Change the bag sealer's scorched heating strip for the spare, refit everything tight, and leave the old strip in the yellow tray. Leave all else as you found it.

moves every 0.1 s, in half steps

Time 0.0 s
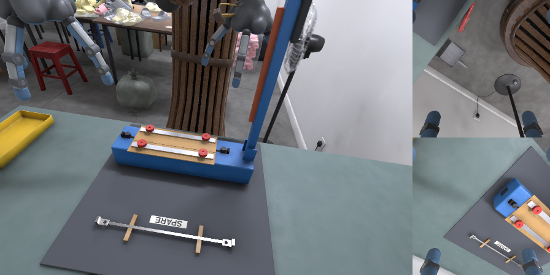C542 R421559363500600500598500480195t500390679i609500679m500609679r391500679e357496445 L531564404500600500402500520195t500610679i610500679m500390679r390500679e468532477

R502498502 L502500502
R519504505500522500500t500506500i494500500m500494500r506500500 L509514515e491492510
R542516509500558500500t500512500i489500500m500489500r511500500 L518538534e493498530
R557524511500580500500t500511500i489500500m500489500r511500500 L524558549
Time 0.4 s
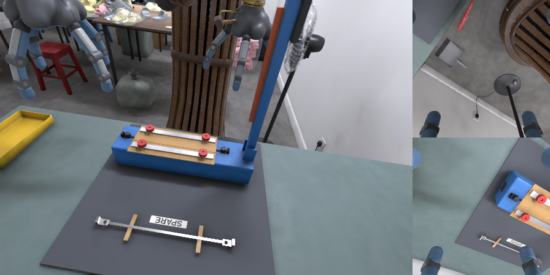C542 R426561364500600500588500453181t500400679i601500679m500601679r399500679e359499445 L533569409500600500402500520195t500610679i610500679m500390679r390500679e467532480

R560524510500584500500t500508500i489500500m500489500r511500500 L530570558
R560524510500584502500t500506500i489500500m500489500r511500500e538542486 L532574562
R561526512500586502500t500505500i489500500m500489500r511500500e540542485 L530574562
R560526510500586500500t500506500i489500500m500489500r511500500e541546489 L528570558
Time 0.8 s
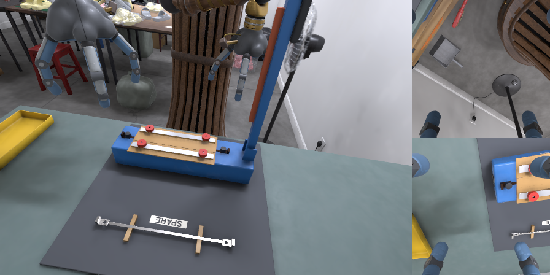C542 R439567366500600500541500409160t500408679i587500679m500587679r412500679e368509442 L540586422500600500402500520195t500610679i610500679m500390679r390500679e469536494

R560526510500586500500t500507500i489500500m500489500r511500500e545550491 L524558549
R560526510498586500500t500508500i489500500m500489500r511500500e547550492 L518544538
R560528510498588500500t500508500i489500500m500489500r511500500e548550496 L512526522
R561526512500588500500t500509500i489500500m500489500r511500500e552550498 L506508509
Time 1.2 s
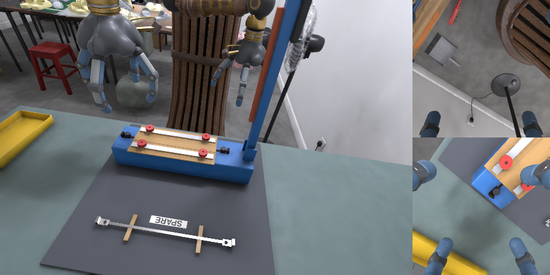C542 R452573368500600500475500403137t500418679i574500679m500574679r426500679e378520440 L543594429500600500402500520195t500610679i610500679m500390679r390500679e470537502

R558524511500584500500t500509500i489500500m500489500r511500500e552548498
R555524511500580500500t500509500i488500500m500488500r512500500e551546500
R540516508498554500500t500509500i495500500m500495500r505500500
R517506505498522500500t500510500i495500500m500495500r505500500
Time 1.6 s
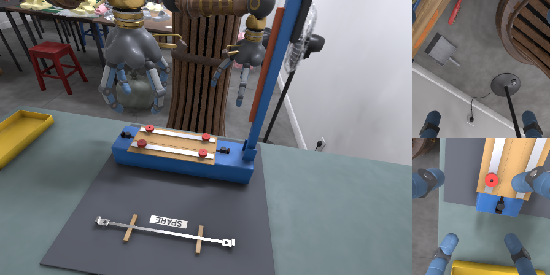C542 R461578370500600500432500426114t500429679i563500679m500563679r437500679e388529440 L543594428500600500402500520195t500610679i610500679m500390679r390500679e470537502

Rt500511500i496500500m500496500r504500500
Rt500504499i491500498m500491498r509500498
Rt500501500i499500500m500499500r501500500
Rt500502500i499500500m500499500r501500500
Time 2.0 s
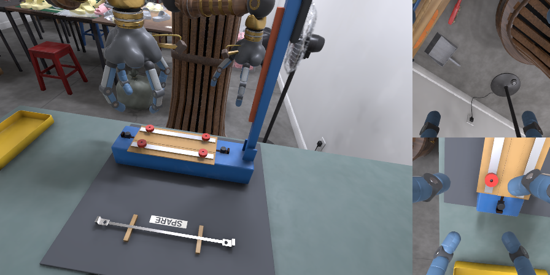C542 R461578370500600500432500427103t500436679i558500679m500558679r442500679e388530440 L543594429500600500402500520195t500610679i610500679m500390679r390500679e470536502

R504496501t500514498i485500497m500485497r515500497
R505496503t500503500i501500500m500501500r499500500 L505500503
R505496503t500499500
Rt500496501
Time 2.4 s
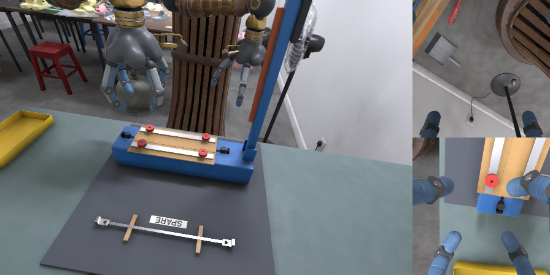C542 R462577370500600500432500427097t500441679i557500679m500557679r443500679e388530440 L543594429500600500402500520195t500610679i610500679m500390679r390500679e470537502

Rt500499500
hold
R500500502
R497498507 B501501502
R490498512500502500500 B502502504
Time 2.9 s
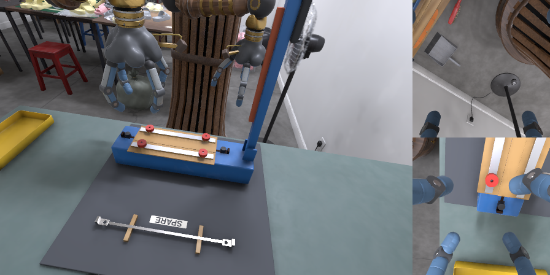C542 R461577370500600500432500426099t500440679i559500679m500559679r441500679e388530440 L543594429500600500402500520195t500610679i610500679m500390679r390500679e470537502

R482498515 B504504506
R475500518500504500500 B506506509
R467500522 L504500499 B507507511
R462500527500506502500e470506529 B508508513
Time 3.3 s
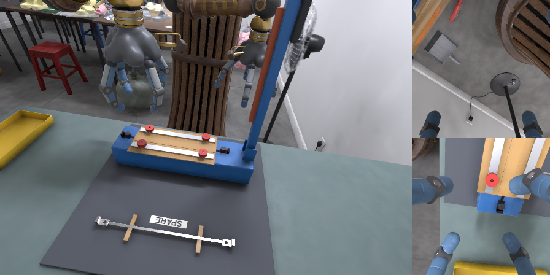C542 R461578370501600500432500426099t500440679i559500679m500559679r441500679e388533440 L548594427500600500401500517195t500610679i610500679m500390679r390500679e473537498

R457498531500506502500 B508509515
R453498534502506500500 B509510516
R449498537502508500500 B510510517
R448498539500508502500e465512544 B511511518
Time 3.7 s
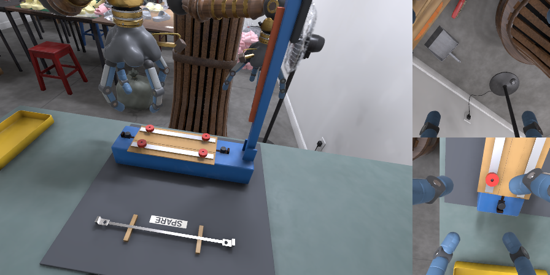C542 R461577370501600500432500427099t500440679i559500679m500559679r441500679e388536439 L556594425500600500401500512195t500610679i610500679m500390679r390500679e478537492

R445500537500508502500e463510545 B511511518
R445500537502508502500e465512546 B511512518
R448498539502506500500e467512548 B510511518
R450496539502506500500e469510546 B510511518
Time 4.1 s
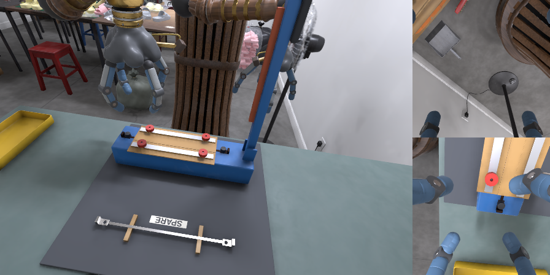C542 R461578370501600500432500426099t500440679i559500679m500559679r441500679e388539438 L565594422500600500400500507195t500610679i610500679m500390679r390500679e484537485

R451498536500506502500e473508543 B510510517
R455498532500506502500e476508540 B509509515
R462500527502506502500e480506536 B508508513
R465500524502506500500e482504529 B507507512
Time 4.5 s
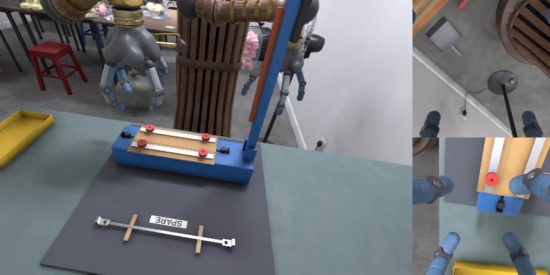C542 R461578370500600500432500426099t500440679i559500679m500559679r441500679e390541438 L573594421500600500400500502195t500610679i610500679m500390679r390500679e489537480

R473498521 B505506510
R481498517500502502500 B504505507
R488498512500502502500 B503503505
R493498507
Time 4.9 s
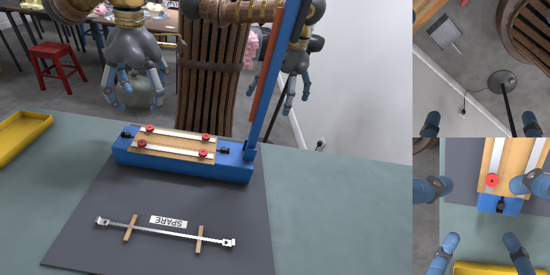C542 R461578370500600500432500426099t500440679i559500679m500559679r441500679e390542438 L578594420500600500400500500195t500610679i610500679m500390679r390500679e492537477

hold
hold
hold
hold
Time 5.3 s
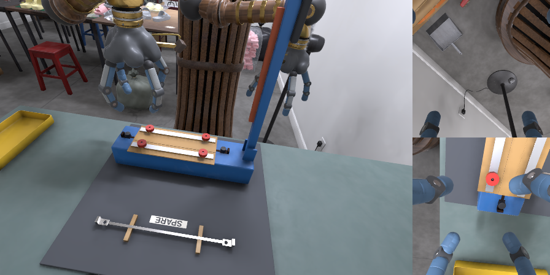C542 R461578370500600500432500426099t500440679i559500679m500559679r441500679e390542438 L577594420500600500400500500195t500610679i610500679m500390679r390500679e492537477

hold
L502502502
Re499504496 L500508502e500508500
R501496504e499512492 L500516502e500518500
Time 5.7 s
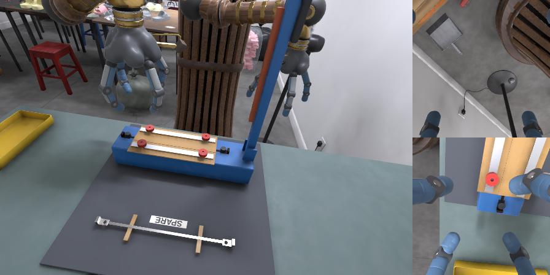C542 R461578370500600500432500426099t500440679i559500679m500559679r441500679e390542438 L578595420500600500400500500195t500610679i610500679m500390679r390500679e492537477

Re498516488 L502522502e500526498
Re495514483 L502528502e500530498
Re488510478 L502534502e500534498
Re484506474 L503536504e500538498
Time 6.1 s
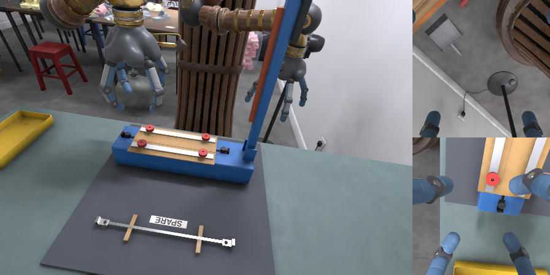C542 R461577370500600500432500426099t500440679i559500679m500559679r441500679e389545434 L578601420500600500400500500195t500610679i610500679m500390679r390500679e492544477

Re484504474 L503536504e500540498
Re484502476 L502536502e500538498
R502498502e487502480 L502534502e500534498
Re489502484 L502528502e500530500
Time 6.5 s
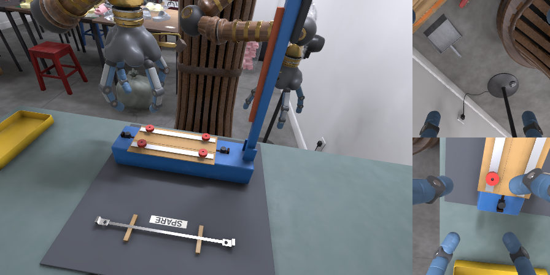C542 R461577370500600500432500426099t500440679i559500679m500559679r441500679e385546429 L578609420500600500400500500195t500610679i610500679m500390679r390500679e492552477

R502500502e492502487 L500522502e500524500
Re494502491 L500516502e500518500
L502510502e500510498
hold
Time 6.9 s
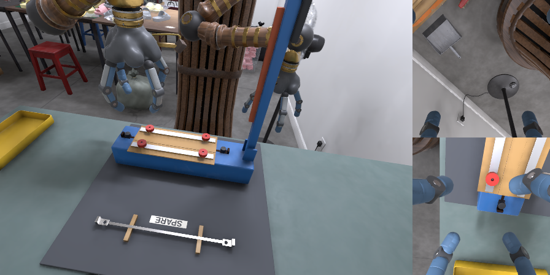C542 R461577370500600500432500426099t500440679i559500679m500559679r441500679e384547427 L578613420500600500400500500195t500610679i610500679m500390679r390500679e492556477

hold
R502500502500502500500i499500500m500499500r501500500
R506506499500514500500t500506500i494500500m500494500r506500500e495490497
R510512496500528500500t500511500i488500500m500488500r512500500e489478492
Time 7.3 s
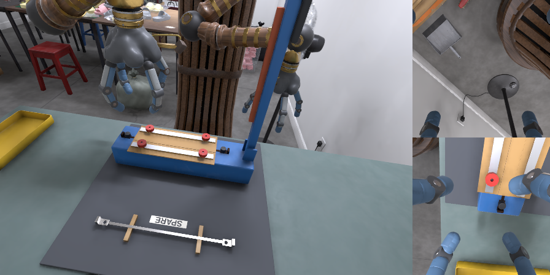C542 R461578370500600500429500430097t500442679i558500679m500558679r442500679e384546427 L578613420500600500400500500195t500610679i610500679m500390679r390500679e492556477

R511516494500536500500t500512500i488500500m500488500r512500500e482466487
R511516494500536500500t500512500i488500500m500488500r512500500e479458485
R511514494500536500500t500512500i488500500m500488500r512500500e479456485
R509514494498538500500t500512500i488500500m500488500r512500500e479452485
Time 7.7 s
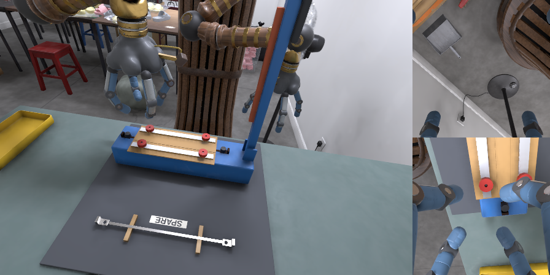C542 R463582368500600501412500452066t500458679i543500679m500543679r457500679e380537423 L578613420500600500400500500195t500610679i610500679m500390679r390500679e492556477

R510516496498538500500t500512500i488500500m500488500r512500500e481450483
R510516496500536498500t500503499i494500498m500494498r506500498e483448483
R510516496500536498500t500514493i478500490m500478490r522500490e490462486
R510516496500536498500t500503500i496500500m500496500r504500500e501492494
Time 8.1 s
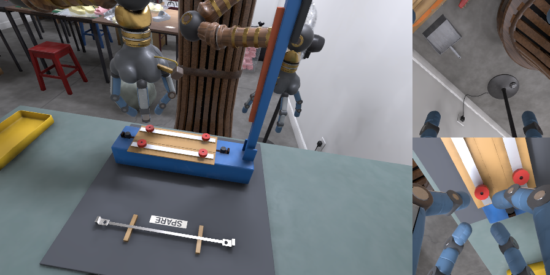C542 R465586367499600500402500479040t500469677i529500676m500529676r471500676e377527419 L578613420500600500400500500195t500610679i610500679m500390679r390500679e492556477

R510516496500536498500t500509497i488500495m500488495r512500495
R506518499500536500500t500517492i477500487m500477487r522500487
R504516501498532500500t500497501i503500502m500503502r497500502
R504514501498526500500t500502499i496500499m500496499r504500499
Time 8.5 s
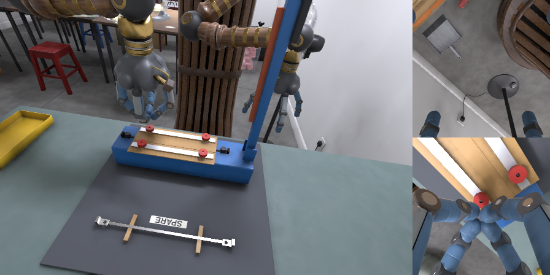C542 R466590366500600500400500506009t500483672i512499669m500512669r488499669e379532420 L578613420500600500400500500195t500610679i610500679m500390679r390500679e492556477

R502506502500514500500t500487507i518501509m500518509r483501509
Ri512500506m500512506r488500506
R502498502
hold
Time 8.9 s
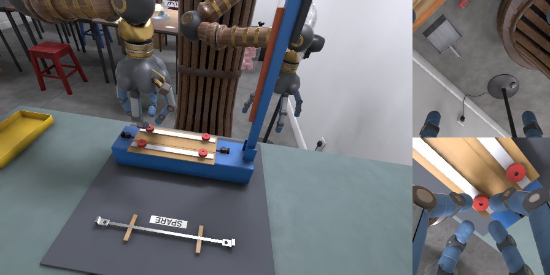C542 R466591366500600500401500512038t500471678i528500678m500528678r472500678e379534421 L578613420500600500400500500195t500610679i610500679m500390679r390500679e492556477

hold
R502502502
R504504499
R504506499
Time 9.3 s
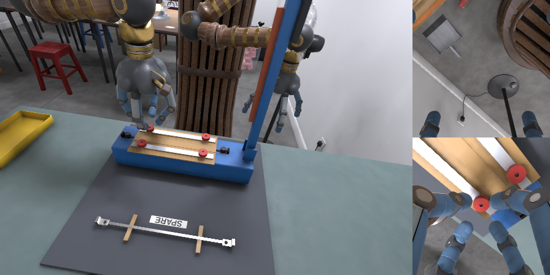C542 R466592365500600500401500512039t500470679i529500679m500529679r471500679e380534421 L578613420500600500400500500195t500610679i610500679m500390679r390500679e492556477

R504508501
R502510502e500498500
R502510502
R502508502
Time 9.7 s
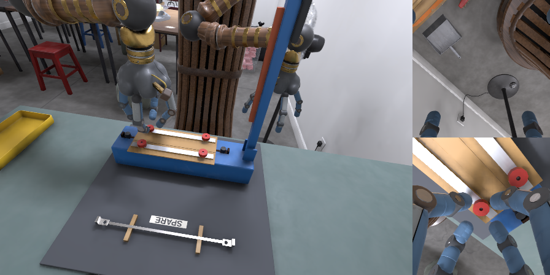C542 R467594365500600500401500512039t500470679i529500679m500529679r471500679e380534421 L578613420500600500400500500195t500610679i610500679m500390679r390500679e492556477

R503510504
R500510502
R500510502
R502508502
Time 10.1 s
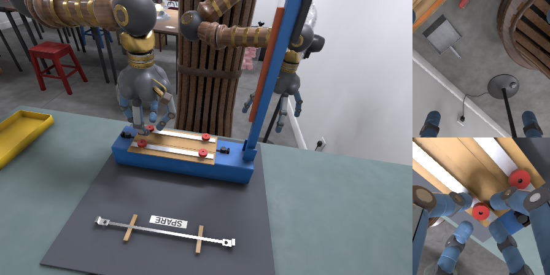C542 R466597365500600500401500512039t500470679i529500679m500529679r471500679e380535422 L578613420500600500400500500195t500610679i610500679m500390679r390500679e492556477

R502506502
R503504504
R503502504
R502502502
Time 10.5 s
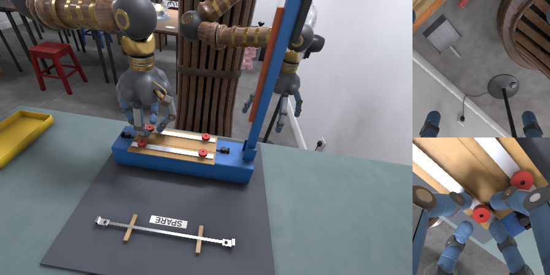C542 R466598365500600500401500512039t500470679i529500679m500529679r471500679e380536422 L578613420500600500400500500195t500610679i610500679m500390679r390500679e492556477

R502502502
R502504502
R502506502m500501500
R502498502
hold
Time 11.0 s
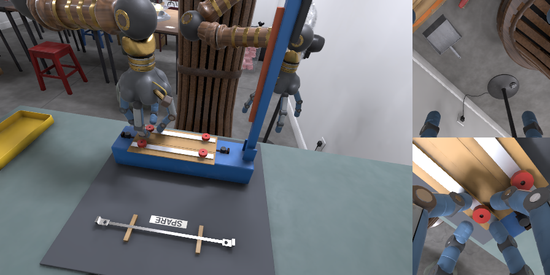C542 R466598365500600500401500512039t500470679i529500679m500530679r471500679e380536422 L578613420500600500400500500195t500610679i610500679m500390679r390500679e492556477

hold
hold
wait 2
R502496502498496500500t500504500i495500500m500496500r505500500
R502496502498492502500
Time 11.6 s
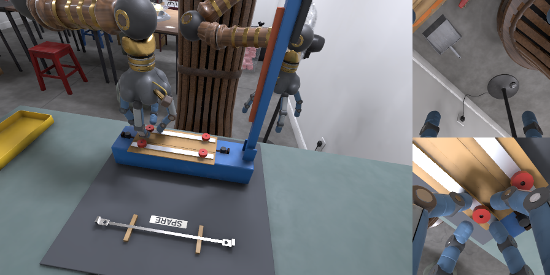C542 R467598365500600500401500511038t500471679i529500679m500529679r471500679e380536422 L578613420500600500400500500195t500610679i610500679m500390679r390500679e492556477

R500496502500498502500t500504500i495500500m500495500r505500500
R502498502500500500500t500504500i494500500m500495500r505500500
R502498502500464500500t500504500i495500500m500495500r505500500
R502498502500422500500t500504500i494500500m500495500r506500500e487456482
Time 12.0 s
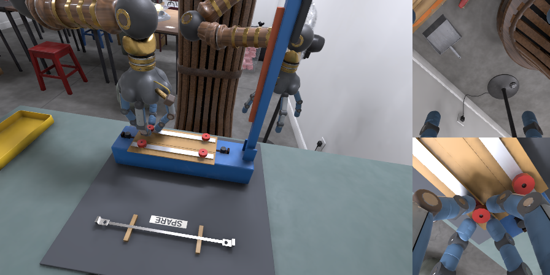C542 R466598365500600500400500498027t500477679i522500679m500523679r477500679e380535421 L578613420500600500400500500195t500610679i610500679m500390679r390500679e492556477

R502498502500404500500t500504500i494500500m500495500r506500500
R502498502500400500500t500504500i494500499m500495500r503500499e487446480
R502498502502400500500t500505500i499500499m500497500r501501499
R500498502502400500500t500502499i494499497m500496498r507501497e493450481
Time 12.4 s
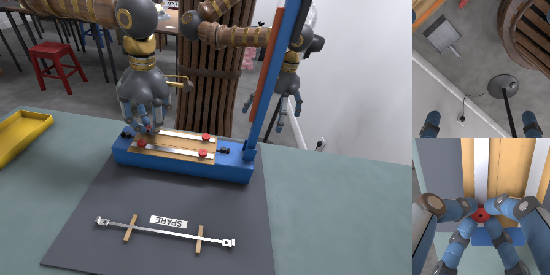C542 R467598365500600500428499430020t500480680i519501680m500520680r479499680e377523417 L578613420500600500400500500195t500610679i610500679m500390679r390500679e492556477

R500498502500402500500t500506496i487499493m500489494r514501493
R500498502500404500500t500510493i481499490m500483490r520501490e495456485
R502498502500404500500t500512493i480500489m500482490r520501489
R502498502500404500500m500483490e499458484
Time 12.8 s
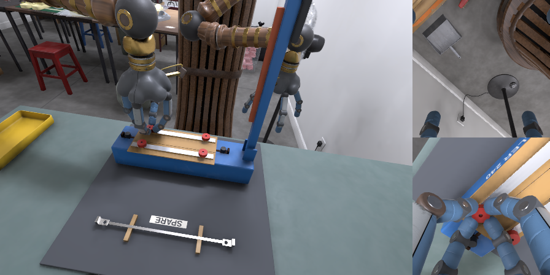C542 R467598365500600500495500400018t500481678i518500679m500518679r481499679e376513413 L578613420500600500400500500195t500610679i610500679m500390679r390500679e492556477

R500498502500404500500
R500498502500402500500
R500498502500402502500e503456483
R500498502500404502500
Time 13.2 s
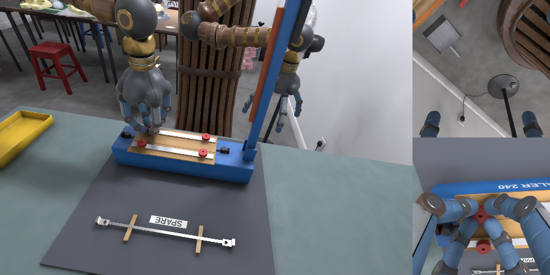C542 R467598365500600499564500423018t500481678i518500679m500518678r481499679e376504410 L578613420500600500400500500195t500610679i610500679m500390679r390500679e492556477

R502498502500404500500
R502498500500404500500e506466487
R500498500500402502500
R500498500500402502500
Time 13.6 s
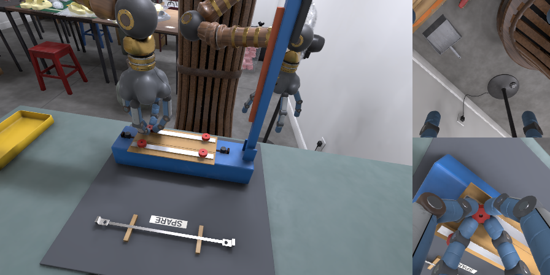C542 R466598365500600500599500486018t500481678i518501679m500518679r481499679e377496407 L578613420500600500400500500195t500610679i610500679m500390679r390500679e492556477

R502498500500404500500e506466489
R502498500500404500500
R502498500500404500500
R502498500500404500500e509476490
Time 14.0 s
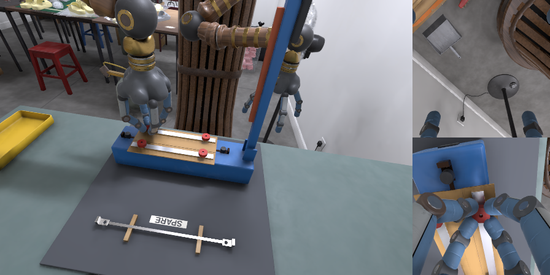C542 R466598365500600500583500556018t500481678i518501679m500518678r481499679e379489405 L578613420500600500400500500195t500610679i610500679m500390679r390500679e492556477

R502498500500402500500
R502498502498412500500t500507496i487499493m500489494r513501493e511474490
R502498502498446500500t500502499i497500499m500497499r503500499
R502498502500476500500t500499500i501500500m500501500r499500500
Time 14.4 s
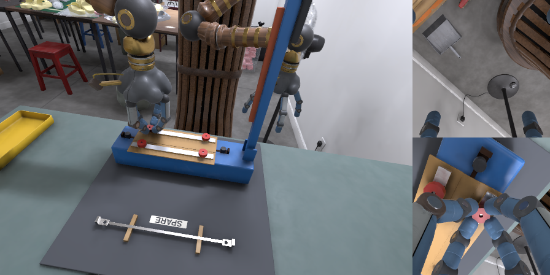C542 R466598365500600500536500593019t500481678i519501680m500519679r481499680e380484403 L578613420500600500400500500195t500610679i610500679m500390679r390500679e492556477

R502498502500492500500t500498500i501500500m500501500r499500500
Ri502500499m500502499r498500499
Rt500498499i502500499m500502499r498500499
Rt500495500i507499499m500505499r493500499
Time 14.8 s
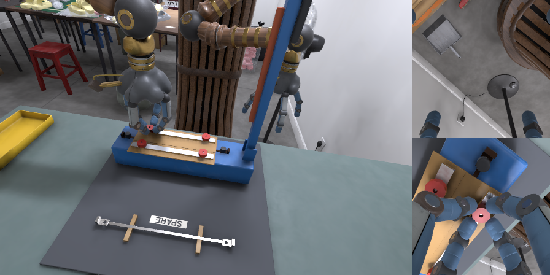C542 R466598365500600500533500595023t500479678i521501679m500521678r479499679e380483403 L578613420500600500400500500195t500610679i610500679m500390679r390500679e492556477

R502498502m500505500r495501500
R502498502500502500500t500497501i504499500
R502498502500530500500
R500498502500568500500
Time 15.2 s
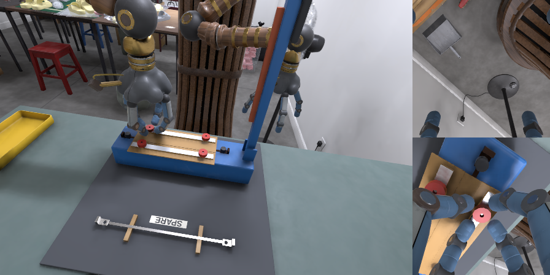C542 R467598365500600500541500591032t500474679i526500679m500526678r474500679e380484403 L578613420500600500400500500195t500610679i610500679m500390679r390500679e492556477

R501498504500590500500e495528507
R503498504500596500500
R504498501500598500500e495528507
R502500502500598500500
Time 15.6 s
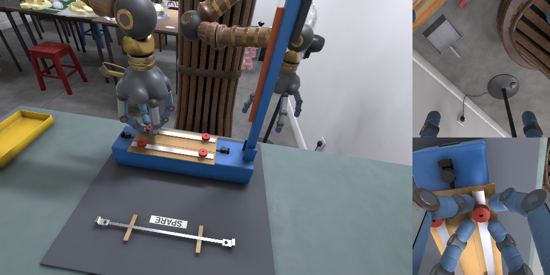C542 R466598365500600500591500541033t500474679i527500679m500526678r474500679e378490405 L578613420500600500400500500195t500610679i610500679m500390679r390500679e492556477

R502498502498596500500
R501498504500596500500e497532509
R503500504500596500500
R502500502500596500500
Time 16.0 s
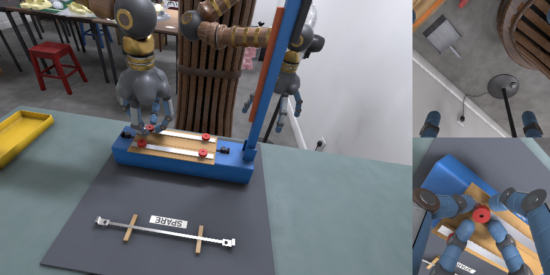C542 R466598365500600500595500469033t500474679i527500679m500526678r474500679e377498408 L578613420500600500400500500195t500610679i610500679m500390679r390500679e492556477

R502498502500598500500e498536511
R502498502500598500500
R502498502500596500500e500534510
R500498502500596500500
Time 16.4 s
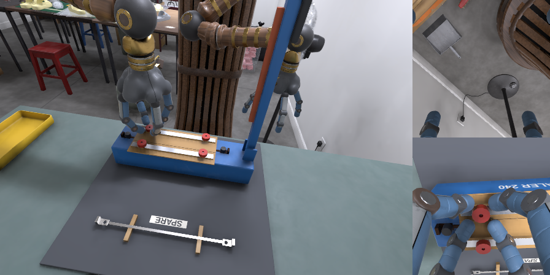C542 R466598365500600500549500413033t500474679i527500679m500526678r474500679e376505411 L578613420500600500400500500195t500610679i610500679m500390679r390500679e492556477

R502498502498596500500
R503500504500596502500e502540512
R502500502500596500500
R502498502498596500500e502540514
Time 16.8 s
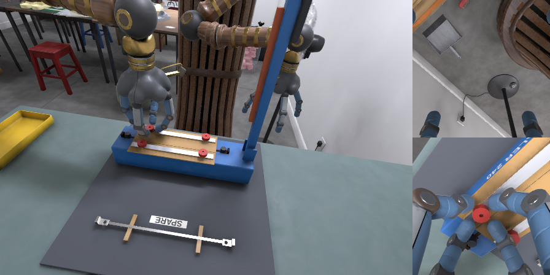C542 R466598365500600500478500403033t500474679i527500679m500526678r474500679e376515414 L578613420500600500400500500195t500610679i610500679m500390679r390500679e492556477

R503498504500596500500
R502498502500598500500e507544515
R502500502500600500500
R502498502498600502500e511552518
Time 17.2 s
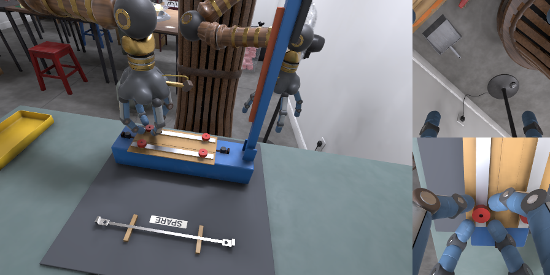C542 R466598365500600500417500444033t500474679i527500679m500526678r474500679e377525418 L578613420500600500400500500195t500610679i610500679m500390679r390500679e492556477

R503498504498600502500e513550518
R502498502500596500500t500502500i498500500m500499500r502500500
R502500502500568500500t500505500i495500500m500496500r505500500e510534513
R502500502498528500500t500505500i495500500
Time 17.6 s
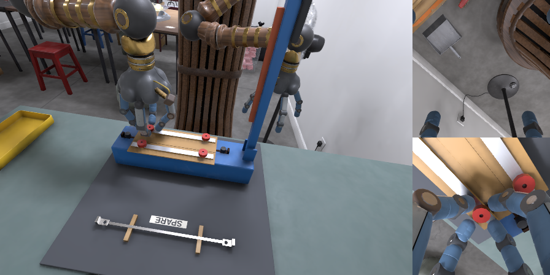C542 R466598365500600500400500508030t500476679i525500679m500525679r476500679e380535422 L578613420500600500400500500195t500610679i610500679m500390679r390500679e492556477

R502498502498472500500t500505500i495500500m500496500r505500500
R503498504500424502500t500505500i495500500m500496500r505500500e489458482
R501498504500402502500t500500499i495500500m500496501r501500500
R500498502500398500500t500499499i499500499m500495500e487446480
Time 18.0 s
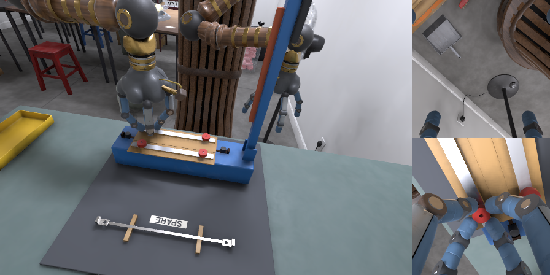C542 R466598365499600499407499464021t500480679i520500680m500521679r479499680e378528419 L578613420500600500400500500195t500610679i610500679m500390679r390500679e492556477

R500498502502398500500m500494500
R502498502500400500500t500505498i494499497m501496497r506501497e493450481
R503498504500402500500t500508497i489499495m501494495r511501495
R503498504502404500500t500510496i486499493m501490493r514500493e497456482
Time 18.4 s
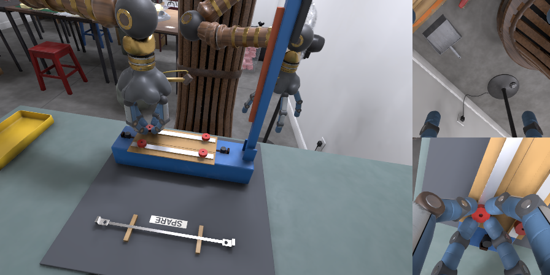C542 R466598365499600499457499410019t500480678i520501679m500519679r481500679e376517415 L578613420500600500400500500195t500610679i610500679m500390679r390500679e492556477

R502496502502404500500r512499494
R502496502500404500500i486498493m501488494e499456484
R502496502500404500500i487498494m501489494
R502496502500402500500
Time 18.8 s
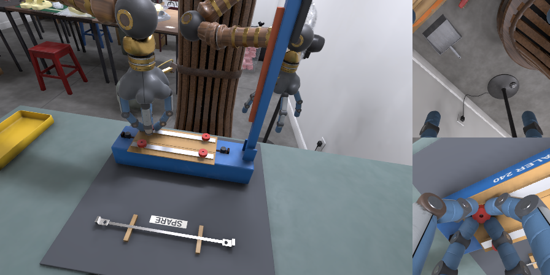C542 R466598365500600500529500404018t500481679i519501679m500519678r481500679e376508411 L578613420500600500400500500195t500610679i610500679m500390679r390500679e492556477

R502498502500402500500e500462488
R502498502500404500500
R502496502500404500500e508462485
R502496502500404500500
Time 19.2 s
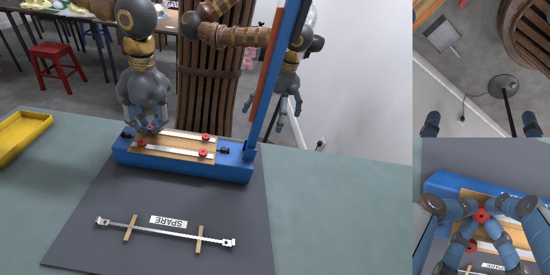C542 R466598365500600500586500449018t500481679i519501679m500519678r481500679e376499408 L578613420500600500400500500195t500610679i610500679m500390679r390500679e492556477

R502498502500404500500
R502498502500402500500e510468486
R502498502500402500500
R502498502500404500500
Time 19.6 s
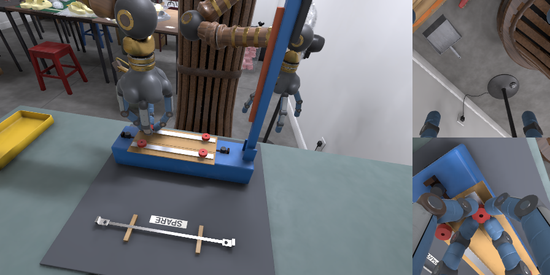C542 R466598365500600500598500521018t500481679i519501679m500519678r481500679e378492406 L578613420500600500400500500195t500610679i610500679m500390679r390500679e492556477

R500496502500404500500e507470491
R500498502498402500500
R502498502498402500500i487498493m502490495r512498494e509472490
R502498502500412500500t500506497i491498495m501493496r509498496
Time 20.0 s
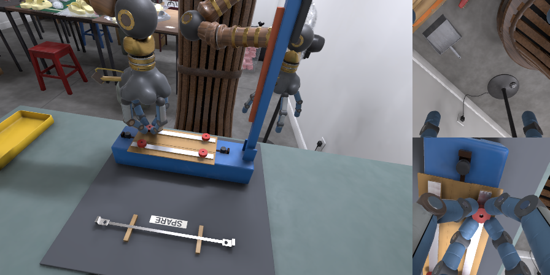C542 R466598365500600500558500582018t500481679i519501679m500519678r481500679e380486404 L578613420500600500400500500195t500610679i610500679m500390679r390500679e492556477

R502498502500442500500t500502499i497500499m500498499r502500499
R502498502500474500500t500499500i501500500m500501500r499500500
R500498502500492500500t500499500i501500500m500501500r498500500
Rt500498500i502500500m500502500r498500500
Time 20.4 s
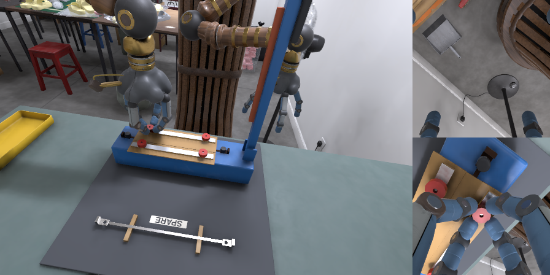C542 R466598365500600500533500594022t500480679i521501679m500521679r479500679e380484403 L578613420500600500400500500195t500610679i610500679m500390679r390500679e492555477

Rt500497500i502499500m500502500r498500500
Rt500495500i506499500m500505500r495500500
hold
hold
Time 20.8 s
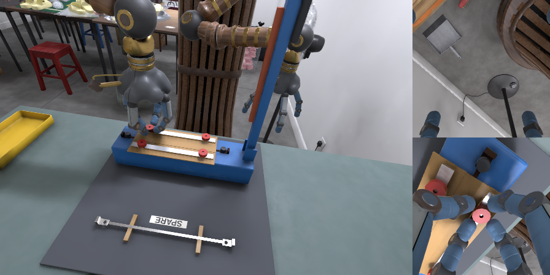C542 R466598365500600500533500594030t500475679i525500679m500525679r475500679e380484403 L578613420500600500400500500195t500610679i610500679m500390679r390500679e492555477

R503498504500540500500t500499500i501500500e500506500
R503498504500582500500
R502498502500596500500
R502498502500596500500
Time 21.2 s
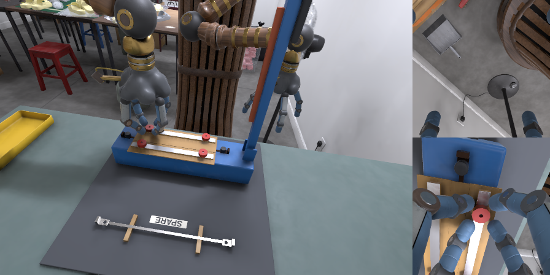C542 R466598365500600500573500568032t500474679i526500679m500526679r474500679e379487405 L578613420500600500400500500195t500610679i610500679m500390679r390500679e492556477

R502498502500598500500e495526507
R503500504500598500500
R504498501500596500500
R502498502500596502500e497530507
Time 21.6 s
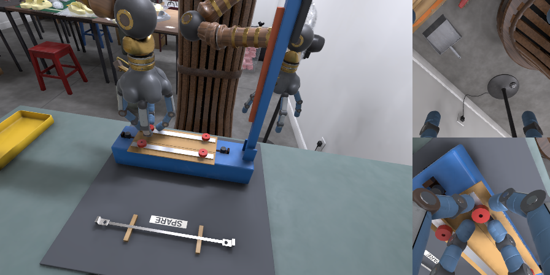C542 R467598365500600500600500500033t500474679i526500679m500526679r474500679e377494407 L578613420500600500400500500195t500610679i610500679m500390679r390500679e492556477

R500498502500596502500
R503500504498596500500
R503500504498596500500e498536511
R502498502500596500500
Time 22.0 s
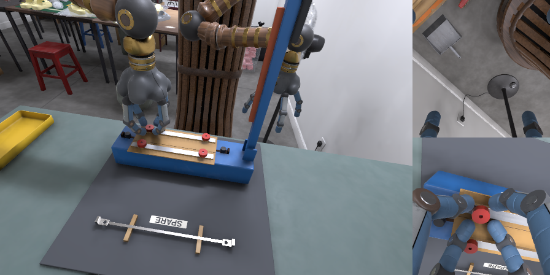C542 R466598365500600500574500433033t500474679i526500679m500526679r474500679e376501409 L578613420500600500400500500195t500610679i610500679m500390679r390500679e492556477

R502498502500598500500e496536513
R502500502500598500500
R502498502500596500500
R502498502500596500500e500540514
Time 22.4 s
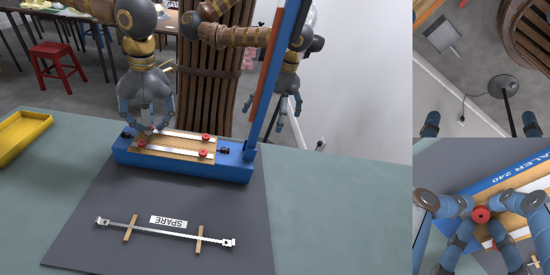C542 R467598365500600500509500400033t500474679i526500679m500526679r474500679e376510412 L578613420500600500400500500195t500610679i610500679m500390679r390500679e492556477

R502498502498596500500
R502498502498596500500e504540513
R503500504500596500500
R502498502500598500500e509546515
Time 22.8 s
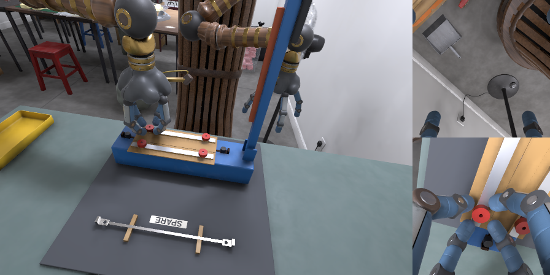C542 R467598365500600500439500420033t500474679i526500679m500526679r474500679e376520416 L578613420500600500400500500195t500610679i610500679m500390679r390500679e492556477

R503498504500600500500
R500498502498600502500e511548516
R500500502498600502500
R502500502500590500500t500504500i495500500m500496500r504500500e513544516
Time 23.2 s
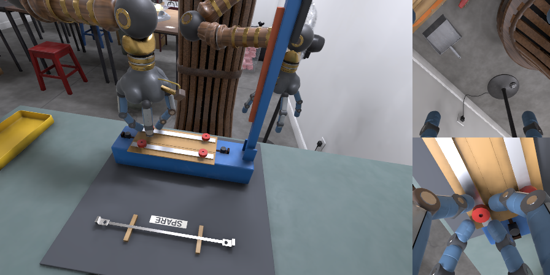C542 R466598365500600500401500485033t500474679i526500679m500526679r474500679e378531420 L578613420500600500400500500195t500610679i610500679m500390679r390500679e492556477

R505500503500558500500t500505500i494500500m500495500r506500500
R502498502498512500500t500505500i494500500
R502498502498456500500t500505500i493500499m500495500r506500499
R502498502500414502500t500505500i493500499m500495500r503500499e489452480
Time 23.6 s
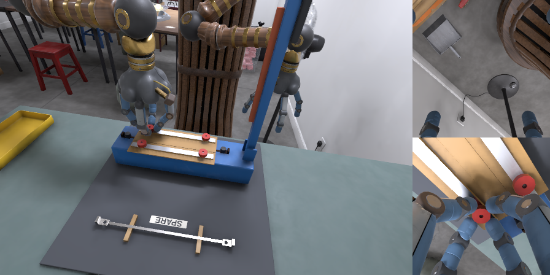C542 R466598365500600500400500496023t500479679i521501680m499522679r479500680e379533421 L578613420500600500400500500195t500610679i610500679m500390679r390500679e492556477

R502498502500400502500t500500499i498499499m501494500r501500500
R502498502500398500500t500503498i495499497m501496498r505500498e489446480
R501498504502400500500t500506497i491498495m501492495r510501495
R501498504502402500500t500510496i487499493m501489493r514501493e491452483
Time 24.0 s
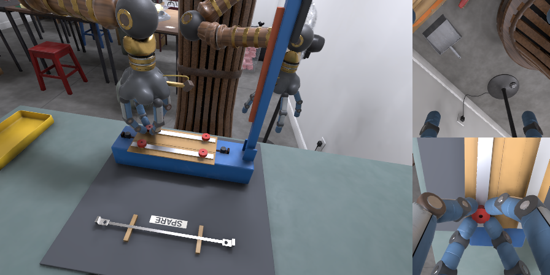C542 R466598365499600500431499427019t500481679i519501679m499520679r480499679e377521416 L578613420500600500400500500195t500610679i610500679m500390679r390500679e492556477

R502496502500402500500
R502496502500402500500e497458484
R502496502500404500500e497456484
R502498502500404500500i487498494
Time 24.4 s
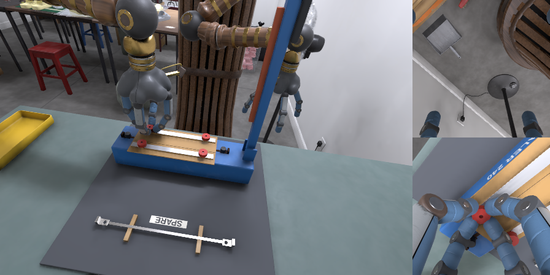C542 R466598365500600500498500400018t500482679i519501679m499519679r481499679e376511412 L578613420500600500400500500195t500610679i610500679m500390679r390500679e492556477

R502496502500404500500e502460486
R502496502500404500500
R502498502500402500500e506462485
R502498502500402500500
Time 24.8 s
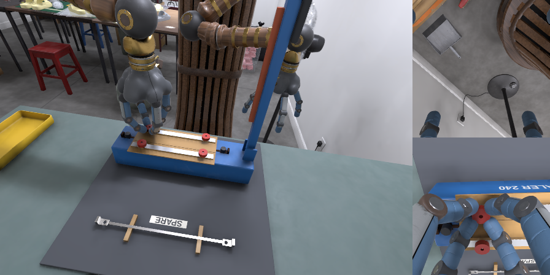C542 R466598365500600500566500425018t500481679i518501679m499519679r481499679e376502410 L578613420500600500400500500195t500610679i610500679m500390679r390500679e492556477

R502496502500404502500
R502496502500404502500e506466487
R502498502500404500500t500508495i488497493m502489494r512502493
R502498502500402500500e506466489
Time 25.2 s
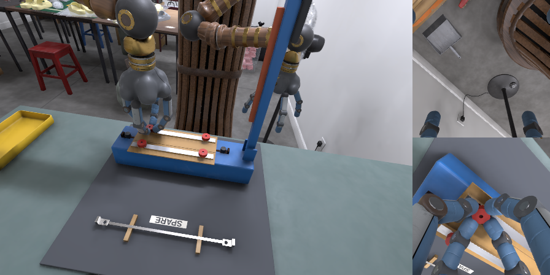C542 R466598365500600500599500489018t500481679i518501679m499519679r481499679e377495407 L578613420500600500400500500195t500610679i610500679m500390679r390500679e492556477

R502498502500402500500
R502496502500404500500
R502496502500404500500e507470491
R502496502500404500500
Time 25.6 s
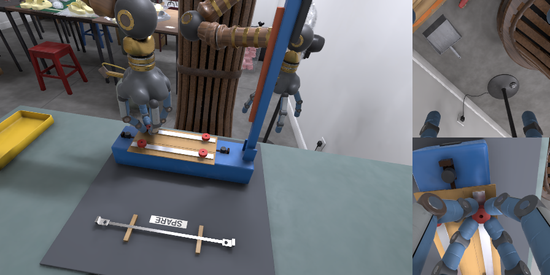C542 R466598365500600500580500560018t500481679i519500679m500519678r481500678e379488405 L578613420500600500400500500195t500610679i610500679m500390679r390500679e492556477

R502496502500404500500
R502496502500418500500t500505498i493499497m500494497r506500497e509478490
R502496502500452500500t500501500i499500500m500499500r501500500
R503498504500480500500t500499500i501500500m500501500r499500500
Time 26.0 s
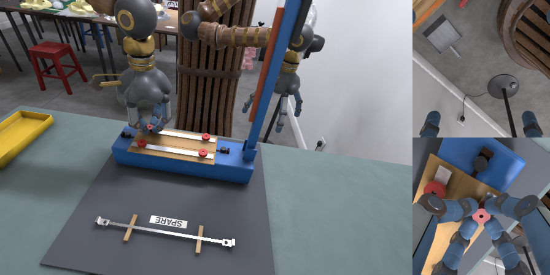C542 R466598365500600500535500594019t500481679i520501680m500520679r480500679e381483403 L578613420500600500400500500195t500610679i610500679m500390679r390500679e492556477

Rt500499500i501500500m500501500r498500500
R502498502t500498499i502500499m500502499r498501499
Rt500498499i502500499m500503499r497501499
Rt500495499i507499499m500505500r495500500
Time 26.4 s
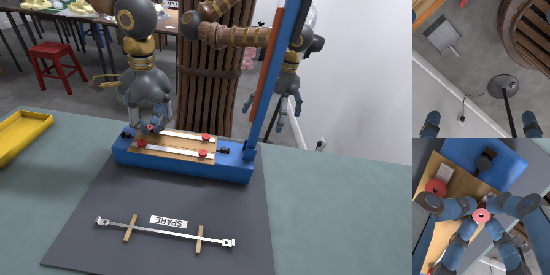C542 R467598365500600500533500594024t500478679i522501679m500522678r478500678e381483403 L578613420500600500400500500195t500610679i610500679m500390679r390500679e492556477

Ri505499500
R500498502498506500500t500497501
R500498502498540500500
R501498504500578500500e497522505
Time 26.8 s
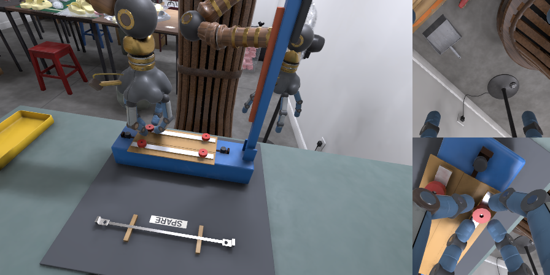C542 R466598365500600499545501589032t500474679i526500679m500526679r474500679e380484404 L578613420500600500400500500195t500610679i610500679m500390679r390500679e492556477

R501500504500594500500
R502500502500598500500
R502498502500598500500e495528507
R502498502500596500500
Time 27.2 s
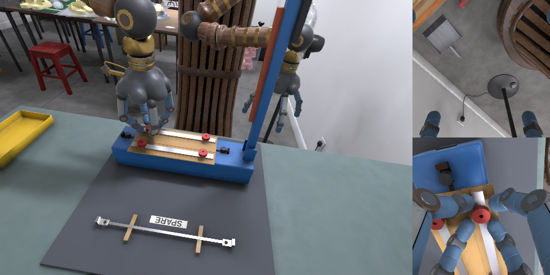C542 R466598365500600500593500536032t500474679i526500679m500526679r474500679e378490406 L578613420500600500400500500195t500610679i610500679m500390679r390500679e492556477

R502498502500596500500
R502498502500596500500e495530509
R502498502500596500500
R503498504500596500500
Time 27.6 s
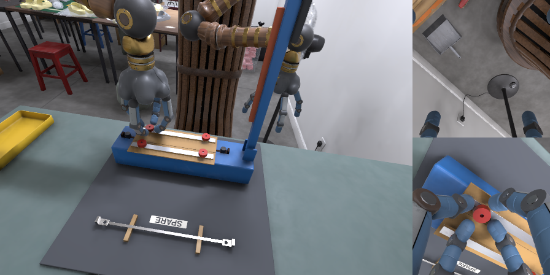C542 R466598365500600500593500464032t500474679i526500679m500526679r474500679e377497408 L578613420500600500400500500195t500610679i610500679m500390679r390500679e492556477

R503500504500598500500e498536511
R502500502500598500500
R502498502500596500500
R502498502498596500500e502536510
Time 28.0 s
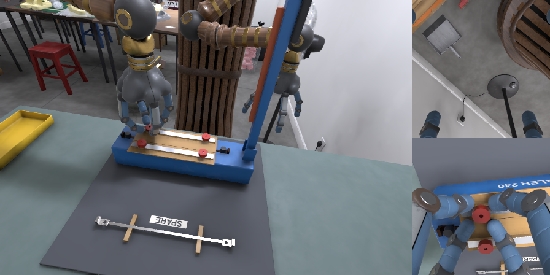C542 R466598365500600500544500410032t500474679i526500679m500526679r474500679e376506411 L578613420500600500400500500195t500610679i610500679m500390679r390500679e492556477

R502498502498596502500
R502498502500596500500
R502500502500596500500e499542516
R500500502500596500500
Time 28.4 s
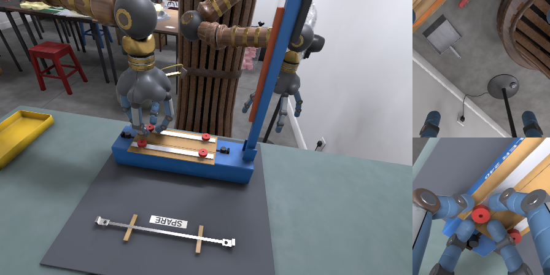C542 R466598365500600500472500404032t500474679i526500679m500526679r474500679e376514414 L578613420500600500400500500195t500610679i610500679m500390679r390500679e492556477

R503498504500596500500e505544515
R503498504498598500500
R502498502498600500500e510546514
R502498502500602500500
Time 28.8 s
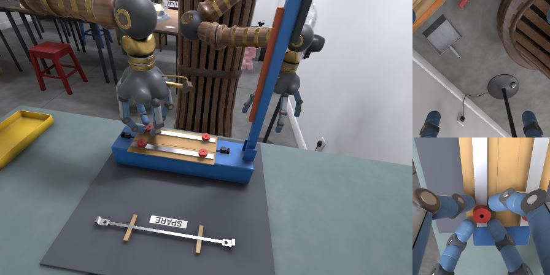C542 R466598365500600500414500449032t500474679i526500679m500526679r474500679e377524418 L578613420500600500400500500195t500610679i610500679m500390679r390500679e492556477

R503500504500600500500e513548516
R502500502500590500500t500505500i496500500m500496500r503500500
R502498502500556502500t500506500i495500500m500495500r505500500
R502498502498512502500t500506500i494500500m500495500
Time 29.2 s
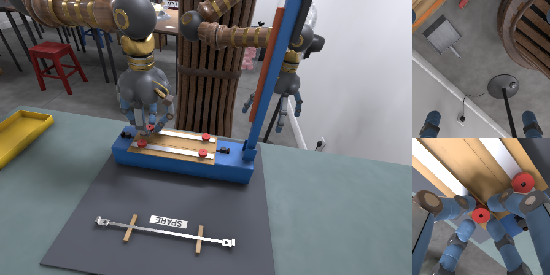C542 R466598365500600500400500509026t500478679i524500679m500523679r476500679e379534421 L578613420500600500400500500195t500610679i610500679m500390679r390500679e492556477

R502498502498456500500t500506500i494500500m500495500r505500500e492472489
R500498502500414500500t500501500i494500500m500495500r505500500
R500498502500400500500i499500499m501500499r502500500e489446480
R503500504500398500500t500506497i494500497m501495497r504501497
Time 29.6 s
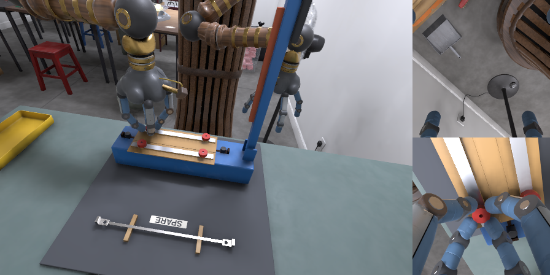C542 R466598365500600500409500459022t500479680i520500680m499520680r479499680e377526418 L578613420500600500400500500195t500610679i610500679m500390679r390500679e492556477

R503500504500398500500t500510495i490500494m501491495r508501495e494448479
R500498502500402500500t500511495i486500493m501487494r512500494
R500498502500404500500m500487493
R500498502500404500500e501456482
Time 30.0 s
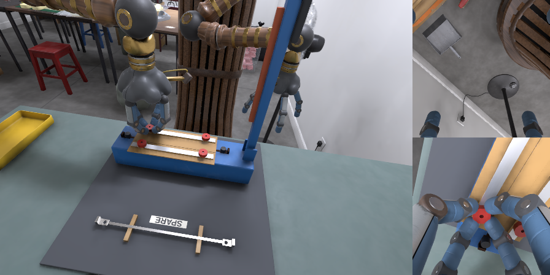C542 R466598365500600499462499407019t500481679i520500679m500520679r481500678e376516415 L578613420500600500400500500195t500610679i610500679m500390679r390500679e492556477

R502498502500402502500
R502498502500402502500m499488494r510499494
R502498502502404500500e502462486
R500498502502404500500
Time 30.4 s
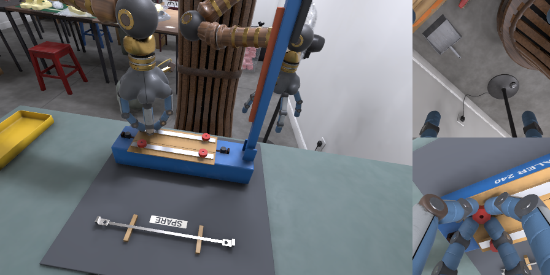C542 R466598365500600500535500406019t500481679i519500679m500520679r481500678e376506411 L578613420500600500400500500195t500610679i610500679m500390679r390500679e492556477

R502498502500404500500e504460485
R502498502500402500500
R502498502500402500500
R502498502500404500500e508466487
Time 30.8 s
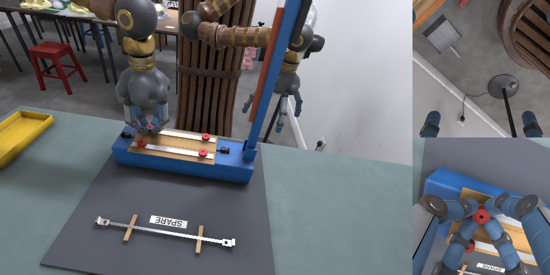C542 R466598365500600500589500455019t500481679i519500679m499520679r480500678e377498408 L578613420500600500400500500195t500610679i610500679m500390679r390500679e492556477

R502498502500404500500
R502498502500402500500
R502498502500402500500e508468489
R502498502500404500500
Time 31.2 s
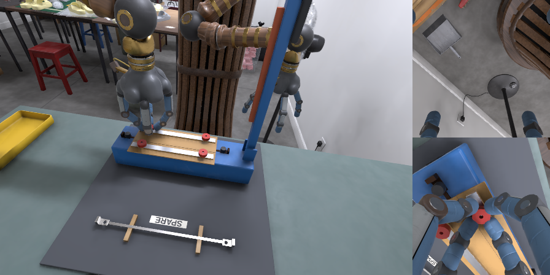C542 R466598365500600500596500527019t500481679i519500679m499520679r480500678e378490406 L578613420500600500400500500195t500610679i610500679m500390679r390500679e492556477

R502498502500404500500
R503498504500404500500e509474490
R503498504500404500500
R503498504500418500500t500505498i493500497m500493497r506499498
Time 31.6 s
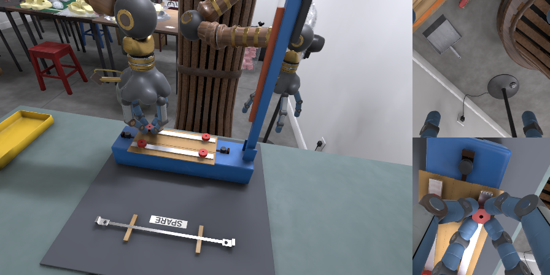C542 R466598365500600500553500585019t500481679i519500679m499520679r480500678e380484403 L578613420500600500400500500195t500610679i610500679m500390679r390500679e492555477

R503498504500452500500t500501500i499500500m500499500r501500500
R503498504500480500500t500499500i501500500m500501500r499500500
Rt500499499i501500499m500502499r499500499
Rt500499499i502500499m500502499r498501499
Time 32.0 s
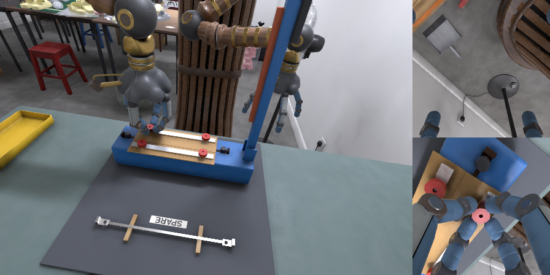C542 R466598365500600500532500595022t500479680i521500679m499521679r479499679e380483403 L578613420500600500400500500195t500610679i610500679m500390679r390500679e492555477

Rt500498499i502500499m500503500r497501499
Rt500494499i506500500m500505500r494501500
Rt500493499i505500500
Rt500496500i503500500m501503500r498500501
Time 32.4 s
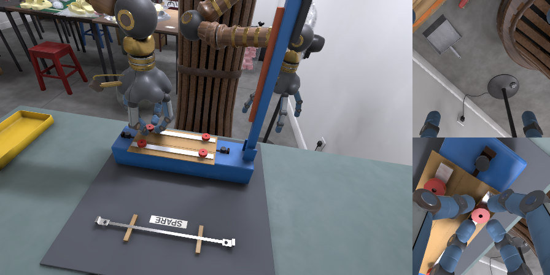C542 R466598366500600500533500594032t500474679i525500679m499525678r474500678e380483403 L578613420500600500400500500195t500610679i610500679m500390679r390500679e492555477

R500498500498512500500t500500501e502496500
R500498500498548500500t500501500
R502498502500582500500
R502498502500596500500e493528507
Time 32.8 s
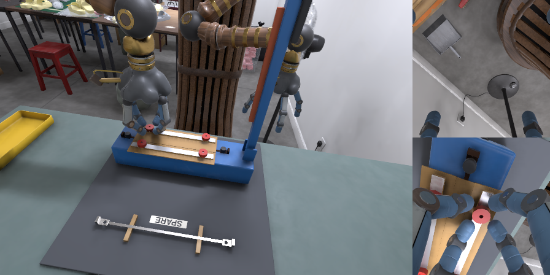C542 R466598365500600500562500578033t500473679i526500679m500526678r474500679e379486404 L578613420500600500400500500195t500610679i610500679m500390679r390500679e492556477

R502500502500598500500
R502498502500596500500e495528507
R503498504500596500500
R502498502500596500500
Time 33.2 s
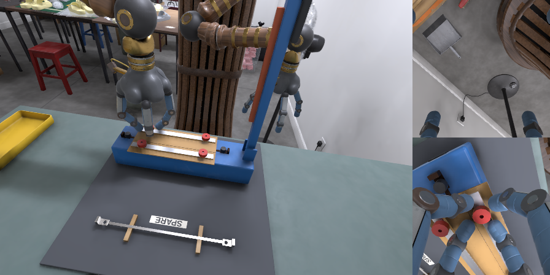C542 R466598365500600500599500515033t500473679i526500679m500526678r474500679e378492406 L578613420500600500400500500195t500610679i610500679m500390679r390500679e492556477

R502498502500596500500e495530509
R502500502500598500500
R503498504500598500500
R502498502498596500500e496534511
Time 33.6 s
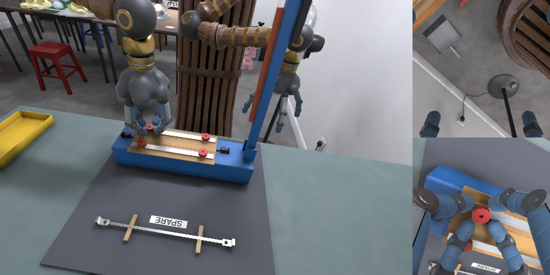C542 R466598365500600500583500444033t500473679i526500679m500526678r474500679e376499409 L578613420500600500400500500195t500610679i610500679m500390679r390500679e492556477

R502498502498596500500
R503498504500596500500e496536513
R502500502500596500500
R502500502500596500500e500538512
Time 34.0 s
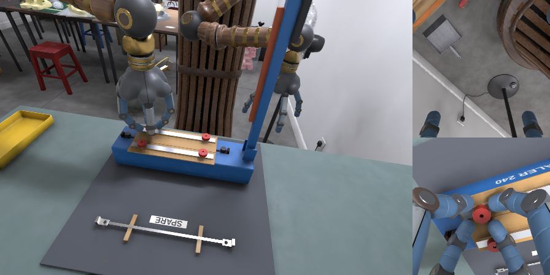C542 R466598365500600500524500403033t500473679i526500679m500526678r474500679e376507411 L578613420500600500400500500195t500610679i610500679m500390679r390500679e492556477

R500498502500596500500
R500498502500596500500
R502498502500598500500e504542513
R503500504500598500500
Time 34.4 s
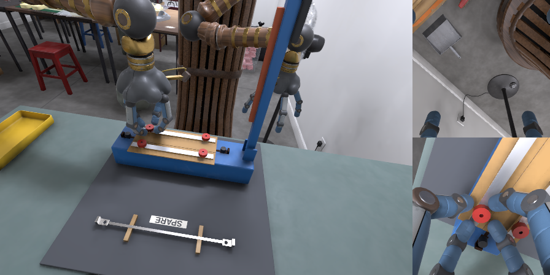C542 R466598365500600500452500412034t500473679i526500679m500526678r474500679e376516415 L578613420500600500400500500195t500610679i610500679m500390679r390500679e492556477

R502498502498598500500e507544515
R503500504498600500500
R502498502500600500500e511548516
R502498502500600500500
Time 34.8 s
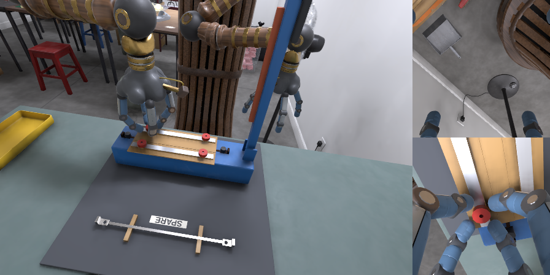C542 R466598365500600500405500470034t500473679i526500679m500526678r474500679e377527419 L578613420500600500400500500195t500610679i610500679m500390679r390500679e492556477

R502498502500584502500t500505500i496500500m500496500r505500500
R503500504500550502500e509522507
R502500502498500500500t500505500i496500500m500496500r505500500
R502498502498444500500t500505500i495500500m500496500r505500500
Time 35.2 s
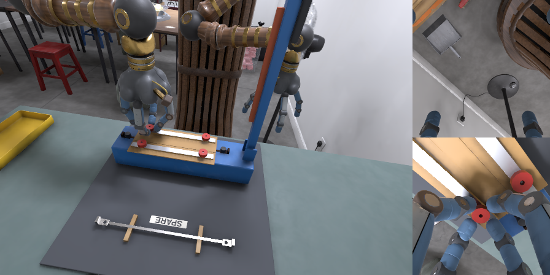C542 R466598365500600500400500506025t500478679i523500679m500523679r478500679e379532421 L578613420500600500400500500195t500610679i610500679m500390679r390500679e492556477

R502498502500410500500t500501500i495500500m500496500r505500500e489452480
R502498502500398502500t500499500i495500500m500496500r505500500
R502498502500398500500i499500500m500495500r501500499e491448479
R500498502500400500500t500502499i498500499m500499499r503501498
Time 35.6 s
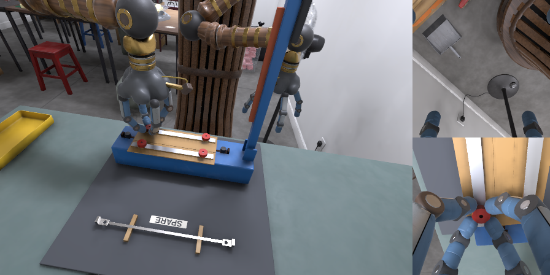C542 R466598365500600500421499438022t500478679i520501680m500520679r480499680e377522417 L578613420500600500400500500195t500610679i610500679m500390679r390500679e492556477

R500498502500402500500t500505498i493499496m500495497r508501496e495452483
R503498504502402500500t500508496i488499494m500491494r513501494
R502498502502402500500t500509496i486499493m500488494r514501493e499454482
R502498502500404500500t500508496
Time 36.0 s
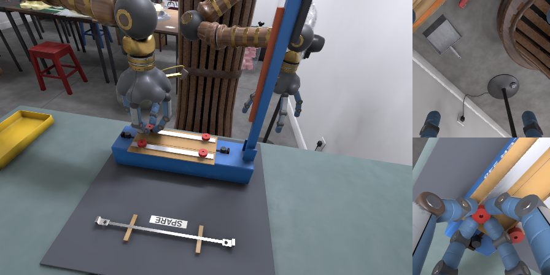C542 R466598365500600500485500401019t500480678i519501679m500519678r481499679e376511413 L578613420500600500400500500195t500610679i610500679m500390679r390500679e492556477

R502498502500404500500i487500493
R502498502500402500500e502460486
R503498504500402500500
R502498502500404500500
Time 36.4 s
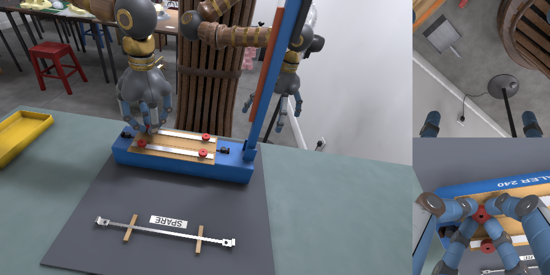C542 R466598365500600500556500417018t500481678i519501679m500519678r481499679e376503410 L578613420500600500400500500195t500610679i610500679m500390679r390500679e492556477

R500498502500404502500e504466487
R500498502500402502500
R502498502500402500500e508464487
R500498502500404500500
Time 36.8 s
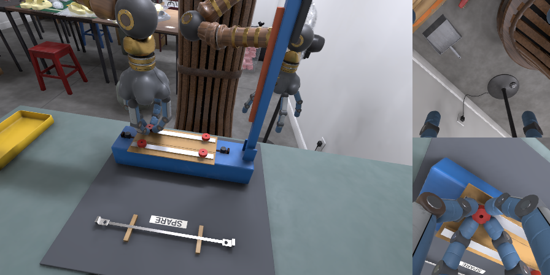C542 R466598365500600500597500476018t500481678i519501679m500519678r481500679e377495407 L578613420500600500400500500195t500610679i610500679m500390679r390500679e492556477

R500498502500404500500
R503498504500402500500e508468489
R502498502500402502500
R502498502500404502500
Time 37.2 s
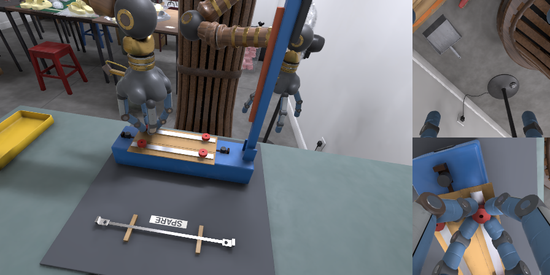C542 R466598365500600500587500549018t500481678i519501679m500519678r481500679e379488405 L578613420500600500400500500195t500610679i610500679m500390679r390500679e492556477

R502498502500404500500e509472490
R500498502500402500500
R500498502500422500500
R500498502500462500500
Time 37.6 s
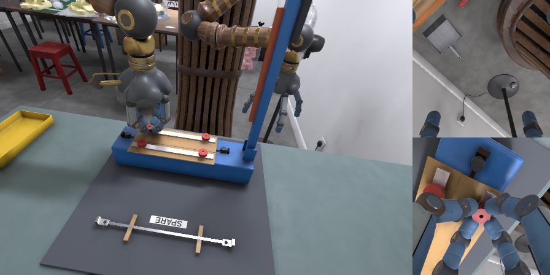C542 R466598365500600500537500593018t500481678i519501679m500519678r481500679e381483403 L578613420500600500400500500195t500610679i610500679m500390679r390500679e492556477

R500498502500490500500
Rt500506497i489501494m500491495r512500494
Ri488501494m500490495r513500493
R502496502t500507497r514500493
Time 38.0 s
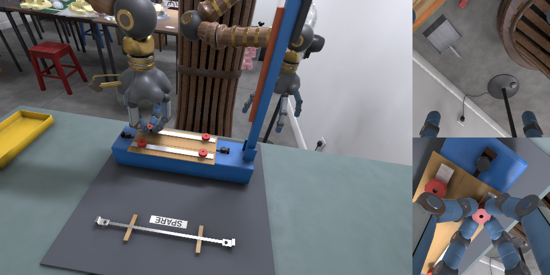C542 R466598365500600500533500595019t500481678i519501679m500519678r481500679e381483403 L578613420500600500400500500195t500610679i610500679m500390679r390500679e492556477

R502492502t500506497r512500494
R502484502t500505497i489501494m501492495r511500494
R501480504t500504498i491501495m500493496r510500495
R495474505500506500500
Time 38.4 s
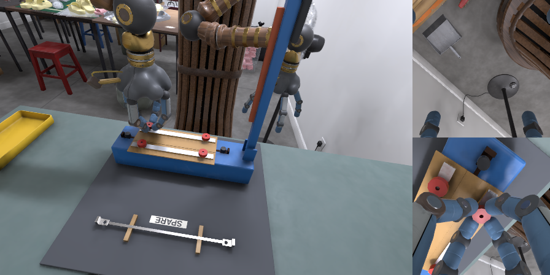C542 R466595365500600500533500594019t500481678i519501679m500519678r482500679e380481403 L578613420500600500400500500195t500610679i610500679m500390679r390500679e492556477

R485466507500522500500m500493497
R461466510500544500500e467476534
R428478520500566500500e449480557
R407488525500580500500t500506497i488501494m500491495r512500494e435492575
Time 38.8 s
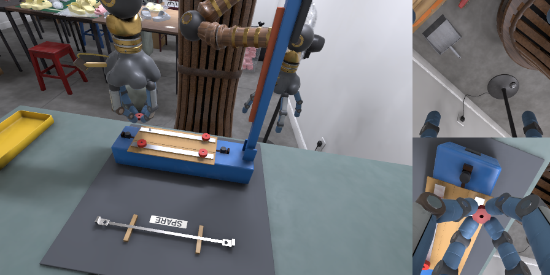C542 R457589367500600500561500579019t500480678i520501679m500519678r482500679e373476411 L578613420500600500400500500195t500610679i610500679m500390679r390500679e492556477

R399494527500586500500t500507497i487501494m500490495r513500493e435500584
R397498527500588500500t500507496i487501493m500489494e439498587
R397500527500588502500r514500493
R399498527500586502500
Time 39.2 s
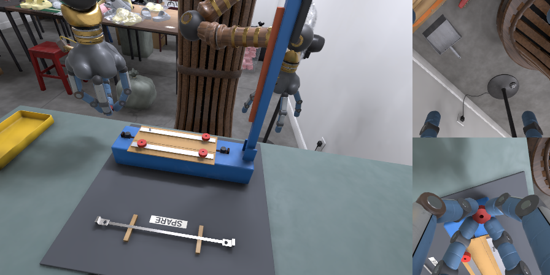C542 R434589373500600499597500524018t500481678i519501679m500519678r482500679e359476431 L577613420500600500400500500195t500610679i610500679m500390679r390500679e492556477

R401500526500586500500
R403512526500588500500e465514583
R411536523500588500500e473524569
R432562517500586500500
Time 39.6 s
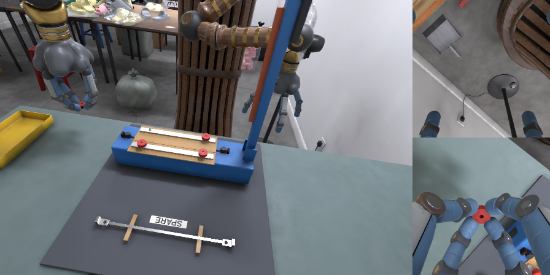C542 R412593378500600499591499459018t500481678i519501679m500519678r482500679e350479450 L578613420500600500400500500195t500610679i610500679m500390679r390500679e492556477

R461584510500586502500
R485594505500568502500
R498586502500534502500e507566493
R503568504e508546489
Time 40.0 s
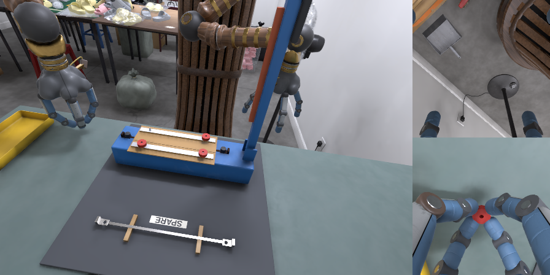C542 R406612379500600500561500421018t500481678i519501679m500519678r482500679e350495453 L578613420500600500400500500195t500610679i610500679m500390679r390500679e492556476

R505548503e507532491
R504528501
R502510502
Rt500504498i491501495m500493497r510501494
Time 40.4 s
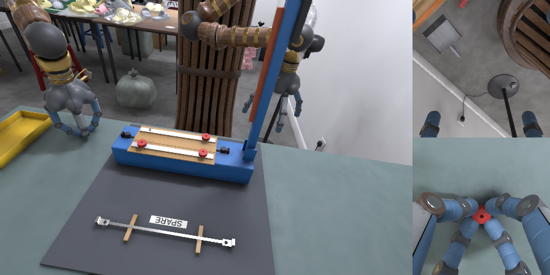C542 R406620379500600500561500421018t500481678i519501679m500519678r482500679e351500452 L578613420500600500400500500195t500610679i610500679m500390679r390500679e492556477

Rt500505498i490501495r511501494
Ri488501494m500491495r513500493
Rt500503498i494501497m500495497r507500496
Rt500500499i499500500m500499500r501500500
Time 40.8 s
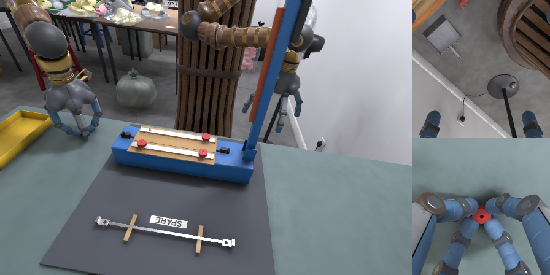C542 R406620379500600500562500421019t500481678i519502679m500519678r482500679e351500452 L578613420500600500400500500195t500610679i610500679m500390679r390500679e492556477

Rt500499500i501500500m500501500r499500500
Rt500498500i502500500m500501500r499500500
Rt500498500i502500500m500502500r498500500
Rt500497500i503500500m500503500r497500500
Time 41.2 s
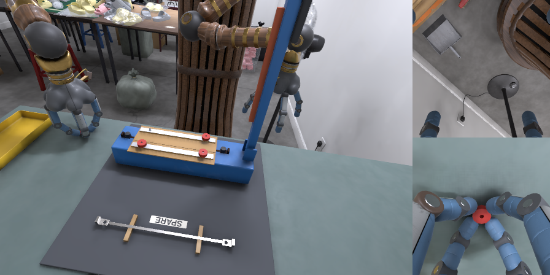C542 R406620379500600500562500421023t500479678i521501679m500521679r480500679e351500452 L578613420500600500400500500195t500610679i610500679m500390679r390500679e492556477

Ri504500500m500504500r496500500
Rt500499500i504500500r496500500
Ri504500501m500502500r496500501
hold
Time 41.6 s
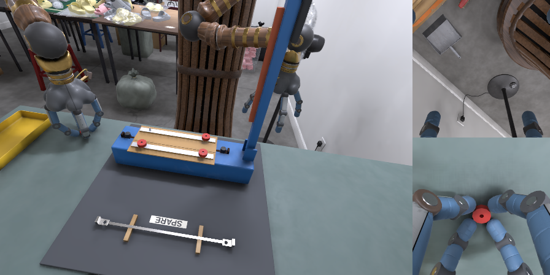C542 R406620379500600500562500421028t500477678i524501678m500524678r477500679e351500452 L578613420500600500400500500195t500610679i610500679m500390679r390500679e492556477

R502482502t500495500i508500500m500506500r491500500
R502450502t500494500i509499500m500505500r489500500
R502418502500512500500i504499500r494500500
R504398501500538500500t500498501r499500501e490450516
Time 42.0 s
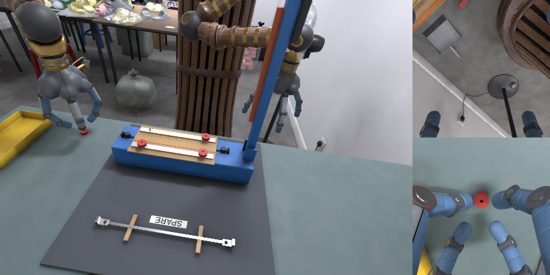C542 R407607379500600500555500417039t500471678i532501679m500529678r468500679e349495454 L578613420500600500400500500195t500610679i610500679m500390679r390500679e492556477

R519394495500562500500i498499500r502500500e495454505
R543404481500574500500e505474479
R567430467500578500500e516496449
R584464456500578500500e526520427
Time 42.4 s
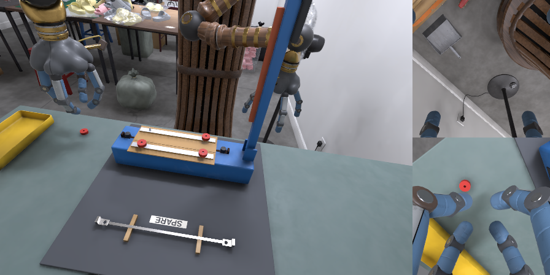C542 R417589374499600499503499400039t500471679i530500678m500529678r470500679e350488450 L578613420500600500400500500195t500610679i610500679m500390679r390500679e492556477

R594486452500576498500e537534415
R597494452500574498500e542536412
R598498454500574500500e548540411
R599498451500576500500e554540412
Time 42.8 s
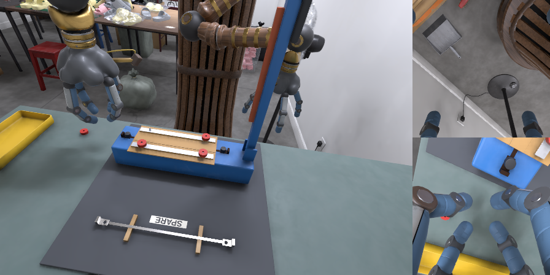C542 R438588363499600500448500415039t500471679i530500678m500529678r470500679e359495431 L578613420500600500400500500195t500610679i610500679m500390679r390500679e492556477

R599498451498578498500e559538417
R598500454498576500500e562534421
R594500454498574500500e565534427
R581502460498564500500e557532442
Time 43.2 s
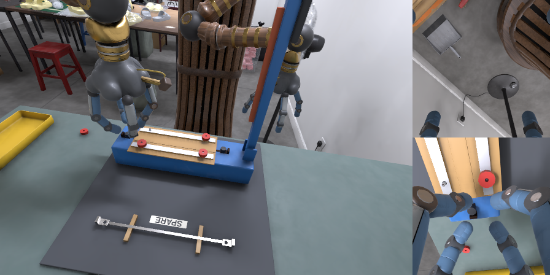C542 R458589352499600500410500456039t500471679i530500678m500529678r470500679e373503413 L578613420500600500400500500195t500610679i610500679m500390679r390500679e492556477

R562504472498548498500e546524458
R534502486498526498500
hold
hold
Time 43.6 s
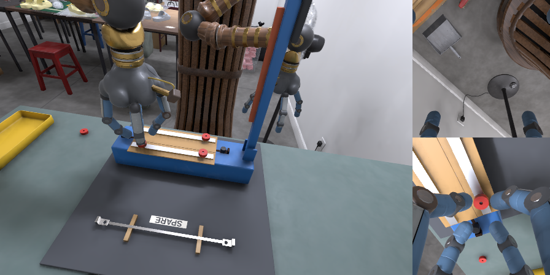C542 R464589349500600500404500472039t500471679i530500678m500529678r470500679e379506407 L578613420500600500400500500195t500610679i610500679m500390679r390500679e492556477

hold
R502520502500500500500t500503499i498500500m500498500r502500500
R502540502i498500499m500498499r502500499
R503540504t500506498i493500497m500493497r508500497
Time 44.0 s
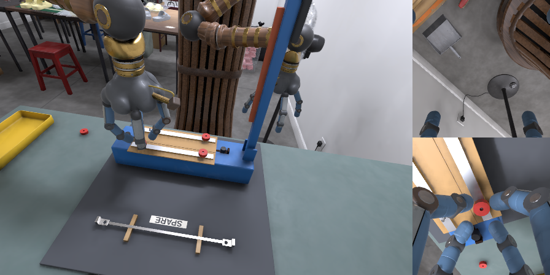C542 R464595349500600500404500472035t500473678i528500678m500528678r471500678e380509407 L578613420500600500400500500195t500610679i610500679m500390679r390500679e492556477

R500530502498502500500t500504500i496500500m500497500r504500500
R500516502498506500500t500503501
R501502504500502500500t500502501i499500502m500499502r501500502
R502496502500466500500t500504501i497500501m500497501r503500501e501484494
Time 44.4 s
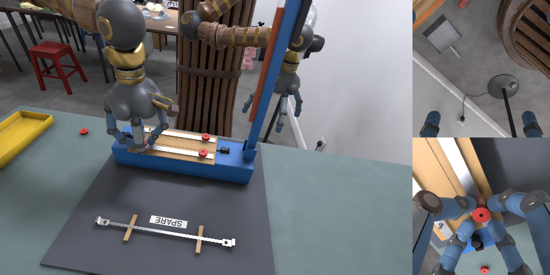C542 R464598349500600500404500471028t500478679i525500679m500525679r475500679e380512408 L578613420500600500400500500195t500610679i610500679m500390679r390500679e492556477

R502498502500426500500t500505500i496500500m500496500r505500500
R502498502500406500500t500505500i495500500m500495500r506500500e502468488
R500498502500404500500t500500499i495500500m500495500r506500500
R500496502500404500500i495500500m501500500r501500500e504474489
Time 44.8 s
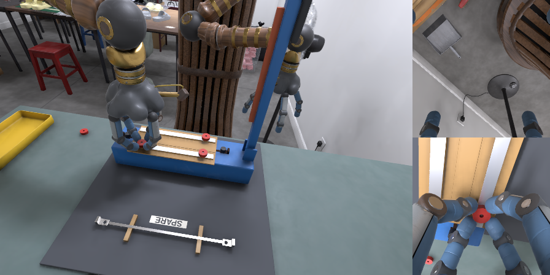C542 R464598349500600500445500416022t500480679i521500680m500521680r479497680e380505406 L578613420500600500400500500195t500610679i610500679m500390679r390500679e492556477

R500498502500402500500t500504498i497500498m500497498r504503497
R502498500498402500500t500509497i490500494m500490495r511505494e506474489
R502498502500404500500t500513494i484499490m500484491r516502491
R502498502500404502500t500514493i482499490m500483491r518500490e506474489
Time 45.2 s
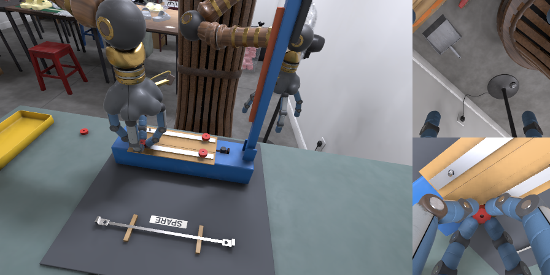C542 R464598349500600500516500401018t500482679i519501678m500520678r482499678e381500404 L578613420500600500400500500195t500610679i610500679m500390679r390500679e492556477

R502498502500404500500
R502496502500404500500m501483491e507478491
R502496502500406500500i484498491r517500491
R502498502500408500500e505482493
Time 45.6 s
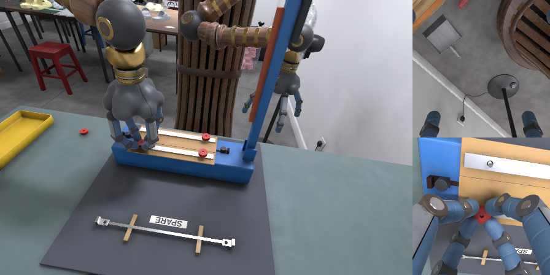C542 R464598349500600500578500437017t500482679i519502678m500520678r482499678e382494403 L578613420500600500400500500195t500610679i610500679m500390679r390500679e492556477

R502498502500408500500
R502498502500406500500e509480490
R502498502500406500500
R503498504498408500500i484499491r516499491e503482495
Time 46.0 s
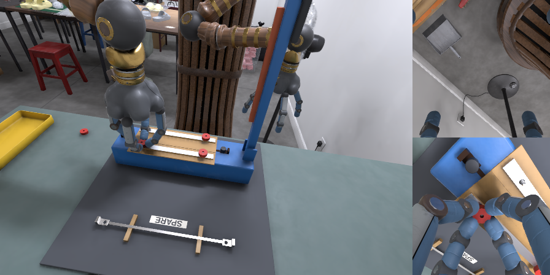C542 R464598349500600500600500503017t500482679i519501678m500519678r482499678e383490401 L578613420500600500400500500195t500610679i610500679m500390679r390500679e492556477

R503498504500408500500
R503498504500406500500
R503498504500406500500e505488495
R503498504500408500500
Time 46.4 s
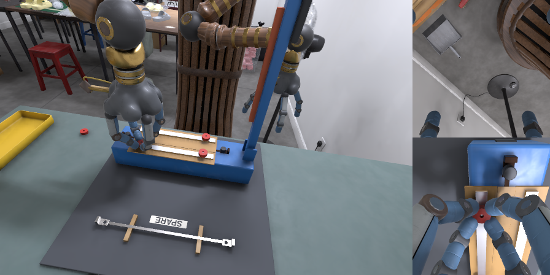C542 R464598349500600500573500568017t500482679i519502678m499519678r482498678e383487400 L578613420500600500400500500195t500610679i610500679m500390679r390500679e492556477

R503498504500408502500e509488492
R503498504500408500500
R503498504500408500500e505488495
R501498504500422500500t500508496i491499496m501491496r509499496
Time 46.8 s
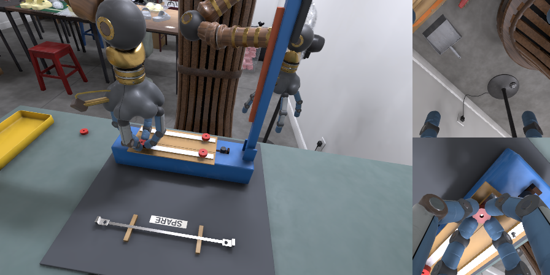C542 R464598349500600500513500599017t500482679i519502678m500519678r482498678e384484399 L578613420500600500400500500195t500610679i610500679m500390679r390500679e492556477

R501498504500452500500t500501500i499500500m500499500r501500500
R501498504500480500500t500499500i501500500m500501500r499500500
Rt500499499i501500499m500501499r499500499
Rt500498499i502500499m500502499r498500499
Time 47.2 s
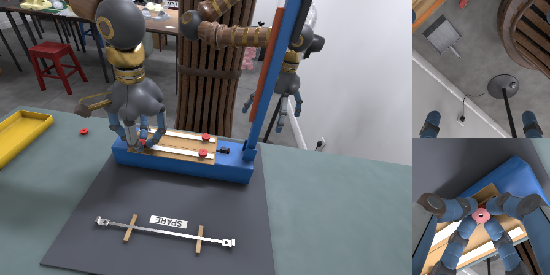C542 R464598349500600500498500600022t500480679i521502679m499521678r479497679e384483399 L578613420500600500400500500195t500610679i610500679m500390679r390500679e492556477

Ri503500500m500503500r498501500
Rt500494500i506499501m501506501r494502500
R502498502t500494500i504499500m501504501
Rt500496500i503499500r496501500
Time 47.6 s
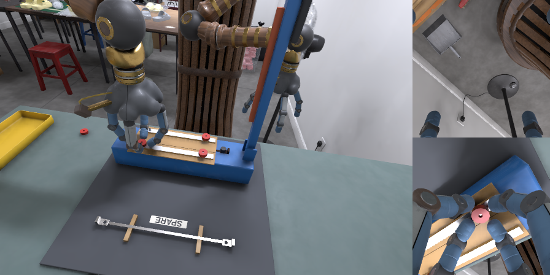C542 R464598349500600500498500600032t500474679i525501679m500526679r474499678e384483399 L578613420500600500400500500195t500610679i610500679m500390679r390500679e492556477

R502498502500512500500
R502498502500546500500e502504498
R502496502500578502500r500501500
R502496502500592502500
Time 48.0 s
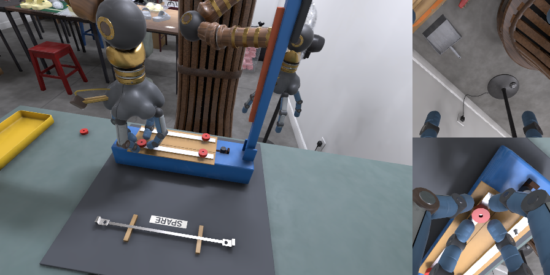C542 R464598349500600500539500592033t500473679i526500679m500526679r474500679e384484399 L578613420500600500400500500195t500610679i610500679m500390679r390500679e492556477

R502498502500594500500e496512503
R503500504500592500500
R503498504500592500500
R502498502498594500500e495516505
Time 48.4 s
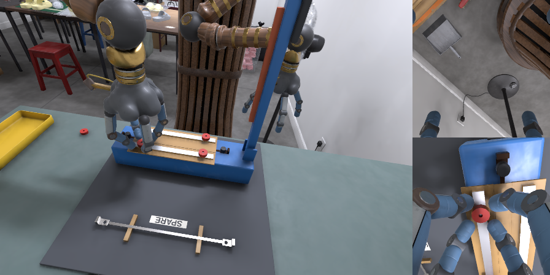C542 R464598349500600500590500544033t500473679i526500679m500526679r474500679e383487400 L578613420500600500400500500195t500610679i610500679m500390679r390500679e492557477

R500498502498594500500
R502498502500592500500e498514502
R502498502500592500500
R500498502500592500500
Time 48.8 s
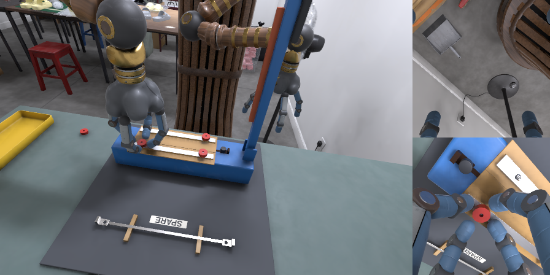C542 R464598349500600500597500475033t500473679i526500679m500526679r474500679e383490401 L578613420500600500400500500195t500610679i610500679m500390679r390500679e492556477

R501500504500592500500e497520505
R502498502500594500500
R502498502500594500500e500518502
R502498502500592500500
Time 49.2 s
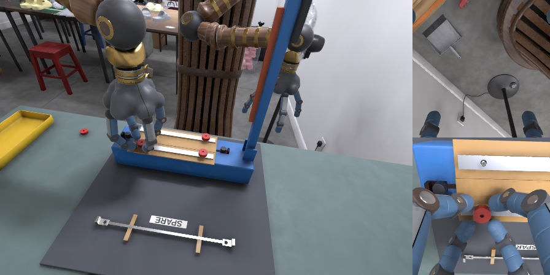C542 R464598349500600500556500417033t500473679i526500679m500526679r474500679e382494403 L578613420500600500400500500195t500610679i610500679m500390679r390500679e492556477

R502498502500592500500
R502498502500592500500e497524507
R502498502500594500500
R502498502498596500500e499524506
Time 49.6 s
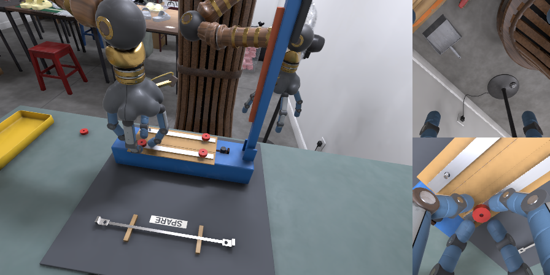C542 R464598349500600500488500401033t500473679i526500679m500526679r474500679e381500404 L578613420500600500400500500195t500610679i610500679m500390679r390500679e492556477

R502498502498596500500
R503498504500596500500e499524506
R503500504500596500500
R502498502500596500500e499528508
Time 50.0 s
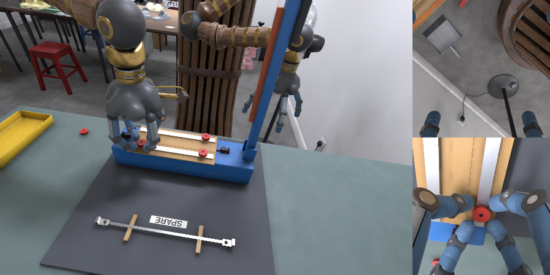C542 R464598349500600500424500434033t500473679i526500679m500526679r474500679e380505406 L578613420500600500400500500195t500610679i610500679m500390679r390500679e492556477

R502498502500598500500
R500498502498578500500t500505500i495500500m500495500r504500500e499524508
R503500504498544500500
R503498504500496500500t500505500m500495500r504500500
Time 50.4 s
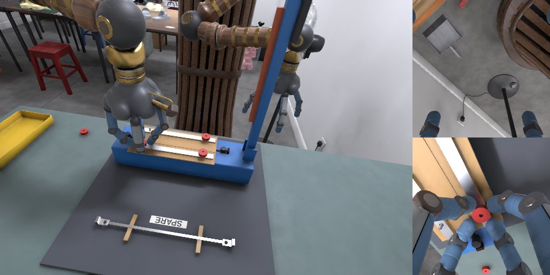C542 R464598349500600500403500475025t500478679i522500679m500522679r477500679e380510408 L578613420500600500400500500195t500610679i610500679m500390679r390500679e492556477

R502498502500442500500t500505500i495500500m500495500r505500500e503482491
R502498502500412502500t500505500i495499500m500494500r505500500
R502498502500404502500t500500499i500499500m500499500r505500500e504470487
R500498502500402500500t500502499i498499499m501497499r501500500
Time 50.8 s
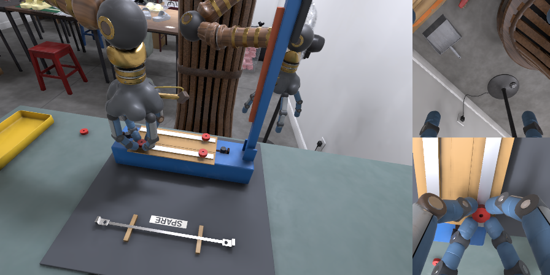C542 R464598349499600500438499422021t500479679i521500680m499520680r480500680e381505406 L578613420500600500400500500195t500610679i610500679m500390679r390500679e492556477

R500498502500402500500t500505498i494500497m501493496r505500497e503472491
R502498502500404500500t500509497i489500495m501489494r509501495
R502498502500404500500t500510495i486499492m501486492r511501493e505478491
R502498502500402500500i487499493r511501494
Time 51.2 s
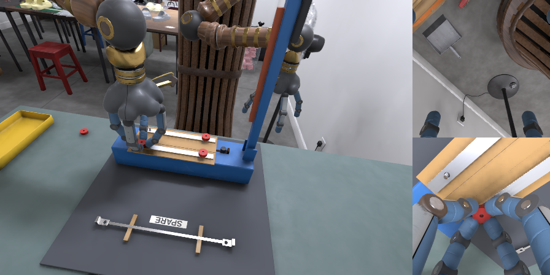C542 R464598349500600500507500400018t500481679i519501679m499519679r481500678e381499404 L578613420500600500400500500195t500610679i610500679m500390679r390500679e492556477

R502498502500402500500e508476489
R502496502500404500500i488499494
R502496502500406502500e507478491
R502496502500408502500
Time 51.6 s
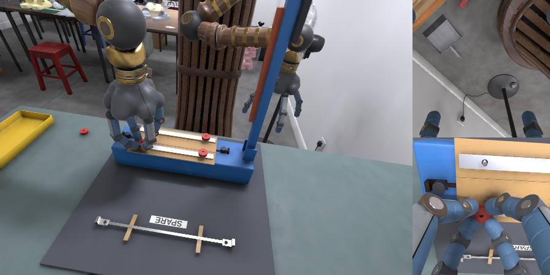C542 R464598349500600500572500431018t500481679i519501679m499519679r481500678e382494403 L578613420500600500400500500195t500610679i610500679m500390679r390500679e492556477

R503498504500408500500e505480493
R501498504500408500500
R500496502500406500500
R502496502500406500500e507484493
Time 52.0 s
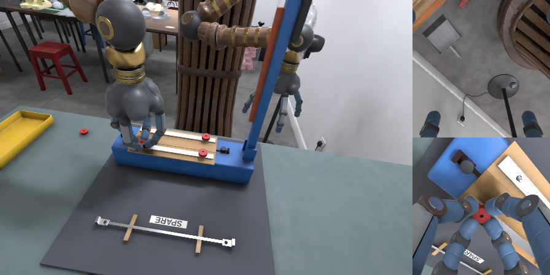C542 R464598349500600500600500494018t500482679i519501679m499519679r481500678e382490402 L578613420500600500400500500195t500610679i610500679m500390679r390500679e492556477

R503498504500408500500
R503498504500408502500
R502496502500408502500e509488492
R500498502500406500500
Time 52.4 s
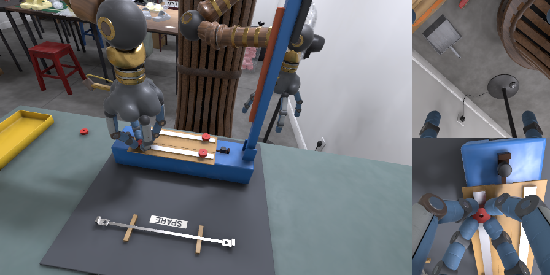C542 R464598349500600500579500561018t500482679i519501679m499519679r481500678e384487400 L578613420500600500400500500195t500610679i610500679m500390679r390500679e492556477

R501498504500406500500i488498494m503487494e505486495
R501496504500408500500
R502498502500408500500e507486493
R500498502500410500500t500507496i490499495m502489494r509501495
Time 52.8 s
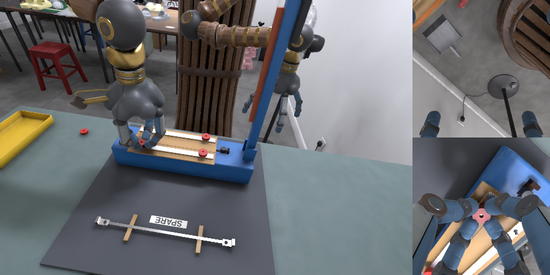C542 R464598349500600500521500598018t500481679i519501679m500519679r481500678e385484399 L578613420500600500400500500195t500610679i610500679m500390679r390500679e492555477

R501498504500436500500t500503499i496500498m501496498r503500498
R500498502500470500500t500499500i501500500m500501500r499500500
R500498502500490500500t500499500i501500500r499500500
Rt500498500i502500500m500502500r498500500
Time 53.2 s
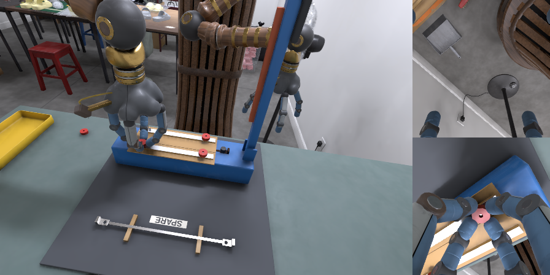C542 R464598349500600500498500600021t500479679i520501679m499520680r479499679e385483399 L578613420500600500400500500195t500610679i610500679m500390679r390500679e492556477

Rt500498500i502500500m500502500r498500500
Rt500495500i505500500m501506500r495501500
Ri505499500r495501500
Rm501504499
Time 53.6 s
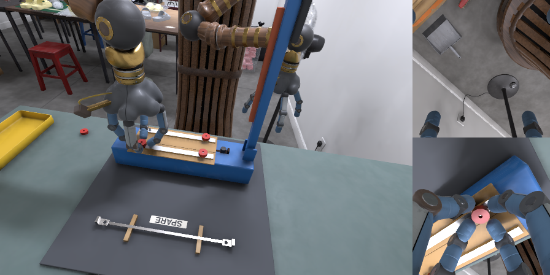C542 R464598349500600500499500600031t500475679i525501679m500525679r475500679e385483399 L578613420500600500400500500195t500610679i610500679m500390679r390500679e492556477

Rr499500500
R503498504498514500500
R503498504498550500500e502504498
R502498502500580500500
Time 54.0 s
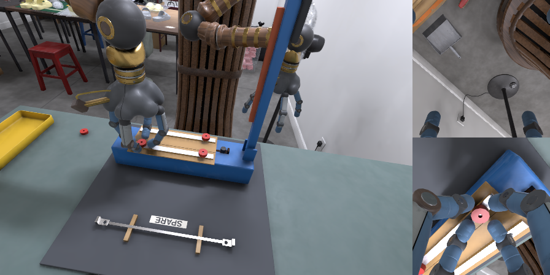C542 R464598349500600500524500597032t500474679i526500679m500526679r474500679e384483400 L578613420500600500400500500195t500610679i610500679m500390679r390500679e492556477

R504498501500592500500e500512500
R502498502500594500500
R502498502500594500500e496512503
R502498502500592500500
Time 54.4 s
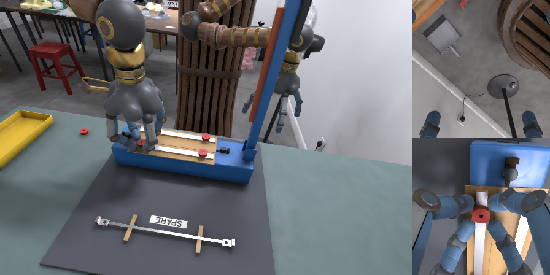C542 R464598349500600500582500558032t500474679i526500679m500526679r474500679e384486400 L578613420500600500400500500195t500610679i610500679m500390679r390500679e492556477

R502498502500592500500
R502498502500594500500e498516502
R502498502500594500500
R502498502500592500500
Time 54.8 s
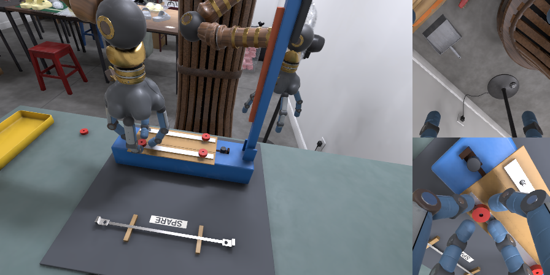C542 R465598349500600500600500490032t500474679i526500679m500526679r474500679e383489401 L578613420500600500400500500195t500610679i610500679m500390679r390500679e492556477

R501500504500592500500e497518505
R500498502500592500500
R502498502500592500500
R503498504500592500500e500518502
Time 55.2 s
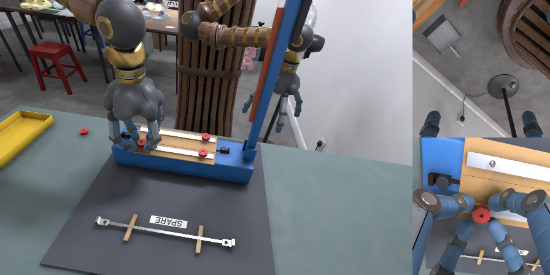C542 R464598349500600500569500428032t500474679i526500679m500526679r474500679e382494403 L578613420500600500400500500195t500610679i610500679m500390679r390500679e492556477

R503498504500594500500
R502498502500596500500
R502498502500596500500e501526504
R502498502498596500500
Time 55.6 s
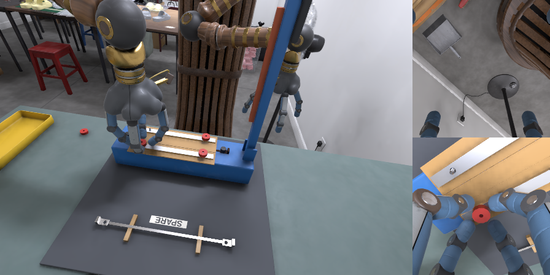C542 R464598349500600500503500400032t500474679i526500679m500526679r474500679e381498404 L578613420500600500400500500195t500610679i610500679m500390679r390500679e492556477

R502498502498596500500e499524506
R502498502500596500500
R502498502500596500500e499524506
R503500504500596500500
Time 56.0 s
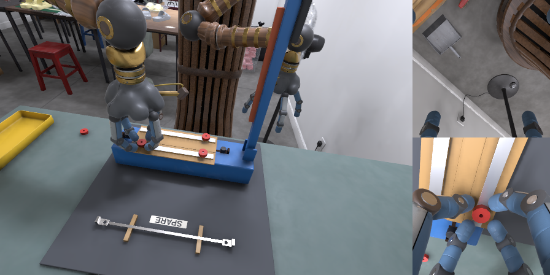C542 R464598349500600500435500424032t500474679i526500679m500526679r474500679e380503405 L578613420500600500400500500195t500610679i610500679m500390679r390500679e492556477

R503498504500596500500e499530508
R500498502500596500500t500502499i499500500
R500498502498572500500t500506499i495500500m500496500r504500500
R502500502498536500500t500506500e502510502
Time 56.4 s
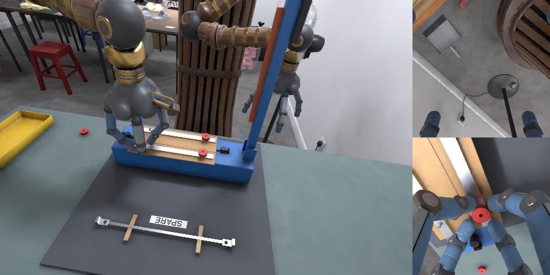C542 R464598349500600500403500474027t500478679i524500679m500525679r476500679e380510408 L578613420500600500400500500195t500610679i610500679m500390679r390500679e492556477

R503498504500484500500i494500500m500495500r505500500
R502498502500434502500t500499500i494500500m500495500r505500500e502476489
R502498502500408502500i497500499m500495500r505500500
R502498502500404500500t500502499m500499500r501500500e502470489
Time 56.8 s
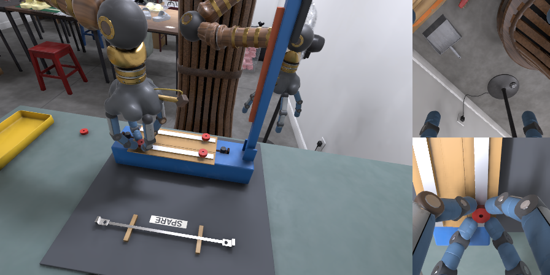C542 R464598349499600500427499431023t500478679i520501680m499520679r480500680e380506406 L578613420500600500400500500195t500610679i610500679m500390679r390500679e492556477

R500498502500404500500t500505498i494499496m500496497r504500497
R503498504500402500500t500508497i490499495m501492495r509501495e506474489
R503498504500402500500t500509496i486499493m501489494r511501494
R502496502500404500500r511500494e505476491
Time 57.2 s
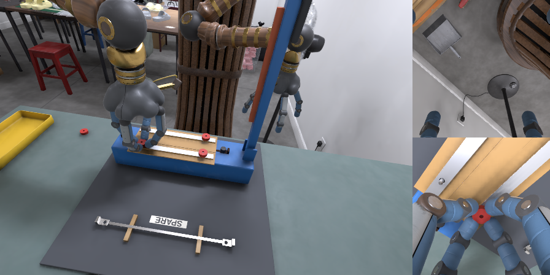C542 R464598349500600499493499400018t500481678i519502678m499520678r481500678e381500404 L578613420500600500400500500195t500610679i610500679m500390679r390500679e492556477

R502496502500404500500
R502496502500404502500i488498494e508476489
R502496502500404502500
R502496502500406500500e505480493
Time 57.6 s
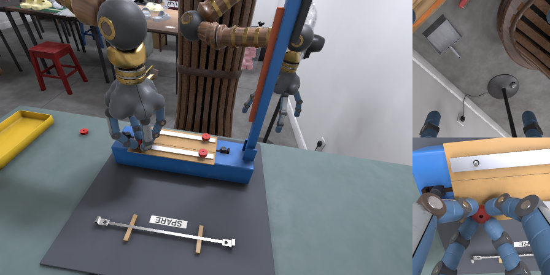C542 R464598349500600500561500421018t500481678i519501679m499519678r481500678e382495403 L578613420500600500400500500195t500610679i610500679m500390679r390500679e492556477

R502496502500408500500
R502496502500408500500e505480493
R502496502500406500500
R502496502500406502500
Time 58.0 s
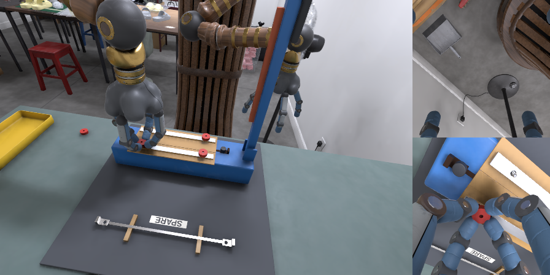C542 R464598349500600500598500480018t500481678i519501679m499519678r481500678e382491402 L578613420500600500400500500195t500610679i610500679m500390679r390500679e492556477

R502496502500408502500e507486493
R502496502500408500500e507480493
R502496502500406500500
R502496502500406500500e505488495
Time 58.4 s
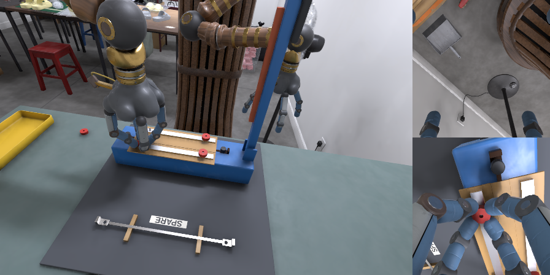C542 R464598349500600500587500549018t500481679i519501679m499519678r481500678e384487400 L578613420500600500400500500195t500610679i610500679m500390679r390500679e492556477

R503496504500408500500t500508496i488499494m500491495r509500495
R503498504500408500500e505488495
R502496502500406500500
R502496502500406500500e505488495
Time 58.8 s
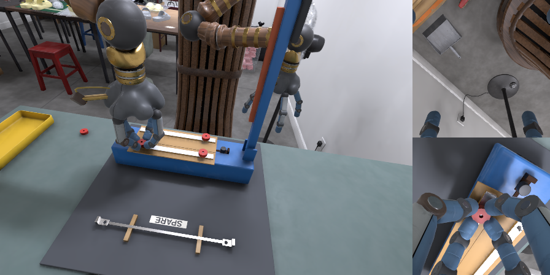C542 R464598349500600500534500594018t500481678i519501679m499519678r481500678e385484399 L578613420500600500400500500195t500610679i610500679m500390679r390500679e492556477

R503498504500416500500t500506497i491499496m501494497r507500497
R503496504500444500500t500502499i497500499m500498499r502500499
R503496504500474500500t500499500i501500500m500501500r499500500
R502498502500492500500t500499500m500501500r499500500
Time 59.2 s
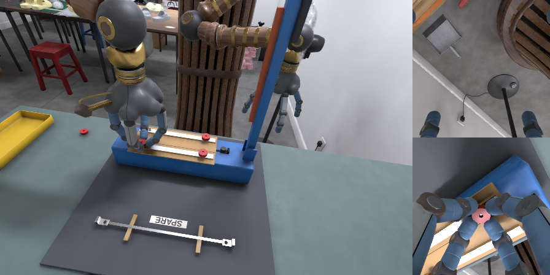C542 R464598349500600500498500600021t500480679i520502679m499520678r479499679e385483399 L578613420500600500400500500195t500610679i610500679m500390679r390500679e492556477

Rt500498500i502500500m500502500r498500500
Rt500498500i502500500m500502500r497500500
Rt500495500i506499500m500505500r495500500
Rm501504500
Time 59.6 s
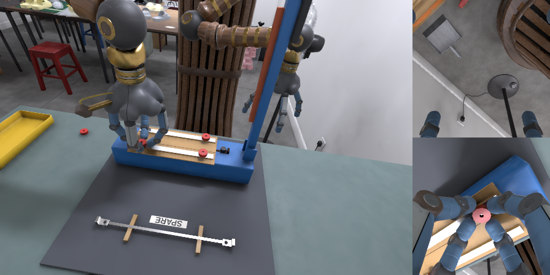C542 R464598349500600500498500600028t500476679i524501679m499524678r476499678e385483399 L578613420500600500400500500195t500610679i610500679m500390679r390500679e492556477

Ri504499500
R501498504498512500500e500496500
R501498504498546500500i500499500m500501501
R500498502500578500500r500501500e496512503
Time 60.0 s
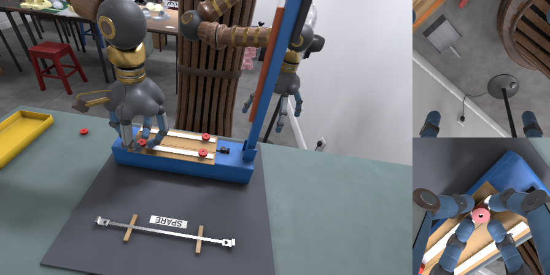C542 R464598349500600500522501598032t500474679i526500679m500526679r474499679e385483399 L578613420500600500400500500195t500610679i610500679m500390679r390500679e492556477

R500498502500592500500
R502498502500594500500e496512503
R502498502500592500500
R502498502500592500500
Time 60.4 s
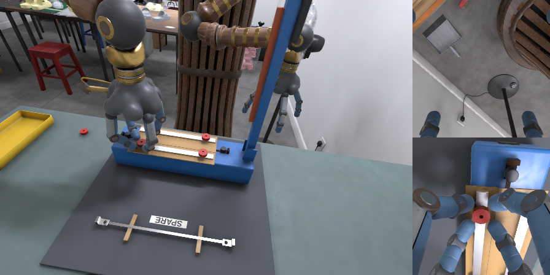C542 R464598349500600500580500559033t500474679i526500679m500526679r474500679e384486400 L578613420500600500400500500195t500610679i610500679m500390679r390500679e492556477

R503498504500594500500e498518502
R503498504500594500500
R502498502500592500500e498516502
R502500502500592500500
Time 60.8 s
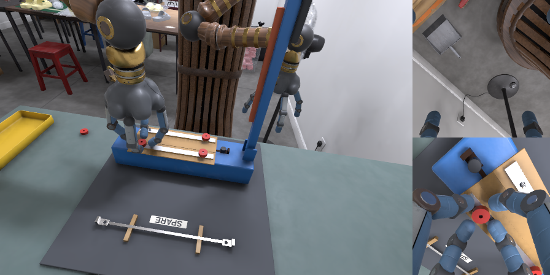C542 R464598349500600500600500492033t500474679i526500679m500526679r474500679e383489401 L578613420500600500400500500195t500610679i610500679m500390679r390500679e492556477

R500498502498592500500e497518505
R502498502498592500500
R502498502500592500500e497518505
R502498502500594500500
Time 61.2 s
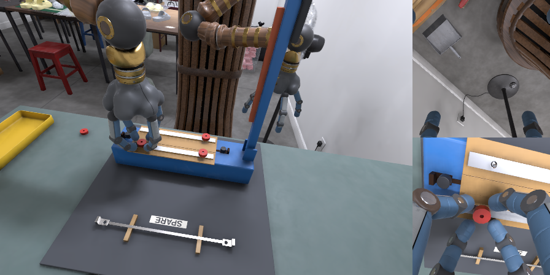C542 R464598349500600500570500429033t500474679i526500679m500526679r474500679e382493402 L578613420500600500400500500195t500610679i610500679m500390679r390500679e492556477

R502498502500594500500e499522504
R503500504500594500500e499522504
R500498502500596500500
R502498502500596500500e497524507
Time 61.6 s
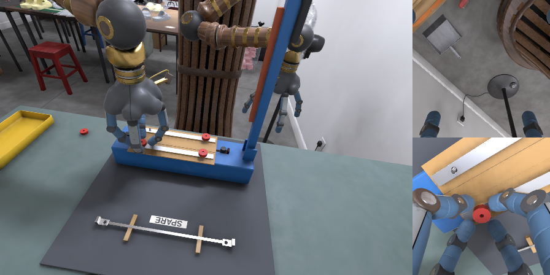C542 R464598349500600500505500400032t500474679i526500679m500526679r474500679e381498404 L578613420500600500400500500195t500610679i610500679m500390679r390500679e492556477

R503498504500596500500
R502498502498596500500e495524509
R502498502498596500500
R502498502500596500500e497526509
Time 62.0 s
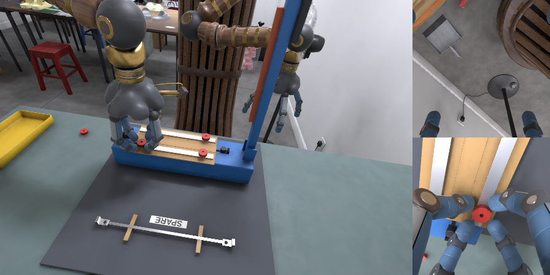C542 R464598349500600500437500423032t500474679i526500679m500526679r474500679e380503406 L578613420500600500400500500195t500610679i610500679m500390679r390500679e492556477

R502498502500598500500
R503498504500598500500t500501500i499500500m500499500e503528506
R503500504498574500500t500505500i494500500m500494500r504500500
R502498502498540500500
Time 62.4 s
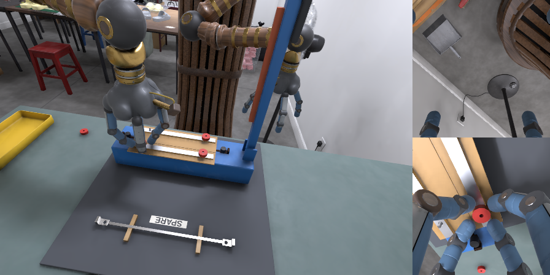C542 R464598349500600500403500474027t500477679i523500679m500524679r476500679e380509407 L578613420500600500400500500195t500610679i610500679m500390679r390500679e492556477

R502498502500490500500t500505500i494500500m500494500r505500500
R500498502500438500500t500505500i494500499m500494499r505500500e501476492
R500498502500410500500t500500499i499500499m501499499r505500500
R502498502500402500500t500500499r505500500e502470489
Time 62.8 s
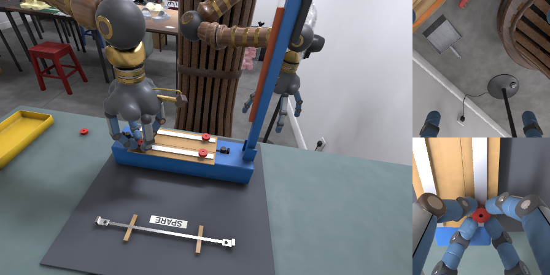C542 R464598349500600500426500433021t500479679i521501679m499520679r480500679e380506406 L578613420500600500400500500195t500610679i610500679m500390679r390500679e492556477

R503498504500402500500t500504498i495499498m501496498r503500498
R503498504500404502500t500508498i490499496m500491496r507501496e504472489
R502498502500404500500t500510496i485499493m500486494r510501493
R502498502500402500500m500486493r511500494e505476491
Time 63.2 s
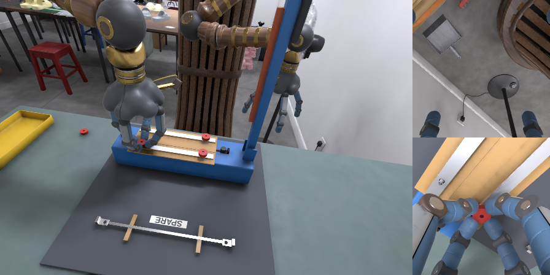C542 R464598349500600500491500400018t500481679i519501679m499519679r481500678e381500404 L578613420500600500400500500195t500610679i610500679m500390679r390500679e492556477

R500498502500402500500
R500498502500404502500r511501494e507480491
R502498502500406502500
R502498502500406500500e505482493
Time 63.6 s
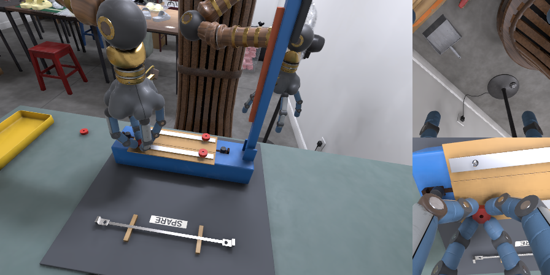C542 R464598349500600500560500420018t500481679i519501679m499519679r481499678e382495403 L578613420500600500400500500195t500610679i610500679m500390679r390500679e492556477

R500498502500406500500
R503498504500408500500e505480493
R503498504500408502500
R502498502500406502500e505480493
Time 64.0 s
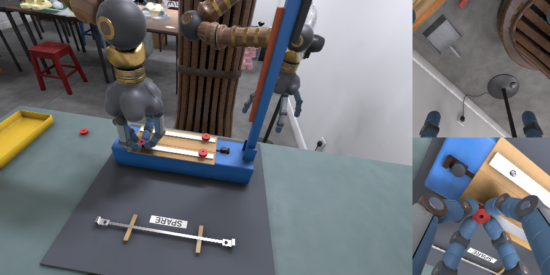C542 R464598349500600500598500478018t500481679i519501679m499519679r481499678e383491401 L578613420500600500400500500195t500610679i610500679m500390679r390500679e492556477

R502498502500406500500
R501498504500408500500e505488495
R501498504500408500500
R502498502500406500500t500509495m502486493e505488495
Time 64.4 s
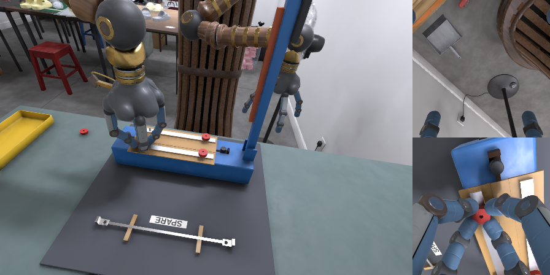C542 R464598349500600500588500548018t500481679i519501679m499519679r481499678e383487401 L578613420500600500400500500195t500610679i610500679m500390679r390500679e492555477

R502498502500406500500 Le500504498
R501498504498408500500r510502495e505486495
R501498504498408500500
R503498504500406502500e507488495
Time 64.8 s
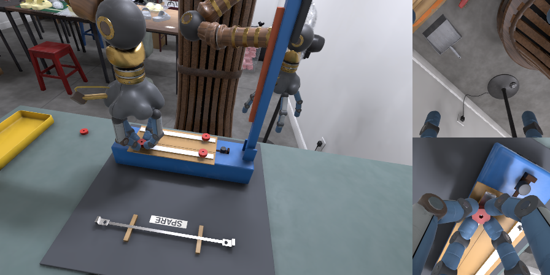C542 R464598349500600499536500593018t500481679i519501679m499519679r481499679e384484400 L578613420500600500400500500195t500610679i610500679m500390679r390500679e492556477

R503498504500412502500t500507497i490499495m502490495r508502496
R500498502500442500500t500503499i497500499m501497499r503501499
R500498502500472500500t500499500i501500500m500501500r499500500
R500498502500490500500m500502500r499500500
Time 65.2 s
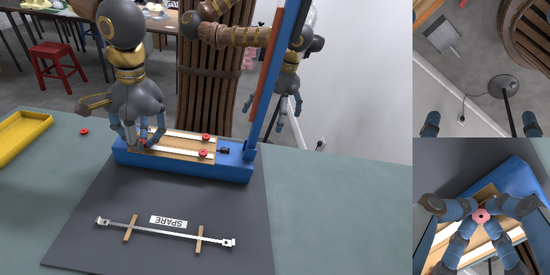C542 R464598349500600500498500600021t500480679i520501679m498520679r479499679e385483399 L578613420500600500400500500195t500610679i610500679m500390679r390500679e492556477

Rt500498499i502500499r498500499
Ri502500500m500502500r498501500
Rt500495500i506500500m500505500r494501500
Rt500495500i505499500m501505500
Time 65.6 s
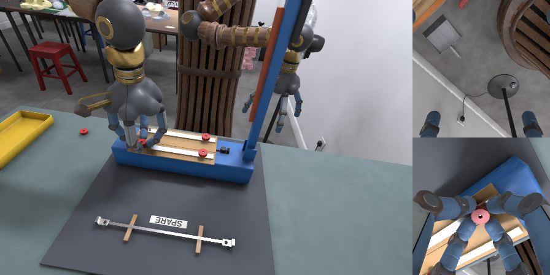C542 R464598349500600500498500600028t500476679i523501679m498523679r476499679e385483399 L578613420500600500400500500195t500610679i610500679m500390679r390500679e492556477

Ri504499500r497501500
hold
R505498503500528500500m501501500e504500497
R505498503500566500500
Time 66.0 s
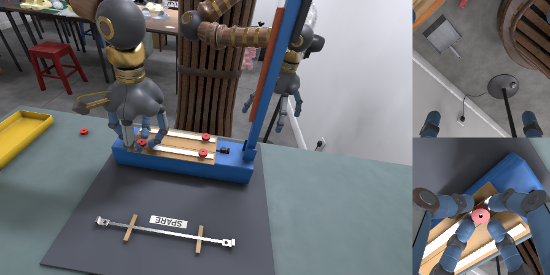C542 R464598349500600500514500599033t500474679i526500679m500526679r474500679e385482399 L578613420500600500400500500195t500610679i610500679m500390679r390500679e492556477

R502498502500588500500e500510500
R500498502500594500500
R502498502500594500500
R502498502500592500500e498518502
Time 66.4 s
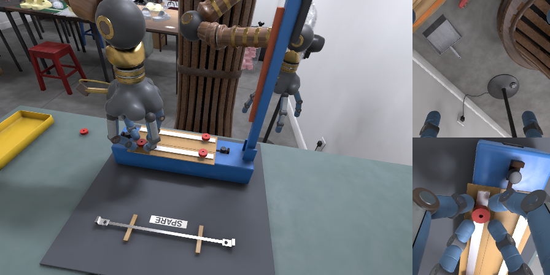C542 R464598349500600500575500566033t500474679i526500679m500526679r474500679e384485400 L578613420500600500400500500195t500610679i610500679m500390679r390500679e492556477

R502500502500592500500 Le500500498
R502498502500592500500e498516502
R503500504500592500500
R502496502500594500500e498514502
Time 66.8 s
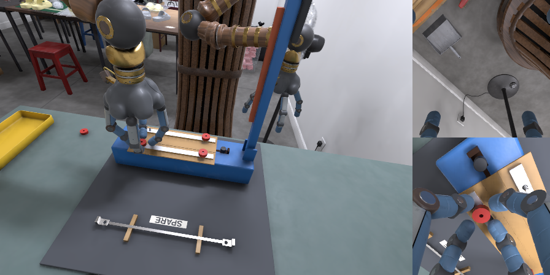C542 R464598349500600500600500501033t500474679i526500679m500526679r474500679e383489401 L578613420500600500400500500195t500610679i610500679m500390679r390500679e492555477

R503500504500594500500
R500498502500592502500e498516502
R500498502500592500500
R504498501500592500500e497518505
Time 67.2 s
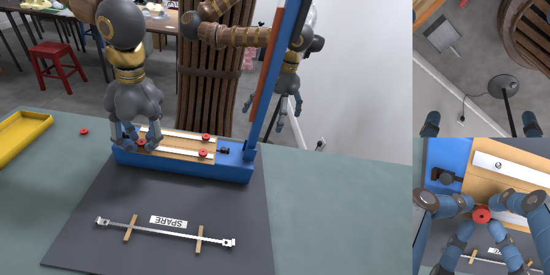C542 R464598349500600500576500435033t500474679i526500679m500526679r474500679e382492402 L578613420500600500400500500195t500610679i610500679m500390679r390500679e492556477

R503498504500592500500
R502498502500592500500e499522504
R502500502500594500500
R502498502500594500500e499520504
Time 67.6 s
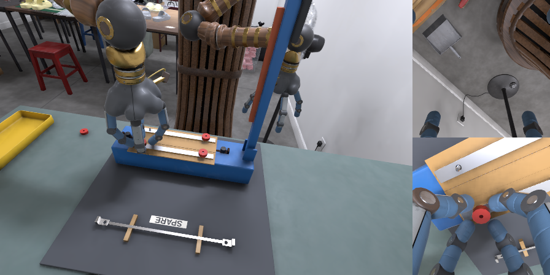C542 R464598349500600500515500401033t500474679i526500679m500526679r474500679e381497403 L578613420500600500400500500195t500610679i610500679m500390679r390500679e492556477

R502498502498594500500
R501498504498596500500e499524506
R501498504500596500500
R502498502500596500500e499526506
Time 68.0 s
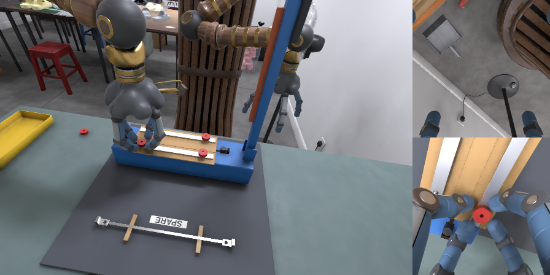C542 R464598349500600500445500416033t500474679i526500679m500526679r474500679e380502405 L578613420500600500400500500195t500610679i610500679m500390679r390500679e492556477

R502500502500596500500
R502498502500596500500e501526506
R503498504500592500500t500502500i497500500m500497500r503500500
R502498502498562500500t500505500i495500500m500495500r505500500
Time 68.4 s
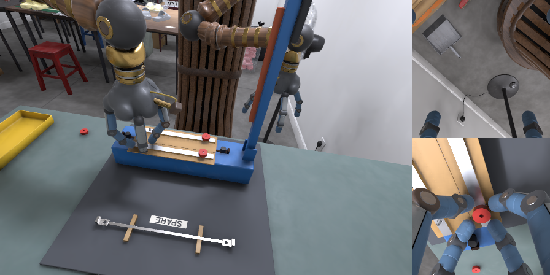C542 R464598349500600500404500470031t500475679i525500679m500525679r475500679e380508407 L578613420500600500400500500195t500610679i610500679m500390679r390500679e492556477

Ri495500500m500495500r505500500
R502498502500468500500t500505500i494500500m500494500r505500500
R502498502500424500500t500505500i494500500m500494500r505500500e502472489
R502498502500406500500t500505500i499499499m500499499r506500500
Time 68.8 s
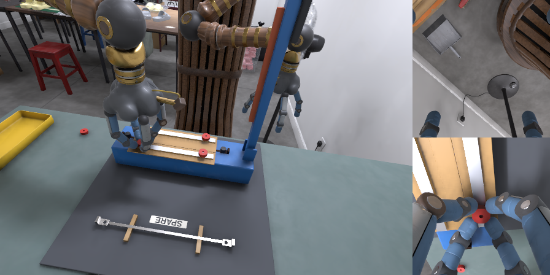C542 R464598349500600500419500442020t500480679i520501680m499520680r480500680e380506406 L578613420500600500400500500195t500610679i610500679m500390679r390500679e492556477

R503498504500402502500t500501499i497499498m501497498r502500498e502470489
R501498504500402502500t500504497i493499496m501492496r507500496
R502498502500402500500t500506496i487499494m501487494r510501494e505478491
R502498502500404500500t500508496i486499493m501486493r512501494
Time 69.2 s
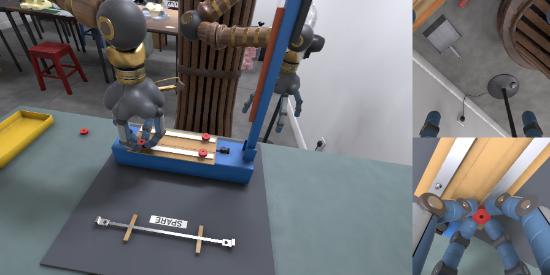C542 R464598349500600500480500402018t500481678i519501679m499519679r481499679e381500404 L578613420500600500400500500195t500610679i610500679m500390679r390500679e492556477

R502496502500406500500e505476491
R502496502500406500500
R502496502500406500500r511502494e507478491
R502496502500406500500
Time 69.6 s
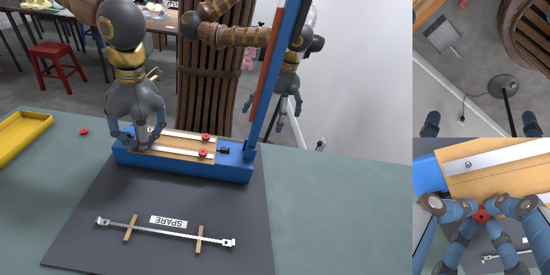C542 R464598349500600500550500413018t500481678i519501679m499519679r481499679e381495403 L578613420500600500400500500195t500610679i610500679m500390679r390500679e492556477

R502496502500408502500e509482490
R503496504500408502500
R503496504500406500500e505480493
R503496504500406500500
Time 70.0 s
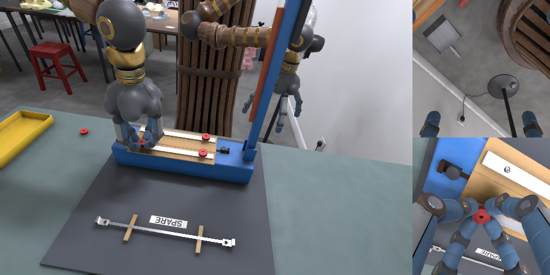C542 R464598349500600500594500467018t500481678i519501679m499519679r481499679e382491402 L578613420500600500400500500195t500610679i610500679m500390679r390500679e492556477

R502496502500408500500e507482493
R502496502500408500500
R503498504500408502500
R503496504500408502500e507484493
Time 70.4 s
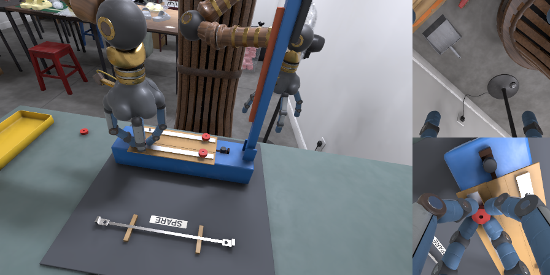C542 R464598349500600500593500536018t500481679i519500679m499519679r481499679e383488400 L578613420500600500400500500195t500610679i610500679m500390679r390500679e492556477

R503496504500406500500
R503496504500406500500e505486495
R503498504500408500500i488500495m503488494r512503494
R503498504500408500500e505490495
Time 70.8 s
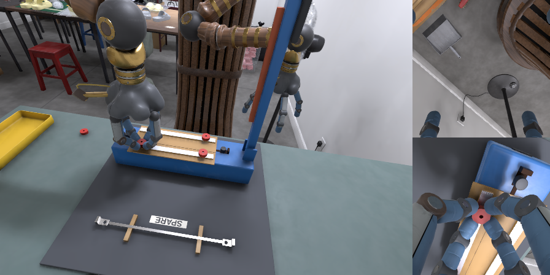C542 R464598349500600500547500588018t500481679i519500679m500519679r481499679e384484399 L578613420500600500400500500195t500610679i610500679m500390679r390500679e492556477

R503496504500406500500
R500498502500412500500
R500498502500446500500e504496497
Ri487501493m500488494r510501495
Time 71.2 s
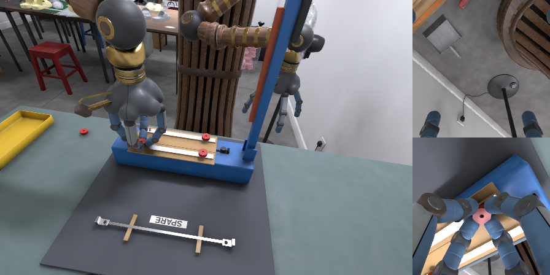C542 R464598349500600500498500600018t500481678i520500680m501519679r482501678e385482399 L578613420500600500400500500195t500610679i610500679m500390679r390500679e492556477

hold
hold
hold
R502494502
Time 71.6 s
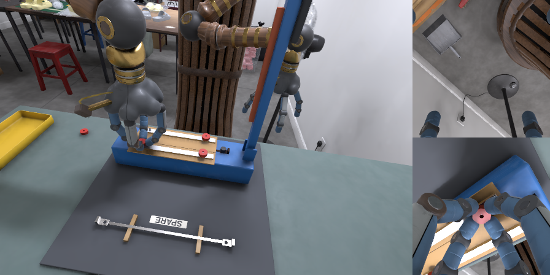C542 R464598349500600500498500600018t500481678i519500680m500519679r482500678e385482399 L578613420500600500400500500195t500610679i610500679m500390679r390500679e492556477

R503488504
R503482504
R500476502
R488468500500506500500
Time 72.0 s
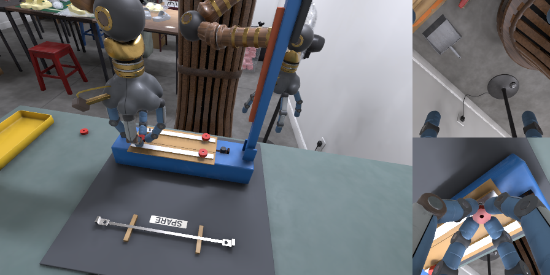C542 R464594349500600500499500600018t500481678i519500680m500519679r482500678e384480400 L578613420500600500400500500195t500610679i610500679m500390679r390500679e492556477

R469464499500514500500
R437472498500526500500e467478532
R410484496500534500500i487502493m500488494e456482544
R396492495500536500500e450490553
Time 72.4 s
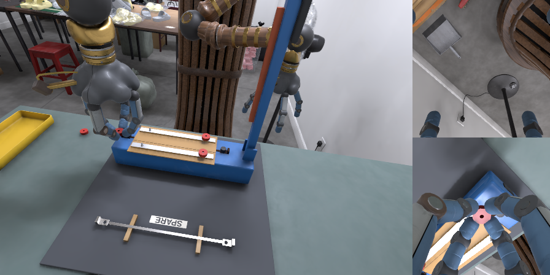C542 R448589348500600500520500598018t500481678i519501680m500519679r482500679e377475407 L578613420500600500400500500195t500610679i610500679m500390679r390500679e491555477

R394498495500536500500e450502555
R393498493500538502500e456500552
R396498495500538502500e461500549
R396498495500538502500e465498548
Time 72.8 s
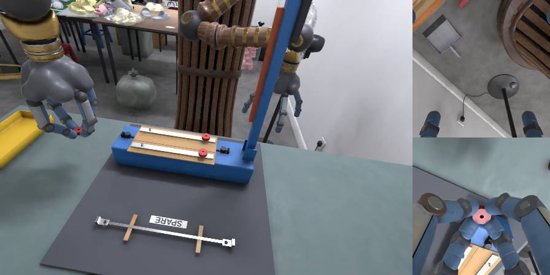C542 R424589346500600500547500588018t500482678i519501679m500519679r482500679e367474419 L578613420500600500400500500195t500610679i610500679m500390679r390500679e492556477

R396504495500538500500e471502543
R404524495498536500500
R418548495498536502500
R447576499500538502500e496554501
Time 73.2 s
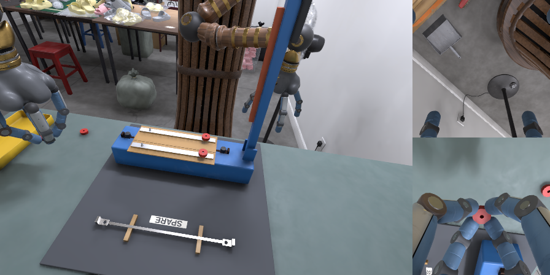C542 R404597345500600500570500571018t500482678i519501679m500519679r482500679e361478427 L578613420500600500400500500195t500610679i610500679m500390679r390500679e492557476

R476594500500534502500e505562491
R496592501498520500500e510560486
R504578501
R504556501498500502500
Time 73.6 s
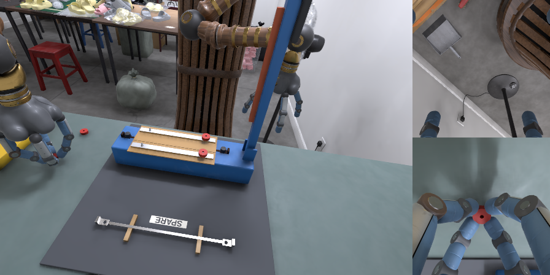C542 R402616345501600500579499562018t500482678i519501679m500519679r482500679e362490425 L578613420500600500400500500195t500610679i610500679m500390679r390500679e492555477

R503538504
R502518502
R502504502
hold
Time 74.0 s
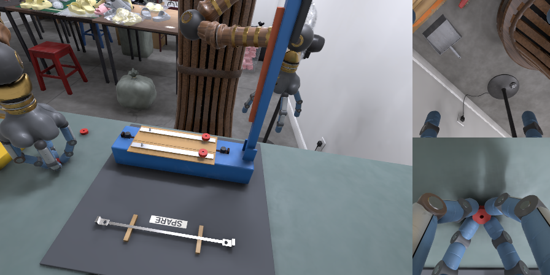C542 R402619345500600500579500562018t500482678i519501679m500519679r482500679e363494425 L578613420500600500400500500195t500610679i610500679m500390679r390500679e492555477

hold
Rt500504498i493500497m500494497r505501498
Rt500501500i499500500m500499500r501500500
Rt500499500i501500500m500501500r499500500
Rt500498500i502500500m500502500r499500500
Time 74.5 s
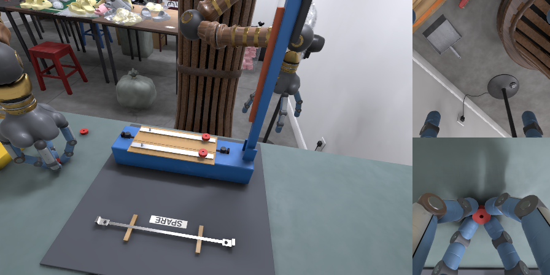C542 R402619344500600500579500562020t500480679i520501680m499520680r480500679e363494425 L578613420500600500400500500195t500610679i610500679m500390679r390500679e492555477

Rt500498499i503500500m500503500r498500499
R503500504t500497499i503500500m500503500r497500499
Rt500496500i506500500m500506500r494500500
Ri507499500m501506500r496500500
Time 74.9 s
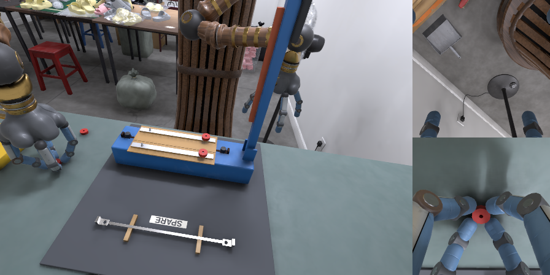C542 R402620344500600500579500562025t500477678i522501678m499522678r477500678e363494425 L578613420500600500400500500195t500610679i610500679m500390679r390500679e492555477

Ri507499500m501506500
Rm501504501
R502480502t500494501i505500501m500506501r495500501
R502446502t500492501i503500501
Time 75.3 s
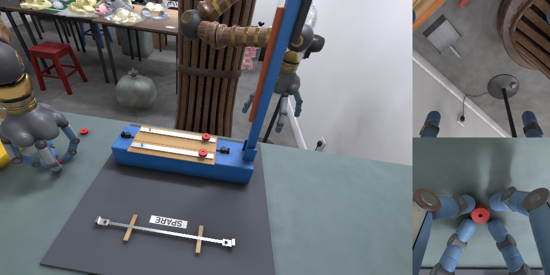C542 R402618345500600500579500562034t500474679i529500679m500528679r474500679e363494425 L578613420500600500400500500195t500610679i610500679m500390679r390500679e492555477

R502412502500512500500t500495500i501500500m500502500r496500500e489446510
R507392503500534500500t500499500e489434510
R525394502500550500500e498436502
R555406501500558500500t500501500e510444488
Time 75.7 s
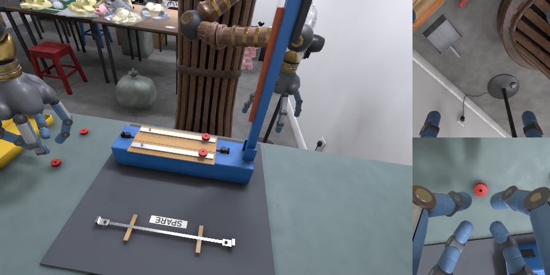C542 R404598345499600499590501543041t500469679i530500679m500531679r470500679e360480427 L578613420500600500400500500195t500610679i610500679m500390679r390500679e492556477

R583432501502562500500e521462470
R605466499502562498500e531486454
R615488499502562498500e538500445
R618498501502562500500e547508438
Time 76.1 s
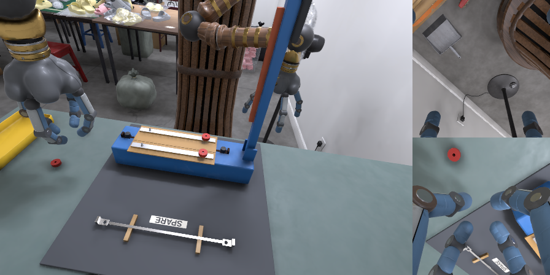C542 R425589344500600500600500497041t500470679i530500679m500530679r470500679e367474419 L578613420500600500400500500195t500610679i610500679m500390679r390500679e492556477

R618498501500564500500e550510437
R618498501500564498500e553512439
R618498503500562498500e555514440
R618498501500562500500e557518442
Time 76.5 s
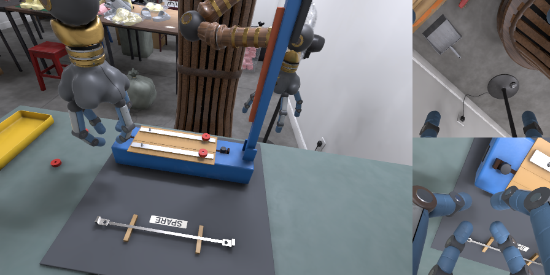C542 R451589344500600500587500450041t500470679i530500679m500530679r470500679e378475406 L578613420500600500400500500195t500610679i610500679m500390679r390500679e492556477

R616498501500562500500e565518441
R617498499500564498500e566516445
R618498501498564498500e572516446
R616498503498562500500e578516447
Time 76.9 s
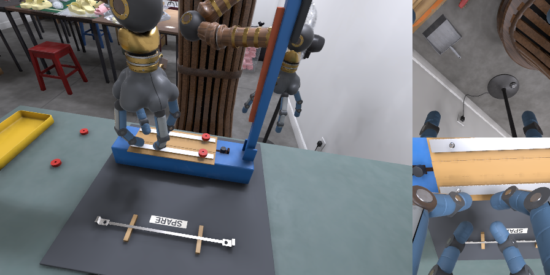C542 R476589344500600500554500416041t500470679i530500679m500531679r470500679e394478393 L578613420500600500400500500195t500610679i610500679m500390679r390500679e492556477

R614498502500562500500e579522451
R613498500500560498500e582522454
R600502502500554498500e575518463 Le502502498
R580506503498544498500e564516471
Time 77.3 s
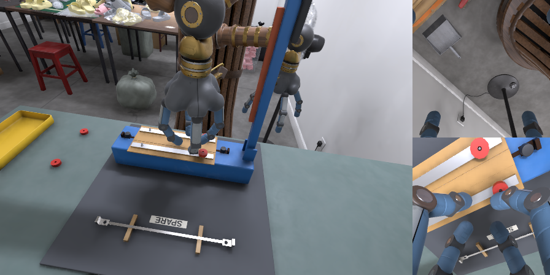C542 R500589344499600500512500401041t500470679i530500679m500530679r470500679e411482383 L578613420500600500400500500195t500610679i610500679m500390679r390500679e491555477

R553504501498530498500
hold
R505498503500502500500
hold
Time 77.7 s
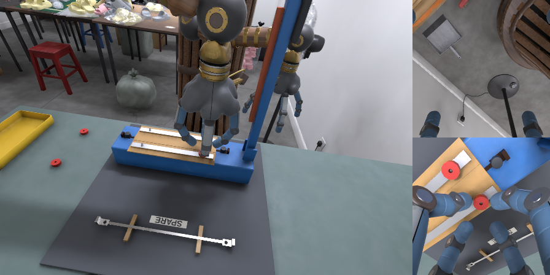C542 R507590344499600500498500400041t500470679i530500679m500530679r470500679e417483381 L578613420500600500400500500195t500610679i610500679m500390679r390500679e491556477

hold
R500520502t500501500m500499500r501500500
R500538502t500504498i495500498m500494497r506500498
R500540500t500503500i498500500m500497500r502500500
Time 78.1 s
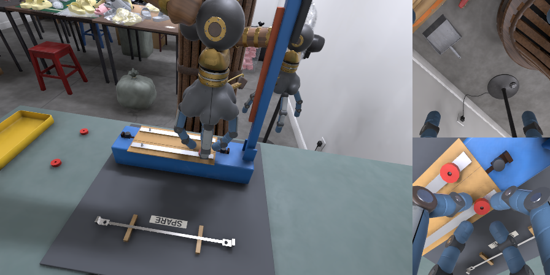C542 R507594344500600500498500400038t500471679i529500678m500529678r472500678e417486381 L578613420500600500400500500195t500610679i610500679m500390679r390500679e491556477

R502528500t500502499i498500499m500498499r502500499
R503514504500506498500t500504498i494500497m500494497r506500497
R503502504500504498500t500503501i497500501m500497501r503500501
R502498502498468500500i499500502e506492497
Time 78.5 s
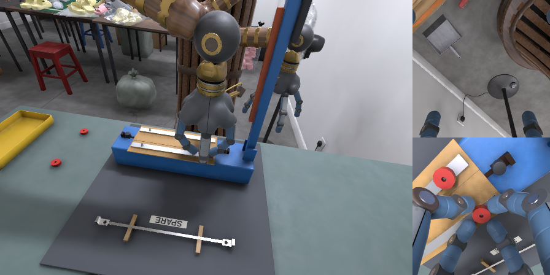C542 R507598344500600500496500400028t500476677i524500677m500524677r477500677e417489381 L578613420500600500400500500195t500610679i610500679m500390679r390500679e491556477

R502498502498428500500t500502501i500500502m500500502r501500502
R502498502500410500500t500505500i496500500m500496500r504500500e508492497
R500498502500408502500t500505500i495500500m500495500r505500500
R500498502500408502500t500505500i495500500m500495500r505500500
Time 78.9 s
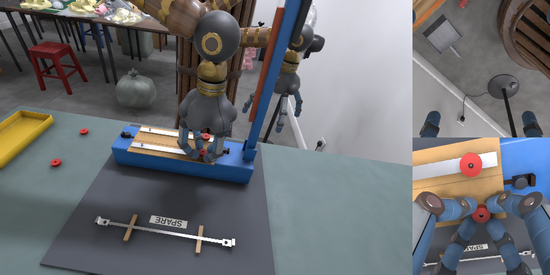C542 R506598344500600500555500416023t500479679i522500679m500522679r479500679e418487380 L578613420500600500400500500195t500610679i610500679m500390679r390500679e491557477

R502498502500408500500t500500499i498500500m500498500r500501500e502500500
R502498502500408500500t500505497i494500496m500493496r507500496
R502500502500406500500t500510494i487499492m500487492r513500492e508494497
R503500504500406500500t500513493i482499490m500482489r518500490
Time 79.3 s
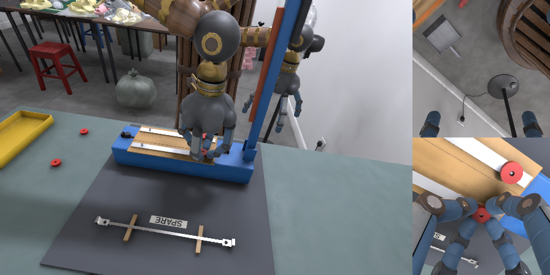C542 R506598344500600500596500472020t500480679i520501678m500520679r480499678e418486380 L578614420500600500400500500195t500610679i610500679m500390679r390500679e491556477

R503496504498408500500i484499491r517501491e502498500
R503498504500408500500m501484491
R503498504500408500500r516501491e508494497
R503496504500408500500
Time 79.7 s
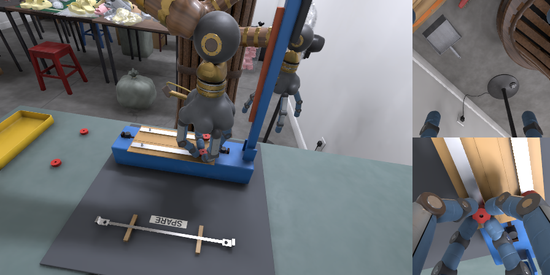C542 R507598344501600500591499541019t500481678i520500678m500520678r481500678e419485380 L578614420500600500400500500195t500610679i610500679m500390679r390500679e491556477

R503496504498406500500e502496500
R503498504500406500500
R503498504500408502500e508500497
R501498504498408500500
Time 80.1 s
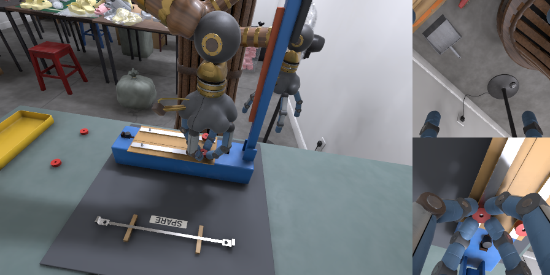C542 R507598344500600500542500591019t500481678i520500678m501519678r481500678e419484380 L578613420500600500400500500195t500610679i610500679m500390679r390500679e491556477

R500496502500408500500e502498500
R500496502500408500500
R500498502500408500500e504496497
R500498502500408500500r515498491
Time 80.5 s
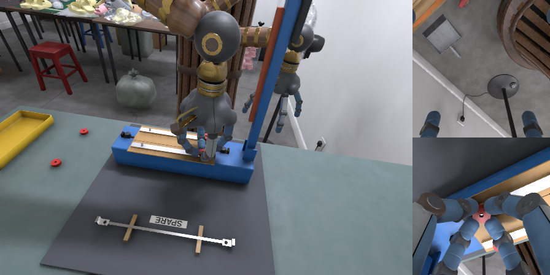C542 R507598344500600500473500596019t500481678i520499678m501519678r481501678e419484380 L578613420500600500400500500195t500610679i610500679m500390679r390500679e491556477

R500498502498406500500e504500499
R500498502498406500500
R500496502500414500500t500509496i488500494m499488494r511499494e504502497
R502498502500442500500t500503498i496500498m500496498r504500498
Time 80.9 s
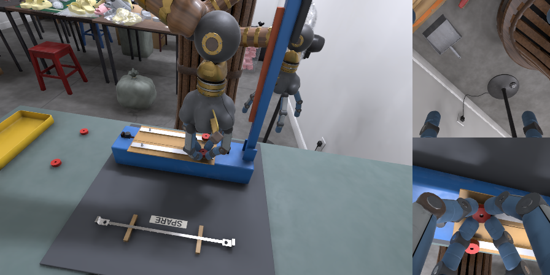C542 R507598344500600500418500557019t500481678i520499678m501519678r481500678e419483380 L578613420500600500400500500195t500610679i610500679m500390679r390500679e491556477

R502498502500472500500t500499500i501500500m500501500r499500500
R500498502500490500500i501500500m500501500r499500500
Rt500498500i501500500m500501500r499500500
R502498502t500498499i502500499m500502499r498500499
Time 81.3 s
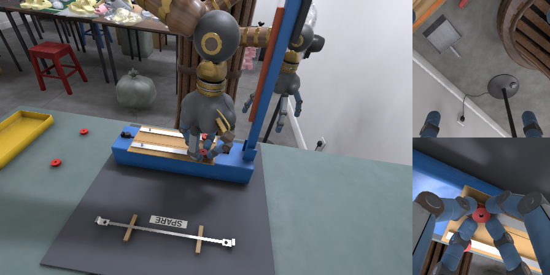C542 R506598344500600500411500545023t500478679i522500678m501521678r479500678e419483380 L578613420500600500400500500195t500610679i610500679m500390679r390500679e491556477

Rt500497499i504500499m501504499r497500499
Ri503500500m500503500
R502498502500514500500r498500501
R502498502500550500500t500498501i501500501m499501501r498500501e506502497
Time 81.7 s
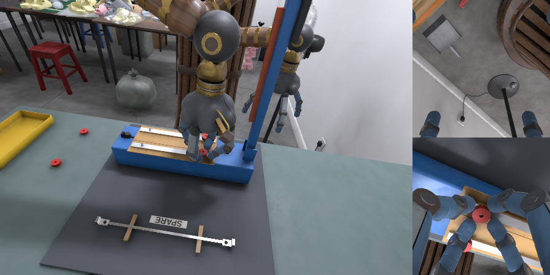C542 R507598344500600500413500549029t500476678i525500678m501524678r476500677e419484380 L578613420500600500400500500195t500610679i610500679m500390679r390500679e491556477

R502498502500582502500m499501501r498500501
R502498502500592502500i501500501e506502497
R503498504500592500500m500501500
R500498502498592500500e500504500
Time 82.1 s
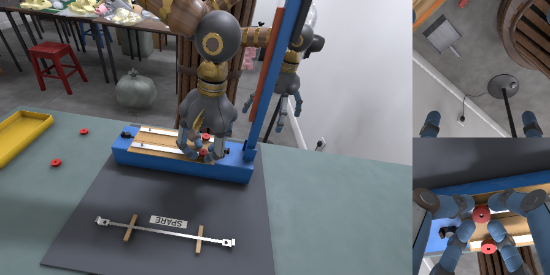C542 R507598344500600500461500592032t500474679i526500679m500526679r475500678e419484380 L578613420500600500400500500195t500610679i610500679m500390679r390500679e491556477

R500498502500594500500
R503498504500594500500e500506500
R503500504500592500500e504500497
R502500502500592500500
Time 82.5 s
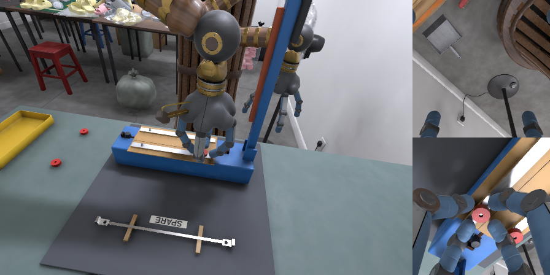C542 R506598344500600500531500595032t500474679i526500679m500526679r475500678e419484380 L578613420500600500400500500195t500610679i610500679m500390679r390500679e491556477

R502498502500592500500e500508500
R502498502500592500500
R502498502500592500500e502506500
R500498502500592502500
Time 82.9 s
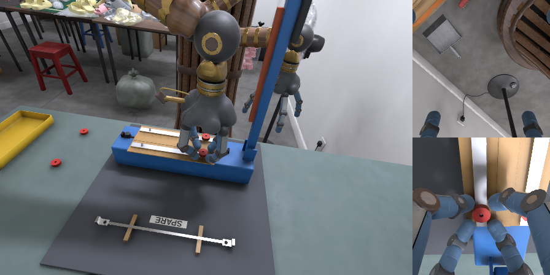C542 R507598344501600500585500552032t500474679i526500679m500526679r475500678e418485380 L578613420500600500400500500195t500610679i610500679m500390679r390500679e491556477

R500498502500592502500e502506500
R503500504500592500500e500506500
R502498502500592500500
R502498502500592500500e500504500
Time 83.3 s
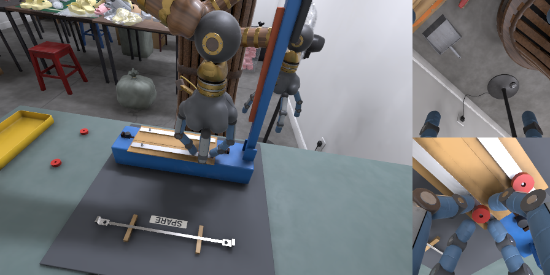C542 R506598344500600500599500484032t500474679i526500679m500526679r475500678e418486380 L578613420500600500400500500195t500610679i610500679m500390679r390500679e491556477

R502498502500594500500
R503498504500594500500e500508500
R502498502500592500500
R502498502500592500500e502504500
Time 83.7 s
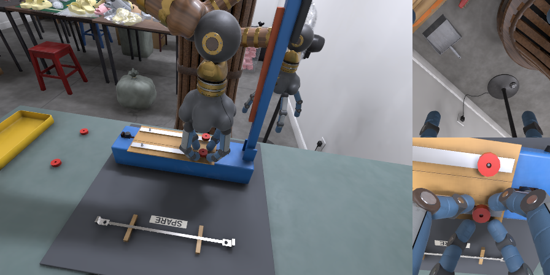C542 R507598344500600500564500423032t500474679i526500679m500526679r475500678e418487380 L578613420500600500400500500195t500610679i610500679m500390679r390500679e491556477

R502500502500592500500
R502498502500592500500
R501500504500580500500t500504500i495500499m500496500r503500500e500506500
R500498502498548500500t500505500r504500500
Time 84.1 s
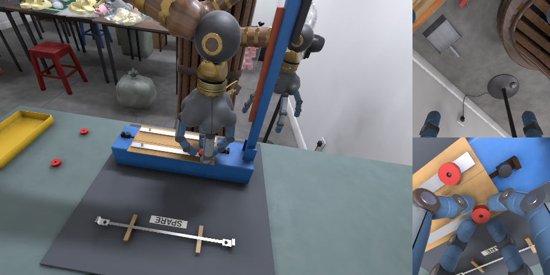C542 R506598344500600500502500400031t500475679i525500679m500526679r475500678e418488380 L578613420500600500400500500195t500610679i610500679m500390679r390500679e491555477

R502498502498506500500t500505500i495500500m500495500
R503498504500456500500t500505500i496500500m500495500r504500500
R503498504500420500500t500505500i496500500m500495500r504500500e502502500
R502498502500408500500t500500499i495500500m500495500r504500501
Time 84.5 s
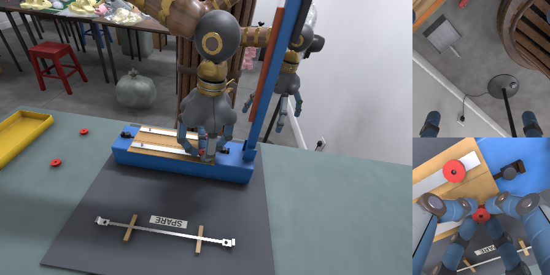C542 R507598344500600500527500404020t500480680i520500679m500521679r479500679e417488380 L578613420500600500400500500195t500610679i610500679m500390679r390500679e491555477

R502500502500406502500t500502499i498500499m500498499r501500499e510498496
R500500502500408502500t500506497i494500496m500494496r506500496e508492497
R500500502500408500500t500509496i490500494m500490494r510500494
R502498502500408500500t500509495i489500494m501488493r511500494e502500500
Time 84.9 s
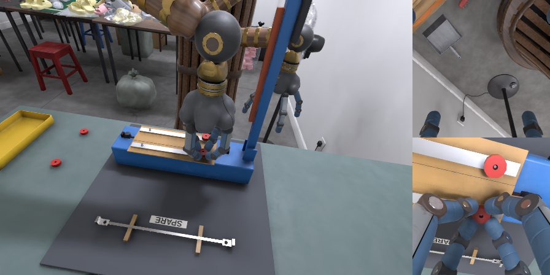C542 R506598344500600500583500445019t500481679i519500678m500520679r480500678e418487380 L578613420500600500400500500195t500610679i610500679m500390679r390500679e491556477

R502498502500408500500 Le501498496
R502498502500406500500e508492497
R502496502500406500500t500508496m500489494
R502498502498408500500e502498500
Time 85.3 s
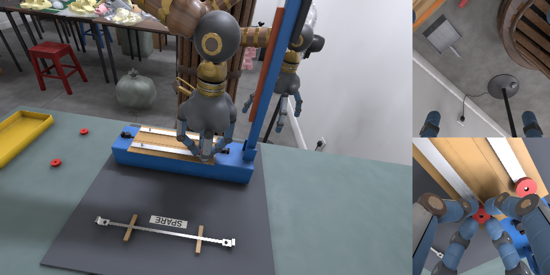C542 R506598344500600500599500513018t500481679i519500678m500519678r481500678e419485380 L578613420500600500400500500195t500610679i610500679m500390679r390500679e491556477

R502498502498408500500 Le502500498
R502498502500408500500e508496497
R502496502500408500500
R502498502500406500500e502498500
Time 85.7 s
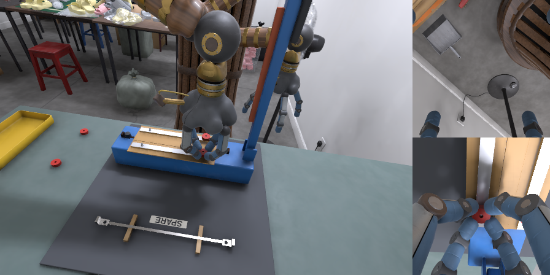C542 R506598344500600500567500574018t500481679i519500678m500519678r481500678e419484380 L578613420500600500400500500195t500610679i610500679m500390679r390500679e491556477

R502498502500406500500
R502498502498408500500e508500497
R502498502498408500500
R503498504500408500500e504498497
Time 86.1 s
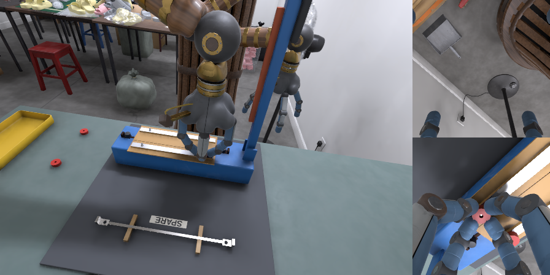C542 R506598344500600500503500600018t500481679i519500678m500519678r481500678e419484380 L578613420500600500400500500195t500610679i610500679m500390679r390500679e491556477

R502498502500408500500
R502498502500408500500e504502497
R503498504500408500500
R503498504500406500500e504498499
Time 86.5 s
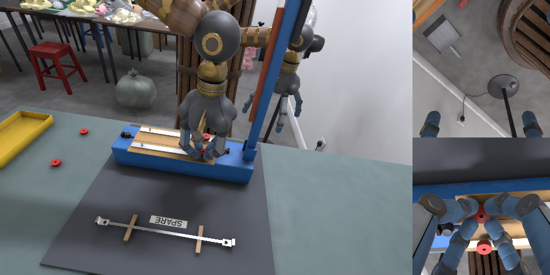C542 R507598344500600500437500578018t500481679i519500678m500519678r481500678e419483380 L578613420500600500400500500195t500610679i610500679m500390679r390500679e491556477

R502498502500418500500t500505498i493499497m500493497r506500497
R502498502500450500500t500501500i499500500m500499500r501500500
R501498504500480500500t500499500i501500500m500501500r499500500
R501498504500494500500t500498500i501500500m500501500r499500500
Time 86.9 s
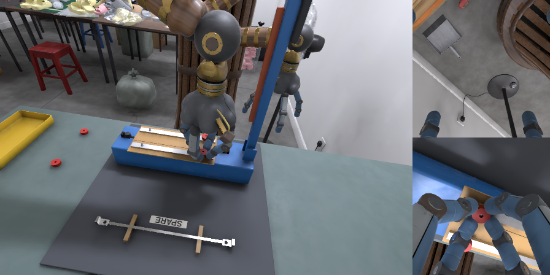C542 R507598344500600500411500546021t500480679i520500679m500520679r480500678e419483380 L578613420500600500400500500195t500610679i610500679m500390679r390500679e491556477

R502500502t500498499i502500499m500502499r498500499
Rt500498499i502500499m500503499r497500499
Rt500495500i505500500m500505500r495500500
hold
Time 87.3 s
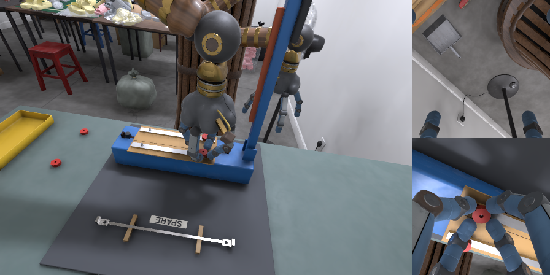C542 R507598344500600500411500545027t500477679i523500678m500523678r477500677e419483380 L578613420500600500400500500195t500610679i610500679m500390679r390500679e491556477

R500498502498504500500
R500498502498536500500r499500501e502498500
R503496504500572500500
R503496504500590500500e504506497
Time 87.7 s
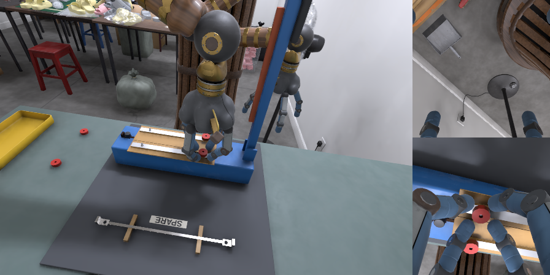C542 R507598344500600500427500568032t500474679i526500679m500526679r474500679e419483380 L578613420500600500400500500195t500610679i610500679m500390679r390500679e491556477

R500498502500594500500
R502500502500592500500e504504497
R502500502500592500500
R502498502500592500500e504502497
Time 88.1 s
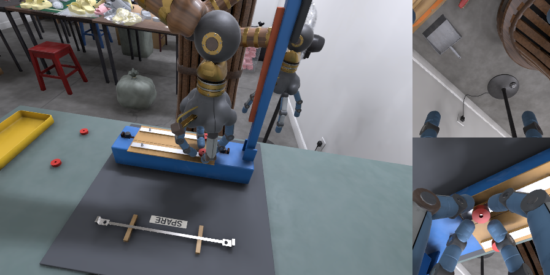C542 R506598344500600500489500599032t500474679i526500679m500526679r474500679e419484380 L578613420500600500400500500195t500610679i610500679m500390679r390500679e491556477

R503498504500592500500
R503498504500592500500e500504500
R502498502500594500500
R502498502500594500500e500510500
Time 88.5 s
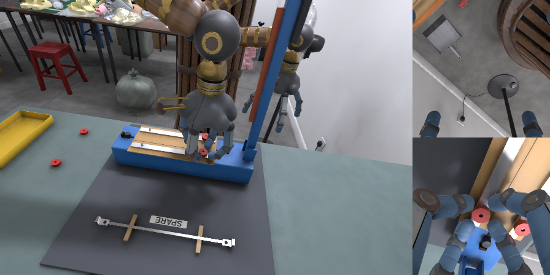C542 R507598344500600500557500582032t500474679i526500679m500526679r474500679e419484380 L578613420500600500400500500195t500610679i610500679m500390679r390500679e491556477

R500500502500592500500e504504497
R500500502500592502500
R503498504500592500500
R502496502500592500500e502506500
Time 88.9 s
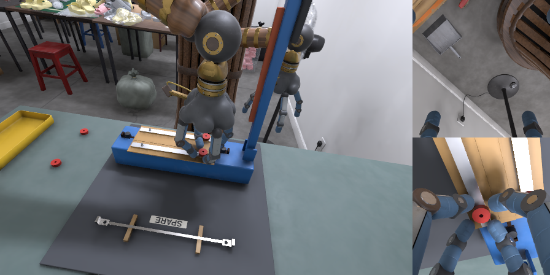C542 R507598344500600500597500526032t500474679i526500679m500526679r474500679e418485380 L578613420500600500400500500195t500610679i610500679m500390679r390500679e491557477

R500498502500592500500
R502498502500592500500e500504500
R503502504500592500500
R502498502500592500500e502504500
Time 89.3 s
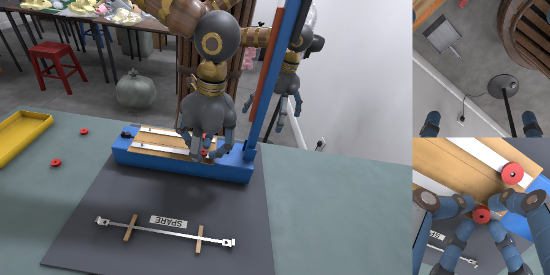C542 R506598344500600500590500457032t500474679i526500679m500526679r474500679e418486380 L578613420500600500400500500195t500610679i610500679m500390679r390500679e491556477

R502498502500592500500
R502498502500592500500
R503498504500592500500e500510500
R502498502500592500500
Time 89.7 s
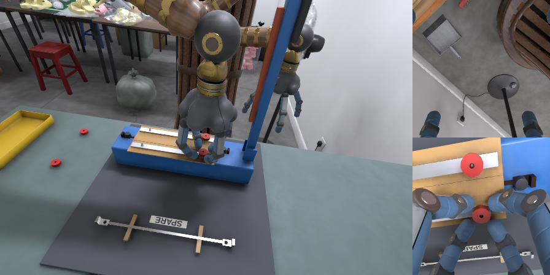C542 R506598344500600500540500408032t500474679i526500679m500526679r474500679e418487380 L578613420500600500400500500195t500610679i610500679m500390679r390500679e491555477

R502498502500590500500t500503500i498500500m500498500r502500500e500504500
R500498502500562500500t500505500i496500500m500495500r505500500
R503498504498526500500t500505500i495500500
R503498504498476500500t500505500i495500500m500495500r505500500
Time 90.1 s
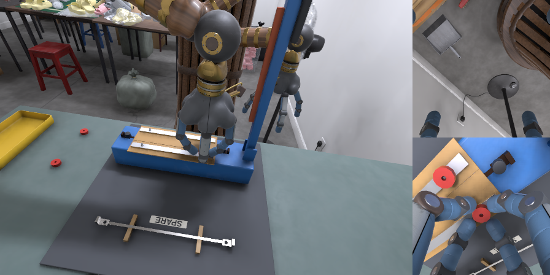C542 R506598344500600500495500400025t500478679i523500679m500523679r477500679e417488380 L578613420500600500400500500195t500610679i610500679m500390679r390500679e491556477

R502498502500430500500t500505500i495500500m500495500r505500500e502502500
R500500502500410500500t500503500i495500500m500495500r505500500e508494497
R500500502500408502500t500502499i499500499m500499499r502501499
R502500502500408502500t500505497i495500497m500495497r505501497
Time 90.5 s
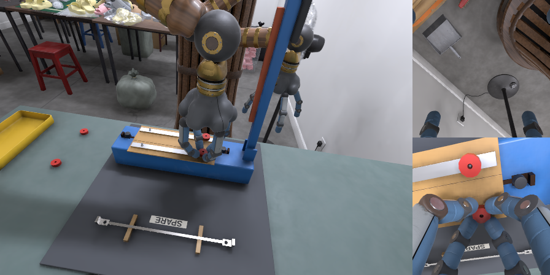C542 R506598344500600500553500415020t500481680i520501680m500520680r480499680e418487380 L578613420500600500400500500195t500610679i610500679m500390679r390500679e491557477

R502500502500406500500t500508495i490499494m501490494r510501494e502500500
R502498502500406500500t500510495i488499494m501487494r513501493
R502498502500408500500m501488494e510496496
R502498502500408500500t500508496
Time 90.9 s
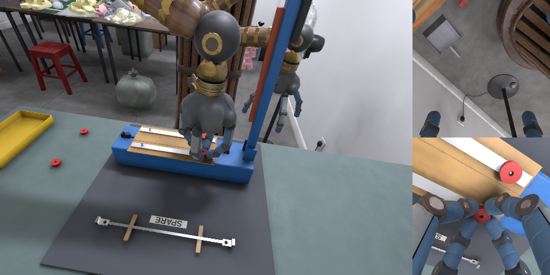C542 R506598344500600500595500470018t500482679i519500678m500519679r481500679e418486380 L578613420500600500400500500195t500610679i610500679m500390679r390500679e491555477

R502498502500408500500e508494497
R502498502500408500500
R502498502498406500500
R503498504498406500500e504496497
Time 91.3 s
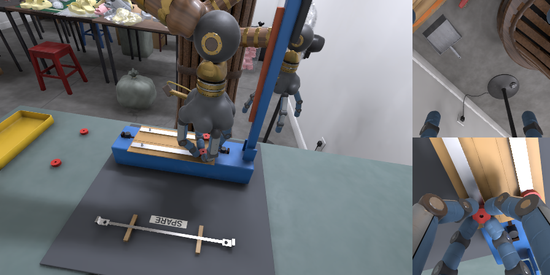C542 R506598344500600500592500540018t500482679i519500679m500519679r481500679e418485380 L578613420500600500400500500195t500610679i610500679m500390679r390500679e491556477

R503498504500408502500
R503498504500408502500e508498499
R503498504500408500500
R503498504500408500500e500500500
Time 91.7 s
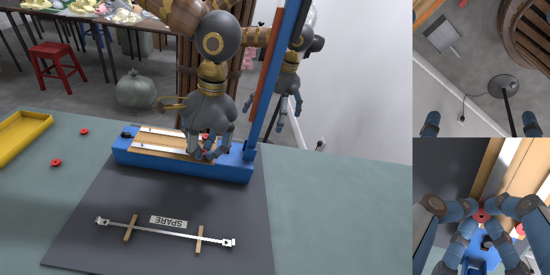C542 R507598344500600500544500590018t500482679i519500679m500519679r481500679e419484380 L578613420500600500400500500195t500610679i610500679m500390679r390500679e491556477

R501498504500406500500
R501498504500406500500e504498497
R502498502500408500500
R502498502500408500500e504500497
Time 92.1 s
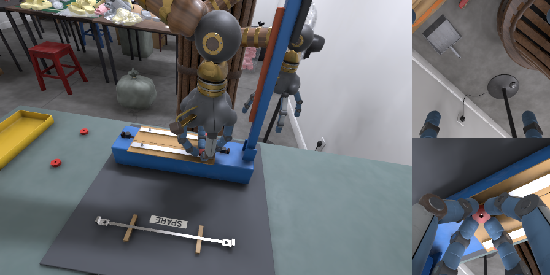C542 R507598344500600500475500597018t500482679i519500679m500519679r481500679e419484380 L578613420500600500400500500195t500610679i610500679m500390679r390500679e491556477

R501498504500408500500r511500494
R501498504500408500500e504498499
R500498502500410500500t500507496i491499495m500491495r509500495
R502498502500438500500t500503498i496500498m500497498r503500498
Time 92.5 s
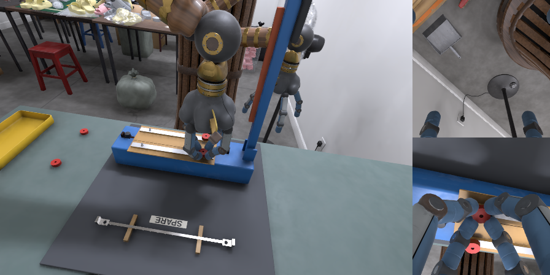C542 R507598344500600500418500558018t500481679i519500678m500519679r481499679e420483380 L578613420500600500400500500195t500610679i610500679m500390679r390500679e491556477

R500498502500470500500t500499500i501500500m500501500r500501500
R500498502500488500500t500499500i501500500m500501500r499500500
Rt500498500i502500500m500502500r498500500
Rt500498500i502500500m501502500r498501500
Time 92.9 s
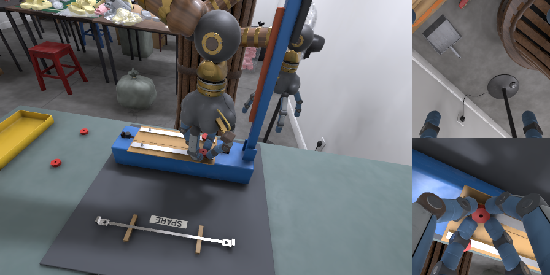C542 R506598344500600500411500545022t500479679i521500679m499521679r479499679e419483380 L578613420500600500400500500195t500610679i610500679m500390679r390500679e491556477

Rt500495500i505500500m500505500r495501500
Rt500495500r495501500
hold
R503498504498502500500i502500500m500502500
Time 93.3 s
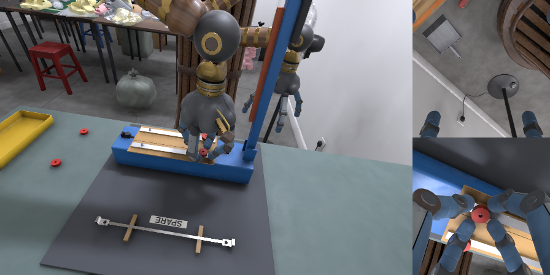C542 R506598344500600500411500545032t500474679i525500679m500525679r474500679e419483380 L578613420500600500400500500195t500610679i610500679m500390679r390500679e491556477

R505498503498528500500e504498497
R504498501500566500500e508498499
R502498502500588500500
R501500504500594500500e504504499
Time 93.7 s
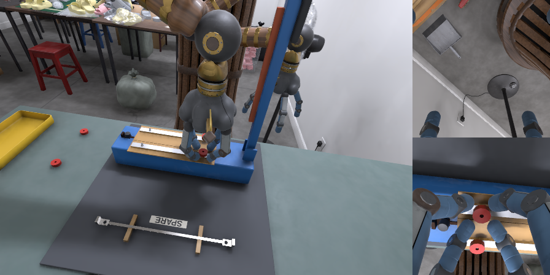C542 R507598344500600500437500578033t500473679i526500679m500526679r474500679e419483380 L578613420500600500400500500195t500610679i610500679m500390679r390500679e491556477

R502498502500592500500
R502498502500592500500
R502498502500592500500e502504498
R503498504500592500500
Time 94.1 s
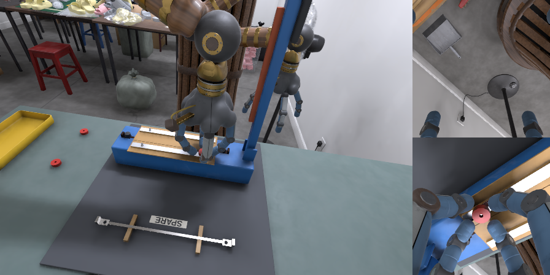C542 R507598344500600500503500600033t500473679i526500679m500526679r474500679e419484380 L578613420500600500400500500195t500610679i610500679m500390679r390500679e491556477

R503498504500592500500e500506500
R502500502500594500500
R500498502500594500500e500508500
R500498502500592500500
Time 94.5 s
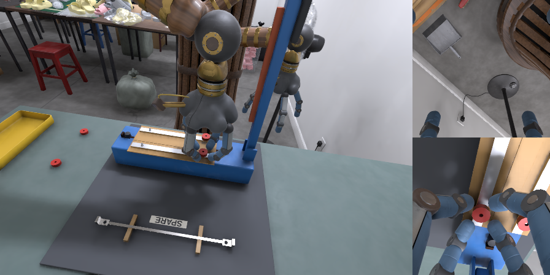C542 R507598344500600500568500573033t500473679i526500679m500526679r474500679e419485380 L578613420500600500400500500195t500610679i610500679m500390679r390500679e491556477

R502498502500592500500e506504497
R503500504500592500500 Le501502496
R502498502500592502500
R502498502500592500500
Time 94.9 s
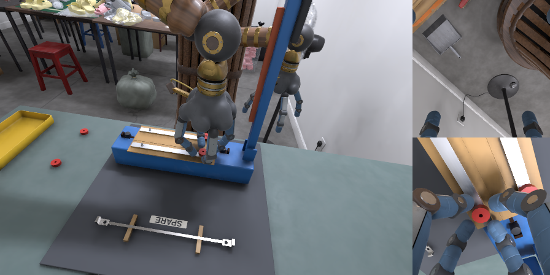C542 R507598344500600500599500512033t500473679i526500679m500526679r474500679e419484380 L578613420500600500400500500195t500610679i610500679m500390679r390500679e491556477

R503502504500592500500e500514500
R500498502500592500500
R502496502500592500500e502504500
R502498502500592500500
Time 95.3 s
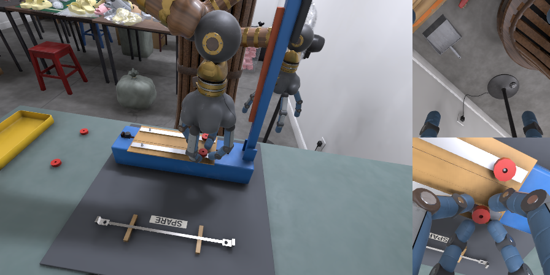C542 R507598344500600500583500444033t500474679i526500679m500526679r474500679e418486380 L578613420500600500400500500195t500610679i610500679m500390679r390500679e491556477

R502498502500592500500e500504500
R501500504500594500500
R502498502498592500500
R502498502498590500500t500502500i499500500m500499500r501500500e502508500
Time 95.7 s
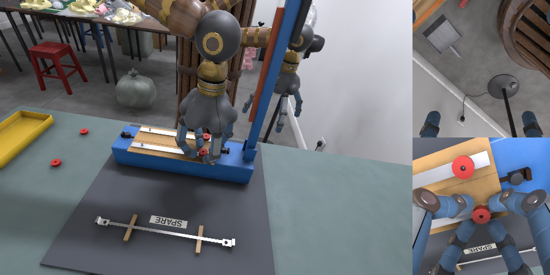C542 R507598344500600500527500404033t500474679i526500679m500526679r474500679e418488380 L578613420500600500400500500195t500610679i610500679m500390679r390500679e491556477

R503498504500568500500t500506500i495500500m500496500r505500500
R502498502500536500500
R502500502500486500500t500506500i495500500m500495500r505500500
R502498502500436500500t500506500i495500500m500495500r506500500e502498500
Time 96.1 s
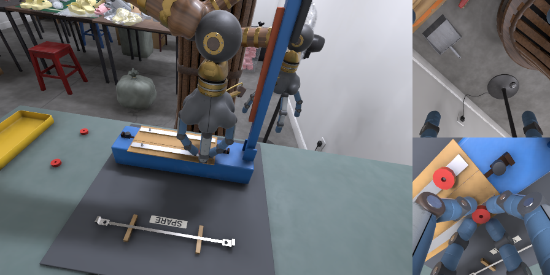C542 R507598344500600500501500400023t500479680i522500679m500522679r478500679e418489380 L578613420500600500400500500195t500610679i610500679m500390679r390500679e491556477

R500498502500412500500t500501499i495500500m500495500r506500500e506490497 Le502502498
R502498502500408500500i495500500m500499500r500500499
R502500502500408500500t500505497i497500498m501497498r504501497e502498500
R502500502500408500500t500509497i493499496m501493496r509501495 Le501500496
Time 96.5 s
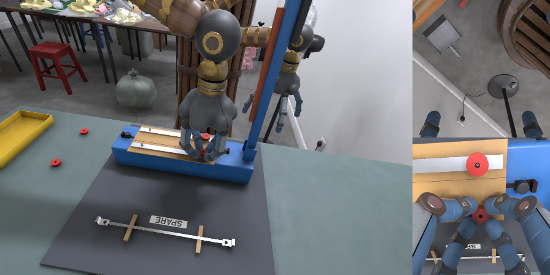C542 R507598344500600500564500423021t500480679i519501680m499520679r479499679e418487380 L578613420500600500400500500195t500610679i610500679m500390679r390500679e491555477

R502500502500406502500t500511496i489499494m501489494r514501494e508494497
R502498502500406502500t500511495i488499493m500488494r513501494
R502498502500408500500e502498500
R502498502500408500500i488498493
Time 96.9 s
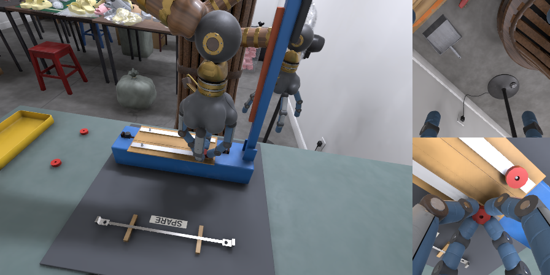C542 R506598344500600500599500484018t500482679i518501679m499520679r481500679e418486380 L578613420500600500400500500195t500610679i610500679m500390679r390500679e491556477

R504498501500408500500e508494497
R505498503500408500500
R503498504500406500500e500496500
R503498504500406500500
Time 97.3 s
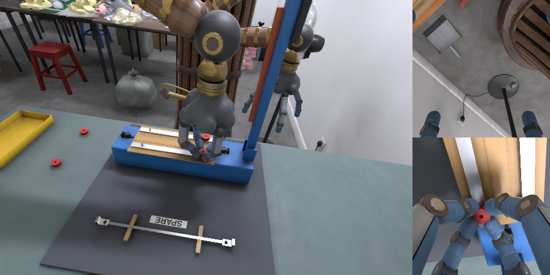C542 R506598344500600500585500552018t500482679i519501678m500520679r481500679e419484380 L578613420500600500400500500195t500610679i610500679m500390679r390500679e491556477

R505498503500408500500e502498500
R503498504500408500500
R503498504500408500500e504498497
R503498504500408500500
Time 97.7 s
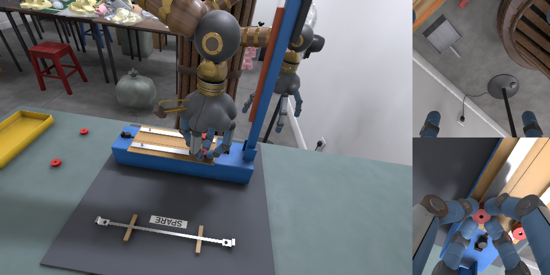C542 R506598343500600500531500595018t500482679i519501678m500520679r481500679e419484380 L578613420500600500400500500195t500610679i610500679m500390679r390500679e491556477

R503498504500406500500e504500497
R503498504500406500500
R503498504500408500500e504498499
R503498504500408500500
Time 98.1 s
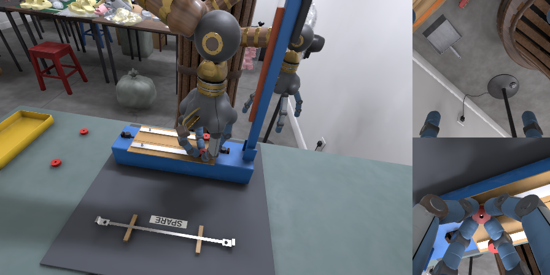C542 R507598343500600500461500592018t500482679i519501678m500520679r481500679e419483380 L578613420500600500400500500195t500610679i610500679m500390679r390500679e491556477

R503498504500408502500e504504499
R503498504500408502500t500509496i489498495m500489495r511500495e506502497
R503498504500430500500t500504499i495499498m500495498r505500498
R501498504500464500500t500499500i500500499m499500500r499500500
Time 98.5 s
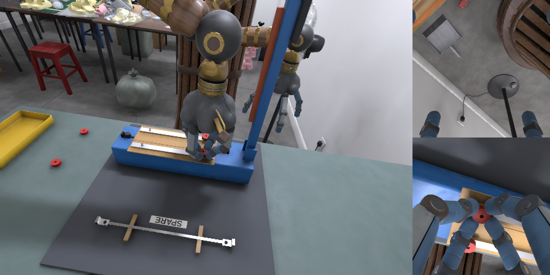C542 R507598344500600500414500551018t500482680i519501679m500520679r481500679e420483379 L578613420500600500400500500195t500610679i610500679m500390679r390500679e491555477

R501500504500488500500i501500500m500501500
Rt500499499i501500499m500502499r498500499
R502500502500500500500t500498499i502500499m500502499r498500499
Rt500496500i504500500m500504500r496500500
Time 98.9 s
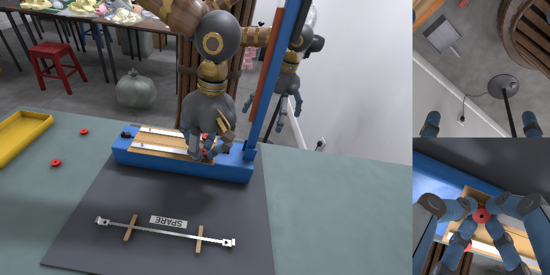C542 R507598344500600500411500546022t500479679i521501678m500522678r479500679e419483380 L578613420500600500400500500195t500610679i610500679m500390679r390500679e491555477

Rt500492499i507500500m500506500r494500500
Rt500495500i504500501m500504501
Rr497500500
R500498502500524500500i500499500e506494499
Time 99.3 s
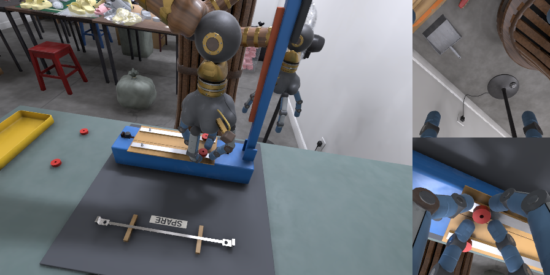C542 R507598344500600500411500546034t500473679i527501679m500527679r474500679e419483380 L578613420500600500400500500195t500610679i610500679m500390679r390500679e491555477

R500498502500562500500
R501496504500586500500
R501498504500592500500e502508498
R502498502500592500500
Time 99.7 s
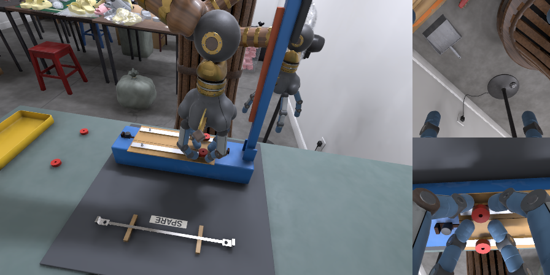C542 R506598344500600500450500587034t500473679i526500679m500527679r474500679e419483380 L578613420500600500400500500195t500610679i610500679m500390679r390500679e491556477

R502498502500592500500e504504497
R502498502500594500500
R502498502500594500500e504502497
R502498502500592500500
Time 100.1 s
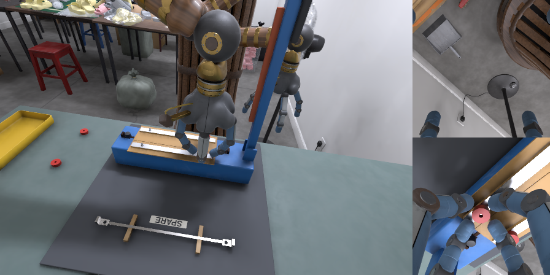C542 R506598344500600500519500598034t500473679i526500679m500527679r473500679e419483380 L578613420500600500400500500195t500610679i610500679m500390679r390500679e491556477

R502498502500592502500
R503500504500592502500e504504497
R501500504500592500500
R500498502500592500500e500504500
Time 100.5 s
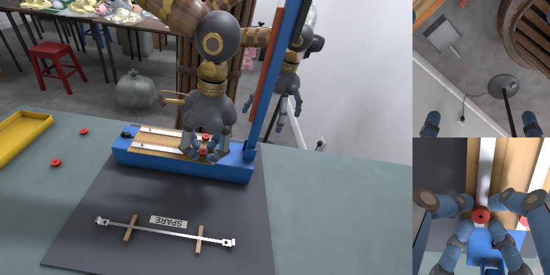C542 R506598344500600500578500562034t500473679i526500679m500527679r473500679e419484380 L578613420500600500400500500195t500610679i610500679m500390679r390500679e491556477

R502498502500592500500
R502498502500592500500
R500498502500592500500e500504500
R502498502498592500500
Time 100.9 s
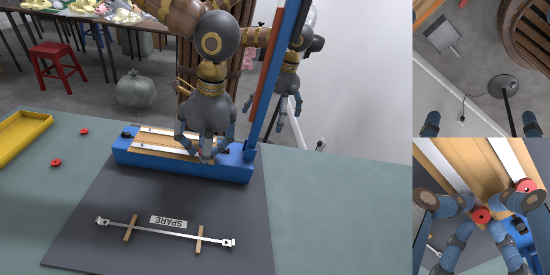C542 R506598344500600500600500496034t500473679i526500679m500527679r473500679e418485380 L578613420500600500400500500195t500610679i610500679m500390679r390500679e491556477

R505498503498592500500e502506500
R503500504500592500500
R500498502500594500500e500506500
R500500502500594500500
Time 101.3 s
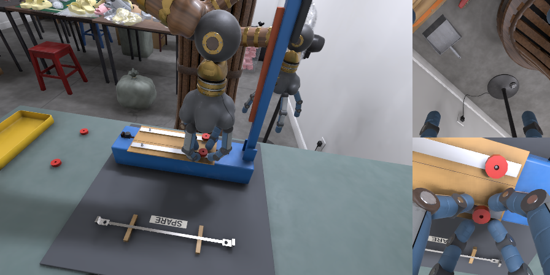C542 R506598344500600499573500432034t500473679i526500679m500527679r473500679e418486380 L578613420500600500400500500195t500610679i610500679m500390679r390500679e491555477

R502498502500592500500e502510500
R502498502500592500500e502506500
R503498504500592500500t500501499m500499499
R503498504500570500500t500506499i495500500m500494499r504500500e500510500
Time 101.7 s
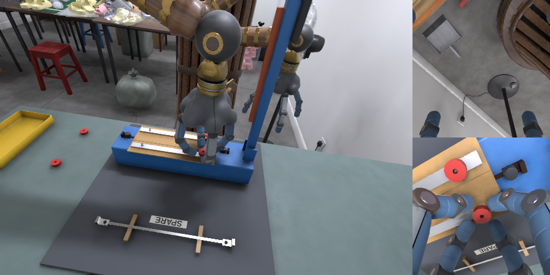C542 R506598344500600500511500401033t500473679i526500679m500527679r473500679e418488380 L578613420500600500400500500195t500610679i610500679m500390679r390500679e491555477

R502498502500538500500t500505500m500494500
R502498502500490500500t500504500i495500500r505500500
R502498502500442500500t500504500i495500500m500495500r505500500e502498500
R502500502500414500500t500505500i495500500m500494500r505500500e508490497
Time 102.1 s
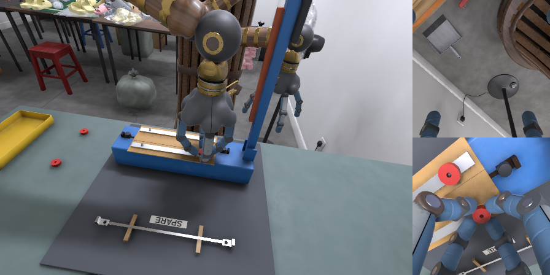C542 R506598344500600500515500401022t500479679i521500679m500521679r478500679e418488380 L578613420500600500400500500195t500610679i610500679m500390679r390500679e491555477

R502500502500406500500i499500500m500499499r505500500
R501498504500406500500t500501499i498500499m501497499r501501499e500498500
R500498502500406500500t500504498i494500497m501492496r506501497
R502500502500406500500t500506496i488499494m501487493r510500494e508496497
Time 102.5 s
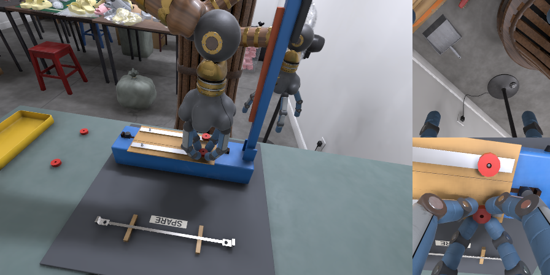C542 R506598344500600500576500435020t500481679i520501679m499520680r480500679e418486380 L578613420500600500400500500195t500610679i610500679m500390679r390500679e491556477

R502498502500406500500t500508496i486499493m501485492r512500494 Le502502498
R502498502500406500500m501486493r512500494
R503498504500406500500t500508496i488500494
R501496504498406500500m501487494r511501494e506500497
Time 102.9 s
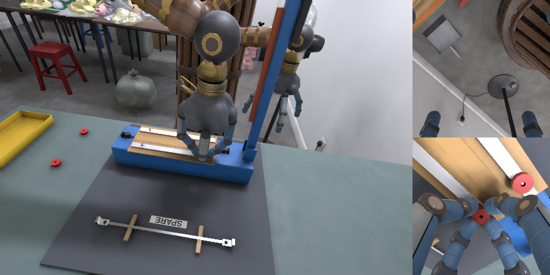C542 R507598344500600500600500502018t500481679i519500679m499519679r481499679e418486380 L578613420500600500400500500195t500610679i610500679m500390679r390500679e491556477

R500498502498406500500 Le501502496
R502498502500406502500
R502498502500406502500
R503498504500406500500e500500500
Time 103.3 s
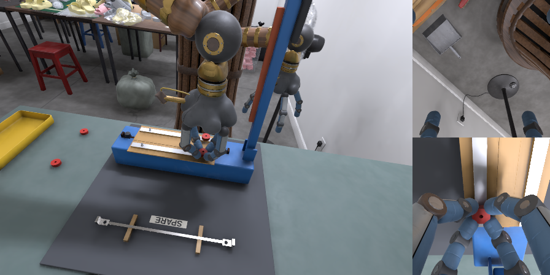C542 R506598344500600500574500567018t500481679i519500679m499519679r481500678e419485380 L578613420500600500400500500195t500610679i610500679m500390679r390500679e491556477

R501498504500406500500
R501498504500406500500e506496497
R502498502500406500500
R503498504500406500500e504500497
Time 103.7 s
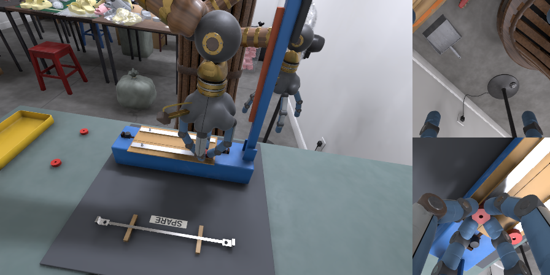C542 R506598344500600500511500599018t500481679i519500679m499519679r481499678e419484380 L578613420500600500400500500195t500610679i610500679m500390679r390500679e491556477

R503498504500406500500
R503498504500406500500e504502497
R500498502500408500500
R502498502500408500500e504498499
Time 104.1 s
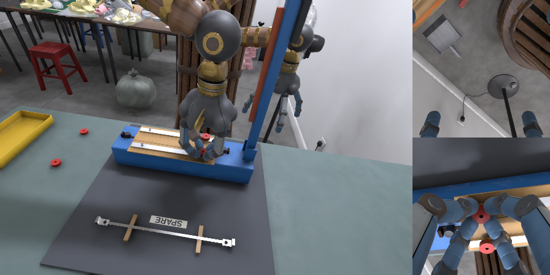C542 R506598344500600500443500582018t500481679i519500679m500519679r481500678e419483380 L578613420500600500400500500195t500610679i610500679m500390679r390500679e491556477

R502498502500406500500
R502498502500430500500
R500498502500470500500e502500500
hold
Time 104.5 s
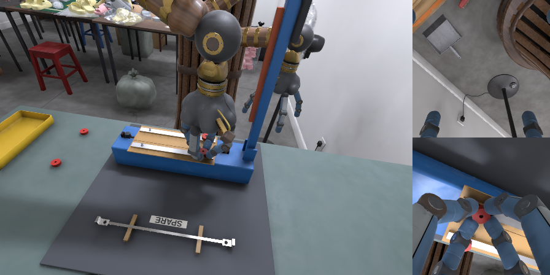C542 R506598344500600500411500545018t500481679i519500679m500519679r481500678e420483380 L578613420500600500400500500195t500610679i610500679m500390679r390500679e491556477

hold
hold
R503494504
R503488504
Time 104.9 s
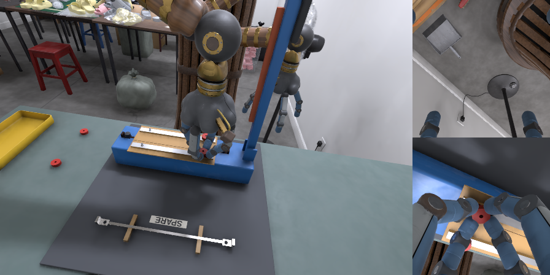C542 R506598344500600500411500546018t500481679i519500679m500519679r481500678e420482379 L578613420500600500400500500195t500610679i610500679m500390679r390500679e491556477

R502482502m501487493r510499495
R498476502500502500500
R486468502500512500500
R468464501500524500500e470472513
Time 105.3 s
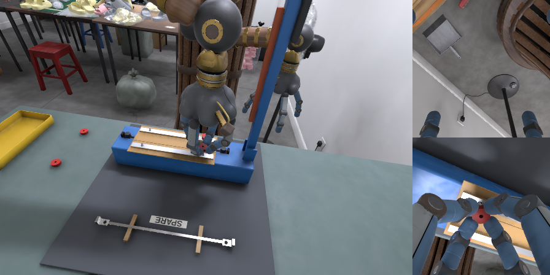C542 R505593344500600500413500549018t500481679i519500679m500519679r481499678e417479380 L578613420500600500400500500195t500610679i610500679m500390679r390500679e491556477

R436472502500540500500e449472523
R407484503500554500500e427482534
R391494500500560500500e421492539
R389500500500562500500e424492543
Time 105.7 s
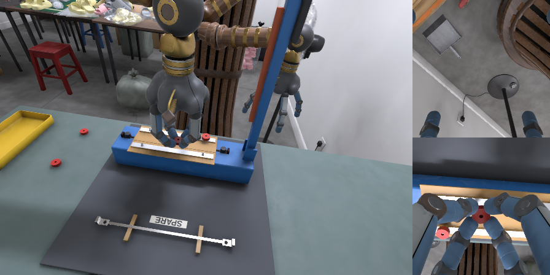C542 R486589344500600500437500578018t500481679i519500679m500519679r481499678e403474388 L578613420500600500400500500195t500610679i610500679m500390679r390500679e491556477

R391498502500562500500e430492544
R393498501500562502500e431492548
R393496501500562502500e435492549
R393498501500560500500e439492550
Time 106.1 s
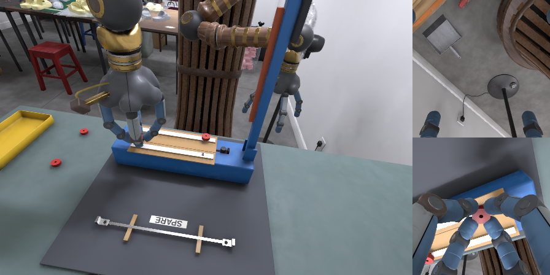C542 R462589343500600500480500598018t500481679i519500679m500519679r481499678e387472399 L578613420500600500400500500195t500610679i610500679m500390679r390500679e492556477

R391498502500560500500e442496552
R391498502500562502500e449496549
R391500502500562502500e452496551
R395504501500560500500e457500548
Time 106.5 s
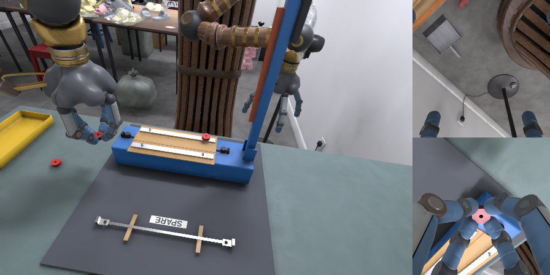C542 R437589343500600500527500596018t500481679i519500679m500519679r481499678e374470411 L578613420500600500400500500195t500610679i610500679m500390679r390500679e492556477

R401522500500560500500e464512540
R413544500500560502500e474530527
R441574501500562502500e487552508
R472594501500558500500e501564492
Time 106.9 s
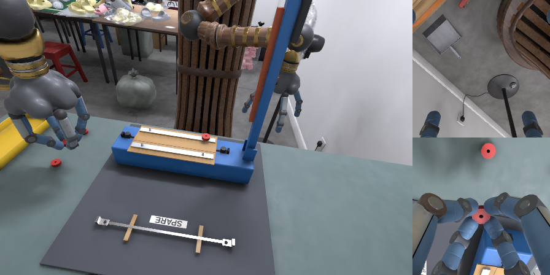C542 R418599343500600500568500573018t500481679i519500679m500519679r481499678e368476417 L578613420500600500400500500195t500610679i610500679m500390679r390500679e492555477

R494594501498534500500e510564484 Le500502500
R502580502498512502500e514556484
R505560505i488502493m500487492e510546488 Le500506498
R502536502e507532493
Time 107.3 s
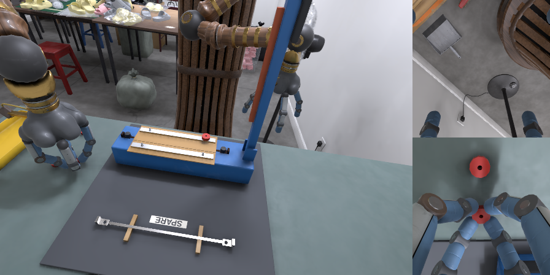C542 R417617343500600500579500561018t500481679i519500679m500519679r481499678e370487415 L578613420500600500400500500195t500610679i610500679m500390679r390500679e492555477

R503518504e505518495
hold
Rt500508495i489500494m501487493
hold
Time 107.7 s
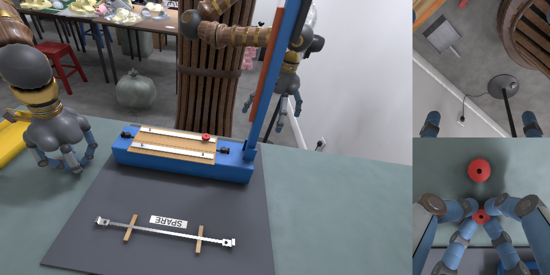C542 R417620343500600500579500561018t500481679i519500679m499519679r481499678e370489414 L578613420500600500400500500195t500610679i610500679m500390679r390500679e492555477

Rt500506497i491500496m501490495r508500496
Rt500502500i497500499m500497499r503500499
Rt500500501i500501500m500501500r499500500
Rt500499500i501500500m500501500r499500500
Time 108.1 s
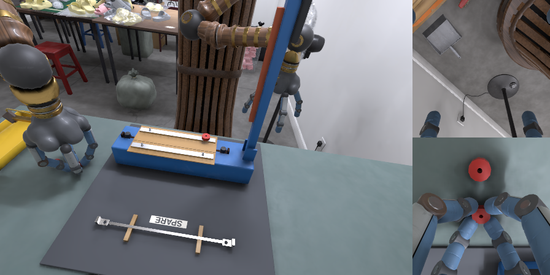C542 R417619343500600500579500561020t500480679i520500679m499520679r480499679e370489414 L578613420500600500400500500195t500610679i610500679m500390679r390500679e492555477

Rt500498499i502500499m500502499r498500499
Rt500497499i502500499m500502499r498500499
Rt500496500i504500500m500504500r496500500
R502498502
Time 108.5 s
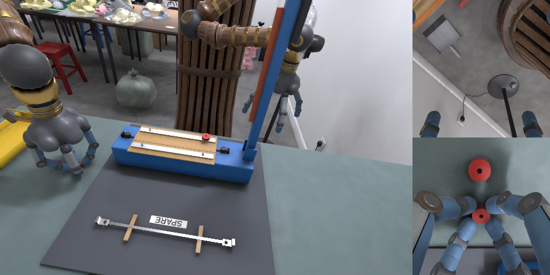C542 R417620343500600500579500561025t500477679i522500678m499522678r477499678e370489414 L578613420500600500400500500195t500610679i610500679m500390679r390500679e492555477

hold
Rt500498500
R502492502t500497500i503500500m500503500r498500500
R500464502t500495500i506500500m501506500r495501500
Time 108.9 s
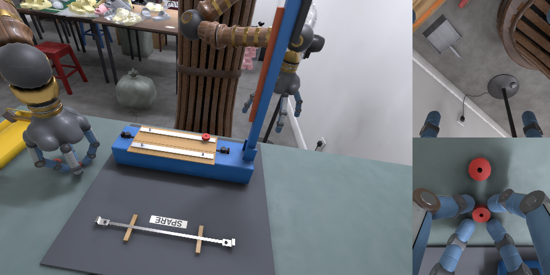C542 R417618343500600500579500561032t500474679i525500679m499526679r474499679e370489414 L578613420500600500400500500195t500610679i610500679m500390679r390500679e492555477

R502428502500504500500i505500500
R505400503500528500500e492434511
R513390504500554500500m500501500e496428511 Le500506498
R538400508500568500500e504438501
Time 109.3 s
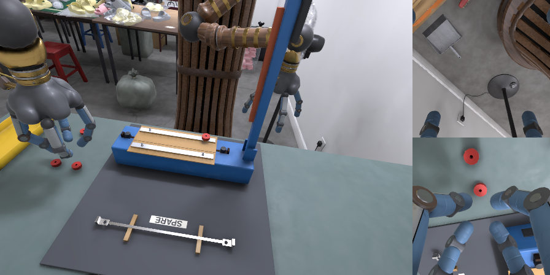C542 R419597343500600499593501537040t500471679i529500679m500530679r470500679e368476417 L578613420500600500400500500195t500610679i610500679m500390679r390500679e492557477

R565418512500572500500e516448487
R586452516502572500500e526470473
R594478519502568500500e534486462
R599494520502566500500e538498457
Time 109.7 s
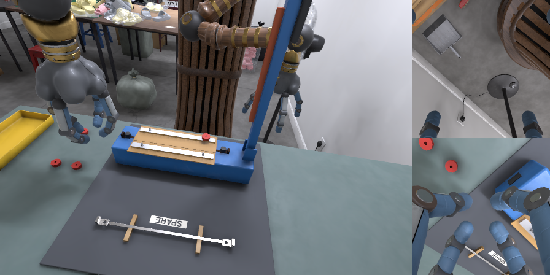C542 R437588347499600500599501485040t500471679i530500679m500530679r470500679e373467413 L578613420500600500400500500195t500610679i610500679m500390679r390500679e492556477

R596498519500566498500e540502457
R597498521500566498500e542504457
R599498522500566500500e547506454
R601498520500568500500e551508453
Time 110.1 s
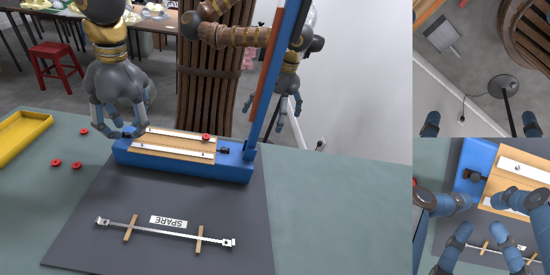C542 R459589351499600500579500438040t500471679i530500679m500530679r470500679e383466403 L578613420500600500400500500195t500610679i610500679m500390679r390500679e492556477

R603498520500568498500e551512455
R603498522500568498500e557512454
R601498522500570500500e561514453
R603498522500570500500e564518455
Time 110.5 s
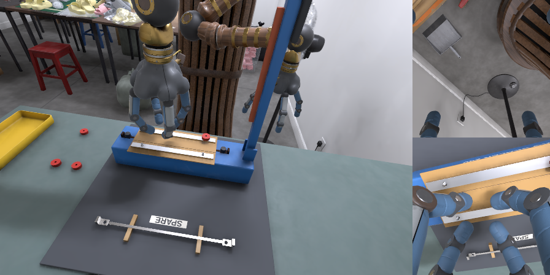C542 R481588355499600500537500407040t500471679i530500679m500530679r470500679e395468393 L578613420500600500400500500195t500610679i610500679m500390679r390500679e492556477

R605498521500572498500e570520456
R605498521500572498500e570518460
R601500520500568498500e575520461
R584504517500558500500e562518470
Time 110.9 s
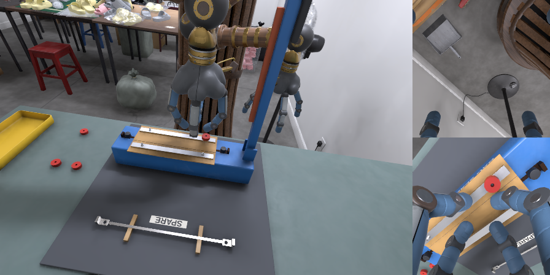C542 R503589359500600500485500401040t500471679i530500679m500530679r470500679e411472383 L578613420500600500400500500195t500610679i610500679m500390679r390500679e492556477

R561504514500544500500e547518478
R532504509500522498500e525514490
Re502504500
hold
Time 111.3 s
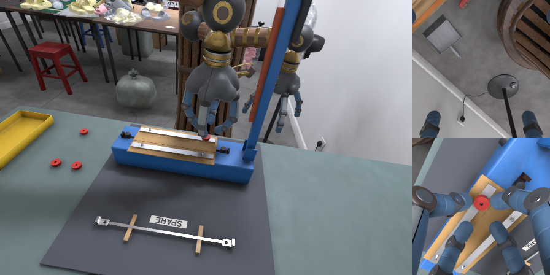C542 R509590360500600500471500404040t500471679i530500679m500530679r470500679e418473381 L578613420500600500400500500195t500610679i610500679m500390679r390500679e491556477

hold
hold
R504518501t500501500i499500500m500499500r501500500
R504538501i498500499m500498499r502500499
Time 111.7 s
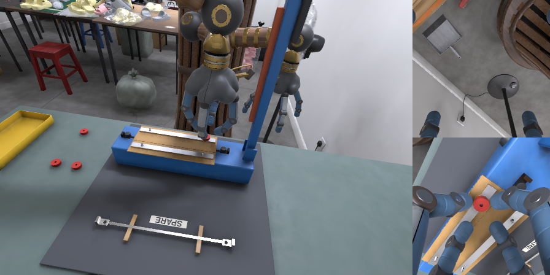C542 R509592360500600500471500404039t500471679i529500679m500529679r471500679e418475381 L578613420500600500400500500195t500610679i610500679m500390679r390500679e491557477

R502540502t500505498i492500497m500493497r507500497
R500530502498502500500t500505500i495500500m500496500r504500500
R500514502498506500500
R502504502t500503501i498500502m500498502r501500502
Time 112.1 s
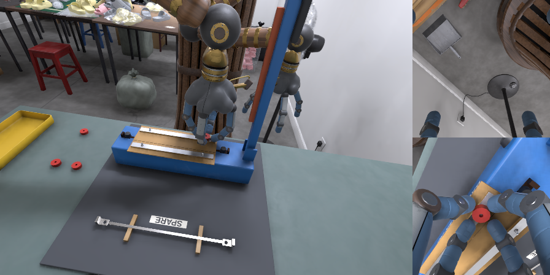C542 R509598360500600500469500405030t500476679i524500679m500525679r475500678e419480380 L578613420500600500400500500195t500610679i610500679m500390679r390500679e491557477

R502498502500468500500t500504501i496500501m500496501r504500501e508494497
R502498502500428500500t500505500i495500500m500495500r505500500 Le502494498
R502498502500410500500t500505500i494500500m500494500r506500500e506490499
R501502504500408502500t500501499i494500499m500494499r503500499 Le501510496
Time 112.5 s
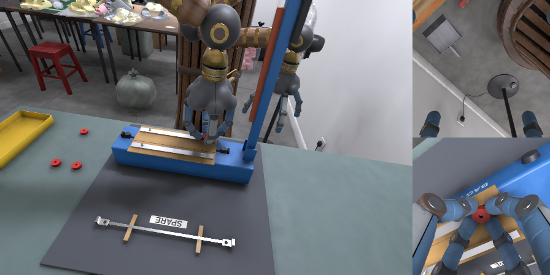C542 R509598360500600500521500402021t500480680i519501680m500521680r479500680e420478380 L578614420500600500400500500195t500610679i610500679m500390679r390500679e491556477

R502498500500408502500t500503498i497499498m500497498r503500498
R502498502500406500500t500507496i490498494m501491494r510501494
R501498504500406500500t500513494i484498491m501486492r515501492e502498500
R500498502500408500500t500513493i482498490m501484491r517501491
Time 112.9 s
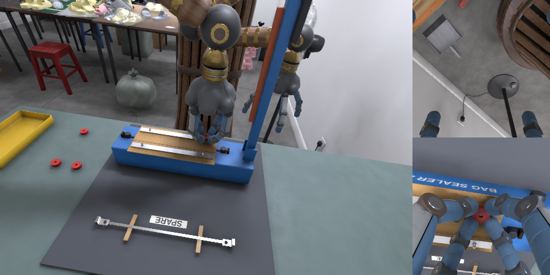C542 R509598360500600500580500440018t500481679i518501679m500519678r481500678e420477380 L578613420500600500400500500195t500610679i610500679m500390679r390500679e491556477

R502496502500408500500e506492499
R502496502500406500500
R502496502498406500500r515500492e506492499
R502496502498408500500
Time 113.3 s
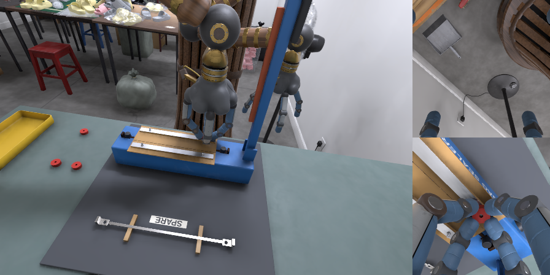C542 R509598360500600500600500506017t500482678i518501679m500519678r481500678e421475379 L578613420500600500400500500195t500610679i610500679m500390679r390500679e491556477

R502496502500408502500e508496497
R502496502500406502500
R502498502500406500500e504494499
R502496502500408500500i482497490
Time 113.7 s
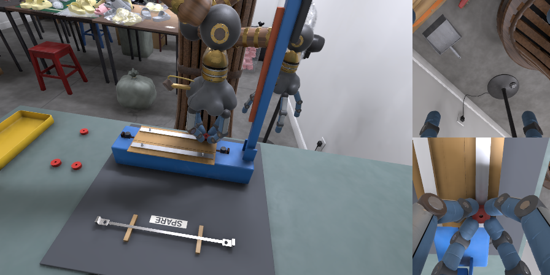C542 R509598360500600500571500570017t500482678i518501679m500519678r481500678e422474379 L578614420500600500400500500195t500610679i610500679m500390679r390500679e491556477

R502496502500408500500e502496500
R502498502500406500500
R502498502500406500500e504498499
R502496502500408500500
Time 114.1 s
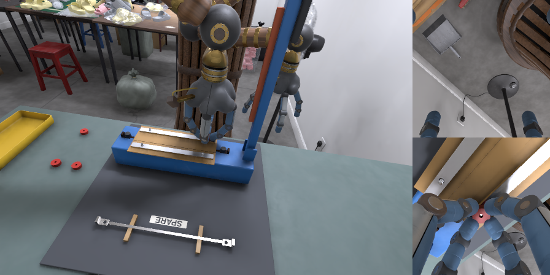C542 R509598360500600500508500600017t500482678i518501679m500519678r481500678e422473379 L578613420500600500400500500195t500610679i610500679m500390679r390500679e491556477

R502496502500408500500e502496500
R502498502500408500500
R502498502498406500500e504496499
R502496502500406500500
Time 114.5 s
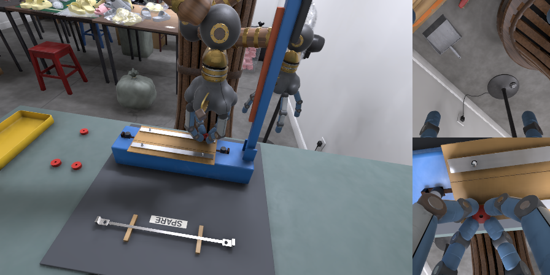C542 R509598360500600500441500581017t500482678i518501679m500519678r481500678e423472379 L578613420500600500400500500195t500610679i610500679m500390679r390500679e491556477

R502498502500412500500t500509496i486497492m501488494r511499494e502500500
R502498502500442500500t500503498i495499497m500496498r504500498
R503498504500472500500t500499500i501500500m500501500r499500500
Rt500499500i501500500m500501500r499500500
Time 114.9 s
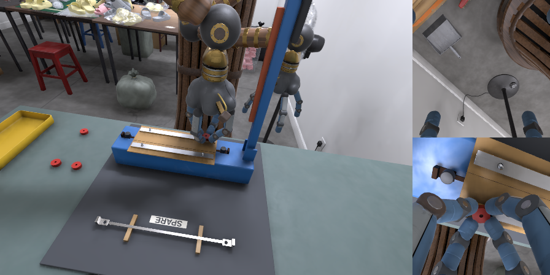C542 R509598360500600500415500553021t500480679i520501679m500520679r480500678e423472379 L578613420500600500400500500195t500610679i610500679m500390679r390500679e491557477

R502498502t500498500i502500500m500502500r498500500
Rt500498500i502499500m500502500r498500500
Rt500495500i506499500m500505500r495500500
hold
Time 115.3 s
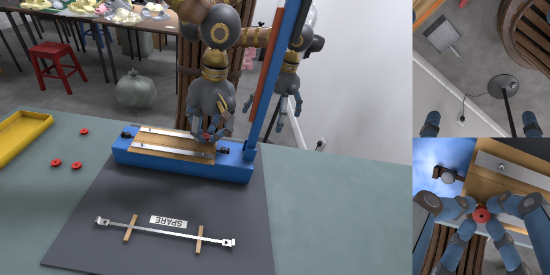C542 R509598360500600500415500553028t500476679i524501679m500524679r476500678e423472379 L578613420500600500400500500195t500610679i610500679m500390679r390500679e491557477

hold
R502498502498538500500
R501498504498578500500t500499500e504504497
R501500504500592500500
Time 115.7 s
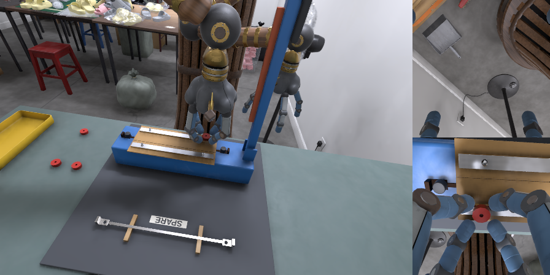C542 R509598360500600500441500581032t500474679i526500679m500526679r474500678e423472379 L578613420500600500400500500195t500610679i610500679m500390679r390500679e491556477

R502500502500592500500e500502500
R500500502500594500500
R502496502500594500500e498502500
R502498502500592500500
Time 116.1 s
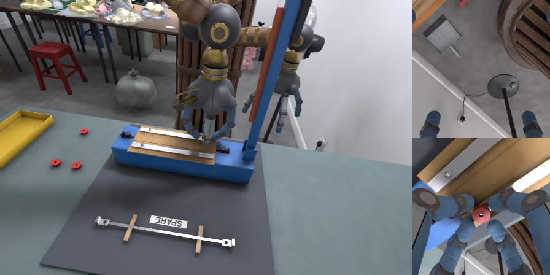C542 R509598360500600500509500600032t500474679i526500679m500526679r474500678e422473379 L578613420500600500400500500195t500610679i610500679m500390679r390500679e491556477

R502500502500592500500e504508497
R500500502500594500500
R502498502498592500500e500506500
R503498504500592500500
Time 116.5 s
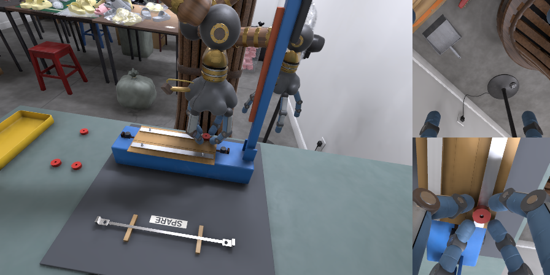C542 R509598360500600499571501570032t500474679i526500679m500526679r474500678e422474379 L578614420500600500400500500195t500610679i610500679m500390679r390500679e491555477

R503496504500592500500e500506500
R502498502500594500500
R502500502500594500500e500504500
R500500502500592500500 Le502500498
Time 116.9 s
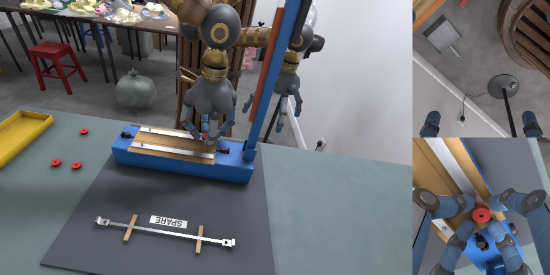C542 R508598360500600500600500506032t500474679i526500679m500526679r474500678e421475379 L578613420500600500400500500195t500610679i610500679m500390679r390500679e491556477

R502498502500592500500
R502498502500592500500
R503500504500592500500e494510501
R502498502500592500500
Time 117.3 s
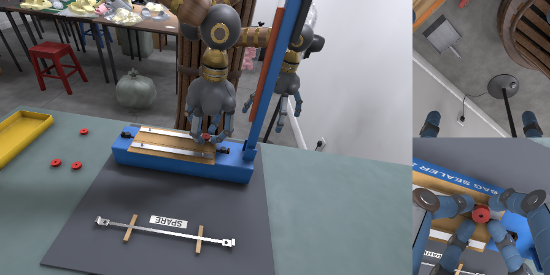C542 R509598360500600500580500440032t500474679i526500679m500526679r474500678e421476379 L578613420500600500400500500195t500610679i610500679m500390679r390500679e491556477

R502498502500594500500e496508501
R500498502500594500500
R502498502498592500500e496508501
R502498502498592500500e498508500
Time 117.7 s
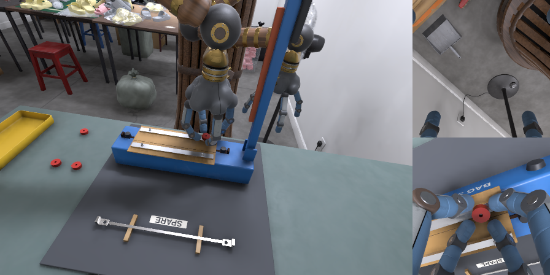C542 R509598360500600499521500402032t500474679i526500679m500526679r474500678e420478380 L578613420500600500400500500195t500610679i610500679m500390679r390500679e491556477

R503498504500592500500e496508501
R501498504500588500500t500503500i497500500m500498500r502500500
R500500502500560500500t500505500i495500500m500495500r504500500
Rt500505500i494500500
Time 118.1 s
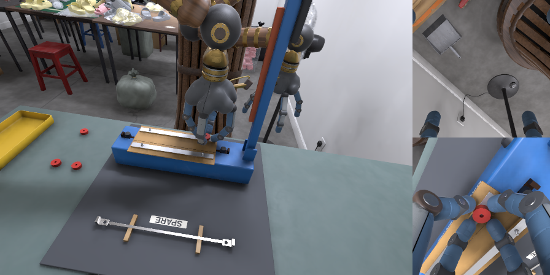C542 R509598360500600500468500405026t500477679i523500679m500523679r476500679e419480380 L578613420500600500400500500195t500610679i610500679m500390679r390500679e491556477

R502498502500470500500t500505500i494500500m500495500r504500501e504494499
R502498502500426500500t500505500i494500500m500495500r504500501e508488497 Le501498496
R502498502500408500500t500500499i499499499m500498500r505500500
R500500502500406500500t500503498i496499498m500496498r504500498e504494499
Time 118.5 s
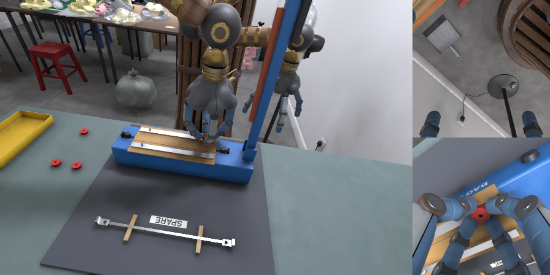C542 R509598360500600500521500402022t500479679i520501680m499520680r479500680e419478380 L578613420500600500400500500195t500610679i610500679m500390679r390500679e491555477

R500500502500408500500t500507496i491499495m501493496r508500495 Le502504498
R502498502500408500500t500509496i487499493m501489494r510501494
R502498502500406502500i486498493m502488493r511502494
R503498504498406502500t500508496r509502495e510496496
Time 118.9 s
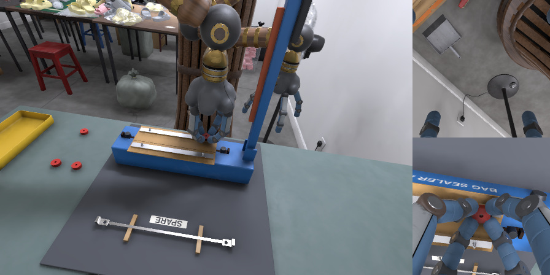C542 R509598360499600500580500440018t500481678i519502679m499519678r481499678e420477380 L578613420500600500400500500195t500610679i610500679m500390679r390500679e491556477

R502498502500408500500m502489494 Le502502498
R502498502500408500500i487497493e506494499
R502496502500406500500
R502498502500406500500e504492499
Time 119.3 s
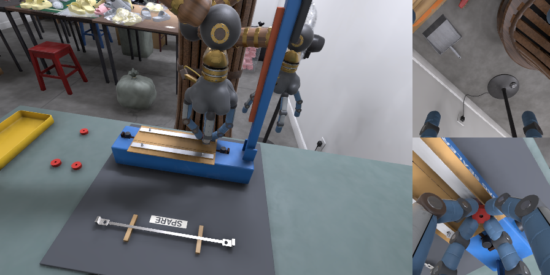C542 R509598360500600500600500507018t500481678i519501679m499519678r481500678e421475379 L578613420500600500400500500195t500610679i610500679m500390679r390500679e491556477

R502498502500408500500
R502496502500408500500e504496499
R502496502500406500500
R502498502498406500500e506494499
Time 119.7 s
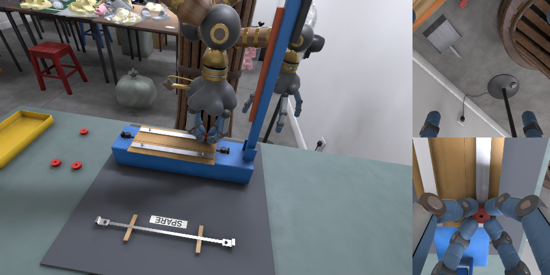C542 R509598360500600500571500570018t500481678i519501679m499519678r481500678e422474379 L578613420500600500400500500195t500610679i610500679m500390679r390500679e491556477

R502498502498408500500
R502496502500408502500e506500497
R502498502500406502500e506498497
R502498502500406500500
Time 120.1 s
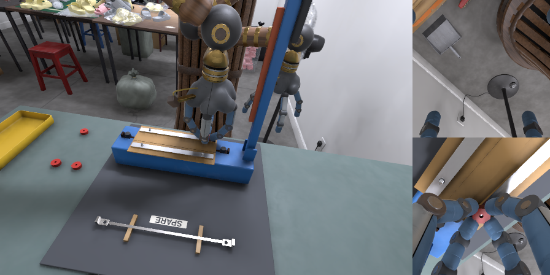C542 R509598360499600500508500600018t500481678i519501679m499519678r481500678e423473379 L578613420500600500400500500195t500610679i610500679m500390679r390500679e492555477

R502496502500408500500e502500500
R502498502500408500500e506498499
R502498502500406500500i487497493m503489494r509502495
R502498502500406500500e502498500
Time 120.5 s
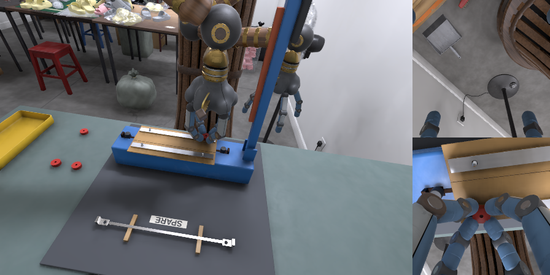C542 R509598360500600500441500581018t500481678i519501679m500519678r481500678e423473379 L578613420500600500400500500195t500610679i610500679m500390679r390500679e491556477

R502498502500414500500t500506497i490497495m502492496r507502497
R502498502500442500500t500502499i497499499m501497499r502500499
R502498502500472500500t500499500i501500500m500501500r500499500
R500498502500490500500t500498500i501500500r499500500
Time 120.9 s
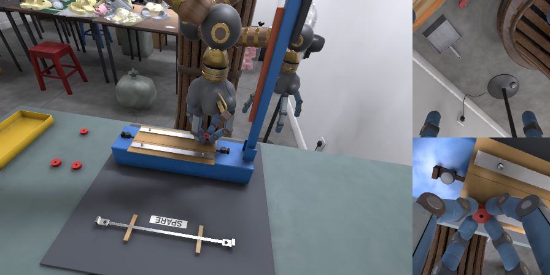C542 R509598360500600500415500553021t500480679i520502679m499521679r480500678e423472379 L578613420500600500400500500195t500610679i610500679m500390679r390500679e491556477

Rt500498500i502500500m500501500r498500500e504496499
Rt500498500i502500500m500502500r498500500
Rt500496500i505499500m500505500r495500500
Rt500496500m501504500
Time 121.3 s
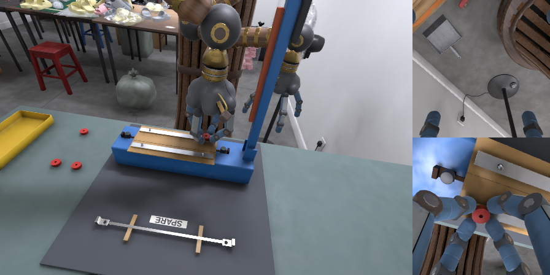C542 R509598360500600500415500553028t500476679i523501679m499524679r476499678e423471379 L578613420500600500400500500195t500610679i610500679m500390679r390500679e491556477

Rm501503500
Rt500498500i502499500
R503498504500528500500m500501500
R503498504500566500500e498504500
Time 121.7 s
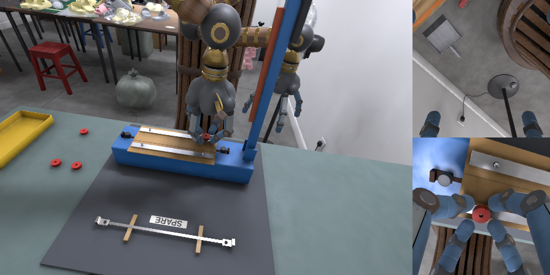C542 R509598360500600500425500566032t500474679i526500679m500526679r474499679e423472379 L578613420500600500400500500195t500610679i610500679m500390679r390500679e491556477

R502498502500588500500
R502498502500592500500e498504500
R502500502500594500500
R502500502498594500500e502508498
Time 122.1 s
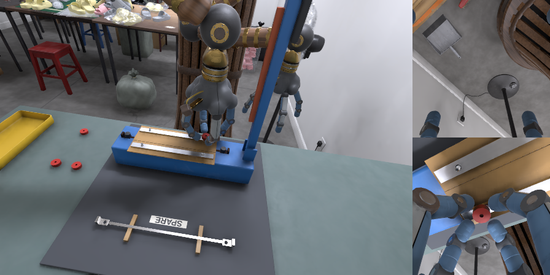C542 R509598360500600500486500599032t500474679i526500679m500526679r474499679e423472379 L578613420500600500400500500195t500610679i610500679m500390679r390500679e491556477

R502498502498592500500
R502498502500592500500e498502500
R501500504500594500500
R500498502500592500500e500506500
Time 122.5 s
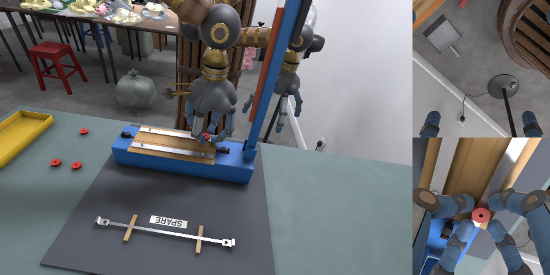C542 R509598360500600500554500584032t500474679i526500679m500526679r474499679e422473379 L578613420500600500400500500195t500610679i610500679m500390679r390500679e491556477

R502498502500592500500
R502498502500592500500e498506500
R502498502500592500500
R502498502500594500500e498506500
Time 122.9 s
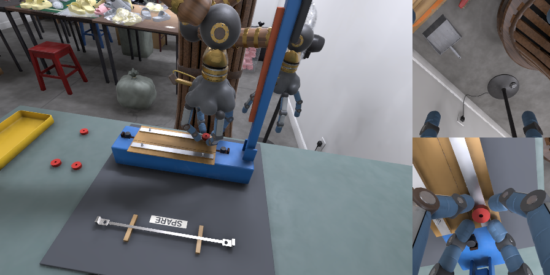C542 R509598360500600500596500529032t500474679i526500679m500526679r474499679e421474379 L578613420500600500400500500195t500610679i610500679m500390679r390500679e491557477

R502498502500594500500 Le502494498
R503498504500592500500
R502498502500592500500
R500502502500592500500e496510501
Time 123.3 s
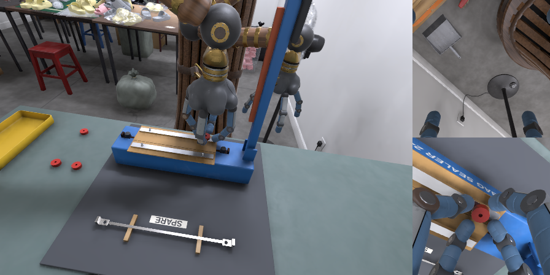C542 R509598360500600500591500459032t500474679i526500679m500526679r474499679e421476379 L578613420500600500400500500195t500610679i610500679m500390679r390500679e491556477

R500500502500592500500
R503498504500592500500e498506500
R503498504500594500500
R502498502500594500500e496508501
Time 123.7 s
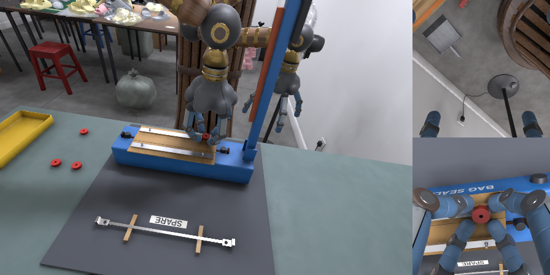C542 R509598360500600500542500409032t500474679i526500679m500526679r474499679e420477380 L578613420500600500400500500195t500610679i610500679m500390679r390500679e491556477

R502498502500592500500
R502498502500592500500e496510501
R502498502500592500500t500501500i498500500m500499500r501501500
R500498502500568500500t500505500i494500500m500495500r504501500e496508501
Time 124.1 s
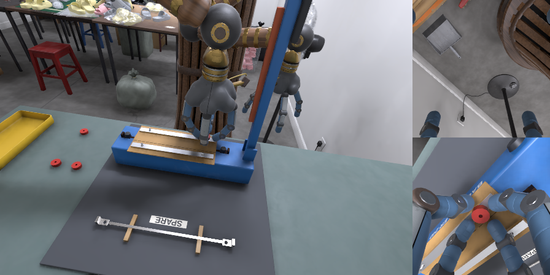C542 R509598360500600500476500403032t500474679i525500679m500526679r474500679e419479380 L578613420500600500400500500195t500610679i610500679m500390679r390500679e491557477

R500500502500534500500
R502500502498486500500t500505500i494500500m500495500r505500500
R503500504498438500500t500505500i494500499m500495500r505500500e504498499
R501498504500412500500t500505500i494500499m500495500r505500500e508490499 Le501500496
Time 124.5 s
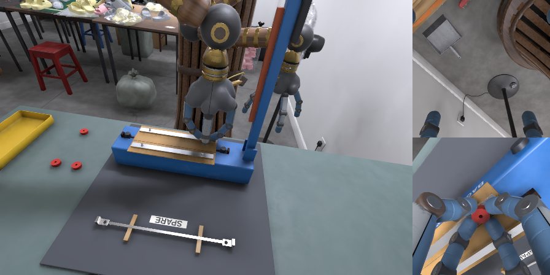C542 R509598360500600499498499400021t500480679i520501680m500521680r478500679e419478380 L578614420500600500400500500195t500610679i610500679m500390679r390500679e491556477

R500498502500406502500t500502499i495499498m501496498r504500498
R502500502500406502500t500504496i491499494m500491494r508500495e510496496
R502500502500408500500t500507495i486499492m500487492r512500493
R502498502500408500500i488500493r511500494e502492500
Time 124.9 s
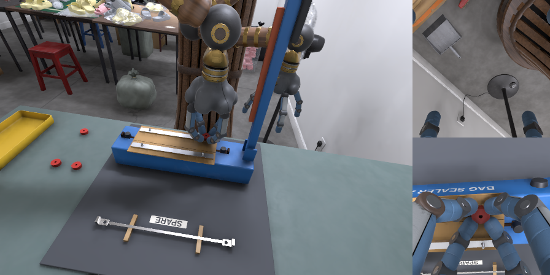C542 R509598360500600500563500423019t500480678i519500679m500519678r480500678e420477379 L578613420500600500400500500195t500610679i610500679m500390679r390500679e491555477

R500496502500406500500m500490494
R502496502500406502500m500490495e504492499
R502498502500408502500
R502496502500408500500e506492499
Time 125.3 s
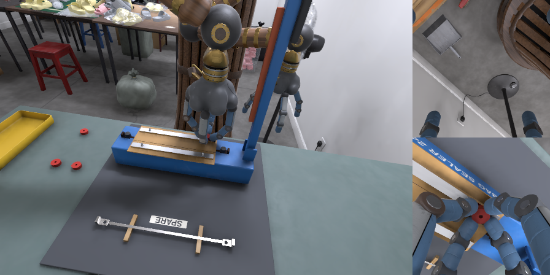C542 R509598360500600500599500483019t500480678i519500679m500519678r480500678e421476379 L578613420500600500400500500195t500610679i610500679m500390679r390500679e491557477

R502496502500406500500
R502498502500406500500e506500497
R502496502500408500500 Le502494500
R502498502498408500500e506494499
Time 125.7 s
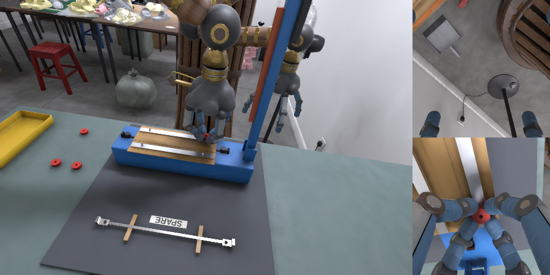C542 R509598360500600500586500552019t500480678i519500679m500519678r480500678e422474379 L578614420500600500400500500195t500610679i610500679m500390679r390500679e491555477

R502496502498406500500
R502496502500406500500e502498500
R502498502500408500500
R502498502500408500500e504496499
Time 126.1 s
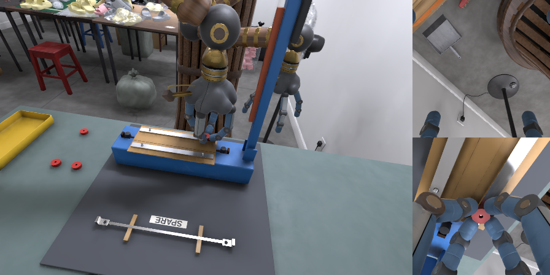C542 R508598360500600500531500595019t500480678i519500679m500519678r480500678e422473379 L578613420500600500400500500195t500610679i610500679m500390679r390500679e491556477

R502496502500406500500
R502498502500406502500e508498497
R502498502500408500500
R502498502500408500500e504498499
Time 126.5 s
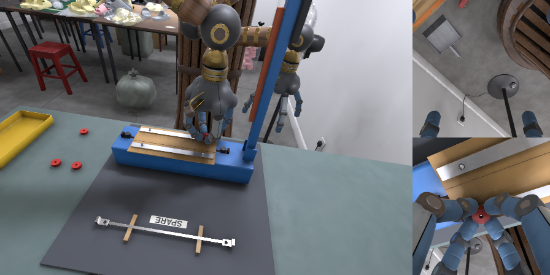C542 R508598360500600500461500592019t500481678i519500679m500519678r480501678e423473379 L578613420500600500400500500195t500610679i610500679m500390679r390500679e491555477

R503496504500408500500m498489494r510498495
R503498504500408500500t500506497i489501494m499490495r509498495e504498499
R503498504500430500500t500503499i495500498m500496498r504500498
R503498504500464500500t500499500i501500500m501500500r500501500
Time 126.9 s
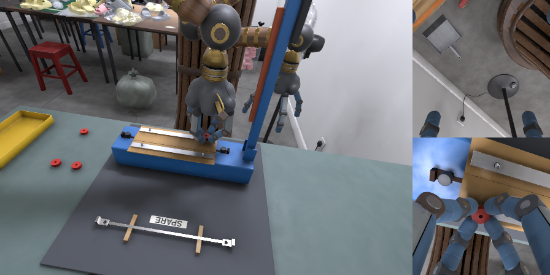C542 R508598360500600500417500556020t500480678i519500679m500520679r480500678e423471379 L578613420500600500400500500195t500610679i610500679m500390679r390500679e491556477

R505498503500486500500m501501500r499501500
Rt500498500i501500500m500502500r498500500
R502498502t500498500i502500500m500502500r498500500
Rt500496500i503500500m500504500r496500500
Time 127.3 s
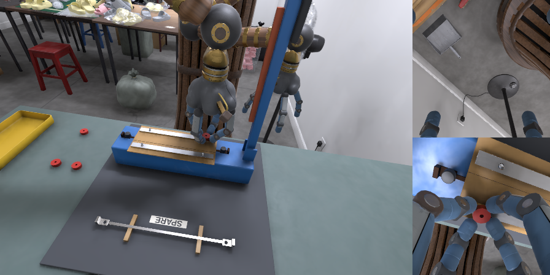C542 R509598360500600500415500553025t500478679i522500679m501522679r478501678e423472379 L578613420500600500400500500195t500610679i610500679m500390679r390500679e491556477

Rt500497500i503499499r497500500
Ri504500499
R500500502500512500500t500499500m499502500r499500500
R500500502500548500500t500499500i502500500r499500500e498500500
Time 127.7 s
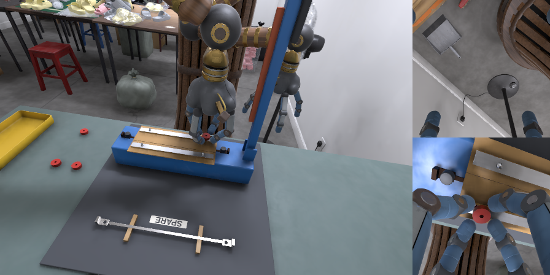C542 R509598360500600500420500560031t500475678i526500678m500526679r475501678e423472379 L578613420500600500400500500195t500610679i610500679m500390679r390500679e491556477

R500498502498580500500
R503498504498592500500e498502500
R503498504500592500500
R502498502500592500500e496506501
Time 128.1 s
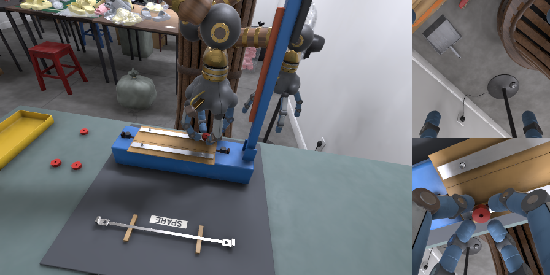C542 R509598360500600500477500597032t500474678i526500678m500526679r474501678e423472379 L578613420500600500400500500195t500610679i610500679m500390679r390500679e491556477

R502498502500594500500
R502498502500594500500e502508498
R500500502500592500500e502504498 Le502496498
R500500502500592500500
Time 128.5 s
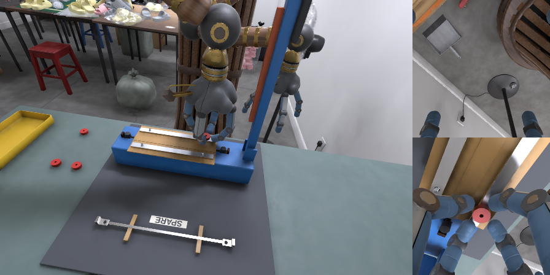C542 R509598360500600500546500589032t500474678i526500678m500526679r474501678e422473379 L578614420500600500400500500195t500610679i610500679m500390679r390500679e491555477

R503500504500592500500e498508500
R502496500498592500500
R502498502500592500500e498504500
R502498502500594500500
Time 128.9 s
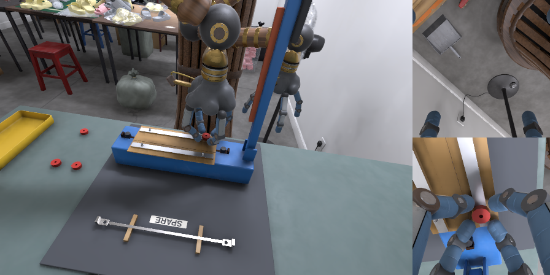C542 R509598360500600500593500537032t500474678i526500678m500526679r474501678e422474379 L578613420500600500400500500195t500610679i610500679m500390679r390500679e491556477

R502498502500594500500e498506500
R502498502500592500500
R503498504500592500500e496508501
R503500504500592500500 Le502494498
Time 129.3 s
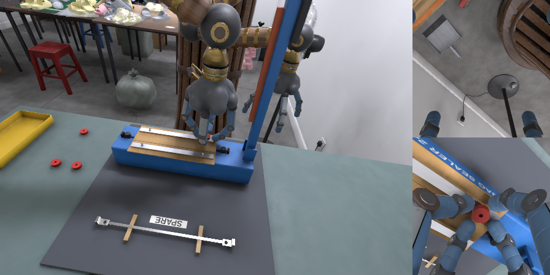C542 R509598360500600500595500467032t500474678i526500678m500526679r474501678e421475380 L578613420500600500400500500195t500610679i610500679m500390679r390500679e491557477

R500500502500592500500
R502498502500594500500e494510501
R501500504500594500500
R502498502500592500500e496506501
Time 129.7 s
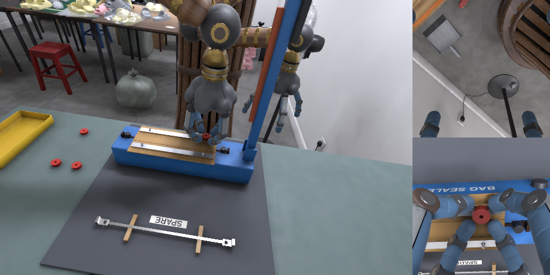C542 R508598360500600500550500413032t500474678i526500678m500526679r474501678e420477380 L578613420500600500400500500195t500610679i610500679m500390679r390500679e491557477

R502498502500592500500
R502498502500592500500e496510501
R502498502500592500500
R502498502500582500500t500503500i497500500m500496500r503499500e496508501
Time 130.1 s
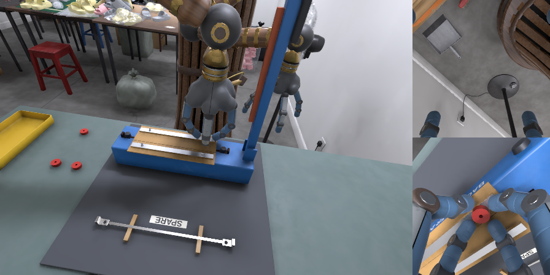C542 R509598360500600500483500401032t500474678i526500678m500526679r475501678e419479380 L578613420500600500400500500195t500610679i610500679m500390679r390500679e491556477

R500500502500554500500t500504500i496500500m500495500r504499500
R500500502498512500500t500504500i496500500m500495500
R503500504498460500500t500504500i496500500m500494499r504500500e500498500
R503498504500422500500t500504500i496500500m500494499r504500500 Le502496498
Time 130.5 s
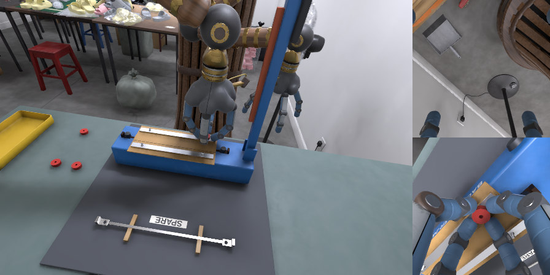C542 R509598360500600499489499401022t500479679i521500679m500521679r479500679e419478380 L578613420500600500400500500195t500610679i610500679m500390679r390500679e491557477

R502498502500408500500t500504500i495500500m500498500r504500500
R502498502500406500500t500500501i495500500m501500500r505500500e504496499
R502500502500406500500t500502498i497500498m501496498r503501498 Le502504498
R502498502500408502500t500505497i493499496m501491496r507501496
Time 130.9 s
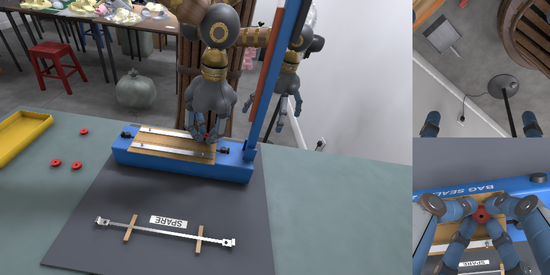C542 R509598360500600500557500418020t500480679i520500679m499520679r480499679e420476380 L578613420500600500400500500195t500610679i610500679m500390679r390500679e491556477

R502500502500408502500t500509495i489499493m501486493r511501493e510500496
R502498502500406500500r512501494
R502498502500406500500m501488494r511501494e502492500
R503498504500408500500
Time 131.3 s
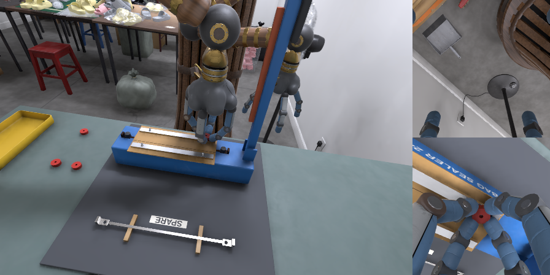C542 R509598360500600500597500475018t500481679i519500678m499519679r481499678e421475379 L578613420500600500400500500195t500610679i610500679m500390679r390500679e491556477

R503498504500408500500e506494499
R502498502500406500500
R502498502498406500500e506494499
R502498502498408500500
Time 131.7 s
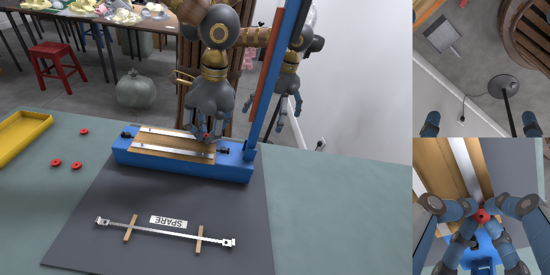C542 R509598360500600500590500544018t500481679i519500678m500519679r481499678e421474379 L578613420500600500400500500195t500610679i610500679m500390679r390500679e491556477

R502498502500408502500e508500497
R502498502500406502500
R502498502500406500500e502494500
R501498504500408500500
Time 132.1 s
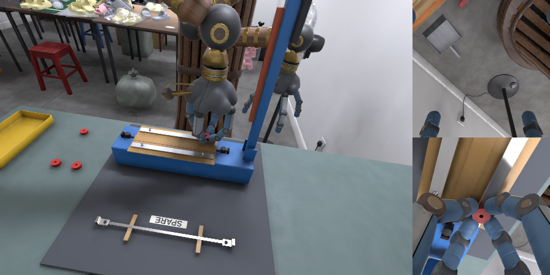C542 R509598360500600500539500592018t500481679i519500678m500519679r481500678e422473379 L578614420500600500400500500195t500610679i610500679m500390679r390500679e491556477

R502498502498408500500m499488494e502496500
R502498502500408500500
R502498502500406500500e504498499
R502498502500406500500
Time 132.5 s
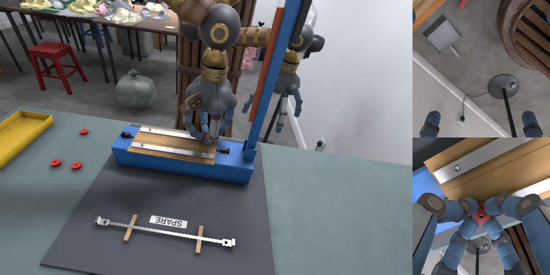C542 R509598360500600500469500595018t500481678i519500678m499519679r481500678e423472379 L578613420500600500400500500195t500610679i610500679m500390679r390500679e491556477

R502498502500408500500e502496500
R502498502500408500500
R502498502498416500500t500505498i493500497m500492496r507500497e500498500
R502498502498448500500t500501499i498500499m500498499r502500499
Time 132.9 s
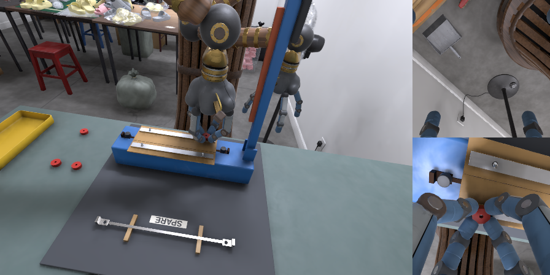C542 R509598360500600500419500558019t500481679i519500678m499519679r481499679e423472379 L578613420500600500400500500195t500610679i610500679m500390679r390500679e491556477

R502498502500476500500t500499500i501500500m500501500r499500500
Rt500499500i502500500m500501500
Rt500498500i502499500m500502500r498500500
Rt500497500i503499500m500502500r498500500
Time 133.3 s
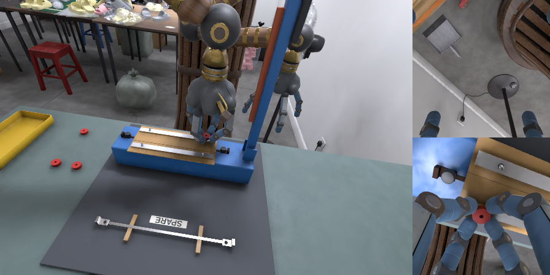C542 R509598360500600500415500553023t500479679i522500679m499521679r479499679e423472379 L578613420500600500400500500195t500610679i610500679m500390679r390500679e491556477

Rt500495500i504500500m501506500r495500500
Ri504500500
Rm501503500r497501500
R501500504500506500500t500499500
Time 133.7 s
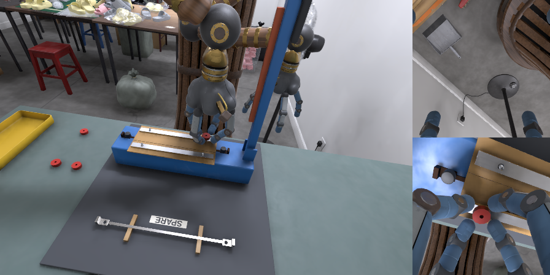C542 R509598360500600500416500554032t500474679i526500679m500526679r475500679e423472379 L578613420500600500400500500195t500610679i610500679m500390679r390500679e491556477

R501500504500540500500e502500500
R502498502500576500500r499500500
R502498502500590500500
R500498502500592500500e502508498
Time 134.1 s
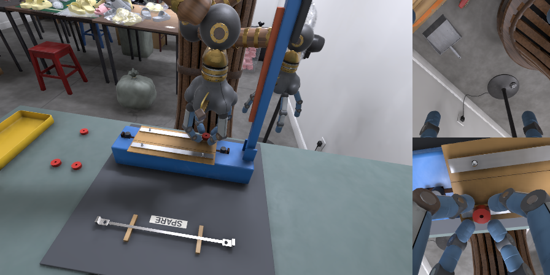C542 R509598360500600500457500590032t500474679i526500679m500526679r474500679e422472379 L578613420500600500400500500195t500610679i610500679m500390679r390500679e491557477

R500498502500592500500
R502498502500592500500e502502500
R503500504500594502500
R502498502500594502500e500504500
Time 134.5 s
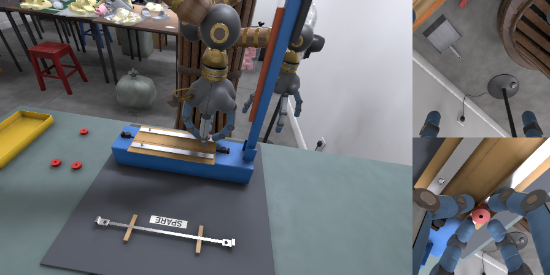C542 R509598360500600500526500596032t500474679i526500679m500526679r474500679e422473379 L578613420500600500400500500195t500610679i610500679m500390679r390500679e491556477

R502498502500592500500
R502498502498592500500e500506498
R503498504500592500500
R502500502500592500500e498504500
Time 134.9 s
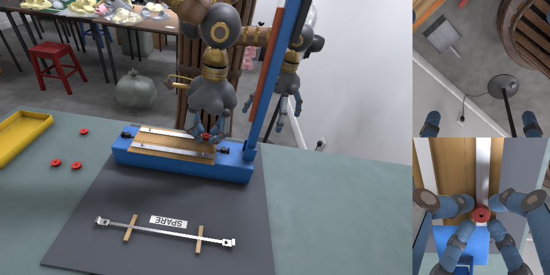C542 R509598360500600500583500556032t500474679i526500679m500526679r474500679e422474379 L578613420500600500400500500195t500610679i610500679m500390679r390500679e491555477

R500502502500594500500
R502496502500594500500e500506500
R502496502500592500500
R502498502500592500500m497499499e498506500
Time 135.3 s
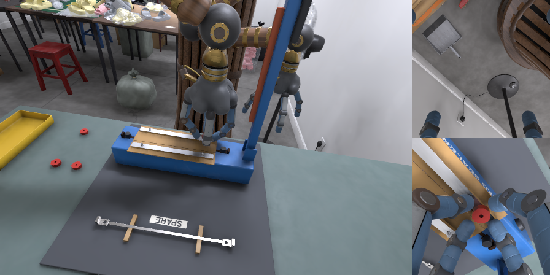C542 R509598360500600500599500489033t500474679i526500679m500526679r474500679e421475379 L578613420500600500400500500195t500610679i610500679m500390679r390500679e491556477

R503500504500594500500
R502500502500594500500e498506500
R500498502500592500500 Le502494498
R500498502500592500500
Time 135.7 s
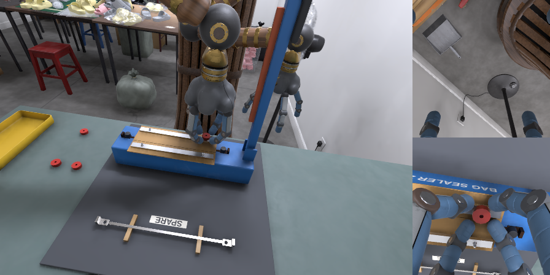C542 R508598360500600500568500426033t500474679i526500679m500526679r474500679e421475380 L578613420500600500400500500195t500610679i610500679m500390679r390500679e491556477

R502500502500592500500
R503500504500594500500e496516501
R502498502500594500500
R502498502500592500500e496508501
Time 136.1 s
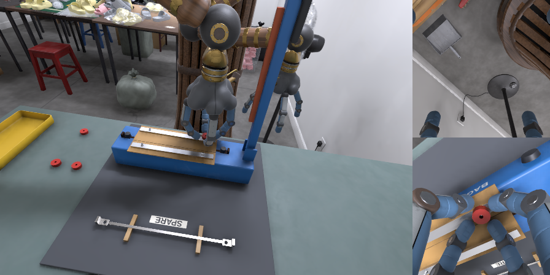C542 R509598360500600500503500400033t500474679i526500679m500526679r474500679e419478380 L578613420500600500400500500195t500610679i610500679m500390679r390500679e491556477

R502498502500586500500t500503500i498500500m500497500r502500500
R502498502500558500500t500505500i495500500m500495500r505500500
Rt500505500
R500498502498470500500t500505500i495500500m500495500r505500500e504494499
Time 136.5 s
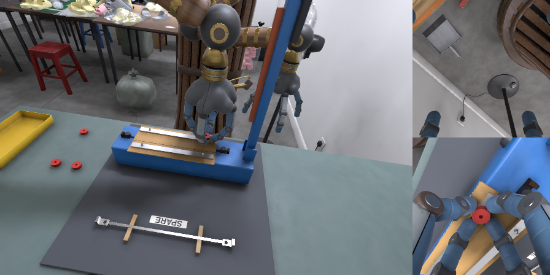C542 R509598360500600500471500404024t500479679i522500679m500522679r478500679e419479380 L578613420500600500400500500195t500610679i610500679m500390679r390500679e491556477

R501498504498428500500t500505500i495500500m500495500r505500500
R503498504500410502500t500500499i495500500m500497500r505500500e510494496
R502498502500406502500t500502499i498500499m501497499r502500499e512492496
R502500502500406500500t500505497i494499496m501492495r506501496
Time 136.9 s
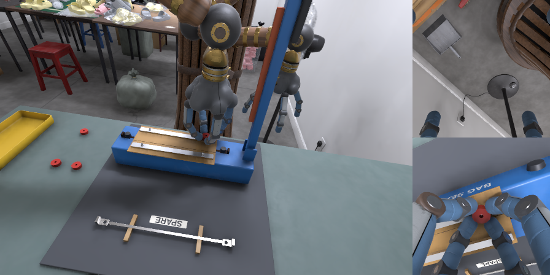C542 R509598360500600500538500407020t500480679i520501680m499520680r480499679e420477380 L578614420500600500400500500195t500610679i610500679m500390679r390500679e491555477

R502500502500408500500t500508496i489499493m501489493r510501493e502494500
R502498502500408500500t500508496i488498493m501488493r512501493
R502498502500406500500r511502494e506494499
R502498502500406500500r510502495
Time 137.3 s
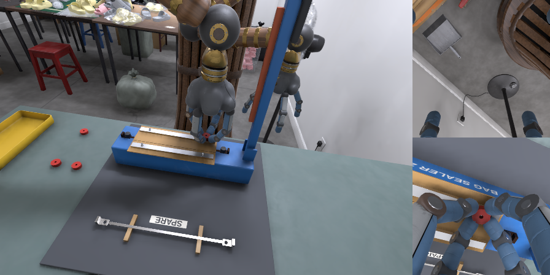C542 R509598360500600500589500455018t500481678i519501678m499519678r481499678e421476380 L578613420500600500400500500195t500610679i610500679m500390679r390500679e491556477

R502496502500408502500m502489494e508496497
R502498502500408502500 Le502496498
R503498504498406500500e504492499
R503496504500406500500
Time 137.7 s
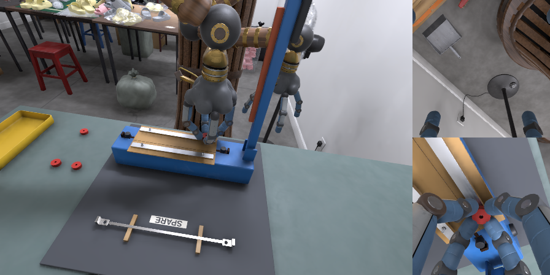C542 R509598360500600500597500524018t500481678i519500678m500519678r481500678e422474379 L578613420500600500400500500195t500610679i610500679m500390679r390500679e491556477

R502498502500408500500e502496500
R502496502500408500500
R503496504500406500500e500496500
R502498502500406500500
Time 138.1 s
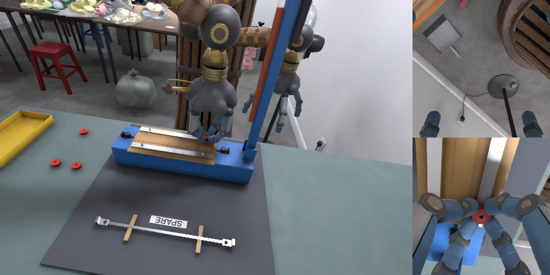C542 R509598360500600500558500582018t500481678i519500678m500519678r481500678e422473379 L578613420500600500400500500195t500610679i610500679m500390679r390500679e491556477

R502498502500408500500e502494500
R501498504500408500500
R501498504500408500500e502498500
R500498502500408500500
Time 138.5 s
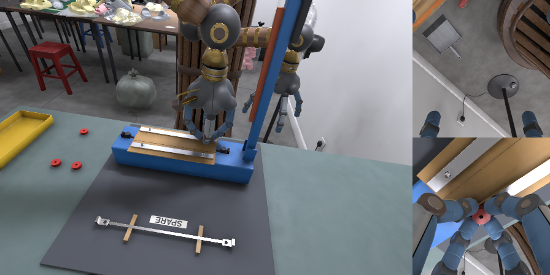C542 R509598360500600500491500600018t500481678i519500678m500519678r481500678e423472379 L578613420500600500400500500195t500610679i610500679m500390679r390500679e491556477

R502498502500406500500e502498500
R502500502500406500500
R502498502498408500500e504498499
R500498502498410500500
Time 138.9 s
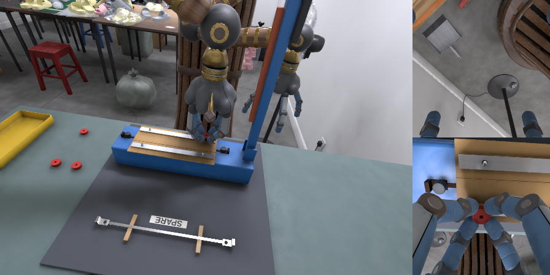C542 R509598360500600499428500569018t500481678i519500678m500519678r481500678e423472379 L578613420500600500400500500195t500610679i610500679m500390679r390500679e491557477

R503498504500436500500
R503500504500472500500
Re508498497
R500498502m500489495
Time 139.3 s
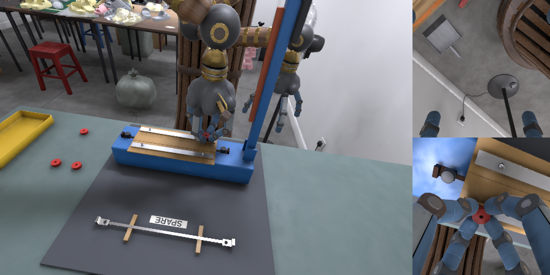C542 R509598360500600500415500553018t500481678i519500678m500519678r481500678e423471379 L578613420500600500400500500195t500610679i610500679m500390679r390500679e491556477

hold
hold
R502498502
R502496502
R502492502
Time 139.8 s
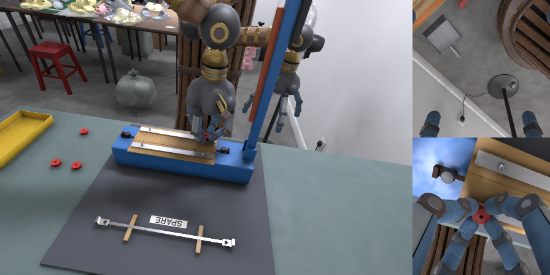C542 R509598360500600500415500553018t500481678i519500678m500519679r481500678e423471379 L578613420500600500400500500195t500610679i610500679m500390679r390500679e491555477

R502488502
R503482504
R497474505500504500500
R483466505500514500500
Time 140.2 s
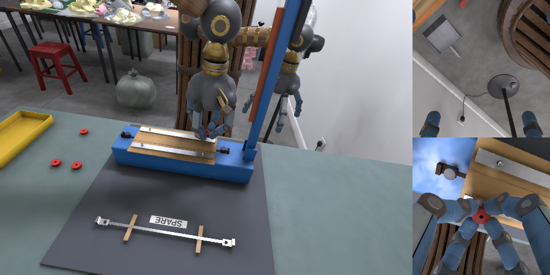C542 R508594360500600500416500554018t500481678i519500678m500519679r481500678e422469380 L578613420500600500400500500195t500610679i610500679m500390679r390500679e491555477

R463466510500526500500e464470518
R432476517500542500500e446472527
R404486522500554502500e423478537
R392494524502558500500e418482544
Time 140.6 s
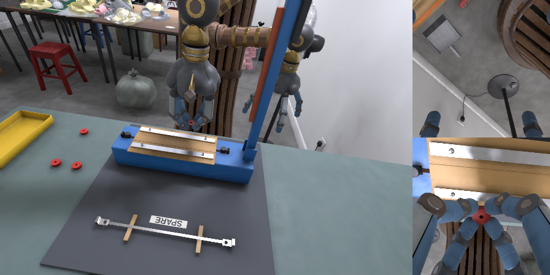C542 R494589363500600499436500576018t500481678i519500678m500519679r481500678e409462386 L578613420500600500400500500195t500610679i610500679m500390679r390500679e491555477

R392498524502560500500e417480550
R394500523500560500500e420484554
R395500525500558502500e422484557
R395498525500558502500e425484561
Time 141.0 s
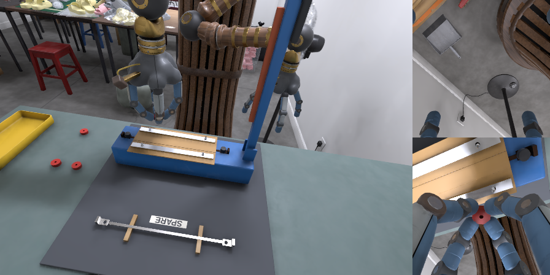C542 R470589368500600499476501597018t500481678i519500678m500519679r481500678e391457398 L578613420500600500400500500195t500610679i610500679m500390679r390500679e492556477

R394498523500558500500e428486567
R394498523500558500500e430486570
R395498525502558502500e435490572
R394500523502558502500e424516581
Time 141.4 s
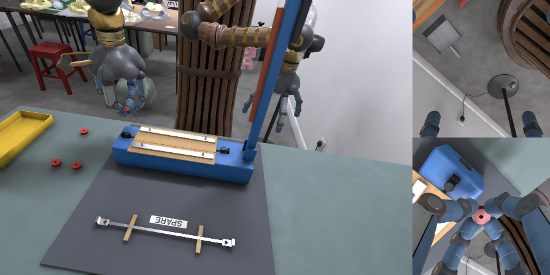C542 R446589373500600500521500598018t500481678i519500678m500519679r481500678e375454414 L578613420500600500400500500195t500610679i610500679m500390679r390500679e492556477

R396508523500560500500e423532588
R402528522500560500500
R420552519500558502500i489500494m499489494r510500495
R451580510500558502500
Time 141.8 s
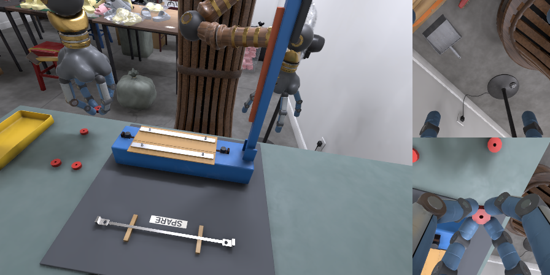C542 R424595377501600500562500578018t500481678i519500678m500519679r481500678e361462430 L577613420500600500400500500195t500610679i610500679m500390679r390500679e492556477

R479594506500550502500
R496590503498528502500e499574484
R502576502
R504554501
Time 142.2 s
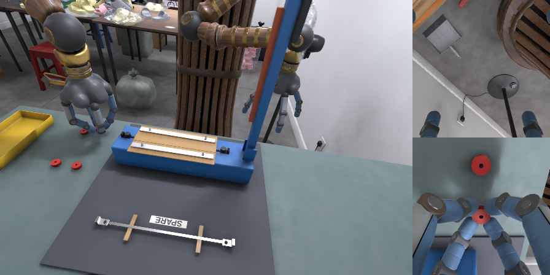C542 R421615377500600500579500561018t500481678i519501678m499519678r481499678e360478429 L578613420500600500400500500195t500610679i610500679m500390679r390500679e492556477

R503534504
hold
R503502504500500500500m501489494r510501495
hold
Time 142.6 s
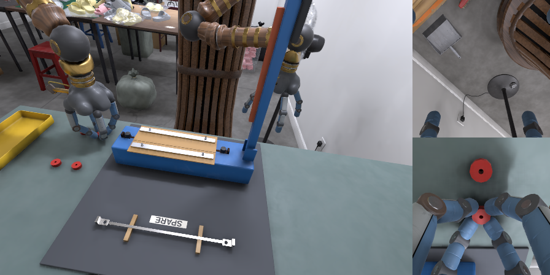C542 R421620378500600500579500561018t500481678i519501678m499519678r481499678e360482428 L578613420500600500400500500195t500610679i610500679m500390679r390500679e492556477

hold
Rt500505498i493499497m501493497r507501497
Rt500501499i498500499m500498499r502500499
Rt500499500i501500500m500501500r499500500
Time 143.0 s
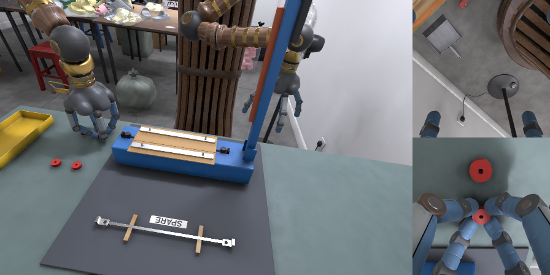C542 R421620378500600500579500561019t500481679i519501678m499519679r481499678e360482428 L578613420500600500400500500195t500610679i610500679m500390679r390500679e492556477

Rt500498500i501500500m500501500r498500500
Rt500498500i502500500m500502500r498500500
Rt500497500i503500500m500503500r497500500
Rt500496500i504500500m500504500r496500500
Rt500496500i504500500m500504500r496500500
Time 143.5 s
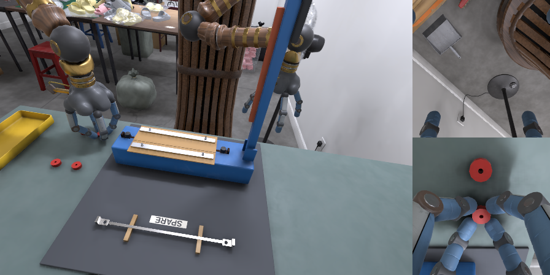C542 R421620378500600500579500561024t500478678i522501678m499522678r478499678e360482428 L578613420500600500400500500195t500610679i610500679m500390679r390500679e492556477

Ri504500500m500504500r496500500
Rt500497501
R502490502t500493501i506500501m500506501r494500501
R502462502t500485501i510500501m500510501r490500501
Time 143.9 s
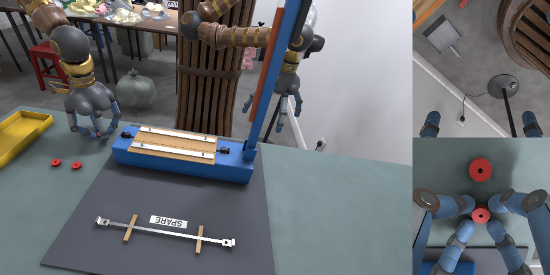C542 R421619378500600500579500561033t500474678i526501678m499526678r473499678e360481428 L578613420500600500400500500195t500610679i610500679m500390679r390500679e492556477

R502432502t500484501i514500501m501514501r486501501
R502408502t500485500i517500500m501517500r483501500e498428514
R510398498t500486500i519500500m500518500r482500500e504422512
R529402491t500484500i519499500m500519500r481500500e514432498
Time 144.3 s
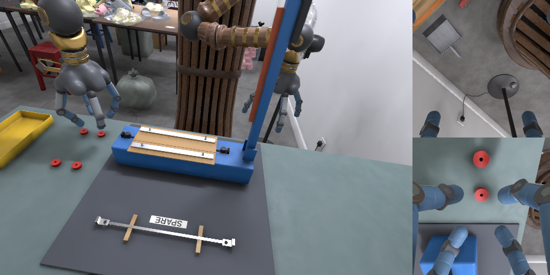C542 R422601377500600499579501561070t500454679i544501679m500544679r456500679e360467431 L578613420500600500400500500195t500610679i610500679m500390679r390500679e492556477

R550418484t500483500i519499500m500519500r481500500e521450480
R575446476t500483500i519500500m500519500r481500500e533478454
R594474468t500483500i518500500m500519500r481500500e544504432
R604490465t500483500i518500500m500519500r481500500e552518421
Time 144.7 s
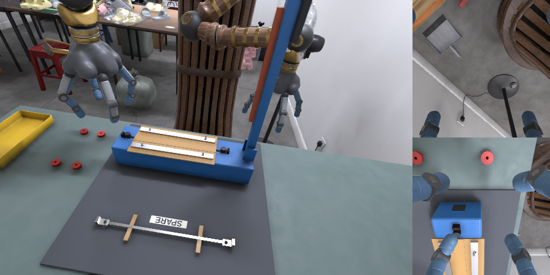C542 R437589372500600500579500561115t500432679i568500679m500567679r433500679e367460422 L578613420500600500400500500195t500610679i610500679m500390679r390500679e492556477

R604496467t500482500i518500500m500518500r482500500e554522422
R602498467t500482500i519500500m500518500r482500500e559524426
R600498467t500483500i519500500m500518500r482500500e563524429
R600498467t500487500i514500500m500514500r486500500e570524430
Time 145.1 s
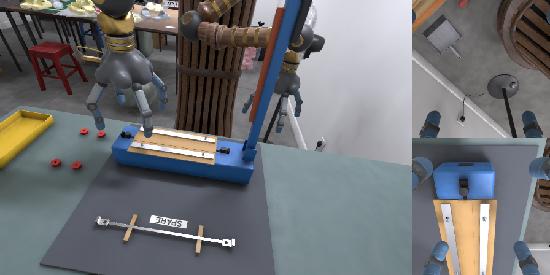C542 R459589364500600500579500561161t500409679i591500679m500590679r410500679e380465406 L578613420500600500400500500195t500610679i610500679m500390679r390500679e492556477

R602498467e572524433
R598500468e568520442
R589500471e569524448
R573502476e554522461
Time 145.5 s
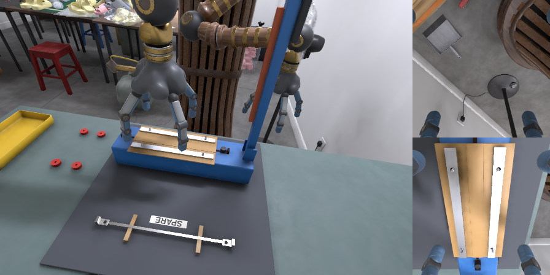C542 R480589357500600501579500561176t500402679i598500679m500598679r402500679e396469392 L578613420500600500400500500195t500610679i610500679m500390679r390500679e492556477

R552504483e538520473
R525504494e520512487
hold
hold
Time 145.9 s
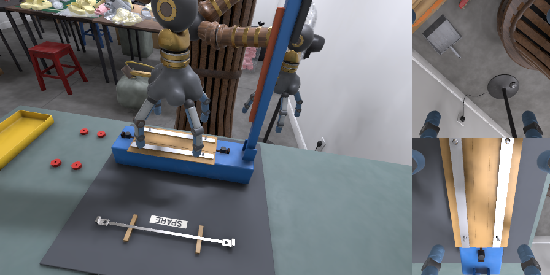C542 R487590354500600500579500561176t500402679i598500679m500598679r402500679e401471389 L578613420500600500400500500195t500610679i610500679m500390679r390500679e491555477

hold
R502530502
R502560502
R502562502e513540490
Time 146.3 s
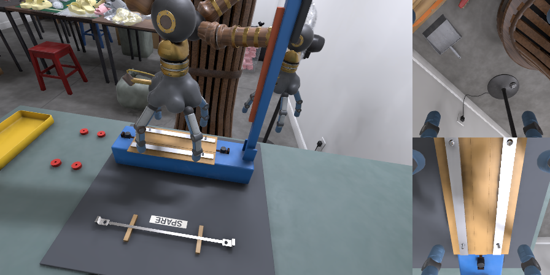C542 R487596354500600500579500561176t500402679i598500679m500598679r402500679e402476388 L578613420500600500400500500195t500610679i610500679m500390679r390500679e492556477

R501546504t500503499i499500499m500499499r501500499e507528495
R501524504t500509499i493500499m500493499r507500499 Le502502498
R501508504t500512500i489500500m500489500r511500500
Rt500509500i488500500m500488500r512500500
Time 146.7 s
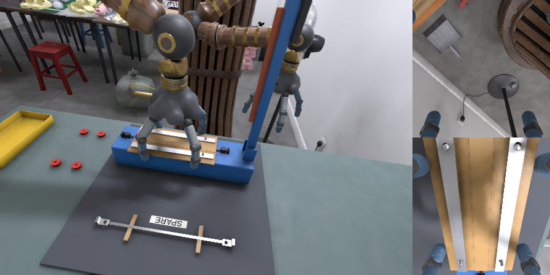C542 R486603354500600500579500561163t500409679i592500679m500592679r408500679e403479387 L578613420500600500400500500195t500610679i610500679m500390679r390500679e492556477

Rt500495500i499500500m500499500r513500500
Rt500498501i496499501m500496501r504501501
Rt500503501i491499501m499491501r507502501
Rt500508502i485500502m499485502r512501502
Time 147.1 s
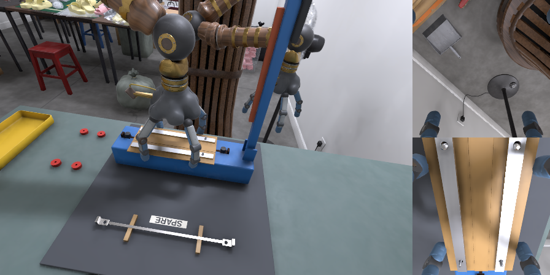C542 R486603355500600500579500561161t500408679i589500679m501589679r411499679e403480387 L578613420500600500400500500195t500610679i610500679m500390679r390500679e492556477

Rt500507501
Rr513502501
R502494500i489498501m498488501
R500488500i490497501
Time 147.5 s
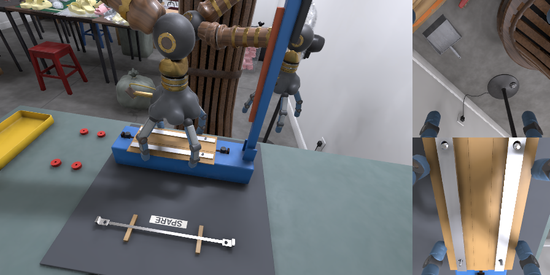C542 R486603354500600500579500561158t500409680i587502679m502587679r412498679e403479387 L578613420500600500400500500195t500610679i610500679m500390679r390500679e492556477

R500480502m497489501
R503474504i490496501r512503501
R503472504
R499470504
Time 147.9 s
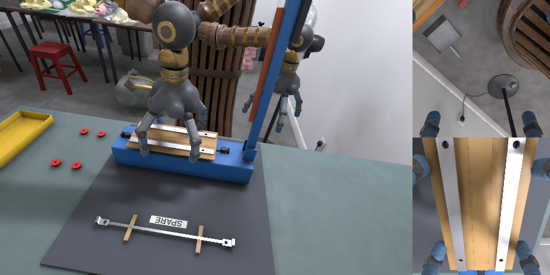C542 R486598355500600500579500561159t500409680i587501680m502587679r412498679e402477388 L578613420500600500400500500195t500610679i610500679m500390679r390500679e492556477

R488462504
R474456504500502500500i489496501m495490501r512504501
R446466507500522500500e460470529
R420484509500546500500e446482539
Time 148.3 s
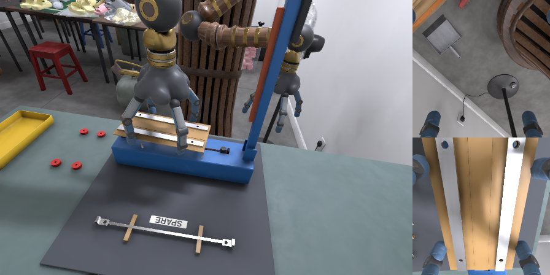C542 R477590355500600500586500552159t500409680i587501680m502587679r412498679e396471392 L578613420500600500400500500195t500610679i610500679m500390679r390500679e492556477

R411494511500556500500e437492547
R409498511500556500500e439496549
R410498509500558500500i490495500r512505501e443492550
R411498511500558500500e448490551
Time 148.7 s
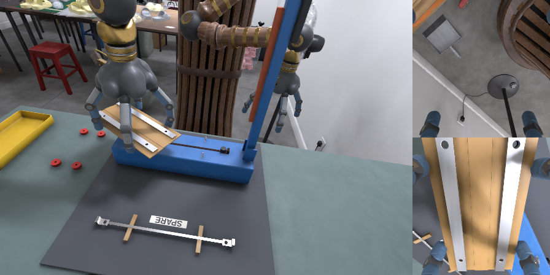C542 R457590357500600500600500509159t500409680i587501679m502587680r412498679e382468403 L577613420500600500400500500195t500610679i610500679m500390679r390500679e492556477

R413498510500556502500e450494551
R413496510500556502500e448496555
R411498511500556500500i490495501m494489501e454498554
R411498511500556500500e456494556
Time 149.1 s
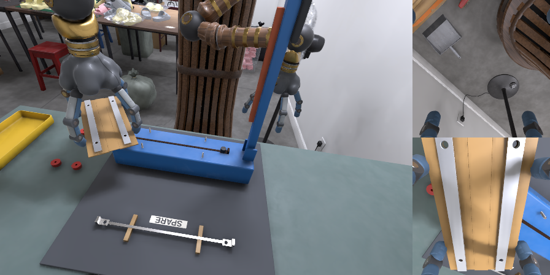C542 R437591359500600500594500466159t500409680i588500679m502587680r412498679e370466416 L578613420500600500400500500195t500610679i610500679m500390679r390500679e492556477

R410496509500556502500e464494551
R411498511500556502500e464496553
R414508510500556500500e466506550
R422524509500554500500e474514539
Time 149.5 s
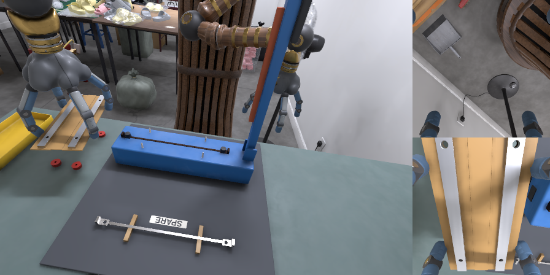C542 R417592361500600500571500429159t500409680i588500679m502587680r412498679e362466428 L578613420500600500400500500195t500610679i610500679m500390679r390500679e492556477

R450558506500536502500e486542512
R478590504500514502500e496566490
R498598502i490494501m493490500r513506501e505568479
R502584502498500500500e507562483
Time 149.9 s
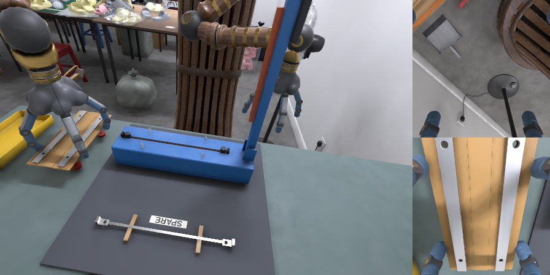C542 R411611361500600501562500421159t500409680i588500679m502587679r412498679e360477428 L578613420500600500400500500195t500610679i610500679m500390679r390500679e492556477

R505558503e506546489 Le498502500
R505534503
R502514502
R503510504
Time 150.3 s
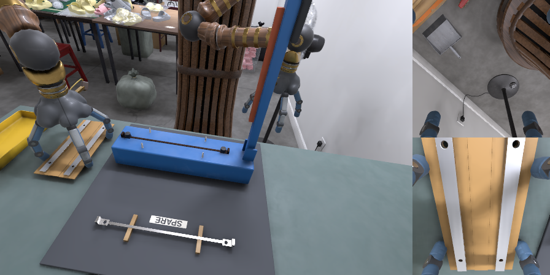C542 R412619361500600500562500421159t500409680i588500679m502587679r412498679e361484427 L578613420500600500400500500195t500610679i610500679m500390679r390500679e492556477

R502500502
R502498502
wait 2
Rt500503501i495497501m496495501r506503501
Rt500501500i500500501m500500501r500500501
Rt500499500i501500500m500501500r499500500
Rt500498500i501500500m500501500r499500500
R502500502t500498500i502499500m499502500r498501500
Rt500497500i503499500m499503500r497501500
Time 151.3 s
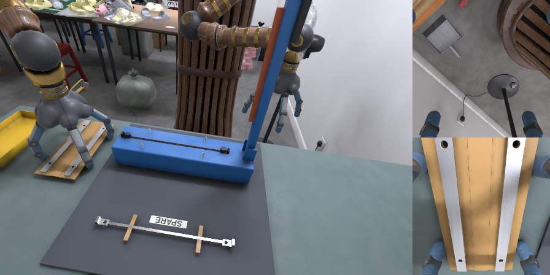C542 R412619361500600500562500422164t500406680i590500680m502590680r409498679e361485426 L578613420500600500400500500195t500610679i610500679m500390679r390500679e492556477

Rt500496500i507499500m499508500r493502500
Rt500497499m499506499
Rt500499499i504500499
Rr499501499
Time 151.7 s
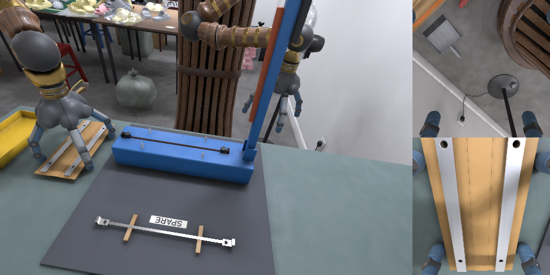C542 R412619361500600500562500422174t500403679i596500679m501596679r403499679e361485426 L578613420500600500400500500195t500610679i610500679m500390679r390500679e492556477

R500488502t500496500i505500499m499505500r496501499
R500472502t500493500i508500500m499509500r492500500
R502452502t500494500r493500500
R505436503i504500500r496500500e497454507
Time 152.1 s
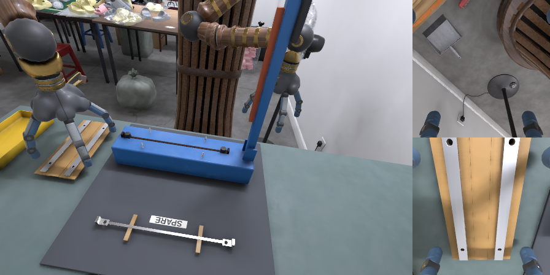C542 R412612361500600499562500421189t500396679i604500679m500605679r396500679e360481428 L578613420500600500400500500195t500610679i610500679m500390679r390500679e492556477

R502432502 Le498498500
R502436502
R500454502
R500476502
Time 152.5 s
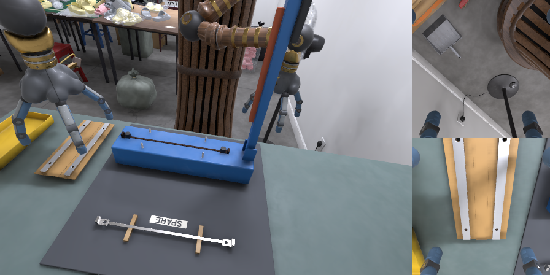C542 R412600361500600499562500422190t500395679i605500679m500605679r395500679e360472430 L578613420500600500400500500195t500610679i610500679m500390679r390500679e492556477

hold
hold
hold
Ri503500499r497500499
Rt500498500i512500496m500501500r487500496
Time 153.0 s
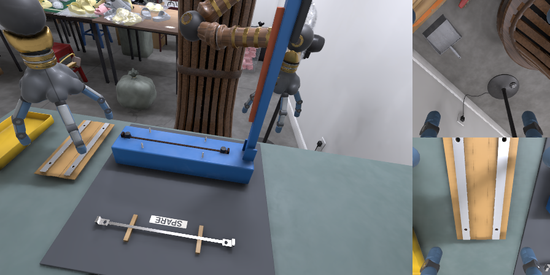C542 R412600361500600500562500422190t500395679i605500679m500605679r395500679e359472430 L578613420500600500400500500195t500610679i610500679m500390679r390500679e492556477

Rt500497500i523500491m500503500r474500490
Rt500496500i531500485m500504500r473500487
Rt500497500i525500486r474500484
Ri515500490r483500488
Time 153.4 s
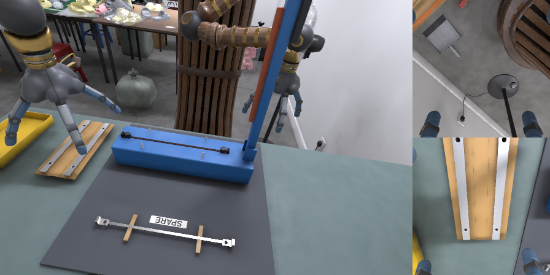C542 R412600361500600500562500422195t500391679i636500665m500609678r365500666e359472430 L578613420500600500400500500195t500610679i610500679m500390679r390500679e492556477

Ri510500492r489500492
R502498502
hold
R502486502t500505500m500494500
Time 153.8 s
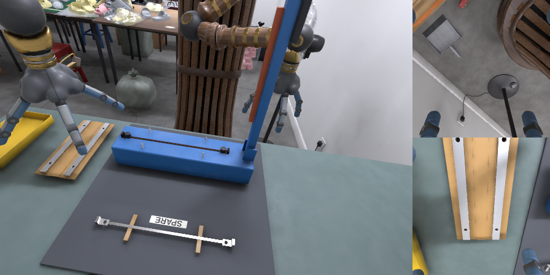C542 R412600361500600500562500422195t500391679i645500658m500609679r354500658e360472430 L578613420500600500400500500195t500610679i610500679m500390679r390500679e492556477

R504468501t500511500m500488500
R520456501500494500500t500512500m500488500e506472497
R544456499498480498500t500510500m500488500e515472483
R566468495498470498500t500506500m500488500
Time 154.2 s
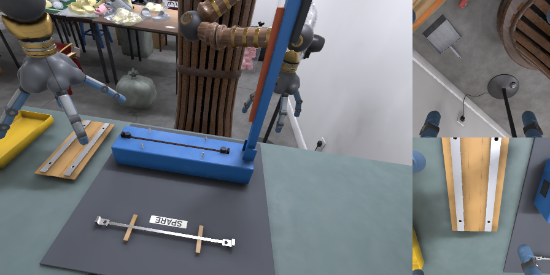C542 R416593361501600499567499426172t500404679i646500658m500595679r354500658e361466430 L578613420500600500400500500195t500610679i610500679m500390679r390500679e492556477

R576482494498464498500t500505500m500488500
R578492493495462497500t500505500m500488500
R580496495495464497500t500507500m500488500e526510459
R580498495495464497500t500508500m500488500e531508454
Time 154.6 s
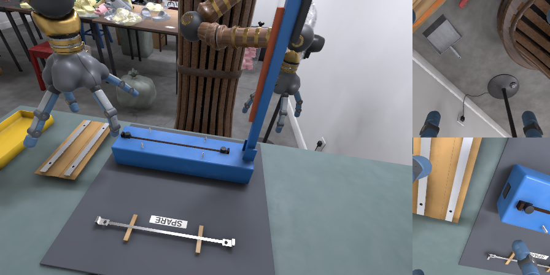C542 R433591359503600497585496447150t500411679i646500658m500580679r354500658e366467422 L578613420500600500400500500195t500610679i610500679m500390679r390500679e492556477

R580498493495464497500t500509500m500488500e528510459
R580498495495464497500t500509500m500488500e528514461
R582498495494462499500t500508500m500488500e532514458
R582498493494462499500t500508500m500488500e535516456
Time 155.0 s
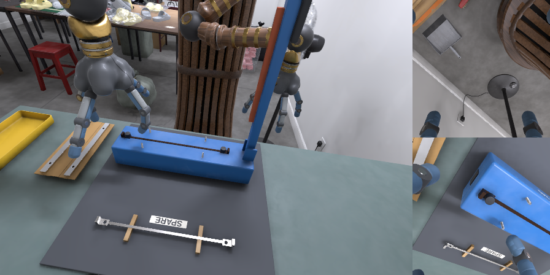C542 R451591357506600494596493474124t500422679i646500658m500566679r354500658e373468413 L578613420500600500400500500195t500610679i610500679m500390679r390500679e492556477

R580498493493464497500t500508500m500488500e538512457
R580498495493464497500t500510500m500488500e540510459
R581498497494464499500t500512500m500488500e542510459
R580498495494464499500t500512500m500488496e544512458
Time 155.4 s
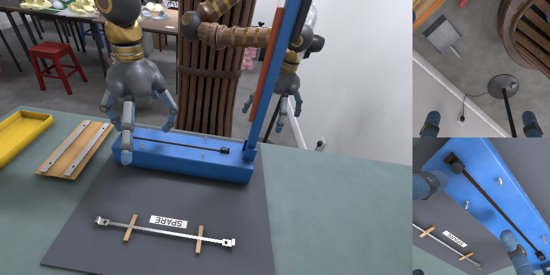C542 R468591355509599492600491502097t500434679i646500658m500552679r354500658e382470403 L578613420500600500400500500195t500610679i610500679m500390679r390500679e492556477

R578498493492464499500t500512500m500488492e544512460
R578498493492464499500t500512500m500490490e544512462
R580498495492464499500t500512499m500489488e550512461
R580498495492464499500t500512494m500488491e551510463
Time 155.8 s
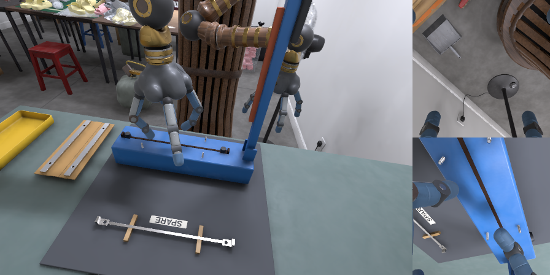C542 R486591353512599490595492531067t500450679i646500658m500537668r354500658e392472394 L578613420500600500400500500195t500610679i610500679m500390679r390500679e492556477

R580498493492464501500t500512490m500489495e557508462
R580498493492464501500t500510489m500490499e557510464
R582498495490464500500t500512490m500495500e554510469
R580498495490464500500t500511494m500496500e554510471
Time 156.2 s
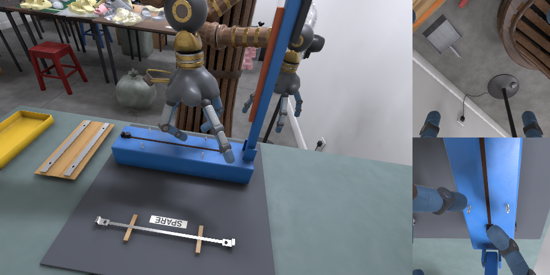C542 R503591351514598487583495556040t500465666i646500658m500525663r354500658e405473386 L578613420500600500400500500195t500610679i610500679m500390679r390500679e491556477

R578500495490464502500e560508470
R570508495492472501500t500505499
R560516496494482501500t500504499
R544522499496490501500t500504500
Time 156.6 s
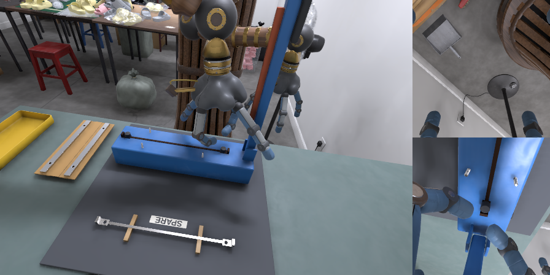C542 R519593350516598485568500573029t500474663i646500658m500523663r354500658e417476381 L578613420500600500400500500195t500610679i610500679m500390679r390500679e491555477

R522526500t500503500
R506524501500500498500
hold
R502502502
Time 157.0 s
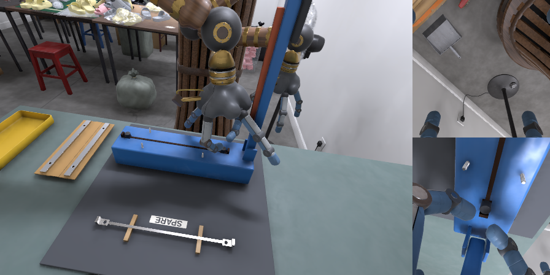C542 R521597349517597485567500574026t500477663i646500658m500523663r354500658e419481380 L578613420500600500400500500195t500610679i610500679m500390679r390500679e491555477

hold
hold
R503516504e510506496
R503532506500500502500
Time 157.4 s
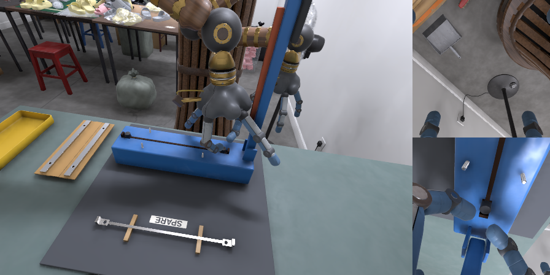C542 R521599349517597485567500574026t500477663i646500658m500523663r354500658e420481379 L578613420500600500400500500195t500610679i610500679m500390679r390500679e491555477

R503534506
R503524504t500503500m500497500
R500512502t500505500m500495500
R500504502t500505500m500494500
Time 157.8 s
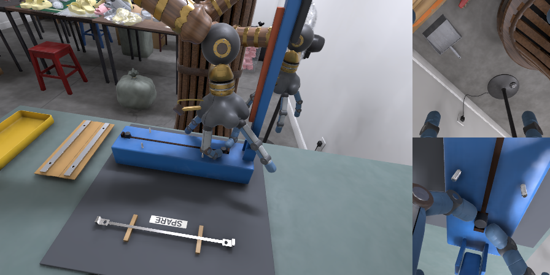C542 R522604350517597485567500574021t500480663i646500658m500521663r354500658e421485379 L578613420500600500400500500195t500610679i610500679m500390679r390500679e491555477

Rt500505500m500494500
R502500502t500505500m500498500
Rt500504496i499500501m500494495r501500501
Rt500510490i494500505m500483486r506500505
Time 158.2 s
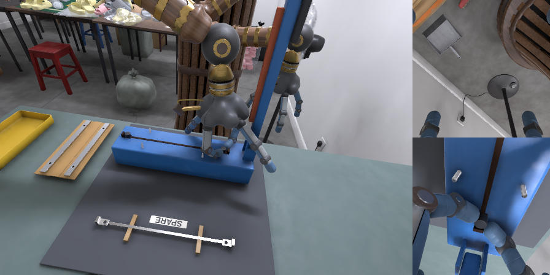C542 R522604350516598485567500574016t500483664i646500658m500518664r354500658e421485379 L578613420500600500400500500195t500610679i610500679m500390679r390500679e491555477

Rt500516485i492500506m500474477r508500506
Rt500513490i492500506m499481486r508500506
Rt500513490i492500506m499481486r508500506
Rt500515488i492500505m499479483r508500506
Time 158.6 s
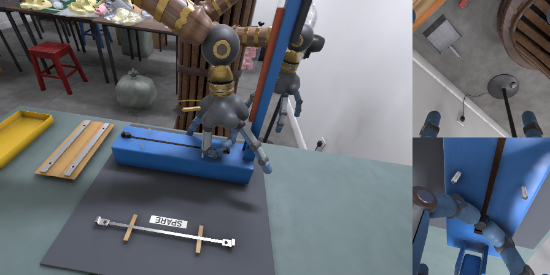C542 R521605350516598485567500574011t500484662i637500665m501515661r364500665e421485379 L578613420500600500400500500195t500610679i610500679m500390679r390500679e491555477

Rt500517486i492500505m499477480r508500505
R503496504i492500505r508500505
R503492504t500518486i493500504m499476480r508500505
R503490504i493500504r508500505
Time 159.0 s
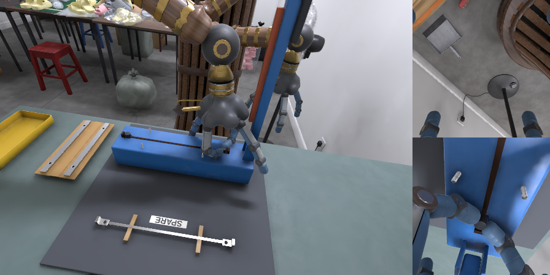C542 R521605350516598485567500574010t500485662i627500671m501515662r373500671e421485379 L578613420500600500400500500195t500610679i610500679m500390679r390500679e491555477

R503488504t500517485i493500504r509500504
R505488503
R504486501t500519483i494500503m499474478r506500503
R502484502i494500503
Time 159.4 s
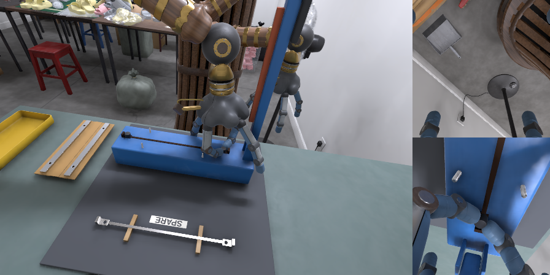C542 R521604350516598485567500574009t500486663i620500675m501514663r383500676e421484379 L578613420500600500400500500195t500610679i610500679m500390679r390500679e491555477

R502484502
R503488504t500518485m499473476
R502494502
R500494500
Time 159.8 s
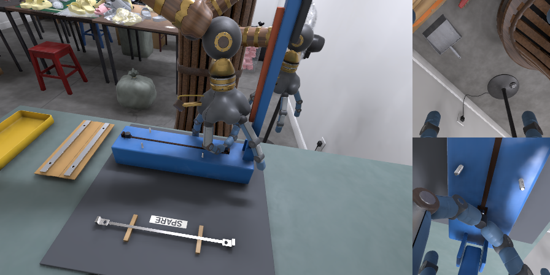C542 R522601350516597485567500574008t500486662i615500677m499514663r385500677e421483379 L578613420500600500400500500195t500610679i610500679m500390679r390500679e491555477

R500492500
R502492502
R503492504
R503492504
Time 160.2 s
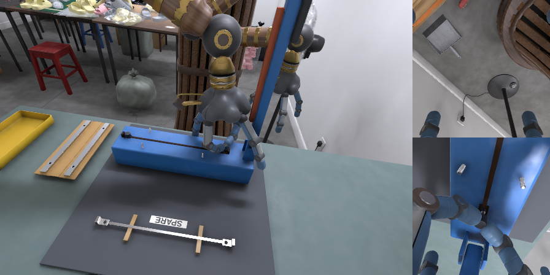C542 R522600350517597485567500574008t500486662i615500677m499514663r385500677e420482379 L578613420500600500400500500195t500610679i610500679m500390679r390500679e491555477

R501490504
R491484508
R478480514e481478507
R451484524m503473476e458476517 Le501506496
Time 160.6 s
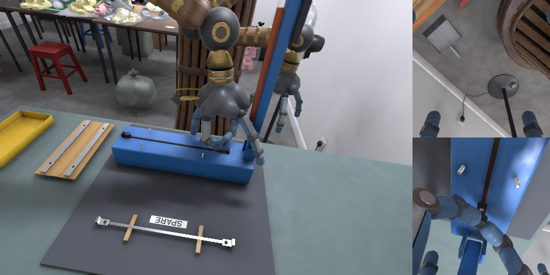C542 R519597351516597485567500574008t500486662i615500677m499514663r385500677e418479380 L578613420500600500400500500195t500610679i610500679m500390679r390500679e491555477

R429490534e436482529
R423496539e430488532 Le501506496
R431500534e438488530
R449510525
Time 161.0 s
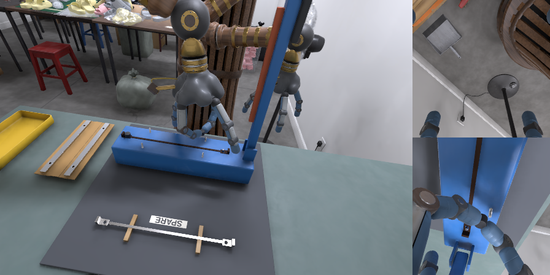C542 R503596358517597485567500574008t500486662i615500677m499514663r385500677e404475387 L577613420500600500400500500195t500610679i610500679m500390679r390500679e491556477

R470518517
R489510510
hold
hold
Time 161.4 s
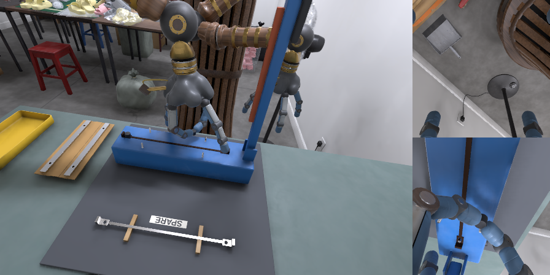C542 R499599360517597485567500574008t500486662i615500677m499514663r385500677e400476389 L578613420500600500400500500195t500610679i610500679m500390679r390500679e492556477

hold
R500514502
R500528500t500517486m503472475
R500524500
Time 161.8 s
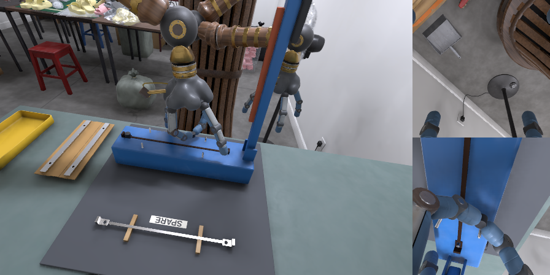C542 R499602360516598485567500574008t500486662i615500677m499514663r385500677e400479388 L578613420500600500400500500195t500610679i610500679m500390679r390500679e492556477

R502512502
R502508502
R502506502
hold
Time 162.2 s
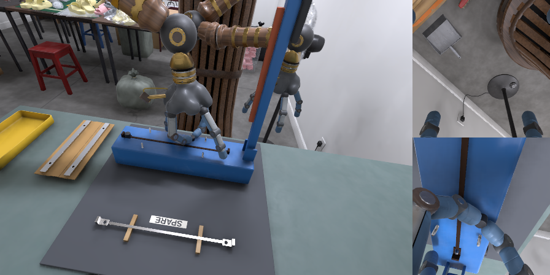C542 R499604360516598485567500574009t500486662i615500677m500514663r385500677e401481388 L578613420500600500400500500195t500610679i610500679m500390679r390500679e491556477

R501500504
hold
hold
R502498502t500513490m502478482
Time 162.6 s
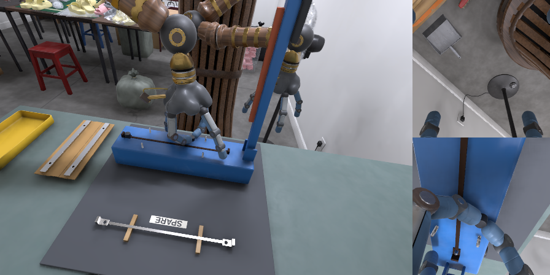C542 R499605360516598485567500574009t500486662i615500677m500514663r385500677e400481388 L578613420500600500400500500195t500610679i610500679m500390679r390500679e491556477

Rt500505497m501492495
Rt500499500m499500500
Rm499501500
Rt500498499m499502499
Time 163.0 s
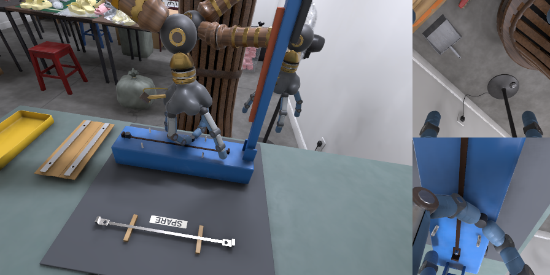C542 R499604360516598485567500574012t500484663i615500677m500516664r385500677e401481388 L578613420500600500400500500195t500610679i610500679m500390679r390500679e491556477

Rt500498499m500502499
Rt500495499i506500497m500505499r494500497
Ri518500491r483500491
Rt500498500i520500489r480500488
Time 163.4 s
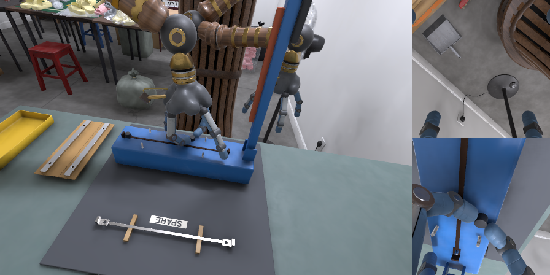C542 R499605360516598485567500574020t500480662i622500674m500520662r378500674e401481388 L578613420500600500400500500195t500610679i610500679m500390679r390500679e491556477

Rt500500501i519500488r481500487
R500494502t500498501i513500490m500502501r485500489
R496472503500498500500i510500492m500502500r490500492e498472502
R486450500500494500500r494500495
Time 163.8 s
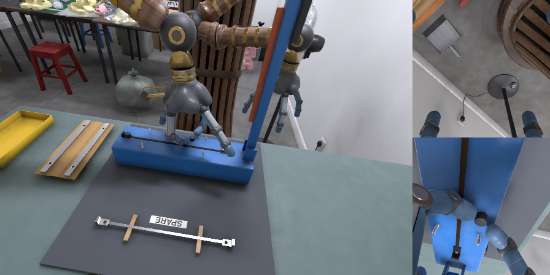C542 R498602360517598485567500574025t500478663i642500661m500522663r357500660e400479389 L578613420500600500400500500195t500610679i610500679m500390679r390500679e492556477

R455450499501480504500i503500497
R425464500501464506500i501500499
R408480497503458504500i501500499
R402492496503458504500i504500496e449466545
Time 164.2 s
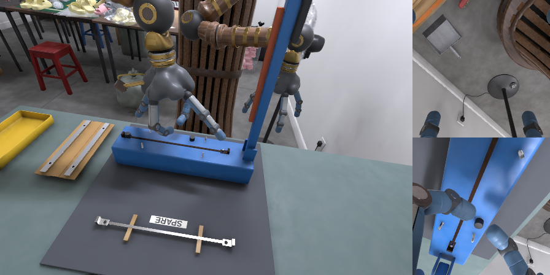C542 R484594360517598490548501588026t500477663i643500660m500523663r355500658e391467396 L578613420500600500400500500195t500610679i610500679m500390679r390500679e491555477

R402498498503458504500i503500497e453474544
R404498497502458502500i503500497e451486547
R411500498502464502500i504500497e453496544
R419504499500472502500e458506539
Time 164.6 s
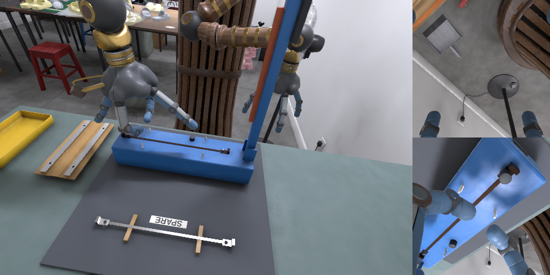C542 R462594359517598496520500598026t500477663i644500659m500523663r355500658e380462406 L578613420500600500400500500195t500610679i610500679m500390679r390500679e492556477

R441512500500484502500i502500498e472514525
R462516500e482514515
R482510501
hold
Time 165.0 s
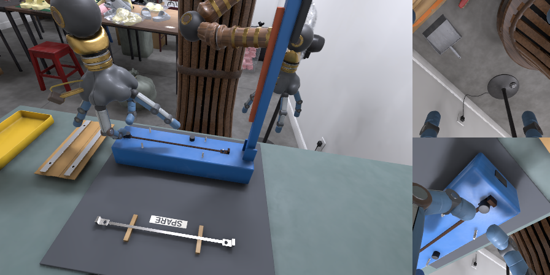C542 R452597359517598498513500599026t500477663i646500657m500523663r355500658e375464411 L578613420500600500400500500195t500610679i610500679m500390679r390500679e492556477

hold
hold
R502516502
R500534502500498500500
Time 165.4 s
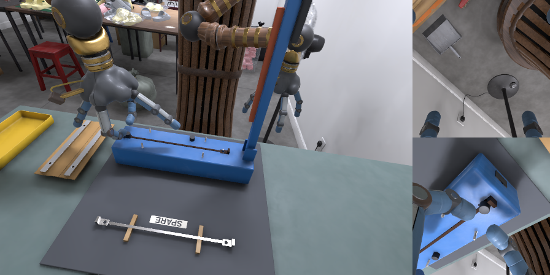C542 R452599359517599498513500599026t500477663i646500657m500523663r355500658e375465410 L578613420500600500400500500195t500610679i610500679m500390679r390500679e492556477

R501534504
R500524502t500503500m500498501
R502512502t500505500m500495501
R503504504t500505500m500495500
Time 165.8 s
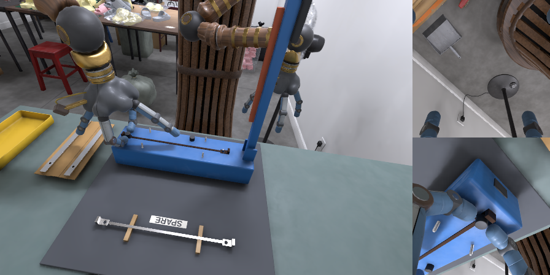C542 R452605359517598498512500599022t500480663i646500657m500521663r355500658e375470409 L578613420500600500400500500195t500610679i610500679m500390679r390500679e492556477

Rt500505500m500494500e502498498
R502498502t500505500m500494500
Rt500500499m500495500
Rt500503497i499500501m500495496
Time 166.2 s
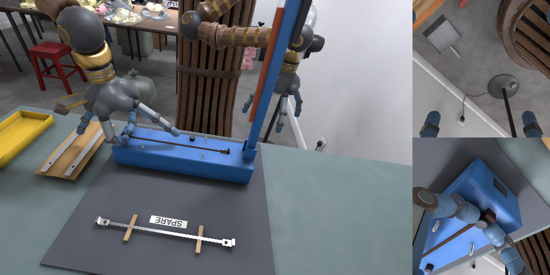C542 R452604359517599498512500599013t500483663i646500657m500516664r355500658e376470409 L578613420500600500400500500195t500610679i610500679m500390679r390500679e492556477

Rt500511491i494500505m500484487r505500505
Rt500517486i493500506m500476478r508500506
Rt500518486i492500506m500474477r508500506
Ri492500506r508500506
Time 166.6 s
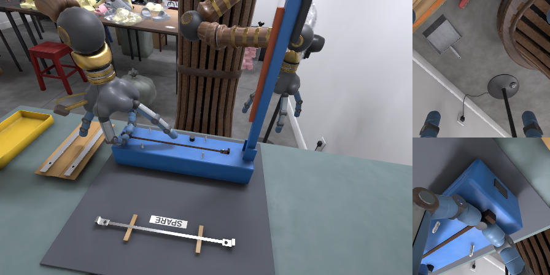C542 R452605359517599498512500599009t500486662i638500664m501515662r363500664e376470409 L578613420500600500400500500195t500610679i610500679m500390679r390500679e492556477

Ri492500506r508500506
Ri492500505r508500505
R503496504i492500505m499474477r508500505
Ri492500505r508500505
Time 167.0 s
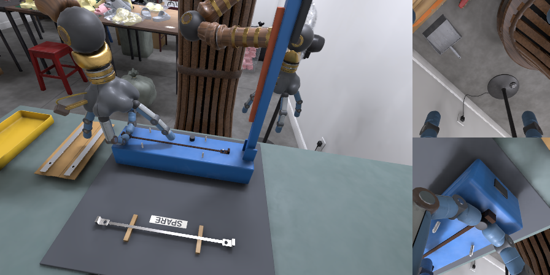C542 R452605359517599498512500599009t500486662i628500670m500515662r372500671e376470409 L578613420500600500400500500195t500610679i610500679m500390679r390500679e492556477

Ri492500505r508500505
Ri491500505r509500505
hold
hold
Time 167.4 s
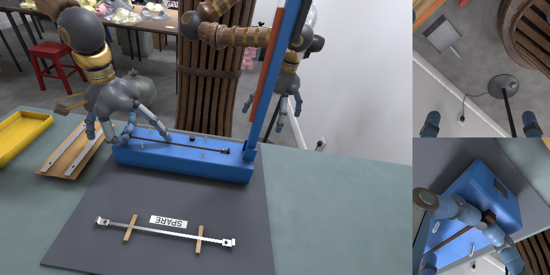C542 R452605359517599498512500599009t500486662i619500676m500515662r381500676e376470409 L578613420500600500400500500195t500610679i610500679m500390679r390500679e492556477

R503494504i496500501r503500501
R503490504
R503488504
R503486504
R503484504
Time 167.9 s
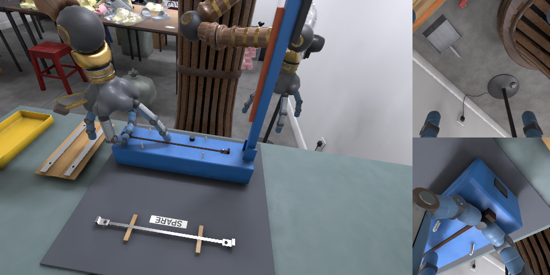C542 R452604359517598498512500599009t500486662i616500677m500515662r384500677e375469409 L578613420500600500400500500195t500610679i610500679m500390679r390500679e492556477

R503488504
R500494502
R500494500t500515487i499500501m500476479r501500501
R500494500t500512491i497500502m500481485r504500502
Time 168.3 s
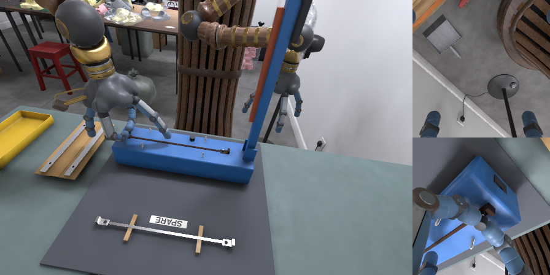C542 R452602359517599498512500599009t500486662i616500677m500515662r384500677e375468410 L578613420500600500400500500195t500610679i610500679m500390679r390500679e492556477

R502492502t500508494i494500503m500486489r506500502
R502492502t500507495i497500501m500488491r503500501
R502492502i500500499r499500500
R502492502i503500499r497500499
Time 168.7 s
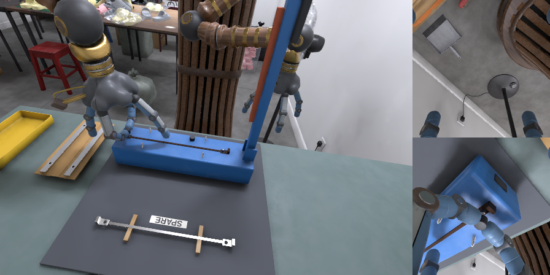C542 R452601359517599498512500599010t500486662i612500678m500515662r388500678e375467410 L578613420500600500400500500195t500610679i610500679m500390679r390500679e492556477

R502492502
R500492502
R502490502
R506482497e502490500
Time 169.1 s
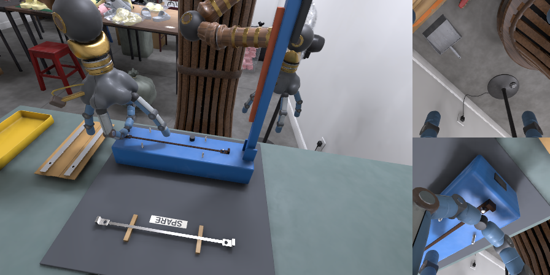C542 R452599359517599498512500599010t500486662i615500678m500515662r386500678e375466411 L578613420500600500400500500195t500610679i610500679m500390679r390500679e492556477

R511478490e507488495
R518484473e515500483
R524494460i501500499r499500499e522512474
R521506466
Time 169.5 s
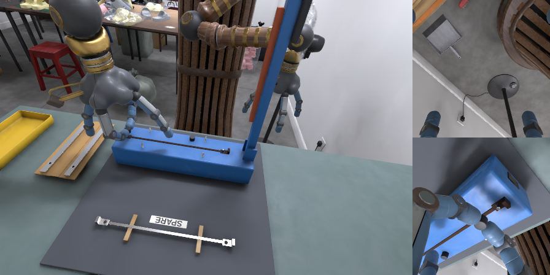C542 R455596353517599498512500599010t500486662i615500678m500515662r386500678e378465407 L578613420500600500400500500195t500610679i610500679m500390679r390500679e492556477

R515516481
R507510493
hold
hold
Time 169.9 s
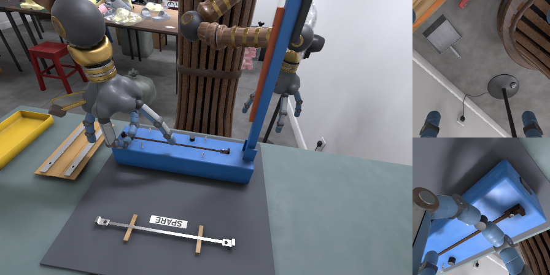C542 R457598350517599498512500599010t500486662i615500677m500515662r385500677e380468405 L578613420500600500400500500195t500610679i610500679m500390679r390500679e492556477

hold
hold
R502500502
R502500502
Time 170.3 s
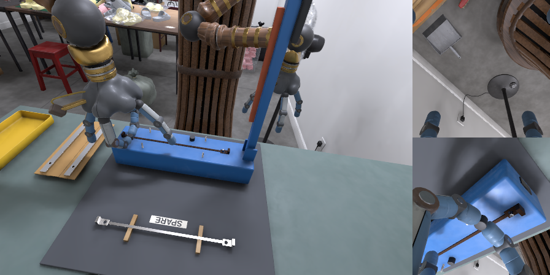C542 R457599350517599498512500599010t500486662i615500677m500515662r385500677e380468405 L578613420500600500400500500195t500610679i610500679m500390679r390500679e492556477

R502502502
R502500502
hold
hold
hold
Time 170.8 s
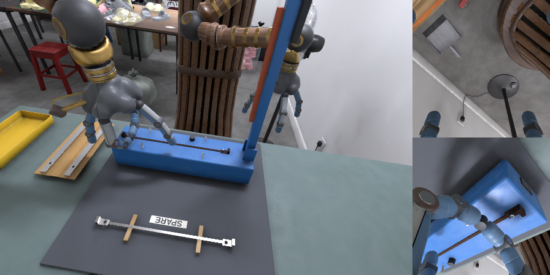C542 R457599350517599498512500599010t500486662i615500677m500515662r385500677e380468405 L578613420500600500400500500195t500610679i610500679m500390679r390500679e492556477

R500512502
R500526502
R500524502
R500512500
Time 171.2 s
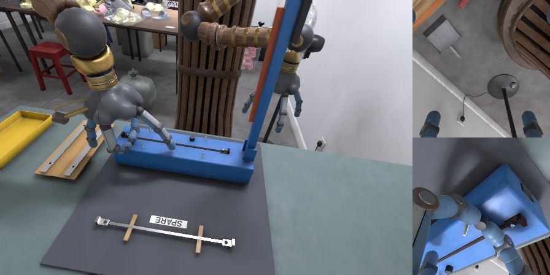C542 R456604350517599498512500599010t500486662i615500677m500515662r385500677e380472404 L578613420500600500400500500195t500610679i610500679m500390679r390500679e492556477

R502506502
R503506504e503506495
Re502502498
hold
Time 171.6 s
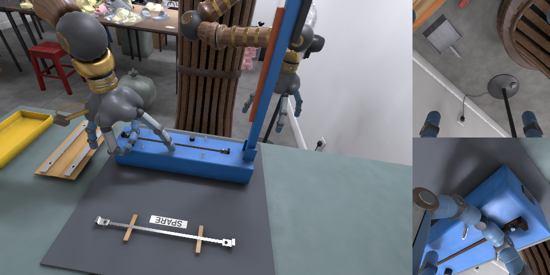C542 R457605350517598498512500599010t500486662i615500677m500515662r385500677e380472404 L578613420500600500400500500195t500610679i610500679m500390679r390500679e492556477

hold
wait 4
R503496504
hold
hold
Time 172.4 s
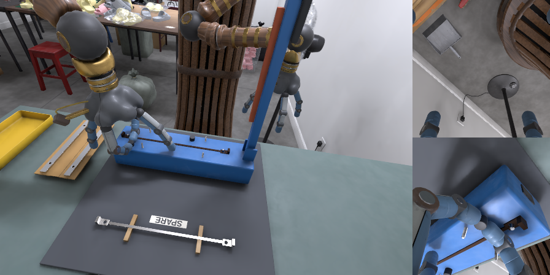C542 R457604350517599498512500599010t500486662i615500677m500515662r385500677e380472404 L578613420500600500400500500195t500610679i610500679m500390679r390500679e492556477

hold
Rt500504497m501493496
Rt500500499m500499500
Rt500499500m500501500
Rt500499499m500501499
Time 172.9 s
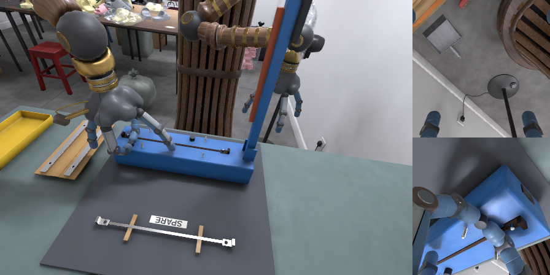C542 R457604350517599498512500599013t500484663i615500677m500516664r385500677e380472404 L578613420500600500400500500195t500610679i610500679m500390679r390500679e492556477

Rt500498500m500502499
Rt500497499m500502499
Rt500496500m500504500
Ri509500496m500503500r491500496
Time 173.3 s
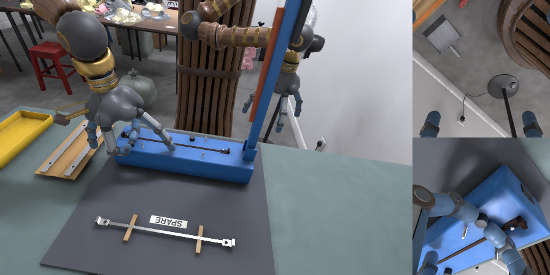C542 R457604350517599498512500599018t500481662i615500677m500519662r385500677e380472404 L578613420500600500400500500195t500610679i610500679m500390679r390500679e492556477

Ri519500490r483500491
Ri520500488r483500491
R502486502t500498500i517500488m500502500r484500489
R501464504i513500490r486500490
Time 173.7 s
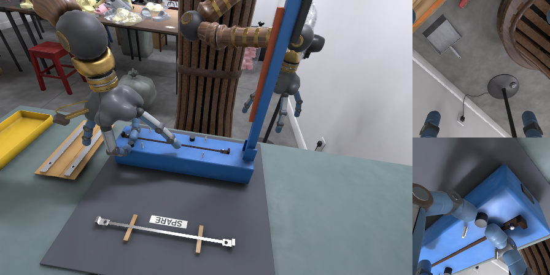C542 R457604350517599498512500599023t500479663i636500665m500521662r367500667e380472404 L578613420500600500400500500195t500610679i610500679m500390679r390500679e492556477

R490452516i509500493r488500491e487466518
R474456537500502500500i506500496e473458535
R467474546r497500497e468472540
R468496542e471492533
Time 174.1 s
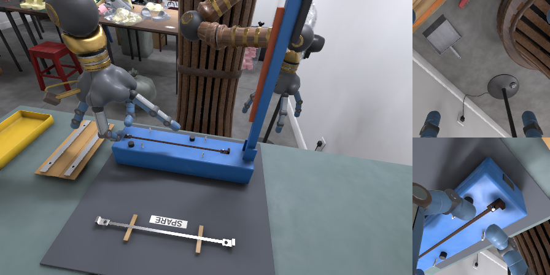C542 R452595356517598497513500599025t500477663i646500658m500522662r355500658e375463411 L578613420500600500400500500195t500610679i610500679m500390679r390500679e492556477

R478506528r499500499e485502517
R492504513r495500496
Rr495500496
Rr498500498
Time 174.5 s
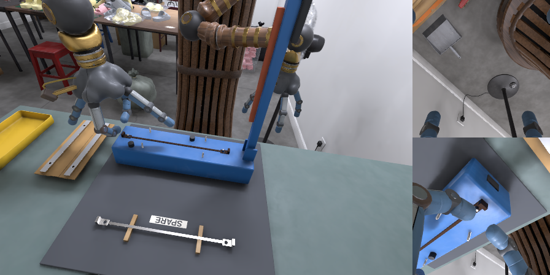C542 R448596360517598498513500599025t500477663i646500658m500522663r354500658e373463413 L578613420500600500400500500195t500610679i610500679m500390679r390500679e492556477

hold
R502508502r499500499
R502528500
R504538499
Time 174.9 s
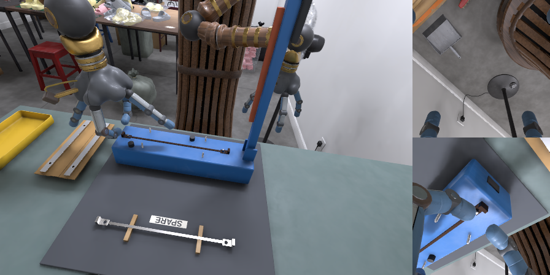C542 R449599359517598498513500599025t500477663i646500658m500522663r356500659e373466413 L578613420500600500400500500195t500610679i610500679m500390679r390500679e492556477

R502534502r498500498
R502520502t500505500m500495500r499500499
R503508504
Rt500505500e502500498
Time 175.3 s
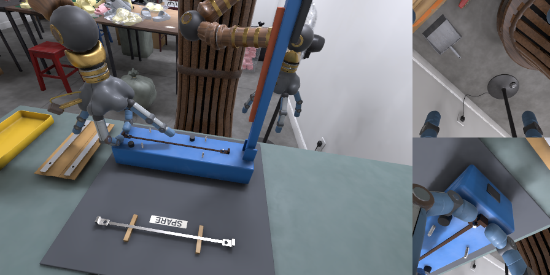C542 R449605359517598498513500599019t500481663i646500658m500519663r356500659e373470411 L578613420500600500400500500195t500610679i610500679m500390679r390500679e492556477

Rt500505500m500495500
R502498502t500505500m500495500
Rt500505500m500495500
Rt500503497i499500501m500494496
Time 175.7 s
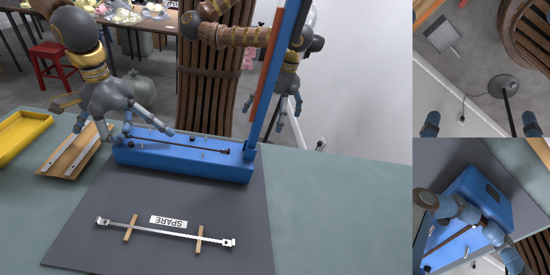C542 R449605359517598498513500599010t500486663i646500658m500516664r356500659e374469411 L578613420500600500400500500195t500610679i610500679m500390679r390500679e492556477

Rt500511490i495500504m500482485r502500501
Rt500518483i493500506m500472473r505500504
Rt500519482i492500506m500471471r508500506
Rt500520483i492500506m500470472r506500505
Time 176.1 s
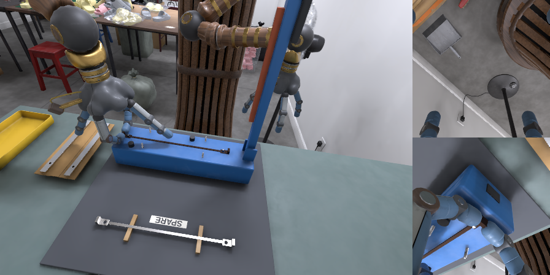C542 R449605359517598498513500599008t500487661i639500663m500514662r365500667e374469411 L578613420500600500400500500195t500610679i610500679m500390679r390500679e492556477

R502494502i492500506r504500503
R502490502i492500505r502500501
R503484504i492500505
R503476504i492500505r502500501
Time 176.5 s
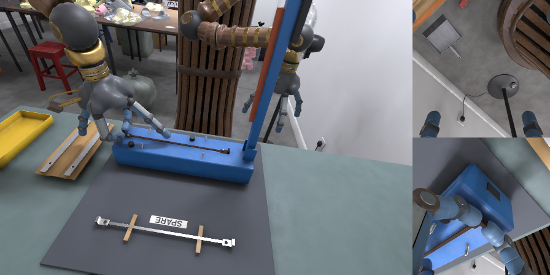C542 R449603359517599498513500599008t500487662i629500670m500514662r370500670e373468412 L578613420500600500400500500195t500610679i610500679m500390679r390500679e492556477

R501464504i492500505m500470471r505500503
R494450503i491500505r506500503e494466515
R471448509500510500500e485458531
R436458521500522502500r504500502e457480562
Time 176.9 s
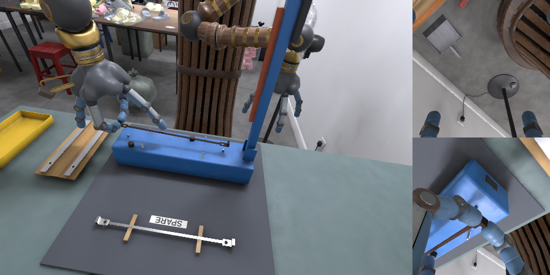C542 R446594360517599497515500599008t500487662i620500676m500514662r376500673e372461416 L578613420500600500400500500195t500610679i610500679m500390679r390500679e492556477

R406476530502536502500i497500501r505500503e437504585
R392490536503548504500e445500584
R392498534503552504500e458490576
R396500533503554504500e453512585
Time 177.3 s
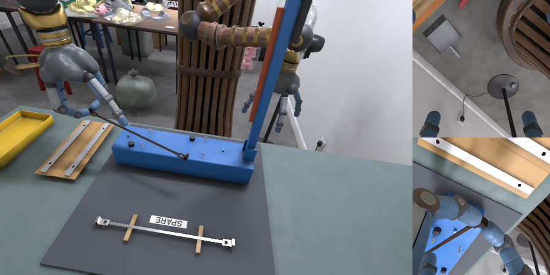C542 R423591367513599494547499588008t500487662i617500677m500514662r381500676e360459434 L577613420500600500400500500195t500610679i610500679m500390679r390500679e492556477

R396498531501554504500e454518591
R394498534500554502500e467502582
R392498534500554502500e476492575
R392498534498554502500e480492574
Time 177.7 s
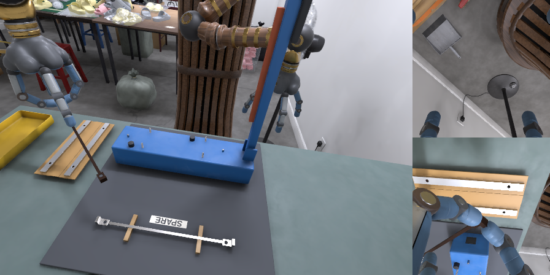C542 R399591373508599490579500561008t500487662i617500677m500514662r381500676e352459453 L578613420500600500400500500195t500610679i610500679m500390679r390500679e492556477

R394498534498552502500e485492567
R394498534498552502500e488494563
R396500531496554501500e488500565
R396504533496554499500t500519483i499500500r500500499e490506560
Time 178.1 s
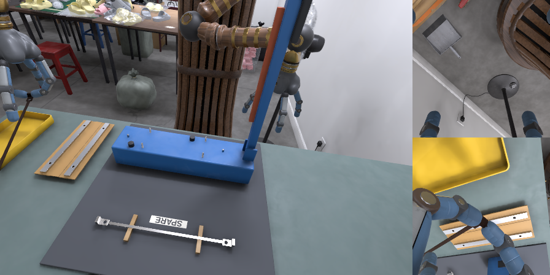C542 R375591380503599486597501524008t500487662i617500677m500514662r381500676e349458469 L578613420500600500400500500195t500610679i610500679m500390679r390500679e492556476

R410520529496552499500
R440550520496546501500r501500500
R471566511496534501500r503500501
R490558504e493544493
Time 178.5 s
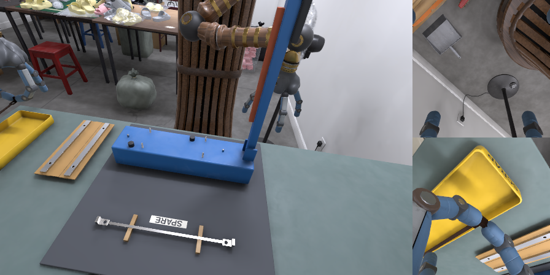C542 R360601384499599483600499490008t500487662i615500677m500514662r382500676e346465476 L578613420500600500400500500195t500610679i610500679m500390679r390500679e492556476

R500536502498504502500
hold
R505500503
hold
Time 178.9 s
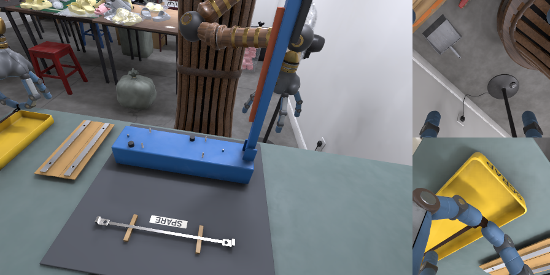C542 R360606384498598483599500488008t500487662i615500677m500514662r384500677e346468475 L578613420500600500400500500195t500610679i610500679m500390679r390500679e492556476

hold
R504518499504500499500
R506538499510500498500
R508546499512500500500
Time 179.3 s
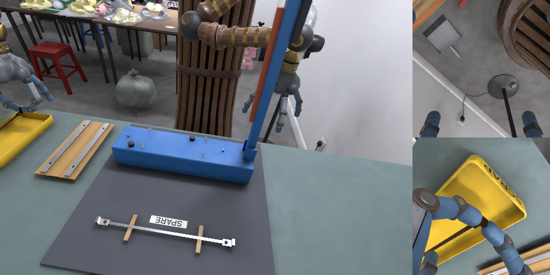C542 R360610384499599486599500488008t500487662i615500677m500514662r384500677e346472471 L578613420500600500400500500195t500610679i610500679m500390679r390500679e492556476

R504544499512500500500e501550467
R502534502510500498500e499548484
R502520502508502499500e500540490
R503510504e500526498
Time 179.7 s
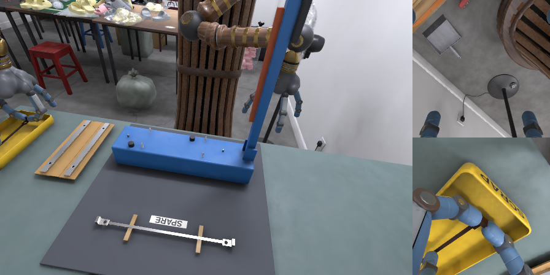C542 R361618384500600494599499488008t500487662i615500677m500514662r384500677e346481467 L578613420500600500400500500195t500610679i610500679m500390679r390500679e492556476

R502506502
hold
R502502502
hold
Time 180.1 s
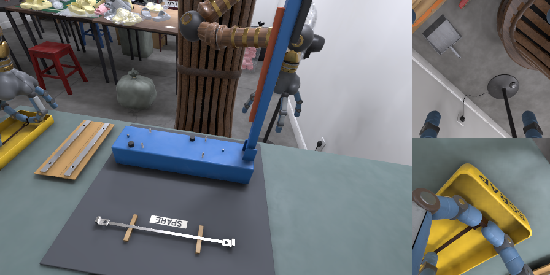C542 R361619384499600493599500488008t500487662i615500677m500514662r383500676e346482468 L578613420500600500400500500195t500610679i610500679m500390679r390500679e492556476

hold
Rt500515488m500476479
Rt500505496m500491494r501500500
Rt500499500m500500501r499500500
Rt500499500m500501500r500500501
Rt500498499m500502499r501500500
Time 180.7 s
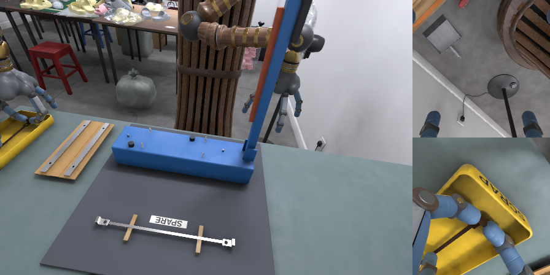C542 R361620384500600494599500487012t500485663i615500677m500516663r382500676e346482468 L578613420500600500400500500195t500610679i610500679m500390679r390500679e492556476

Rt500498499m500502499r501500500
Rt500497499i502500499m500503499r499500499
Rt500497500i515500492m500503500r486500493
R502492502t500497501i521500489m500503501r483500491
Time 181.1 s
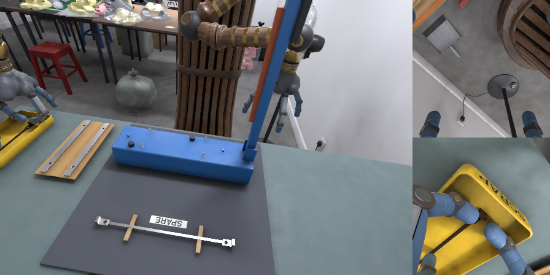C542 R361619384500600495599500487017t500482662i624500673m500519662r376500673e346482467 L578613420500600500400500500195t500610679i610500679m500390679r390500679e492556476

R502468502t500495501i517500490m500504501r480500488
R502438502500498500500i515500489r485500489
R504410499500492500500i506500495r488500491e502440512
R512398496500486500500r493500494e505434507
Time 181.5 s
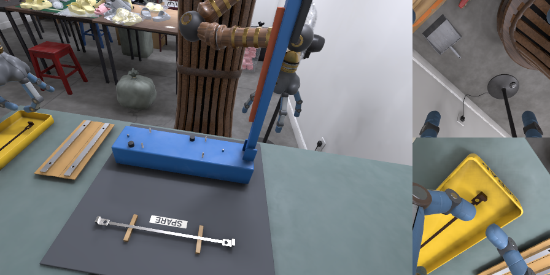C542 R361605384499600494600500492025t500477663i638500665m500522663r356500660e346474469 L578613420500600500400500500195t500610679i610500679m500390679r390500679e492556476

R532408474502476500500r496500496e508448487
R557432450502466498500i505500496e511472458
R574466431502462498500i505500496r496500496e513496433
R581488424500462498500i505500496r495500496e517512418
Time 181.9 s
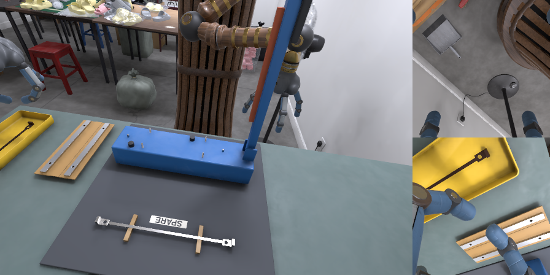C542 R374593372502600495599499517025t500477663i642500661m500522663r358500662e348465462 L578613420500600500400500500195t500610679i610500679m500390679r390500679e492556476

R587498423500464498500i505500496
R587498425500464498500r496500496
R585496427500462498500e527524417
R585496427498462498500i502500498r499500499e534522411
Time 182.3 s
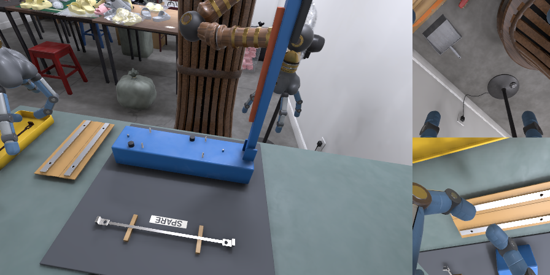C542 R392593355504600497590498544025t500477663i644500659m500522663r354500658e353470443 L578613420500600500400500500195t500610679i610500679m500390679r390500679e492556477

R585498425498464500500
R585498425498464498500
R585498425498462498500e542530424
R583498426498462498500e550524421
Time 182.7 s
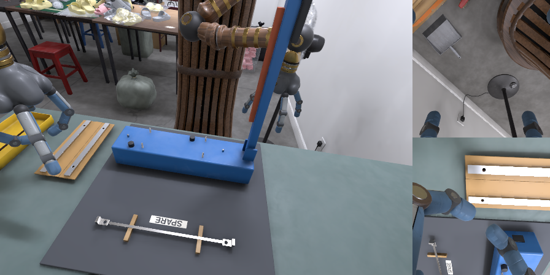C542 R411593338506600498573497568025t500477663i644500659m500522663r354500657e362475425 L578613420500600500400500500195t500610679i610500679m500390679r390500679e492556477

R585496425496464499500e554526422
R585496425496464499500e557530426 Le500494500
R585498425498462498500e561536427
R585498423495462497500e567532428 Le500494500
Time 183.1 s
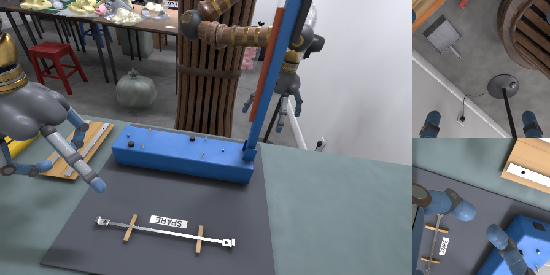C542 R429593321509600499551497586025t500477663i644500659m500522663r354500657e375481408 L578613420500600500400500500195t500610679i610500679m500390679r390500679e492555477

R583502428495464497500e572532431
R581502428496464499500e575538437
R574518435494464499500e574546443
R560544448494468499500e569550454
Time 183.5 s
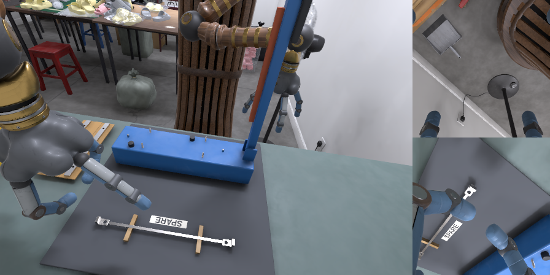C542 R446597305511599499525498597025t500477663i644500659m500522663r354500657e391489394 L578613420500600500400500500195t500610679i610500679m500390679r390500679e492556477

R536556470496474499500e548554474
R513554490496480499500e525548490
R500534502496490499500e508528499
hold
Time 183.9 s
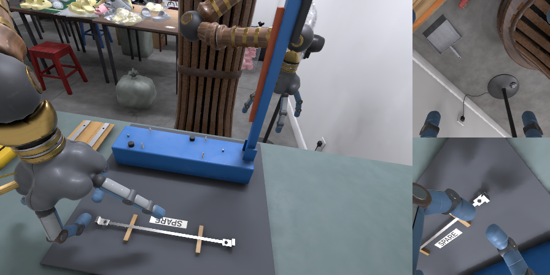C542 R449606302512599499512500599025t500477663i644500660m500522663r354500657e398497391 L578613420500600500400500500195t500610679i610500679m500390679r390500679e491556477

R501496504498500500500
hold
R500502502
R500520502
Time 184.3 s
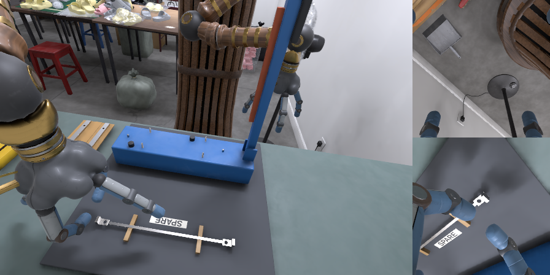C542 R449607302512599498512500599025t500477663i644500660m500522663r354500657e398497391 L578613420500600500400500500195t500610679i610500679m500390679r390500679e492556477

R500538502
R501548504
R500546502e519530495
R503536504
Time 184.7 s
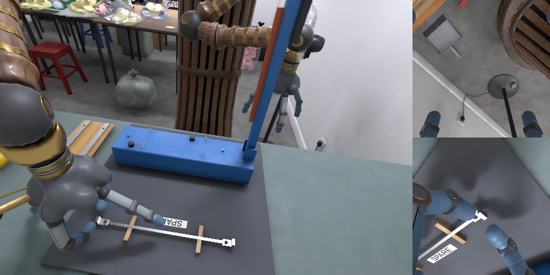C542 R449617303512599499512500599025t500477663i644500660m500522663r354500657e400504391 L578613420500600500400500500195t500610679i610500679m500390679r390500679e492556477

R502522502t500502500i502500498m500497500
R502510502t500505500m500495500
R503502504m500495500
R500498502t500505500m500495500
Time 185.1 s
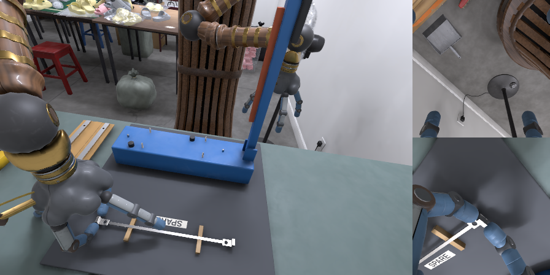C542 R449620303512599498512500599016t500482663i643500660m500518663r354500657e401506390 L578613420500600500400500500195t500610679i610500679m500390679r390500679e492556477

R500498502t500505500m500495500
Rt500505500m500495499
Rt500501500m500499499
Rt500507494i501500499m500487490r504500503
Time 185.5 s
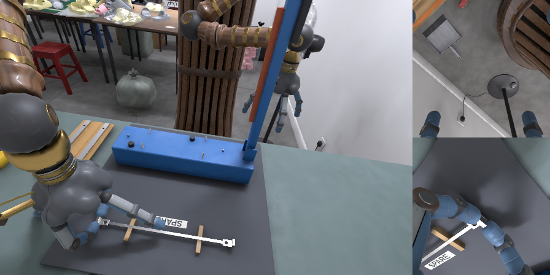C542 R449620302512599498512500599011t500485663i643500660m500515663r354500657e401506390 L578613420500600500400500500195t500610679i610500679m500390679r390500679e492556477

Rt500515487i498500502m500476479r507500506
Rt500520481i494500505m500469470r508500506
Rt500519483i492500506m500471472r508500506
R503494504t500520483i491500507m500470472r508500506
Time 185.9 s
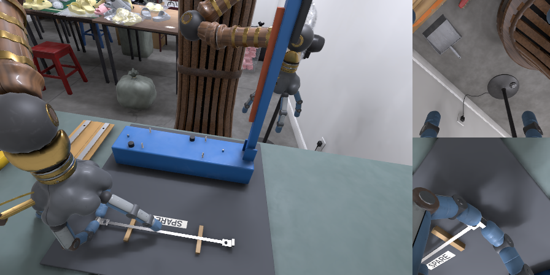C542 R449620302512599498512500599008t500486662i637500665m500514662r363500665e401506390 L578613420500600500400500500195t500610679i610500679m500390679r390500679e492556477

R503472504i492500506r508500505
R502446502i492500505r508500505
R500416502500500498500i496500503r508500505e480458503
R501398508499500496500i498500501r508500505e473444507
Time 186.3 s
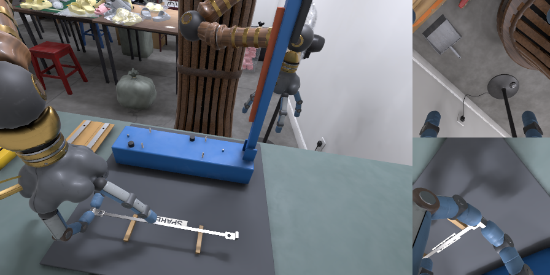C542 R449606303513599498513501599008t500487662i630500671m500514662r373500671e398499391 L578613420500600500400500500195t500610679i610500679m500390679r390500679e492556477

R497402533499500494500i497500502r508500505e455440522
R496420563i499500501r509500504e441444538
R493454590501500496500r508500504e433464549 Le502498498
R491484609501500494500e432480556
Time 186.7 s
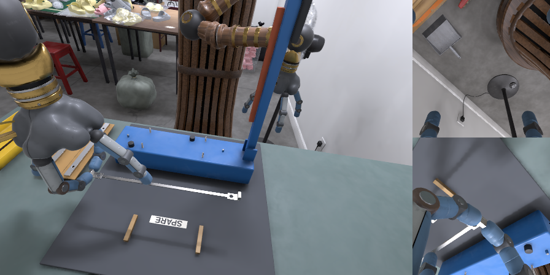C542 R447592318516599497513501599008t500487662i628500672m500514662r383500676e384486400 L578614420500600500400500500195t500610679i610500679m500390679r390500679e492555477

R491500617e431488564 Le501506496
R493498617501500496500e437488563
R501502617503500495500e445492562
R509500614501500494500e454492556
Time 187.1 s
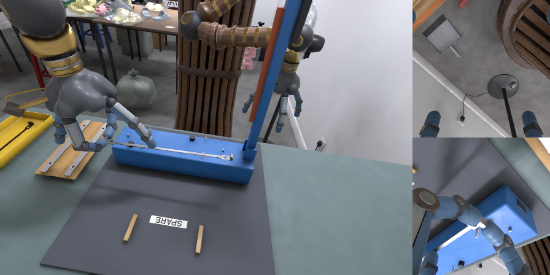C542 R446592343519598496513501599008t500487662i629500671m500514662r384500677e370482414 L578613420500600500400500500195t500610679i610500679m500390679r390500679e492556477

R514506607e463498549
R515514593e475504534
R512528559504500497500e487520518
R508536527e496524503
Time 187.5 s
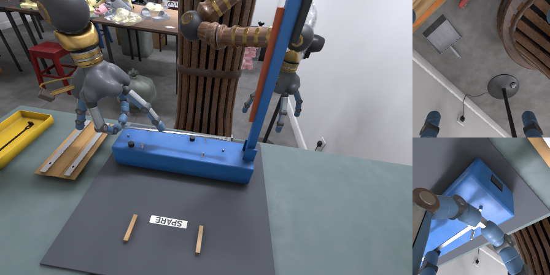C542 R449597359520598497513501599008t500487662i629500671m500514662r384500677e364482422 L578613420500600500400500500195t500610679i610500679m500390679r390500679e492556477

R504526510
R502506502
hold
hold
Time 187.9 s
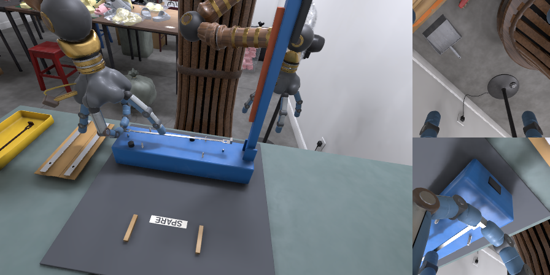C542 R449599359521598497513500599008t500487662i629500671m500514662r384500677e364484422 L578613420500600500400500500195t500610679i610500679m500390679r390500679e492556477

R500500502500498502500
R500506500501498506500
R500510500
R502510502501500504500
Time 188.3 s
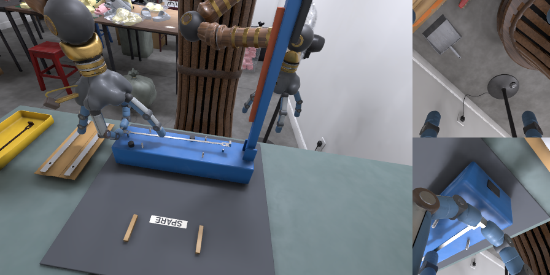C542 R448601359518598498512499599008t500487662i629500671m500514662r384500677e365484420 L578613420500600500400500500195t500610679i610500679m500390679r390500679e492556477

R503508504
R503506504500500500500
R502506502
R502506502
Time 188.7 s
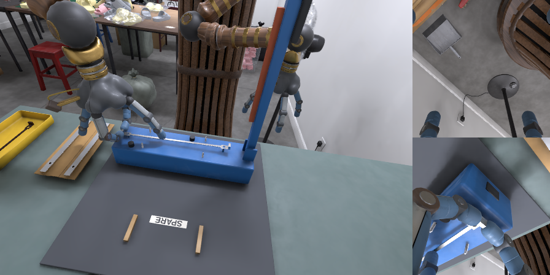C542 R448603359518598499512499599008t500487662i629500671m500514662r384500677e366485420 L578613420500600500400500500195t500610679i610500679m500390679r390500679e492556477

R502506502
R502506502
R502504502
R502502502500498502500
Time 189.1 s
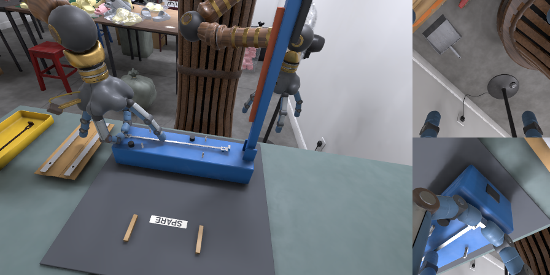C542 R448605359517598499512499599008t500487662i629500671m500514662r384500677e366487420 L578613420500600500400500500195t500610679i610500679m500390679r390500679e492556477

hold
R502498502500500502500
R503498504500502502500
hold
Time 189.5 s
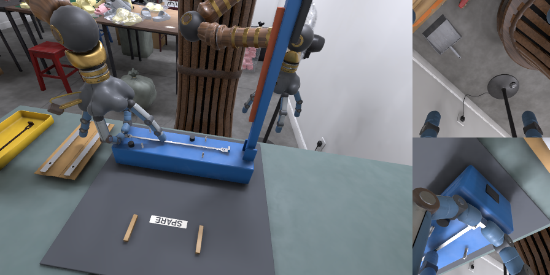C542 R449605359516599499512499599008t500487662i629500671m500514662r384500677e366486419 L578613420500600500400500500195t500610679i610500679m500390679r390500679e492556477

R500498502498502502500
R500498502
R503498504500500502500
hold
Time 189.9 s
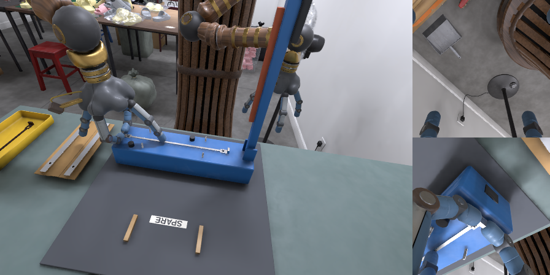C542 R448605359515599499513499599008t500487662i629500671m500514662r384500677e367486418 L578613420500600500400500500195t500610679i610500679m500390679r390500679e492556477

hold
hold
R502498502t500511492m500483488
Rt500499500m500499500
Rm500501500
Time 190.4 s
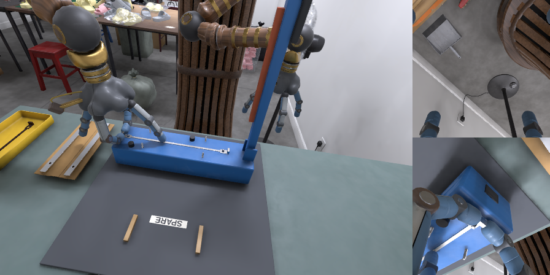C542 R448605359515599499513499599010t500485662i629500671m500515663r384500677e367486418 L578613420500600500400500500195t500610679i610500679m500390679r390500679e492556477

Rt500498500m500501500
Rt500499499m500502499
Rt500498499m500502499
Rt500495500i507500495m500505500r487500494
Ri509500494r481500489
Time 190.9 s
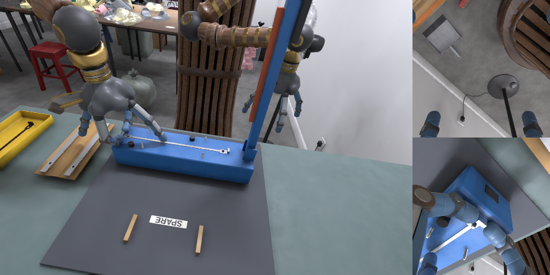C542 R448605359515599499513499599018t500481662i632500669m500519662r377500674e367486418 L578613420500600500400500500195t500610679i610500679m500390679r390500679e492556477

Ri508500494r478500486
Ri507500494r483500488
R502486502t500498500m500502500r488500491
R504464501i506500495r494500494
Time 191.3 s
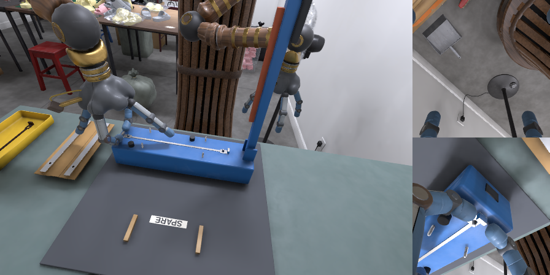C542 R448603359515599499513499599024t500478662i636500666m500521663r356500660e367485418 L578613420500600500400500500195t500610679i610500679m500390679r390500679e492556477

R514450490r497500497e505472493
R531450469497500496500r498500498e517478479
R538472457i505500496r497500497
R537500464500500498500i505500496
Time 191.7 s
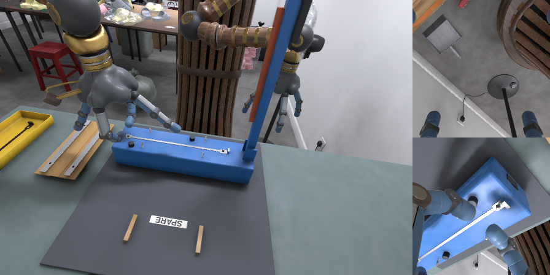C542 R455595352516599498513500599025t500477662i641500662m500522663r358500661e370481415 L578613420500600500400500500195t500610679i610500679m500390679r390500679e492556477

R524512476500500498500i505500496r495500496
R511506492i504500496r497500497
Ri503500497r496500496
hold
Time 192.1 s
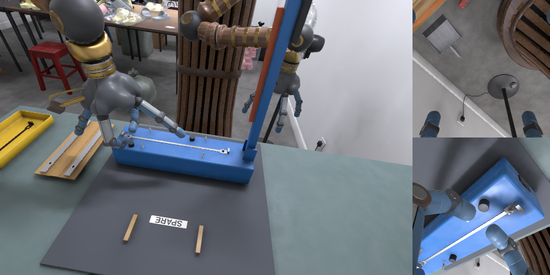C542 R457597350517598498513500599025t500477662i645500658m500522663r355500658e372483412 L578613420500600500400500500195t500610679i610500679m500390679r390500679e492556477

hold
R502518502
R502536500
R502536502
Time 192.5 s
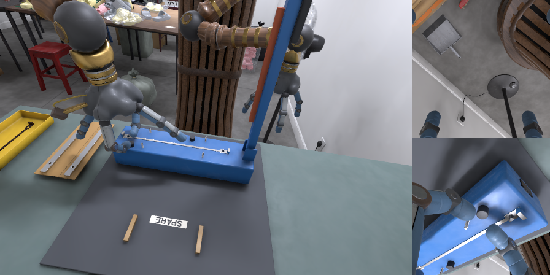C542 R457602350517598498512500599025t500477662i646500658m500522663r354500657e372486411 L578613420500600500400500500195t500610679i610500679m500390679r390500679e492556477

R500524502t500502500m500497500e505516495
R500512502t500504500m500495500e505508495
R503504504t500504501m500495500e505504495
R503500504t500504501m500495500
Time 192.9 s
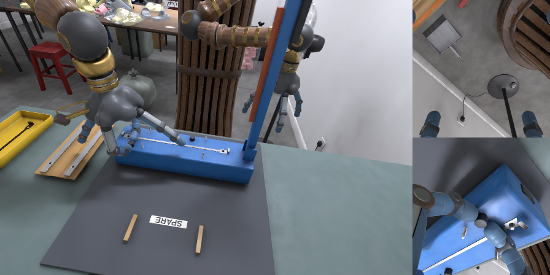C542 R457605350517598498513500599017t500481663i646500658m500518663r354500657e373488411 L578613420500600500400500500195t500610679i610500679m500390679r390500679e492555477

Rt500505500m500495500
Rt500505500m500495500
Rt500501499m500499499
Rt500505495i497500503m500490492r504500503
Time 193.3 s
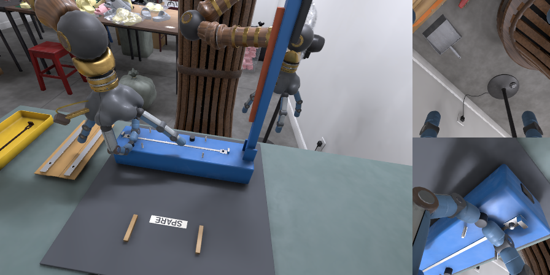C542 R457605350517598498513500599012t500484664i646500658m500516664r354500657e373488411 L578613420500600500400500500195t500610679i610500679m500390679r390500679e492555477

Rt500511490i492500506m500482485r507500506
Rt500514488m500478481r508500506
Ri492500506m500479483r508500506
R501494504t500514490i492500506r508500506
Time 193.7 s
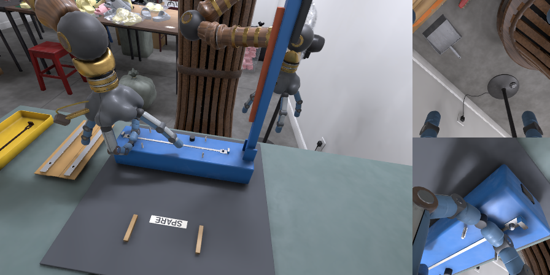C542 R457605350517598498513500599009t500485662i637500665m499514662r364500665e373488411 L578613420500600500400500500195t500610679i610500679m500390679r390500679e492555477

R501474506i492500505r508500505
R498456511i492500505r508500505
R485464531i492500505r508500505
R478482550i492500505r508500504e471482533
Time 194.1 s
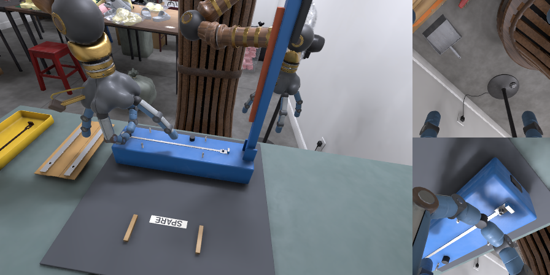C542 R454598355517599497513500599009t500485662i626500671m499514662r373500671e370484414 L578613420500600500400500500195t500610679i610500679m500390679r390500679e492555477

R481506544i491500505r508500504e480498524
R491522522i491500504r507500504e493512509
R499518506
Ri496500502r504500503
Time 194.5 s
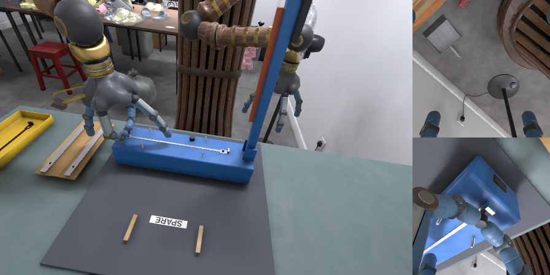C542 R452601359517598498513500599009t500485662i617500676m499514662r381500675e367484418 L578613420500600500400500500195t500610679i610500679m500390679r390500679e492556477

Rr504500502
R503498504
hold
R501502504
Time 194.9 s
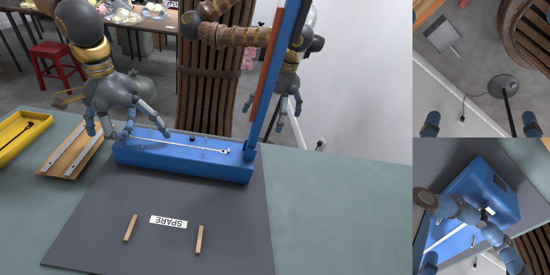C542 R452601359517598498513500599009t500485662i616500677m499514662r384500677e367484418 L578613420500600500400500500195t500610679i610500679m500390679r390500679e492556477

R502504502
R502506502
R502506502
R502504502
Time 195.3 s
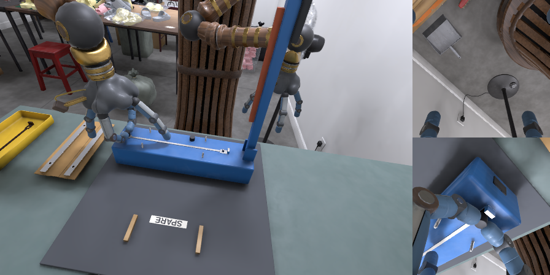C542 R452603359517598498513500599009t500485662i616500677m499514662r384500677e367485418 L578613420500600500400500500195t500610679i610500679m500390679r390500679e492556477

R502502502
R502502502
R502502502
Rm502478482
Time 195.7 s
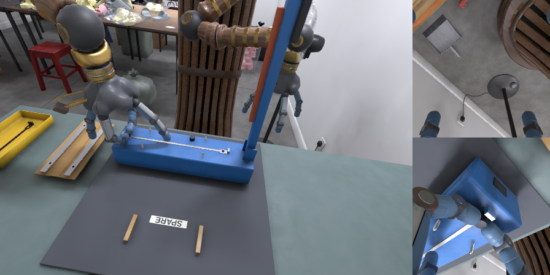C542 R452604359517598498513500599009t500485662i616500677m499514662r384500677e367486417 L578613420500600500400500500195t500610679i610500679m500390679r390500679e492556477

hold
hold
Rt500518485m501472474
R500500502t500519483m501470472
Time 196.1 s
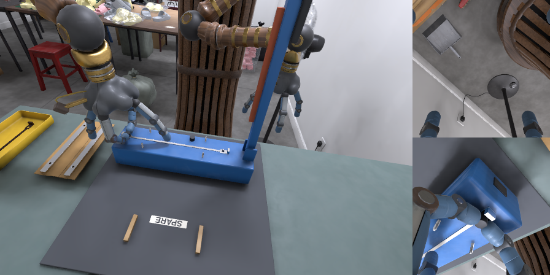C542 R452604359517598498513500599009t500485662i616500677m500514662r384500677e367486417 L578613420500600500400500500195t500610679i610500679m500390679r390500679e492556477

R500504502t500520483m501469471
R502508502
R503512504
R503516504
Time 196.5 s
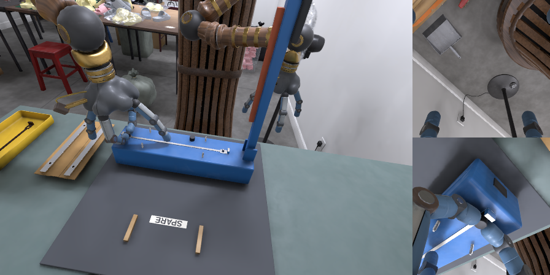C542 R452604359517598497513501599009t500485662i616500677m499514662r384500677e367487417 L578613420500600500400500500195t500610679i610500679m500390679r390500679e492556477

R503522504
R502524502
R501528504
R502500500500500500500
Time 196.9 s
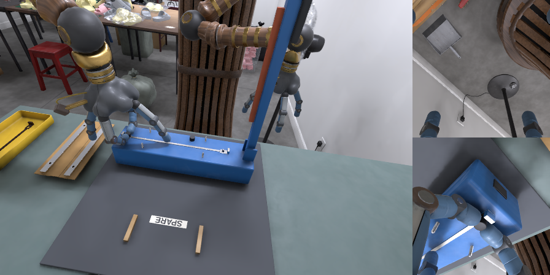C542 R452605359517598497512501599009t500486661i616500677m497514661r384500677e367488417 L578613420500600500400500500195t500610679i610500679m500390679r390500679e492556477

R502498502m503469473
hold
hold
hold
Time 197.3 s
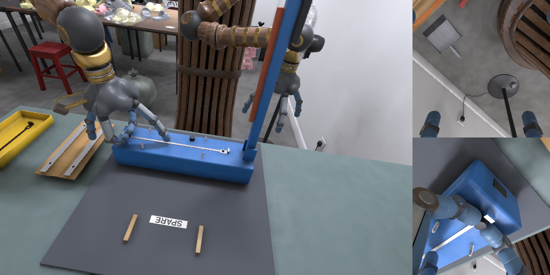C542 R452605359517598497512501599009t500486661i616500677m497514662r384500677e367487418 L578613420500600500400500500195t500610679i610500679m500390679r390500679e492556477

hold
R505498503t500520483m503469471
R505496503
R505494503
hold
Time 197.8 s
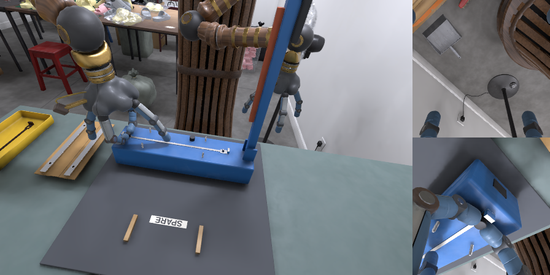C542 R452604359517598497512500599009t500486662i616500677m497514662r384500677e367487418 L578613420500600500400500500195t500610679i610500679m500390679r390500679e492556477

hold
R503498504
hold
hold
hold
R502498502
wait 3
Rt500514488m502476480
Rt500504497m501492495
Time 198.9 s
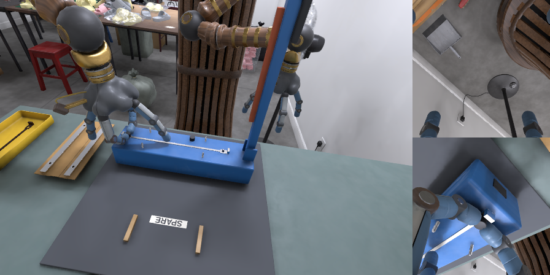C542 R452604359517598497512500599009t500486662i616500677m497514662r384500677e367487418 L578613420500600500400500500195t500610679i610500679m500390679r390500679e492556477

Rt500499500m500500501
Rt500499500m500501500
Rt500498500m500502500
Rt500498499m500502499
Rt500496499i507500497m501505499r493500497
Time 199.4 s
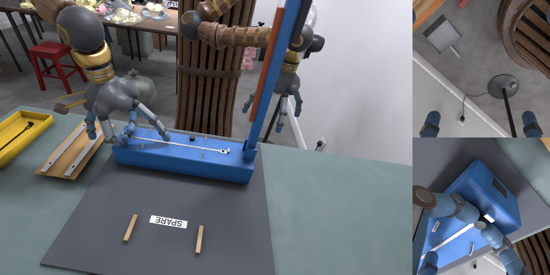C542 R452604359517598497512501599015t500482662i616500677m497517663r384500677e367487418 L578613420500600500400500500195t500610679i610500679m500390679r390500679e492556477

Rt500496500i517500491m503505499r482500490
Ri520500488m503503500r480500488
Rt500499501i519500487m502501501r482500488
R503492504t500498501i514500489m501502501r487500491
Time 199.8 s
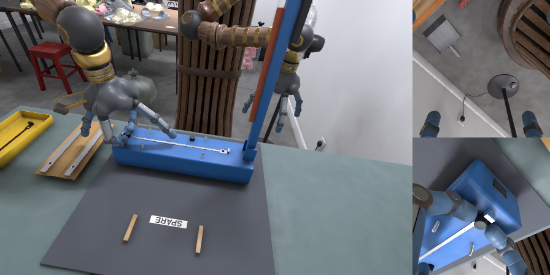C542 R452604359517598497512501599022t500479662i638500664m500521663r362500664e367487418 L578613420500600500400500500195t500610679i610500679m500390679r390500679e492556477

R507472503i510500492r491500493
R519452503500506500500r495500495
R549454504500520500500r498500498
R580466505500530500500r497500497e530492461
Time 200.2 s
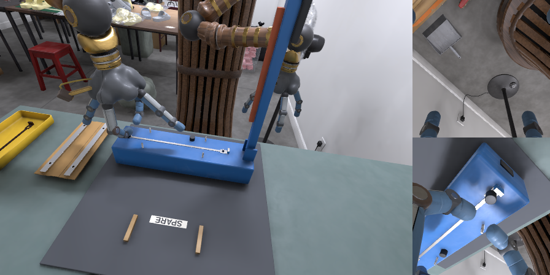C542 R459596359517598495522501597025t500477663i645500658m500523663r359500662e368484417 L578613420500600500400500500195t500610679i610500679m500390679r390500679e492556477

R596482505500536498500i501500499r497500497e541504451
R600494506500538498500r495500496
R601498508498538498500
R601498508497536496500r495500496
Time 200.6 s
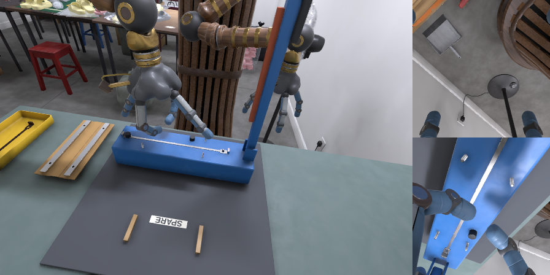C542 R481595360516598490549501587025t500477663i646500657m500523663r357500660e378487405 L578613420500600500400500500195t500610679i610500679m500390679r390500679e492556477

R594500507497534496500r496500496
R586502506499532496500r498500498e552536459
R568510505499522496500e543530469
R545514505498512498500e533524478
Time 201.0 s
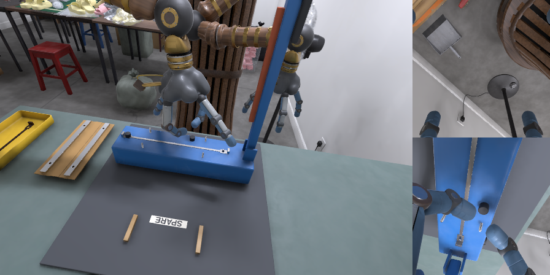C542 R497596361516598486566500575025t500477663i646500657m500523663r354500658e390494396 L578614420500600500400500500195t500610679i610500679m500390679r390500679e492555477

R523510504498506498500
hold
hold
hold
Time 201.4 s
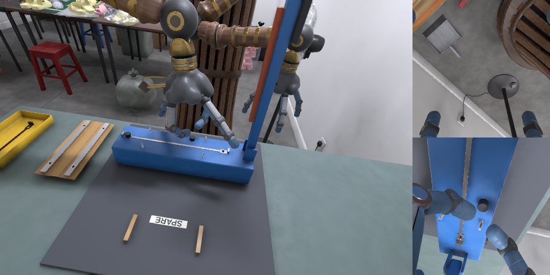C542 R499597361517597485567500574025t500477663i646500657m500523663r354500658e391496395 L577613420500600500400500500195t500610679i610500679m500390679r390500679e491555477

R500516500
R500534500
R500534500
R500524502t500503500m500497500
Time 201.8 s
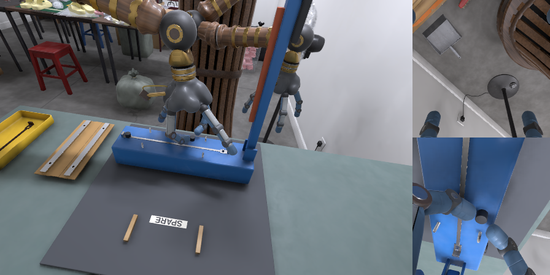C542 R499603360517597485567500574025t500478663i646500657m500523663r354500658e392500395 L578613420500600500400500500195t500610679i610500679m500390679r390500679e492556477

R500514502t500505500m500495500
Rt500505500m500495500
R503500504t500505500m500495500
Rt500505500m500495500
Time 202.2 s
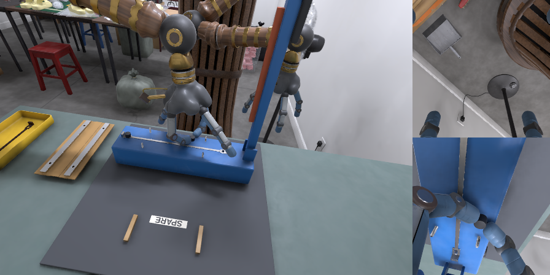C542 R498605361517597485567500574014t500484663i646500657m500517663r354500658e392501396 L578613420500600500400500500195t500610679i610500679m500390679r390500679e492555477

Rt500505500m500495500
Rt500502498i499500501m500496497
Rt500507493i495500505m500487490r506500505
Rt500512489i492500506m500480483r507500506
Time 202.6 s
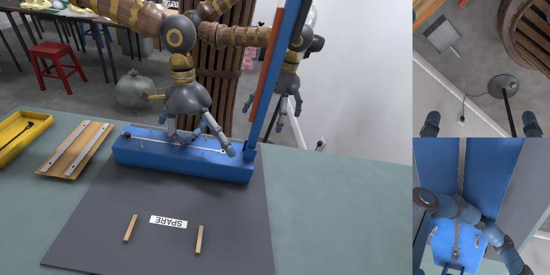C542 R498605361517597485567500574009t500486662i644500660m500515662r357500660e392502396 L578613420500600500400500500195t500610679i610500679m500390679r390500679e492555477

Rt500510492i492500506m500484487r508500506
Rt500506496i492500506m501490493r508500506
R502494502t500505497i492500506m501492494r508500506
R506472499i492500505r508500505
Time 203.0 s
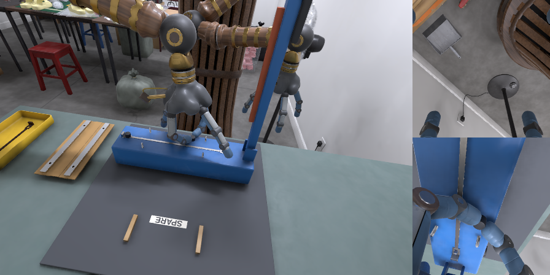C542 R499604360517597485567500574009t500486662i633500668m499515662r366500667e392501396 L578613420500600500400500500195t500610679i610500679m500390679r390500679e492555477

R517452495t500505496i492500505r508500505
R551460479i492500505r508500505e545478466
R585480464i492500505r508500505e577496451
R597496460i491500505r509500505e587510451
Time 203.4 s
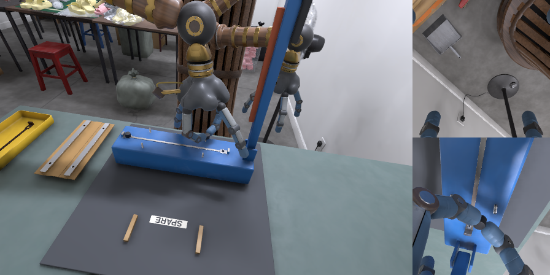C542 R511597354517597485567500574009t500486662i623500674m499515662r376500673e401498389 L578613420500600500400500500195t500610679i610500679m500390679r390500679e492556477

R584504466i493500504r507500504e575516463
R552516481t500507495i495500502m501489492r505500502e549520480
R523524492t500508494i496500501m501487490r503500501e525518492
R506520499t500510492m501485488r503500501
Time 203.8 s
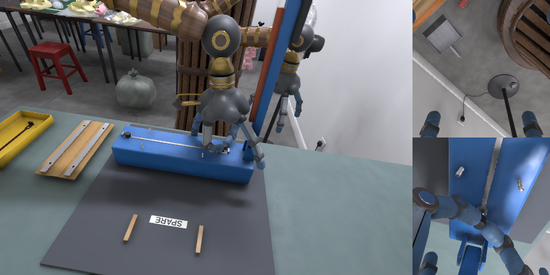C542 R521601350516598485567500574009t500486662i616500677m500515662r383500676e413501384 L578613420500600500400500500195t500610679i610500679m500390679r390500679e491555477

Rt500506496i497500501m501490493r504500501
Rt500505497i499500501m501491494r502500501
hold
Rt500505496
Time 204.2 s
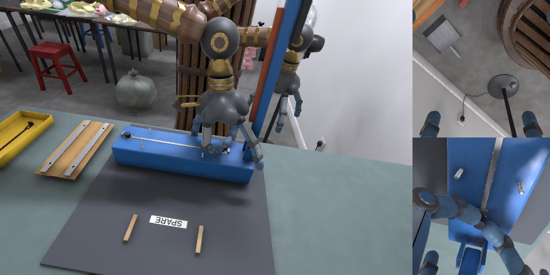C542 R521602350517597485567500574009t500486662i615500677m500515662r385500677e413502384 L578613420500600500400500500195t500610679i610500679m500390679r390500679e491555477

R502500502
R504502501
R504506501
R502506502
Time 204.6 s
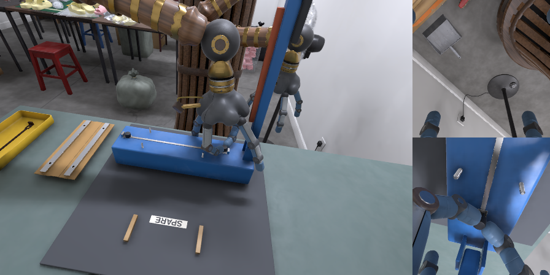C542 R521603350517597485567500574009t500486661i615500678m500515662r385500677e413502384 L578613420500600500400500500195t500610679i610500679m500390679r390500679e491555477

R500504502
R500506502t500506496i501500499m501489492r499500500
R500506502t500508494m501487490
R500506502t500509494m501485489
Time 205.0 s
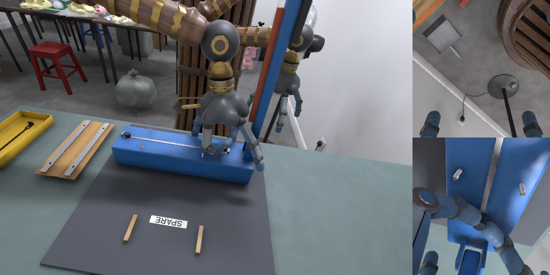C542 R521603350517597485567500574009t500486661i615500677m499515661r384500677e413503384 L578613420500600500400500500195t500610679i610500679m500390679r390500679e491555477

Rt500511492m501483487
R500506502t500512491m501481485
Rm501480484
hold
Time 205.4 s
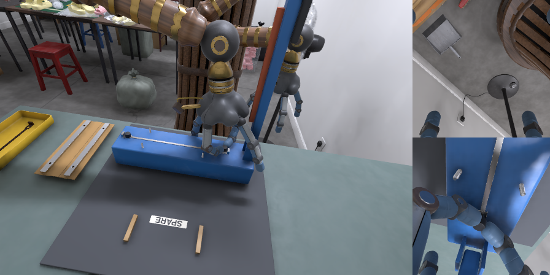C542 R521603350517597485567500574009t500486661i616500677m499515661r384500677e413503384 L578613420500600500400500500195t500610679i610500679m500390679r390500679e491555477

hold
R500500502
R500494502
R500492502
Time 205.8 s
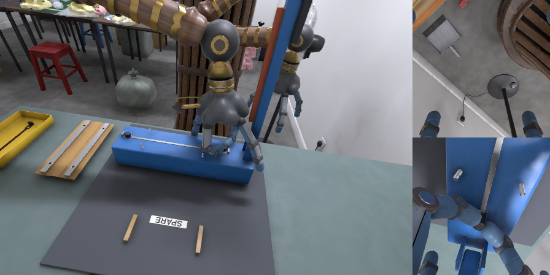C542 R521603350517597485567500574009t500486661i616500677m499515661r384500677e413503384 L578613420500600500400500500195t500610679i610500679m500390679r390500679e491556477

Rt500509493i499500501m502484488r501500500
R501498504t500506496i497500502m502490493r502500501
R501502504t500505497i498500501m502491494r502500500
R502504502i499500500r501500500
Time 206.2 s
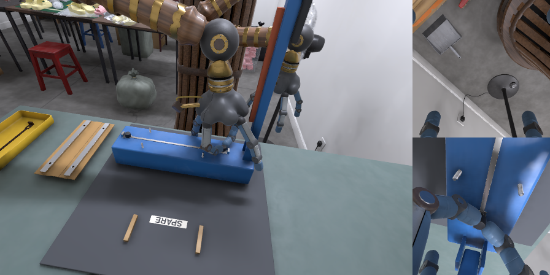C542 R521603350517597485567500574009t500486662i614500678m500515662r386500678e413503384 L578613420500600500400500500195t500610679i610500679m500390679r390500679e491555477

R502504502i501500499r499500499
R502504502
R502504502
R502504502
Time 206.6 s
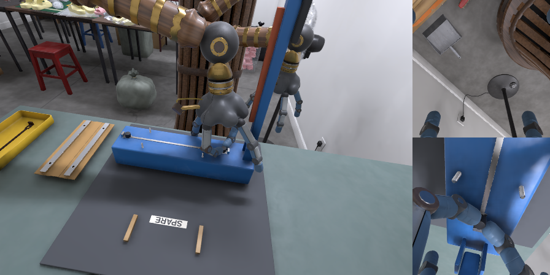C542 R521604350517597485567500574009t500486662i615500677m501515662r385500677e413503384 L578613420500600500400500500195t500610679i610500679m500390679r390500679e491555477

hold
R500502502
hold
Rt500506496i501500500m500490493
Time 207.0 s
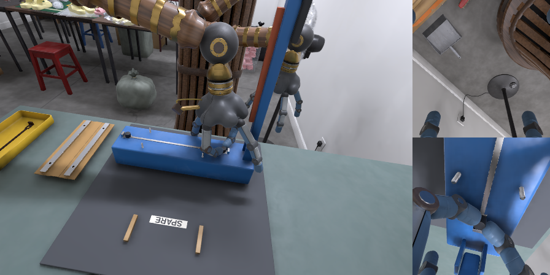C542 R521604350517597485567500574009t500486662i615500677m500515662r385500677e413504384 L578613420500600500400500500195t500610679i610500679m500390679r390500679e491555477

Rt500507495m500488491
Rt500510492i501500500m500483487r499500500
R503502504t500516487i501500499m501476479r498500499
R503504504t500518485m501472475r499500500
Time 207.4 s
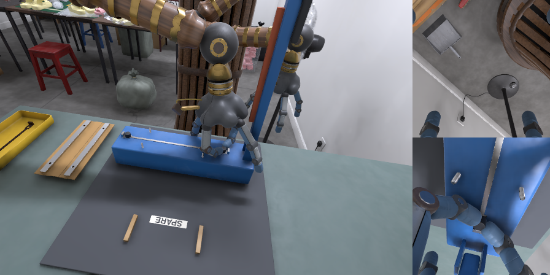C542 R521604350517597485567500574009t500486661i616500677m499515662r384500677e413504384 L578613420500600500400500500195t500610679i610500679m500390679r390500679e491555477

R502508502t500519484m501471473
R502514502i500500501r501500500
R502518502i499500501
R502522502
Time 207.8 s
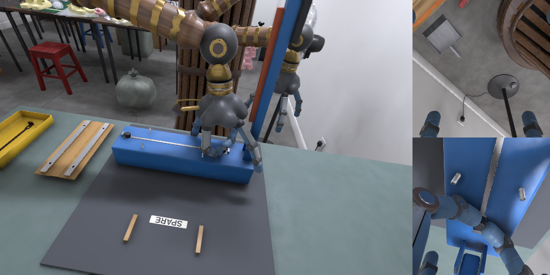C542 R521605350517597484567500574009t500487661i616500677m499515661r385500677e413504384 L578613420500600500400500500195t500610679i610500679m500390679r390500679e491555477

R502526502
R503530504
R503534504
R503538504
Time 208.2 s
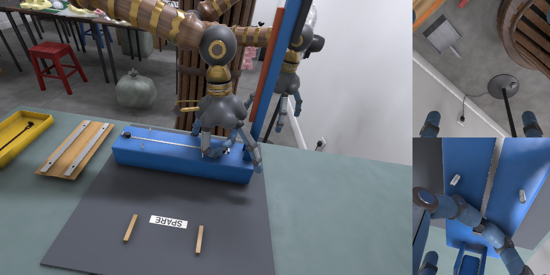C542 R521605350517597484567500574010t500486659i615500677m499516660r385500677e413505384 L578613420500600500400500500195t500610679i610500679m500390679r390500679e492556477

R502500500500500500500
R502498502502500502500
hold
hold
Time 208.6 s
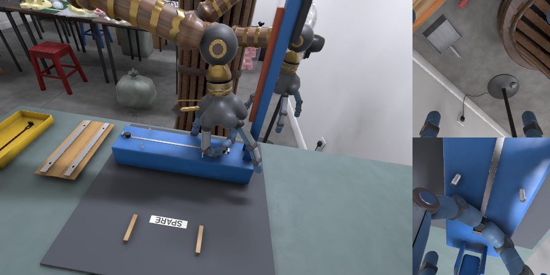C542 R521605350517597485567500574009t500487661i615500677m499515661r385500677e413505384 L578613420500600500400500500195t500610679i610500679m500390679r390500679e492556477

hold
hold
R505502503
R505500503
R505498503
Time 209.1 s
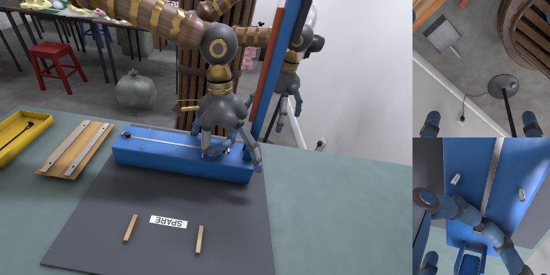C542 R521605350517597485567500574009t500487661i615500677m499515661r385500677e413505384 L578613420500600500400500500195t500610679i610500679m500390679r390500679e492556477

R504496501
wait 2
Rt500510492m500483487
Rt500500499m500499500
Rt500499500m500501500
Rt500498500m500502500
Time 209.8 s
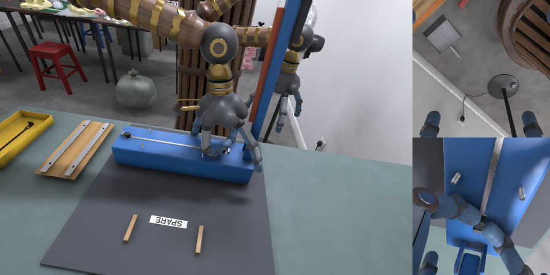C542 R521604350517597485567500574011t500485662i615500677m500516663r385500677e413504384 L578613420500600500400500500195t500610679i610500679m500390679r390500679e491555477

Rt500498499m500502499
Rt500497500i502500499m500502500r498500499
Rt500496500m500503500
Ri504500498r496500498
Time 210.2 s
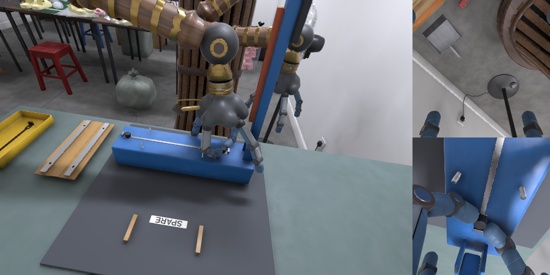C542 R521604350517597485567500574018t500481662i617500676m500519662r383500676e413505384 L578613420500600500400500500195t500610679i610500679m500390679r390500679e491555477

R499482504t500496500i515500492m500504500r484500492
R497454505t500497501i517500490r480500489
R476438504502510500500i516500490r484500490e471464507
R438440508506524499500i515500490m500501501r486500490e445464521
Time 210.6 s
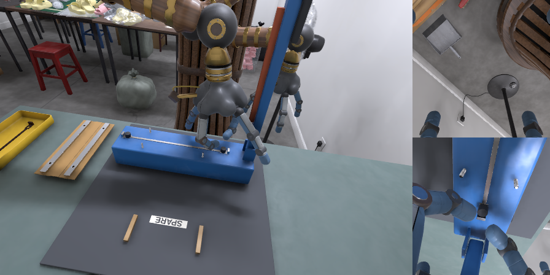C542 R517595351516598485571499570024t500478662i635500666m500522662r364500665e410500385 L578613420500600500400500500195t500610679i610500679m500390679r390500679e491555477

R407456511510538498500i511500492r490500492e423474537
R391478514512544498500i508500493r493500494 L500500502
R387494515512546500500i504500496
R387500513512548500500r497500497e422502557
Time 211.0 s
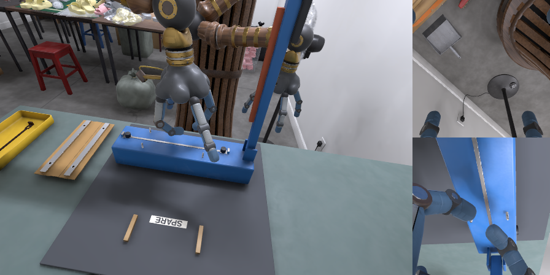C542 R492590353513598488590493543025t500478662i645500658m500523663r359500662e391497395 L577613420500600500400500500195t500610679i610500679m500390679r390500679e491555477

R389500514512548500500i502500499r497500497e425498561
R387500515510548500500r497500497e429498564
R387500515511548502500e434498566
R387500515511548502500r494500495e438496567
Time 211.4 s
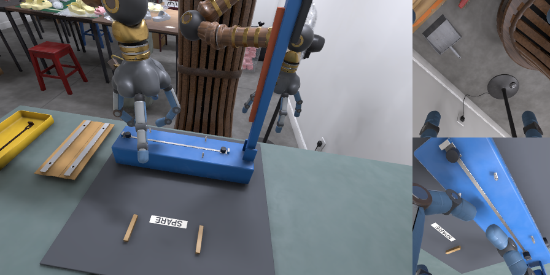C542 R467591356510599492599491506025t500478663i646500657m500523663r361500663e374496410 L578613420500600500400500500195t500610679i610500679m500390679r390500679e492556477

R387498513509548503500e442494568
R387498513509546503500r495500496e448492567
R387498515509546503500r497500497e454490566
R387498515507548505500e456492568
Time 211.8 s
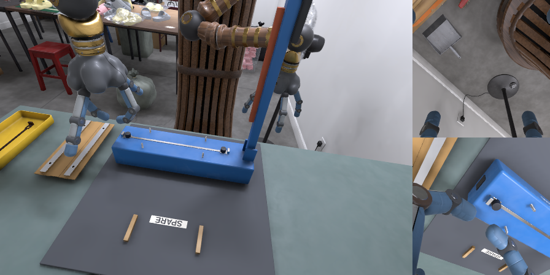C542 R441591359506600495595493469025t500478663i646500658m500523663r355500659e362494426 L578613420500600500400500500195t500610679i610500679m500390679r390500679e492556477

R389500514507548505500e462494565
R389502512507548503500e468496562
R398518511507548505500e476506551
R417546512505546505500e487524534
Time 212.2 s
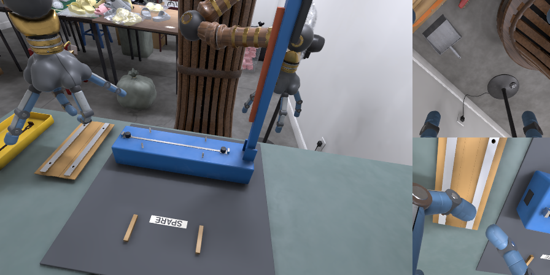C542 R417594361503600498577497437025t500478663i646500658m500523663r354500657e354494440 L578613420500600500400500500195t500610679i610500679m500390679r390500679e492556477

R447564509505540505500e497534517
R476566504503532506500
R498548500501520504500
R504520501500508502500
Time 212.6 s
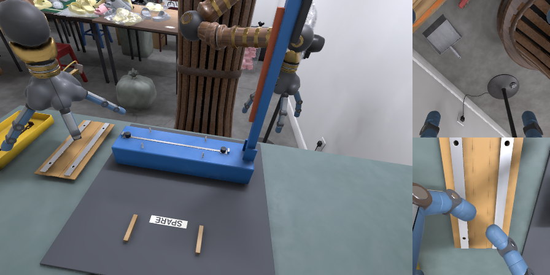C542 R412606362500600500562500422025t500478663i646500658m500523663r354500657e355502442 L578613420500600500400500500195t500610679i610500679m500390679r390500679e492556477

hold
hold
hold
Rt500496503i498500501m500504502r502500501
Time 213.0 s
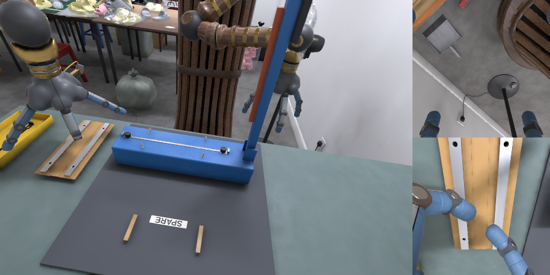C542 R412606362500600500562500422025t500478663i646500658m500523663r354500657e355502442 L578613420500600500400500500195t500610679i610500679m500390679r390500679e492556477

Rt500477514i490500508m500522514r510500508
Rt500450520i478500515m500549519r522500515
Rt500431513i470500517m500568514r530500518
Rt500442503i474500514m500561503r527500514
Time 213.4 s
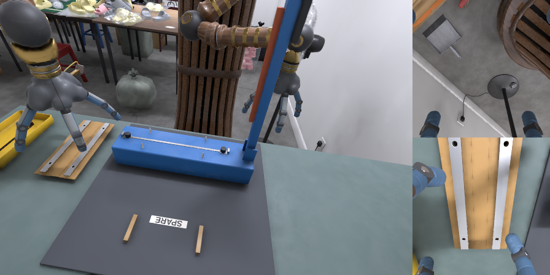C542 R412606362500600500562500422144t500416683i620500674m500580684r379500674e355502442 L578613420500600500400500500195t500610679i610500679m500390679r390500679e492556477

Rt500462496i484500507m500542496
Rr507500503
hold
hold
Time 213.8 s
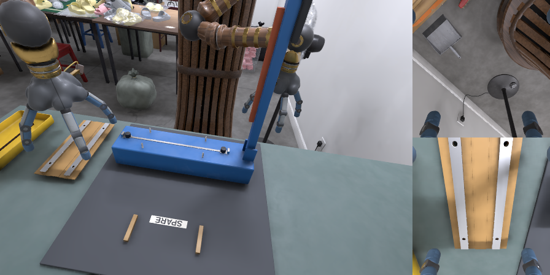C542 R412606362500600500562500422195t500391679i610500679m500609679r390500679e355502442 L578613420500600500400500500195t500610679i610500679m500390679r390500679e492556477

R500528500t500508500i494500500m500495500r506500500
R498558500t500509500i489500500m500489500r511500500
R500560502t500503501i498500501m500498501r502500501
R502544502t500503501i494500502m500494502r506500502e509522492
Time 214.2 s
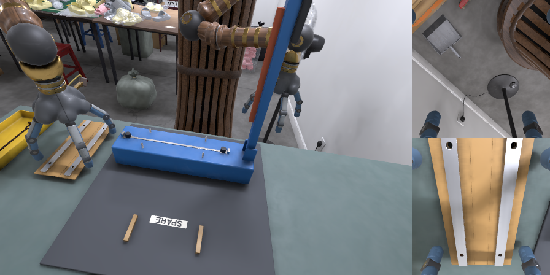C542 R412617362500600501562500422186t500397680i604500680m500603680r396500680e356508442 L578613420500600500400500500195t500610679i610500679m500390679r390500679e492556477

R502524502t500501499i496500499m500497499r503500499e505512495
R502506502t500507499i491500499m500491499r509500499e502508500
Rt500509499i492500499m500493499r508500499e500502500
R500498502t500509499i489500499m500490499r510500499
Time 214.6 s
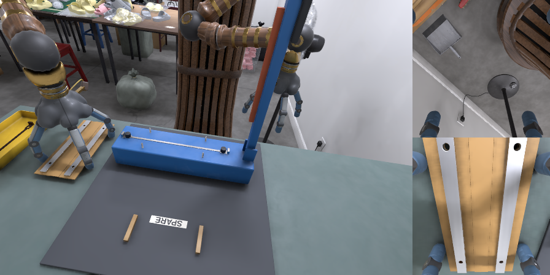C542 R412619362500600500562500422167t500406679i593500679m500593679r407500679e357510441 L578613420500600500400500500195t500610679i610500679m500390679r390500679e492556477

Rt500507500i489500500m500490500r511500500
Rt500502500i500501500m500501500r499500500
Rt500498501i497499501m500498501r503501501
Rt500502501i491499501m499492501r509501501
R502494502t500505501i487498501m499487501r513501501
R502472502t500506501i489499501m499489501
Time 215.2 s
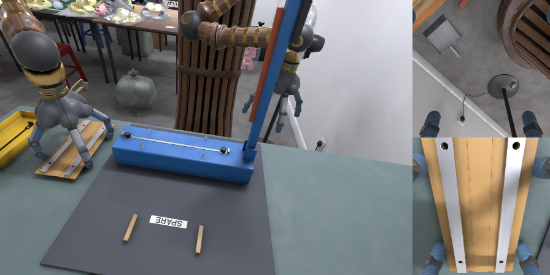C542 R412619362500600501562500422161t500408679i588500679m501589679r411499679e357509441 L578613420500600500400500500195t500610679i610500679m500390679r390500679e492556477

R502444502m498491501
R503414504i491498501r510503501
R505396503500498500500e488440502
R524398500500486500500i491497501m497492501e496436487
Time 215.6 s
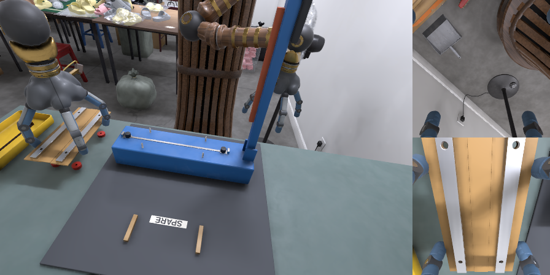C542 R412603362500600500563500422161t500408680i588500679m501588679r411498679e354500443 L578613420500600500400500500195t500610679i610500679m500390679r390500679e492556477

R548416496500472500500
R570450495500458500500
R582480493502448500500i490497501m496491501
R590494491502444500500e536498433
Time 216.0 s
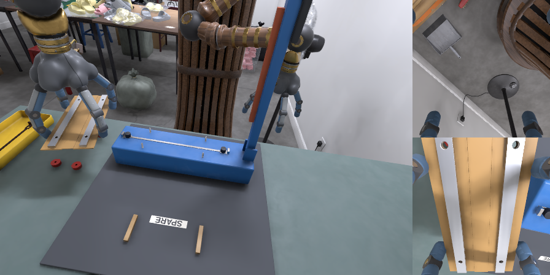C542 R425591360500600500583500444161t500408680i588500679m501588679r411498679e357493434 L578613420500600500400500500195t500610679i610500679m500390679r390500679e492556477

R590496493500442500500e536494435
R590498495498442500500i491496501r510504501e537496439
R590498495500444500500e541500439
R590496493500444500500e548502435
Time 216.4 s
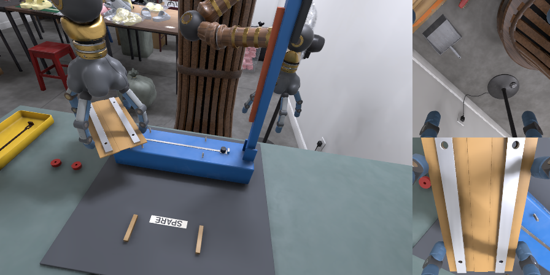C542 R445591359499600500599501486161t500408680i588500679m501588679r411498679e366492420 L578613420500600500400500500195t500610679i610500679m500390679r390500679e492556477

R590498493500444500500e547500440
R588498494500444498500i490495501m495492501e551498441
R588496494500444498500
R588496494500442500500
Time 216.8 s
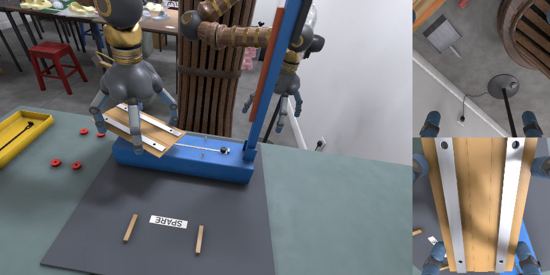C542 R464591357500600500596500529161t500408680i588499679m500588680r411498679e378492406 L578613420500600500400500500195t500610679i610500679m500390679r390500679e492556477

R588498494498444500500
R588504494498456500500e566508447
R582510495500470500500e561510453
R556522497500484498500e544518471
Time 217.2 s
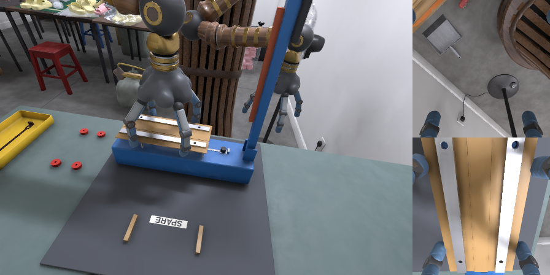C542 R483593355499600500580501560161t500408680i588499679m500588680r411498679e392493394 L578613420500600500400500500195t500610679i610500679m500390679r390500679e492555477

R528532499i491494501r511504502e520522489
R509522503e510518496
hold
hold
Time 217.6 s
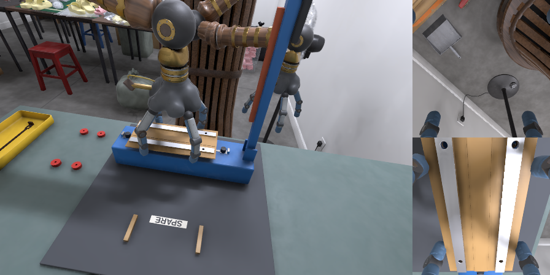C542 R486598355500600500579500562161t500408680i588499680m500588680r411498680e395496393 L577613420500600500400500500195t500610679i610500679m500390679r390500679e491555477

hold
R504496501500502500500
hold
R505500503m494492501r511505501
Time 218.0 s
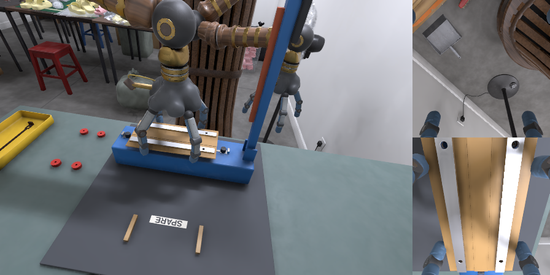C542 R487597354500600500579500561161t500408680i588499680m500588680r411498680e395496393 L578613420500600500400500500195t500610679i610500679m500390679r390500679e492555477

R503504504
R502506502
R502508502
R503510504
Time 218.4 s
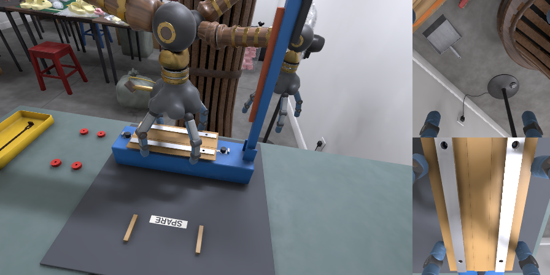C542 R487599355500600500579500561161t500408680i588499680m500588680r411498680e395497392 L578613420500600500400500500195t500610679i610500679m500390679r390500679e492555477

R502510502
R500510502
R500508502
R500506502
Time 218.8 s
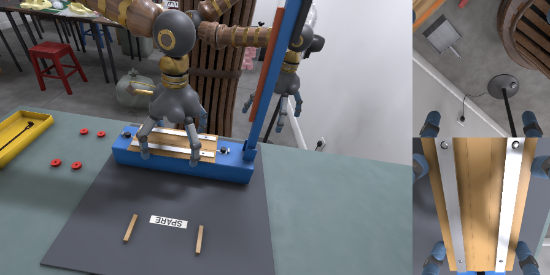C542 R487602355500600500579500561161t500408680i588499680m500588680r411498680e396499393 L578613420500600500400500500195t500610679i610500679m500390679r390500679e492555477

R502504502
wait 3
R500498502t500503500i495497500m497496500r506502500
Rt500501500i500500501m500500501r500500501
Rt500499500i501500500m500501500r499500500
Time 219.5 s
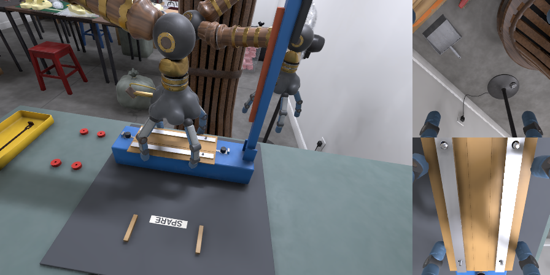C542 R487603354500600500579500561162t500407679i589499680m501589680r410498680e396500393 L578613420500600500400500500195t500610679i610500679m500390679r390500679e492555477

R503498504t500498500i502500500m500502500r499500500
Rt500498500i502499500m499502500r498501500
Rt500497500i503499500m499503500r497501500
Rt500496500i504499500m499504500r495501500
R502498502t500497500m500502500r497500500
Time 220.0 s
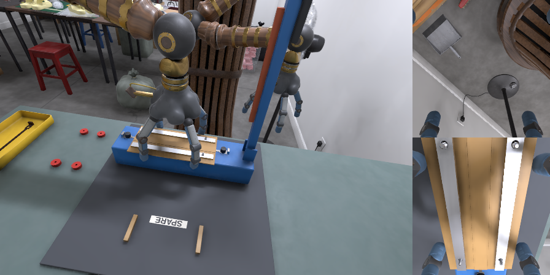C542 R487603355500600500579500561172t500402679i593499680m500593680r406499680e396500393 L578613420500600500400500500195t500610679i610500679m500390679r390500679e492555477

Ri502500500m500502500r498500500
Rt500501499i502501499m500502499r499501499
R500486502t500510500i497501499m500498499r502502499
R500464502t500515500i491501499m500492499r508501499
R489448508i489501500m500490500r510501500e487466504
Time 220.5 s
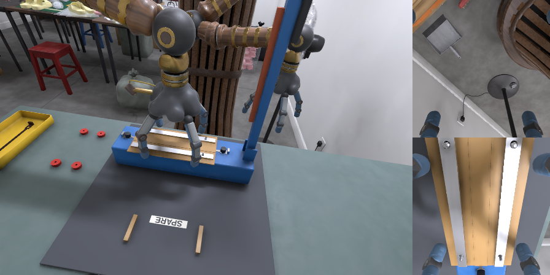C542 R487599355500600500579500561161t500411679i591500679m500591679r408500679e395498393 L578613420500600500400500500195t500610679i610500679m500390679r390500679e492555477

R468442515t500507500i488500500m500489500r511500500
R447452523t500503500i488500500m500489500r511500500
R430472528t500503500i488500500m500489500r511500500
R422488529t500505500i488500500m500489500r511500500e439482550
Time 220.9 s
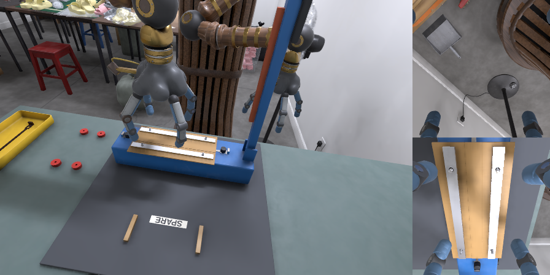C542 R476590359500600500579500561140t500418679i576500679m500578679r421500679e384491400 L578613420500600500400500500195t500610679i610500679m500390679r390500679e492555477

R420496531t500507500i488500500m500489500r512500500e444482552
R422498531500500502500t500508500i488500500m500488500r512500500
R422498531t500509500i488500500m500488500r512500500
R422496531t500509500i488500500m500488500r512500500
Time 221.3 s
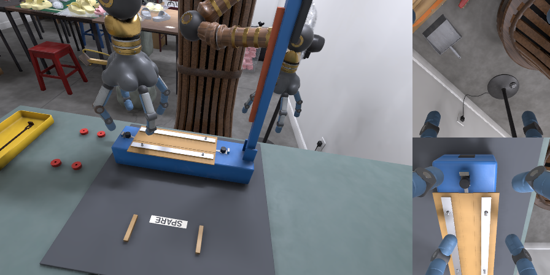C542 R457589365500600499579500561117t500428679i562500679m500564679r436500679e371487413 L578613420500600500400500500195t500610679i610500679m500390679r390500679e492556477

R422498531t500511500i488500500m500488500r512500500e452486563
R420500531t500512500i488500500m500487500r513500500e452482567
R420498531t500512500i488500500m500487500r513500500e456484568
R422502529t500513500i488500500m500487500r513500500e459488570
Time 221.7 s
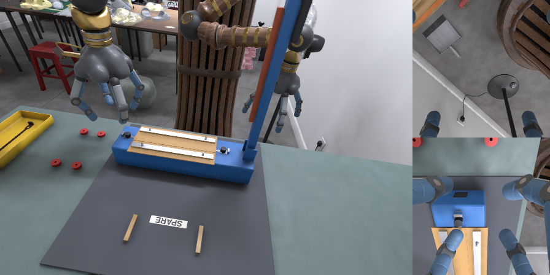C542 R439589371500600500579500561087t500442679i547500679m500549679r451500679e360484428 L578613420500600500400500500195t500610679i610500679m500390679r390500679e492556477

R424510531t500513500i487500500m500487500r513500500e464492567
R432526527t500513500i487500500m500487500r513500500
R445546521t500513500i494500500m500488500r512500500
R462562516t500513499i494500499m500493499r506500499
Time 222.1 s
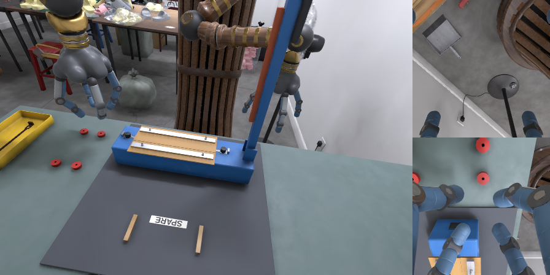C542 R424596377500600500579500561056t500459679i534500679m500534680r466500680e353485441 L578613420500600500400500500195t500610679i610500679m500390679r390500679e492556477

R483568507t500504499r503500499
R494560503t500503498i491500497m500492497r508500497
R501548504t500502500i498500500m500499500r502500500
R503530504t500503501
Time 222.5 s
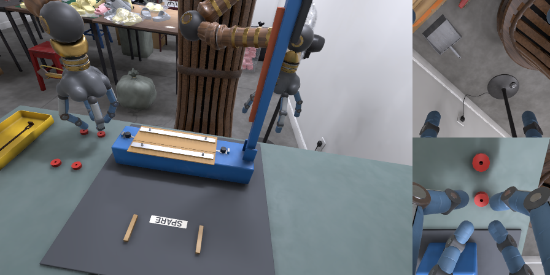C542 R421609378500600500579500561042t500465678i527500678m500527678r472500678e353494442 L578613420500600500400500500195t500610679i610500679m500390679r390500679e492556477

R503512504t500503501
R502500502t500499500i501500500m500501500
Rt500503498i495500498m500495498r505500498
Rt500502500i501500500m500501500r499500500
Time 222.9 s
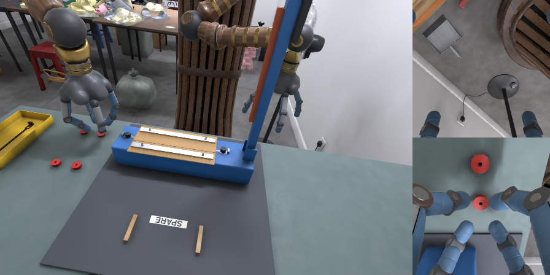C542 R421611378500600500579500561039t500468678i527500678m500527678r473500678e354495442 L578613420500600500400500500195t500610679i610500679m500390679r390500679e492556477

R502508500t500504501i498500501m500499501r502500501e503502493
R502528500m500500501r500500501
R502538502t500501500i499500500m500499500
R502534502t500504498i494500497m500493497r506500497
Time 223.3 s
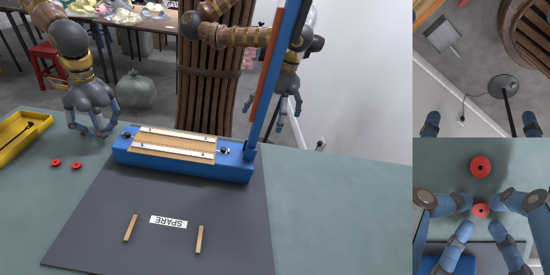C542 R421617378500600500579500561036t500471679i527500679m500527679r473500679e355498441 L578613420500600500400500500195t500610679i610500679m500390679r390500679e492556477

R502520502t500503500i497500500m500498500r502500500
R503510504t500504501i497500501m500497501r504500501
Rt500503501i498500502m500498502
Rt500505500i496500500m500496500r504500500
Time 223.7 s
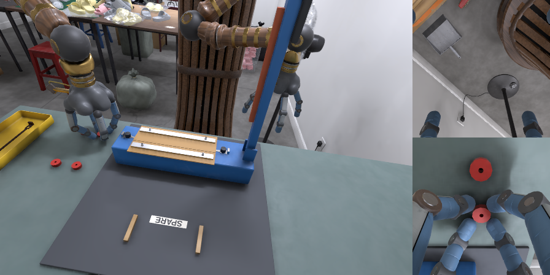C542 R422619378500600500579500561028t500476679i523500679m500523679r477500679e355500441 L578613420500600500400500500195t500610679i610500679m500390679r390500679e492556477

Rt500506500i494500500m500494500r506500500
Rt500505500i494500500m500494500r506500500
Rt500505500i495500500m500495500r505500500
Rt500503498i496500497m500497497r504500497
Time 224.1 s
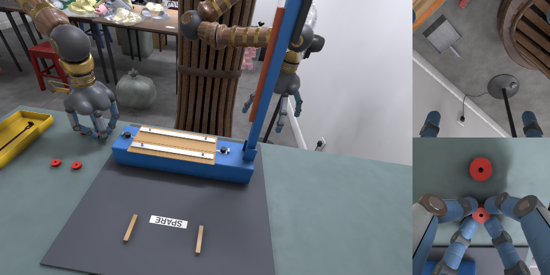C542 R422619378500600500579500561020t500480680i520500680m500520680r480500680e355500441 L578613420500600500400500500195t500610679i610500679m500390679r390500679e492556477

Rt500506497i492500495m500492495r508500495
R502488502t500508494i487500492m500488492r513500492
R502462502t500508495
R502432502500492500500m500489494
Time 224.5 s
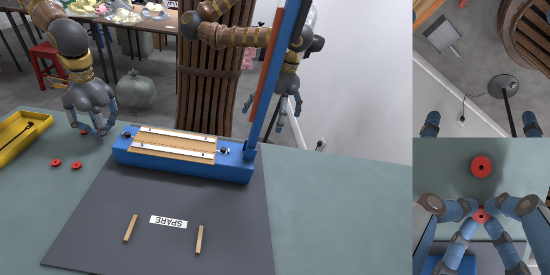C542 R421614378500600500579500562018t500481678i519500679m500519678r481500679e354498441 L578613420500600500400500500195t500610679i610500679m500390679r390500679e492556477

R502408502500476500500i488500494
R516400501500460500500e498418490 Le498498500
R538404496500448500500
R565424487502440500500
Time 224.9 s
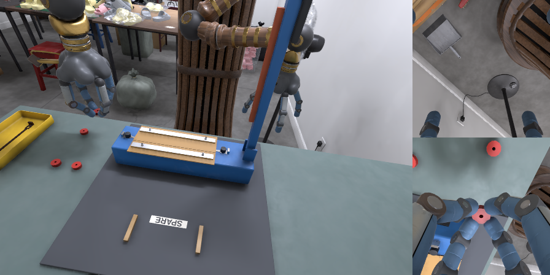C542 R427594377499600499555501584018t500481678i519500679m500519678r481500678e354482440 L578613420500600500400500500195t500610679i610500679m500390679r390500679e492556477

R588456483502438500500
R604482481502438500500e550490411
R608492480500438500500
R608496480500438500500
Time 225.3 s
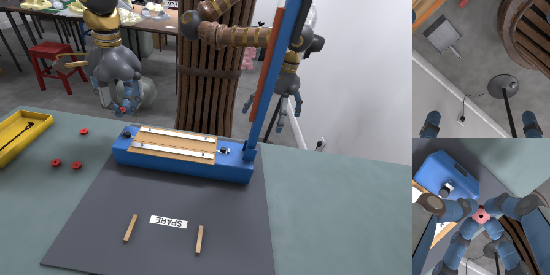C542 R449590372500600500510500600018t500481678i519500679m500519678r481500678e364478421 L578614420500600500400500500195t500610679i610500679m500390679r390500679e492555477

R607498483500438500500
R607498483500438500500e574508417
R608498480500438500500e576502421
R608498480500438498500e583506426
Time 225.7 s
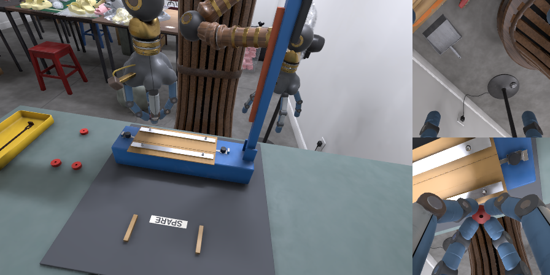C542 R472590367499600500462499593018t500481678i519500679m500519678r481500678e381479403 L578613420500600500400500500195t500610679i610500679m500390679r390500679e492556477

R608498480500438498500e584506432
R608500480498438500500 Le500500500
R606498481498440500500
R601502483500442498500
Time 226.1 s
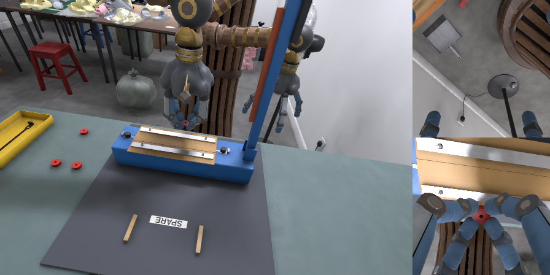C542 R496590363499600500424499565018t500481678i519500679m500519678r481500678e401481388 L578613420500600500400500500195t500610679i610500679m500390679r390500679e492556477

R593504485500446498500e578514459
R571514488500458498500e566512469
R543522493498476500500e543516481
R520522499498490500500
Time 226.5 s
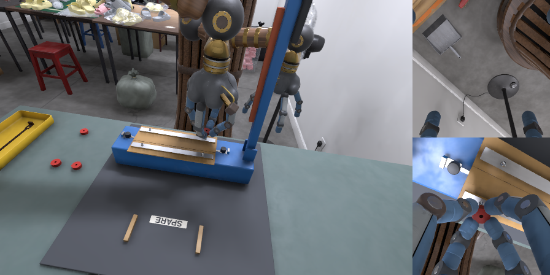C542 R509594360499600500410499543018t500481678i519500679m500519678r481500678e415484381 L578614420500600500400500500195t500610679i610500679m500390679r390500679e491556477

R507510503500496498500
R500500502
hold
hold
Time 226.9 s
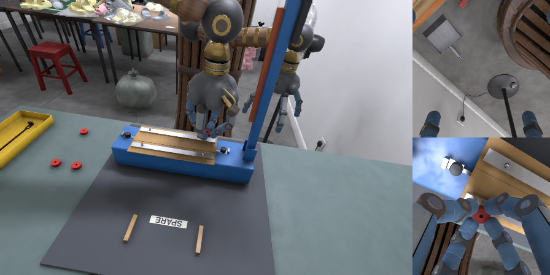C542 R509595360500600500409500542018t500481678i519500679m500519678r481500678e415485381 L578613420500600500400500500195t500610679i610500679m500390679r390500679e491556477

R502502500
R500504500
R500504500
R500504500
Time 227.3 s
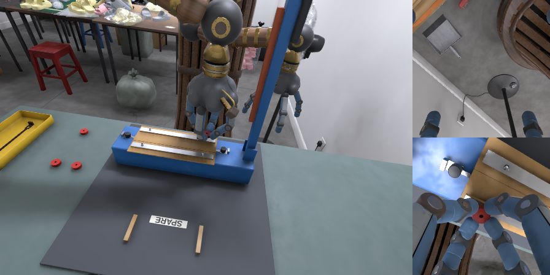C542 R509596360500600500409500542018t500481678i519500679m500519678r481500678e415486381 L578613420500600500400500500195t500610679i610500679m500390679r390500679e491556477

R500506502
R503508504
R502506502
R502506502498508500500
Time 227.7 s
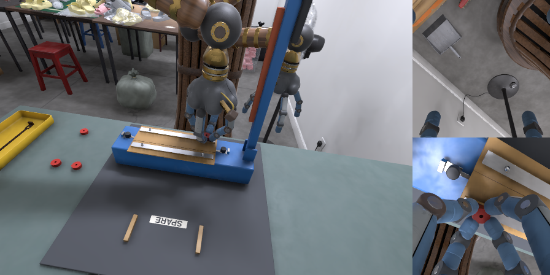C542 R509598360500600500410500543018t500481678i519500679m500519678r481500678e415487381 L578613420500600500400500500195t500610679i610500679m500390679r390500679e491556477

R502502502498542500500
R502500502500576500500e494516503
R502500502500592500500
R502500502500594500500e496516503
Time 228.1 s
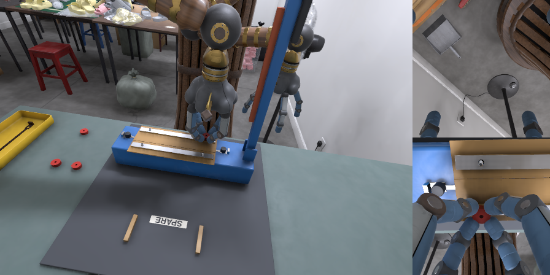C542 R509598360500600500447500585018t500481678i519500679m500519678r481501678e415490382 L578613420500600500400500500195t500610679i610500679m500390679r390500679e491555477

R502498502500594500500
R502498502500594500500
R502500502498594500500t500507497i487500493m499489495r512498494e496518503
R502500502498594500500
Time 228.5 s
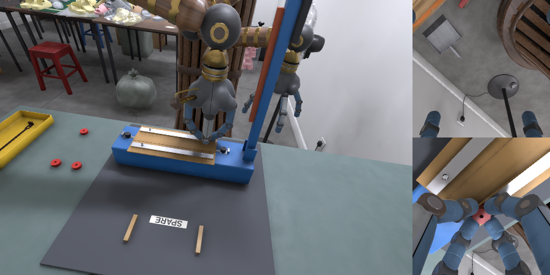C542 R509598360500600499516501599018t500481678i519500679m500519678r481501678e413494382 L578613420500600500400500500195t500610679i610500679m500390679r390500679e491556477

R502498502500594500500
R502500502500594500500e497522505
R502500502500594500500
R502500502500594500500
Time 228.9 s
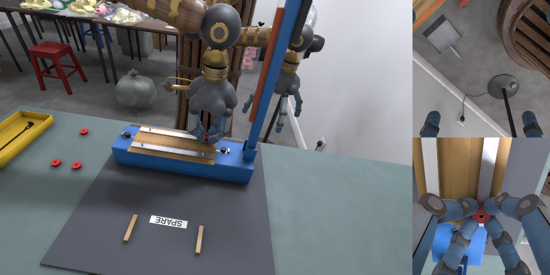C542 R509598360500600500577500564018t500481679i519500679m500519678r481500679e412499384 L578613420500600500400500500195t500610679i610500679m500390679r390500679e491555477

R502500502500594500500e495528507
R502500502500594500500
R502500502500594500500e495526507
R502498502500594500500
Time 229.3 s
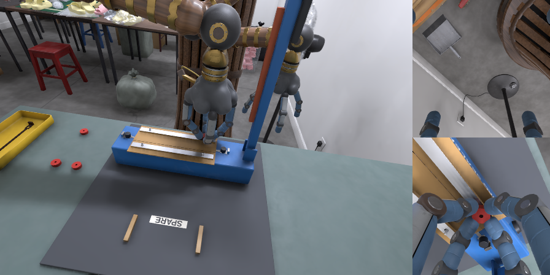C542 R509598360500600500600500497018t500481679i519500679m500519678r481500679e411505385 L578613420500600500400500500195t500610679i610500679m500390679r390500679e491555477

R502498502500594500500e499526506
R502500502500596500500
R502500502498596500500
R502498502498596500500e500534510
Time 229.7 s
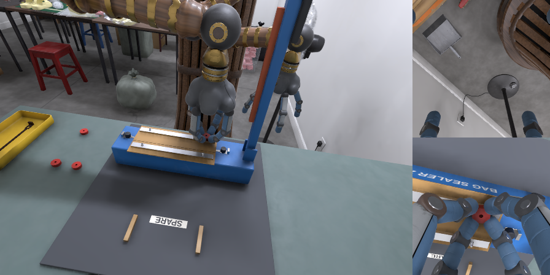C542 R509598360500600499572500431018t500481679i519500679m500519678r481500679e410511387 L578613420500600500400500500195t500610679i610500679m500390679r390500679e492555477

R502498502500596500500e500530510
R502500502500598500500
R502500502500598500500e500536512
R502498502500598500500
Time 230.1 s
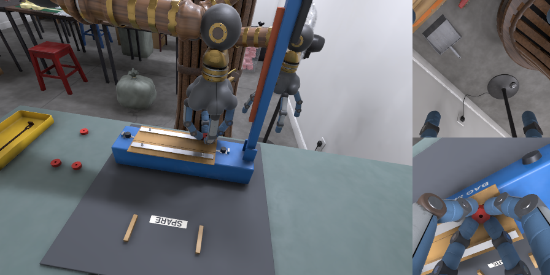C542 R509598360500600500506500400018t500481679i519500679m500519678r481500679e410519390 L578613420500600500400500500195t500610679i610500679m500390679r390500679e491555477

R502498502498598500500e502538514
R502498502498594500500t500506497i490500495m500492496r510500495
R503500504500566500500t500503498i496500498m500497498r504500498
R502500502500532500500t500499500i501500500m500501500r499500500e501510504
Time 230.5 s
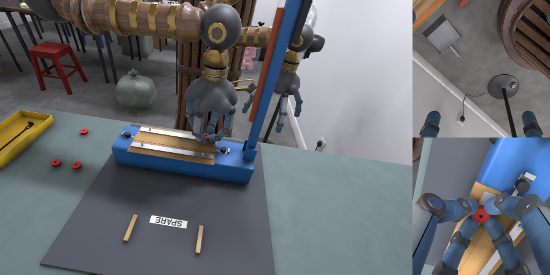C542 R509598360500600500450500413019t500481679i519500679m500519679r481500679e411527393 L578613420500600500400500500195t500610679i610500679m500390679r390500679e491555477

R502498502498510500500i501500500m500501500
R502498502498502500500t500498500i502500500m500502500r498500500
Rt500498500i502500500m500502500r498500500
Rt500495500i505500500m500505500r495500500
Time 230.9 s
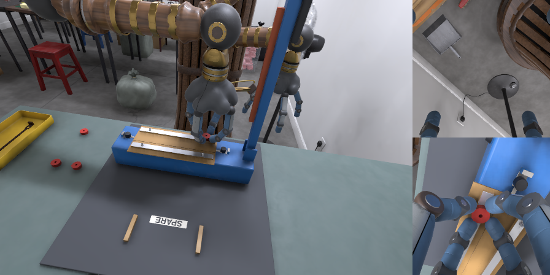C542 R509598360500600499448499415024t500478679i522499679m500521679r478500679e410527393 L578613420500600500400500500195t500610679i610500679m500390679r390500679e491555477

hold
Rm500504500
hold
R503500504500470500500
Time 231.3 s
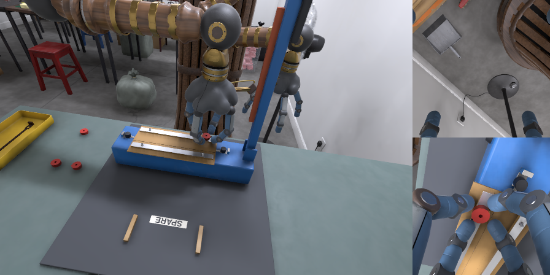C542 R509598360500600499451500413032t500474679i525499679m500526679r474500679e410527393 L578613420500600500400500500195t500610679i610500679m500390679r390500679e491555477

R503500504500430500500i501501500
R503498504500408500500e499460484
R502498502500402500500
R500498502500400502500e501460484
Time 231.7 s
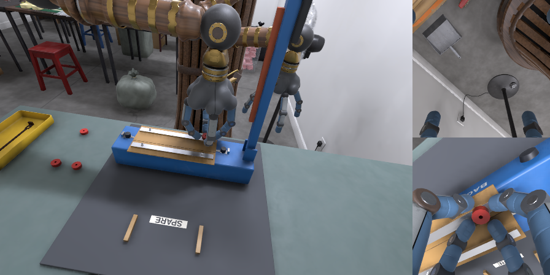C542 R509598360500600499518499402032t500474679i526500679m500526679r474500679e410520390 L578613420500600500400500500195t500610679i610500679m500390679r390500679e491555477

R500498502500402502500
R502498502502402500500e500464488
R502498502502404500500
R502498502500404500500e502468489
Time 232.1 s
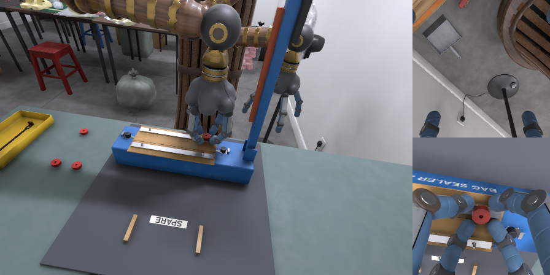C542 R509598360500600500580500440032t500474679i526500679m500526679r474500679e410512387 L578613420500600500400500500195t500610679i610500679m500390679r390500679e491555477

R502498502500406500500
R502498502500406500500e506466489
R502498502500406500500
R500498502500406500500
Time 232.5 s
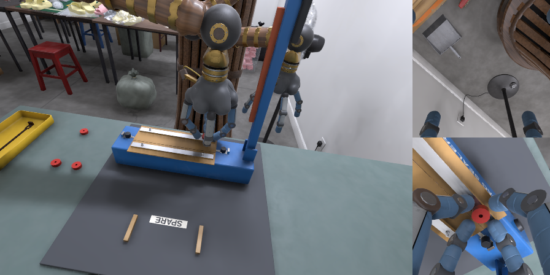C542 R509598360500600500600500508032t500474679i526500679m500526679r474500679e411504385 L578613420500600500400500500195t500610679i610500679m500390679r390500679e491555477

R500498502500406500500e505476493
R502498502500406500500
R502498502500406500500e507476493
R503498504500406500500
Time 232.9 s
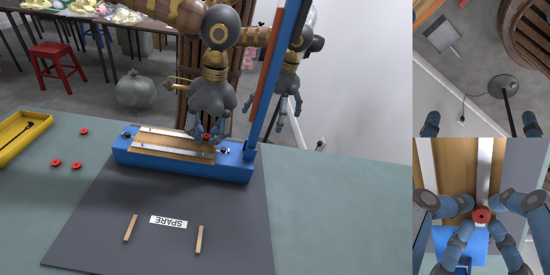C542 R509598360500600500569500572032t500474679i526500679m500526679r474500679e412499384 L578613420500600500400500500195t500610679i610500679m500390679r390500679e491555477

R503498504498406500500e509474492
R500498502498406500500
R502498502500406500500
R502498502500406500500e509480494
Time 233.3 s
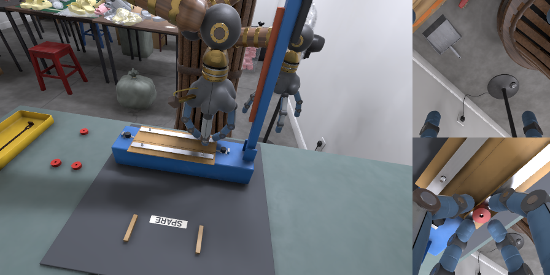C542 R509598360500600500504500600032t500474679i526500679m500526679r474500679e413494383 L578613420500600500400500500195t500610679i610500679m500390679r390500679e491555477

R502498502500406500500
R500498502500406500500
R500498502500406500500e506486497
R502498502500406500500
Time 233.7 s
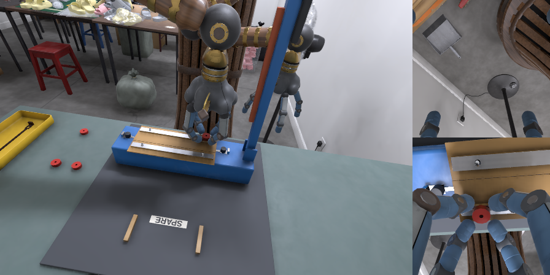C542 R509598360500600500437500578032t500474679i526500679m500526679r474500679e414490382 L578613420500600500400500500195t500610679i610500679m500390679r390500679e491555477

R503498504500406500500t500501500i499500500r501500500e511480494
R503500504500428500500t500506500i495500500m500495500r506500500
R502498502500462500500
R500498502500510500500t500506500i495500500m500495500r506500500
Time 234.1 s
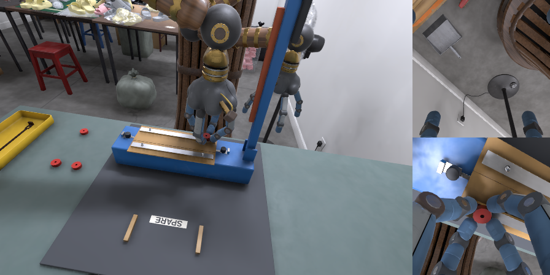C542 R509598360500600500411500545023t500479679i522500679m500522679r479500679e416487381 L578613420500600500400500500195t500610679i610500679m500390679r390500679e491556477

R500498502500560500500t500506500i494500500m500495500r506500500
R502498502500588500500t500501500i494500500m500495500r506500500e496516503
R502500502500594500500i499500499m500497500r502500499
R500500502498594500500t500505497i494500496m500495497r506499496
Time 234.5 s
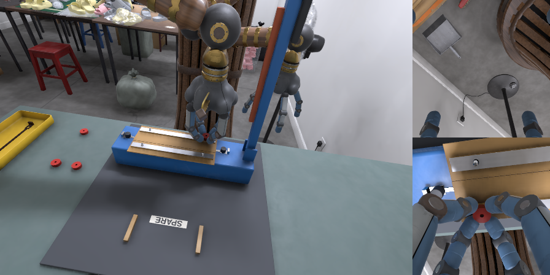C542 R509598360500600500456500590020t500480680i521500680m500520680r481500680e414490382 L578613420500600500400500500195t500610679i610500679m500390679r390500679e491555477

R500500502500594502500t500509496i489500494m500491495r511499494e498522502
R502500502500594500500t500511494i486501493m500488493r514500492
R502498502500594500500e498516502
R501498504500594500500t500510495i487500493r513499493
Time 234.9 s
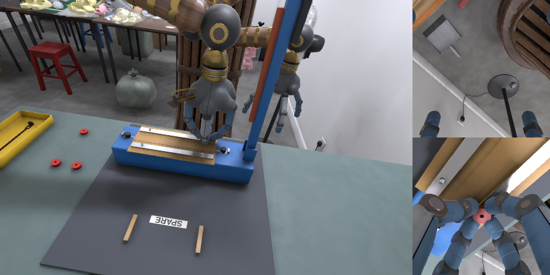C542 R509598360500600500526500597018t500482679i520500679m500519679r482501679e413494383 L578613420500600500400500500195t500610679i610500679m500390679r390500679e491556477

R503498504500594500500
R503498504500594500500e499524504
R503498504500594502500
R503498504500594502500e499524504
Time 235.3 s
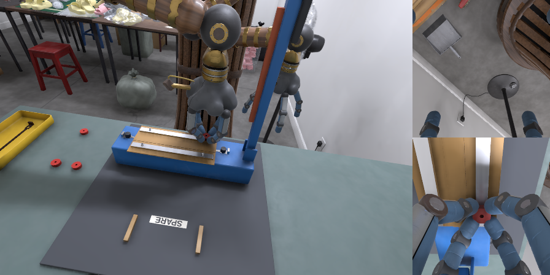C542 R509598360500600500583500555018t500482679i520500679m500519679r482500679e412499384 L578613420500600500400500500195t500610679i610500679m500390679r390500679e491555477

R503498504500596500500
R503498504500596500500e495526507
R503498504500594500500
R503498504500594500500e497526507
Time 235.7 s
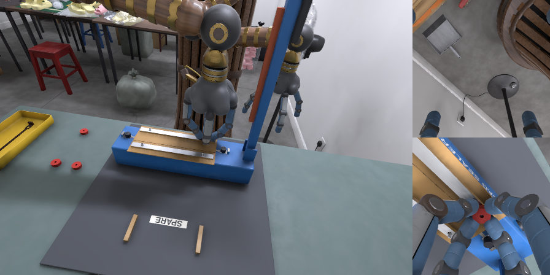C542 R509598360500600500599500486018t500482679i519500679m500519679r482500679e411505385 L578613420500600500400500500195t500610679i610500679m500390679r390500679e491555477

R503498504500594500500
R503498504500594500500
R503498504500594500500e499528508
R505498503500596500500
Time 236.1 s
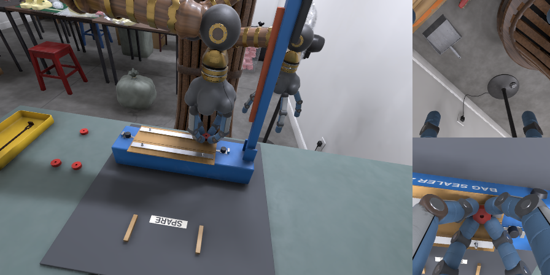C542 R508598360500600500565500424018t500482679i519500679m500519679r482500679e410511387 L578613420500600500400500500195t500610679i610500679m500390679r390500679e491556477

R505498503500598500500
R504498501498598500500e500538512
R502498502498598500500
R502498502500598500500e500536514
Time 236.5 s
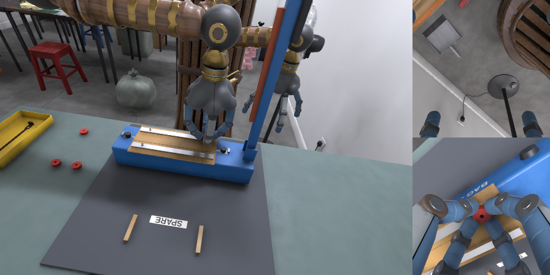C542 R509598360500600500495500400018t500482679i520500679m500520679r482501679e410520390 L578613420500600500400500500195t500610679i610500679m500390679r390500679e491556477

R502498502500598500500
R502498502498580500500t500505498i494500497m500494497r507499497
R502496502498546500500t500500499i499500500m499500500r500500501e501516506
R502498502500518500500t500499500i501500500m500501500r499500500
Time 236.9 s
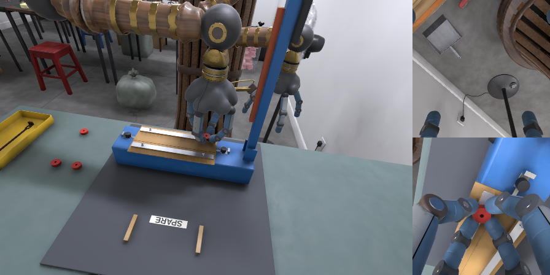C542 R509598360500600500449500414020t500480680i521500680m500521679r481501680e410526393 L578613420500600500400500500195t500610679i610500679m500390679r390500679e492555477

Rt500499500i501500500m500501500r498500500
Rt500498499i502500499m500502499r498500499
R502498502t500497499i503500499m500503499r497500499
Rt500494499i506500499m500506499r493499499
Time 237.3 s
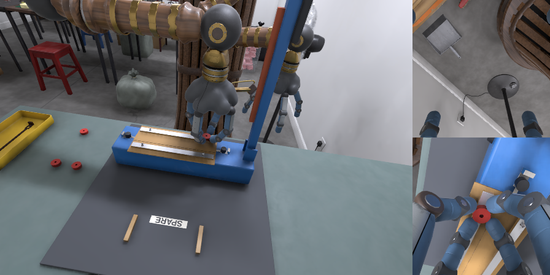C542 R509598360500600500448500414026t500478679i523500679m500523678r478501679e411526393 L578613420500600500400500500195t500610679i610500679m500390679r390500679e492555477

Rt500495500i504500500m500504500r494499500
hold
R502498502498484500500r499500500
R502498502498446500500
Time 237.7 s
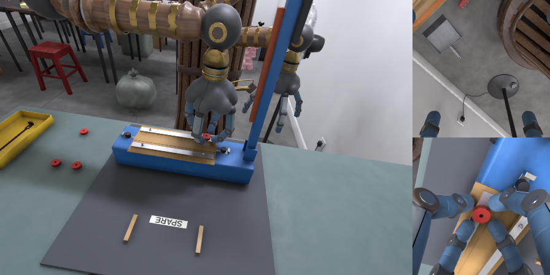C542 R509598360500600499458499409033t500473679i526500679m500526678r474500679e410526392 L578613420500600500400500500195t500610679i610500679m500390679r390500679e491555477

R503498504500414500500e498464486
R502498502500404500500
R502498502500402500500e501458484
R502498502500402500500
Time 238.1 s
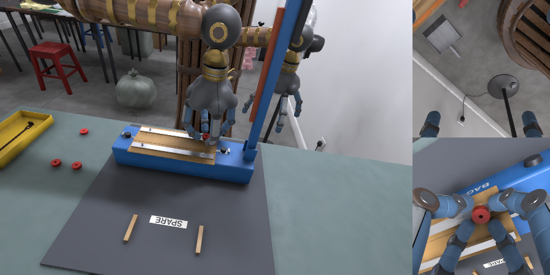C542 R509598360500600499530499404033t500473679i526500679m500526678r474500679e410517389 L578613420500600500400500500195t500610679i610500679m500390679r390500679e491555477

R502498502500402500500
R502498502500402500500e504466487
R500498502500404502500
R502498502500406502500e506468489
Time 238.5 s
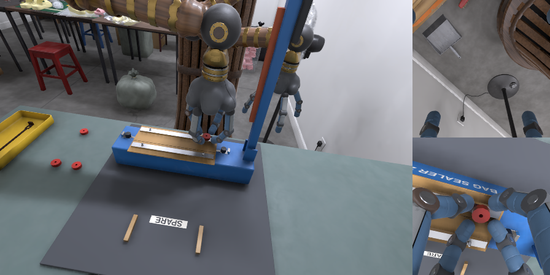C542 R509598360500600499586500449033t500473679i526500679m500526678r474500679e410510387 L578613420500600500400500500195t500610679i610500679m500390679r390500679e491556477

R502500502500406500500
R502498502500406500500e505470491
R501498504500406500500
R502498502500406500500
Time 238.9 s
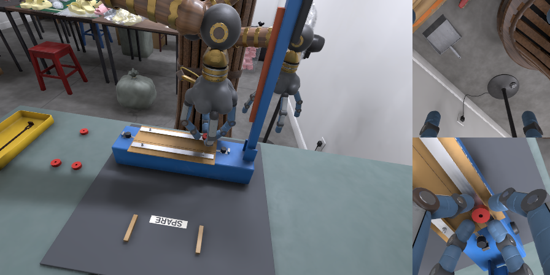C542 R509598360500600500598500519033t500473679i526500679m500526678r474500679e411503385 L578613420500600500400500500195t500610679i610500679m500390679r390500679e491555477

R502498502500406502500e511472490
R502498502500406502500
R502498502500406500500e509474492
R503498504500406500500
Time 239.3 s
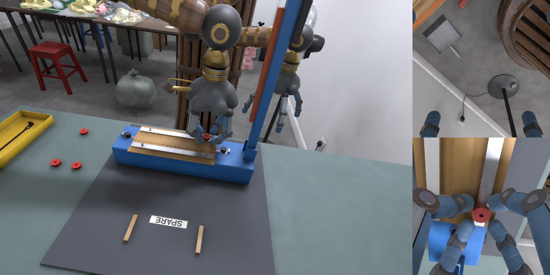C542 R509598360500600500561500579033t500473679i526500679m500526678r474500679e413497383 L578613420500600500400500500195t500610679i610500679m500390679r390500679e491555477

R500498502500406500500
R500498502500406500500e507480495
R500498502500406500500
R503498504500406500500
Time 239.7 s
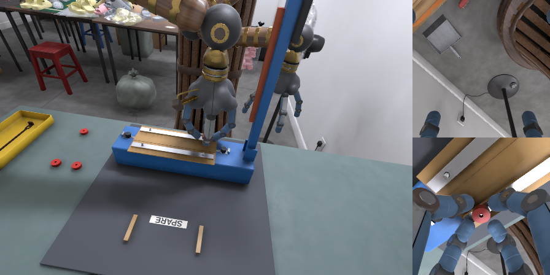C542 R509598360500600500493500600033t500473679i526500679m500526678r474500679e414493382 L578613420500600500400500500195t500610679i610500679m500390679r390500679e491555477

R502498502500408500500e509480494
R502498502498408500500
R502498502500406500500
R500498502500406500500e508486497
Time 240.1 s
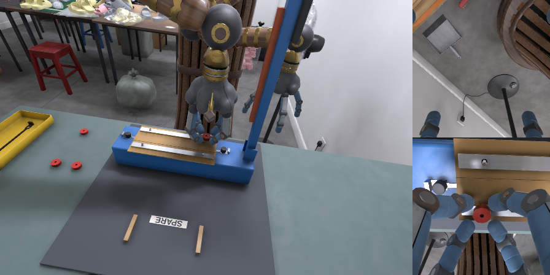C542 R509598360500600500429500571033t500473679i526500679m500526678r474500679e415489381 L578613420500600500400500500195t500610679i610500679m500390679r390500679e491556477

R500498502500416500500t500504500i497500500m500497500r504500500
R502498502500446500500t500505500i495500500m500496500r505500500
R502500502500488500500t500505500
R502498502500540500500t500505500i495500500m500496500r505500500e500506500
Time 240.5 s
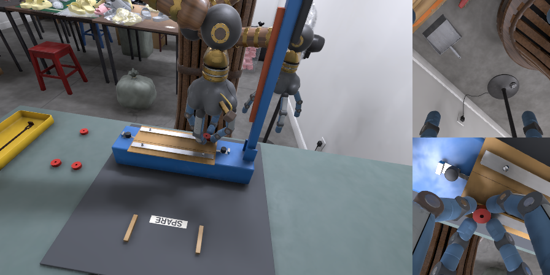C542 R509598360500600500413500550024t500479679i522500679m500523678r478500679e416487381 L578613420500600500400500500195t500610679i610500679m500390679r390500679e491555477

R502498502500580500500t500505500i495500500m500496500r505500500
R502498502500594500500t500505500i495500500m500496500r505500500e496520503
R501500504500594500500t500502499i497501498m500498499r503500498
R501500504500594500500t500505496i492501495m499493496r507499495e498518502
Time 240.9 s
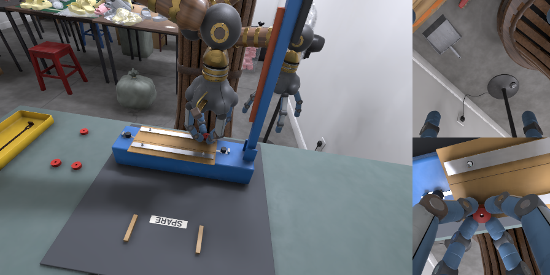C542 R509598360500600500466500594021t500480680i520500679m500521679r480500679e414490382 L578613420500600500400500500195t500610679i610500679m500390679r390500679e491555477

R503500504500594500500t500508495i488501493m499489494r512500493
R503498504500594500500t500509495m500490494
R503498504500594500500t500508496i489500494e498518502
R503498504500594500500
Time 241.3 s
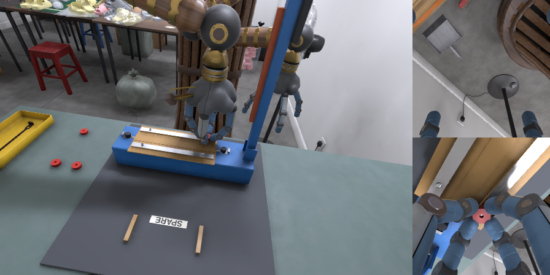C542 R509598360500600500536500593019t500481679i519500678m500520678r481500678e413494383 L578613420500600500400500500195t500610679i610500679m500390679r390500679e491556477

R503496504500594500500
R503498504500596500500e499522504
R503498504500594500500
R503496504500594500500
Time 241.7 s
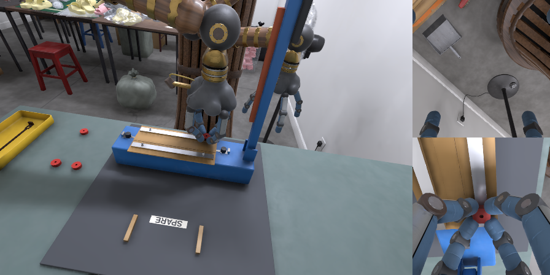C542 R509598360500600500589500546019t500481679i519500678m500520678r481500679e412499384 L578613420500600500400500500195t500610679i610500679m500390679r390500679e491555477

R503496504500594500500e499530506
R505498503500594500500
R505498503500594500500e497526507
R503496504500594500500
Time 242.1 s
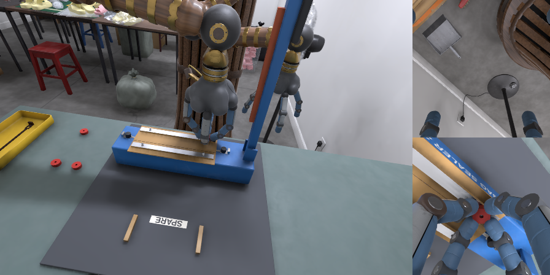C542 R509598360500600500597500476019t500481679i519500678m500520678r481500679e411505386 L578613420500600500400500500195t500610679i610500679m500390679r390500679e491555477

R502496502500594500500e499526506
R502496502500596500500
R504496501500596500500e499530508
R504498501500598500500
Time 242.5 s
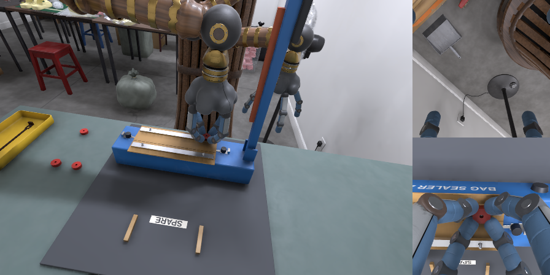C542 R509598360500600500556500417019t500481679i519500678m500520678r481500679e410512387 L578613420500600500400500500195t500610679i610500679m500390679r390500679e491555477

R504496501500598500500e500538512
R502496502500598498500e500534512
R502496502498598500500
R502496502498598500500i490499495m501491496
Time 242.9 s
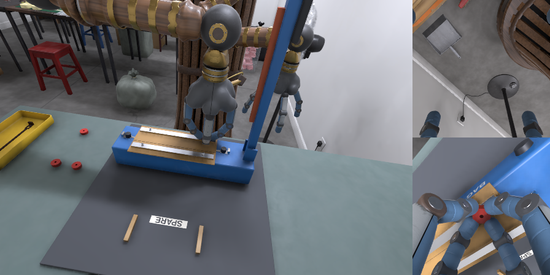C542 R509598360500600500484500401019t500481679i519500678m500520678r481500679e410520390 L578613420500600500400500500195t500610679i610500679m500390679r390500679e492555477

R502496502500590500500t500506497i493500496m501494497r508500496e502536514
R502496502500560500500t500502499i498500499m500498499r502500499
R502496502498528500500t500499500i501500500m499500500r499500500
Rt500498500i501500500m500501500r499500500
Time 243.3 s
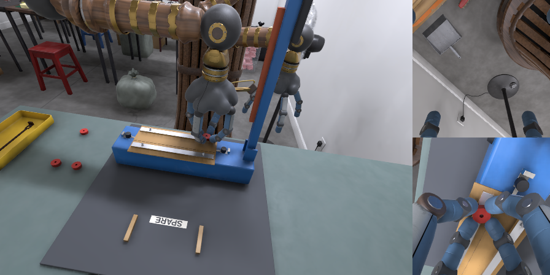C542 R509598360500600500448500414022t500480679i521500679m500521678r479500679e410526392 L578613420500600500400500500195t500610679i610500679m500390679r390500679e492555477

R502498502t500498500i502500500m500502500r498500500
Rt500498499i502500499m500502499r498500499
Rt500495500i504500500m500505500r495500500
Rm500504500r496500500
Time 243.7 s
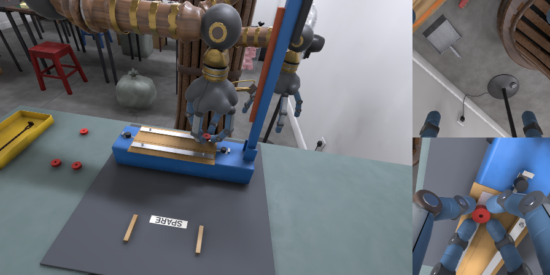C542 R509598360500600500448500414029t500476679i524500678m500524678r476500679e410526392 L578613420500600500400500500195t500610679i610500679m500390679r390500679e491555477

Ri503500501m500502501
R502498502500470500500m500501501
R502498502500430500500e500468486
R502498502500408500500
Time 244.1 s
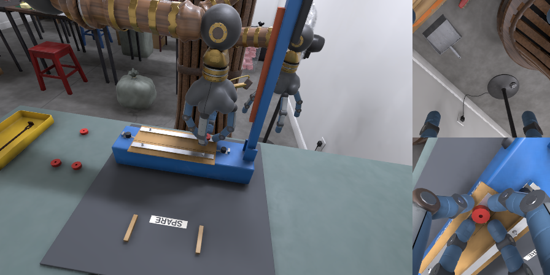C542 R509598360500600499481500402033t500474679i525500679m500526679r474500679e410522391 L578613420500600500400500500195t500610679i610500679m500390679r390500679e491555477

R502498502500402500500e501458484
R502498502500400500500
R501498504500402500500
R501498504500402500500e504464487
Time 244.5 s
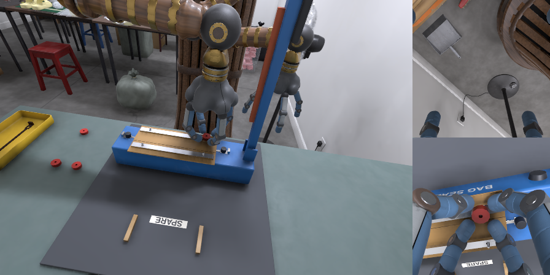C542 R509598360500600500553499415033t500474679i525500679m500526679r474500679e410515388 L578613420500600500400500500195t500610679i610500679m500390679r390500679e491555477

R502498502500404502500
R502498502500406500500
R502500502500406500500e505472491
R502498502500406500500
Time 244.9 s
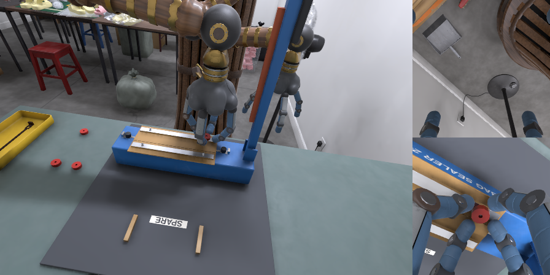C542 R509598360500600500596500472033t500474679i525500679m500526679r474500679e410507386 L578613420500600500400500500195t500610679i610500679m500390679r390500679e491555477

R502496502500406500500
R500498502500406500500e507470491
R500498502500406500500
R502498502500406500500
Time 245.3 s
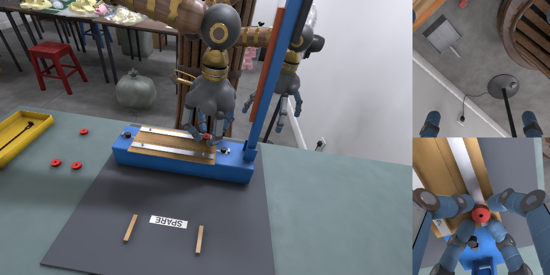C542 R509598360500600500590500543033t500474679i525500679m500526679r474500679e411501384 L578613420500600500400500500195t500610679i610500679m500390679r390500679e491555477

R502498502500406500500e509476492
R502498502498406500500
R502498502498406500500
R503500504500406500500e507482495
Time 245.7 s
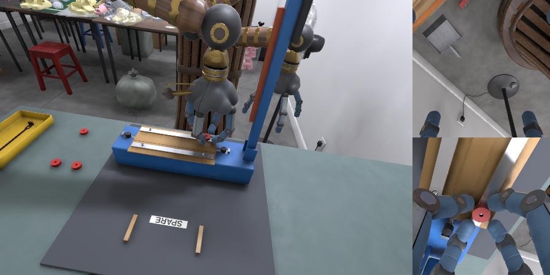C542 R509598360500600500540500592033t500474679i525500679m500526679r474500679e413496383 L578613420500600500400500500195t500610679i610500679m500390679r390500679e491555477

R500498502500406500500
R500498502500406500500e509480494
R503498504500406500500
R502498502498406500500
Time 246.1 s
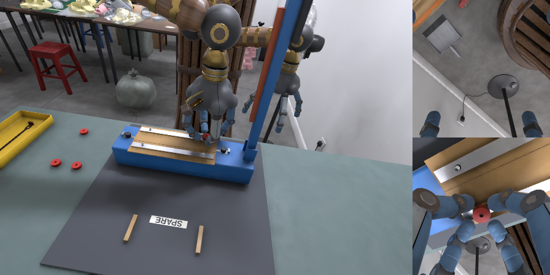C542 R509598360500600500469500595033t500474679i525500679m500526679r474500679e414491382 L578613420500600500400500500195t500610679i610500679m500390679r390500679e491555477

R502498502498406500500e511480494
R502498502500406500500
R502498502500406500500t500501500i499500500r501500500
R502498502500428500500t500505500i495500500m500495500r505500500e508488497
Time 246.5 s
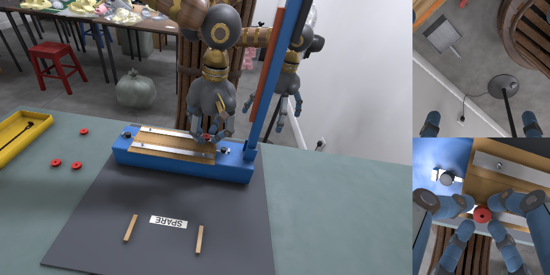C542 R509598360500600500415500553032t500475679i525500679m500526679r474500679e415488381 L578613420500600500400500500195t500610679i610500679m500390679r390500679e491556477

R500498502500462500500 Le502494498
R500498502500510500500t500505500i494500500m500495500r505500500
R500500502500560500500t500505500i494500500m500495500r505500500
R500500502500588500500t500505500i499501500m500495500r505500500
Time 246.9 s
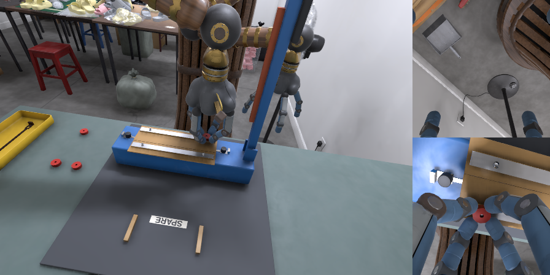C542 R509598360500600500427500568021t500480680i520499680m500521680r479500680e415487381 L578614420500600500400500500195t500610679i610500679m500390679r390500679e491555477

R503498504500594500500t500502499i497501498m500497499r503500499e496520503
R503500504500594500500t500504497i492501496m500493496r507500496
R503500504500594502500t500507495i487501493m500489493r511500493e496520503
R503500504500594500500t500509495i486501493m499488493r512500493
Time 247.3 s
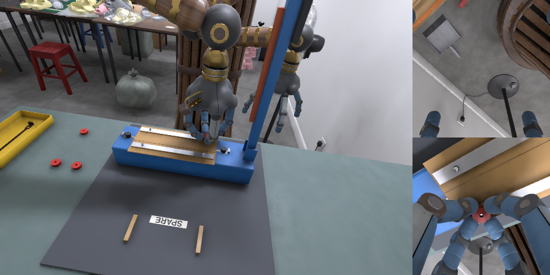C542 R509598360500600500490500600019t500481679i519499679m500520679r481500679e414492382 L578613420500600500400500500195t500610679i610500679m500390679r390500679e491555477

R503498504500594500500i487501493m500489494e498516502
R503496504500596500500t500508496
R503498504500596500500
R503498504500594500500e497524505
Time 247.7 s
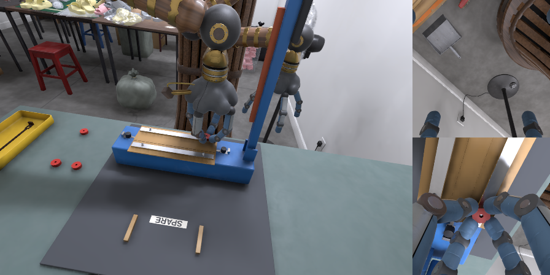C542 R509598360500600500559500581019t500481679i519499679m500519678r481500679e412496383 L578613420500600500400500500195t500610679i610500679m500390679r390500679e491555477

R502498502500594500500
R503498504500594500500e499522504
R503496504500594500500
R504498501500594500500
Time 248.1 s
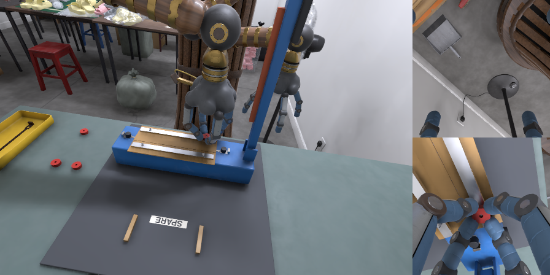C542 R509598360500600500598500522019t500481679i519499679m500519678r481500679e411501384 L578613420500600500400500500195t500610679i610500679m500390679r390500679e491555477

R504498501500594500500e497528507
R502496502500594500500
R502496502500594500500e497526507
R502498502500594500500
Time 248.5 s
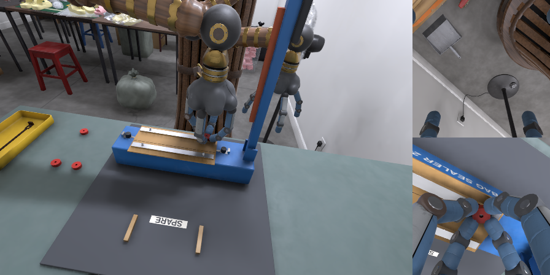C542 R509598360500600500588500452019t500481679i519499679m500519678r481500679e411507386 L578613420500600500400500500195t500610679i610500679m500390679r390500679e491555477

R502496502500594500500e499530508
R502496502500596500500i488500494m501490495
R502498502500598500500e500532510
R504496501498600500500
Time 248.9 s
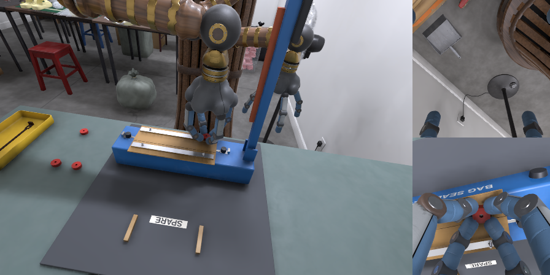C542 R509598360500600500532500405019t500481679i519499679m500519678r481500679e410514388 L578613420500600500400500500195t500610679i610500679m500390679r390500679e491555477

R502496502498598500500e502536512
R502498502500598500500
R502498502500598500500e502534512
R502496502500580500500t500504498i494500497m501495497r506500497
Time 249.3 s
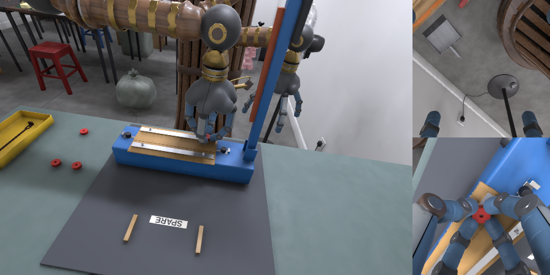C542 R509598360500600500461500408019t500481679i519499679m500520679r481500679e410522391 L578613420500600500400500500195t500610679i610500679m500390679r390500679e491555477

R502496502498544500500t500499500i500499500m500499500r500499500
R502498502498518500500i501500500m500501500r499500500
Rt500499500i501500500m500501500r499500500
Rt500498499i502501499m500502499r498500499
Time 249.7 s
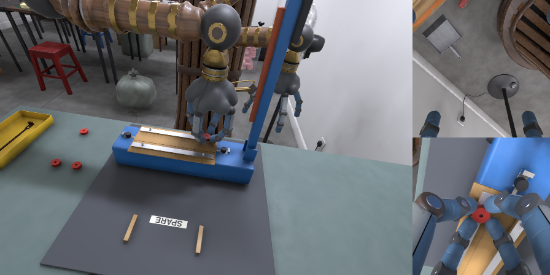C542 R509598360500600500448500414023t500479679i521498679m500521679r479500679e410525392 L578613420500600500400500500195t500610679i610500679m500390679r390500679e491555477

Rt500497499i503501499m500503499r497500499
Rt500495500i505501500m500505500r495500500
hold
R503498504500494500500
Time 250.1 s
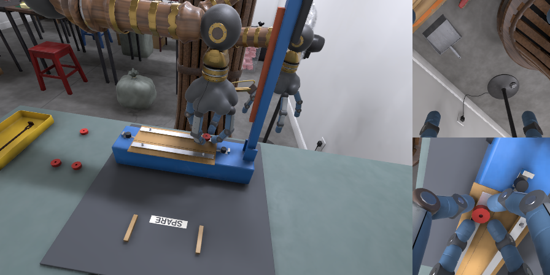C542 R509598360500600500449500414032t500474679i525499679m500526679r474500679e410525392 L578613420500600500400500500195t500610679i610500679m500390679r390500679e491555477

R503498504500458500500r499500500
R502498502500420500500i501501500e500464486
R502496502500404502500
R500498502500402502500
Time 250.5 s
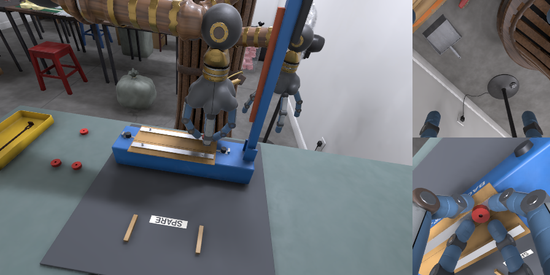C542 R509598360500600500505500400033t500474679i526500679m500526679r474500679e410519390 L578613420500600500400500500195t500610679i610500679m500390679r390500679e491555477

R500498502500402500500e500466488
R502498502502402500500
R502498502500402500500e504464487
R503498504500404500500
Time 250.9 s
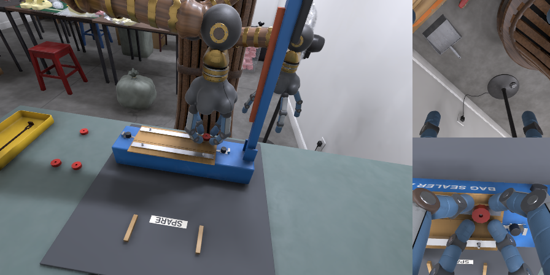C542 R509598360500600500572500431033t500474679i526500679m500526679r474500679e410511387 L578613420500600500400500500195t500610679i610500679m500390679r390500679e491555477

R502498502500406500500e504468489
R502500502500406500500
R502496502500406500500e505470491
R501498504500406500500
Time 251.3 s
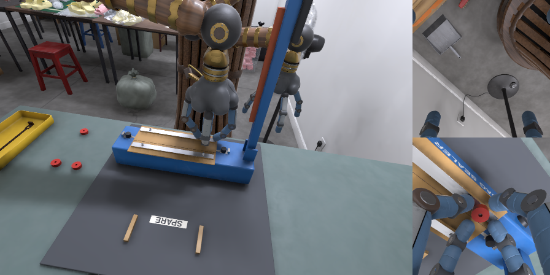C542 R509598360500600500600500496033t500474679i526500679m500526679r474500679e411504385 L578613420500600500400500500195t500610679i610500679m500390679r390500679e491555477

R500498502500406500500
R502498502500406500500e509478492
R502498502500406502500
R502498502500406500500e509474492
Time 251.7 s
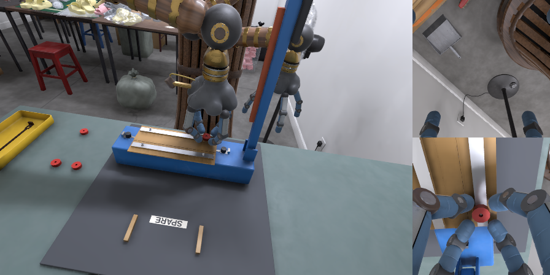C542 R509598360500600500578500563033t500474679i526500679m500526679r474500679e412499384 L578613420500600500400500500195t500610679i610500679m500390679r390500679e491555477

R502498502500406500500
R500498502498406500500
R503498504500406500500e505480495
R500498502500406500500
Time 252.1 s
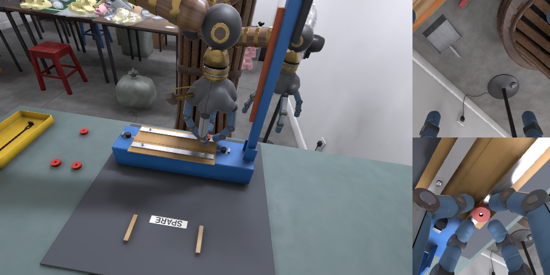C542 R509598360500600500517500599033t500474679i526500679m500526679r474500679e413494382 L578613420500600500400500500195t500610679i610500679m500390679r390500679e491555477

R502498502500406500500e509480494
R502498502500406500500
R502498502500406500500e506484497
R503500504500406500500 Le502502498
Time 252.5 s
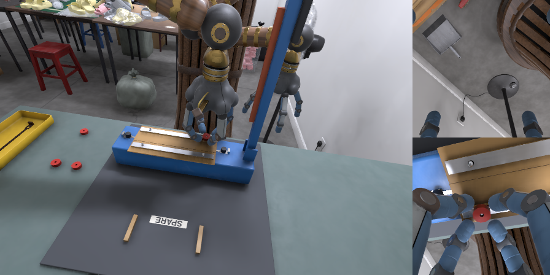C542 R509598360500600500447500585033t500474679i526500679m500526679r474500679e415490382 L578613420500600500400500500195t500610679i610500679m500390679r390500679e491555477

R500498502500406500500e506486497
R501498504500410500500t500503500i497500500m500498500r502500500 Le501506496
R502496500500438500500t500505500i495500500m500495500r505500500
R503500504500470500500t500505500i494500500
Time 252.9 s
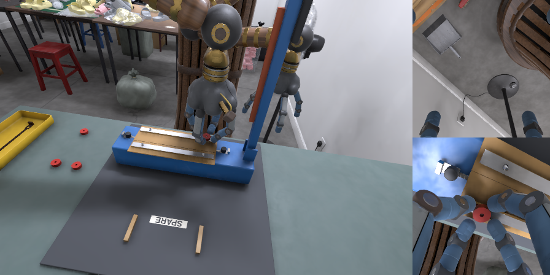C542 R509598360500600500411500545027t500477679i523500679m500524679r476500679e416487381 L578613420500600500400500500195t500610679i610500679m500390679r390500679e491555477

R502498502500490500500t500505500i494500500m500495500r505500500
Rt500505500i494500500m500495500r505500500
Rt500505500i499500500m500495500r505500500
Rt500500499i500500499m500499500r506500500
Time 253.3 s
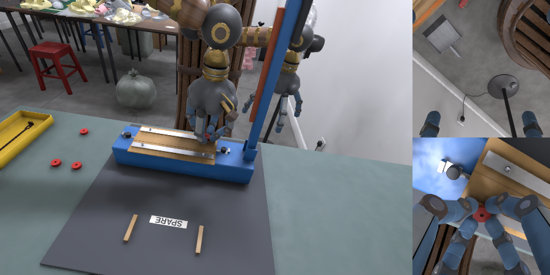C542 R509598360500600500409500542020t500481680i521500680m500521680r480500680e416487381 L578613420500600500400500500195t500610679i610500679m500390679r390500679e491555477

R500500502500504500500t500504497i492500496m500494496r505500497e500498500
R500500502500536500500t500508495i486500493m500488493r510500493e502504500
R502500502498574500500t500509496
R502498502498592500500i487500494r511500494e492518503
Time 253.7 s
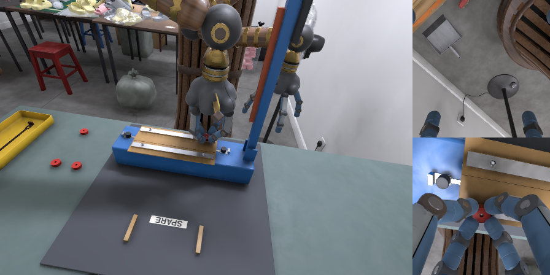C542 R509598360500600500431500572018t500481679i519500679m500519679r481500678e415488381 L578613420500600500400500500195t500610679i610500679m500390679r390500679e491555477

R502498502500596500500t500509496i485500493m500488494r512500494
R503498504500596500500t500510495i484500492m500486493r514500493e496518503
R503498504500596500500t500511494m500485492r514499492
R503498504500596500500e496514503
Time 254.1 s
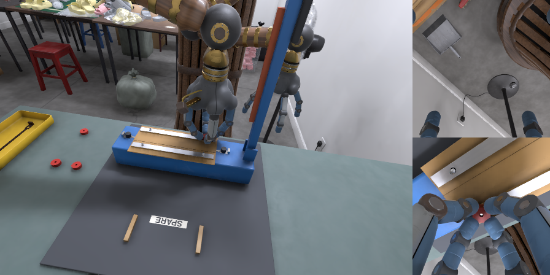C542 R509598360500600500497500600018t500481679i519500679m500519678r481500678e414492382 L578613420500600500400500500195t500610679i610500679m500390679r390500679e491555477

R503498504500594500500i484501491
R503498504500594500500
R503498504500596500500e497526505
R503498504500596500500
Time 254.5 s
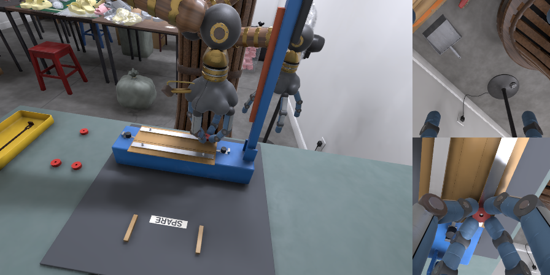C542 R509598360500600500564500577018t500481679i519499679m501519679r481500678e413496383 L578613420500600500400500500195t500610679i610500679m500390679r390500679e491555477

R503498504500596500500e499524504
R503498504500596500500
R503498504500596500500i484503491m498486492e499522504
R502498502500462500500
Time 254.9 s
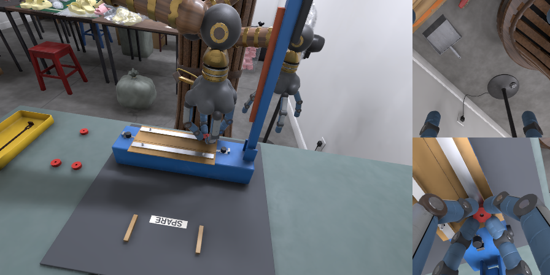C542 R509598360500600500597500523018t500481679i519499679m502519678r482501678e411501384 L578613420500600500400500500195t500610679i610500679m500390679r390500679e491555477

Rm496486493r514496493
R502498502
Ri484498492m502486493r514501493
hold
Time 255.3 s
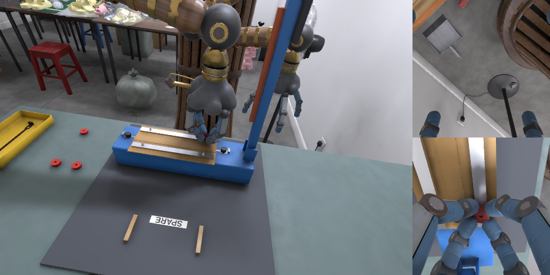C542 R509598360500600500583500555017t500482679i518503679m497519679r481497679e412499384 L578613420500600500400500500195t500610679i610500679m500390679r390500679e491555477

R504498499500524500500i486497493m505486493r515503492
R504498499500562500500
R504498499500588500500i485497492e499522504
R504498501500598500500
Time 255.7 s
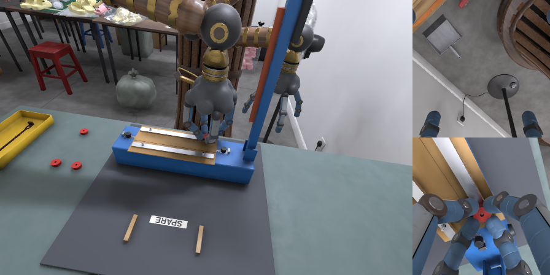C542 R509598360500600500599500510018t500482679i520497680m504519679r482503678e411502384 L578613420500600500400500500195t500610679i610500679m500390679r390500679e491555477

R503498504500598500500i483502490m497486492r513497492
R503500504500598500500i482506490m493486492r512494493e497532509
R502498502500492500500i483510491m491486492r512491493
Ri484512492m489486493r513490493
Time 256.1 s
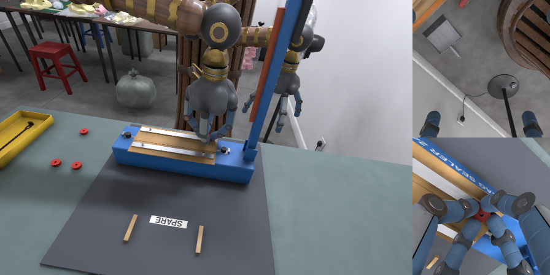C542 R509598360500600500598500481017t500482678i518495679m505519678r481503678e411506386 L578613420500600500400500500195t500610679i610500679m500390679r390500679e491555477

Ri484513492r513490493
hold
hold
R502502498498542500500t501510495i485511491m492485492r515492492
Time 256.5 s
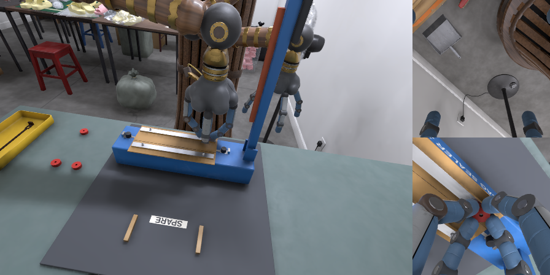C542 R509598360500600500599500483017t500482678i518496679m503519679r481500678e411505385 L578613420500600500400500500195t500610679i610500679m500390679r390500679e492555477

R502502498498582500500e499526506
R502504498500596500500
R502504500500598500500t501507496i489507494m493491495r509494495e498536511
R502500502500500500500t501505498i493505497m495496498r504497498
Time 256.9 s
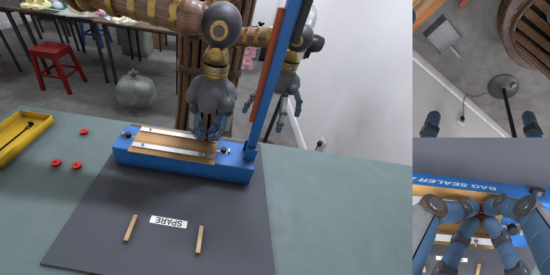C542 R509597360500600500571500429010t500485677i515501677m499515676r485498677e410511387 L578613420500600500400500500195t500610679i610500679m500390679r390500679e492556477

hold
Ri495498498m502496498r504503498
Rt500501499i494497497r506504497
Rt500502499i493497496m503494497r507504497
R502498502t500503498i492497495m502493496r508503496
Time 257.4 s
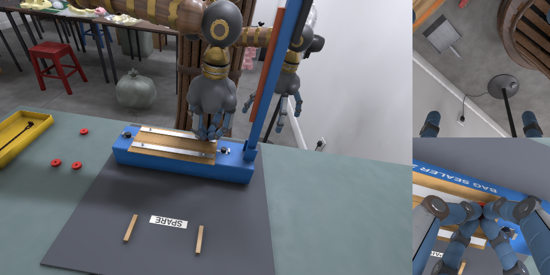C542 R509597360500600500583500444007t500487676i514502677m498514676r485497677e410510387 L578613420500600500400500500195t500610679i610500679m500390679r390500679e492555477

Ri491498494r509503495
Rt500504498i489498494m502492495r510502495
Rm502491495
hold
Rt500503498i490498494m501492495r509502495
Rt500497500i498498498m501499499r502502498
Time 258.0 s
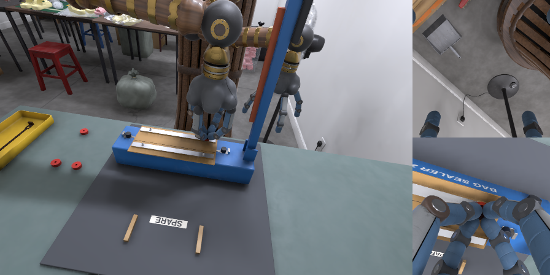C542 R509596360500600500582500443006t500487676i514502677m499514676r485498677e410510387 L578613420500600500400500500195t500610679i610500679m500390679r390500679e491555477

Rt500490502i507498501m501508502r493502501
Rt500488503i511498502m501512503r489502502
Ri512499503
Rt500496501i507500501
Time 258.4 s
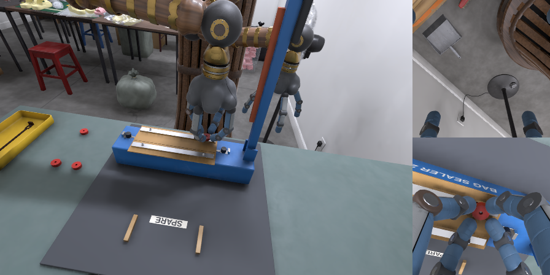C542 R509596360500600500582500443027t500476679i523500679m500523679r477499678e410510387 L578613420500600500400500500195t500610679i610500679m500390679r390500679e491555477

hold
hold
R494488501500498500500t500495500i504500500m500504500r496501500
R480466499500494500500i504500500
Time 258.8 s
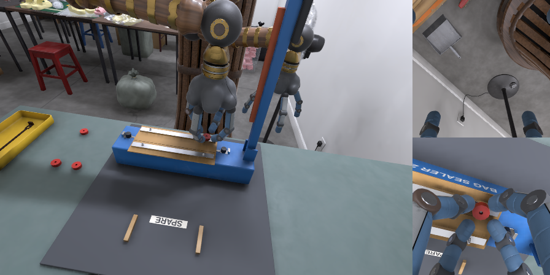C542 R509596360500600500583500444032t500474679i526500679m500526679r474500679e410509387 L578613420500600500400500500195t500610679i610500679m500390679r390500679e491555477

R452456494500488500500
R417468489500476500500r498500500e434466529
R395484489500468500500e420468542
R388492486500466500500e417476550
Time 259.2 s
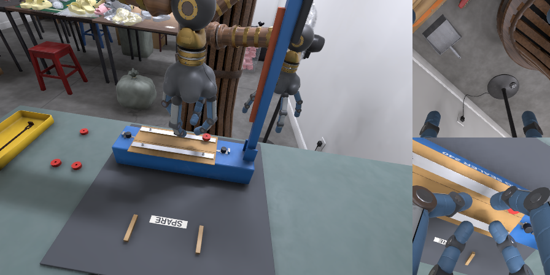C542 R492589357500600500591500458039t500470679i529500679m500529679r471500679e396502393 L578613420500600500400500500195t500610679i610500679m500390679r390500679e491555477

R388498486500468502500e425480551
R388498486500468502500e428478554
R390498486500466502500e432476556
R388498486500466502500e440478554
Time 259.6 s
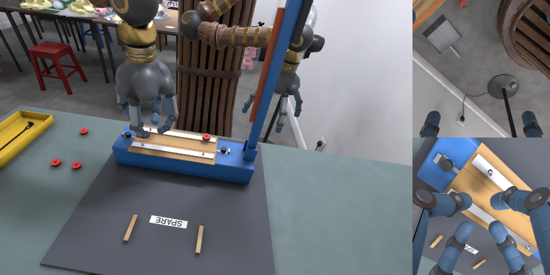C542 R467589354500600500599500483039t500470679i529500679m500529679r470500679e379497406 L578613420500600500400500500195t500610679i610500679m500390679r390500679e492556477

R388498486500466500500e444478556
R388498486500468500500
R388498486498468502500
R390498486498466502500
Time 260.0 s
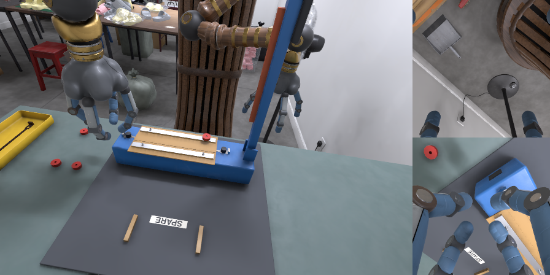C542 R442589350500600500600500508039t500470679i529500679m500529679r470500679e367493419 L578613420500600500400500500195t500610679i610500679m500390679r390500679e492556477

R388496486500466502500e465484548
R388496486500466502500e469484546
R390504486498466502500e474492541
R394520487500466500500e480506536
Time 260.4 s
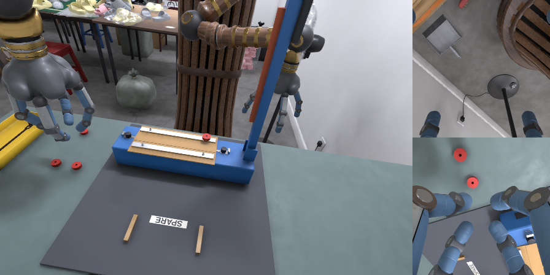C542 R417589347500600500594500534039t500470679i529500679m500529679r470500679e360491429 L578614420500600500400500500195t500610679i610500679m500390679r390500679e492556477

R411542490500468500500e489520522
R442572493498468502500e499536508
R471584497498472502500e506544499
R492576499498476502500e509542494
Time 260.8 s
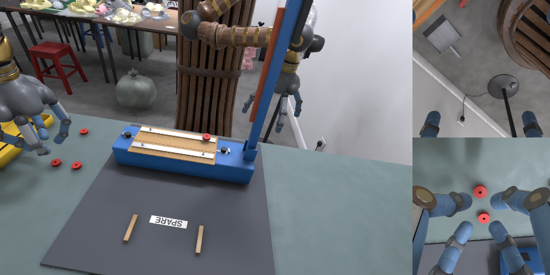C542 R402603345501600501583499555039t500470679i529500679m500529679r470500679e359497432 L578613420500600500400500500195t500610679i610500679m500390679r390500679e492556477

R502550502498484502500
R505522503
hold
hold
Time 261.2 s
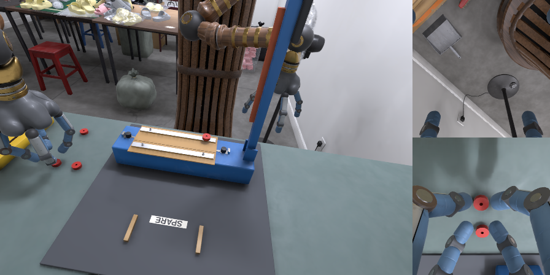C542 R402611345500600500579500561039t500470679i529500679m500529679r470500679e360501432 L578613420500600500400500500195t500610679i610500679m500390679r390500679e492556477

hold
R504518501t500501500i499500500m500499500
R506538501t500504498i495500498m500494497r505500498
R506540501t500502500i498500500m500498500r502500500
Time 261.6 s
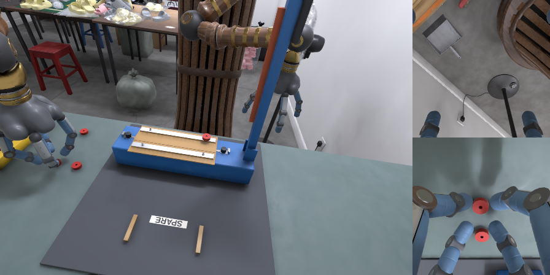C542 R402615345500600500579500561036t500472678i528500678m500528679r471500678e360504431 L578613420500600500400500500195t500610679i610500679m500390679r390500679e492556477

R504528501t500501499i498500499m500497499r502500499
R502516502t500503499i495500498m500495498r505500498
Rt500503501i497500501m500497501r503500501
R502498502m500498501
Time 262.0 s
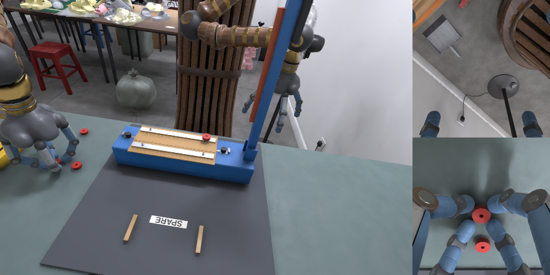C542 R402620344500600500579500561028t500475678i524500677m500523677r476500677e361507431 L578613420500600500400500500195t500610679i610500679m500390679r390500679e492556477

Rt500503501i499500502m500498502r501500502
Rt500505500i496500500m500496500r504500500
Rt500505500i495500500m500495500r505500500
Rt500505500i495500500m500495500r505500500
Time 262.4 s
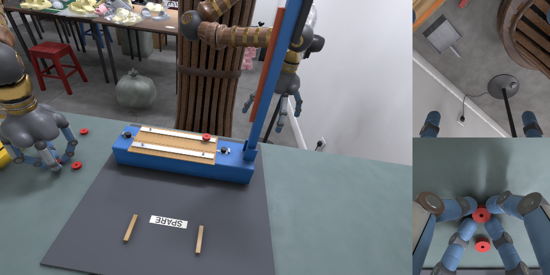C542 R402620344500600500579500561021t500479679i521500679m500520679r478500679e361507431 L578613420500600500400500500195t500610679i610500679m500390679r390500679e492556477

Rt500501500i495500500m501500500r505500500
R500496502t500500499i500500499r506500499
R500476502t500504498i495500497m500494497r505500497e496484501
R502450502500496500500t500508497i490500495m500489495r508500495e492468501
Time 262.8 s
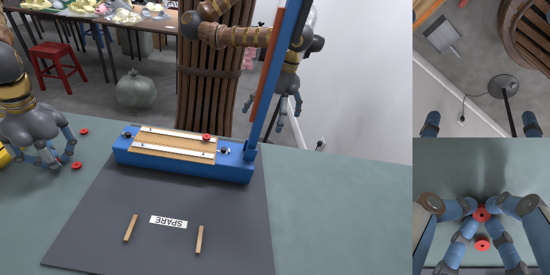C542 R402618344500600500579500561021t500480679i521500679m500520679r481500680e361505431 L578614420500600500400500500195t500610679i610500679m500390679r390500679e492556477

R502422502500486500500t500509496i487500494m500487494r509500494e488452504
R507404503500474500500t500507497i490500495m500490496r507500496e488444504
R523400504500460500500i490500495m500490495r508500496e495442495
R546410507502450500500t500507496i489500494m500489494r509500495e500448490
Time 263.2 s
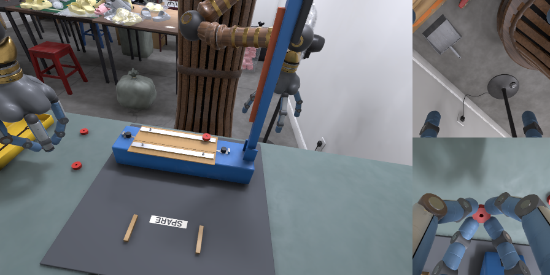C542 R404599345500600499566501575018t500481679i519500679m500519679r481500679e358493432 L578613420500600500400500500195t500610679i610500679m500390679r390500679e492556477

R574438506502446500500t500508495i488500493m500487493r511500494e512464474
R594466507500446500500t500509495i487500493e522480460
R605486507500444500500e529494453 Le498498500
R607494509502444500500e532500450
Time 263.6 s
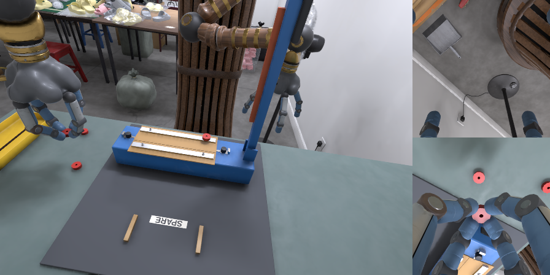C542 R423590346499600499530501596018t500481679i519500679m499519679r481500678e362487425 L578613420500600500400500500195t500610679i610500679m500390679r390500679e492557476

R607498511502446500500e540506445
R607500513500446500500e542508445 Le500498502
R607498509500446500500e547504442
R605500511500446498500e549504443
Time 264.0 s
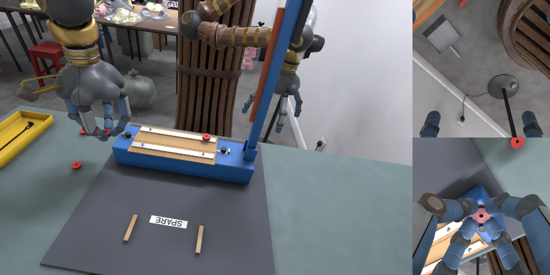C542 R446590348499600500488500599018t500481679i519500679m499519679r481500678e372487412 L578614420500600500400500500195t500610679i610500679m500390679r390500679e492556477

R597502508500450498500e545508452
R583508509500458500500e544512456
R556520507500472500500
R531524503500484500500
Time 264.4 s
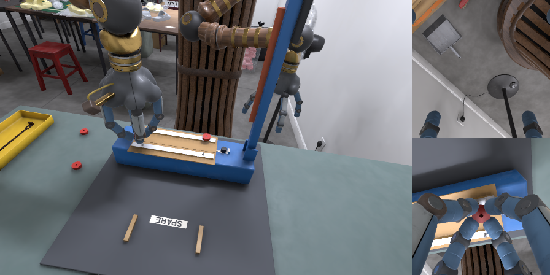C542 R464593349499600500457500590018t500481679i519500679m499519679r481500678e381489403 L578614420500600500400500500195t500610679i610500679m500390679r390500679e492556477

R512514502
R505504503500498498500
hold
hold
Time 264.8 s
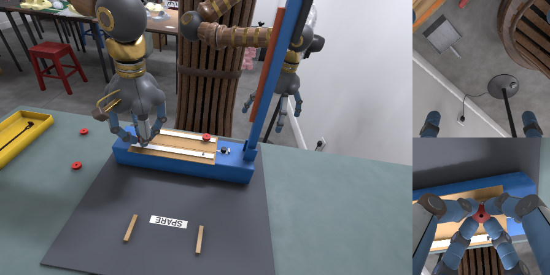C542 R465595349500600500454500589018t500481679i519500679m499519679r481500678e382491402 L578613420500600500400500500195t500610679i610500679m500390679r390500679e492556477

R502500502
R502504500500502500500
R502504500
R502504502
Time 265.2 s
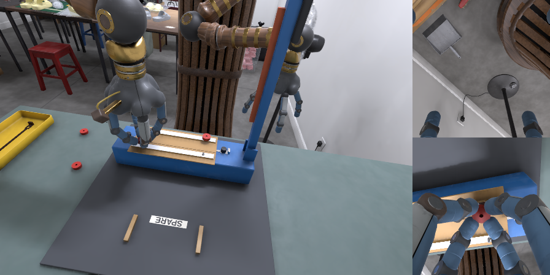C542 R465596349500600500455500589018t500481679i519500679m499519679r481500678e382491402 L578613420500600500400500500195t500610679i610500679m500390679r390500679e492556477

R501506504i488499494m502487493
R501508504
R502506502
R502504500498506500500
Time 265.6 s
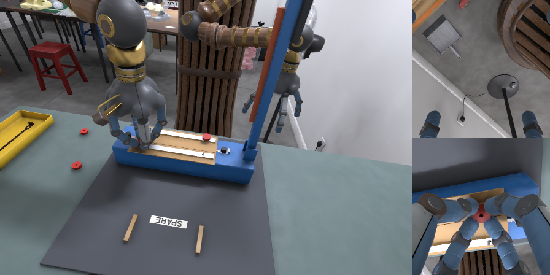C542 R465597349500600500455500589018t500481679i519500679m500518679r482500678e382493402 L578613420500600500400500500195t500610679i610500679m500390679r390500679e492556477

R502502502500540500500
R502500502500578500500e500514502
R502500502500594500500
R502500502500596500500m499487494
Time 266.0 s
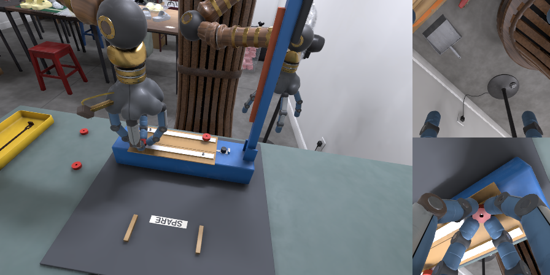C542 R465598349500600500502500600018t500481679i519500679m501519679r482501678e382496403 L578613420500600500400500500195t500610679i610500679m500390679r390500679e492556477

R502498502500598500500
R502500502500598500500e497522507
R502500502500596500500
R502498502500596500500
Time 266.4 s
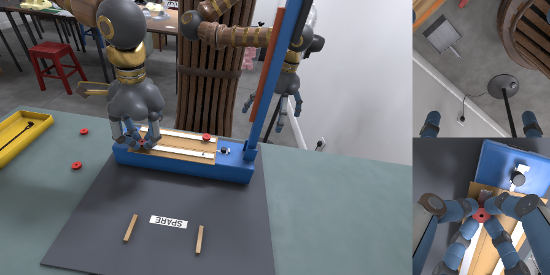C542 R465598349500600500569500572018t500481679i519500679m500519679r482501678e381501405 L578613420500600500400500500195t500610679i610500679m500390679r390500679e492556477

R502500502500596500500
R502500502500596502500i487501494m500487493r510499495e501526506
R503498504500598502500
R503500504500598500500e501528508
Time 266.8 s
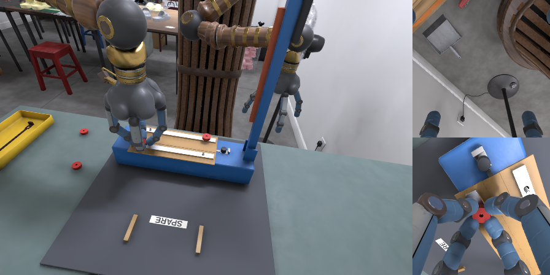C542 R465598349500600500600500506018t500481679i519500679m500518679r481500678e381507406 L578613420500600500400500500195t500610679i610500679m500390679r390500679e492555477

R502500502498596500500
R502498502500596500500
R503500504500596500500e504536510
R503500504500596500500
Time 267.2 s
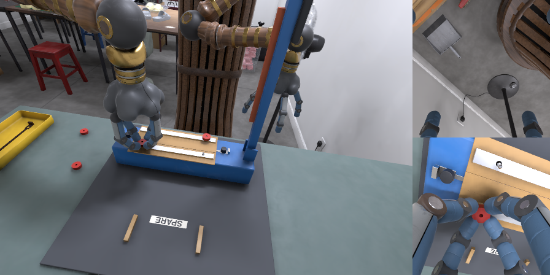C542 R465598349500600500578500438018t500481679i519500679m500518679r481500679e381515409 L578613420500600500400500500195t500610679i610500679m500390679r390500679e492556477

R503498504500596500500e506534509
R502500502500596500500
R503500504500596500500e508536511
R503498504500598500500
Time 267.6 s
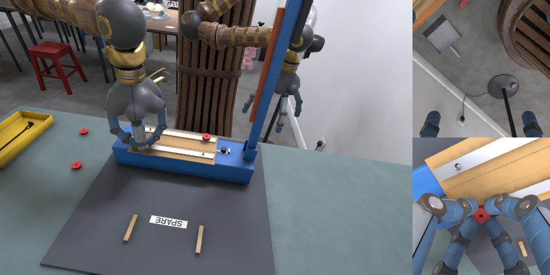C542 R465598349500600500516500401018t500481679i519500679m500518679r481500679e382522412 L578613420500600500400500500195t500610679i610500679m500390679r390500679e492556477

R503500504500598500500
R502498502500598500500e512540512
R502498502500598500500
R502500502498600502500
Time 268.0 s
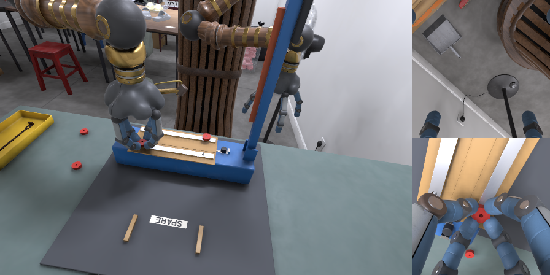C542 R465598349501600500444500417018t500481679i519500679m500518679r481500679e384532415 L578613420500600500400500500195t500610679i610500679m500390679r390500679e492555477

R503498504498600502500e518544513
R504498501500598500500t500507496i489501494m500489494r509500495
R502500502500572500500t500503499i495500498m500495498r504500498e516532510
R502498502500536500500t500499500i501500500m501500500r500499500
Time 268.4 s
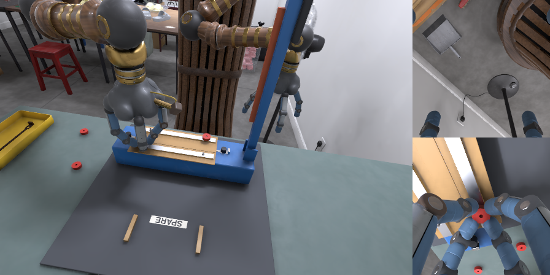C542 R465598349500600500404500471018t500481679i519501679m499519679r481500679e388541418 L578613420500600500400500500195t500610679i610500679m500390679r390500679e492556477

R502498502500512500500t500499500m500501500r499500500
Rt500498500i502500500m500502500r498500500
Rt500498500i502500500r498500500
Rt500496500i505500500m500505500r496500500
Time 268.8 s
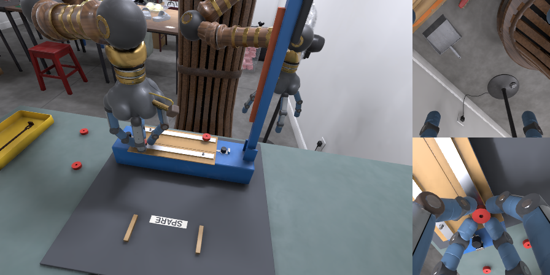C542 R465598349500600500403500476024t500478679i522500679m500521680r478500679e388542418 L578613420500600500400500500195t500610679i610500679m500390679r390500679e492556477

Rt500495500i505500500m500506500r495500500
hold
Rm500502500
R502498502498474500500
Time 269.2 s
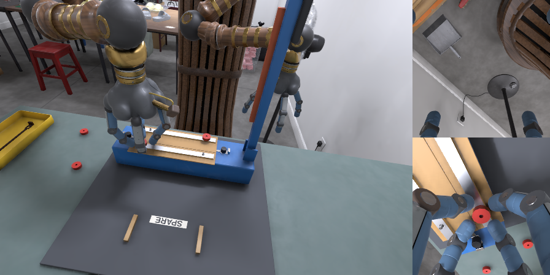C542 R465598349500600500404500474033t500474679i526500679m500526679r474500679e388542418 L578613420500600500400500500195t500610679i610500679m500390679r390500679e492556477

R502498502498432500500e486466486
R500498502500406502500
R502498502500400502500e483450481
R502498502500400500500
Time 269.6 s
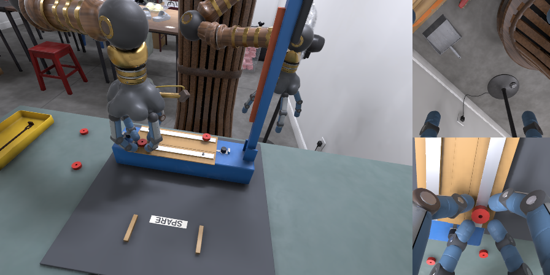C542 R465598349499600499443499418033t500474679i526500680m500526679r474500679e385533415 L578613420500600500400500500195t500610679i610500679m500390679r390500679e492556477

R503498504502400500500e487456484
R501498504502402500500
R500498502500404500500e490458486
R502498502500404500500
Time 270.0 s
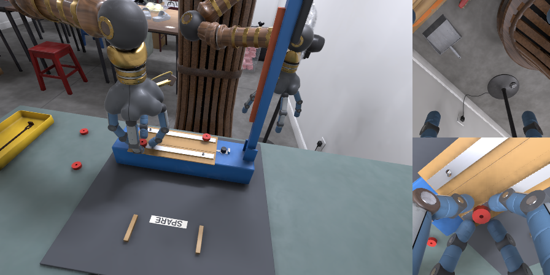C542 R465598349500600499514499401033t500474679i526500679m500526679r474500679e382523412 L578613420500600500400500500195t500610679i610500679m500390679r390500679e492556477

R502496502500404500500
R502498502500404500500e496462487
R502498502500404500500
R502498502500404500500
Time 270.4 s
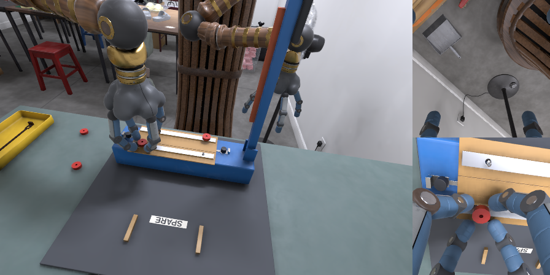C542 R465598349500600499577500436033t500474679i526500679m500526679r474500679e381515409 L578613420500600500400500500195t500610679i610500679m500390679r390500679e492556477

R502498502500404500500e500466488
R502498502500404502500
R502496502500404500500
R501498504500404500500e500468490
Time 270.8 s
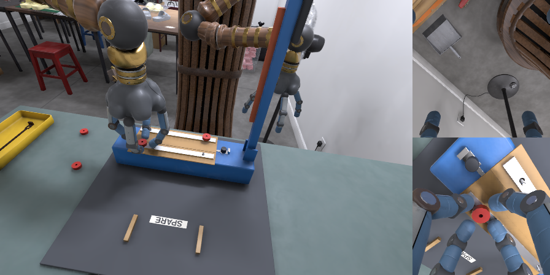C542 R465598349500600500600500505033t500474679i526500679m500526679r474500679e381508407 L578614420500600500400500500195t500610679i610500679m500390679r390500679e492556477

R500498502500402500500
R502498502500402500500
R502498502500404500500
R502496502500404502500e504470489
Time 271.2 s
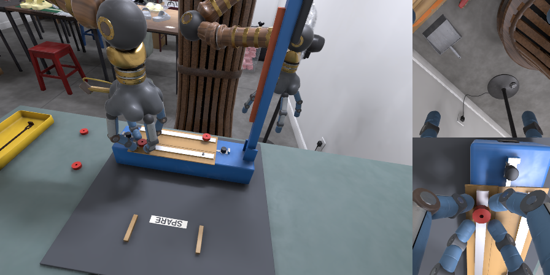C542 R465598349500600500570500571033t500474679i526500679m500526679r474500679e381502405 L578613420500600500400500500195t500610679i610500679m500390679r390500679e492556477

R502496502500404502500
R503498504500404500500
R503498504500404500500e503478493
R500498502500404500500
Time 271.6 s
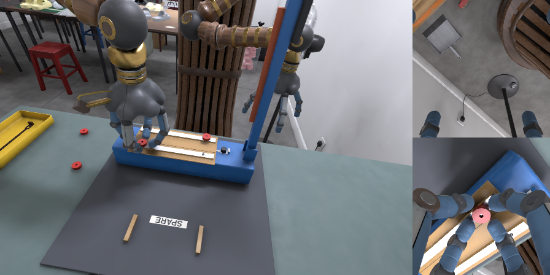C542 R465598349500600500504500600033t500474679i526500679m500526679r474500679e382496403 L578613420500600500400500500195t500610679i610500679m500390679r390500679e492556477

R502498502500404500500e503476493
R502498502500420500500t500506500i494500500m500494500r505500500
R502498502500452500500
R500498502500498500500t500506499i493500499m500493499r506500499
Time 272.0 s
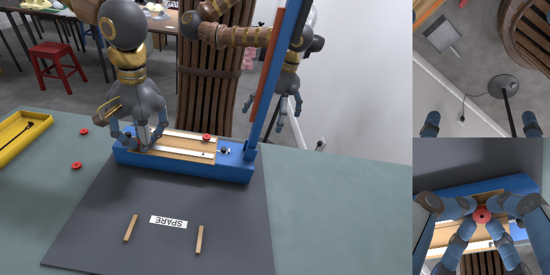C542 R465598349500600500457500590023t500479679i522500680m500522680r478500679e383492402 L578613420500600500400500500195t500610679i610500679m500390679r390500679e492556477

R500498502500552500500t500506499i493500499m500493499r506500499
R502498502498586500500t500505500i493500499m500498499r505500500e497516505
R503498504498596500500t500501499i497500498m500496498r502499499
R503498504500598500500t500503497i493500495m499491495r506499496
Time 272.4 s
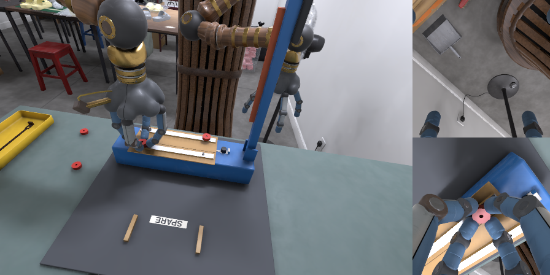C542 R465598349500600500519501598020t500480679i519499680m500520679r480501679e382495403 L578613420500600500400500500195t500610679i610500679m500390679r390500679e492556477

R502500502500598500500t500507495i488501493m499487493r510499493e501526504
R502498502500596500500t500508495i487502493r511499494
R502496502500596500500
R502496502500598500500i488501494e499526506
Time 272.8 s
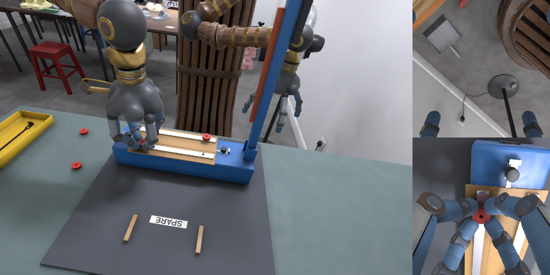C542 R465598349500600500580500560018t500481678i519500679m500519679r481500678e381502405 L578613420500600500400500500195t500610679i610500679m500390679r390500679e492556477

R502496502498596500500t500507497
R502496502498596500500e501524506
R502496502500598500500
R502496502500596500500
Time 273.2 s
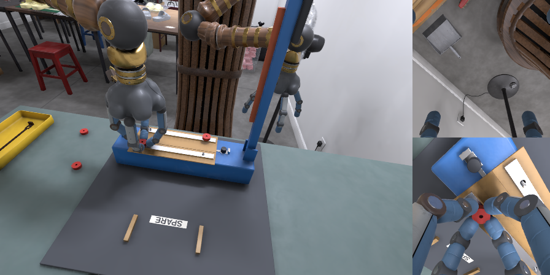C542 R465598349500600500599500490018t500481678i519500679m500519679r481500678e381507407 L578613420500600500400500500195t500610679i610500679m500390679r390500679e492556477

R502496502500596500500e501530508
R502496502500598500500
R502496502500596500500
R502496502498596500500e504532510
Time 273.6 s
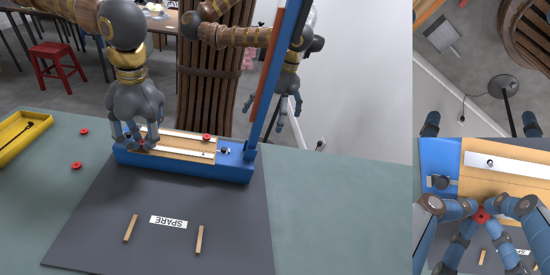C542 R465598349500600500567500426018t500481679i519499679m500519679r481500678e381515409 L578613420500600500400500500195t500610679i610500679m500390679r390500679e492556477

R502496502498596500500
R502496502500596500500e508536511
R502496502500598500500
R502496502500598500500e508536511
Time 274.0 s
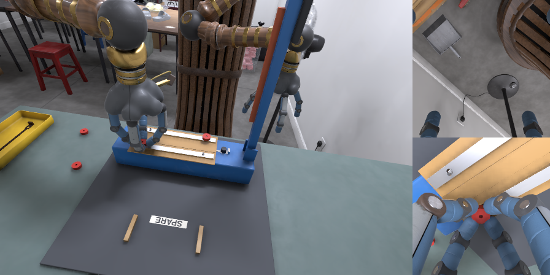C542 R465598349500600500499500400018t500481679i518499679m500519679r481500678e382523412 L578613420500600500400500500195t500610679i610500679m500390679r390500679e492555477

R502496502498596500500
R502496502498598500500
R502496502500600500500t500508496i488502494e514542514
R502496502500600500500
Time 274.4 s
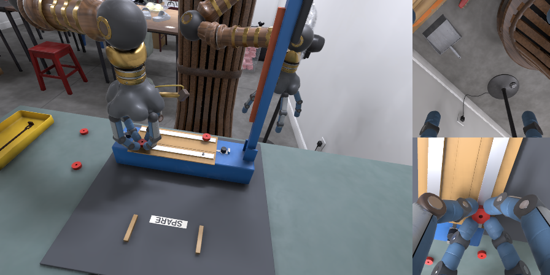C542 R465598349500600500431500428018t500481679i518500679m500519679r481500678e384532415 L578613420500600500400500500195t500610679i610500679m500390679r390500679e492556477

R502496502500600500500e518542513
R503496504498590500500t500505497i493501496m500493496r507499496
R503496504498556502500t500501499i498500499m500498499r502500499
R502496502500524502500t500499500i501500500m500501500r499500500
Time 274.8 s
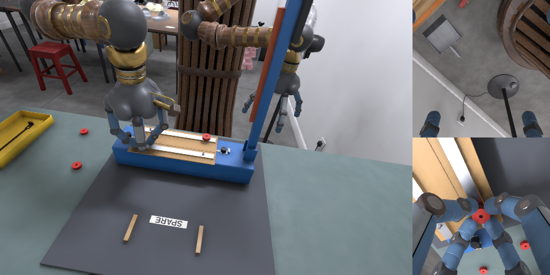C542 R465598349500600500403500474020t500480679i519500679m500520679r480500678e388541418 L578613420500600500400500500195t500610679i610500679m500390679r390500679e492556477

R502498502500508500500t500498500i501500500m500501500r499500500
Rt500498500i502500500m500502500r498500500
Rt500497500i503500500m500502500r498500500
Rt500495500i506500500m500505500r495499500
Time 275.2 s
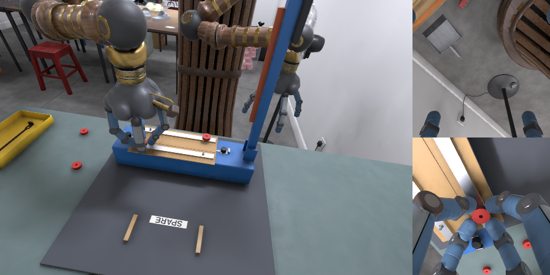C542 R465598349500600500403500476025t500477679i522499679m500522679r477501679e388541418 L578613420500600500400500500195t500610679i610500679m500390679r390500679e492555477

hold
Rr497500500
R502498502500490500500
R500496502500452500500e488472488
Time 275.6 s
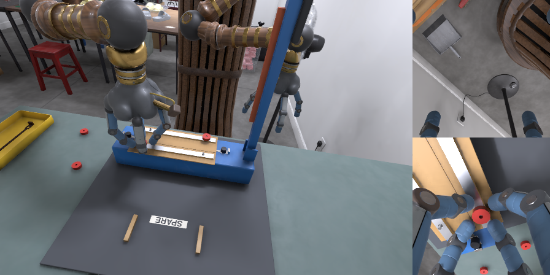C542 R465598349500600500405500469032t500474679i526499679m500526679r474500679e388541418 L578613420500600500400500500195t500610679i610500679m500390679r390500679e492555477

R501496504500416502500
R503498504500402500500e481450481
R502498502500400500500
R500496502500400500500
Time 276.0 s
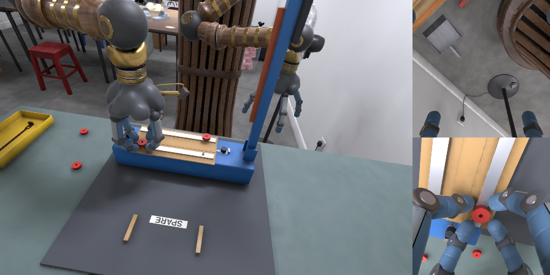C542 R465598349499600499451499413033t500474679i526499679m500526679r474500679e384531414 L578613420500600500400500500195t500610679i610500679m500390679r390500679e492556477

R503498504500402500500e490456486
R502498502500404500500
R502498502502404500500
R502498502502404500500e495462485
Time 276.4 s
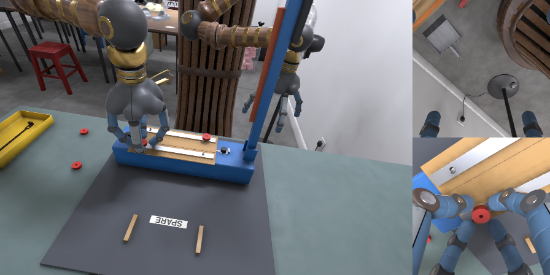C542 R465598349500600500523500403033t500474679i526499679m500526679r474500679e382522411 L578613420500600500400500500195t500610679i610500679m500390679r390500679e492555477

R502498502500404500500
R502496502500404500500e496462487
R503498504500402500500
R502496502500402500500
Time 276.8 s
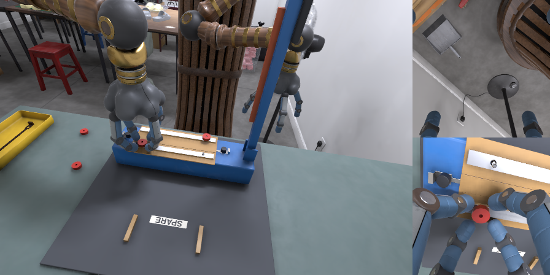C542 R465598349500600500583500444033t500474679i526499679m500526679r474500679e381514408 L578613420500600500400500500195t500610679i610500679m500390679r390500679e492556477

R500498502500404500500e500466488
R500498502500404500500
R502498502500404500500
R502498502500404500500e504468487
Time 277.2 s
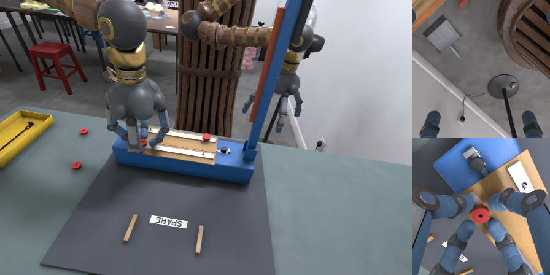C542 R465598349500600500599500515033t500474679i526499679m500526679r474500679e381507406 L578613420500600500400500500195t500610679i610500679m500390679r390500679e492556477

R500496502500404502500
R502496502500404500500
R504498501500404500500e505480491
R500498502500404500500
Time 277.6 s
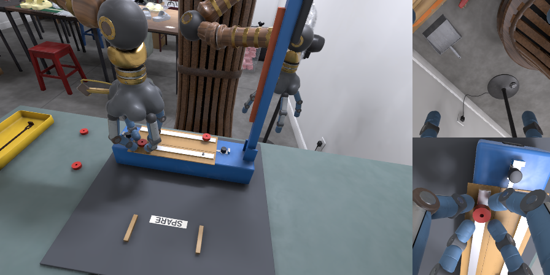C542 R465598349500600500563500578033t500474679i526499679m500526679r474500679e381500404 L578613420500600500400500500195t500610679i610500679m500390679r390500679e492556477

R501498504500404500500e505474491
R502498502500404500500
R502498502500404500500
R502498502500406500500e505482493
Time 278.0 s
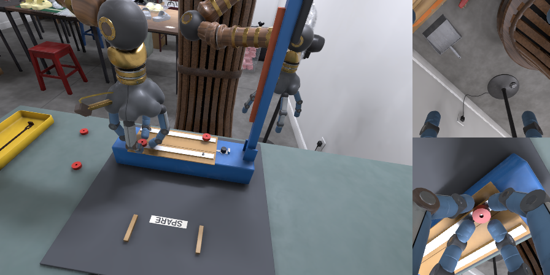C542 R465598349500600500495500600033t500474679i526499679m500526679r474500679e382496403 L578613420500600500400500500195t500610679i610500679m500390679r390500679e492556477

R500496502500408500500t500501500i497501499m500498499r501500500
R503496504500434500500t500505500i494501499m500494499r504500500
R503498504500470500500i494500500m500495500
R502498502500520500500t500505500i495500500m500495500r505500500e500502500
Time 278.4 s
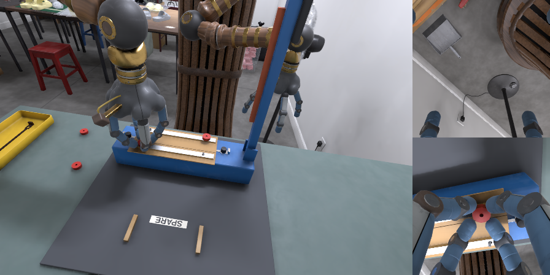C542 R465598349500600500459500591024t500478679i521500679m500522679r477500679e382493402 L578613420500600500400500500195t500610679i610500679m500390679r390500679e492556477

R500498502498566500500t500505500i495500500m500495500r505500500
R502498502498590500500t500505500i499500500m500495500r505500500e499522504
R502500502500596500500t500500499m500500499r502500500
R502500502500596500500t500503498i494500497m499495497r504499498e499522504
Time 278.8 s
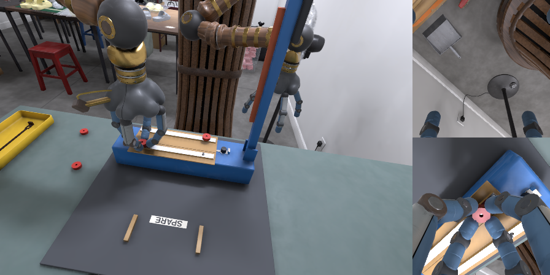C542 R465598349500600500524500597021t500480679i520500680m501520679r480501679e382496403 L578613420500600500400500500195t500610679i610500679m500390679r390500679e492555477

R502500502500596500500t500506496i489501494m499490494r508499495
R502500502500598500500t500509496i486501493m499487494r511499494
R502498502500598500500e499526506
R502498502498596500500
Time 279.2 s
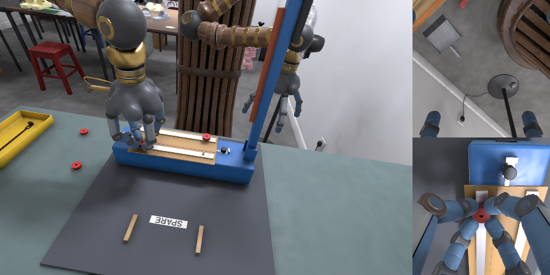C542 R465598349500600500584500555018t500481679i519500679m501519679r481500678e381501405 L578613420500600500400500500195t500610679i610500679m500390679r390500679e492556477

R502498502498596500500m499488494e499524506
R502498502500596500500
R502498502500596500500
R502498502500598500500e501530508
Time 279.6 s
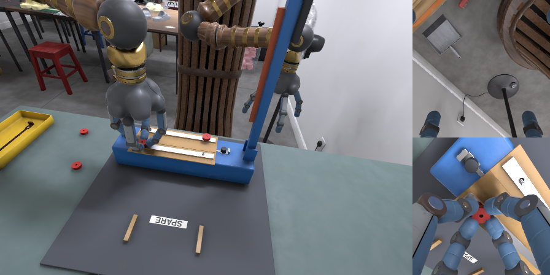C542 R465598349500600500599500485018t500481679i519500679m501519679r481500678e380508407 L578613420500600500400500500195t500610679i610500679m500390679r390500679e492556477

R502498502500598500500
R502498502500596500500
R502498502500596500500e504532510
R502498502500596500500
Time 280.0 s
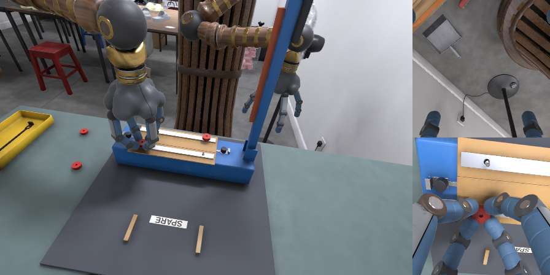C542 R465598349500600500562500422018t500481679i519500679m500519679r481500678e381515409 L578613420500600500400500500195t500610679i610500679m500390679r390500679e492556477

R502498502498596500500e506532509
R502498502498596500500
R502498502500596500500
R502498502500598500500e510538511
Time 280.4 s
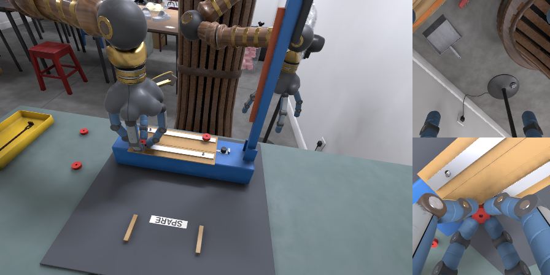C542 R465598349500600500494500400018t500481679i519500679m500519679r481500679e382523412 L578613420500600500400500500195t500610679i610500679m500390679r390500679e492556477

R502498502500598500500
R502498502500598500500e512540512
R502498502498600500500
R502498502498600500500e516544514
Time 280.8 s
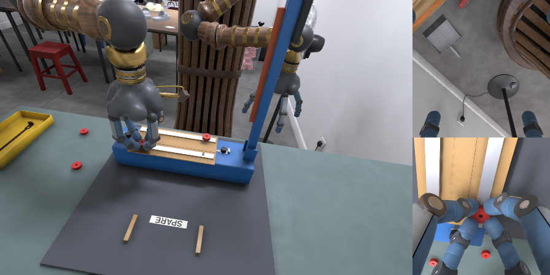C542 R465598349500600500427500432018t500481679i518500679m500519679r481500679e384532415 L578613420500600500400500500195t500610679i610500679m500390679r390500679e492556477

R502498502500600500500
R502498502500582500500t500504498i494500497m500494497r506500497e516534510
R503498504500546502500t500499500i500499500m500499500r501500500
R503498504498518502500i501500500m500501500r499500500
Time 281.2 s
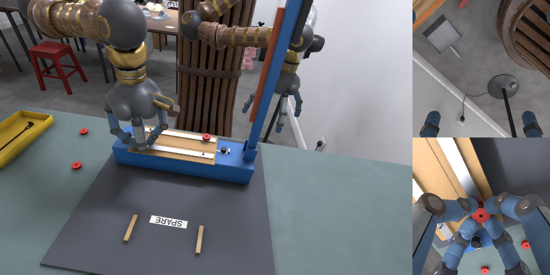C542 R465598349500600500403500475020t500480679i520499679m501520679r480500679e387539417 L578613420500600500400500500195t500610679i610500679m500390679r390500679e492556477

R502498502t500498500i501500500m500502500r498500500
R502498502500500500500i502500499m500502499r498500499
Rt500497500i503500500m499503500r497500500
Rt500495500i506501500m499505500r495499500
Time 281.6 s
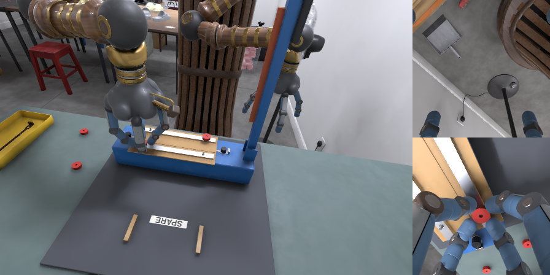C542 R465598349500600500403500476026t500477679i522499679m500523679r477500679e388540417 L578613420500600500400500500195t500610679i610500679m500390679r390500679e492556477

hold
Rm500503500
R501498504500480500500i501500500r499500500
R501498504500440500500
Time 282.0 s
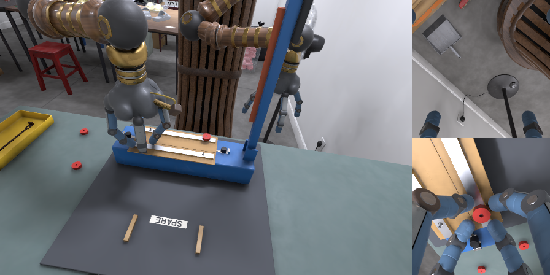C542 R465598349500600500407500464033t500474679i526500679m500526679r474500679e387539417 L578613420500600500400500500195t500610679i610500679m500390679r390500679e492556477

R502498502500410500500e483456485
R502498502500400500500
R502498502500400500500e485452482
R502498502500400500500
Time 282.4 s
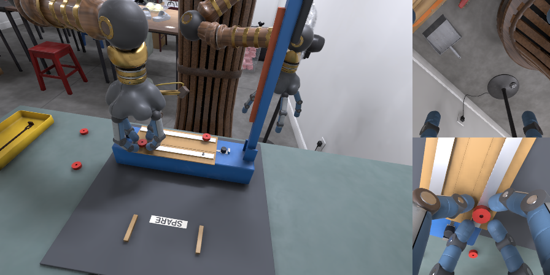C542 R465598349500600500456499410033t500474679i526500679m500526679r474500679e384529414 L578614420500600500400500500195t500610679i610500679m500390679r390500679e492556477

R502496502500402500500
R502496502500404500500e493460485
R501498504500404500500
R500498502502404500500e494460487
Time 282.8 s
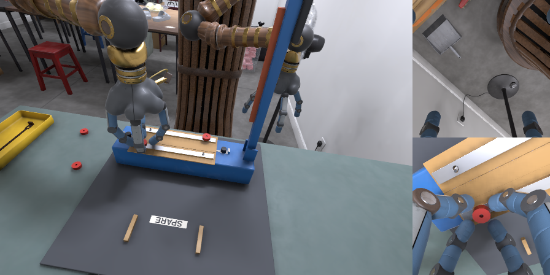C542 R465598349500600500529500404033t500474679i526500679m500526679r474500679e381520411 L578613420500600500400500500195t500610679i610500679m500390679r390500679e492556477

R502498502502404500500
R502498502500404500500e498464486
R502498502500404500500
R502496502500404500500
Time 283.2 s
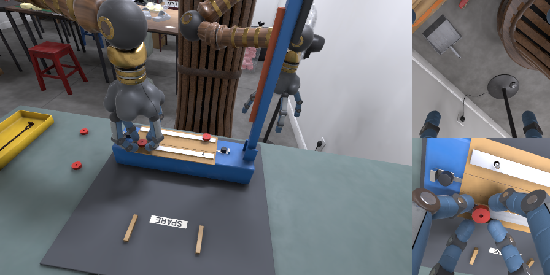C542 R465598349500600500586500449033t500474679i526500679m500526679r474500679e381512408 L578613420500600500400500500195t500610679i610500679m500390679r390500679e492556477

R502498502500404500500e500470490
R502498502500404500500
R501498504500404500500e500466490
R502498502500402500500
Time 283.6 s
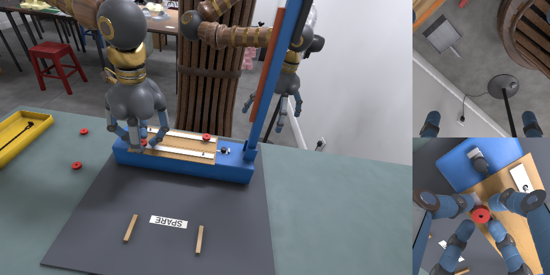C542 R465598349500600500598500520033t500474679i526500679m500526679r474500679e381505406 L578613420500600500400500500195t500610679i610500679m500390679r390500679e492556477

R502498502500402500500
R502498502500404500500e503476491
R502496502500404500500
R503496504500404500500
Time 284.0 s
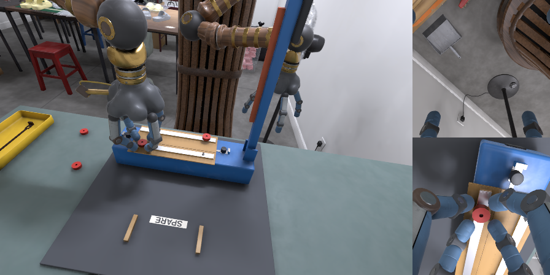C542 R465598349500600500559500581033t500474679i526500679m500526679r474500679e381500404 L578613420500600500400500500195t500610679i610500679m500390679r390500679e492556477

R503498504500404500500e501474494
R500498502498404500500
R500498502500404500500
R502498502500406500500e505482493
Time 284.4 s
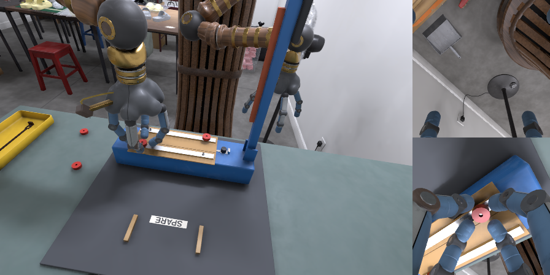C542 R465598349500600500489500599033t500474679i526500679m500526679r474500679e382495403 L578613420500600500400500500195t500610679i610500679m500390679r390500679e492556477

R502498502500416500500t500504500i496500500m500496500r503500500
R502498502500444500500t500505500i495500500m500495500r505500500
R500498502500482500500t500506500i495500500m500495500
R500498502500536500500t500506500i494500500m500494500r505500500e498508502
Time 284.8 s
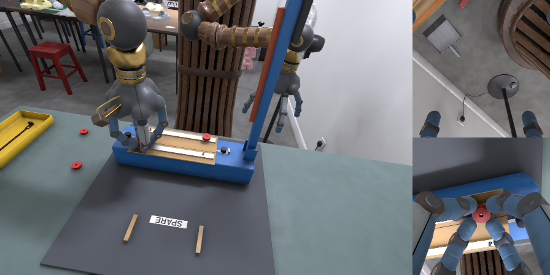C542 R465598349500600500461500592023t500479679i522500679m500522679r478500679e382492402 L578613420500600500400500500195t500610679i610500679m500390679r390500679e492556477

R502498502498576500500t500505500i494500500m500494500r505500500
R502498502498592500500t500500499i494500500m500494500r505500500e499520504
R503498504500596500500t500503498i496500498m500496498r503500499
R503500504500598500500t500507497i492500495m500492495r506500496e499522504
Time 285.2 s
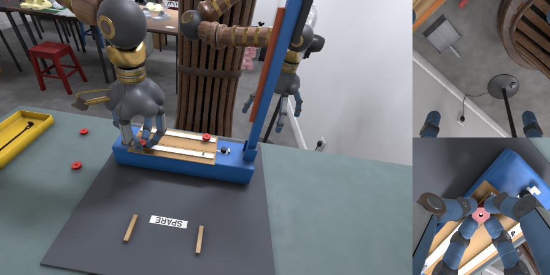C542 R465598349500600500530500595020t500480679i519499680m500519680r480500680e381496403 L578613420500600500400500500195t500610679i610500679m500390679r390500679e492555477

R502500502500596500500t500511495i488501492m500488492r511500493
R502498502500596500500i487501493m499487493r512500493
R503498504500598500500i487501493e499526506
R503498504500598500500
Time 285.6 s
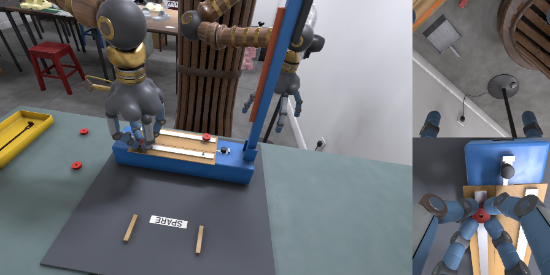C542 R465598349500600500587500550018t500481679i519500679m500519679r481500679e381501405 L578613420500600500400500500195t500610679i610500679m500390679r390500679e492556477

R503498504500596500500m500487493
R502496502500596500500e501526506
R502498502500596500500
R502498502500596500500e503526506
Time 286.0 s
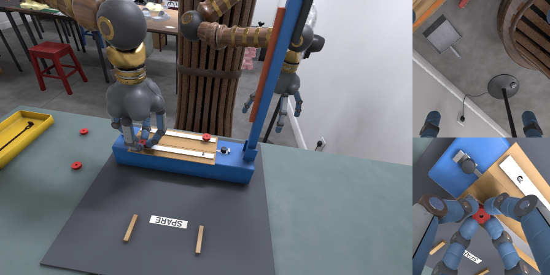C542 R465598349500600500598500479018t500482679i519500679m500519679r481500679e380508407 L578613420500600500400500500195t500610679i610500679m500390679r390500679e492556477

R502496502500596500500
R502498502500598500500
R502498502500598500500e504534510
R502496502500596500500
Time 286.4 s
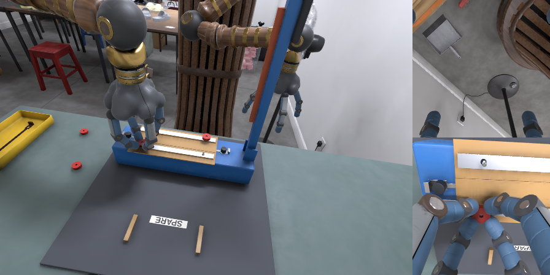C542 R465598349500600500558500418018t500482679i519500679m500519679r481500679e381515409 L578613420500600500400500500195t500610679i610500679m500390679r390500679e492556477

R502496502500596500500
R502498502498596500500e506536511
R502496502498596500500
R502496502500596500500e508536511
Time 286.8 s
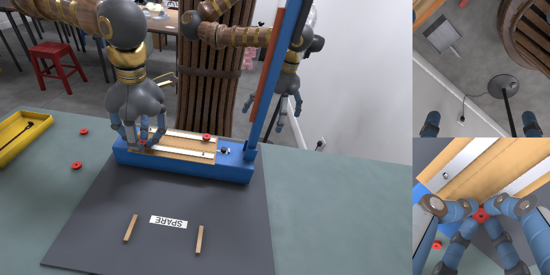C542 R465598349500600500488500401018t500482679i519500679m500519679r481500679e382523412 L578613420500600500400500500195t500610679i610500679m500390679r390500679e492556477

R502498502500598500500
R502496502500600500500e512540512
R503496504500600500500
R503498504500600502500e516544514
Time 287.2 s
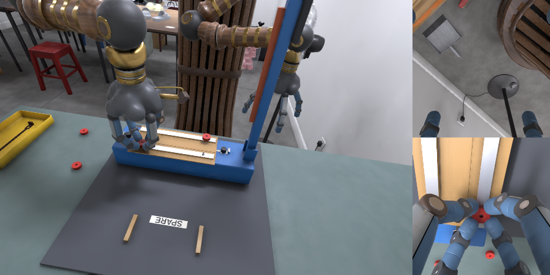C542 R465598349500600500423500436018t500482679i519500679m500519679r481500678e384532415 L578613420500600500400500500195t500610679i610500679m500390679r390500679e492556477

R503496504500598502500t500508496i490501495m499489494r510499495
R503496504498572500500t500503499i496500498m500495498r504499498e514530510
R501496504498536500500t500499500i501500500m499500500r499500500
R500496502500512500500t500499500m500501500
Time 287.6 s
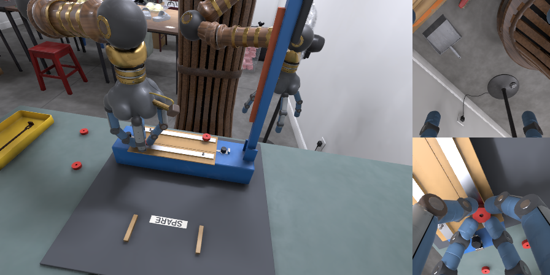C542 R465598349500600500403500476021t500480680i521499680m501520680r480500679e387539417 L578613420500600500400500500195t500610679i610500679m500390679r390500679e492555477

R502498502t500498500i501500500m500502500r498500500
Rt500498499i501500499m500502499r498500499
Rt500495499i504500499m500504499r495500499
Rt500495499i506501499m500505499r495500500
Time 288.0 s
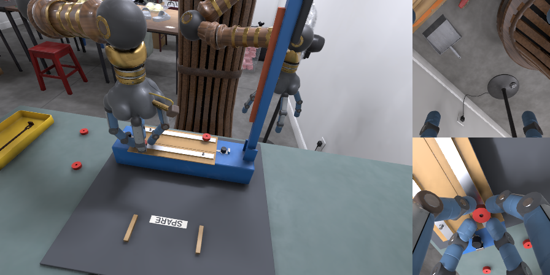C542 R465598349500600500403500476027t500476679i523499679m501523679r477500678e387539417 L578613420500600500400500500195t500610679i610500679m500390679r390500679e492555477

Rt500496500i505501500
hold
R502498502498474502500
R502498502498432502500e488468486
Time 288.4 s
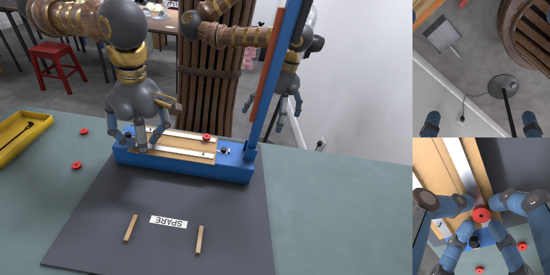C542 R465598349500600499408499462033t500474679i527500679m501526678r474500678e387538417 L578613420500600500400500500195t500610679i610500679m500390679r390500679e492556477

R502498502500408500500
R502498502502402500500e485454482
R500498502500400500500
R500496502500400500500e488454486
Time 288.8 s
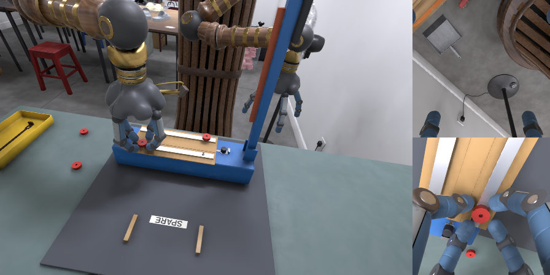C542 R465598349500600499459499409033t500474679i527500679m501526678r474500678e383528413 L578613420500600500400500500195t500610679i610500679m500390679r390500679e492556477

R502498502500400500500
R502498502500402500500e493458485
R502498502500404500500
R503496504502404500500
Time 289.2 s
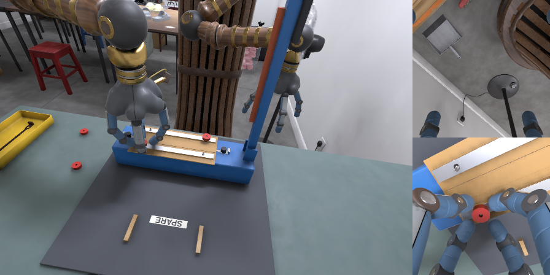C542 R465598349500600499532499405033t500474679i527500679m501527678r474500678e381519410 L578613420500600500400500500195t500610679i610500679m500390679r390500679e492556477

R502498502502404500500e498464486
R502498502500404500500
R502498502500404500500
R503498504500404500500e500468488
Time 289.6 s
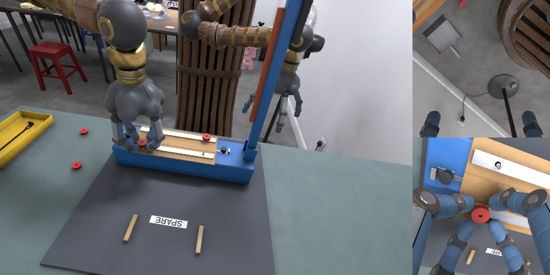C542 R465598349500600500588500452033t500474679i527500679m501527678r474500678e381512408 L578613420500600500400500500195t500610679i610500679m500390679r390500679e492555477

R500496502500406500500
R500496502500406502500
R502498502498404500500e502470489
R502498502500404500500
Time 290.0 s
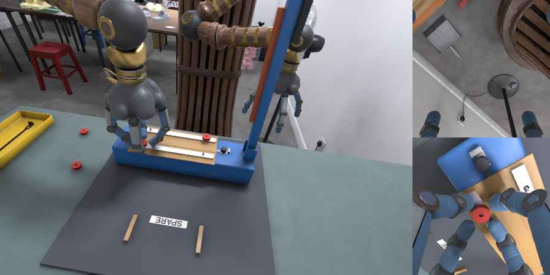C542 R465598349500600500597500523033t500474679i527500679m501527678r474500678e381505406 L578613420500600500400500500195t500610679i610500679m500390679r390500679e492556477

R502498502500404500500
R502498502500406500500e503474491
R500498502500406500500
R503498504500404500500
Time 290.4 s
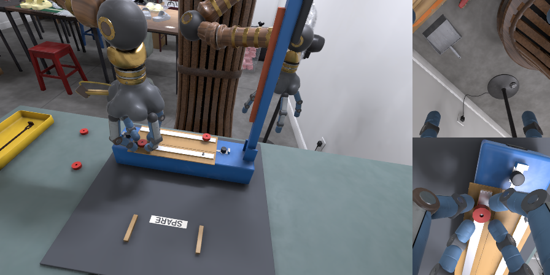C542 R465598349500600500558500582033t500474679i527500679m501527678r474500678e381499404 L578613420500600500400500500195t500610679i610500679m500390679r390500679e492556477

R503498504500404500500e507480491
R500496502500408500500t500502500i498500500m499499500r501500500
R502496502500436500500t500505500i495500500m499496500r504500500
R502498502498470500500t500505500
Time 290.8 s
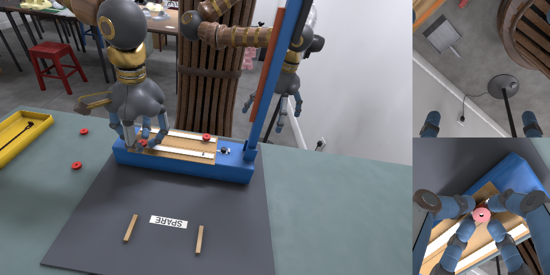C542 R465598349500600500505500600028t500477679i524500679m500525679r476500678e382495403 L578613420500600500400500500195t500610679i610500679m500390679r390500679e492556477

R502498502498490500500t500505500i495500500m500496500r504500500
R500498502500498500500t500505500i495500500m500495500r504500500
Rt500505500i495500500r504500500
Rt500500499i500500499m501500500r502500500
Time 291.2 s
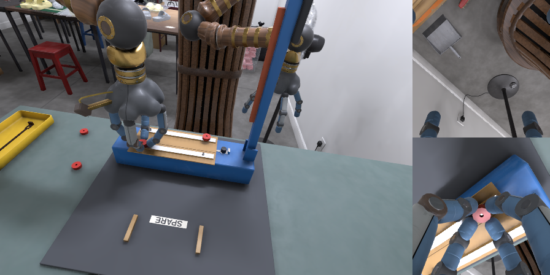C542 R465598349500600500502500600022t500480680i521500680m500522680r479500679e382495403 L578613420500600500400500500195t500610679i610500679m500390679r390500679e492556477

R503500504500504500500t500504497i494500496m500495497r505500497
R503500504500536500500t500508495i488500493m500489494r510500494e504502497
R503498504500572500500t500512494i484500492m500485492r514500492
R502498502500590500500r513499493
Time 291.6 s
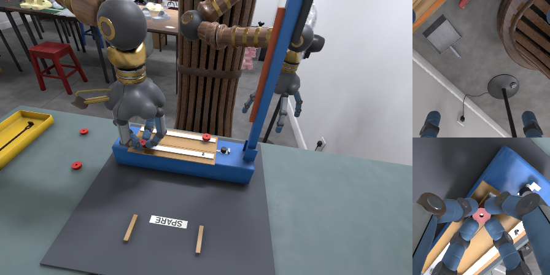C542 R465598349500600500537500593019t500481679i520499678m501520678r481501678e382496403 L578613420500600500400500500195t500610679i610500679m500390679r390500679e492556477

R503498504500596500500m499487493
R503498504500598500500t500510495i485502492e501524504
R503498504500596500500
R503498504500596500500
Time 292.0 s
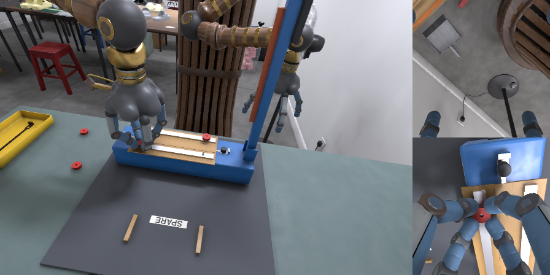C542 R465598349500600500590500543019t500481679i520499678m501520678r481501678e381501405 L578613420500600500400500500195t500610679i610500679m500390679r390500679e492556477

R503498504500598500500e501526506
R502498502500598500500i485503493m497487494r512497494
R502496502500596500500
R502496502500596500500e501530508
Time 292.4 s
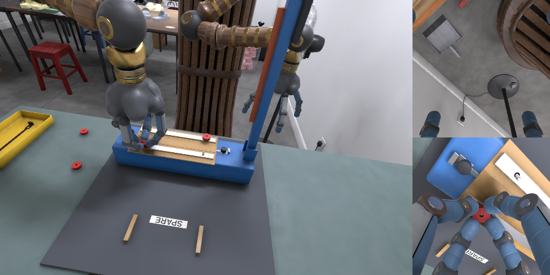C542 R465598349500600500596500471018t500482678i519498679m502519678r481502678e380508407 L578613420500600500400500500195t500610679i610500679m500390679r390500679e492556477

R502498502500598500500i486505492m496488493r512495494
R502498502500598500500
R504498501500596500500e505532507
R504498501500596500500i486507492m494488493r511494494
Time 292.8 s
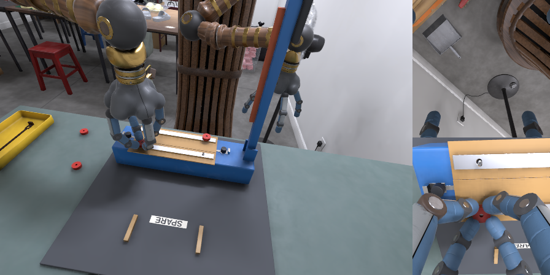C542 R465598349500600500552500414017t500482678i519497678m503519678r482502678e381515409 L578613420500600500400500500195t500610679i610500679m500390679r390500679e492556477

R502498502498598500500
R502498502498598500500i487509493m493488494r511492494e508536509
R502498502500598500500
R502498502500600500500e510538511
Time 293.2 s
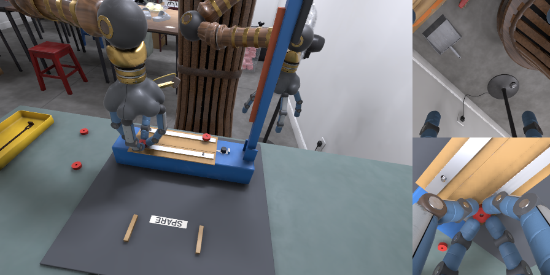C542 R465598349500600500480500402017t500482678i518497678m503519678r482503677e382523412 L578613420500600500400500500195t500610679i610500679m500390679r390500679e492556477

R502500502500600500500i487510493m491489494r511490494
R502498502500478500500
Rt501508496i491510495m490491495r509490495
Rt501504498i497505498m494496497r505493497
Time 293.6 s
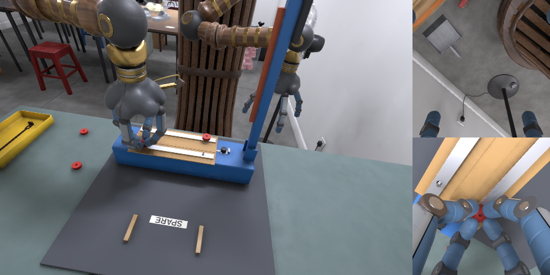C542 R465597349500600500480500402015t500482678i515502676m498517677r481500678e382525412 L578613420500600500400500500195t500610679i610500679m500390679r390500679e492556477

Rt501504498i500502500m498498499r506496497
hold
R502498502
Ri499500500
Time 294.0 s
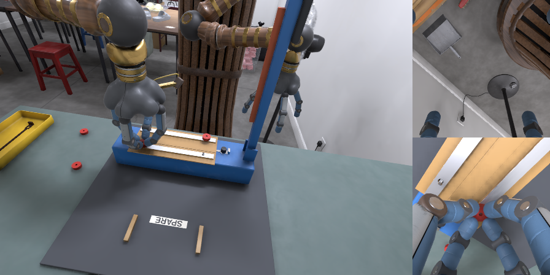C542 R465597349500600500480500402014t500483678i516502677m498517677r482498677e382524412 L578613420500600500400500500195t500610679i610500679m500390679r390500679e492556477

hold
Ri498499499r505499497
Rm500499500r504500498
Rt500501500i499500500r501500500
Rt500499500i501500500m500501500r498500501
Rt500498500i502500500m500502500r497500501
Rt500497500i503500500m500503500r496500501
Rt500496500i504500500m500504500r495500501
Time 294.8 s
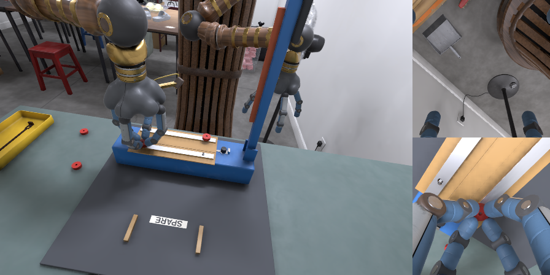C542 R465597349500600500480500402016t500482677i517502677m497518676r483497676e382524412 L578613420500600500400500500195t500610679i610500679m500390679r390500679e492556477

Rt500495500i505500500m500504500r493501501
Rm500502500
R498498502500498500500r495501501
R486476502500488500500t500493501i507500501m501506501r493501501
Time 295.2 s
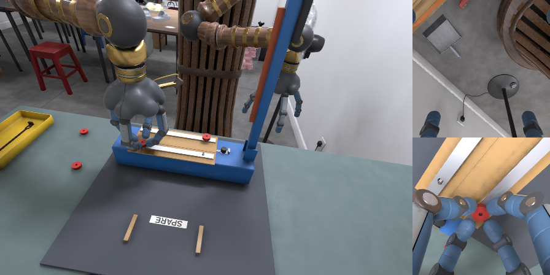C542 R465597349500600500482500402023t500478677i522502677m497521676r476498677e382524412 L578613420500600500400500500195t500610679i610500679m500390679r390500679e492556477

R472454501500472500500i507499502m502508502r495501502
R453460498500450500500t500494502i507499502
R439478496500432500500t500497501i504499501r498501501e463456520
R430488493500424500500m501502501e463456522
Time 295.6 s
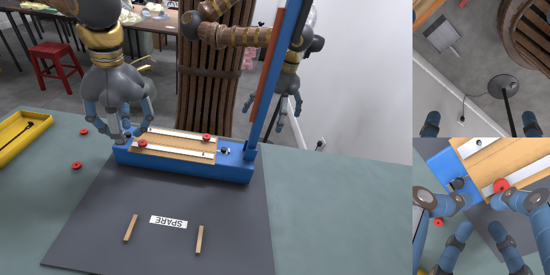C542 R453590348500600500523500403038t500471679i529501679m499528678r471500679e375516415 L578613420500600500400500500195t500610679i610500679m500390679r390500679e492556477

R430494493500420500500e466464526
R430498493500420500500e470466525
R432498493500422502500m500501500
R434498493500424502500
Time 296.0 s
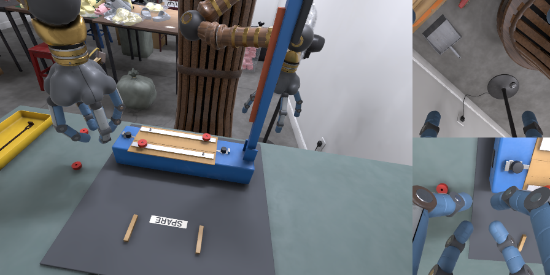C542 R437590346500600500574500433039t500470679i530500679m500529679r471500679e368508421 L578613420500600500400500500195t500610679i610500679m500390679r390500679e492556477

R434498495500424500500e476474524
R434506495500422500500e477460520
R436520494500422500500e484470515
R440528494498422500500e488486514
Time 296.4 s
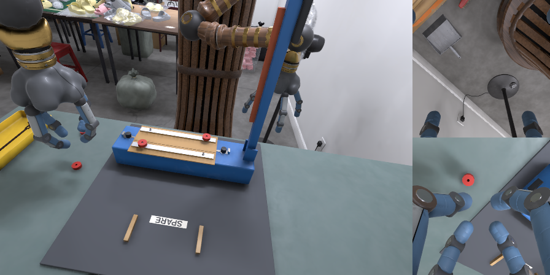C542 R422593344500600501599500486040t500470679i530500679m500530679r471500679e363501426 L578613420500600500400500500195t500610679i610500679m500390679r390500679e492556477

R457548497498418500500e495506509
R473564498498414502500e504518499
R488568500500416502500e509526494
R496564501500424500500e511526492
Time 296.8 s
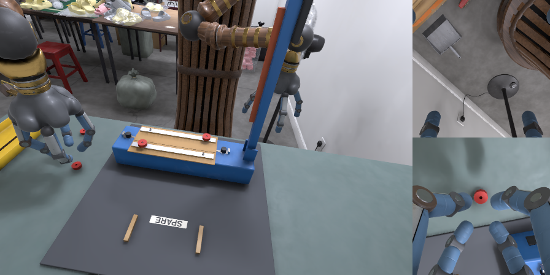C542 R417607343500600501588499547040t500470679i530500679m500530679r471500679e363504427 L578613420500600500400500500195t500610679i610500679m500390679r390500679e492556477

R502546502498448500500e509516492
R503518504498478500500
hold
hold
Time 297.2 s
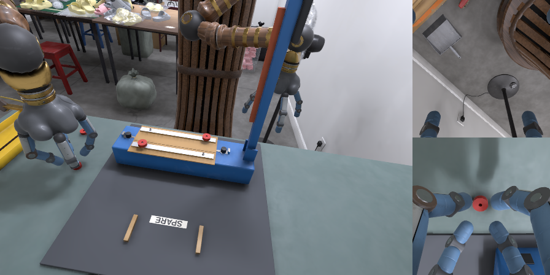C542 R417611343500600500579500561040t500470679i530500679m500530679r471500679e364506426 L578613420500600500400500500195t500610679i610500679m500390679r390500679e492556477

R502500502t500501500
R504516499i499500500m500499500r502500500
R504534499t500504499i494500498m500494498r506500498
R504536501t500501500i500499500m500499500r501500500
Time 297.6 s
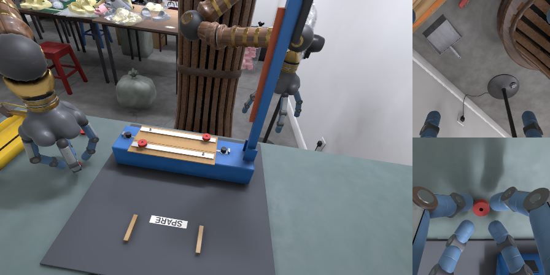C542 R417616343500600501579499561035t500473678i527500678m500527678r474500678e365508426 L578613420500600500400500500195t500610679i610500679m500390679r390500679e492556477

R503528504t500503498i496500498m500496498r504500498
R502514502t500501500i500500501m500500501r500500501
R502504502t500503501i497500501m500497501r503500501
hold
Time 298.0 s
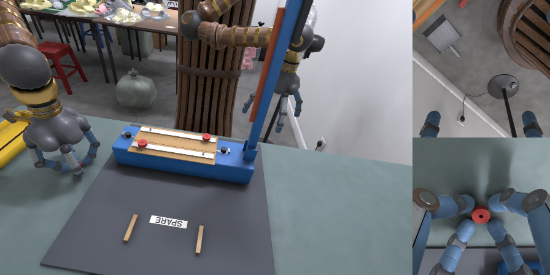C542 R417620343500600500579500561031t500475679i526500679m500525679r475500679e366511426 L578613420500600500400500500195t500610679i610500679m500390679r390500679e492556477

Rt500504500i496500500m500496500r504500500
Rt500505500i495500500m500495500r505500500
Rt500505500i495500500m500495500r505500500
Rt500505500i495500500m500495500r505500500
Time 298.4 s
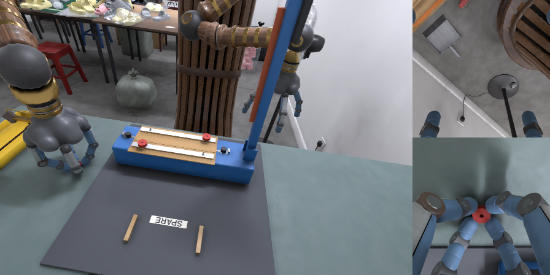C542 R417619343500600500579500561021t500480679i521500679m500521679r480500679e366511426 L578613420500600500400500500195t500610679i610500679m500390679r390500679e492556477

Rt500503500i495500500m500495500r505500500
R500496502t500502499i497500498m500496498r504500498
R500476502t500505496i492500495m500492495r508500495
R502448502500498502500t500508495i488500493m500488493r512500493
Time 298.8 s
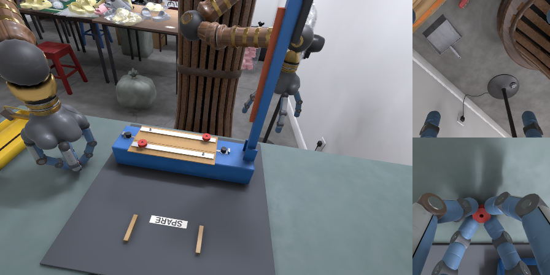C542 R417616343500600500579500561019t500481679i520500679m500519679r481500679e365510426 L578613420500600500400500500195t500610679i610500679m500390679r390500679e492556477

R504418501500484502500r512500493e488448498
R509400503500470500500e487434496
R527398504500454500500m500489494r511500494e494438491
R551410504502444500500e507448479
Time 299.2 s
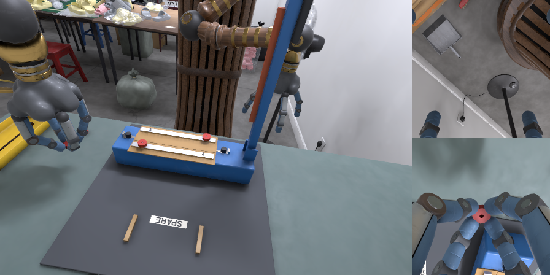C542 R421596343500600499560501580018t500481678i519500678m500519679r482500678e363497426 L578613420500600500400500500195t500610679i610500679m500390679r390500679e492556477

R579442501502440500500e522464460
R599472500502438500500e534482448
R609488500500438500500e543498442
R612494502500440500500e551500439
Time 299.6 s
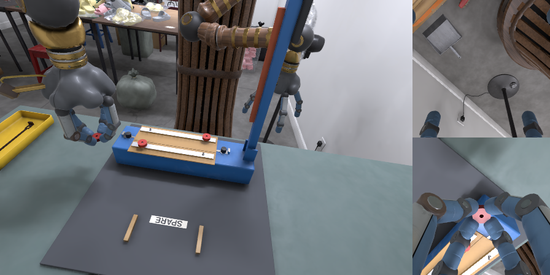C542 R442590343499600500517500599018t500481678i519500678m500519678r482500678e369492415 L578613420500600500400500500195t500610679i610500679m500390679r390500679e492556477

R612498504500440500500e553504441
R610498504500440500500e559506440
R610500502500440498500e561504441
R610500502500440498500
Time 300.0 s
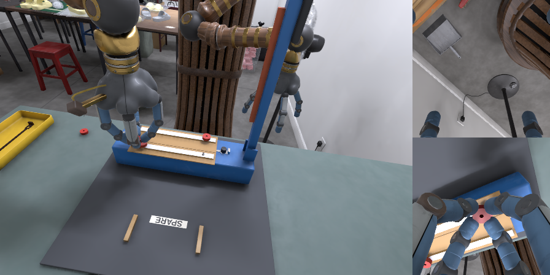C542 R466590343500600500471500596018t500481678i519500678m500519678r482500678e382492402 L578614420500600500400500500195t500610679i610500679m500390679r390500679e492556477

R610498502500440500500
R610496502500440500500e576504445
R610498502500440498500e579502449
R608500503500440498500e581504452
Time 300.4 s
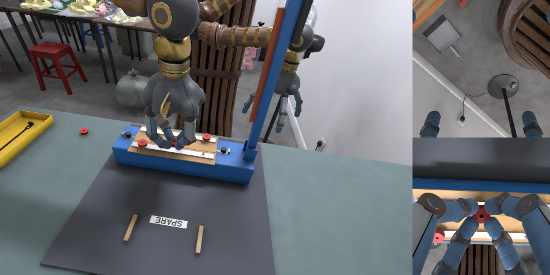C542 R490590343500600500431499572018t500481678i519500678m500519678r482500678e399492390 L578613420500600500400500500195t500610679i610500679m500390679r390500679e492556477

R600504504500446498500e578510459
R588510504500454498500e571510466
R559518502498468498500e547516480
R531524501498482500500
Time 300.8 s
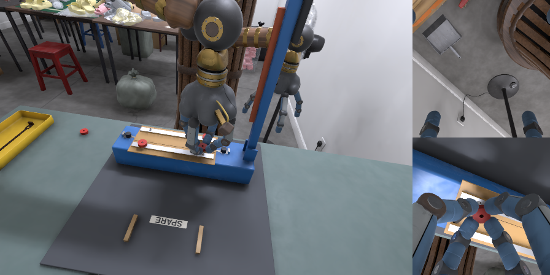C542 R506593343500600500412500548018t500481678i519500678m500519678r482500678e414494382 L578613420500600500400500500195t500610679i610500679m500390679r390500679e491556477

R511516502500492500500
R505504503
hold
hold
R500500502
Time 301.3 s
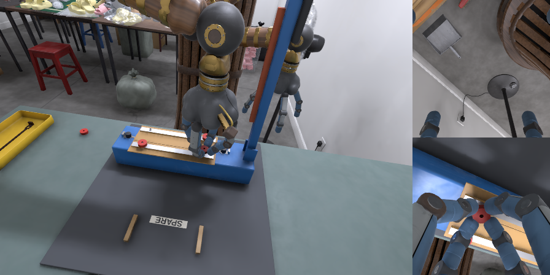C542 R507595344500600500411500546018t500481678i519500678m500519678r482500678e415496382 L578613420500600500400500500195t500610679i610500679m500390679r390500679e491556477

R500502502
R502504502
R502506502
R502506502498500500500
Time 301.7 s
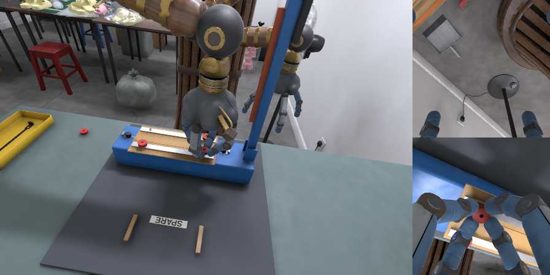C542 R507596343500600500411500546018t500481678i519500678m500519678r482500678e415496382 L578613420500600500400500500195t500610679i610500679m500390679r390500679e491556477

R500506502
R501506504
R502508502500506500500
R502504502500540500500
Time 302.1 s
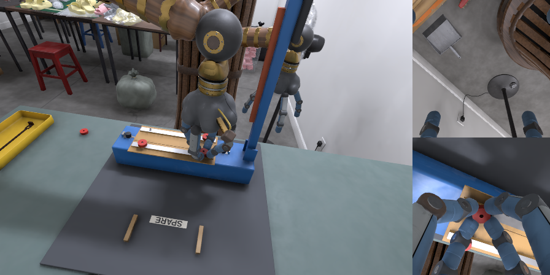C542 R507598344500600500412500547018t500481678i519500678m500519678r481500678e415498382 L578613420500600500400500500195t500610679i610500679m500390679r390500679e492556477

R502500502500576500500e500514502
R500500502500590500500
R500500502500592500500e500514502
R502500502500594500500
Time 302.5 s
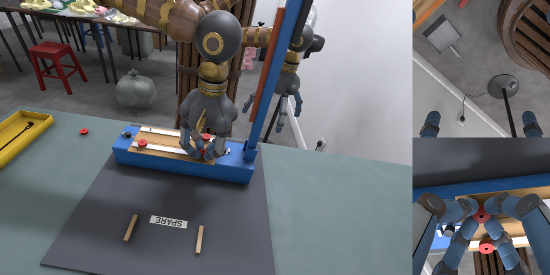C542 R507598344500600500457500590018t500481678i519500678m500519678r482500678e415500383 L578613420500600500400500500195t500610679i610500679m500390679r390500679e492556477

R502498502498594500500
R500498502498592500500m498489495r511498495e499520504
R500500502500594500500
R502500502500596500500e501520504
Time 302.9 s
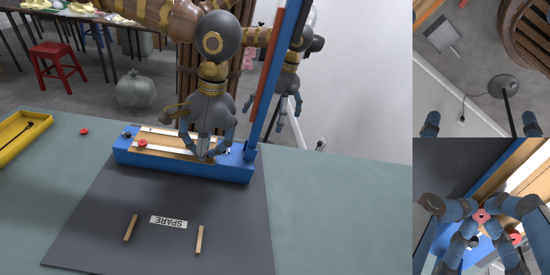C542 R507598343500600500527500596018t500481678i519500678m500519679r481500679e414505384 L578613420500600500400500500195t500610679i610500679m500390679r390500679e492556477

R502500502500596500500
R502500502500596500500
R502500502500596500500e501524506
R502500502500596500500
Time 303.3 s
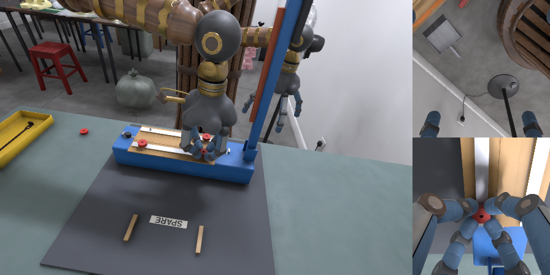C542 R507598343500600500585500553018t500481678i519500678m500519679r481499679e413510385 L578613420500600500400500500195t500610679i610500679m500390679r390500679e492556477

R502500502500598500500e503524506
R502498502500598500500
R502500502500596500500
R502500502500596500500e505524505
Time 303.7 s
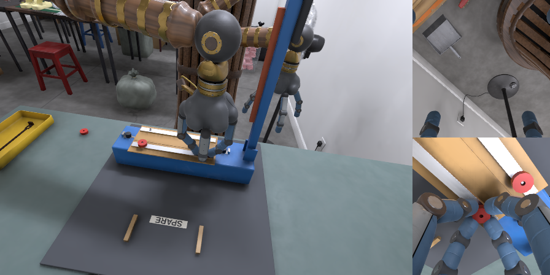C542 R507598343500600500598500482018t500481678i519500678m500519679r481499679e413516387 L578613420500600500400500500195t500610679i610500679m500390679r390500679e492556477

R502500502500596500500
R502498502500596500500
R502498502500598500500e506532509
R502500502500598500500
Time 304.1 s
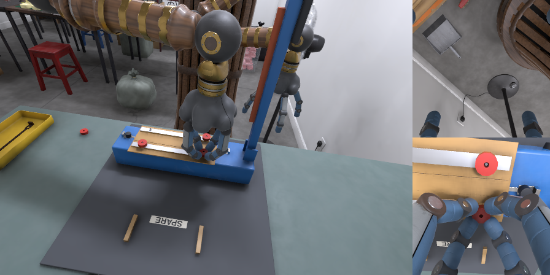C542 R507598343500600500560500420018t500481679i519500678m499519679r481499679e414522389 L578613420500600500400500500195t500610679i610500679m500390679r390500679e492556477

R502500502500596500500
R502498502500594500500t500507497i490501495m500491495r510500494e508532511
R502500502500572500500t500503499i496500498m500496498r505500498
R503500504500538500500t500500499i501500500m500501500r499500500
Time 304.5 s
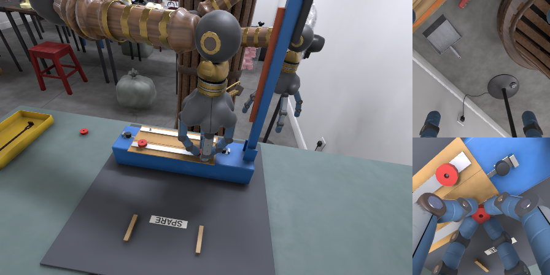C542 R507598343500600500498500400019t500480679i519499678m500519679r481499679e415529392 L578613420500600500400500500195t500610679i610500679m500390679r390500679e492556477

R503498504500514500500t500499500
Rt500498500i502500500m500501500r498499500
R502500502t500498500i502500500m500502500r498499500
Rt500496500i504500500m500504500r496499500
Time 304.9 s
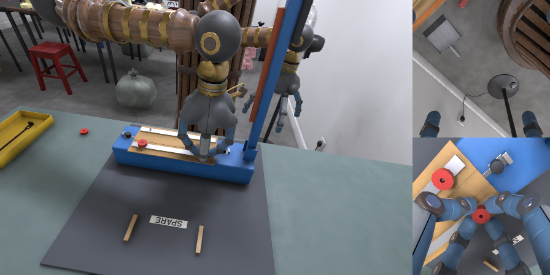C542 R507598344500600500492500400023t500479679i521499679m500521679r479499679e415530392 L578613420500600500400500500195t500610679i610500679m500390679r390500679e492556477

Rt500496500i504500500m500506500r494500500
Ri504500500m500504500r496501500
Rt500498500
R502498502498478500500
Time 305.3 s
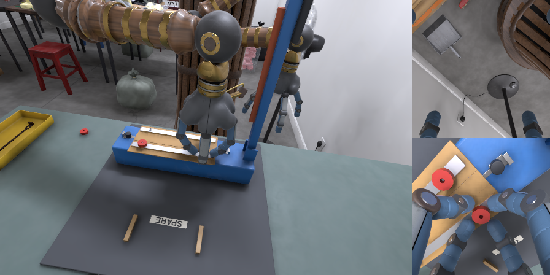C542 R507598344500600500492500400032t500475679i526499679m500526679r474500679e415530392 L578613420500600500400500500195t500610679i610500679m500390679r390500679e492556477

R502498502498438502500e498472488
R500496502500412502500
R502496502500404500500e496464487
R502498502500404500500
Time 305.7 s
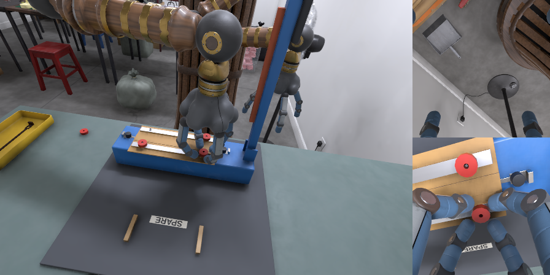C542 R507598343500600499549500413032t500474679i526499679m500526679r474500679e414523390 L578613420500600500400500500195t500610679i610500679m500390679r390500679e492556477

R501498504500404500500e498468488
R501500504500404500500
R502498502500404500500e502468488
R502498502500402502500
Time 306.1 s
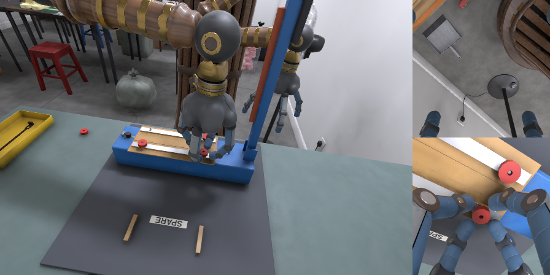C542 R507598344500600499595500468032t500474679i526499679m500526679r474500679e413516387 L578613420500600500400500500195t500610679i610500679m500390679r390500679e492556477

R502496502500402502500
R502498502500404500500e503474491
R502498502500404500500
R503498504500404500500
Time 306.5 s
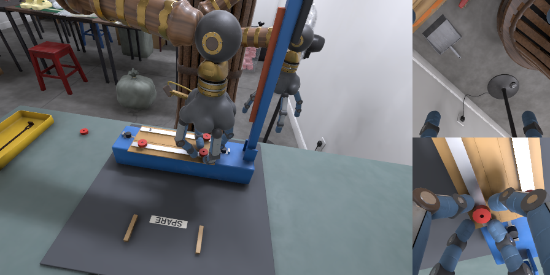C542 R507598343500600499591500541032t500474679i526499679m500526679r474500679e413510385 L578613420500600500400500500195t500610679i610500679m500390679r390500679e492556477

R503498504500404500500e507476491
R502498502500404500500
R500498502500404502500
R500498502500404502500e507478493
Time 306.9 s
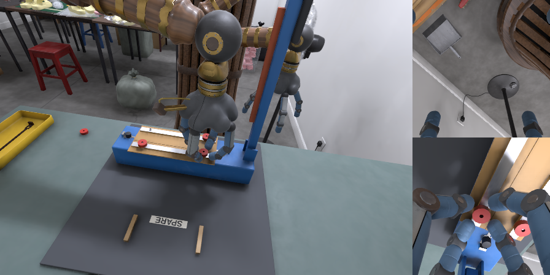C542 R507598344500600500540500592032t500474679i526499679m500526679r474500679e414505384 L578613420500600500400500500195t500610679i610500679m500390679r390500679e491556477

R502498502500404500500
R502498502500404500500
R502498502500404500500e503484495
R500498502500406500500
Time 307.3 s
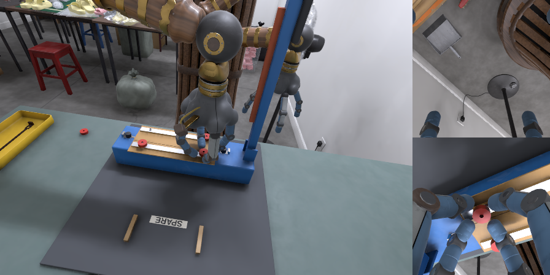C542 R507598343500600500468500595032t500474679i526499679m500526679r474500679e415501383 L578613420500600500400500500195t500610679i610500679m500390679r390500679e492556477

R500498502500408500500e505482495
R503498504500408500500
R502498502500420500500t500505500i496501500m500495500r505500500
R502498502500452500500i495501500r506500500
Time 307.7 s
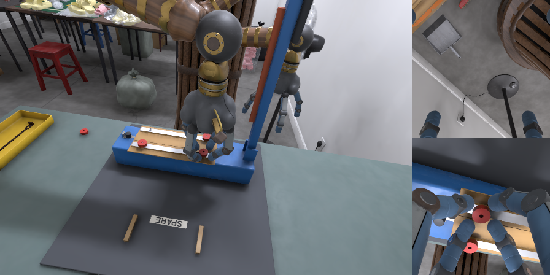C542 R507598344500600500416500554031t500475679i526500679m500525679r475500679e415498382 L578613420500600500400500500195t500610679i610500679m500390679r390500679e492556477

R502498502500494500500t500505500m500495500r506500500
R503498504500544500500t500505500i495500500m500494500r506500500e502504500
R500500502500580500500t500505500i495500500m500499499r501500499
R500498502500592500500t500500499i495500500m500500499e500514502
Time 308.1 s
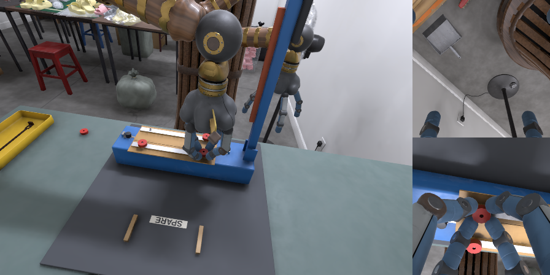C542 R507598343500600500432500573020t500480680i521500679m500521680r480500680e415499382 L578613420500600500400500500195t500610679i610500679m500390679r390500679e492556477

R500498502500594500500t500502499i497500499m499495498r505500498
R502500502500592500500t500506497i494501496m499490497r510500496
R503500504498592500500t500509496i490501494m500487495r515499494e499520504
R503500504498594500500t500509495i488501493m499486493r514499493
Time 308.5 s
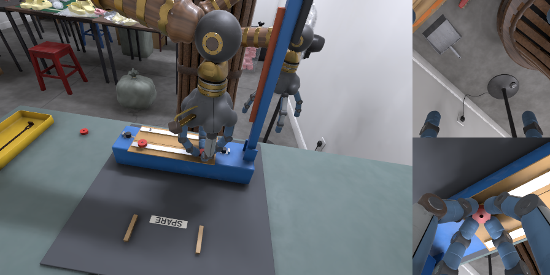C542 R507598344500600500496500600018t500481679i519499679m501519679r481500679e414503383 L578613420500600500400500500195t500610679i610500679m500390679r390500679e492556477

R502500502500596500500e499518504
R500498502500596500500
R500498502500596500500i489502494
R502498502500596500500e503522504
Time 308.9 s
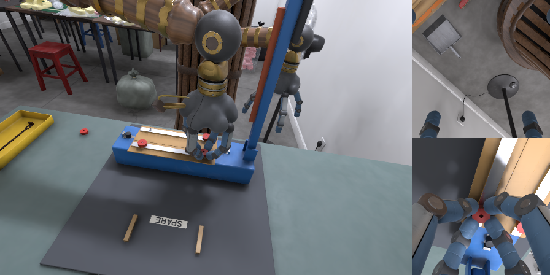C542 R507598343500600500564500577018t500481679i519499679m501519679r481500679e413507385 L578613420500600500400500500195t500610679i610500679m500390679r390500679e492556477

R502498502500596502500
R502498502500596502500e507522503
R502498502500598500500
R502498502500598500500e501526508
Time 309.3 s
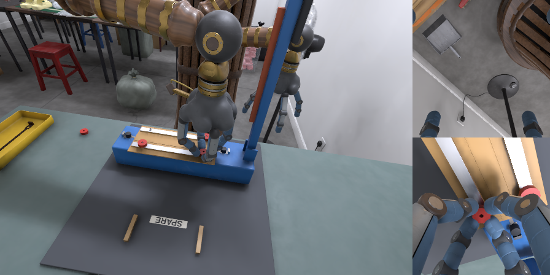C542 R507598343500600500599500513018t500481679i519499679m501519679r482500679e413513386 L578613420500600500400500500195t500610679i610500679m500390679r390500679e491556477

R503498504500596500500t500508496r513498494
R502498502500596500500e503528508
R502498502500596500500
R502498502500596500500e505528507
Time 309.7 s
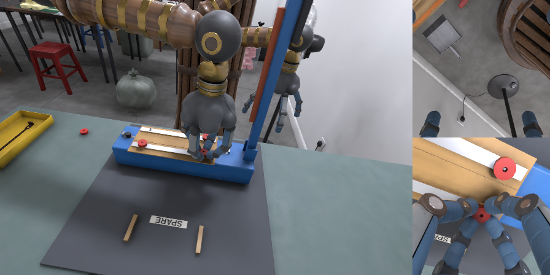C542 R507598343500600500582500443018t500481679i519499679m501519679r482500680e413519388 L578613420500600500400500500195t500610679i610500679m500390679r390500679e492556477

R502498502500598500500
R503498504500598500500
R503498504500596500500e506530511
R502498502498590500500t500507497i491502496m499490495r510499495
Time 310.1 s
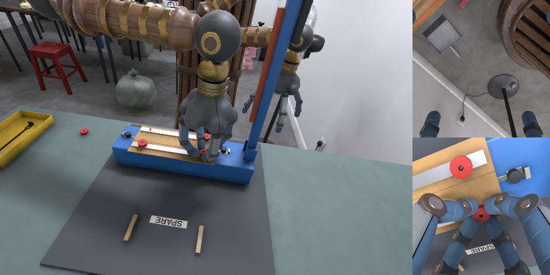C542 R507598343500600500522500403018t500481679i519499679m500519679r481500680e414526391 L578613420500600500400500500195t500610679i610500679m500390679r390500679e492556477

R502498502498562500500t500502499i497501498m500496498r503500498
R502498502500530500500t500499500i501500500m500501500r499500500
Ri501500500m500501500r499500500
Rt500498500i502500500m500502500r498500500
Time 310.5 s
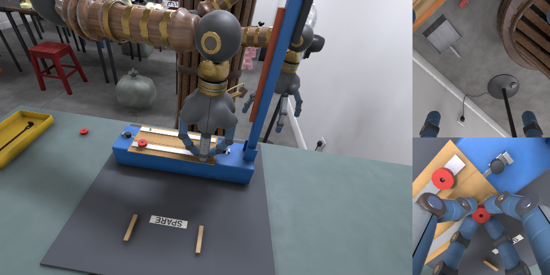C542 R507598343500600500492500400021t500479679i521499679m501520679r480500680e415529392 L578613420500600500400500500195t500610679i610500679m500390679r390500679e492555477

Rt500498500i502500500m500502500r498500500
Rt500494499i506500499m500506499r493500499
Ri505501500
Rt500497500r496500500
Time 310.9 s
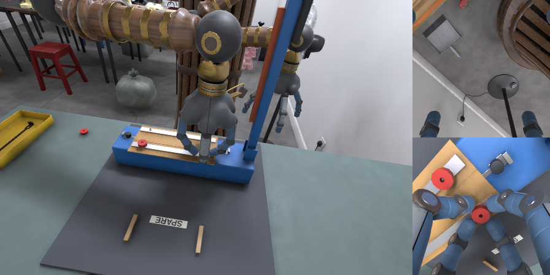C542 R507598343500600500493500400030t500474679i525499678m501524678r475500679e415529392 L578613420500600500400500500195t500610679i610500679m500390679r390500679e492555477

R501498504500496500500r499500500
R503498504500464500500e499484492
R502498502500426500500
R502498502500406500500e496466487
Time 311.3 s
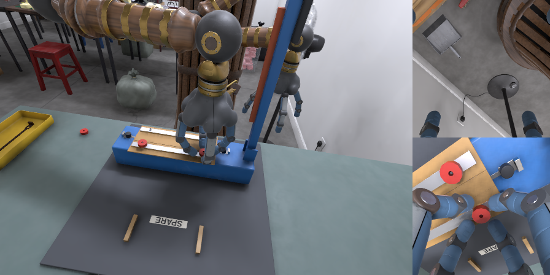C542 R507598344500600500521500402033t500474679i526500679m501526678r473500679e414526391 L578613420500600500400500500195t500610679i610500679m500390679r390500679e492556477

R502498502500402500500
R503498504500404500500e500466486
R500498502500404500500
R502498502500404500500
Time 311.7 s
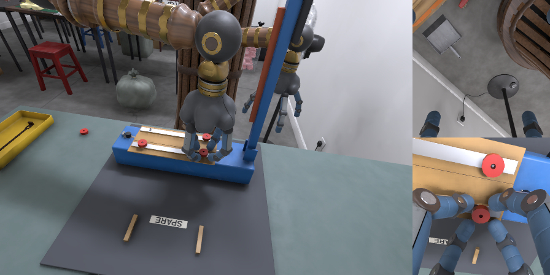C542 R507598343500600500582500442033t500474679i526500679m501526678r474500679e413518388 L578613420500600500400500500195t500610679i610500679m500390679r390500679e492556477

R502500502500404502500e502470489
R502498502500404500500
R502498502500404500500e501472492
R503498504500402500500
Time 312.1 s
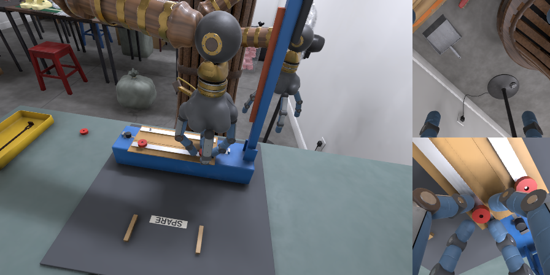C542 R507598343500600500599500512033t500474679i526500679m501526678r474500679e413512386 L578613420500600500400500500195t500610679i610500679m500390679r390500679e492556477

R503498504500402500500e505474491
R500498502500404500500
R502496502500404500500
R502498502500404500500e503478493
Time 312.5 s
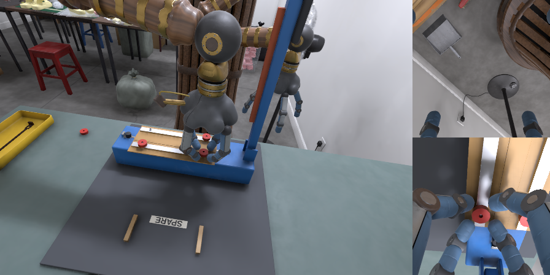C542 R507598344500600500565500576033t500474679i526500679m501526678r474500679e414507385 L578613420500600500400500500195t500610679i610500679m500390679r390500679e492555477

R502498502498404500500
R502498502498404500500
R500498502500404502500e507478493
R500498502500404500500
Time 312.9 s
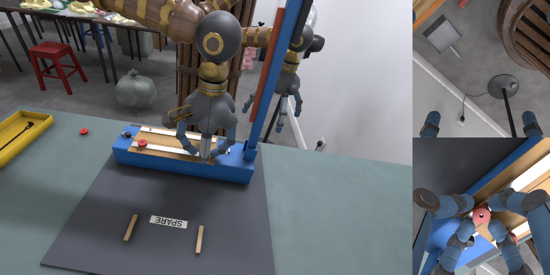C542 R507598344500600500497500600033t500474679i526500679m501526678r474500679e414502383 L578613420500600500400500500195t500610679i610500679m500390679r390500679e491556477

R502498502500406500500
R501498504500408500500e505484495
R502498502500408500500
R502498502500408500500t500502500i499500500r502500500
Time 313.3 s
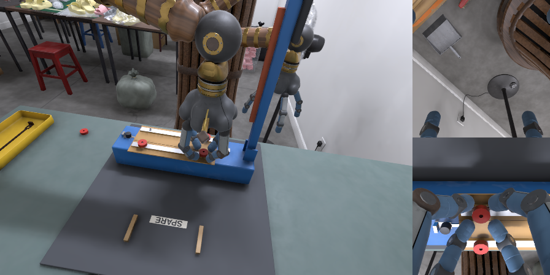C542 R507598343500600500432500573033t500474679i526500679m501526678r474500679e415499382 L578613420500600500400500500195t500610679i610500679m500390679r390500679e491556477

R503498504500432500500t500506500i495500500m499496501r505500500e504490497
R502498502500466500500r505500500
R502498502500514500500t500506500i495500500m500495500r506500500
R502498502500562500500t500506500i495500500m500494500r506500500
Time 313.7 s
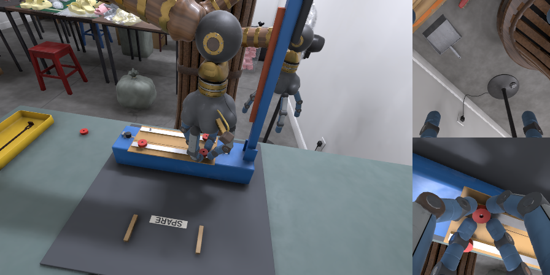C542 R507598343500600500415500553024t500479679i522500679m500523679r478500679e415497382 L578613420500600500400500500195t500610679i610500679m500390679r390500679e491556477

R500498502500588500500t500501500i495500500m500494500r506500500e500514502
R500500502500594500500t500502499i498500499m500498499r502500499
R500500502500592500500t500505497i494501496m500495496r506500496
R502500502500592500500t500509495i490501494m499491494r510500493e502516502
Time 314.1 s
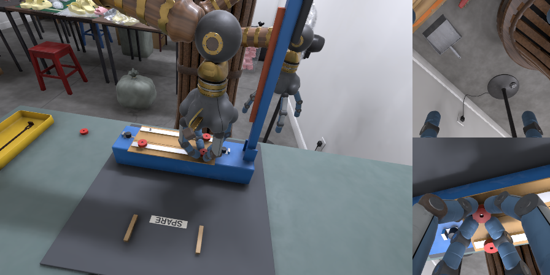C542 R507598343500600500468500595020t500481680i520499679m501520679r481500680e414501383 L578613420500600500400500500195t500610679i610500679m500390679r390500679e492556477

R501500504500594502500t500510495i488502494m499488494r513499493
R501498504498594502500m499488494
R503496504498594500500e499520504
R503498504500596500500
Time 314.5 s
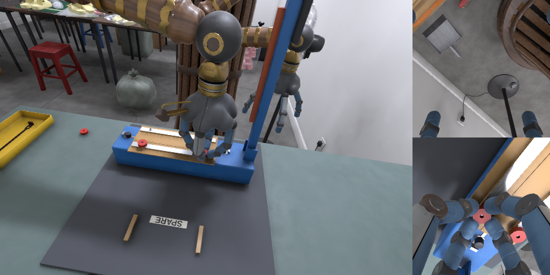C542 R507598343500600499538501592018t500482679i519499679m500520679r482500679e414505384 L578613420500600500400500500195t500610679i610500679m500390679r390500679e492556477

R503498504500598500500e503522504
R503498504500596500500
R503498504500596500500e501524506
R503496504500596500500
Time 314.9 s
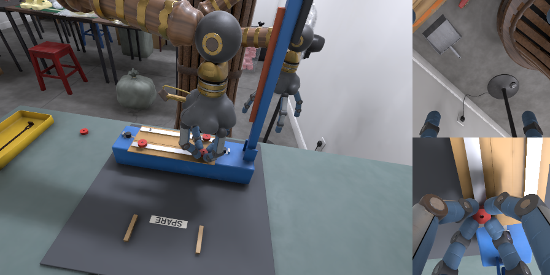C542 R507598343500600500591500542018t500482679i519500679m500520679r481500679e413510385 L578613420500600500400500500195t500610679i610500679m500390679r390500679e491556477

R503498504500596500500e501524506
R503498504500598500500
R505496503500598500500
R504498501500596500500e503526508
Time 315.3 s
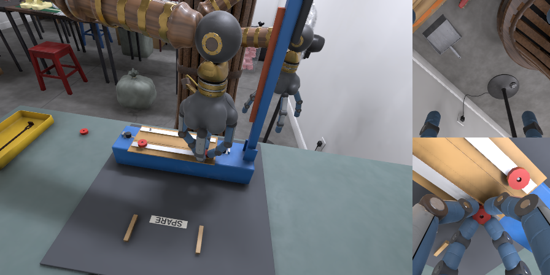C542 R507598344500600500595500469018t500482679i519500679m500520679r481500679e413516387 L578613420500600500400500500195t500610679i610500679m500390679r390500679e491556477

R502498502500596500500
R502496502500596500500
R502498502498596500500e504530510
R502498502498598500500
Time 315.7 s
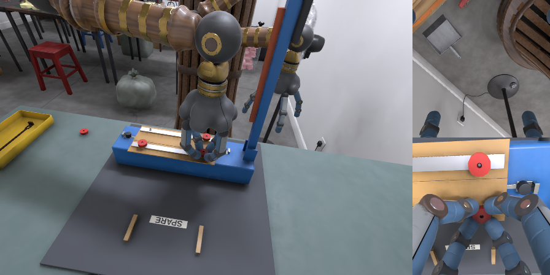C542 R507598344500600500550500414018t500482679i519500679m500520679r481500679e414522389 L578613420500600500400500500195t500610679i610500679m500390679r390500679e492556477

R502496502500598500500e506532511
R502496502500580500500t500505498i494501497m500494497r507499497
R502498502498546500500t500501500i499500500m500499500r501500500
R502496502498520500500t500499500i501500500m500501500r499500500
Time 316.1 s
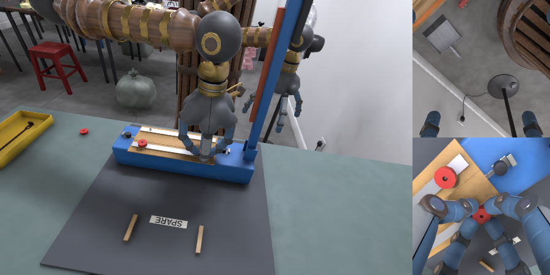C542 R507598344500600500495500400019t500481680i520499679m500520679r481500679e415528391 L578613420500600500400500500195t500610679i610500679m500390679r390500679e492556477

R502498502t500499500i502500500m500502500r499500500
Rt500498499i502500499m500502499r498500499
Rt500498499i503500499m500503499r498500499
Rt500493499i505501500m500505500r494500499
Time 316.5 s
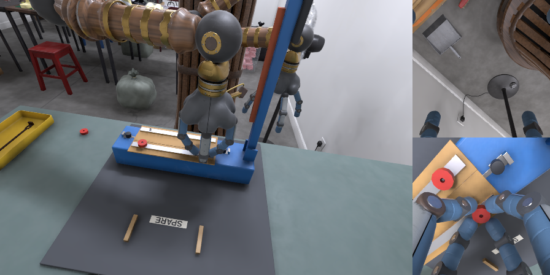C542 R507598344500600500493500400024t500479679i522499678m500522678r479500679e415529392 L578613420500600500400500500195t500610679i610500679m500390679r390500679e492556477

Rt500494500m500504501r495500500
Rt500496500
R502498502500490500500m500501500
R502498502500456500500e499480492
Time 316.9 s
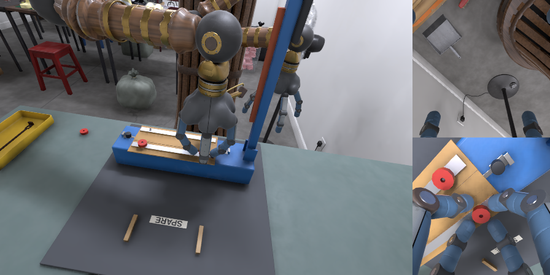C542 R507598343500600500496500400033t500473679i526500679m500526679r474500679e415528391 L578613420500600500400500500195t500610679i610500679m500390679r390500679e492556477

R502498502500420500500
R502498502500406500500e496464487
R501498504500404500500
R500496502500404500500t500501500
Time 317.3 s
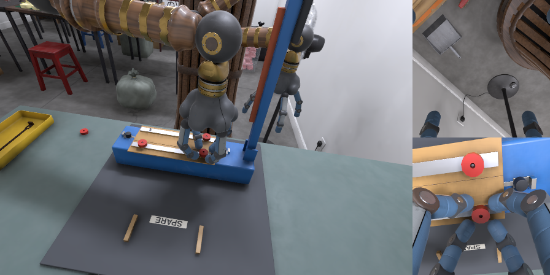C542 R507598344500600500558500419033t500473679i526500679m500526679r474500679e413521389 L578613420500600500400500500195t500610679i610500679m500390679r390500679e492556477

R502498502500404500500e502468488
R502498502500402500500
R502498502500402500500
R502498502500404502500e504472489
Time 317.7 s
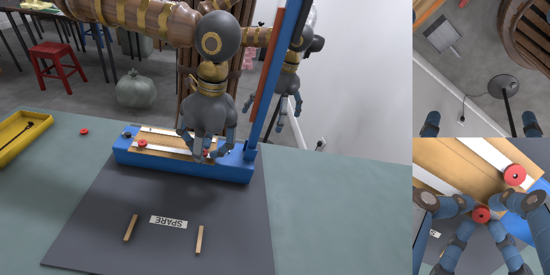C542 R507598344500600500598500480032t500474679i526500679m500526679r474500679e413515387 L578613420500600500400500500195t500610679i610500679m500390679r390500679e492555477

R502498502500404502500
R502496502500404500500e503474491
R503498504500404500500
R500498502500404500500e501476494
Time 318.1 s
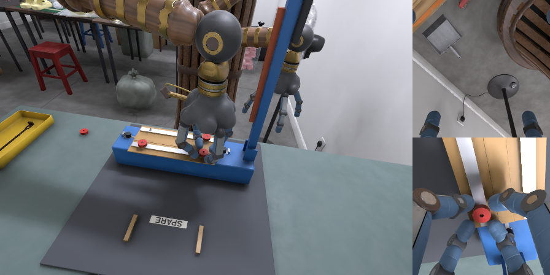C542 R507598343500600500586500551032t500474679i526500679m500526679r474500679e414509385 L578613420500600500400500500195t500610679i610500679m500390679r390500679e492556477

R503500504500404500500
R502498502500404500500
R502498502500404500500e505480493
R500498502500404500500
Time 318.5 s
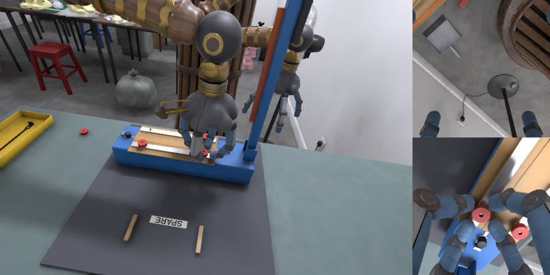C542 R507598344500600500530500596032t500474679i526500679m500526679r474500679e414504384 L578613420500600500400500500195t500610679i610500679m500390679r390500679e492556477

R500498502500406500500e503482495
R502498502500408500500
R502496502500408500500e505482495
R503498504500408500500
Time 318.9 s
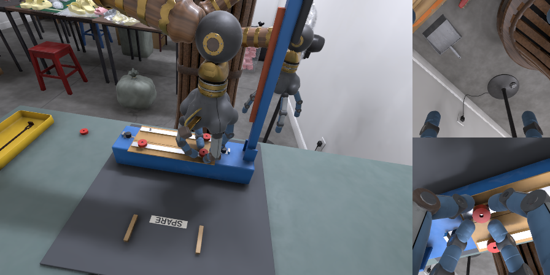C542 R507598344500600500460500591032t500474679i526500679m500526679r474500679e415500383 L578613420500600500400500500195t500610679i610500679m500390679r390500679e492556477

R502498502500408500500
R502498502500410500500t500502500i498500500m500499500r502500500e507486495
R500498502500434500500t500505500i495500500m500496500r505500500
R500498502500470500500t500505500i495500500
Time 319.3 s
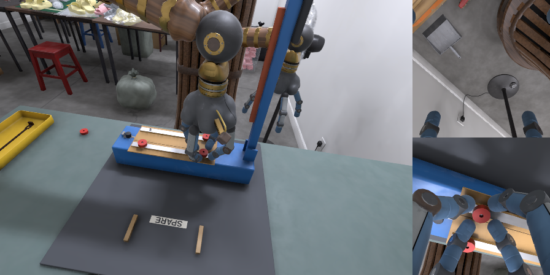C542 R507598344500600500414500550029t500476679i525500679m500525679r475500679e415497382 L578613420500600500400500500195t500610679i610500679m500390679r390500679e492556477

R502498502500520500500t500505500i495500500m500495500r505500500
R502498502498566500500i494500500m500495500r505500500e498512502
R503500504498588500500t500499500i494500500m500495500r505500500
R503500504500594500500t500499500i500500499m500498500r501500500e500514502
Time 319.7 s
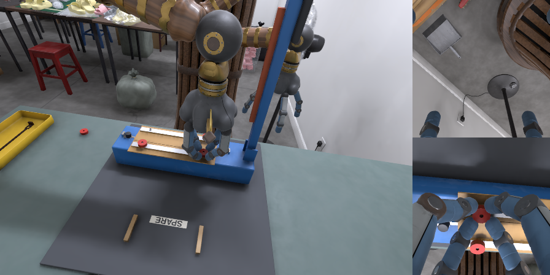C542 R507598343500600500438500579021t500480679i520499680m501521679r480501680e415499382 L578613420500600500400500500195t500610679i610500679m500390679r390500679e491556477

R502498502500594500500t500504498i495501497m499496498r505499497
R502498502500592500500t500508496i490501494m499492495r509499494
R502500502500592500500t500510495i486501493m499488493r513499493e499520504
R502498502500594500500t500508496
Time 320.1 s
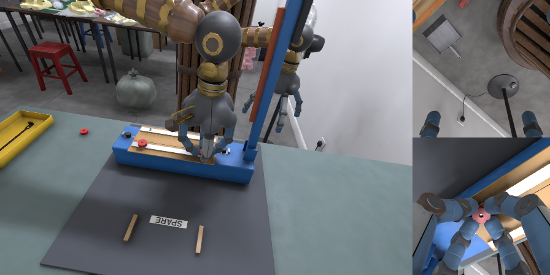C542 R507598343500600500505500600018t500481678i519499679m501519678r481501678e414503383 L578613420500600500400500500195t500610679i610500679m500390679r390500679e492556477

R503496504500596500500e501520504
R503498504500596500500
R502498502500596500500m499490494e501520504
R502496502500596500500
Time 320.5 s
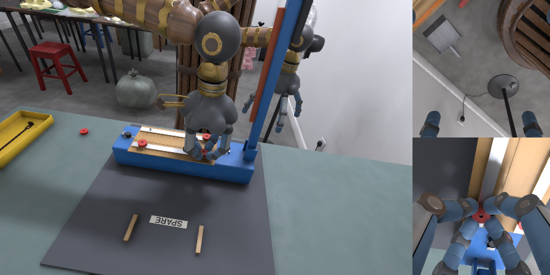C542 R507598344500600500571500571018t500481678i519499679m501519678r481501679e413507385 L578613420500600500400500500195t500610679i610500679m500390679r390500679e492556477

R502496502500596500500
R502498502500598502500e501522506
R503498504500598502500
R502496502500596500500e503524506
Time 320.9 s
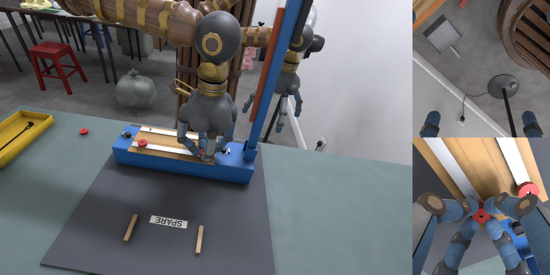C542 R507598344500600500600500504018t500481678i519499679m501519678r481501679e413512386 L578613420500600500400500500195t500610679i610500679m500390679r390500679e492556477

R502496502500596500500
R502498502500596500500e503526508
R502498502498596500500
R502496502498598500500
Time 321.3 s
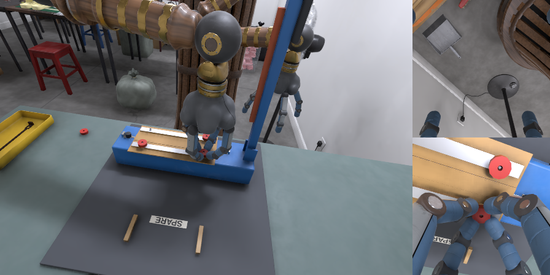C542 R507598344500600500577500436018t500481678i519499679m501519678r481501679e413518388 L578613420500600500400500500195t500610679i610500679m500390679r390500679e492555477

R502496502500598500500e506532509
R502496502500596500500
R502498502500596500500e506528509
R502496502500578500500t500504498i494500497m500495498r506500497
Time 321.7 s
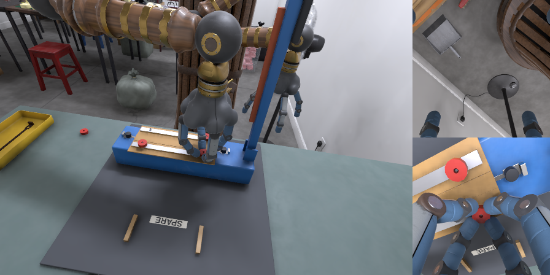C542 R507598343500600500514500401018t500481678i519499679m501519678r481501679e414525390 L578613420500600500400500500195t500610679i610500679m500390679r390500679e492556477

R502496502500544500500t500501500i500500501m501500500r501500500
R502496502498518500500t500499500i501500500m500501500r499500500
Rt500498500i502500500m500501500r499500500
Rt500498499m499502499r498500499
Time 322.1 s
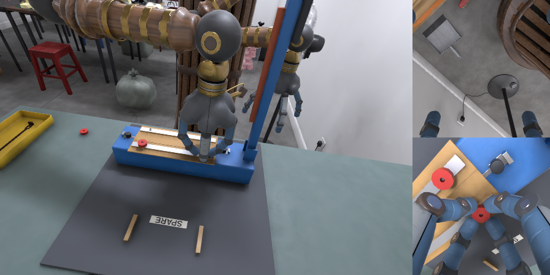C542 R507598343500600500492500400022t500479679i521499680m501521678r479501679e414528391 L578613420500600500400500500195t500610679i610500679m500390679r390500679e492556477

Rt500498499i503500499m500503499r497500499
Rt500496500i505501500m499505500r495499500
Ri505501500
R503500504500494500500
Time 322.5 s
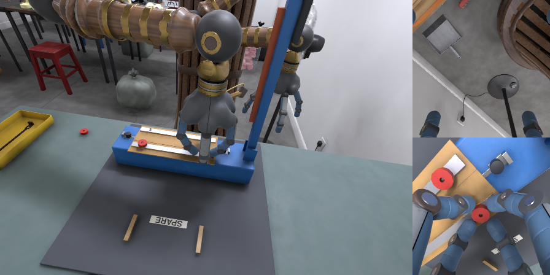C542 R507598343500600500493500400030t500475679i525499679m500525678r475501679e414527391 L578613420500600500400500500195t500610679i610500679m500390679r390500679e492556477

R501500504500458500500t500499500m500501501
R501498504500422500500t500499500e498472488
R502498502500406500500
R502498502500404502500e500464486
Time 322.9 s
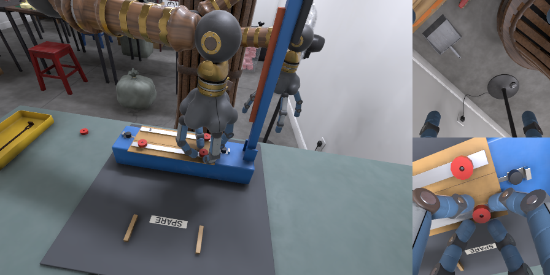C542 R507598344500600500541500409032t500474679i526500679m500526679r474500679e414523390 L578613420500600500400500500195t500610679i610500679m500390679r390500679e492556477

R502498502500404502500
R502498502500404500500e500468488
R500498502500402500500
R500496502500402500500
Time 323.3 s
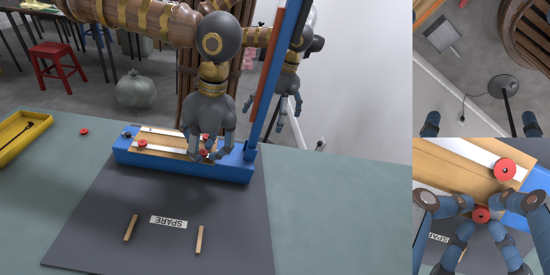C542 R507598343500600500592500460032t500474679i526500679m500526679r474500679e413516387 L578613420500600500400500500195t500610679i610500679m500390679r390500679e492556477

R503498504500404500500e503474491
R502498502500404500500
R502498502500404500500e505474491
R502500502500404500500
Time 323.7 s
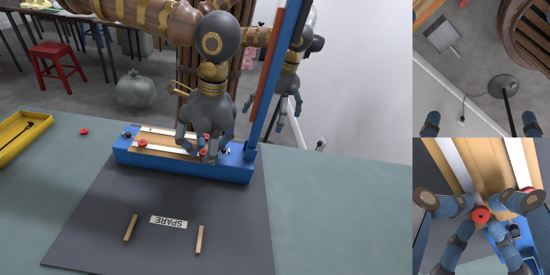C542 R507598344500600500595500532032t500474679i526500679m500526679r474500679e413510385 L578613420500600500400500500195t500610679i610500679m500390679r390500679e492555477

R502498502500404500500
R503498504500404500500e509478490
R500496502500404500500
R502496502500404500500e505478493
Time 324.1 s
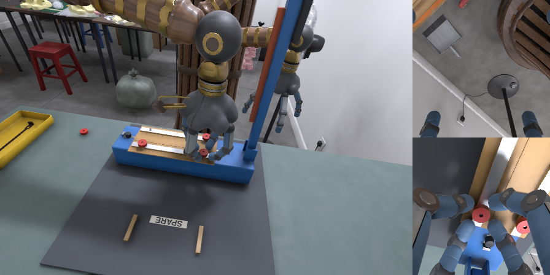C542 R507598344500600500548500588032t500474679i526500679m500526679r474500679e414505384 L578613420500600500400500500195t500610679i610500679m500390679r390500679e492556477

R500498502500404500500
R502498502500406500500
R502500502500408500500e505484495
R502498502500408500500
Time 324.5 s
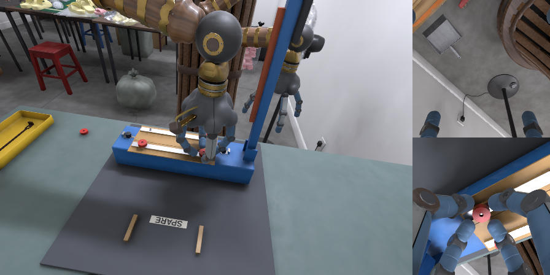C542 R507598344500600500478500598032t500474679i526500679m500526679r474500679e415501383 L578613420500600500400500500195t500610679i610500679m500390679r390500679e492556477

R500498502498408500500e505484495
R503498504500408500500
R502498502500408500500t500501500i498500500m500499500r502500500e504488497
R502498502500432500500t500505500i494500500m500495500r506500500
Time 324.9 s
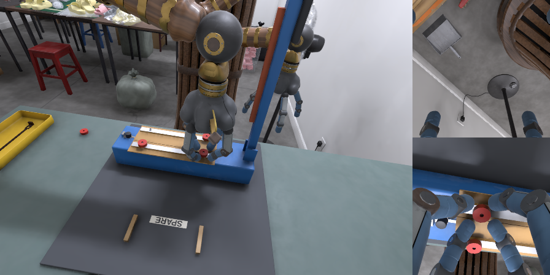C542 R507598344500600500420500560032t500474679i526500679m500526679r474500679e415497382 L578613420500600500400500500195t500610679i610500679m500390679r390500679e492556477

R502498502500466500500
R503498504500514500500t500505500i494500500m500495500r506500500
R500498502500562500500t500505500i494500500m500494500r506500500e496510503
R500500502500588500500t500505500i498500499m500494500r506500499
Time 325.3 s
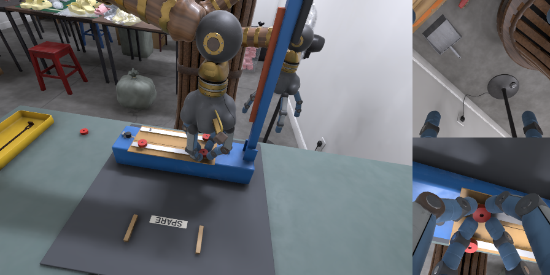C542 R507598344500600500424500565021t500480679i521499680m500521679r480501680e415498382 L578613420500600500400500500195t500610679i610500679m500390679r390500679e492555477

R502498502500594500500t500501499i497501498m500498499r503499498e500514502
R502500502500594500500t500504497i492501496m499494496r507499496
R500500502500592500500t500507496i487501494m499490494r511499494
R500498502498592500500t500509496i486501493m499488493r514499493e500516502
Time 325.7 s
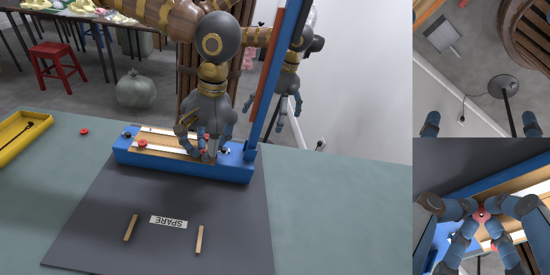C542 R507598344501600500485500599019t500481679i519499679m501519679r481501679e414502383 L578613420500600500400500500195t500610679i610500679m500390679r390500679e492555477

R503498504498594502500t500508496
R503498504500596502500e504516501
R502498502500596500500
R500498502500596500500m499489494r513498493
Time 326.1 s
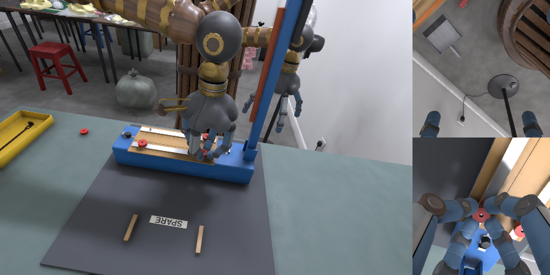C542 R507598343500600500555500584018t500481679i519499679m501519679r482501679e414505384 L578613420500600500400500500195t500610679i610500679m500390679r390500679e492556477

R501498504500596500500e499524506
R503498504500598500500
R503498504500598500500e503520504
R503498504500596500500
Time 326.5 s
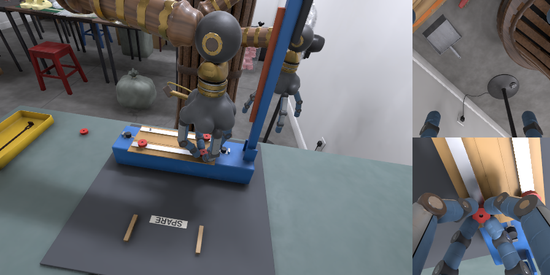C542 R507598344500600500597500524018t500481679i519499679m500519679r481500679e413510386 L578613420500600500400500500195t500610679i610500679m500390679r390500679e492556477

R503498504500596500500
R503498504500596500500e503528508
R503498504500596500500
R502498502500596500500e505528507
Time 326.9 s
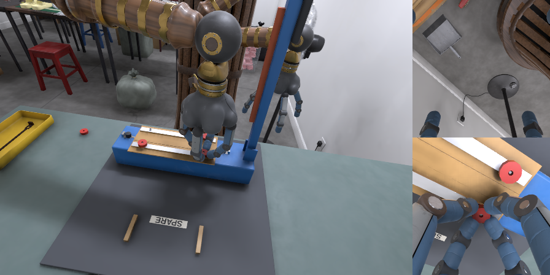C542 R507598344500600500588500453018t500481679i519500679m500519679r481500679e413516387 L578613420500600500400500500195t500610679i610500679m500390679r390500679e492555477

R503496504500598500500
R503498504500598500500e505528507
R503498504500596500500
R503496504500596500500e506532511
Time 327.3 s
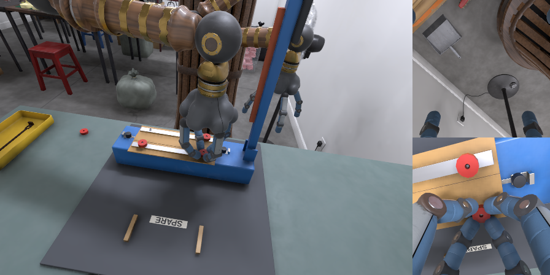C542 R507598343500600500533500406018t500481679i519499679m501519679r481504679e414523389 L578613420500600500400500500195t500610679i610500679m500390679r390500679e491556477

R503498504500580500500t500504498i493501497m499494497r508496496
R503498504500548500500t500501500i499500500m500499500r501497500
R503496504500520500500t500499500i501500500m500501500r499498500
R502498502500506500500t500498500i501500500m500501500r498498500
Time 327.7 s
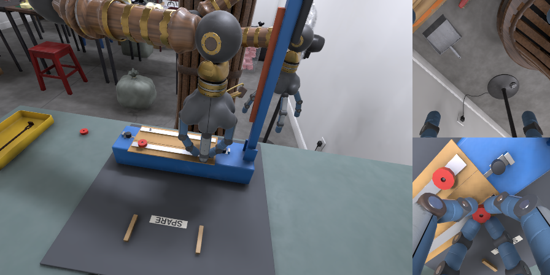C542 R507598344500600500493500400021t500480679i520499680m501520679r480504680e415527391 L578613420500600500400500500195t500610679i610500679m500390679r390500679e492556477

Rt500498499i502500499m499502499r498498499
Rt500497499i503500499m499502499r497499499
Rt500495500i506501500m499505500r493499500
Ri505501500r495499500
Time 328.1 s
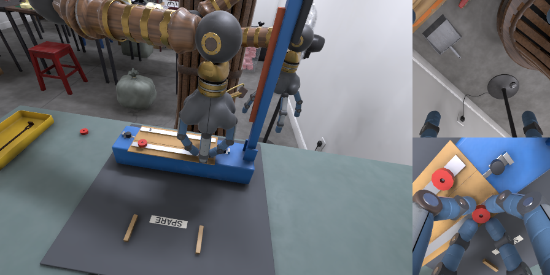C542 R507598344500600500493500400027t500476678i523499679m500523678r477502679e415527391 L578613420500600500400500500195t500610679i610500679m500390679r390500679e492556477

R502498502500492500500r497498500
R502498502500458500500e498478490
R503498504500420500500
R500496502500404500500e494466489
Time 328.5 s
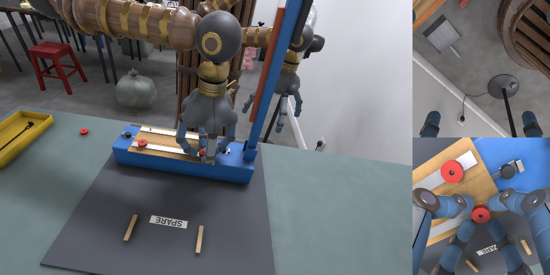C542 R507598344500600500524500403032t500474679i526500679m500526679r474500679e414524390 L578613420500600500400500500195t500610679i610500679m500390679r390500679e492556477

R502498502500404500500
R500498502500406500500e500468488
R502498502500406500500
R502498502500404500500
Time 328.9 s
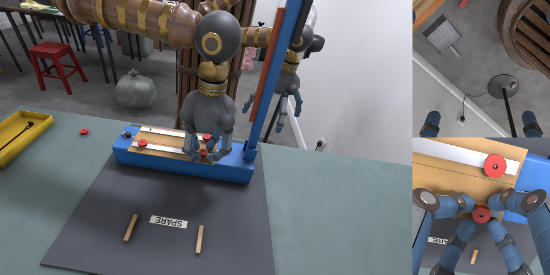C542 R507598344500600500583500444032t500474679i526500679m500526679r474500679e413517387 L578613420500600500400500500195t500610679i610500679m500390679r390500679e492556477

R503498504500404500500e504472489
R500498502500406500500
R502496502500406500500e503472491
R503498504500406500500
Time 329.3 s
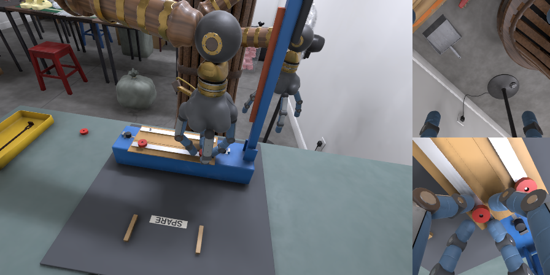C542 R507598344500600500599500513032t500474679i526500679m500526679r474500679e413511386 L578613420500600500400500500195t500610679i610500679m500390679r390500679e492556477

R502498502500404500500
R502498502500404500500e503480493
R502498502500406500500
R500498502500406500500e503476493
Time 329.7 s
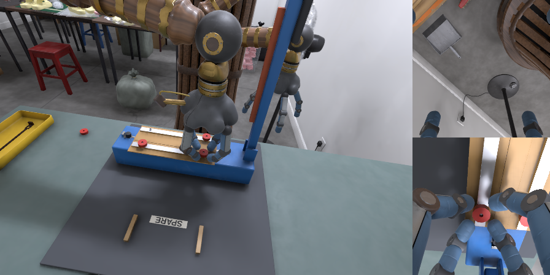C542 R507598344500600500565500576032t500474679i526500679m500526679r474500679e414506384 L578613420500600500400500500195t500610679i610500679m500390679r390500679e492556477

R503498504500410500500t500503500i497500500m500497500r503500500
R500498502498440500500t500505500i495500500m500494500r505500500
R502498502500472500500t500505500i495500500r505500500
R502498502500490500500t500505500i494500500m500494500r505500500
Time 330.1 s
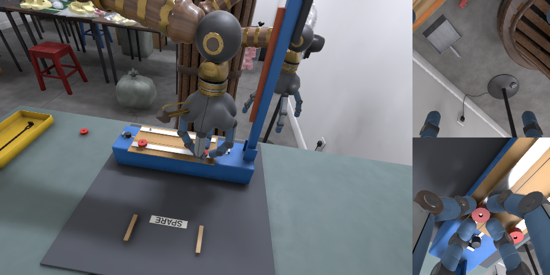C542 R507598344500600500523500597024t500478679i523500679m500522679r478500679e414503383 L578613420500600500400500500195t500610679i610500679m500390679r390500679e492556477

Rt500505500i494500500m500494500r505500500
Rt500500499i499500500m500499500r505500500
Rt500503498i496500497m500495497r503500498
Rt500507496i490500494m500490494r508500495
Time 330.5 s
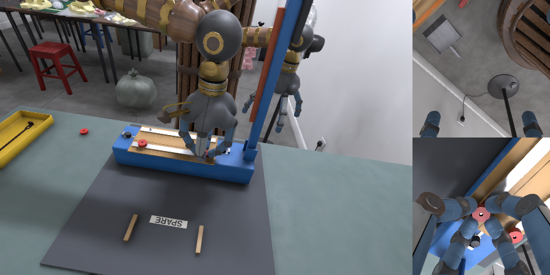C542 R507598344500600500522500598021t500479679i521500680m500520680r480500680e414503383 L578613420500600500400500500195t500610679i610500679m500390679r390500679e491556477

R500500502500516500500t500509496i487500493m500488493r510500493
R500498502500554500500i488501494e500510502
R502498502500586500500r510500495
R502498502500596500500t500508496m501488494e501518504
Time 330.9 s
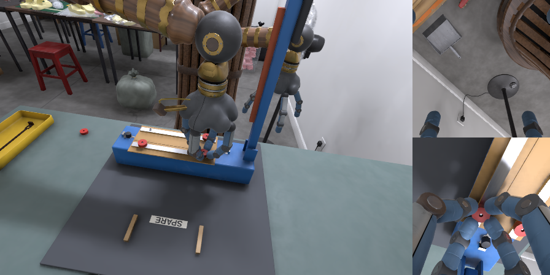C542 R507598344500600500556500583019t500480679i519500679m500519679r481500678e414506384 L578613420500600500400500500195t500610679i610500679m500390679r390500679e492556477

R502498502500596500500t500509495i487500493m501486493r512500494
R502498502500596500500t500510495i485500493m500484492r514500493
R503498504500598502500e503520504
R503498504500598502500i485501492r514499493
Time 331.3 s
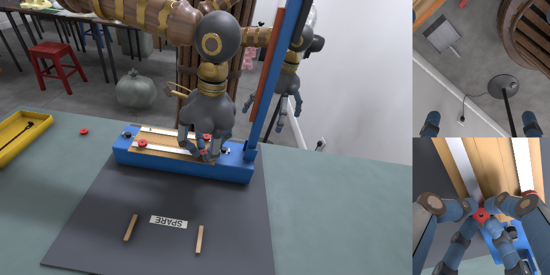C542 R507598344500600500597500524019t500481679i519499679m501519679r481501678e413510385 L578613420500600500400500500195t500610679i610500679m500390679r390500679e492556477

R503498504500596500500
R501498504500598500500e499528508
R501498504500598500500m497484491r514497492
R503498504500596500500i485505492m495484491r514494492
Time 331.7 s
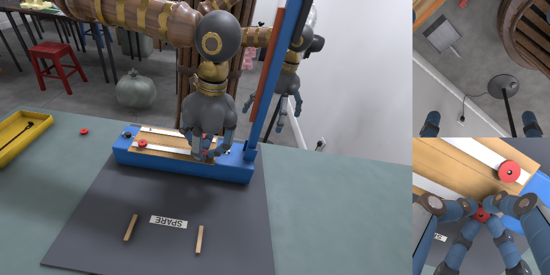C542 R507598344500600500588500452018t500481679i519496679m504519679r481505679e413516387 L578613420500600500400500500195t500610679i610500679m500390679r390500679e491556477

R502498502500576500500i486508492m493484491r515491492e505522505
R502498502500550502500i487509493m491485492r514489492
R502498502500488500500
Rt500510495i488511494m490485492r513488493
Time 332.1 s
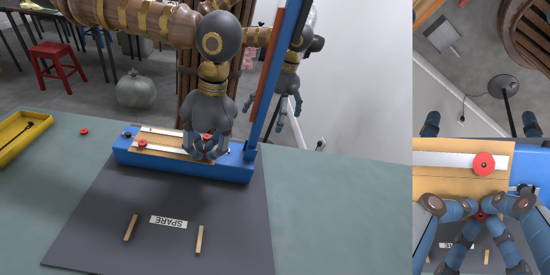C542 R507598344500600501570500428017t500481679i518496678m504518679r481504678e413519388 L578613420500600500400500500195t500610679i610500679m500390679r390500679e491556477

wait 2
Rm492485492r515490492
Rt500507496i492504495m496490494r511496494
Rt500502499i498501499m499497499r503498499
Rt500499500i501500500m500501500r499501500
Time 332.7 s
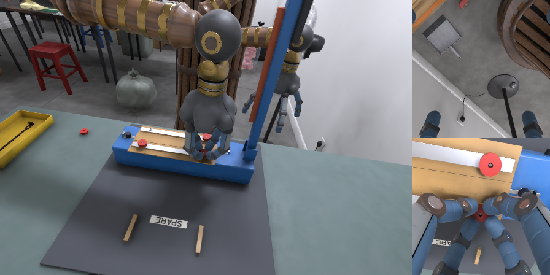C542 R507598344501600500573500432019t500480679i518499678m502518679r480502679e413518388 L578613420500600500400500500195t500610679i610500679m500390679r390500679e492556477

Rt500499500i501500500m500501500r498500500
Rt500498500i502501500m499502500r498499500
Rt500498500i502501500m499502500r497499500
Rt500496500i505501500m499506500r496499500
Ri505501500m499505500r497499500
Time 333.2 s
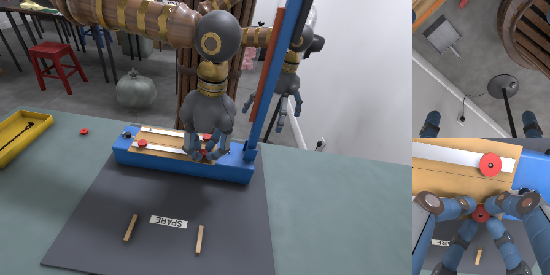C542 R507598344501600501573500432025t500477679i521499678m502522679r477502679e413518388 L578613420500600500400500500195t500610679i610500679m500390679r390500679e492556477

Rm499504500
R503498504m499501500r499499500
R499492504t500497500i503500501m499503500r497499500
R485470509500496500500t500495500i505500501m499505500r495499500
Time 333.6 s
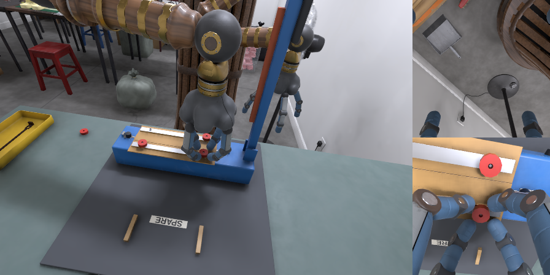C542 R507597344500600500573500432031t500474679i525500678m501526679r475501679e413518388 L578613420500600500400500500195t500610679i610500679m500390679r390500679e492556477

R466452516500488500500m499504500
R434460527500476500500
R407478536500468500500e412478543
R395490540500464500500e409480551
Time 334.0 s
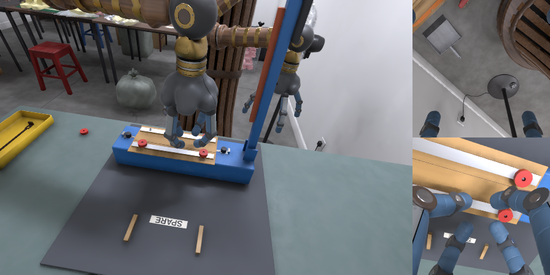C542 R493590349501600500583499444039t500470679i530500679m500529679r471500679e399514394 L578613420500600500400500500195t500610679i610500679m500390679r390500679e492556477

R395496541500462502500e408482560
R395500541500462502500e415486565
R395500541502462502500e418480568
R395498541502462502500e423476571
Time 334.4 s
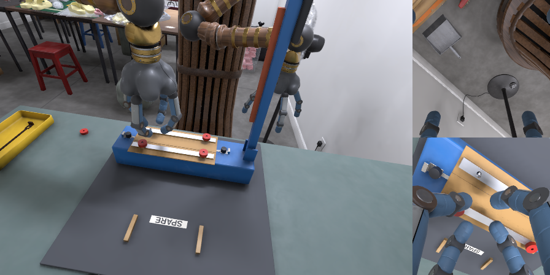C542 R469590357501600500596499471039t500470679i530500679m500529679r471500679e379510409 L578613420500600500400500500195t500610679i610500679m500390679r390500679e492556477

R395498541500464502500e425474577
R395498540500464502500e430474580
R395498540502462500500e437474583
R395498541502462502500e439468587
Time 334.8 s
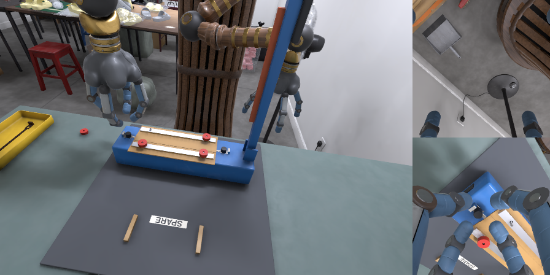C542 R445590366501600500600499500039t500470679i530500679m500529679r471500679e363504428 L578613420500600500400500500195t500610679i610500679m500390679r390500679e492556477

R397498541500464502500e447470588
R397498539500464502500e452472591
R397502539500462500500e458472592
R399516539500462502500e466478587
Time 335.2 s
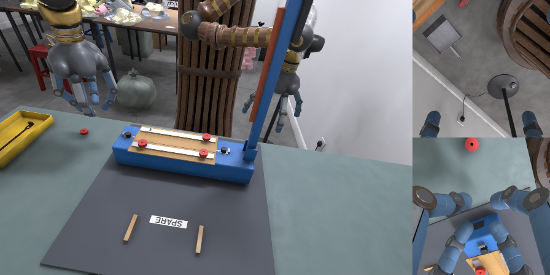C542 R422590375501600500596500528040t500470679i530500679m500529679r471500679e352497448 L578613420500600500400500500195t500610679i610500679m500390679r390500679e492556477

R410536535500464502500e475490573
R437562524500464500500
R466582514500466502500
R487578506500472502500
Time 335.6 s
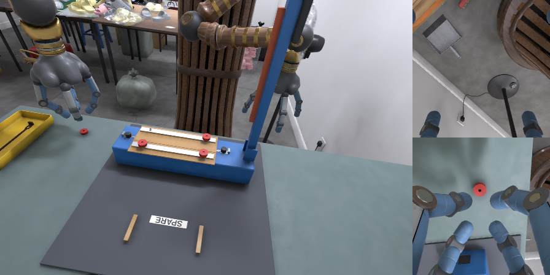C542 R407603380501600500585499553040t500470679i530500679m500529679r471500679e349499459 L578613420500600500400500500195t500610679i610500679m500390679r390500679e492556477

R500558502498480502500
R504530501498490502500
hold
hold
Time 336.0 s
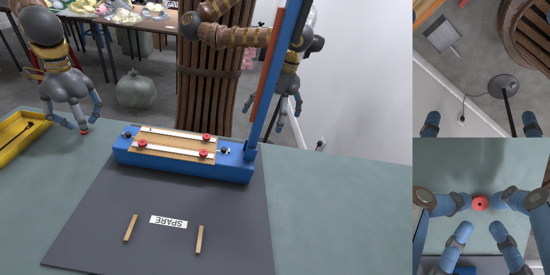C542 R407612380500600500579500561040t500470679i530500679m500529679r471500679e349503458 L578613420500600500400500500195t500610679i610500679m500390679r390500679e492556477

hold
hold
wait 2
R502498500
hold
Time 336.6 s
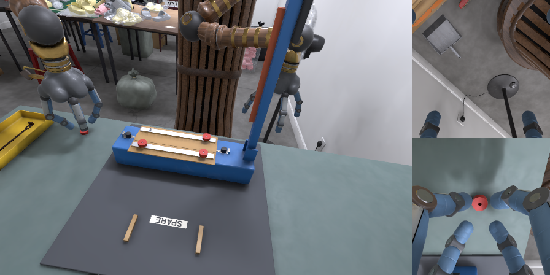C542 R407612380500600500580500561040t500470679i530500679m500529679r471500679e349503458 L578613420500600500400500500195t500610679i610500679m500390679r390500679e492556477

hold
R502500502t500501500i498500500m500499500
R502516502t500502499i497500499m500497499r502500499
R502532500t500505498i492500497m500493497r507500497
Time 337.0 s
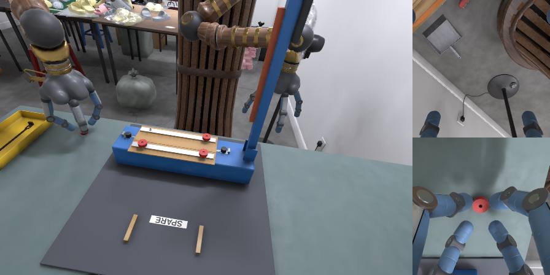C542 R407614380500600500580500561037t500472679i528500679m500528679r471500678e350504458 L578613420500600500400500500195t500610679i610500679m500390679r390500679e492556477

R500534502t500501500i498500499m500499500r501500500
R500528502t500503499i495500498m500496499r503500499
R502514502t500500501i501500501m500501501r498500502
R502504502t500503501i498500501m500497501r502500501
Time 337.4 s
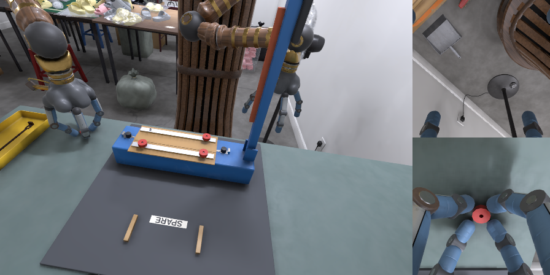C542 R406620379500600500580500561031t500474678i524500678m500525678r473500678e351508457 L578613420500600500400500500195t500610679i610500679m500390679r390500679e492556477

Rt500503501i498500501r502500501
Rt500504500i496500500m500496500r504500500
Rt500505500i496500500m500495500r505500500
Rt500505500i496500500m500495500r505500500
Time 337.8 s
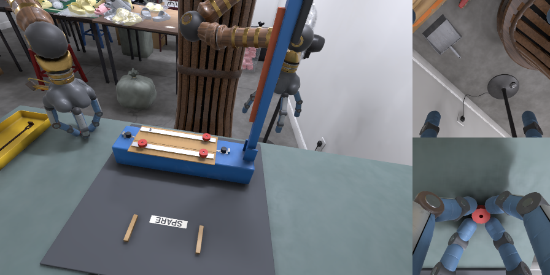C542 R406620379500600500580500561022t500479679i521500679m500521679r478500679e351508457 L578613420500600500400500500195t500610679i610500679m500390679r390500679e492556477

Rt500505500i496500500m500495500r505500500
Rt500500499i498500500m500500499r505500500
R502496502t500503498i496500498m500496498r504500498
R502472502t500506496i492500495m500491495r507500495
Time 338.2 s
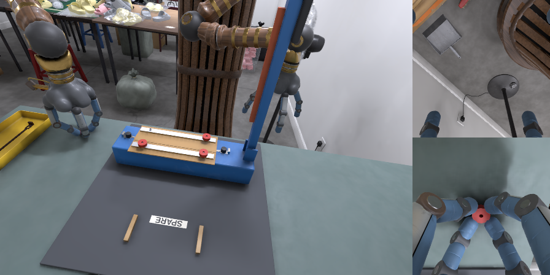C542 R407619380500600500580500561020t500480679i519500679m500520679r480500679e351508457 L578614420500600500400500500195t500610679i610500679m500390679r390500679e492556477

R502442502500496500500t500509495i488500493m500487493r511500493e492460499
R502410502500480500500e488434500
R511392502500464500500t500508496m500488494e489424498
R537396494500450500500e498426476
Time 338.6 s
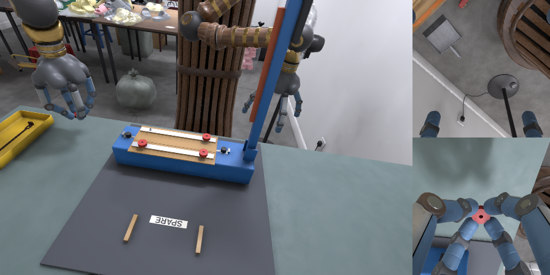C542 R408599379499600499567501574018t500481678i518499678m500519678r481500678e348495458 L578613420500600500400500500195t500610679i610500679m500390679r390500679e492556477

R569416487502442500500e511442445
R594450479502438500500e525468419
R609478474500436500500e535488405
R617494475500436500500e544500398
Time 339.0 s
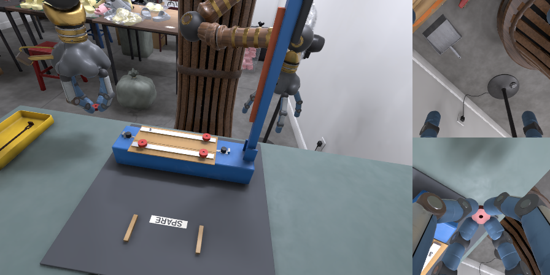C542 R429590374500600499525501597018t500481678i518499678m500519678r481500678e353487442 L578614420500600500400500500195t500610679i610500679m500390679r390500679e492556477

R618496477500438500500
R618498477500438500500
R616498477500438498500
R610502478500442498500
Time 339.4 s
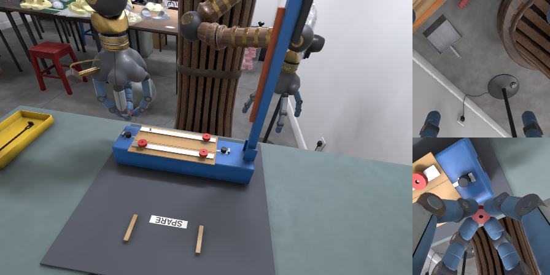C542 R454590369500600500477500597018t500481678i518499678m500519678r481500678e366488419 L578613420500600500400500500195t500610679i610500679m500390679r390500679e492556477

R596508480500450500500e562506423
R569518487500464500500
R539524492500480498500
R516518499498492498500
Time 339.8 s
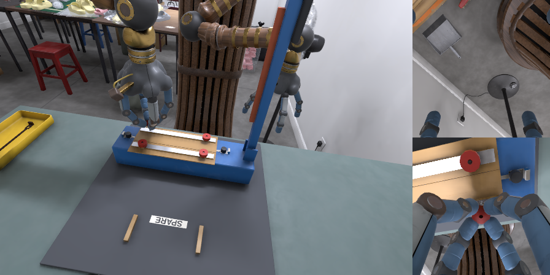C542 R467594365500600500455499589018t500481678i518499678m500519678r481500678e377491406 L578614420500600500400500500195t500610679i610500679m500390679r390500679e492556477

hold
hold
hold
R502500500
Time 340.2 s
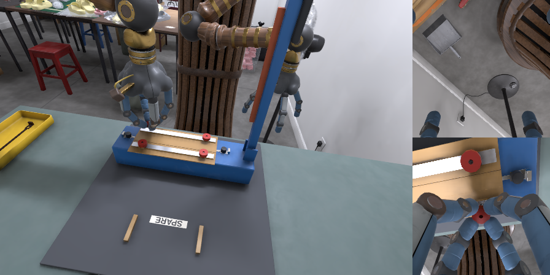C542 R467595366500600499455500589018t500481678i518499678m500519678r481500678e377491406 L578613420500600500400500500195t500610679i610500679m500390679r390500679e492556477

R500504498502500500500
R500506500
R500504502
R500504502i489501494r511499494
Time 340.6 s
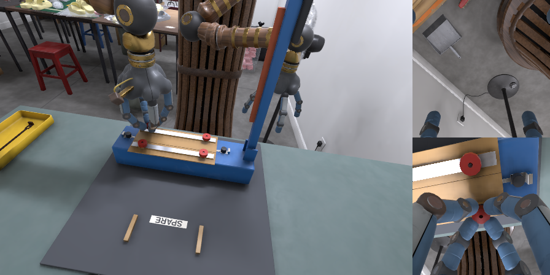C542 R467596365500600500455500589018t500481678i518499678m500519678r481500678e378492406 L578613420500600500400500500195t500610679i610500679m500390679r390500679e492556477

R502506502
R503508504
R503506504498508500500
R502502502498542500500
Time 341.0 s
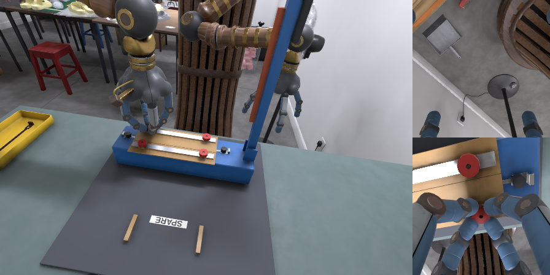C542 R467598365500600500461500592018t500481678i519500678m500519678r481500678e378494406 L578613420500600500400500500195t500610679i610500679m500390679r390500679e492556477

R502500502500578500500e497524507
R502498502500594500500
R502498502500596500500
R502498502500596500500
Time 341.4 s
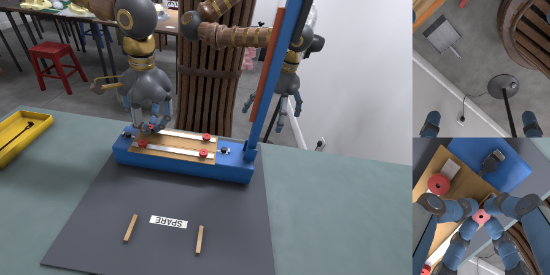C542 R467598365500600500530500595018t500481678i519500678m500519678r481500678e376500409 L578613420500600500400500500195t500610679i610500679m500390679r390500679e492556477

R502498502500596500500e498532511
R502498502500596500500
R502498502500596502500
R504498501500598502500
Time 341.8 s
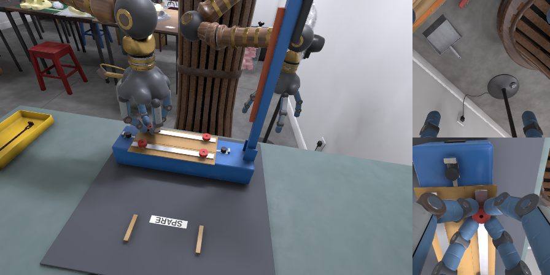C542 R467598365500600500586500550018t500481678i519499678m501519678r481500678e376508411 L578613420500600500400500500195t500610679i610500679m500390679r390500679e492556477

R502498502500598500500
R502498502500596500500e500538514
R502498502500596500500t500507497i488502494m498488494r510498495
R502498502500598500500
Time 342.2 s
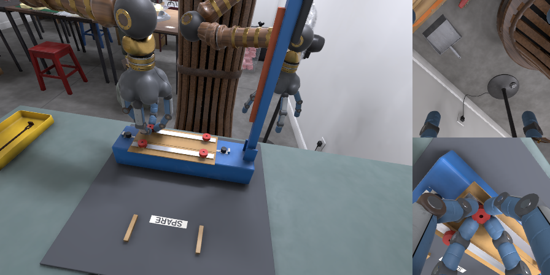C542 R467598365501600500598499479018t500481679i519499678m500519678r481500678e376517415 L578613420500600500400500500195t500610679i610500679m500390679r390500679e492556477

R502498502500600502500
R502498502500600502500e510544514
R502498500498602500500
R502498500498602500500
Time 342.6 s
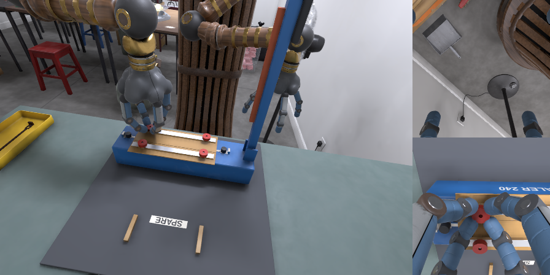C542 R467598365501600500555500416018t500481679i519500678m500518678r481499678e378528419 L578613420500600500400500500195t500610679i610500679m500390679r390500679e492556477

R502498502500600500500e515548518
R502498502500600500500
R502498502500600502500
R502498502500602502500e523554518
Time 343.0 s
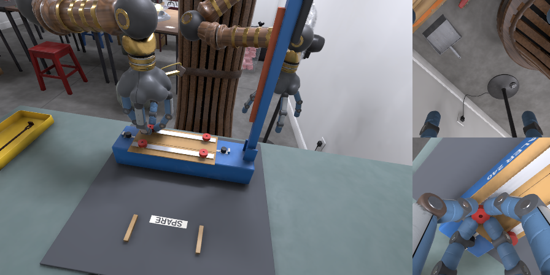C542 R467598365500600500481500402018t500481679i518500678m499519678r480499678e382540424 L578613420500600500400500500195t500610679i610500679m500390679r390500679e492556477

R502498502500602500500
R500498502500604500500e528556524
R502498502500606500500
R502498502498606502500e540556522
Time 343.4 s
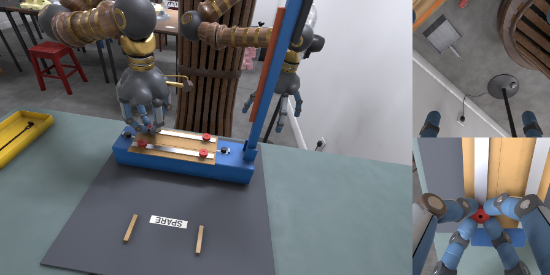C542 R467598365501600501416501445018t500481679i518500678m499519678r480499678e389553429 L578613420500600500400500500195t500610679i610500679m500390679r390500679e492556477

R503498504498588502500t500504498i494500497m500494497r506500497e531540515
R503498504500550502500t500501500i499500500m500499500r501500500e511514504
R502498502500520500500t500499500i501500500m500501500r499500500
Rt500498500i501500500m500501500r498499500e495494497
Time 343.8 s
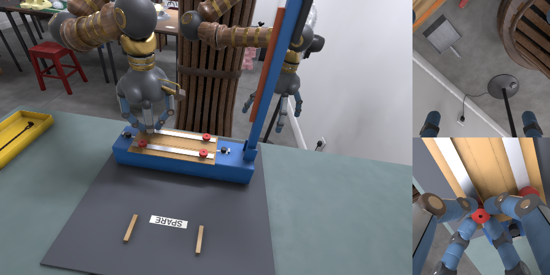C542 R467598365501600500403501477021t500480679i520499679m500520679r479500679e393558431 L578613420500600500400500500195t500610679i610500679m500390679r390500679e492556477

Rt500498499i502500499m500502499r498499499
Rt500497499i503500499m500502499r498499499
Rt500495500i505500500m500505500r495500500
Rr496501501
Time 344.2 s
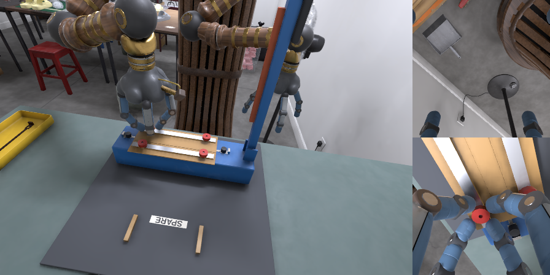C542 R467598365501600500403501476029t500475679i523499678m500523678r475499678e392557431 L578613420500600500400500500195t500610679i610500679m500390679r390500679e492556477

R503498504500492500500i504501501
R503498504500456500500m500502500
R502498502498416502500m500501500e468450477
R500498502498398502500
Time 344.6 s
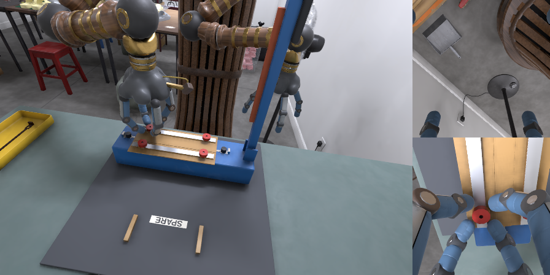C542 R467598365499600499422499438033t500474679i526500679m500526679r474500679e388552428 L578613420500600500400500500195t500610679i610500679m500390679r390500679e492556477

R502498502500394500500e465438473
R502498502502396498500
R500498502502398500500e474442476
R501498504500398500500
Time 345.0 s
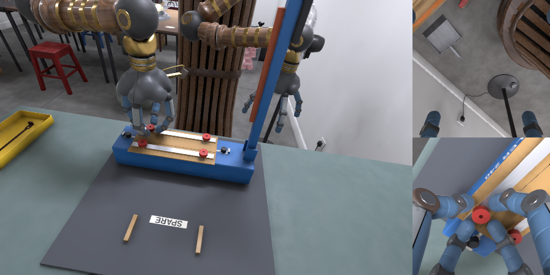C542 R467598365499600500490500401033t500474679i526500679m500526679r474500679e382539423 L578613420500600500400500500195t500610679i610500679m500390679r390500679e492556477

R502496502500400500500e480444479
R502496502500400500500
R502498502502400500500
R502498502502400500500e489448480
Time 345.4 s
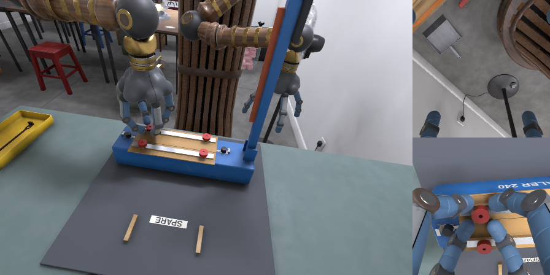C542 R467598365500600500562500422033t500474679i526500679m500526679r474500679e378527418 L578613420500600500400500500195t500610679i610500679m500390679r390500679e492556477

R502498502500400500500
R500498502500402500500
R500498502500404500500e491454485
R502496502500404500500
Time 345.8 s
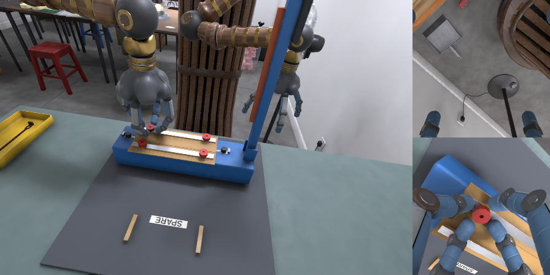C542 R467598365500600500599500485033t500474679i526500679m500526679r474500679e376516414 L578613420500600500400500500195t500610679i610500679m500390679r390500679e492556477

R504496501500404500500
R503498504500404500500
R501498504500404500500e500458486
R502498502500404500500
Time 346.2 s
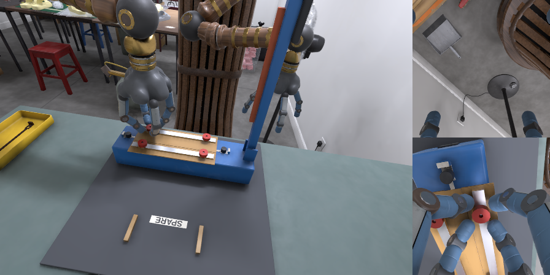C542 R467598365500600500583500555033t500474679i526500679m500526679r474500679e376507411 L578613420500600500400500500195t500610679i610500679m500390679r390500679e492556477

R502498502500404500500
R502498502500404500500
R500498502500402500500e504462487
R500498502500402500500
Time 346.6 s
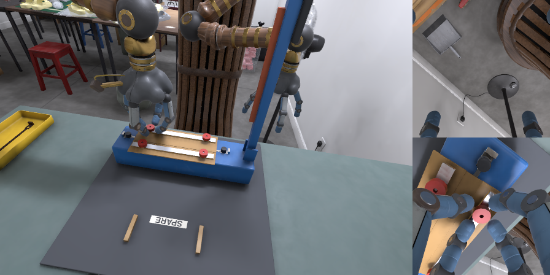C542 R467598365500600500524500597033t500474679i526500679m500526679r474500679e377499408 L578613420500600500400500500195t500610679i610500679m500390679r390500679e492556477

R502498502500404500500
R502498502500404500500
R502496502500418500500t500505500i495500500m500496500r505500500e505470491
R503498504500450500500
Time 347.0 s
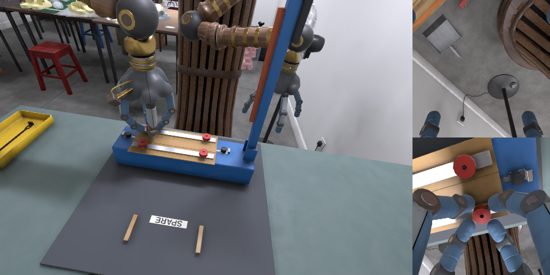C542 R467598365500600500460500592029t500476679i524500679m500524679r476500679e378492406 L578613420500600500400500500195t500610679i610500679m500390679r390500679e492556477

R502498502500494500500t500506500i495500500m500495500r506500500
R500498502500546500500t500506500i494500500m500495500r506500500
R500498502500584500500t500505500i494500500m500495500r506500500
R502498502500596500500t500501500i497500500m500495500r503500500e492532511
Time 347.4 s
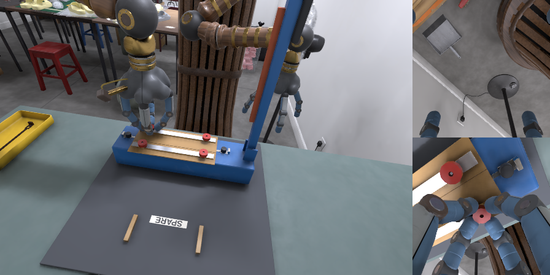C542 R467598365500600500499500600020t500481680i520500680m500520680r480500680e377495407 L578613420500600500400500500195t500610679i610500679m500390679r390500679e492556477

R503500504500598500500t500504498i495500497m500496498r505499497
R503500504500598500500t500507496i491501494m500492495r510499494e496532511
R502500502500596500500t500510494i487501492m499488492r513499492
R502498502500596500500m499489494
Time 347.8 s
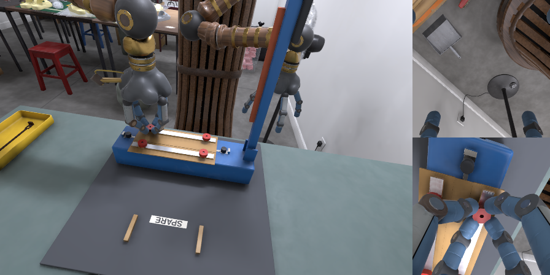C542 R467598365500600500567500575018t500482679i519500679m500519678r482500679e376502409 L578613420500600500400500500195t500610679i610500679m500390679r390500679e492556477

R503498504500596500500
R503498504500596502500t500508496e500536510
R503496504500596502500
R504496501500596500500
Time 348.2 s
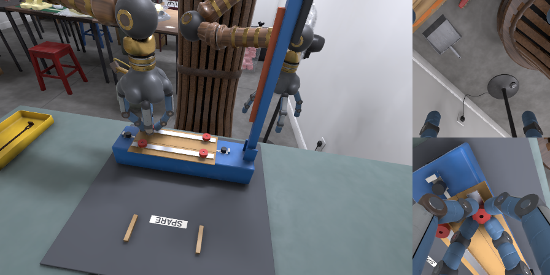C542 R467598365500600500599500511018t500481679i519500679m500519678r481500679e376511412 L578613420500600500400500500195t500610679i610500679m500390679r390500679e492556477

R504498501500598500500e502540514
R503498504500598500500
R502496502500596500500
R504496501500598500500e507546515
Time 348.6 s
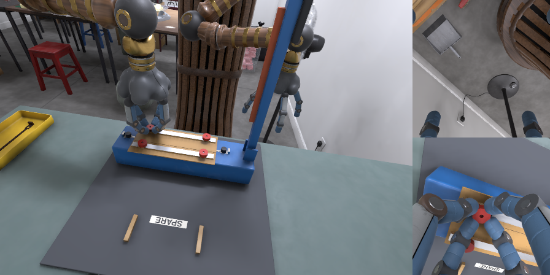C542 R467598365500600500580500440018t500481679i519500679m500519678r481500679e376521416 L578613420500600500400500500195t500610679i610500679m500390679r390500679e492556477

R504498501500600500500
R502498502500600500500
R502496502500600500500e513548518
R504496501500602502500
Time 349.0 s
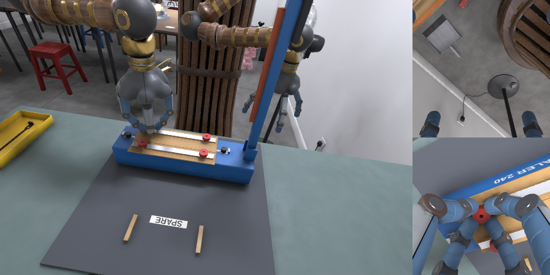C542 R467598365500600500516500401018t500481679i519500679m500519678r481500679e379532420 L578613420500600500400500500195t500610679i610500679m500390679r390500679e492556477

R504496501500602502500
R502496502498600500500e520552521
R502496502498602500500t500509495i489501494
R502496502500604500500e528556524
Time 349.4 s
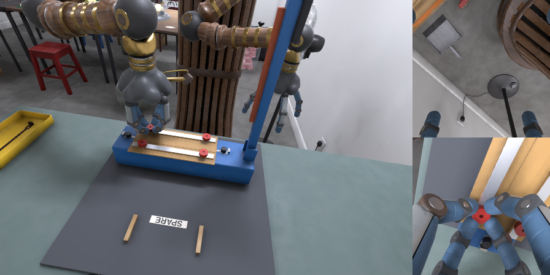C542 R467598365500600500442501419018t500481679i519500679m500519678r481500679e383544425 L578613420500600500400500500195t500610679i610500679m500390679r390500679e492556477

R502496502500606500500
R502496502498606502500i489501495r512499494e536556522
R502496502498582502500t500504498i495500497m500495497r506499497e524534512
R502496502500544500500t500499500i500500499m499500500r499500500e506506501
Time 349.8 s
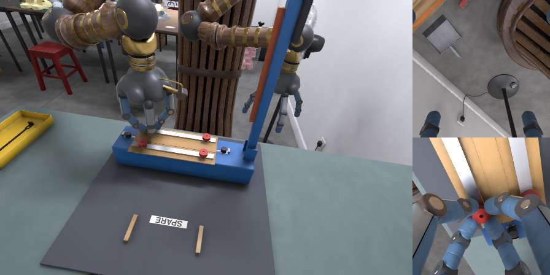C542 R467598365500600500404500473019t500481679i520500679m500520679r481500679e390555430 L578613420500600500400500500195t500610679i610500679m500390679r390500679e492556477

R502498502500516500500i501500500m500501500
Rt500498500i501500500m500501500r499500500
Rt500498500i502500500m500502500r498500500
Rt500497500i504500500m500503500r497500500
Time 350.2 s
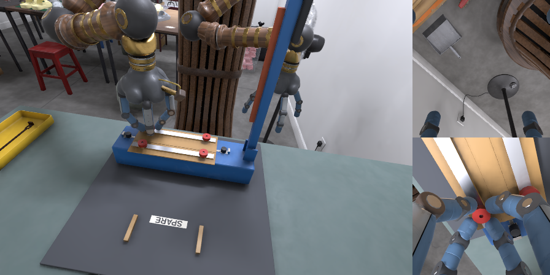C542 R467598365500600500403500476024t500478679i521500679m500522679r479500679e390555430 L578613420500600500400500500195t500610679i610500679m500390679r390500679e492556477

Rt500495500i505500500m500505500r494500500
Rr496500500
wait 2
R503498504
hold
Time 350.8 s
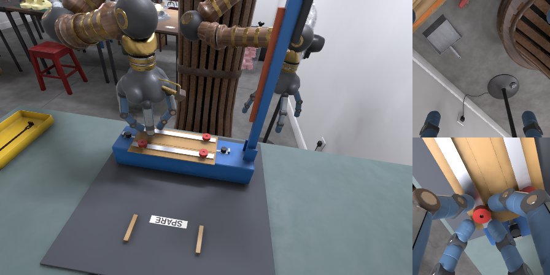C542 R467598366500600500403500476033t500474679i526500679m500526679r474500679e390555430 L578613420500600500400500500195t500610679i610500679m500390679r390500679e492556477

hold
R500498502500492500500
R500498502500456500500e480470487
R502498502498416500500
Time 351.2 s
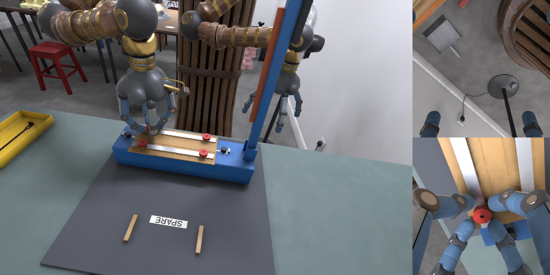C542 R467598366500600500411500454033t500474679i526500679m500526679r474500679e388552429 L578613420500600500400500500195t500610679i610500679m500390679r390500679e492556477

R502496500498398500500e467438473
R502498502500394500500
R500498502500396500500e473440474
R502498502500398500500
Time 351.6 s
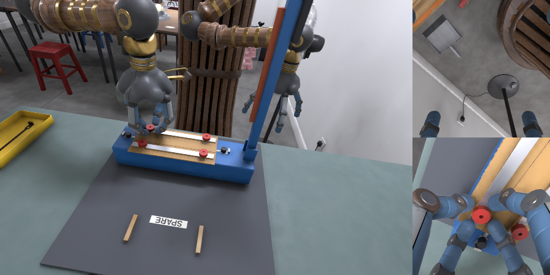C542 R467598365500600499471499404033t500474679i526500679m500526679r474500679e381539423 L578614420500600500400500500195t500610679i610500679m500390679r390500679e492556477

R502496502502400500500
R502496502502400500500e484444478
R500498502500398500500
R500498502500400500500
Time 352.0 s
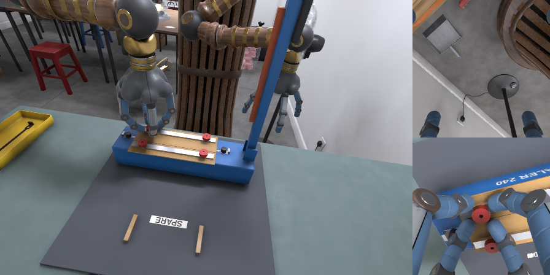C542 R467598365500600500546500411033t500474679i526500679m500526679r474500679e378527418 L578613420500600500400500500195t500610679i610500679m500390679r390500679e492556477

R503498504500400500500e491450481
R502498502500400500500
R502498502500402500500
R502498502500404500500e497454482
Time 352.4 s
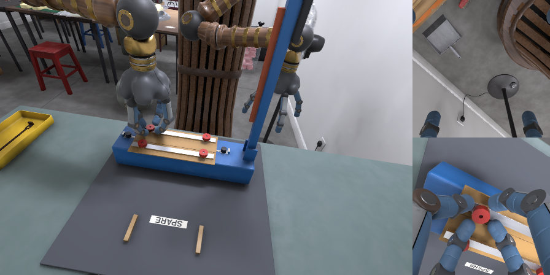C542 R467598366500600500594500467033t500474679i526500679m500526679r474500679e376517414 L578613420500600500400500500195t500610679i610500679m500390679r390500679e492556477

R502496502500404500500
R500496502500404500500
R502498502500404500500
R502498502500404500500e504464485
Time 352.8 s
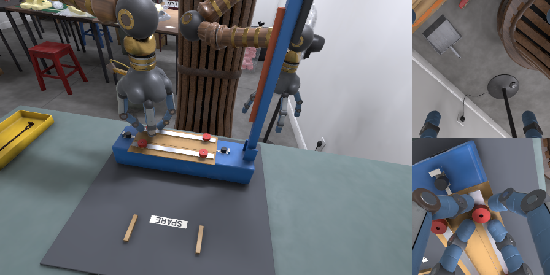C542 R467598365500600500592500539033t500474679i526500679m500526679r474500679e376507411 L578613420500600500400500500195t500610679i610500679m500390679r390500679e492556477

R503498504500404500500
R500498502500404500500
R500498502500404500500e508460485
R502496502500404500500
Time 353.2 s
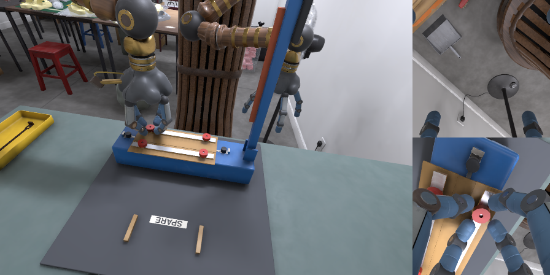C542 R467598365500600500542500591033t500474679i526500679m500526679r474500679e377499408 L578613420500600500400500500195t500610679i610500679m500390679r390500679e492556477

R502498502500404500500
R503498504500402500500
R502498502500402500500e506466489
R500498502500418500500t500505500i496500500m500495500r505500500
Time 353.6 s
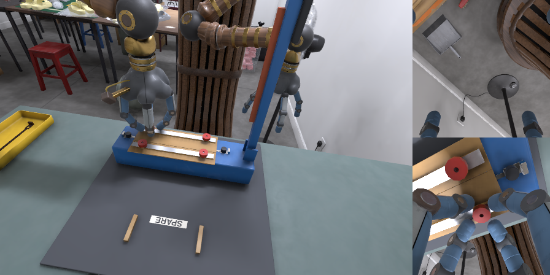C542 R467598365500600500470500595032t500474679i526500679m500526679r474500679e378491405 L578613420500600500400500500195t500610679i610500679m500390679r390500679e492556477

R500498502500450500500t500506500i495500500r506500500
R503498504500494500500t500506500i495500500m500495500
R502498502500546500500t500506500i495500500m500494500r506500500
R502498502500584500500t500501500i495500500m500494500r506500500
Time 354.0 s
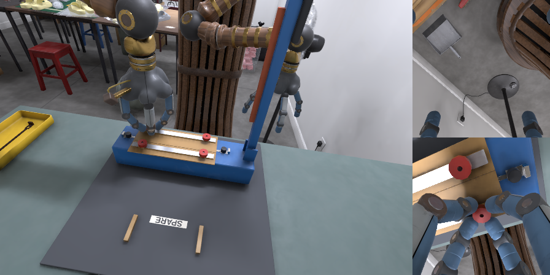C542 R467598365500600500480500598020t500480680i521499680m500520680r481500680e378491405 L578613420500600500400500500195t500610679i610500679m500390679r390500679e492556477

R500498502500596500500i499500499m500494499r506500499e495530509
R500500502498598500500t500505497i495501497m500495497r505500497
R502500502498598500500t500509496i491501495m499492495r509499494
R502498502500596500500t500511495i487501494m499488493r513499492e496534511
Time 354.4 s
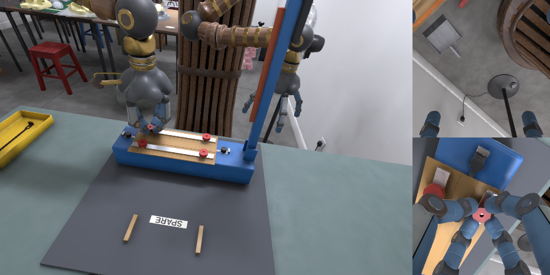C542 R467598365500600500552500585018t500481679i520499679m501519679r482501679e377498408 L578613420500600500400500500195t500610679i610500679m500390679r390500679e492556477

R501498504500596500500m499488493
R503498504500596502500
R503498504500596500500i489501494e500536510
R503498504500598500500
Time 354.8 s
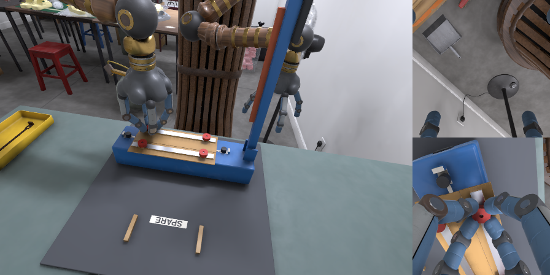C542 R467598365500600499596500528018t500482679i519500679m500519679r481501679e376506411 L578613420500600500400500500195t500610679i610500679m500390679r390500679e492556477

R503498504500598500500
R503498504500596500500e502540514
R503498504500596500500
R503498504500596500500
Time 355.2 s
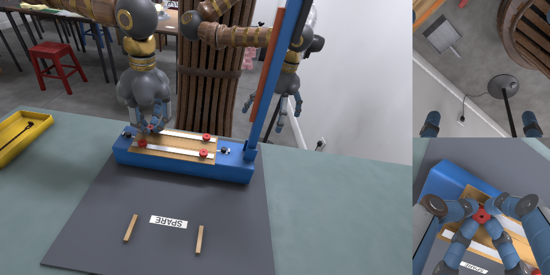C542 R467598365500600500590500456018t500482679i519500679m500519679r481501679e376515414 L578613420500600500400500500195t500610679i610500679m500390679r390500679e492556477

R504498501500598500500e506544513
R504498501500600500500
R502498502500600500500
R502496502500600500500e511548518
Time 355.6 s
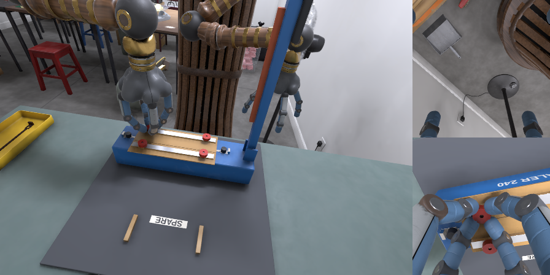C542 R467598365500600500535500406018t500482679i519500679m500519679r482501679e377526418 L578613420500600500400500500195t500610679i610500679m500390679r390500679e492556477

R502496502500602500500
R502498502498602500500m499487493r513498492e515550520
R502496502498600500500
R502496502500600500500e521554519
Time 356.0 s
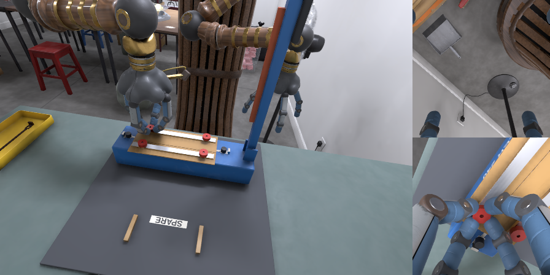C542 R467598365500600500459500409018t500482679i519500679m500519679r481500679e381537423 L578613420500600500400500500195t500610679i610500679m500390679r390500679e492556477

R502498502500602500500
R502496502500602502500e528554520
R502496502498604502500
R502498502498584502500t500505498i495500498m500494497r507499497e525538514
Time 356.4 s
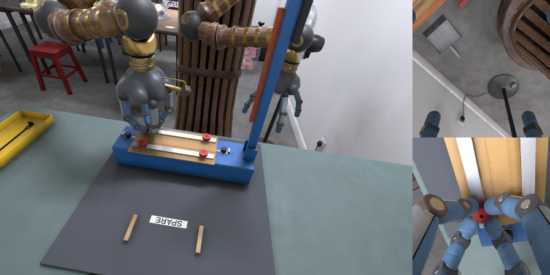C542 R467598365500600500407500463018t500482679i519500679m500519679r481500679e387550428 L578613420500600500400500500195t500610679i610500679m500390679r390500679e492556477

R502496502498548500500t500500499i500500501m500499500r501500500e507508503
R502496502500518500500t500499500i501500500m500501500r499500500
R502498502500504500500t500498499i501500499m500501499r499500499
Rt500498500i502500499m500502499r498500499
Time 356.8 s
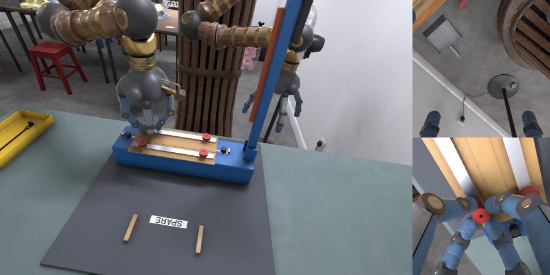C542 R467598365500600500403500477022t500479679i521500679m500521679r479501679e388552429 L578613420500600500400500500195t500610679i610500679m500390679r390500679e492556477

Rt500498500i503500500m500503500r498500500
Rt500494500i506500500m500506500r494500500
Rt500495500i504500500m500504500r495500500
hold
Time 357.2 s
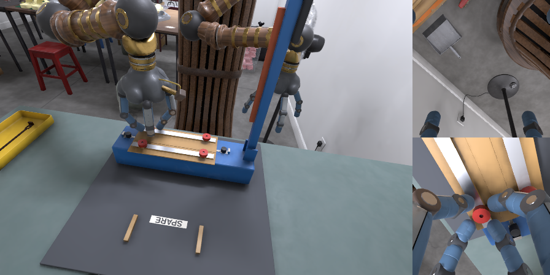C542 R467598365500600500403500476032t500474679i526500679m500526679r474501679e388552428 L578613420500600500400500500195t500610679i610500679m500390679r390500679e492556477

R502498502500484500500e490484491
R502498502500442500500
R500498502500408502500e470444477
R500498502500398500500
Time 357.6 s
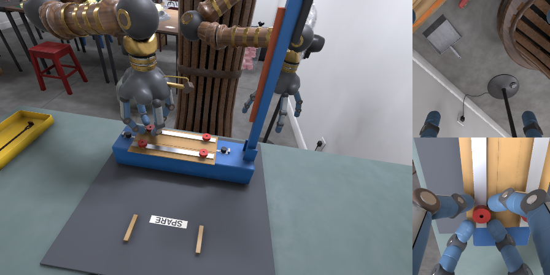C542 R467598365499600500426499433033t500473679i526500679m500526679r473501679e384544425 L578613420500600500400500500195t500610679i610500679m500390679r390500679e492556477

R502496502500398500500e474442476
R502496502500400500500
R502498502500400500500e480444479
R502498502502400500500
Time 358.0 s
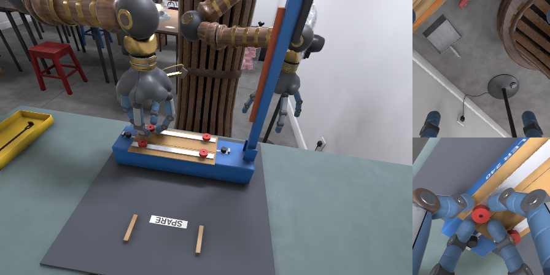C542 R467598365499600500494499400033t500473679i526500679m500526679r473501679e379532420 L578613420500600500400500500195t500610679i610500679m500390679r390500679e492556477

R502498502502398500500
R502498502500398498500e489450482
R500496502500400500500
R501496504500400500500
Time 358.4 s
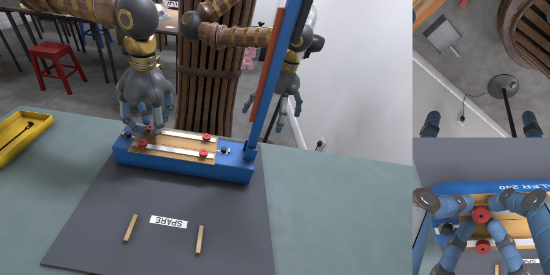C542 R467598365499600500565500424033t500473679i526500679m500526679r473501679e377521416 L578613420500600500400500500195t500610679i610500679m500390679r390500679e492556477

R502498502500402500500e493454485
R502498502500404500500
R502498502500404500500
R503498504502404500500
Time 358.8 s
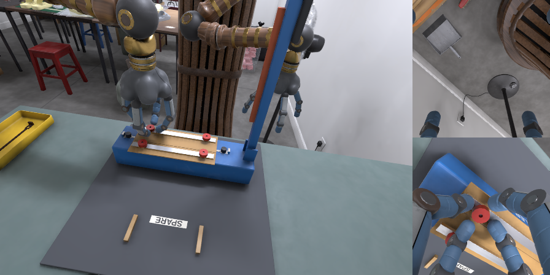C542 R467598366500600500599500488033t500473679i526500679m500526679r473501679e376511413 L578613420500600500400500500195t500610679i610500679m500390679r390500679e492556477

R502498502500404500500e501456484
R500498502500402500500
R500498502500402500500
R502498502500404500500
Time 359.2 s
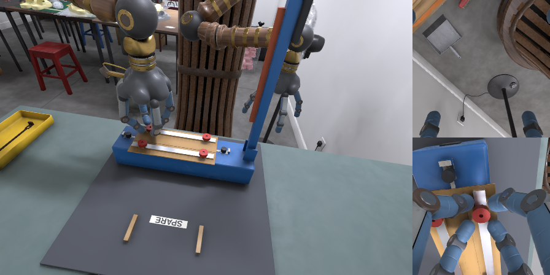C542 R467598365500600500581500559033t500473679i526500679m500526679r473501679e376502409 L578613420500600500400500500195t500610679i610500679m500390679r390500679e492556477

R502498502500404500500e504464487
R502496502500404500500
R502496502500404500500
R503498504500404500500e506468489
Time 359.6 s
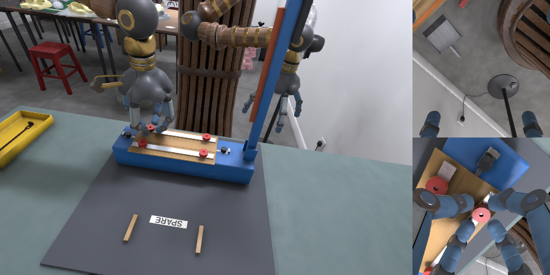C542 R467598365500600500520500598033t500473679i526500679m500526679r473501679e378495407 L578613420500600500400500500195t500610679i610500679m500390679r390500679e492556477

R500498502500404500500
R500498502500404500500
R502498502500422500500t500506499i496500500m500495500r505499500e505480493
R502498502500456500500
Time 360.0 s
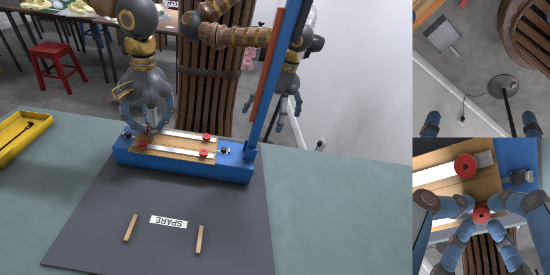C542 R467598365500600500459500591028t500477679i524500679m500524679r475500679e379489404 L578613420500600500400500500195t500610679i610500679m500390679r390500679e492556477

R502498502500504500500t500506500i495500500m500495500r505500500
R503498504500556500500t500504500i495500500m500495500r506500500e493518507
R501498504498588500500t500505500i495500500m500495500r506500500
R500498502498598500500t500500499i499501500m500494500r506500500e493526509
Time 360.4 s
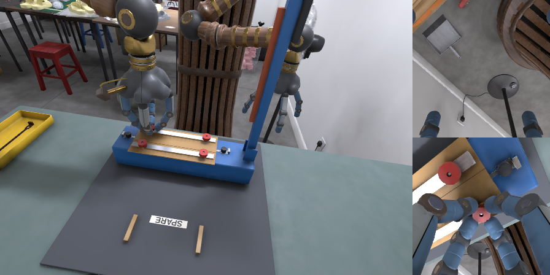C542 R467598365500600500502500600020t500480680i520499680m500520680r480500680e378491406 L578613420500600500400500500195t500610679i610500679m500390679r390500679e492556477

R502500502500598500500t500503498i497501498m500496498r503500498
R502500502500598500500t500506497i492501496m500492495r508500495
R500500502500596500500t500509496i487501494m500489493r511500493e496536511
R502498502500596500500t500509495i487501493m499488493r512500493
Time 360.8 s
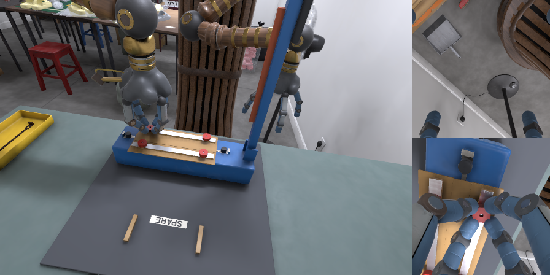C542 R467598365500600500569500572018t500481679i519500679m500519679r481500679e377498408 L578613420500600500400500500195t500610679i610500679m500390679r390500679e492556477

R503498504500596500500i488500494
R503498504500596500500t500508496e500534510
R503498504500598502500i489500494
R502498502500598502500
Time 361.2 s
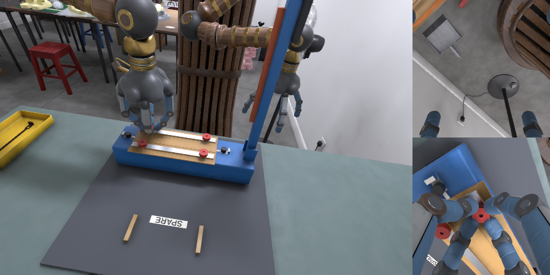C542 R467598365500600500600500506018t500481679i519499679m500519679r481500679e376506411 L578613420500600500400500500195t500610679i610500679m500390679r390500679e492556477

R502498502500596500500e500542514
R503498504500596500500
R503498504498596500500e502540514
R503498504498596500500
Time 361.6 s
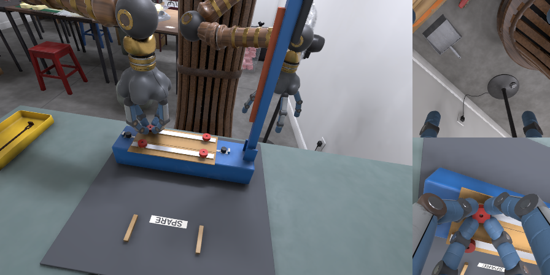C542 R467598365500600500578500438018t500481679i519500678m500519679r481500679e376516414 L578613420500600500400500500195t500610679i610500679m500390679r390500679e492556477

R502498502500596500500
R502498502500598500500e509544515
R502498502500600500500
R502498502500602500500e511548518
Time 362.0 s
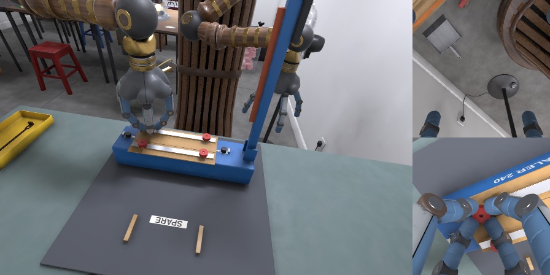C542 R467598365500600500514500401018t500481679i519500679m500519679r481500679e378526418 L578613420500600500400500500195t500610679i610500679m500390679r390500679e492556477

R502498502500602500500
R502498502500600500500
R502496502498600500500e517550517
R503498504498600502500
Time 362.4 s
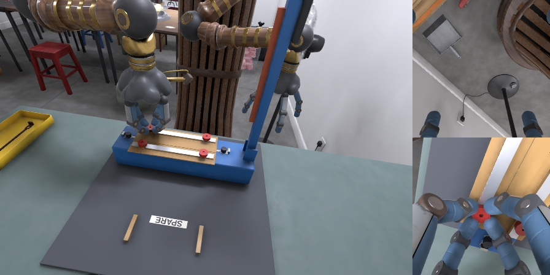C542 R467598365500600500441500419018t500481679i519499679m500519679r481500679e381538423 L578613420500600500400500500195t500610679i610500679m500390679r390500679e492556477

R502498502500602502500e526554520
R502498502500604500500m501489494r511499494
R502498502498582500500t500504498i495500497m500494497r506500497e521536515
R502498502498544500500t500499500i501500500m500500501r501500500e504504499
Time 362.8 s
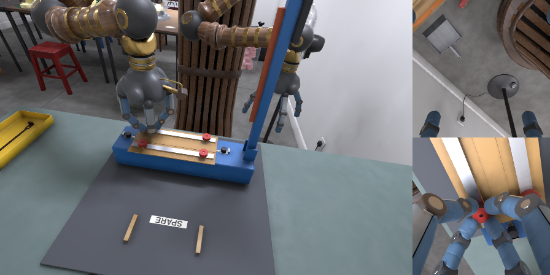C542 R467598365500600500404500473019t500481679i520499679m500519679r481500679e386549427 L578613420500600500400500500195t500610679i610500679m500390679r390500679e492556477

R502498502500516502500m500501500r499500500
Rt500498500i501500500m500501500r498500500
R502498502500500500500t500498499i502500499m500502499r498500499
Rt500497500i503500500m500503500r497500500
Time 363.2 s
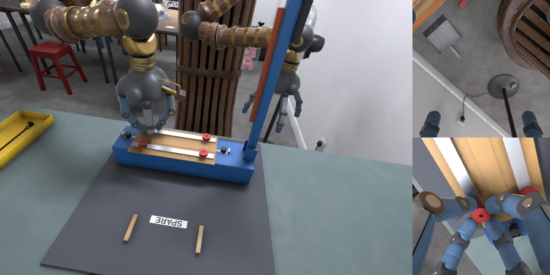C542 R467598365500600500403500477023t500478679i521499678m500521679r479500679e386548427 L578613420500600500400500500195t500610679i610500679m500390679r390500679e492556477

Rt500495500i505500500m500505500r495500500
hold
Ri503501500
R502498502500480500500
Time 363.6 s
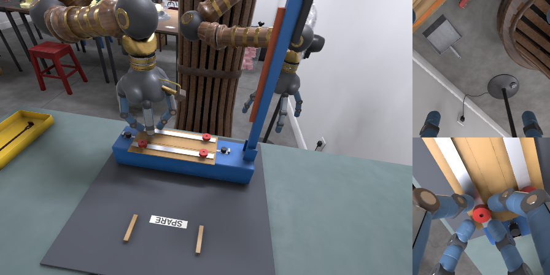C542 R467598365500600500403500474032t500474679i526500678m500526679r474500679e386548427 L578613420500600500400500500195t500610679i610500679m500390679r390500679e492556477

R502498502500438500500e479460483
R502498502498406500500
R502498502500398500500e474442476
R502498502500400500500
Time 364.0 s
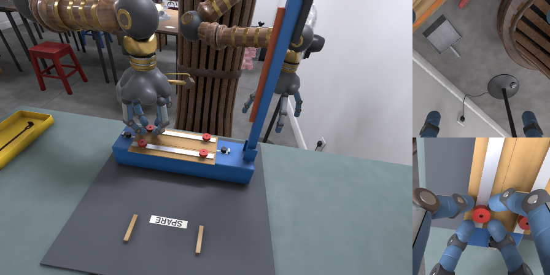C542 R467598365500600500441500419033t500474679i526500679m500526679r474500679e381538422 L578613420500600500400500500195t500610679i610500679m500390679r390500679e492556477

R502498502500400500500e482446479
R502498502500400500500
R502498502502402500500e487448480
R503498504502402500500
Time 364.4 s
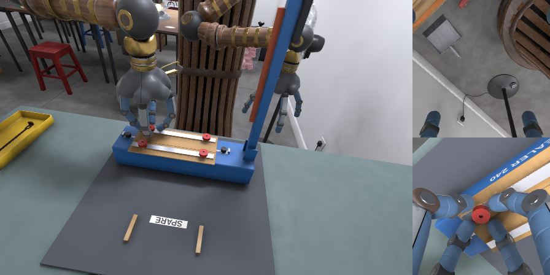C542 R467598365500600500513500401033t500474679i526500679m500526679r474500679e378526418 L578613420500600500400500500195t500610679i610500679m500390679r390500679e492556477

R502496502500400500500e489450484
R502498502500400500500
R502498502500400500500
R502498502500402500500e497452482
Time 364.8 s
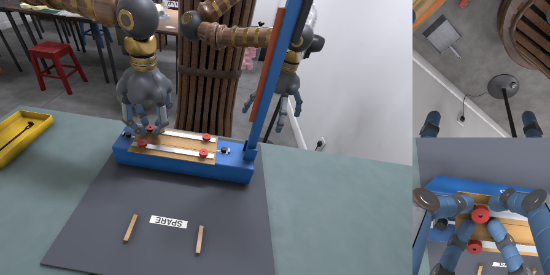C542 R467598365500600500578500438033t500474679i526500679m500526679r474500679e376516414 L578613420500600500400500500195t500610679i610500679m500390679r390500679e492556477

R502496502500404500500
R500498502500404500500
R500498502500404500500
R500498502500406500500e504460485
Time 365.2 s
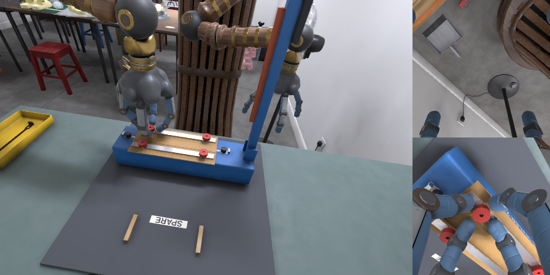C542 R467598365500600500600500506033t500474679i526500679m500526679r474500679e376507411 L578613420500600500400500500195t500610679i610500679m500390679r390500679e492556477

R503498504500406500500
R502496502500404500500
R502498502500404500500
R502498502500404500500e506466487
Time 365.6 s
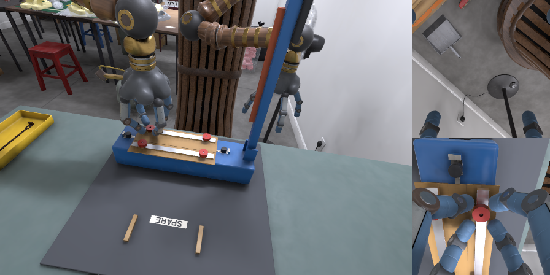C542 R467598365500600500570500571033t500474679i526500679m500526679r474500679e377499408 L578613420500600500400500500195t500610679i610500679m500390679r390500679e492556477

R502498502500404500500
R502496502500406500500
R503498504500412500500t500503500i498500500m500496500r503500500e508470489
R501498504498440500500t500505500i496500500m500494500r505500500
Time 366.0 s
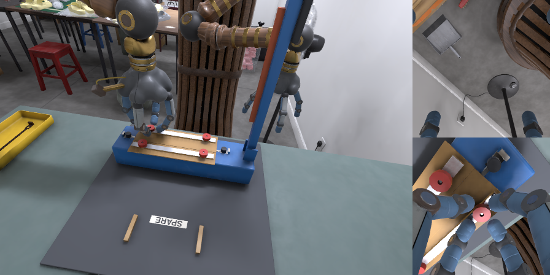C542 R467598365500600500510500600030t500475679i526500679m500525679r475500679e378491405 L578613420500600500400500500195t500610679i610500679m500390679r390500679e492556477

R500498502498470500500t500505500i496500500r505500500
R502498502500490500500t500505500i495500500m500494499r506500500
Rt500505500i495500500m500494499r506500500
Rt500500499i495500500m500499499r506500499
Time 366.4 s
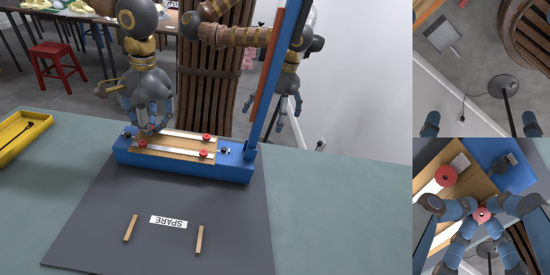C542 R467598365500600500502500600021t500480680i522500680m500521680r480501680e379490405 L578613420500600500400500500195t500610679i610500679m500390679r390500679e492556477

Rt500503498i496500498m500494497r505499497
Rt500507496i491500495m500489494r510499494
R502500502500516500500t500511494i486500491m500484491r514500491
R502498502500554500500i485500491m500484491r515500491
R500498502500584500500t500510495
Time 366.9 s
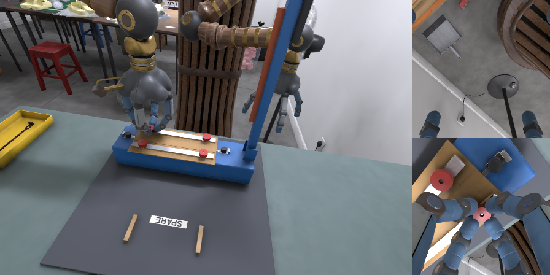C542 R467598365500600500520500598019t500480678i521500678m500519679r482501678e378492406 L578613420500600500400500500195t500610679i610500679m500390679r390500679e492556477

R500496502500594500500i486500492r514499492e497532509
R502496502500596500500
R502498502500598500500i486500493e497530509
R503496504500598500500
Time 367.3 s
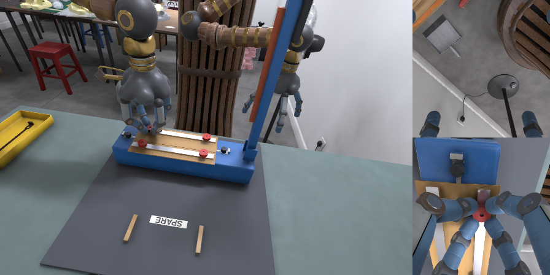C542 R467598365501600500581500559019t500480679i521500678m500519679r482501678e377499408 L578613420500600500400500500195t500610679i610500679m500390679r390500679e492556477

R503496504500596502500
R503498504500596500500
R503498504500598500500e498536512
R503496504500598500500
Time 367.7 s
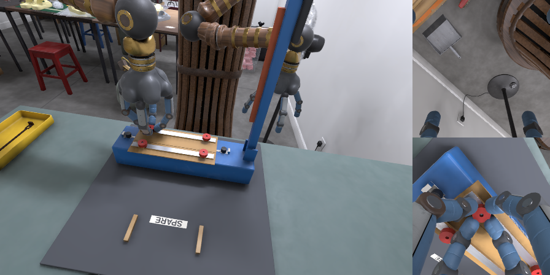C542 R467598365500600500599500489019t500480679i521500678m500519679r481501678e376507411 L578613420500600500400500500195t500610679i610500679m500390679r390500679e492556477

R503496504500596500500
R503498504500596500500e502542514
R503496504500598500500i486504493m497485493r514496493
R505496503500598500500
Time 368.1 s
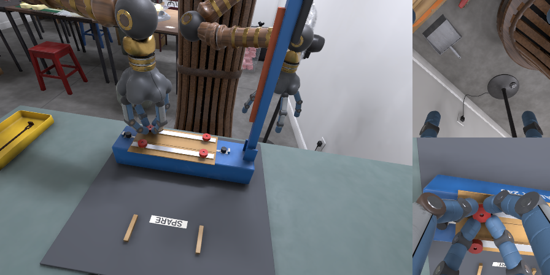C542 R467598365500600500566500425018t500481678i520497678m503519678r482503678e376517415 L578613420500600500400500500195t500610679i610500679m500390679r390500679e492556477

R505496503500598500500i487506493m494486493r513493493e507544515
R505498503500600500500
R505498503500602500500i488508493m493486492r514492492e511548516
R502498502500500500500
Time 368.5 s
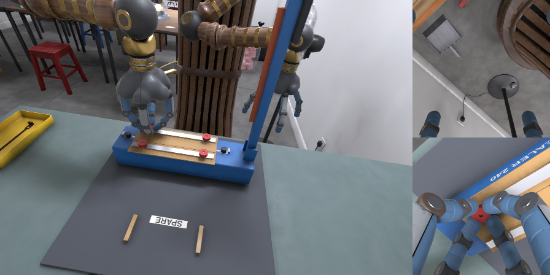C542 R467598365500600500496500400017t500481678i519497678m504518679r482504678e378527418 L578613420500600500400500500195t500610679i610500679m500390679r390500679e492556477

Ri489509493m491486492r514490492
hold
hold
Ri491504495m495486492
Ri492503496m496487492r514496492
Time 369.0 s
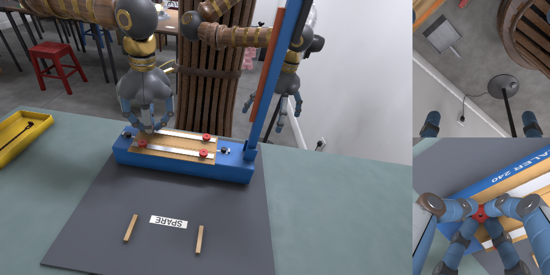C542 R467598365500600500516500401019t500480679i519501677m501519679r480501679e377524417 L578613420500600500400500500195t500610679i610500679m500390679r390500679e492556477

Rt500504498i496502498m498493497r507497497
Rt500499500i499500500m499500500r500499500
Ri501500500m500501500r499500500
Rt500499500i501501500m499502500r498499500
Rt500498499i502501499m499502499r498499499
Rt500497500i503501500m499503500r497500500
Rt500497500i503501500m500503500r497500500
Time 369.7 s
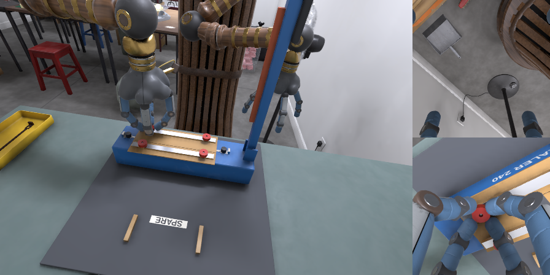C542 R467598365500600500515500401024t500477678i521501677m500521679r478501679e377524417 L578613420500600500400500500195t500610679i610500679m500390679r390500679e492556477

Rt500499500i501500500m500501500r499500500
R503480504t500495500i507499501m500507500r494500500
R503454504t500489500i514499501m500512500r489499500
R495430507500496500500t500484500i519499501m500517500r484499500
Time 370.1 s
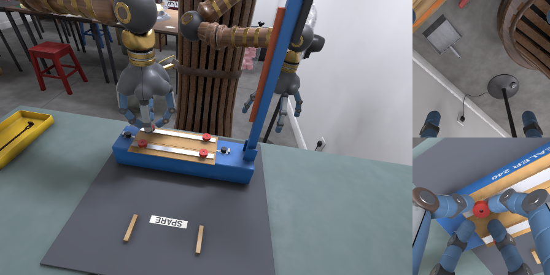C542 R467594365500600500515500401037t500471679i528500678m500528679r472501679e377522417 L578613420500600500400500500195t500610679i610500679m500390679r390500679e492556477

R483416517500490500500t500482500i520500501m500519500r482499500e480452501
R462422530500488500500t500482500i520500501m500519500r481500500
R445442546500486500500t500483500i520500500m500519500r481500500
R432464556500484500500t500486500i515500500m500515500r484500500
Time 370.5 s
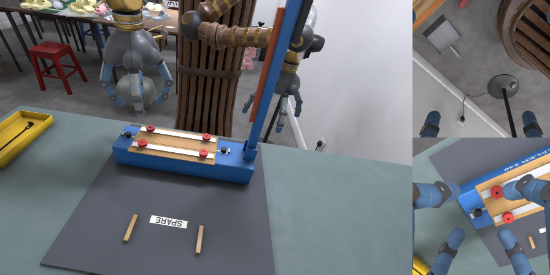C542 R459578371500600499524499403082t500448679i552500679m500550679r450500679e368514423 L578614420500600500400500500195t500610679i610500679m500390679r390500679e492556477

R427476561500486502500i508500500r490500500
R427484561502486502500e447478584
R432488556502488500500e453478585
R445490546502490502500
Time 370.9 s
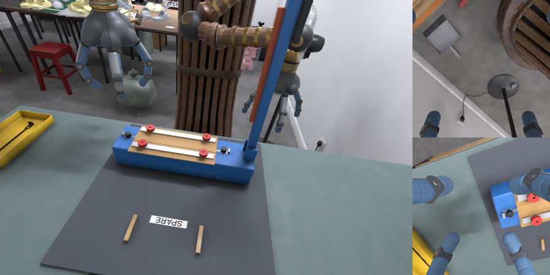C542 R443574384501600499534499406100t500440679i560500679m500559679r440500679e356509442 L578613420500600500400500500195t500610679i610500679m500390679r390500679e492556477

R457492535502492502500
R473494523502494502500
hold
R501498504500500500500
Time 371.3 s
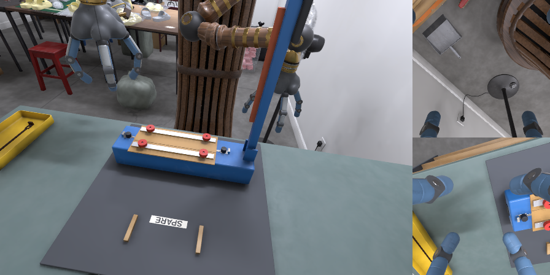C542 R436573389500600500539500408100t500440679i560500679m500559679r440500679e353507450 L578613420500600500400500500195t500610679i610500679m500390679r390500679e492556477

hold
R502498502
hold
hold
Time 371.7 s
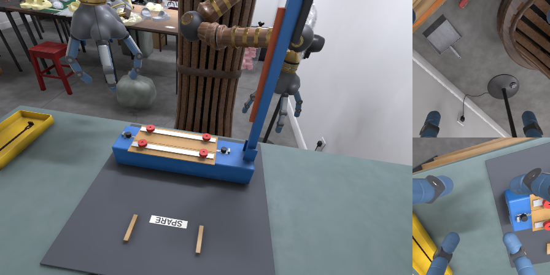C542 R436573389500600500538500408100t500440679i560500679m500559679r440500679e353508450 L578613420500600500400500500195t500610679i610500679m500390679r390500679e492556477

hold
hold
hold
hold
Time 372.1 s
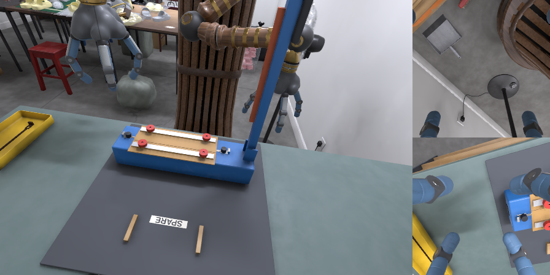C542 R436573389500600500538500408100t500440679i560500679m500559679r440500679e353508450 L578613420500600500400500500195t500610679i610500679m500390679r390500679e492556477

done
